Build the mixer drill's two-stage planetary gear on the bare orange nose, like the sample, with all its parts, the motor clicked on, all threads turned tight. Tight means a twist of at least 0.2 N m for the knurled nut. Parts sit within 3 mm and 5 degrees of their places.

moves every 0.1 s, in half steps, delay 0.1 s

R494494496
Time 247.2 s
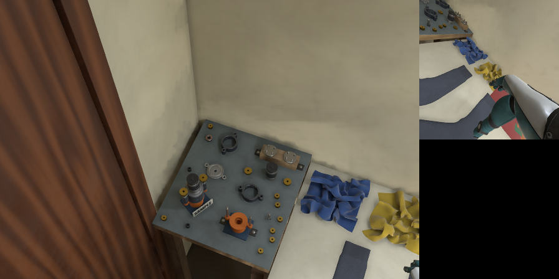C559 R618853342500600500509500600096t515488623i521606624m504606625r487607622l472604602e581759262

R493494494
R495494493
R497494488
R497494484499500503500
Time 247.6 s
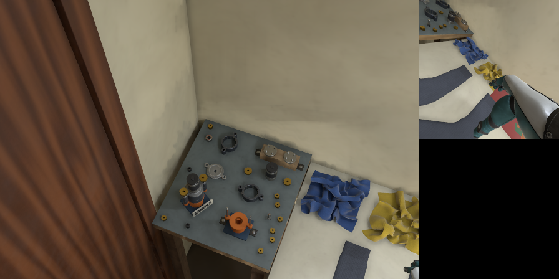C559 R618853341500600500509500600096t515488623i521606624m504606625r487607622l472604602e581760261

R497496479
R498496477498500505500
R499500474498500505500e512538458
R499500474496502506500e511544456
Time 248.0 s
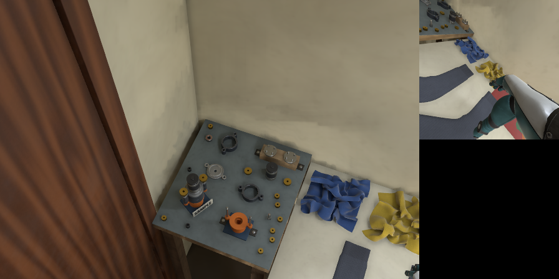C559 R619853338497600499509502600096t515488623i521606624m504606625r487607622l472604602e583764255

R495506474495502504500e511558451
R495508478495502504500e508564453
R492512482495504504500e505576456
R490514487495506502500e500586465
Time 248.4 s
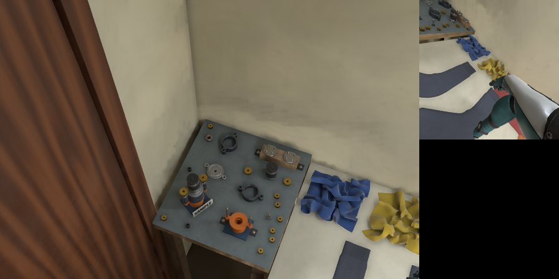C559 R618855334493600496511505599096t515488623i521606624m504606625r487607622l472604602e584775247

R488514497496506500500e497592473
R484514507497508499500
R480514515497510499500
R478510525497512497500
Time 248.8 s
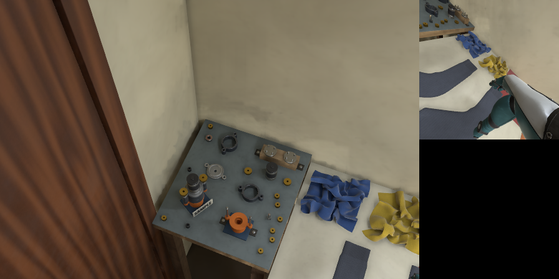C559 R616859335493600494516507598096t515488623i521606624m504606625r487607622l472604602e583791243

R476504535498514495500
R473498543499518494500
R472490550501520493500
R471484552502520495500
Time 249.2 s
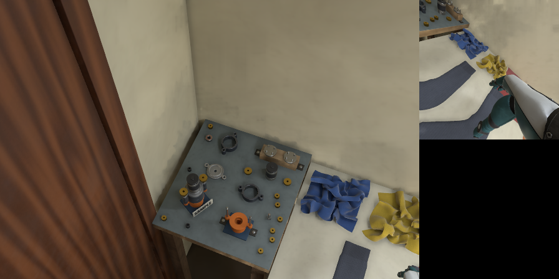C559 R612859343495600494527508596096t515488623i521606624m504606625r487607622l472604602e578809248

R469478553504520494500
R469472553504520494500
R469468549504520494500
R473466543505518496500
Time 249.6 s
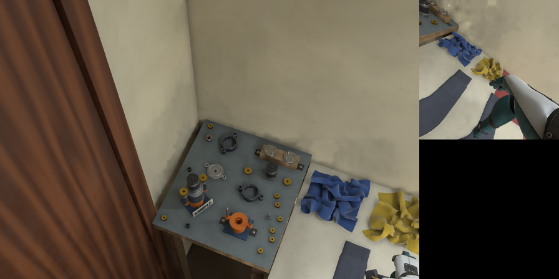C559 R607855353498600496540504592096t515488623i521606624m504606625r487607622l472604602e570821258

R475466537505516496500
R479468531505514496500
R480474524503512497500
R485480515504510498500
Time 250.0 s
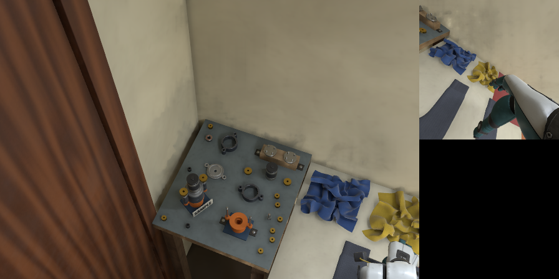C559 R603849360500600499549501587096t515488623i521606624m504606625r487607622l472604602e565826267

R490488507
R496490502
hold
hold
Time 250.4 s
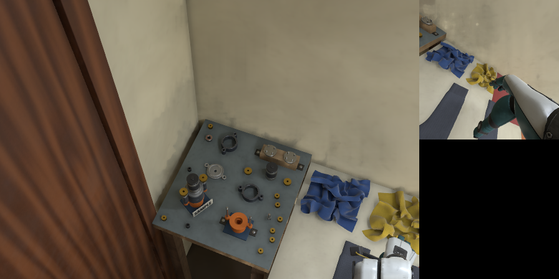C559 R602848361500600500551500586096t515488623i521606624m504606625r487607622l472604602e564826268

hold
hold
hold
R497496497
R495494498
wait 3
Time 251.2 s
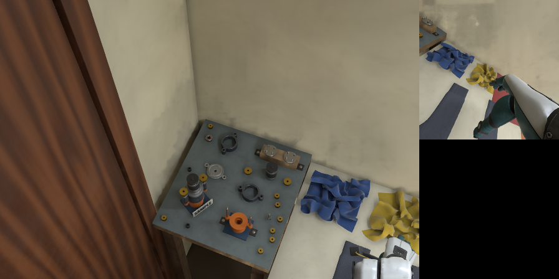C559 R602848361500600500551500586096t515488623i521606624m504606625r487607622l472604602e564826268

hold
B501499505
B504499515
B508498527
B511496538
B514495547
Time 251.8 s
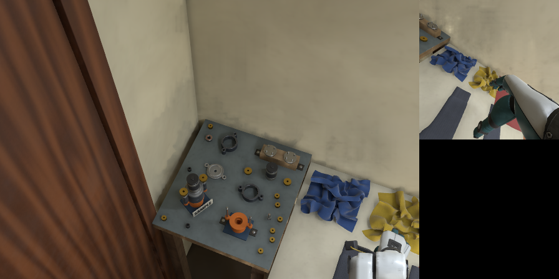C559 R596847370500600501546500589096t515488623i521606624m504606625r487607622l472604602e564826278

B517495557
B520495566
R496496500 B521494572
B523493577
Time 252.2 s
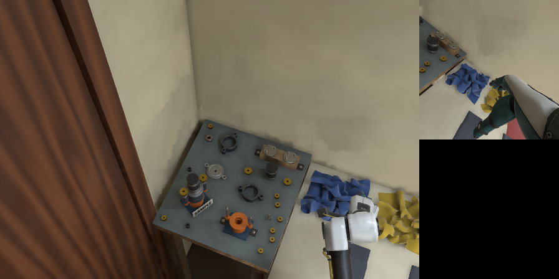C559 R576848400500600500530500595096t515488623i521606624m504606625r487607622l472604602e559826305

B524493581
B524493583
B524494582
B523494579
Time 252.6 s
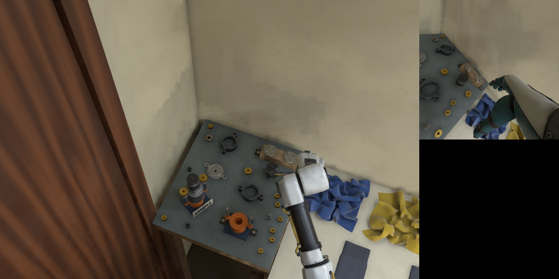C559 R541848434500600500507500600096t515488623i521606624m504606625r487607622l472604602e546826337

B522494576
B521494572
B519494563
B516495555
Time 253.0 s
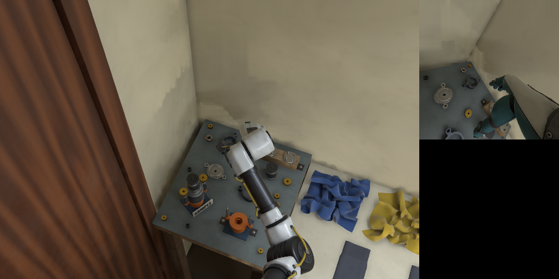C559 R501848456500600500485500599096t515488623i521606624m504606625r487607622l472604602e528826362

B513496546
B510497536
R500494496 B507498523
B504499511
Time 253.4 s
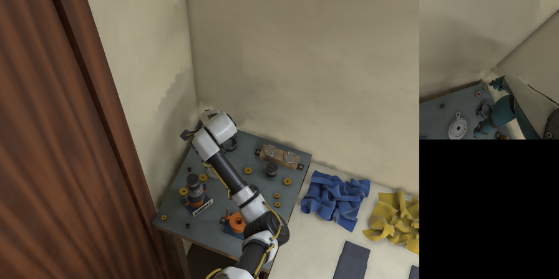C559 R477848465500600500473500596096t515488623i521606624m504606625r487607622l472604602e517826374

hold
hold
hold
hold
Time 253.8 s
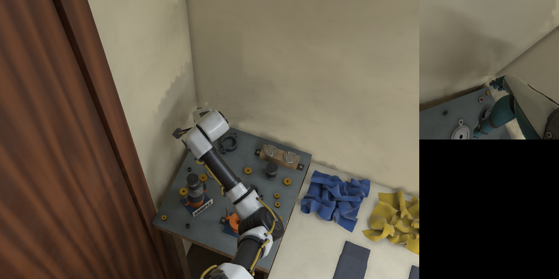C559 R475848466500600500472500596096t515488623i521606624m504606625r487607622l472604602e516826375

hold
hold
hold
hold
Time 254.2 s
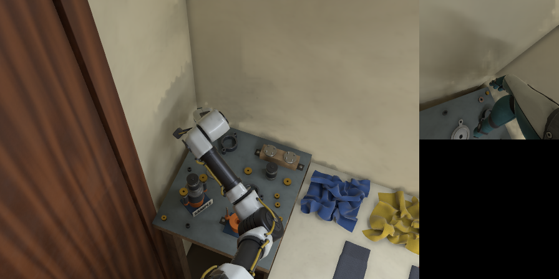C559 R475848466500600500472500596096t515488623i521606624m504606625r487607622l472604602e516826375

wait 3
Rm500499500
Ri498500500m500485500r500492501l500499501
Ri496500500m500453485r500462496l502480507
Ri495500500m501445465r502437471l505448498
Rm502457453r502446450l507437471
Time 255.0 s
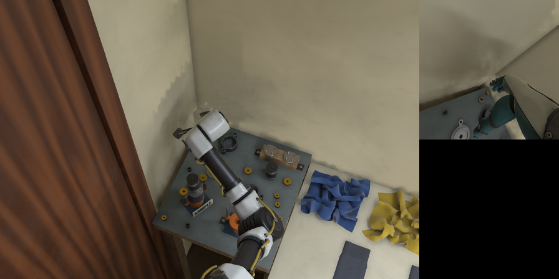C559 R475848466500600500472500596087t515488623i518605624m504574619r487582621l473593607e516826375

Ri498500500m502481464r502472451l505458452
Rr501495472
Rm501499494l501500484
Rm500500498r500501497l501500498
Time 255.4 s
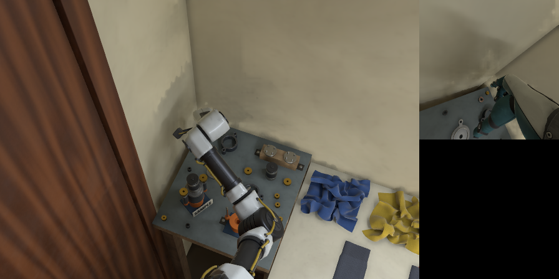C559 R475848466500600500472500596072t515488623i516605624m506543576r490540568l478539563e516826375

Rt500511501i500489501r500500498l500500497
hold
Rt500513501i500487500
Rt500510496i499487489
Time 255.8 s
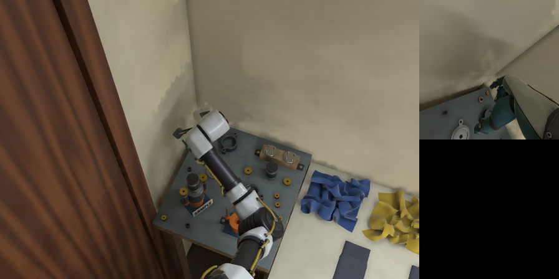C559 R475848466500600500472500596057t515498624i516595625m506544575r490540566l478539560e516826375

Rt500512490i500486484
Rt501513483i501489484
Rt501509486i502490492
Rt501511491i501494497
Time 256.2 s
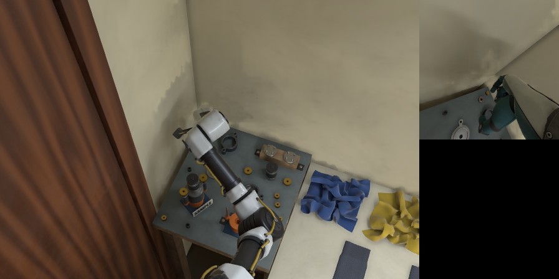C559 R475848466500600500472500596033t516513612i516578609m506544575r490540566l478539559e516826375

Rt500509497i500495500
Rt500503499i500497500
Rt500502499
Rt500501500
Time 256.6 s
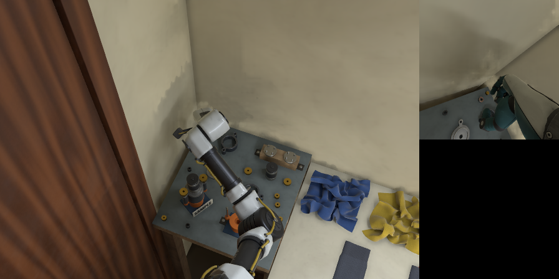C559 R475848466500600500472500596021t517521607i517571608m506544575r490540566l478539559e516826375

Rt500498500
Rt500502499i501496498m500500498r500500499l501500499
Rt500501500i500499500m500500499r500500501l501500500
Ri500501500m500500501r500500501
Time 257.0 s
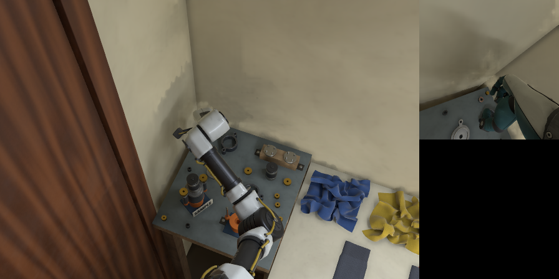C559 R475848466500600500472500596018t517523606i517569607m506544573r490540566l479539559e516826375

Rm500500501r500500501
Ri500501500
hold
R501498497
R500510500
R502526504500498500500
R502550510500496500500
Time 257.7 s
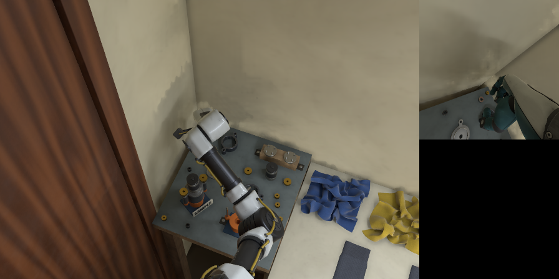C559 R475849466500600500472500596019t517523607i517571607m506544574r490540566l479539559e516827374

R503572516500496500500
R503588523500494500500
R506592528500492500500
R511572545502486499500
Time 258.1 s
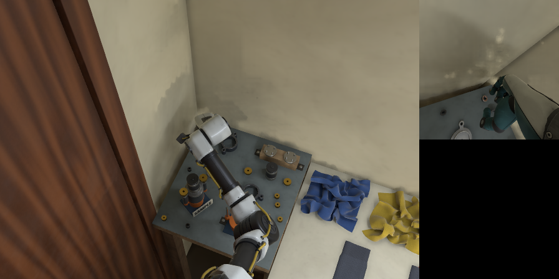C559 R476864470500600499469501595019t517523607i517571607m506544574r490540566l479539559e510831373

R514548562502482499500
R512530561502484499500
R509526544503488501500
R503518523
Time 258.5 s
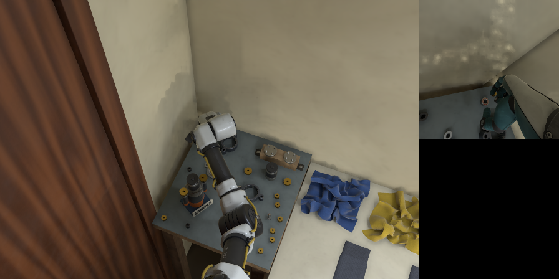C559 R478874481500600499459501591019t517523607i517571607m506544574r490540566l479539559e499825381

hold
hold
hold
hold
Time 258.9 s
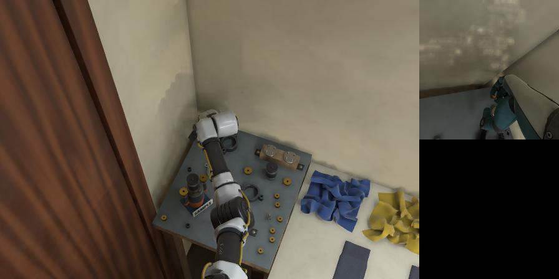C559 R479876483499600500458500591019t517523607i517571607m506544574r490540566l479539559e498824382

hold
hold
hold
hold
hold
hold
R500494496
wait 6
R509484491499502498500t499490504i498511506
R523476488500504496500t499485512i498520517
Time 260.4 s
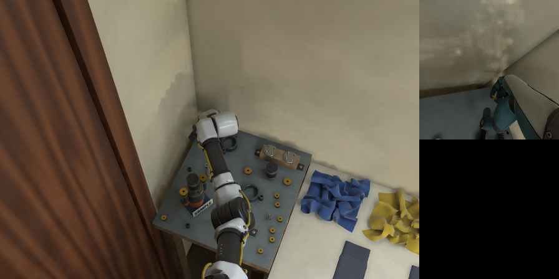C559 R479876483500600500458500591019t517523607i517571608m506544574r490540566l479539559e498824381

R539476485502508495500t499477517i498527517
R549484483502510495500t500480513
R553490481504510494500
R553490481503510492500t500495501
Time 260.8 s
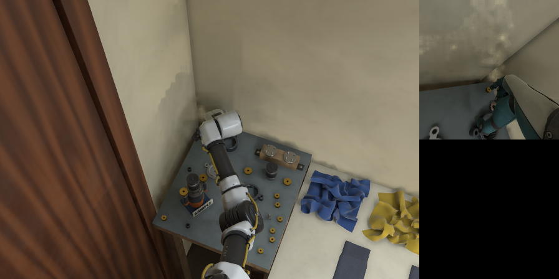C559 R486873481503600501463500593059t516498624i514600626m506544574r490540566l479539559e507826378

R551492482503512492500t499498500
R552492484501512493500
R550492484502512495500
R546492486502510495500
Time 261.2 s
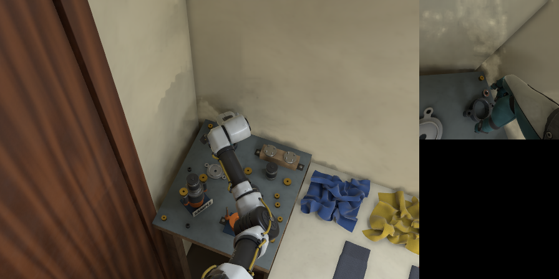C559 R496872478508600502469501595061t515495624i515598626m506544574r490540566l479539559e517826374

R529494487
R514496492501502497500
hold
hold
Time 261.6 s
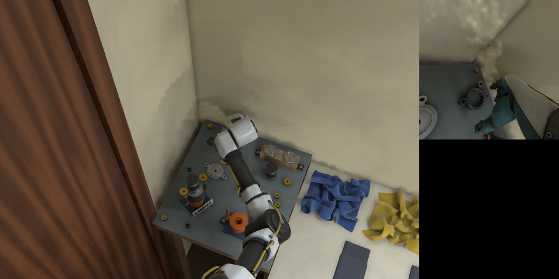C559 R502872476510599503473500596061t515495624i515598626m506544574r490540566l479539559e521826373

hold
hold
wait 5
R499496498
hold
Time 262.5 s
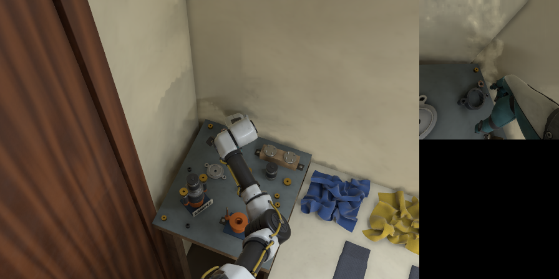C559 R501872476510599503473500596061t515495624i515598626m506544574r490540566l479539559e520826373

hold
R499496498
hold
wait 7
R494512507
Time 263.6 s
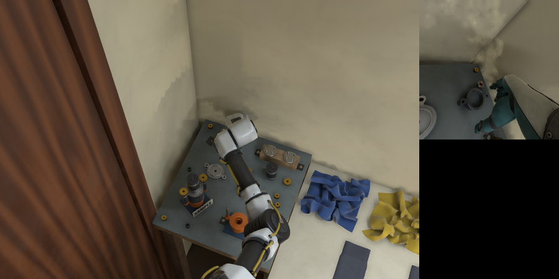C559 R501872477510599503473500596061t515495624i515598626m506544574r490540566l479539559e520826373

R491526515500502500500
R489538514
R492536506
R492528497
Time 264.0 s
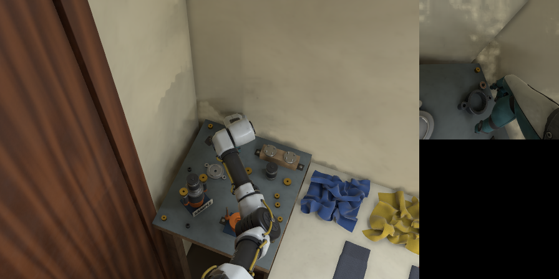C559 R500878479510599502474501596061t515495624i515598626m506544574r490540566l479539559e513828375

R490514493
R484502489
R482498488
R479496487
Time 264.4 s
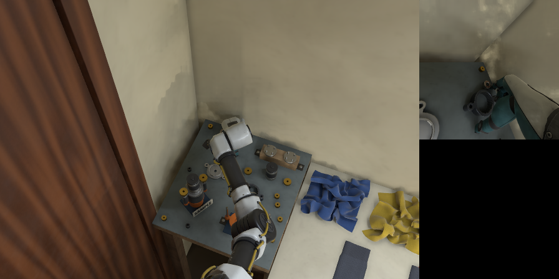C559 R497881478510599503474500597061t515495624i515598626m506544574r490540566l479539559e511829374

R479496487
R477496488
R480496489
R480496489
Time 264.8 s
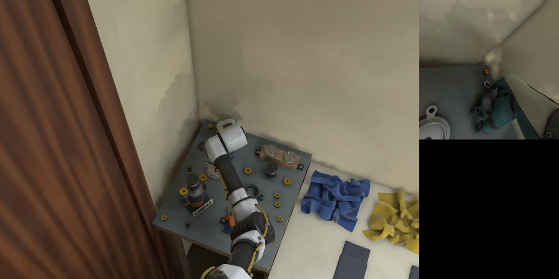C559 R494881477510599503474500597061t515495624i515598626m506544574r490540566l479539559e510831373

R480496489
R479496487
R479496487
R479494487
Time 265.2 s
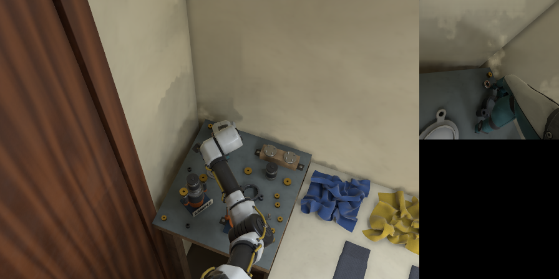C559 R490881475510599503474500597061t515495624i515598626m506544574r490540566l479539559e510832372

R478494490
R481494491
R483488492
R490478493
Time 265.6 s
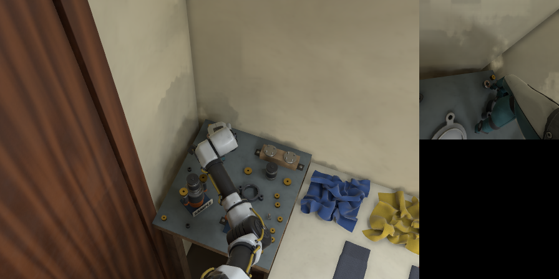C559 R486880474510599503474500597061t515495624i515598626m506544574r490540566l479539559e508834371

R498466495
R503454497
R504450498
R502462499
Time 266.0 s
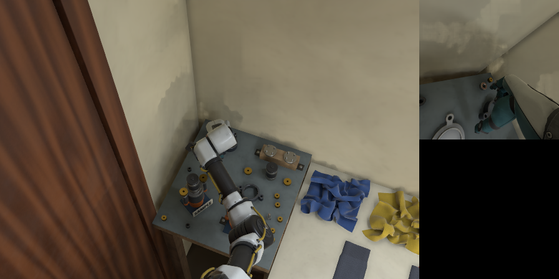C559 R486873474511599503474500597061t515495624i515598626m506544574r490540566l479539559e511832372

hold
hold
hold
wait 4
R494500507499500503500t500509499i500493499
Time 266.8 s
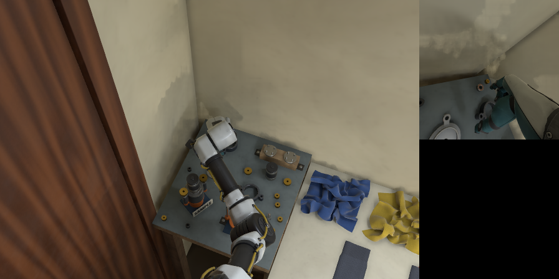C559 R486871474510599503474500597061t515495624i515598626m506544574r490540566l479539559e511831372

R487504519499500507500t500512495
R473506538499500512500t500512493i500493498
R465508550498500514500t500511486i500491488
R468512547497500512500t501511486i501488482
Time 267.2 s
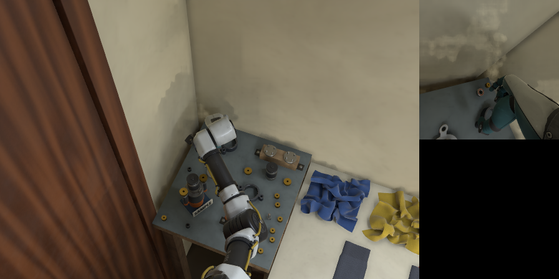C559 R482873480504600501474500597041t515509617i515587623m506544574r490540566l479539559e502828378

R476518530500500509500t502512489i502490484
R488514512500500504500t501506495i502491492
Rt500505498i500497498
Rt500504500i500495500
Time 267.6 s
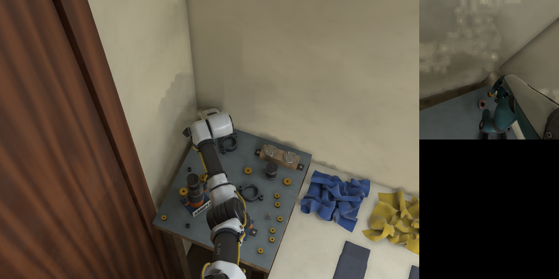C559 R479876485500600500474500596024t517520607i517574607m506544574r490540566l479539559e494824382

Rt500502499i500498499
Rt500507498i501492497m500500498r500501498l500500498
Rt500499500i500498500m500500499r500500499l500501500
Rt501507498i502490498m500500498r500500498l500500499
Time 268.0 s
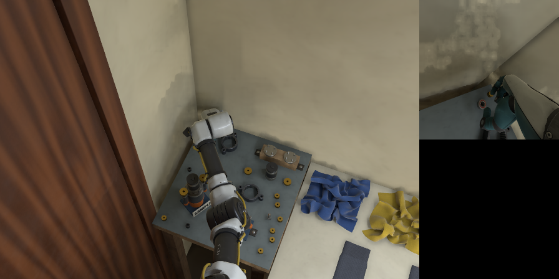C559 R479876485500600500474500596016t516525605i517568606m506544573r490540565l479539558e494824382

Rt500497501i499501502m500500501r500500501l500500501
Rt500499501i499503501
hold
hold
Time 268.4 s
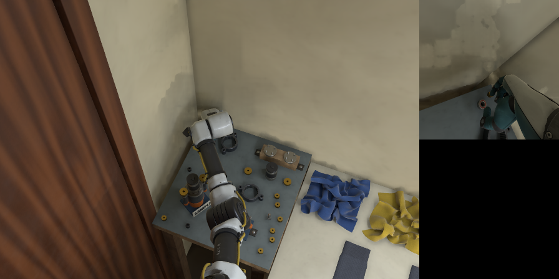C559 R479876485500600500474500596018t517524606i517570607m506544574r490540566l478539559e494824382

Rt500499500
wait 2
R500510496
R500524496502498499500
R500532496
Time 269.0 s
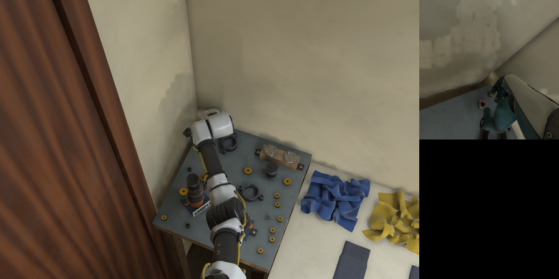C559 R479879485500600500473500596019t517523606i517571607m506544574r490540566l478539559e494824382

R500526496
R500520496
R500512496
R500504496
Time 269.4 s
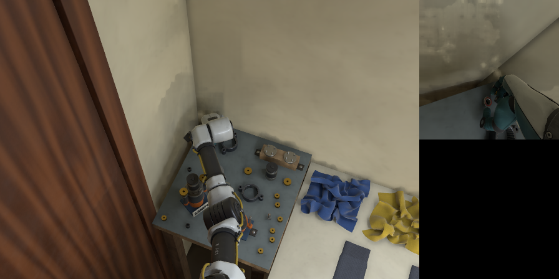C559 R479884485500600500473500596019t517523606i517571607m506544574r490540566l478539559e492824382

R500498496
hold
R500496496
hold
Rt501505500i501495500
hold
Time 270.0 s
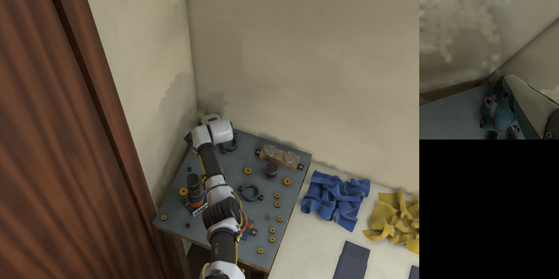C559 R479884485500600501473500596018t517524606i517570607m506544574r490540566l478539559e492824382

hold
Ri500495500
Rt500501500
Rt499497500i500495500
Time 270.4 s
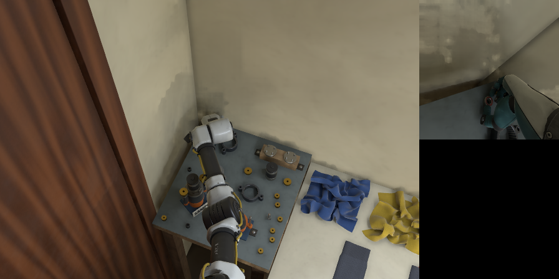C559 R479884485500600501473500596011t518528606i518564608m506544574r490540566l478539559e492824382

Rt500498500i500499500
Rt500502499i500498499m500500499r500500499
Rt501505498i501497498m500500497r500500497l501500498
hold
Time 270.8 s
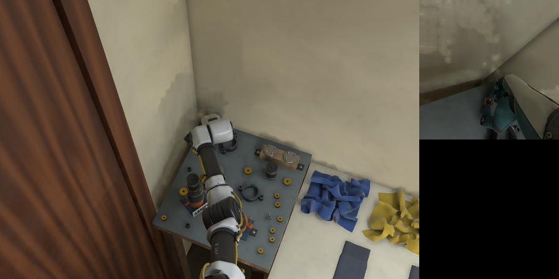C559 R479884485500600501473500596010t517528606i518563607m506544573r490540565l479539559e492824382

R500492496t500503499i501496499m500500497r500500497l501500497
R500488496t500503499i501495498m500500497r500500497
R500484496t500504499i501494498m500500497l500500498
R500480496t500505498i501493497m500500497r500501497l500500498
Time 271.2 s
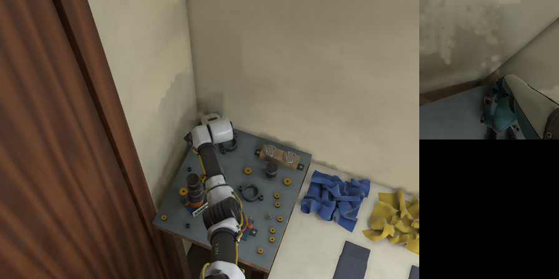C559 R479883485500600500473500596009t518529607i518563608m506544569r490540561l479539556e492824382

R500468489
R499448478t500507496i501491496m500500497r500501498l500501498
R498424466t500508496r500501498l501501498
R497406453
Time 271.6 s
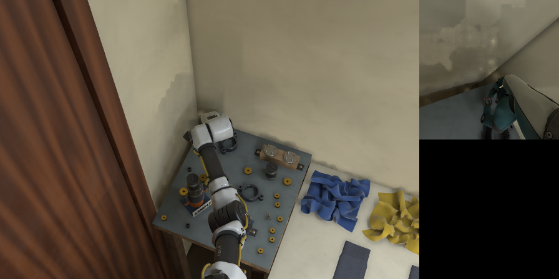C559 R479875482500600501473499596009t518529607i518563608m506544565r490541559l479540554e499828379

R495406434m500501498r500501498l500501498
R493430411
R492458398
R493482405m500501499r499501499l500501499
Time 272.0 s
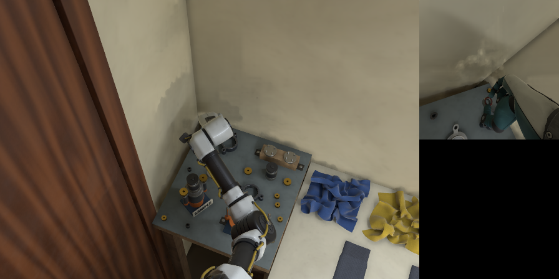C559 R478862468500600502473499596010t518529607i518563608m506545564r490542557l478541552e517830371

R494492428
R496498460
hold
hold
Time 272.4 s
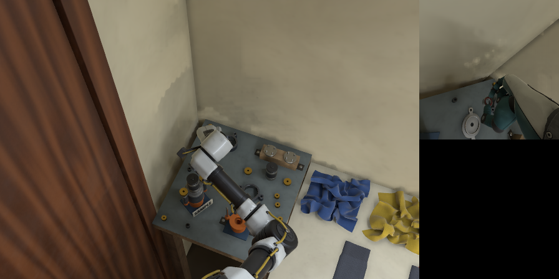C559 R477861458500600501473499596010t518529607i518563608m506545563r490543556l478542551e525829367

hold
R499496498
hold
B500500497
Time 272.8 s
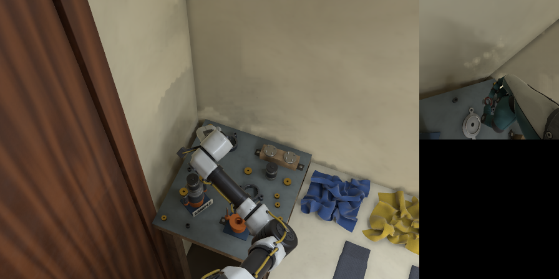C559 R477861458500600501473499596010t518529607i518563608m506545563r490543556l478542551e525829367

B500500485
B500500468
B500500451
B500500440
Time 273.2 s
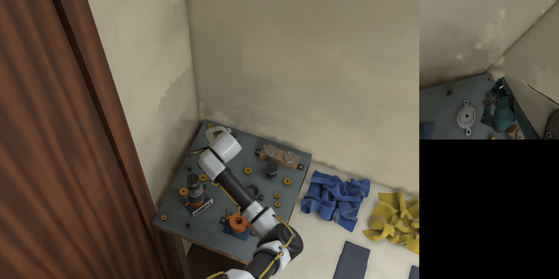C559 R491861456500600500481500598010t518529607i518563608m506545563r490543556l478542551e532829361

B500500433
B500500431
B500500437
B500500446
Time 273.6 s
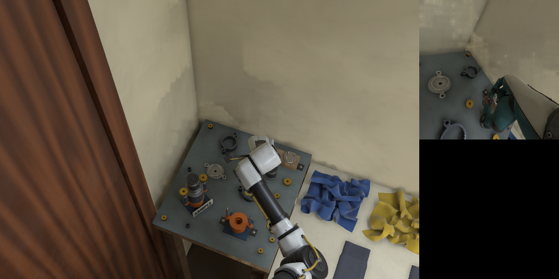C559 R524861446500600501500499600010t518529607i518563608m506545563r490543556l478542551e546829345

B500500461
R497496499 B500500478
hold
hold
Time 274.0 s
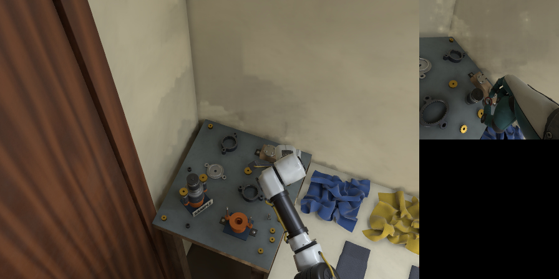C559 R537861441500600501508499600010t518529607i518563608m506545563r490543556l478542551e551829338

B500500500
hold
hold
hold
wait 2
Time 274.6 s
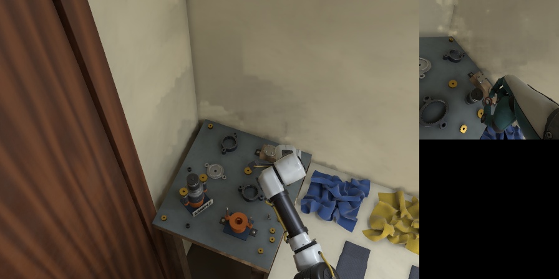C559 R537861441500600501508499600010t518529607i518563608m506545563r490543556l478542551e551829338

hold
R475496487498496501500
R450496476498494501500
R419496461498490501500
R400496452500486500500
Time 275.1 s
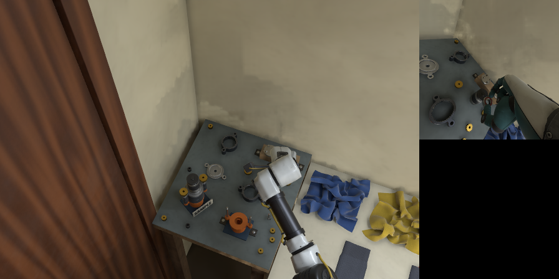C559 R529861437500600500504500600010t518529607i518563608m506545563r490543556l478542551e548832337

R392496443500484500500
R395498437500484500500
R412498421498484501500
R434500405498484501500
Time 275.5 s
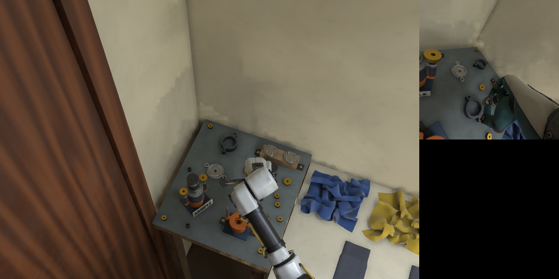C559 R509861426500600500494500600010t518529607i518563608m506545563r490543556l478542551e539842332

R459502389500484500500
R478506385500486500500
R489512402498488501500
R491516425498490501500
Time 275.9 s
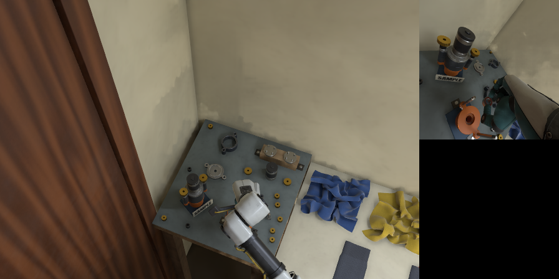C559 R504862406500600500485500599010t518529607i518563608m506545563r490543556l478542551e549840317

R493512459498494501500
hold
hold
hold
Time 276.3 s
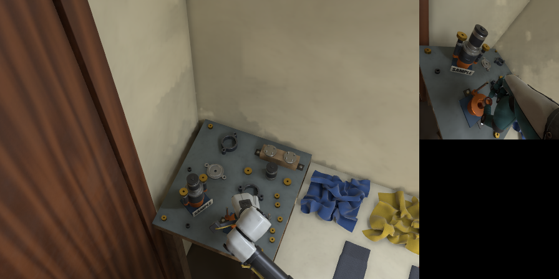C559 R503864400500600500482500598010t518529607i518563608m506545563r490543556l478542551e553838314

hold
R497498499
hold
hold
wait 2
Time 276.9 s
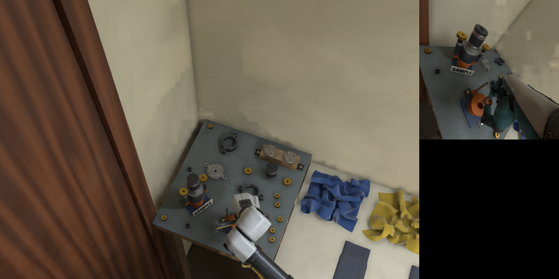C559 R503864400500600500482500598010t518529607i518563608m506545563r490543556l478542551e553838314

R496500502
hold
R496500502
R496498502
hold
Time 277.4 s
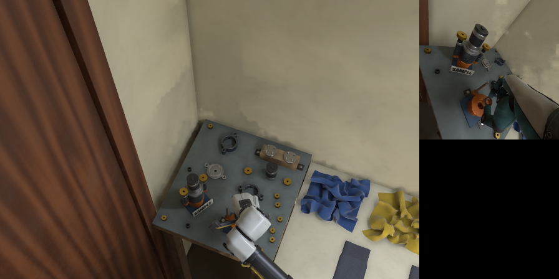C559 R503865401500600500482500598010t518529607i518563608m506545563r490543556l478542551e553838314

hold
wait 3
R496512500
R496526502
R496530500
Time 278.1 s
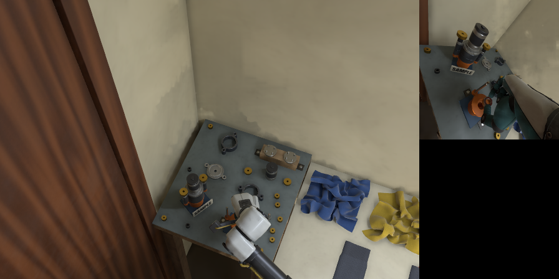C559 R503867401500600500482500598010t518529607i518563608m506545563r490543556l478542551e550841312

R498524501
R497516499
R497514499
R497510499502500499500
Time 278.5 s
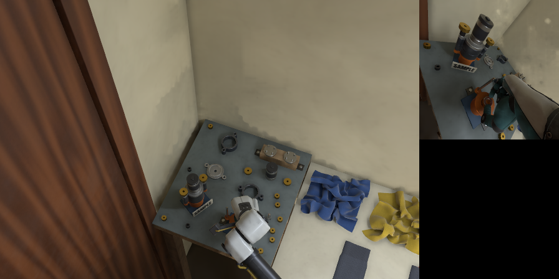C559 R503871401500600500482500598010t518529607i518563608m506545563r490543556l478542551e547843310

R498510501
hold
hold
hold
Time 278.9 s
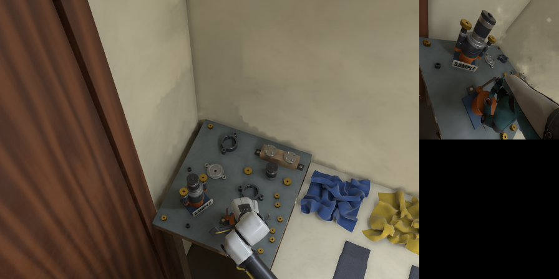C559 R503873401500600500482500598010t517529607i518563608m506545563r490543556l478542551e546844309

Rt500506497i502492496
Rt500502499i501497499
Rt500499500i500501500
Rt500496501i499503500
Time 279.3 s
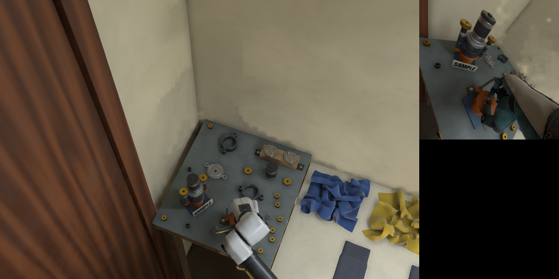C559 R503873401500600500482500598010t517529607i518563608m506545563r490543556l478542551e546844309

Rt500494501i499506500
R497498499t500495500i499506500m500499505r500499502l501498502
Rm500498507r500498506l500499502
Rt500500499m500498507r500499505l501498506
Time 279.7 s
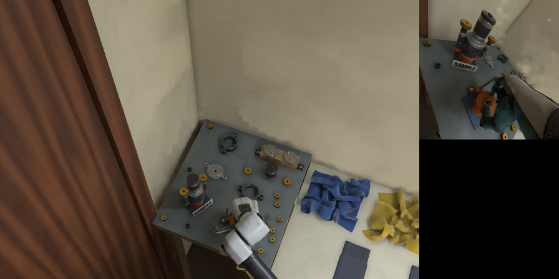C559 R503873401500600500482500598018t517524607i517569608m506544567r490542559l478541553e546844309

R497496499m500500506r500499503l500499503
R497486499m500500504r500500502l501498503
R498470501m500500503r500500502l501499503
R498446501r500500502
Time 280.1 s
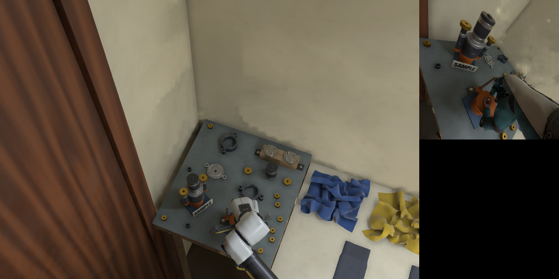C559 R503871401500600500482500598018t517524607i517569608m506543573r490541563l479539557e548843310

R496426502m500500501r500500502l500500502
R496422500r500500502
R496432500l500500501
R497458499r500499501
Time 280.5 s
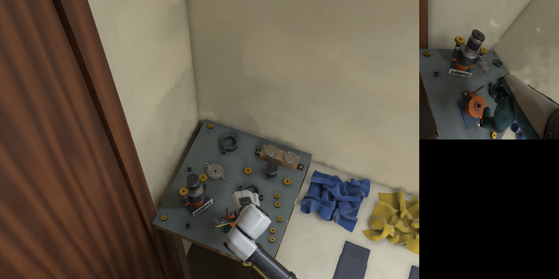C559 R503858401500600501482499598018t517524607i517569608m506543574r490541565l479539559e558831318

R496482500
hold
hold
hold
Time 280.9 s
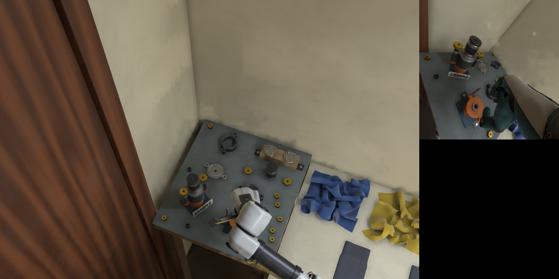C559 R503856401500600500482500598018t517524607i517569608m506543574r490540566l479539559e561828319

hold
Rt500498504i499504505
Rt500489513i497515514
Rt502476517i498528516
Rt501469512i500530509
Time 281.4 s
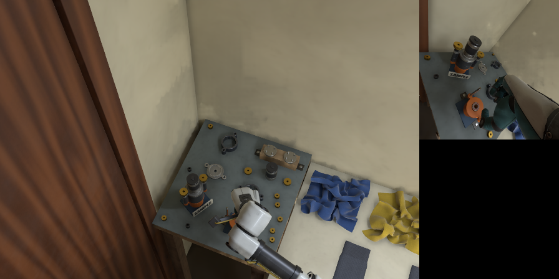C559 R503856401500600500482500598037t518513619i514586622m506543574r490540566l479539559e561828319

Rt500474504
Rt497486499i501508499
Rt497495499
hold
Rt499510501i500495501
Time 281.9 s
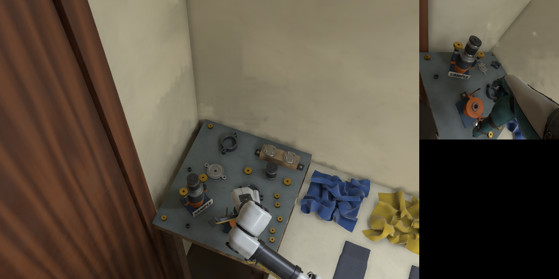C559 R503856401500600500482500598072t516488623i515605624m506543574r490540566l479539559e561828319

Rt499512501i499488501
Rt499514501i499488501
Ri500491499
Ri500491499
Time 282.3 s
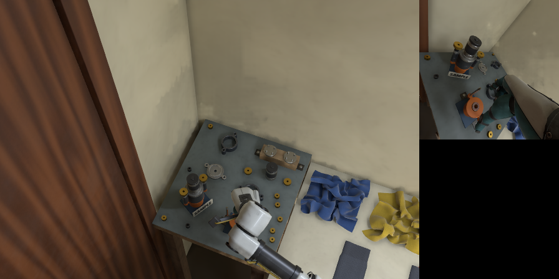C559 R503856401500600500482500598053t515500624i515592626m506543574r490540566l479539559e561828319

Ri500496500
Rt500501498i500494500
Ri500498500
Rt500502500i500493500m500500499l500501499
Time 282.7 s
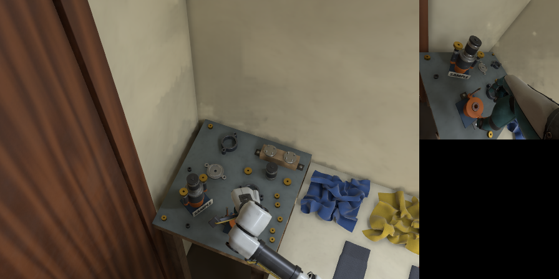C559 R503856401500600500482500598044t515505624i515584625m506543574r490540566l479539559e561828319

Rt500504500i500499500m500500501l500501500
Rt500504500m500500501
Rt500504500m500500501
Rt500501500i500498500
Rt501506500i501492500m500500498r500500499l501500499
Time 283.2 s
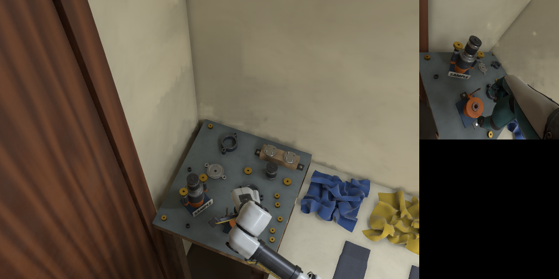C559 R503856401500600500482500598039t515509624i515582625m506543575r490540566l478539559e561828319

Rt500502500i500498500m500500499r500501500l501500500
Rt500501500i500503500r500500501
Rm500500501r500500501
hold
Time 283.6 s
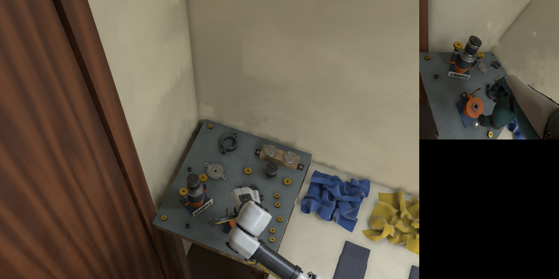C559 R503856401500600500482500598037t515511625i515582625m506543574r490540566l479539559e561828319

R497500508
R495504524499502498500
R493508549500506496500
R487514574502508495500
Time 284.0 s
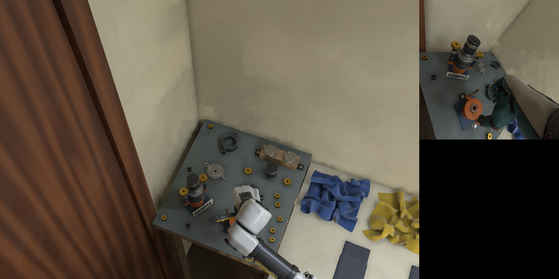C559 R504857405501600500484500599038t515511625i515583625m506543574r490540566l479539559e552837321

R487520593501510493500
R488522606500510491500
R497520611501510488500
R509514614503512488500
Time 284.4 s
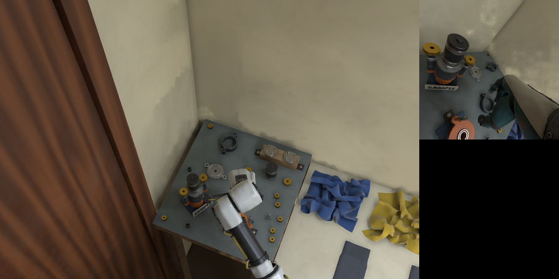C559 R502861424505600500490501599038t515511625i515583625m506543574r490540566l479539559e526849333

R531506609503512488500
R552500602501514488500
R568496594501514488500
R579496590504514489500
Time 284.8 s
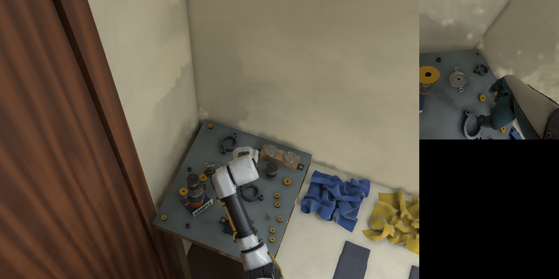C559 R510862444512599499498502600038t515511625i515583625m506543574r490540566l479539559e518843347

R580496587504512489500
R582496586503512488500
R573500577502512490500
R556510558503510492500
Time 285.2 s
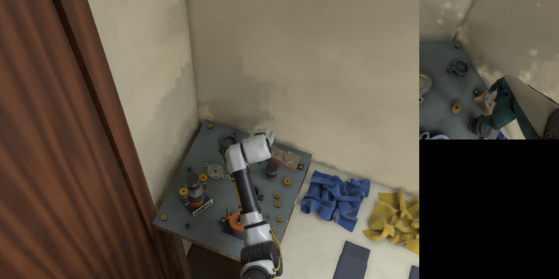C559 R525863460518598498505501600038t515511625i515583625m506543574r490540566l479539559e516833359

R537516534502506495500
R519508513
hold
hold
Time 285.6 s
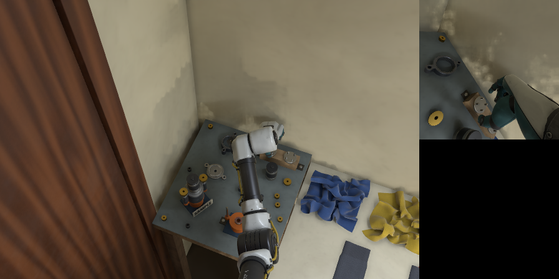C559 R530865465520598498508501600038t515511625i515583625m506543574r490540566l479539559e514830363

R501496497
hold
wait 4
R500496496
R502494495
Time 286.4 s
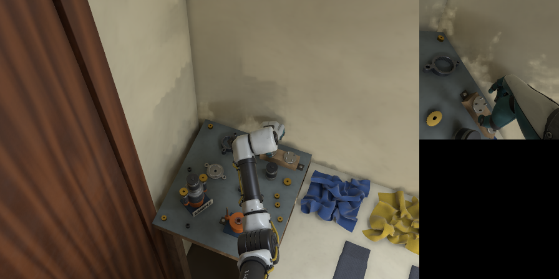C559 R530865465520598498508500600038t515511625i515583625m506543574r490540566l479539559e514830363

hold
hold
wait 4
R498510496502502499500
R497524497
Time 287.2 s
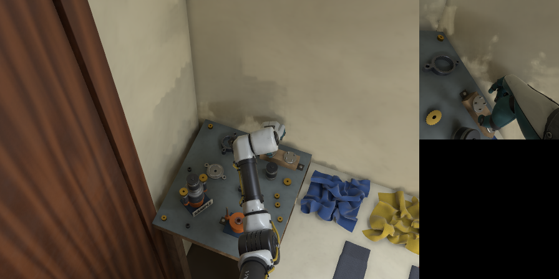C559 R530865465521598498508500600038t515511625i515583625m506543574r490540566l479539559e515830362

R497532497
R497528499
R499522498
R500516496
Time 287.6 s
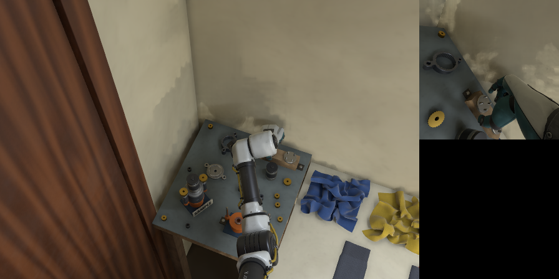C559 R530871465521598498509500600038t515511625i515583625m506543574r490540566l479539559e513831362

hold
hold
R499496498
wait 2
Rt500506500i500495500
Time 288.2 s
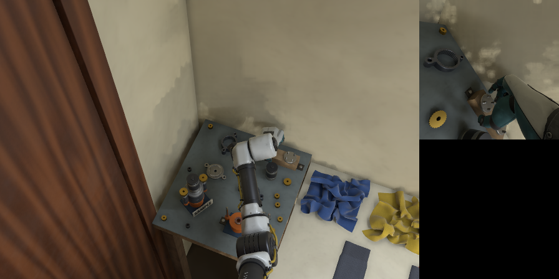C559 R530873465521598499509500600038t515511625i515583625m506543574r490540566l479539559e513832361

hold
Ri500495500
Rt500504500i500495500
Rt500503500i500495500
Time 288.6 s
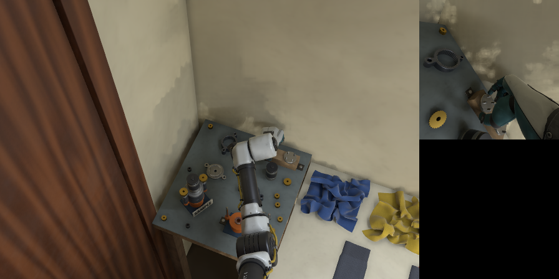C559 R530873465521598499509500600029t515517625i515577625m506543574r490540566l479539559e513832361

Rt500504500i500495500
Rt500504500i500499500
Rt500501500i500499500
Rt501508498i501491498m500500498r500500499l500500499
Rt501516496i502482496m500500497r500500497l500500497
Rt502521495i503478495m500500497
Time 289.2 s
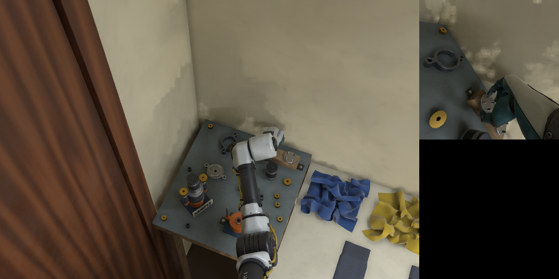C559 R530873465521598498509500600024t515520624i515574625m506544573r490540566l479539559e513832361

Rm500500497r500500497
R498490496t501521495i502479495m500500497r500500497l501501498
R498482496m500500497l501501498
R498470496m500500497r500500497l500501498
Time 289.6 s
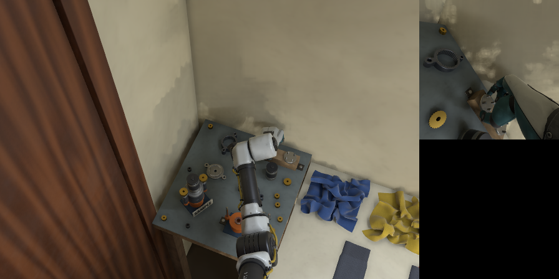C559 R530873465521598498509500600023t515520624i515573625m506544569r490540562l479540556e514832361

R498458496
R498456496m500500497r500501497l500500498
R498458496
R496464491m500500497r500501498l500501498
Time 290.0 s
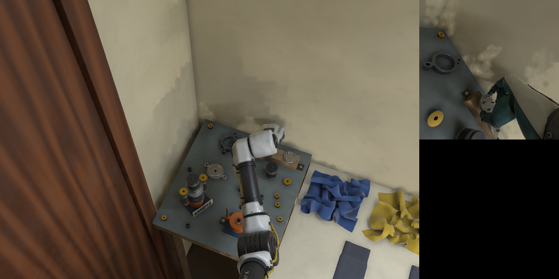C559 R530867465521598499509499600023t515520624i515573625m506544566r490540559l479541553e515831362

R491466480
R484466463m500501498r500501498l500501498
R476460447
R470452432
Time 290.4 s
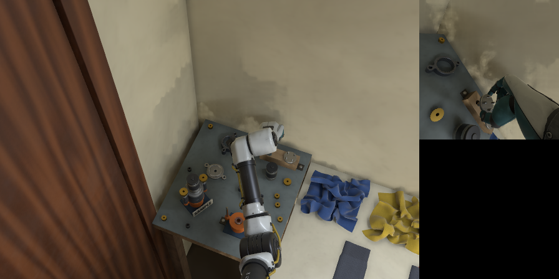C559 R528861460521598499509499600024t515520624i515573625m506544563r490541557l478542551e517834358

R465446417r499502499
R460448406
R456454395
R451468390497502499500
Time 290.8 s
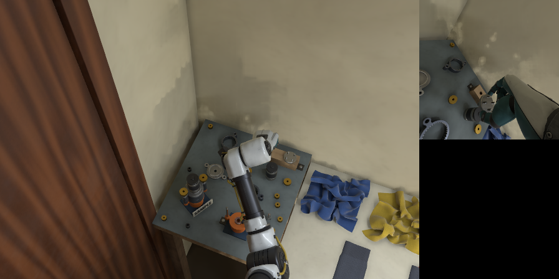C559 R522852445521598499509499600024t515520624i515573625m506545563r490543556l478542551e522840349

R450482387
R450496387
R452504388498500501500
R452512386
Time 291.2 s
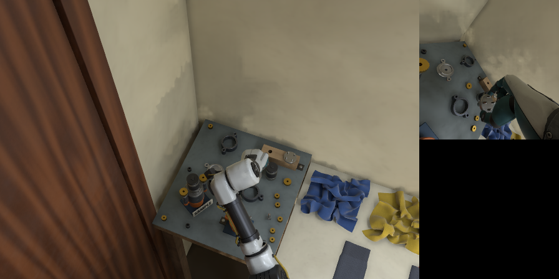C559 R513849425522598499510499600024t515520624i515573625m506545563r490543556l478542551e521848337

R450516387
R455520399
R465524421
R478522451
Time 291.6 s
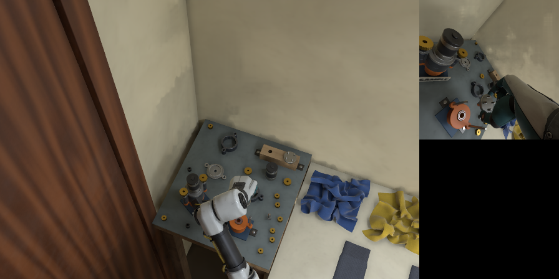C559 R504853405521598499510499600024t515520624i515573625m506545563r490543556l478542551e510857322

R489512476
R495502493
R497498499
hold
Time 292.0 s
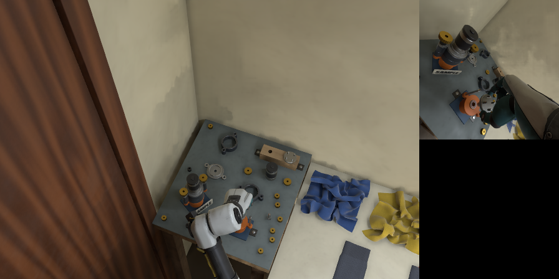C559 R502856400521598498510500600024t515520624i515573625m506545563r490543556l478542551e507858318

hold
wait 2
R496498500
hold
R496498500
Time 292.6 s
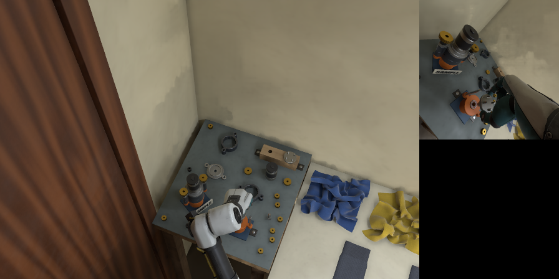C559 R502856400521598498510500600024t515520624i515573625m506545563r490543556l478542551e507858318

hold
hold
R497496499
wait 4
R499510498500502500500
R500520500
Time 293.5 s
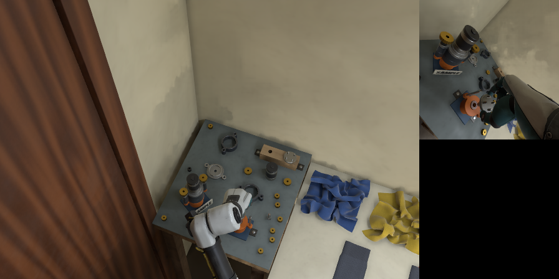C559 R502856401521598498510500600024t515520624i515573625m506545563r490543556l478542551e506858318

R502524499500502500500
R500516500
R499512498
R497510499
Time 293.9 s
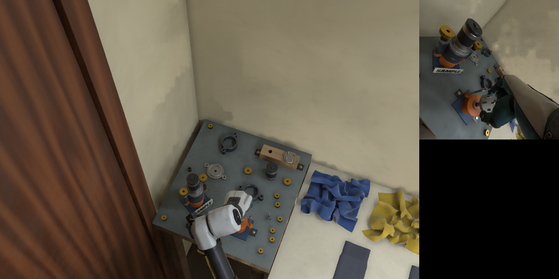C559 R502860401521598498511500599024t515520624i515573625m506545563r490543556l478542551e507858315

R497510499
R497508499
R499504498
hold
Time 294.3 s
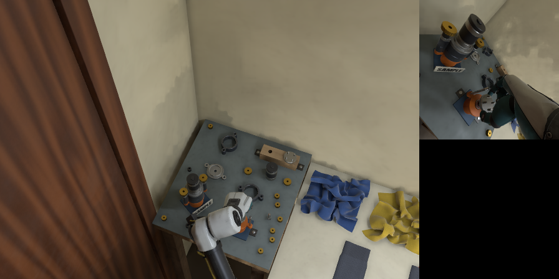C559 R502863401521598498511500599024t515520624i515573625m506545563r490543556l478542551e508858314

hold
R497496499
hold
hold
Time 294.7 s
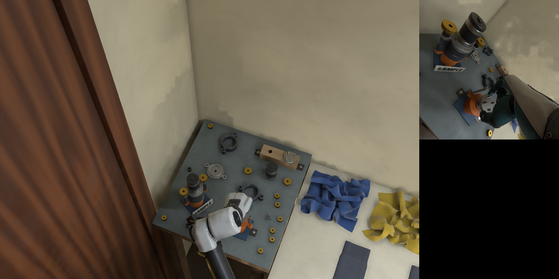C559 R502863401521598498511500599024t515520624i515573625m506545563r490543556l478542551e508858314

R497508499
R497520499
R497524497
R497516499
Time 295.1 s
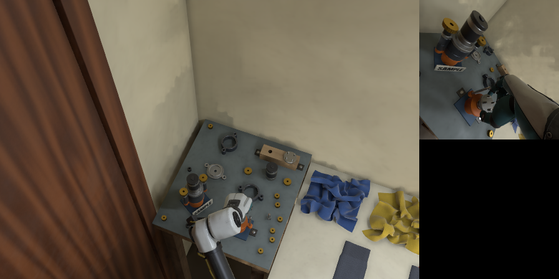C559 R502866401521598498511500599024t515520624i515573625m506545563r490543556l478542551e508859312

R499510498
R499508498
R497504499
R497500499
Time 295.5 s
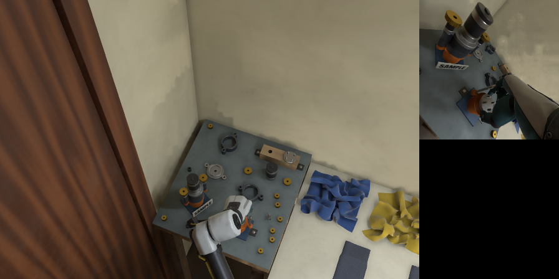C559 R502868401521598498511500599024t515520624i515573625m506545563r490543556l478542551e508859310

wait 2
R497498499t500511498i501489498
Rt500501500i500499500
Rt500498500i500502500
Rt500496500i500504500
Rt500496500i500504500
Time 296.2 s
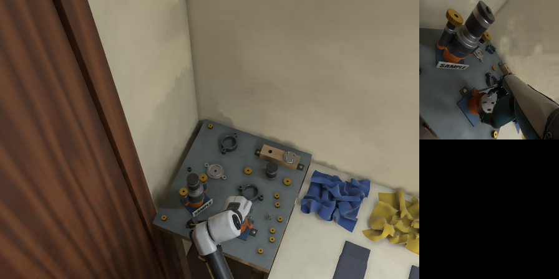C559 R502869401521598498511500599028t515518624i514575625m506545563r490543556l478542551e508859310

hold
Rm500499504r500499502l500499501
Rm500498507r500498506l501498505
R497490499i501501500m500498508r500498504l500498504
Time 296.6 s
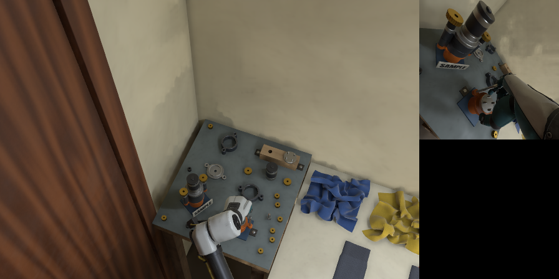C559 R502869401521598498511500599031t514515624i514578625m506543567r490542558l478541552e508859310

R499480498m500500506r500499507l501499506
R497460499m500501504r500499505
R497440499m500501503r500499505l501499504
R497428499r500500502l500500502
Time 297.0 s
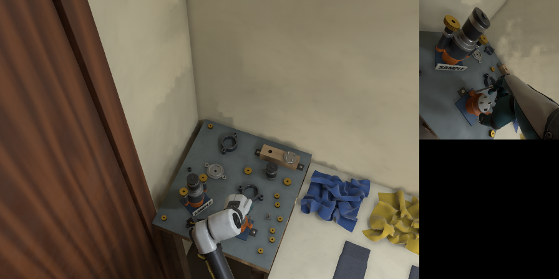C559 R502863401521598498511500599032t514515624i515579625m506543573r490540565l479539558e507859314

R500430500l500500501
R500448500
R497472499
R497490497
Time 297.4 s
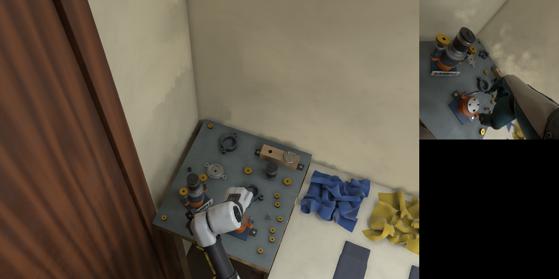C559 R502853401521598498511500599032t514515624i515579625m506543574r490541566l478539559e507857321

hold
hold
hold
R498492501
R498480501e507482501
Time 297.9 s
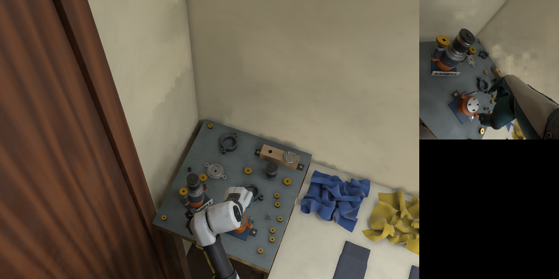C559 R502853401521598498511500599032t514515624i515579625m506543574r490541566l478539559e506857321

R497460499e506464499
R497444499e504448500
R497440497e503446503
R497444499e505448502
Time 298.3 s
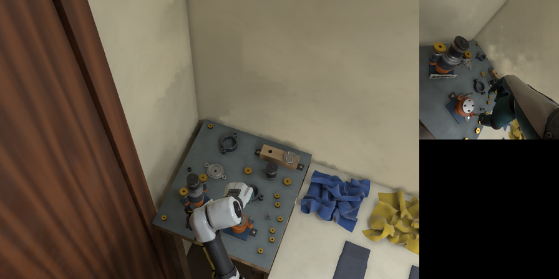C559 R502844401521598498511500599032t514515624i515579625m506543574r490541566l478539559e506849322

R497450499e506450499
R497458499e508452494
R497472499e510460487
hold
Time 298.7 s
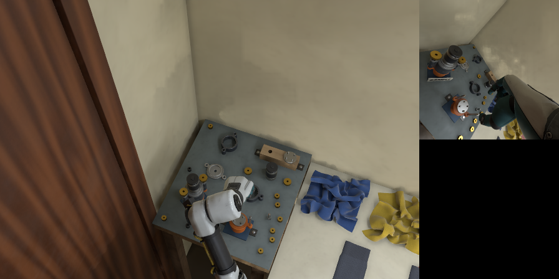C559 R502836401521598498511500599032t514515624i515579625m506543574r490541566l478539559e506841321

hold
hold
hold
hold
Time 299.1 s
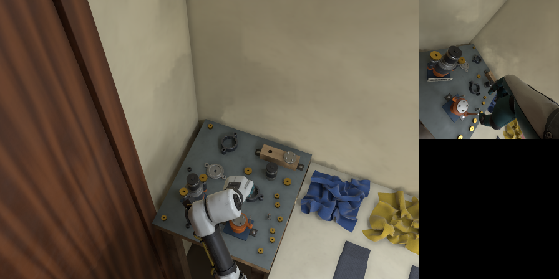C559 R502836401521598498511500599032t514515624i515579625m506543574r490541566l478539559e506840320

R497494499
hold
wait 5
R507504490501500502500t501511500i500489500
R515514480500500504500t501505500i500495500
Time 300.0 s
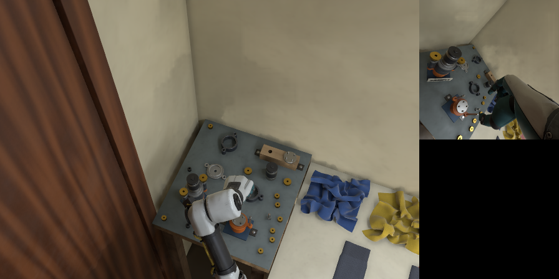C559 R502836401521598498511500599032t515515624i515579625m506543574r490541566l478539559e507840320

R530530465501498506500
R541542454501496508500t500503500i500495500
R546552445502494510500i500495500
R544556446501492513500
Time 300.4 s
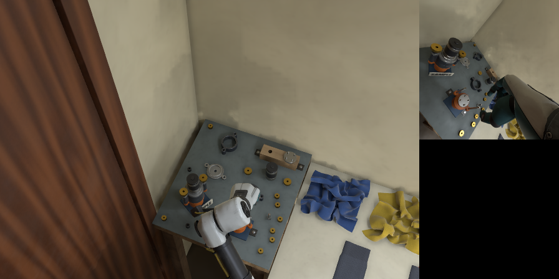C559 R508842394517599499509499600021t515522624i515571625m506543574r490541566l478539559e531835307

R539564450499490513500i500498500
R533576455499486513500t501510498i501490498m500500498r500500499l501500499
R526586460498484516500t500504499i500496499m500500499r500499500l501500500
R520594465499480518500t500511497i501490497m500500498r500500498l500500499
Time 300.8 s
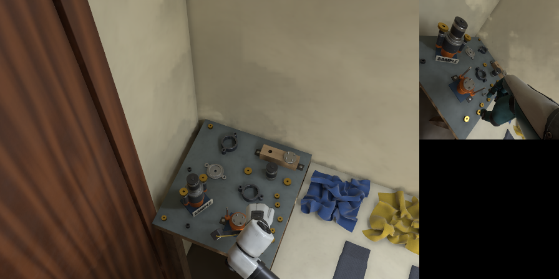C559 R516855385509600500502500600011t516528624i516564625m506543573r490541565l479539559e566808298

R515588474500482515500t499496501i499505501m500500501r500500501l500500501
R510574483500488511500
R503548492500494504500m500500502
R499524498
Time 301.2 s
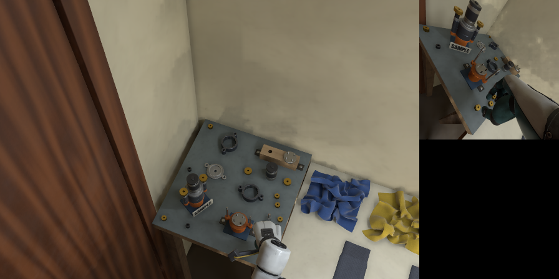C559 R519871380500600500492500600013t515527624i515566625m506543574r490540566l479539559e568804292

hold
hold
hold
hold
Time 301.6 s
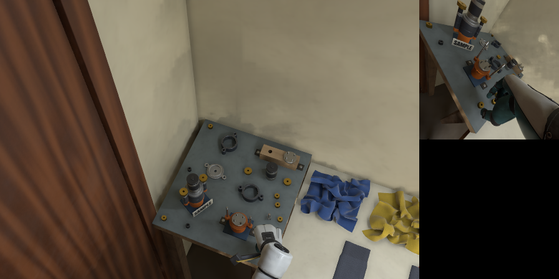C559 R519873380500600500491500600015t515525624i515567625m506543574r490540566l479539560e567806291

hold
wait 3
R496500502
hold
hold
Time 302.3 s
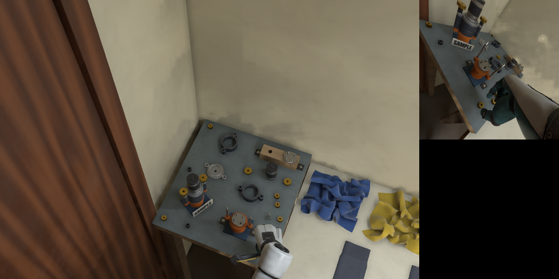C559 R519873380500600500491500600015t515525624i515567625m506543574r490540566l479539560e566806291

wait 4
R497512503
R497526503
R497534503
R496528502500498500500
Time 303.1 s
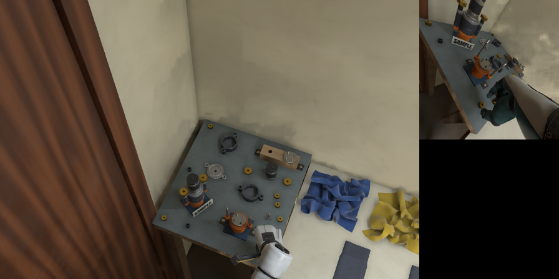C559 R519876380500600500492500600015t515525624i515567625m506543574r490540566l479539560e562812288

R496522502
R498516501
R496508502
hold
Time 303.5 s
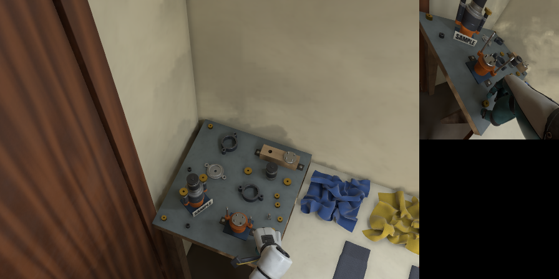C559 R519881380500600500491500600015t515525624i515567625m506543574r490540566l479539560e558815286

hold
hold
Rt500506500i500496500
hold
Ri500496500
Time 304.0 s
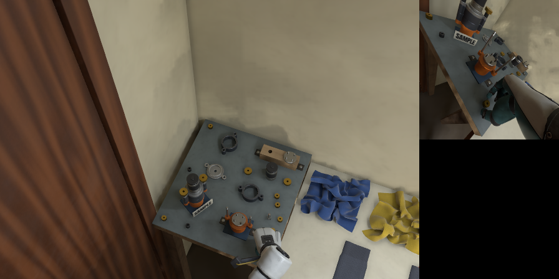C559 R519881380500600500491500600012t515528624i515566625m506543574r490540566l479539560e558816286

Rt500504500i500495500
Rt500504500
Rt500504500i500495500
Rt500501500i500499500
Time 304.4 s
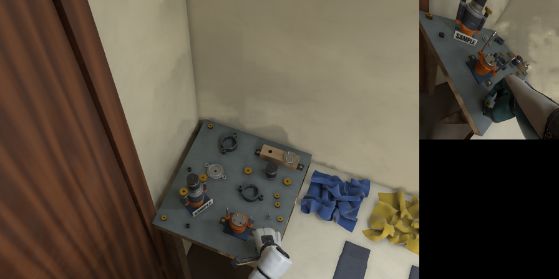C559 R519881380500600500491500600005t515533625i515561626m506543574r490540566l479539560e558816286

Rt501504498i501495498m500500499r500500499l500500499
Rt501507497i501493497m500500497r500500497l501500497
Rt501507498
R498494501t500508498i501493498m500500497r500500497
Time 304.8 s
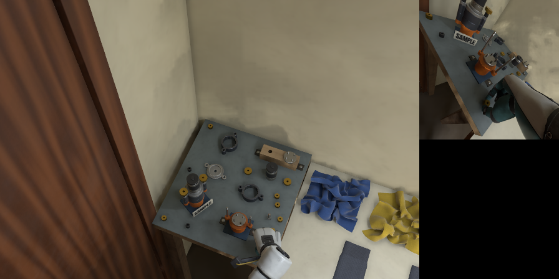C559 R519881380500600500491500600004t515533624i516560625m506544572r490540564l479539557e558816286

R498484501m500500497r500500497l500500498
R487466499m500500497l500500498
R471444498m500500497r500500497l500500498
R451424493m500500497r500501497l501501498
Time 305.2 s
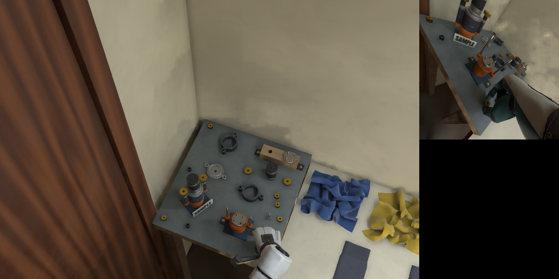C559 R517876380500600500491500600004t515534624i516560625m507544569r490540561l479539555e561813288

R437408491
R428406499t501507498m500500497r500501498l500501498
R424416516
R433440547500500500500
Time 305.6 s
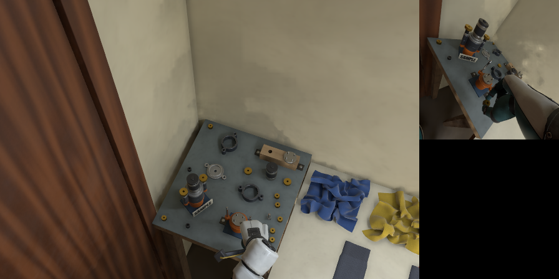C559 R506859380500600500491500600004t515534624i516560625m507544566r490541558l479541553e551823288

R452468585m500501499r500501499l500501499
R473492602
R488508591
R493512558
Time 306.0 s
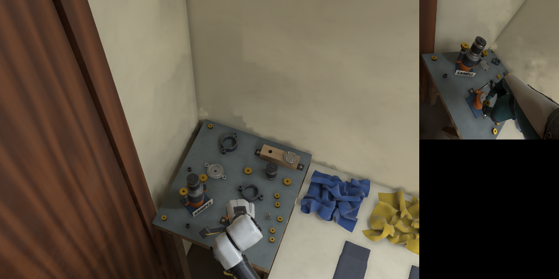C559 R499856396500600500491500600004t515534624i516560625m507545565r490542557l478542552e534835303

R496506526
R495500504
hold
hold
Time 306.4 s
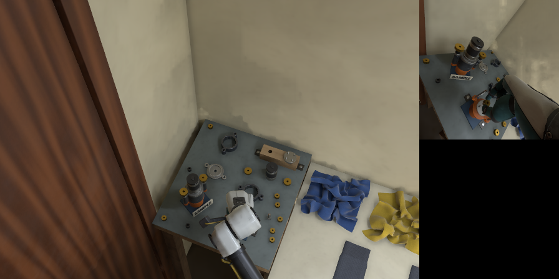C559 R499857399500600500491500600004t515534624i516560625m507545565r490542557l478542552e531836306

hold
hold
hold
hold
hold
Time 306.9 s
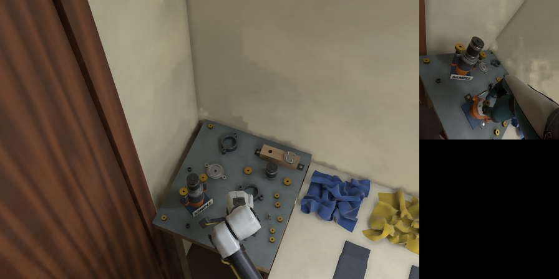C559 R499857399500600500491500600004t515534624i516560625m507545565r490542557l478542552e531836306

R499496498
hold
hold
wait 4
R497514499
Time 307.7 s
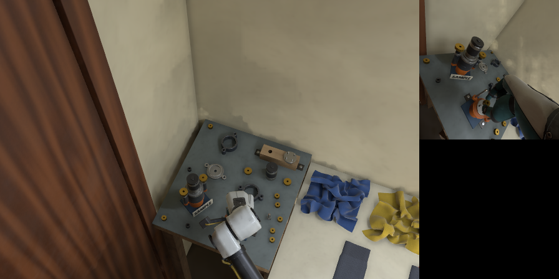C559 R499857399500600500491500600004t515534624i516560625m507545565r490542557l478542552e532835305

R497528499499500498500
R497532499
R496522500
R496516500
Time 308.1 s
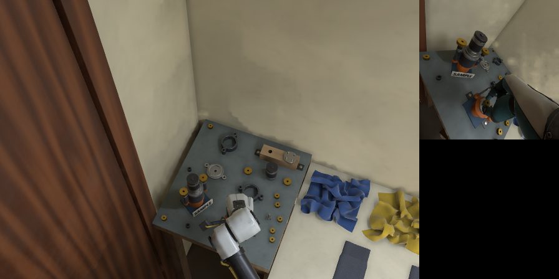C559 R499862399500600500491500600004t515534624i516560625m507545565r490542557l478542552e529837303

R497514499
hold
hold
hold
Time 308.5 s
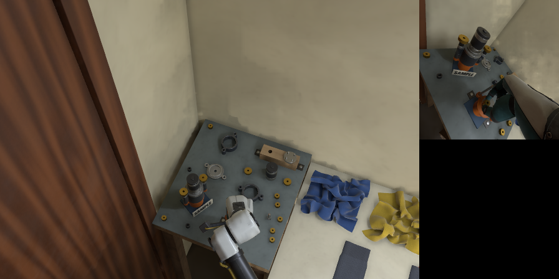C559 R499864399500600500491500600004t515534624i516560625m507545565r490542557l478542552e528837302

Rt501505499i501495499
Rt500502500i500498500
Rt500499500i500501500
R498498501t500497500i500503500
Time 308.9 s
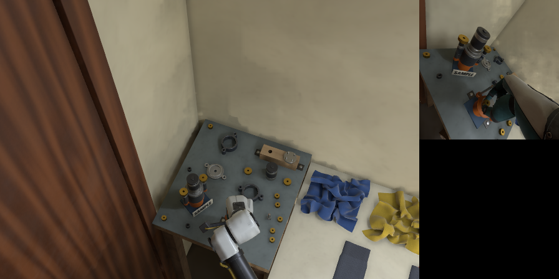C559 R499864399500600500491500600005t515533624i516561626m507545565r490542557l478542552e528837302

hold
hold
Rm500500502r500499502l500499501
Rt500499500i499501500m500501504r500499504l501498505
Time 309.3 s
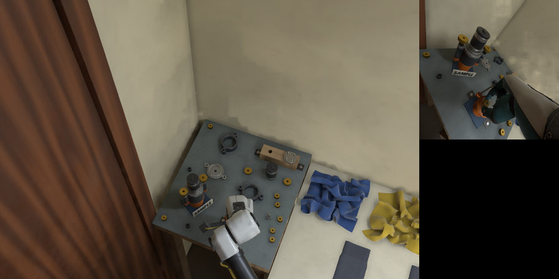C559 R499864399500600500491500600009t515530624i516563626m507545565r490542558l478541552e529837303

Rm500499506l500499504
Rm500500504l500499502
Rr500500502l500500502
Rm499500502r500500502
hold
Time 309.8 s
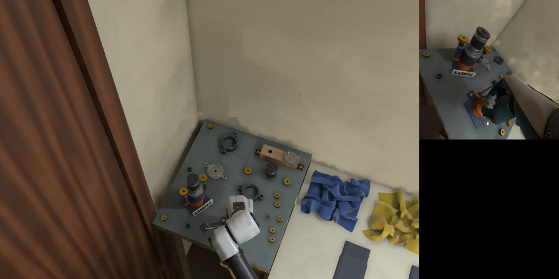C559 R499864399500600500491500600010t515530624i515564626m506544571r490541563l478540557e529837303

Rm500500502r500500502l500500502
R497492499t500496500i500504500m500500502r500500502
R497484499
R500478500500502500500i500503500r500500502
R504474498500508500500m500499501r500499501l501499501
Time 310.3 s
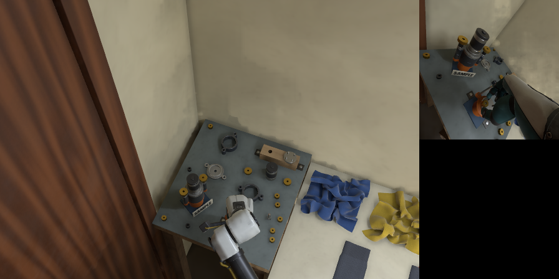C559 R499862399500600500491500600015t515526624i515568626m506544573r490541565l478540559e529837303

R511470495500514500500
R518466492500520500500
R526460490500526500500
R532454488500532500500
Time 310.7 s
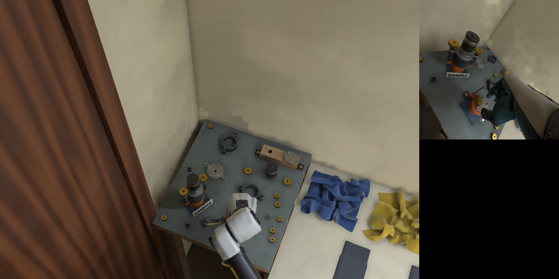C559 R503857398500600500503500600015t515526624i515568626m506544574r490540566l479539560e533835304

R536452486500536500500
R537456486499538498500
R540468487499540498500
R540480487499540498500
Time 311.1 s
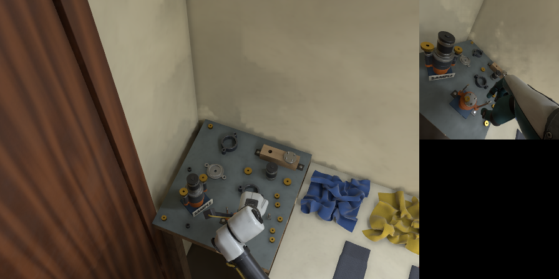C559 R510849395500600500527500596015t515526624i515568626m506544574r490540566l479539560e539832306

R542496486500540500500
R542512486500540500500
R542534486499540498500
R539556485499540498500
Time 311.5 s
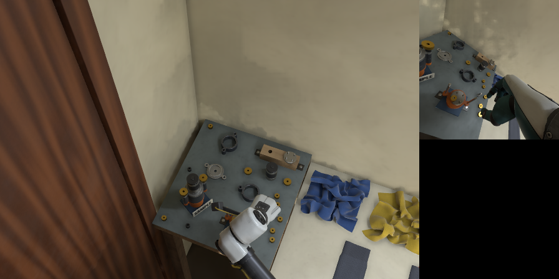C559 R519851392500600500551500586015t515526624i515568626m506544574r490540566l479539560e543830304

R539574485500542500500
R539586485500540500500
R536584488500536500500
R526574490499526498500
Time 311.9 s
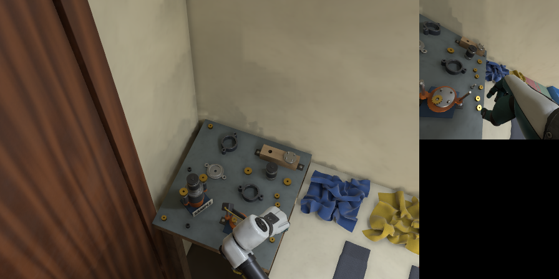C559 R527866390500600500572500570015t515526624i515568626m506544574r490540566l479539560e539832299

R515552495499516498500
R504526498
R498506501
hold
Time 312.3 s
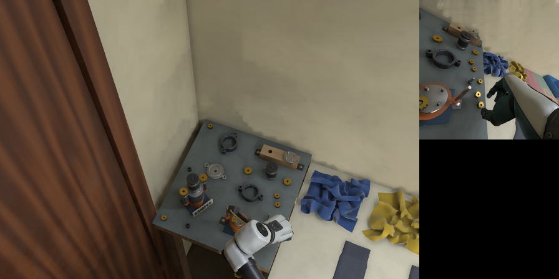C559 R529873389500600500577500564015t515526624i515568626m506544574r490540566l479539560e536833297

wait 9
R496496502
hold
hold
R498498501
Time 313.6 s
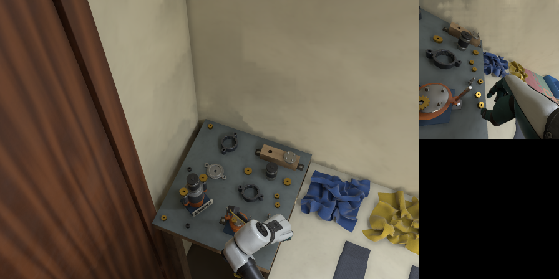C559 R529873389500600500577500564015t515526624i515568626m506544574r490540566l479539560e536834297

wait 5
R497512499502500499500
R499526498
R499534498
R497530499
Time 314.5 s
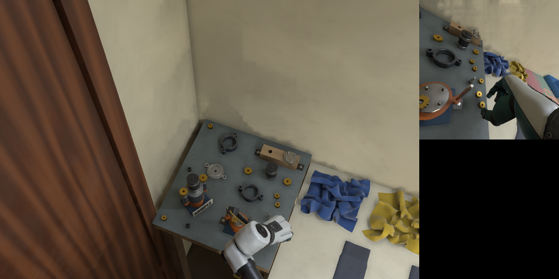C559 R529876389501600500577499564015t515526624i515568626m506544574r490540566l479539560e535834296

R497524499
R498516501
hold
hold
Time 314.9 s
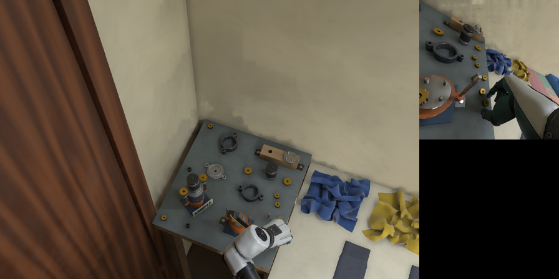C559 R529881389501600500577499564015t515526624i515568626m506544574r490540566l479539560e533835295

hold
Rt500505500i500494500
hold
Ri500494500
Rt500504500i500494500
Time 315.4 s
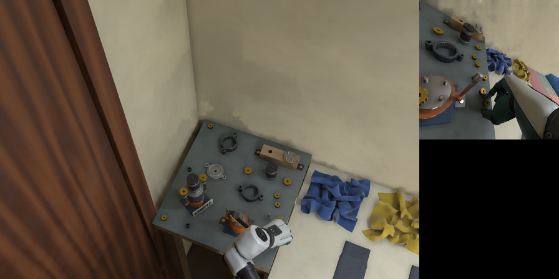C559 R529881389501600500577499564008t515530624i515563626m506543574r490540566l479539560e533835295

Rt500503500i501494500
Rt500503500i501493499
Ri501495498
Rt501507498i501492497m500500497r500500498l500500498
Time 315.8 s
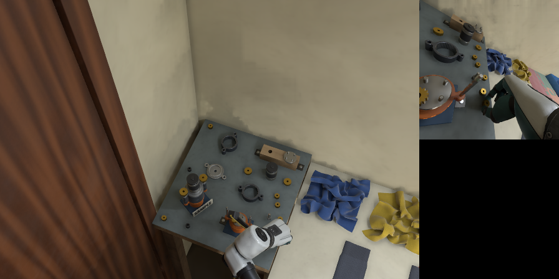C559 R529881389501600500577499564005t515531625i516559626m506543574r490540566l479539560e533835295

Ri501494498r500500497l501500497
R498490501t501510497i501493498m500500497
R496480500500498500500t501509498m500500497r500500497l501500497
R488462492500490500500i501492498m500500497r500500497
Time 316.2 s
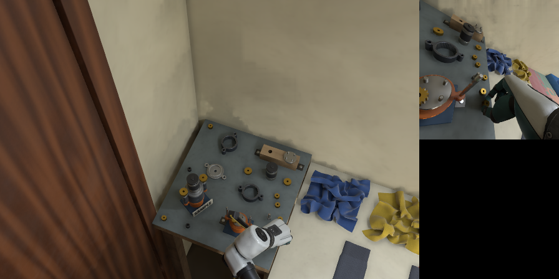C559 R529880389500600500576499564004t515532624i516559626m506544571r490540563l479539557e534835295

R477448484500480500500
R468434477500470500500t500507498m500500497r500500497l500501498
R459428472500464500500
R457424471500460500500
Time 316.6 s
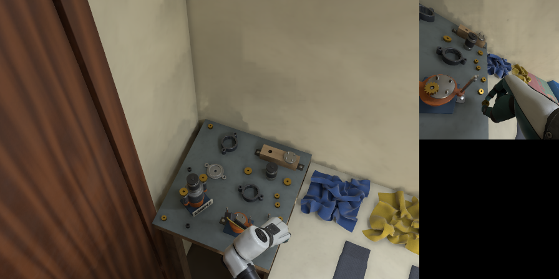C559 R525871386500600501567499574004t515532624i516559626m506544568r491540560l479539554e538832292

R457428473500458500500m500500497r499501499l500501499
R460440478498458501500
R461454487498458501500
R463472497500460500500m500501499r500501499l500501499
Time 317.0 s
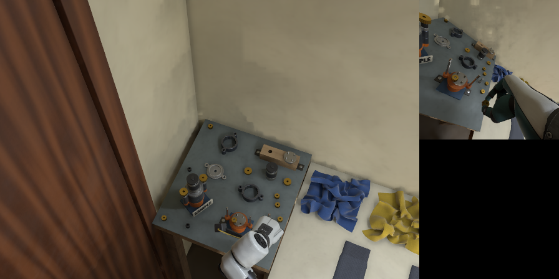C559 R517858381500600501544499590004t515532624i516558626m507544565r490540559l479541553e545828290

R464484503500460500500
R466492508500460500500
R469496514500458500500
R473498523500460500500
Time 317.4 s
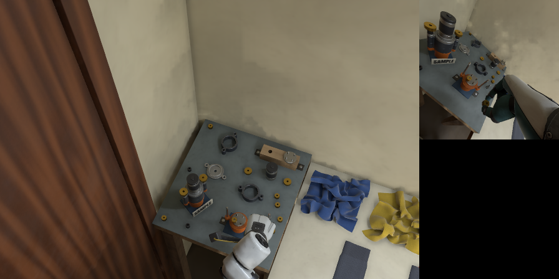C559 R512855381500600501519499598005t515532624i516558626m507545564r490541558l478541552e550824291

R474498531500460500500
R476498539500460500500
R478498545500460500500
R480498548500460500500
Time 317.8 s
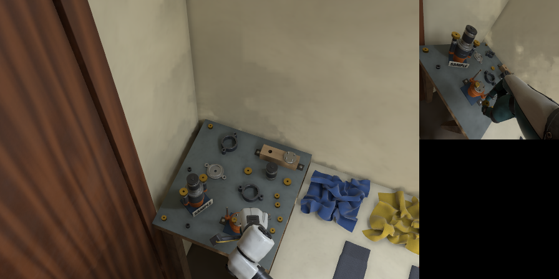C559 R508855387500600501492499600005t515532624i516558626m507545564r490541558l478541552e557818300

R480500548500460500500
R483506540500466500500
R487510530500476500500
R492508517
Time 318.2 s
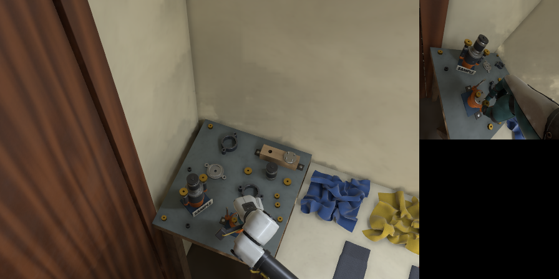C559 R505856396501600500469500595005t515532624i516558626m507545564r490541558l478541552e558816307

R494502507501496502500
R496500500
hold
hold
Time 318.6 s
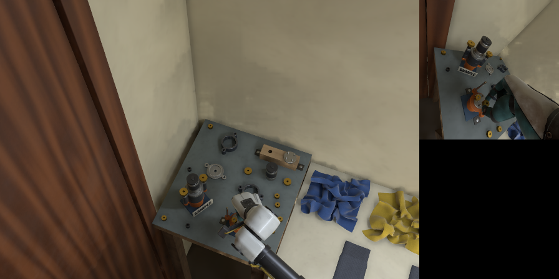C559 R505857397500600501465499594005t515532624i516558626m507545564r490541558l478541552e558817308

hold
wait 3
R496512502
R495526504499500498500
R493530505
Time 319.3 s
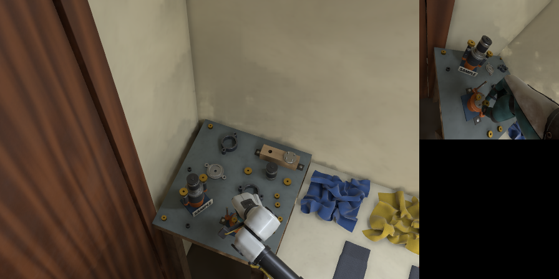C559 R505860397500600500466500594005t515532624i516558626m507545564r490541558l478541552e555820306

R495522502
R496516502
R498512501
R498506501
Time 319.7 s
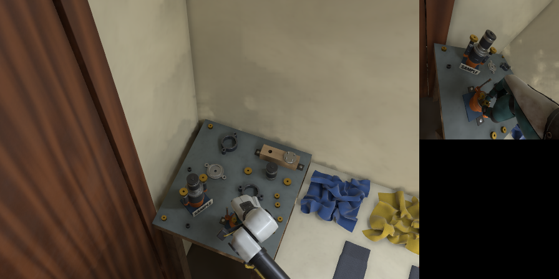C559 R504864398501600500466500594005t515532624i516558626m507545564r490541558l478541552e551824305

R497502499
hold
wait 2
Rt501504499i501496499r500501500
Rt501500500i500499500r500500501
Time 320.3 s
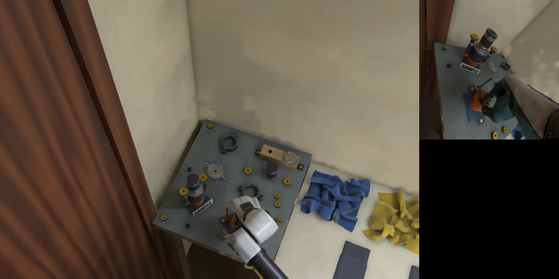C559 R504864397501600500465500594005t515532624i516558626m507545564r490541558l478541552e550824304

Rt500498500i500502500r500499500
Rt499496500i499504500r500499500
Rt499496500i499504500
hold
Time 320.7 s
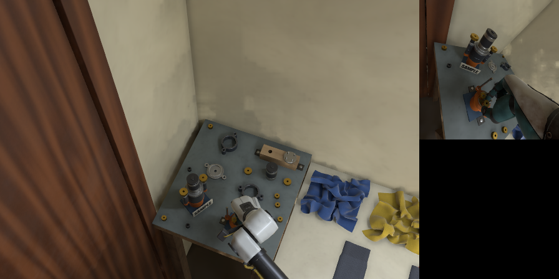C559 R504864397501600500465500594009t515529624i515561626m507545564r490541558l478541552e550824305

Rt500501500r500501500
hold
Ri500503499m500500502r500500501l500499501
Ri500502499m500498504r500500502l501498503
Rm500499503r500497504
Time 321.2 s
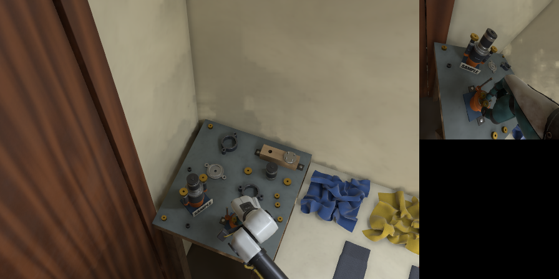C559 R504864397501600500466500594011t515529625i515565626m507544566r490541558l478540553e550824304

Rm500500502r500498504l501498503
Rm500500502r500498505l500500502
Rl500500502
Rm500500502r499500505
Rm500500502r499501504l500500501
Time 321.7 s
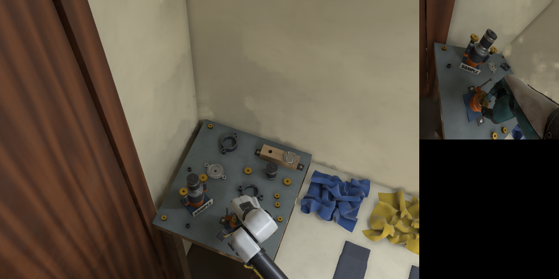C559 R504864398501600500465500594011t515529625i515565625m507543569r490539562l479539557e550824305

Ri500499500r499502504
R497498499t500496500i500503500m499500502r500501503l500500501
R496488500m499500502l500500501
R496476502500498500500t500497500i500502500m500500502r501500500l500500502
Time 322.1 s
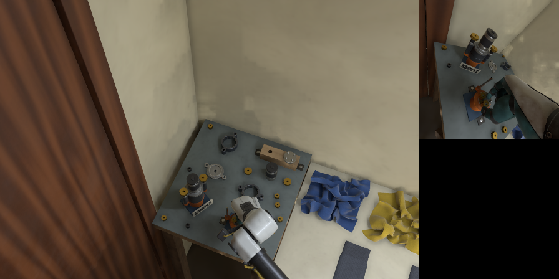C559 R504864397501600500466500594013t515528625i515566625m506543571r490541567l478539558e551824305

R495470509500492500500m500500502r500500499
R494468516500486500500m500500502
R491466524500478500500
R491466528500472500500l501500500
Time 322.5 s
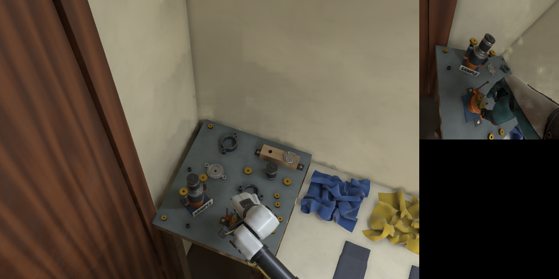C559 R504859399500600500460500592015t515526625i515568625m506543573r490540566l478539559e556819310

R497476532500464500500
R505488535500460500500
R511500535500456500500
R516508532500456500500
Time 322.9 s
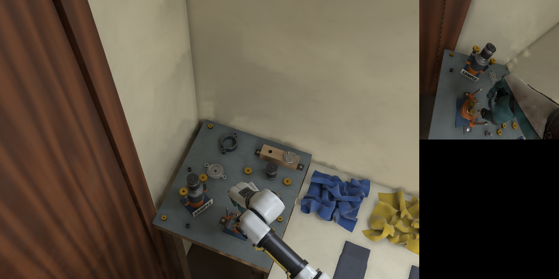C559 R504856405501600500440500580015t515526625i515568625m506543574r490540566l479539559e561811319

R522514525498456501500
R525516517498456501500
R530518504500456500500
R532520494501456502500
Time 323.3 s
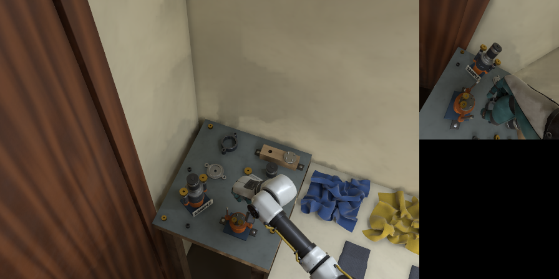C559 R509859410501600499419501559015t515526625i515568625m506543574r490540566l479539559e562807325

R537522486501456502500
R538522483500454500500
R539520478500454500500
R537518475500456500500
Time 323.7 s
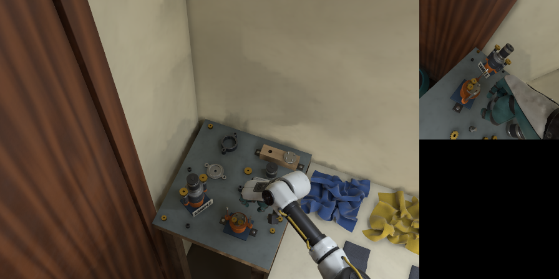C559 R516863407500600500406500533015t515526625i515568625m506543574r490540566l479539559e564803327

R537518470500456500500
R537518466499456498500
R539516465499454498500
R539516465500456500500
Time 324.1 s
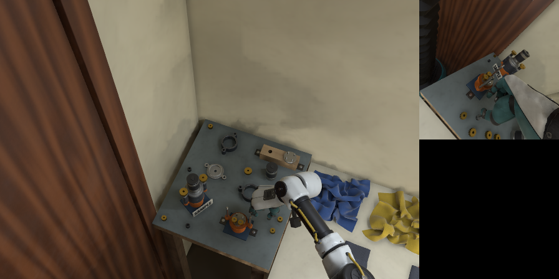C559 R523867402500600500400500505015t515526625i515568625m506543574r490540566l479539559e565801328

R531522471500464500500
R522528480498476501500
R508522488497486499500
R502508495
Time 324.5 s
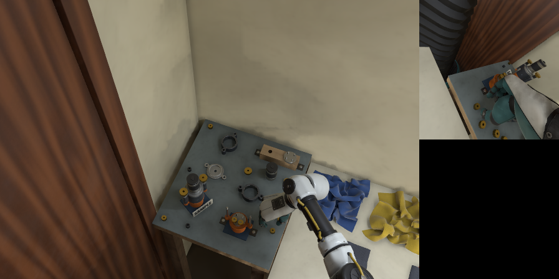C559 R529872397500600500401500483015t515526625i515568625m506543574r490540566l479539559e562804328

hold
hold
hold
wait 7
R499512498503502501500
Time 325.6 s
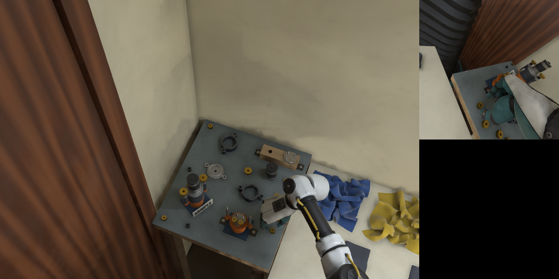C559 R529873396500600499402500482015t515526625i515568625m506543574r490540566l479539559e562804329

R500526496
R500532496
R499528498
R498522501
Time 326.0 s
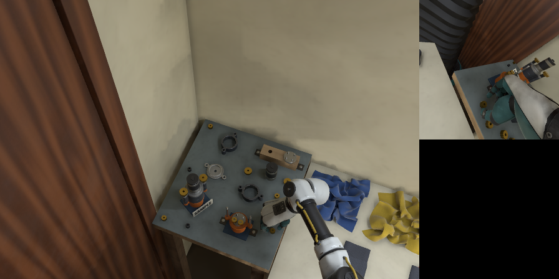C559 R530878396500600500401500483015t515526625i515568625m506543574r490540566l479539559e560808328

R497516499
R497508499
hold
hold
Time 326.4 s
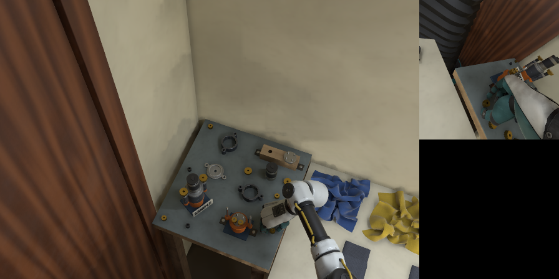C559 R530881396500600500401500483015t515526625i515568625m506543574r490540566l479539559e558810328

hold
Rt500506500i500495500
hold
Ri500494500
Rt500505500i500494500
Rt500505500i500494500
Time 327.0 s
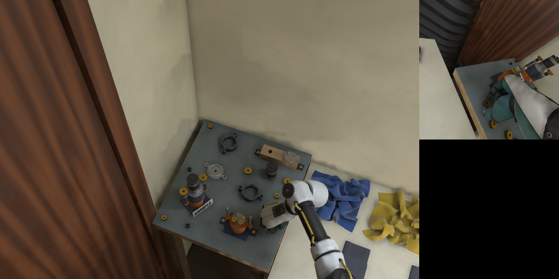C559 R530881396500600500401500483007t515531625i515563626m506543574r490540566l479539559e558810328

Rt500505500i501494500
Rt501503499i501496499r500500499
Rt501507497i502492497m500500497r500500497l500500498
R499494498i501492497
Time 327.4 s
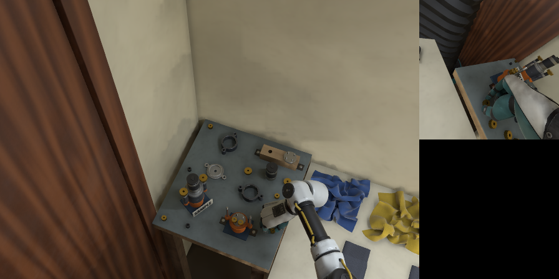C559 R529881396500600500401500483004t515533625i516560626m506543574r490540566l479539559e558810328

R499484498t500510497i501490497m500500497r500500497l501500497
R496466506i501491498m500500497r500500497
R489446520500502500500m500500497r500500497l501501498
R482426539500506500500t501509498m500500497r500500497l500500498
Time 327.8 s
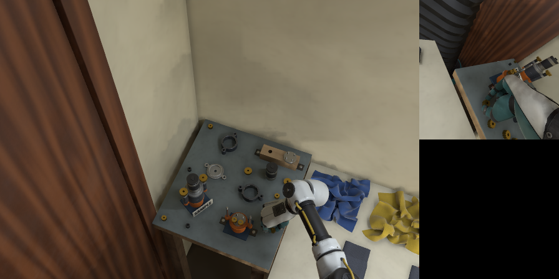C559 R529878397500600500401500483003t515533624i516559626m506544570r490540562l479539556e560807329

R479410551500508500500
R468404556500508500500m500500497r500500497l500500498
R456408553500510500500
R435432527500514500500
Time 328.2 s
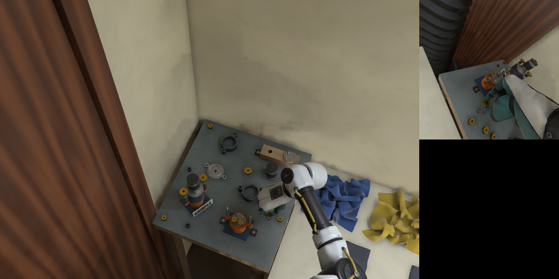C559 R525861406500600500401500488004t515533625i516559626m506544567r490540559l479540554e559804335

R415464485500516500500m500501498r500501499l500501499
R411492456500516500500
R426508452500512500500
R453510468500508500500r500501499
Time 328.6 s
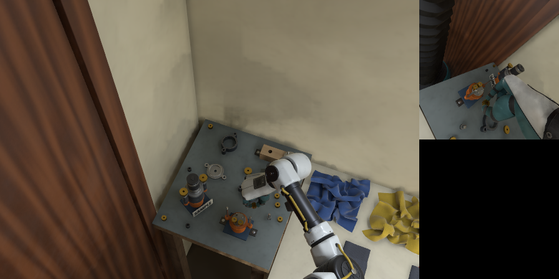C559 R510856404500600500400500497004t515533625i516559626m506545565r490541558l478541552e559806332

R476508485501504502500
hold
hold
hold
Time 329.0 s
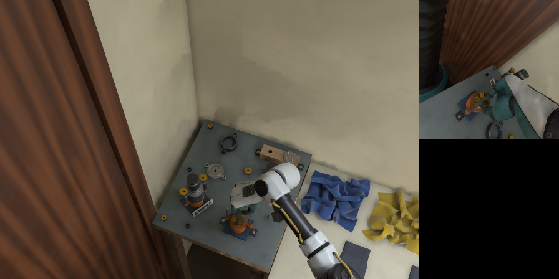C559 R506857402500600501400500500004t515533625i516559626m506545564r490542557l478541552e559808330

hold
hold
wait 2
R498512501499500498500
R498526501
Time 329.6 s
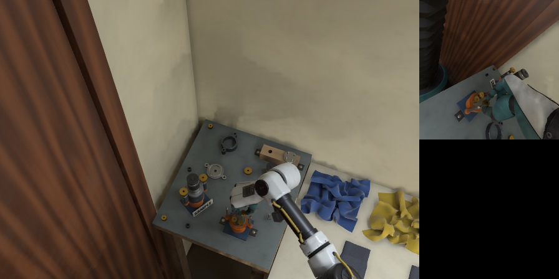C559 R506858402500600501400500500004t515533625i516559626m506545564r490542557l478541552e558808330

R498528501
R500520500
R499514498
R499512498
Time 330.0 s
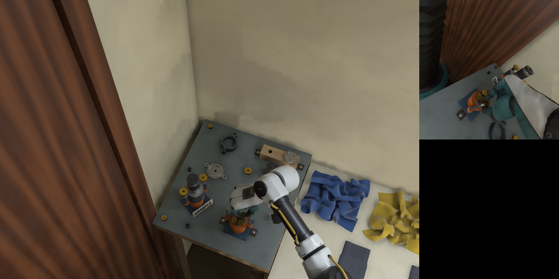C559 R506863402500600500400500500004t515533625i516559626m506545564r490542557l478541552e555812330

hold
R497502499
hold
hold
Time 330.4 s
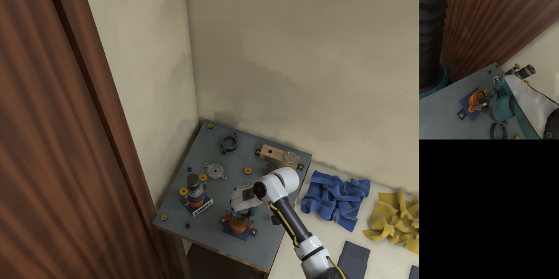C559 R506864402500600500400500500004t515533624i516559626m506545564r490542557l478541552e554813329

hold
Rt502506499i501493498
Rt500502499i500497499
Rt500499500i500501500
Rt499497500i499503500
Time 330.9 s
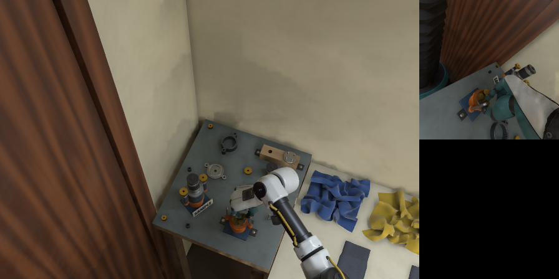C559 R506864402500600500400500500005t516532625i516560626m506545564r490542557l478541552e554813329

Rt500495500i500505500
Ri499506499m500500502r500500503l500499503
Rt500499499i500503499m500497505r500499504l500499504
Rt500501500m500499504r500499503l500499503
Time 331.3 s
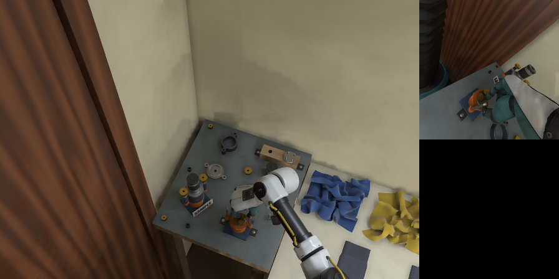C559 R506864402500600500400500500012t515528625i515565626m506545565r490542559l478540554e554813329

Ri500499500r500498504l500500502
Rm500500502l500500502
Rm500500502r500499503
Rm500500502r500500502l501500502
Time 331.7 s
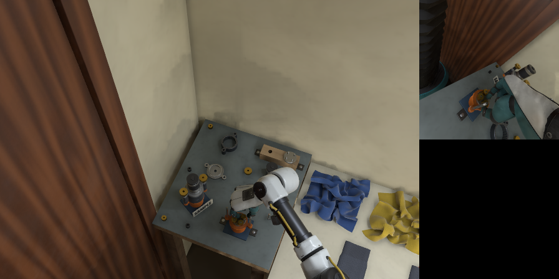C559 R506864402500600500400500500010t515529625i515565626m506543569r490539563l478540557e554813329

Rm500500502
Rm500500502r500501501
R497488499t500497500i500503500m500500502r500501501l500500501
R497472499m500500502
R501460508500506500500m500500502
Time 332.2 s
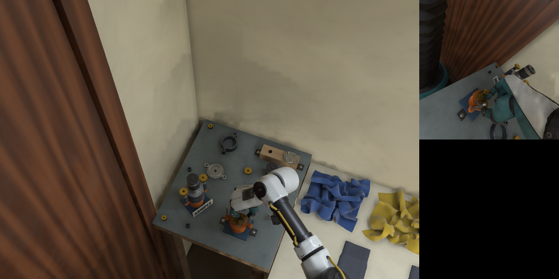C559 R506862402500600500400500500013t515527625i516567626m507543573r490540566l479540559e555812330

R507458521500518500500
R514468536500530500500
R518482545500538500500
R519494548500542500500
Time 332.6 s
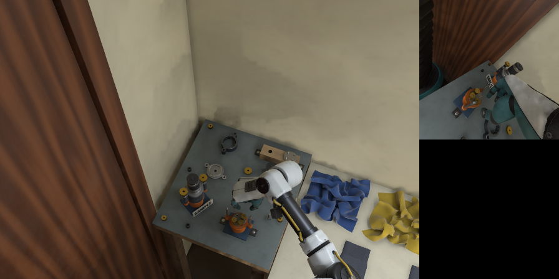C559 R509857408500600500401500516014t515526625i516568626m507543574r490540566l478540559e558807331

R520498550500544500500
R518498551500544500500
R517496549502542499500
R517496549502542499500
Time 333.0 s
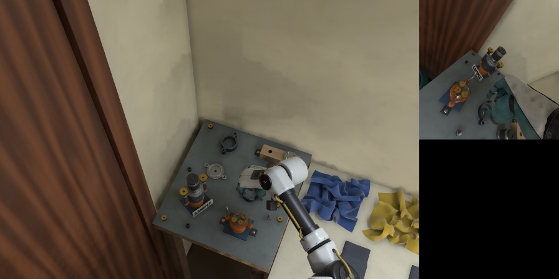C559 R513857417500600499410500543014t515526625i516568626m507543574r490540566l478540559e557809333

R519496548502542499500
R520498546502542499500
R520498541502542499500
R522498530502542499500
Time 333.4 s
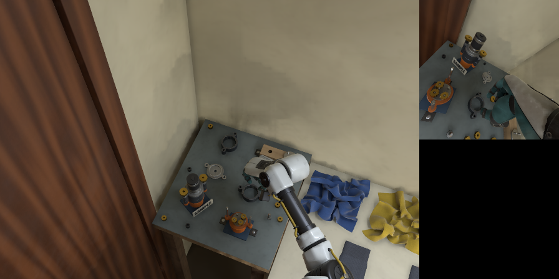C559 R517857426500600500425500566014t515526625i516568626m507543574r490540566l478540559e554811334

R523496518500544500500
R525502502499544498500
R528506485501542497500
R531518467501542497500
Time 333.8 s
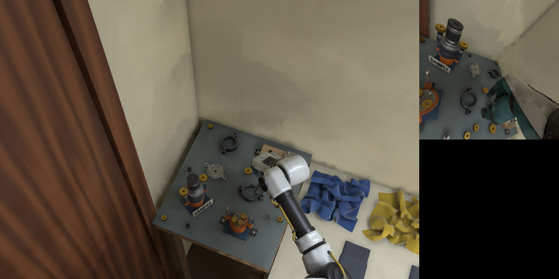C559 R522857428500600500447501585014t515526625i516568626m507543574r490540566l478540559e555811331

R535524450502542499500
R535530441500542500500
R535532436500542500500
R535534436500544500500
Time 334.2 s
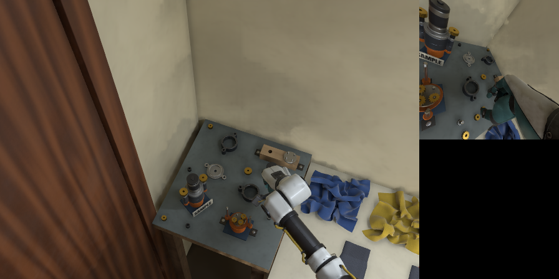C559 R529863418501600500472500596014t515526625i516568626m507543574r490540566l478540559e565805320

R535534436500544500500
R530536445500538500500
R522538460500528500500
R513532475500518500500
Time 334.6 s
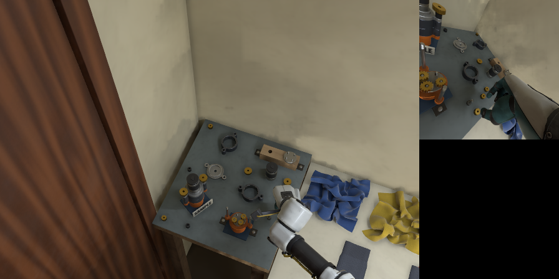C559 R535870407501600500496500600014t515526625i516568626m507543574r490540566l478540559e569802312

R505518487
hold
hold
hold
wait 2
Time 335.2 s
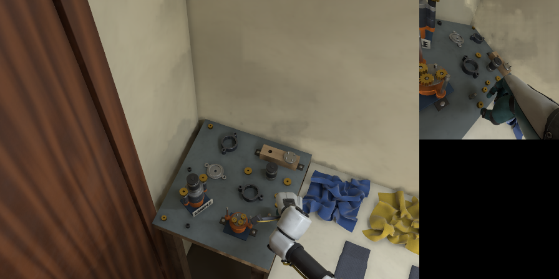C559 R536873406501600500500500600014t515526625i516568626m507543574r490540566l478540559e568804310

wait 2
R497512503
R497528503
R496536502499500503500
R496530502
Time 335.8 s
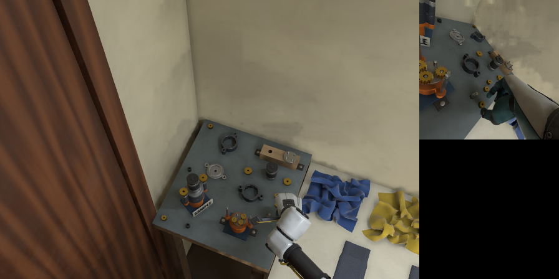C559 R536877406500600500500500600014t515526625i516568626m507543574r490540566l478540559e564810308

R496522502
R498518501
hold
hold
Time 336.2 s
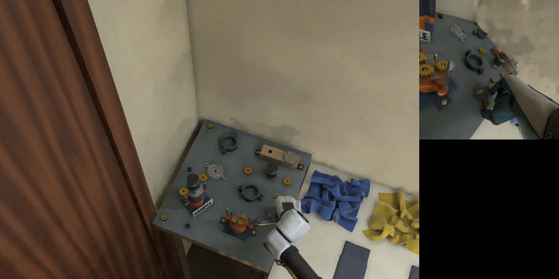C559 R536881406499600500500500600014t515526625i516568626m507543574r490540566l478540559e560814307

R497498499
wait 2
Rt500507500i500495500
hold
Ri500494500
Rt500506500i501493500
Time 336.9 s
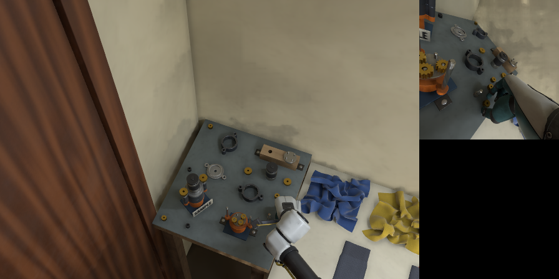C559 R536881406499600500500500600007t515532625i515564626m507543574r490540566l478540559e560814307

Rt500505500i501493500
Rt500505499i501492499
Ri500494498
Rt500508497i501490496m500501498r500500498l500500498
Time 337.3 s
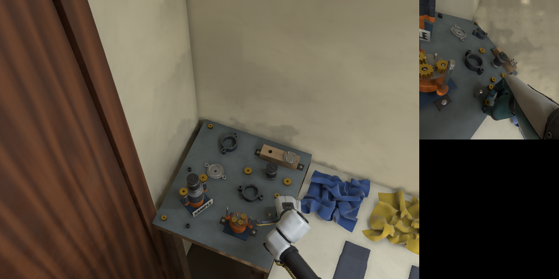C559 R536881406499600500500500600003t515534625i516562627m507543574r490540566l478540559e560814307

R497494499i501491497m500500497r500500497
R497486499t501510497i502490497m500500497l501500497
R492470506500498500500t501507498i501494498m500500497r500500497
R483454516500496500500t501506499i501494499m500500497r500500497l501501498
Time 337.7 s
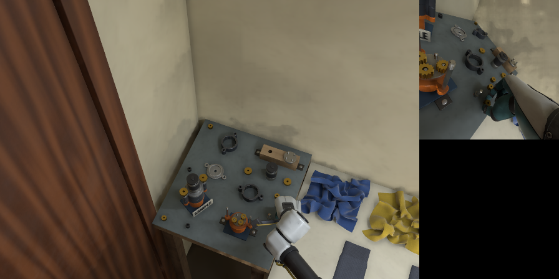C559 R536880406499600500500500600002t515535625i516560626m507543571r490540563l479540557e562813307

R468436527500494500500m500500497l500501498
R456420539500492500500r499501498
R447410543499490498500
R441408546499488498500
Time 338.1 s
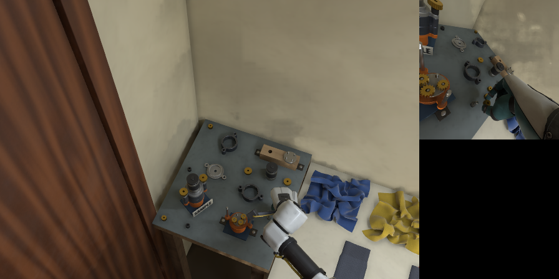C559 R530868412499600500496500600003t515535625i516560626m507544568r490541560l479541555e563810315

R431426526500486500500
R418452497500482500500
R408478466500480500500
R407490443500478500500
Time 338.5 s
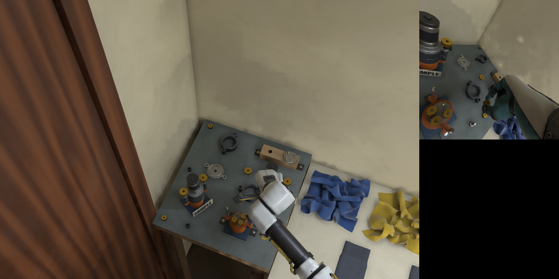C559 R517856415500600500486500599003t515535625i516560626m507544568r490541560l479541554e555818318

R419500440500482500500
R438508449500486500500
R459512468500490500500
R480508485
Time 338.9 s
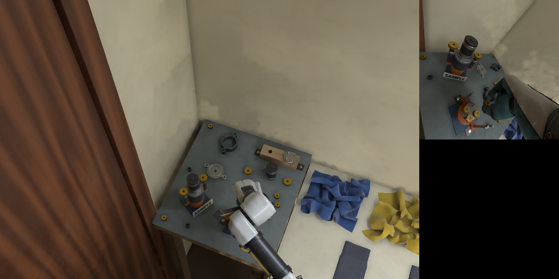C559 R503856405500600500475500597003t515535625i516560626m507544568r490541560l479541554e544828312

hold
hold
hold
hold
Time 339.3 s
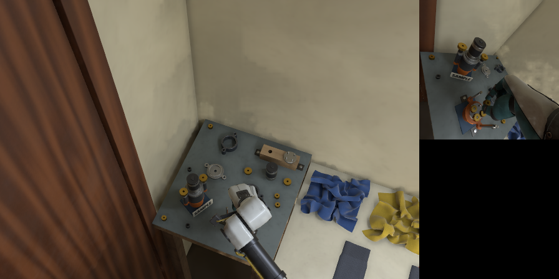C559 R502857404500600500473500596003t515535625i516560626m507544568r490541560l479541554e543828311

hold
hold
R496498500
hold
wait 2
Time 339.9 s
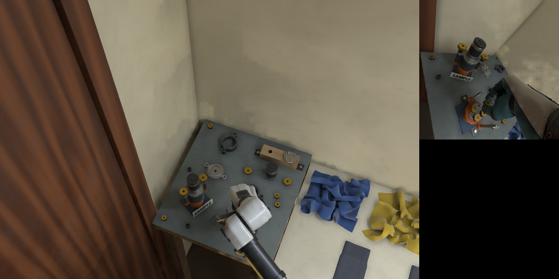C559 R502857404500600500473500596003t515535625i516560626m507544568r490541560l479541554e543829311

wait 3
R496514500
R495528498
R495530498
R497520497
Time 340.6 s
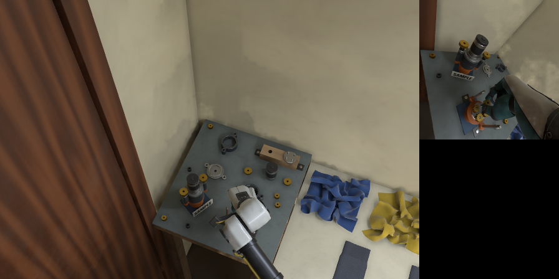C559 R501862404500600500473500596003t515535625i516560626m507544568r490541560l479541554e540831310

R497514499
R497512499
hold
hold
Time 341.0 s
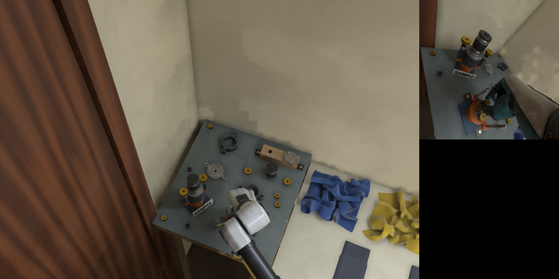C559 R501864404500600500473500596002t514535625i516560626m507544568r490541560l479541554e539832309

R497502499
Rt503506498
Rt503507498i501493498
Rt503508498i501492498
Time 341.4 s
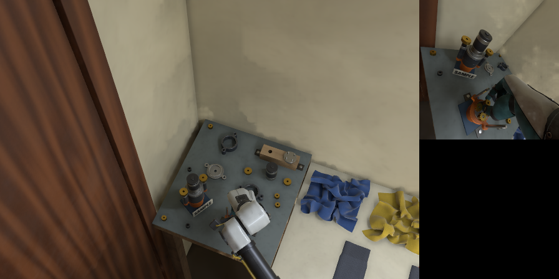C559 R501864404500600500473500596002t515535625i516561626m507544568r490541560l479541554e539832308

R498500501i501491497m500501498r500501499l500500499
Rt501504499i500496499m500500499
Rt500499500i501500500m500500501r500499500l500500501
Rt500498500i500503500m500499501r500499501l500500501
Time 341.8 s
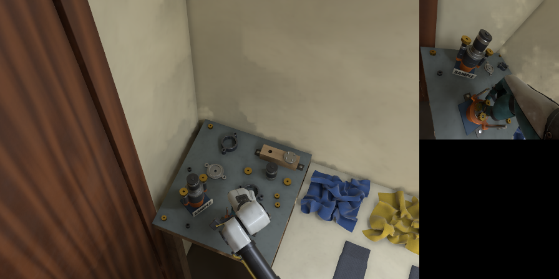C559 R501864404500600500473500596003t514535625i516561626m507544567r490541559l478541554e539832309

Rt501496500i500504500
Rt501494500i499505499m500500502r500500502l501500501
Rt501494499i499503499l500500502
Rt501495500i499501500r500501503
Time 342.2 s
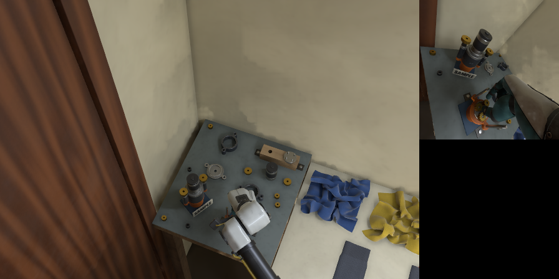C559 R501864404500600500473500596009t514531624i515566626m507543569r490541561l478541556e539832308

Rt501496500i500499500m500500502r500501503l500500502
Rt501496501r500500502
Rm499500502r500500502
Rm499500502l500499501
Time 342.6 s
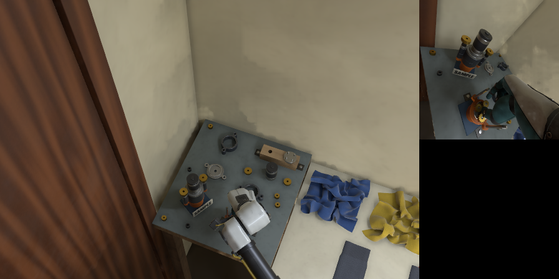C559 R501864404500600500473500596011t515528624i515565626m507543571r490541564l478541557e539832308

Rm500500502r500500501
Rm500500502r500499501
R497496499t501491500i500506499m500500502l501500501
R497480499t501477500i499518500l501500501
R499460503t501466498i499524500
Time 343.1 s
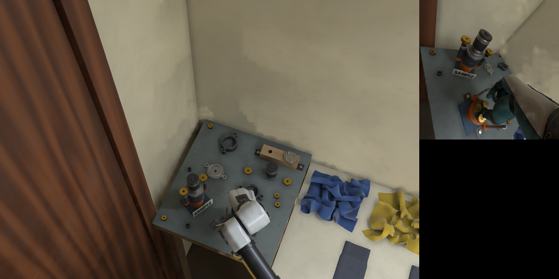C559 R501863404500600500473500596019t516523624i515571625m506543574r490540566l478540559e539831309

R509440520t501466497l500499501
R519434544t499489499
R534460577t500505501
R543500597500502500500
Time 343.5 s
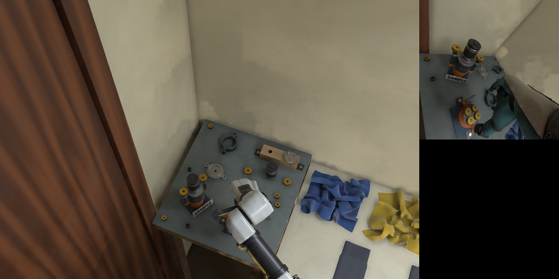C559 R505853411500600500473500596054t515497623i515589626m506543574r490540566l478539560e546825318

R540546596t500507501l501500500
R534574581t499503500
R523582556
R513570534
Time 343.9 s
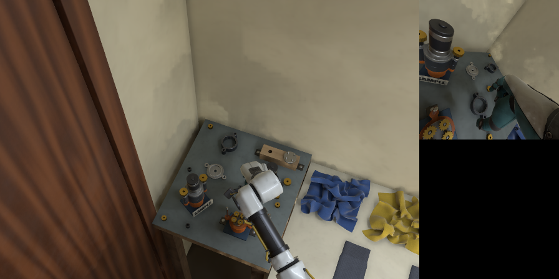C559 R512865427500600499474501597048t515504624i514589626m506543574r490540566l479539560e539827327

R506544513
R501520502
hold
hold
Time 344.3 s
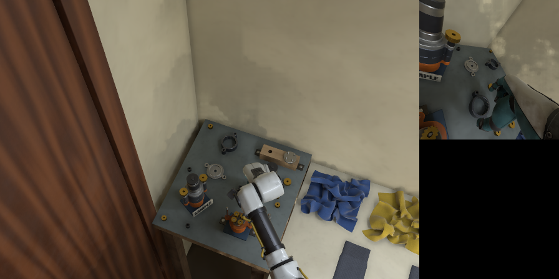C559 R513871429500600500474500597048t515504624i514589626m506543574r490540566l479539560e536828328

hold
hold
hold
hold
hold
hold
hold
R499496498
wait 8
R500510500
R500524500
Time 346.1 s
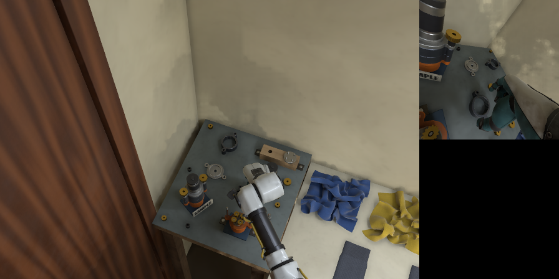C559 R513871429500600500474500597048t515504624i514589626m506543574r490540566l479539560e536829327

R499532498
R497528499
R499522498
R499516498
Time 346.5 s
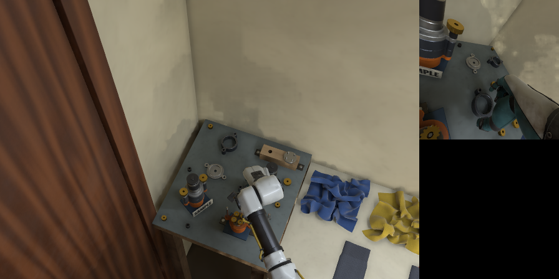C559 R513877429500600500474500597048t515504624i514589626m506543574r490540566l479539560e533830327

R499508498
hold
hold
Rt500506500i500496500
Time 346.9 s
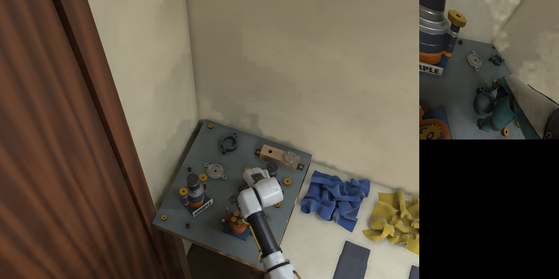C559 R513879429500600500474500597047t515504624i514589626m506543574r490540566l479539560e533830327

hold
Ri500496500
Rt500505500i500496500
Rt500504500i500496500
Rt500504500i500496500
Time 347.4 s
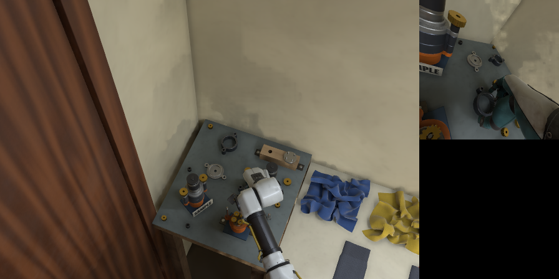C559 R513879429500600500474500597037t515511624i515583626m506543574r490540566l479539560e533830327

Rt500499500i500495500
Rt500498500
Rt500507500i501493500m500500499l500500499
Rt501516498i502486498m500500497r500500497l500500497
Rt502524497i503479496l501500497
R499490498i502480496m500500497r500500497
R497478497t502524497i502478496m500500497r500500497l501501497
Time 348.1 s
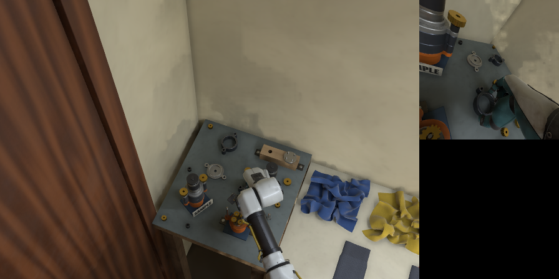C559 R513879429500600500474500597034t515513624i516579625m506543572r490540563l479539557e533830327

R495458493t502524496m500500497
R494438485i502478496m500500497r500500497
R491416475m500500497r500500497l500500498
R489400470
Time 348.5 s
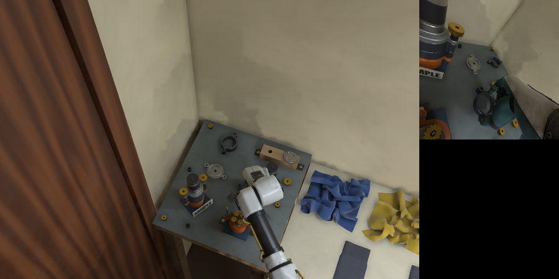C559 R513871428500600500474500597034t515513625i515579625m506543568r490540560l479540554e538828326

R487390466m500500497r500501497l500500498
R486392463
R481400452
R474416437498498501500m500501498r499501499l500501499
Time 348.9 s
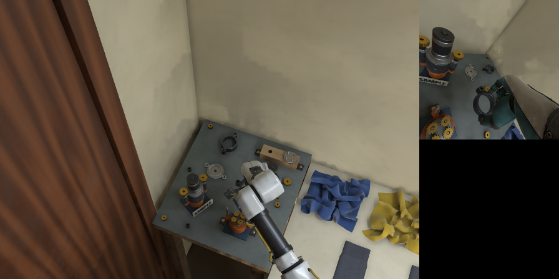C559 R511852421500600501474499597034t515513624i515579625m506543565r490541557l479540552e549820325

R468446418498494501500
R465476406498492501500
R470502417498490501500t502523496m500501499r500502499l500501499
R476512441500490500500
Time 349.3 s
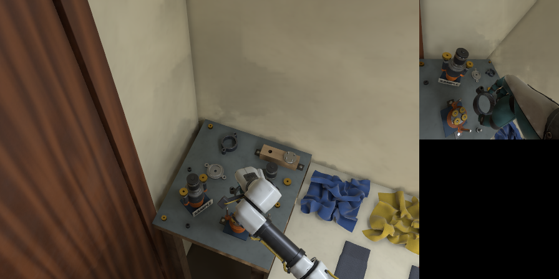C559 R505843406500600500471500596034t515513624i515579625m506544563r490541557l478541551e561810319

R484510470
hold
hold
hold
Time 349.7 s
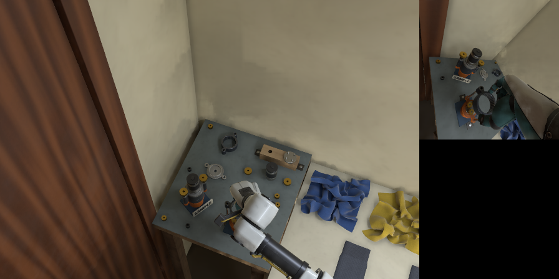C559 R503845400500600501467499595035t515513625i515579625m506545562r490543556l478542551e562810316

hold
hold
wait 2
R494498501
hold
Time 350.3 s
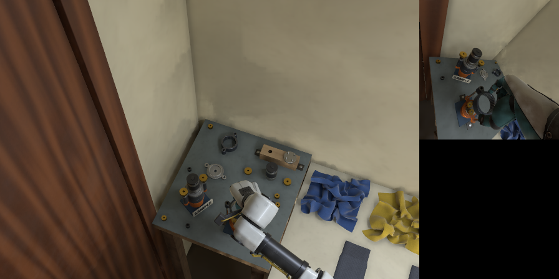C559 R503845400500600500467500595035t515513625i515579625m506545562r490543556l478542551e562811316

R495500502
R496498502
hold
hold
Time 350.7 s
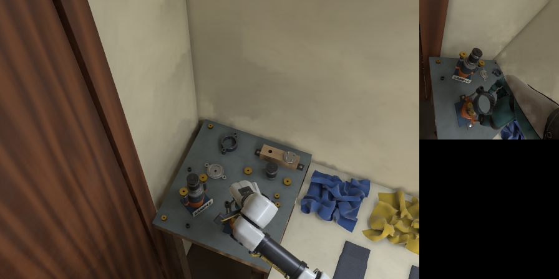C559 R503846401500600500467500595035t515513625i515579625m506545562r490543556l478542551e561812316

hold
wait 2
R495506502500502500500
R495514502500504500500
R494518501
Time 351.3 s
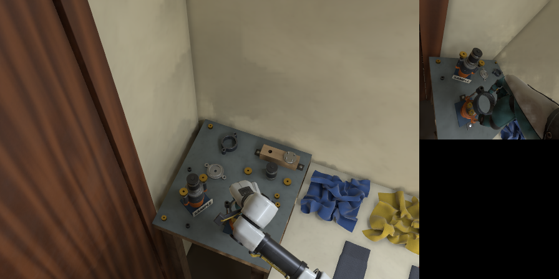C559 R503846401500600500468500595035t515513625i515579625m506545562r490543556l478542551e558815315

R496514500
R496512500
R498510501
R496508500
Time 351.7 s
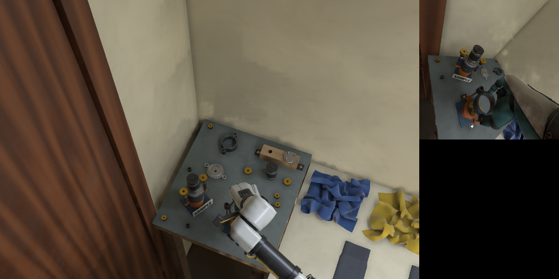C559 R503849401500600500469500595035t515513624i515579625m506545562r490543556l478542551e555819313

hold
hold
hold
R496516500
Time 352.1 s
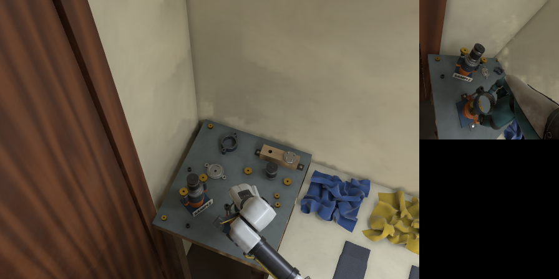C559 R503851401500600500469500595035t515513624i515579625m506545562r490543556l478542551e554820312

R496536500
R497552499
R496554500
R496548502
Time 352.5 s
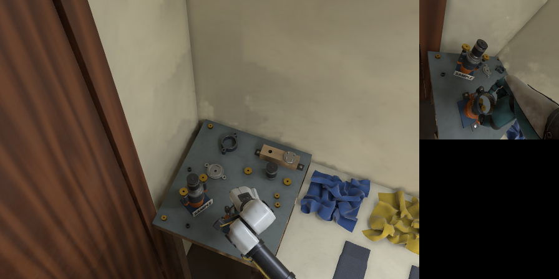C559 R503858401500600500469500595035t515513624i515579625m506545562r490543556l478542551e548826308

R496538502
R498526501
R497518499
hold
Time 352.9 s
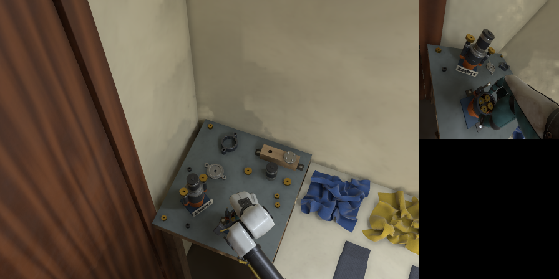C559 R503865401500600500469500595035t515513624i515579625m506545562r490543556l478542551e544829306

hold
hold
R496498500t502518498i501483498
Rt501506500i501494500
Rt500499500i500501500
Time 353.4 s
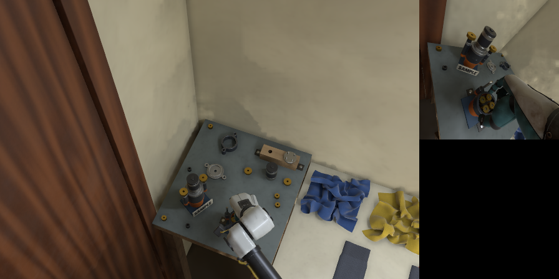C559 R503866401500600500469500595035t515513624i515579625m506545562r490543556l478542551e543829306

Rt500497500i500503500
Rt500495500i500505500
Rt500495500i500505500m500499505r500498504l500499504
Rt500498500m500498507r500499504l500499503
Rm500499508r500498507l501498506
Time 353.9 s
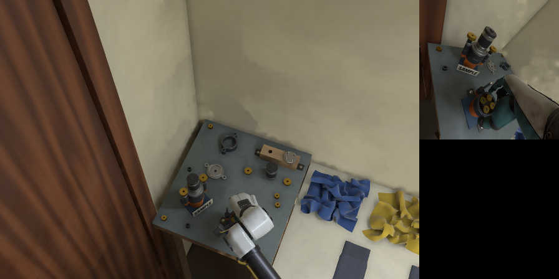C559 R502866401500600500469500595043t515507625i515585626m506544565r490542558l478541553e543829306

R500496500m500500506r500500504l500499503
R498488501m500500505r500500504l500500503
R498476501r500500502l500500502
R496456500r500500502
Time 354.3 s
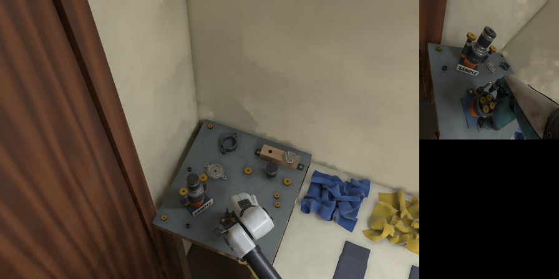C559 R503865401500600500469500595043t515507625i515586626m506544573r490541563l478540557e544828306

R497442499
R497438499r500499501l501500501
R498446501r500499501
R498466501
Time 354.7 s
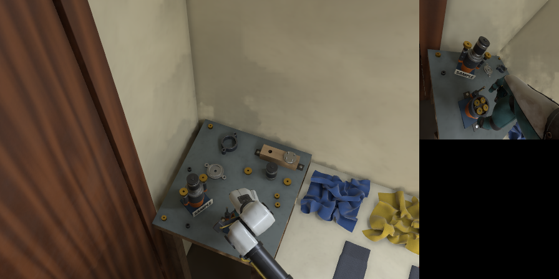C559 R503855401500600501469500595043t515507625i515586626m506543574r490541565l478540559e552822310

R496484502r500500501l500499501
R496496500
hold
hold
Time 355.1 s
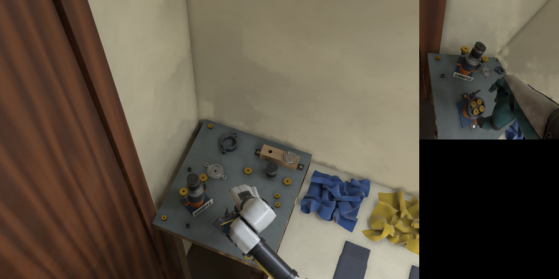C559 R503853401500600500469500595043t515507625i515586626m506543574r490540566l478539560e553821312

R503486507500502500500t500504500i500497500
R513474520500504500500i501495500r500500499
R532470547499508498500t500503500i500497500r500499500
R549480570497514499500t501506500i501493500r500500499l501501499
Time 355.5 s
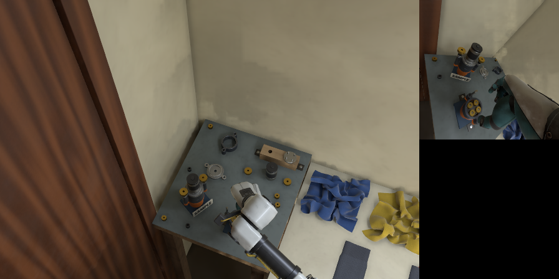C559 R506849404500600500471500596038t515511625i515582626m506543574r490540566l478539560e557816316

R561488589500518500500t500499500i499500500r500500501l501500500
R566494595500520500500t500499500i500501500
R570496598500520500500
R570498598502520499500
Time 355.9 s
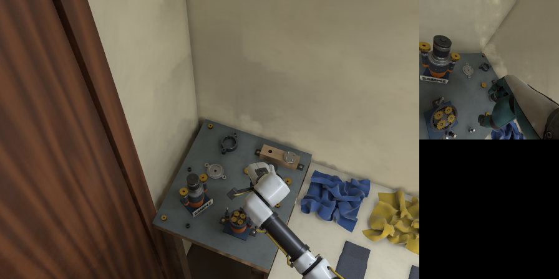C559 R518848422500600499483501599037t515511625i515582626m506543574r490540566l479539560e556813326

R572504597502520499500i500501500
R571514595502520499500
R570526594502518499500
R567538591502518499500
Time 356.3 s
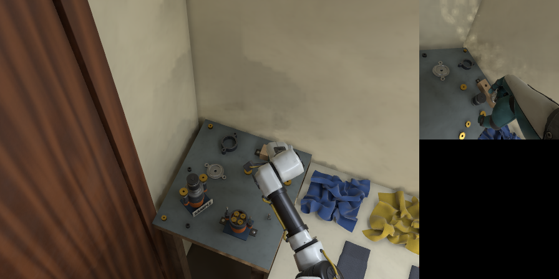C559 R533851440499600499496501600038t515511625i515583626m506543574r490540567l479539560e547815338

R561548584501518497500
R556552578501516497500
R545552561501512497500
R529548542503510497500
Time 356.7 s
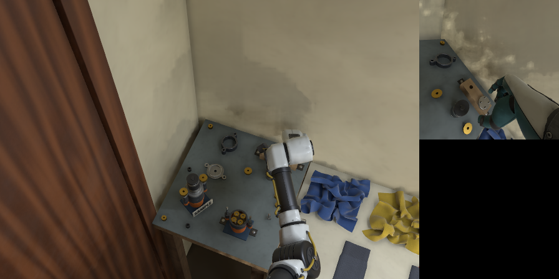C559 R544860455499600499506501600038t515511625i515583626m506543574r490540567l479539560e534814352

R513534520
R504516505
R501500497502500499500
R498498495
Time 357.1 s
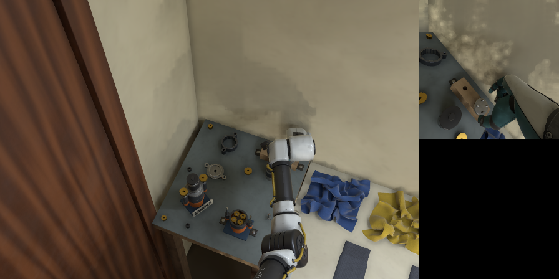C559 R546865458500600500509500600038t515511625i515583626m506543574r490540567l479539560e530813355

hold
hold
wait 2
R500494496
hold
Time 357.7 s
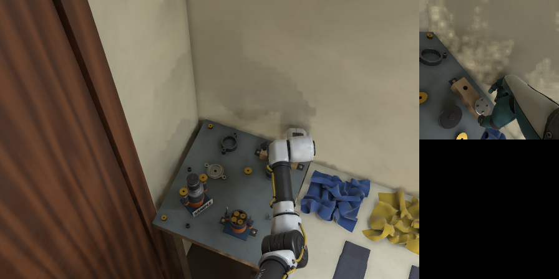C559 R546865458500600500509500600038t515511625i515583626m506543574r490540567l479539560e530813355

R502494495
R500494496
hold
hold
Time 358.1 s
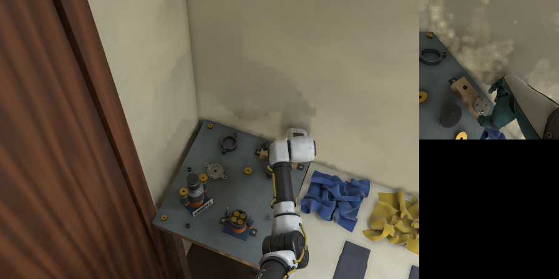C559 R547865458500600500509500600038t515511625i515583626m506543574r490540567l479539560e530813355

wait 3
R498510496
R498524496
R498532495
R498528496
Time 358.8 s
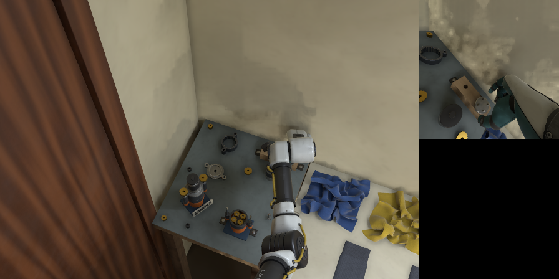C559 R547868458500600500509500600038t515511625i515583626m506543574r490540567l479539560e529813355

R498520496
R498514496
hold
hold
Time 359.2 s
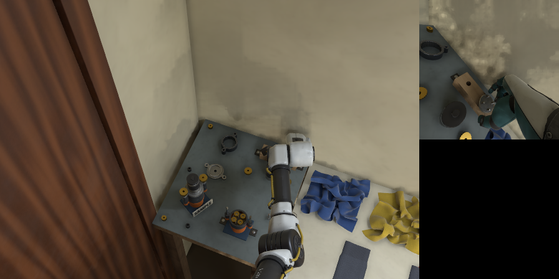C559 R547873458500600500509500600038t515511625i515583626m506543574r490540567l479539560e527814356

hold
Rt500505500i500495500
hold
hold
Rt500504500i500495500
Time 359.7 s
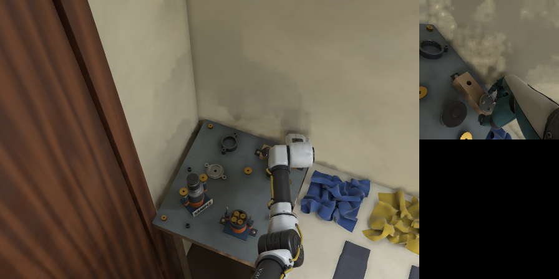C559 R547873458500600500509500600032t515514625i515579626m506543574r490540567l479539560e527814356

Rt500504500i500494500
hold
Rt500504500i500499500
Rt500504500
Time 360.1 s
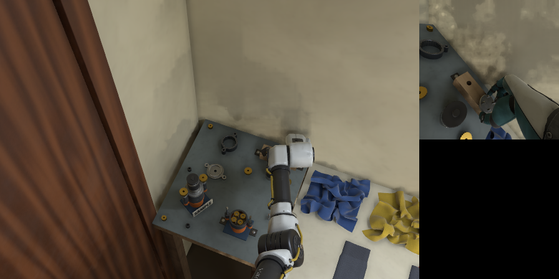C559 R547873458500600500509500600026t515519625i515575626m506543574r490540567l479539560e527814356

Rt501507499i501491499r500500499l500500499
Rt501514497i502482496m500500497r500500497l500500498
Rt502521495i503475494l501500497
R499488498i502477494m500500497r500500497
R498480496t501522495i502477494m500500497r500500497l501500497
R498472496i503477494m500500497r500500497
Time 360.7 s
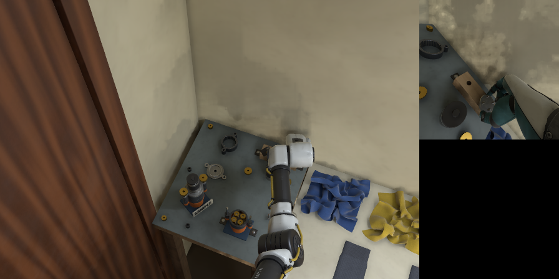C559 R547873458500600500509500600023t515520624i515572625m506543571r490540563l480539557e528814356

R497470493m500500497r500500497l500500497
R492468486
R483466477m500500497r500500497l500500498
R473458464
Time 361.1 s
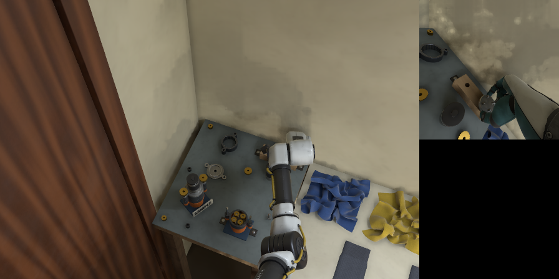C559 R546868457500600500509500600023t514520625i516572626m506543567r490540560l479539554e531815352

R463450451
R454438435t503522495m500501498r500501498l500501499
R442432423
R435434413
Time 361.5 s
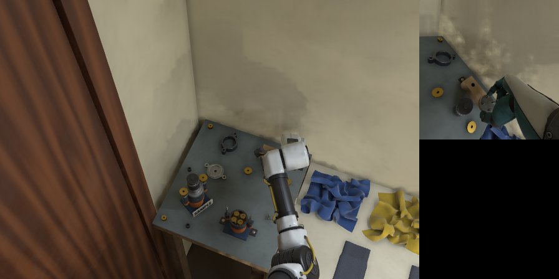C559 R539859448500600500509500600024t515520625i516572626m506544564r491540558l479539552e540818341

R427446405m500501498r499501499l500501499
R425464400
R424480398
R421492395i502478494r500502499l500501499
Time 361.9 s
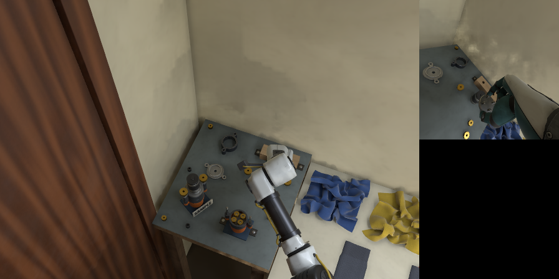C559 R525850430500600501509499600024t515519625i516572626m506545562r490541556l478541551e548820328

R421496397
R419498396
R422500399
R435506417
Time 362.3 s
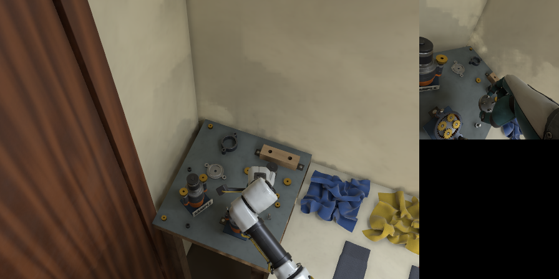C559 R511849411500600501509499600024t515519625i515572625m506545562r490543556l478541550e541829316

R451512439
R472512466
R487506486
R495498498499500498500
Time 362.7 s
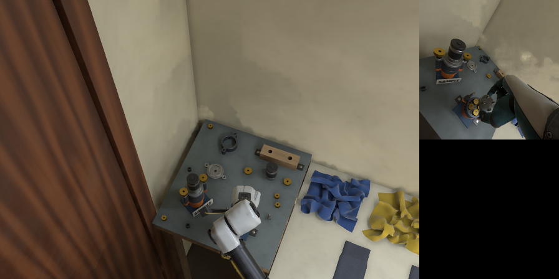C559 R503851400500600500509500600024t515519625i515572625m506545562r490543556l478541550e531836309

hold
hold
hold
R497498499
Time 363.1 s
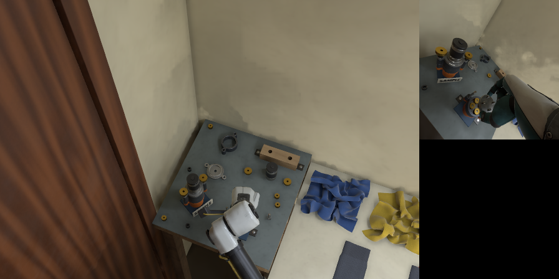C559 R503851400501600500509500600024t515519625i515572625m506545562r490543556l478541550e530836309

hold
hold
hold
hold
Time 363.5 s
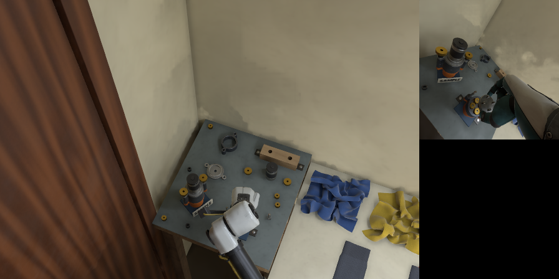C559 R503851400501600500509500600024t515519625i515572625m506545562r490543556l478541550e530836309

hold
hold
hold
R495498502
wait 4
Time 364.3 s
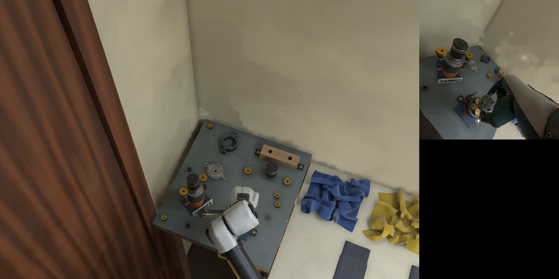C559 R502852400500600500509500600024t515519625i515572625m506545562r490543556l478541550e529836309

hold
R497498499
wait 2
R498518501500506500500
R499536503500510500500
R499544503500512500500
R499534503
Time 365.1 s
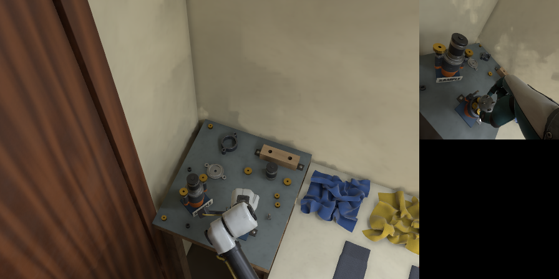C559 R503857401500600500514500599024t515519625i515572625m506545562r490543556l478541550e525838307

R498524501500504500500
R498518501
R497514499
R497512499
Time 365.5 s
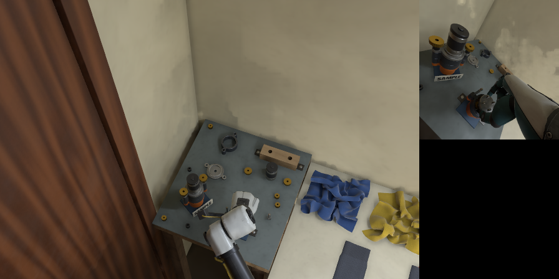C559 R503862401500600500516500599024t515519625i515572625m506545562r490543556l478541550e523839305

R497506499
hold
hold
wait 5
R500498500t501512498i501489498
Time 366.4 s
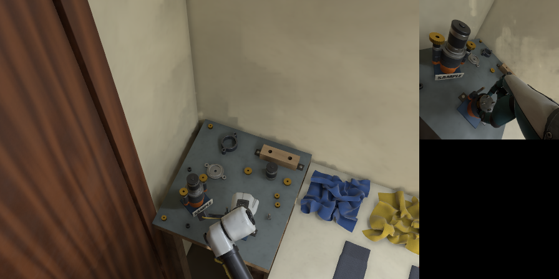C559 R503863401500600500516500599024t515519625i515572625m506545562r490543556l478541550e523839304

Rt501500500i500499500
Rt500498500i500502500
Rt499496500i500504500
Rt499495500i500506500m500499503r500499502l500499501
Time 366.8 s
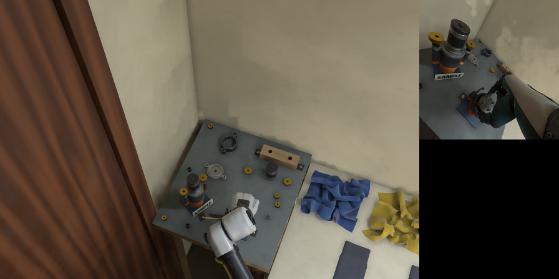C559 R503863401500600500516500599029t516517625i515574626m506545562r490543556l478541550e524839304

Rm500499506r500497503l500499503
Rt500499500r500498506l501498506
Rm500500506r500499504l500500504
R497488499m500500506r500500503l501500503
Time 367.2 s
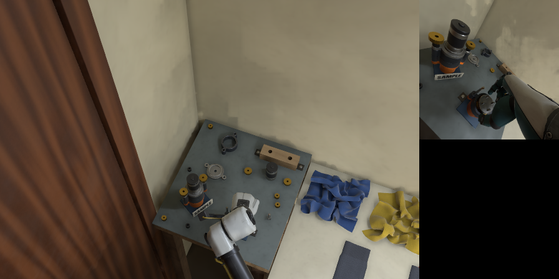C559 R503863401500600500516500599033t515514625i515579626m506544568r490540561l478540555e524839304

R497474499t500501500r500500502l500500502
R497456499m500499503r500500502
R496442500r500500502l500500502
R498446501m500500501r500500502
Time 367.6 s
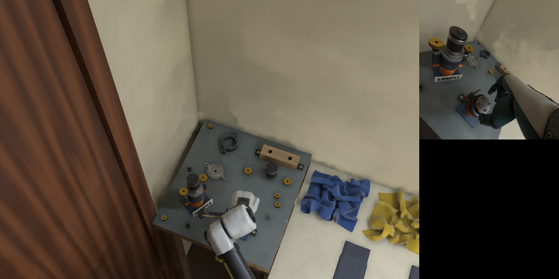C559 R503857401500600500516500599032t515514625i515579626m506543574r490540563l478540557e525838307

R498466501r500500502l500500502
R497488499r500500502
hold
Rl501499501
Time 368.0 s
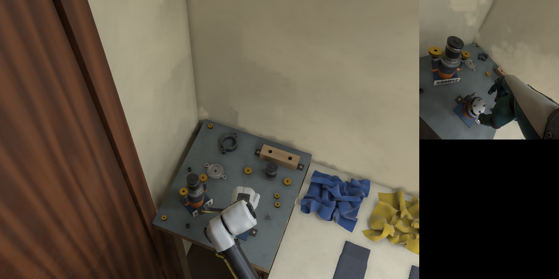C559 R503853401500600500516500599032t515514625i515579626m506544574r490540566l478540559e526837309

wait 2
R500498504500494500500t500511500i500489500
R502498510500486500500t500505499i500494499l500500499
R508498518500476500500t500504500i500496500
R511498526500466500500t500504500i500496500
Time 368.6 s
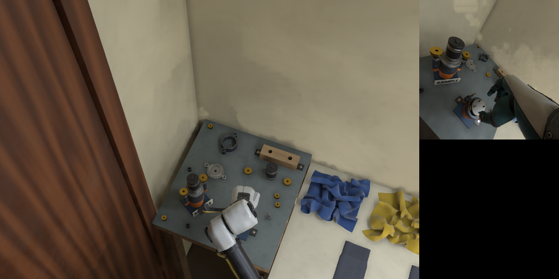C559 R503853402500600500510500599022t515521624i515572625m506544574r490540566l479539560e532835311

R513498529500460500500t500503500
R514496531501458502500t500505500
R512496532501458502500t500507498i501492498
R513496534501456502500t501514497i502485496m500500497r500500497l500501498
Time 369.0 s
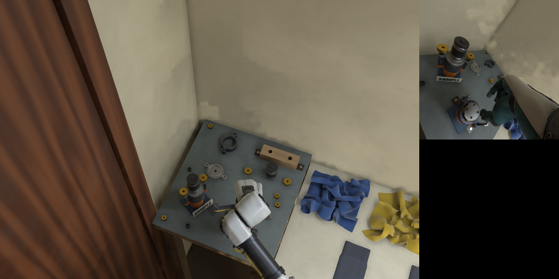C559 R506853408500600500485500599017t515524624i515569626m506544574r490540566l479539559e549824316

R513496534500456500500t499500500i499500500m500499500r500500501l500500501
R515496533500456500500t500496501i499505501m500500501r500500501l500500501
R513496534501458502500
R515498533501458502500
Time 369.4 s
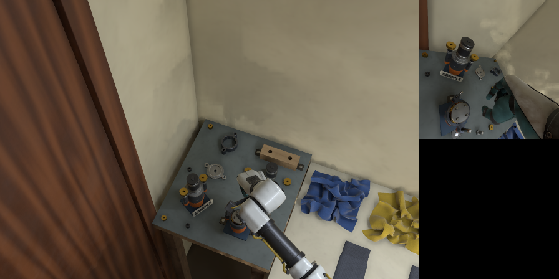C559 R510853414500600499457501590012t515527624i515566625m506543574r490540566l479539560e558813323

R515496533503456501500
R516496530502456499500
R518496525500456500500
R520498520500458500500
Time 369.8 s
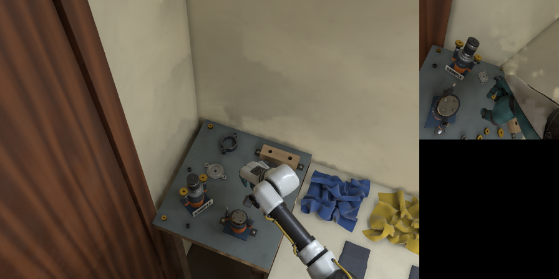C559 R513853420500600500433500575015t515526624i515567625m506544574r490540566l478539560e559808329

R524500515500456500500
R526506510500456500500
R529514502500456500500
R533524496500456500500
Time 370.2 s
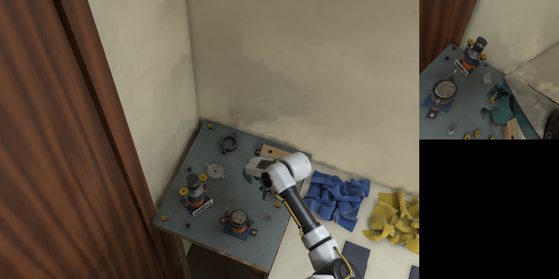C559 R518854423500600500415500553015t515526624i515567625m506544574r490540566l478539560e557807335

R538532492500456500500
R539536489500456500500
R538538487500456500500
R538538487502456499500
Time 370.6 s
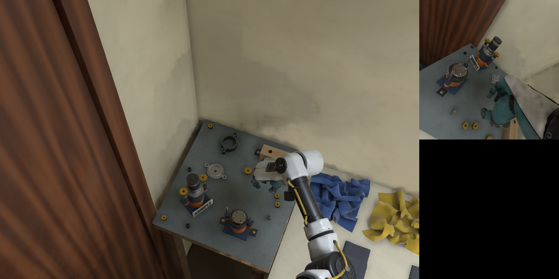C559 R525860422500600500404500527015t515526624i515567625m506544574r490540566l478539560e553808340

R540540487502456499500
R538540487499458498500
R530540489499466498500
R518538492500476500500
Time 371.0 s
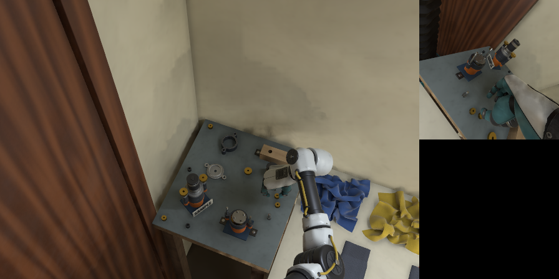C559 R533869420500600500400500499015t515526624i515567625m506544574r490540566l478539560e546810346

R510526493
hold
hold
hold
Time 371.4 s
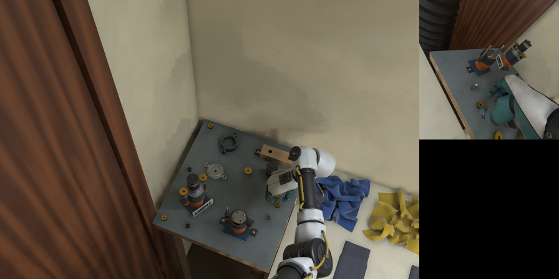C559 R535873419499600500400499491015t515526624i515567625m506544574r490540566l478539560e543810348

hold
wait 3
R500494496
hold
hold
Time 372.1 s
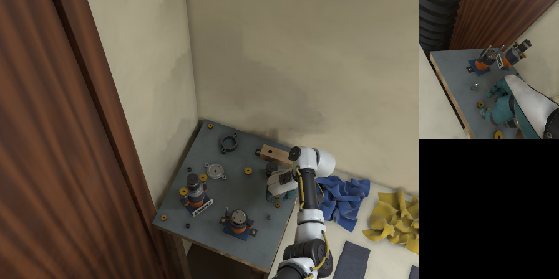C559 R535873419500600500400500491015t515526624i515567625m506544574r490540566l478539560e543810348

hold
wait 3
R497510497499498498500
R496524495
R496532495
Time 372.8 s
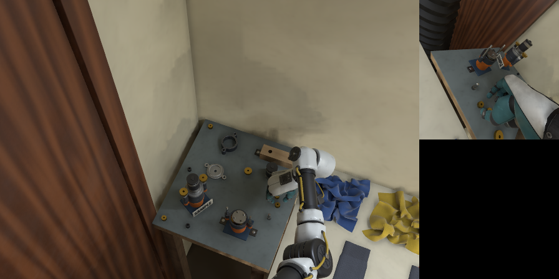C559 R535875419500600500400500491015t515526624i515567625m506544574r490540566l478539560e542811349

R498528495
R498522496
R497514497
R497506497
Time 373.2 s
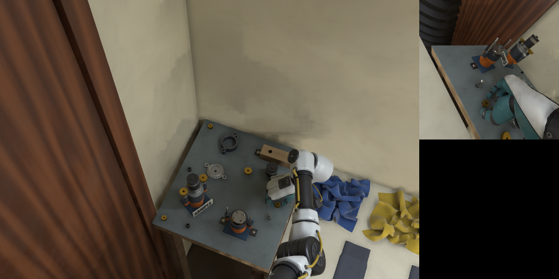C559 R535881418500600500400500491015t515526624i515567625m506544574r490540566l478539560e539812351

R498500496
hold
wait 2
Rt500505500i500496500
hold
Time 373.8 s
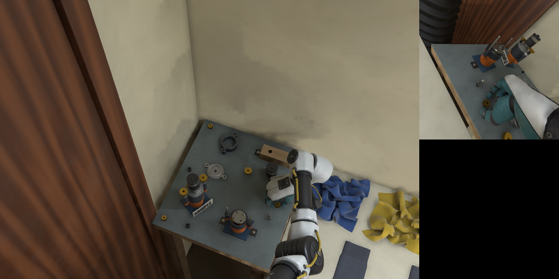C559 R535881418500600500400500491014t515526624i515566625m506544574r490540566l478539560e538812351

hold
Rt500504500i500496500
Ri500496500
Rt499503500
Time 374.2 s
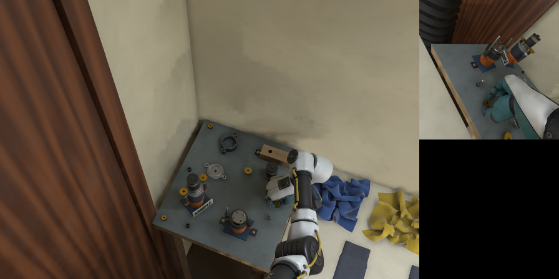C559 R535881418500600500400500491006t515532624i515562625m506544574r490540566l478539560e538812351

Rt500504500i501496500
Rt500503499i500497499m500500499r500500499
Rt501506498i501494498m500500497r500500497l501500497
hold
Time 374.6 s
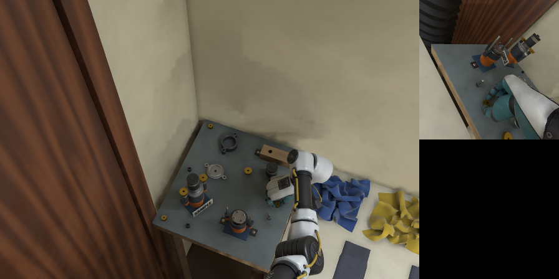C559 R535881418500600500400500491005t515533624i516560625m506544573r490540565l479539559e538812351

R498492496t501508498i501493498m500500497r500500497
R497484497m500500497r500500497l501500497
R493466494m500500497r500500497
R484446489m500500497r500500497
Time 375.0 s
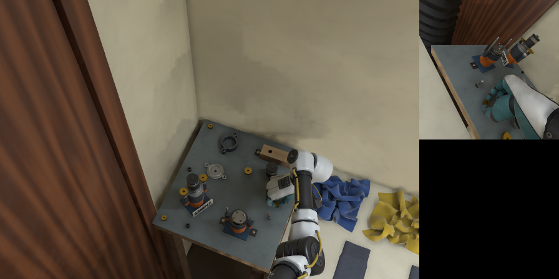C559 R534879418500600500400500491004t515534624i516560625m507544570r490540561l479539555e540812349

R472424482t501507498m500500497r500501497l500501498
R461408476
R452400471m500500497
R446398467m500500497r499501499l500501499
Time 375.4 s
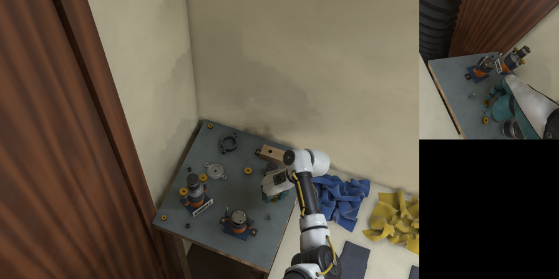C559 R528864415501600500400501490004t515534624i516560625m507544567r491541559l479540553e551809342

R435412461
R420436452
R406464446
R401484443
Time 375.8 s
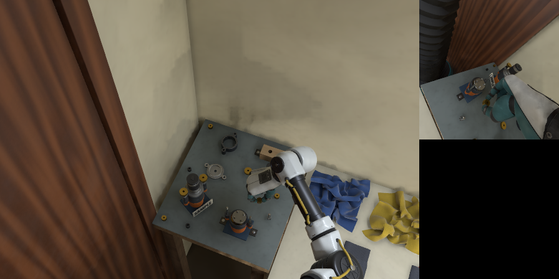C559 R514851407501600500400501491004t515534624i516560625m507544564r490541558l479541553e558804336

R409498448
R428510460
R454512475
R476506486
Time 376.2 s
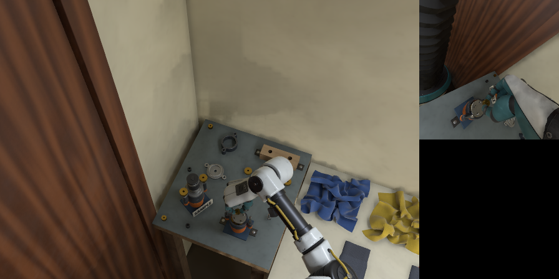C559 R500852399501600500400500491004t515534624i516560625m507544564r490541558l479541553e555811332

hold
hold
R500498500
hold
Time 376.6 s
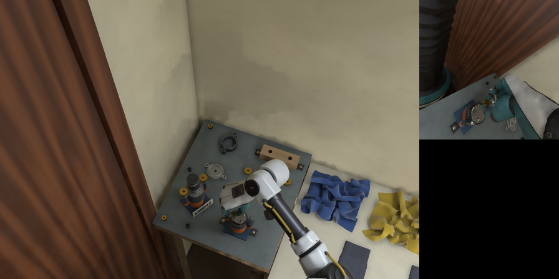C559 R499853399500600500400500491004t515534624i516560625m507544564r490541558l479541553e555811332

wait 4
R498498501
hold
R496500500
hold
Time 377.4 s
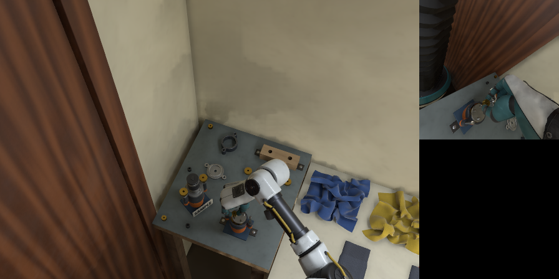C559 R499853399500600500400500491004t515534624i516560625m507544564r490541558l479541553e555812332

R497498499
hold
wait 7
R498510501
R501524502
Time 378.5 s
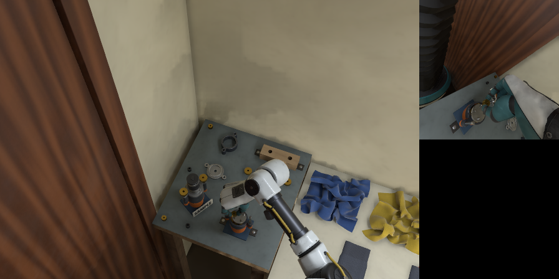C559 R499853399500600500400500491004t515534624i516560625m507544564r490541558l479541553e554812332

R500528500
R500520500
R497512499
R497510499502500499500
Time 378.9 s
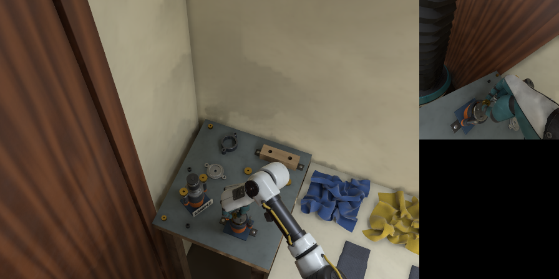C559 R500858399500600500400500491004t515534624i516560625m507544564r490541558l479541553e552815331

R499506498
hold
hold
hold
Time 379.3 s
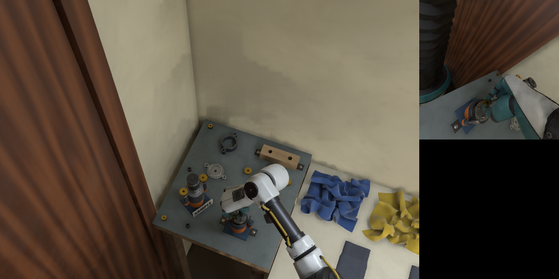C559 R500859399500600500400500491004t515534624i516560625m507544564r490541558l479541553e551816331

Rt502505499i501495499r500501499
Rt500502500i500498500r500501500
Rt500499500i500501500r500499500
Rt500497500i500503500r500499500
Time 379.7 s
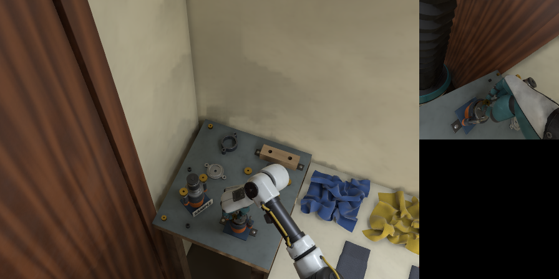C559 R500859399500600500400500491005t516533624i516561626m507544564r490542558l479541553e551815331

hold
hold
Rt500499500m500499503r500500502l500499502
Rm500499505r500498503l501498503
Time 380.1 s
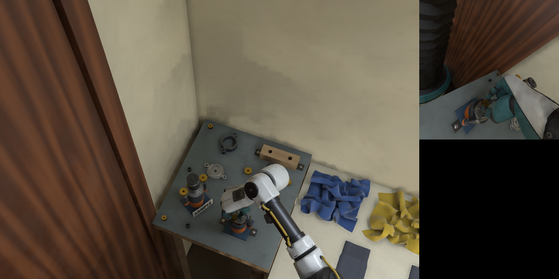C559 R500859399500600500400500491009t516531624i516564626m507544565r490541558l479541553e552815331

Rt499499500r500499506l500499505
Ri499500500
Rm500500502l500500503
Rm500500502r500500502
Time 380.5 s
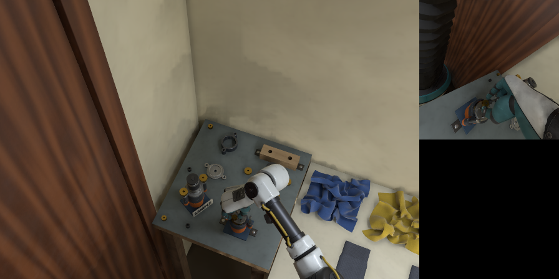C559 R500859399500600500400500491009t515530624i515564626m507543570r490540564l478539558e552815331

Rr500500502l500500501
Rm499500502l500500501
R497488499t500496500i500504500m499500502
R497470499m500500502
R501450506500504500500m500500502
R505434517500514500500m500501502
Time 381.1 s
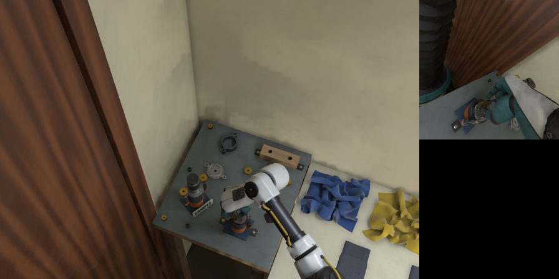C559 R500856399500600500400500491014t515527624i515567626m506543573r490540566l478539559e554813332

R511440530500526500500
R515462544500536500500
R518484551500542500500
R520496555500544500500
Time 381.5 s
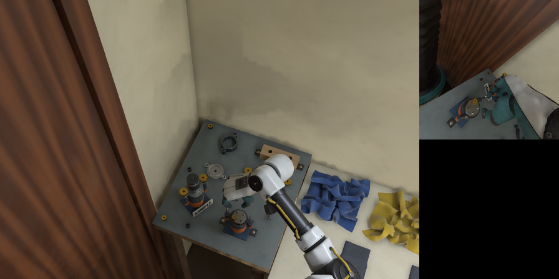C559 R502847406500600500400500508015t515526624i515568626m506544574r490540566l478539559e558807334

R523498556500544500500
R520498555500544500500
R521496552502544499500
R522498549502544499500
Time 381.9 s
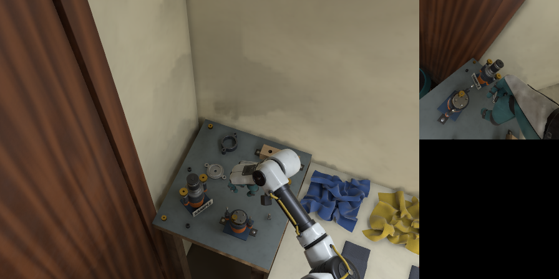C559 R507847416500600499407500537015t515526624i515568626m506544574r490540566l478539559e556808335

R527498545502544499500
R531500541502544499500
R540510530502544499500
R548528518502544499500
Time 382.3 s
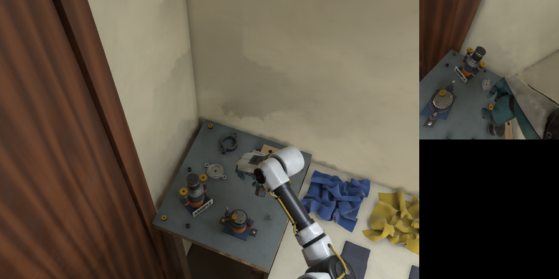C559 R512848425500600500421500562015t515526624i515568626m506544574r490540566l478539559e555808335

R556546508500544500500
R563560503500544500500
R565570499502546499500
R565574498502544499500
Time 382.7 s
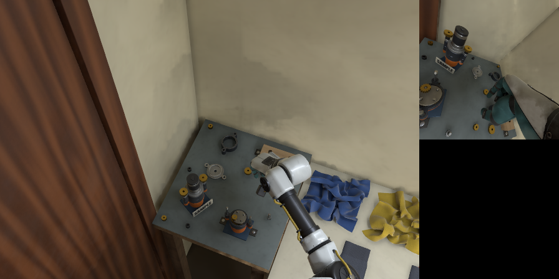C559 R524857427500600500443500582015t515526624i515568626m506544574r490540566l478539559e558809329

R556572497502540499500
R541564499500530500500
R523548498499518498500
R511526500
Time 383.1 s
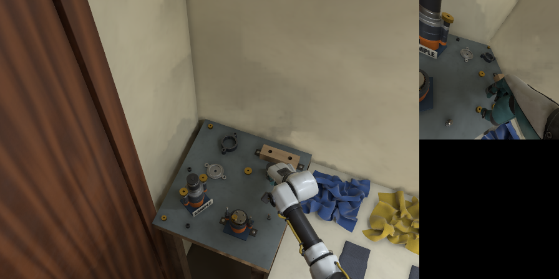C559 R534871426499600500464500593015t515526624i515568626m506544574r490540566l478539559e556814325

R502506499501502497500
hold
hold
hold
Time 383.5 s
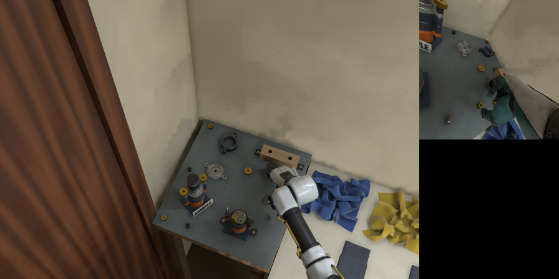C559 R535873426501600500465500594015t515526624i515568626m506544574r490540566l478539559e555815325

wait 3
R497512499
R496526500501500502500
R496534500
R498528501
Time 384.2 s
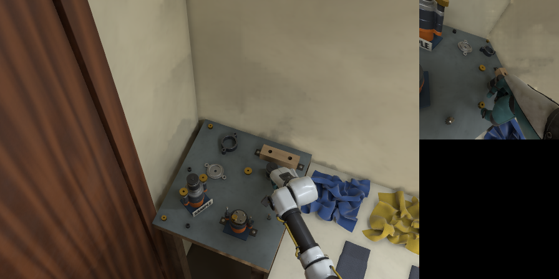C559 R535876426500600500465500594015t515526624i515568626m506544574r490540566l478539559e553817325

R499522498
R499516498
R497508499
hold
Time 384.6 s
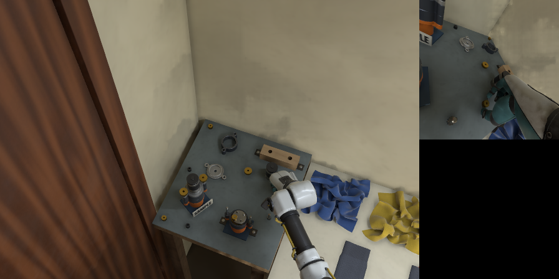C559 R535881426500600500465500594015t515526624i515568626m506544574r490540566l478539559e550819325

hold
hold
Rt500505500i500494500
hold
Ri500493499
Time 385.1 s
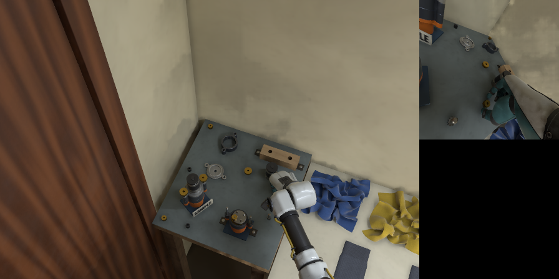C559 R534881427500600500465499594010t515529624i515564626m506544574r490540566l478539559e550819325

Rt500504500i501493499
Rt500504500i501494500
Rt500504500
Rt500502499i500498499
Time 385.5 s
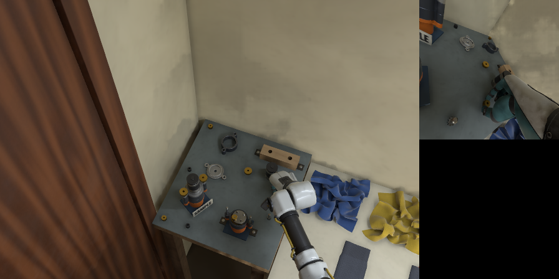C559 R534881427500600500465499594005t515532625i516559626m506544574r490540566l478539559e550819325

Rt501506498i501494497m500500497r500501498l501500498
R499492498r500500497
R497484499t501508498i501493498m500500497l501500497
R486464498m500500497r500500497
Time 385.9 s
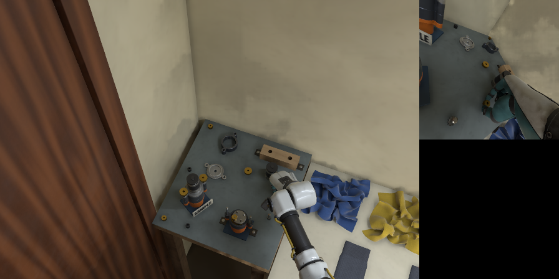C559 R535880427500600500465500594004t515532624i516559625m506544572r490540563l479539557e551819325

R468440497m500500497r500500497l500500498
R449416494m500500497r500500497l500500498
R436402493
R426396491m500500497r500501498l500501498
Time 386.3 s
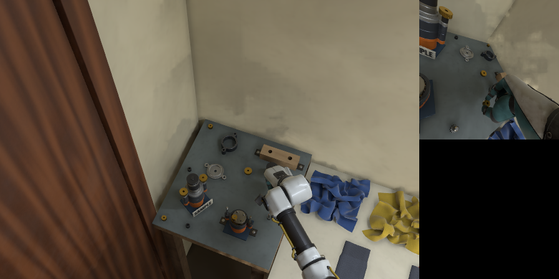C559 R527867426500600501466499594004t515532624i516559625m506544568r490540560l479539555e554816325

R423396488
R424416466
R428446436m500500498r500501498l500501499
R437474403
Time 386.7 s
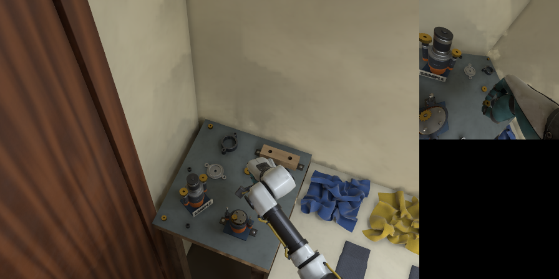C559 R513851420500600501466499594004t515532624i516559625m506544566r490541559l478541553e555815325

R451492384
R463502387
R475510408
R482512440
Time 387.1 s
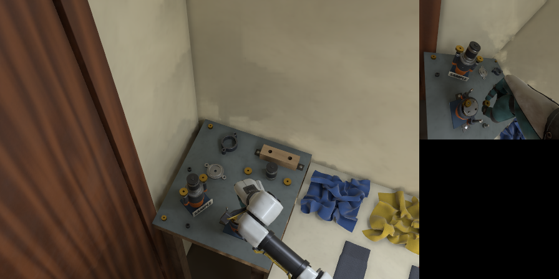C559 R505851400500600501466499594004t515532624i516559625m506544565r490541557l478541552e563810313

R489508474
R493502494
hold
hold
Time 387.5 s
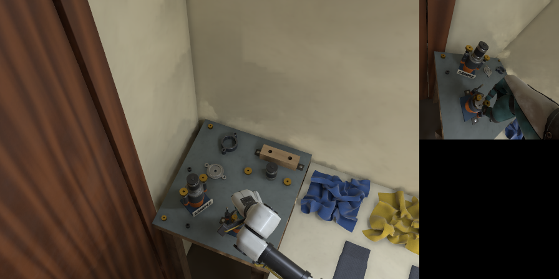C559 R504852397500600501466499594004t515532624i516559625m506544565r490541557l478541552e563810311

hold
hold
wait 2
R495500502
hold
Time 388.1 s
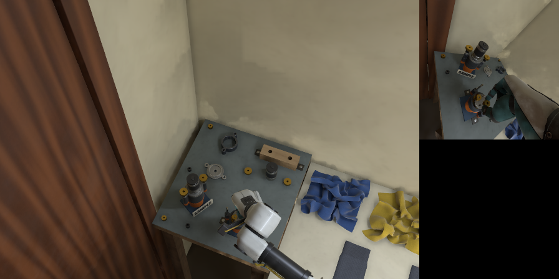C559 R504852397500600501465499594004t515532624i516559625m506544565r490541557l478541552e563810311

hold
hold
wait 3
R496512500
R496526500497500499500
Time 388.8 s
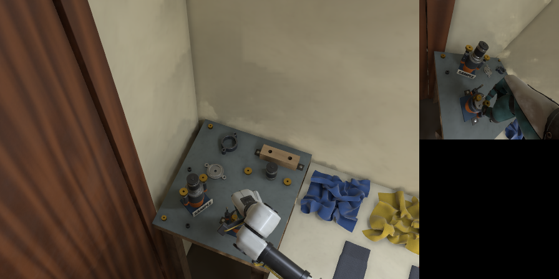C559 R504853397500600501465499594004t515532624i516559625m506544565r490541557l478541552e562812310

R494530501
R495522502
R496516502
R498512501
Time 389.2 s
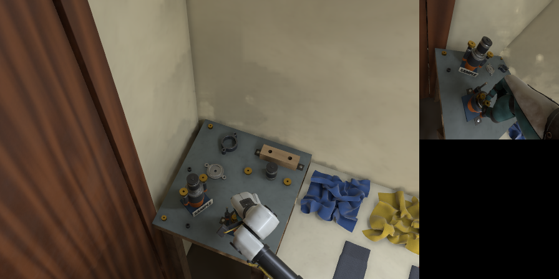C559 R504858397500600499465501594004t515532624i516559625m506544565r490541557l478541552e556819308

R497508499
hold
hold
hold
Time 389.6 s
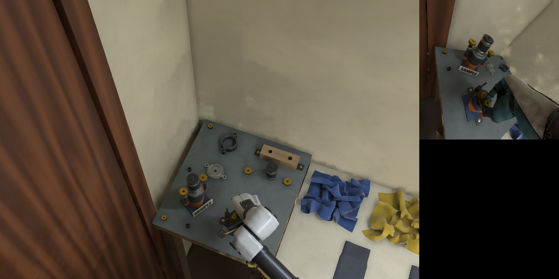C559 R504859397500600499465500594004t515533624i516559625m506544565r490541557l478541552e555820307

Rt501505499i501495499r500501500
Rt500502500i500498500
Rt500499500i500501500r500499500
Rt500497500i500503500r500499500
hold
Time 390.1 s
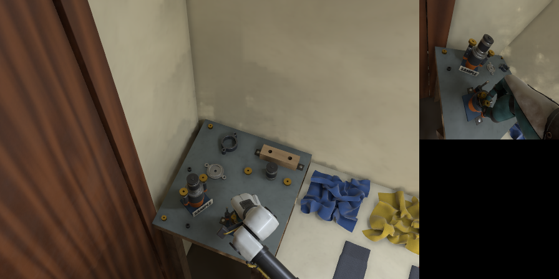C559 R504859397500600499466500594006t515531625i516560626m506544565r491541558l478541552e555820307

Rt500498500
Rt500500499i499502500
Rt500501500
hold
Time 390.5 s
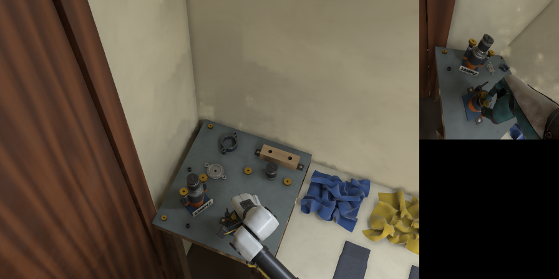C559 R504859397500600499465501594009t515530624i515563626m506544565r491541558l478541552e555820307

hold
R496488502t500496500i500505500m500499503r500500502l500499502
R494476501502498499500m500498504r500499504l500499504
R487466501503492497500m500498505
R479460503502486495500m500498504l500500503
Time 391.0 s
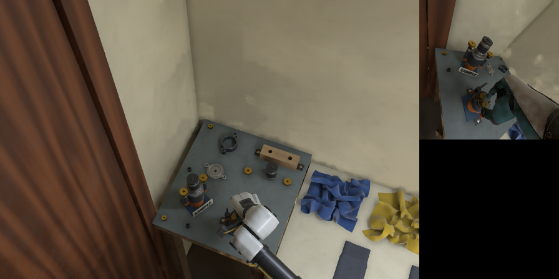C559 R503856397501600500464500593014t515527624i515567626m506543569r491540561l478540556e556818308

R468450506503480492500m500500502r500500502
R457440506503474492500m500500502l500500502
R448430506504466489500r500500502
R442422508506462489500m500500502r500500502
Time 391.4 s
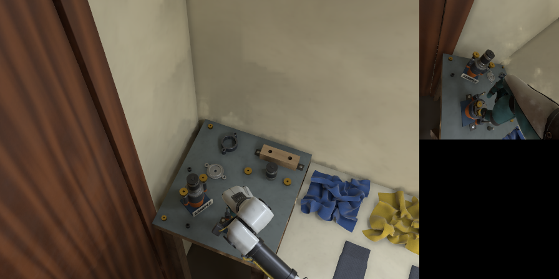C559 R497846398506600503449500586014t515526624i515568626m507542571r491540563l478540558e551822314

R438418508508458488500m500501502
R436416509510458489500r499500502l501499501
R437422506510456489500
R439436505511458491500m500501501
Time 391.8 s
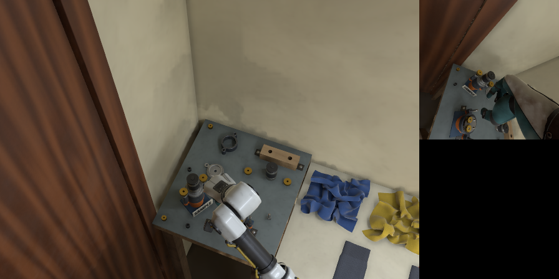C559 R486831400511599512428500569014t515526624i515568626m507543573r490540565l479539559e533830326

R439456505511458491500r500500501
R440474507512458492500
R442488506512458492500
R441496504512458492500
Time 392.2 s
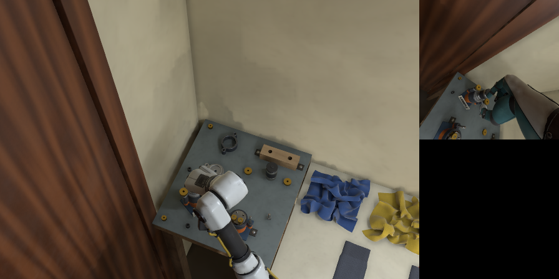C559 R475825402512597522412500547015t515526624i515568626m507543574r490540566l479539559e513835333

R441504504515458494500
R441512504515458495500
R443536505516458497500
R444560503514458498500
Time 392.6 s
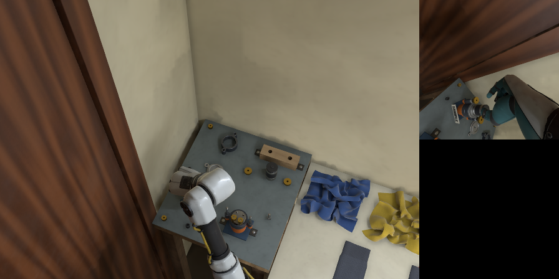C559 R464828404508594534402500521015t515526624i515568626m507543574r490540566l479539559e498836331

R446588502513460499500
R447604504515460500500
R447614504516460502500
R447616504516460502500
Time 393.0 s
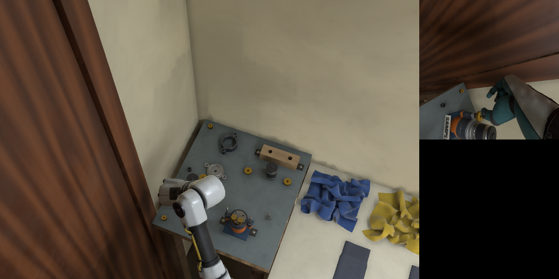C559 R454846405498590543400500494015t515526624i515568626m507543574r490540566l479539559e492839322

R447614504514460502500
R450612505514460502500
R460596504511470504500
R475576502508480503500
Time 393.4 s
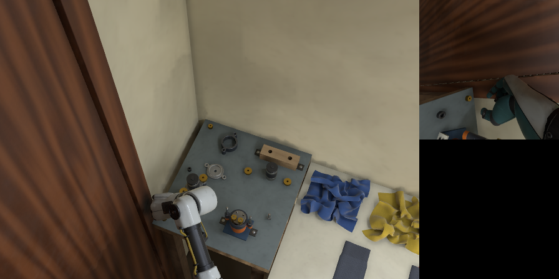C559 R444868407485586549405500470015t515526624i515568626m507543574r490540566l479539559e490840319

R487544499
R495518498503496501500
hold
hold
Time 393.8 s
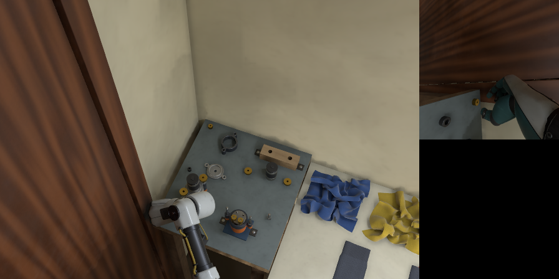C559 R442874407482585550406500466015t515526624i515568626m507543574r490540566l479539559e490840318

hold
hold
R499496498
R501496497
R501496497
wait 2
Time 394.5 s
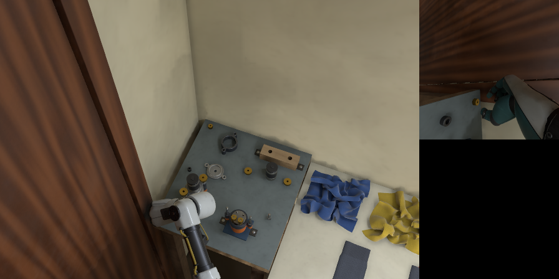C559 R443874407482585550406500466015t515526624i515568626m507543574r490540566l479539559e491840318

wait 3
R499510498
R499524498
R501532497500498500500
R501528497
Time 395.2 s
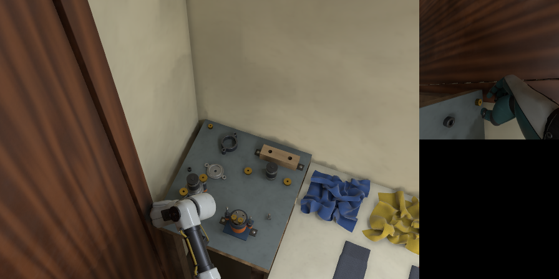C559 R443877407482585550406500466015t515526624i515568626m507543574r490540566l479539559e491840318

R499522498
R497516497
R497508497
hold
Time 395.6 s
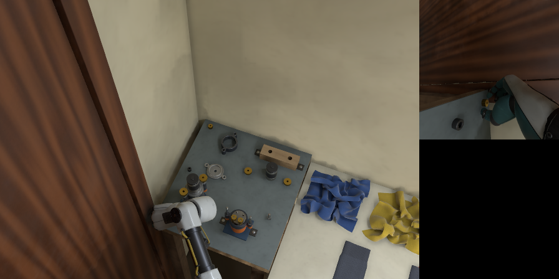C559 R443881407481585549406500465015t515526624i515568626m507543574r490540566l479539559e491840318

R499498498
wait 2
Rt500504500i500494500
hold
Rt500504500i500494500
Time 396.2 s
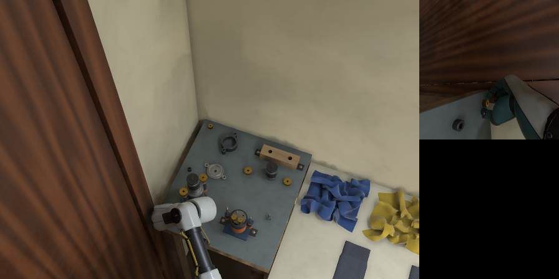C559 R443881407481585550406500465011t515529624i515565626m507543574r490540566l479539559e491840318

Rt500504500i501493499
Ri501493499
Rt500504500i501493500
Rt500501500i500499500
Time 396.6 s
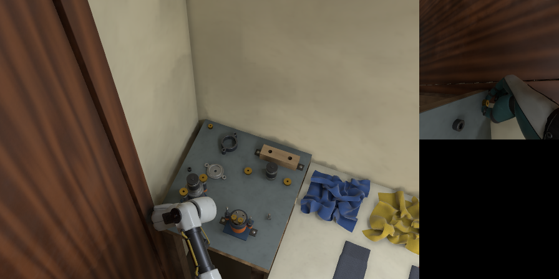C559 R443881407481585550406500465005t515531624i516560626m507543574r490540566l479539559e491840318

Rt501505498i501495498m500500499r500500499l500500499
Rt501507498i501493497m500500497r500500497l500500497
Rl501500497
R500494500t500504499i501495499m500500497r500500497
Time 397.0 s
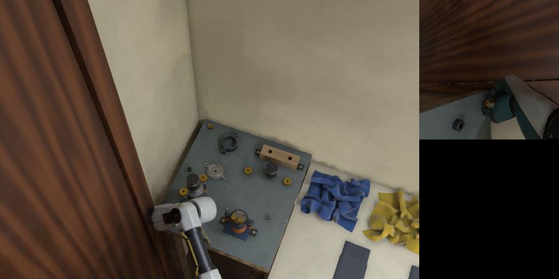C559 R443881407481585550406500465004t515532624i516559625m507544572r490540564l479539557e491840318

R500484500m500500497r500500497l500501498
R506466499500506500500r500501498
R518444496500516500500m500500498
R534424494500528500500
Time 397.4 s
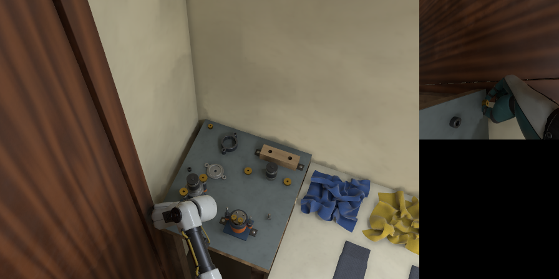C559 R445876407483585550405500469004t515532624i516559626m507544569r490540561l478540555e492841317

R545408493500536500500
R552400494500542500500
R554398494499544498500
R555400495499544498500t500506499i500494498r500501499
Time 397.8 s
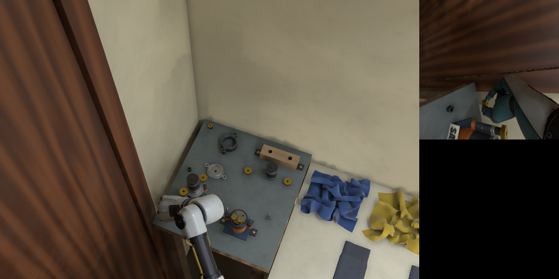C559 R455859406496585553400500494005t515532624i516559626m507544568r490541561l478540555e496842312

R555404495499542498500i501494498m500500499l501500499
R555418495502542499500t501507499i501493498m500500498r500501498
R553440496502542499500t501508498i501493498r500501498l500501498
R555464495500544500500m500501498r500501498
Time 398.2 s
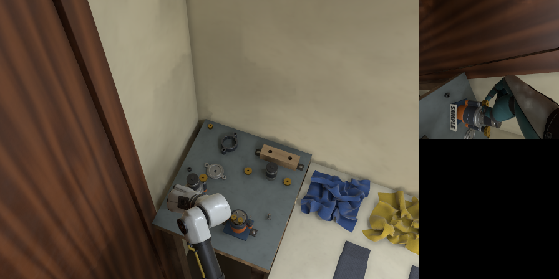C559 R466843405511585552402500521004t515532625i516559626m507544567r490542559l479541554e497842312

R553482496499544498500m500501498
R553492496499542498500r500500499l500500499
R553498496501542497500
R556500497501542497500t500506498i501493498
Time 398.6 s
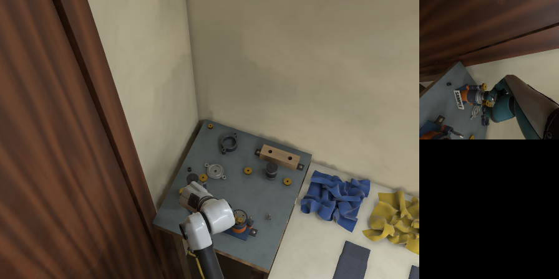C559 R477841404525585546412500548004t515533624i516559626m507545565r490542558l478541553e499842309

R556504497502544499500t501505498i501494498m500499500l501500500
R556510497500544500500t501505499m500499501r500500501l501500501
R553516496500542500500t501504499i501495499m500499502
R554520498499542498500t500505499r500500502l500499502
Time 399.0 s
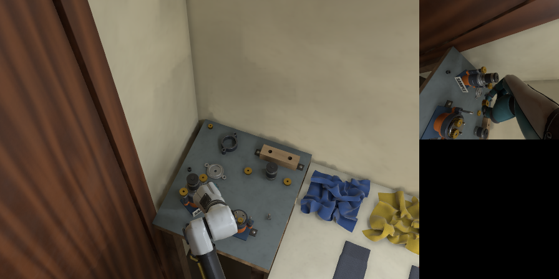C559 R489843403537585537429500571005t516532624i516558626m507544566r490542559l479541553e502842305

R554520498501542497500
R556522497501544497500
R556522497501544497500
R549524498500538500500
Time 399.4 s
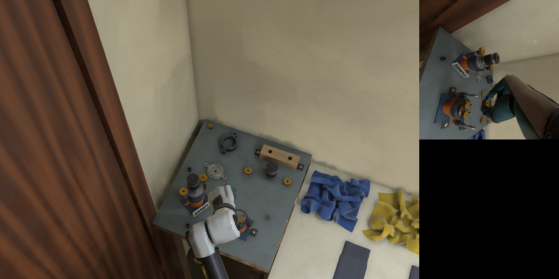C559 R500848402546585525452500588005t515532624i516559626m507544567r490542560l478540554e506842302

R539526498500530500500
R524520500499520498500
R511512500
hold
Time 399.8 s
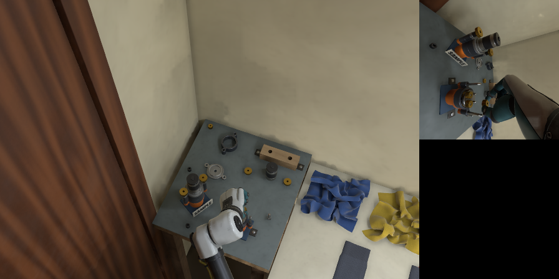C559 R506852402550585518465500594005t515532624i516559626m507544567r490542560l478540555e509842302

hold
hold
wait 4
R496512500
R494528501503500501500
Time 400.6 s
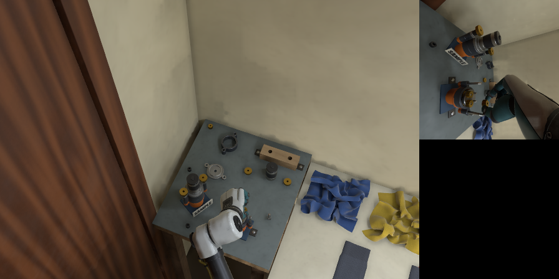C559 R506852402550585518465501594005t515532624i516559626m507544567r490542560l478540555e509842301

R494532501
R496524500
R496514502
R498512501
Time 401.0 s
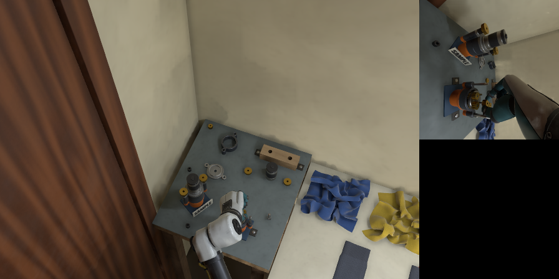C559 R505858402550585519465499594005t515532624i516559626m507544567r490542560l478540555e509842299

hold
R497502499
hold
Rt502505499m499500501r500499500
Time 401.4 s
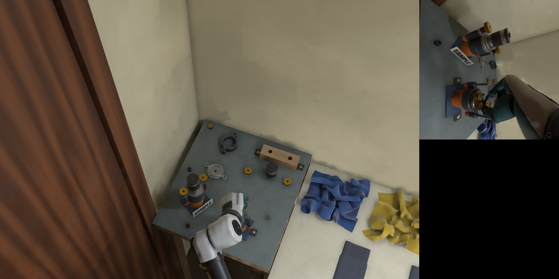C559 R505859402549585519465499594004t515532624i516559626m507544567r490542560l478540555e509842298

hold
hold
Rt500502499i500498499
Rt499500500i499500500m501500499r500501500
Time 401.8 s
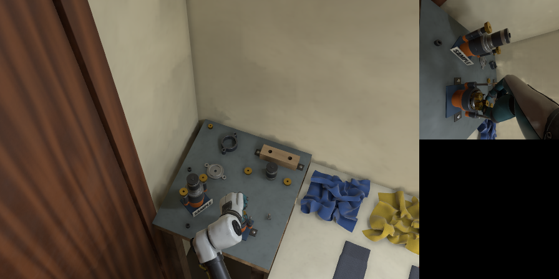C559 R505859402550585519465499594004t515532624i516559626m506544568r490541560l478540555e509842298

Rt500498500i500502500
Rt500496500i500504500
Rt500496500i500504500
hold
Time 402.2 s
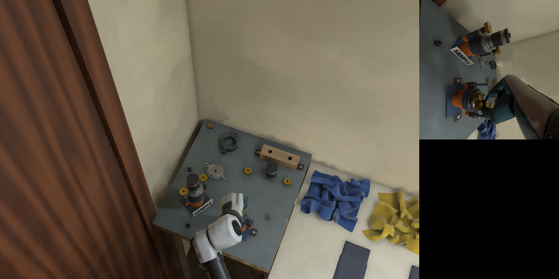C559 R505859402550585519465499594009t515529624i516561626m507544567r490542560l478540555e509842298

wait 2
Rt500502500i499502500m499500502r500500502l500500502
Ri499501499l500499504
hold
Rm500500502r499500502
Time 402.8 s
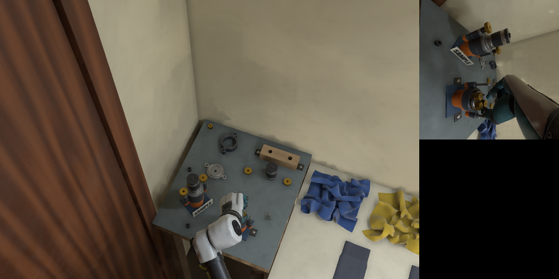C559 R505859402550585519465499594010t515529624i515564625m506544569r490542562l478539558e509842298

Rm500500502
Rt500497500i500504500m500500502r500500502
R498492501m500500502l501500501
R498486501m500500502r500499501
R499484503i500501500m500500502r500499501
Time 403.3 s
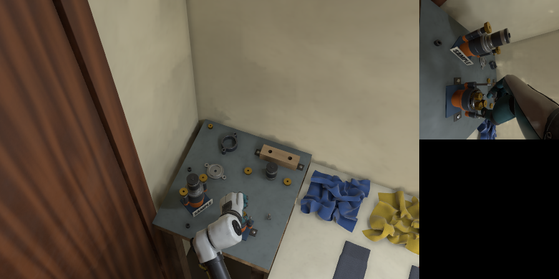C559 R505859402550585519465499594015t515526624i515568625m506544572r490542564l479539559e509842299

R500486504m500500502
R501490506500498500500m500500502r500499501
R500494511
R501496517500496500500
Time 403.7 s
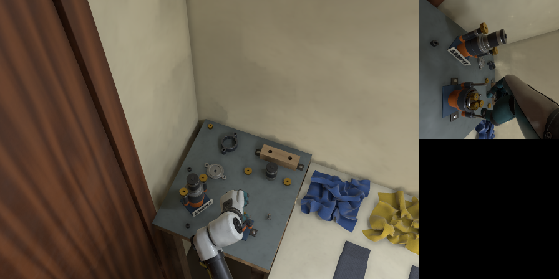C559 R506857403549585519464499593015t515526624i515568625m506543574r490540566l479539559e510842300

R504496524
R507494536500494500500
R512496552500492500500
R516496571500486500500
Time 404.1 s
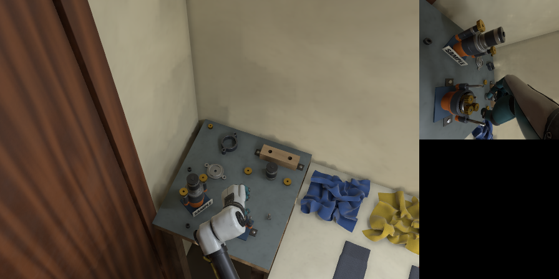C559 R507857410549585521461499592015t515526624i515568625m506543574r490540566l479539559e515841307

R521496587500484500500
R525496601500482500500
R528496608500482500500
R533496608500480500500
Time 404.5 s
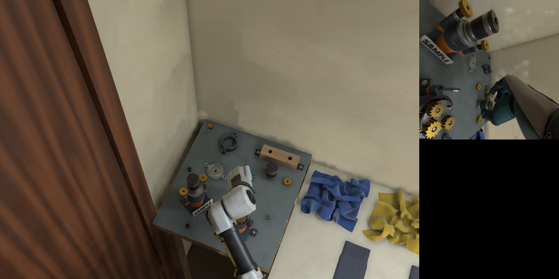C559 R512857428546585525451500587015t515526624i515568625m506543574r490540566l479539559e522836322

R539492607502480499500
R554482596502480499500
R568468584503480501500
R579448565503480501500
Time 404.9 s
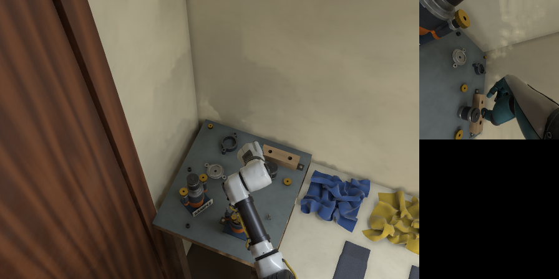C559 R522854447543585531441500580015t515526624i515568625m506543574r490540566l479539559e529827337

R583436555503482501500
R584428546500484500500
R580428543500486500500
R568436535500488500500
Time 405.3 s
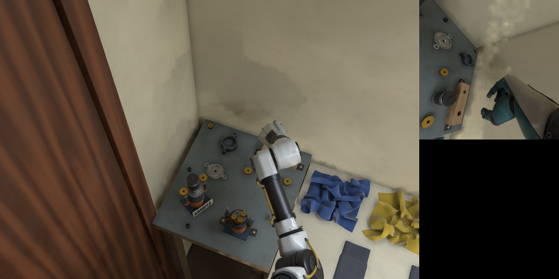C559 R538843457539585536432500574015t515526624i515568625m506543574r490540566l479539559e540815345

R552450529502490499500
R529470516
R511486504
R501494497500500500500
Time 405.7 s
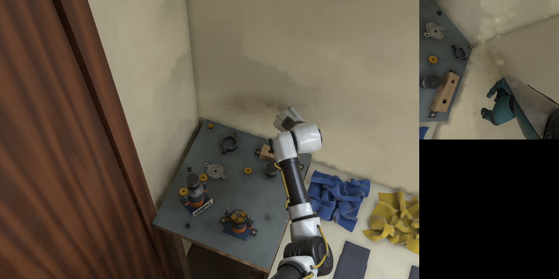C559 R546837461537585538429500570015t515526624i515568625m506543574r490540566l479539559e543809349

hold
hold
B500500504
B500500517
B500500534
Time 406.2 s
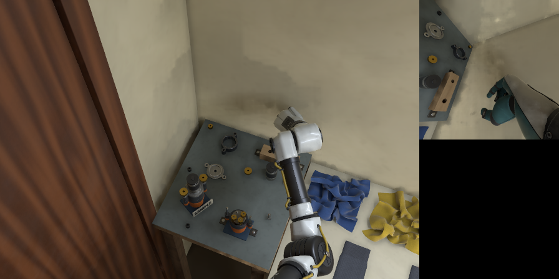C559 R544836462537585538428500570015t515526624i515568625m506543574r490540566l479539559e542809351

B500500550
B500500562
B500500567
B500500568
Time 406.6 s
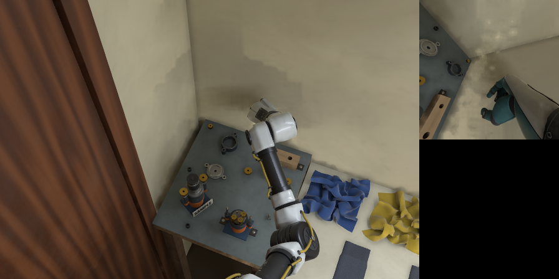C559 R516837473531585543419500558015t515526624i515568625m506543574r490540566l479539559e529809364

B500500562
B500500550
B500500535
B500500517
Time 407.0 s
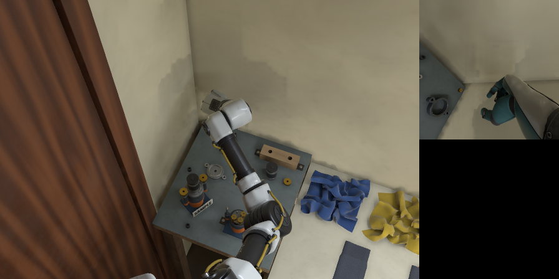C559 R483837480523585548410500544015t515526624i515568625m506543574r490540566l479539559e516809374

hold
hold
B500500500
R498502496e498506501
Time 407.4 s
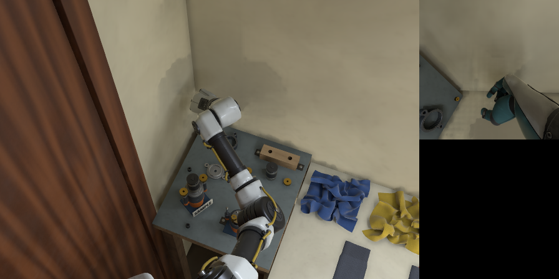C559 R480837481523585548410500543015t515526624i515568625m506543574r490540566l479539559e516809374

R497516497e498518501
R498534496e498534501
R501548497e498546501
R501556497e500552500
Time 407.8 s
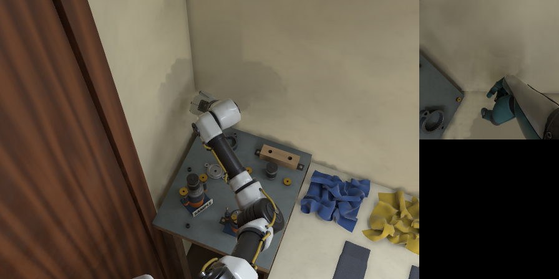C559 R480841481523585548409500543015t515526624i515568625m506543574r490540566l479539559e515814374

R499554498e498552501
R498548496e501548502
R498538496e502544504
R500538496e503544503
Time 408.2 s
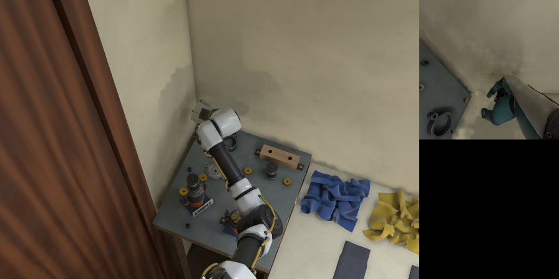C559 R480852481522585548410500543015t515526624i515568625m506543574r490540566l479539559e516824374

R501538497e504544505
R501544497e503546503
R499540498500500500500e504544505
R498538496e504544505
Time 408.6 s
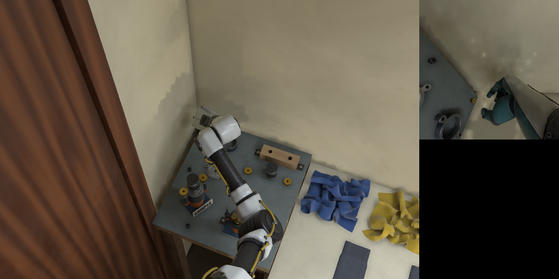C559 R480861481523585548410500543015t515526624i515568625m506543574r490540566l479539559e517833374

R498530496e507542506
R498516496e509530505
hold
hold
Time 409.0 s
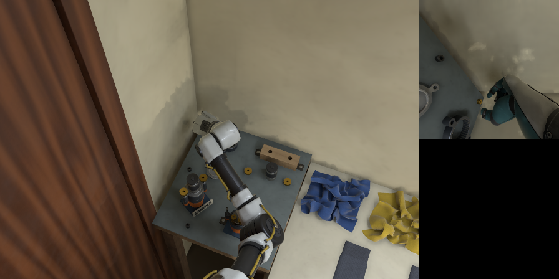C559 R480867481523585548410500543015t515526624i515568625m506543574r490540566l479539559e518839375

hold
hold
R501500497
hold
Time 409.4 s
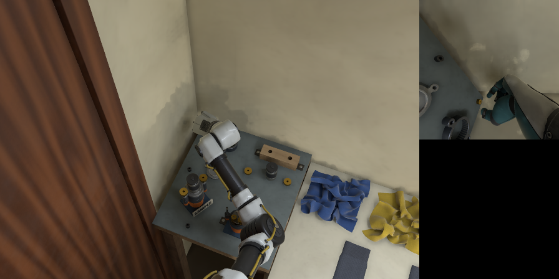C559 R480866481523585548410500543015t515526624i515568625m506543574r490540566l479539559e518839375

hold
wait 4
R500498496
hold
hold
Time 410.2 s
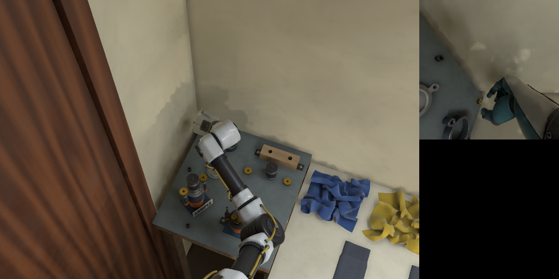C559 R480867480523585548410500543015t515526624i515568625m506543574r490540566l479539559e518839375

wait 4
R499504507500496500500
R499512522500490500500
R497518543500484500500
R496516561500478500500
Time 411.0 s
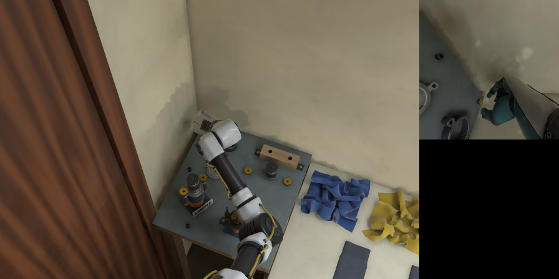C559 R480868483521585549408500539015t515526624i515568625m506543574r490540566l479539559e513838378

R496518559500478500500
R496520545502480499500
R496518521502488499500
hold
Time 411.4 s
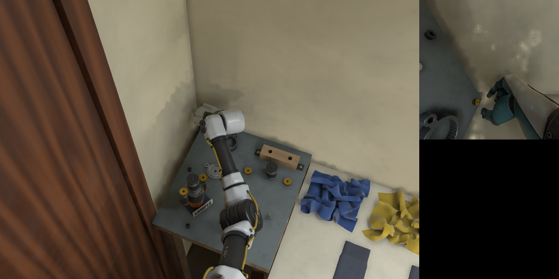C559 R479873494514585551404500526015t515526624i515568625m506543574r490540566l479539559e500830386

hold
hold
hold
hold
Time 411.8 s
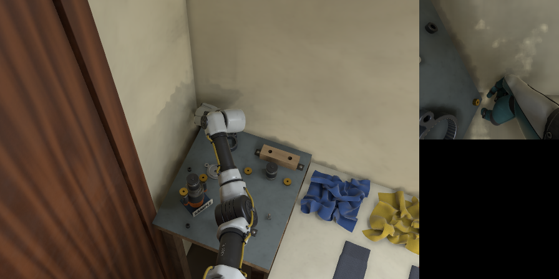C559 R479874495514585551403500525015t515526624i515568625m506543574r490540566l479539559e500830386

hold
hold
hold
hold
hold
R500494496
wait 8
R500508496
R500522496
R500532496
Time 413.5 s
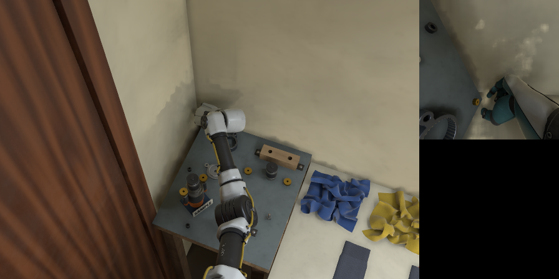C559 R479875495514585551403500526015t515526624i515568625m506543574r490540566l479539559e499830386

R500528496
R499520494
R499514494
hold
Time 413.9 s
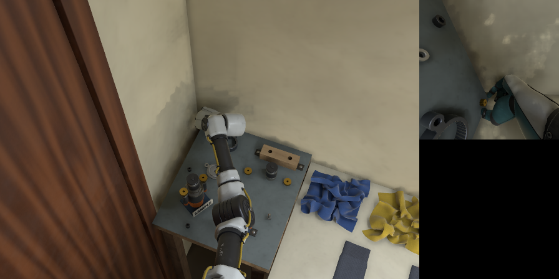C559 R479880495514585551403500526015t515526624i515568625m506543574r490540566l479539559e498831387

hold
hold
Rt501505500i500496500
hold
Rt500505500i500496500
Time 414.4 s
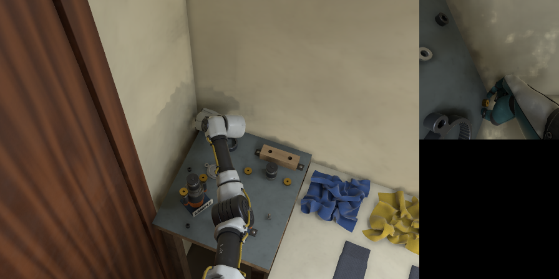C559 R479881495514585551403500526012t515528624i515567625m506543574r490540566l479539559e498831387

Rt500504500i500496500
Rt500504500i500496500
Rt500504500i500495500
Rt500505500i500495500
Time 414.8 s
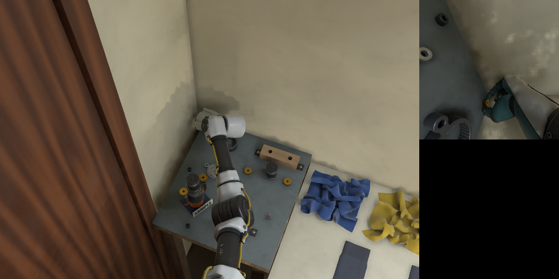C559 R479881495514585551403500526005t515533625i515562626m506544574r490540566l479539559e498831387

Rt500503499i500497499
Rt501507497i501493497m500500497r500500498l500500498
Rr500500497
Rt500509498i501492498m500500497l501500497
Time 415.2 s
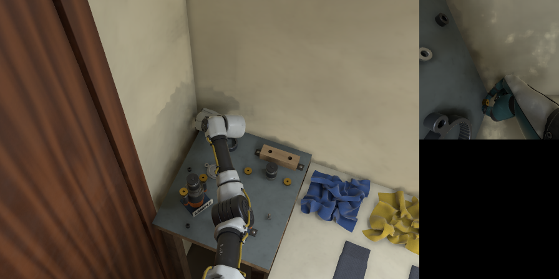C559 R479881495514585551403500526004t515534624i516561625m506544573r490540565l479539559e498831387

R499486494m500500497r500500497
R500480491m500500497r500500497l501501498
R499476474t501508498m500500497l500500498
R499480452m500500497r500500497l500500498
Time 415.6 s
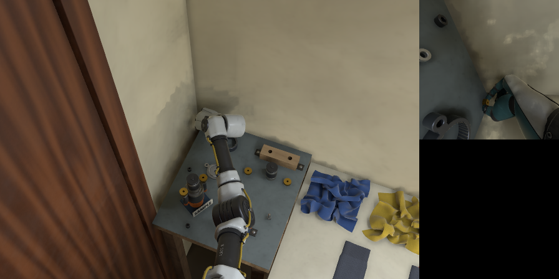C559 R479880494514585551403500526003t515535625i515561626m507544569r490540561l479540556e500832385

R497470434
R495444425m500500497r500501498l500501498
R493424431
R494422446
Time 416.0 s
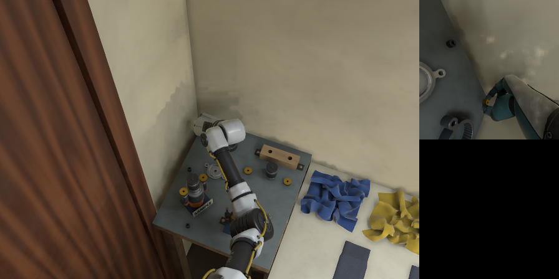C559 R479873483514584552403500526003t515535625i515561626m507544566r490540559l479540553e518837376

R495440465r500501499l500501499
R497464484
hold
hold
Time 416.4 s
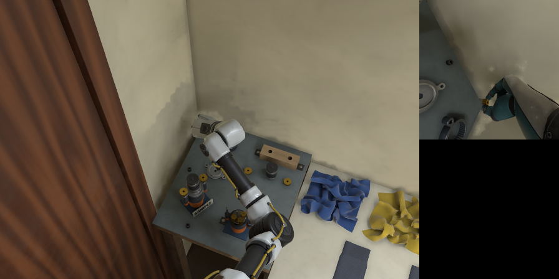C559 R478863477514585551403500526003t515535625i515561626m507544565r490541558l478541552e524834375

hold
hold
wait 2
R499496498
hold
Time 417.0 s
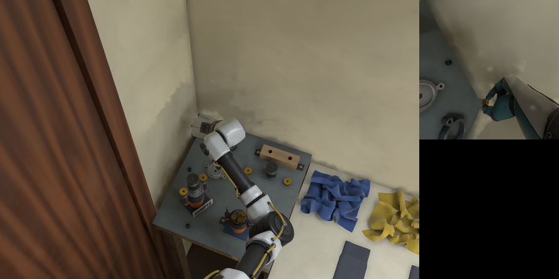C559 R478863477514585551403500526003t515535625i515561626m507544565r490542558l478541552e524834375

hold
hold
B500500497
B500500485
B500500468
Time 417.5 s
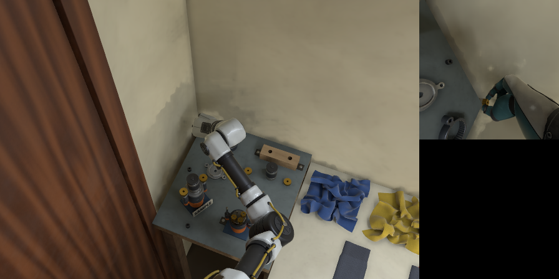C559 R481864477515585551404500527003t515535625i515561626m507544565r490542558l478541552e525834374

B500500451
B500500439
B500500432
B500500431
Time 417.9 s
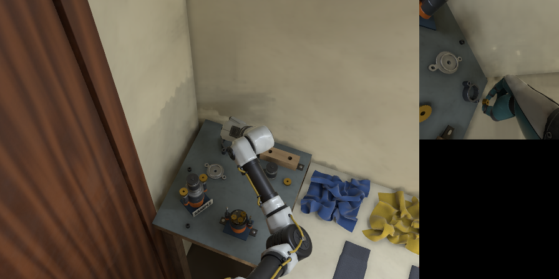C559 R513863470523585548410500543003t515535625i515561626m507544565r490542558l478541552e540834362

B500500438
B500500448
B500500463
B500500480
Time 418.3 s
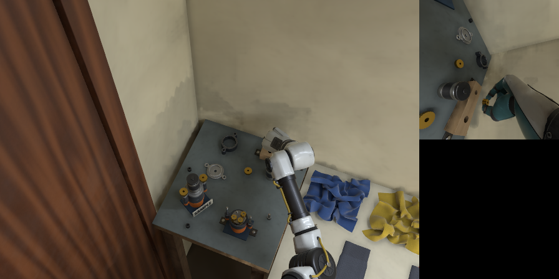C559 R541863459530585544417500556003t515535625i515561626m507544565r490542558l478541552e551834348

hold
hold
B500500500
hold
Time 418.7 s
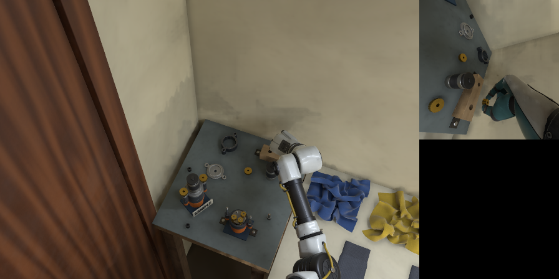C559 R543863459530585544418500557003t515535625i515561626m507544565r490542558l478541552e552834347

hold
hold
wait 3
R479482487500504500500
R457466477500510500500
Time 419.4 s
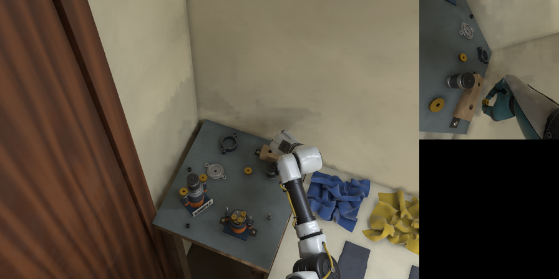C559 R543863458530585544418500557003t515535625i515561626m507544565r490542558l478541552e552835347

R430448465500516500500
R413440458500522500500
R402434452500524500500
R404438446500526500500
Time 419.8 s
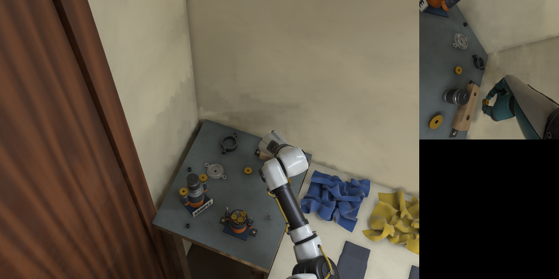C559 R530854452535585540425500566003t515535625i515561626m507544565r490542558l478541552e548839346

R407450434500526500500
R417468416499528498500
R432482401499530498500
R446492388500532500500
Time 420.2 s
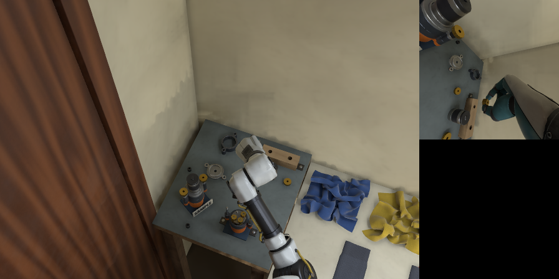C559 R514846439541585534437500578003t515535625i515561626m507544565r490542558l478541552e533852345

R455498384500530500500
R461500382497530499500
R461502384497530499500
R462508390497528499500
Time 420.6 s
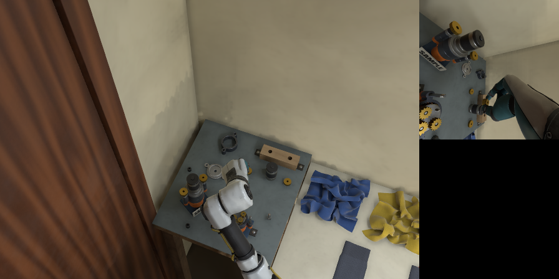C559 R505846417547585525454499589003t515535625i515561626m507544565r490542558l478541552e510865337

R470526417497520499500
R483542451497512497500
R496536480
hold
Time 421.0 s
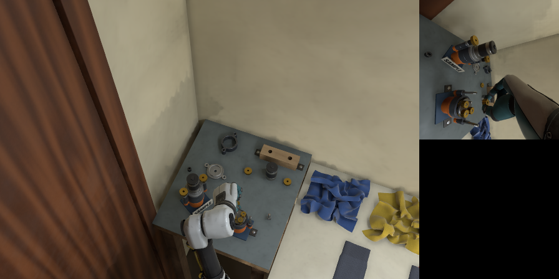C559 R501851403549585519465499594003t515535625i515561626m507544565r490542558l478541552e494870324

hold
hold
hold
hold
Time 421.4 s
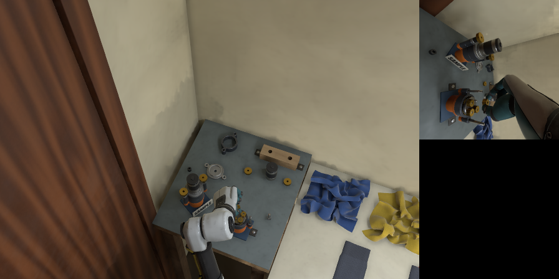C559 R501853403550585518465500594003t515535625i515561626m507544565r490542558l478541552e493870324

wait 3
R497498499
R497500499
hold
R497498499
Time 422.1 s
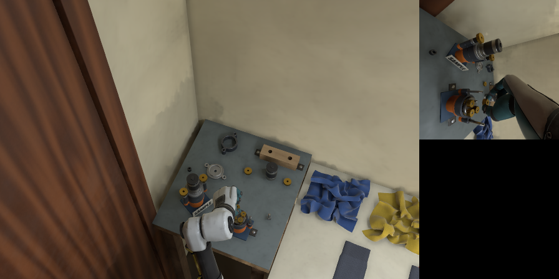C559 R501853403550585518465500594003t515535625i515561626m507544565r490542558l478541552e493870324

hold
hold
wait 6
R499512498
R501524497
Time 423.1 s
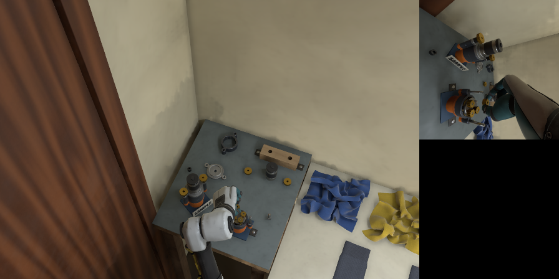C559 R501853404550585518465500594003t515535625i515561626m507544565r490542558l478541552e493870323

R501528497
R499520498
R497514499
R497512499
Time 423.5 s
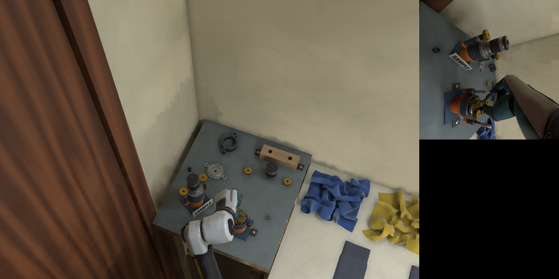C559 R501858403550585518465500594003t515535625i515561626m507544565r490542558l478541552e495871319

hold
R499502498
R499500498
hold
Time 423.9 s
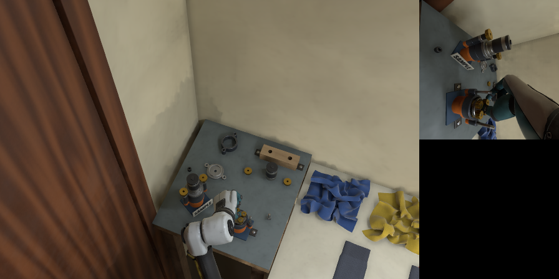C559 R501859403550585518465500594003t514535624i515561626m507544565r490542558l478541552e496872318

hold
Rt501506498m500501499r499501500
Rt501503499i501496499
Rt500499500i500501500m500499500r500499500
Rt500498500i500503500m500499501r501499500
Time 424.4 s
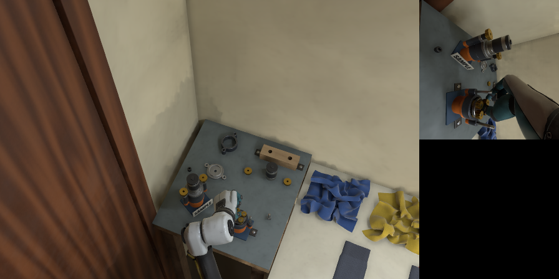C559 R501859403550585518465500594004t514535624i516561626m507545564r490542558l478541552e496872318

Rt500496500i499504500
Rt500496500
hold
Rt501496501
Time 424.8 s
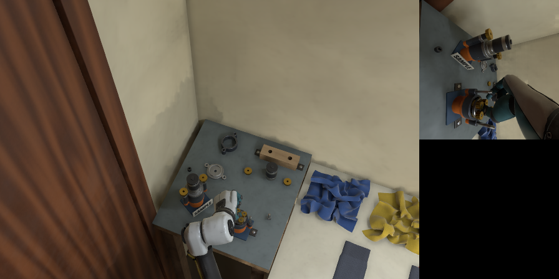C559 R501860404550585518465500594007t514532624i515565626m507544565r491541558l478541552e496872318

hold
Rt501496501
hold
hold
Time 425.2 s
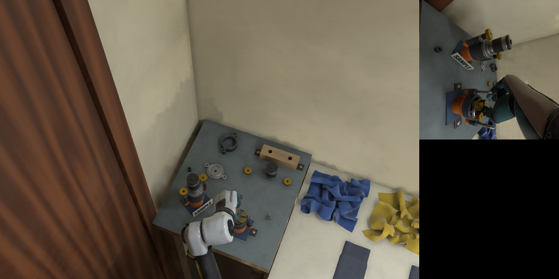C559 R501859404550585518465500594009t514531624i515566626m507544565r491541558l478541552e496872318

R499482498t501489500i500505499m500500502r500500502l500500502
R497466503501500502500t502475499i500517499r499499504
R487454530499504507500t502464498i500523500l501498505
R472460561495510513500t501476499m499500506
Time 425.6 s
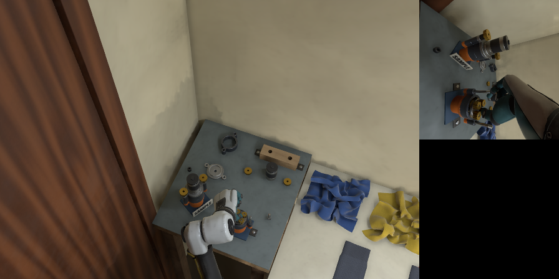C559 R501856404549585518465500594029t515516624i515576625m507544567r490540560l478541554e495870324

R460472592493514518500t499493500r500500502l500499504
R453486606493514523500t499504501m500500506r500500502l500500502
R454492612493516525500t499505501r500500502l500500502
R455494612495516524500t500503500r500500502
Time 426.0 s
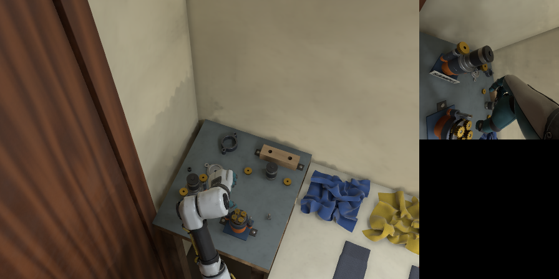C559 R494852421540591510473501596050t515502624i515589626m506544573r490540563l478539558e491862343

R461494614496516526500r500500502
R468498615496516526500r500500502
R486506616499516527500
R505520614498516525500
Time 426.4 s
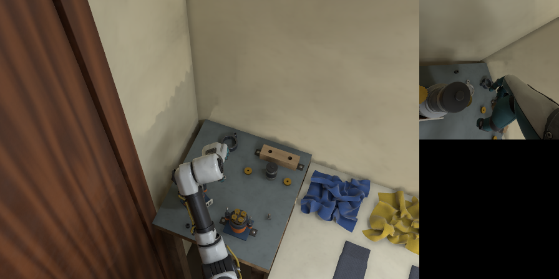C559 R487852443525597503484501599048t515504624i515589626m507544574r490540566l479539559e489851358

R524536608500514524500
R535548603502514523500
R539554597503514521500
R538554590502514519500
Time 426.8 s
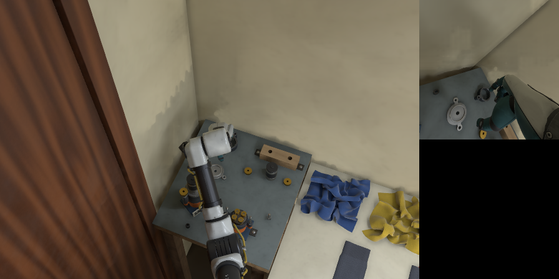C559 R491860464510599500493501600048t515504624i515589626m507544574r490540566l479539559e495841368

R530552572503510516500
R522548549503506512500
R511532524
R504514509
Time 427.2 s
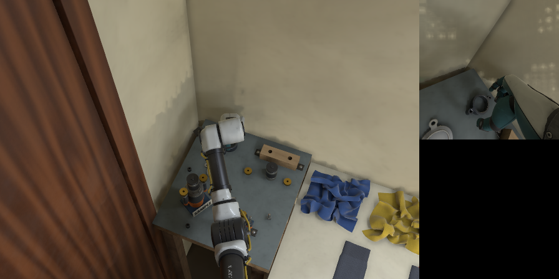C559 R496870476500600499499501600048t515504624i515589626m507544574r490540566l479539559e496833374

hold
hold
hold
hold
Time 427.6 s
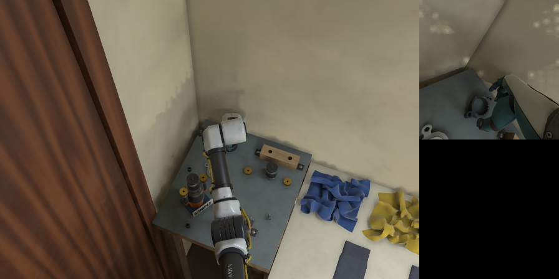C559 R496871477500600500499500600048t515504624i515589626m507544574r490540566l479539559e496833374

hold
R499496494
R499494494
hold
hold
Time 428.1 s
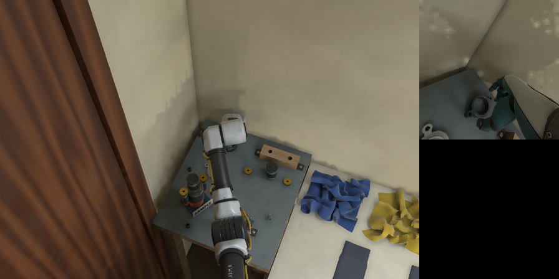C559 R496871477500600500499500600048t515504624i515589626m507544574r490540566l479539559e496833373

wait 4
R498510496500502500500
R498524496
R498532496
R498526496
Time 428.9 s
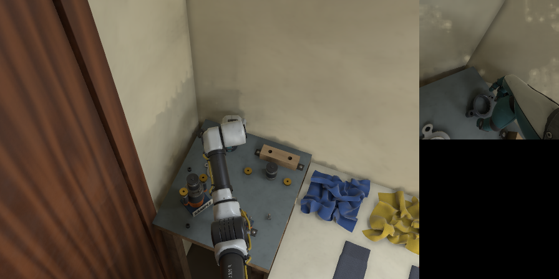C559 R496875477500600500500500600048t515504624i515589626m507544574r490540566l479539559e496834373

R498520496
R498514496
R499506498
hold
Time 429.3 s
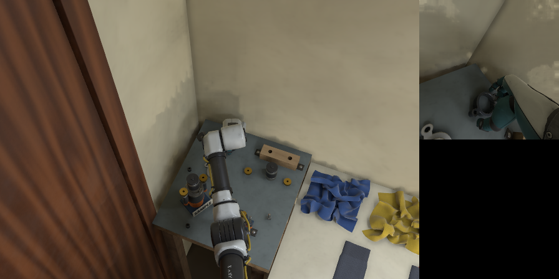C559 R496879477500600500500500600048t515504624i515589626m507544574r490540566l479539559e495834373

hold
R498494496
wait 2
Rt500506500i500497500
hold
Ri500497500
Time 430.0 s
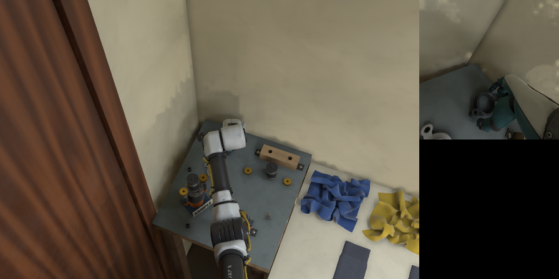C559 R496879477500600500500500600045t515507624i515588626m507544574r490540566l479539559e495834373

Rt500505500i500497500
Rt500505500i500496500
hold
Rt500499500i500496500
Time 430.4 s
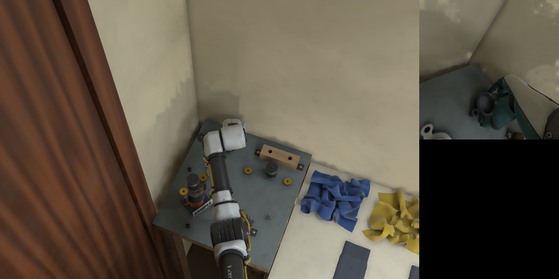C559 R496879477500600500500500600036t515512624i515583626m507544574r490540566l479539559e495834373

Rt500498500i500496500
Ri500496500
Rt500505500
Rt501514499i501488499m500500497r500501498l500500498
Rt501522497i502481497r500500497l501500497
R498492496t501521497i502479496m500500497
R498484496t501523496i502477495m500500497r500500497l501501497
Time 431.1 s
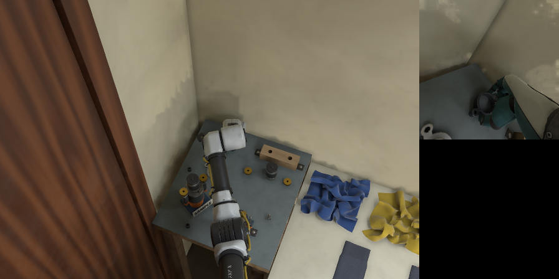C559 R496879477500600500500500600034t515513624i515580626m507544571r490540563l479539557e495834373

R498478490501494502500m500500497r500500497
R498476477501486502500m500500497l500500498
R497484460500474500500t502524496i503478496m500500497r500500497l500500498
R496488447500466500500
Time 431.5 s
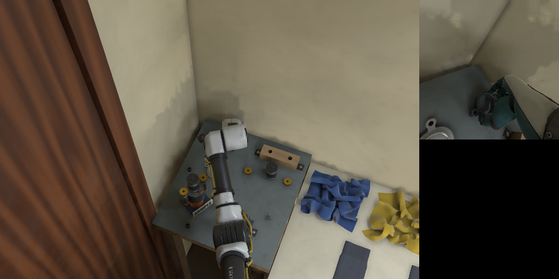C559 R496876474500600500492500600034t515513624i514579625m507544568r490540560l479540554e499838370

R496482441500460500500m500500497r500501497l500501498
R495464439500458500500
R495448445500462500500t501524496m500500497r500501498l500501498
R495442454500468500500
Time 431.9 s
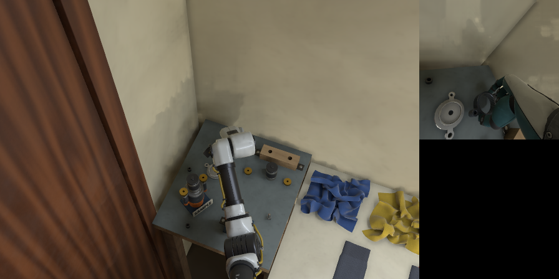C559 R495871463500600501467499594034t515513624i515579625m507544565r490541557l479541552e507845364

R495452469498478501500
R497472484m500501499r499501499
hold
R499494498500500500500
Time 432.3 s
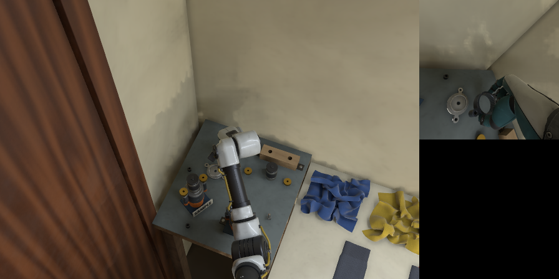C559 R494866459500600500458500591034t515513624i515579625m507545563r490542556l478541551e510845363

hold
B500500499
B500500489
B500500475
B500500467
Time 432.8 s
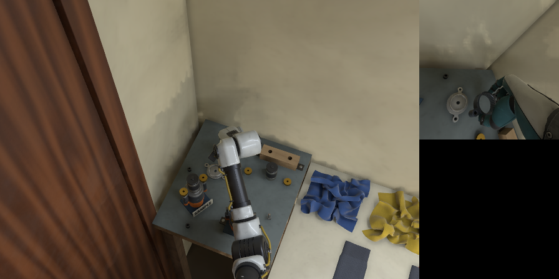C559 R498866459500600500460500592034t515513624i515579625m507545563r490542556l478541551e513845362

B500500472
hold
hold
hold
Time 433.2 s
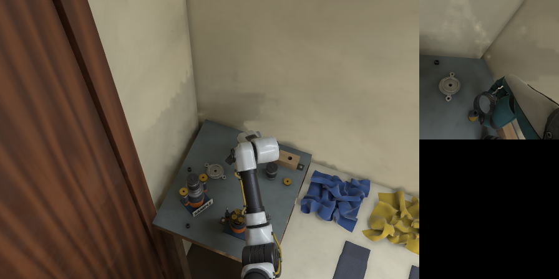C559 R510866456500600500466500594034t515513624i515579625m507545563r490542556l478541551e517845359

hold
Rt503524496r500501499l500501500
hold
hold
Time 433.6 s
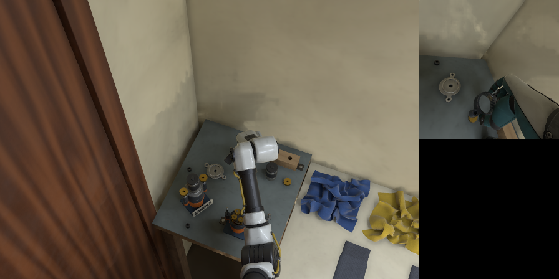C559 R509866456500600500466500594034t515513624i515579625m507545563r490542556l478542551e517845359

hold
hold
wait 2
R498480486500492500500
R496464471500482500500
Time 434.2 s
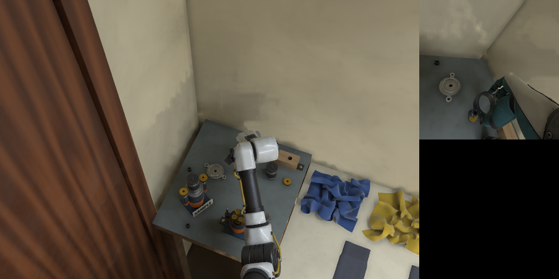C559 R509866456500600500465500594034t516513624i515579625m507545563r490543556l478542551e517845359

R495446454502470499500
R493436444500464500500
R493430440500458500500
R493428440498458501500
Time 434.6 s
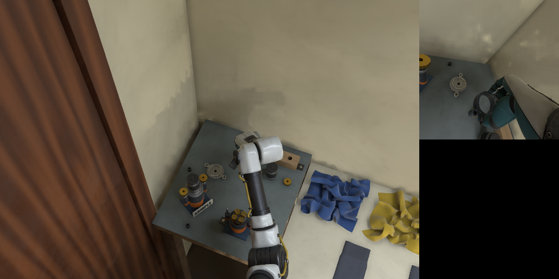C559 R508857448500600501448500586034t516513624i515579625m507545563r490543556l478542551e525844357

R493434440498458501500
R493440440498458501500
R492456438500456500500
R494472437500456500500
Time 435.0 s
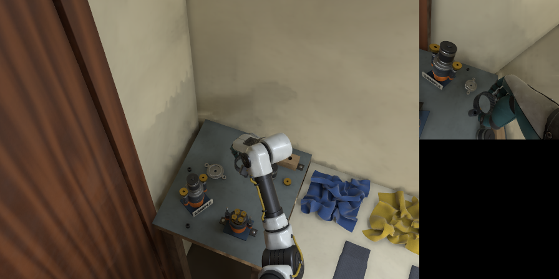C559 R507845437500600501427500568034t516513624i515579625m507545563r490543556l478542551e535840355

R494484437498458501500
R493490440498458501500
R493496440498458501500
R492496438498458501500
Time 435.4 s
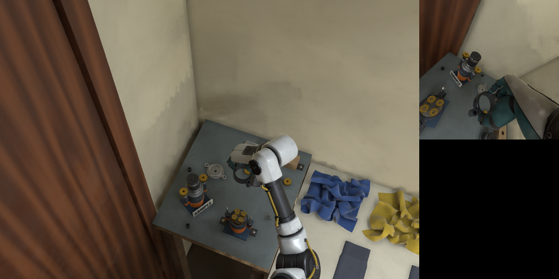C559 R506843426500600501411500546034t516513624i515579625m507545563r490543556l478542551e544837351

R492496438498458501500
R492496438498458501500
R493496440498458501500
R493496440500458500500
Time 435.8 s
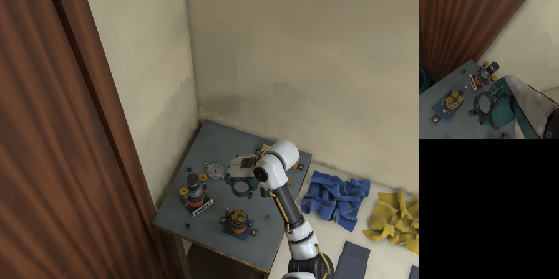C559 R504843414500600500402500520034t516513624i515579625m507545563r490543556l478542551e551834347

R494496442500458500500t500524496
R492498442500460500500
R494504452498466501500
R495508463498476501500
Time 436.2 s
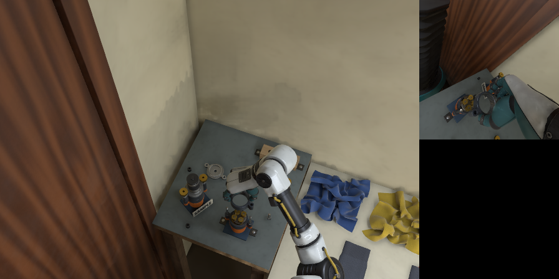C559 R503844404500600501400500493034t515513624i515579625m507545563r490543556l478542551e555832344

R497506479498486501500
hold
hold
R497496499
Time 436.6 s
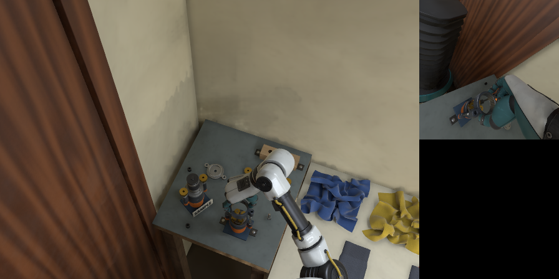C559 R503845400500600500401500484034t515513624i515579625m507545563r490543556l478542551e556832343

hold
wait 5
R497504497t503524496
R496514495
R496518495
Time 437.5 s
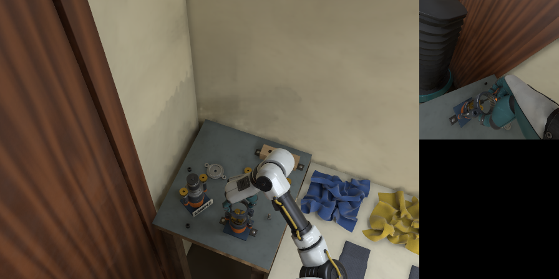C559 R503846400500600500401500484034t515513624i515579625m507545563r490543556l478542551e555833343

R497512497
R497510499502502499500
R497508499
R499506498
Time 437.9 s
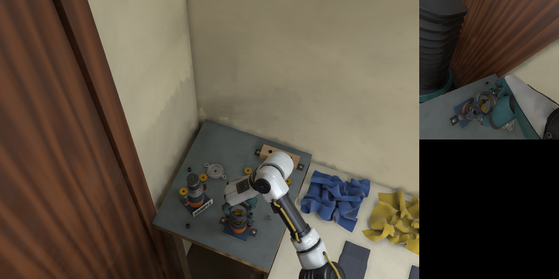C559 R502849400500600501401500485034t516513624i515579625m507545563r490543556l478542551e555834342

hold
hold
hold
R498490496
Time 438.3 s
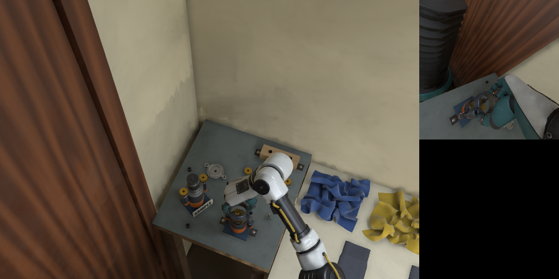C559 R502850401500600501401501485034t516513624i515579625m507545563r490543556l478542551e555834342

R498480496
R498472496
R498470496t500524496
R498476496
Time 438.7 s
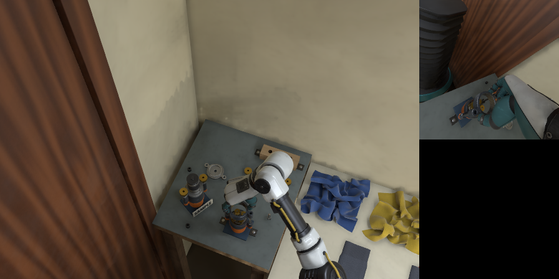C559 R503847400500600501401500485034t516513624i515579625m507545563r490543556l478542551e555833343

hold
hold
hold
hold
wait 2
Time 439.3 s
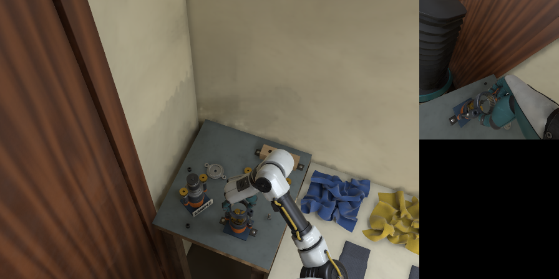C559 R503845400500600501401500485034t515513624i515579625m507545563r490543556l478542551e556832343

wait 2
R497506499500498500500
R497516499498498501500
R497520499498498501500
R499514498
R499510498
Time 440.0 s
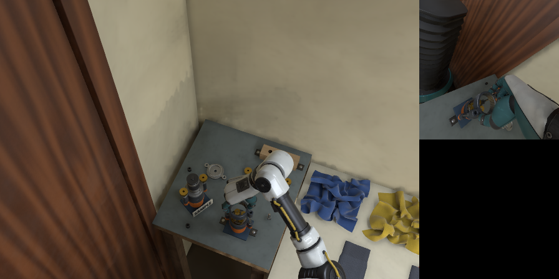C559 R502849401500600500401500484034t515513624i515579625m507545563r490543556l478542551e555834342

R498508496
R497504497
Rt503524495
hold
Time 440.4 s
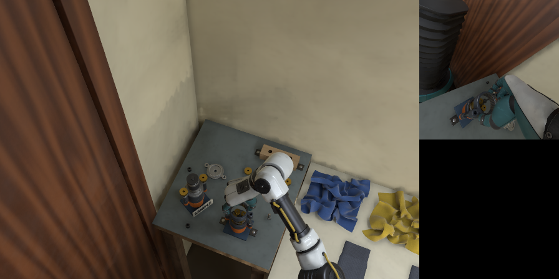C559 R503851400500600500401500484034t515513624i515579625m507545563r490543556l478542551e554835342

hold
R498516496
R498534496
R498542496
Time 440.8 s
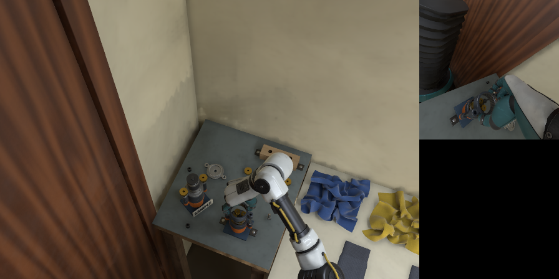C559 R503853400500600500401500484034t516513624i515579625m507545563r490543556l478542551e554836341

R497536499
R497526499
R497518497
R498506496
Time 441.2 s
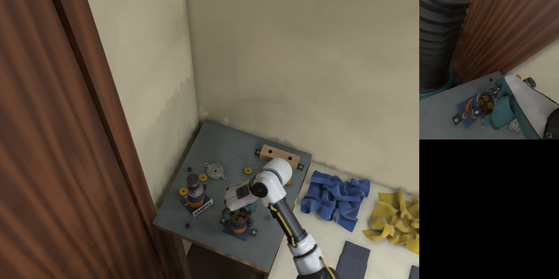C559 R502860401500600500401500484034t516513624i515579625m507545563r490543556l478542551e553839339

hold
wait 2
Rt501512499i501489499
Rt500501500i500500501
Rt500498500i500502500
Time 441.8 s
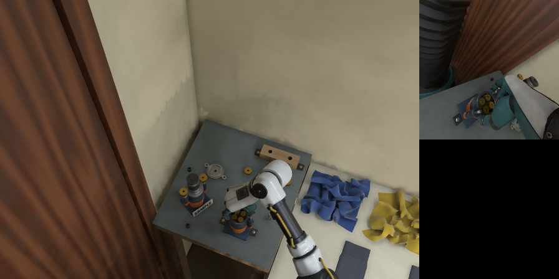C559 R503861400500600500401500484035t516512624i515580626m507545563r490543556l478542551e553839339

Rt500496500i500504500
R499498498t500494500i500506499m500499503r500499502l500499501
R499498498i500505500m500499507r501497503l501498505
Rt500498500i500502500m500498507r500498506l500499503
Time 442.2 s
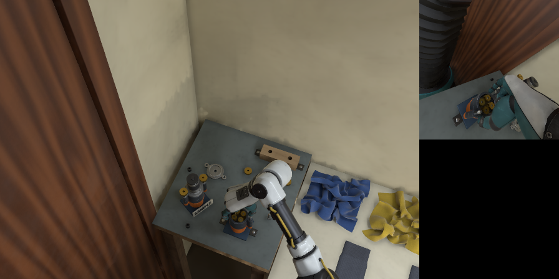C559 R502861400500600500401500484043t515507624i515586625m507544566r490541557l478541552e553839338

Rt500501500m500500506r500499504l501498505
R497490499m500500505r500500503l500500503
R497478499r500500502
R497464499r500500502l500500502
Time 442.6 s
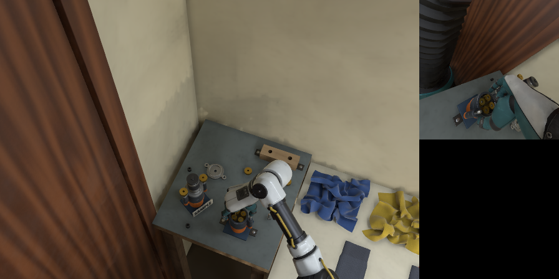C559 R502859400500600500401500484042t515508624i515586626m507543573r490540562l478540557e553839339

R499454498r500500502
R499458498m500500501r500500502
R499474498r500500502l501500501
Rr500500502
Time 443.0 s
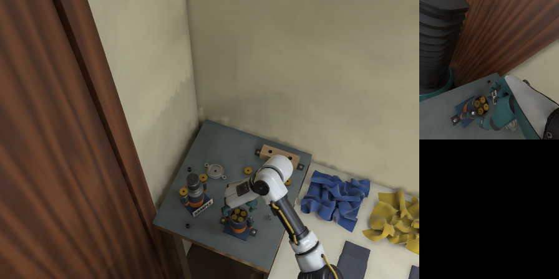C559 R503853400500600500401500484042t515508624i515586626m507543574r490540565l478540558e554836341

hold
Rl500499501
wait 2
R510490502t500512500i500489500
R525482507
R552474514t500511500i500489500
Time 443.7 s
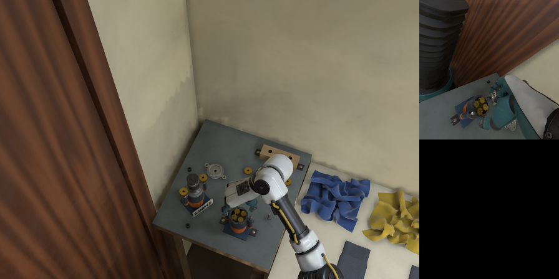C559 R504852401500600500401500484034t515513624i515580626m507543574r490540566l479539560e556834341

R570476519500498500500t500509500i500487500
R582502523t500508500i500489500
R578536522t500509500i500494500
R566570516t500501500i500495499
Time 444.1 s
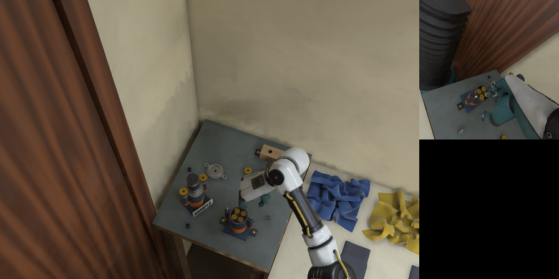C559 R517851405500600500401499483016t515524624i515566626m507543574r490540566l479539560e561827340

R550584513500498500500t500507498i501489497m500500498r500500498l500500498
R534580507t500502499i500496499m499500500r499500500l501500500
R519562504t500510498i501492498m500500498r500500499l500501498
R509534500501500497500t500500501i499506501m500500501r500500501l500500501
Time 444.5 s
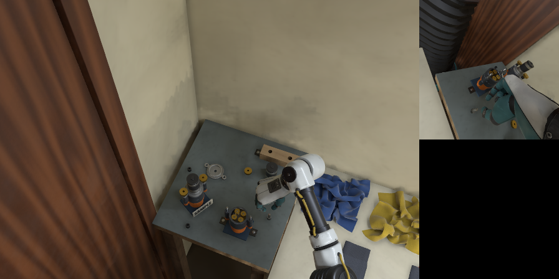C559 R527866407499600499402499482006t515530623i516559624m506543573r490540565l479539559e560831338

Rt500503500i500498500m500501500l500500499
Rt500496501i499507501m500500501l500500501
hold
hold
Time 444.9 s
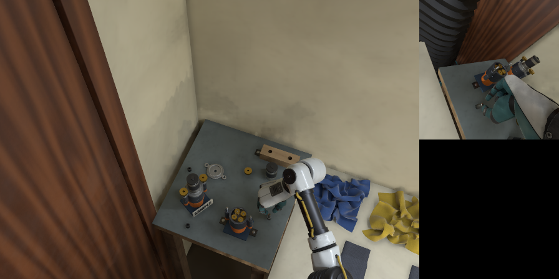C559 R527869407500600500402500482006t515531624i516561625m506544574r490540566l478539559e559832338

Ri500502501
hold
R498496501
hold
hold
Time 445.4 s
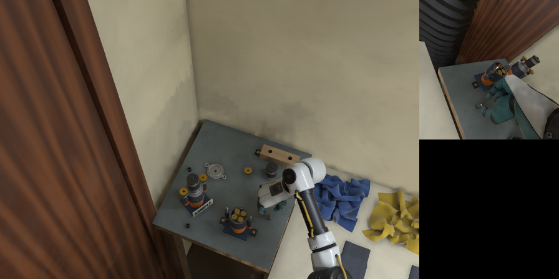C559 R527869408500600500402500482010t515529624i515565626m507543574r490540566l478539559e559832338

hold
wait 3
R498510496
R498524495
R499532494
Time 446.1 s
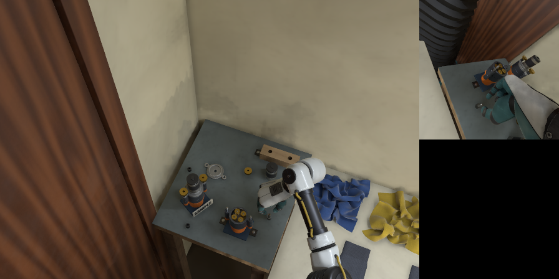C559 R527871407500600500402500482010t515529624i515565626m507543574r490540566l478539559e558833337

R498528496
R499522498
R497516499
R499506498502500499500
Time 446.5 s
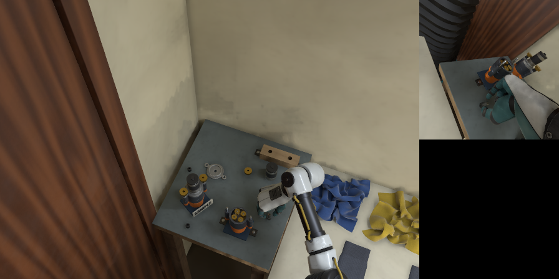C559 R527877407500600500402500482010t515529624i515565626m507543574r490540566l478539559e557836337

R499500498
hold
hold
Rt500504500i500494500
hold
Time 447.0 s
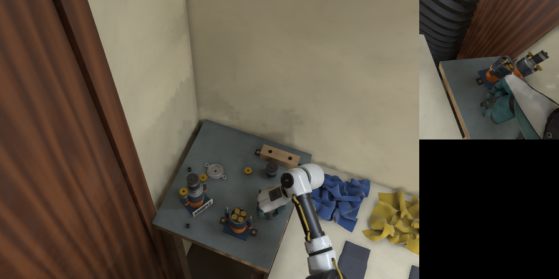C559 R527877407500600500402500482009t515530624i515564626m507543574r490540566l478539559e557836337

Ri501494500
Rt500503501i501494500
Rt500503500i501494500
Rt500504500i501494500
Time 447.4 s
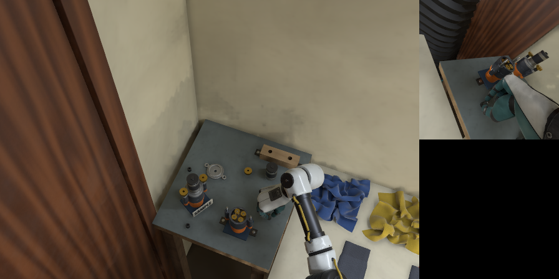C559 R527877407500600500402500482000t515534625i516556626m506543574r490540566l478539559e557836337

Rt499505500i500495500
Rt500504499i500495498
Rt501508497i501492496m500500497r500500498l501500498
Rr500500497
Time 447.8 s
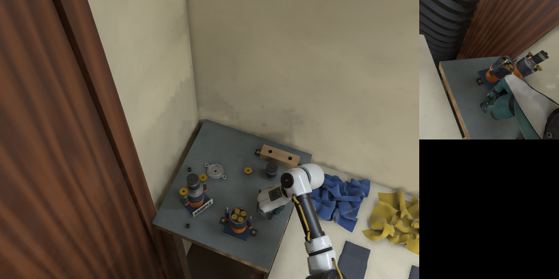C559 R527877407500600500402500482000t515535625i516554626m506543573r490540565l478539559e557836337

R499492498t501509497i501491497m500500497l501500497
R498484496t500505499i501495499m500500497r500500497
R494468496t500505499m500500497r500500497l500500498
R487446495t500502501i500501501m500500504r500500503l500500503
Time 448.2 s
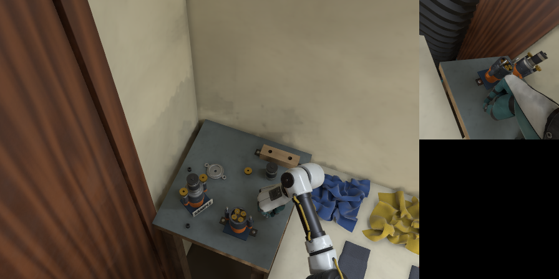C559 R527875407500600500402500482000t515539624i517550625m507543569r490540562l479539556e558835337

R479422492t500503501
R471400489t500504500
R463392486t500503499i500496499
R456390485t501508497i501491497m500500498r500501498l500500499
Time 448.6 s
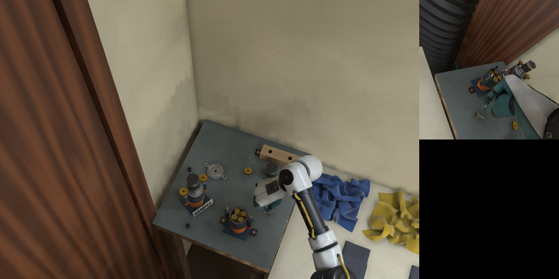C559 R523858406500600501402501482000t515540625i517552626m507543574r490540566l479539559e562828338

R441410480t501505498i501494498m500500497r500500497l500500497
R419442475m500500497r500500497
R409478473m500500497r500500497l501500498
R424502477m500500497r500501498l500501498
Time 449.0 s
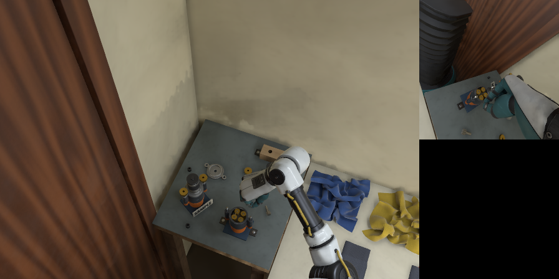C559 R509846402500600500402501482000t515540624i517551625m507543571r490540562l479539557e559829342

R449510483
Rt501504499
Ri501496499
R499498498t500504499
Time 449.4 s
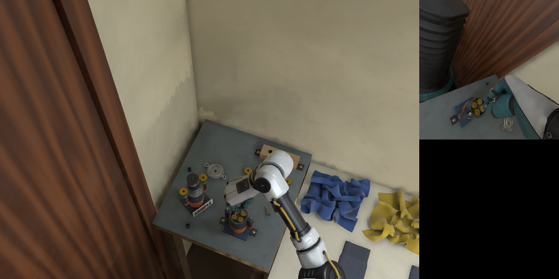C559 R503848400500600500402500482000t515540624i517551626m507543569r490541561l478540555e555833342

Rt500504498
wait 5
Ri500497499
hold
hold
R495510498t500504499
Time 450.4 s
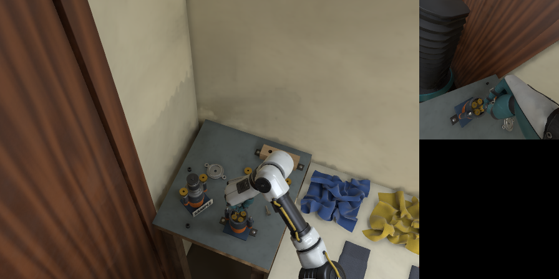C559 R503848400500600500402500482000t515539624i517550625m507543569r490541561l478540555e555833342

R493524499
R493526499
R495520498
R497514499500500500500i501498499
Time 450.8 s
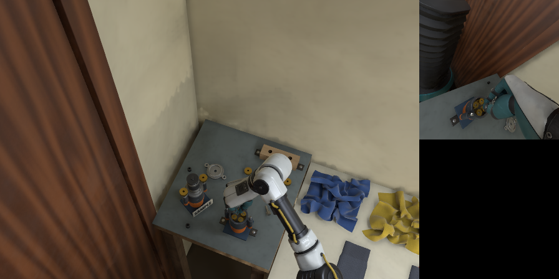C559 R502853400500600500402500482000t515539624i517550625m507543569r490541561l478540555e553836341

R498512496
R499512498
R499514498t501504499i500501500
R497510499i500501500m500500501r500500501l501499501
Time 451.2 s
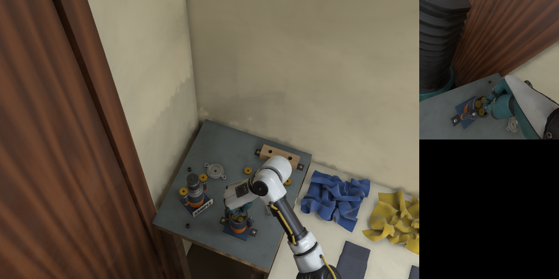C559 R502856400500600500402500482000t515538624i518549625m507543569r490541561l478540555e553838340

Rt501504499
Rt500504498m500500502
Rr500500501l500500501
hold
Rt500505498i500500499
Rm500500499r500500499l500500499
Rt500504499i500502500
Rt500499499i499507501m500500501r500500501l500500501
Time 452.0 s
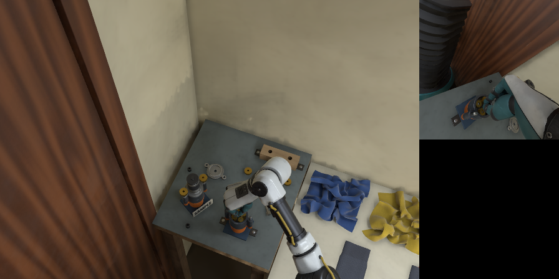C559 R502857400500600500402500482000t515538624i518549625m507543570r490541562l478540556e553838340

Rt500494500i499514502m500500504l501499502
Rt500492500i499515501r499500503l501499503
Rt500494500i498512500l500500502
Ri499505499r500500502
Rt500500501l500500501
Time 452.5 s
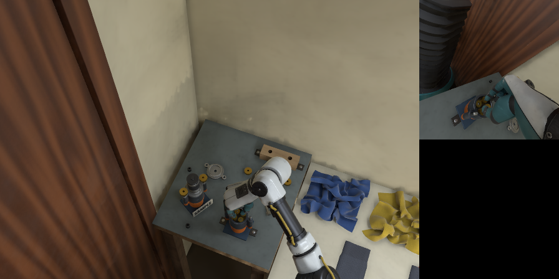C559 R502857400500600500402500482007t514531624i516562626m507543574r490541565l479539559e553838340

Rt500501501i499500500
R499492498
R498482496
R499468498
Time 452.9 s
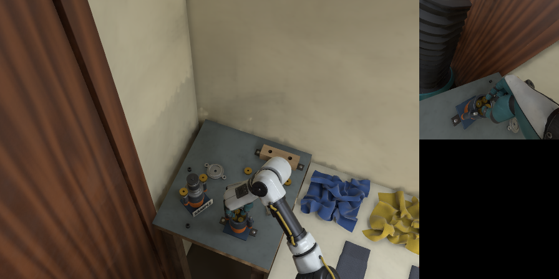C559 R502856400500600500402500482007t514531624i515562626m507543574r490541566l479539560e553837340

R497458499t500501500
R497462499
R497476497
hold
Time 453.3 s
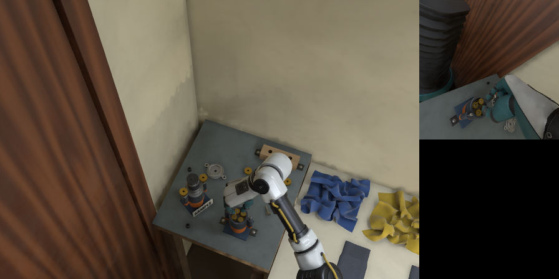C559 R502850400500600500402500482006t515532624i515562626m507543574r490541566l479539560e554835342

hold
R499498498
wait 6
Rt501499500i500502500
Rt500490502i499513502
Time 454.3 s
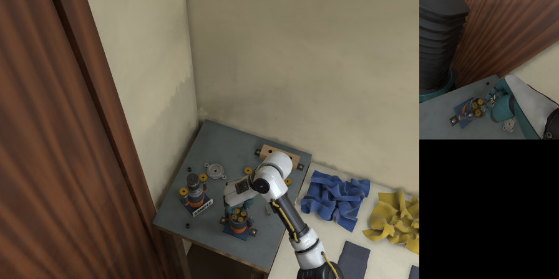C559 R502850400500600500402500482006t515532624i515563626m507543574r490541566l479539560e554835342

Rt500474502i499529501
Rt500463500i499538498
Rt501465497i501532495
Ri501517496
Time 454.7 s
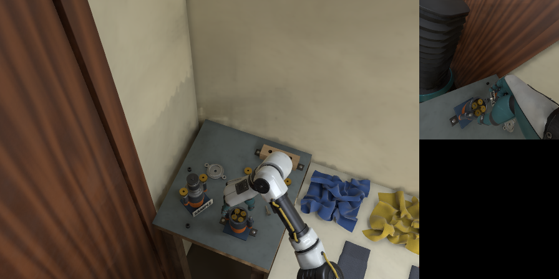C559 R502850400500600500402500482060t515497626i514601625m507543574r490541566l479539560e554835342

Rt500490497
hold
hold
R521496513t500515502i500489502
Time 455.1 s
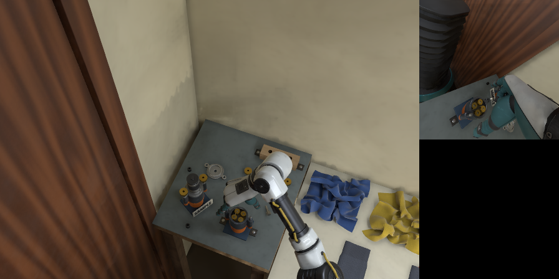C559 R502850400500600500402500482072t515488623i515606624m507543574r490541566l479539560e554835342

R546496530t500517500i500488502
R577496551t500516497i500488501
R590502561t500511491i500496499
R591522562t501512484
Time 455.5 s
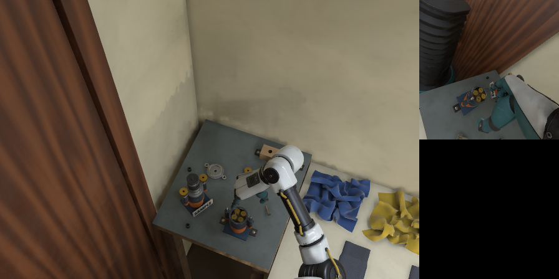C559 R515850408500600500402500482045t515507621i515590627m507543574r490541566l479539560e555831345

R580550552502498499500t501510486i500494490
R552584534502494499500t501511490i500491486
R524604515502492499500t501510497i501490483
R503602503t501513499i501491489
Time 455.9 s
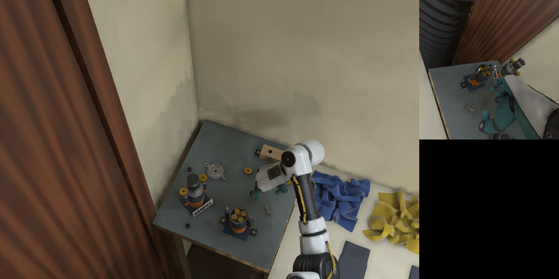C559 R526864416499600500402499480026t517521607i515580613m507543574r490541566l479539560e550834348

R498582496501496497500t500507500i501490495
R498548495t500505500i501490499
Rt500502500i501489500
R499500498i501495500
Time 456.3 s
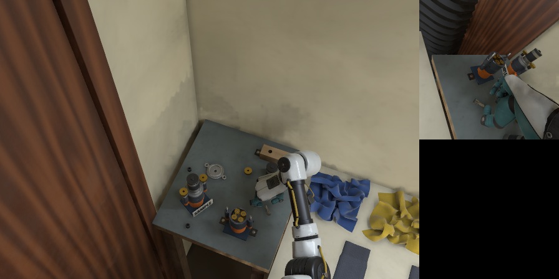C559 R526875416500600500402500478012t517529607i517568608m507543574r490541566l479539560e546839347

Rt500497500i500496500
Rt500499500i500498500
Rt500501500
Rt500501499i500497499l500500499
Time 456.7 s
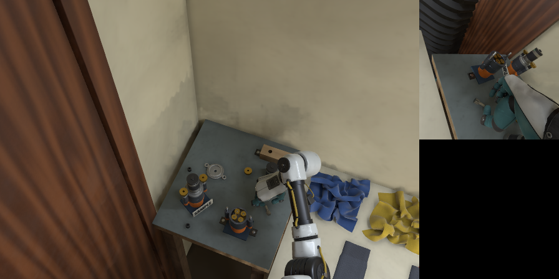C559 R526875416500600500402500478009t517529607i518563608m507543574r490541566l479539560e546839347

Rt500502500i500499500l501500500
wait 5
R497514497500498500500
R497532497
R496546495500498500500
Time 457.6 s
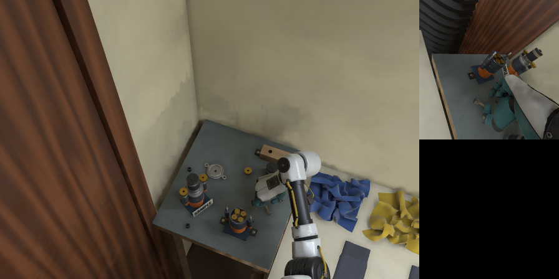C559 R526877416500600500403500477008t517531607i518563608m507543574r490541566l479539560e545840347

R498542496500498500500
R498534496
R497524499
R499512498
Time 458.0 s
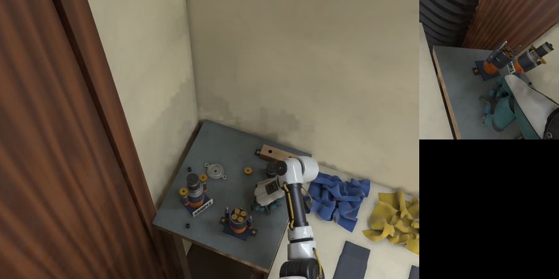C559 R526885416500600500403500476008t517531607i518563608m507543574r490541566l479539560e542842347

hold
Ri500501500
hold
R498498496
hold
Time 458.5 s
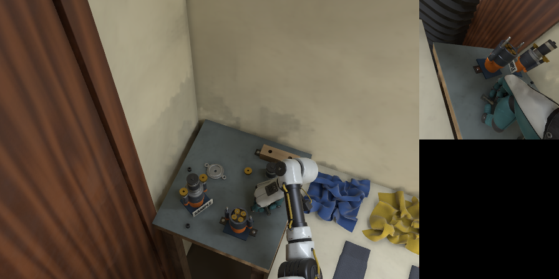C559 R526886416500600500403500476008t517531606i518563607m507543574r490541566l479539560e542842347

Ri500500501
Rt500505500i500496501
hold
Ri500495500
Ri501495500
Ri500495500
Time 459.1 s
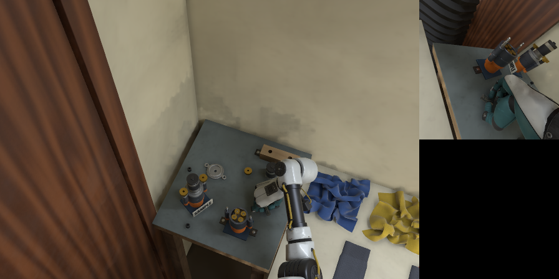C559 R525886416500600500403500476001t517536606i518560608m507543574r490541566l479539560e542842347

Rt500496500i500495500
Ri500495500
Ri501495500
Rt500499500i500497500
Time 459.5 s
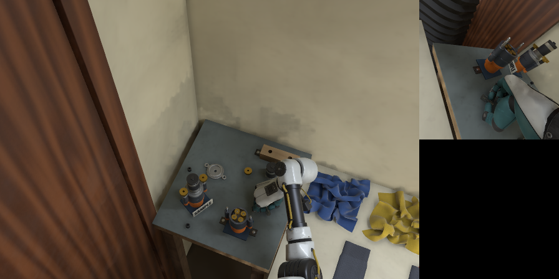C559 R525886416500600500403500476002t517533606i519555608m507543574r490541566l479539560e542842347

Rt501503499i501498499l500500499
Rt501505498i501497498m500500497r500500497l500500498
Rl500500497
Rt500504499m500500497
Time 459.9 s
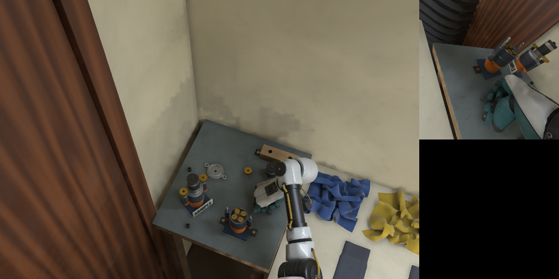C559 R526886416500600500403500476000t518534606i520553607m507543572r490541564l479539558e542842347

Ri500497499m500500497r500500497l501500497
Rm500500497
Rm500500497r500500497l500501498
Rm500500497r500500497l500501498
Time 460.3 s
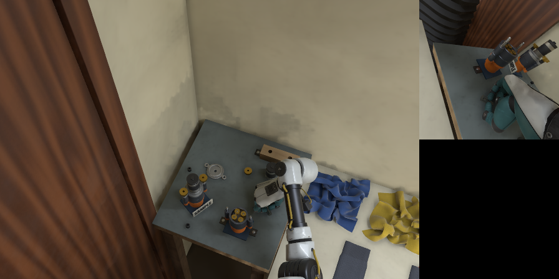C559 R526886416500600500403500476000t517535606i519553607m507544568r490540561l479539555e542842347

hold
hold
Rm500501498r499501499l500501499
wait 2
Rr500501499
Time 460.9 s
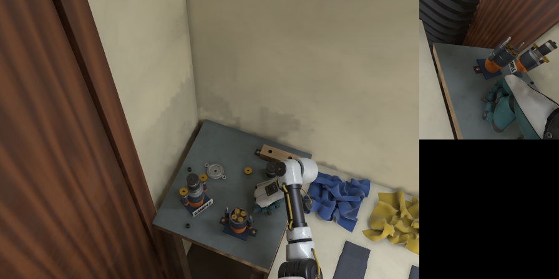C559 R526886416500600500403500476000t517535606i519553607m507545564r490541558l478541553e542842347

R499496498
hold
hold
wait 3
R499486498
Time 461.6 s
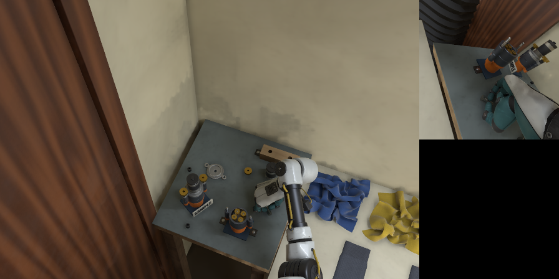C559 R526886416500600500403500476000t517535606i519553607m507545564r490542557l479541552e542842347

R496476500502502499500
R481460506510506502500
R461452515517512503500
R443446525527520506500
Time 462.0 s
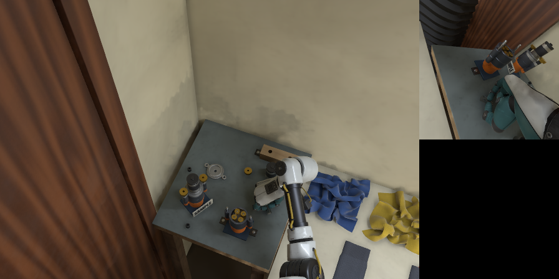C559 R524882417499600503402500478000t517535606i519553608m507545564r490542557l479541552e545842345

R431446531531524506500
R427446532535526504500
R429448532537526503500
R440458527536526502500
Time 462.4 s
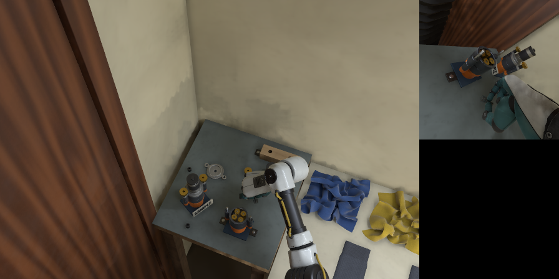C559 R512872424499597523400501494000t517535606i519553608m507545564r490542557l479541552e546844341

R456468519536526502500
R479482507537524499500
R502490499538526496500
R524498489537526495500
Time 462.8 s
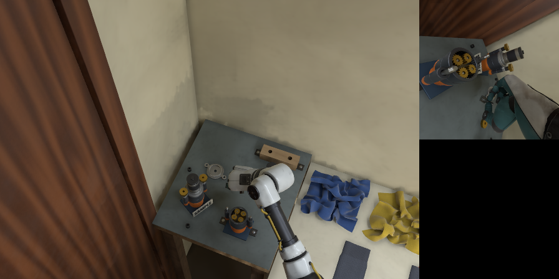C559 R505867428505589545401500511000t517535606i519553608m507545564r490542557l479541552e549847333

R537500484535526495500
R546500480534524494500
R548500479535524491500
R548500479535524489500
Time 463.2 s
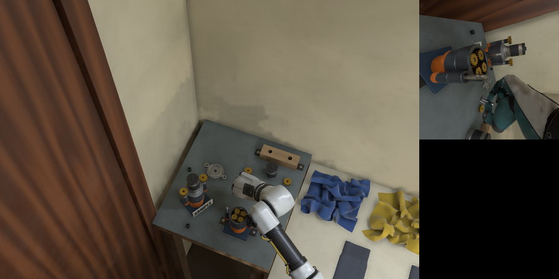C559 R513867426518577562404500528000t517535606i519553608m507545564r490542557l479541552e561841319

R548502481534526487500
R548504481533526485500
R549512483533524485500
R539536485526520489500
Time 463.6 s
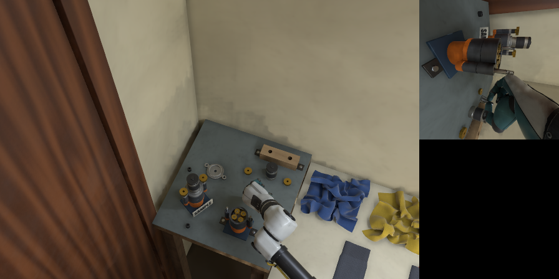C559 R523867423534560572410500543000t517535606i519553608m507545564r490542557l479541552e566839308

R526560490517514490500
R513562494
R502544499
R498524501
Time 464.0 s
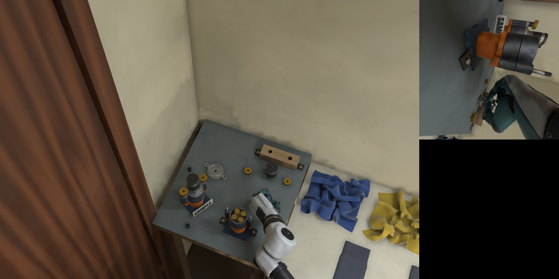C559 R528876421543551575413500550000t517535606i519553608m507545564r490542557l479541552e557850300

R498516501
R498508501
hold
hold
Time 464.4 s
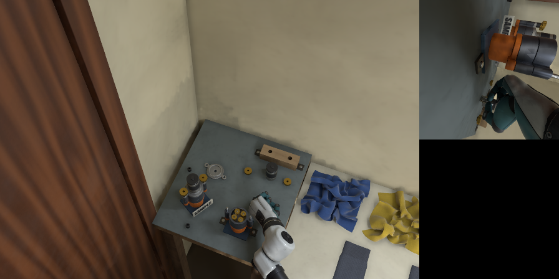C559 R528879421543550575413500550000t517535606i519553608m507545564r490542557l479541552e554852300

hold
hold
hold
R498500501
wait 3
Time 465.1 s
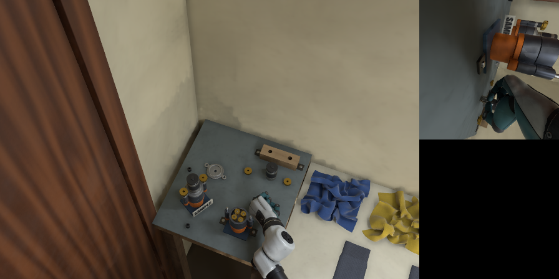C559 R528880421543550575413500550000t517535606i519553608m507545564r490542557l479541552e554852300

hold
Rt500501500i500499500
Rt500499500i500501500
Rt500496501i500503500
Rt500494501i499505500
Rt500494501i499509500m500499504r500500503l500499502
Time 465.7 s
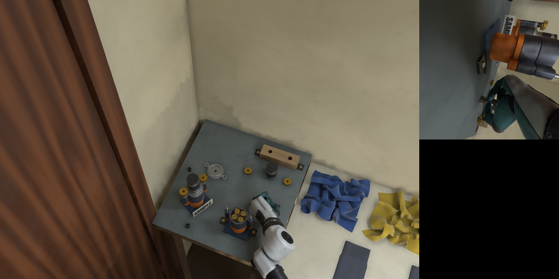C559 R528880421543550575413500550004t517532607i519556608m507545564r490542557l479541552e554852300

Rt500499500m500499507r500499504
Rt500501499m500499507r500499503l500499505
Rm500500505r500500502
Rm499500503r500500502l500499504
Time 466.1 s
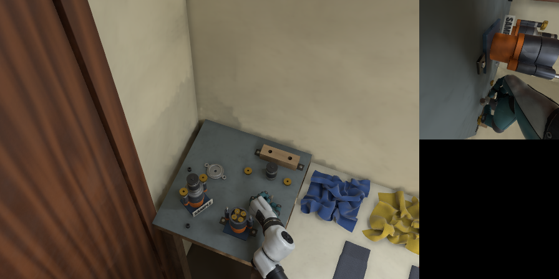C559 R528880421543550575413500550008t517530606i518563608m507543572r490541561l478539557e554852300

Rl500500502
Rr500500502
Rm500500501r500500502l501500501
Rr500500502
R498492501
R498486501r500499501
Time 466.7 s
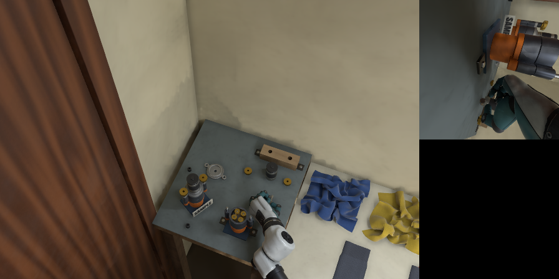C559 R528880421543550575413500550008t517531606i518563608m506543574r490541565l479539559e554852300

R497476499r500499501
R497470499
R497464499
R498462501
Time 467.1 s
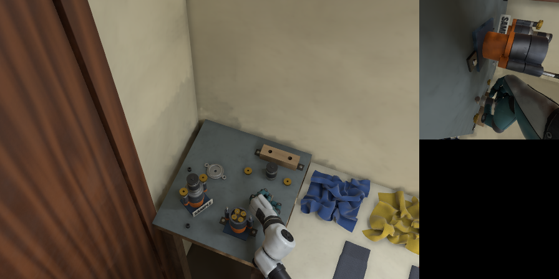C559 R528875421543551575413500550008t517531606i518563608m506543574r490540566l479539559e558848301

R498468501
hold
R497492499
hold
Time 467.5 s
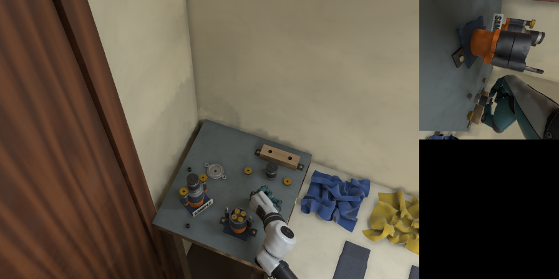C559 R528871421543551575413500550008t517531606i518563608m506543574r490540566l479539559e562844302

hold
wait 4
R499498518
R500498535
R501498548
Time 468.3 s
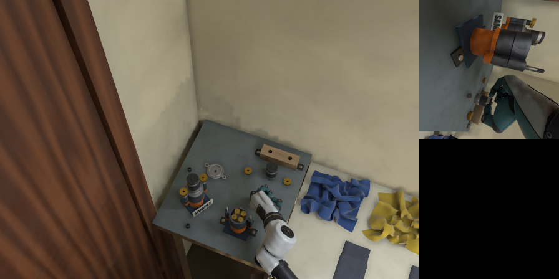C559 R529871424543550575413500550008t517530606i518563608m506543574r490540566l479539559e559847304

R500498544
R500496529
R499496512
hold
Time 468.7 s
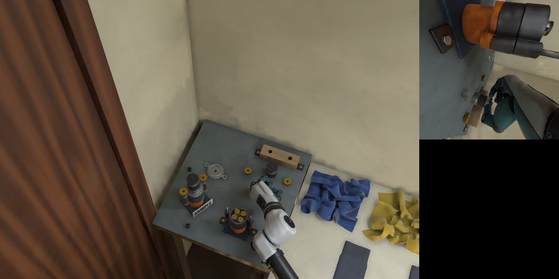C559 R529871430543550575413500550008t517531606i518563608m506543574r490540566l479539559e555851309

hold
hold
B500500495
B500500481
B500500463
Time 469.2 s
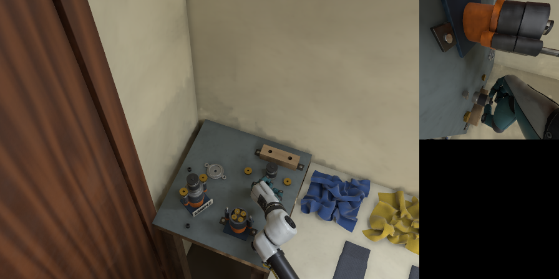C559 R532871429545550574414500552008t517531606i518563608m506543574r490540566l479539559e555851306

B500500449
B500500446
B500500453
B500500469
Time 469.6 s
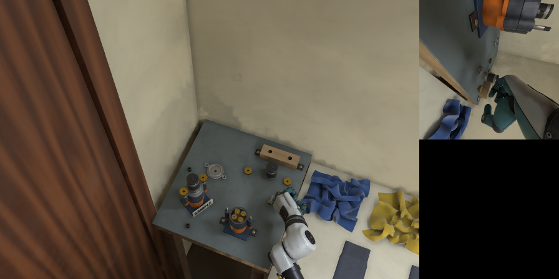C559 R553871416555550567423500563008t517530606i518563608m506543574r490540566l479539559e558851292

hold
hold
hold
hold
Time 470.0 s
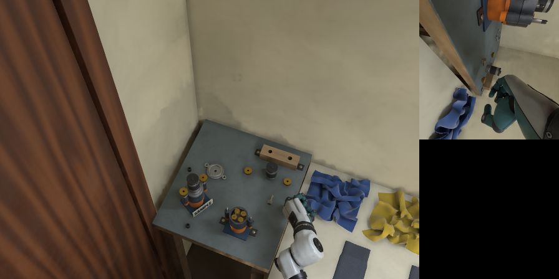C559 R556871414556550565424500565008t517530606i518563608m506543574r490540566l479539559e558851290

hold
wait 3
R493500503493500505500
R485502506488500512500
R479502512478500519500
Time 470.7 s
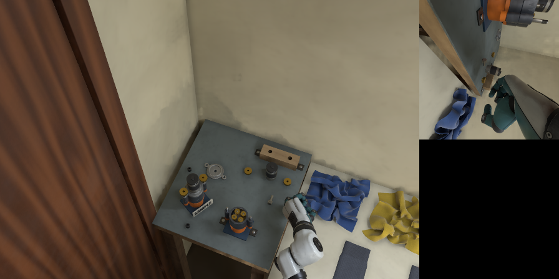C559 R555871414555553564424500565008t517530606i518563608m506543574r490540566l479539559e558851291

R473504514471500524500
R470506516467500525500
R469508514468500527500
R469504514468500527500
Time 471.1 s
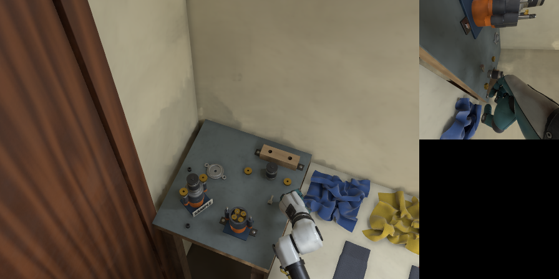C559 R550874417546571553424500565008t517530606i518563608m506543574r490540566l479539559e556852301

R471502513468500527500
R470498516468500527500
R472496515468500527500
R470494516468500527500
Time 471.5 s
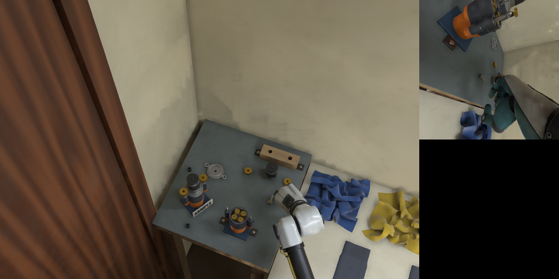C559 R545876419532587537424500565008t517530606i518563608m506543574r490540566l479539559e552852312

R472494515468500527500
R472494515468500527500
R472494517467500525500
R472494515467500525500
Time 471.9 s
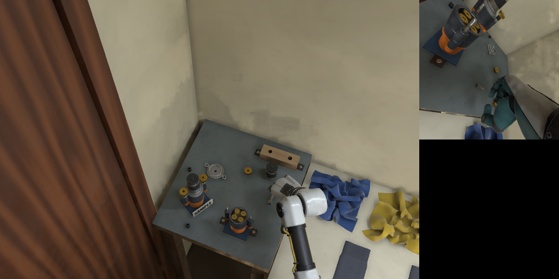C559 R539876421515597517424500565008t517530606i518563608m506543574r490540566l479539559e547851325

R470494516468500527500
R472496515470502526500
R473498514470502526500
R478508510476500519500
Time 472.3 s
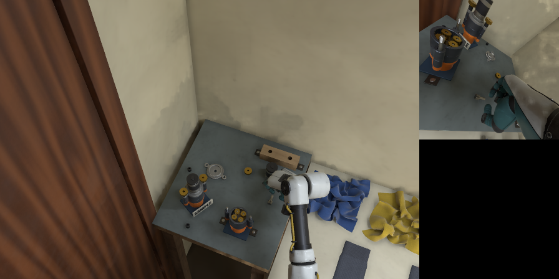C559 R533876424497600497425500566008t517530606i518563608m506543574r490540566l479539559e541847337

R485516506484500514500
R490514502
hold
R498496496500500500500
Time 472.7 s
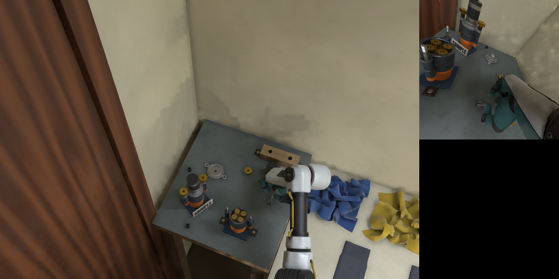C559 R530879425489599487425500566008t517530606i518563608m506543574r490540566l479539559e538845341

hold
R499496498
hold
hold
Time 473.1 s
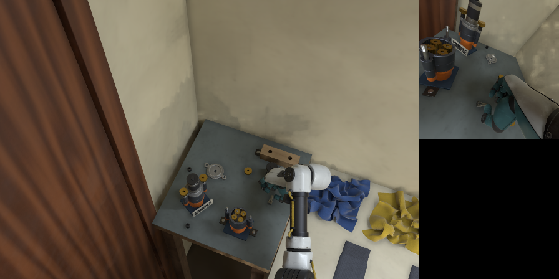C559 R530878425489598487425500566008t517530606i518563608m506543574r490540566l479539559e538845341

hold
hold
hold
R498496496
R499496494
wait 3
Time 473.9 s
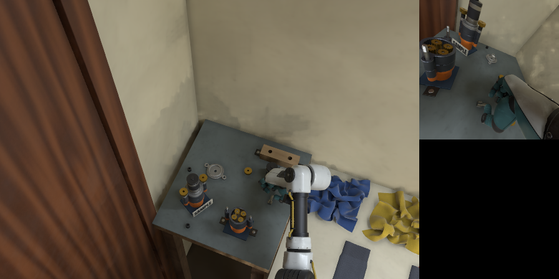C559 R530878425489598487425500566008t517530606i518563608m506543574r490540566l479539559e538845341

R497496499
hold
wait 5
R498510496
R498524496
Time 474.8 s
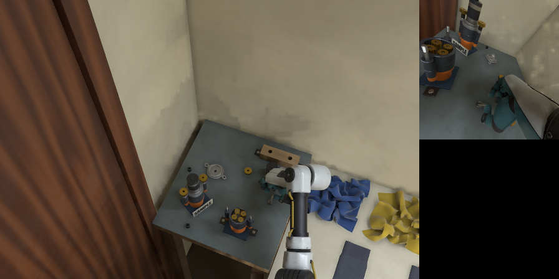C559 R530878425489598487425500566008t517530606i518563608m506543574r490540566l479539559e538845341

R498532495
R498530496
R498524496
R497516499
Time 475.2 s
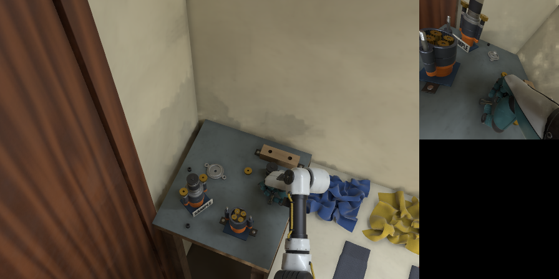C559 R530885424489598487425500566008t517530606i518563608m506543574r490540566l479539559e537847340

R497506499
hold
hold
Rt500505500i500495500
hold
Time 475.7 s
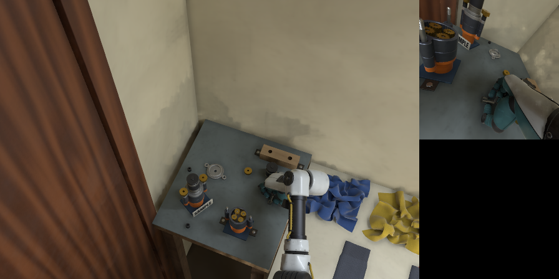C559 R530886424489599487425500566008t517531606i518563608m506543574r490540566l479539559e537847340

hold
Ri500495500
Ri501495500
Rt500497500
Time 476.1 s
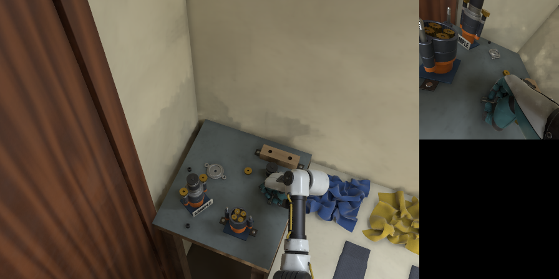C559 R530886425489599487425500566000t517535606i518558608m506543574r490540566l479539559e537847340

Ri501495500
Rt500500499i500499499
Rt500504499i500497498m500500497r500501498l500500498
Rr500500497
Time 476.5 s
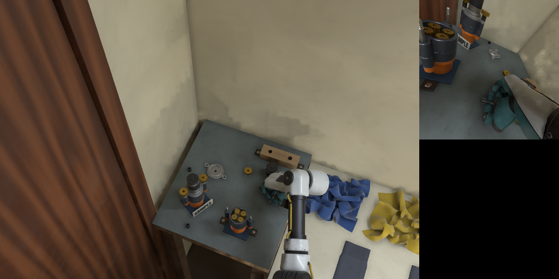C559 R530886425489598487425500566001t517533606i519555607m506543574r490540566l479539559e537847340

Rm500500497l501500497
Rt500503499m500500497r500500497
Ri500497499m500500497r500500497l501501497
Rm500500497
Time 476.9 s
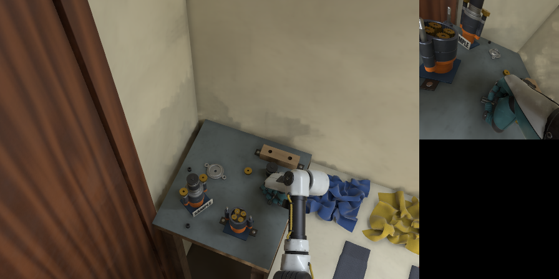C559 R530886424489598487425500566000t517535605i519554607m506543570r490540562l479539556e537847340

Rt501503499m500500497r500500497l500500498
Rm500500497r500501498l500500498
hold
Rm500501498r499501499l500501499
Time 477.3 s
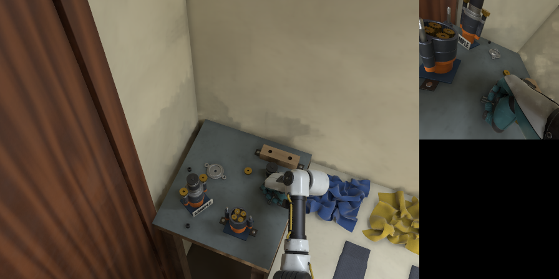C559 R530886425489598487425500566000t518535605i519554607m506543566r491541559l479540553e537847340

Rt500502500i500498500m500501499r499501499
Rm500501501r500501500
Rm500500502r500500501l500500501
hold
Ri500498499r500500501
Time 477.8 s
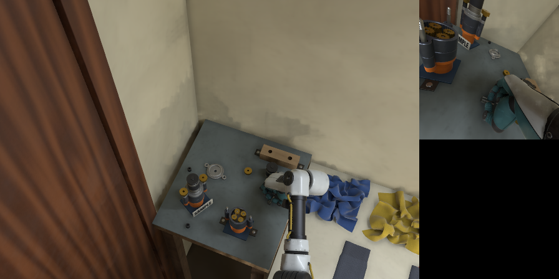C559 R530886425489598487425500566000t517535606i519554608m506544567r490541559l478540554e537847340

R498496496t500503499
Ri500497498
Rt501504499i501496498m500500499r500501499l500500499
Rt500503500i500497499
Rt500502500m500500501l501500500
R497496499r500499501l501500501
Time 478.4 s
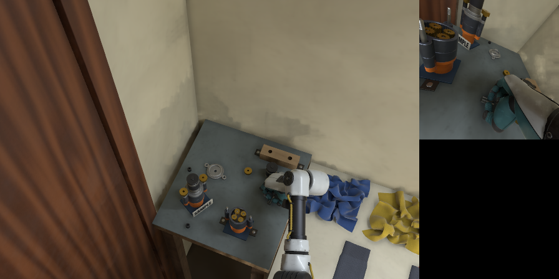C559 R530886424489598487425500566000t517536606i519554608m506544566r490542559l478540553e537847340

hold
hold
R499488498
R498478496502500499500
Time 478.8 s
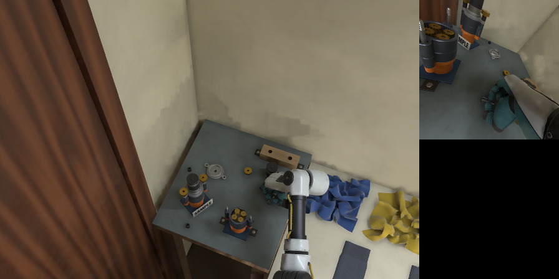C559 R530886424489598487425500566000t517535606i519554608m506544567r490541560l479540554e537847340

R497466497508496494500
R497464497514492487500
R497462497522488481500
R496462495528486479500
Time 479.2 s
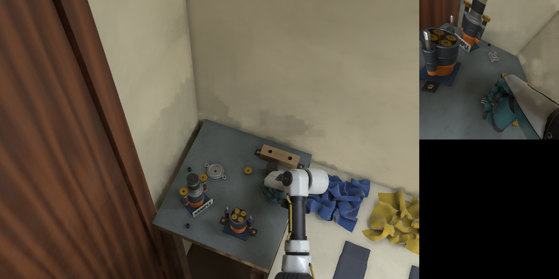C559 R530881425494600492423500563000t517535607i519554608m506544567r490541560l479540554e538848338

R494462496531486477500
R496464495531486477500
R496468495532486479500
R496472495532484479500
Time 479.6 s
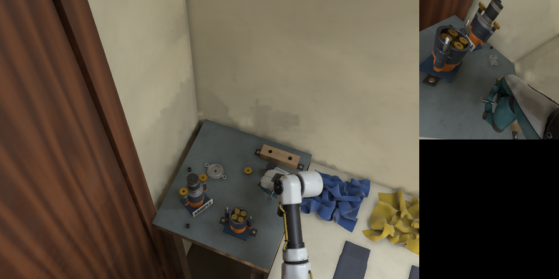C559 R530874425509599513417500556000t517535607i519554608m506544567r490541560l479540554e540851332

R497478497533484481500
R497484497533486481500
R497490497534486483500
R498496495536486482500
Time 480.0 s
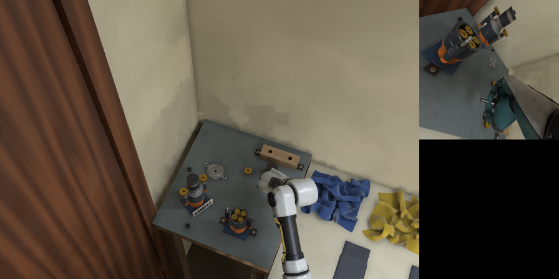C559 R530871426519592535412500548000t517535607i519554608m506544567r490541560l479540554e542854325

R498500496537484484500
R498502496537484484500
R498502496536486486500
R498506496537486486500
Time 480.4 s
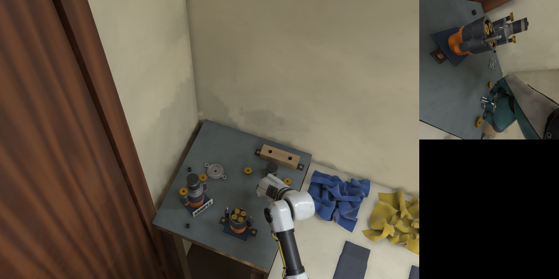C559 R530871426524579557408500538000t517535607i519554608m506544567r490541560l479540554e545857315

R498508496538486487500
R498512496538484487500
R499512498536484488500
R499514498537484490500
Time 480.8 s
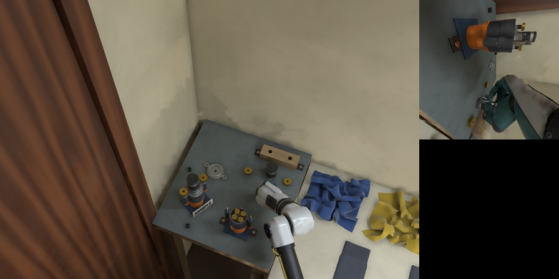C559 R530872426523560576404500529000t517535607i519554608m506544567r490541560l479540554e547858306

R500514500538486492500
R499516498538486492500
R500520500532488493500
R500522500524492494500
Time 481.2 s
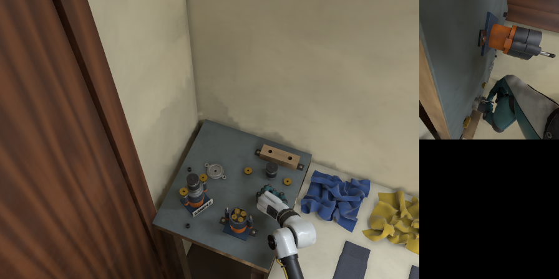C559 R530875427518539590402500520000t517535607i519554608m506544567r490541560l479540554e550857300

R500514500
R499504498504498500500
hold
R497498499
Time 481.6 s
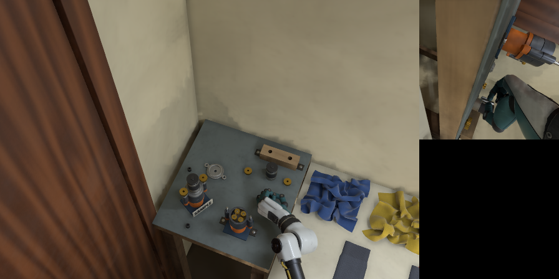C559 R531877427517531594402500517000t517535607i519554608m506544567r490541560l479540554e550857299

hold
hold
hold
hold
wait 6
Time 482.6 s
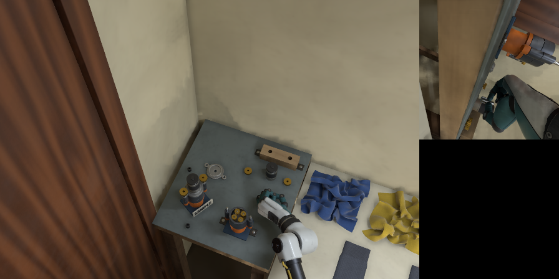C559 R531877427516531594401500517000t517535607i519554608m506544567r490541560l479540554e550857299

hold
R497500499502500499500
R497504499504500498500
R497508499505500498500
R497506499
R497504499504500500500
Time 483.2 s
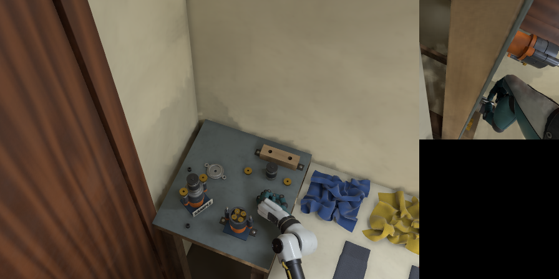C559 R531879427517529594402501517000t517535607i519554608m506544567r490541560l479540554e549858299

R497502499
hold
Rt501503498i501498499m500500501r500500501l500500501
hold
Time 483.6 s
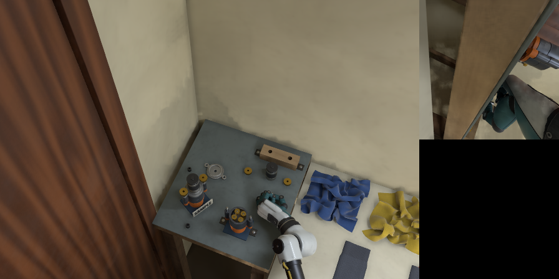C559 R530880427517527595401500517000t517535607i519554608m506544567r490541560l479540554e549858299

hold
Rt500501499i500499499
Rt500500501i499500500m500500499r500500499l500500499
Rt499497501i499502500
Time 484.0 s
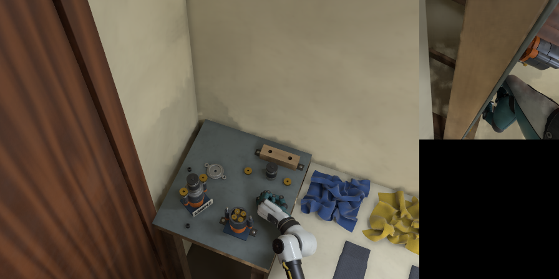C559 R530880427517527595401500517000t517535606i519554608m506544568r490541561l478540555e549858299

Rt500495502i499504500
Rt500491500i499512499m500500502r500500501l500500501
Rt500494500i499510500r500499503l501499503
Rt500497499r500499505l501498503
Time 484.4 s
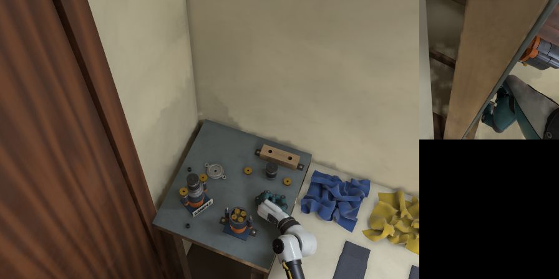C559 R531880427517527595401500517012t517528607i518564608m506544569r490541561l478540555e549858299

Rm500500505l501499503
Rl500500502
Rt500501500r500500502
Rl500500501
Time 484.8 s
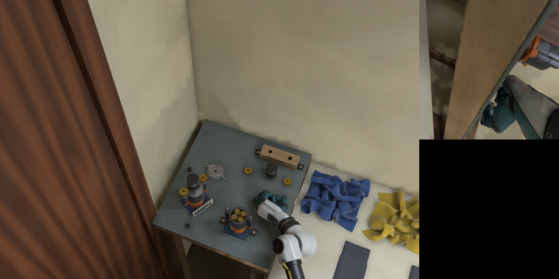C559 R531880427517527595401500517012t517528607i518566608m506544574r491540566l479539559e549858299

Rm500500501l500500501
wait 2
Rt501497504i499504506
Rt501487513i498516514
Rt501475518i497530516
Rt500467512i499533508
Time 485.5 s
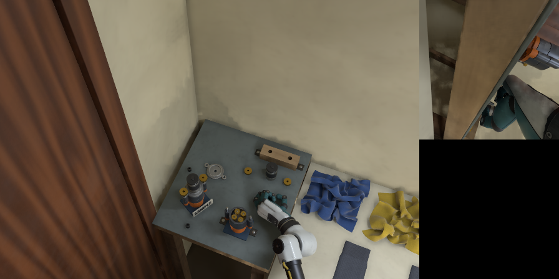C559 R531880427517527595401500517032t518516620i515583623m506544574r490540566l479539559e549858299

Rt497473504i500522501
Ri501510499
Rt497493498
Rt499497499
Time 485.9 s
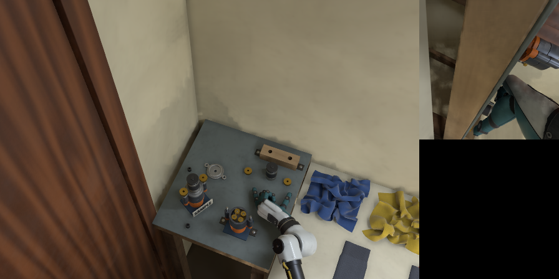C559 R531880427517527595401500517070t515490624i515605624m506544574r490540566l479539559e549858299

R497494499t500508501i500495502
R497480499t500516501i500488501
R497464499i500488501
R497456497492504501500t500512500i500489500
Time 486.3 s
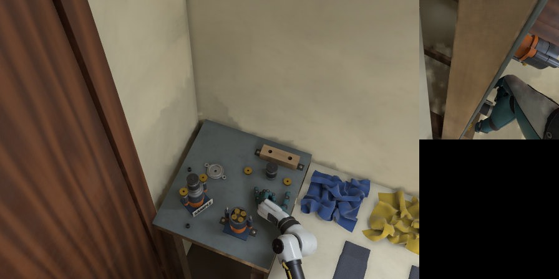C559 R530877428517528595401500517051t515502624i515593626m506544574r490540566l479539559e550857299

R497460497479510503500t500512500i500490500
R497470497469516505500t500515500i500489500
R497480499464518507500t500513500i500489500
R497490499463520510500t500510500i500489500
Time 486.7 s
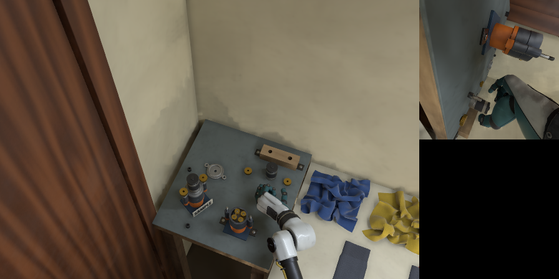C559 R531872427523544587403500525030t515517624i515581626m506544574r490540566l479539559e548858301

R497490499464518512500t500508500i500488500
R497492499464520512500t500508500i500487500
R497492499464518512500t500500499i500497499
R497492499464518514500t500506499i500493498m500500498r500500498l500500499
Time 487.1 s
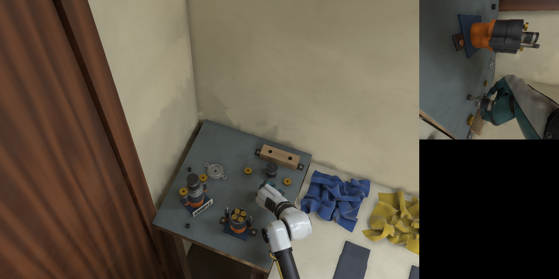C559 R531872426528565571407500537015t515526624i516567626m506544574r490540566l479539559e544859309

R498492501463518516500t500499500i500497500m499500500r499500500l501500500
R500492500463520516500t500505499i500493499m500500499r500500499l500500499
R500492500466518517500t500505499i500494499m500500497r500500497l501500498
R499492498466518517500t500501500i499500500m500500501r500500501l500500501
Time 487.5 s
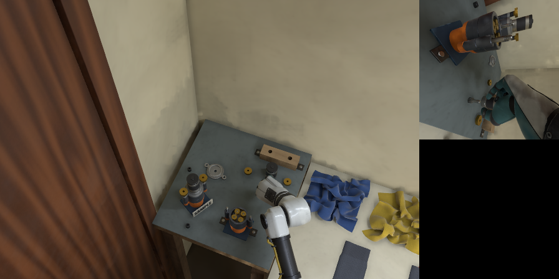C559 R531872426527582550412500548009t515529623i516561624m506544573r490540565l479539558e541858318

R500488500467518519500t500503500i500498500m500499500r499500500l500501500
R500486500468518521500t500498501i500502501m500500502r500500502l500500502
R502482499468518521500t500503499i500496499m500500499r500500499l500500499
R502480499469518523500t500499501i500503501m500500501r500500501l500500501
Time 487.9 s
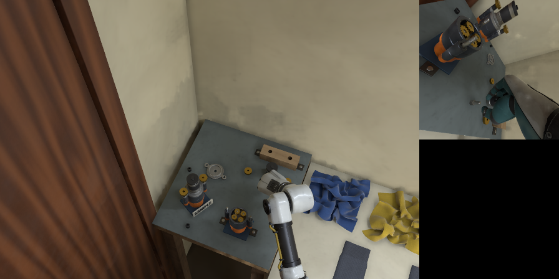C559 R531871425520594529418500558008t515530624i516561625m506543573r490540565l479539559e540854326

R502478499469518523500m500500501
R502480499469520525500
R504482498471518524500
R503494497478514519500
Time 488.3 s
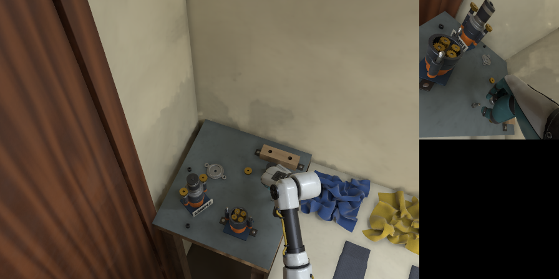C559 R531868424507600507426500567010t515529625i516564626m506543574r490540566l478539560e541849333

R501506497486510513500i499500500
R499510498492506508500
hold
hold
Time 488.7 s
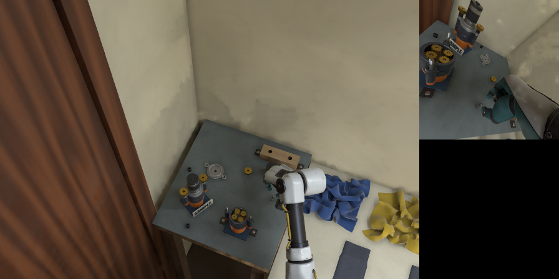C559 R531869424500600500429500571010t515529625i515564626m506543574r490540566l478539560e542848335

hold
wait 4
R497510497
R497524497
R497532497
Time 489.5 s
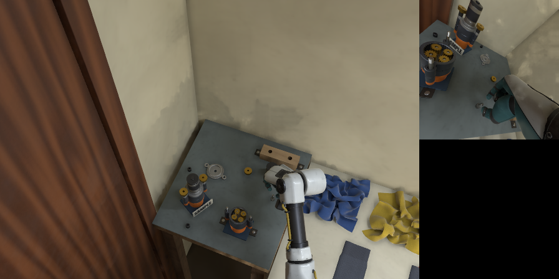C559 R531872424500600500429500571010t515529625i515564626m506543574r490540566l478539560e541849334

R497526499
R497520499
R497514499
R499508498
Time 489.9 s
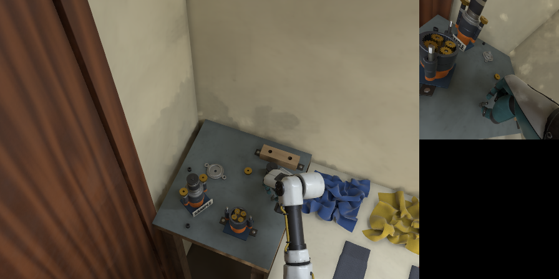C559 R531877424500600500429500571010t515529625i515564626m506543574r490540566l478539560e540850333

hold
hold
hold
Rt500506500i501494500
hold
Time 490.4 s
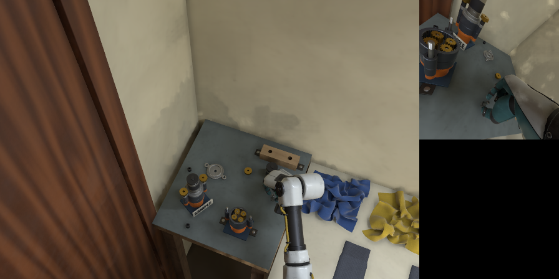C559 R531877424500600500429500571008t515530625i515563626m506543574r490540566l478539560e540850333

Rt500506500i501493500
Rt500506500i501494500
Rt500505500i501494500
Rt500502499i501494499
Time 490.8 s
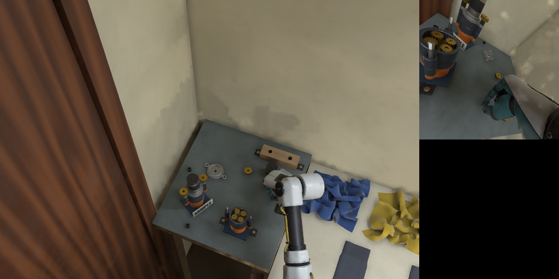C559 R531877424500600500429500571000t515536625i516556627m506543574r490540566l478539560e540850333

Rt501505498i501494498m500500499r500500499l501500499
Rt501508497i501492497m500500497r500500497l501500497
Rt501509497
Rt501510497i501492497m500500497r500500497
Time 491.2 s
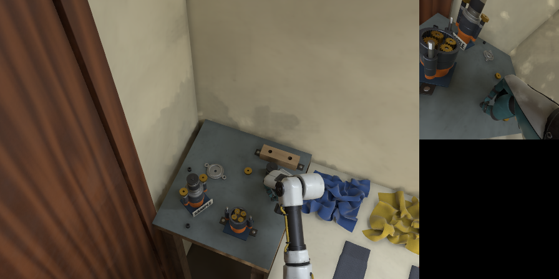C559 R531877424500600500429500571000t515536624i516555626m506543572r490540564l479539557e540850333

Rm500500497r500500497l500500498
Rt500508498i501491497m500500497l500500498
Rm500500497r500500497l500500498
Rt501508498m500500497r500501497l501501498
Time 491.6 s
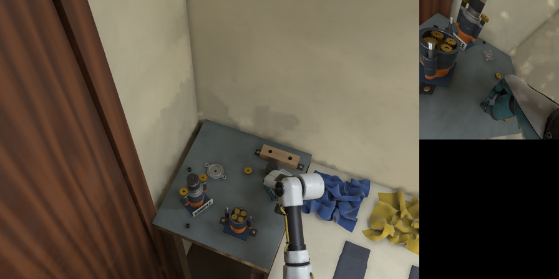C559 R531877424500600500429500571000t515537624i516555626m506544568r490540561l479540555e540850333

R497492499
R497484497m500501497l500501498
R493468494
R488450488r500501499
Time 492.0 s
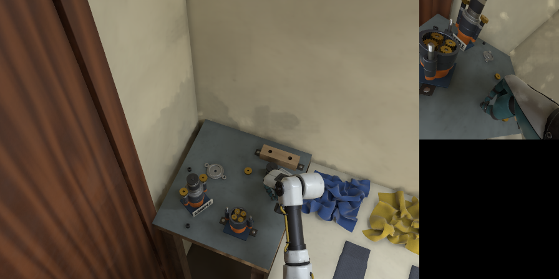C559 R531875424500600500429500571000t515537625i516555626m506544565r490541559l478541553e540850333

R478428481
R471410474
R464400468
R458396464
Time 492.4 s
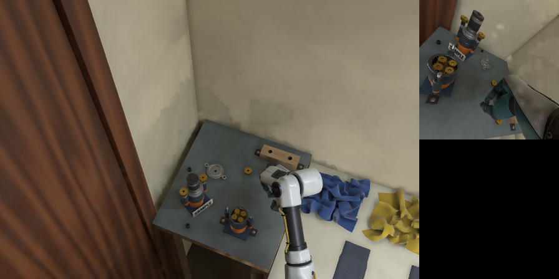C559 R526860420501600501429500571000t515537625i516555626m506545565r490542558l478541552e542848334

R450410457
R439432446
R426458437
R418480429
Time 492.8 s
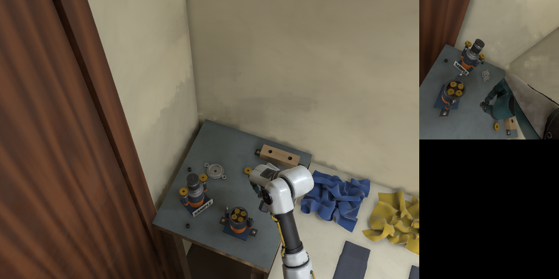C559 R515847411501600501430500571000t515537625i516555626m506545565r490542558l478541552e541849334

R422498434
R440508448
R464510468
R482506484
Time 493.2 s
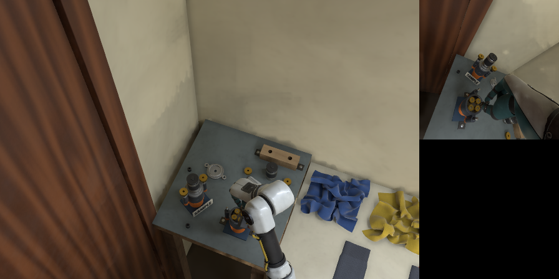C559 R503848401500600501429500571000t515537625i516555626m506545565r490542558l478541552e532856331

hold
hold
hold
hold
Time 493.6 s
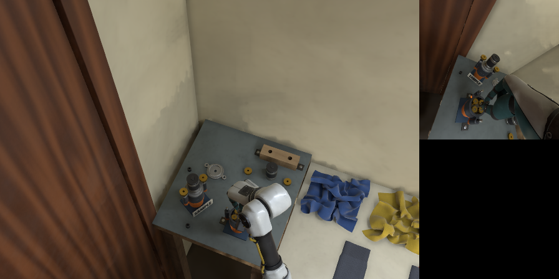C559 R503848400500600500429500571000t515537625i516555626m506545565r490542558l478541552e531857331

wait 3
R496512500
R494526501498500501500
R494528501
R496520500
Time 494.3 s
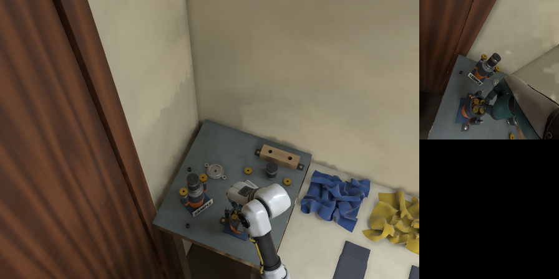C559 R502852401500600499429500571000t515537625i516555626m506545565r490542558l478541552e529858329

R497514499
R497512497
R497512497
R497514499
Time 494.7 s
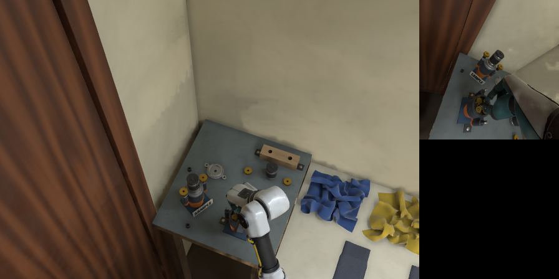C559 R502855401500600499429500571000t515537625i516555626m506545565r490542558l478541552e528860327

R497510499
hold
hold
Rt501507498i501494498r500501499
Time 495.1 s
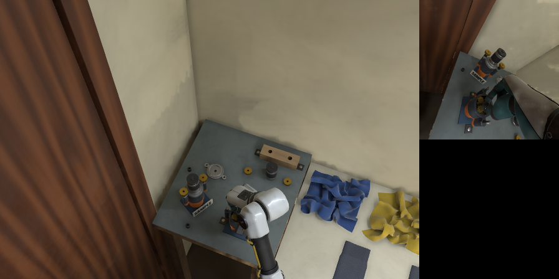C559 R502857401500600500429500571000t515537625i516555626m506545565r490542558l478541552e528860327

Rt500502499i500498499r500501500
Rt500499500i500501500r500499500
Rt500497500i500503500r500499500
Rt500495500i499505500
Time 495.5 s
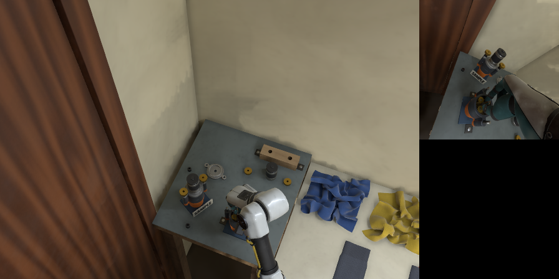C559 R502857401500600499429500571001t515535625i516556626m506545565r490541558l478541552e528860327

Rt500495500i499506500m500500502r500500503l500499503
Rt500499500i499504500m500497504r500500504l500499504
Rm500497505r500499503l500499503
R499494498m500499505r500500502l500500502
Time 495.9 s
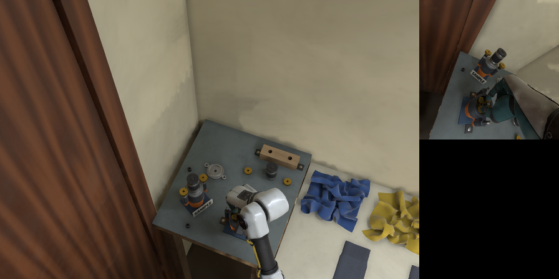C559 R502857401500600499429500571005t515532625i515561626m507542568r490541561l478540556e528860327

R499486498r500500502l500500502
R499474498i500499500m500500502r500500502
R497462499m500500502r500500502
R497458499m500500502r500500502l501500502
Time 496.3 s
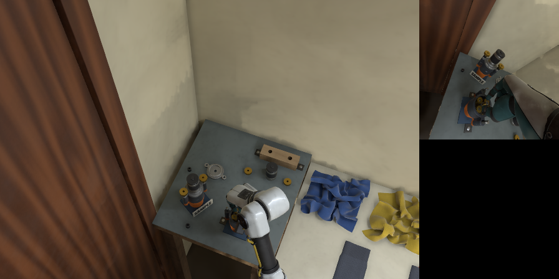C559 R502853401500600500429500571004t515533625i515561626m507542572r490541563l478540558e529859329

R497468497r500500502
Rm500501501
Rm500501501r500499501
hold
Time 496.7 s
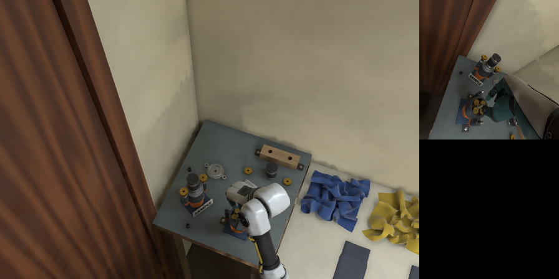C559 R502850401500600500429500571005t515533625i515561626m507543574r490540566l479540559e529857331

hold
R507486506t500490500i499511500
R518476516t500484500i499516500
R533478529
R540490535i500508499
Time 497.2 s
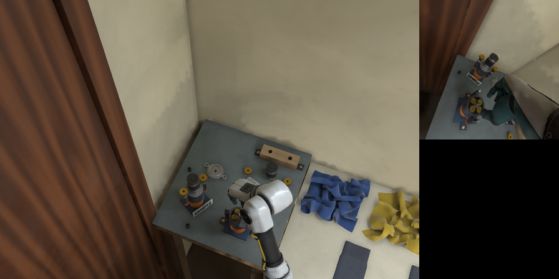C559 R506847404500600499429500571025t515520625i515574626m507543574r490540566l479540559e533854333

R536506532
R528516523
R514514511
hold
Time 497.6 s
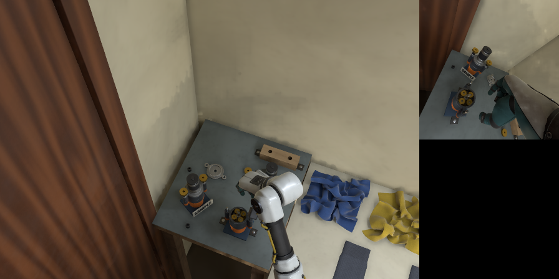C559 R512850409500600499429500571029t515517625i515577625m507543574r490540566l479540559e538852333

R497498499
hold
hold
B500500505
R499496498 B500500519
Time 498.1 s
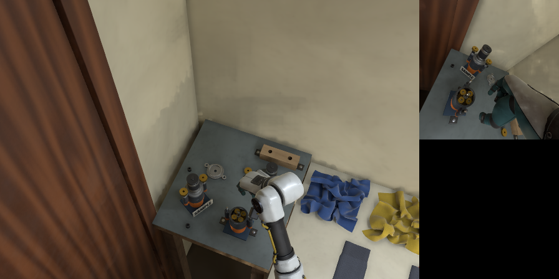C559 R511850409500600499429500571029t515517625i515577625m507543574r490540566l479540559e538852333

B500500537
B500500549
B500500552
B500500544
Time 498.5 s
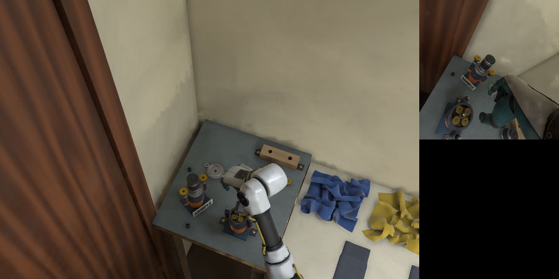C559 R495850415500600499421500561029t515517625i515577625m507543574r490540566l479540559e531852343

B500500528
hold
hold
hold
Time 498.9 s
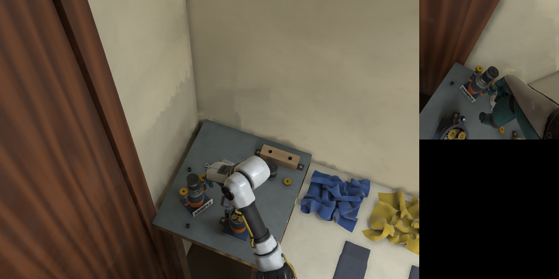C559 R489850417500600499418500557029t515517625i515577625m507543574r490540566l479540559e528852347

hold
hold
hold
hold
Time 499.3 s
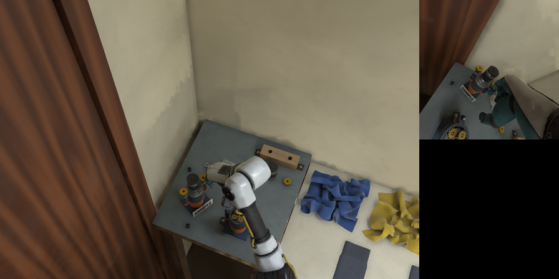C559 R489850417500600499418500557029t515517625i515577625m507543574r490540566l479540559e528852347

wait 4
R497488517500494500500
R493478538500484500500
R489476568500474500500
R485486585502468499500
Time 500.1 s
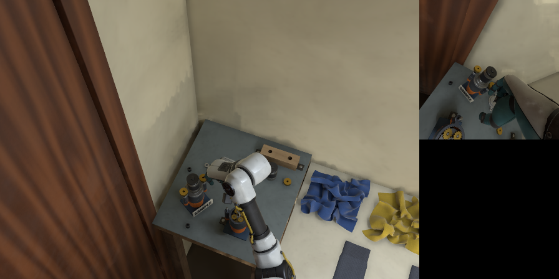C559 R488848421500600499415500552029t515517625i515577625m507543574r490540566l479540559e522848353

R486522581502470499500
R487560565502474499500
R492590547502482499500
R495596537503486501500
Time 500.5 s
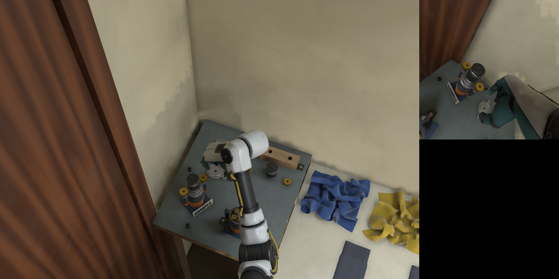C559 R486854436500600499406500535029t515517625i515577625m507543574r490540566l479540559e512843361

R495584528503490501500
R496564519502492499500
R496534511
R497512503502498499500
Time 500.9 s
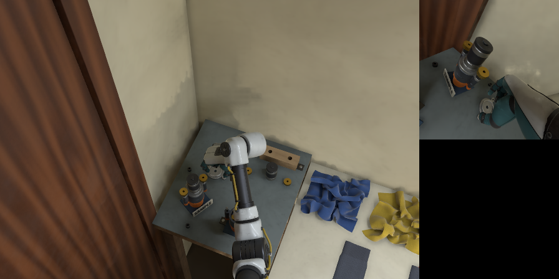C559 R485869442500600499404500529029t515517625i515577625m507543574r490540566l479540559e509843362

hold
hold
hold
Rt500499500i500501501
Rt500493501i500508502
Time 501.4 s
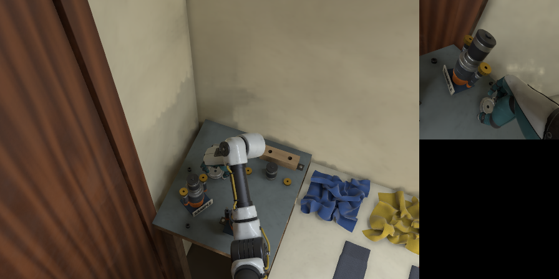C559 R485870442500600500404500528029t515516625i515577625m507543574r490540566l479540559e509843362

Rt500483501i500519501
Rt500476499i500524498
Rt501478498i501520497
hold
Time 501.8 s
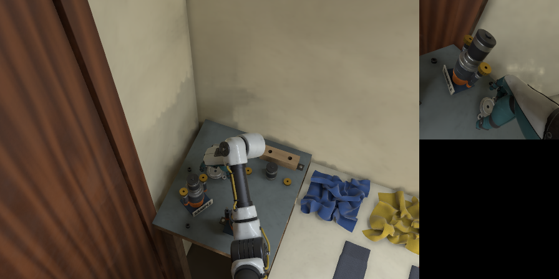C559 R485870442500600500404500528064t515493625i515602625m507543574r490540566l479540559e509843362

hold
hold
hold
R499512507500496500500t500515501i500489501
R496524519500492500500t500516501
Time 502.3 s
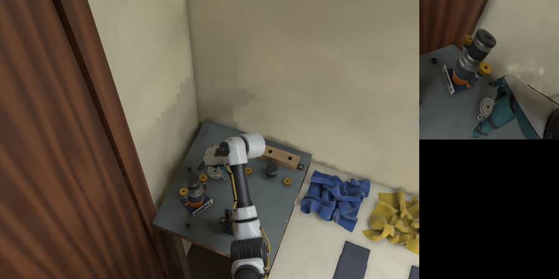C559 R485870442500600500404500528072t515488623i516605624m507543574r490540566l479540559e509842362

R492526536500486500500t499514498i499486499
R490514546502482499500t499509493i499486489
R492504536502486499500t500511485i500485483
R496498515t501510485i501489485
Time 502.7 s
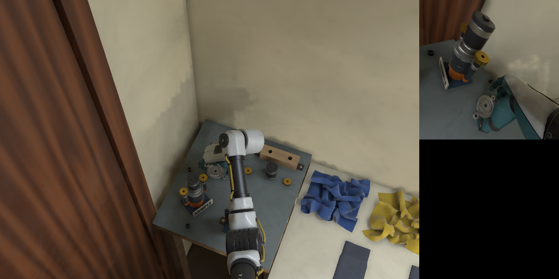C559 R484875449500600500402500519042t515507620i515584619m507543574r490540566l479540559e503831370

Rt501504491i501497492
R500496496t500501497i500501500
Rt500504498i500498499m500500499r500501499l500500499
Rt500501500i500499500m499500500r499500500l500499500
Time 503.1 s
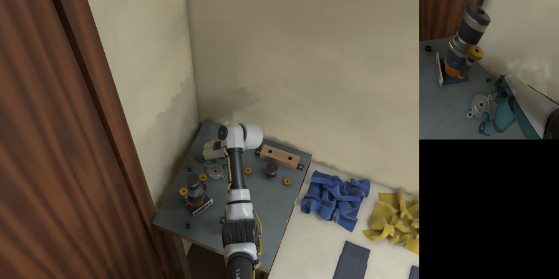C559 R484875450500600500402500518032t516514608i516578608m507543574r490540566l479540559e503831371

Rt500503500i501496499m500500499r500500499l500500499
Rt500500499i500501500m500500501r500500501l500500501
Ri500501500
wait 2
R498496495
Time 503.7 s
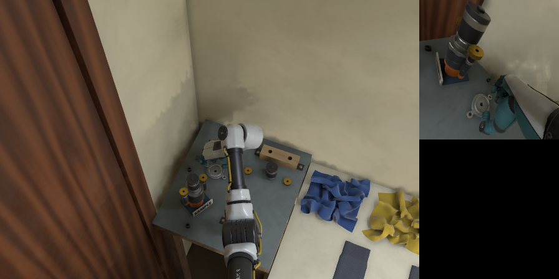C559 R484875451500600500402500518029t516517607i516577608m506543574r490540566l479539560e503831371

hold
hold
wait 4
R499510498
R501524497500498500500
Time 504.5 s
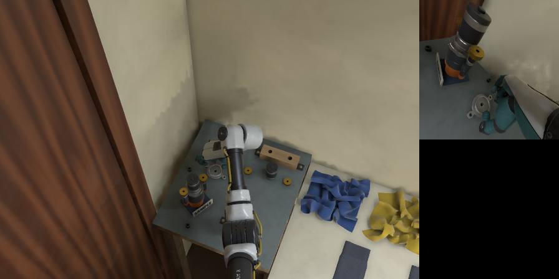C559 R484876450500600500402500518029t516517607i516577608m506543574r490540566l479539560e503831370

R500532496
R498526496
R498520496
R499514498
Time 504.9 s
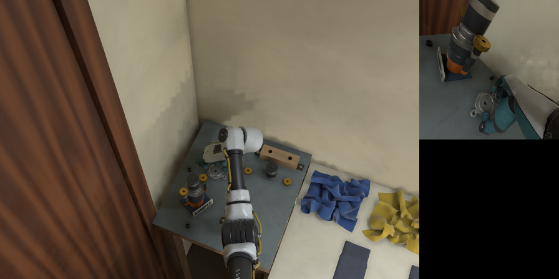C559 R484882450500600500401500517029t516517607i516577608m506543574r490540566l479539560e502831371

hold
hold
R498496496
hold
hold
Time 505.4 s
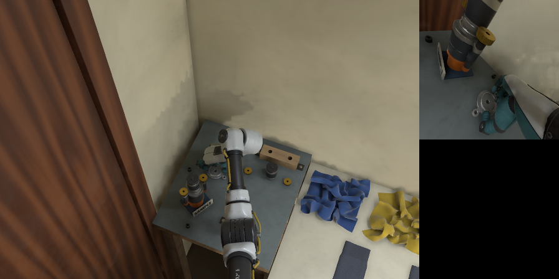C559 R484883451500600500401500517029t516517607i516577608m506543574r490540566l479539560e502830371

Rt501505500i501495500
hold
Ri501495500
Rt500500499i500498499
Rt500503499i500496499m500500498r500500498l500500498
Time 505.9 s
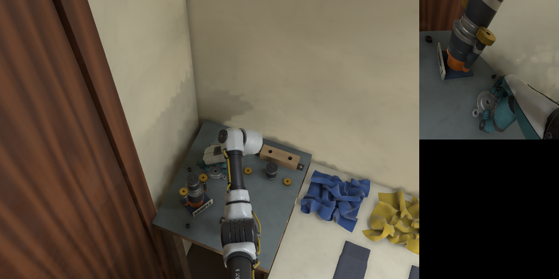C559 R484883451500600500401500517025t517519606i517573608m506543574r490540566l479539560e502830371

Rm500500497r500500497
R500494496t500504499m500500497l500500497
R500490496t500505499i501495499m500500497r500500497
R498484496t500505499i501494498m500500497l501501498
R498480496t500506499i501493498m500500497r500501498l501501498
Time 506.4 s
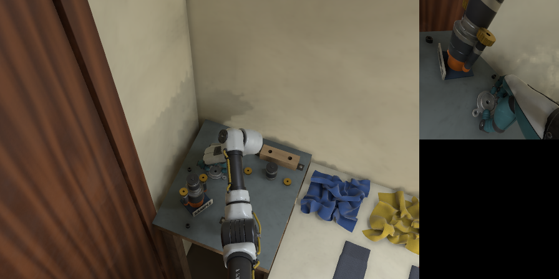C559 R484883450500600500401500517024t516520607i517574608m506544570r490540562l478539557e502831371

R501468488t500507498r500501498
R507448477t500508498i501491497m500500498l500500498
R512424462t500509498r499501498
R517402451
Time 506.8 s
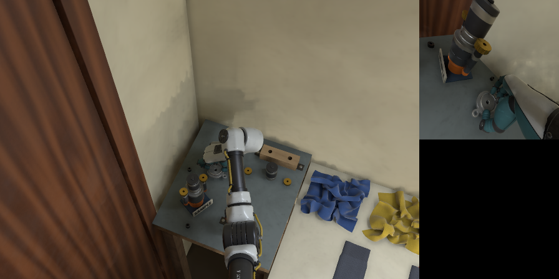C559 R485876448500600500401500517024t516520607i516573608m506544568r490541560l479540554e506835368

R522392440t501511497i502489496m500501498r500501498l500501499
R522386436
R525396428
R531414416t501513496i502487495m500500498r500501498l500500498
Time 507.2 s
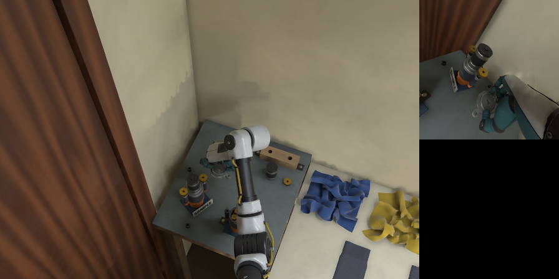C559 R489857437500600501401500517025t517520607i517573608m506545566r490542558l478541553e515840363

R539440400498496501500
R544468387498488501500
R545488384498478501500
R541496390498468501500
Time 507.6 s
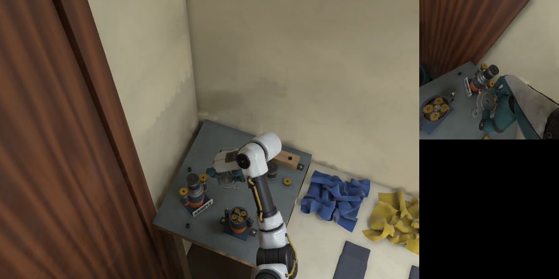C559 R496847419500600501401500513025t517520607i516573608m506544564r490543557l478541551e538841351

R533502407498464501500
R525508428498468501500
R515510454496478502500
Rm500501499r499500499l500501499
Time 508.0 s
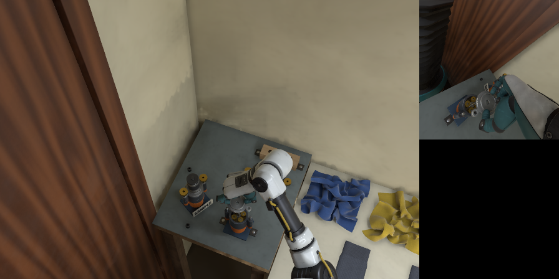C559 R502849402501600501400501492025t517520607i516573608m506544564r490543557l478541551e554835342

R499500494
R499498498
hold
hold
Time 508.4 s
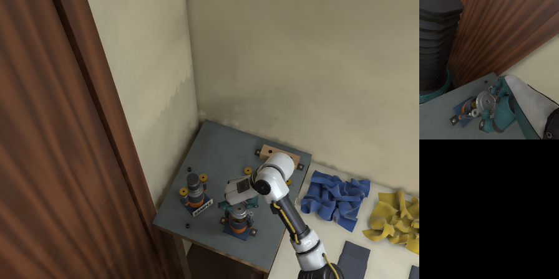C559 R503849401500600500401500489025t517520607i516573608m506545563r489543556l478542551e555835341

hold
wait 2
R498496501
hold
R498496501
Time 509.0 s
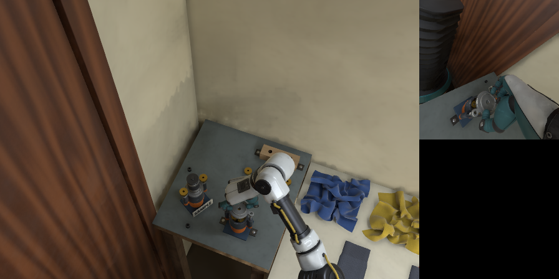C559 R503849401500600500401500489025t517520607i516573608m506545563r489543556l478542551e554835341

hold
hold
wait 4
R497506497504498498500
R496514495506496499500
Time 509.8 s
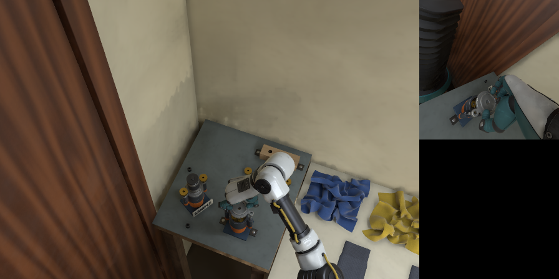C559 R503850401500600500401500489025t517520607i516573608m506545563r489543556l478542551e554835341

R495516493t499514496
R497512497
R497510499
R497508499
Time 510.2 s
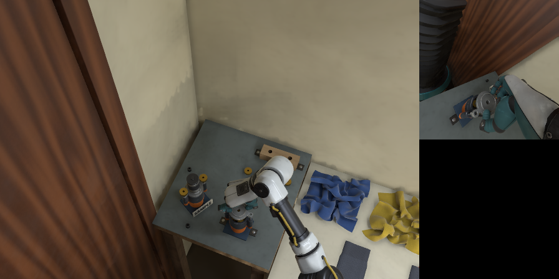C559 R503853401500600503401500487025t515520607i516573608m506545563r489543556l478542551e554837340

R499508498
R498508496
R499508498
hold
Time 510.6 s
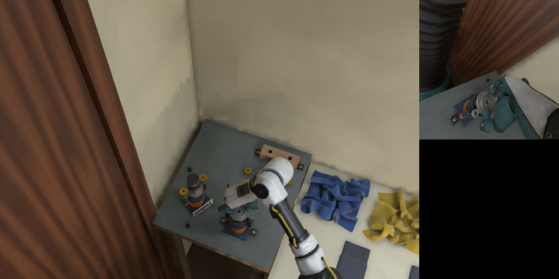C559 R503855401500600502401500487025t516520607i516573608m506545563r489543556l478542551e554837339

hold
hold
R497508499
R497518499
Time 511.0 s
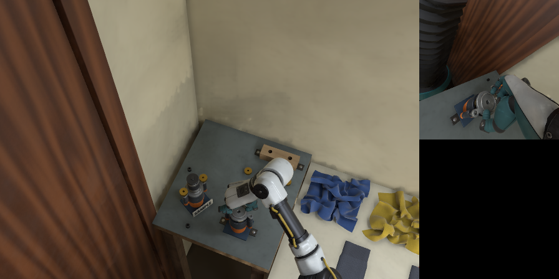C559 R503855401500600502401500487025t516520607i516573608m506545563r489543556l478542551e554838339

R497522499
R497516499
hold
hold
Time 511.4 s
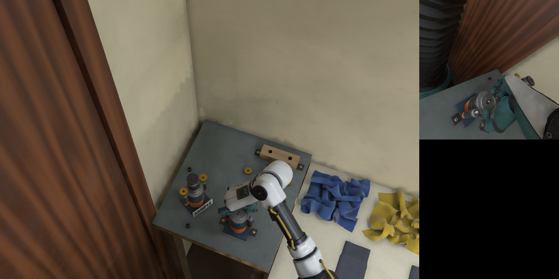C559 R503859401500600502401500487025t516520607i516573608m506545563r489543556l478542551e553840338

hold
Rt501510497i502490497
Rt500504499i500496499
Rt500499500i500501500
Rt499497500i499503500
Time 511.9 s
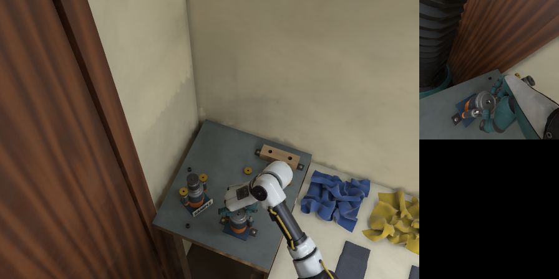C559 R503859401500600502401500487025t516519607i516573608m506545563r489543556l478542551e553840338

Rt497495501i499506500
R499498498t499495501m500499503r500499502l500499501
Rt501498500m500499506r501497503l501497503
Rr500498506l501499504
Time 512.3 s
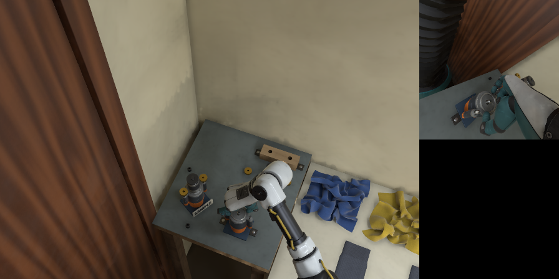C559 R502859401500600502401500487032t514515608i516579608m506545564r490542557l478541551e553840338

R498494496m500500506r500499504l501499506
R498482496m500500505r500500503l501499505
R497468497m500499505r500501504
R497450499l500499502
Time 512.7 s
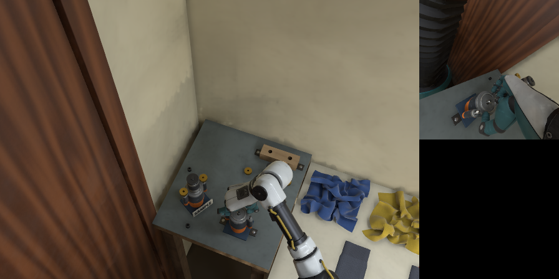C559 R503858401500600502401500487032t516515607i516579608m506544572r490540562l479539557e554838338

R497444499r500500502l500500502
R499458498r500500502
Rr500499501
hold
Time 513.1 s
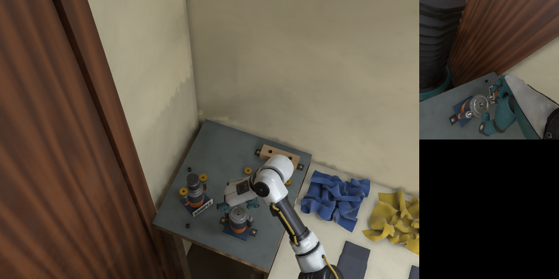C559 R502850401500600503401500487032t516515607i516579608m506543574r490541565l478539560e555835341

hold
hold
B496502500
B486507500
B475513500
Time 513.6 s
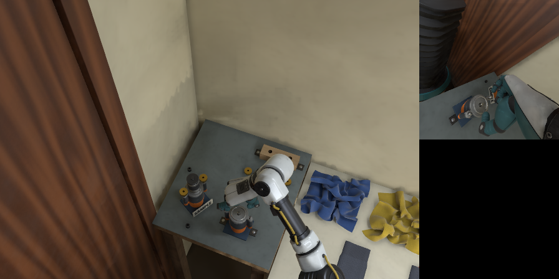C559 R502850400500600502401500487032t516515607i516579608m506543574r490540566l478539560e554835338

B472515500
B478511499
hold
hold
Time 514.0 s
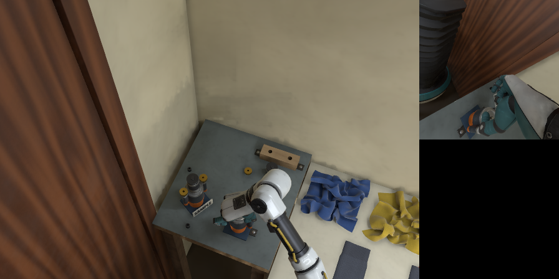C559 R500849387500600503401501487032t516515607i516579608m506543574r490540566l478539560e552835328

hold
R497500508
hold
hold
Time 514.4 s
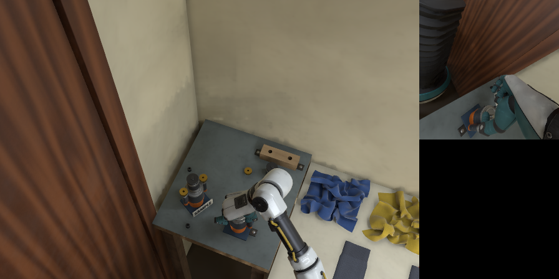C559 R501850390500600502401500487032t516515607i516579608m506543574r490540566l478539560e552835329

hold
hold
hold
hold
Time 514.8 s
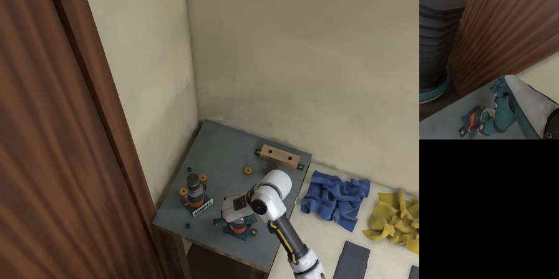C559 R500850389500600503401500487032t516515607i516579608m506543574r490540566l478539560e552835329

hold
hold
hold
hold
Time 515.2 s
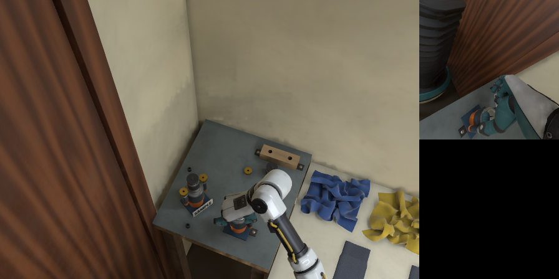C559 R500850389500600502401500487032t516515607i516579608m506543574r490540566l478539560e552835329

hold
Rt500500501i500501502
Rt501496508i499506510
Rt502487514i499516515
Rt500479514i499521513
Rt497478508i501515507
Rt501485502
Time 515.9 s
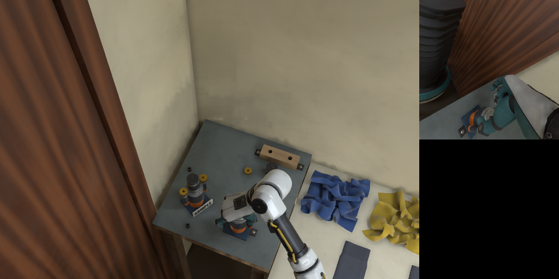C559 R500850389500600502401500487058t517498623i514600624m506543574r490540566l478539560e552835329

Rt499494500i501504499
Rt500498499i500503499
Rt498499500
hold
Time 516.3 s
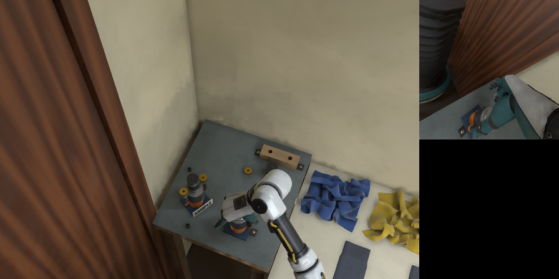C559 R500850389500600502401500487071t516488623i515604624m506543574r490540566l478539560e552835329

hold
hold
R490506493500506500500t500517502i500489502
R480518489500512500500
R466536482500522500500i500487501
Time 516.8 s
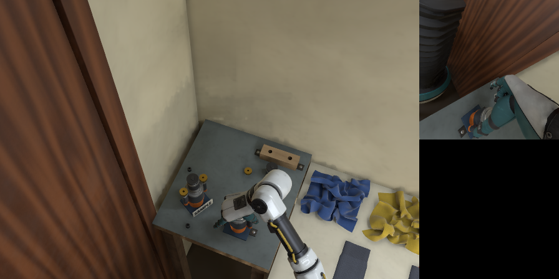C559 R500851389500600502401500490061t515496625i515599625m506543574r490540566l478539560e553836328

R453550477500530500500t500509500i500489500
R444562472500538500500t500509500i500490500
R439564472500540500500t500511500i500489500
R441556476501540502500t500510500i500489500
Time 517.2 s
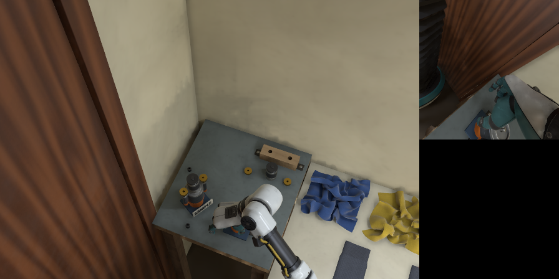C559 R491861385500600502400500510040t515510625i515585626m506543574r490540566l478539560e548847320

R442548482500540500500t500509500i500489500
R445532494500542500500t500508500i500488500
R448516506500542500500t500509500i500494500
R454502520500542500500t500504499i500494499
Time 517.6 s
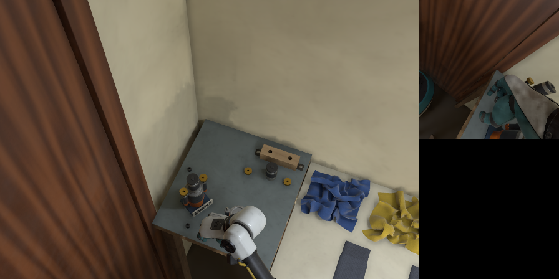C559 R481870382500600501407500536022t515521625i515571626m506543574r490540566l478539560e528863313

R457498530500542500500i500498499
R460496538499540498500t500505499i500492499m500500499l500500499
R459498540499540498500t500503500i500498500m499500500l501500500
R460496542499540498500t500507499i500494499m500500499l501500499
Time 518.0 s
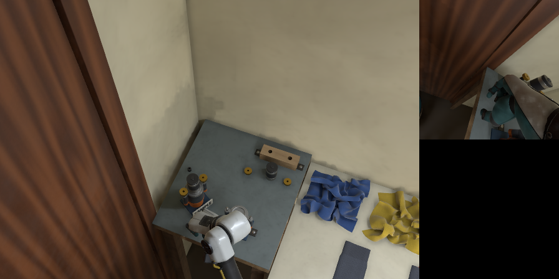C559 R473870388500600500420500560014t515526624i515566625m506543574r490540566l478539559e502868314

R460496542500542500500t500499500i500501500m500500501l501500500
R462496543502542499500t500499500i500502500
R463500540502540499500
R470508531501530497500
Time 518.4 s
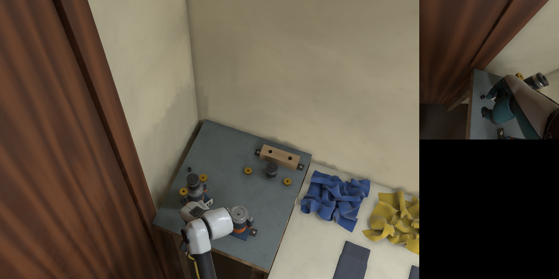C559 R466870397499600500439500579012t515527624i516566625m506543574r490540566l479539559e482867315

R478516520502520499500
R490514511502510499500
hold
hold
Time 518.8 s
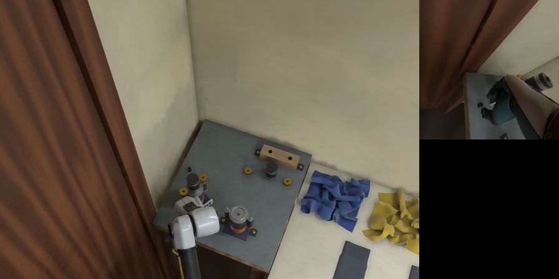C559 R462873401499600500450500586013t515527624i516566625m506543574r490540566l479539559e477866314

hold
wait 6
R500498496
hold
hold
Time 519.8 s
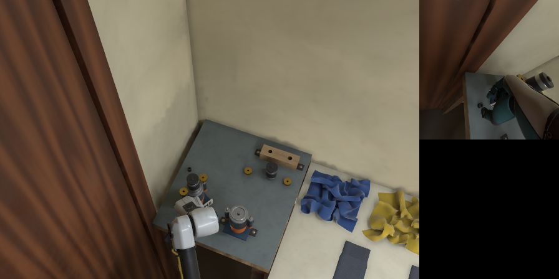C559 R462873401500600500450500586013t515527624i516566625m506543574r490540566l479539559e477866314

hold
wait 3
R498510501
R496526502499502498500
R498534501
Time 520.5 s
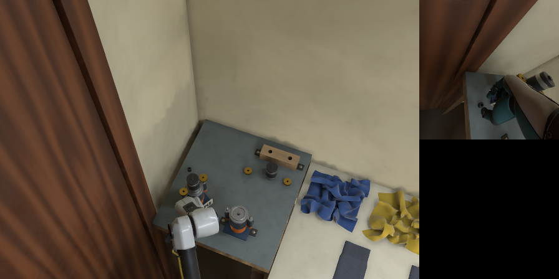C559 R462875401500600500450500586013t515527624i516566625m506543574r490540566l479539559e478866313

R497530499
R499522498
R499516498
R499508498
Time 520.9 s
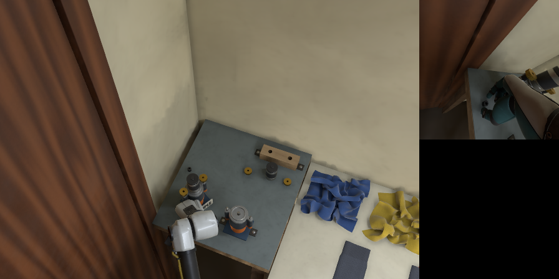C559 R462880401500600500450500587013t515527624i516566625m506543574r490540566l479539559e478867311

hold
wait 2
Rt500504500i500497500
hold
hold
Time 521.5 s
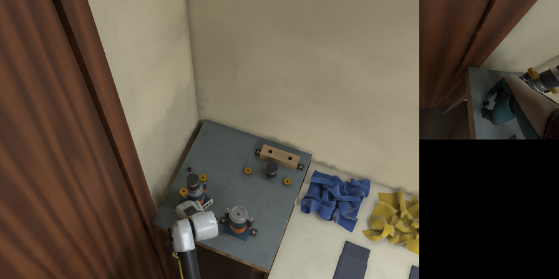C559 R462881401500600500450500587010t515530624i516565625m506543574r490540566l479539559e478867311

Rt500503500i500497500
Rt500503500
Ri500497500
Rt500503500i500497500
Rt500503500i500497500
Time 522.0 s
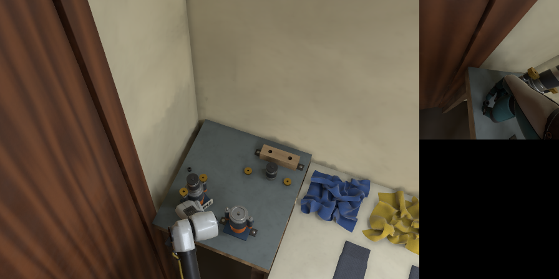C559 R462881401500600500450500587004t515533624i516561625m506543574r490540566l479539559e478867311

Rt500503500i500497500
Rt499500500i500499500
Rt500504498i501496498m500500498r500500499l500500499
Rt500506498i501494498m500500497r500500497l500500497
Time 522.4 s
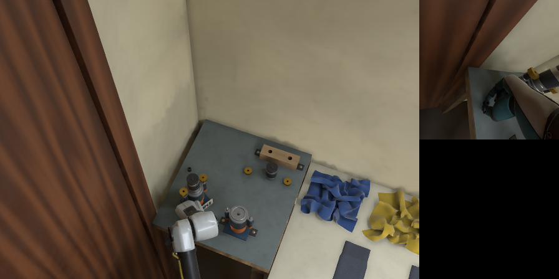C559 R462881401500600500450500587003t515534624i516560625m506543574r490540565l479539559e478867311

R499492498t501507498i501494498m500500497
R499484498m500500497r500500497
R508470499500502500500m500500497r500500497l501501498
R526452499500506500500m500500497l501501498
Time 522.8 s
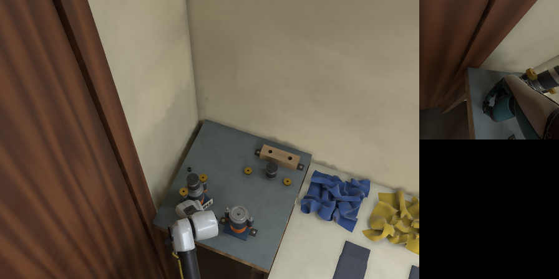C559 R463879401500600500451500587001t515535624i516559625m506544570r490540562l479539556e478867312

R547434501500510500500m500500497r500500497l501501498
R564420502500512500500m500500497r500501498l500500498
R576412503500514500500
R579410506500514500500m500500497r500501498l500501499
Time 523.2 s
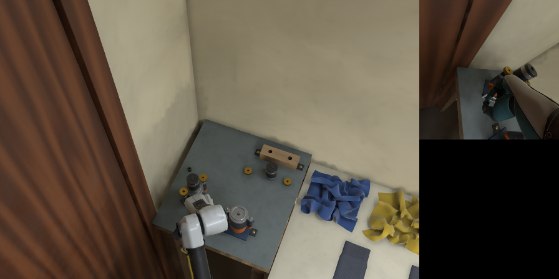C559 R474866402500600500457500590001t515535624i516559625m507544567r490541559l479540553e489866319

R578410509500512500500
R578412509500510500500
R571424508500508500500m500501499r499501499l500501499
R557444505500508500500
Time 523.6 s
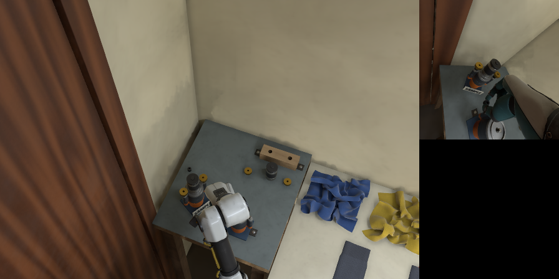C559 R489850404500600500464500593002t515535624i516559625m507544565r490541558l479541553e510860330

R537468503
R515484500
hold
R497496497500500500500
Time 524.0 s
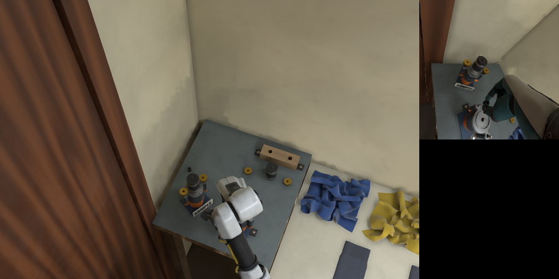C559 R494846404500600500466500594002t515535624i516559625m507545564r490542557l478542552e519856331

hold
hold
R499496498
hold
hold
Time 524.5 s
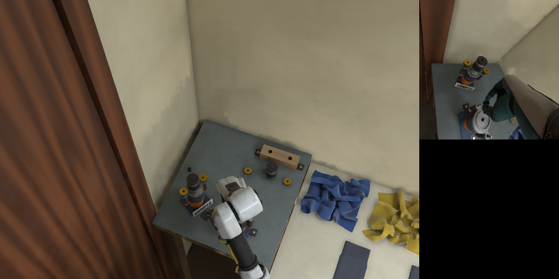C559 R494846404500600500466500594002t515535624i516559625m507545564r490542557l478542552e519856331

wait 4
R497508497
R497520497
R497524497
R498518496
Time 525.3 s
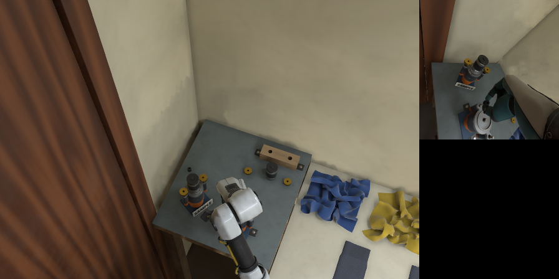C559 R494849404500600500466500594002t515535624i516559625m507545564r490542557l478542552e519858329

R498512496
R498510496t502506499r500501500
R497510499
R497508499
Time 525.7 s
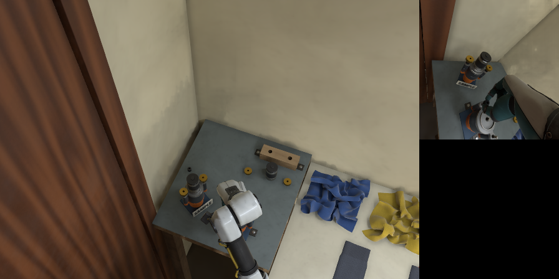C559 R494852404500600500466500594002t516535624i516559625m507545564r490542557l478542552e519859328

hold
hold
hold
R497502499
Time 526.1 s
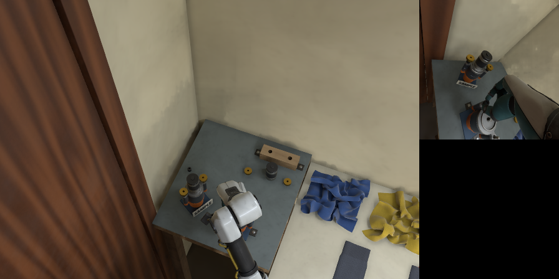C559 R494853404500600500466500594002t516535624i516559625m507545564r490543557l478542552e519859327

R497506499
R497510497
R498508496
R498506496
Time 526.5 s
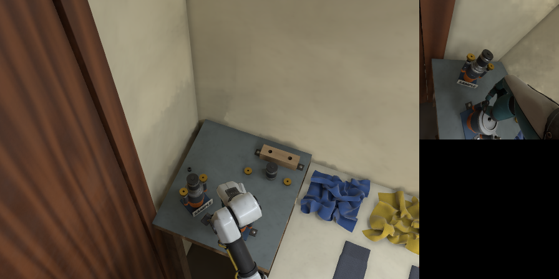C559 R494855404500600500466500594002t516535624i516559625m507545564r490543557l478542552e519860326

hold
R497498499
R497496499
hold
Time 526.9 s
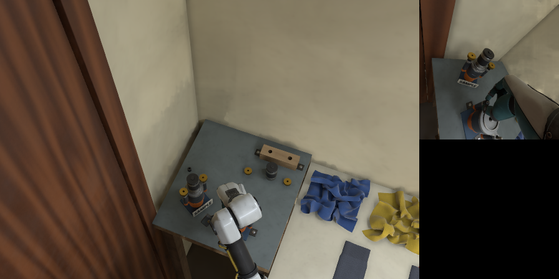C559 R494855404500600500466500594002t516535624i516559625m507545564r490543557l478542552e519860325

hold
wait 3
Rt500503499i500497499
Rt500501500i500499500
Rt500498500i500502500
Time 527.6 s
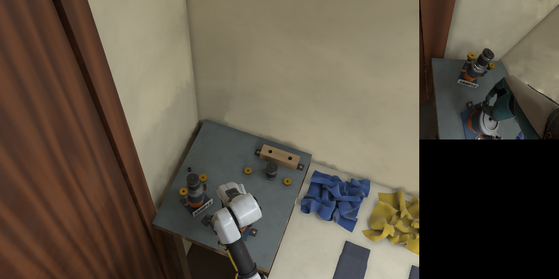C559 R494855404500600500466500594002t516535624i516559625m507545564r490543557l478542552e519860325

Rt500496500i500504500
R497496499
Rt500496500i500502500m500500501r500500501l500500501
Rm500501503r500500502
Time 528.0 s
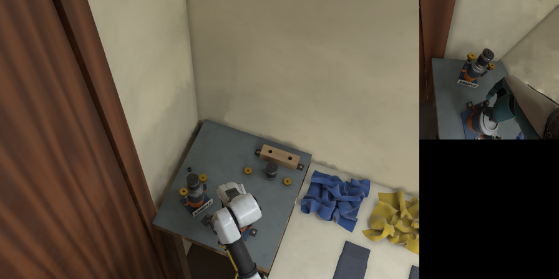C559 R494855404500600500466500594008t516531624i516563625m507545564r490543557l478542552e519860326

Ri499500500m500501504r501497504l501497503
Ri499501500m500501505r500498504l500499503
Rt499500500m500498506r500499502
Rr500500502l500500502
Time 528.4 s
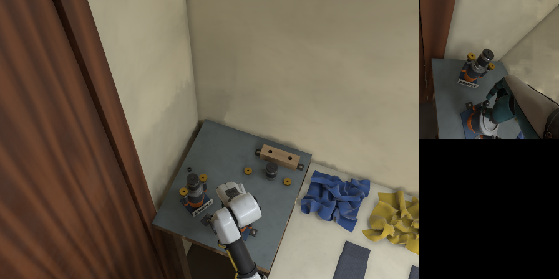C559 R494855404500600500466500594010t516529624i515564625m507545569r490540561l478540555e519860326

Rm499499504r500500502
Rl500500502
R497494497t500497500i500502500r500500502l500500502
R497480497m500500501r500500502
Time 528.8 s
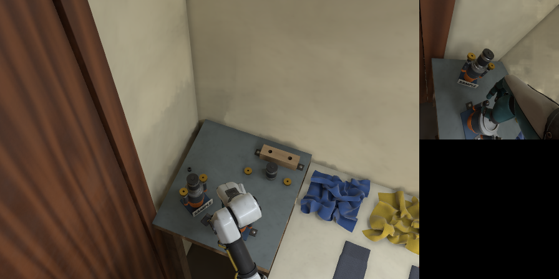C559 R494855404500600500466500594011t515529624i515565625m506544574r490540564l478540558e519860326

R497462503r500500502
R492454532502496499500l501500501
R486456563500492500500r500500501
R479470595500488500500
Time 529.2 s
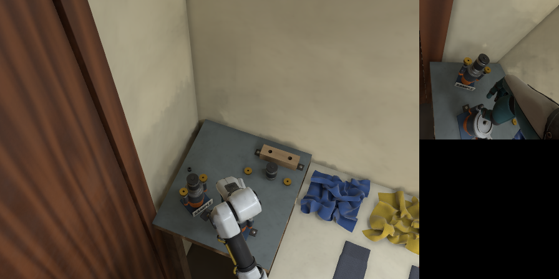C559 R493848410500600500464500593014t515527624i515566625m506544574r490540566l479540559e515856334

R475484612500486500500l500499501
R472496620500484500500
R467500618502484499500
R450512603502486499500
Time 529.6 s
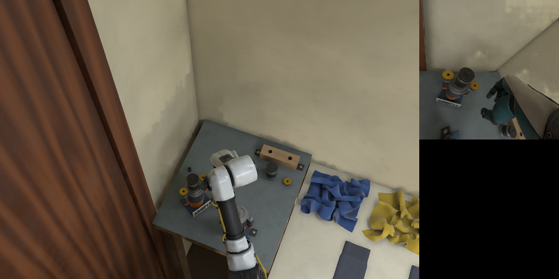C559 R488847432500600499455501589014t515527624i515566625m506544574r490540566l478539560e504845348

R433528586504486500500
R422552565504488500500
R418570547504488498500
R416584537502490499500
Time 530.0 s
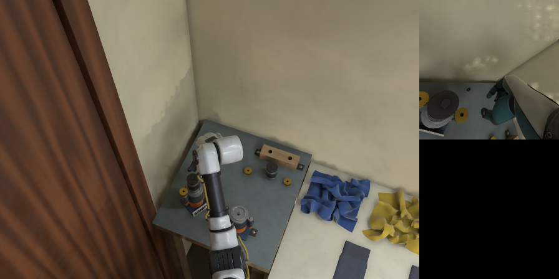C559 R475856446500600499447501585014t515527624i515566625m506544574r490540566l478539560e491838354

R419586534502490499500
R436578524
R456564515503496501500
R478540505
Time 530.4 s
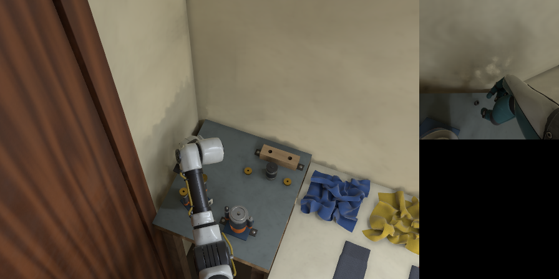C559 R463871452500600499443501582014t515527624i515566625m506544574r490540566l478539560e483834355

hold
R497500497502500499500
hold
hold
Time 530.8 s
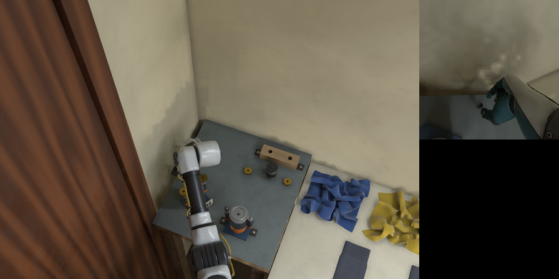C559 R462873452500600500443500582014t515527624i515566625m506544574r490540566l478539560e482835355

hold
hold
hold
R501496497
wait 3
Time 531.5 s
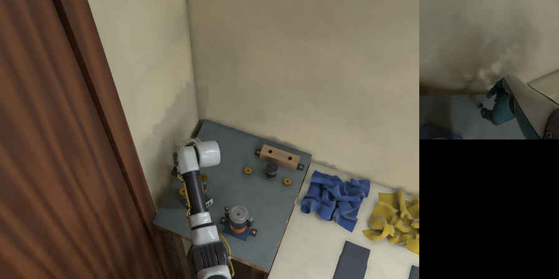C559 R462873453500600500443500582014t515527624i515566625m506544574r490540566l478539560e482835355

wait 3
R500510496
R500524496
R499532494
R498526496
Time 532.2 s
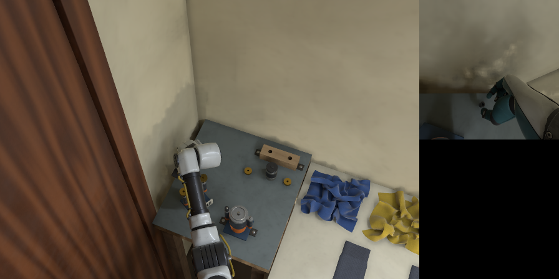C559 R462877452500600500443500582014t515527624i515566625m506544574r490540566l478539560e483836355

R498518496
R498514496
hold
hold
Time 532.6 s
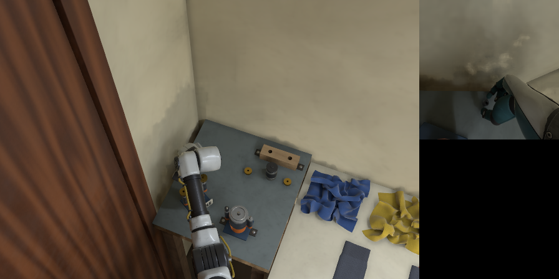C559 R462881452500600500443500582014t515527624i515566625m506544574r490540566l478539560e483836354

hold
R499496498
hold
Rt500505500i500497500
hold
Rt500505500i500497500
Rt500505500i500496500
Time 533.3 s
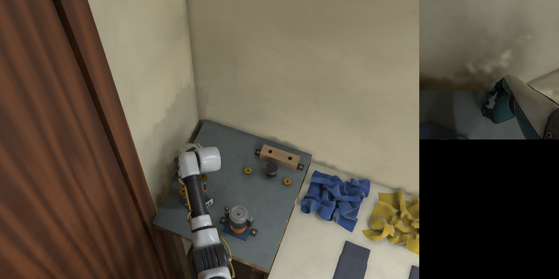C559 R462881452500600500443500582008t515531624i515564625m506544574r490540566l478539560e483836354

Rt500504500
Rt500505500i500496500
Rt500505500i500496500
Rt500501500i500499500
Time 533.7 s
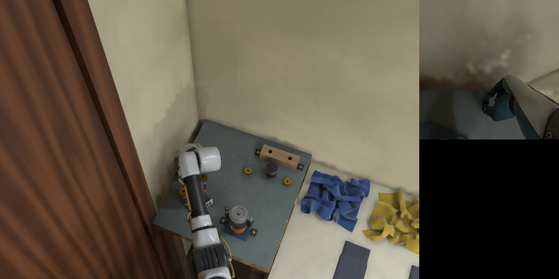C559 R462881452500600500443500582002t515535625i515561626m506544574r490540566l478539560e483836354

Rt501505498i501496498m500500499r500500499l501500499
Rt501507497i501494497m500500497r500500497l501500497
R498492496i501494498
R498482496t500507498i501493499m500500497r500500497l501500497
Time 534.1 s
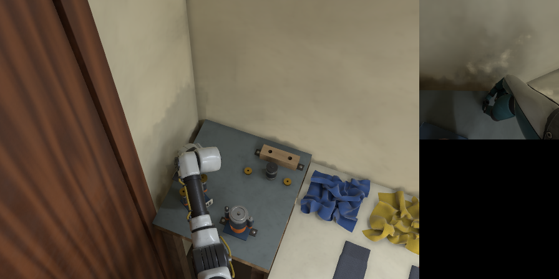C559 R462881452500600500443500582001t515536624i516560625m506544572r490540564l479539557e483836354

R508466494500502500500m500500497r500500497l501500497
R525448487500506500500m500500497
R546430480500510500500m500500497r500500497l500500498
R560414471500514500500
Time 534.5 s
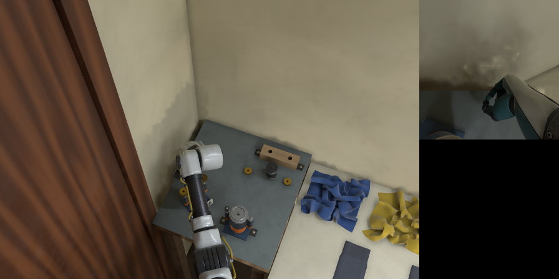C559 R466873450500600500445500584001t515536624i516560626m506544569r490540561l479539555e485838353

R569406469500516500500m500500497r500501498l500501498
R571404468500516500500
R575404467500516500500
R573406463498518501500m500501498r499501499l500501499
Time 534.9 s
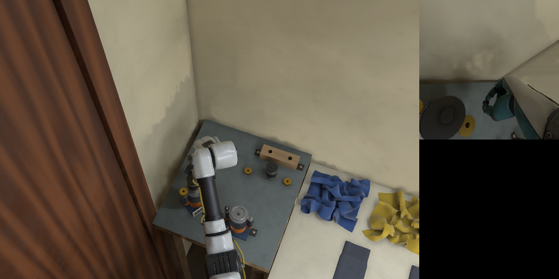C559 R480855445500600501454499589001t515536624i516560626m506544566r490541559l479540553e494841352

R575422452498520501500
R577442437497524499500
R575466417497526499500
R568484402499528498500
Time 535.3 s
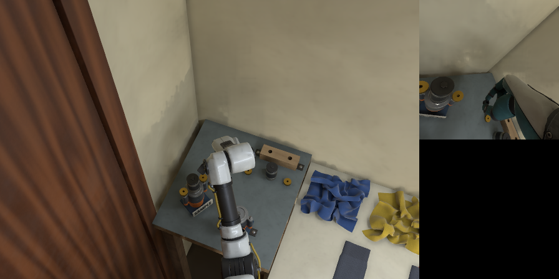C559 R494844434500600501468499595002t515536624i516560626m506545564r490541558l479541552e506845349

R557494392500526500500
R551498388498526501500
R548498387498528501500
R548498387498528501500
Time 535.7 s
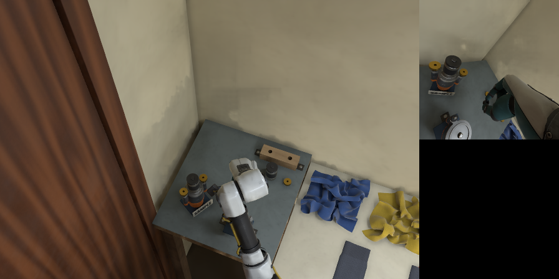C559 R505844413500600501486499599002t515536624i516560626m506545564r490541558l479541552e524852335

R541502401498524501500
R532508420497518499500
R519512448498512501500
R506508473498506501500
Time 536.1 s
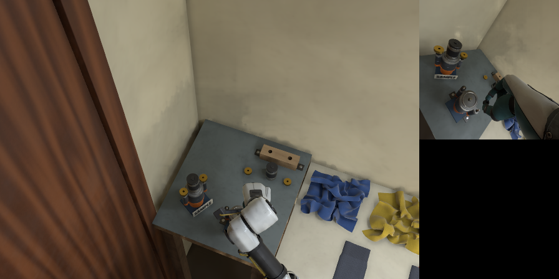C559 R512845397500600501499499600002t515536624i516560626m506545564r490541558l479541552e547847320

hold
hold
hold
hold
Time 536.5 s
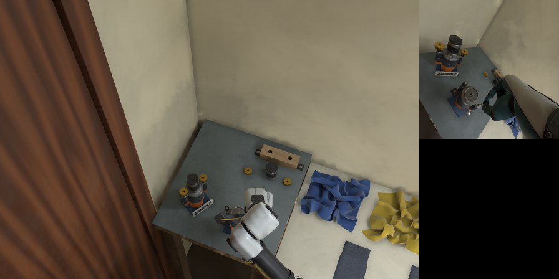C559 R512846396500600500500500600002t515536624i516560626m506545564r490541558l479541552e550845319

hold
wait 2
R494496501
hold
hold
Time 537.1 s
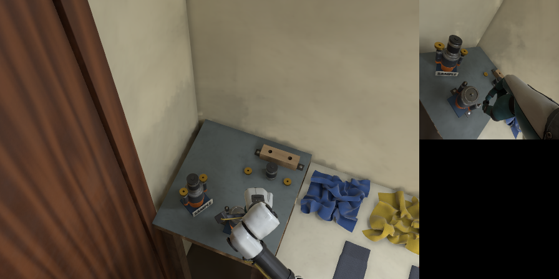C559 R512846397500600500500500600002t515536624i516560626m506545564r490541558l479541552e549846319

hold
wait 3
R496510502
R498520501
R497524499
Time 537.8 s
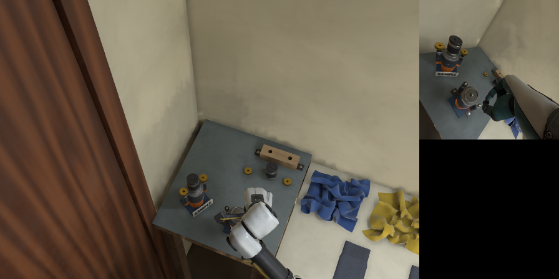C559 R511847397500600500500500600002t515536624i516560626m506545564r490541558l479541552e548847318

R497518499499500498500t502506498i501493497r500501499
R497512499
R496510500
R497508499
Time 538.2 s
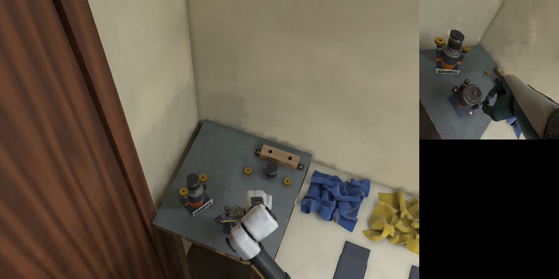C559 R512851397500600500500500600002t516536624i516559625m506545564r490542557l479541552e547849317

R496508500
R497504499t500507498
hold
hold
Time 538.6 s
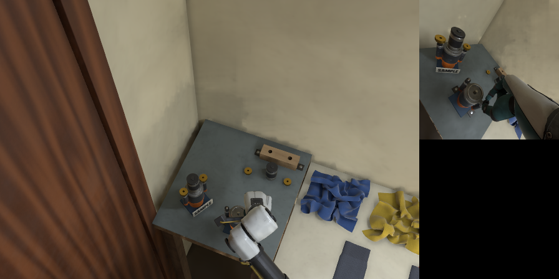C559 R512853397500600500500500600002t516536624i516559625m506545564r490542557l479541552e546850316

hold
R497502499
R497506499
R497510499
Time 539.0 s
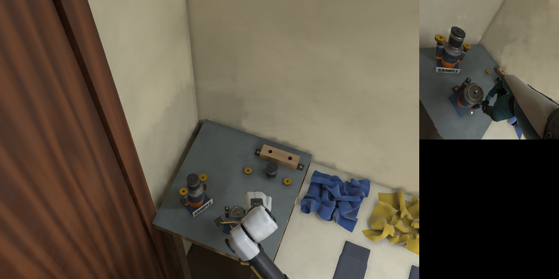C559 R512853397501600500500500600002t516536624i516559625m506545564r490542557l479541552e546851315

R496508500
R496506500
hold
R497498499
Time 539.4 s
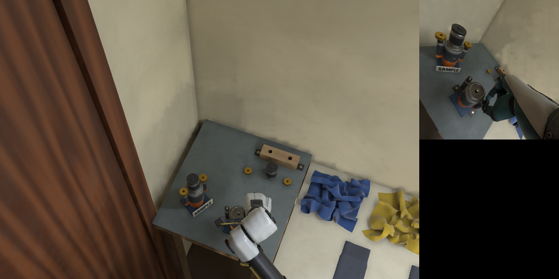C559 R512855397500600500500500600002t516536624i516559625m506545564r490542557l479541552e545852315

hold
hold
Rt500503499i501497499
Rt499500500i500499500
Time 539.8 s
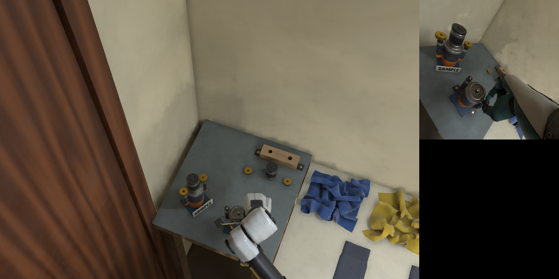C559 R512855397500600500500500600002t516536624i516559625m506545564r490542557l479541552e545852315

Rt500498500i500502500
Rt500497500i499503500
hold
hold
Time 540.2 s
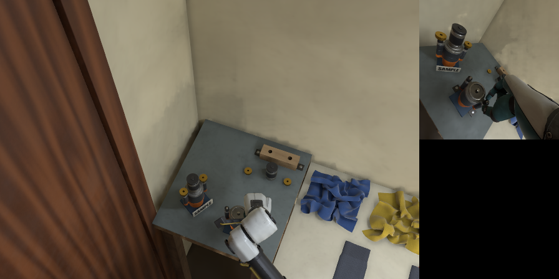C559 R512855397500600500500500600006t515533624i516562625m506545564r490542557l479541552e545852315

Rt500497500m500500502r500499504l500499503
Ri500501500m500497505
R497492499m500499504
R497484499r500500502l500500502
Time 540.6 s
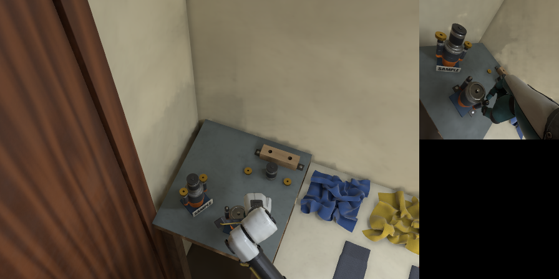C559 R512855397500600500500500600008t515530624i515563625m507543567r490541561l478540555e545851315

R497474499m500500502r500500502
R496468500m500500502r500500502l500500502
R496470500m500500502r500500502
Rm500500502r500500502l500500502
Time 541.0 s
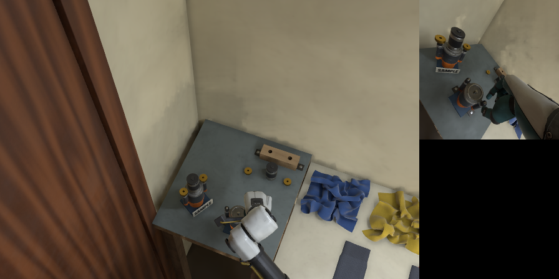C559 R512851397500600500500500600009t515530624i515564625m507543570r490541563l478540557e546849317

Rm500500502r500500502
Rm500500502
Rm500500502r500499501l501500501
Rm500500502r500499501
hold
Rl500499501
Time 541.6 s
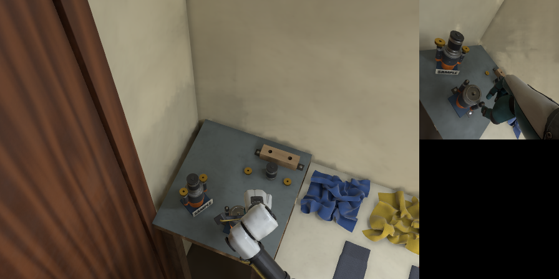C559 R512850397500600500500500600009t515530624i515564625m507543574r490540566l478539560e546849318

hold
Ri500501501
Rt500495501i500507502m499500505
Rt499483502i499520502m498505523
Rt500469501i505532500m497528544
Rt500465498i506531498m500553545
Rt500473497i505520498m501553528
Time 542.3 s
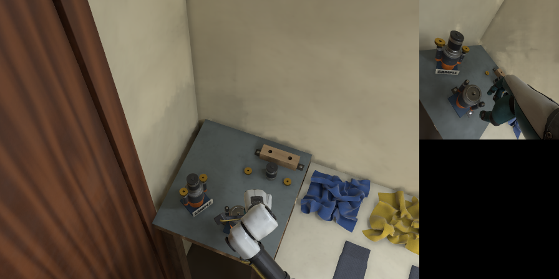C559 R512850397500600500500500600050t515508626i518590627m505556609r490540566l478539560e546849318

Ri505511498m501538508
Rm501518500
hold
hold
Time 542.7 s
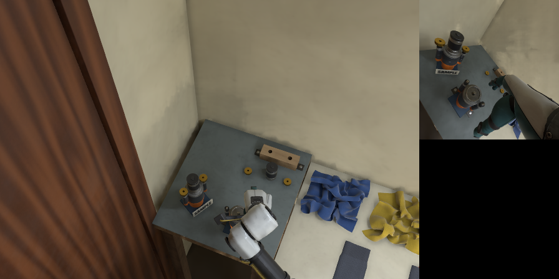C559 R512850397500600500500500600096t515488623i524605624m506605626r490540566l478539560e546849318

hold
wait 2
R498492514t500515501i500486501m500490499
R498488536t500517501i500484501m500488499
R497482567t500515501i500486501m500488500
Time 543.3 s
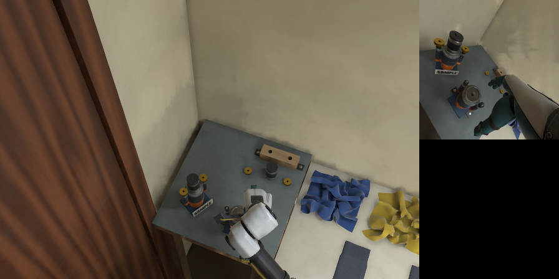C559 R512849399500600500500500600082t515499624i524594626m506598625r490540566l478539560e543850320

R495478592t500512500i500489500m500487501
R494478610t500514500i500488500m500487500
R494484614t500513500i500489500m500488500
R496502615t500511500i500489500m500488500
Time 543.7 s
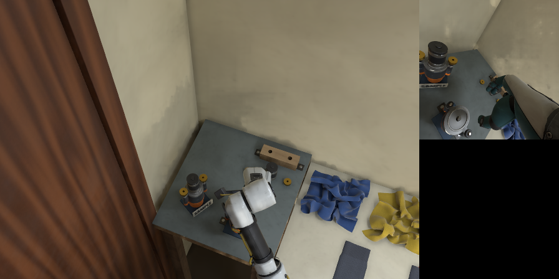C559 R511846419500600499499501600052t515515624i524580626m506583625r490540566l478539560e524850337

R499524610t500502500i500495500m500490500
R499554597t500502500i500496500m500495500
R499574586t500499500i500498500m501500500
R499590577t501505499i499495499m500499499r500500499l501501498
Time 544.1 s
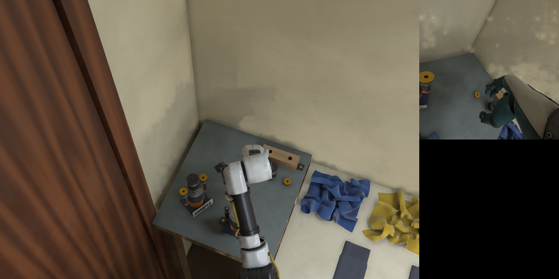C559 R511855438500600499499501600041t515519624i524573626m506575625r490540566l478539560e513846346

R500590568t500501500i500498500m500499500r500501500l501500500
R499584553t501505499i500498499m500496499r500500499l501500499
R499566533t500501500i500501500m500499500r500500501l500500501
R500540515t500500501i500502500
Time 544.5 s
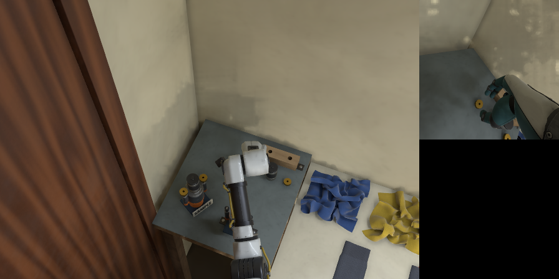C559 R511871449500600499499501600034t515523624i524571625m506572625r490540565l479539559e508844349

Rt500498501m500501501
hold
hold
hold
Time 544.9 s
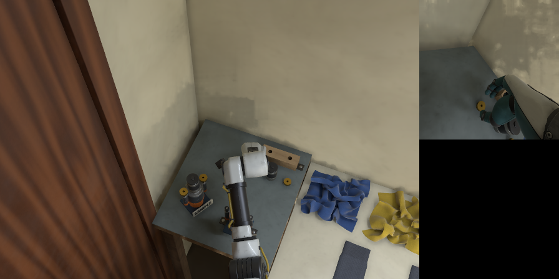C559 R511873450501600500500500600037t515521625i524573625m506573626r490540566l479539560e508844349

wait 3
R500496496
hold
hold
R499494498
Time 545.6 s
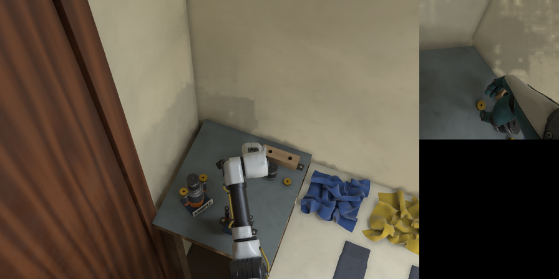C559 R512873450501600500500500600037t515521625i524573625m506573626r490540566l479539560e508845348

hold
hold
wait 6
R498510496501502502500
R498524496
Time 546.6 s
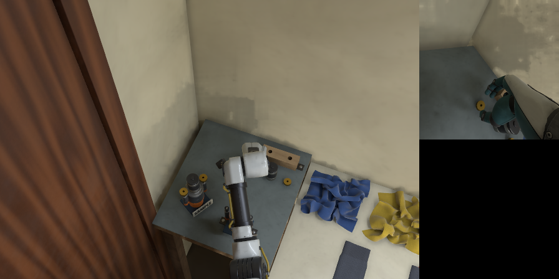C559 R512873450500600500500500600037t515521625i524573625m506573626r490540566l479539560e508845348

R498534495
R498528496
R498520496
R499512498
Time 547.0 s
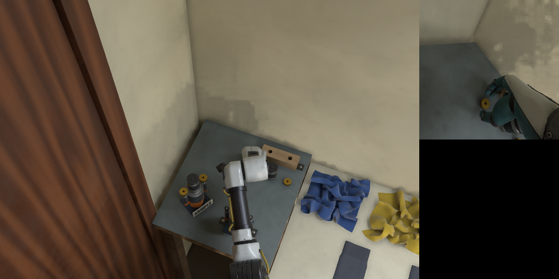C559 R512880450500600500500500600037t515521625i524573625m506573626r490540566l479539560e508846347

R498506496
hold
hold
hold
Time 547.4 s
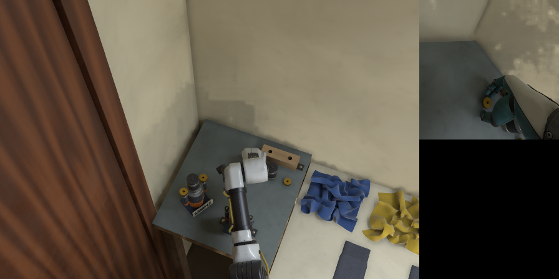C559 R512881450500600500500500600037t515521625i524573625m506573626r490540566l479539560e508847347

Rt500506500i500496500m500494500
R499496498
Rt500506500i500495500m500494500
Rt500505500i500495500m500494500
Rt500505500m500494500
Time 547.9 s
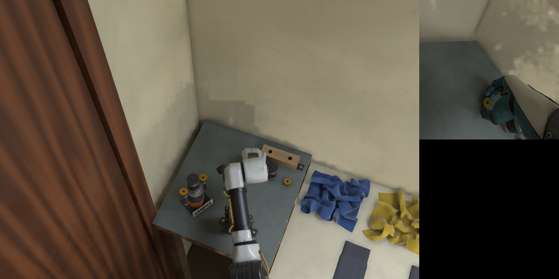C559 R512881450500600500500500600025t515527625i524567625m506566626r490540566l479539560e508846347

Rt500505500i500495500m500494500
Rt500500499i500495500m500499499
Ri500495500
Rt500506499i500499500m500496499
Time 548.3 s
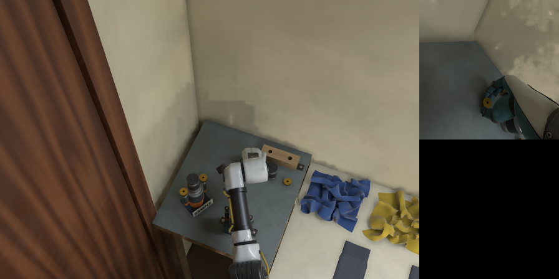C559 R512881450500600500500500600021t515527625i524562626m506564625r490540566l479539560e508846347

Rt500513497i499498499m500494498r500500498l500500498
R499494498t501517496i499497498m500492498r500500497
R499488498i499495498l501500497
R498482495t501514496m500492497r500500497
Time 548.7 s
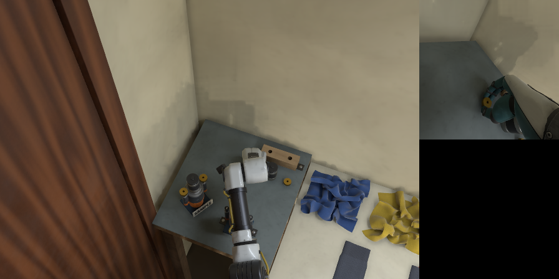C559 R512881450500600500500500600018t516531624i524563625m506563626r490540564l479539558e508846347

R497476477i499494498r500500497l501501498
R497474458m499491496l501500498
R496464451r500500497l500500498
R496460456t500514496l500500498
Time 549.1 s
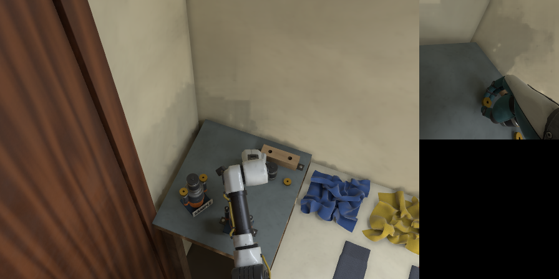C559 R511876444500600500501500600018t516530624i524563625m506563626r490540561l479540555e510850343

R495468474t500516495i499493498m500491496r500501497l500500498
R496486486t500518495m500490496r500501497l500501498
Rl500501498
Rr500501498
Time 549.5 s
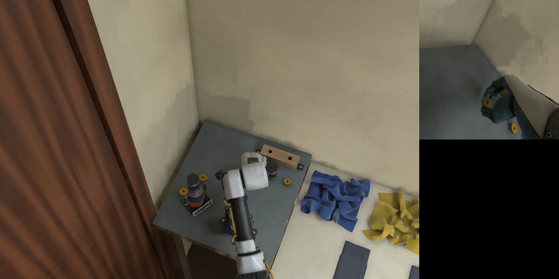C559 R511873441500600500501500600017t516531625i524563625m506563625r490541557l479541552e512851341

Rl500501499
R499490498
R499478498r499501499l500501499e503482501
R499462498e501464502
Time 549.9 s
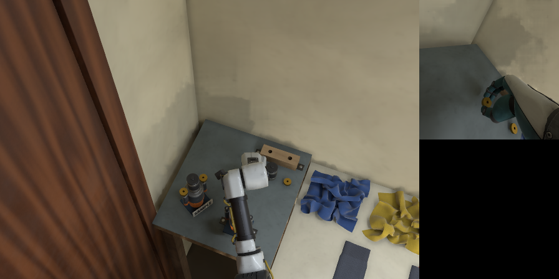C559 R511872441500600500500500600017t516531625i524563625m506563625r490542556l478542551e512850341

R499446498e500448500
R499438498e501442502
R498440496e500444500
R497446499e500446500
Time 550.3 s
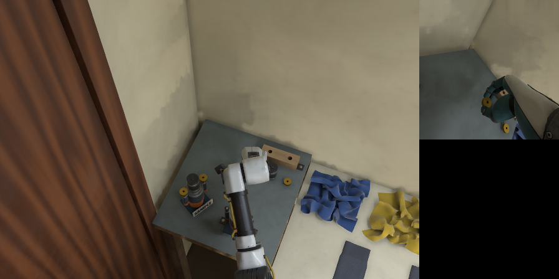C559 R511861441500600500500500600017t516531625i524563625m506563625r490542556l478542551e511840342

R497454497e499450498
R499456498e501450497
R498452496e501450497
R498456496e501450497
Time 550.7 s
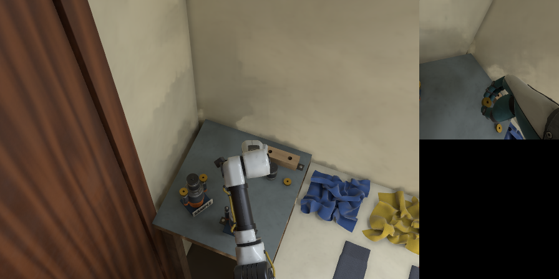C559 R511853441500600500500500600017t516531625i524563625m506563625r490542556l478542551e511831341

R498454496e501450497
R499454498t499517494m500489495r500501500e502450499
R499456498e502452499
R497468497e501460497
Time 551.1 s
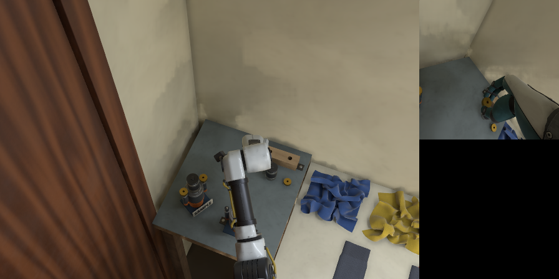C559 R511845441500600500500500600017t516531625i524563625m506563625r490543556l478542551e511822341

R498482496
hold
hold
hold
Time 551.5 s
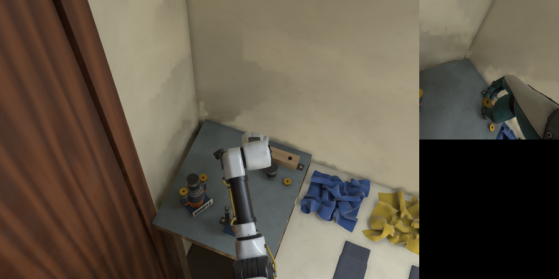C559 R511843441500600500500500600017t515530624i524563625m506563625r490543556l478542551e510819340

hold
hold
hold
hold
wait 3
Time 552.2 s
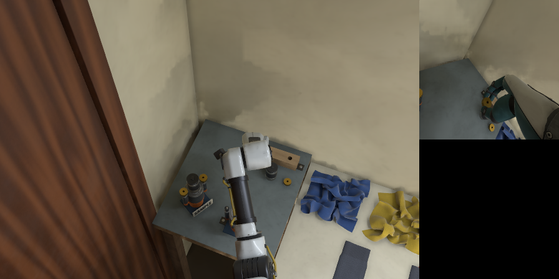C559 R511843441500600500500500600017t515530624i524563625m506563625r490543556l478542551e511819341

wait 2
R494496492500490500500
R491496484500482500500
R488498473500470500500
R485498467500464500500
R485498465500460500500
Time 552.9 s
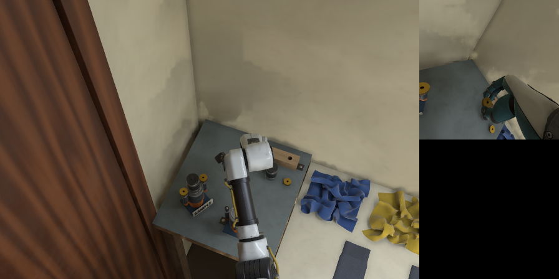C559 R509843438500600500487500599017t515530624i524563625m507563625r490543556l478542551e514821338

R485496465500458500500
R485498465500458500500
R485498465500458500500
R485498465500458500500
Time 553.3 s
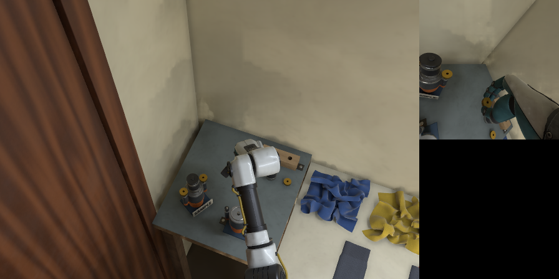C559 R507844432500600500461500592017t515530624i524563625m507563625r490543556l478542551e520822335

R485496465500458500500
R485496465501458502500
R485496465498458501500
R483496466498460501500
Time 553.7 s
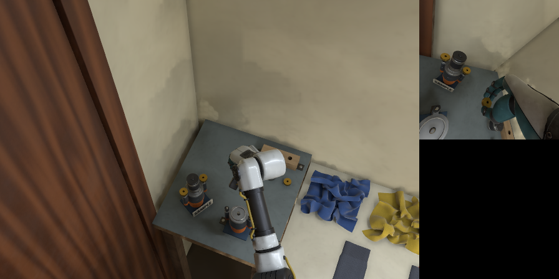C559 R504844426500600501437500578017t515530624i524563625m507563625r490543556l478542551e525821333

R483496466500460500500
R485496465501460502500
R485496465500458500500
R485496465500458500500
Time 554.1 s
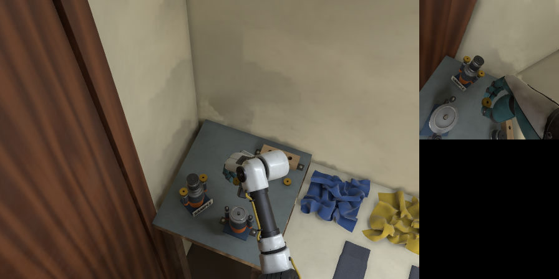C559 R501844420500600501419500558017t515530624i524563625m507563625r490543556l478542551e527820332

R483494466500458500500
R485496465498458501500
R485496465498458501500
R485496465500458500500
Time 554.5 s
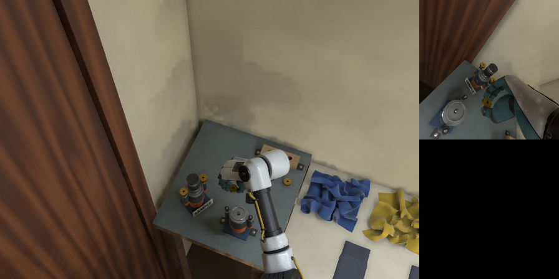C559 R498844414500600500406500534017t515530624i524563625m507563625r490543556l478542551e528820333

R483496466500460500500t501517495m499488495
R483496466500460500500
R485498465498460501500
R487504471500466500500
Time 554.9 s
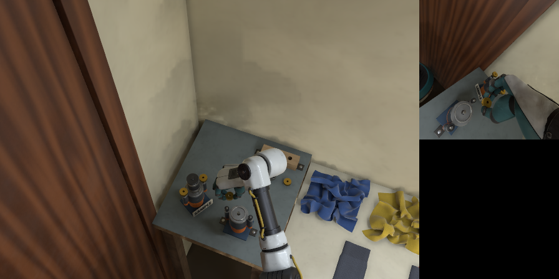C559 R495844408500600501400500507017t516530625i524563625m506562625r490543556l478542551e526820334

R490510478500476500500
R492508488500486500500
R497502493
hold
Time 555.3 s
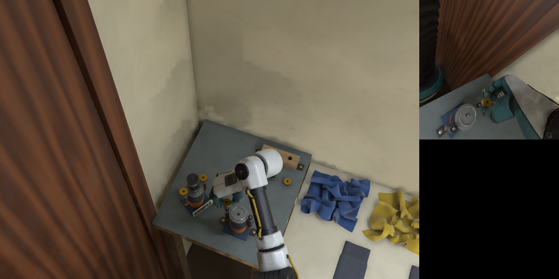C559 R494846404500600500400500492017t516530625i524563625m506562625r490543556l478542551e524820334

hold
hold
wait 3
R499508498
R501518497499500498500
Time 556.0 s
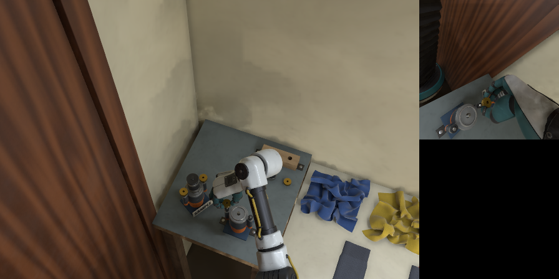C559 R494846404500600500400500492017t516530625i524563625m506562625r490543556l478542551e524820334

R500522496t499517495
R499516498
R499512498
R498508496
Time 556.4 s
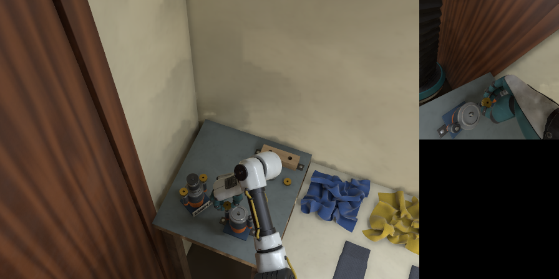C559 R494851404501600500400501492017t516530625i524562625m506562625r490543556l478542551e523821333

R498504496
hold
hold
R498496496500508500500
R498494496500522500500
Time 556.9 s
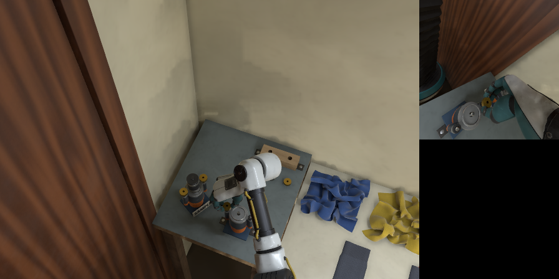C559 R494851404500600500400500493017t515530625i524563625m506562625r490543556l478542551e523822333

R498496496500554500500
R498496496502586499500
R498496496502606499500
R498496496502614499500
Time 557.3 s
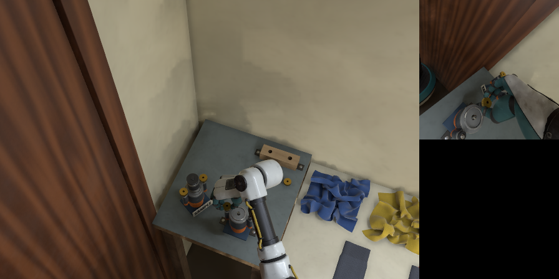C559 R494851404501600500405501531017t514530625i524562625m506562625r490543556l478542551e529826323

R497496499502616499500
R497496499502614499500t502517495m500488494
R497496499502614499500
R497496499502614499500
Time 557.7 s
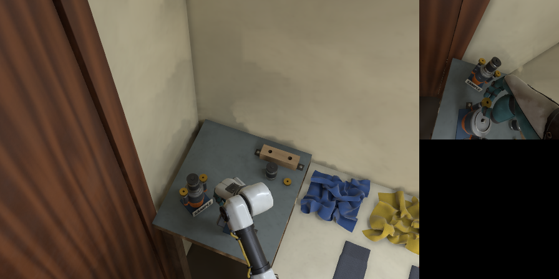C559 R494851404500600500451500587017t515530625i524562625m506562625r490543556l478542551e518835312

R497496499502614499500
R497496499501616497500
R499496498499616498500
R497496499499616498500
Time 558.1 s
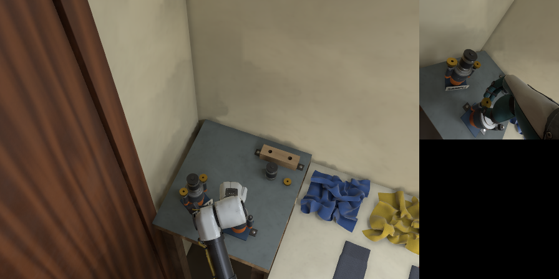C559 R494851404499600500523500597017t515530625i524562625m506562625r490543556l478542551e493839310

R497496499499614498500
R497496499499614498500
R497496499499614498500
R499496498499608498500
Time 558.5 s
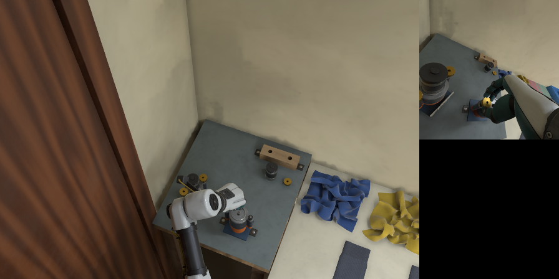C559 R494851404499600500583501556017t515530625i524562625m506561625r490543556l478542551e480833318

R499496498498574496500
hold
R498496496499508498500
R498496496
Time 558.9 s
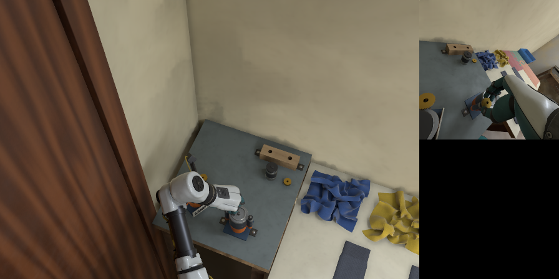C559 R494851404500600500599500517017t515530625i524562625m506561625r490543556l478542551e478830324

hold
R499496498500494500500t501509498i499497500m500494498
R499496498500488500500t499500500i500499500m500499500
R499496498500464500500t500498500i500502500m500502500
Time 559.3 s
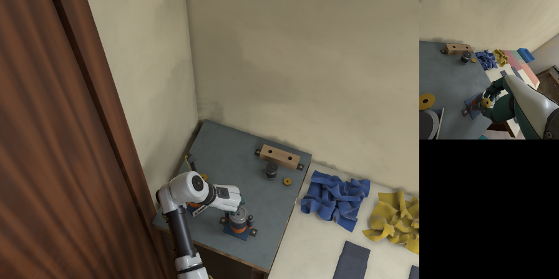C559 R494851404500600500598500519018t515529625i524562625m507562625r490543556l478542551e478830324

R497498499500430500500t500496500i500504500m500504500
R497498497500400500500t500494500i500508500m500507500r500499502l500499501
R498496496500388500500t500495499i500506500m500507500r500497503l501497503
R498496496500386500500t500498499i500503500r500498506l500499504
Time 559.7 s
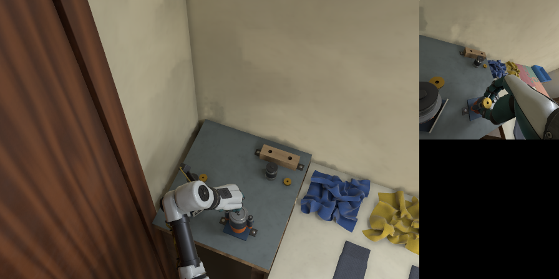C559 R494852404500600500579500561029t515524625i524568625m507567625r490542557l478541551e482836314

R499496498500386500500m500501500r500499504l500499503
R499496498500388500500t500501500r500500503l501499506
R499496498501388502500r500500502
R497496499501386502500r500500502
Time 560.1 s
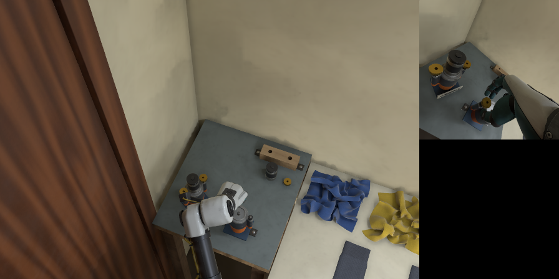C559 R494851404501600499517500599032t515523624i524569625m506570625r490540562l478539557e500839310

R497496497501386502500r500500502
R497496497499386503500r500500502
R498496496499386503500r500500502
R499496498498388501500r500500502
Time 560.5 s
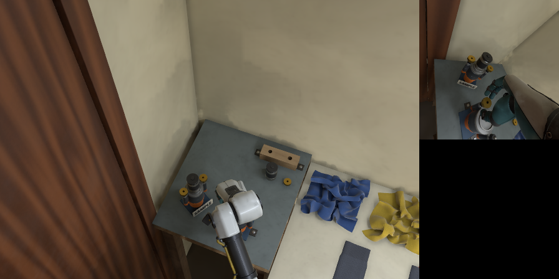C559 R494851404501600500446501584031t515523624i524569625m506570625r490540564l479539559e524832314

R499496498498386501500
R498496501499386503500
R498496501497386503500
R497496499497408503500
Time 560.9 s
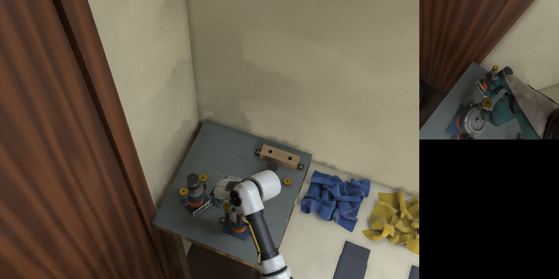C559 R494852404501600501403501525031t515523624i524569625m506570625r490540566l479539559e527824327

R497494499498448501500
R501494497500482500500
R500494496
R500496496
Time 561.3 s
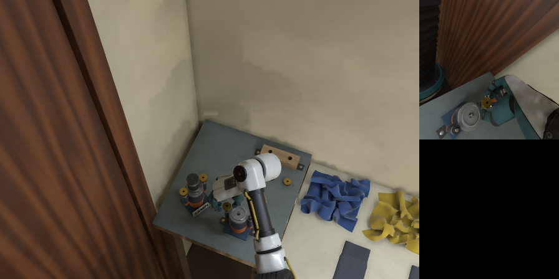C559 R494851404500600500400500493031t515523624i524569625m506570625r490540566l479539559e524822333

hold
hold
R497498499
R497498499
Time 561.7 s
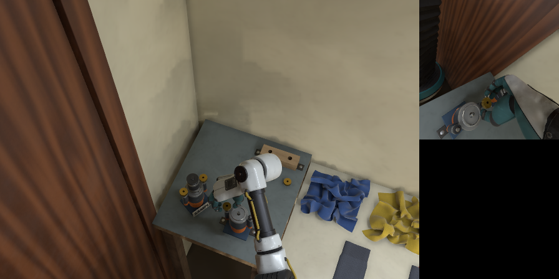C559 R494851404500600500400500493031t515523624i524569625m506570625r490540566l479539559e523822333

R497498499
hold
hold
Rt500505500i500496500m500495500
R498496496
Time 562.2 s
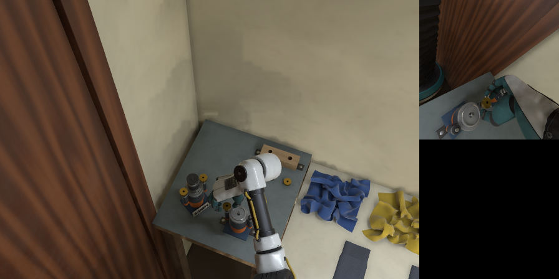C559 R494852404500600500400500493031t515524624i524569625m506569625r490540566l479539559e523822333

Rt500505500i500495500
R500496496t500505500i500495500m500495500
R498496496500506500500t500499500i500495500
R498496496500514500500i500495500m500495500
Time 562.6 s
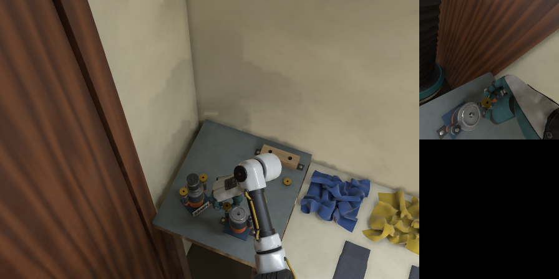C559 R494851404500600500400500493021t515528625i524564625m506564625r490540566l479539559e524822333

R498496496500528500500t501508498i499497499m500498499r500500499
R501496497500546500500t502518495i499496498m499496497r500500497l500500498
R501498497499574498500t503524493i498493497m499493496l501500497
R499498498501600497500t503521493m499491496r500500497
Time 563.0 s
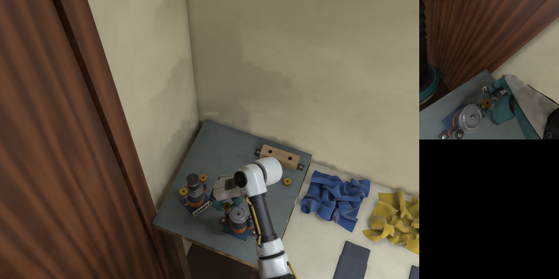C559 R494851404500600500401500516019t515530624i524563625m506563625r490540564l479539558e528824326

R497496497502614499500t502519494i498490497m500490496r500500497l501501497
R497496497503618501500r500500497
R497496499503616501500r500500497l500500498
R497498499502614499500r500500497l500500498
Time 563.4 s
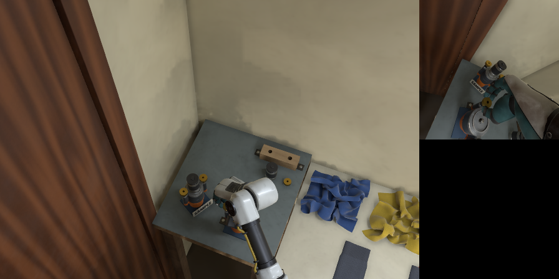C559 R494851404500600500437500577017t514531624i524563625m506563625r490540561l479540555e524833313

R497498499499614498500
R498498501499612498500r500501497l500501498
R498498501499614498500
R497498499499616498500
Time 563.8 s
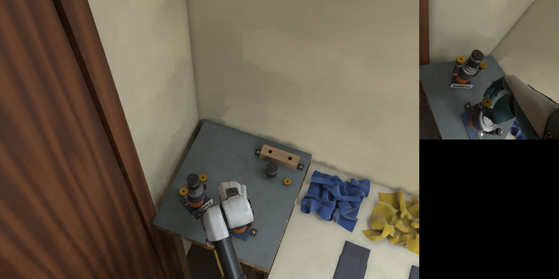C559 R494852404499600500505500600018t514530624i524562625m506563625r490541558l479540553e499839309

R497498499498618496500r500501499l500501499
R499498498498618496500
R499498498499620498500
R499498498499618498500r499501499l500501499
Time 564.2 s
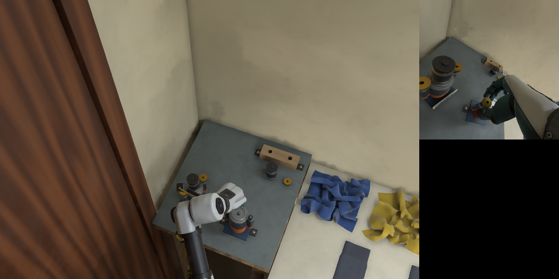C559 R494852404500600500573500568017t515531624i524563625m506563625r490542557l478541551e481835316

R499496498499584498500
R499496498499542498500
hold
hold
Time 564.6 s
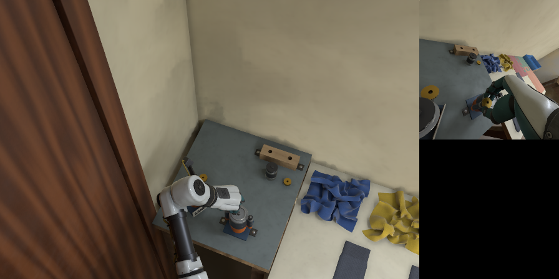C559 R494852404500600500596500527017t514530624i524562625m506563625r490542556l478542551e478831322

R500496496500492500500t503516495i499492497m500492497r500501500
R501496497500478500500t501507498i499497499m500497499
R499498498500440500500t500499500i500501500m500501500r500499500
R499498498500404500500t499497500i500503500m500503500r500499500
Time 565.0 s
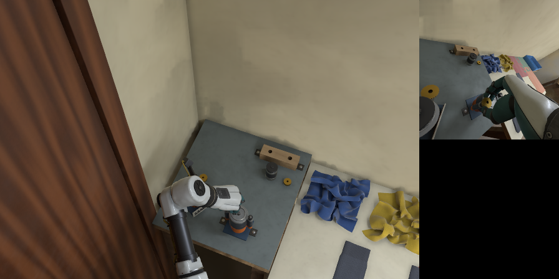C559 R494852404500600500593500536019t515529624i524563625m506563625r490543556l478542551e479833320

R498498496500380500500t499496500i500505500m500505500
R498496496500376500500t500495500i500506500m500506500r500499504l500499503
R499494498501376502500t500497500m500504500
R497494499501380502500r500499507l501498506
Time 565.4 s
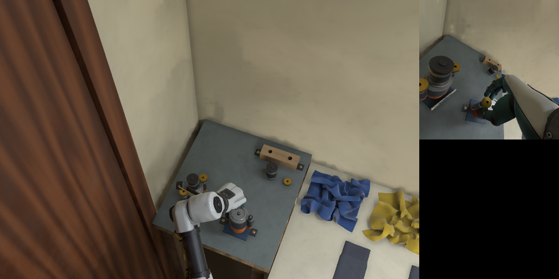C559 R494852404501600499544501590029t514524624i524568625m506569625r490541558l478541552e492838310

R497496499501380502500t501500500l500499503
R497496497501382502500r500500504l501498503
R497496497501384502500r500500502l501499503
R497494497499384503500r500500502
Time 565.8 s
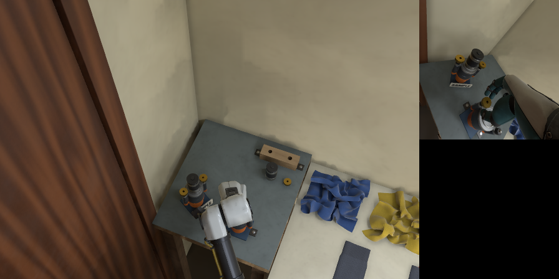C559 R494852404501600499470501595031t515524624i524570625m506570625r490540564l478539557e517836311

R496494500499384503500r500500502
R497494499499380503500l500500501
R497496499499376503500
R497494499499374503500
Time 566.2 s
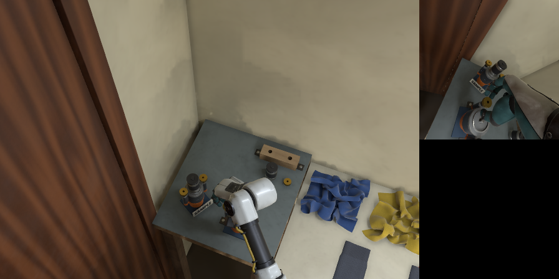C559 R494852404502600500412502548031t515524624i524570625m506570625r490540566l479539559e528827323

R496492500500398504500
R496492500500440504500
hold
R498496496
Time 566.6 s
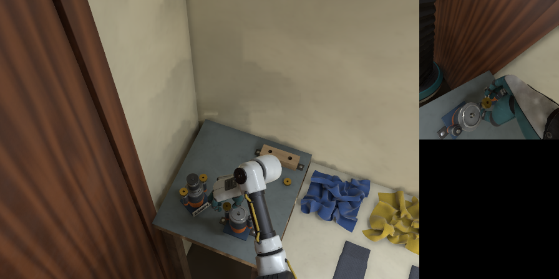C559 R494852404500600500400500494031t515524624i524570625m506570625r490540566l479539559e523822333

hold
Rt500505500i500495500m500496500
hold
R499496498m500496500
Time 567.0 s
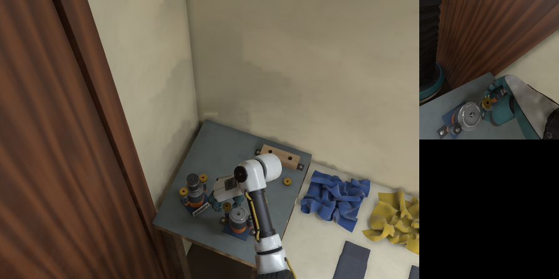C559 R494852404500600500400500493027t515526624i524568625m506568625r490540566l479539559e523822333

Rt500504500i500495500m500496500
Rt500499500i500495500m500496500
R498496496500506500500i500495500m500496500
R498496496500514500500t500504499i499498499m500499499
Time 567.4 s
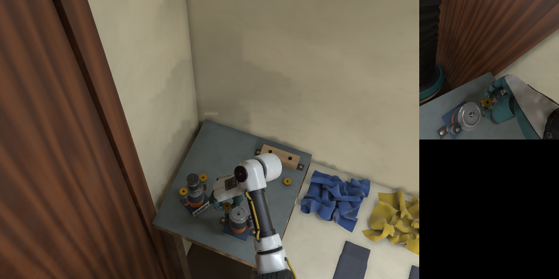C559 R494851404500600500400500494021t515527625i524563626m506564625r490540566l479539559e524822332

R498498496500528500500t501514496i499496498m500497498r500500498l500501498
R501498497500546500500t502519495i498493497m499493497r500500497l501500497
R499498498499574498500t502514496i499494498m499494498l501501497
R499496498499598498500t502512497r500500497l501501497
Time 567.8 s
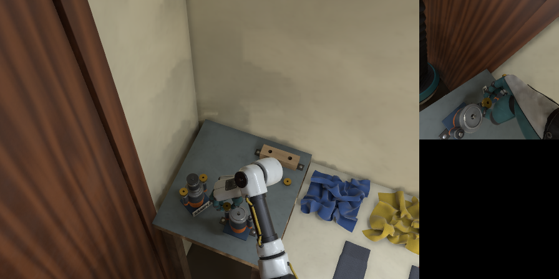C559 R494852404500600500401500516018t515530624i524562625m506564625r490540564l479539557e528825326

R497496497502612499500i499493498r500500497
R497498497502618499500t501514496i499492497m500493497l500500498
R497498499502616499500t501516495i498491497m500492496r500500497l500500498
R497498499500616500500t501518494i498490497m500491496l500500498
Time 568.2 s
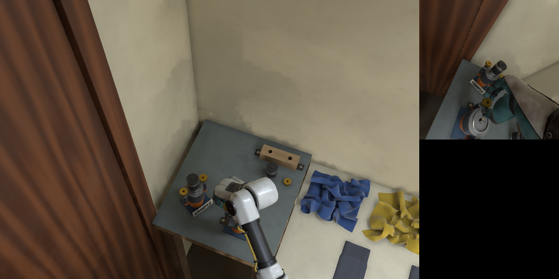C559 R494852404500600499436500577018t515530624i524562625m506563625r490540561l479540554e523833313

R499498498501614497500r500501497l500501498
R499496498499614498500m500492497l500501498
R499498498499614498500r500501498
R499498498499616498500
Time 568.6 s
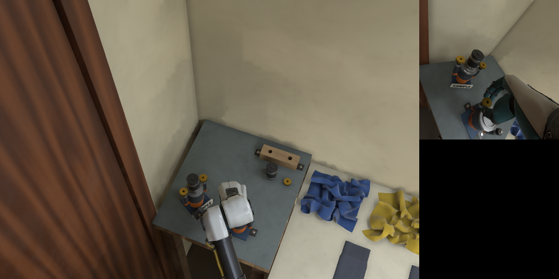C559 R494852404499600500506500600018t515531624i524563625m506563624r490541558l478541552e499839309

R499498498498616496500
R499498498498618496500r500501499l500501499
R499498498498618496500
R501496497501616497500
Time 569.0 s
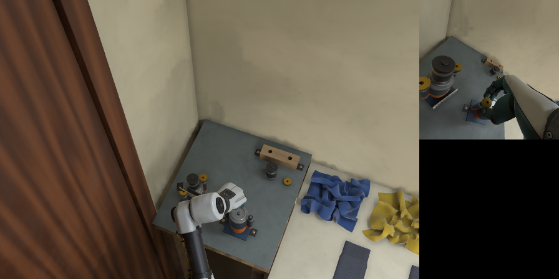C559 R494852404499600500573501568018t515530624i524562625m506563624r490542556l478542551e481835316

R501496497501582497500
R500496496499542498500
R500496496
hold
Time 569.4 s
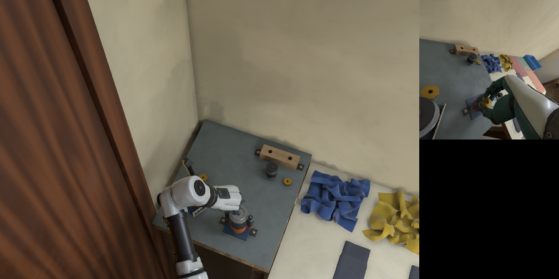C559 R494852404500600500596500527018t515530624i524562625m506563624r490542556l478542550e478831322

hold
R500496496500492500500t501511497i499494498m500495498
R500496496500478500500t500502500i500499500m500499500
R500498496501440502500t500498500i500502500m500502500
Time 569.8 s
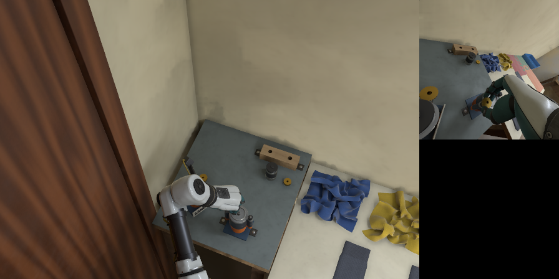C559 R494852404500600499596500530018t516530624i524562625m506563624r490542556l478542550e478831321

R499498498501404502500t499496500i500504500m500504500
R499498498501380502500t499496500i500504500m500505500
R499496498502372499500i500503500
R499494498502374499500i500503500r500499501l500499501
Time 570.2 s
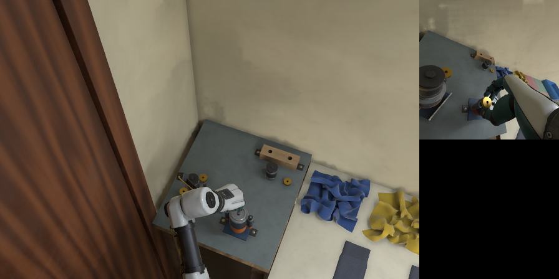C559 R494852404500600499562501578026t515526624i524567625m506567625r490542556l478542550e487837312

R497494499503378501500t500499500m500502500r500497503l501497503
R496494500501380502500r500499506l500499504
R495494498501382502500t500499500i500501500r500499505l501498504
R495494498501384502500m500501501l500499505
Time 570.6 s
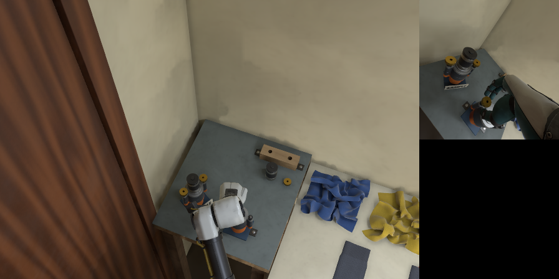C559 R494852404501600499489501599030t515525624i524569625m506569625r490540560l478540554e510838310

R497494497502384504500r500500502
R497494499500380504500r500500502l500500503
R497492499500378504500r500500502
R496492500500374504500r500500502l501500502
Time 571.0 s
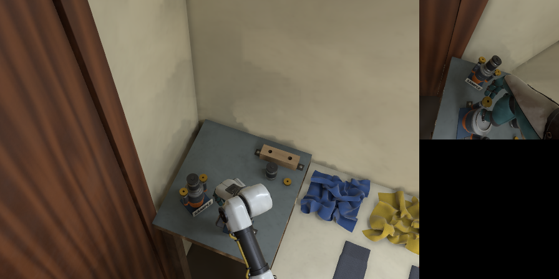C559 R495852404502600499424502564031t515524624i524569625m506570626r490540563l478539558e528829319

R496492500502374504500r500500502
R493492499502396504500
R493492499502438504500
R497494497
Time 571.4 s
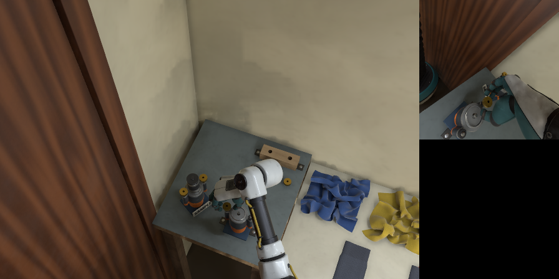C559 R494852404501600500400501497031t515524624i524569625m506570626r490540566l479539560e523822332

hold
hold
hold
hold
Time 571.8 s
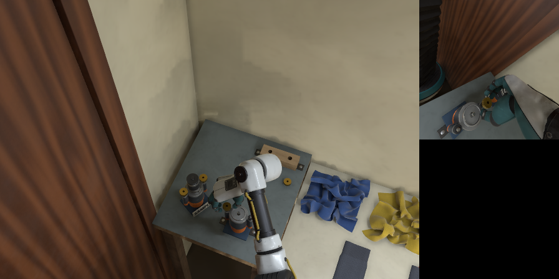C559 R494852404500600500400500493031t515524624i524569625m506570626r490540566l479539560e524822333

R496496500t500505500i500495500m500494500
hold
Ri500495500m500494500
Rt500501500i500495500m500494500
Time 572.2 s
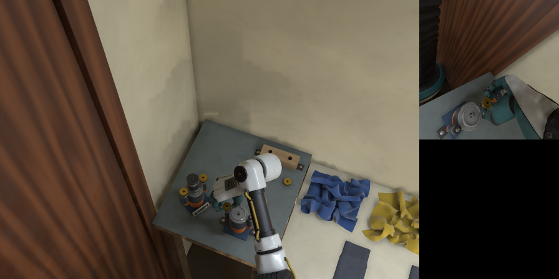C559 R494852404500600500400500493023t515527624i524565625m506565626r490540566l479539560e523822333

R499496498500506500500t500499500i500495500m500494500
R499496498500514500500i500495500m500499499
R499498498500530500500t500505499i499499499m500497498
R501498497500546500500t501514497i498496498m500494497r500500498l500500498
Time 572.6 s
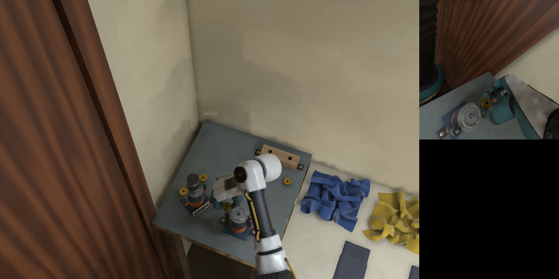C559 R494852404500600500400500499021t515526624i525561626m506563626r490540566l479539560e525823331

R501498497499574498500t502519495i498493497m500491496r500500497
R498498496499598498500t502513496i499493498m500493497l501500497
R498498496502612499500t502513497i499492498m499492497r500500497l501500497
R497496497502618499500t502514495i498491497m499491496r500500497
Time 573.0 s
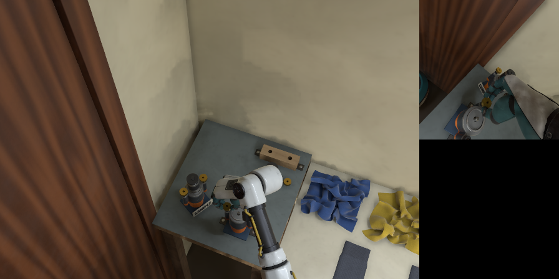C559 R494852404501600499412501548018t515530624i524562625m507562625r491540563l479539557e529828319

R497496497502616499500t502517495i498490497m499490496l500500497
R497498497500614500500m500489496r499500497
R497498499501614497500m500490496l500500498
R499498498499614498500r500501497l500501498
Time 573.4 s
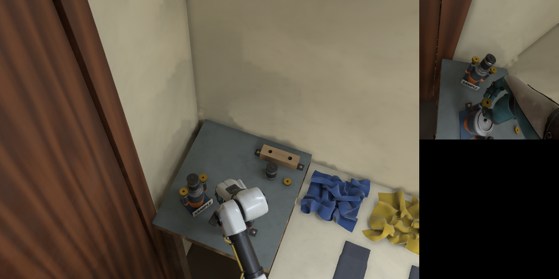C559 R494852404499600500468500595017t514530624i524562625m506562625r490540559l479539554e512837310

R497498497499614498500
R498498496499618498500
R497498497498620496500t503518494r499501499l500501499
R497498497498618496500
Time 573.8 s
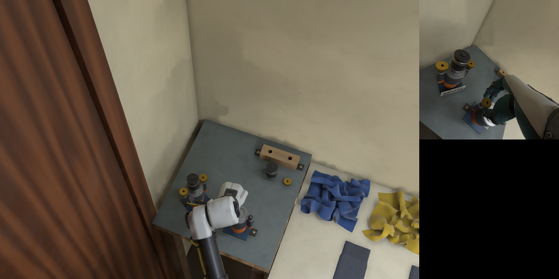C559 R494852404499600500542500591017t515530624i524561625m506561625r491541557l479540552e489838311

R497498497498618496500
R497498497499616498500r500501499l500501499
R497496497499584498500
hold
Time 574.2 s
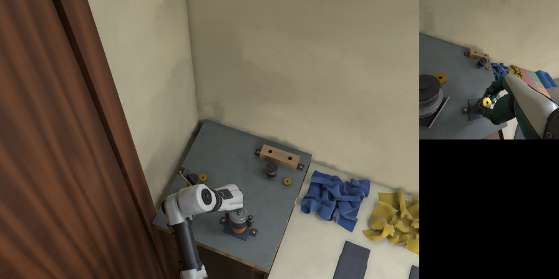C559 R494852404500600500593500537017t515530624i524561625m506561625r490542556l478541551e478832321

R498496496497512499500
Rt502513496i499493498m500492497r500501499
Rt501512497i499494498m500493497
Rr500501500
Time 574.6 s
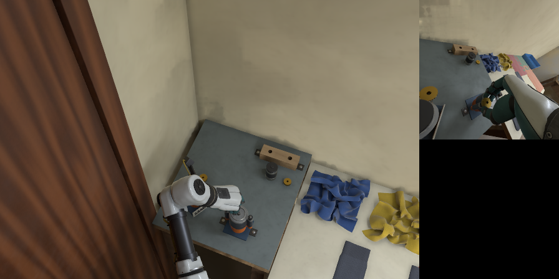C559 R494852404500600499596500527018t515529624i524562625m507561625r490543555l478542551e478831322

R497496499500496500500t501507498i499496498m499496498
R497496499501490502500t500501500i500499500m500499500r500499500
R497498497501468502500t500498500i500502500m500502500
R498498496501430502500t500496500i500504500m500504500
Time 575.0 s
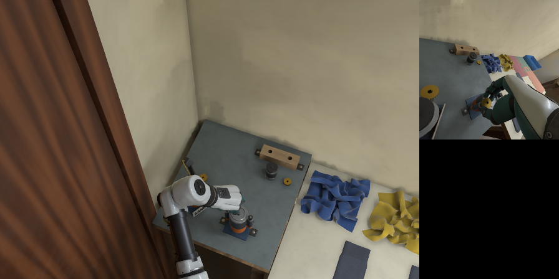C559 R494852404500600499594501535020t515528624i525563625m506563626r490542556l478542551e478832321

R499498498500396500500t500494500i500507500m500507500r500500502l500499501
R499496498500380500500t500496500i499507500m500507500r500500504
R499496498502376499500i499504500m500504500r500499507l501498505
R499496498503378501500l501499504
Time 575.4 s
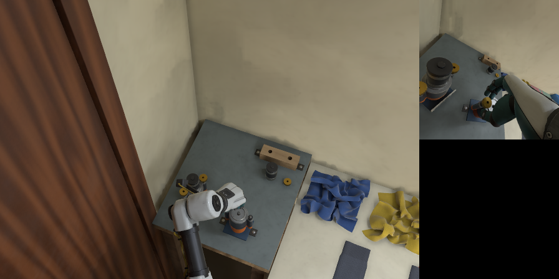C559 R494852404500600499548501588032t515523624i524570625m506570626r490541560l478540553e488838311

R499496498501380502500l501498504
R497494499501382502500r500500502l500500504
R497496497501386502500t500501500r500500502l500500504
R498496496499388503500r500500502
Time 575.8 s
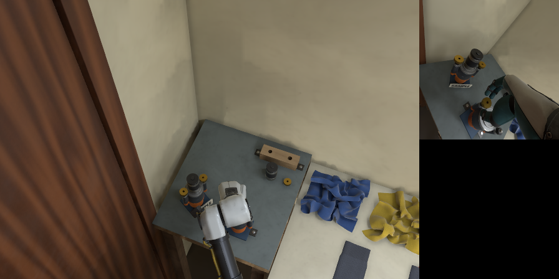C559 R494852404501600500472501596032t515523624i523570625m506570625r490541564l478539558e512837311

R498496496499386503500r500500502
R499496498499382503500
R500496500499380503500r500499501
R500494500499378503500
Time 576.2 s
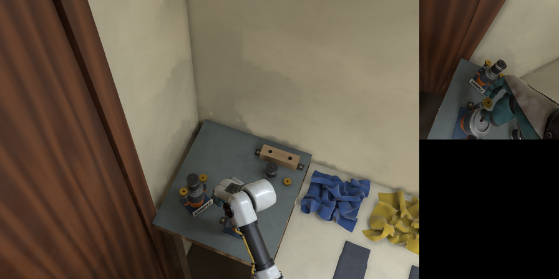C559 R494852404501600500414501551031t515524624i523570625m506570625r490541566l478539560e528828320

R498494501499378503500
R497494499499410503500
hold
R501496497498486501500
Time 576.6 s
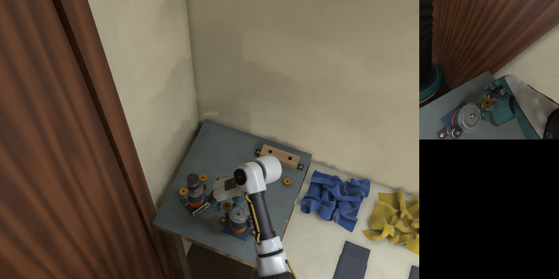C559 R494852404500600500400500494031t515524624i523570625m506570625r490540566l479539560e523822332

R500496496
hold
Rt500504500i500496500m500495500
hold
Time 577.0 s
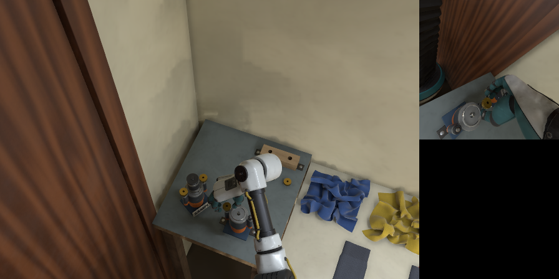C559 R494852404500600500400500493030t515525624i523569625m506569625r490540566l479539560e523822333

R499496498t500504500i500496500m500495500
Rt500504500i500496500m500494500
R501496497499504498500t500499500i500496500m500495500
R498496496499508498500i500496500m500499500
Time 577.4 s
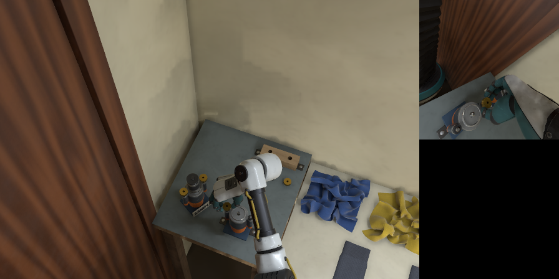C559 R494852404500600499400500493022t515528624i524564625m506564626r490540566l479539560e523822333

R498498496500518500500t500501500i501500500m500498499
R499498498502532499500t500508499i500497499m500495498r500500499l500500499
R501498497502554499500t501516496i499494498m500492497r500500497l501500497
R501498497501582497500t502521493i498491497m499488495
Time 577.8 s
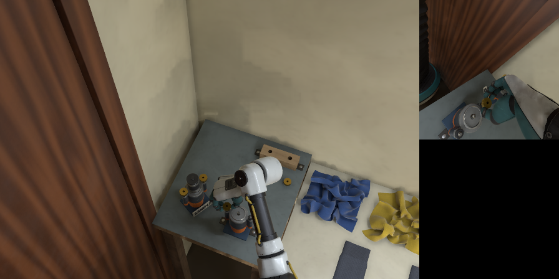C559 R494852404500600500401500513019t515529624i524563625m507563626r490540565l479539559e527824328

R498496496500606500500t502519494r500500497
R498496496500616500500i498490497m499487495r500500497l501500498
R497496497502616499500r500500497l500500498
R497496499502616499500r500500497l500500498
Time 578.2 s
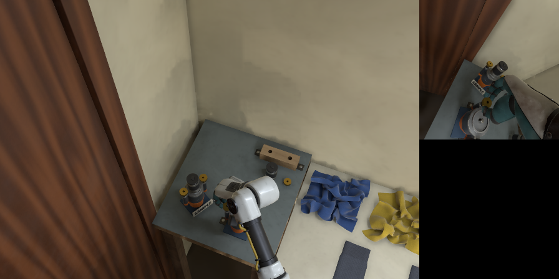C559 R494852404500600499433501574017t515531624i524563625m506562626r491540561l479539556e526831315

R497496499501616497500r500500497l500500498
R499498498501614497500
R499498498499614498500m500489495r500501498l500501498
R499498498499616498500
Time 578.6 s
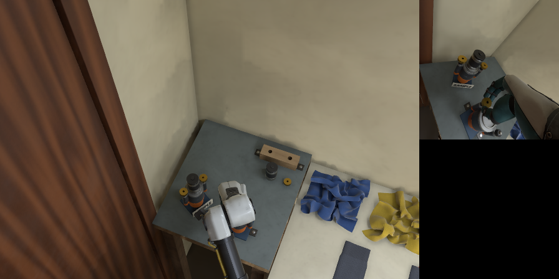C559 R494852404499600500501500600017t515530624i524562625m506562626r491540559l479540553e504839309

R499498498498618496500
R499498498498618496500r499501499l500501499
R499496498498618496500
R499496498499618498500
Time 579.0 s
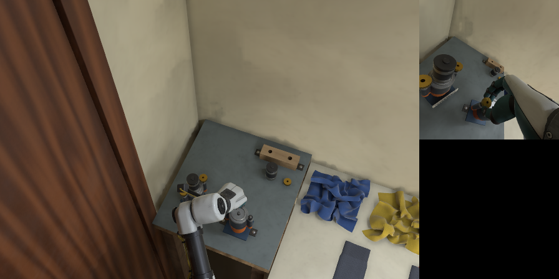C559 R494852404499600499571501571017t515530624i524562625m506561625r490541557l478541552e484836314

R499496498501608497500r500501499l500501499
R498496496501572497500
hold
Ri499492497r500502499
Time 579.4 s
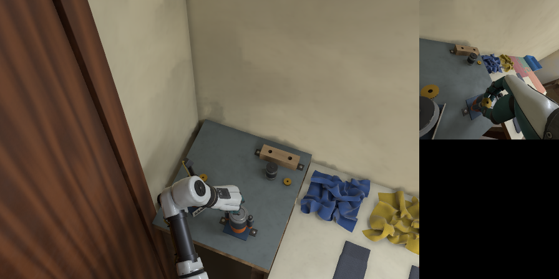C559 R494852404500600500596500528017t515530624i524562625m506562625r490542556l478542551e478831322

hold
R500496496500500500500t501518494m500490496
R499496498500496500500t500509498i499496499m500495498r500499500
R499496498500488500500t500499500i499500500m499500500
R499496498500458500500t500498500i500502500m500502500
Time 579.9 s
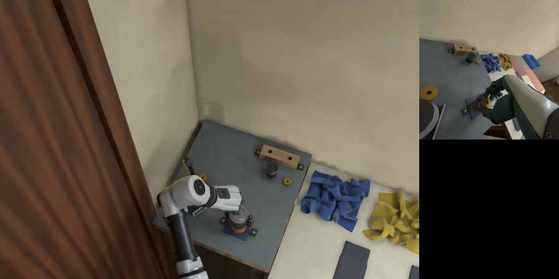C559 R494852404500600500595500530019t515529624i524562625m506562626r490542556l478542551e478831322

R498498496498418501500t500496500i500504500m500504500
R498498496500388500500t500495500i500506500m500508500r500499502l500499502
R498496496501378502500t500495500i500506501r500498506l500499503
R499496498501376502500t500498500i500504500m500504500l501498506
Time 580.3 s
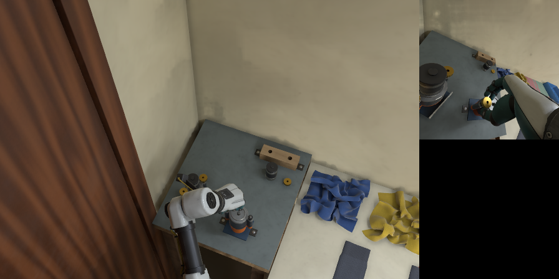C559 R494852404500600499560501580030t515524624i524568625m506569626r490541558l478541553e485837312

R499494498501378502500i500501500l500499504
R499496498503380501500t500501500r500500502l500500503
R497496499501382502500r500500502l500500502
R497496499501384502500r500500502
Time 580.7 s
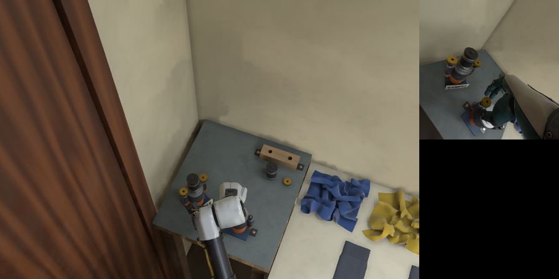C559 R494852404501600499486501599032t515523624i524570625m506570626r490540563l478540557e508838310

R497496499499386503500r500500502
R497494497499386503500r500500502l500500501
R497494499497382503500r500500502
R497496499497378503500
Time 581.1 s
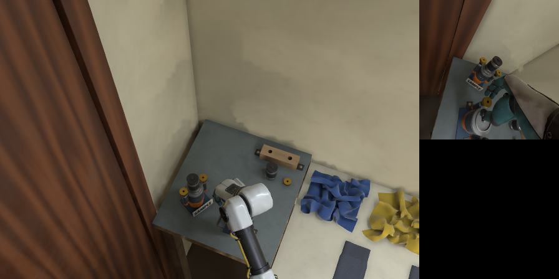C559 R494852404502600499422502562031t515524624i524570625m506570626r490540565l478540559e527830318

R498496501499376503500l501499501
R497494499500386504500
R497492499500422504500
hold
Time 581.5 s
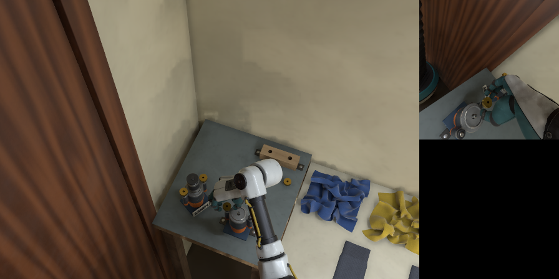C559 R494852404500600500400500496031t515524624i524569625m506570626r490540566l479539560e524822332

hold
hold
hold
hold
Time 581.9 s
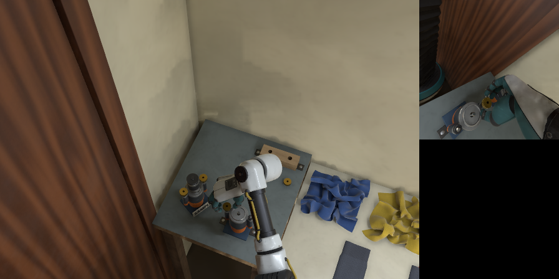C559 R494852404500600500400500493031t515524624i524569625m506570626r490540566l479539560e524822333

Rt500505500i500496500m500494500
R497498499
Rt500505500i500495500m500494500
Rt500504500i500495500m500494500
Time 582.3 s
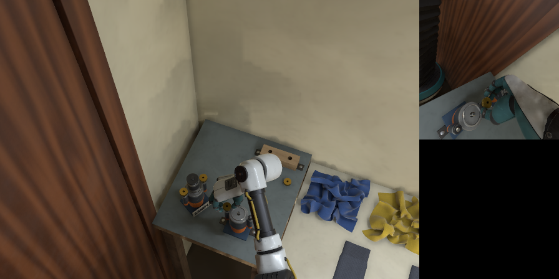C559 R494852404500600500400500493022t515528624i524566625m506565626r490540566l479539560e523822333

R497496497499506498500t499500500i500495500m500494500
R497496497499514498500i500495500m500499499
R498498496500528500500t500506498i499499499m500497498
R501498497502546499500t502515496i499497498m500495497r500500498l500500498
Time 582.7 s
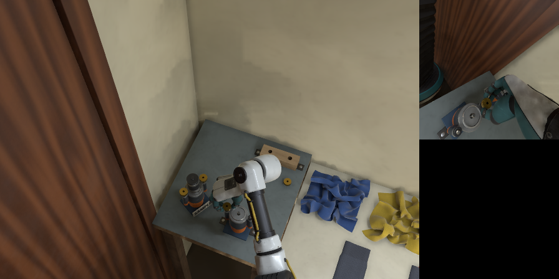C559 R494852404500600499400500502020t514527625i524562626m506563626r490540566l479539560e524823331

R501498497502574499500t503520494i499495498m500491497r500500497
R499496498502598499500t502515496m500492497l501500497
R497496497500612500500r500500497
R497496497500618500500t502515495i498492497m499490496r500500497l501501497
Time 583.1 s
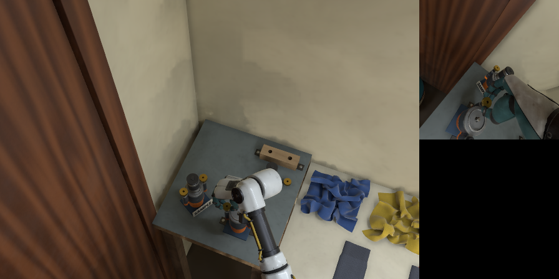C559 R494852404500600499417501556018t515530624i524563625m507563626r490540563l479539557e529828319

R497498497502616499500t502518494i498491497
R497498497502614499500t502519494m499489495r500500497l500500498
R497496499501614497500r500500497l500500498
R497496499499614498500m500490496l500500498
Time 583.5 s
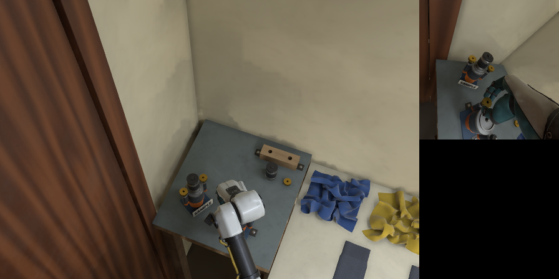C559 R494852404499600500478500597017t516530624i524563625m506562625r491540559l479540554e512837310

R497498499498616496500
R497498499498616496500r499501498l500501498
R497496499498618496500
R497498499498618496500
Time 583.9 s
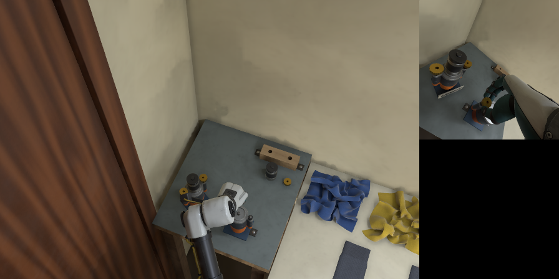C559 R494852404499600500551501586017t516530624i524563625m506562625r490541557l479541552e488838311

R499498498499618498500r500502499l500501499
R499496498499616498500
R499496498501584497500
R499496498498542496500
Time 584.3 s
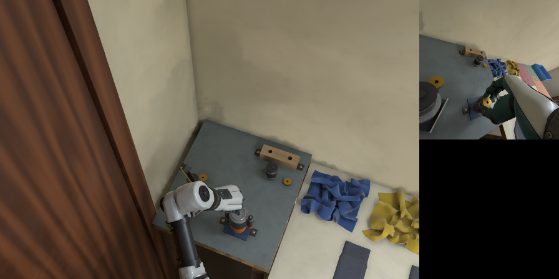C559 R494852404500600500595500533017t516530624i524562625m506562625r490542556l478542551e479832321

R499496498499512498500
hold
hold
R499496498500492500500t500512497i499495499m500495498
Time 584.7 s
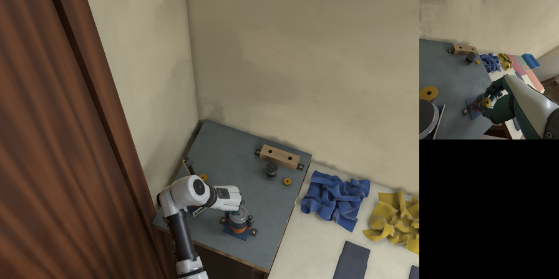C559 R494852404501600500596499527017t516530624i524562625m506562625r490542556l478542551e478831322

R499496498500478500500t500502500i500499500m500499500
R499498498498440501500t500498500i500502500m500502500
R499498498498404501500t500497500i500504500m500504500
R498498496500382500500t499495500i500506500m500508500r500499501l500499501
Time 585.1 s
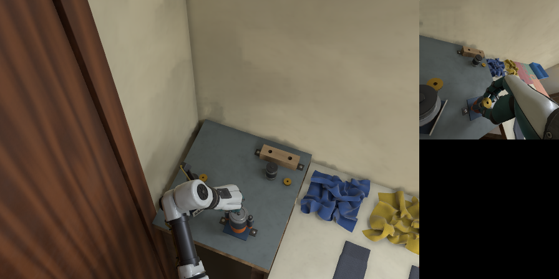C559 R494852404500600499582500557022t516527625i524564625m506564625r490542556l478542551e481834317

R498496496501374502500t499495500m500507500r500497503
R498496496501374502500t499497500i500503500m500504500r500498506l500499504
R497496499501376502500t500499500l500499503
R497496497501382502500t500501500i500501500l501499506
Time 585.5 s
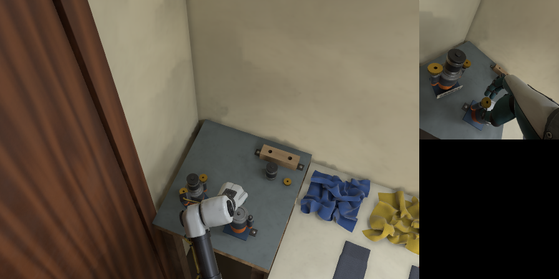C559 R494852404501600499517501599032t515523625i524569625m506570625r490540561l478540554e498839310

R497496497501382502500r500500502l500500503
R497496497499384503500r500500502l500500503
R497496497499384503500r500500502l500500502
R497494499499384503500r500500502
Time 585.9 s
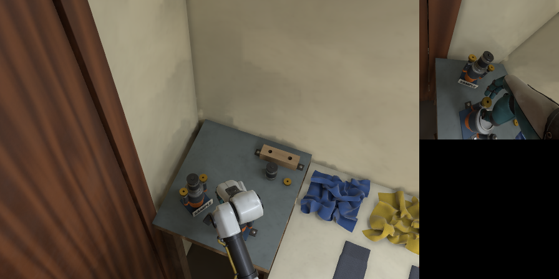C559 R494852404501600499444501583031t515524625i524570625m506570625r490540564l478540558e522834313

R497496499499380503500r500500502
R497496499499376503500
R497496499497374503500l501499501
R497494499497396503500
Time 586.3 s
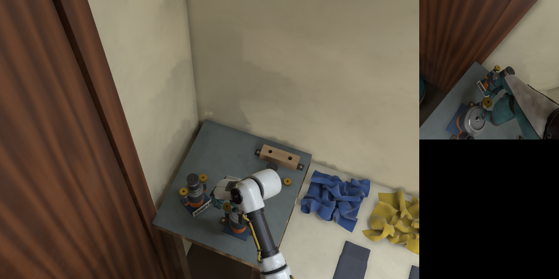C559 R494853404502600500402502520031t515524625i524570625m506570625r490540565l478539559e527825327

R495492498500440504500
hold
hold
R500496496
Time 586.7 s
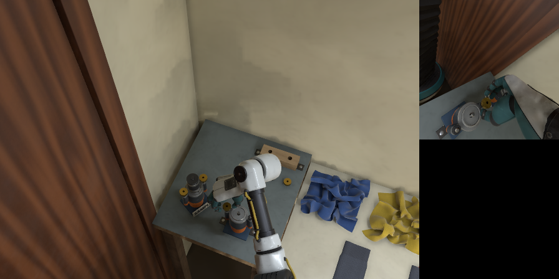C559 R494852404500600500400500493031t515524625i524570625m506570625r490540566l479539560e524822332

hold
hold
R497496499499500498500t500505500i500496500m500495500
hold
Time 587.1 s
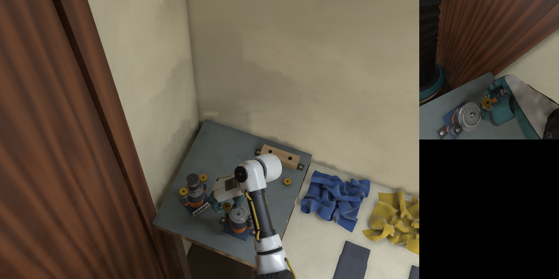C559 R494852404500600500400500493030t515525625i524569625m506569626r490540566l479539560e523822333

R499496498t500505500i500496500m500495500
R499498498t500505500i500495500m500494500
R499498498500506500500t499500500m500495500
R497496499500514500500i500495500m500499499
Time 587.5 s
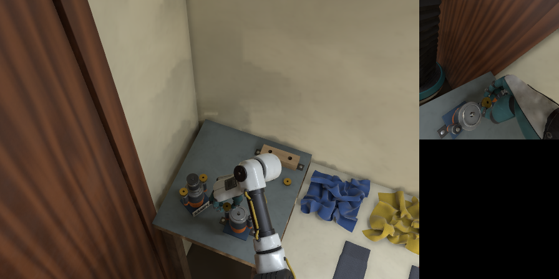C559 R494852404500600499400500494020t515528625i524564625m506563626r490540566l479539560e523822333

R498498496500528500500t500506498i499499499m500498498
R499498498500546500500t501515496i499496499m500495498r500501498l500500498
R501498497502574499500t502522493i498494497m500491497r500500497
R499496498502598499500t503521493i499492497l501500497
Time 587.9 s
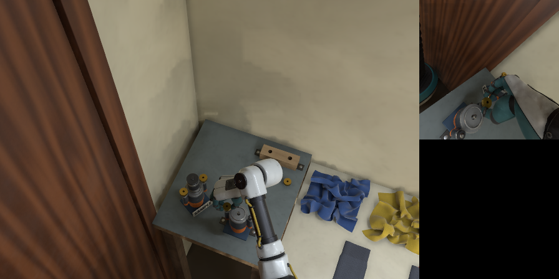C559 R494852404501600499403501523018t515531624i524563625m506563625r490540564l479539558e527825327

R497496497502614499500i498491497m500491496r500500497l501501497
R497496497502618499500t503519494i498490497m500490496r500500497
R495496498502618499500r500500497l500500498
R496498500502616499500r500500497l500500498
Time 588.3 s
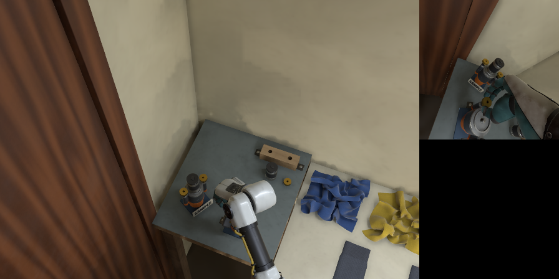C559 R494852404500600500444500583017t515531624i524563625m506563625r490540561l479540555e523833313

R496498500499612498500
R497496499499612498500r500501497l500501498
R497498499499614498500
R497498499499618498500
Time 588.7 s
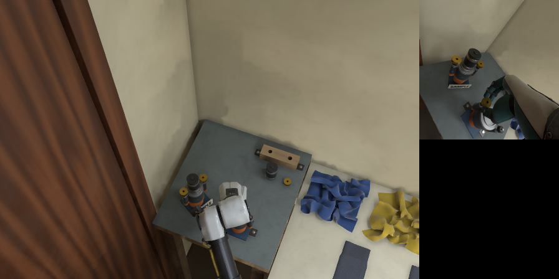C559 R494852404499600500514500599017t515531624i524563625m507562625r491541558l479540553e499839309

R497498499498618496500r499501499l500501498
R497498499498620496500
R498498501498618496500
R498498501499616498500r500502499l500501499
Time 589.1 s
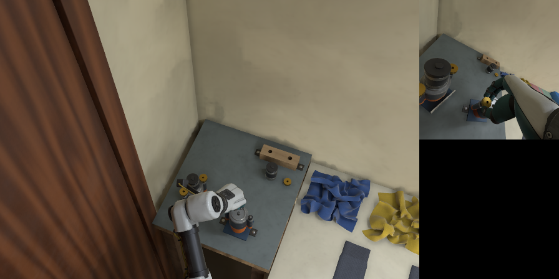C559 R494852404500600500579500561017t515530624i524563625m507562625r490541557l478541551e482835315

R498496501499584498500
R499496498499542498500
R499496498
hold
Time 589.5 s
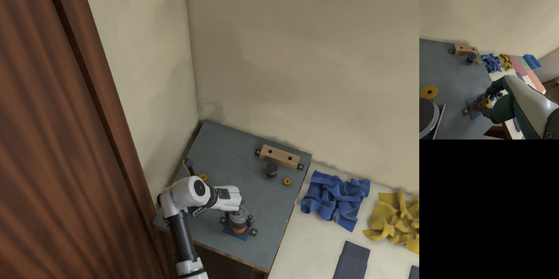C559 R494852404500600500596500528017t515530624i523562625m507562625r490543556l478542550e478831322

hold
R499496498497492499500t502513497i499495499m499495498
R499496498497478499500t500502500i500499500m500499500
R499498498498442501500t500498500i500502500m500502500
R499498498498406501500t500497500i500504500m501504500
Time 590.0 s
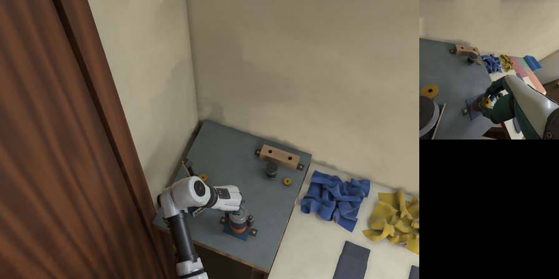C559 R494852404501600500593500536019t515529625i524563625m506562625r490543556l478542550e479833319

R498498496498382501500t500495500i500507500m500507500r500499501l500499501
R498496496500376500500t500496499m500507500r500500503l501497503
R497496499501376502500i500503500m500504500r500499504l500499504
R497498499501378502500t500499500r500497504l501498504
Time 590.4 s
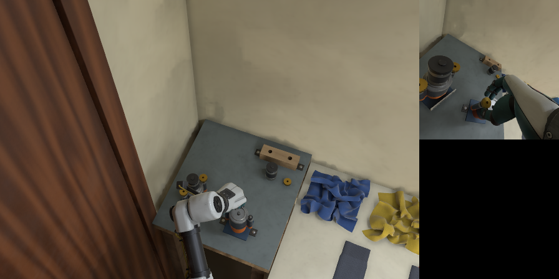C559 R494852404501600499544501590031t515524624i524569625m506570625r490543558l478540552e492838310

R497498497501382502500r500498506l501499505
R497498497498382501500t500501500r500500504l501499504
R497496497498384501500r500501504l500500503
R497496497499386503500r500500502
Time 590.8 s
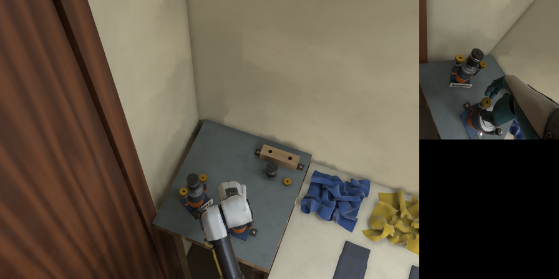C559 R494852404502600499469501595032t515524624i524570625m507570625r490541564l479539558e517836312

R497496499497384503500l500500501
R499496498497380503500r500499501
R500496500497376503500
R499496498499374503500
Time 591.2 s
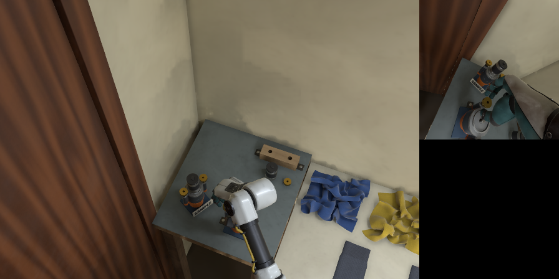C559 R494852404502600500412502548031t515524624i524570625m507570625r490540566l479539559e528827323

R497494499499398503500l500500501
R495494498499440503500
hold
hold
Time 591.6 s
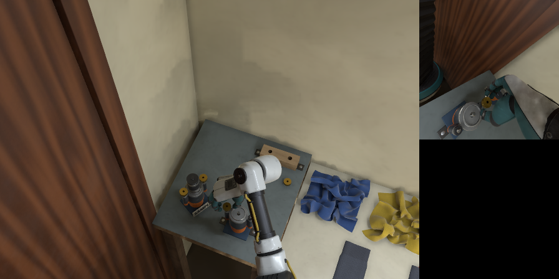C559 R494852404501600500400501493031t515524624i524570625m507570625r490540566l478539560e523822333

hold
hold
hold
R497496499t500504500i500496500m500495500
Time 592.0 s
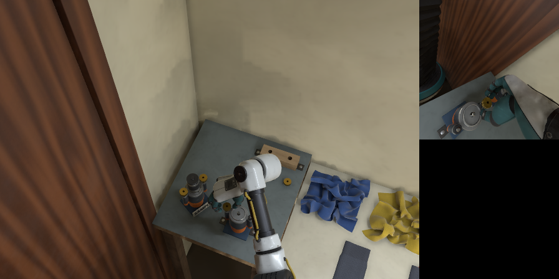C559 R494852404500600500400500493031t515524624i524570625m507570625r490540566l478539560e523822333

hold
Rt500504500i500496500m500495500
R498496496500502500500t500504500i500496500m500495500
R498496496500506500500t500499500i500496500m500495500
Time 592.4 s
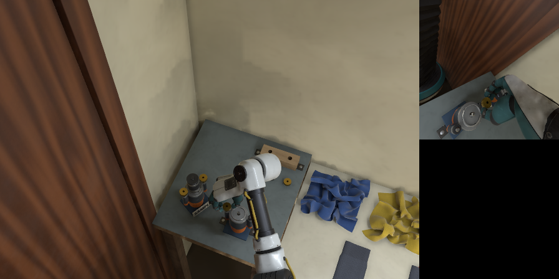C559 R494852404500600500400500493023t515527624i523565625m507565625r490540566l478539560e523822333

R498496496500514500500i500496500m500498500
R499496498500528500500t500502500i500499500
R501496497500546500500t501511498i500498499m499496498r500500499l501500499
R501498497502574499500t502517496i499494498m499492497r500500497l501500497
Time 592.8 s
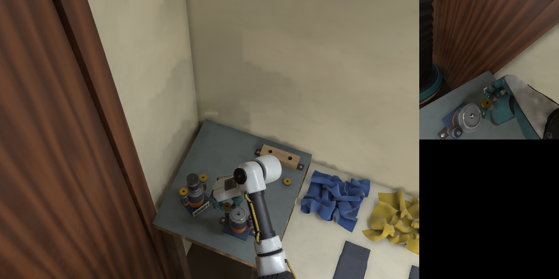C559 R494852404500600499400500506021t515527624i524563625m507563626r490540566l478539560e526823329

R500498496502598499500t502517495i499492497m499491496
R498498496502614499500t502513497m500492497r500500497l501500497
R497498497500616500500t502514495i498491497m500492496r500500497l501501497
R497496497500618500500t502516495i498490497m500490496
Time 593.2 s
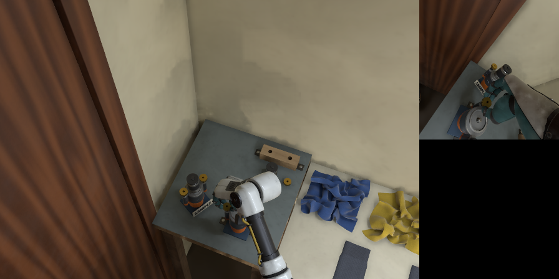C559 R494852404500600499423501563017t515530624i524563625m506562625r490540563l479539556e527831316

R497498499502616499500t502517494r500500497l500500498
R497498499501614497500r500500497l500500498
R497496499501614497500l500500498
R497496499499616498500
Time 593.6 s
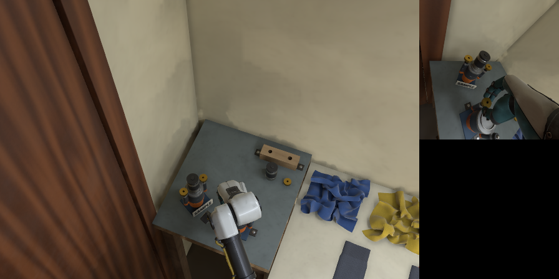C559 R494852404499600500487500599017t514530624i524562625m506562625r490540559l479539554e505839309

R497498499498616496500r500501498l500501498
R497498499498616496500
R497498499498616496500
R499498498499620498500t503518494m500492496r499501499l500501499
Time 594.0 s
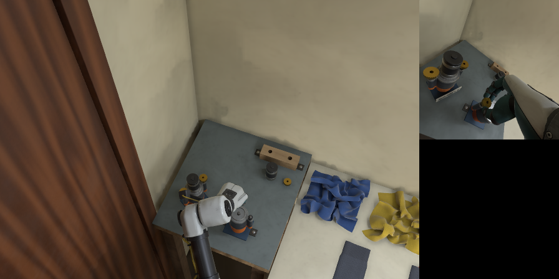C559 R494852404499600500558500581017t514530624i524562625m506561625r491541557l479540551e485837313

R497496499499616498500
R497496499499584498500
R497496499499542498500i498492497r500502499
hold
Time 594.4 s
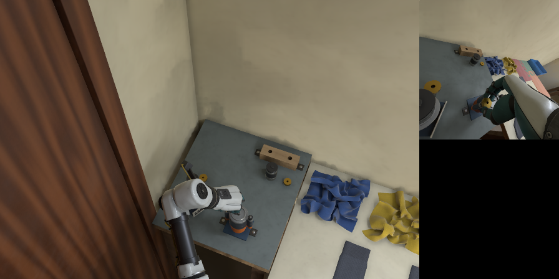C559 R494852404500600500596500529017t514530624i524561625m506562625r490541556l478541551e478831322

R498496496
Rt504517495i499493498m499492497
R499496498500496500500t502509498i499496499m500496499
R499496498500490500500t500502500i500499500m500499500
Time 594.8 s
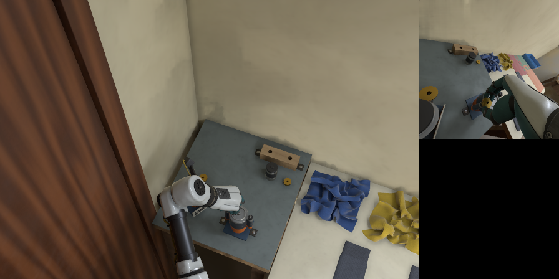C559 R494852404500600500596500527017t514530624i524562625m506562625r490543556l478541551e478831322

R499496498500470500500t499498500i500501500m500502500
R499498498498430501500t499497500i500503500m500504500
R498498496498396501500t500496500i500505500m500505500
R498498496500378500500
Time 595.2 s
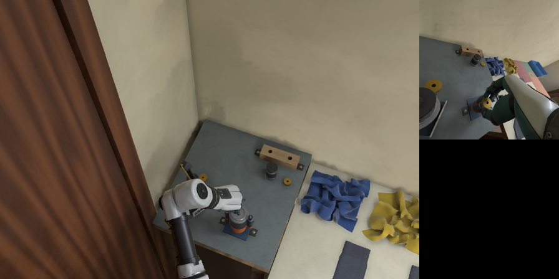C559 R494852404500600499584501554023t514526624i524564625m506565625r490543556l478541551e482835316

R498494496503376501500m500503500r500499502l500499501
R499496498503376501500i500502500m500503500r500498506l500499503
R497496499501380502500t501500500i500502500r500499504l501497504
R497496499501382502500r500497504l501499506
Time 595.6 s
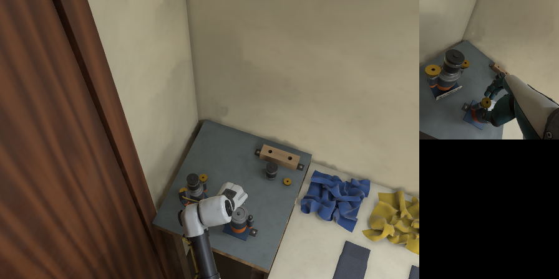C559 R494852404501600499520501598030t514524624i524568625m506569625r490541559l478540553e500839309

R497496497501384502500t501500500r500499505l500500504
R497496497499384503500l500500503
R497496497499384503500l500500502
R497494499499382503500r500500502
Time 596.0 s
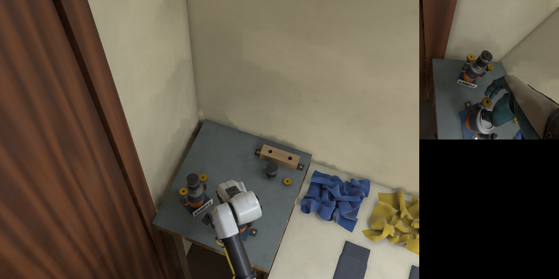C559 R494852404501600499448501585031t515524624i524569625m506570625r490540564l478539558e523833314

R499496498499378503500l500500502
R498494501499376503500r500500501
R497494499499378503500
R496494500499412503500
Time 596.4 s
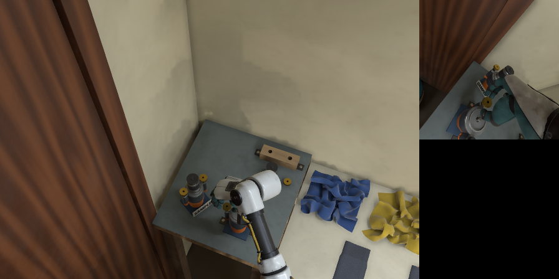C559 R494852404502600500403501523031t515524624i524569625m506570625r490540566l478539560e526824328

R497494497497454503500
hold
hold
hold
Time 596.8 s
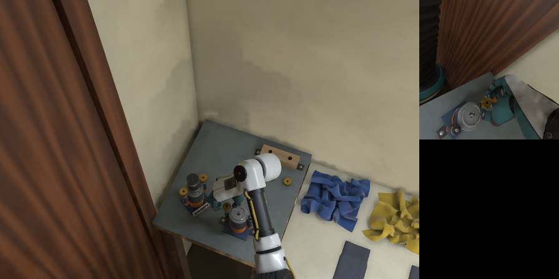C559 R494852404500600499400500493031t515524624i524569625m506570625r490540566l478539560e523822333

hold
R497498499502500499500t500503500i500497500m500497500
Rt500504500i500496500m500495500
Rt500504500i500496500m500495500
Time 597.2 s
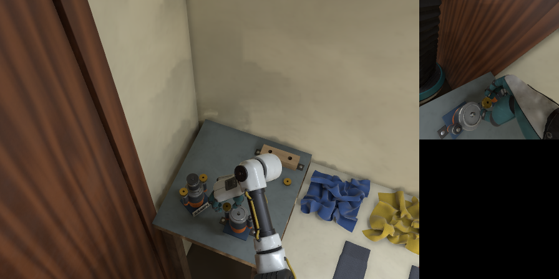C559 R494852404500600500400500493028t515525624i524568625m506568625r490540566l478539560e523822333

R499496498500502500500t500504500i500496500m500495500
R498496496500506500500t500504500i500496500m500495500
R498496496500514500500t500499500i500496500m500495500
R498498496500528500500t500503499i500499500m500498499
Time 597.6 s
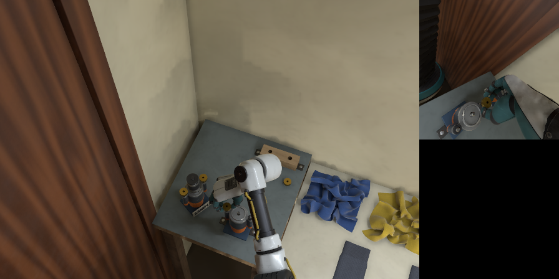C559 R494852404500600500400500496021t515528625i524564625m506563626r490540566l478539560e524822332

R499498498500546500500t501512497i499497499m500496498r500501498l501500498
R501498497501574497500t502520494i499494498m500493496r500500497
R499496498502598499500t503520494i499492497m499491496l501500497
R497496497502614499500t503519494i498490497m499490496r500500497l501500497
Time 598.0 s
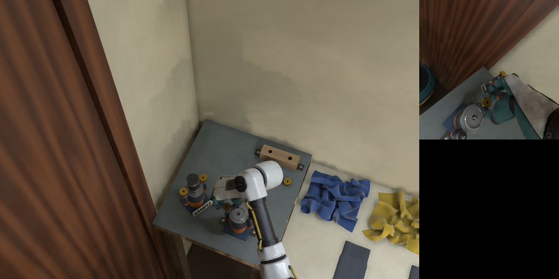C559 R494852404501600500405501531018t514530624i524563625m507563625r490540564l479539558e529826322

R497496497503616501500i498490497r500500497
R495496498502616499500r500500497l501500498
R497496499500616500500r500500497l500500498
R497498499500614500500
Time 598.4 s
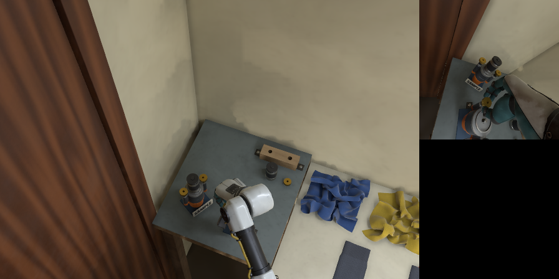C559 R494852404500600500452500587017t514530624i524563625m506562625r490540561l480539555e518836311

R497498499500614500500t504519494r500501497l500500498
R497498499501616497500
R497498499498616496500
R497498499498616496500r499501498l500501499
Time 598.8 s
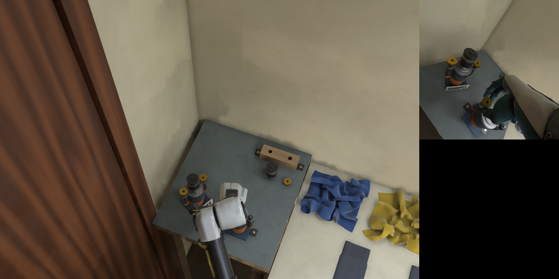C559 R494852404499600501525500597017t515530624i524563625m506562625r491541558l479539553e493839309

R497498499499618498500
R497498499499618498500
R498496501499618498500r500502499l500501499
R498496501499586498500
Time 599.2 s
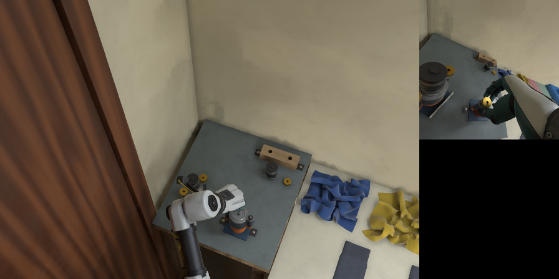C559 R494852404500600501585500553017t515530624i524562625m506561625r490541556l479540552e480833318

hold
hold
R499496498
R499496498498500501500
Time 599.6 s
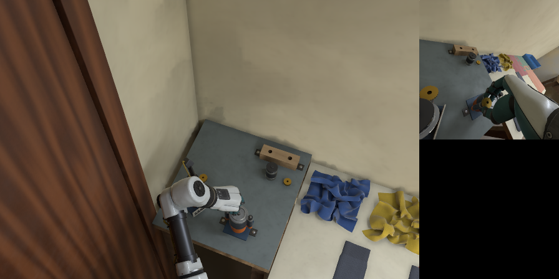C559 R494852404501600501596499528017t514530624i524562625m506561625r490543556l478541551e478831322

hold
hold
R499496498499492498500t502512497i499495498m500495498
R499496498500478500500t500502500i500499500m500499500
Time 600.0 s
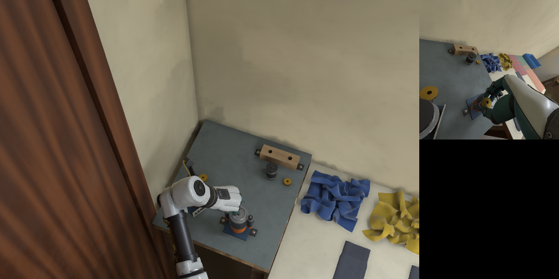C559 R494852404500600501596500528017t514530624i524562625m506561625r490543556l478541551e478831322

R497498499498444501500t500498500i500502500m500502500
R499498498498410501500t500497500i500504500m500504500
R499498498500388500500t500495500i500506500m500507500r500499501l500500501
R498496496500382500500t500495500i500506500m500507500r500499502l501498503
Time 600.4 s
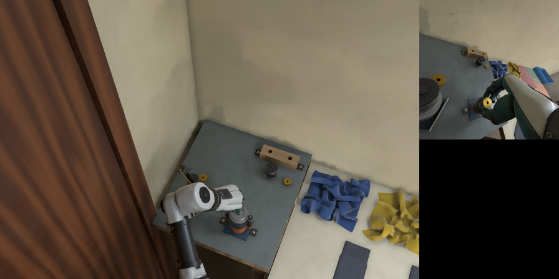C559 R494853404500600500577500564024t514527624i524565625m505565625r490543556l478541551e483836314

R498496496500382500500t501497500m501504500r500498506l501498505
R497496497500382500500t501500500r500499504l500499503
R497498499500382500500r500498504l500500502
R497498499500382500500r500498503l500500502
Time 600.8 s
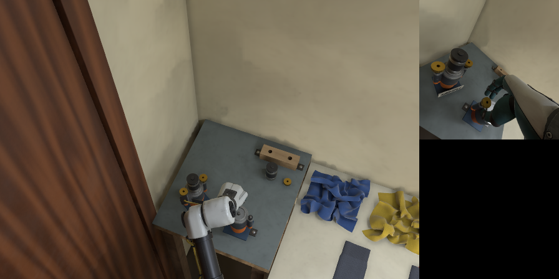C559 R494852404501600500512500599032t515523624i524570625m506570625r490541561l478539555e502839309

R497498497499384503500r500499503
R497496497499386503500
R497496497499386503500r500500502l500500502
R499496498499382503500r500500502
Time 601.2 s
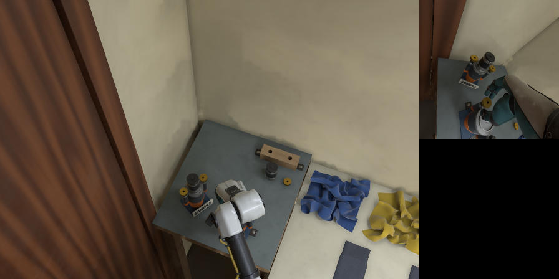C559 R494852404501600500441501581031t515524624i524570625m506570625r490540564l478539557e525832315

R499496498498382501500
R499496498499384503500r500501501l501500501
R497494499499414503500
hold
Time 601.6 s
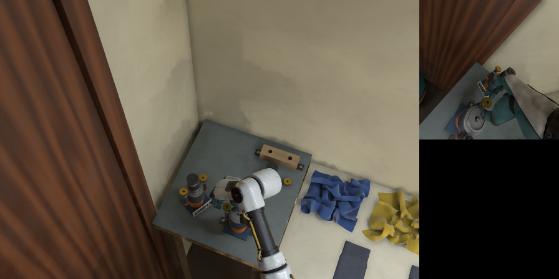C559 R494853404501600501402501518031t515524624i524570625m506570625r490540566l479539559e526824328

R498496496498488501500
hold
R498496496
hold
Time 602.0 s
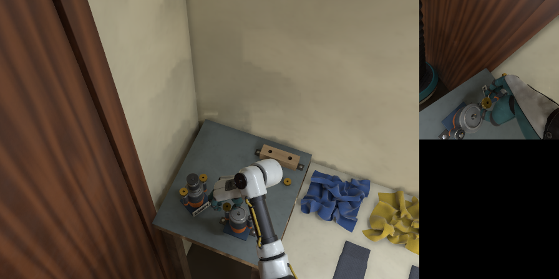C559 R494852404500600500400500507031t515524624i524570625m506570625r490540566l479539559e526823329

Rt500505500i500496500m500495500
hold
R499496498t500505500i500496500m500495500
Rt500500499i500495500m500495500
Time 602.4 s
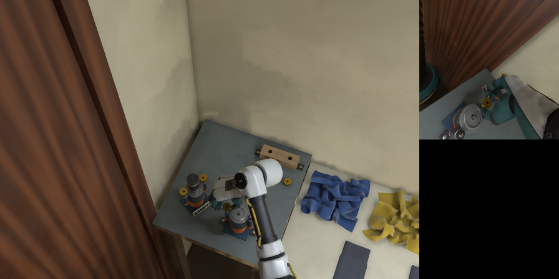C559 R494852404500600500400500508024t515527625i524567625m506566625r490540566l479539559e526823329

R499496498500504500500t500499500m500495500
R499496498500508500500t500499500i500495500m500499500
R499496498500524500500i500495500m500501499
R501498497499550498500t500505499i499498499m500497498
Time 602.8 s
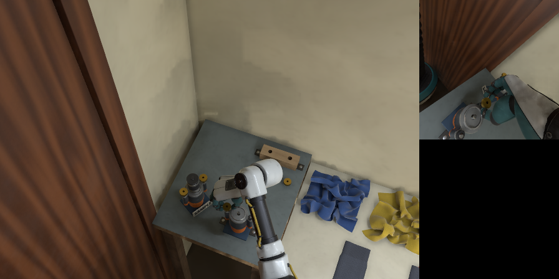C559 R494852404500600500401500511022t515526625i524563626m507563626r490540566l479539559e527824328

R498498496499572498500t501517495i498493497m499490496r500500498l500500498
R498498496502576499500t502526491i498489495m499486495r500500497
R499496498502572499500i498488496l501500497
R499496498502568499500t503522492r500500497
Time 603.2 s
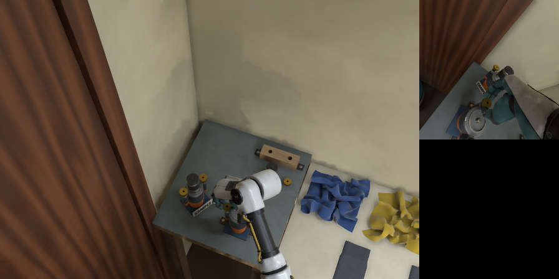C559 R494852404500600500415501552017t514530624i524561625m506562625r490540564l479539558e529829319

R499496498500566500500t503520493r500500497l501501497
R497496499500566500500
R497496499500566500500i498489496r500500497l500500498
R499496498502566499500l500500498
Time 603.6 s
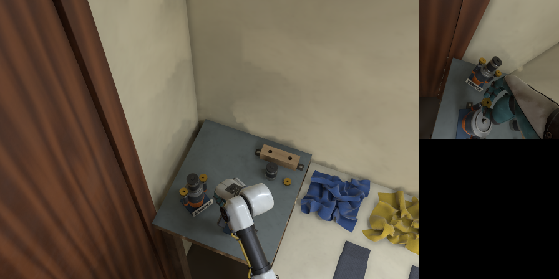C559 R494852404500600499445500583017t515530624i524561625m506561625r491540561l479540555e522834312

R499496498501566497500t503523492i498489496r499500497l500500498
R499496498501566497500t503521493i498490497l500501498
R499496498499568498500r499501498
R499496498499568498500l500501499
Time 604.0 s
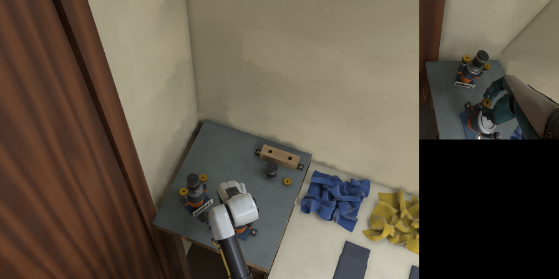C559 R494852404500600500485500599017t514530624i524561625m506562625r490540558l479540552e507838309

R499496498499558498500t504524492i498488496m499486494l500501499
R499496498501534497500t504527490i497487495m499485493r500502499
Rt505530488i497485494m499483492
hold
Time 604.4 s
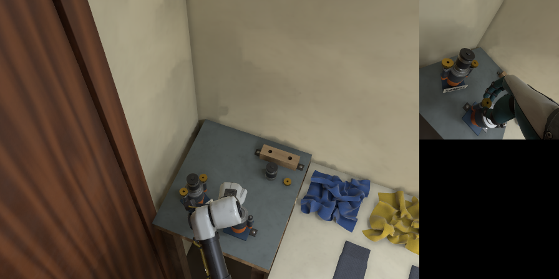C559 R494852404500600500517500599016t513530624i524561625m505561625r490542557l478541551e497839309

Rt506530487r500501499
R501496497500502500500m501484492
R499496498500522500500
R499496498500546500500
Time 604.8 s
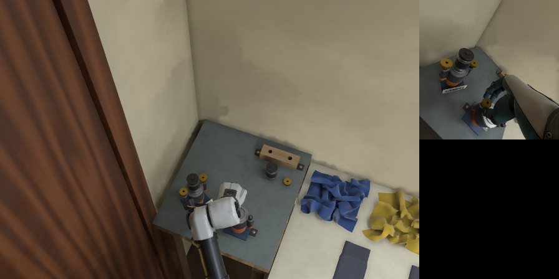C559 R494852404500600500518500598016t514530624i524561625m505561625r490543556l478542551e496839309

R499496498500546500500
hold
hold
Rt508530487m499483491
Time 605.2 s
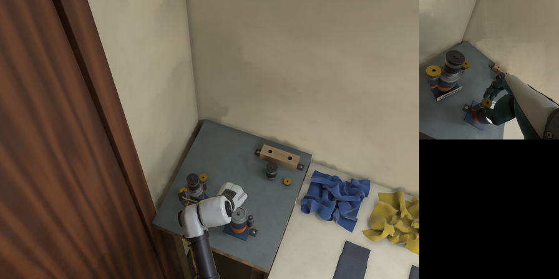C559 R494852404500600500540500592016t512530623i524560625m507562625r490543556l478542551e491838310

hold
R499496498499512498500
R499496498499536498500
R498496496500550500500
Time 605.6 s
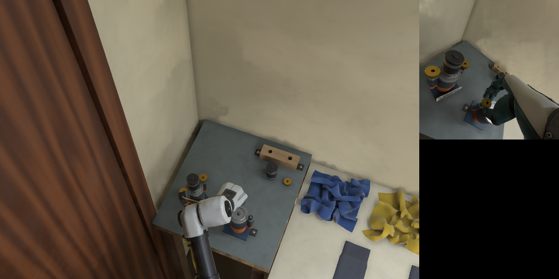C559 R494852404500600500544500590016t513530624i524560625m508561625r490543556l478542551e488838311

R498496496500538500500t509531488i497487495
hold
hold
hold
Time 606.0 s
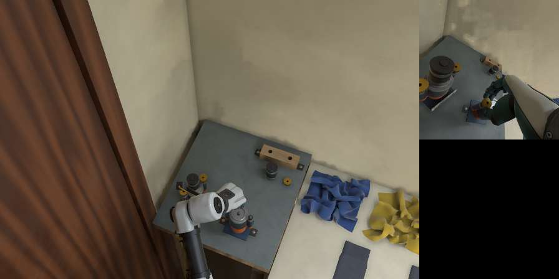C559 R494852404500600500561500579016t512530624i524560625m508562625r490543556l478542551e485837312

R499496498500528500500
R499496498500550500500t510531487m497482491
R498496496500546500500
hold
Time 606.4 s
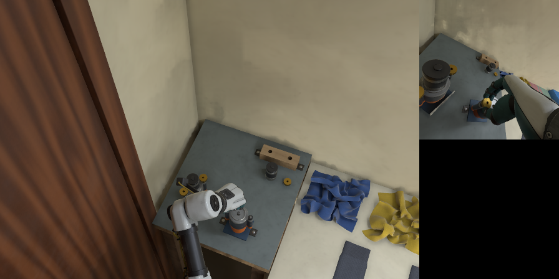C559 R494852404500600500575500566016t513530624i524560625m506562625r490543556l478542551e482835315

R499496498
Rt511530487i497485494m502485493
hold
hold
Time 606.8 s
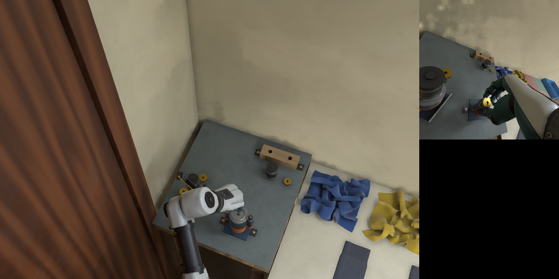C559 R494852404500600500578500563015t513530624i525561625m505560624r490543556l478542551e482835315

R497496499500530500500
R496496500502552499500
R495496502502546499500
hold
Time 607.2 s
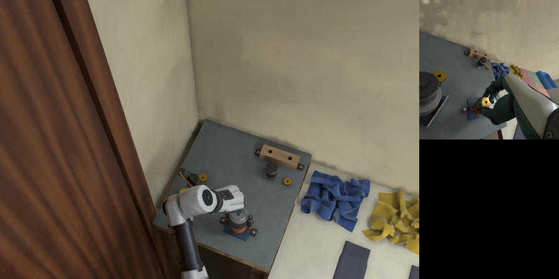C559 R495852404500600500589500546015t513530624i525561625m508559624r490543556l478542551e479833318

R495496502500506500500
Rt513531487i496484494m497485492
hold
Rt507516495i497492497m499492496
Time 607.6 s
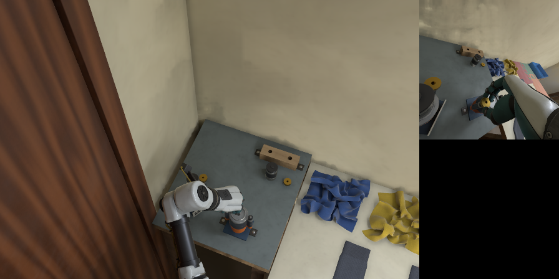C559 R494852404501600500591499541015t512530624i525561625m506559624r490543556l478542551e479833319

Rt500499500i500499500m502502501
Rt500497500i500501500m503505501
Rt500495500i501503500m502506501
Rt502493500i500507499m502510500r500499502l500499501
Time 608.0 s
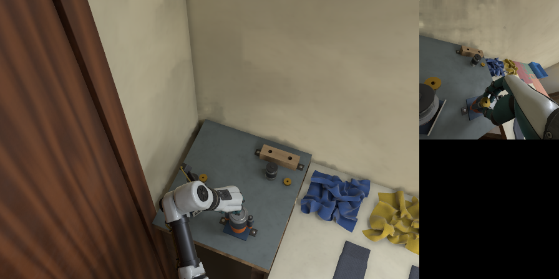C559 R494852404501600500591499541020t511528624i525563625m507561624r490543556l478542551e479833319

Rt503494501i499507500m500509501r500497503l501497503
Rt503498500i498504500m499507500r500498506l500498505
Rt502500501m499502501r500499504l500499503
Rt501502500l500500502
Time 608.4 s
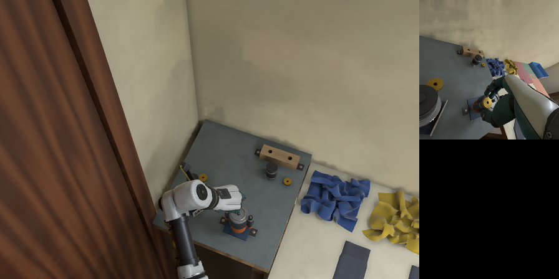C559 R494852404500600500591500541033t514522624i524570625m507571625r490540560l478539555e479833319

Rm500499500r500500502l500501503
R499498498500496500500
R499498498500488500500r500500502
R499498498500462500500r500500502l501500501
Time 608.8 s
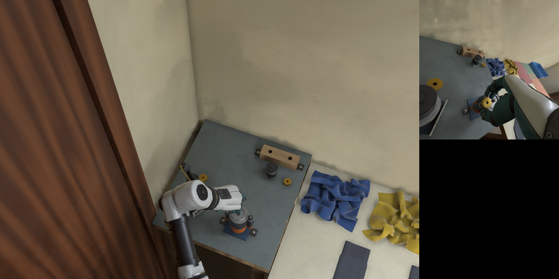C559 R494852404500600500591500542031t515524624i524570625m507570625r490540563l478540558e479833319

R499496498500426500500r500500502
R498496496500396500500r500500502l501500501
R498496496500384500500r500500502l500499501
R498496496500380500500
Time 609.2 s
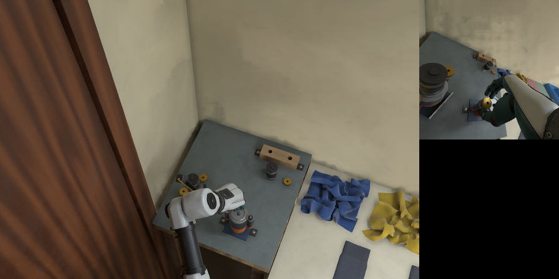C559 R494852404500600499560500580031t515524624i524570625m507570625r490540565l479540559e487838311

R499496498501380502500
R497496499501382502500
R497496499501382502500
R497496497499386503500
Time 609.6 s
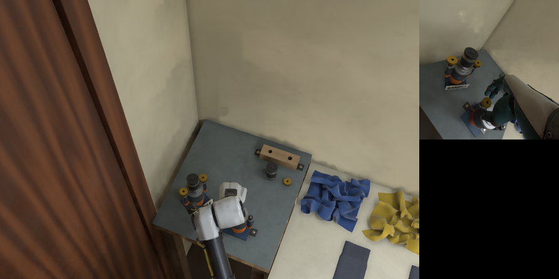C559 R494852404501600500486500599031t515524624i524570625m507570625r490540566l478539559e511838310

R498496496499384503500
R499496498499382503500
R500496500499380503500
R498494501499400503500
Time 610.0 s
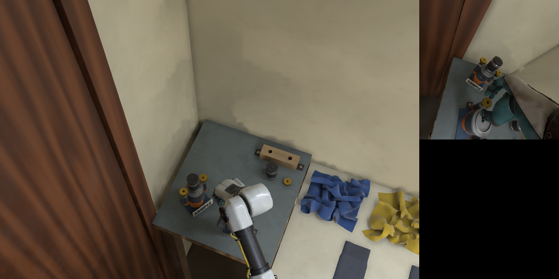C559 R494853404501600500422501562031t515524624i524570625m507570625r490540566l478539559e528829319

R497494499499440503500
hold
hold
hold
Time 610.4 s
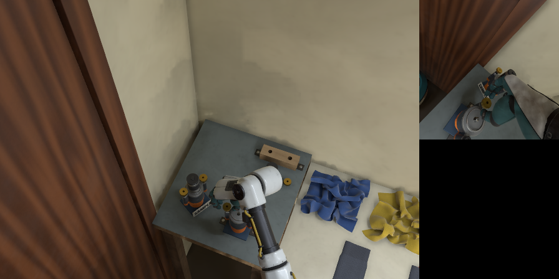C559 R494852404500600500405500530031t515524624i524570625m507570625r490540566l478539559e528826324

hold
Rt500504500i500496500m500496500
hold
Rt500504500i500496500m500496500
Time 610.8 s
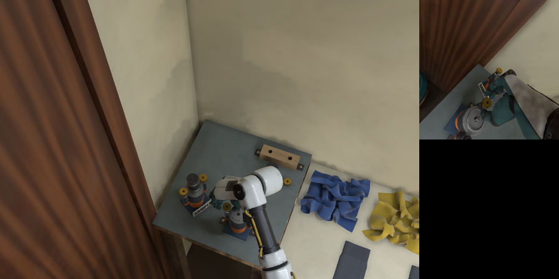C559 R494852404500600500405500530028t515526624i524568625m507568625r490540566l478539559e529825324

R499496498500502500500t500504500i500496500m500495500
R499496498500506500500i500496500
R499496498500514500500t500499500i500496500m500495500
R499498498500532500500t501506498i499498499m499498499
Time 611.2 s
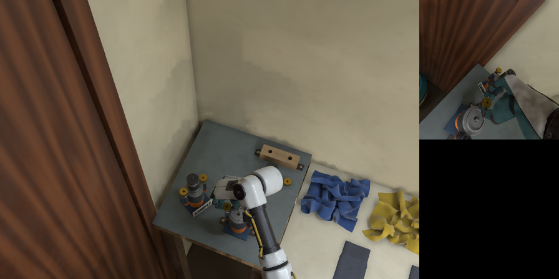C559 R494852404500600500405500533021t515528625i524564625m507564625r490540566l478539559e529826324

R499498498500552500500t502519494i499492497m499492496r500500497l501501498
R498498496500562500500t504531488i498487495m499487493
R498496496500566500500t504532487i498485495m499486494r500500497l501501497
R497496499502566499500i497485494m499486493r500500497
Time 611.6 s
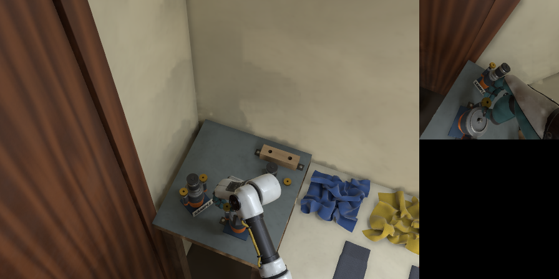C559 R494852404500600499421500561017t513531623i524562625m506563625r490540564l479540558e528830317

R497496499501562497500m499485493r500500497l500500498
R498496501501542497500t510530488m500484493r500500497l500500498
Rt512530487i497486495r500500497l500500498
hold
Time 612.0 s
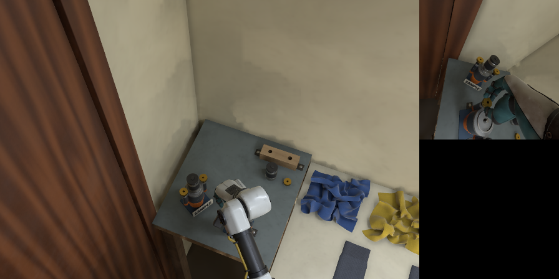C559 R494852404500600500446500584015t508532623i524561624m506563625r490540561l479540555e523834312

R500496500500500500500t514530487r500501497l500501498
hold
Rt512530487i496483494m499488494l500501498
R494496496500516500500
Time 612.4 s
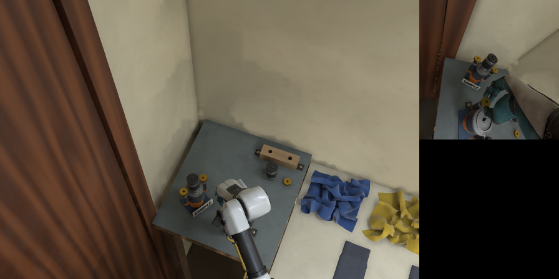C559 R495852404500600500447500585014t511532623i525563625m506560624r490541558l478541553e523833313

R494496496500542500500t512530487r499501499l500501498
R494496496500548500500
R494496496500532500500
Rt515530487i497482493r500502499
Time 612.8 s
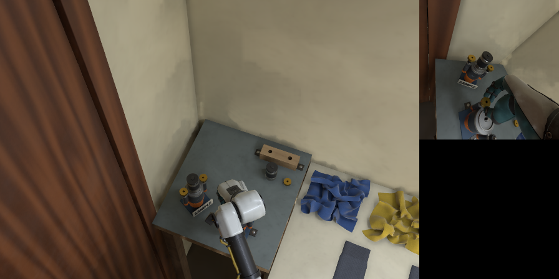C559 R495852404500600500466500594014t509533623i524563625m506560624r490542556l478542551e516836310

R496496495500504500500
Rt517530487
hold
R494496496499506498500
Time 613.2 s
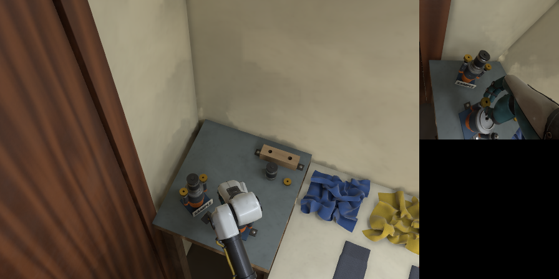C559 R495852404500600500469500595013t509533623i524563625m506560624r490543556l478542550e515837310

R494496496499528498500t518530486m500489495
R494496496500548500500
R491496495499544503500t518530486i496480492m500492496
hold
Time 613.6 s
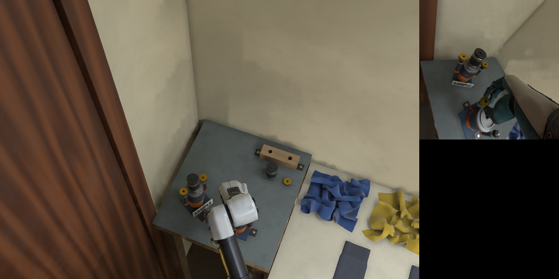C559 R496852404500600500487500599011t510534623i524563625m506557623r490543556l478542550e508838309

R488496497500506500500
Rt519528487i497479491m499495498
hold
hold
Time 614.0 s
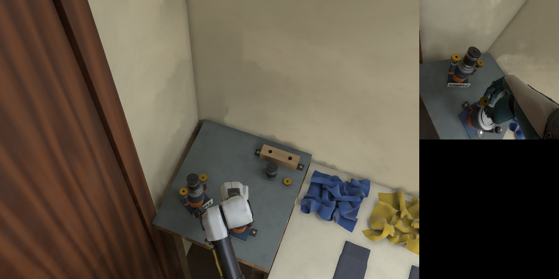C559 R496852404501600500493500600010t510535623i525563625m506555622r490543556l478542550e507838309

Rt511515495i497489496m500499500
Rt500499500i499500500m501501500
Rt500497500i499502500m501504500
Rt501496500i499504500m501505500
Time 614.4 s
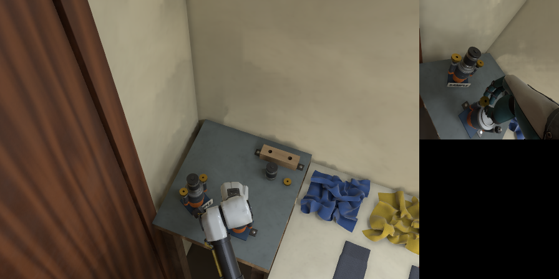C559 R496852404501600500493500600012t509533623i525565626m506555622r490543556l478542550e506838309

R488496497t503490501i500508500m501512502r500499502l500499501
Rt505489501i499508500m501515503r500496504l501498505
Ri499503500m501517504r500499505l500498504
Rt503497501i499499500m500509502r500499503l501498506
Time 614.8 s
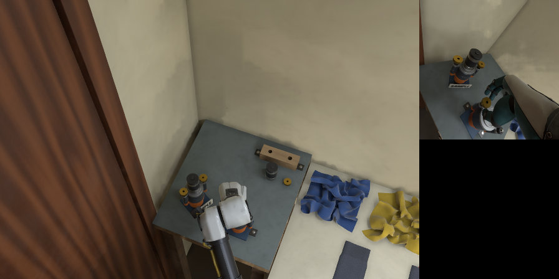C559 R494852404500600500493500600034t513523623i524573625m507570624r490540559l478540554e505839309

Rm500501501r500501504
Rl501499504
Rm500497500r500501503
Rr500500502
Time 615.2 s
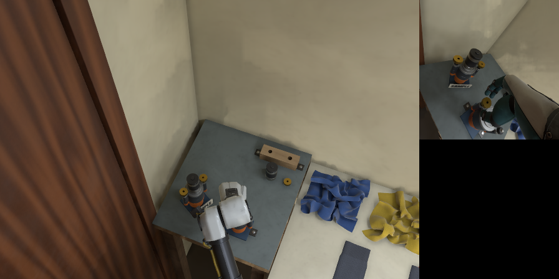C559 R494852404500600500493500600034t514522624i524571625m507571625r490541563l479539559e506838309

hold
Rr500499501
R497496499r500499501
R497488499t501498500i500502500m500502500
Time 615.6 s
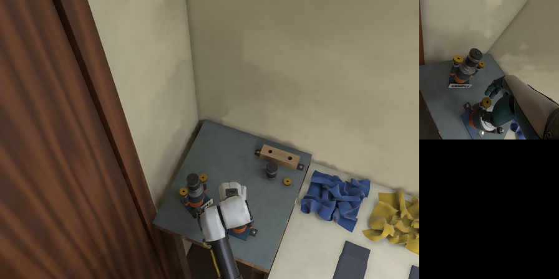C559 R494852404500600500493500600034t514522624i524571625m506571625r490541565l479539559e506839309

R499472498
R521466504r500500501
R560474513500498500500
R597490521
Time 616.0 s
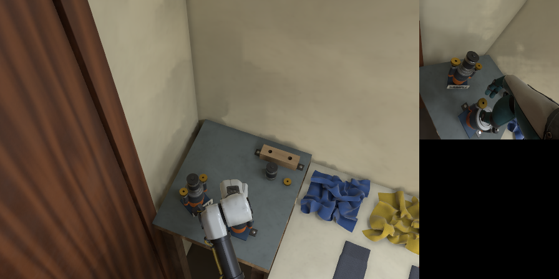C559 R498848405500600500492500600038t515521624i524573625m507573625r490540566l479539559e513837312

R616496525
R620498530
R619496532
R609502544
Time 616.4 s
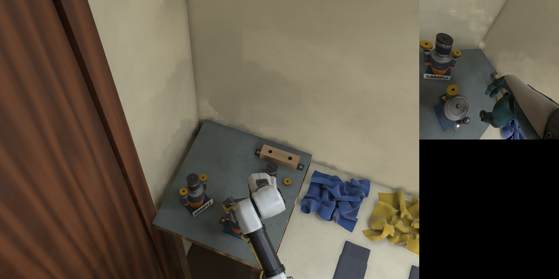C559 R521848410500600500492500600038t515520624i524573625m507573625r490540566l479539559e540825312

R594516559
R573538575
R557560584
R541572582
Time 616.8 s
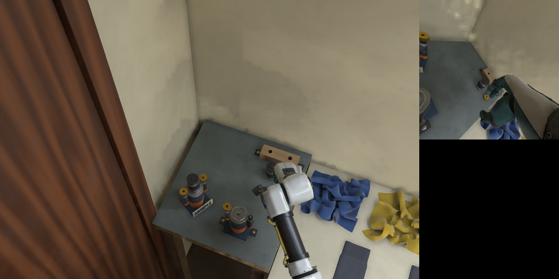C559 R537855423499600499492501600038t515520624i524573625m507573625r490540566l479539559e542820321

R535574579
R528570568
R518564551
R510552533
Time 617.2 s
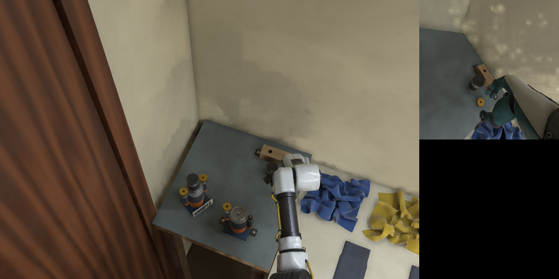C559 R544868437499600499492501600038t515520624i524573625m507573625r490540566l479539559e530817335

R502532514
hold
hold
hold
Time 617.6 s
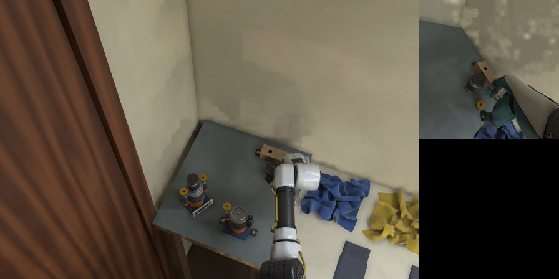C559 R544873439500600500492500600038t515520624i524573625m507573625r490540566l479539559e527815338

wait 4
R498494496
hold
hold
R498494496
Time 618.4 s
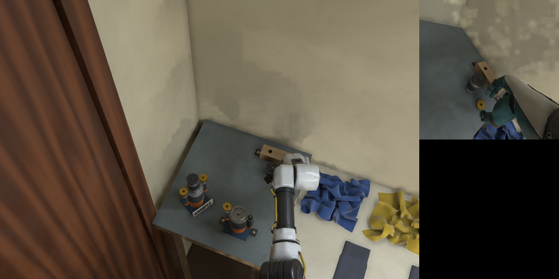C559 R544873439500600500492500600038t515520624i524573625m507573625r490540566l479539559e527815338

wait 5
R497510497
R497524499
R495532498
R497526499
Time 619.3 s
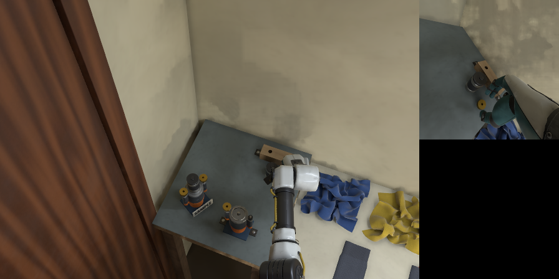C559 R544876439500600500492500600038t515520624i524573625m507573625r490540566l479539559e526815339

R497520497
R498514496
R498506496502498499500
R498500496
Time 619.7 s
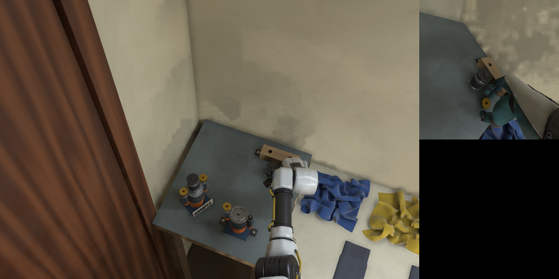C559 R544881439500600500492500600038t515520624i524573625m507573625r490540566l479539559e524815340

hold
hold
Rt500505500i500495500m500495500
hold
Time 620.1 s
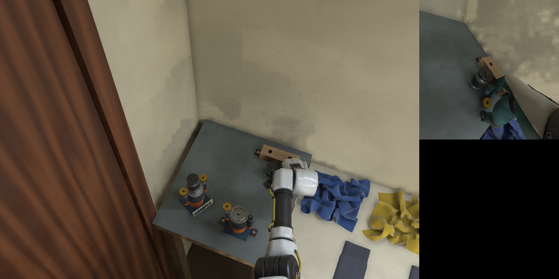C559 R544881439500600500491500600036t515521624i524572626m506572625r490540566l479539559e524815340

Rt500505500i500495500m500495500
Rt500504500i500495500m500495500
Rt500504500i500495500m500495500
Rt500504500i500494500m500495500
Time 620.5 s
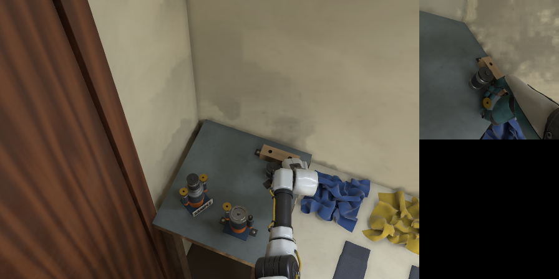C559 R544881439500600500491500600023t516527624i524565626m506565625r490540566l479539559e524815340

Rt499504500i500494500m500495500
Rt499499500i500496500m500499500
Rt500507498i499497498m500497498r500500499
Rt501514496i499496498m499494497r500500497l500501498
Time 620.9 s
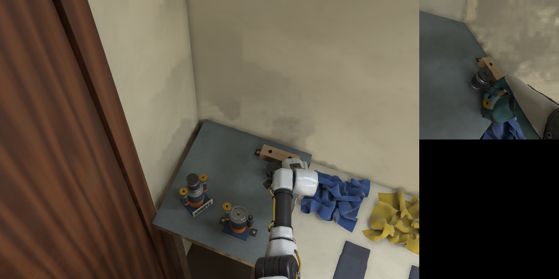C559 R544881439500600500491500600021t515527625i524561626m507563626r490540566l479539559e524815340

Rt502520494i499494497m499492496l501500497
Rt502518495i499493498r500500497l501500497
R498490496i499492498m500491497r500500497l501501497
R498482496r500500497l500500498
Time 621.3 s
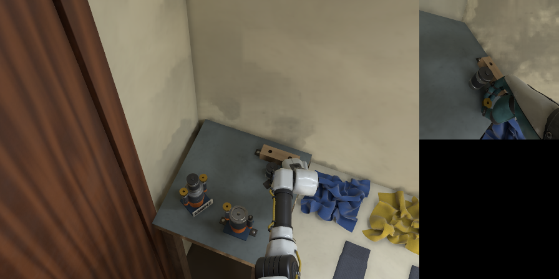C559 R544881439500600500491500600018t516530624i524561625m506563625r490540562l479539556e524815340

R500468489r500500497l500500498
R498450477500496500500m500491496r500500497l500500498
R497428460500492500500
R495412445500488500500r500501497l500501498
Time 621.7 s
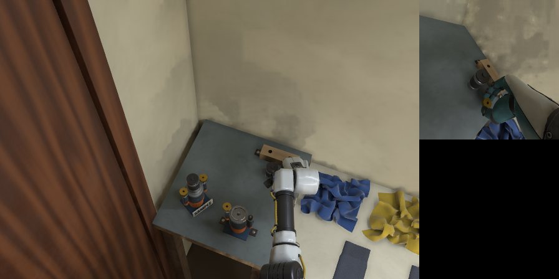C559 R544873436500600500489500599017t516530624i524561625m506563625r490540559l479540553e530818334

R496404436500486500500
R495400434498486501500
R492400433499484503500r499501499l500501499
R490402432499484503500
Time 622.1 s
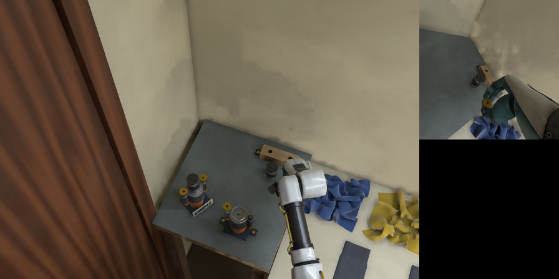C559 R543855424501600501480499598017t516530624i524561625m506563625r490541557l479541552e547816320

R474418426498480501500
R453442423498476501500r500502499l500501500
R428470422498472501500
R409488429499470503500
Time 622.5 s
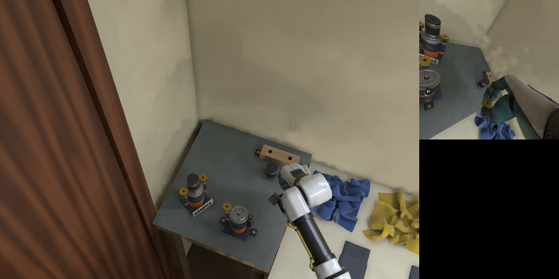C559 R536844410501600501466500594017t516530624i524561625m506563625r490543556l478542551e564803310

R398496438499470503500
R397498445498470501500
R406502452498474501500
R427508464498480501500
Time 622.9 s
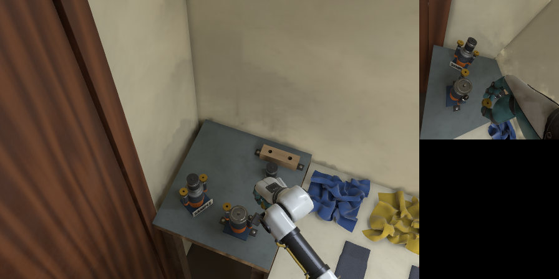C559 R517844399501600500449500586017t516530624i524561625m506563625r490543556l478542551e562808306

R453510477498488501500
R478506490500494500500
R492500497
hold
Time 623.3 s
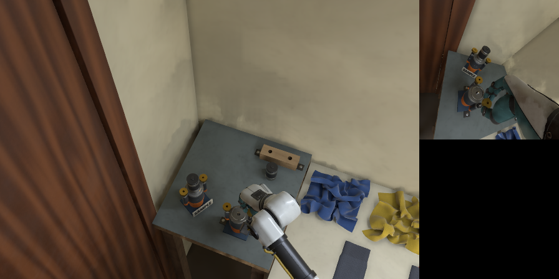C559 R512845396500600500444500583017t516530624i524561625m506563625r490543556l478542551e557813305

hold
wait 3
R496500502
hold
hold
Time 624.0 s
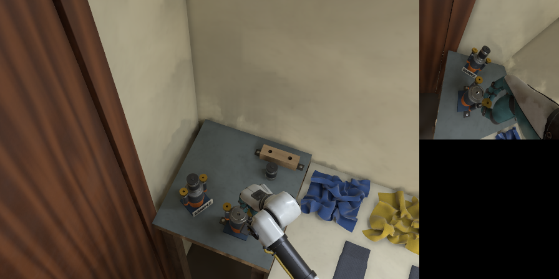C559 R511846397500600500444500583017t516530624i524561625m506563625r490543556l478542551e557814305

hold
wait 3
R497508499
R496520500
R495524498
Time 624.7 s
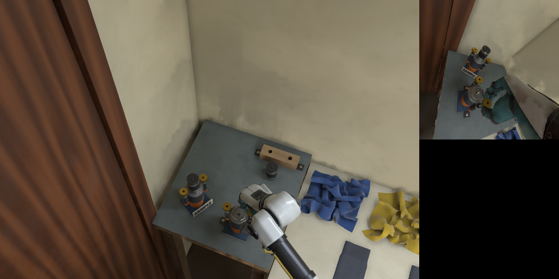C559 R512847397500600500444500583017t516530624i524561625m506563625r490543556l478542551e556815305

R496518500
R497512499
R497508499
R497504499
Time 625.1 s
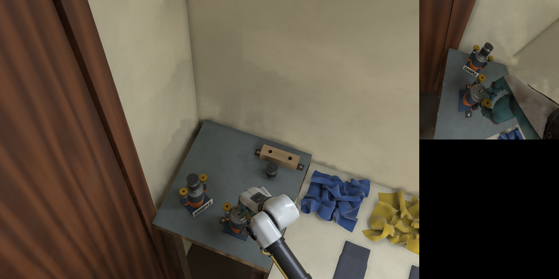C559 R511851397500600500444500583017t516530624i524561625m506563625r490543556l478542551e553818304

hold
hold
R498498501500508500500
R498496501498520501500
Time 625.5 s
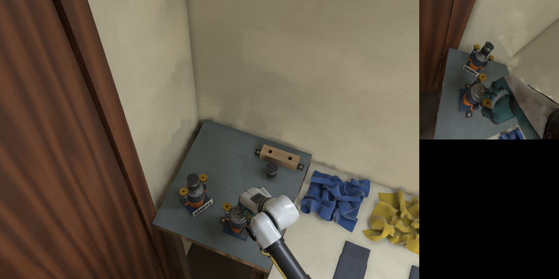C559 R511851397500600500445500583017t516530624i524561625m506563625r490543556l478542551e553818304

R498498501500552500500
R498498501500584500500t500514496i498494498m500493497
R498498501500606500500t499511497i499495498m500494498
R498498501499612498500t500513496
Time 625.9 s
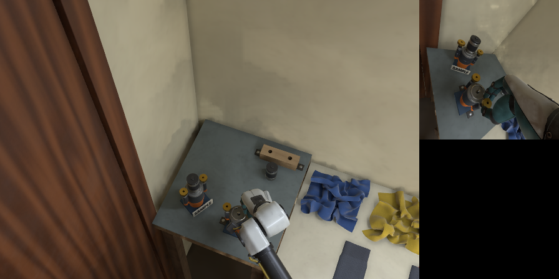C559 R511851397499600500488500599018t516529624i524561625m507563625r490543556l478542551e539830301

R500498500499612498500t500515496i499493498m499492497
R500498500499612498500t501517495i498493498m499491497
R500498500499614498500
R499498498498612496500
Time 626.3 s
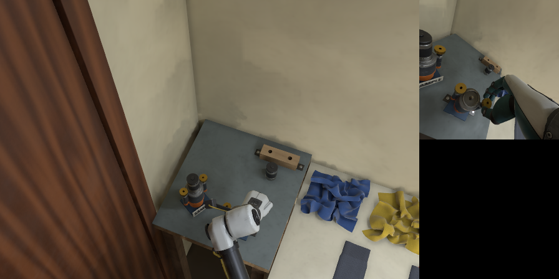C559 R511851397499600500557500582018t515529624i524561625m506563625r490543556l478542551e508839306

R499498498498610496500
R498498496499604498500
R498498496499572498500
Rt501511497i499495498m500493497
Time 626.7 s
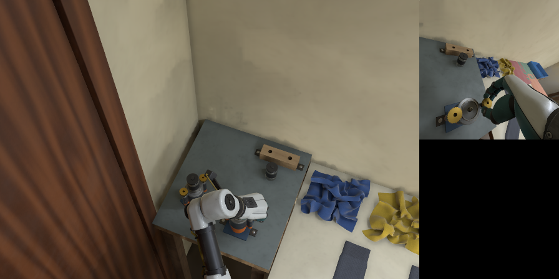C559 R511851397500600500595500530018t515530624i524561625m506563626r490543556l478542551e494836316

Rt501512497
Rt501514496i499494498m500492497
Rt501515496i499493498m499491497
R498498496500496500500t500508498i499496499m500495498
R498498496500488500500t499500500i499500500m500499500
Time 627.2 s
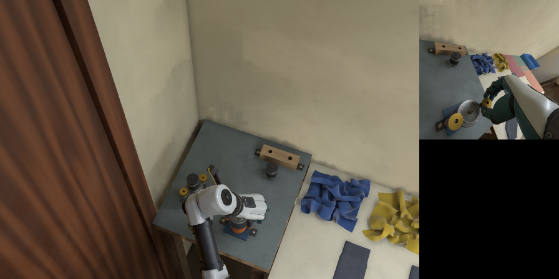C559 R511851397500600500596500528018t516530624i524561625m506563626r490543556l478542551e493836317

R498498496500464500500t500497500i500502500m500502500
R499498498500430500500t500496500i500504500m500504500
R499498498500402500500t500494500i500507500m500507500r500499502l500499501
R499496498501390502500t500496500r500500504l501498505
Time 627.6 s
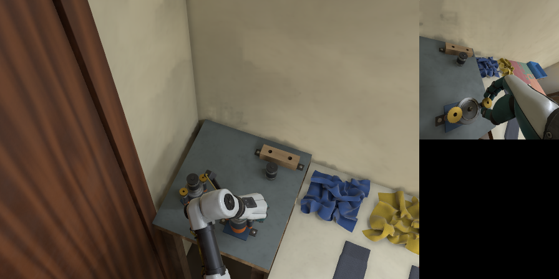C559 R511852397500600499584500554024t515526624i524565625m506566626r490543556l478542551e499839310

R499494498501386502500t500498500m500503500r500499504l500499503
R497494499501386502500r500498506l501499505
R497494499503388501500r500498505l500499504
R496496500501388502500r500500503
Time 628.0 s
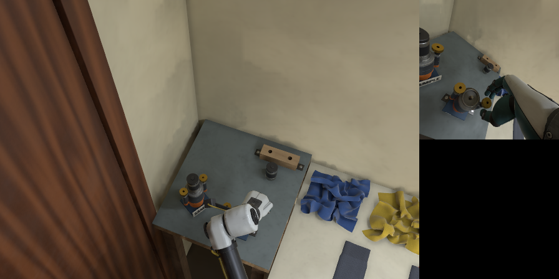C559 R512852397500600499526501596032t515523624i524570625m506571626r490541562l478540556e524836302

R495494498501386502500m500499500r500500502l500499502
R495494498501388502500r500500502
R497494499502412504500l501500501
R498494501502450504500r500499501
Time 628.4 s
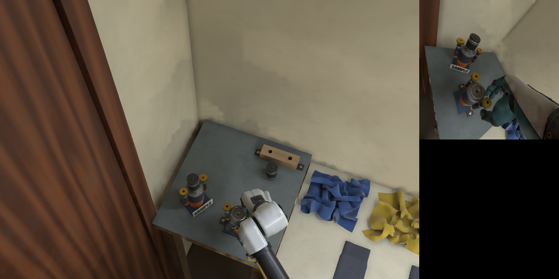C559 R512852397501600500456501590032t515523624i524570625m506570626r490541565l478539559e551820303

hold
R496496500501496502500
hold
hold
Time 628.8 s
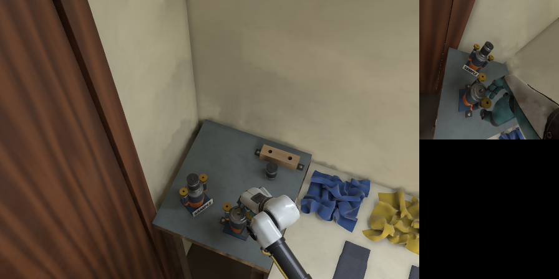C559 R511851397500600500443500582032t515523624i524570625m506570626r490540566l479539559e554818304

hold
hold
hold
R497498499499500498500
hold
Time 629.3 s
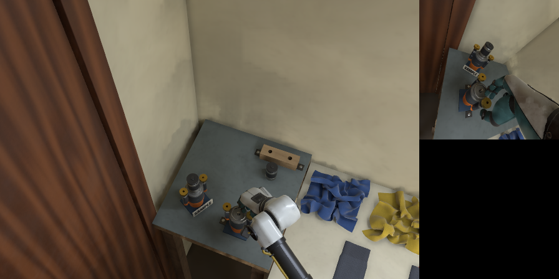C559 R512851397500600500443499582032t515523624i524570625m506570626r490540566l479539559e554817304

hold
hold
R498496501t500505500i500495500m500494500
hold
Ri500495500m500494500
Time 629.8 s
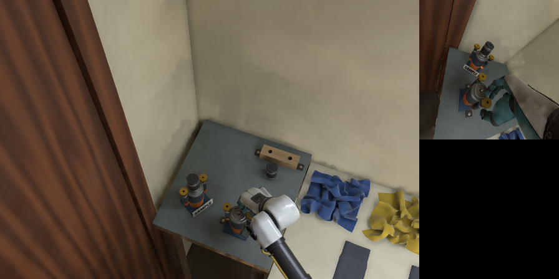C559 R512851397500600500443500582027t515526624i524568625m506567626r490540566l479539559e553818304

Rt500504500i500495500m500494500
R497496499500506500500t499504500i500495500m500494500
R497496499500514500500t499499500i500495500m500499499
R497498499500530500500t500505499i500498499m500496498
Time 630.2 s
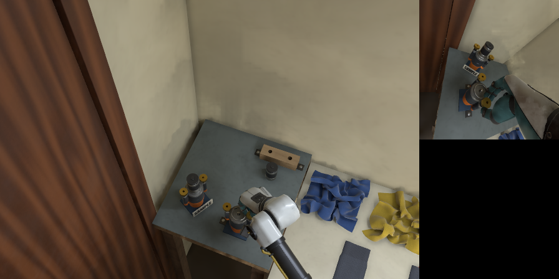C559 R512851397500600500445500584020t515528625i524563626m507562627r490540566l479539559e553818304

R497498499500546500500t501513496i499495498m499493496r500500498l500500498
R497498499500572500500t502519494i498493497m499490496r500500497
R497498499500594500500t502516495i499494498m499492497l501500497
R497498499500610500500t502517495i499492498m500491497r500500497
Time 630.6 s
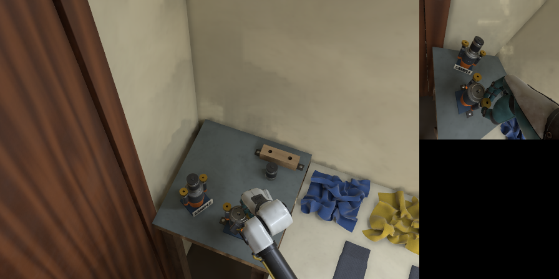C559 R512851397499600500477500597017t515530624i524562625m506561625r490540564l479539558e540829301

R498498501499616498500t502519494i499491497m500490496r500500497l501501498
R498498501499620498500l500500498
R496498502498622496500i498491497r500500497l500500498
R497498499499624498500l500500498
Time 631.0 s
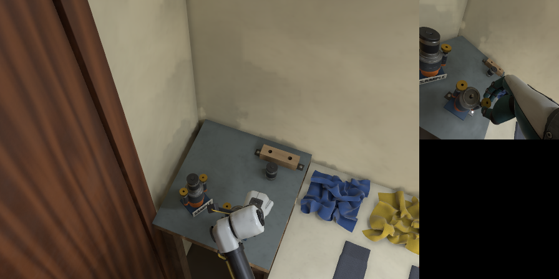C559 R512851397499600500550500587017t515529624i524561625m506561625r490540561l479540555e508839306

R496498500499622498500t503520494r500501497l500501498
R497496499499592498500
R496496500499550498500
Rr499501498l500501498
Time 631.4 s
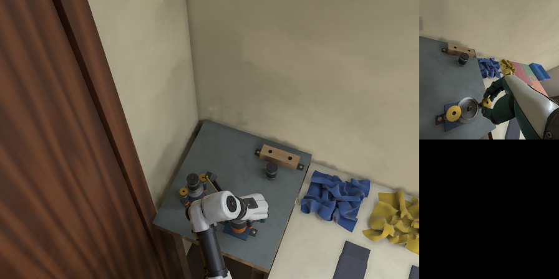C559 R512851397500600501594500534017t515530624i524561625m506561626r490541558l479540553e494837316

hold
hold
R498498501498492501500t502513496i499494498m500493497
R498498501500480500500t500503499i500499499m500498499r500500501l500500501
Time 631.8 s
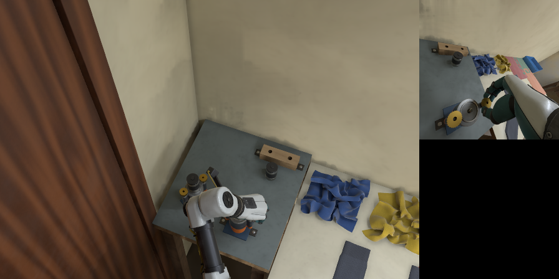C559 R512851397500600500595500532017t515530624i524562625m506561626r490541556l478541551e494836316

R498498501500448500500t500498500i500502500m500501500
R497498499500416500500t500497500i500504500m500504500
R497498499500396500500t500494500i500507500m500508500r500500501
R499496498500390500500t500494500m500508499r500500502l500500502
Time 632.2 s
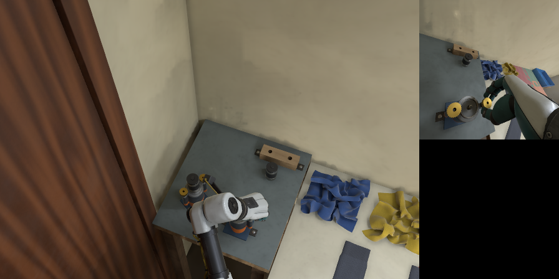C559 R511851397500600500576500565023t515527624i524564625m506565626r490541557l478541552e503839308

R499496498500392500500t500497500m500505499r500499506l501498505
R499496498500390500500m500501500l500499504
R497496497501392502500t500501500r500500503
R497496497501392502500r500500502l500500502
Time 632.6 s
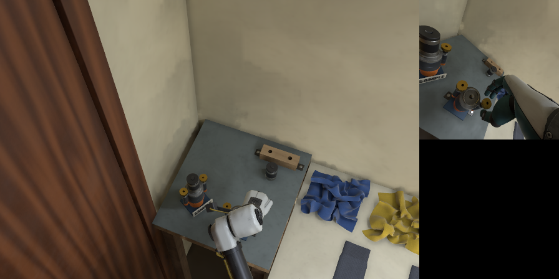C559 R512851397501600499515500599033t515523624i524569625m506571625r490540563l478540556e529834302

R497496497501392502500r500500502
R497496499501398502500
R499496498499432503500r500500502l501500501
R498496501499470503500
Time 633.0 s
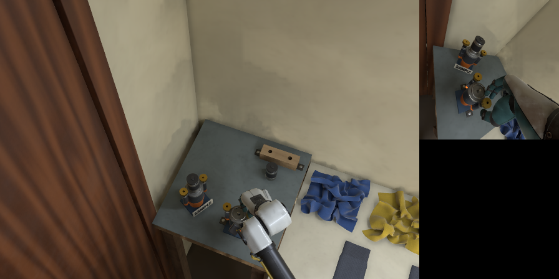C559 R511851397501600500450500586032t515523624i524569625m506570625r490540565l478540558e552819304

hold
Rl500499501
hold
Rt500505500i500496500m500495500
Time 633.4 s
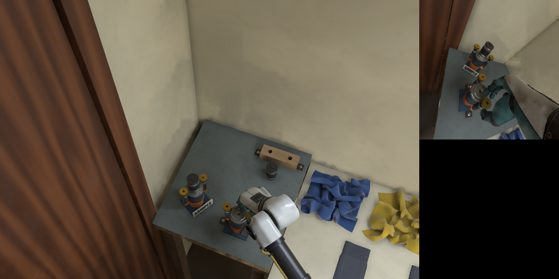C559 R511851397500600500444500583032t515523624i524569625m506570625r490540566l479539559e553818304

hold
R499498498m500495500
Rt500504500i500496500m500495500
R497498499500502500500t500499500i500496500m500495500
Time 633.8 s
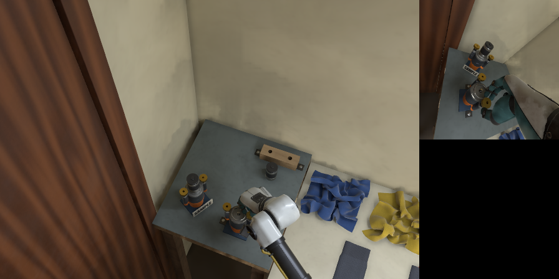C559 R512851397500600500444500583023t515528624i524566625m506565625r490540566l478539559e554818304

R498498501500508500500i500496500m500499500
R498498501500520500500t500501500i499500500m500498499
R497498499500536500500t501509498i499498499m500495498r500500499l501500499
R497498499500560500500t501516496i499495498m500493497r500500497l501500497
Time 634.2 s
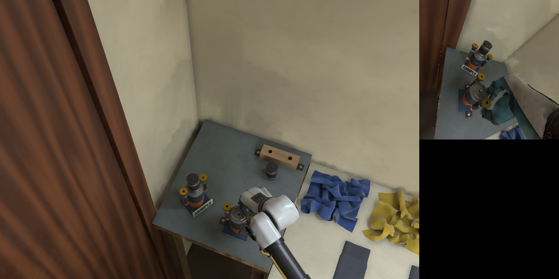C559 R512851397500600500451500587021t515527624i524563625m506563625r490540566l478539559e551820303

R497498499500584500500t501513497
R497498499500604500500t502514496i499494498m500493497r500500497
R496498500501614497500t502516495i498493498m500492497r500500497l501501497
R496498500499618498500t502518494i498492497m499491496
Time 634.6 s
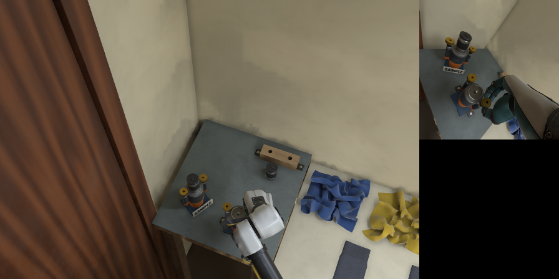C559 R512851397499600500504500600018t515530624i524563625m506562625r490540562l479539556e528835301

R496498502499620498500t502519494r500500497
R498498501499622498500r500501497l500500498
R498498501498622496500i499492498l500500498
R498496501498612496500
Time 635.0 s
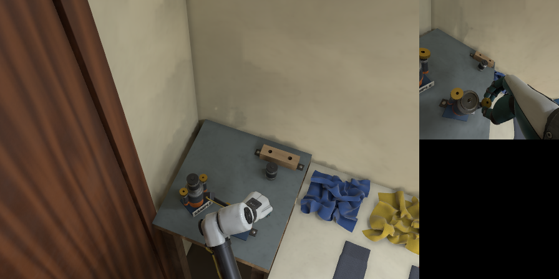C559 R512852397499600501574501567017t514530624i523562624m505561625r490540559l479540553e500839310

R498496501499570498500r500501498l500501499
R498496501499530498500
hold
Rt504519494r499501499l500501499
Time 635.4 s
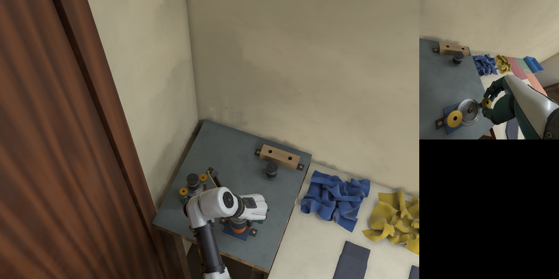C559 R512852397500600500595500532017t513530624i524562625m505561625r490541557l479541552e494836316

Rt504517495i499493498m500492497
R497496499500494500500t502508498i499497499m500496499r500501500
R497496499500486500500t500499500i500501500m500501500r501499500l500499501
R500498500500458500500t500497500i500502500m500502500
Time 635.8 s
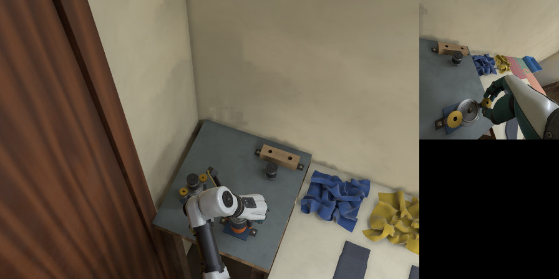C559 R511851397500600500594500534018t514530624i523563625m505562625r490542557l478542551e494837315

R500498500500426500500t499496500i500504500m500504500
R499498498500402500500t500495500i500506500m500507500r500499502l501499502
R498496496501394502500t501496500m501506500r499499506l501499504
R498496496501390502500t501498500l500499503
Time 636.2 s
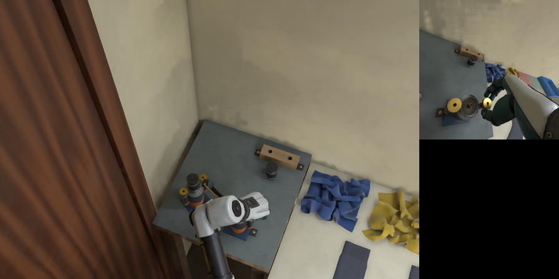C559 R512852397500600500568500574029t514524624i524568625m505568625r491541558l478540553e506839307

R498496496501390502500t501500500
R497496499500392500500r500500502l500500503
R497496499501392502500r500500502
R495498498501390502500r500500502
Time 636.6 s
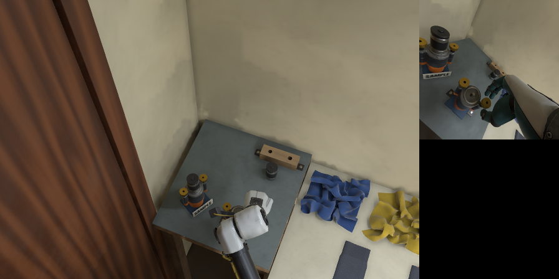C559 R512851397501600500503500600031t515523624i524569625m506570625r490540563l478539557e535832302

R497498497501392502500r500500502l501500502
R497496497501420502500r500500502
R498494501499460503500
R497496499499488503500
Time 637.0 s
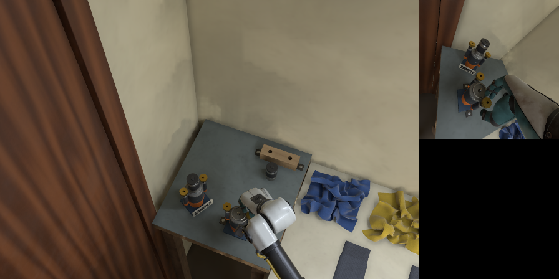C559 R512851397501600500446500584031t515524624i524569625m506570625r490540566l479539559e553818304

hold
hold
Rt500505500i500496500m500495500
hold
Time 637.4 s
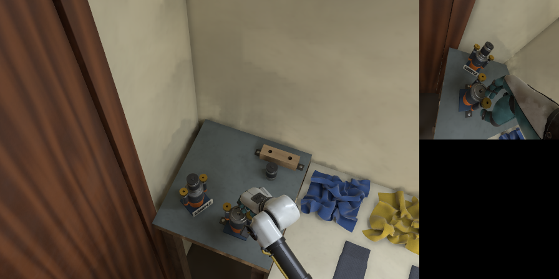C559 R512851397500600500444500583031t515524624i524569625m506570625r490540566l479539559e554817304

Rm500495500
Rt500504500i500496500m500495500
R496498500500506500500t500504500m500495500
R496498500500514500500t500499500i500496500m500499500
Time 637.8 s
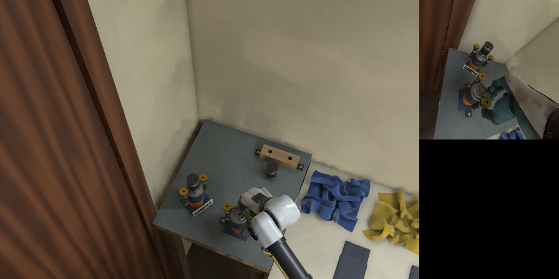C559 R512851397500600500444500583021t515528624i524565625m506564626r490540566l479539559e554818304

R497498499500528500500t501504499i500499500m500498499
R497498499500546500500t502513497i499497499m500495498r500501498l500500498
R497500499500572500500t502519495i499495498m500492497r500500497
R496498500500596500500t502516495i499494498l501500497
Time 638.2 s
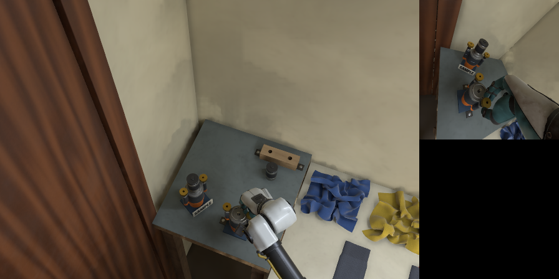C559 R512851397499600500463500593019t515530624i524563625m506563625r490540565l479539559e546825302

R496498502499610498500t502517495i499493498m499492497r500500497
R496498502499618498500t503518494i499492498m499491496r500500497l501501498
R496498502499620498500l500500498
R498498501499622498500r500500497l500500498
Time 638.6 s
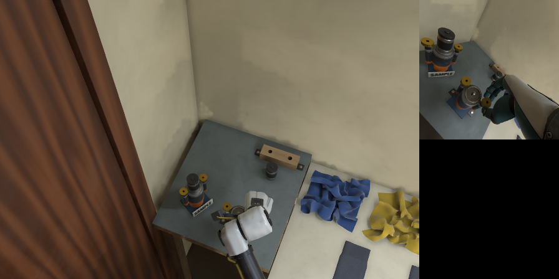C559 R512851397499600500532500595017t514530624i524563625m506562625r490540561l479540556e515839303

R498498501499624498500l500500498
R498498501498622496500
R496498502498592496500m500492497r500501497l500501498
R498496501499548498500
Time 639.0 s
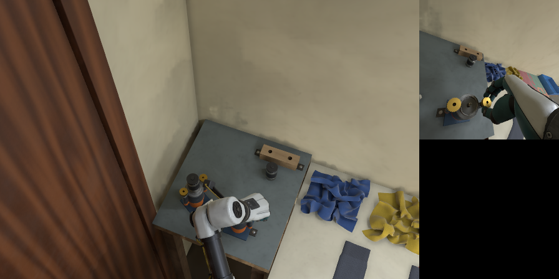C559 R511852397499600501590500544017t514530624i524562625m506562625r490540559l479540553e495837314

hold
Rr500501499l500501499
hold
R498498501499498498500t502512497i499495499m500495498
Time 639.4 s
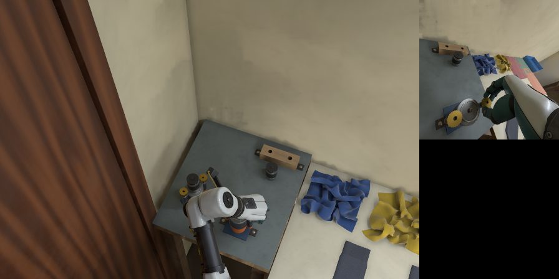C559 R511852397500600501595500532017t514530624i524562625m506562625r490541557l478541552e494836316

R498498501499490498500t500503500i500499500m500499500l500499500
R498498501500474500500t500498500i500502500m500502500r500499500l500499501
R498498501501442502500t500497500i500504500m500503500
R499498498500414500500t500495500i500506500m500507500r500499501
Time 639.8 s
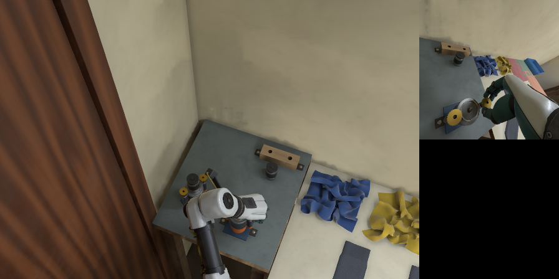C559 R511852397500600500591500542021t514528625i524564625m506564625r490541557l478541552e496838313

R499496498500396500500t501495500m500506500r500500504l501498502
R499496498500392500500m500504500r500499504l501499505
R499496498500390500500t501499500r500500507
R497496497503390501500l500500504
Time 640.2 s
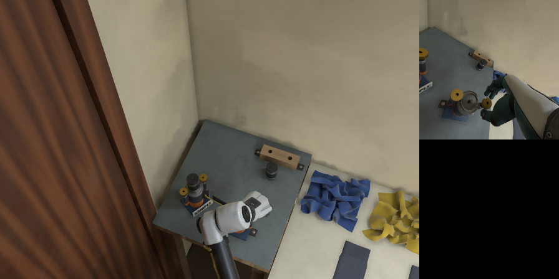C559 R512852397500600499546500589032t515523624i524569625m506570625r491540561l479539555e515838304

R497496497501390502500l500500503
R497496497501392502500r499500502
R497496497501392502500
R497496499501404502500r500500501
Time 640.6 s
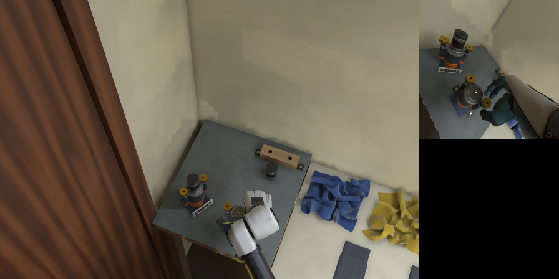C559 R512852397501600500477500597031t515524624i524569625m506570625r490540565l479539559e545825302

R497496499499438503500
hold
hold
hold
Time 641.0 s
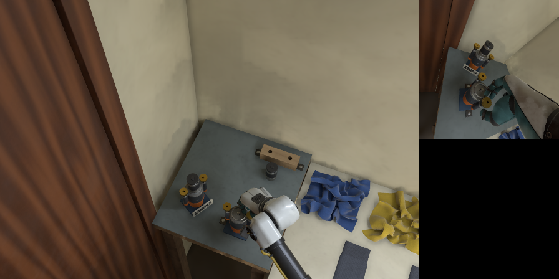C559 R511852397500600500444500583031t515524624i524569625m506570625r490540566l479539559e553818304

Rt500503500i499498500m500497500
Rt500505500i499495500m500495500
R498498501t500505500m500495500
Rt500505500i500495500m500495500
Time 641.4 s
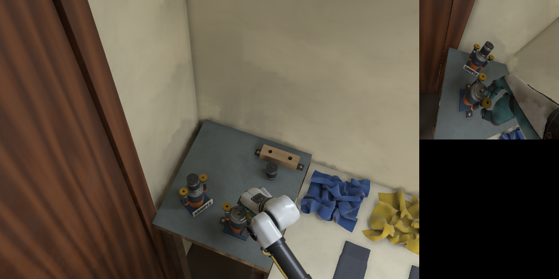C559 R512852397500600500444500583025t515527624i523566625m506567625r490540566l479539559e554818304

R498496501502506499500t500505500i500495500m500495500
R498496501502514499500t500499500i500497500m500495500
R497498499500528500500t500505499i500498499m500498499
R497498499500544500500t501513496i499495498m500496497r500500498l500500498
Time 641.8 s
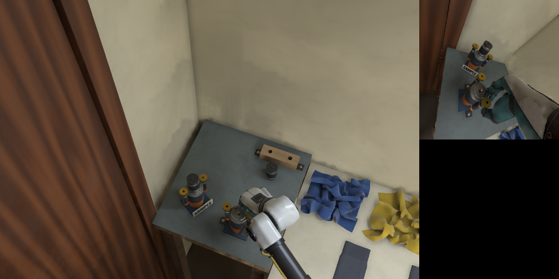C559 R512851397500600501449499586021t515527625i524563626m506563626r490540566l479539559e552819303

R497498499500572500500t502521493i499492497m500493496r500500497l501500497
R497498499500594500500i499491497
R496498502500610500500t503519494m499492497r500500497l501501497
R496496502499616498500i498491497r500500497
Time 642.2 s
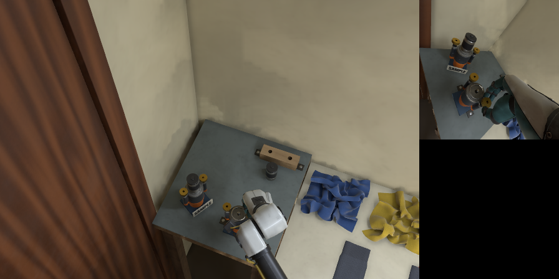C559 R512852397499600500495499600017t514531624i524563625m507563625r490540563l479539556e532834301

R496496502499620498500l500500498
R496498502499622498500r500500497l500500498
R498498501499624498500
R498496501497622499500t504519494r500501497l500501498
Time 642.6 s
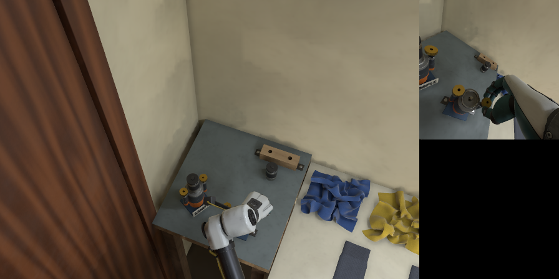C559 R512852397499600501567500574017t514530624i524562625m506562625r491540560l479540554e502839308

R498496501499592498500
R498496501498548496500
R498496501499514498500r499501499l500501499
hold
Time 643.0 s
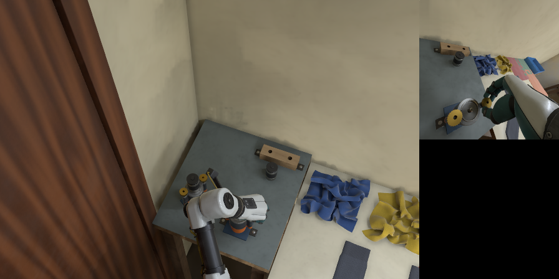C559 R511852397500600500595500532017t514530624i524562625m505562625r491541557l479541552e494836316

hold
R498496501500492500500t503513496i499494498m500495498
R498496501500478500500t501503500i500499500m500499500
R500496500500448500500t500498500i500502500m500502500
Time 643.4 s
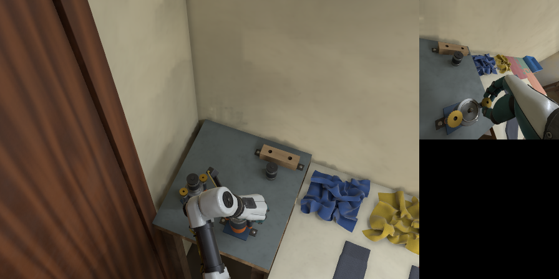C559 R511852397500600500594500535018t514530624i524562625m505562625r490542557l478542551e495837315

R500498500500416500500t500497500i500504500m500504500
R499498498500398500500t500495500i500506500m500506500r500499501l500499501
R499498498502392499500m500506500r500500502
R499496498502390499500t501497500m501504500r500499506l501498506
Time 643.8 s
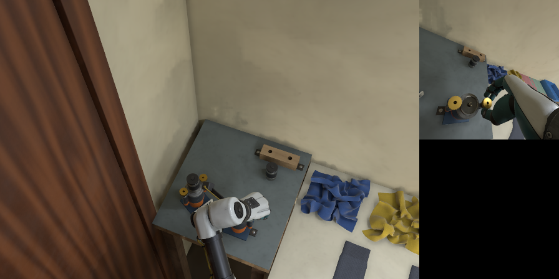C559 R512852397500600500564500577027t514525624i524567625m505567625r490541557l478541552e508839306

R497496499502390499500t501499500
R497496497500390500500i500501500l500499503
R495496498499392503500r500500502l500500502
R497496497499390503500r500500502l500500502
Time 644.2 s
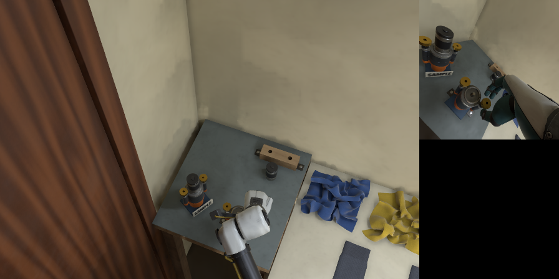C559 R512852397501600500497500600031t515524624i524569625m506570625r490540563l478539557e537831301

R497496497499398503500r500500502
R497496499501432502500r500500502
hold
hold
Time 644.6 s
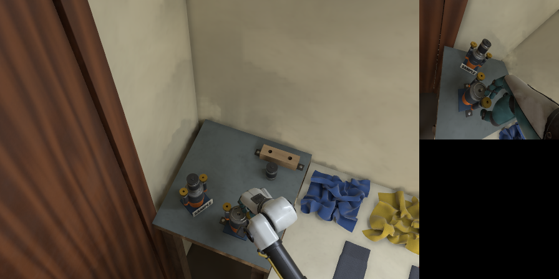C559 R512852397501600500445500583032t515524624i524570625m506570625r490540565l478539559e553818304

R497498499
hold
Rt500506500i500496500m500496500
R499498498498500501500
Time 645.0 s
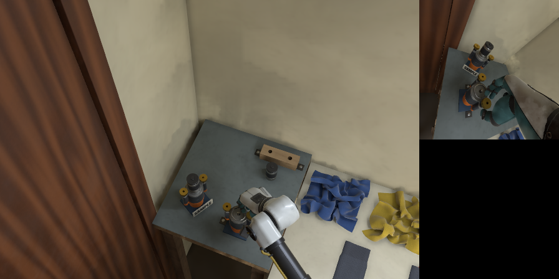C559 R511852397500600501444499583031t515524624i524570625m506570625r490540566l478539559e553818304

Ri500496500m500496500
Rt501500500i500495500m500496500
R497498499500502500500t500499500m500496500
R497498499500508500500i500495500m500496500
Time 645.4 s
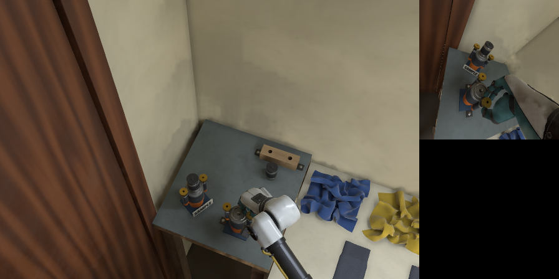C559 R512852397500600500444500583022t515528625i524564625m506565625r490540566l478539559e554818304

R497498499500520500500t500505499i499498500m500499500
R497498499500536500500t501513497i499496498m500496498r500500498l501500499
R497498499500558500500t502520494i498492497m499493496r500500497l501500497
R497498499499584498500t503520494i499491497m499492496
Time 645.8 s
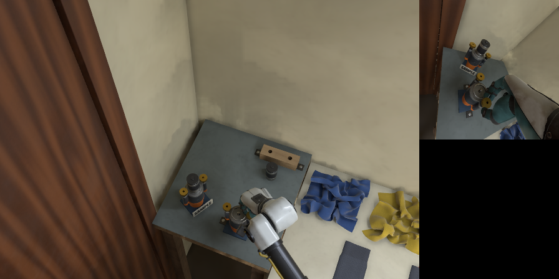C559 R512852397499600500458500591019t514529624i524563625m506563625r490540565l479539559e549823302

R498498501499604498500t503519494i498490497m499491497r500500497
R496496502499614498500m500492497r500500497l501500498
R496498502499618498500l501501498
R498498501499622498500r500500497l500501498
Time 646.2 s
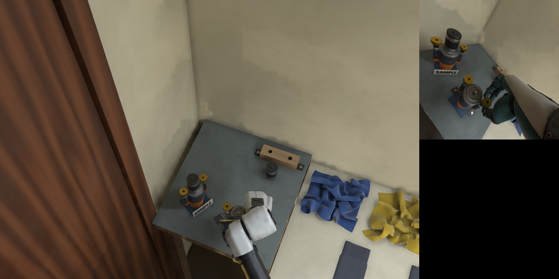C559 R512852397499600500523500597017t514530624i524562625m506562624r490540561l479539555e519838303

R498498501498624496500
R498498501498624496500t503519494r500501497l500500498
R497496499498610496500
R497496499499570498500r500501498l500501498
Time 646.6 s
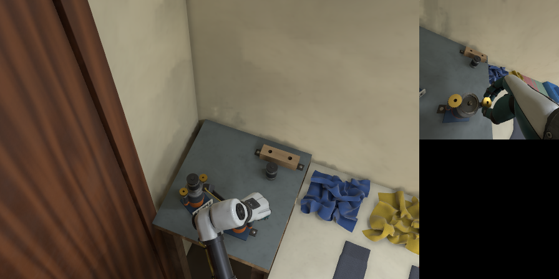C559 R511852397499600500586501552017t514530624i524562625m506562624r490541558l479540553e496837313

R499496498499530498500
R499496498
Rr500501499l500501499
Rt503517495i499492498m500493498
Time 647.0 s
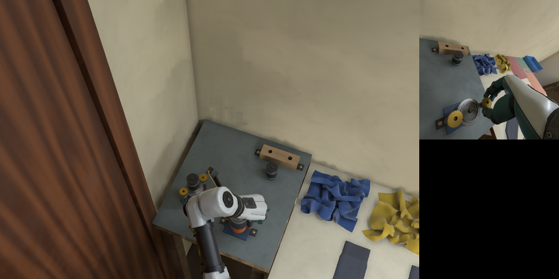C559 R511852397500600500595500532017t514530624i524562625m506562624r490541557l478541552e494836316

R499496498500494500500t501508498i499496499m500497499
R499496498500484500500t500499500i500501500m500501500r500499501l500499501
R499498498500458500500t500497500i500502500m500502500
R499498498500426500500t500496500i500504500m500504500
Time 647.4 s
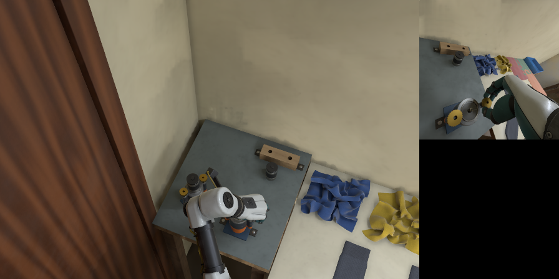C559 R511852397500600500593500538020t514529624i524563625m506563625r490541557l478541551e495837314

R499498498500402500500t500495500i500506500m500506500r500499502l501499502
R499496498501392502500t501496500r500498503l501498503
R499496498503390501500t501498500r500499506l501499505
R497496497503390501500r500500504
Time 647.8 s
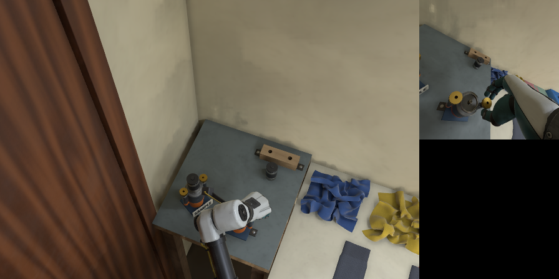C559 R512852397500600499553501585031t514524624i524569625m506569625r491540560l479539554e513839304

R497496497500390500500t501500500r500500503l500500503
R495496498501392502500r500500502l500500502
R497496499499390503500r500500502l500500502
R497498497499392503500
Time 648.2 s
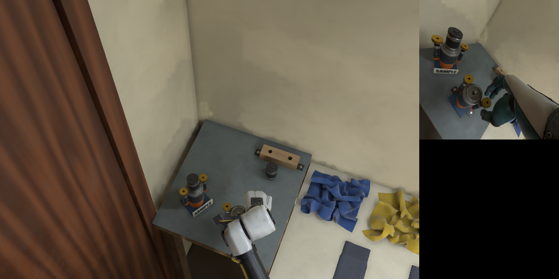C559 R512852397501600500485500599031t515523624i524570625m506570625r491539564l479539558e542828301

R497496499501420502500r500500502l500500501
R497496499502460504500r500501501
R496496500
hold
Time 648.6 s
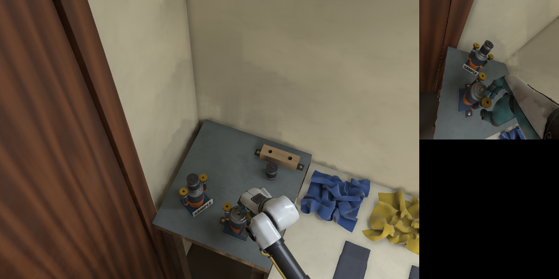C559 R512852397500600500444500583032t515523624i524570625m506570625r491540566l479539559e554818304

hold
Rt500505500i500495500m500496500
R500498500499500498500
Ri500495500
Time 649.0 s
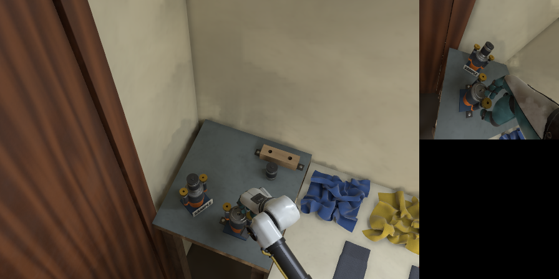C559 R511852397499600500444499583027t515526624i524567625m506568625r491541566l478539559e554818304

R498496501t500504500i500495500m501496500
R498496501500506500500t500504500i500495500m501496500
R498496501500514500500t500499500i500500499
R497498499500528500500t500503499i499497499m500499500
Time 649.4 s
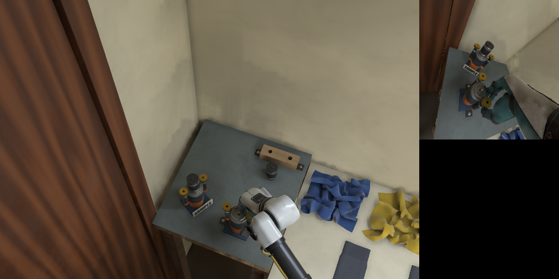C559 R512852397500600500445500584021t515528625i524563626m507564625r491541566l478539559e553818304

R497498499500546500500t501511497i499494498m499496498r499500498l500500499
R497498499500572500500t502519494i498490497m499494497r499500497l501500497
R497498499499594498500t502517495
R496498502499610498500t503518495m500494498r500500497
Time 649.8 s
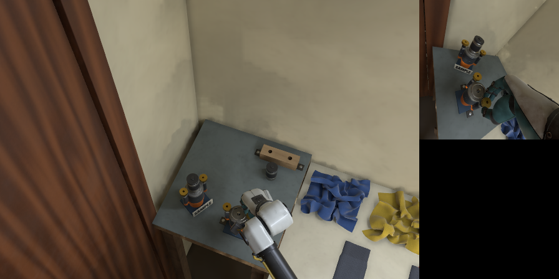C559 R512852397499600500477500597018t514530624i524563625m506563624r490540563l479539557e540829301

R496498502499618498500t503519494i498489497m500493497r500500497l501501498
R498498501499620498500l501500498
R498498501498620496500r500500497l500500498
R498498501498622496500m500494498l500500498
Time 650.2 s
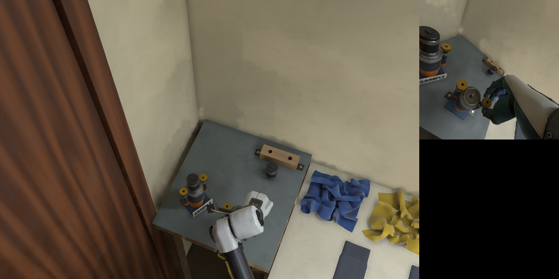C559 R512852397498600500551501586017t514530624i524562625m506562624r490540561l479540555e508839306

R498498501498622496500
R498496501499592498500r500501498l500501498
R497496499499550498500
hold
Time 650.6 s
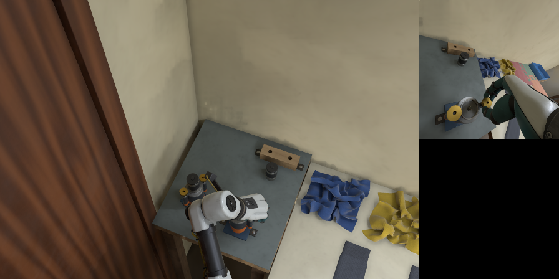C559 R511852397499600500594501535017t513530624i524562625m506563625r490541558l478540553e494836316

Rt506519494i499491497m499493497r500501498l500501499
Rt506515496i499493498m499495498l500501499
Rt505513496m500496498r500501499
Rt504512497i498494498
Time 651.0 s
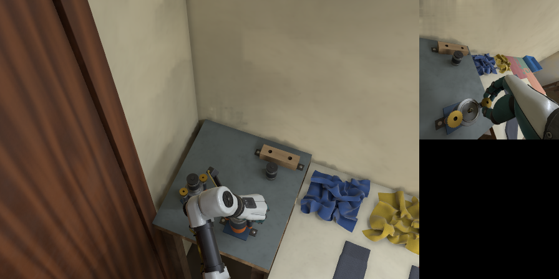C559 R511852397500600500595500532017t514530624i524562625m506562624r490542556l478542551e494836316

R498498501500494500500t501506499i499497499m500498499
R498498501500486500500t499500500i501500500m499500500
R500498500500458500500t500498500i501502500m500502500
R499498498500426500500t500496500i500504500m500505500
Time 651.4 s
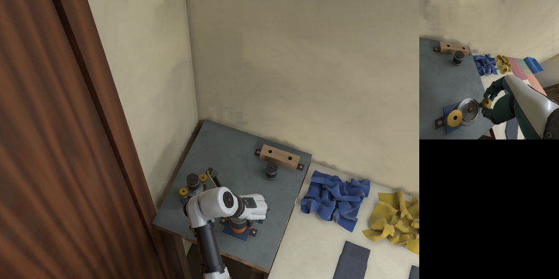C559 R511852397500600500593500537020t514528624i525563626m505563624r490542556l478542551e495837314

R499498498500400500500t501495500i499507500m501507501r500498502l501498502
R499496498502394499500t501495500m500505501r500498506l500499503
R499496498503392501500t501498500r500499506l501498506
R498496496501392502500r500500504
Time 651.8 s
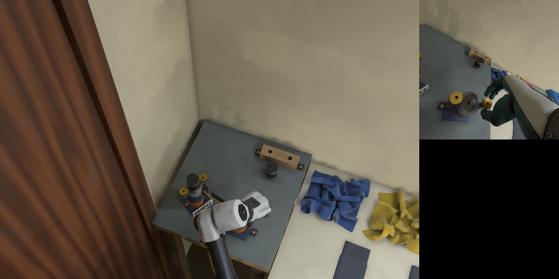C559 R512852397500600500554500584032t515523624i524569626m506570625r490540560l478540554e512839305

R497496497500390500500t500501500r500500502l500500502
R497496497500390500500r500500502l500500502
R497496497499390503500r500500502
R497496497499392503500r500500502l501499502
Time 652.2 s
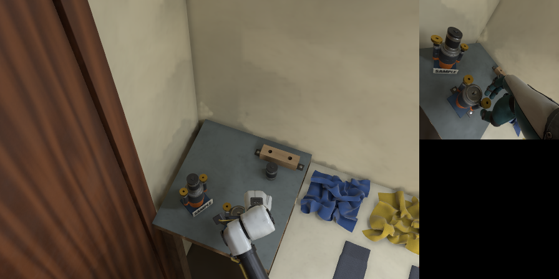C559 R512852397501600500485500599032t515524624i524570626m506570625r490540564l478540558e542828302

R497496499499420503500r500500502
R498496501502458504500l500500501
hold
hold
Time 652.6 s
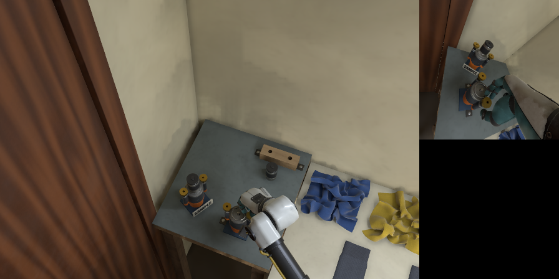C559 R512852397500600500444500583031t515524624i524570626m506570625r490540566l479539559e553818304

hold
Rt500505500i500494500m501495500
R499498498497500499500
R497498499t500505500i500494500m500495500
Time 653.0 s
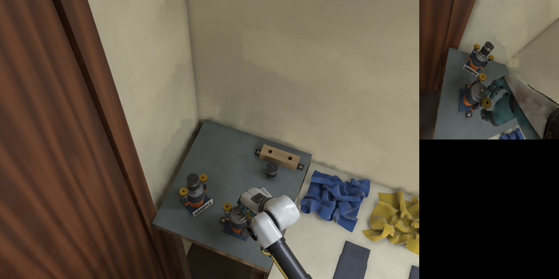C559 R512852397500600500444499583027t515526624i524567626m506568625r490540566l479539560e554818304

Rt500505500i500494500m500495500
R498498501500506500500t500502500i500494500m500495500
R498498501500514500500t500501500i500498500m500499500
R497498499500530500500t501509497i499496498m500497498r500500499l500500499
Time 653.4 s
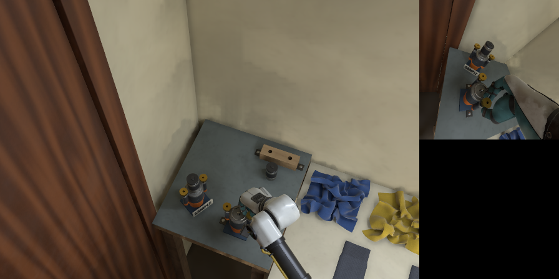C559 R512852397500600499445500584020t515528625i524562626m507563626r490540566l479539560e553819304

R497498499500546500500t502517495i498493497m499493497r500500497l501500497
R497498499501572497500t502519494i498492497m499492496
R498498501501594497500i498491497r500500497
R498498501501610497500t503519493i498490496m500492496r500500497l501500497
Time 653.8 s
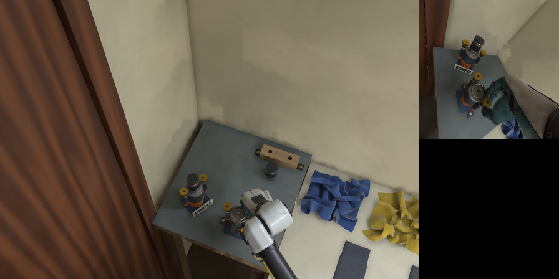C559 R512852397500600499477500597018t514530624i524563626m506563625r490540563l479539557e539830301

R498498501499618498500t503519494
R498498501499620498500i498490497m500493497r500500497
R498498501499622498500r500500497l500500498
R498498501498624496500
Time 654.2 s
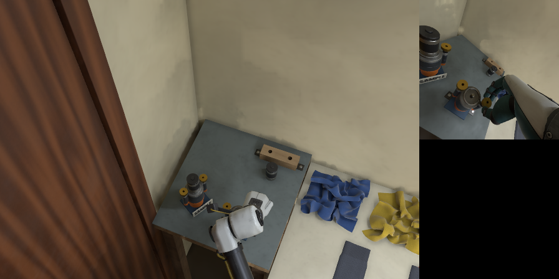C559 R512852397499600500550501586017t514530624i524562625m506562624r491540560l480539554e508839306

R498496501498624496500
R497496499498592496500r499501498l500501499
R497496499499548498500
hold
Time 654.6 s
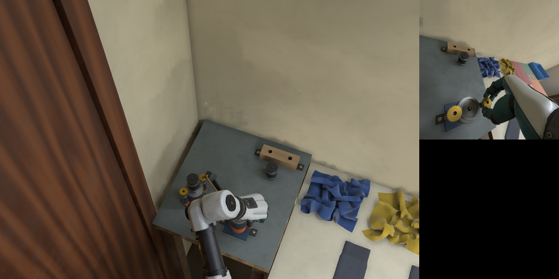C559 R511852397500600500594500534017t514530624i524562625m506563625r490540558l479540552e494836316

R499496498m500492497r500501499l500501499
hold
hold
R499496498500492500500t504517495i498491497m500493497r500501499
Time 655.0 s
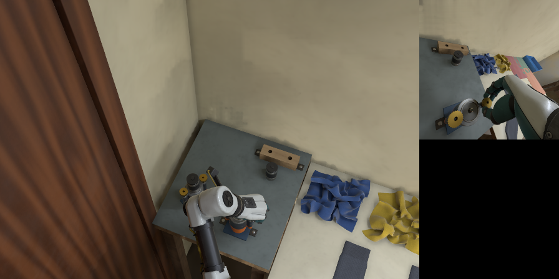C559 R511852397500600499595500532017t514530624i524562625m506563625r490541557l478541551e494836316

R499496498500478500500t502508498i499496499m500497499
R499498498500448500500t500499500i500501500m500501500r500499500
R499498498500418500500t499498500i500503500m500503500r500499501
R499498498500396500500t499496500i500504500m500505500
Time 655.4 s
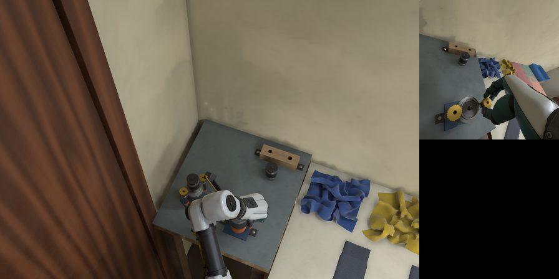C559 R511852397500600499581501558021t514528624i524564626m506564625r490541557l478541551e499838311

R499496498501392502500t500495500i500507500m500506500r500500503l500499501
R499496498501392502500i500505500m500504500r500499504l500498505
R497496499501390502500t501498500r500499507
R497496497501390502500t501500500
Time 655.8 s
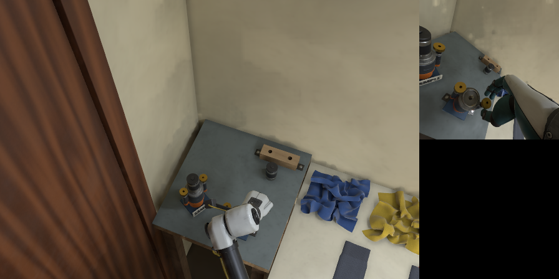C559 R512852397501600499524501597031t514523624i524570625m506569625r490540561l478539555e521837303

R497496497501392502500r500501503l501500502
R497496497501392502500r500500502l501500502
R497496497499398503500r500500502
R497496499499430503500l500500502
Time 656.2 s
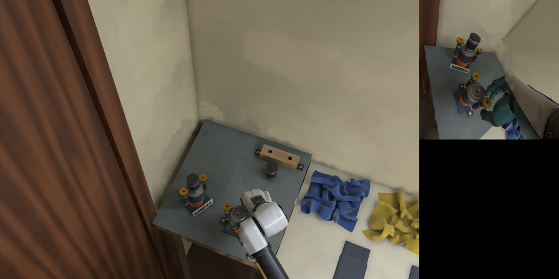C559 R512852397502600499455501589031t515524624i524570625m506569625r490540565l479539558e549822303

hold
hold
R497498499501500502500l500500501
hold
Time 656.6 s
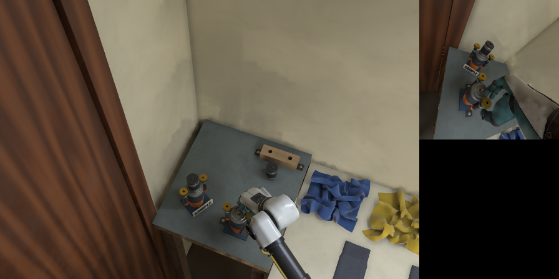C559 R511852397500600500444500583031t515524624i524570625m506569625r490540566l479539559e553818304

hold
hold
Rt500505500i500495500m500496500
R498496501
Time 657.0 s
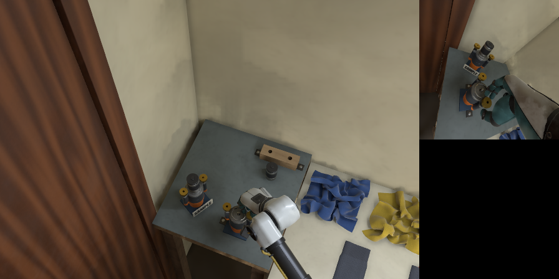C559 R512852397500600500444500583030t515525624i524569626m506569625r490540566l479539560e553818304

Ri500495500
Rt500504500i500494500m500496500
R497498499500506500500t500499500i500494500m500496501
R497498499500514500500i500499500
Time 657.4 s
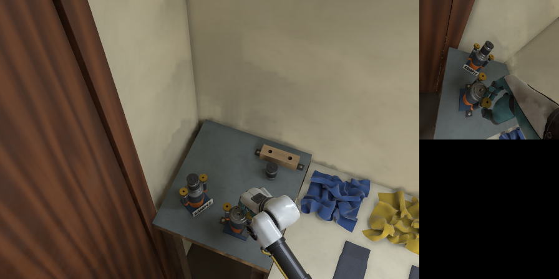C559 R512852397500600500445500583021t515528625i524563626m506564625r490540566l479539560e553818304

R497498499500528500500t500501500i499498499m501500500
R497498499499546498500t501509498i499494498m500497498r500501499l500500499
R497498499499572498500t502516496i499490497m500494497r500500497l501500497
R497498499499594498500t502516496m499493497
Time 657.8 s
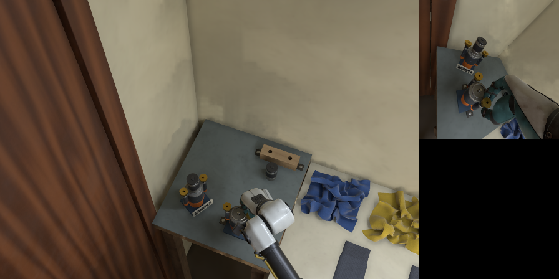C559 R512852397500600499470501595018t514529624i524562626m506562625r490540565l479539559e545825302

R498498501502610499500t502517495i498490497m500493497r500500497
R498498501501616497500t503519494i497489496m500493497r500500497l501500497
R498498501499620498500m500493497
R498498501498620496500r500500497
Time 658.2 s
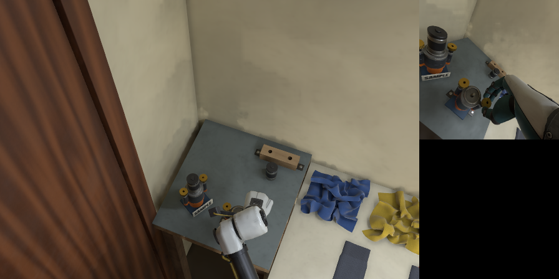C559 R512852397499600500542500591017t514530624i524561625m506562624r491540561l480539555e514839304

R498498501498622496500r500500497l500500498
R497498499498624496500l500500498
R497496499499592498500
R497496499499546498500t505519494r499501498l500501499
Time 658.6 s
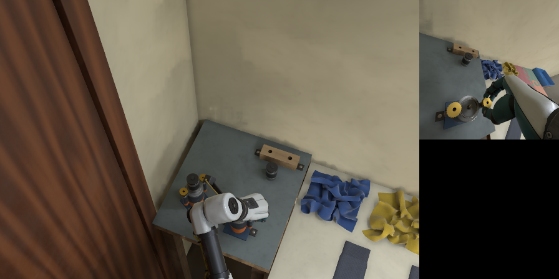C559 R511852397500600500593500537017t513530624i524561625m506562624r491540558l479539553e495837315

hold
hold
R497496499500500500500t505515495i498491497m500495498r500501499l500501499
Rt504513497i499492498m500496499
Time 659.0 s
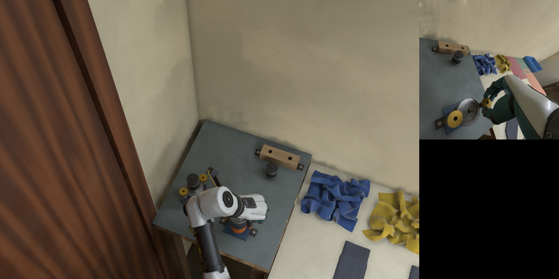C559 R512852397500600500595500532017t514530624i524561625m506562625r490541557l479540552e494836316

R497496499500498500500t503509498i499495499m500497499
R498496501500490500500t500502500i500498500m500499500l500500501
R498498501500474500500t500498500i500501500m500501500r500499501l500499501
R498498501500442500500t500497500i500503500m500503500
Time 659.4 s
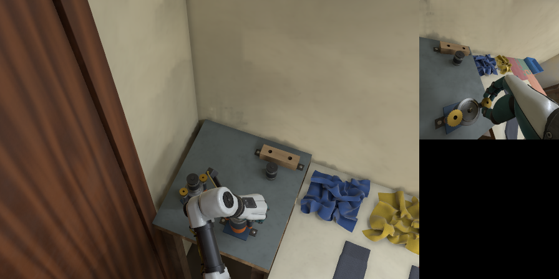C559 R512852397500600499592500538020t514528624i524562626m506563625r490541557l478541552e495837315

R499498498500412500500t500495499i500507499m500506499r500499501
R499498498500396500500t501495500i499507500m500506500r500500503l500500503
R498496496501392502500m500504500r500499504l501499503
R498496496501392502500t501499500i500502500
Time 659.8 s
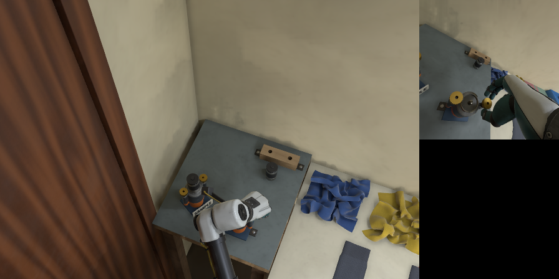C559 R511852397500600499553501585032t514523624i524570626m506570625r490540560l478540554e509839306

R498496496501392502500r500501504l501498503
R499496498501392502500r500501504
R497496499501392502500t500501500l500500502
R497496497499392503500l500500501
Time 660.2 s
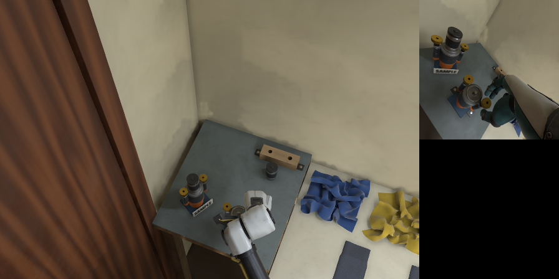C559 R512852397501600499485501599032t515523624i524570625m506570625r490540564l479538557e538830302

R497496497499404503500r500500502l500501501
R497496499501440502500
R498496501501474502500l500501501
Rl500500501
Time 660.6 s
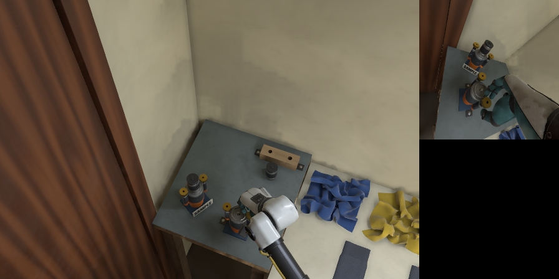C559 R511852397501600500444500583031t515524624i524570625m506570625r490540566l479539559e553819304

Rl500500501
Rt500501500i500498500m500498500
Rt500504500i500495500m500496500
hold
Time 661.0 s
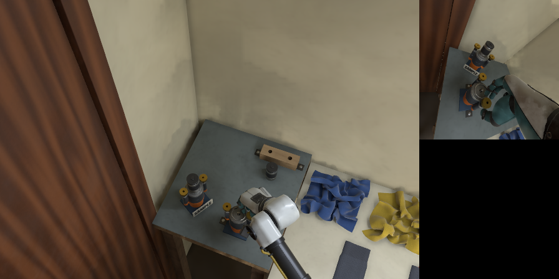C559 R512852397500600500444500583028t515525624i524568625m506568625r490540566l478539559e553818304

R497498499501500502500i500495500m500496500
Rt500503500i500495500m500496500
R497498499500504500500t500503500i500495500m500496500
R497498499500510500500t500499500i500499500m500496500
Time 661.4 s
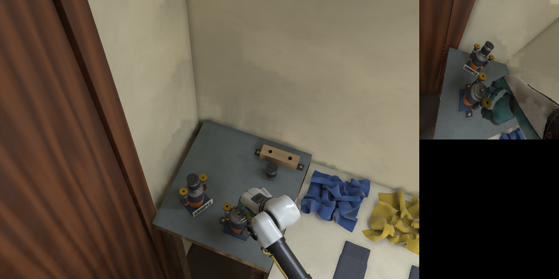C559 R512852397500600500444500583021t515528624i524563626m506564625r490540566l478539559e553818304

R497498499500524500500t501504499i499497499m500498499r500500499
R497498499500540500500t501512497i498494498m500496498r500500497l501501498
R497498499499564498500t502517495i498492497m500494497
R497498499499590498500t502514496i499493498m500495498r500500497l501501497
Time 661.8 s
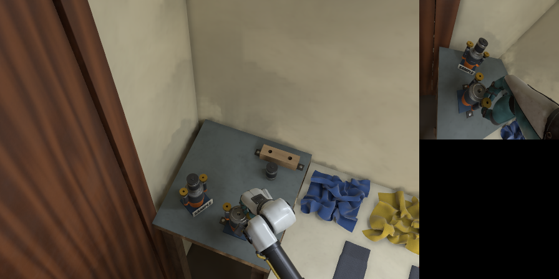C559 R512852397499600500466500594018t514529624i524562625m506563625r490540564l479540558e547824302

R498498501499606498500t502514496i499492498m500494498r500500497
R496498502499616498500t503516495i499491497m500493497l500500498
R496498502499620498500t503517495i498490497m499492497r500500497l500500498
R498498501499622498500t503519495i498490497m499491497l500500498
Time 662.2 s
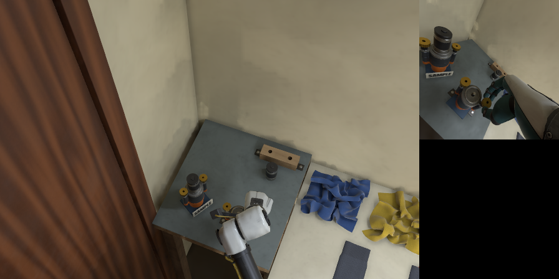C559 R512852397499600500536501593017t514530624i524561625m506562625r491540561l479540555e517838303

R498498501499624498500t504519494r499500497l500500498
R497498499498622496500m500492497l500501498
R497498499498604496500r500501497l500501498
R497496499498562496500
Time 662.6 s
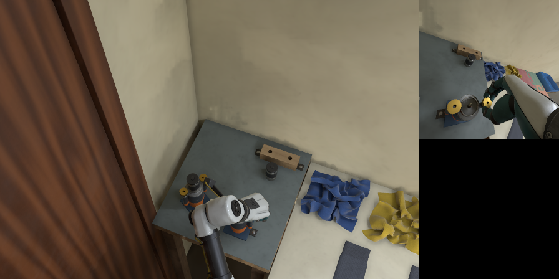C559 R511852397499600500591501542017t514530624i524562625m506562625r490540558l478541553e496837314

R498496501499524498500
Rr499501499l500501499
hold
Rt503515495i498492497m500493497r500501499
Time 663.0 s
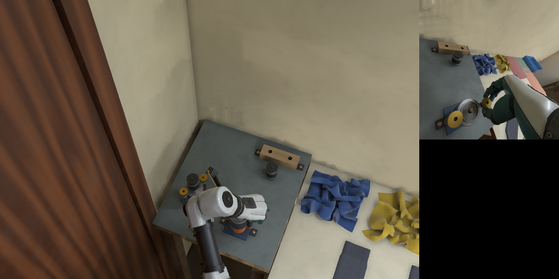C559 R511852397500600500595500532017t514530624i524561625m506562625r490542557l478542551e494836316

R497498499500492500500t501506499i499497499m500497499r501500500
R497498499500482500500t500499500i500501500m500501500l500499501
R497498499500452500500t500497500i500503500m500503500
R497498499500420500500t500496500i500505500m500505500
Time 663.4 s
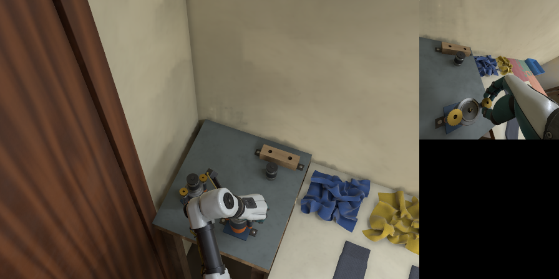C559 R511852397500600500590500544021t513528624i524563626m506564625r491541557l478541552e496837314

R499498498500398500500t501494500i500508500m500506500r500498503l501498502
R501496497500392500500t501496500i500506500m500505500r499499506l501499504
R501496497501392502500t501499500i500503500
R499496498501390502500m500501500r500499504l500500502
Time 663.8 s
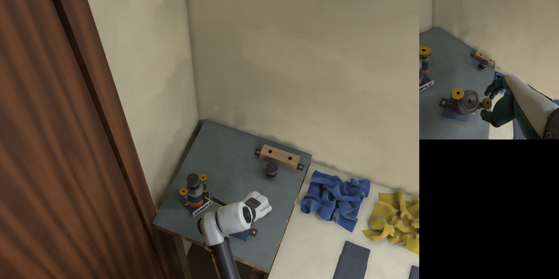C559 R512852397500600499543500590032t514523624i524570625m506570625r490540562l479540556e513839304

R497496497501392502500r500500502l500500502
R497496497501390502500r500500502
R497496497501392502500r500500502l500500502
R497496499499396503500r500500502l500500502
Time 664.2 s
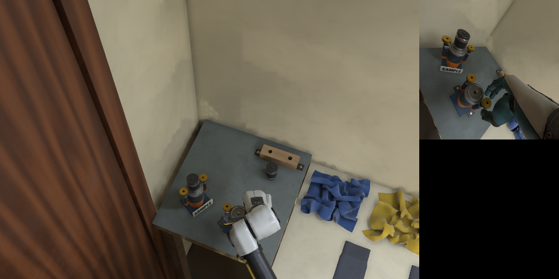C559 R512852397501600500473500596031t514524624i524570625m506570625r490540564l478540558e543827302

R497496499499428503500
R498496501501464502500
Rl501499501
hold
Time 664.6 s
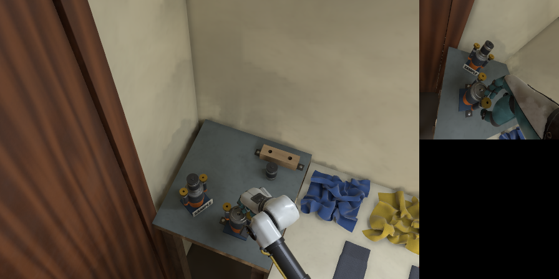C559 R512852397500600500444500583031t514524624i524570625m506570625r490540565l479539559e553818304

hold
Rt501504500i500495500m500495500
R497496499498500501500
R497496499i500495500m500495500
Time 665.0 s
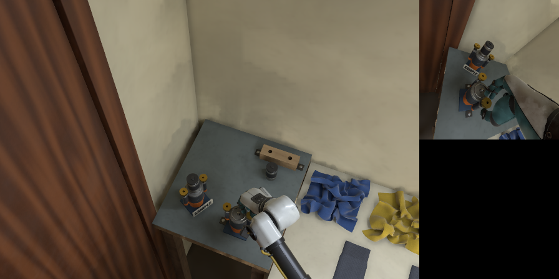C559 R512852397500600500444500583025t515527624i524567625m506567625r490540566l479539560e553818304

Rt500503500i500495500m500495500
R498498501500506500500t500503500i500495500m500495500
R498498501500514500500t500499500i500494500m500495500
R497498499500530500500t500503499i499498499m500498499
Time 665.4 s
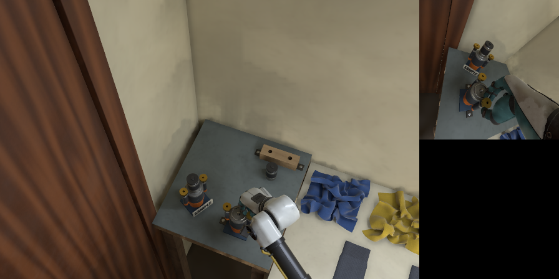C559 R511852397499600499447500585021t515527624i524562626m506563626r490540566l479539560e553819304

R497498499500546500500t501512497i499495498m500496498r500501498l500501498
R499498498499572498500t502520494i498493497m500493496r500500497l500500497
R497498499499594498500t502520494i498492497m500492496
R497498499501610497500t503519494i498490497m500491496r500500497l501500497
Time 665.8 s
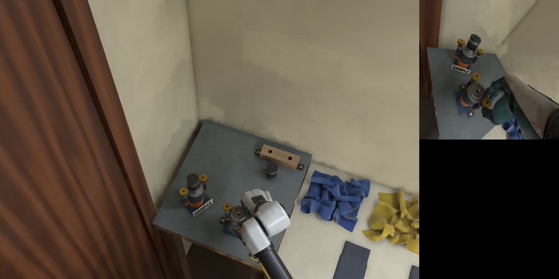C559 R512852397499600499486501599018t515530624i524562625m506562625r490540563l479539557e539829301

R496498502501618497500r500500497
R498498501499620498500l501501498
R497498499497622499500r500500497l500500498
R497498499497624497500
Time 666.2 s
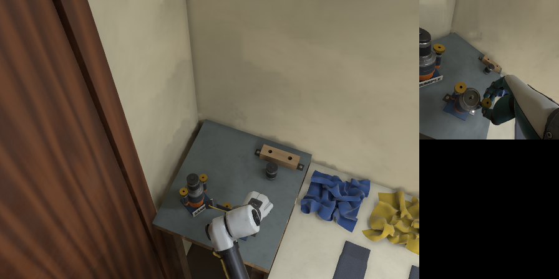C559 R512852397498600500559501581017t514530624i524561625m507562625r491540560l479540554e508839306

R497498499498622496500r500501497l500500498
R497496499498592496500
R497496499499548498500
Rr499501499l500501499
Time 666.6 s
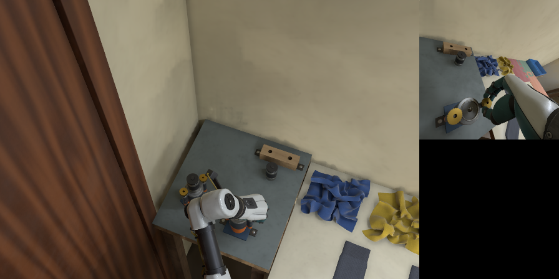C559 R511852397499600500595501533017t514530624i524561625m507562625r491541557l479540553e494836316

hold
hold
Rt505519494r500501499l500501499
hold
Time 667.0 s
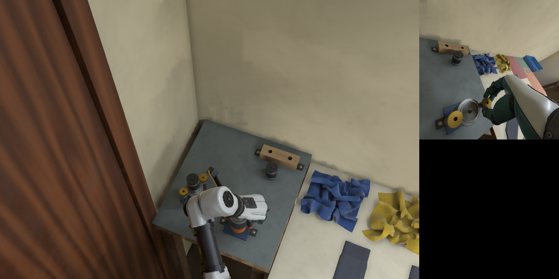C559 R512852397499600500595501532017t514530624i524561625m507562625r490541557l478541552e494836316

hold
R497496497
hold
hold
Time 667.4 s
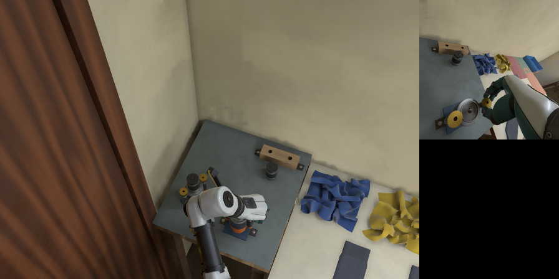C559 R511852397499600500595501532017t515530624i524562625m507562625r490542556l478541551e494836316

R497496499500492500500t503517495i498491497m499492497r500501500
R497496499500480500500t502508498i499496499m500496499
R497496499500448500500t500499500i500501500m500501500r500499500
R497496499500418500500t500497500i500502500m501503500r500499500
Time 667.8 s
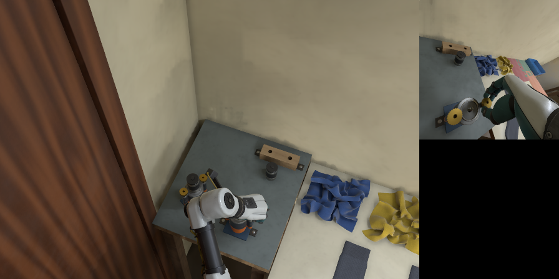C559 R511852397499600499589501545019t515529624i524563626m506563625r490542556l478541551e496837314

R497496499500398500500t500495500i500504500m500504500
R499496498503392501500t500494500i500507500m500506500r500499502l500499502
R499498498503390501500t500496501r500499506l501498505
R499498498501390502500t500499501i500503500m500503500r500499505l500499504
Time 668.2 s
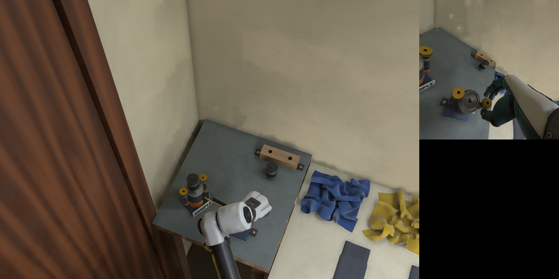C559 R511852397500600500541500591031t515523624i524569626m506569625r490541558l478540553e514839304

R497496497501390502500
R497496497501392502500t500501500r500500502l500500502
R497496497501390502500r500500502
R499496498499400503500
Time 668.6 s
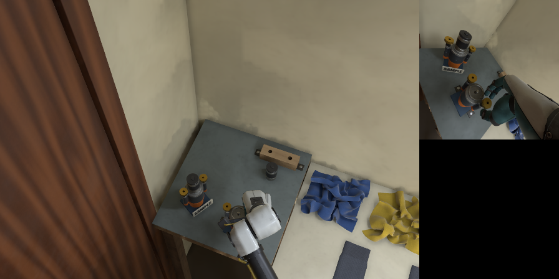C559 R511852397501600500471500596031t515524625i524570626m506570625r490540563l478540557e544827302

R500496500499432503500r500500502l500500502
Rr500500502
hold
R497496499501500502500r500500502l501500501
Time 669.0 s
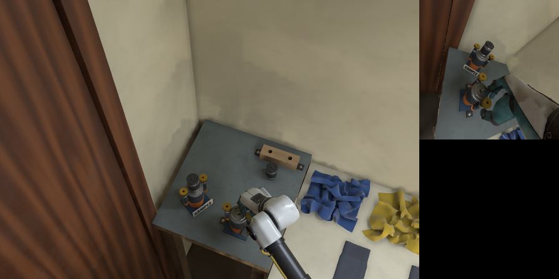C559 R511852397500600499444500583031t515524625i524570626m506570625r490540565l478540558e553818304

Rl501499501
R500498500500500500500
hold
hold
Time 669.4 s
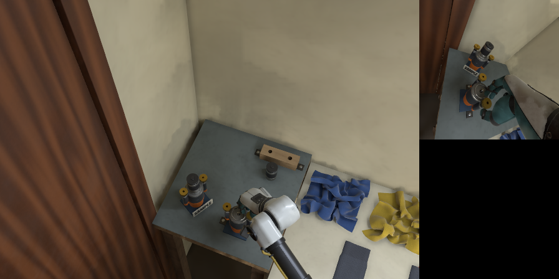C559 R511852397499600500444500583031t515524625i524570626m506570625r490540566l479539559e553818304

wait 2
Rt500506500i500494500m500495500
hold
Rt500506500i500493500m500495500
Rt500501500i500493500m500495500
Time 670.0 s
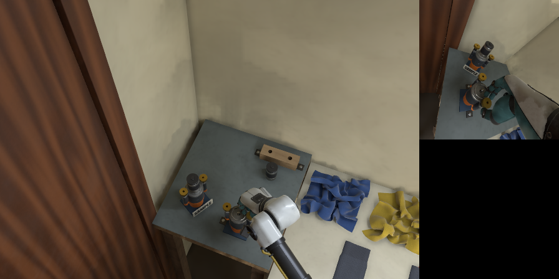C559 R511852397499600500444500583022t515528625i524565626m506566625r490540566l479539559e553818304

R496498500501506497500i500493500m500495500
R496498500501514497500t500503499i499497499m500499499
R497498499500528500500t501512497i498495498m500497498r500500499l500500499
R499498498500544500500t502520494i498493497m500495497r500500497l500500497
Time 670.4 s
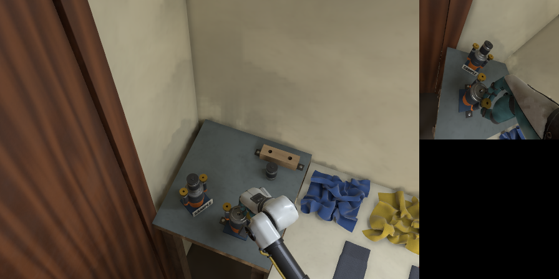C559 R511852397500600500449500586020t515527625i524561626m506563625r490540566l479539559e551820303

R497498499500572500500t503523493i498490497m499492497l501500497
R497498499499596498500i498490496r500500497
R496498502499610498500i498489496m499491497r500500497l501501497
R498498501499616498500
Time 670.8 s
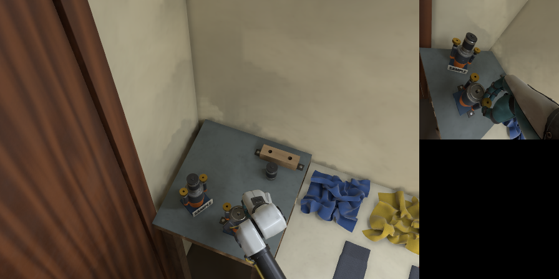C559 R511852397499600500496500600017t515531624i524562626m506563625r491540563l480539556e530834301

R498498501499618498500r500500497
R498498501499620498500r499500497l500500498
R497498499498624496500
R497498499498622496500r500501497l500500498
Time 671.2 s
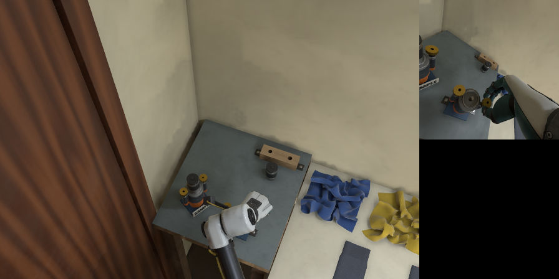C559 R511852397499600500567501575017t515531624i524561626m506563625r490540559l479540553e502839309

R497498499498594496500
R497496499499548498500
Rr499501499l500501499
hold
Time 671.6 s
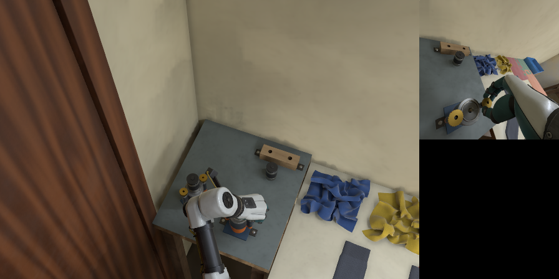C559 R511852397500600500595500532017t514531624i524561626m506563625r491541557l479540552e494836316

R498498496500500500500
Rr500502499l500501499
hold
R499496498500498500500t502513496i498492498m500494498r500501500
R499496498500490500500t501503499i500498499m500499499r500499500l500499501
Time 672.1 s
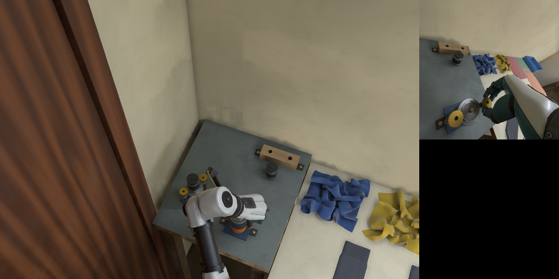C559 R511852397500600500595500532017t514531624i524562626m506563625r490543556l478542551e494836316

R499498498500474500500t500498500i500502500m500501500
R498498496500442500500t500497500i500504500m500504500r500499500
R498498496500412500500t500494500i500508500m500507500r500499501
R499496498500396500500t500494500i499508500m500507500r500499504l501499504
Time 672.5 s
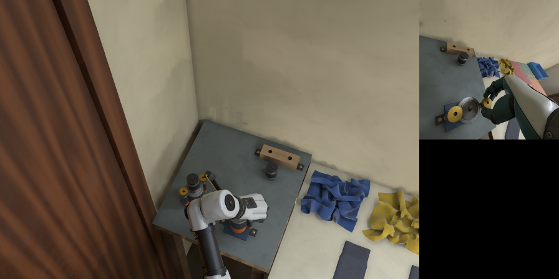C559 R511852397500600499584500554023t515528624i524565626m506566625r490542556l478540551e499839310

R499496498501392502500t500496500i500505500m501503500l501499503
R497496499503392501500t500499500i500501500r500499507l501499506
R497496499503392501500
R497496499501392502500r500500504
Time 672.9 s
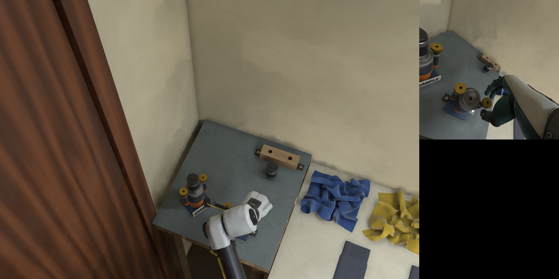C559 R511852397500600500529500596033t514523624i524571626m506570625r490540562l479539556e522837302

R497496499498392501500r500500502l500500502
R497496497499392503500
R497494499501404502500r500500501
R497494499502438504500
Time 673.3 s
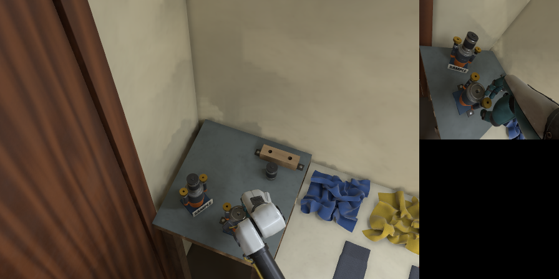C559 R511852397501600499460501592032t514523624i524570626m507570625r490540565l479539559e550822303

hold
hold
R498498501500500500500
hold
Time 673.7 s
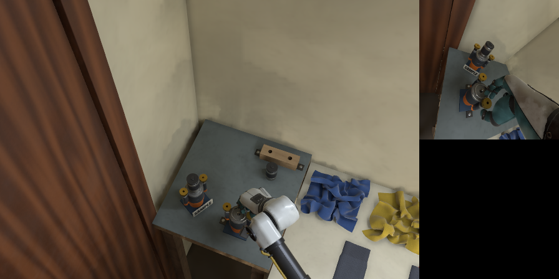C559 R511852397500600500444500583032t514523624i524570626m507570625r490540566l479539559e553818304

hold
hold
hold
Rt501506500i499494500m500495500
hold
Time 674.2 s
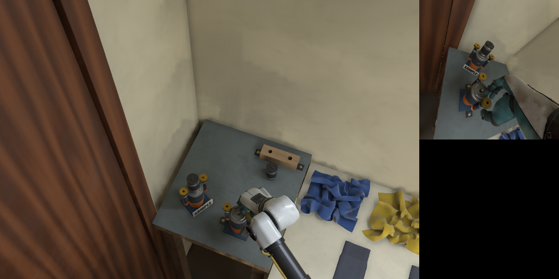C559 R511852397500600500444500583030t515524624i524569626m507569625r490540566l479539559e553818304

Ri500493500m500495500
Rt500500499i500493500m500495500
R497496499500504500500t500499500i500494500m500495500
R497498499500514500500i500498499m500498500
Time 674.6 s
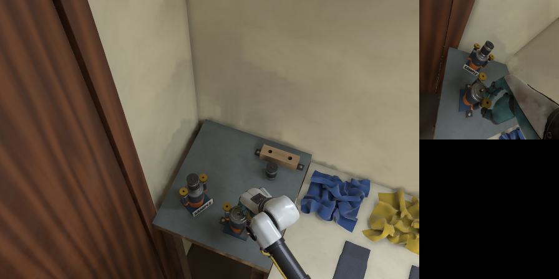C559 R511852397500600500445500583021t515527624i524562626m507563626r490540566l479539559e553818304

R497498499500530500500t501509498i499496498m500498498
R499498498500546500500t501516496i499492497m499494497r500500497l500500498
R499498498499572498500t502521494i498489497m499491496l501500497
R497498499499594498500t502517495i498490497m499492497r500500497
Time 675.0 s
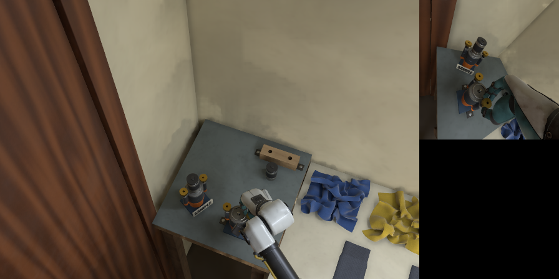C559 R512852397500600500470500595018t514530624i524561626m506562625r490540564l479539558e546825301

R496496500499610498500t502513497i498491497m500494498r500500497l501501497
R498498501499616498500t502515495i498490496m500493497r500500497
R498498501499618498500t503518495i498489496m500491497l500500498
R497498499499622498500t504519494r500500497l500500498
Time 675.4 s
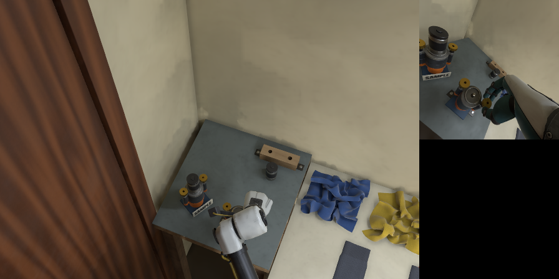C559 R511852397499600500542501591017t514529624i524560625m506562625r490540560l479540555e514839304

R497498499499622498500m500492497l500500498
R497498499499622498500r500501497l500501498
R497496499498592496500l500501498
R497496497498548496500
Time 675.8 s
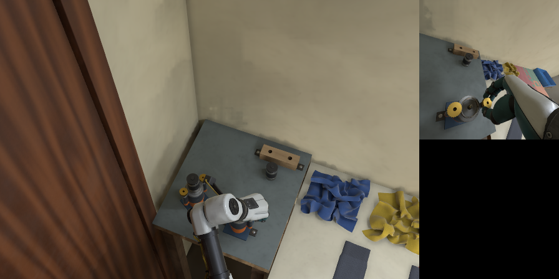C559 R511852397500600500592500538017t514530624i524561625m506562625r490541557l479540552e495837314

Rr499501499l500501499
hold
hold
R497496499498492501500t503512497i498492498m500494498
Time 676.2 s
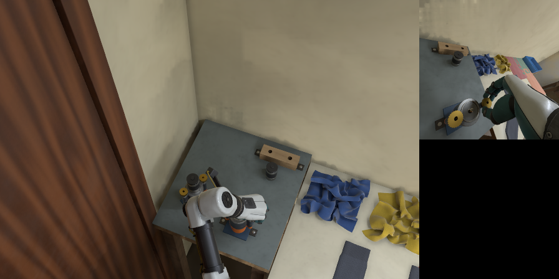C559 R511852397501600500595499532017t514530624i524561625m506562625r490542556l478541551e494836316

R497496499498478501500t500503499i500498499m500499499
R497498499501448502500t500498500i500501500m500501500
R499498498501416502500t499496500i500503500m500503500
R499498498501396502500t500494500i500508500m500506500r500499501l500499501
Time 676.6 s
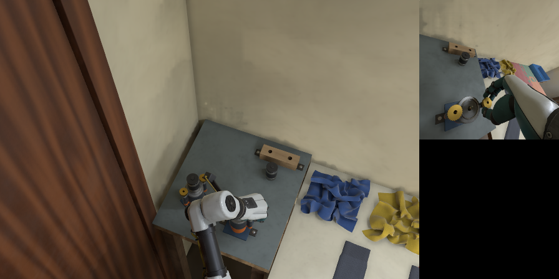C559 R511852397500600500582500558021t514528624i525563626m506565625r490542556l478541551e498838311

R499496498500390500500t501494500i499508499m500506500r500500503l501498503
R499496498502392499500t501497500i499505500m500504500r500499504l501498505
R497496499500392500500t501500500r500499507l500500504
R497496499501392502500l500500502
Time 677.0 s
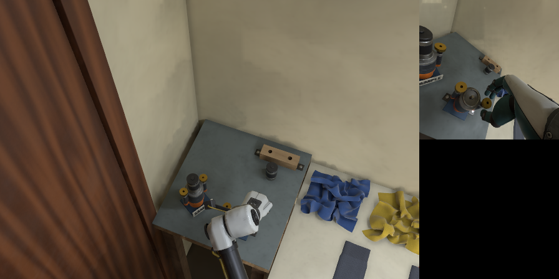C559 R511852397501600500524500597032t514523624i524570626m506570625r490540561l479539555e521837302

R497496499501390502500r500500504l500500502
R497496497499390503500
R497496497499398503500r500500502l500500502
R497496499499432503500
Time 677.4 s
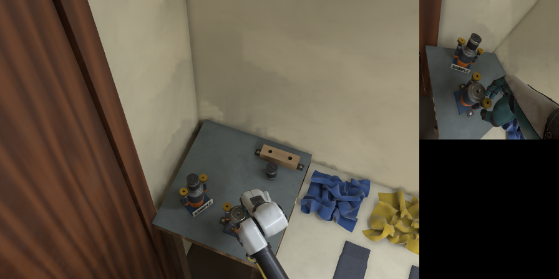C559 R511852397501600499455501589032t515524624i524570626m506570625r490540565l478539557e549822303

Rr500500501l501500502
R498496501501492502500
hold
hold
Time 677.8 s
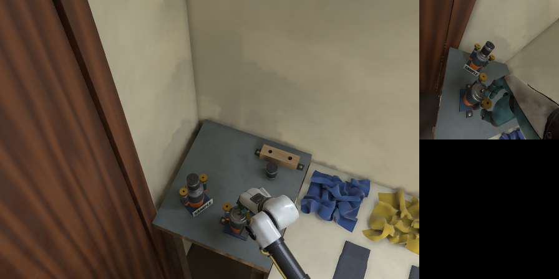C559 R511852397500600500443500582032t515524624i524570626m506570625r490540566l479539559e553818304

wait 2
R498498501
R498498501
R498498501
R498498501
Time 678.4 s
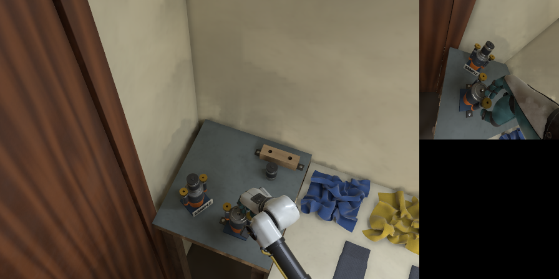C559 R511852397500600500443500582032t515524624i524570626m506570625r490540566l479539559e553818304

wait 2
Rt500504501i500494500m500495500
hold
Rt500504500i500494500m500495500
R497498499500502500500t500506500i500494500m500495500
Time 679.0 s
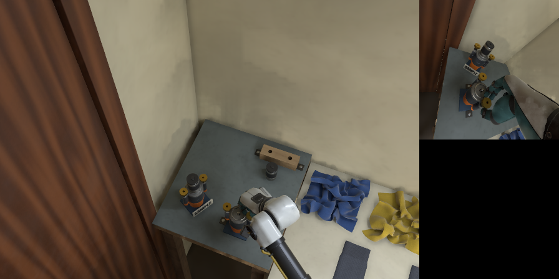C559 R512852397500600500443500582023t515527625i524564626m506565625r490540566l479539559e553818304

R497498499500506500500t500501500i500494500m500495500
R497498499500514500500i500498500m500495500
R497498499500528500500t501506498i499496498m500498499
R497498499500546500500t502515496i499493498m500496498r500501498l500500498
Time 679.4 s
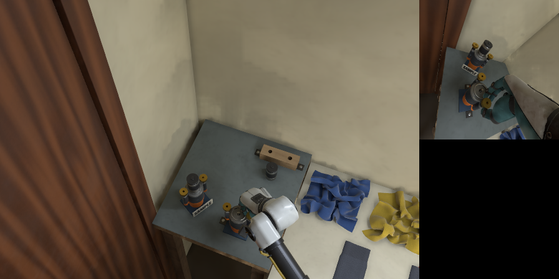C559 R511852397500600500451500587020t514527625i524562626m506562626r490540566l479539559e551820303

R497498499499572498500t502521494i498491497m500493497r500500497
R497498499499594498500t503521494i498490497m500492497l501500497
R497498499499610498500t503521493i498489496m499491496r500500497
R498498501501616497500r500500497l501501498
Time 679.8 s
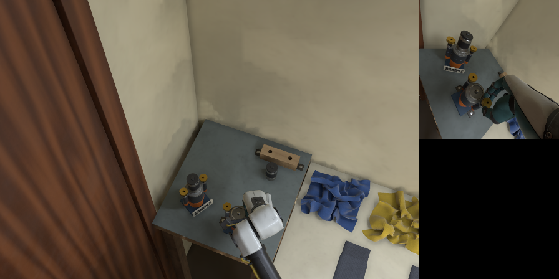C559 R512852397499600500504500600017t514530624i524561626m506562625r490540563l479540556e531834301

R498498501499622498500r500500497l500500498
R498498501499622498500r500500497l500500498
R498498501499624498500
R497498499498622496500r500501497l500501498
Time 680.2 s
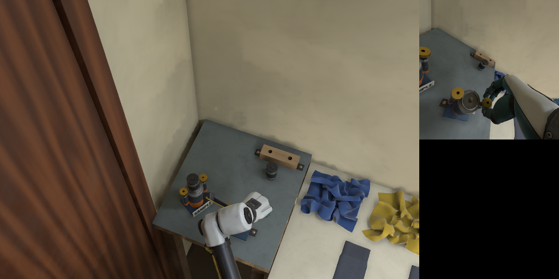C559 R511852397499600500574501568017t514530624i524561626m505562625r490540560l479540554e502839308

R497496499498592496500
R497496499499548498500
Rt505520493r500501498l500501498
hold
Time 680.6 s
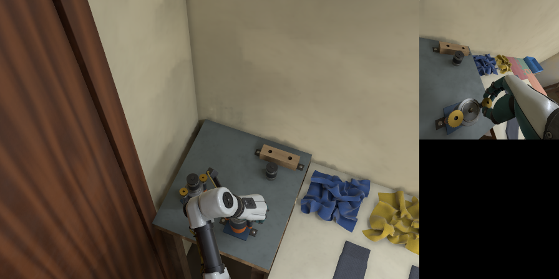C559 R511852397500600500595500532017t513530624i524561625m505562625r490541558l478541552e494837316

hold
Rr499501499
hold
R497496499
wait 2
R497494499500492500500t503513497i498492498m500494498r500501500
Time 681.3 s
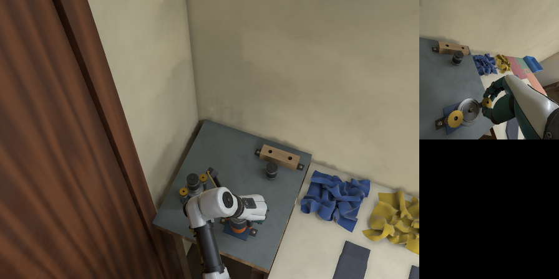C559 R511852397500600500595500532017t514530624i524561626m505562625r490542556l478542551e494836316

R497494499500480500500t501503499i500498499m500499499r500501500
R497496499500448500500t500498500i500501500m500501500r500499500
R497496499500418500500t500497500i500503500m500504500r500499500
R497496499500398500500t500494500i500508500m500506500r500499501l500500501
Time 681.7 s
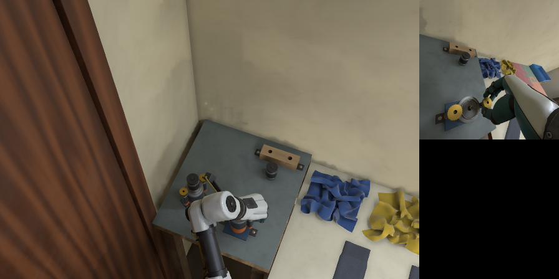C559 R511852397500600500581500558021t514528624i524563626m505564625r490542556l478542551e498838311

R498496496500392500500t500494500i499508500m501507500r500499504l500499504
R498498496500392500500t500496500i500505500m501504500l500499503
R499496498501392502500t501500500r500499507l501498505
R499496498501390502500l500500503
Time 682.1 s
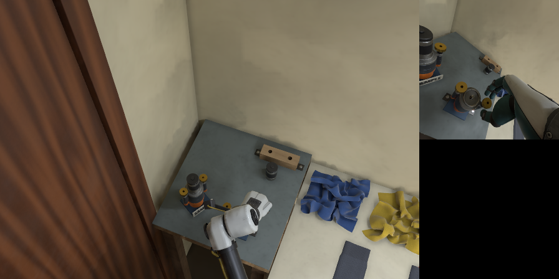C559 R511852397501600499524500597033t514523624i524570626m506570625r490540561l478540555e520837303

R498496496501390502500r500500504l500500503
R497498497501392502500r500500502l500500502
R497498497499398503500r500500502
R497496499499432503500
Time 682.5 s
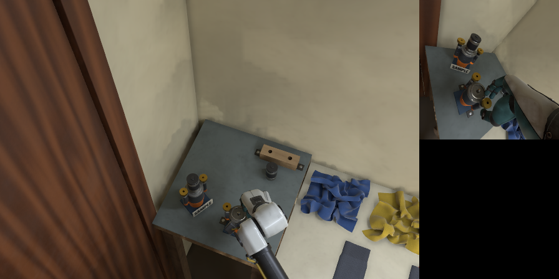C559 R511852397501600500455500590032t515524624i524570626m506570625r490540565l478540558e549823303

Rl501500501
R498496501501494502500
hold
Rl500499501
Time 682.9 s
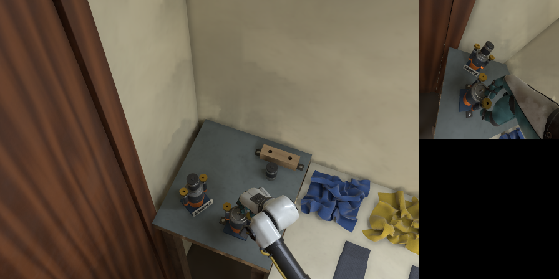C559 R511852397500600500444500583032t515524624i524570626m506570625r490540566l479540559e553818304

hold
hold
hold
R498500501
hold
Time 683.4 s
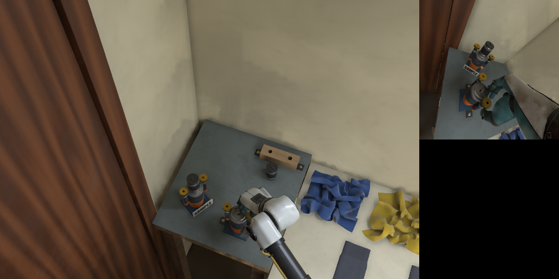C559 R511852397500600500444500583032t515524624i524570626m506570625r490540566l478539560e553818304

hold
R497498499
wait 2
Rt500505500i499493500m500495500
hold
Ri500493500m500495500
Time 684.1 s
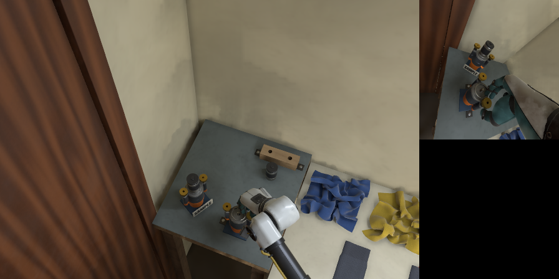C559 R511852397500600500444500583027t515526624i524567626m506568625r490540566l478539560e553818304

Rt500504500i500493499m500495500
R497496499498506501500t500499500i500493500m500495500
R497496499498514501500i500498500m500494500
R497498499500528500500t500507498i499495498m500497498r500500499l501500499
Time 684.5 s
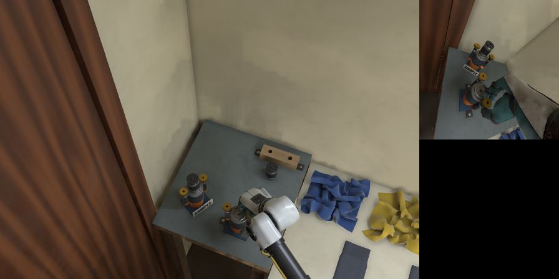C559 R511852397500600500446500584021t515527625i524562627m506563626r490540566l478539560e552819304

R499498498499546498500t501516496i498493497m500495497r500500497l501500497
R499498498499572498500t502523493i498490496m499492495
R497496499499594498500t502514496i499493497m500494497r500500497l501500497
R498498501501608497500r500500497l501501497
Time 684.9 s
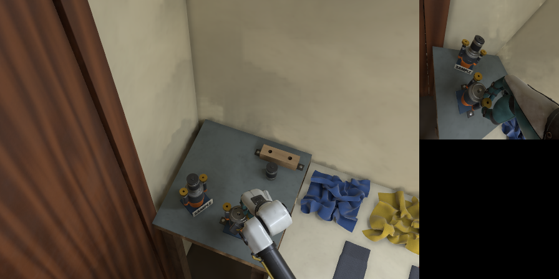C559 R511852397499600499478501597017t514530624i524561626m506563625r490540564l479539557e539830301

R498498501501616497500t503515496i498491497m500493497
R498496501499620498500t503517495i498490497m499492497r500500497l500500498
R497496499499622498500t503519494m499492497r500500497l500500498
R497498499498624496500i498489497l500500498
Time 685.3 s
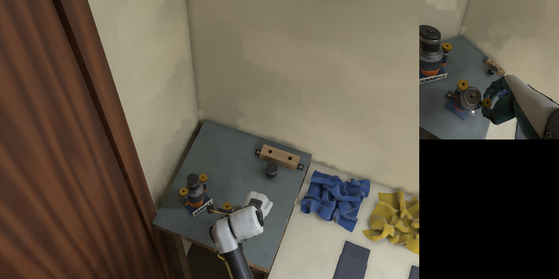C559 R511852397499600500550501586017t514530624i524561625m506563625r490540560l479540554e508839306

R497498499498624496500r500501497l500501498
R497496499498590496500t504518494i497489496
R499496498499546498500
R499496498
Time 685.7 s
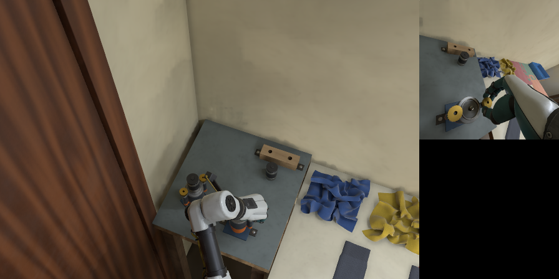C559 R511852397500600500594500535017t514530624i524561626m506563625r490541557l479540552e494837315

R498496496500502500500t504514496i498491497m500493497r500501499l500501499
Rt503512497i499492498m500494498
Rr500501499
R497496499500498500500t501508498i499494498m500496498
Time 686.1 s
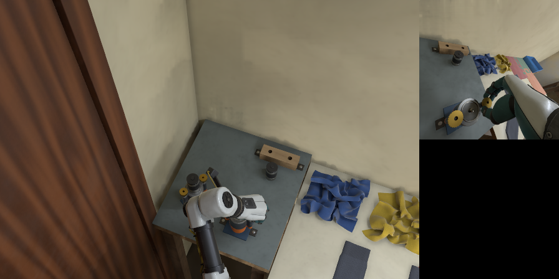C559 R511852397500600500595500532018t515530624i524562626m506563625r490541556l478541551e494836316

R497496499500490500500t500502499i499499499m500499499
R497498499500474500500t500499500i499501500m500501500r500499501
R499498498500440500500t500497500i500503500m500503500
R499498498500410500500t500494500i500508500m500506500l500499501
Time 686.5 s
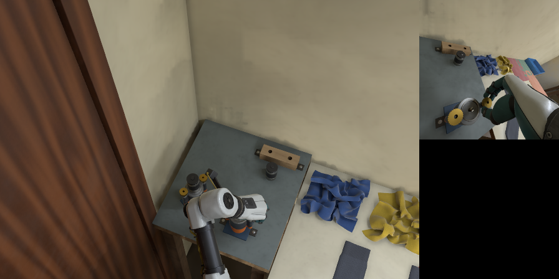C559 R511852397500600500591500542021t515529624i524563626m506564625r490541557l478541551e496838313

R499496498500392500500t500494500i500508499m500506500r500499504
R499496498500388500500t500496500i500505499m500504500l500498505
R499496498501388502500t500499500i500501500m500501500r500500507
R499496498501388502500r499501504
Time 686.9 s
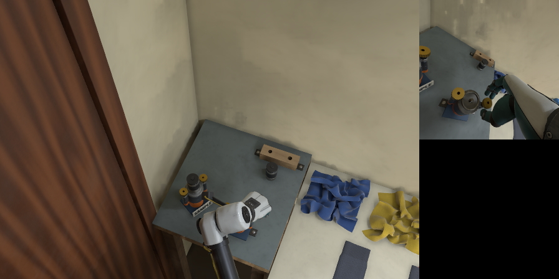C559 R511853397501600499544501590033t515523624i524571625m506570625r491540560l478540554e516838303

R497496497501388502500r499501503l501500502
R497496497501388502500i500499500r500500502l501500502
R497496497499390503500r500500502
R497494499499402503500l500500502
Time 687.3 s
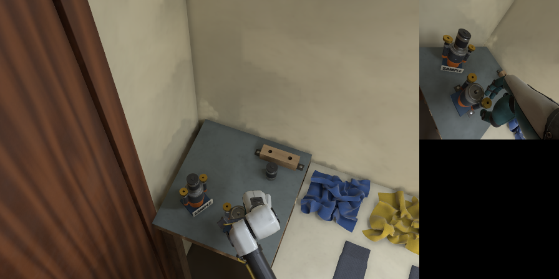C559 R511853397501600500472501596032t515523624i524570626m506570625r490540565l479539557e546825302

R498494501502438504500r500500501l500500502
R496494502502474504500
hold
hold
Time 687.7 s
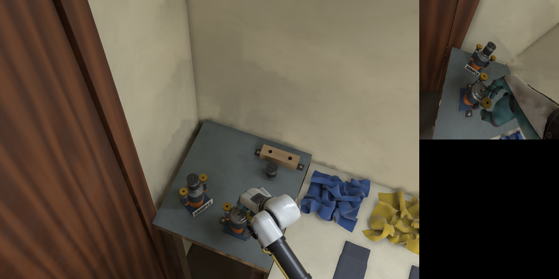C559 R511852397500600500440500580032t515523624i524570625m506570625r490540566l479539559e553818304

R500498500500500500500t500501500i500497500m500498500
Rt500504500i500495500m500495500
R500498500i500495500
Rt500504500i500495500m500495500
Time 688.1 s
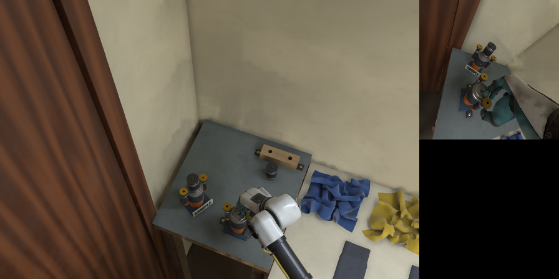C559 R511852397500600500440500580027t515525624i524566626m506567625r490540566l479539559e554817305

R497496499500506500500t500503500i500495500m500495500
R497496499500514500500t500503500i500494500m500495500
R497498499500532500500t500499500i500499500m500498500
R497498499499550498500t501511497i499494497m500495497r500500499l500500499
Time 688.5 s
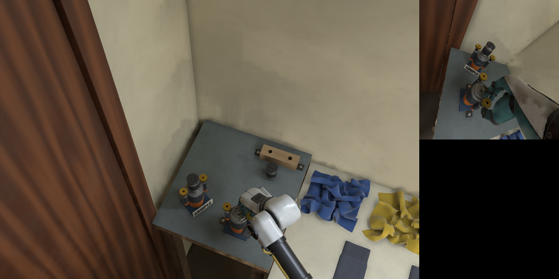C559 R511852397500600500444500583021t515527624i524562626m506563626r490540566l479539559e552819304

R499498498499562498500t503524492i497488495m500489494r500500497l500500497
R497498499499564498500t504533487i497483494m499485493l501500497
R497496499502564499500i497484494r500500497
R497496499502564499500i497483494m499485493r500500497l501501498
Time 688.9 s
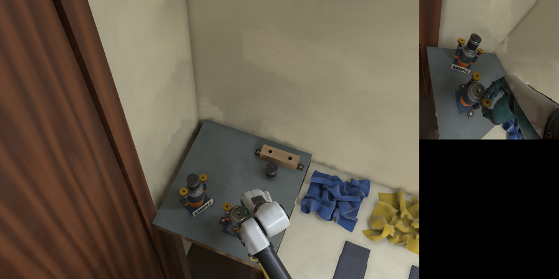C559 R511852397500600499480501598016t515530624i524561625m506561625r490540563l479539557e539830301

R498496501499564498500l501501498
R498498501499564498500r500500497l500500498
R498498501499564498500r500500497l500500498
R499496498499562498500
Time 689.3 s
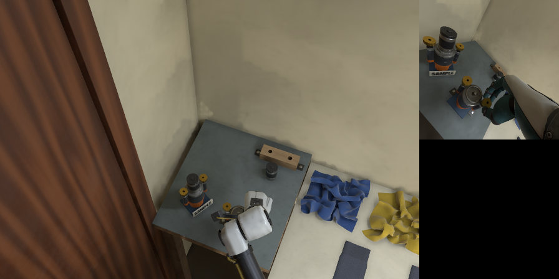C559 R511852397499600500522500597016t514530624i524561625m505561624r490540560l479540554e520838302

R499496498499562498500r500501497l500501498
R497496499499558498500
R497496499499540498500
R497496499499518498500t506531487r500501499l500501499
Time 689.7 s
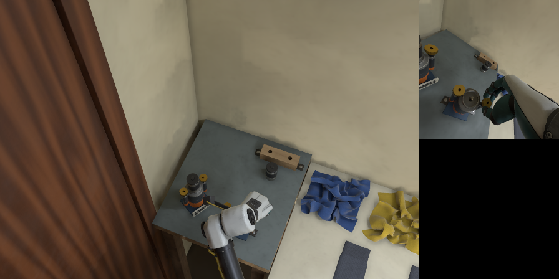C559 R511852397499600500558501581016t514530624i524561625m505561625r490541557l479541552e506839306

hold
hold
Ri496483493r499501499
hold
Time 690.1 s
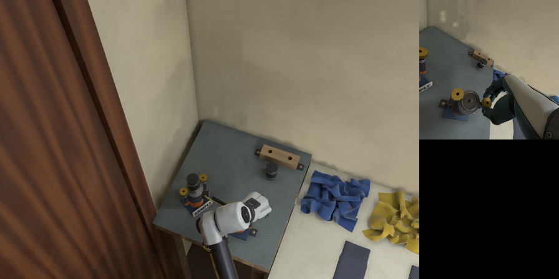C559 R511852397500600499561500579016t514530624i524561625m505561625r490542557l478542551e505839306

hold
hold
R499494498
hold
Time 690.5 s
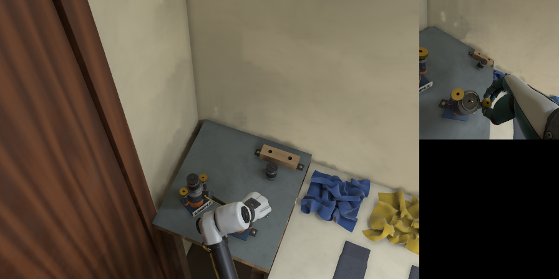C559 R511852397500600499561501579016t514530624i523561625m505561625r490542556l478542551e505839306

hold
R499496498502528499500
R499496498502550499500
R497496497500546500500
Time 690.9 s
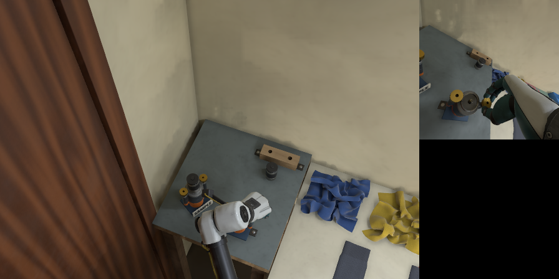C559 R511852397500600500573500569016t515530624i523561625m505561624r490542556l478542551e502839308

hold
hold
hold
hold
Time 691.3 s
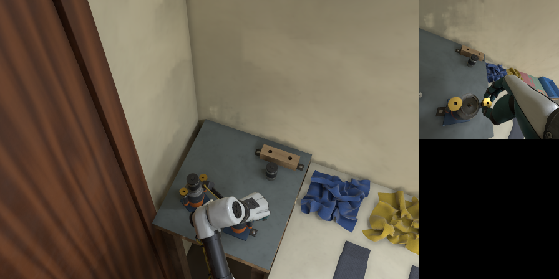C559 R511852397500600500579500562016t514530624i523561625m505561625r490542556l478542551e499839310

R499496498499528498500
R499496498499550498500
R497496499500546500500
R497496499500522500500
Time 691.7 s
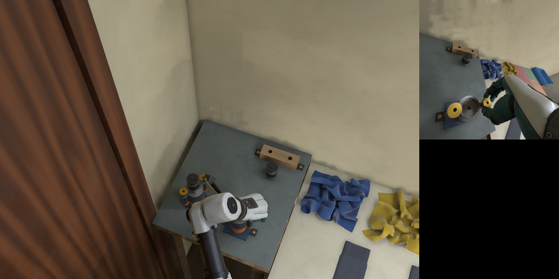C559 R511852397500600500590500543016t514530624i523561625m505561625r490542556l478542551e495837314

hold
R498496496
hold
R498496496500508500500
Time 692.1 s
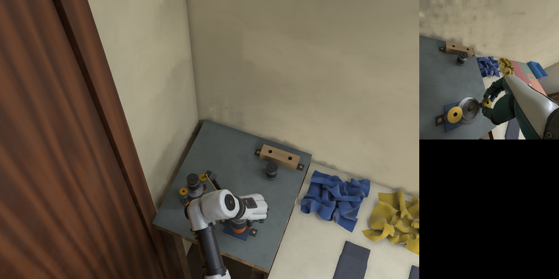C559 R511852397500600500591500541016t514530624i523561625m505561625r490542556l478542551e495837314

R498496496500524500500
R498496496500528500500
R498496496500520500500
hold
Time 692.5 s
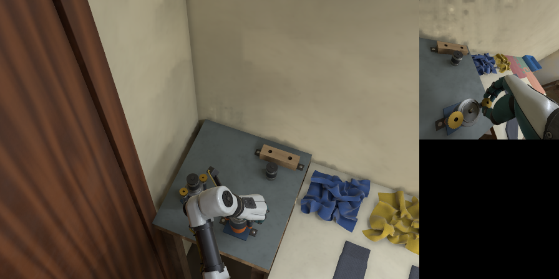C559 R511852397500600500596500528016t514530624i523561625m505561625r490542556l478542551e494836317

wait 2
Rt503516495i499491497m501493497
Rt499500500i500499500m500499500
Rt500498500i500502500m500502500
R497496499t500496500i499504500m499504500
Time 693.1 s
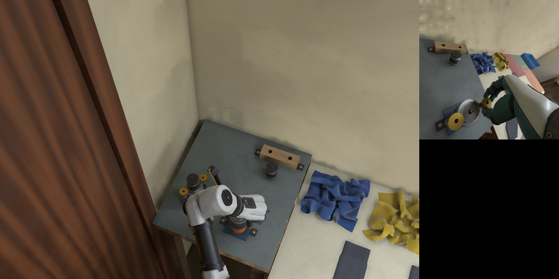C559 R511852397500600500596500527019t514529624i524562626m505562625r490542556l478542551e494836317

Rt501494500i500508500m500507500r500499502l500499502
Ri500508499m501507500r501497503l500499504
Rt501497500i500505499m501504500r500499506l500499503
Ri500501500r500499504l501499505
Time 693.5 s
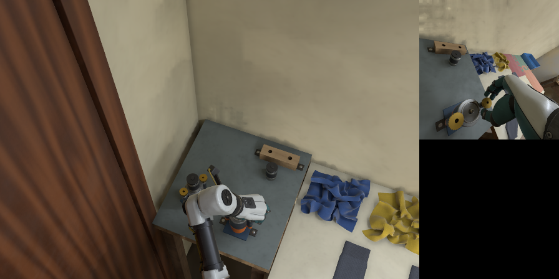C559 R511852397500600500596500527032t515523624i524570625m505569625r490540559l478541554e493836317

Rt500501500r500500503
Rm501500500r500500502l501499504
R498496496500496500500r500500502l500500502
R498496496500488500500r500500502
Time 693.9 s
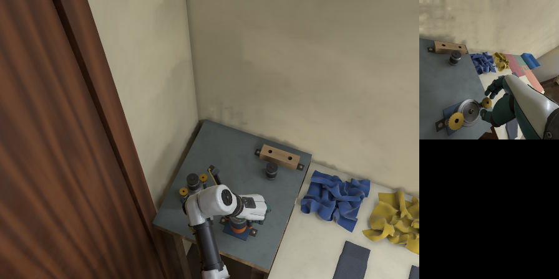C559 R511852397500600500596500527032t515524624i524570626m506570625r490540563l479539558e493836317

R499496498500464500500r500500502l500500501
R499498498500428500500r500500502
R499496498502400499500
R500496496502388499500
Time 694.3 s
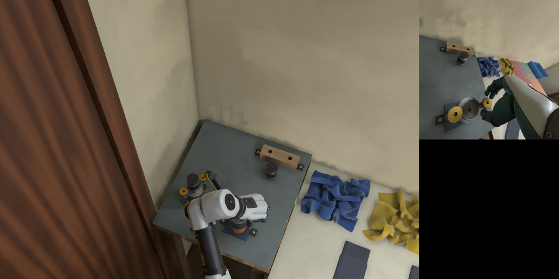C559 R511852397500600499583501555031t515524624i524570626m507570625r490540566l478539560e500839310

R499496498502386499500
R499496498501386502500
R497496499501386502500
R497496497501384502500
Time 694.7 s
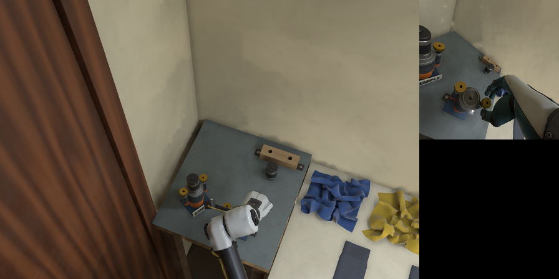C559 R512852397501600500524500597031t515524624i524570626m507570625r490540566l479539560e525836302

R495496498501384502500
R497496497499386503500
R497494499499408503500
R498494501499448503500
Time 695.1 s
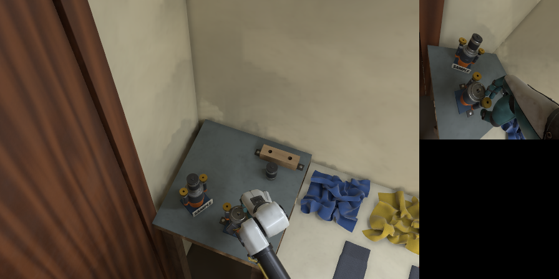C559 R512852397501600500452501588031t515524624i524570626m507570625r490540566l479539560e552820304

hold
R496498502501496502500
hold
hold
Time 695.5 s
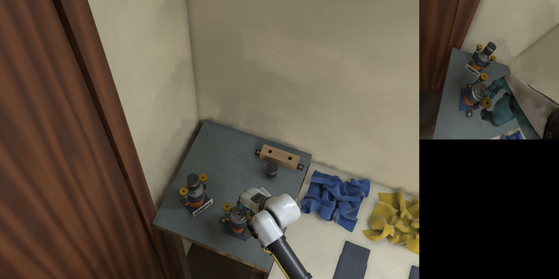C559 R511852397500600500440500580031t515524624i524570626m507570625r490540566l479539560e554817305

Rt500504500i500495500m500496500
R499498498
Ri500494500m500496500
R497498499500502500500t500503500i500494500m500495500
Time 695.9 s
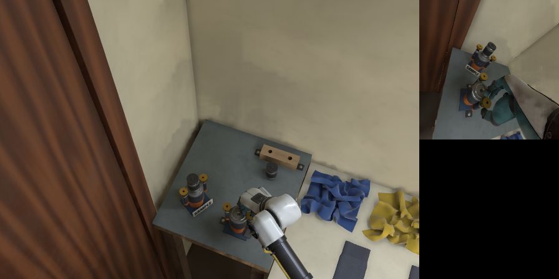C559 R512852397500600500440500580024t515527624i524566626m507566625r490540566l479539560e554817304

R497498499500506500500t500503500i500494500
R497498499500514500500t500503500i500499499m500495500
R497498499500534500500t501505499i499496499m500498499
R497498499500552500500t502518494i498490496m499492496r500500498l500500498
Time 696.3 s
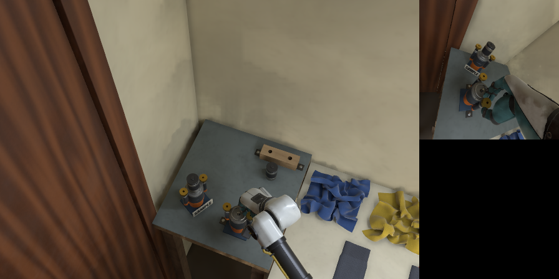C559 R511852397500600500444500583020t514528624i524563626m507563626r490540566l479539560e553819303

R497498499499564498500t504529488i497484494m499487493r500500497l501500497
R497498499499566498500t505532487i497483494m499485493
R498496501499566498500t506531487i497482493m499485493r500500497l501501497
R498496501499562498500m499484493r500500497
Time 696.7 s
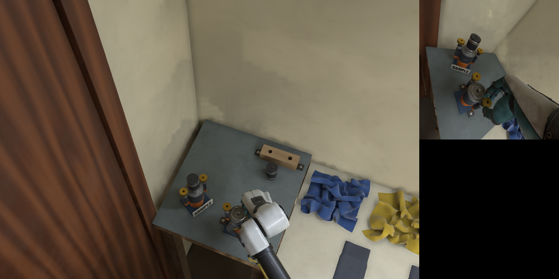C559 R511852397499600500482500598016t512531623i524561625m506563625r490540563l479539557e539830301

R500496500499542498500t509530487i497483494l500500498
Ri497484494r500500497l500500498
hold
Rt510531487r500501497l500501498
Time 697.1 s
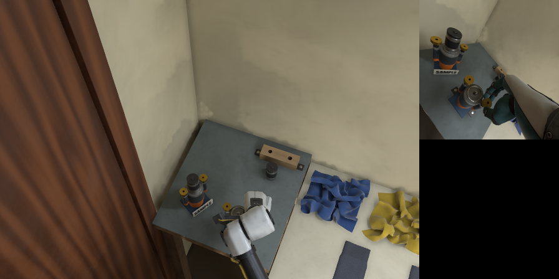C559 R511852397500600499505501600016t511531623i524561625m506562625r490540560l479540554e530834301

hold
R499496498502514499500
R500496500502540499500m499485493r500501499l500501498
R499496498500548500500
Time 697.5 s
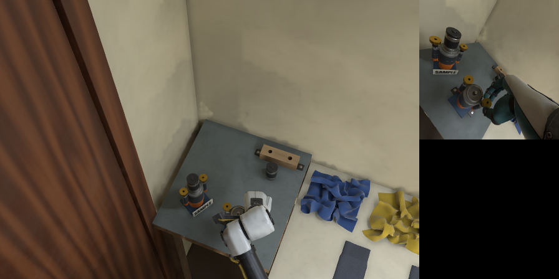C559 R511852397499600500511500599016t512531624i524561625m506562624r490541558l479541553e526836301

R497496499499534498500
Rt510531486i497483493r499501499
hold
hold
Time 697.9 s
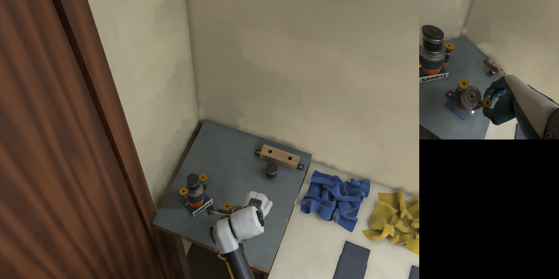C559 R511852397500600500529500596016t512531624i524561625m505562624r490542556l478542551e519838302

R500496500500528500500
R498496501500550500500
R497496499500546500500
hold
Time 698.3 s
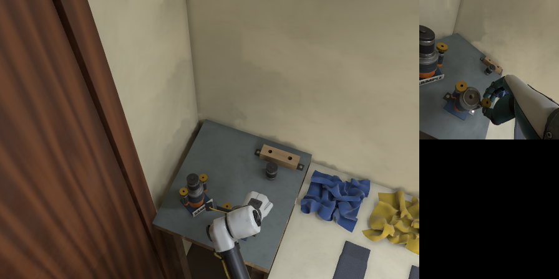C559 R511852397499600500547500588016t513531623i524561625m505561624r490542556l478542551e511839304

hold
hold
hold
R499498498499528498500
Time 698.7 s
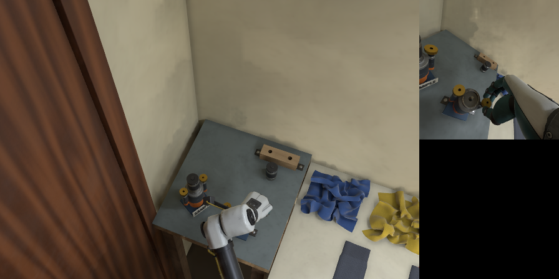C559 R511852397500600500551500586016t513531623i524561625m505561624r490542556l478542551e510839304

R499498498499552498500
R497496499500548500500
hold
Rt511531487i496483493r500501499
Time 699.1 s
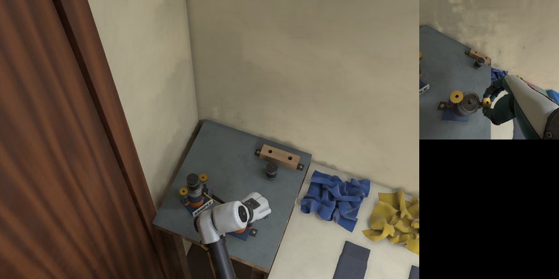C559 R511852397500600500570500571015t512531623i524560625m505562625r490542556l478542551e503839308

hold
hold
R499496498499528498500t512531486
R499496498499552498500
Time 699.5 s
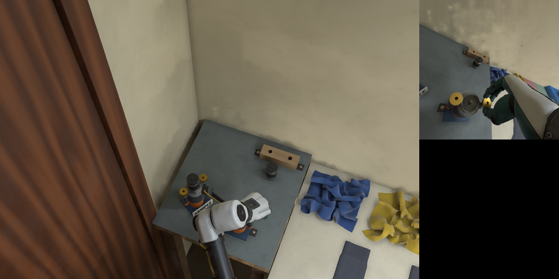C559 R511852397500600500571500571016t512531623i524560625m505562624r490543556l478542551e501839308

R499496498500546500500
R499496498500522500500
R499496498500506500500
hold
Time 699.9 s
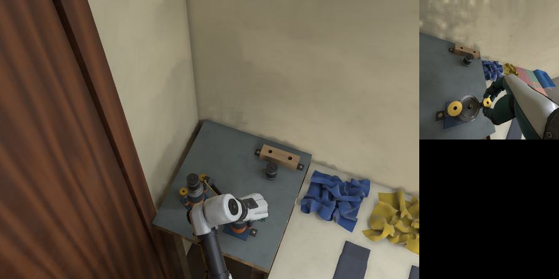C559 R511852397500600500585500552016t512531623i524560625m505562624r490543556l478542551e497838312

Rt513532486i497482493
R499496498500516500500
R499498498500542500500
R499496498500550500500
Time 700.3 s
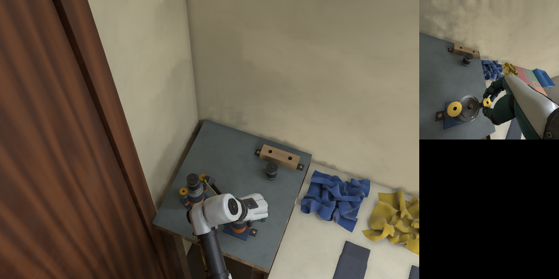C559 R511852397500600500588500547015t513531623i526560625m505561624r490543556l478542551e496837313

R498496501499534498500t513532486i494481492m501487494
hold
R499496498500504500500
Rt515532486
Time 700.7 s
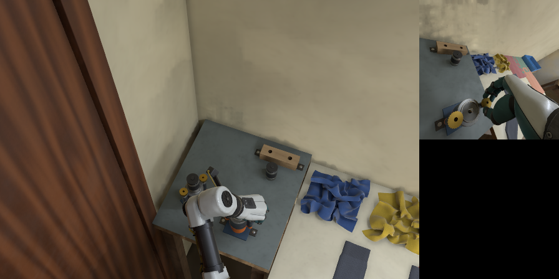C559 R512852397501600499595500530016t512531623i524561626m506561624r490543556l478542551e494836316

Ri497480492m499489495
Rt511525491i498485494m499492496
Rt504509498i499495498m500497499
Rt499499500i499501500m500501500
Rt500497500i499503500m500503500
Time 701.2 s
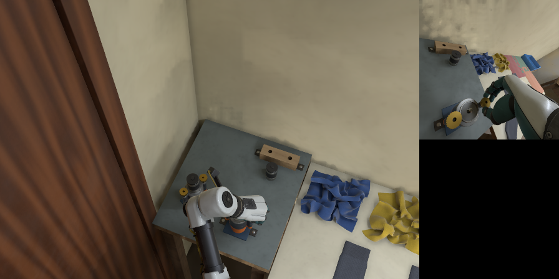C559 R512852396500600500596500529018t512529624i524563626m507561624r490543556l478542551e494836316

R496498502t501495500i499505500m500505500
Rt503494500i500508499m500509500r500498504l500498504
Ri500506500m500510501r500499504l500499503
Rt502498500i500503500m500505501r500498507l501498506
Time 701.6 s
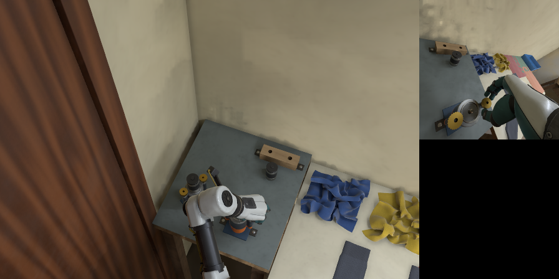C559 R511852397500600500596500529032t514523624i523570625m506570625r490541559l478540553e494836316

Rt501500500m500500501
Ri500499500m500498500r500500504l500500503
Rr500500502l500500502
R499496498500492500500r500500502l500500502
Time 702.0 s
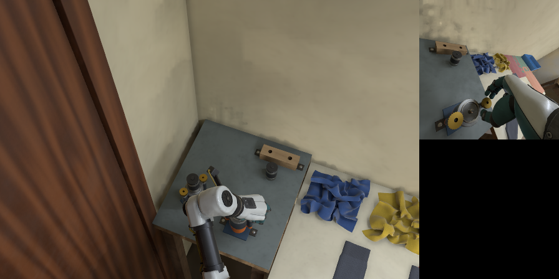C559 R512852397500600500596500529032t515523624i523570626m506570625r490541564l478540558e494836316

R497496499500480500500
R499498498500446500500r500500502
R499498498500414500500
R500498496500392500500
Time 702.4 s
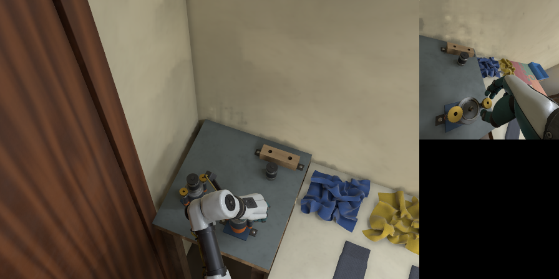C559 R511853397500600499583500556032t515523624i523570626m506570625r490541566l478539559e498838311

R498494496501386502500
R498494496501388502500
R497496499503388501500
R497496499501388502500
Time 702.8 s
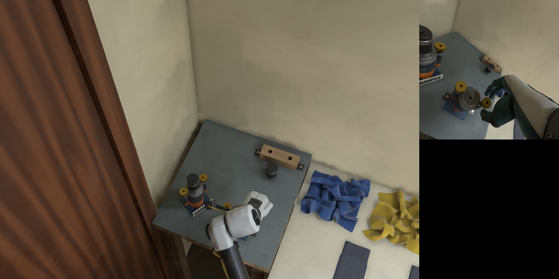C559 R512852397500600500523500597032t515523624i523570626m506570625r490541566l478539559e522837302

R497496497501386502500
R497496497499386503500
R497496497499394503500
R498494501501428502500
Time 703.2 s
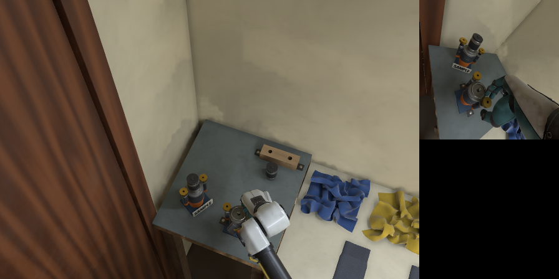C559 R512853397501600499452501588032t515523624i523570626m506570625r490541566l478539559e550821303

hold
hold
hold
hold
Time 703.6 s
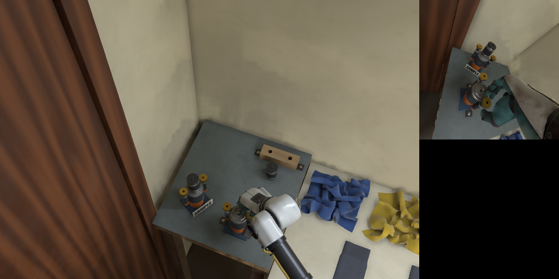C559 R512852397500600500440500580032t515523624i523570626m506570625r490541566l478539559e554817304

R497498499t500504501i500495500m500495500
hold
Rt500504500i500494500m500495500
Rt500506500i500494500m500495500
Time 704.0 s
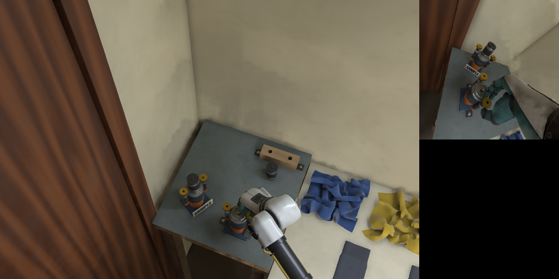C559 R512852397500600500440500580024t515527625i523565626m506565625r490541566l478539559e554817304

R498498501500506500500t500506500i500494500m500495500
R498498501500514500500i500499500m499500500
R497498499500532500500t501512497i499494498m499495498r500500499
R497500499500550500500t503524491i498488495m499489495r500500497l501500498
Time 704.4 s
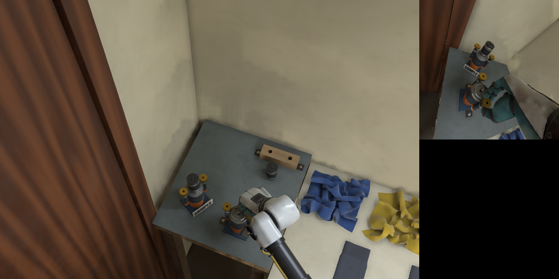C559 R512852397500600500448500585019t514529625i524563626m506563625r490541566l478539559e552819303

R497500499500562500500t505533485i497482493m500484492
R498498501500566500500r500500497l501501497
R498498501500566500500t509533486i497482493m499482492r500500497
R497496499500562500500l500500498
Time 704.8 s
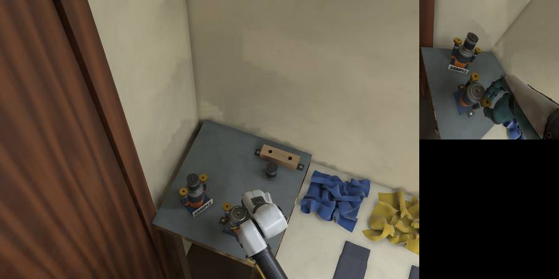C559 R512852397499600500486500599015t509532623i525561625m506562624r490541562l479540556e540829301

R496496500499542498500t512532486m499484493r500500497l500500498
R496496500499520498500
Rt515531486i494482493r500501497l500501498
hold
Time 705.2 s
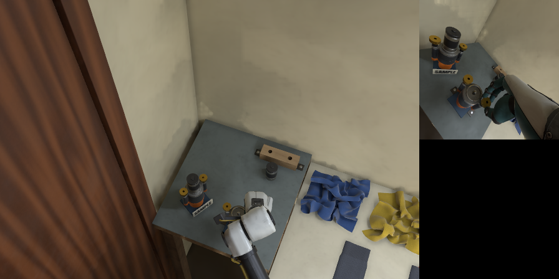C559 R512852397499600500506500600013t508533623i526561625m506560624r490541560l479540554e531834301

Rt516532486i494481492r500501497l500501498
R494496501500514500500
R496498500500540500500
R494498501500548500500t515533485i495479491r500501499l500501499
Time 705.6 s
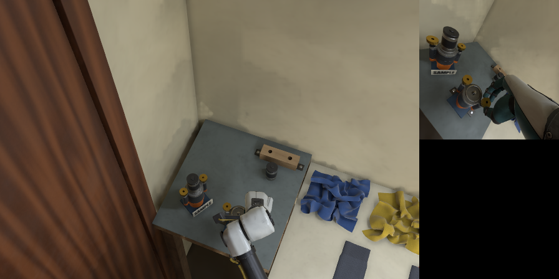C559 R512852397500600500516500599014t510532624i524562626m506559624r490542557l478541552e526836301

R491496500m499488494
R491496500499510498500
hold
Rt518533485r499501499
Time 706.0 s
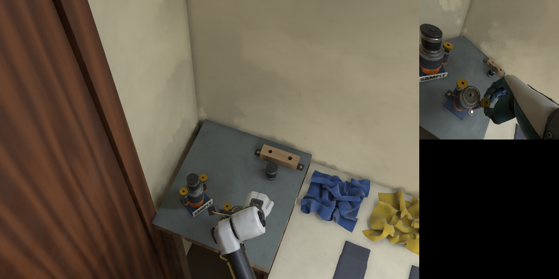C559 R512852397500600500529500596014t509532623i522562626m506559624r490542556l478542551e519838302

R493496499498504501500
R493498499498528501500
R491498500500548500500
R491496500500542500500t519533484
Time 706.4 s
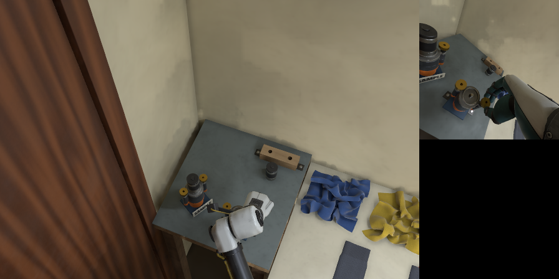C559 R513852396500600500543500590011t510534623i522563626m506556623r489543556l478542551e514839303

R487496501501522502500i498477491m500493497
hold
R486496504t519530486i498475490m500495498
hold
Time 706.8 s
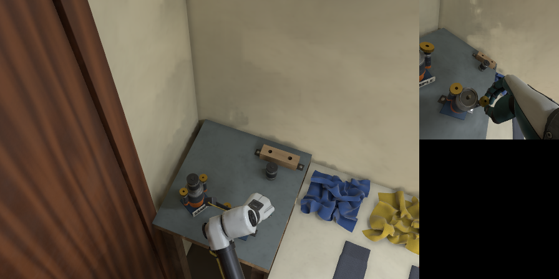C559 R513853396500600500552500585006t512536622i519564626m506551621r489543556l478542551e510839304

Rt509514495i502486496m500501500
Rt498498500i504499500m500504502
Rt498496500i502502500m500506502
Rt499495500i501504499m500507501
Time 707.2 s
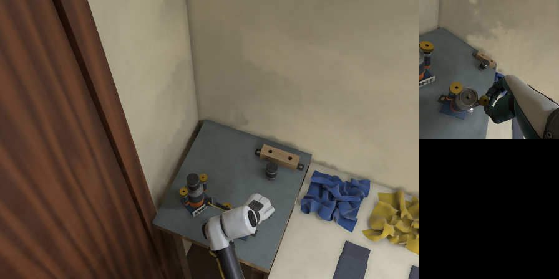C559 R513852396500600500553500585010t509535622i520566627m505552621r489543556l478542551e510839304

Rt502489501i501508499m501516503r500499502l500499501
Rt504489502i502507499m501520504r501497503l501497503
Ri504505499m502523504r500499505l500499503
Rt503497501i503499500m502517503r500499503l501498505
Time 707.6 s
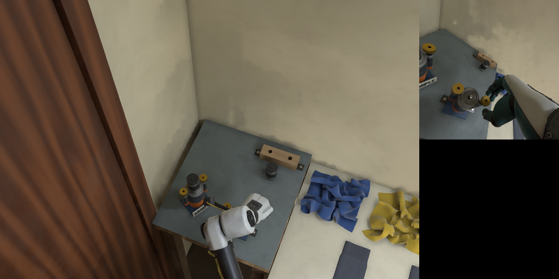C559 R511852396499600500552500585034t513524624i522574625m506571624r490541559l478540554e509839305

Rt502499500i502497500m501503501r500501505
Rm500496500r500499505l500500503
Ri500498500m499493500r500499505l500500502
Rl500500502
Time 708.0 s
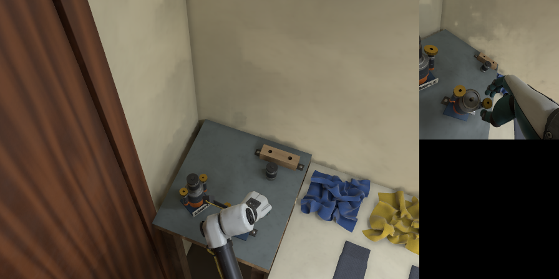C559 R511852397499600500552500586034t515523624i524571625m507573625r490540565l478540558e510839305

hold
R497494499t500493500i500507500m500506500l501500501
R498480501t500491500i500508500m500508500
R500464504i500507500
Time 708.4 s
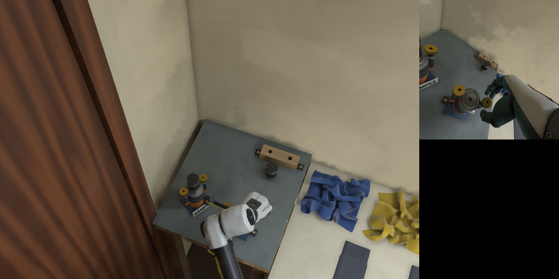C559 R511851397499600500552500586043t515518624i524576625m506576625r490540566l479539559e510839305

R508452527500498500500
R519452553499496498500
R531466585m500501500
R538484601
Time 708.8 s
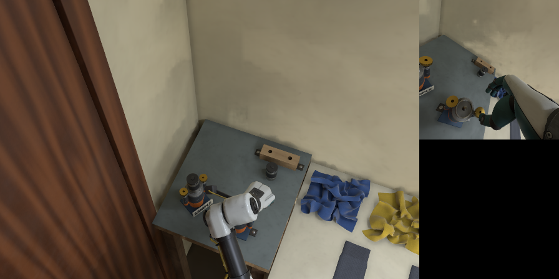C559 R515844405500600500550500587050t514514624i524579625m506579625r490540566l479539559e513835316

R541498611
R541506613
R539520607
R537536604
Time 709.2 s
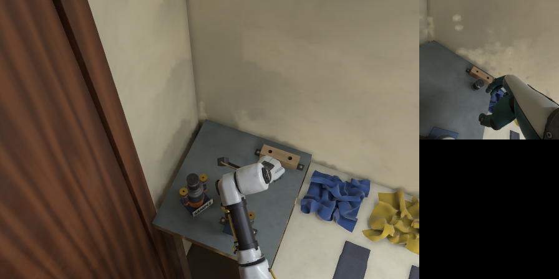C559 R523845427500600499550501587051t515514624i524579625m506580625r490540566l479539559e514826331

R534552592
R530560583
R523562562
R514556542
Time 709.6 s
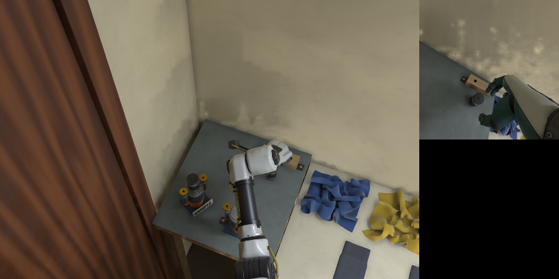C559 R530856443500600498550502586051t515514624i524579625m506580625r490540566l479539559e510817343

R507540521
hold
R497502499
hold
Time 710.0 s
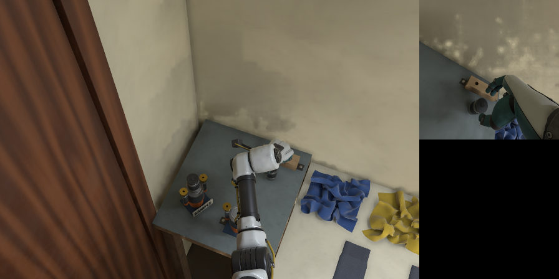C559 R531862446500600499550501587051t515514624i524579625m506580625r490540566l479539559e509815345

hold
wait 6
R500494496
hold
hold
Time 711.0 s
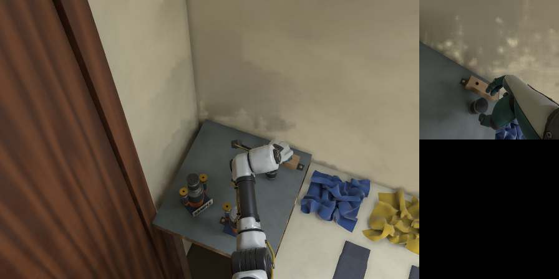C559 R531862446500600499550500587051t515514624i524579625m506580625r490540566l479539559e509815345

R498496496
hold
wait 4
R497510499
R497524499503498501500
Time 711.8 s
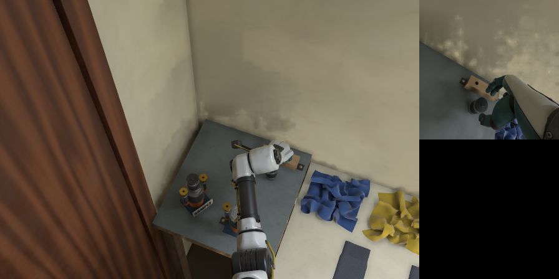C559 R531862446500600500550500587051t515514624i524579625m506580625r490540566l479539559e509815345

R498530496
R500528496
R499520498
R499514498
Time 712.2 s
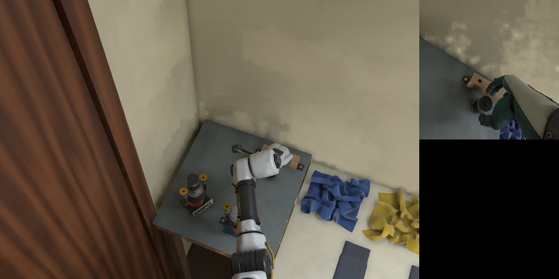C559 R531868446500600500549500587051t515514624i524579625m506580625r490540566l479539559e508816344

hold
R498500496
hold
hold
Rt500505500i500495500m500495500
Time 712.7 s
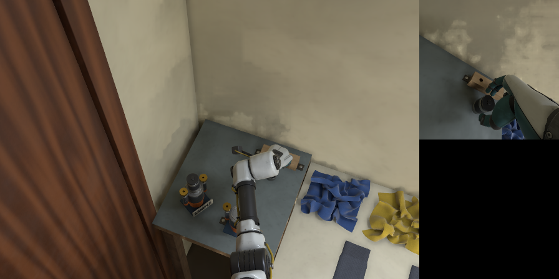C559 R531870446500600501549500587051t515514624i524579625m506580625r490540566l479539559e508816345

hold
Rt500505500i500495500m500495500
Rt500504500i500495500m500495500
Rt500504500i500495500m500495500
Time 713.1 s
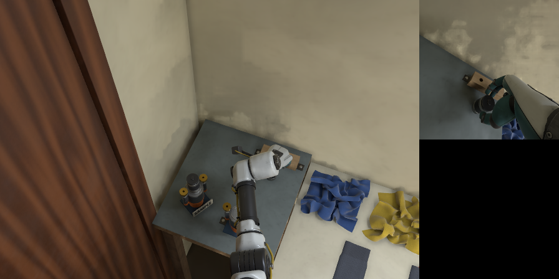C559 R531870446500600501549500587039t515519624i524573625m506574625r490540566l479539559e508816345

Ri500495500m500495500
Rt500504500i500495500m500495500
Rt500499500i500495500m500499500
Rt501504500i500498500m500498499
Rt501512498i499495499m500494498r500500497l500500498
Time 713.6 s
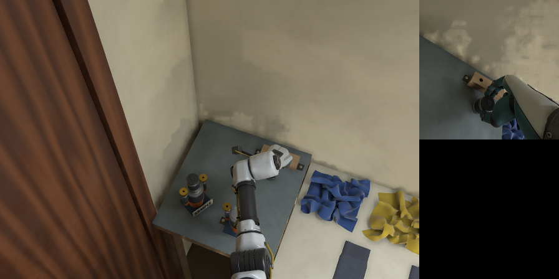C559 R531870446500600501549500587034t515520624i524568626m506570626r490540566l479539559e508816345

Rt502520495i499492497m500491496
Rt502520495i499491497r500500497l501500497
R498490496t502521495i499489497m500489497r500500497
R498482496m500489497r500500497l501501498
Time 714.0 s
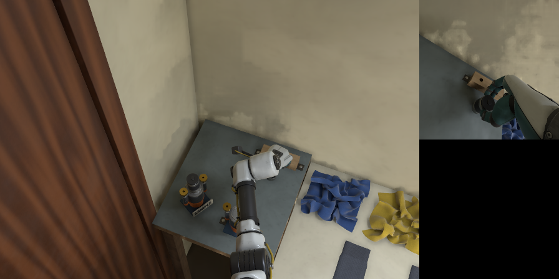C559 R531870446500600500549500587031t515523624i524568625m506569625r490540563l479540557e508816344

R494462492r500500497l500500498
R488438479r500500497l500500498
R480414465
R473398453r500501497l500501498
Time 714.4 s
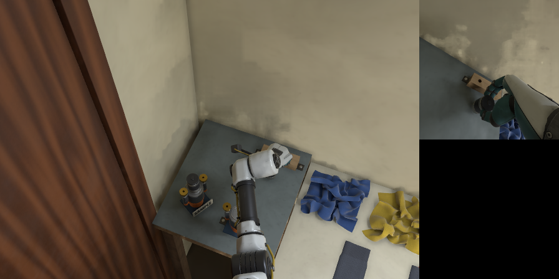C559 R530863444500600501549500587030t515523624i524567625m507568625r490540560l479540554e510819341

R468388448
R467386445
R462396438r500501499l500501498
R454412426
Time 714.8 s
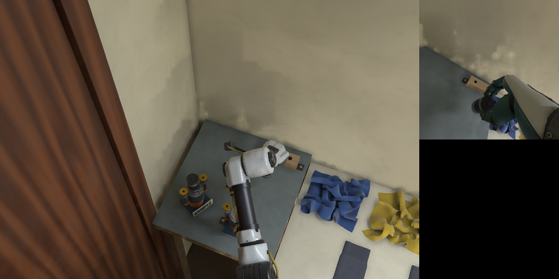C559 R524843435500600501550499587030t515523624i524567625m507568625r490541558l478541552e512823336

R446436412
R438460400r500501499
R436480395
R432492392
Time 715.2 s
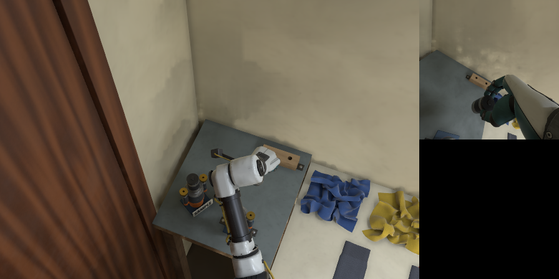C559 R514833419500600501550499587030t515523624i524567625m507568625r490542557l478542551e507830328

R442500403r499501499
R453508423
R468510448
hold
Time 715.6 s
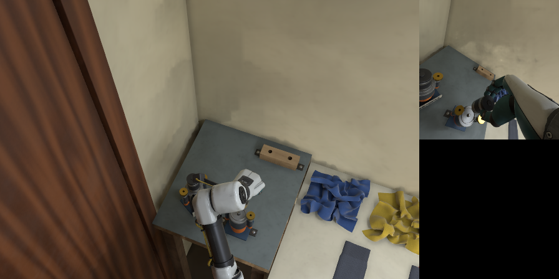C559 R504834402500600501549499587030t515523624i524567625m507568625r490543556l478542551e497836318

hold
R497496499
hold
hold
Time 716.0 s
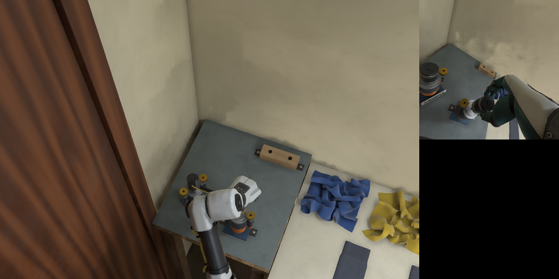C559 R503835401500600501549500587030t515523624i524567625m507568625r490543556l478542551e497836317

hold
hold
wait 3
R497496499
hold
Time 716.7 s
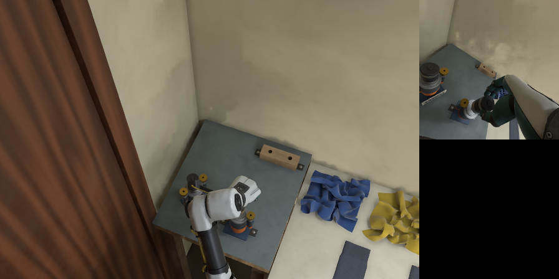C559 R503835401500600501549500587030t515523624i524567625m507568625r490543556l478542551e496836317

R497496499
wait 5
R498512496499500498500
R498528496
R498532496
R499524498499500498500
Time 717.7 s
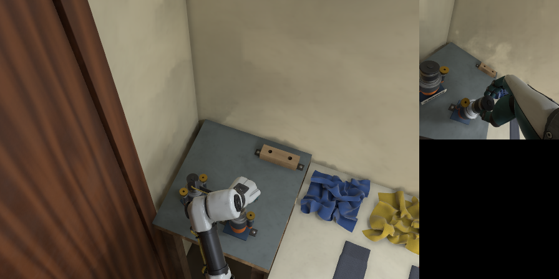C559 R503838401500600500549500587030t515523624i524567625m507568625r490543556l478542551e497837315

R497516499
R497512499
R497508497
R498508496
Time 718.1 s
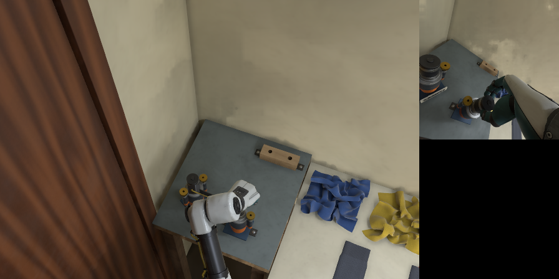C559 R503842401501600500549500587030t515523624i524567625m507568625r490543556l478542551e496838313

R498504496
R499500498
hold
hold
R499500498t504531489i497485495m499485494l500500501
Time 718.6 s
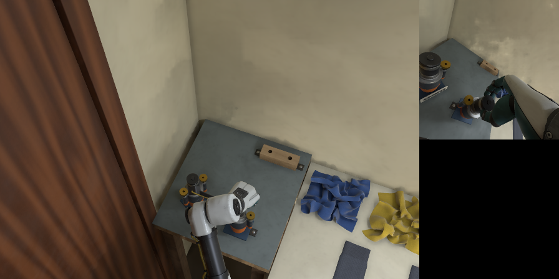C559 R503844401501600500549500587030t515523624i524567625m507568625r490543556l478542551e497838312

R499502498t505540484i497480493m499481492
R499506498t505540483m499480491
R497508499t505540483i497479493m499479491l501500500
R497510499
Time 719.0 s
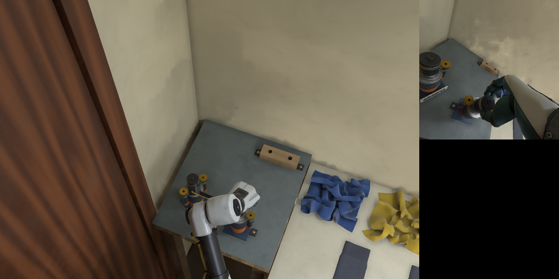C559 R503844401501600500549499587029t515524624i525567625m506568625r490543556l478542551e497838312

R497514499
R499516498
R499520498
R499522498
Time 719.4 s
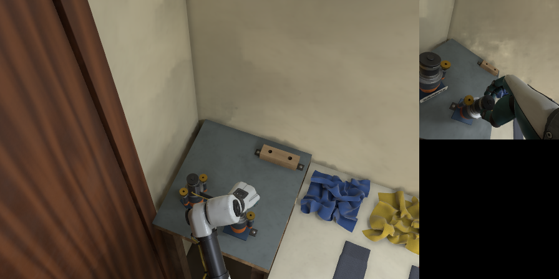C559 R503844401501600501549499587029t515524624i524567625m506568625r490543556l478542551e497838312

R497524499
R499524498
hold
R499524498
hold
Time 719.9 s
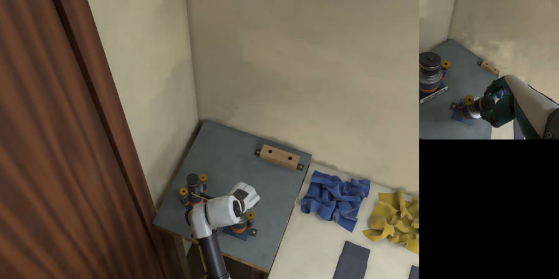C559 R503844401501600501549499587029t516524624i524567625m506568625r490543556l478542551e497838312

hold
R499516498t503535487i497481494m500482493
R499510498t503532489i497483495m500484494
R499504498t502529491i498485496m500485495
R499498498t502527492i498486496m499486495
R498496496t502526492m499487495
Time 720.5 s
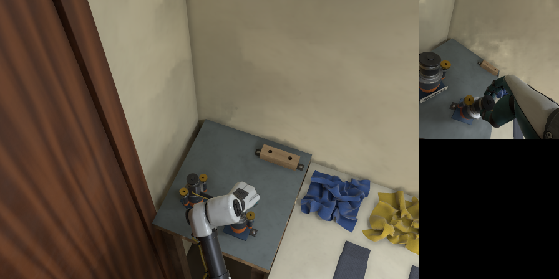C559 R503844401501600500549500587030t516523624i524567625m506568625r490543556l478542551e497838312

R497492497t502525493i498487497
Ri498488497m500488496
R498490496t501524494
R498490496
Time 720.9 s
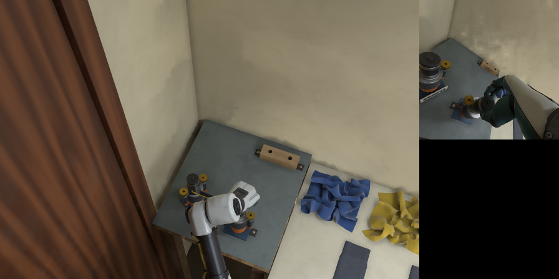C559 R503844401501600499549500587030t516523625i525567626m506568626r490543556l478542551e497838312

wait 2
R498494496t501512498i499494499m500494498
R498496496t500500499i501500500m500499500
Rt500498500i500502500m500502500
Rt500496500i500504500m500504500
Rt500492500i500510499m500509499r500499502l500499501
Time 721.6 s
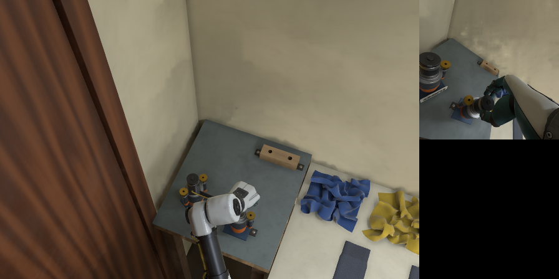C559 R503844401501600500549500587034t516521625i525569626m506570626r490543556l478542551e497838312

Rt500494500i499510499m500508499r501497503l500499503
Rt499497499i499506499m500505499r500498506l500499503
Rt499500500i499501500m500501500r500499504l501498506
R497494499t499498500i500502500m500502500r500500503l500500503
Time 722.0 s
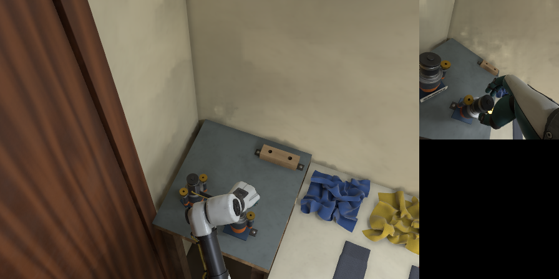C559 R503843401501600500549500587049t515515624i524579625m506578625r490540560l478541554e497838312

R497484499t500498500i500502500r500500502l500500503
R497474499r500500502l500500502
R499472498r500500502
R501474497r500500502
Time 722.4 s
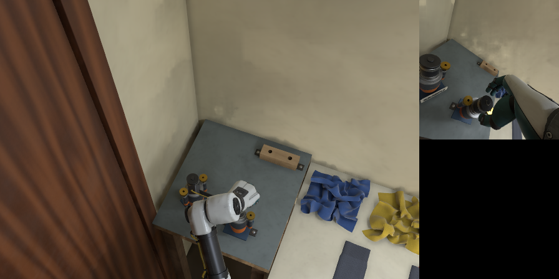C559 R503841401501600500549500587052t515513624i524580625m506580625r490540563l478540558e496837314

R502478495r500500502l501500501
R509478490r500500502
R519480483
R532478473
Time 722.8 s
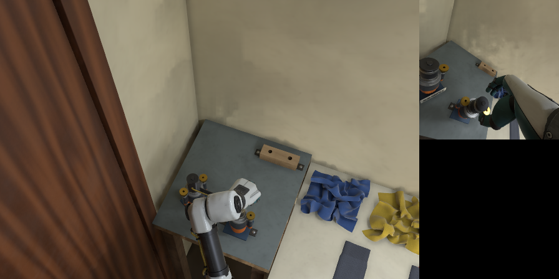C559 R504837400501600500549500587052t515513624i524581625m506580625r490540565l479540559e499837315

R543478463
R558480453
R569488443501500502500
R572494440
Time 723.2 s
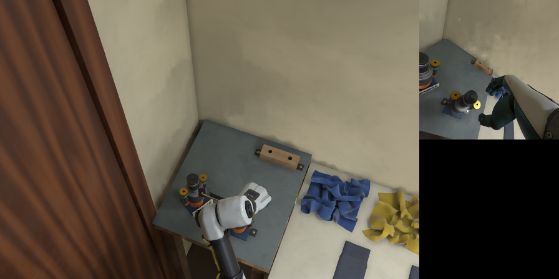C559 R513834393501600500549500587052t515513624i524581625m506580625r490540566l479540559e517836310

R562494446
R540494462
hold
R498498496
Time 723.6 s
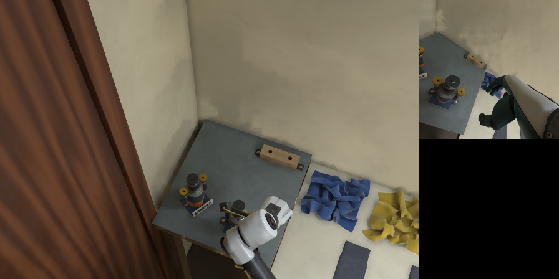C559 R524833383500600500549500587052t515513624i524581625m506580625r490540566l479540559e545826301

hold
hold
hold
hold
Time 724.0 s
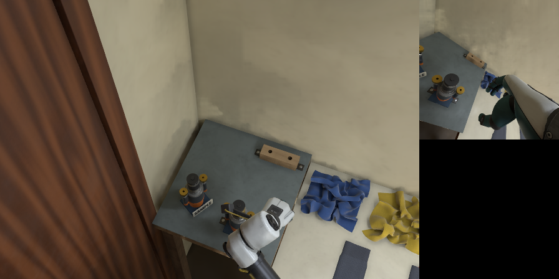C559 R524833384500600500549500587052t515513624i524581625m506580625r490540566l479540559e545826301

hold
R496498502
hold
hold
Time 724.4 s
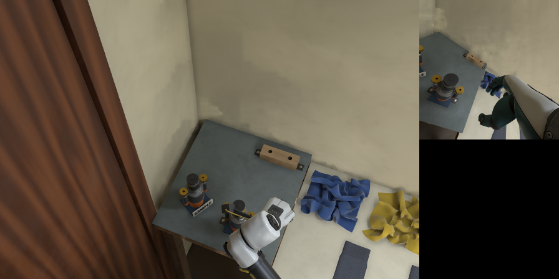C559 R524834384500600500549500587052t515513624i524581625m506580625r490540566l479540559e545826301

hold
hold
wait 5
R494498501
hold
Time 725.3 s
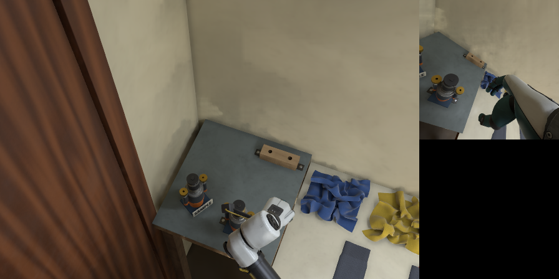C559 R524834384500600500549500587052t515513624i524581625m506580625r490540566l479540559e544826301

hold
hold
hold
hold
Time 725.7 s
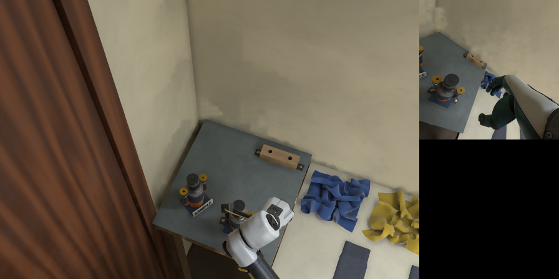C559 R524834384500600500549500587052t515513624i524581625m506580625r490540566l479540559e544827301

hold
hold
hold
hold
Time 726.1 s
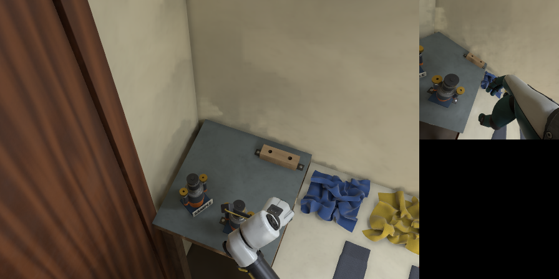C559 R524834384500600500549500587052t515513624i524581625m506580625r490540566l479540559e544827301

hold
hold
hold
hold
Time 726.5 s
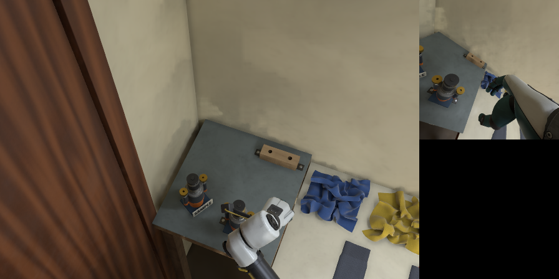C559 R524834384500600500549500587052t515513624i524581625m506580625r490540566l479540559e544827301

done
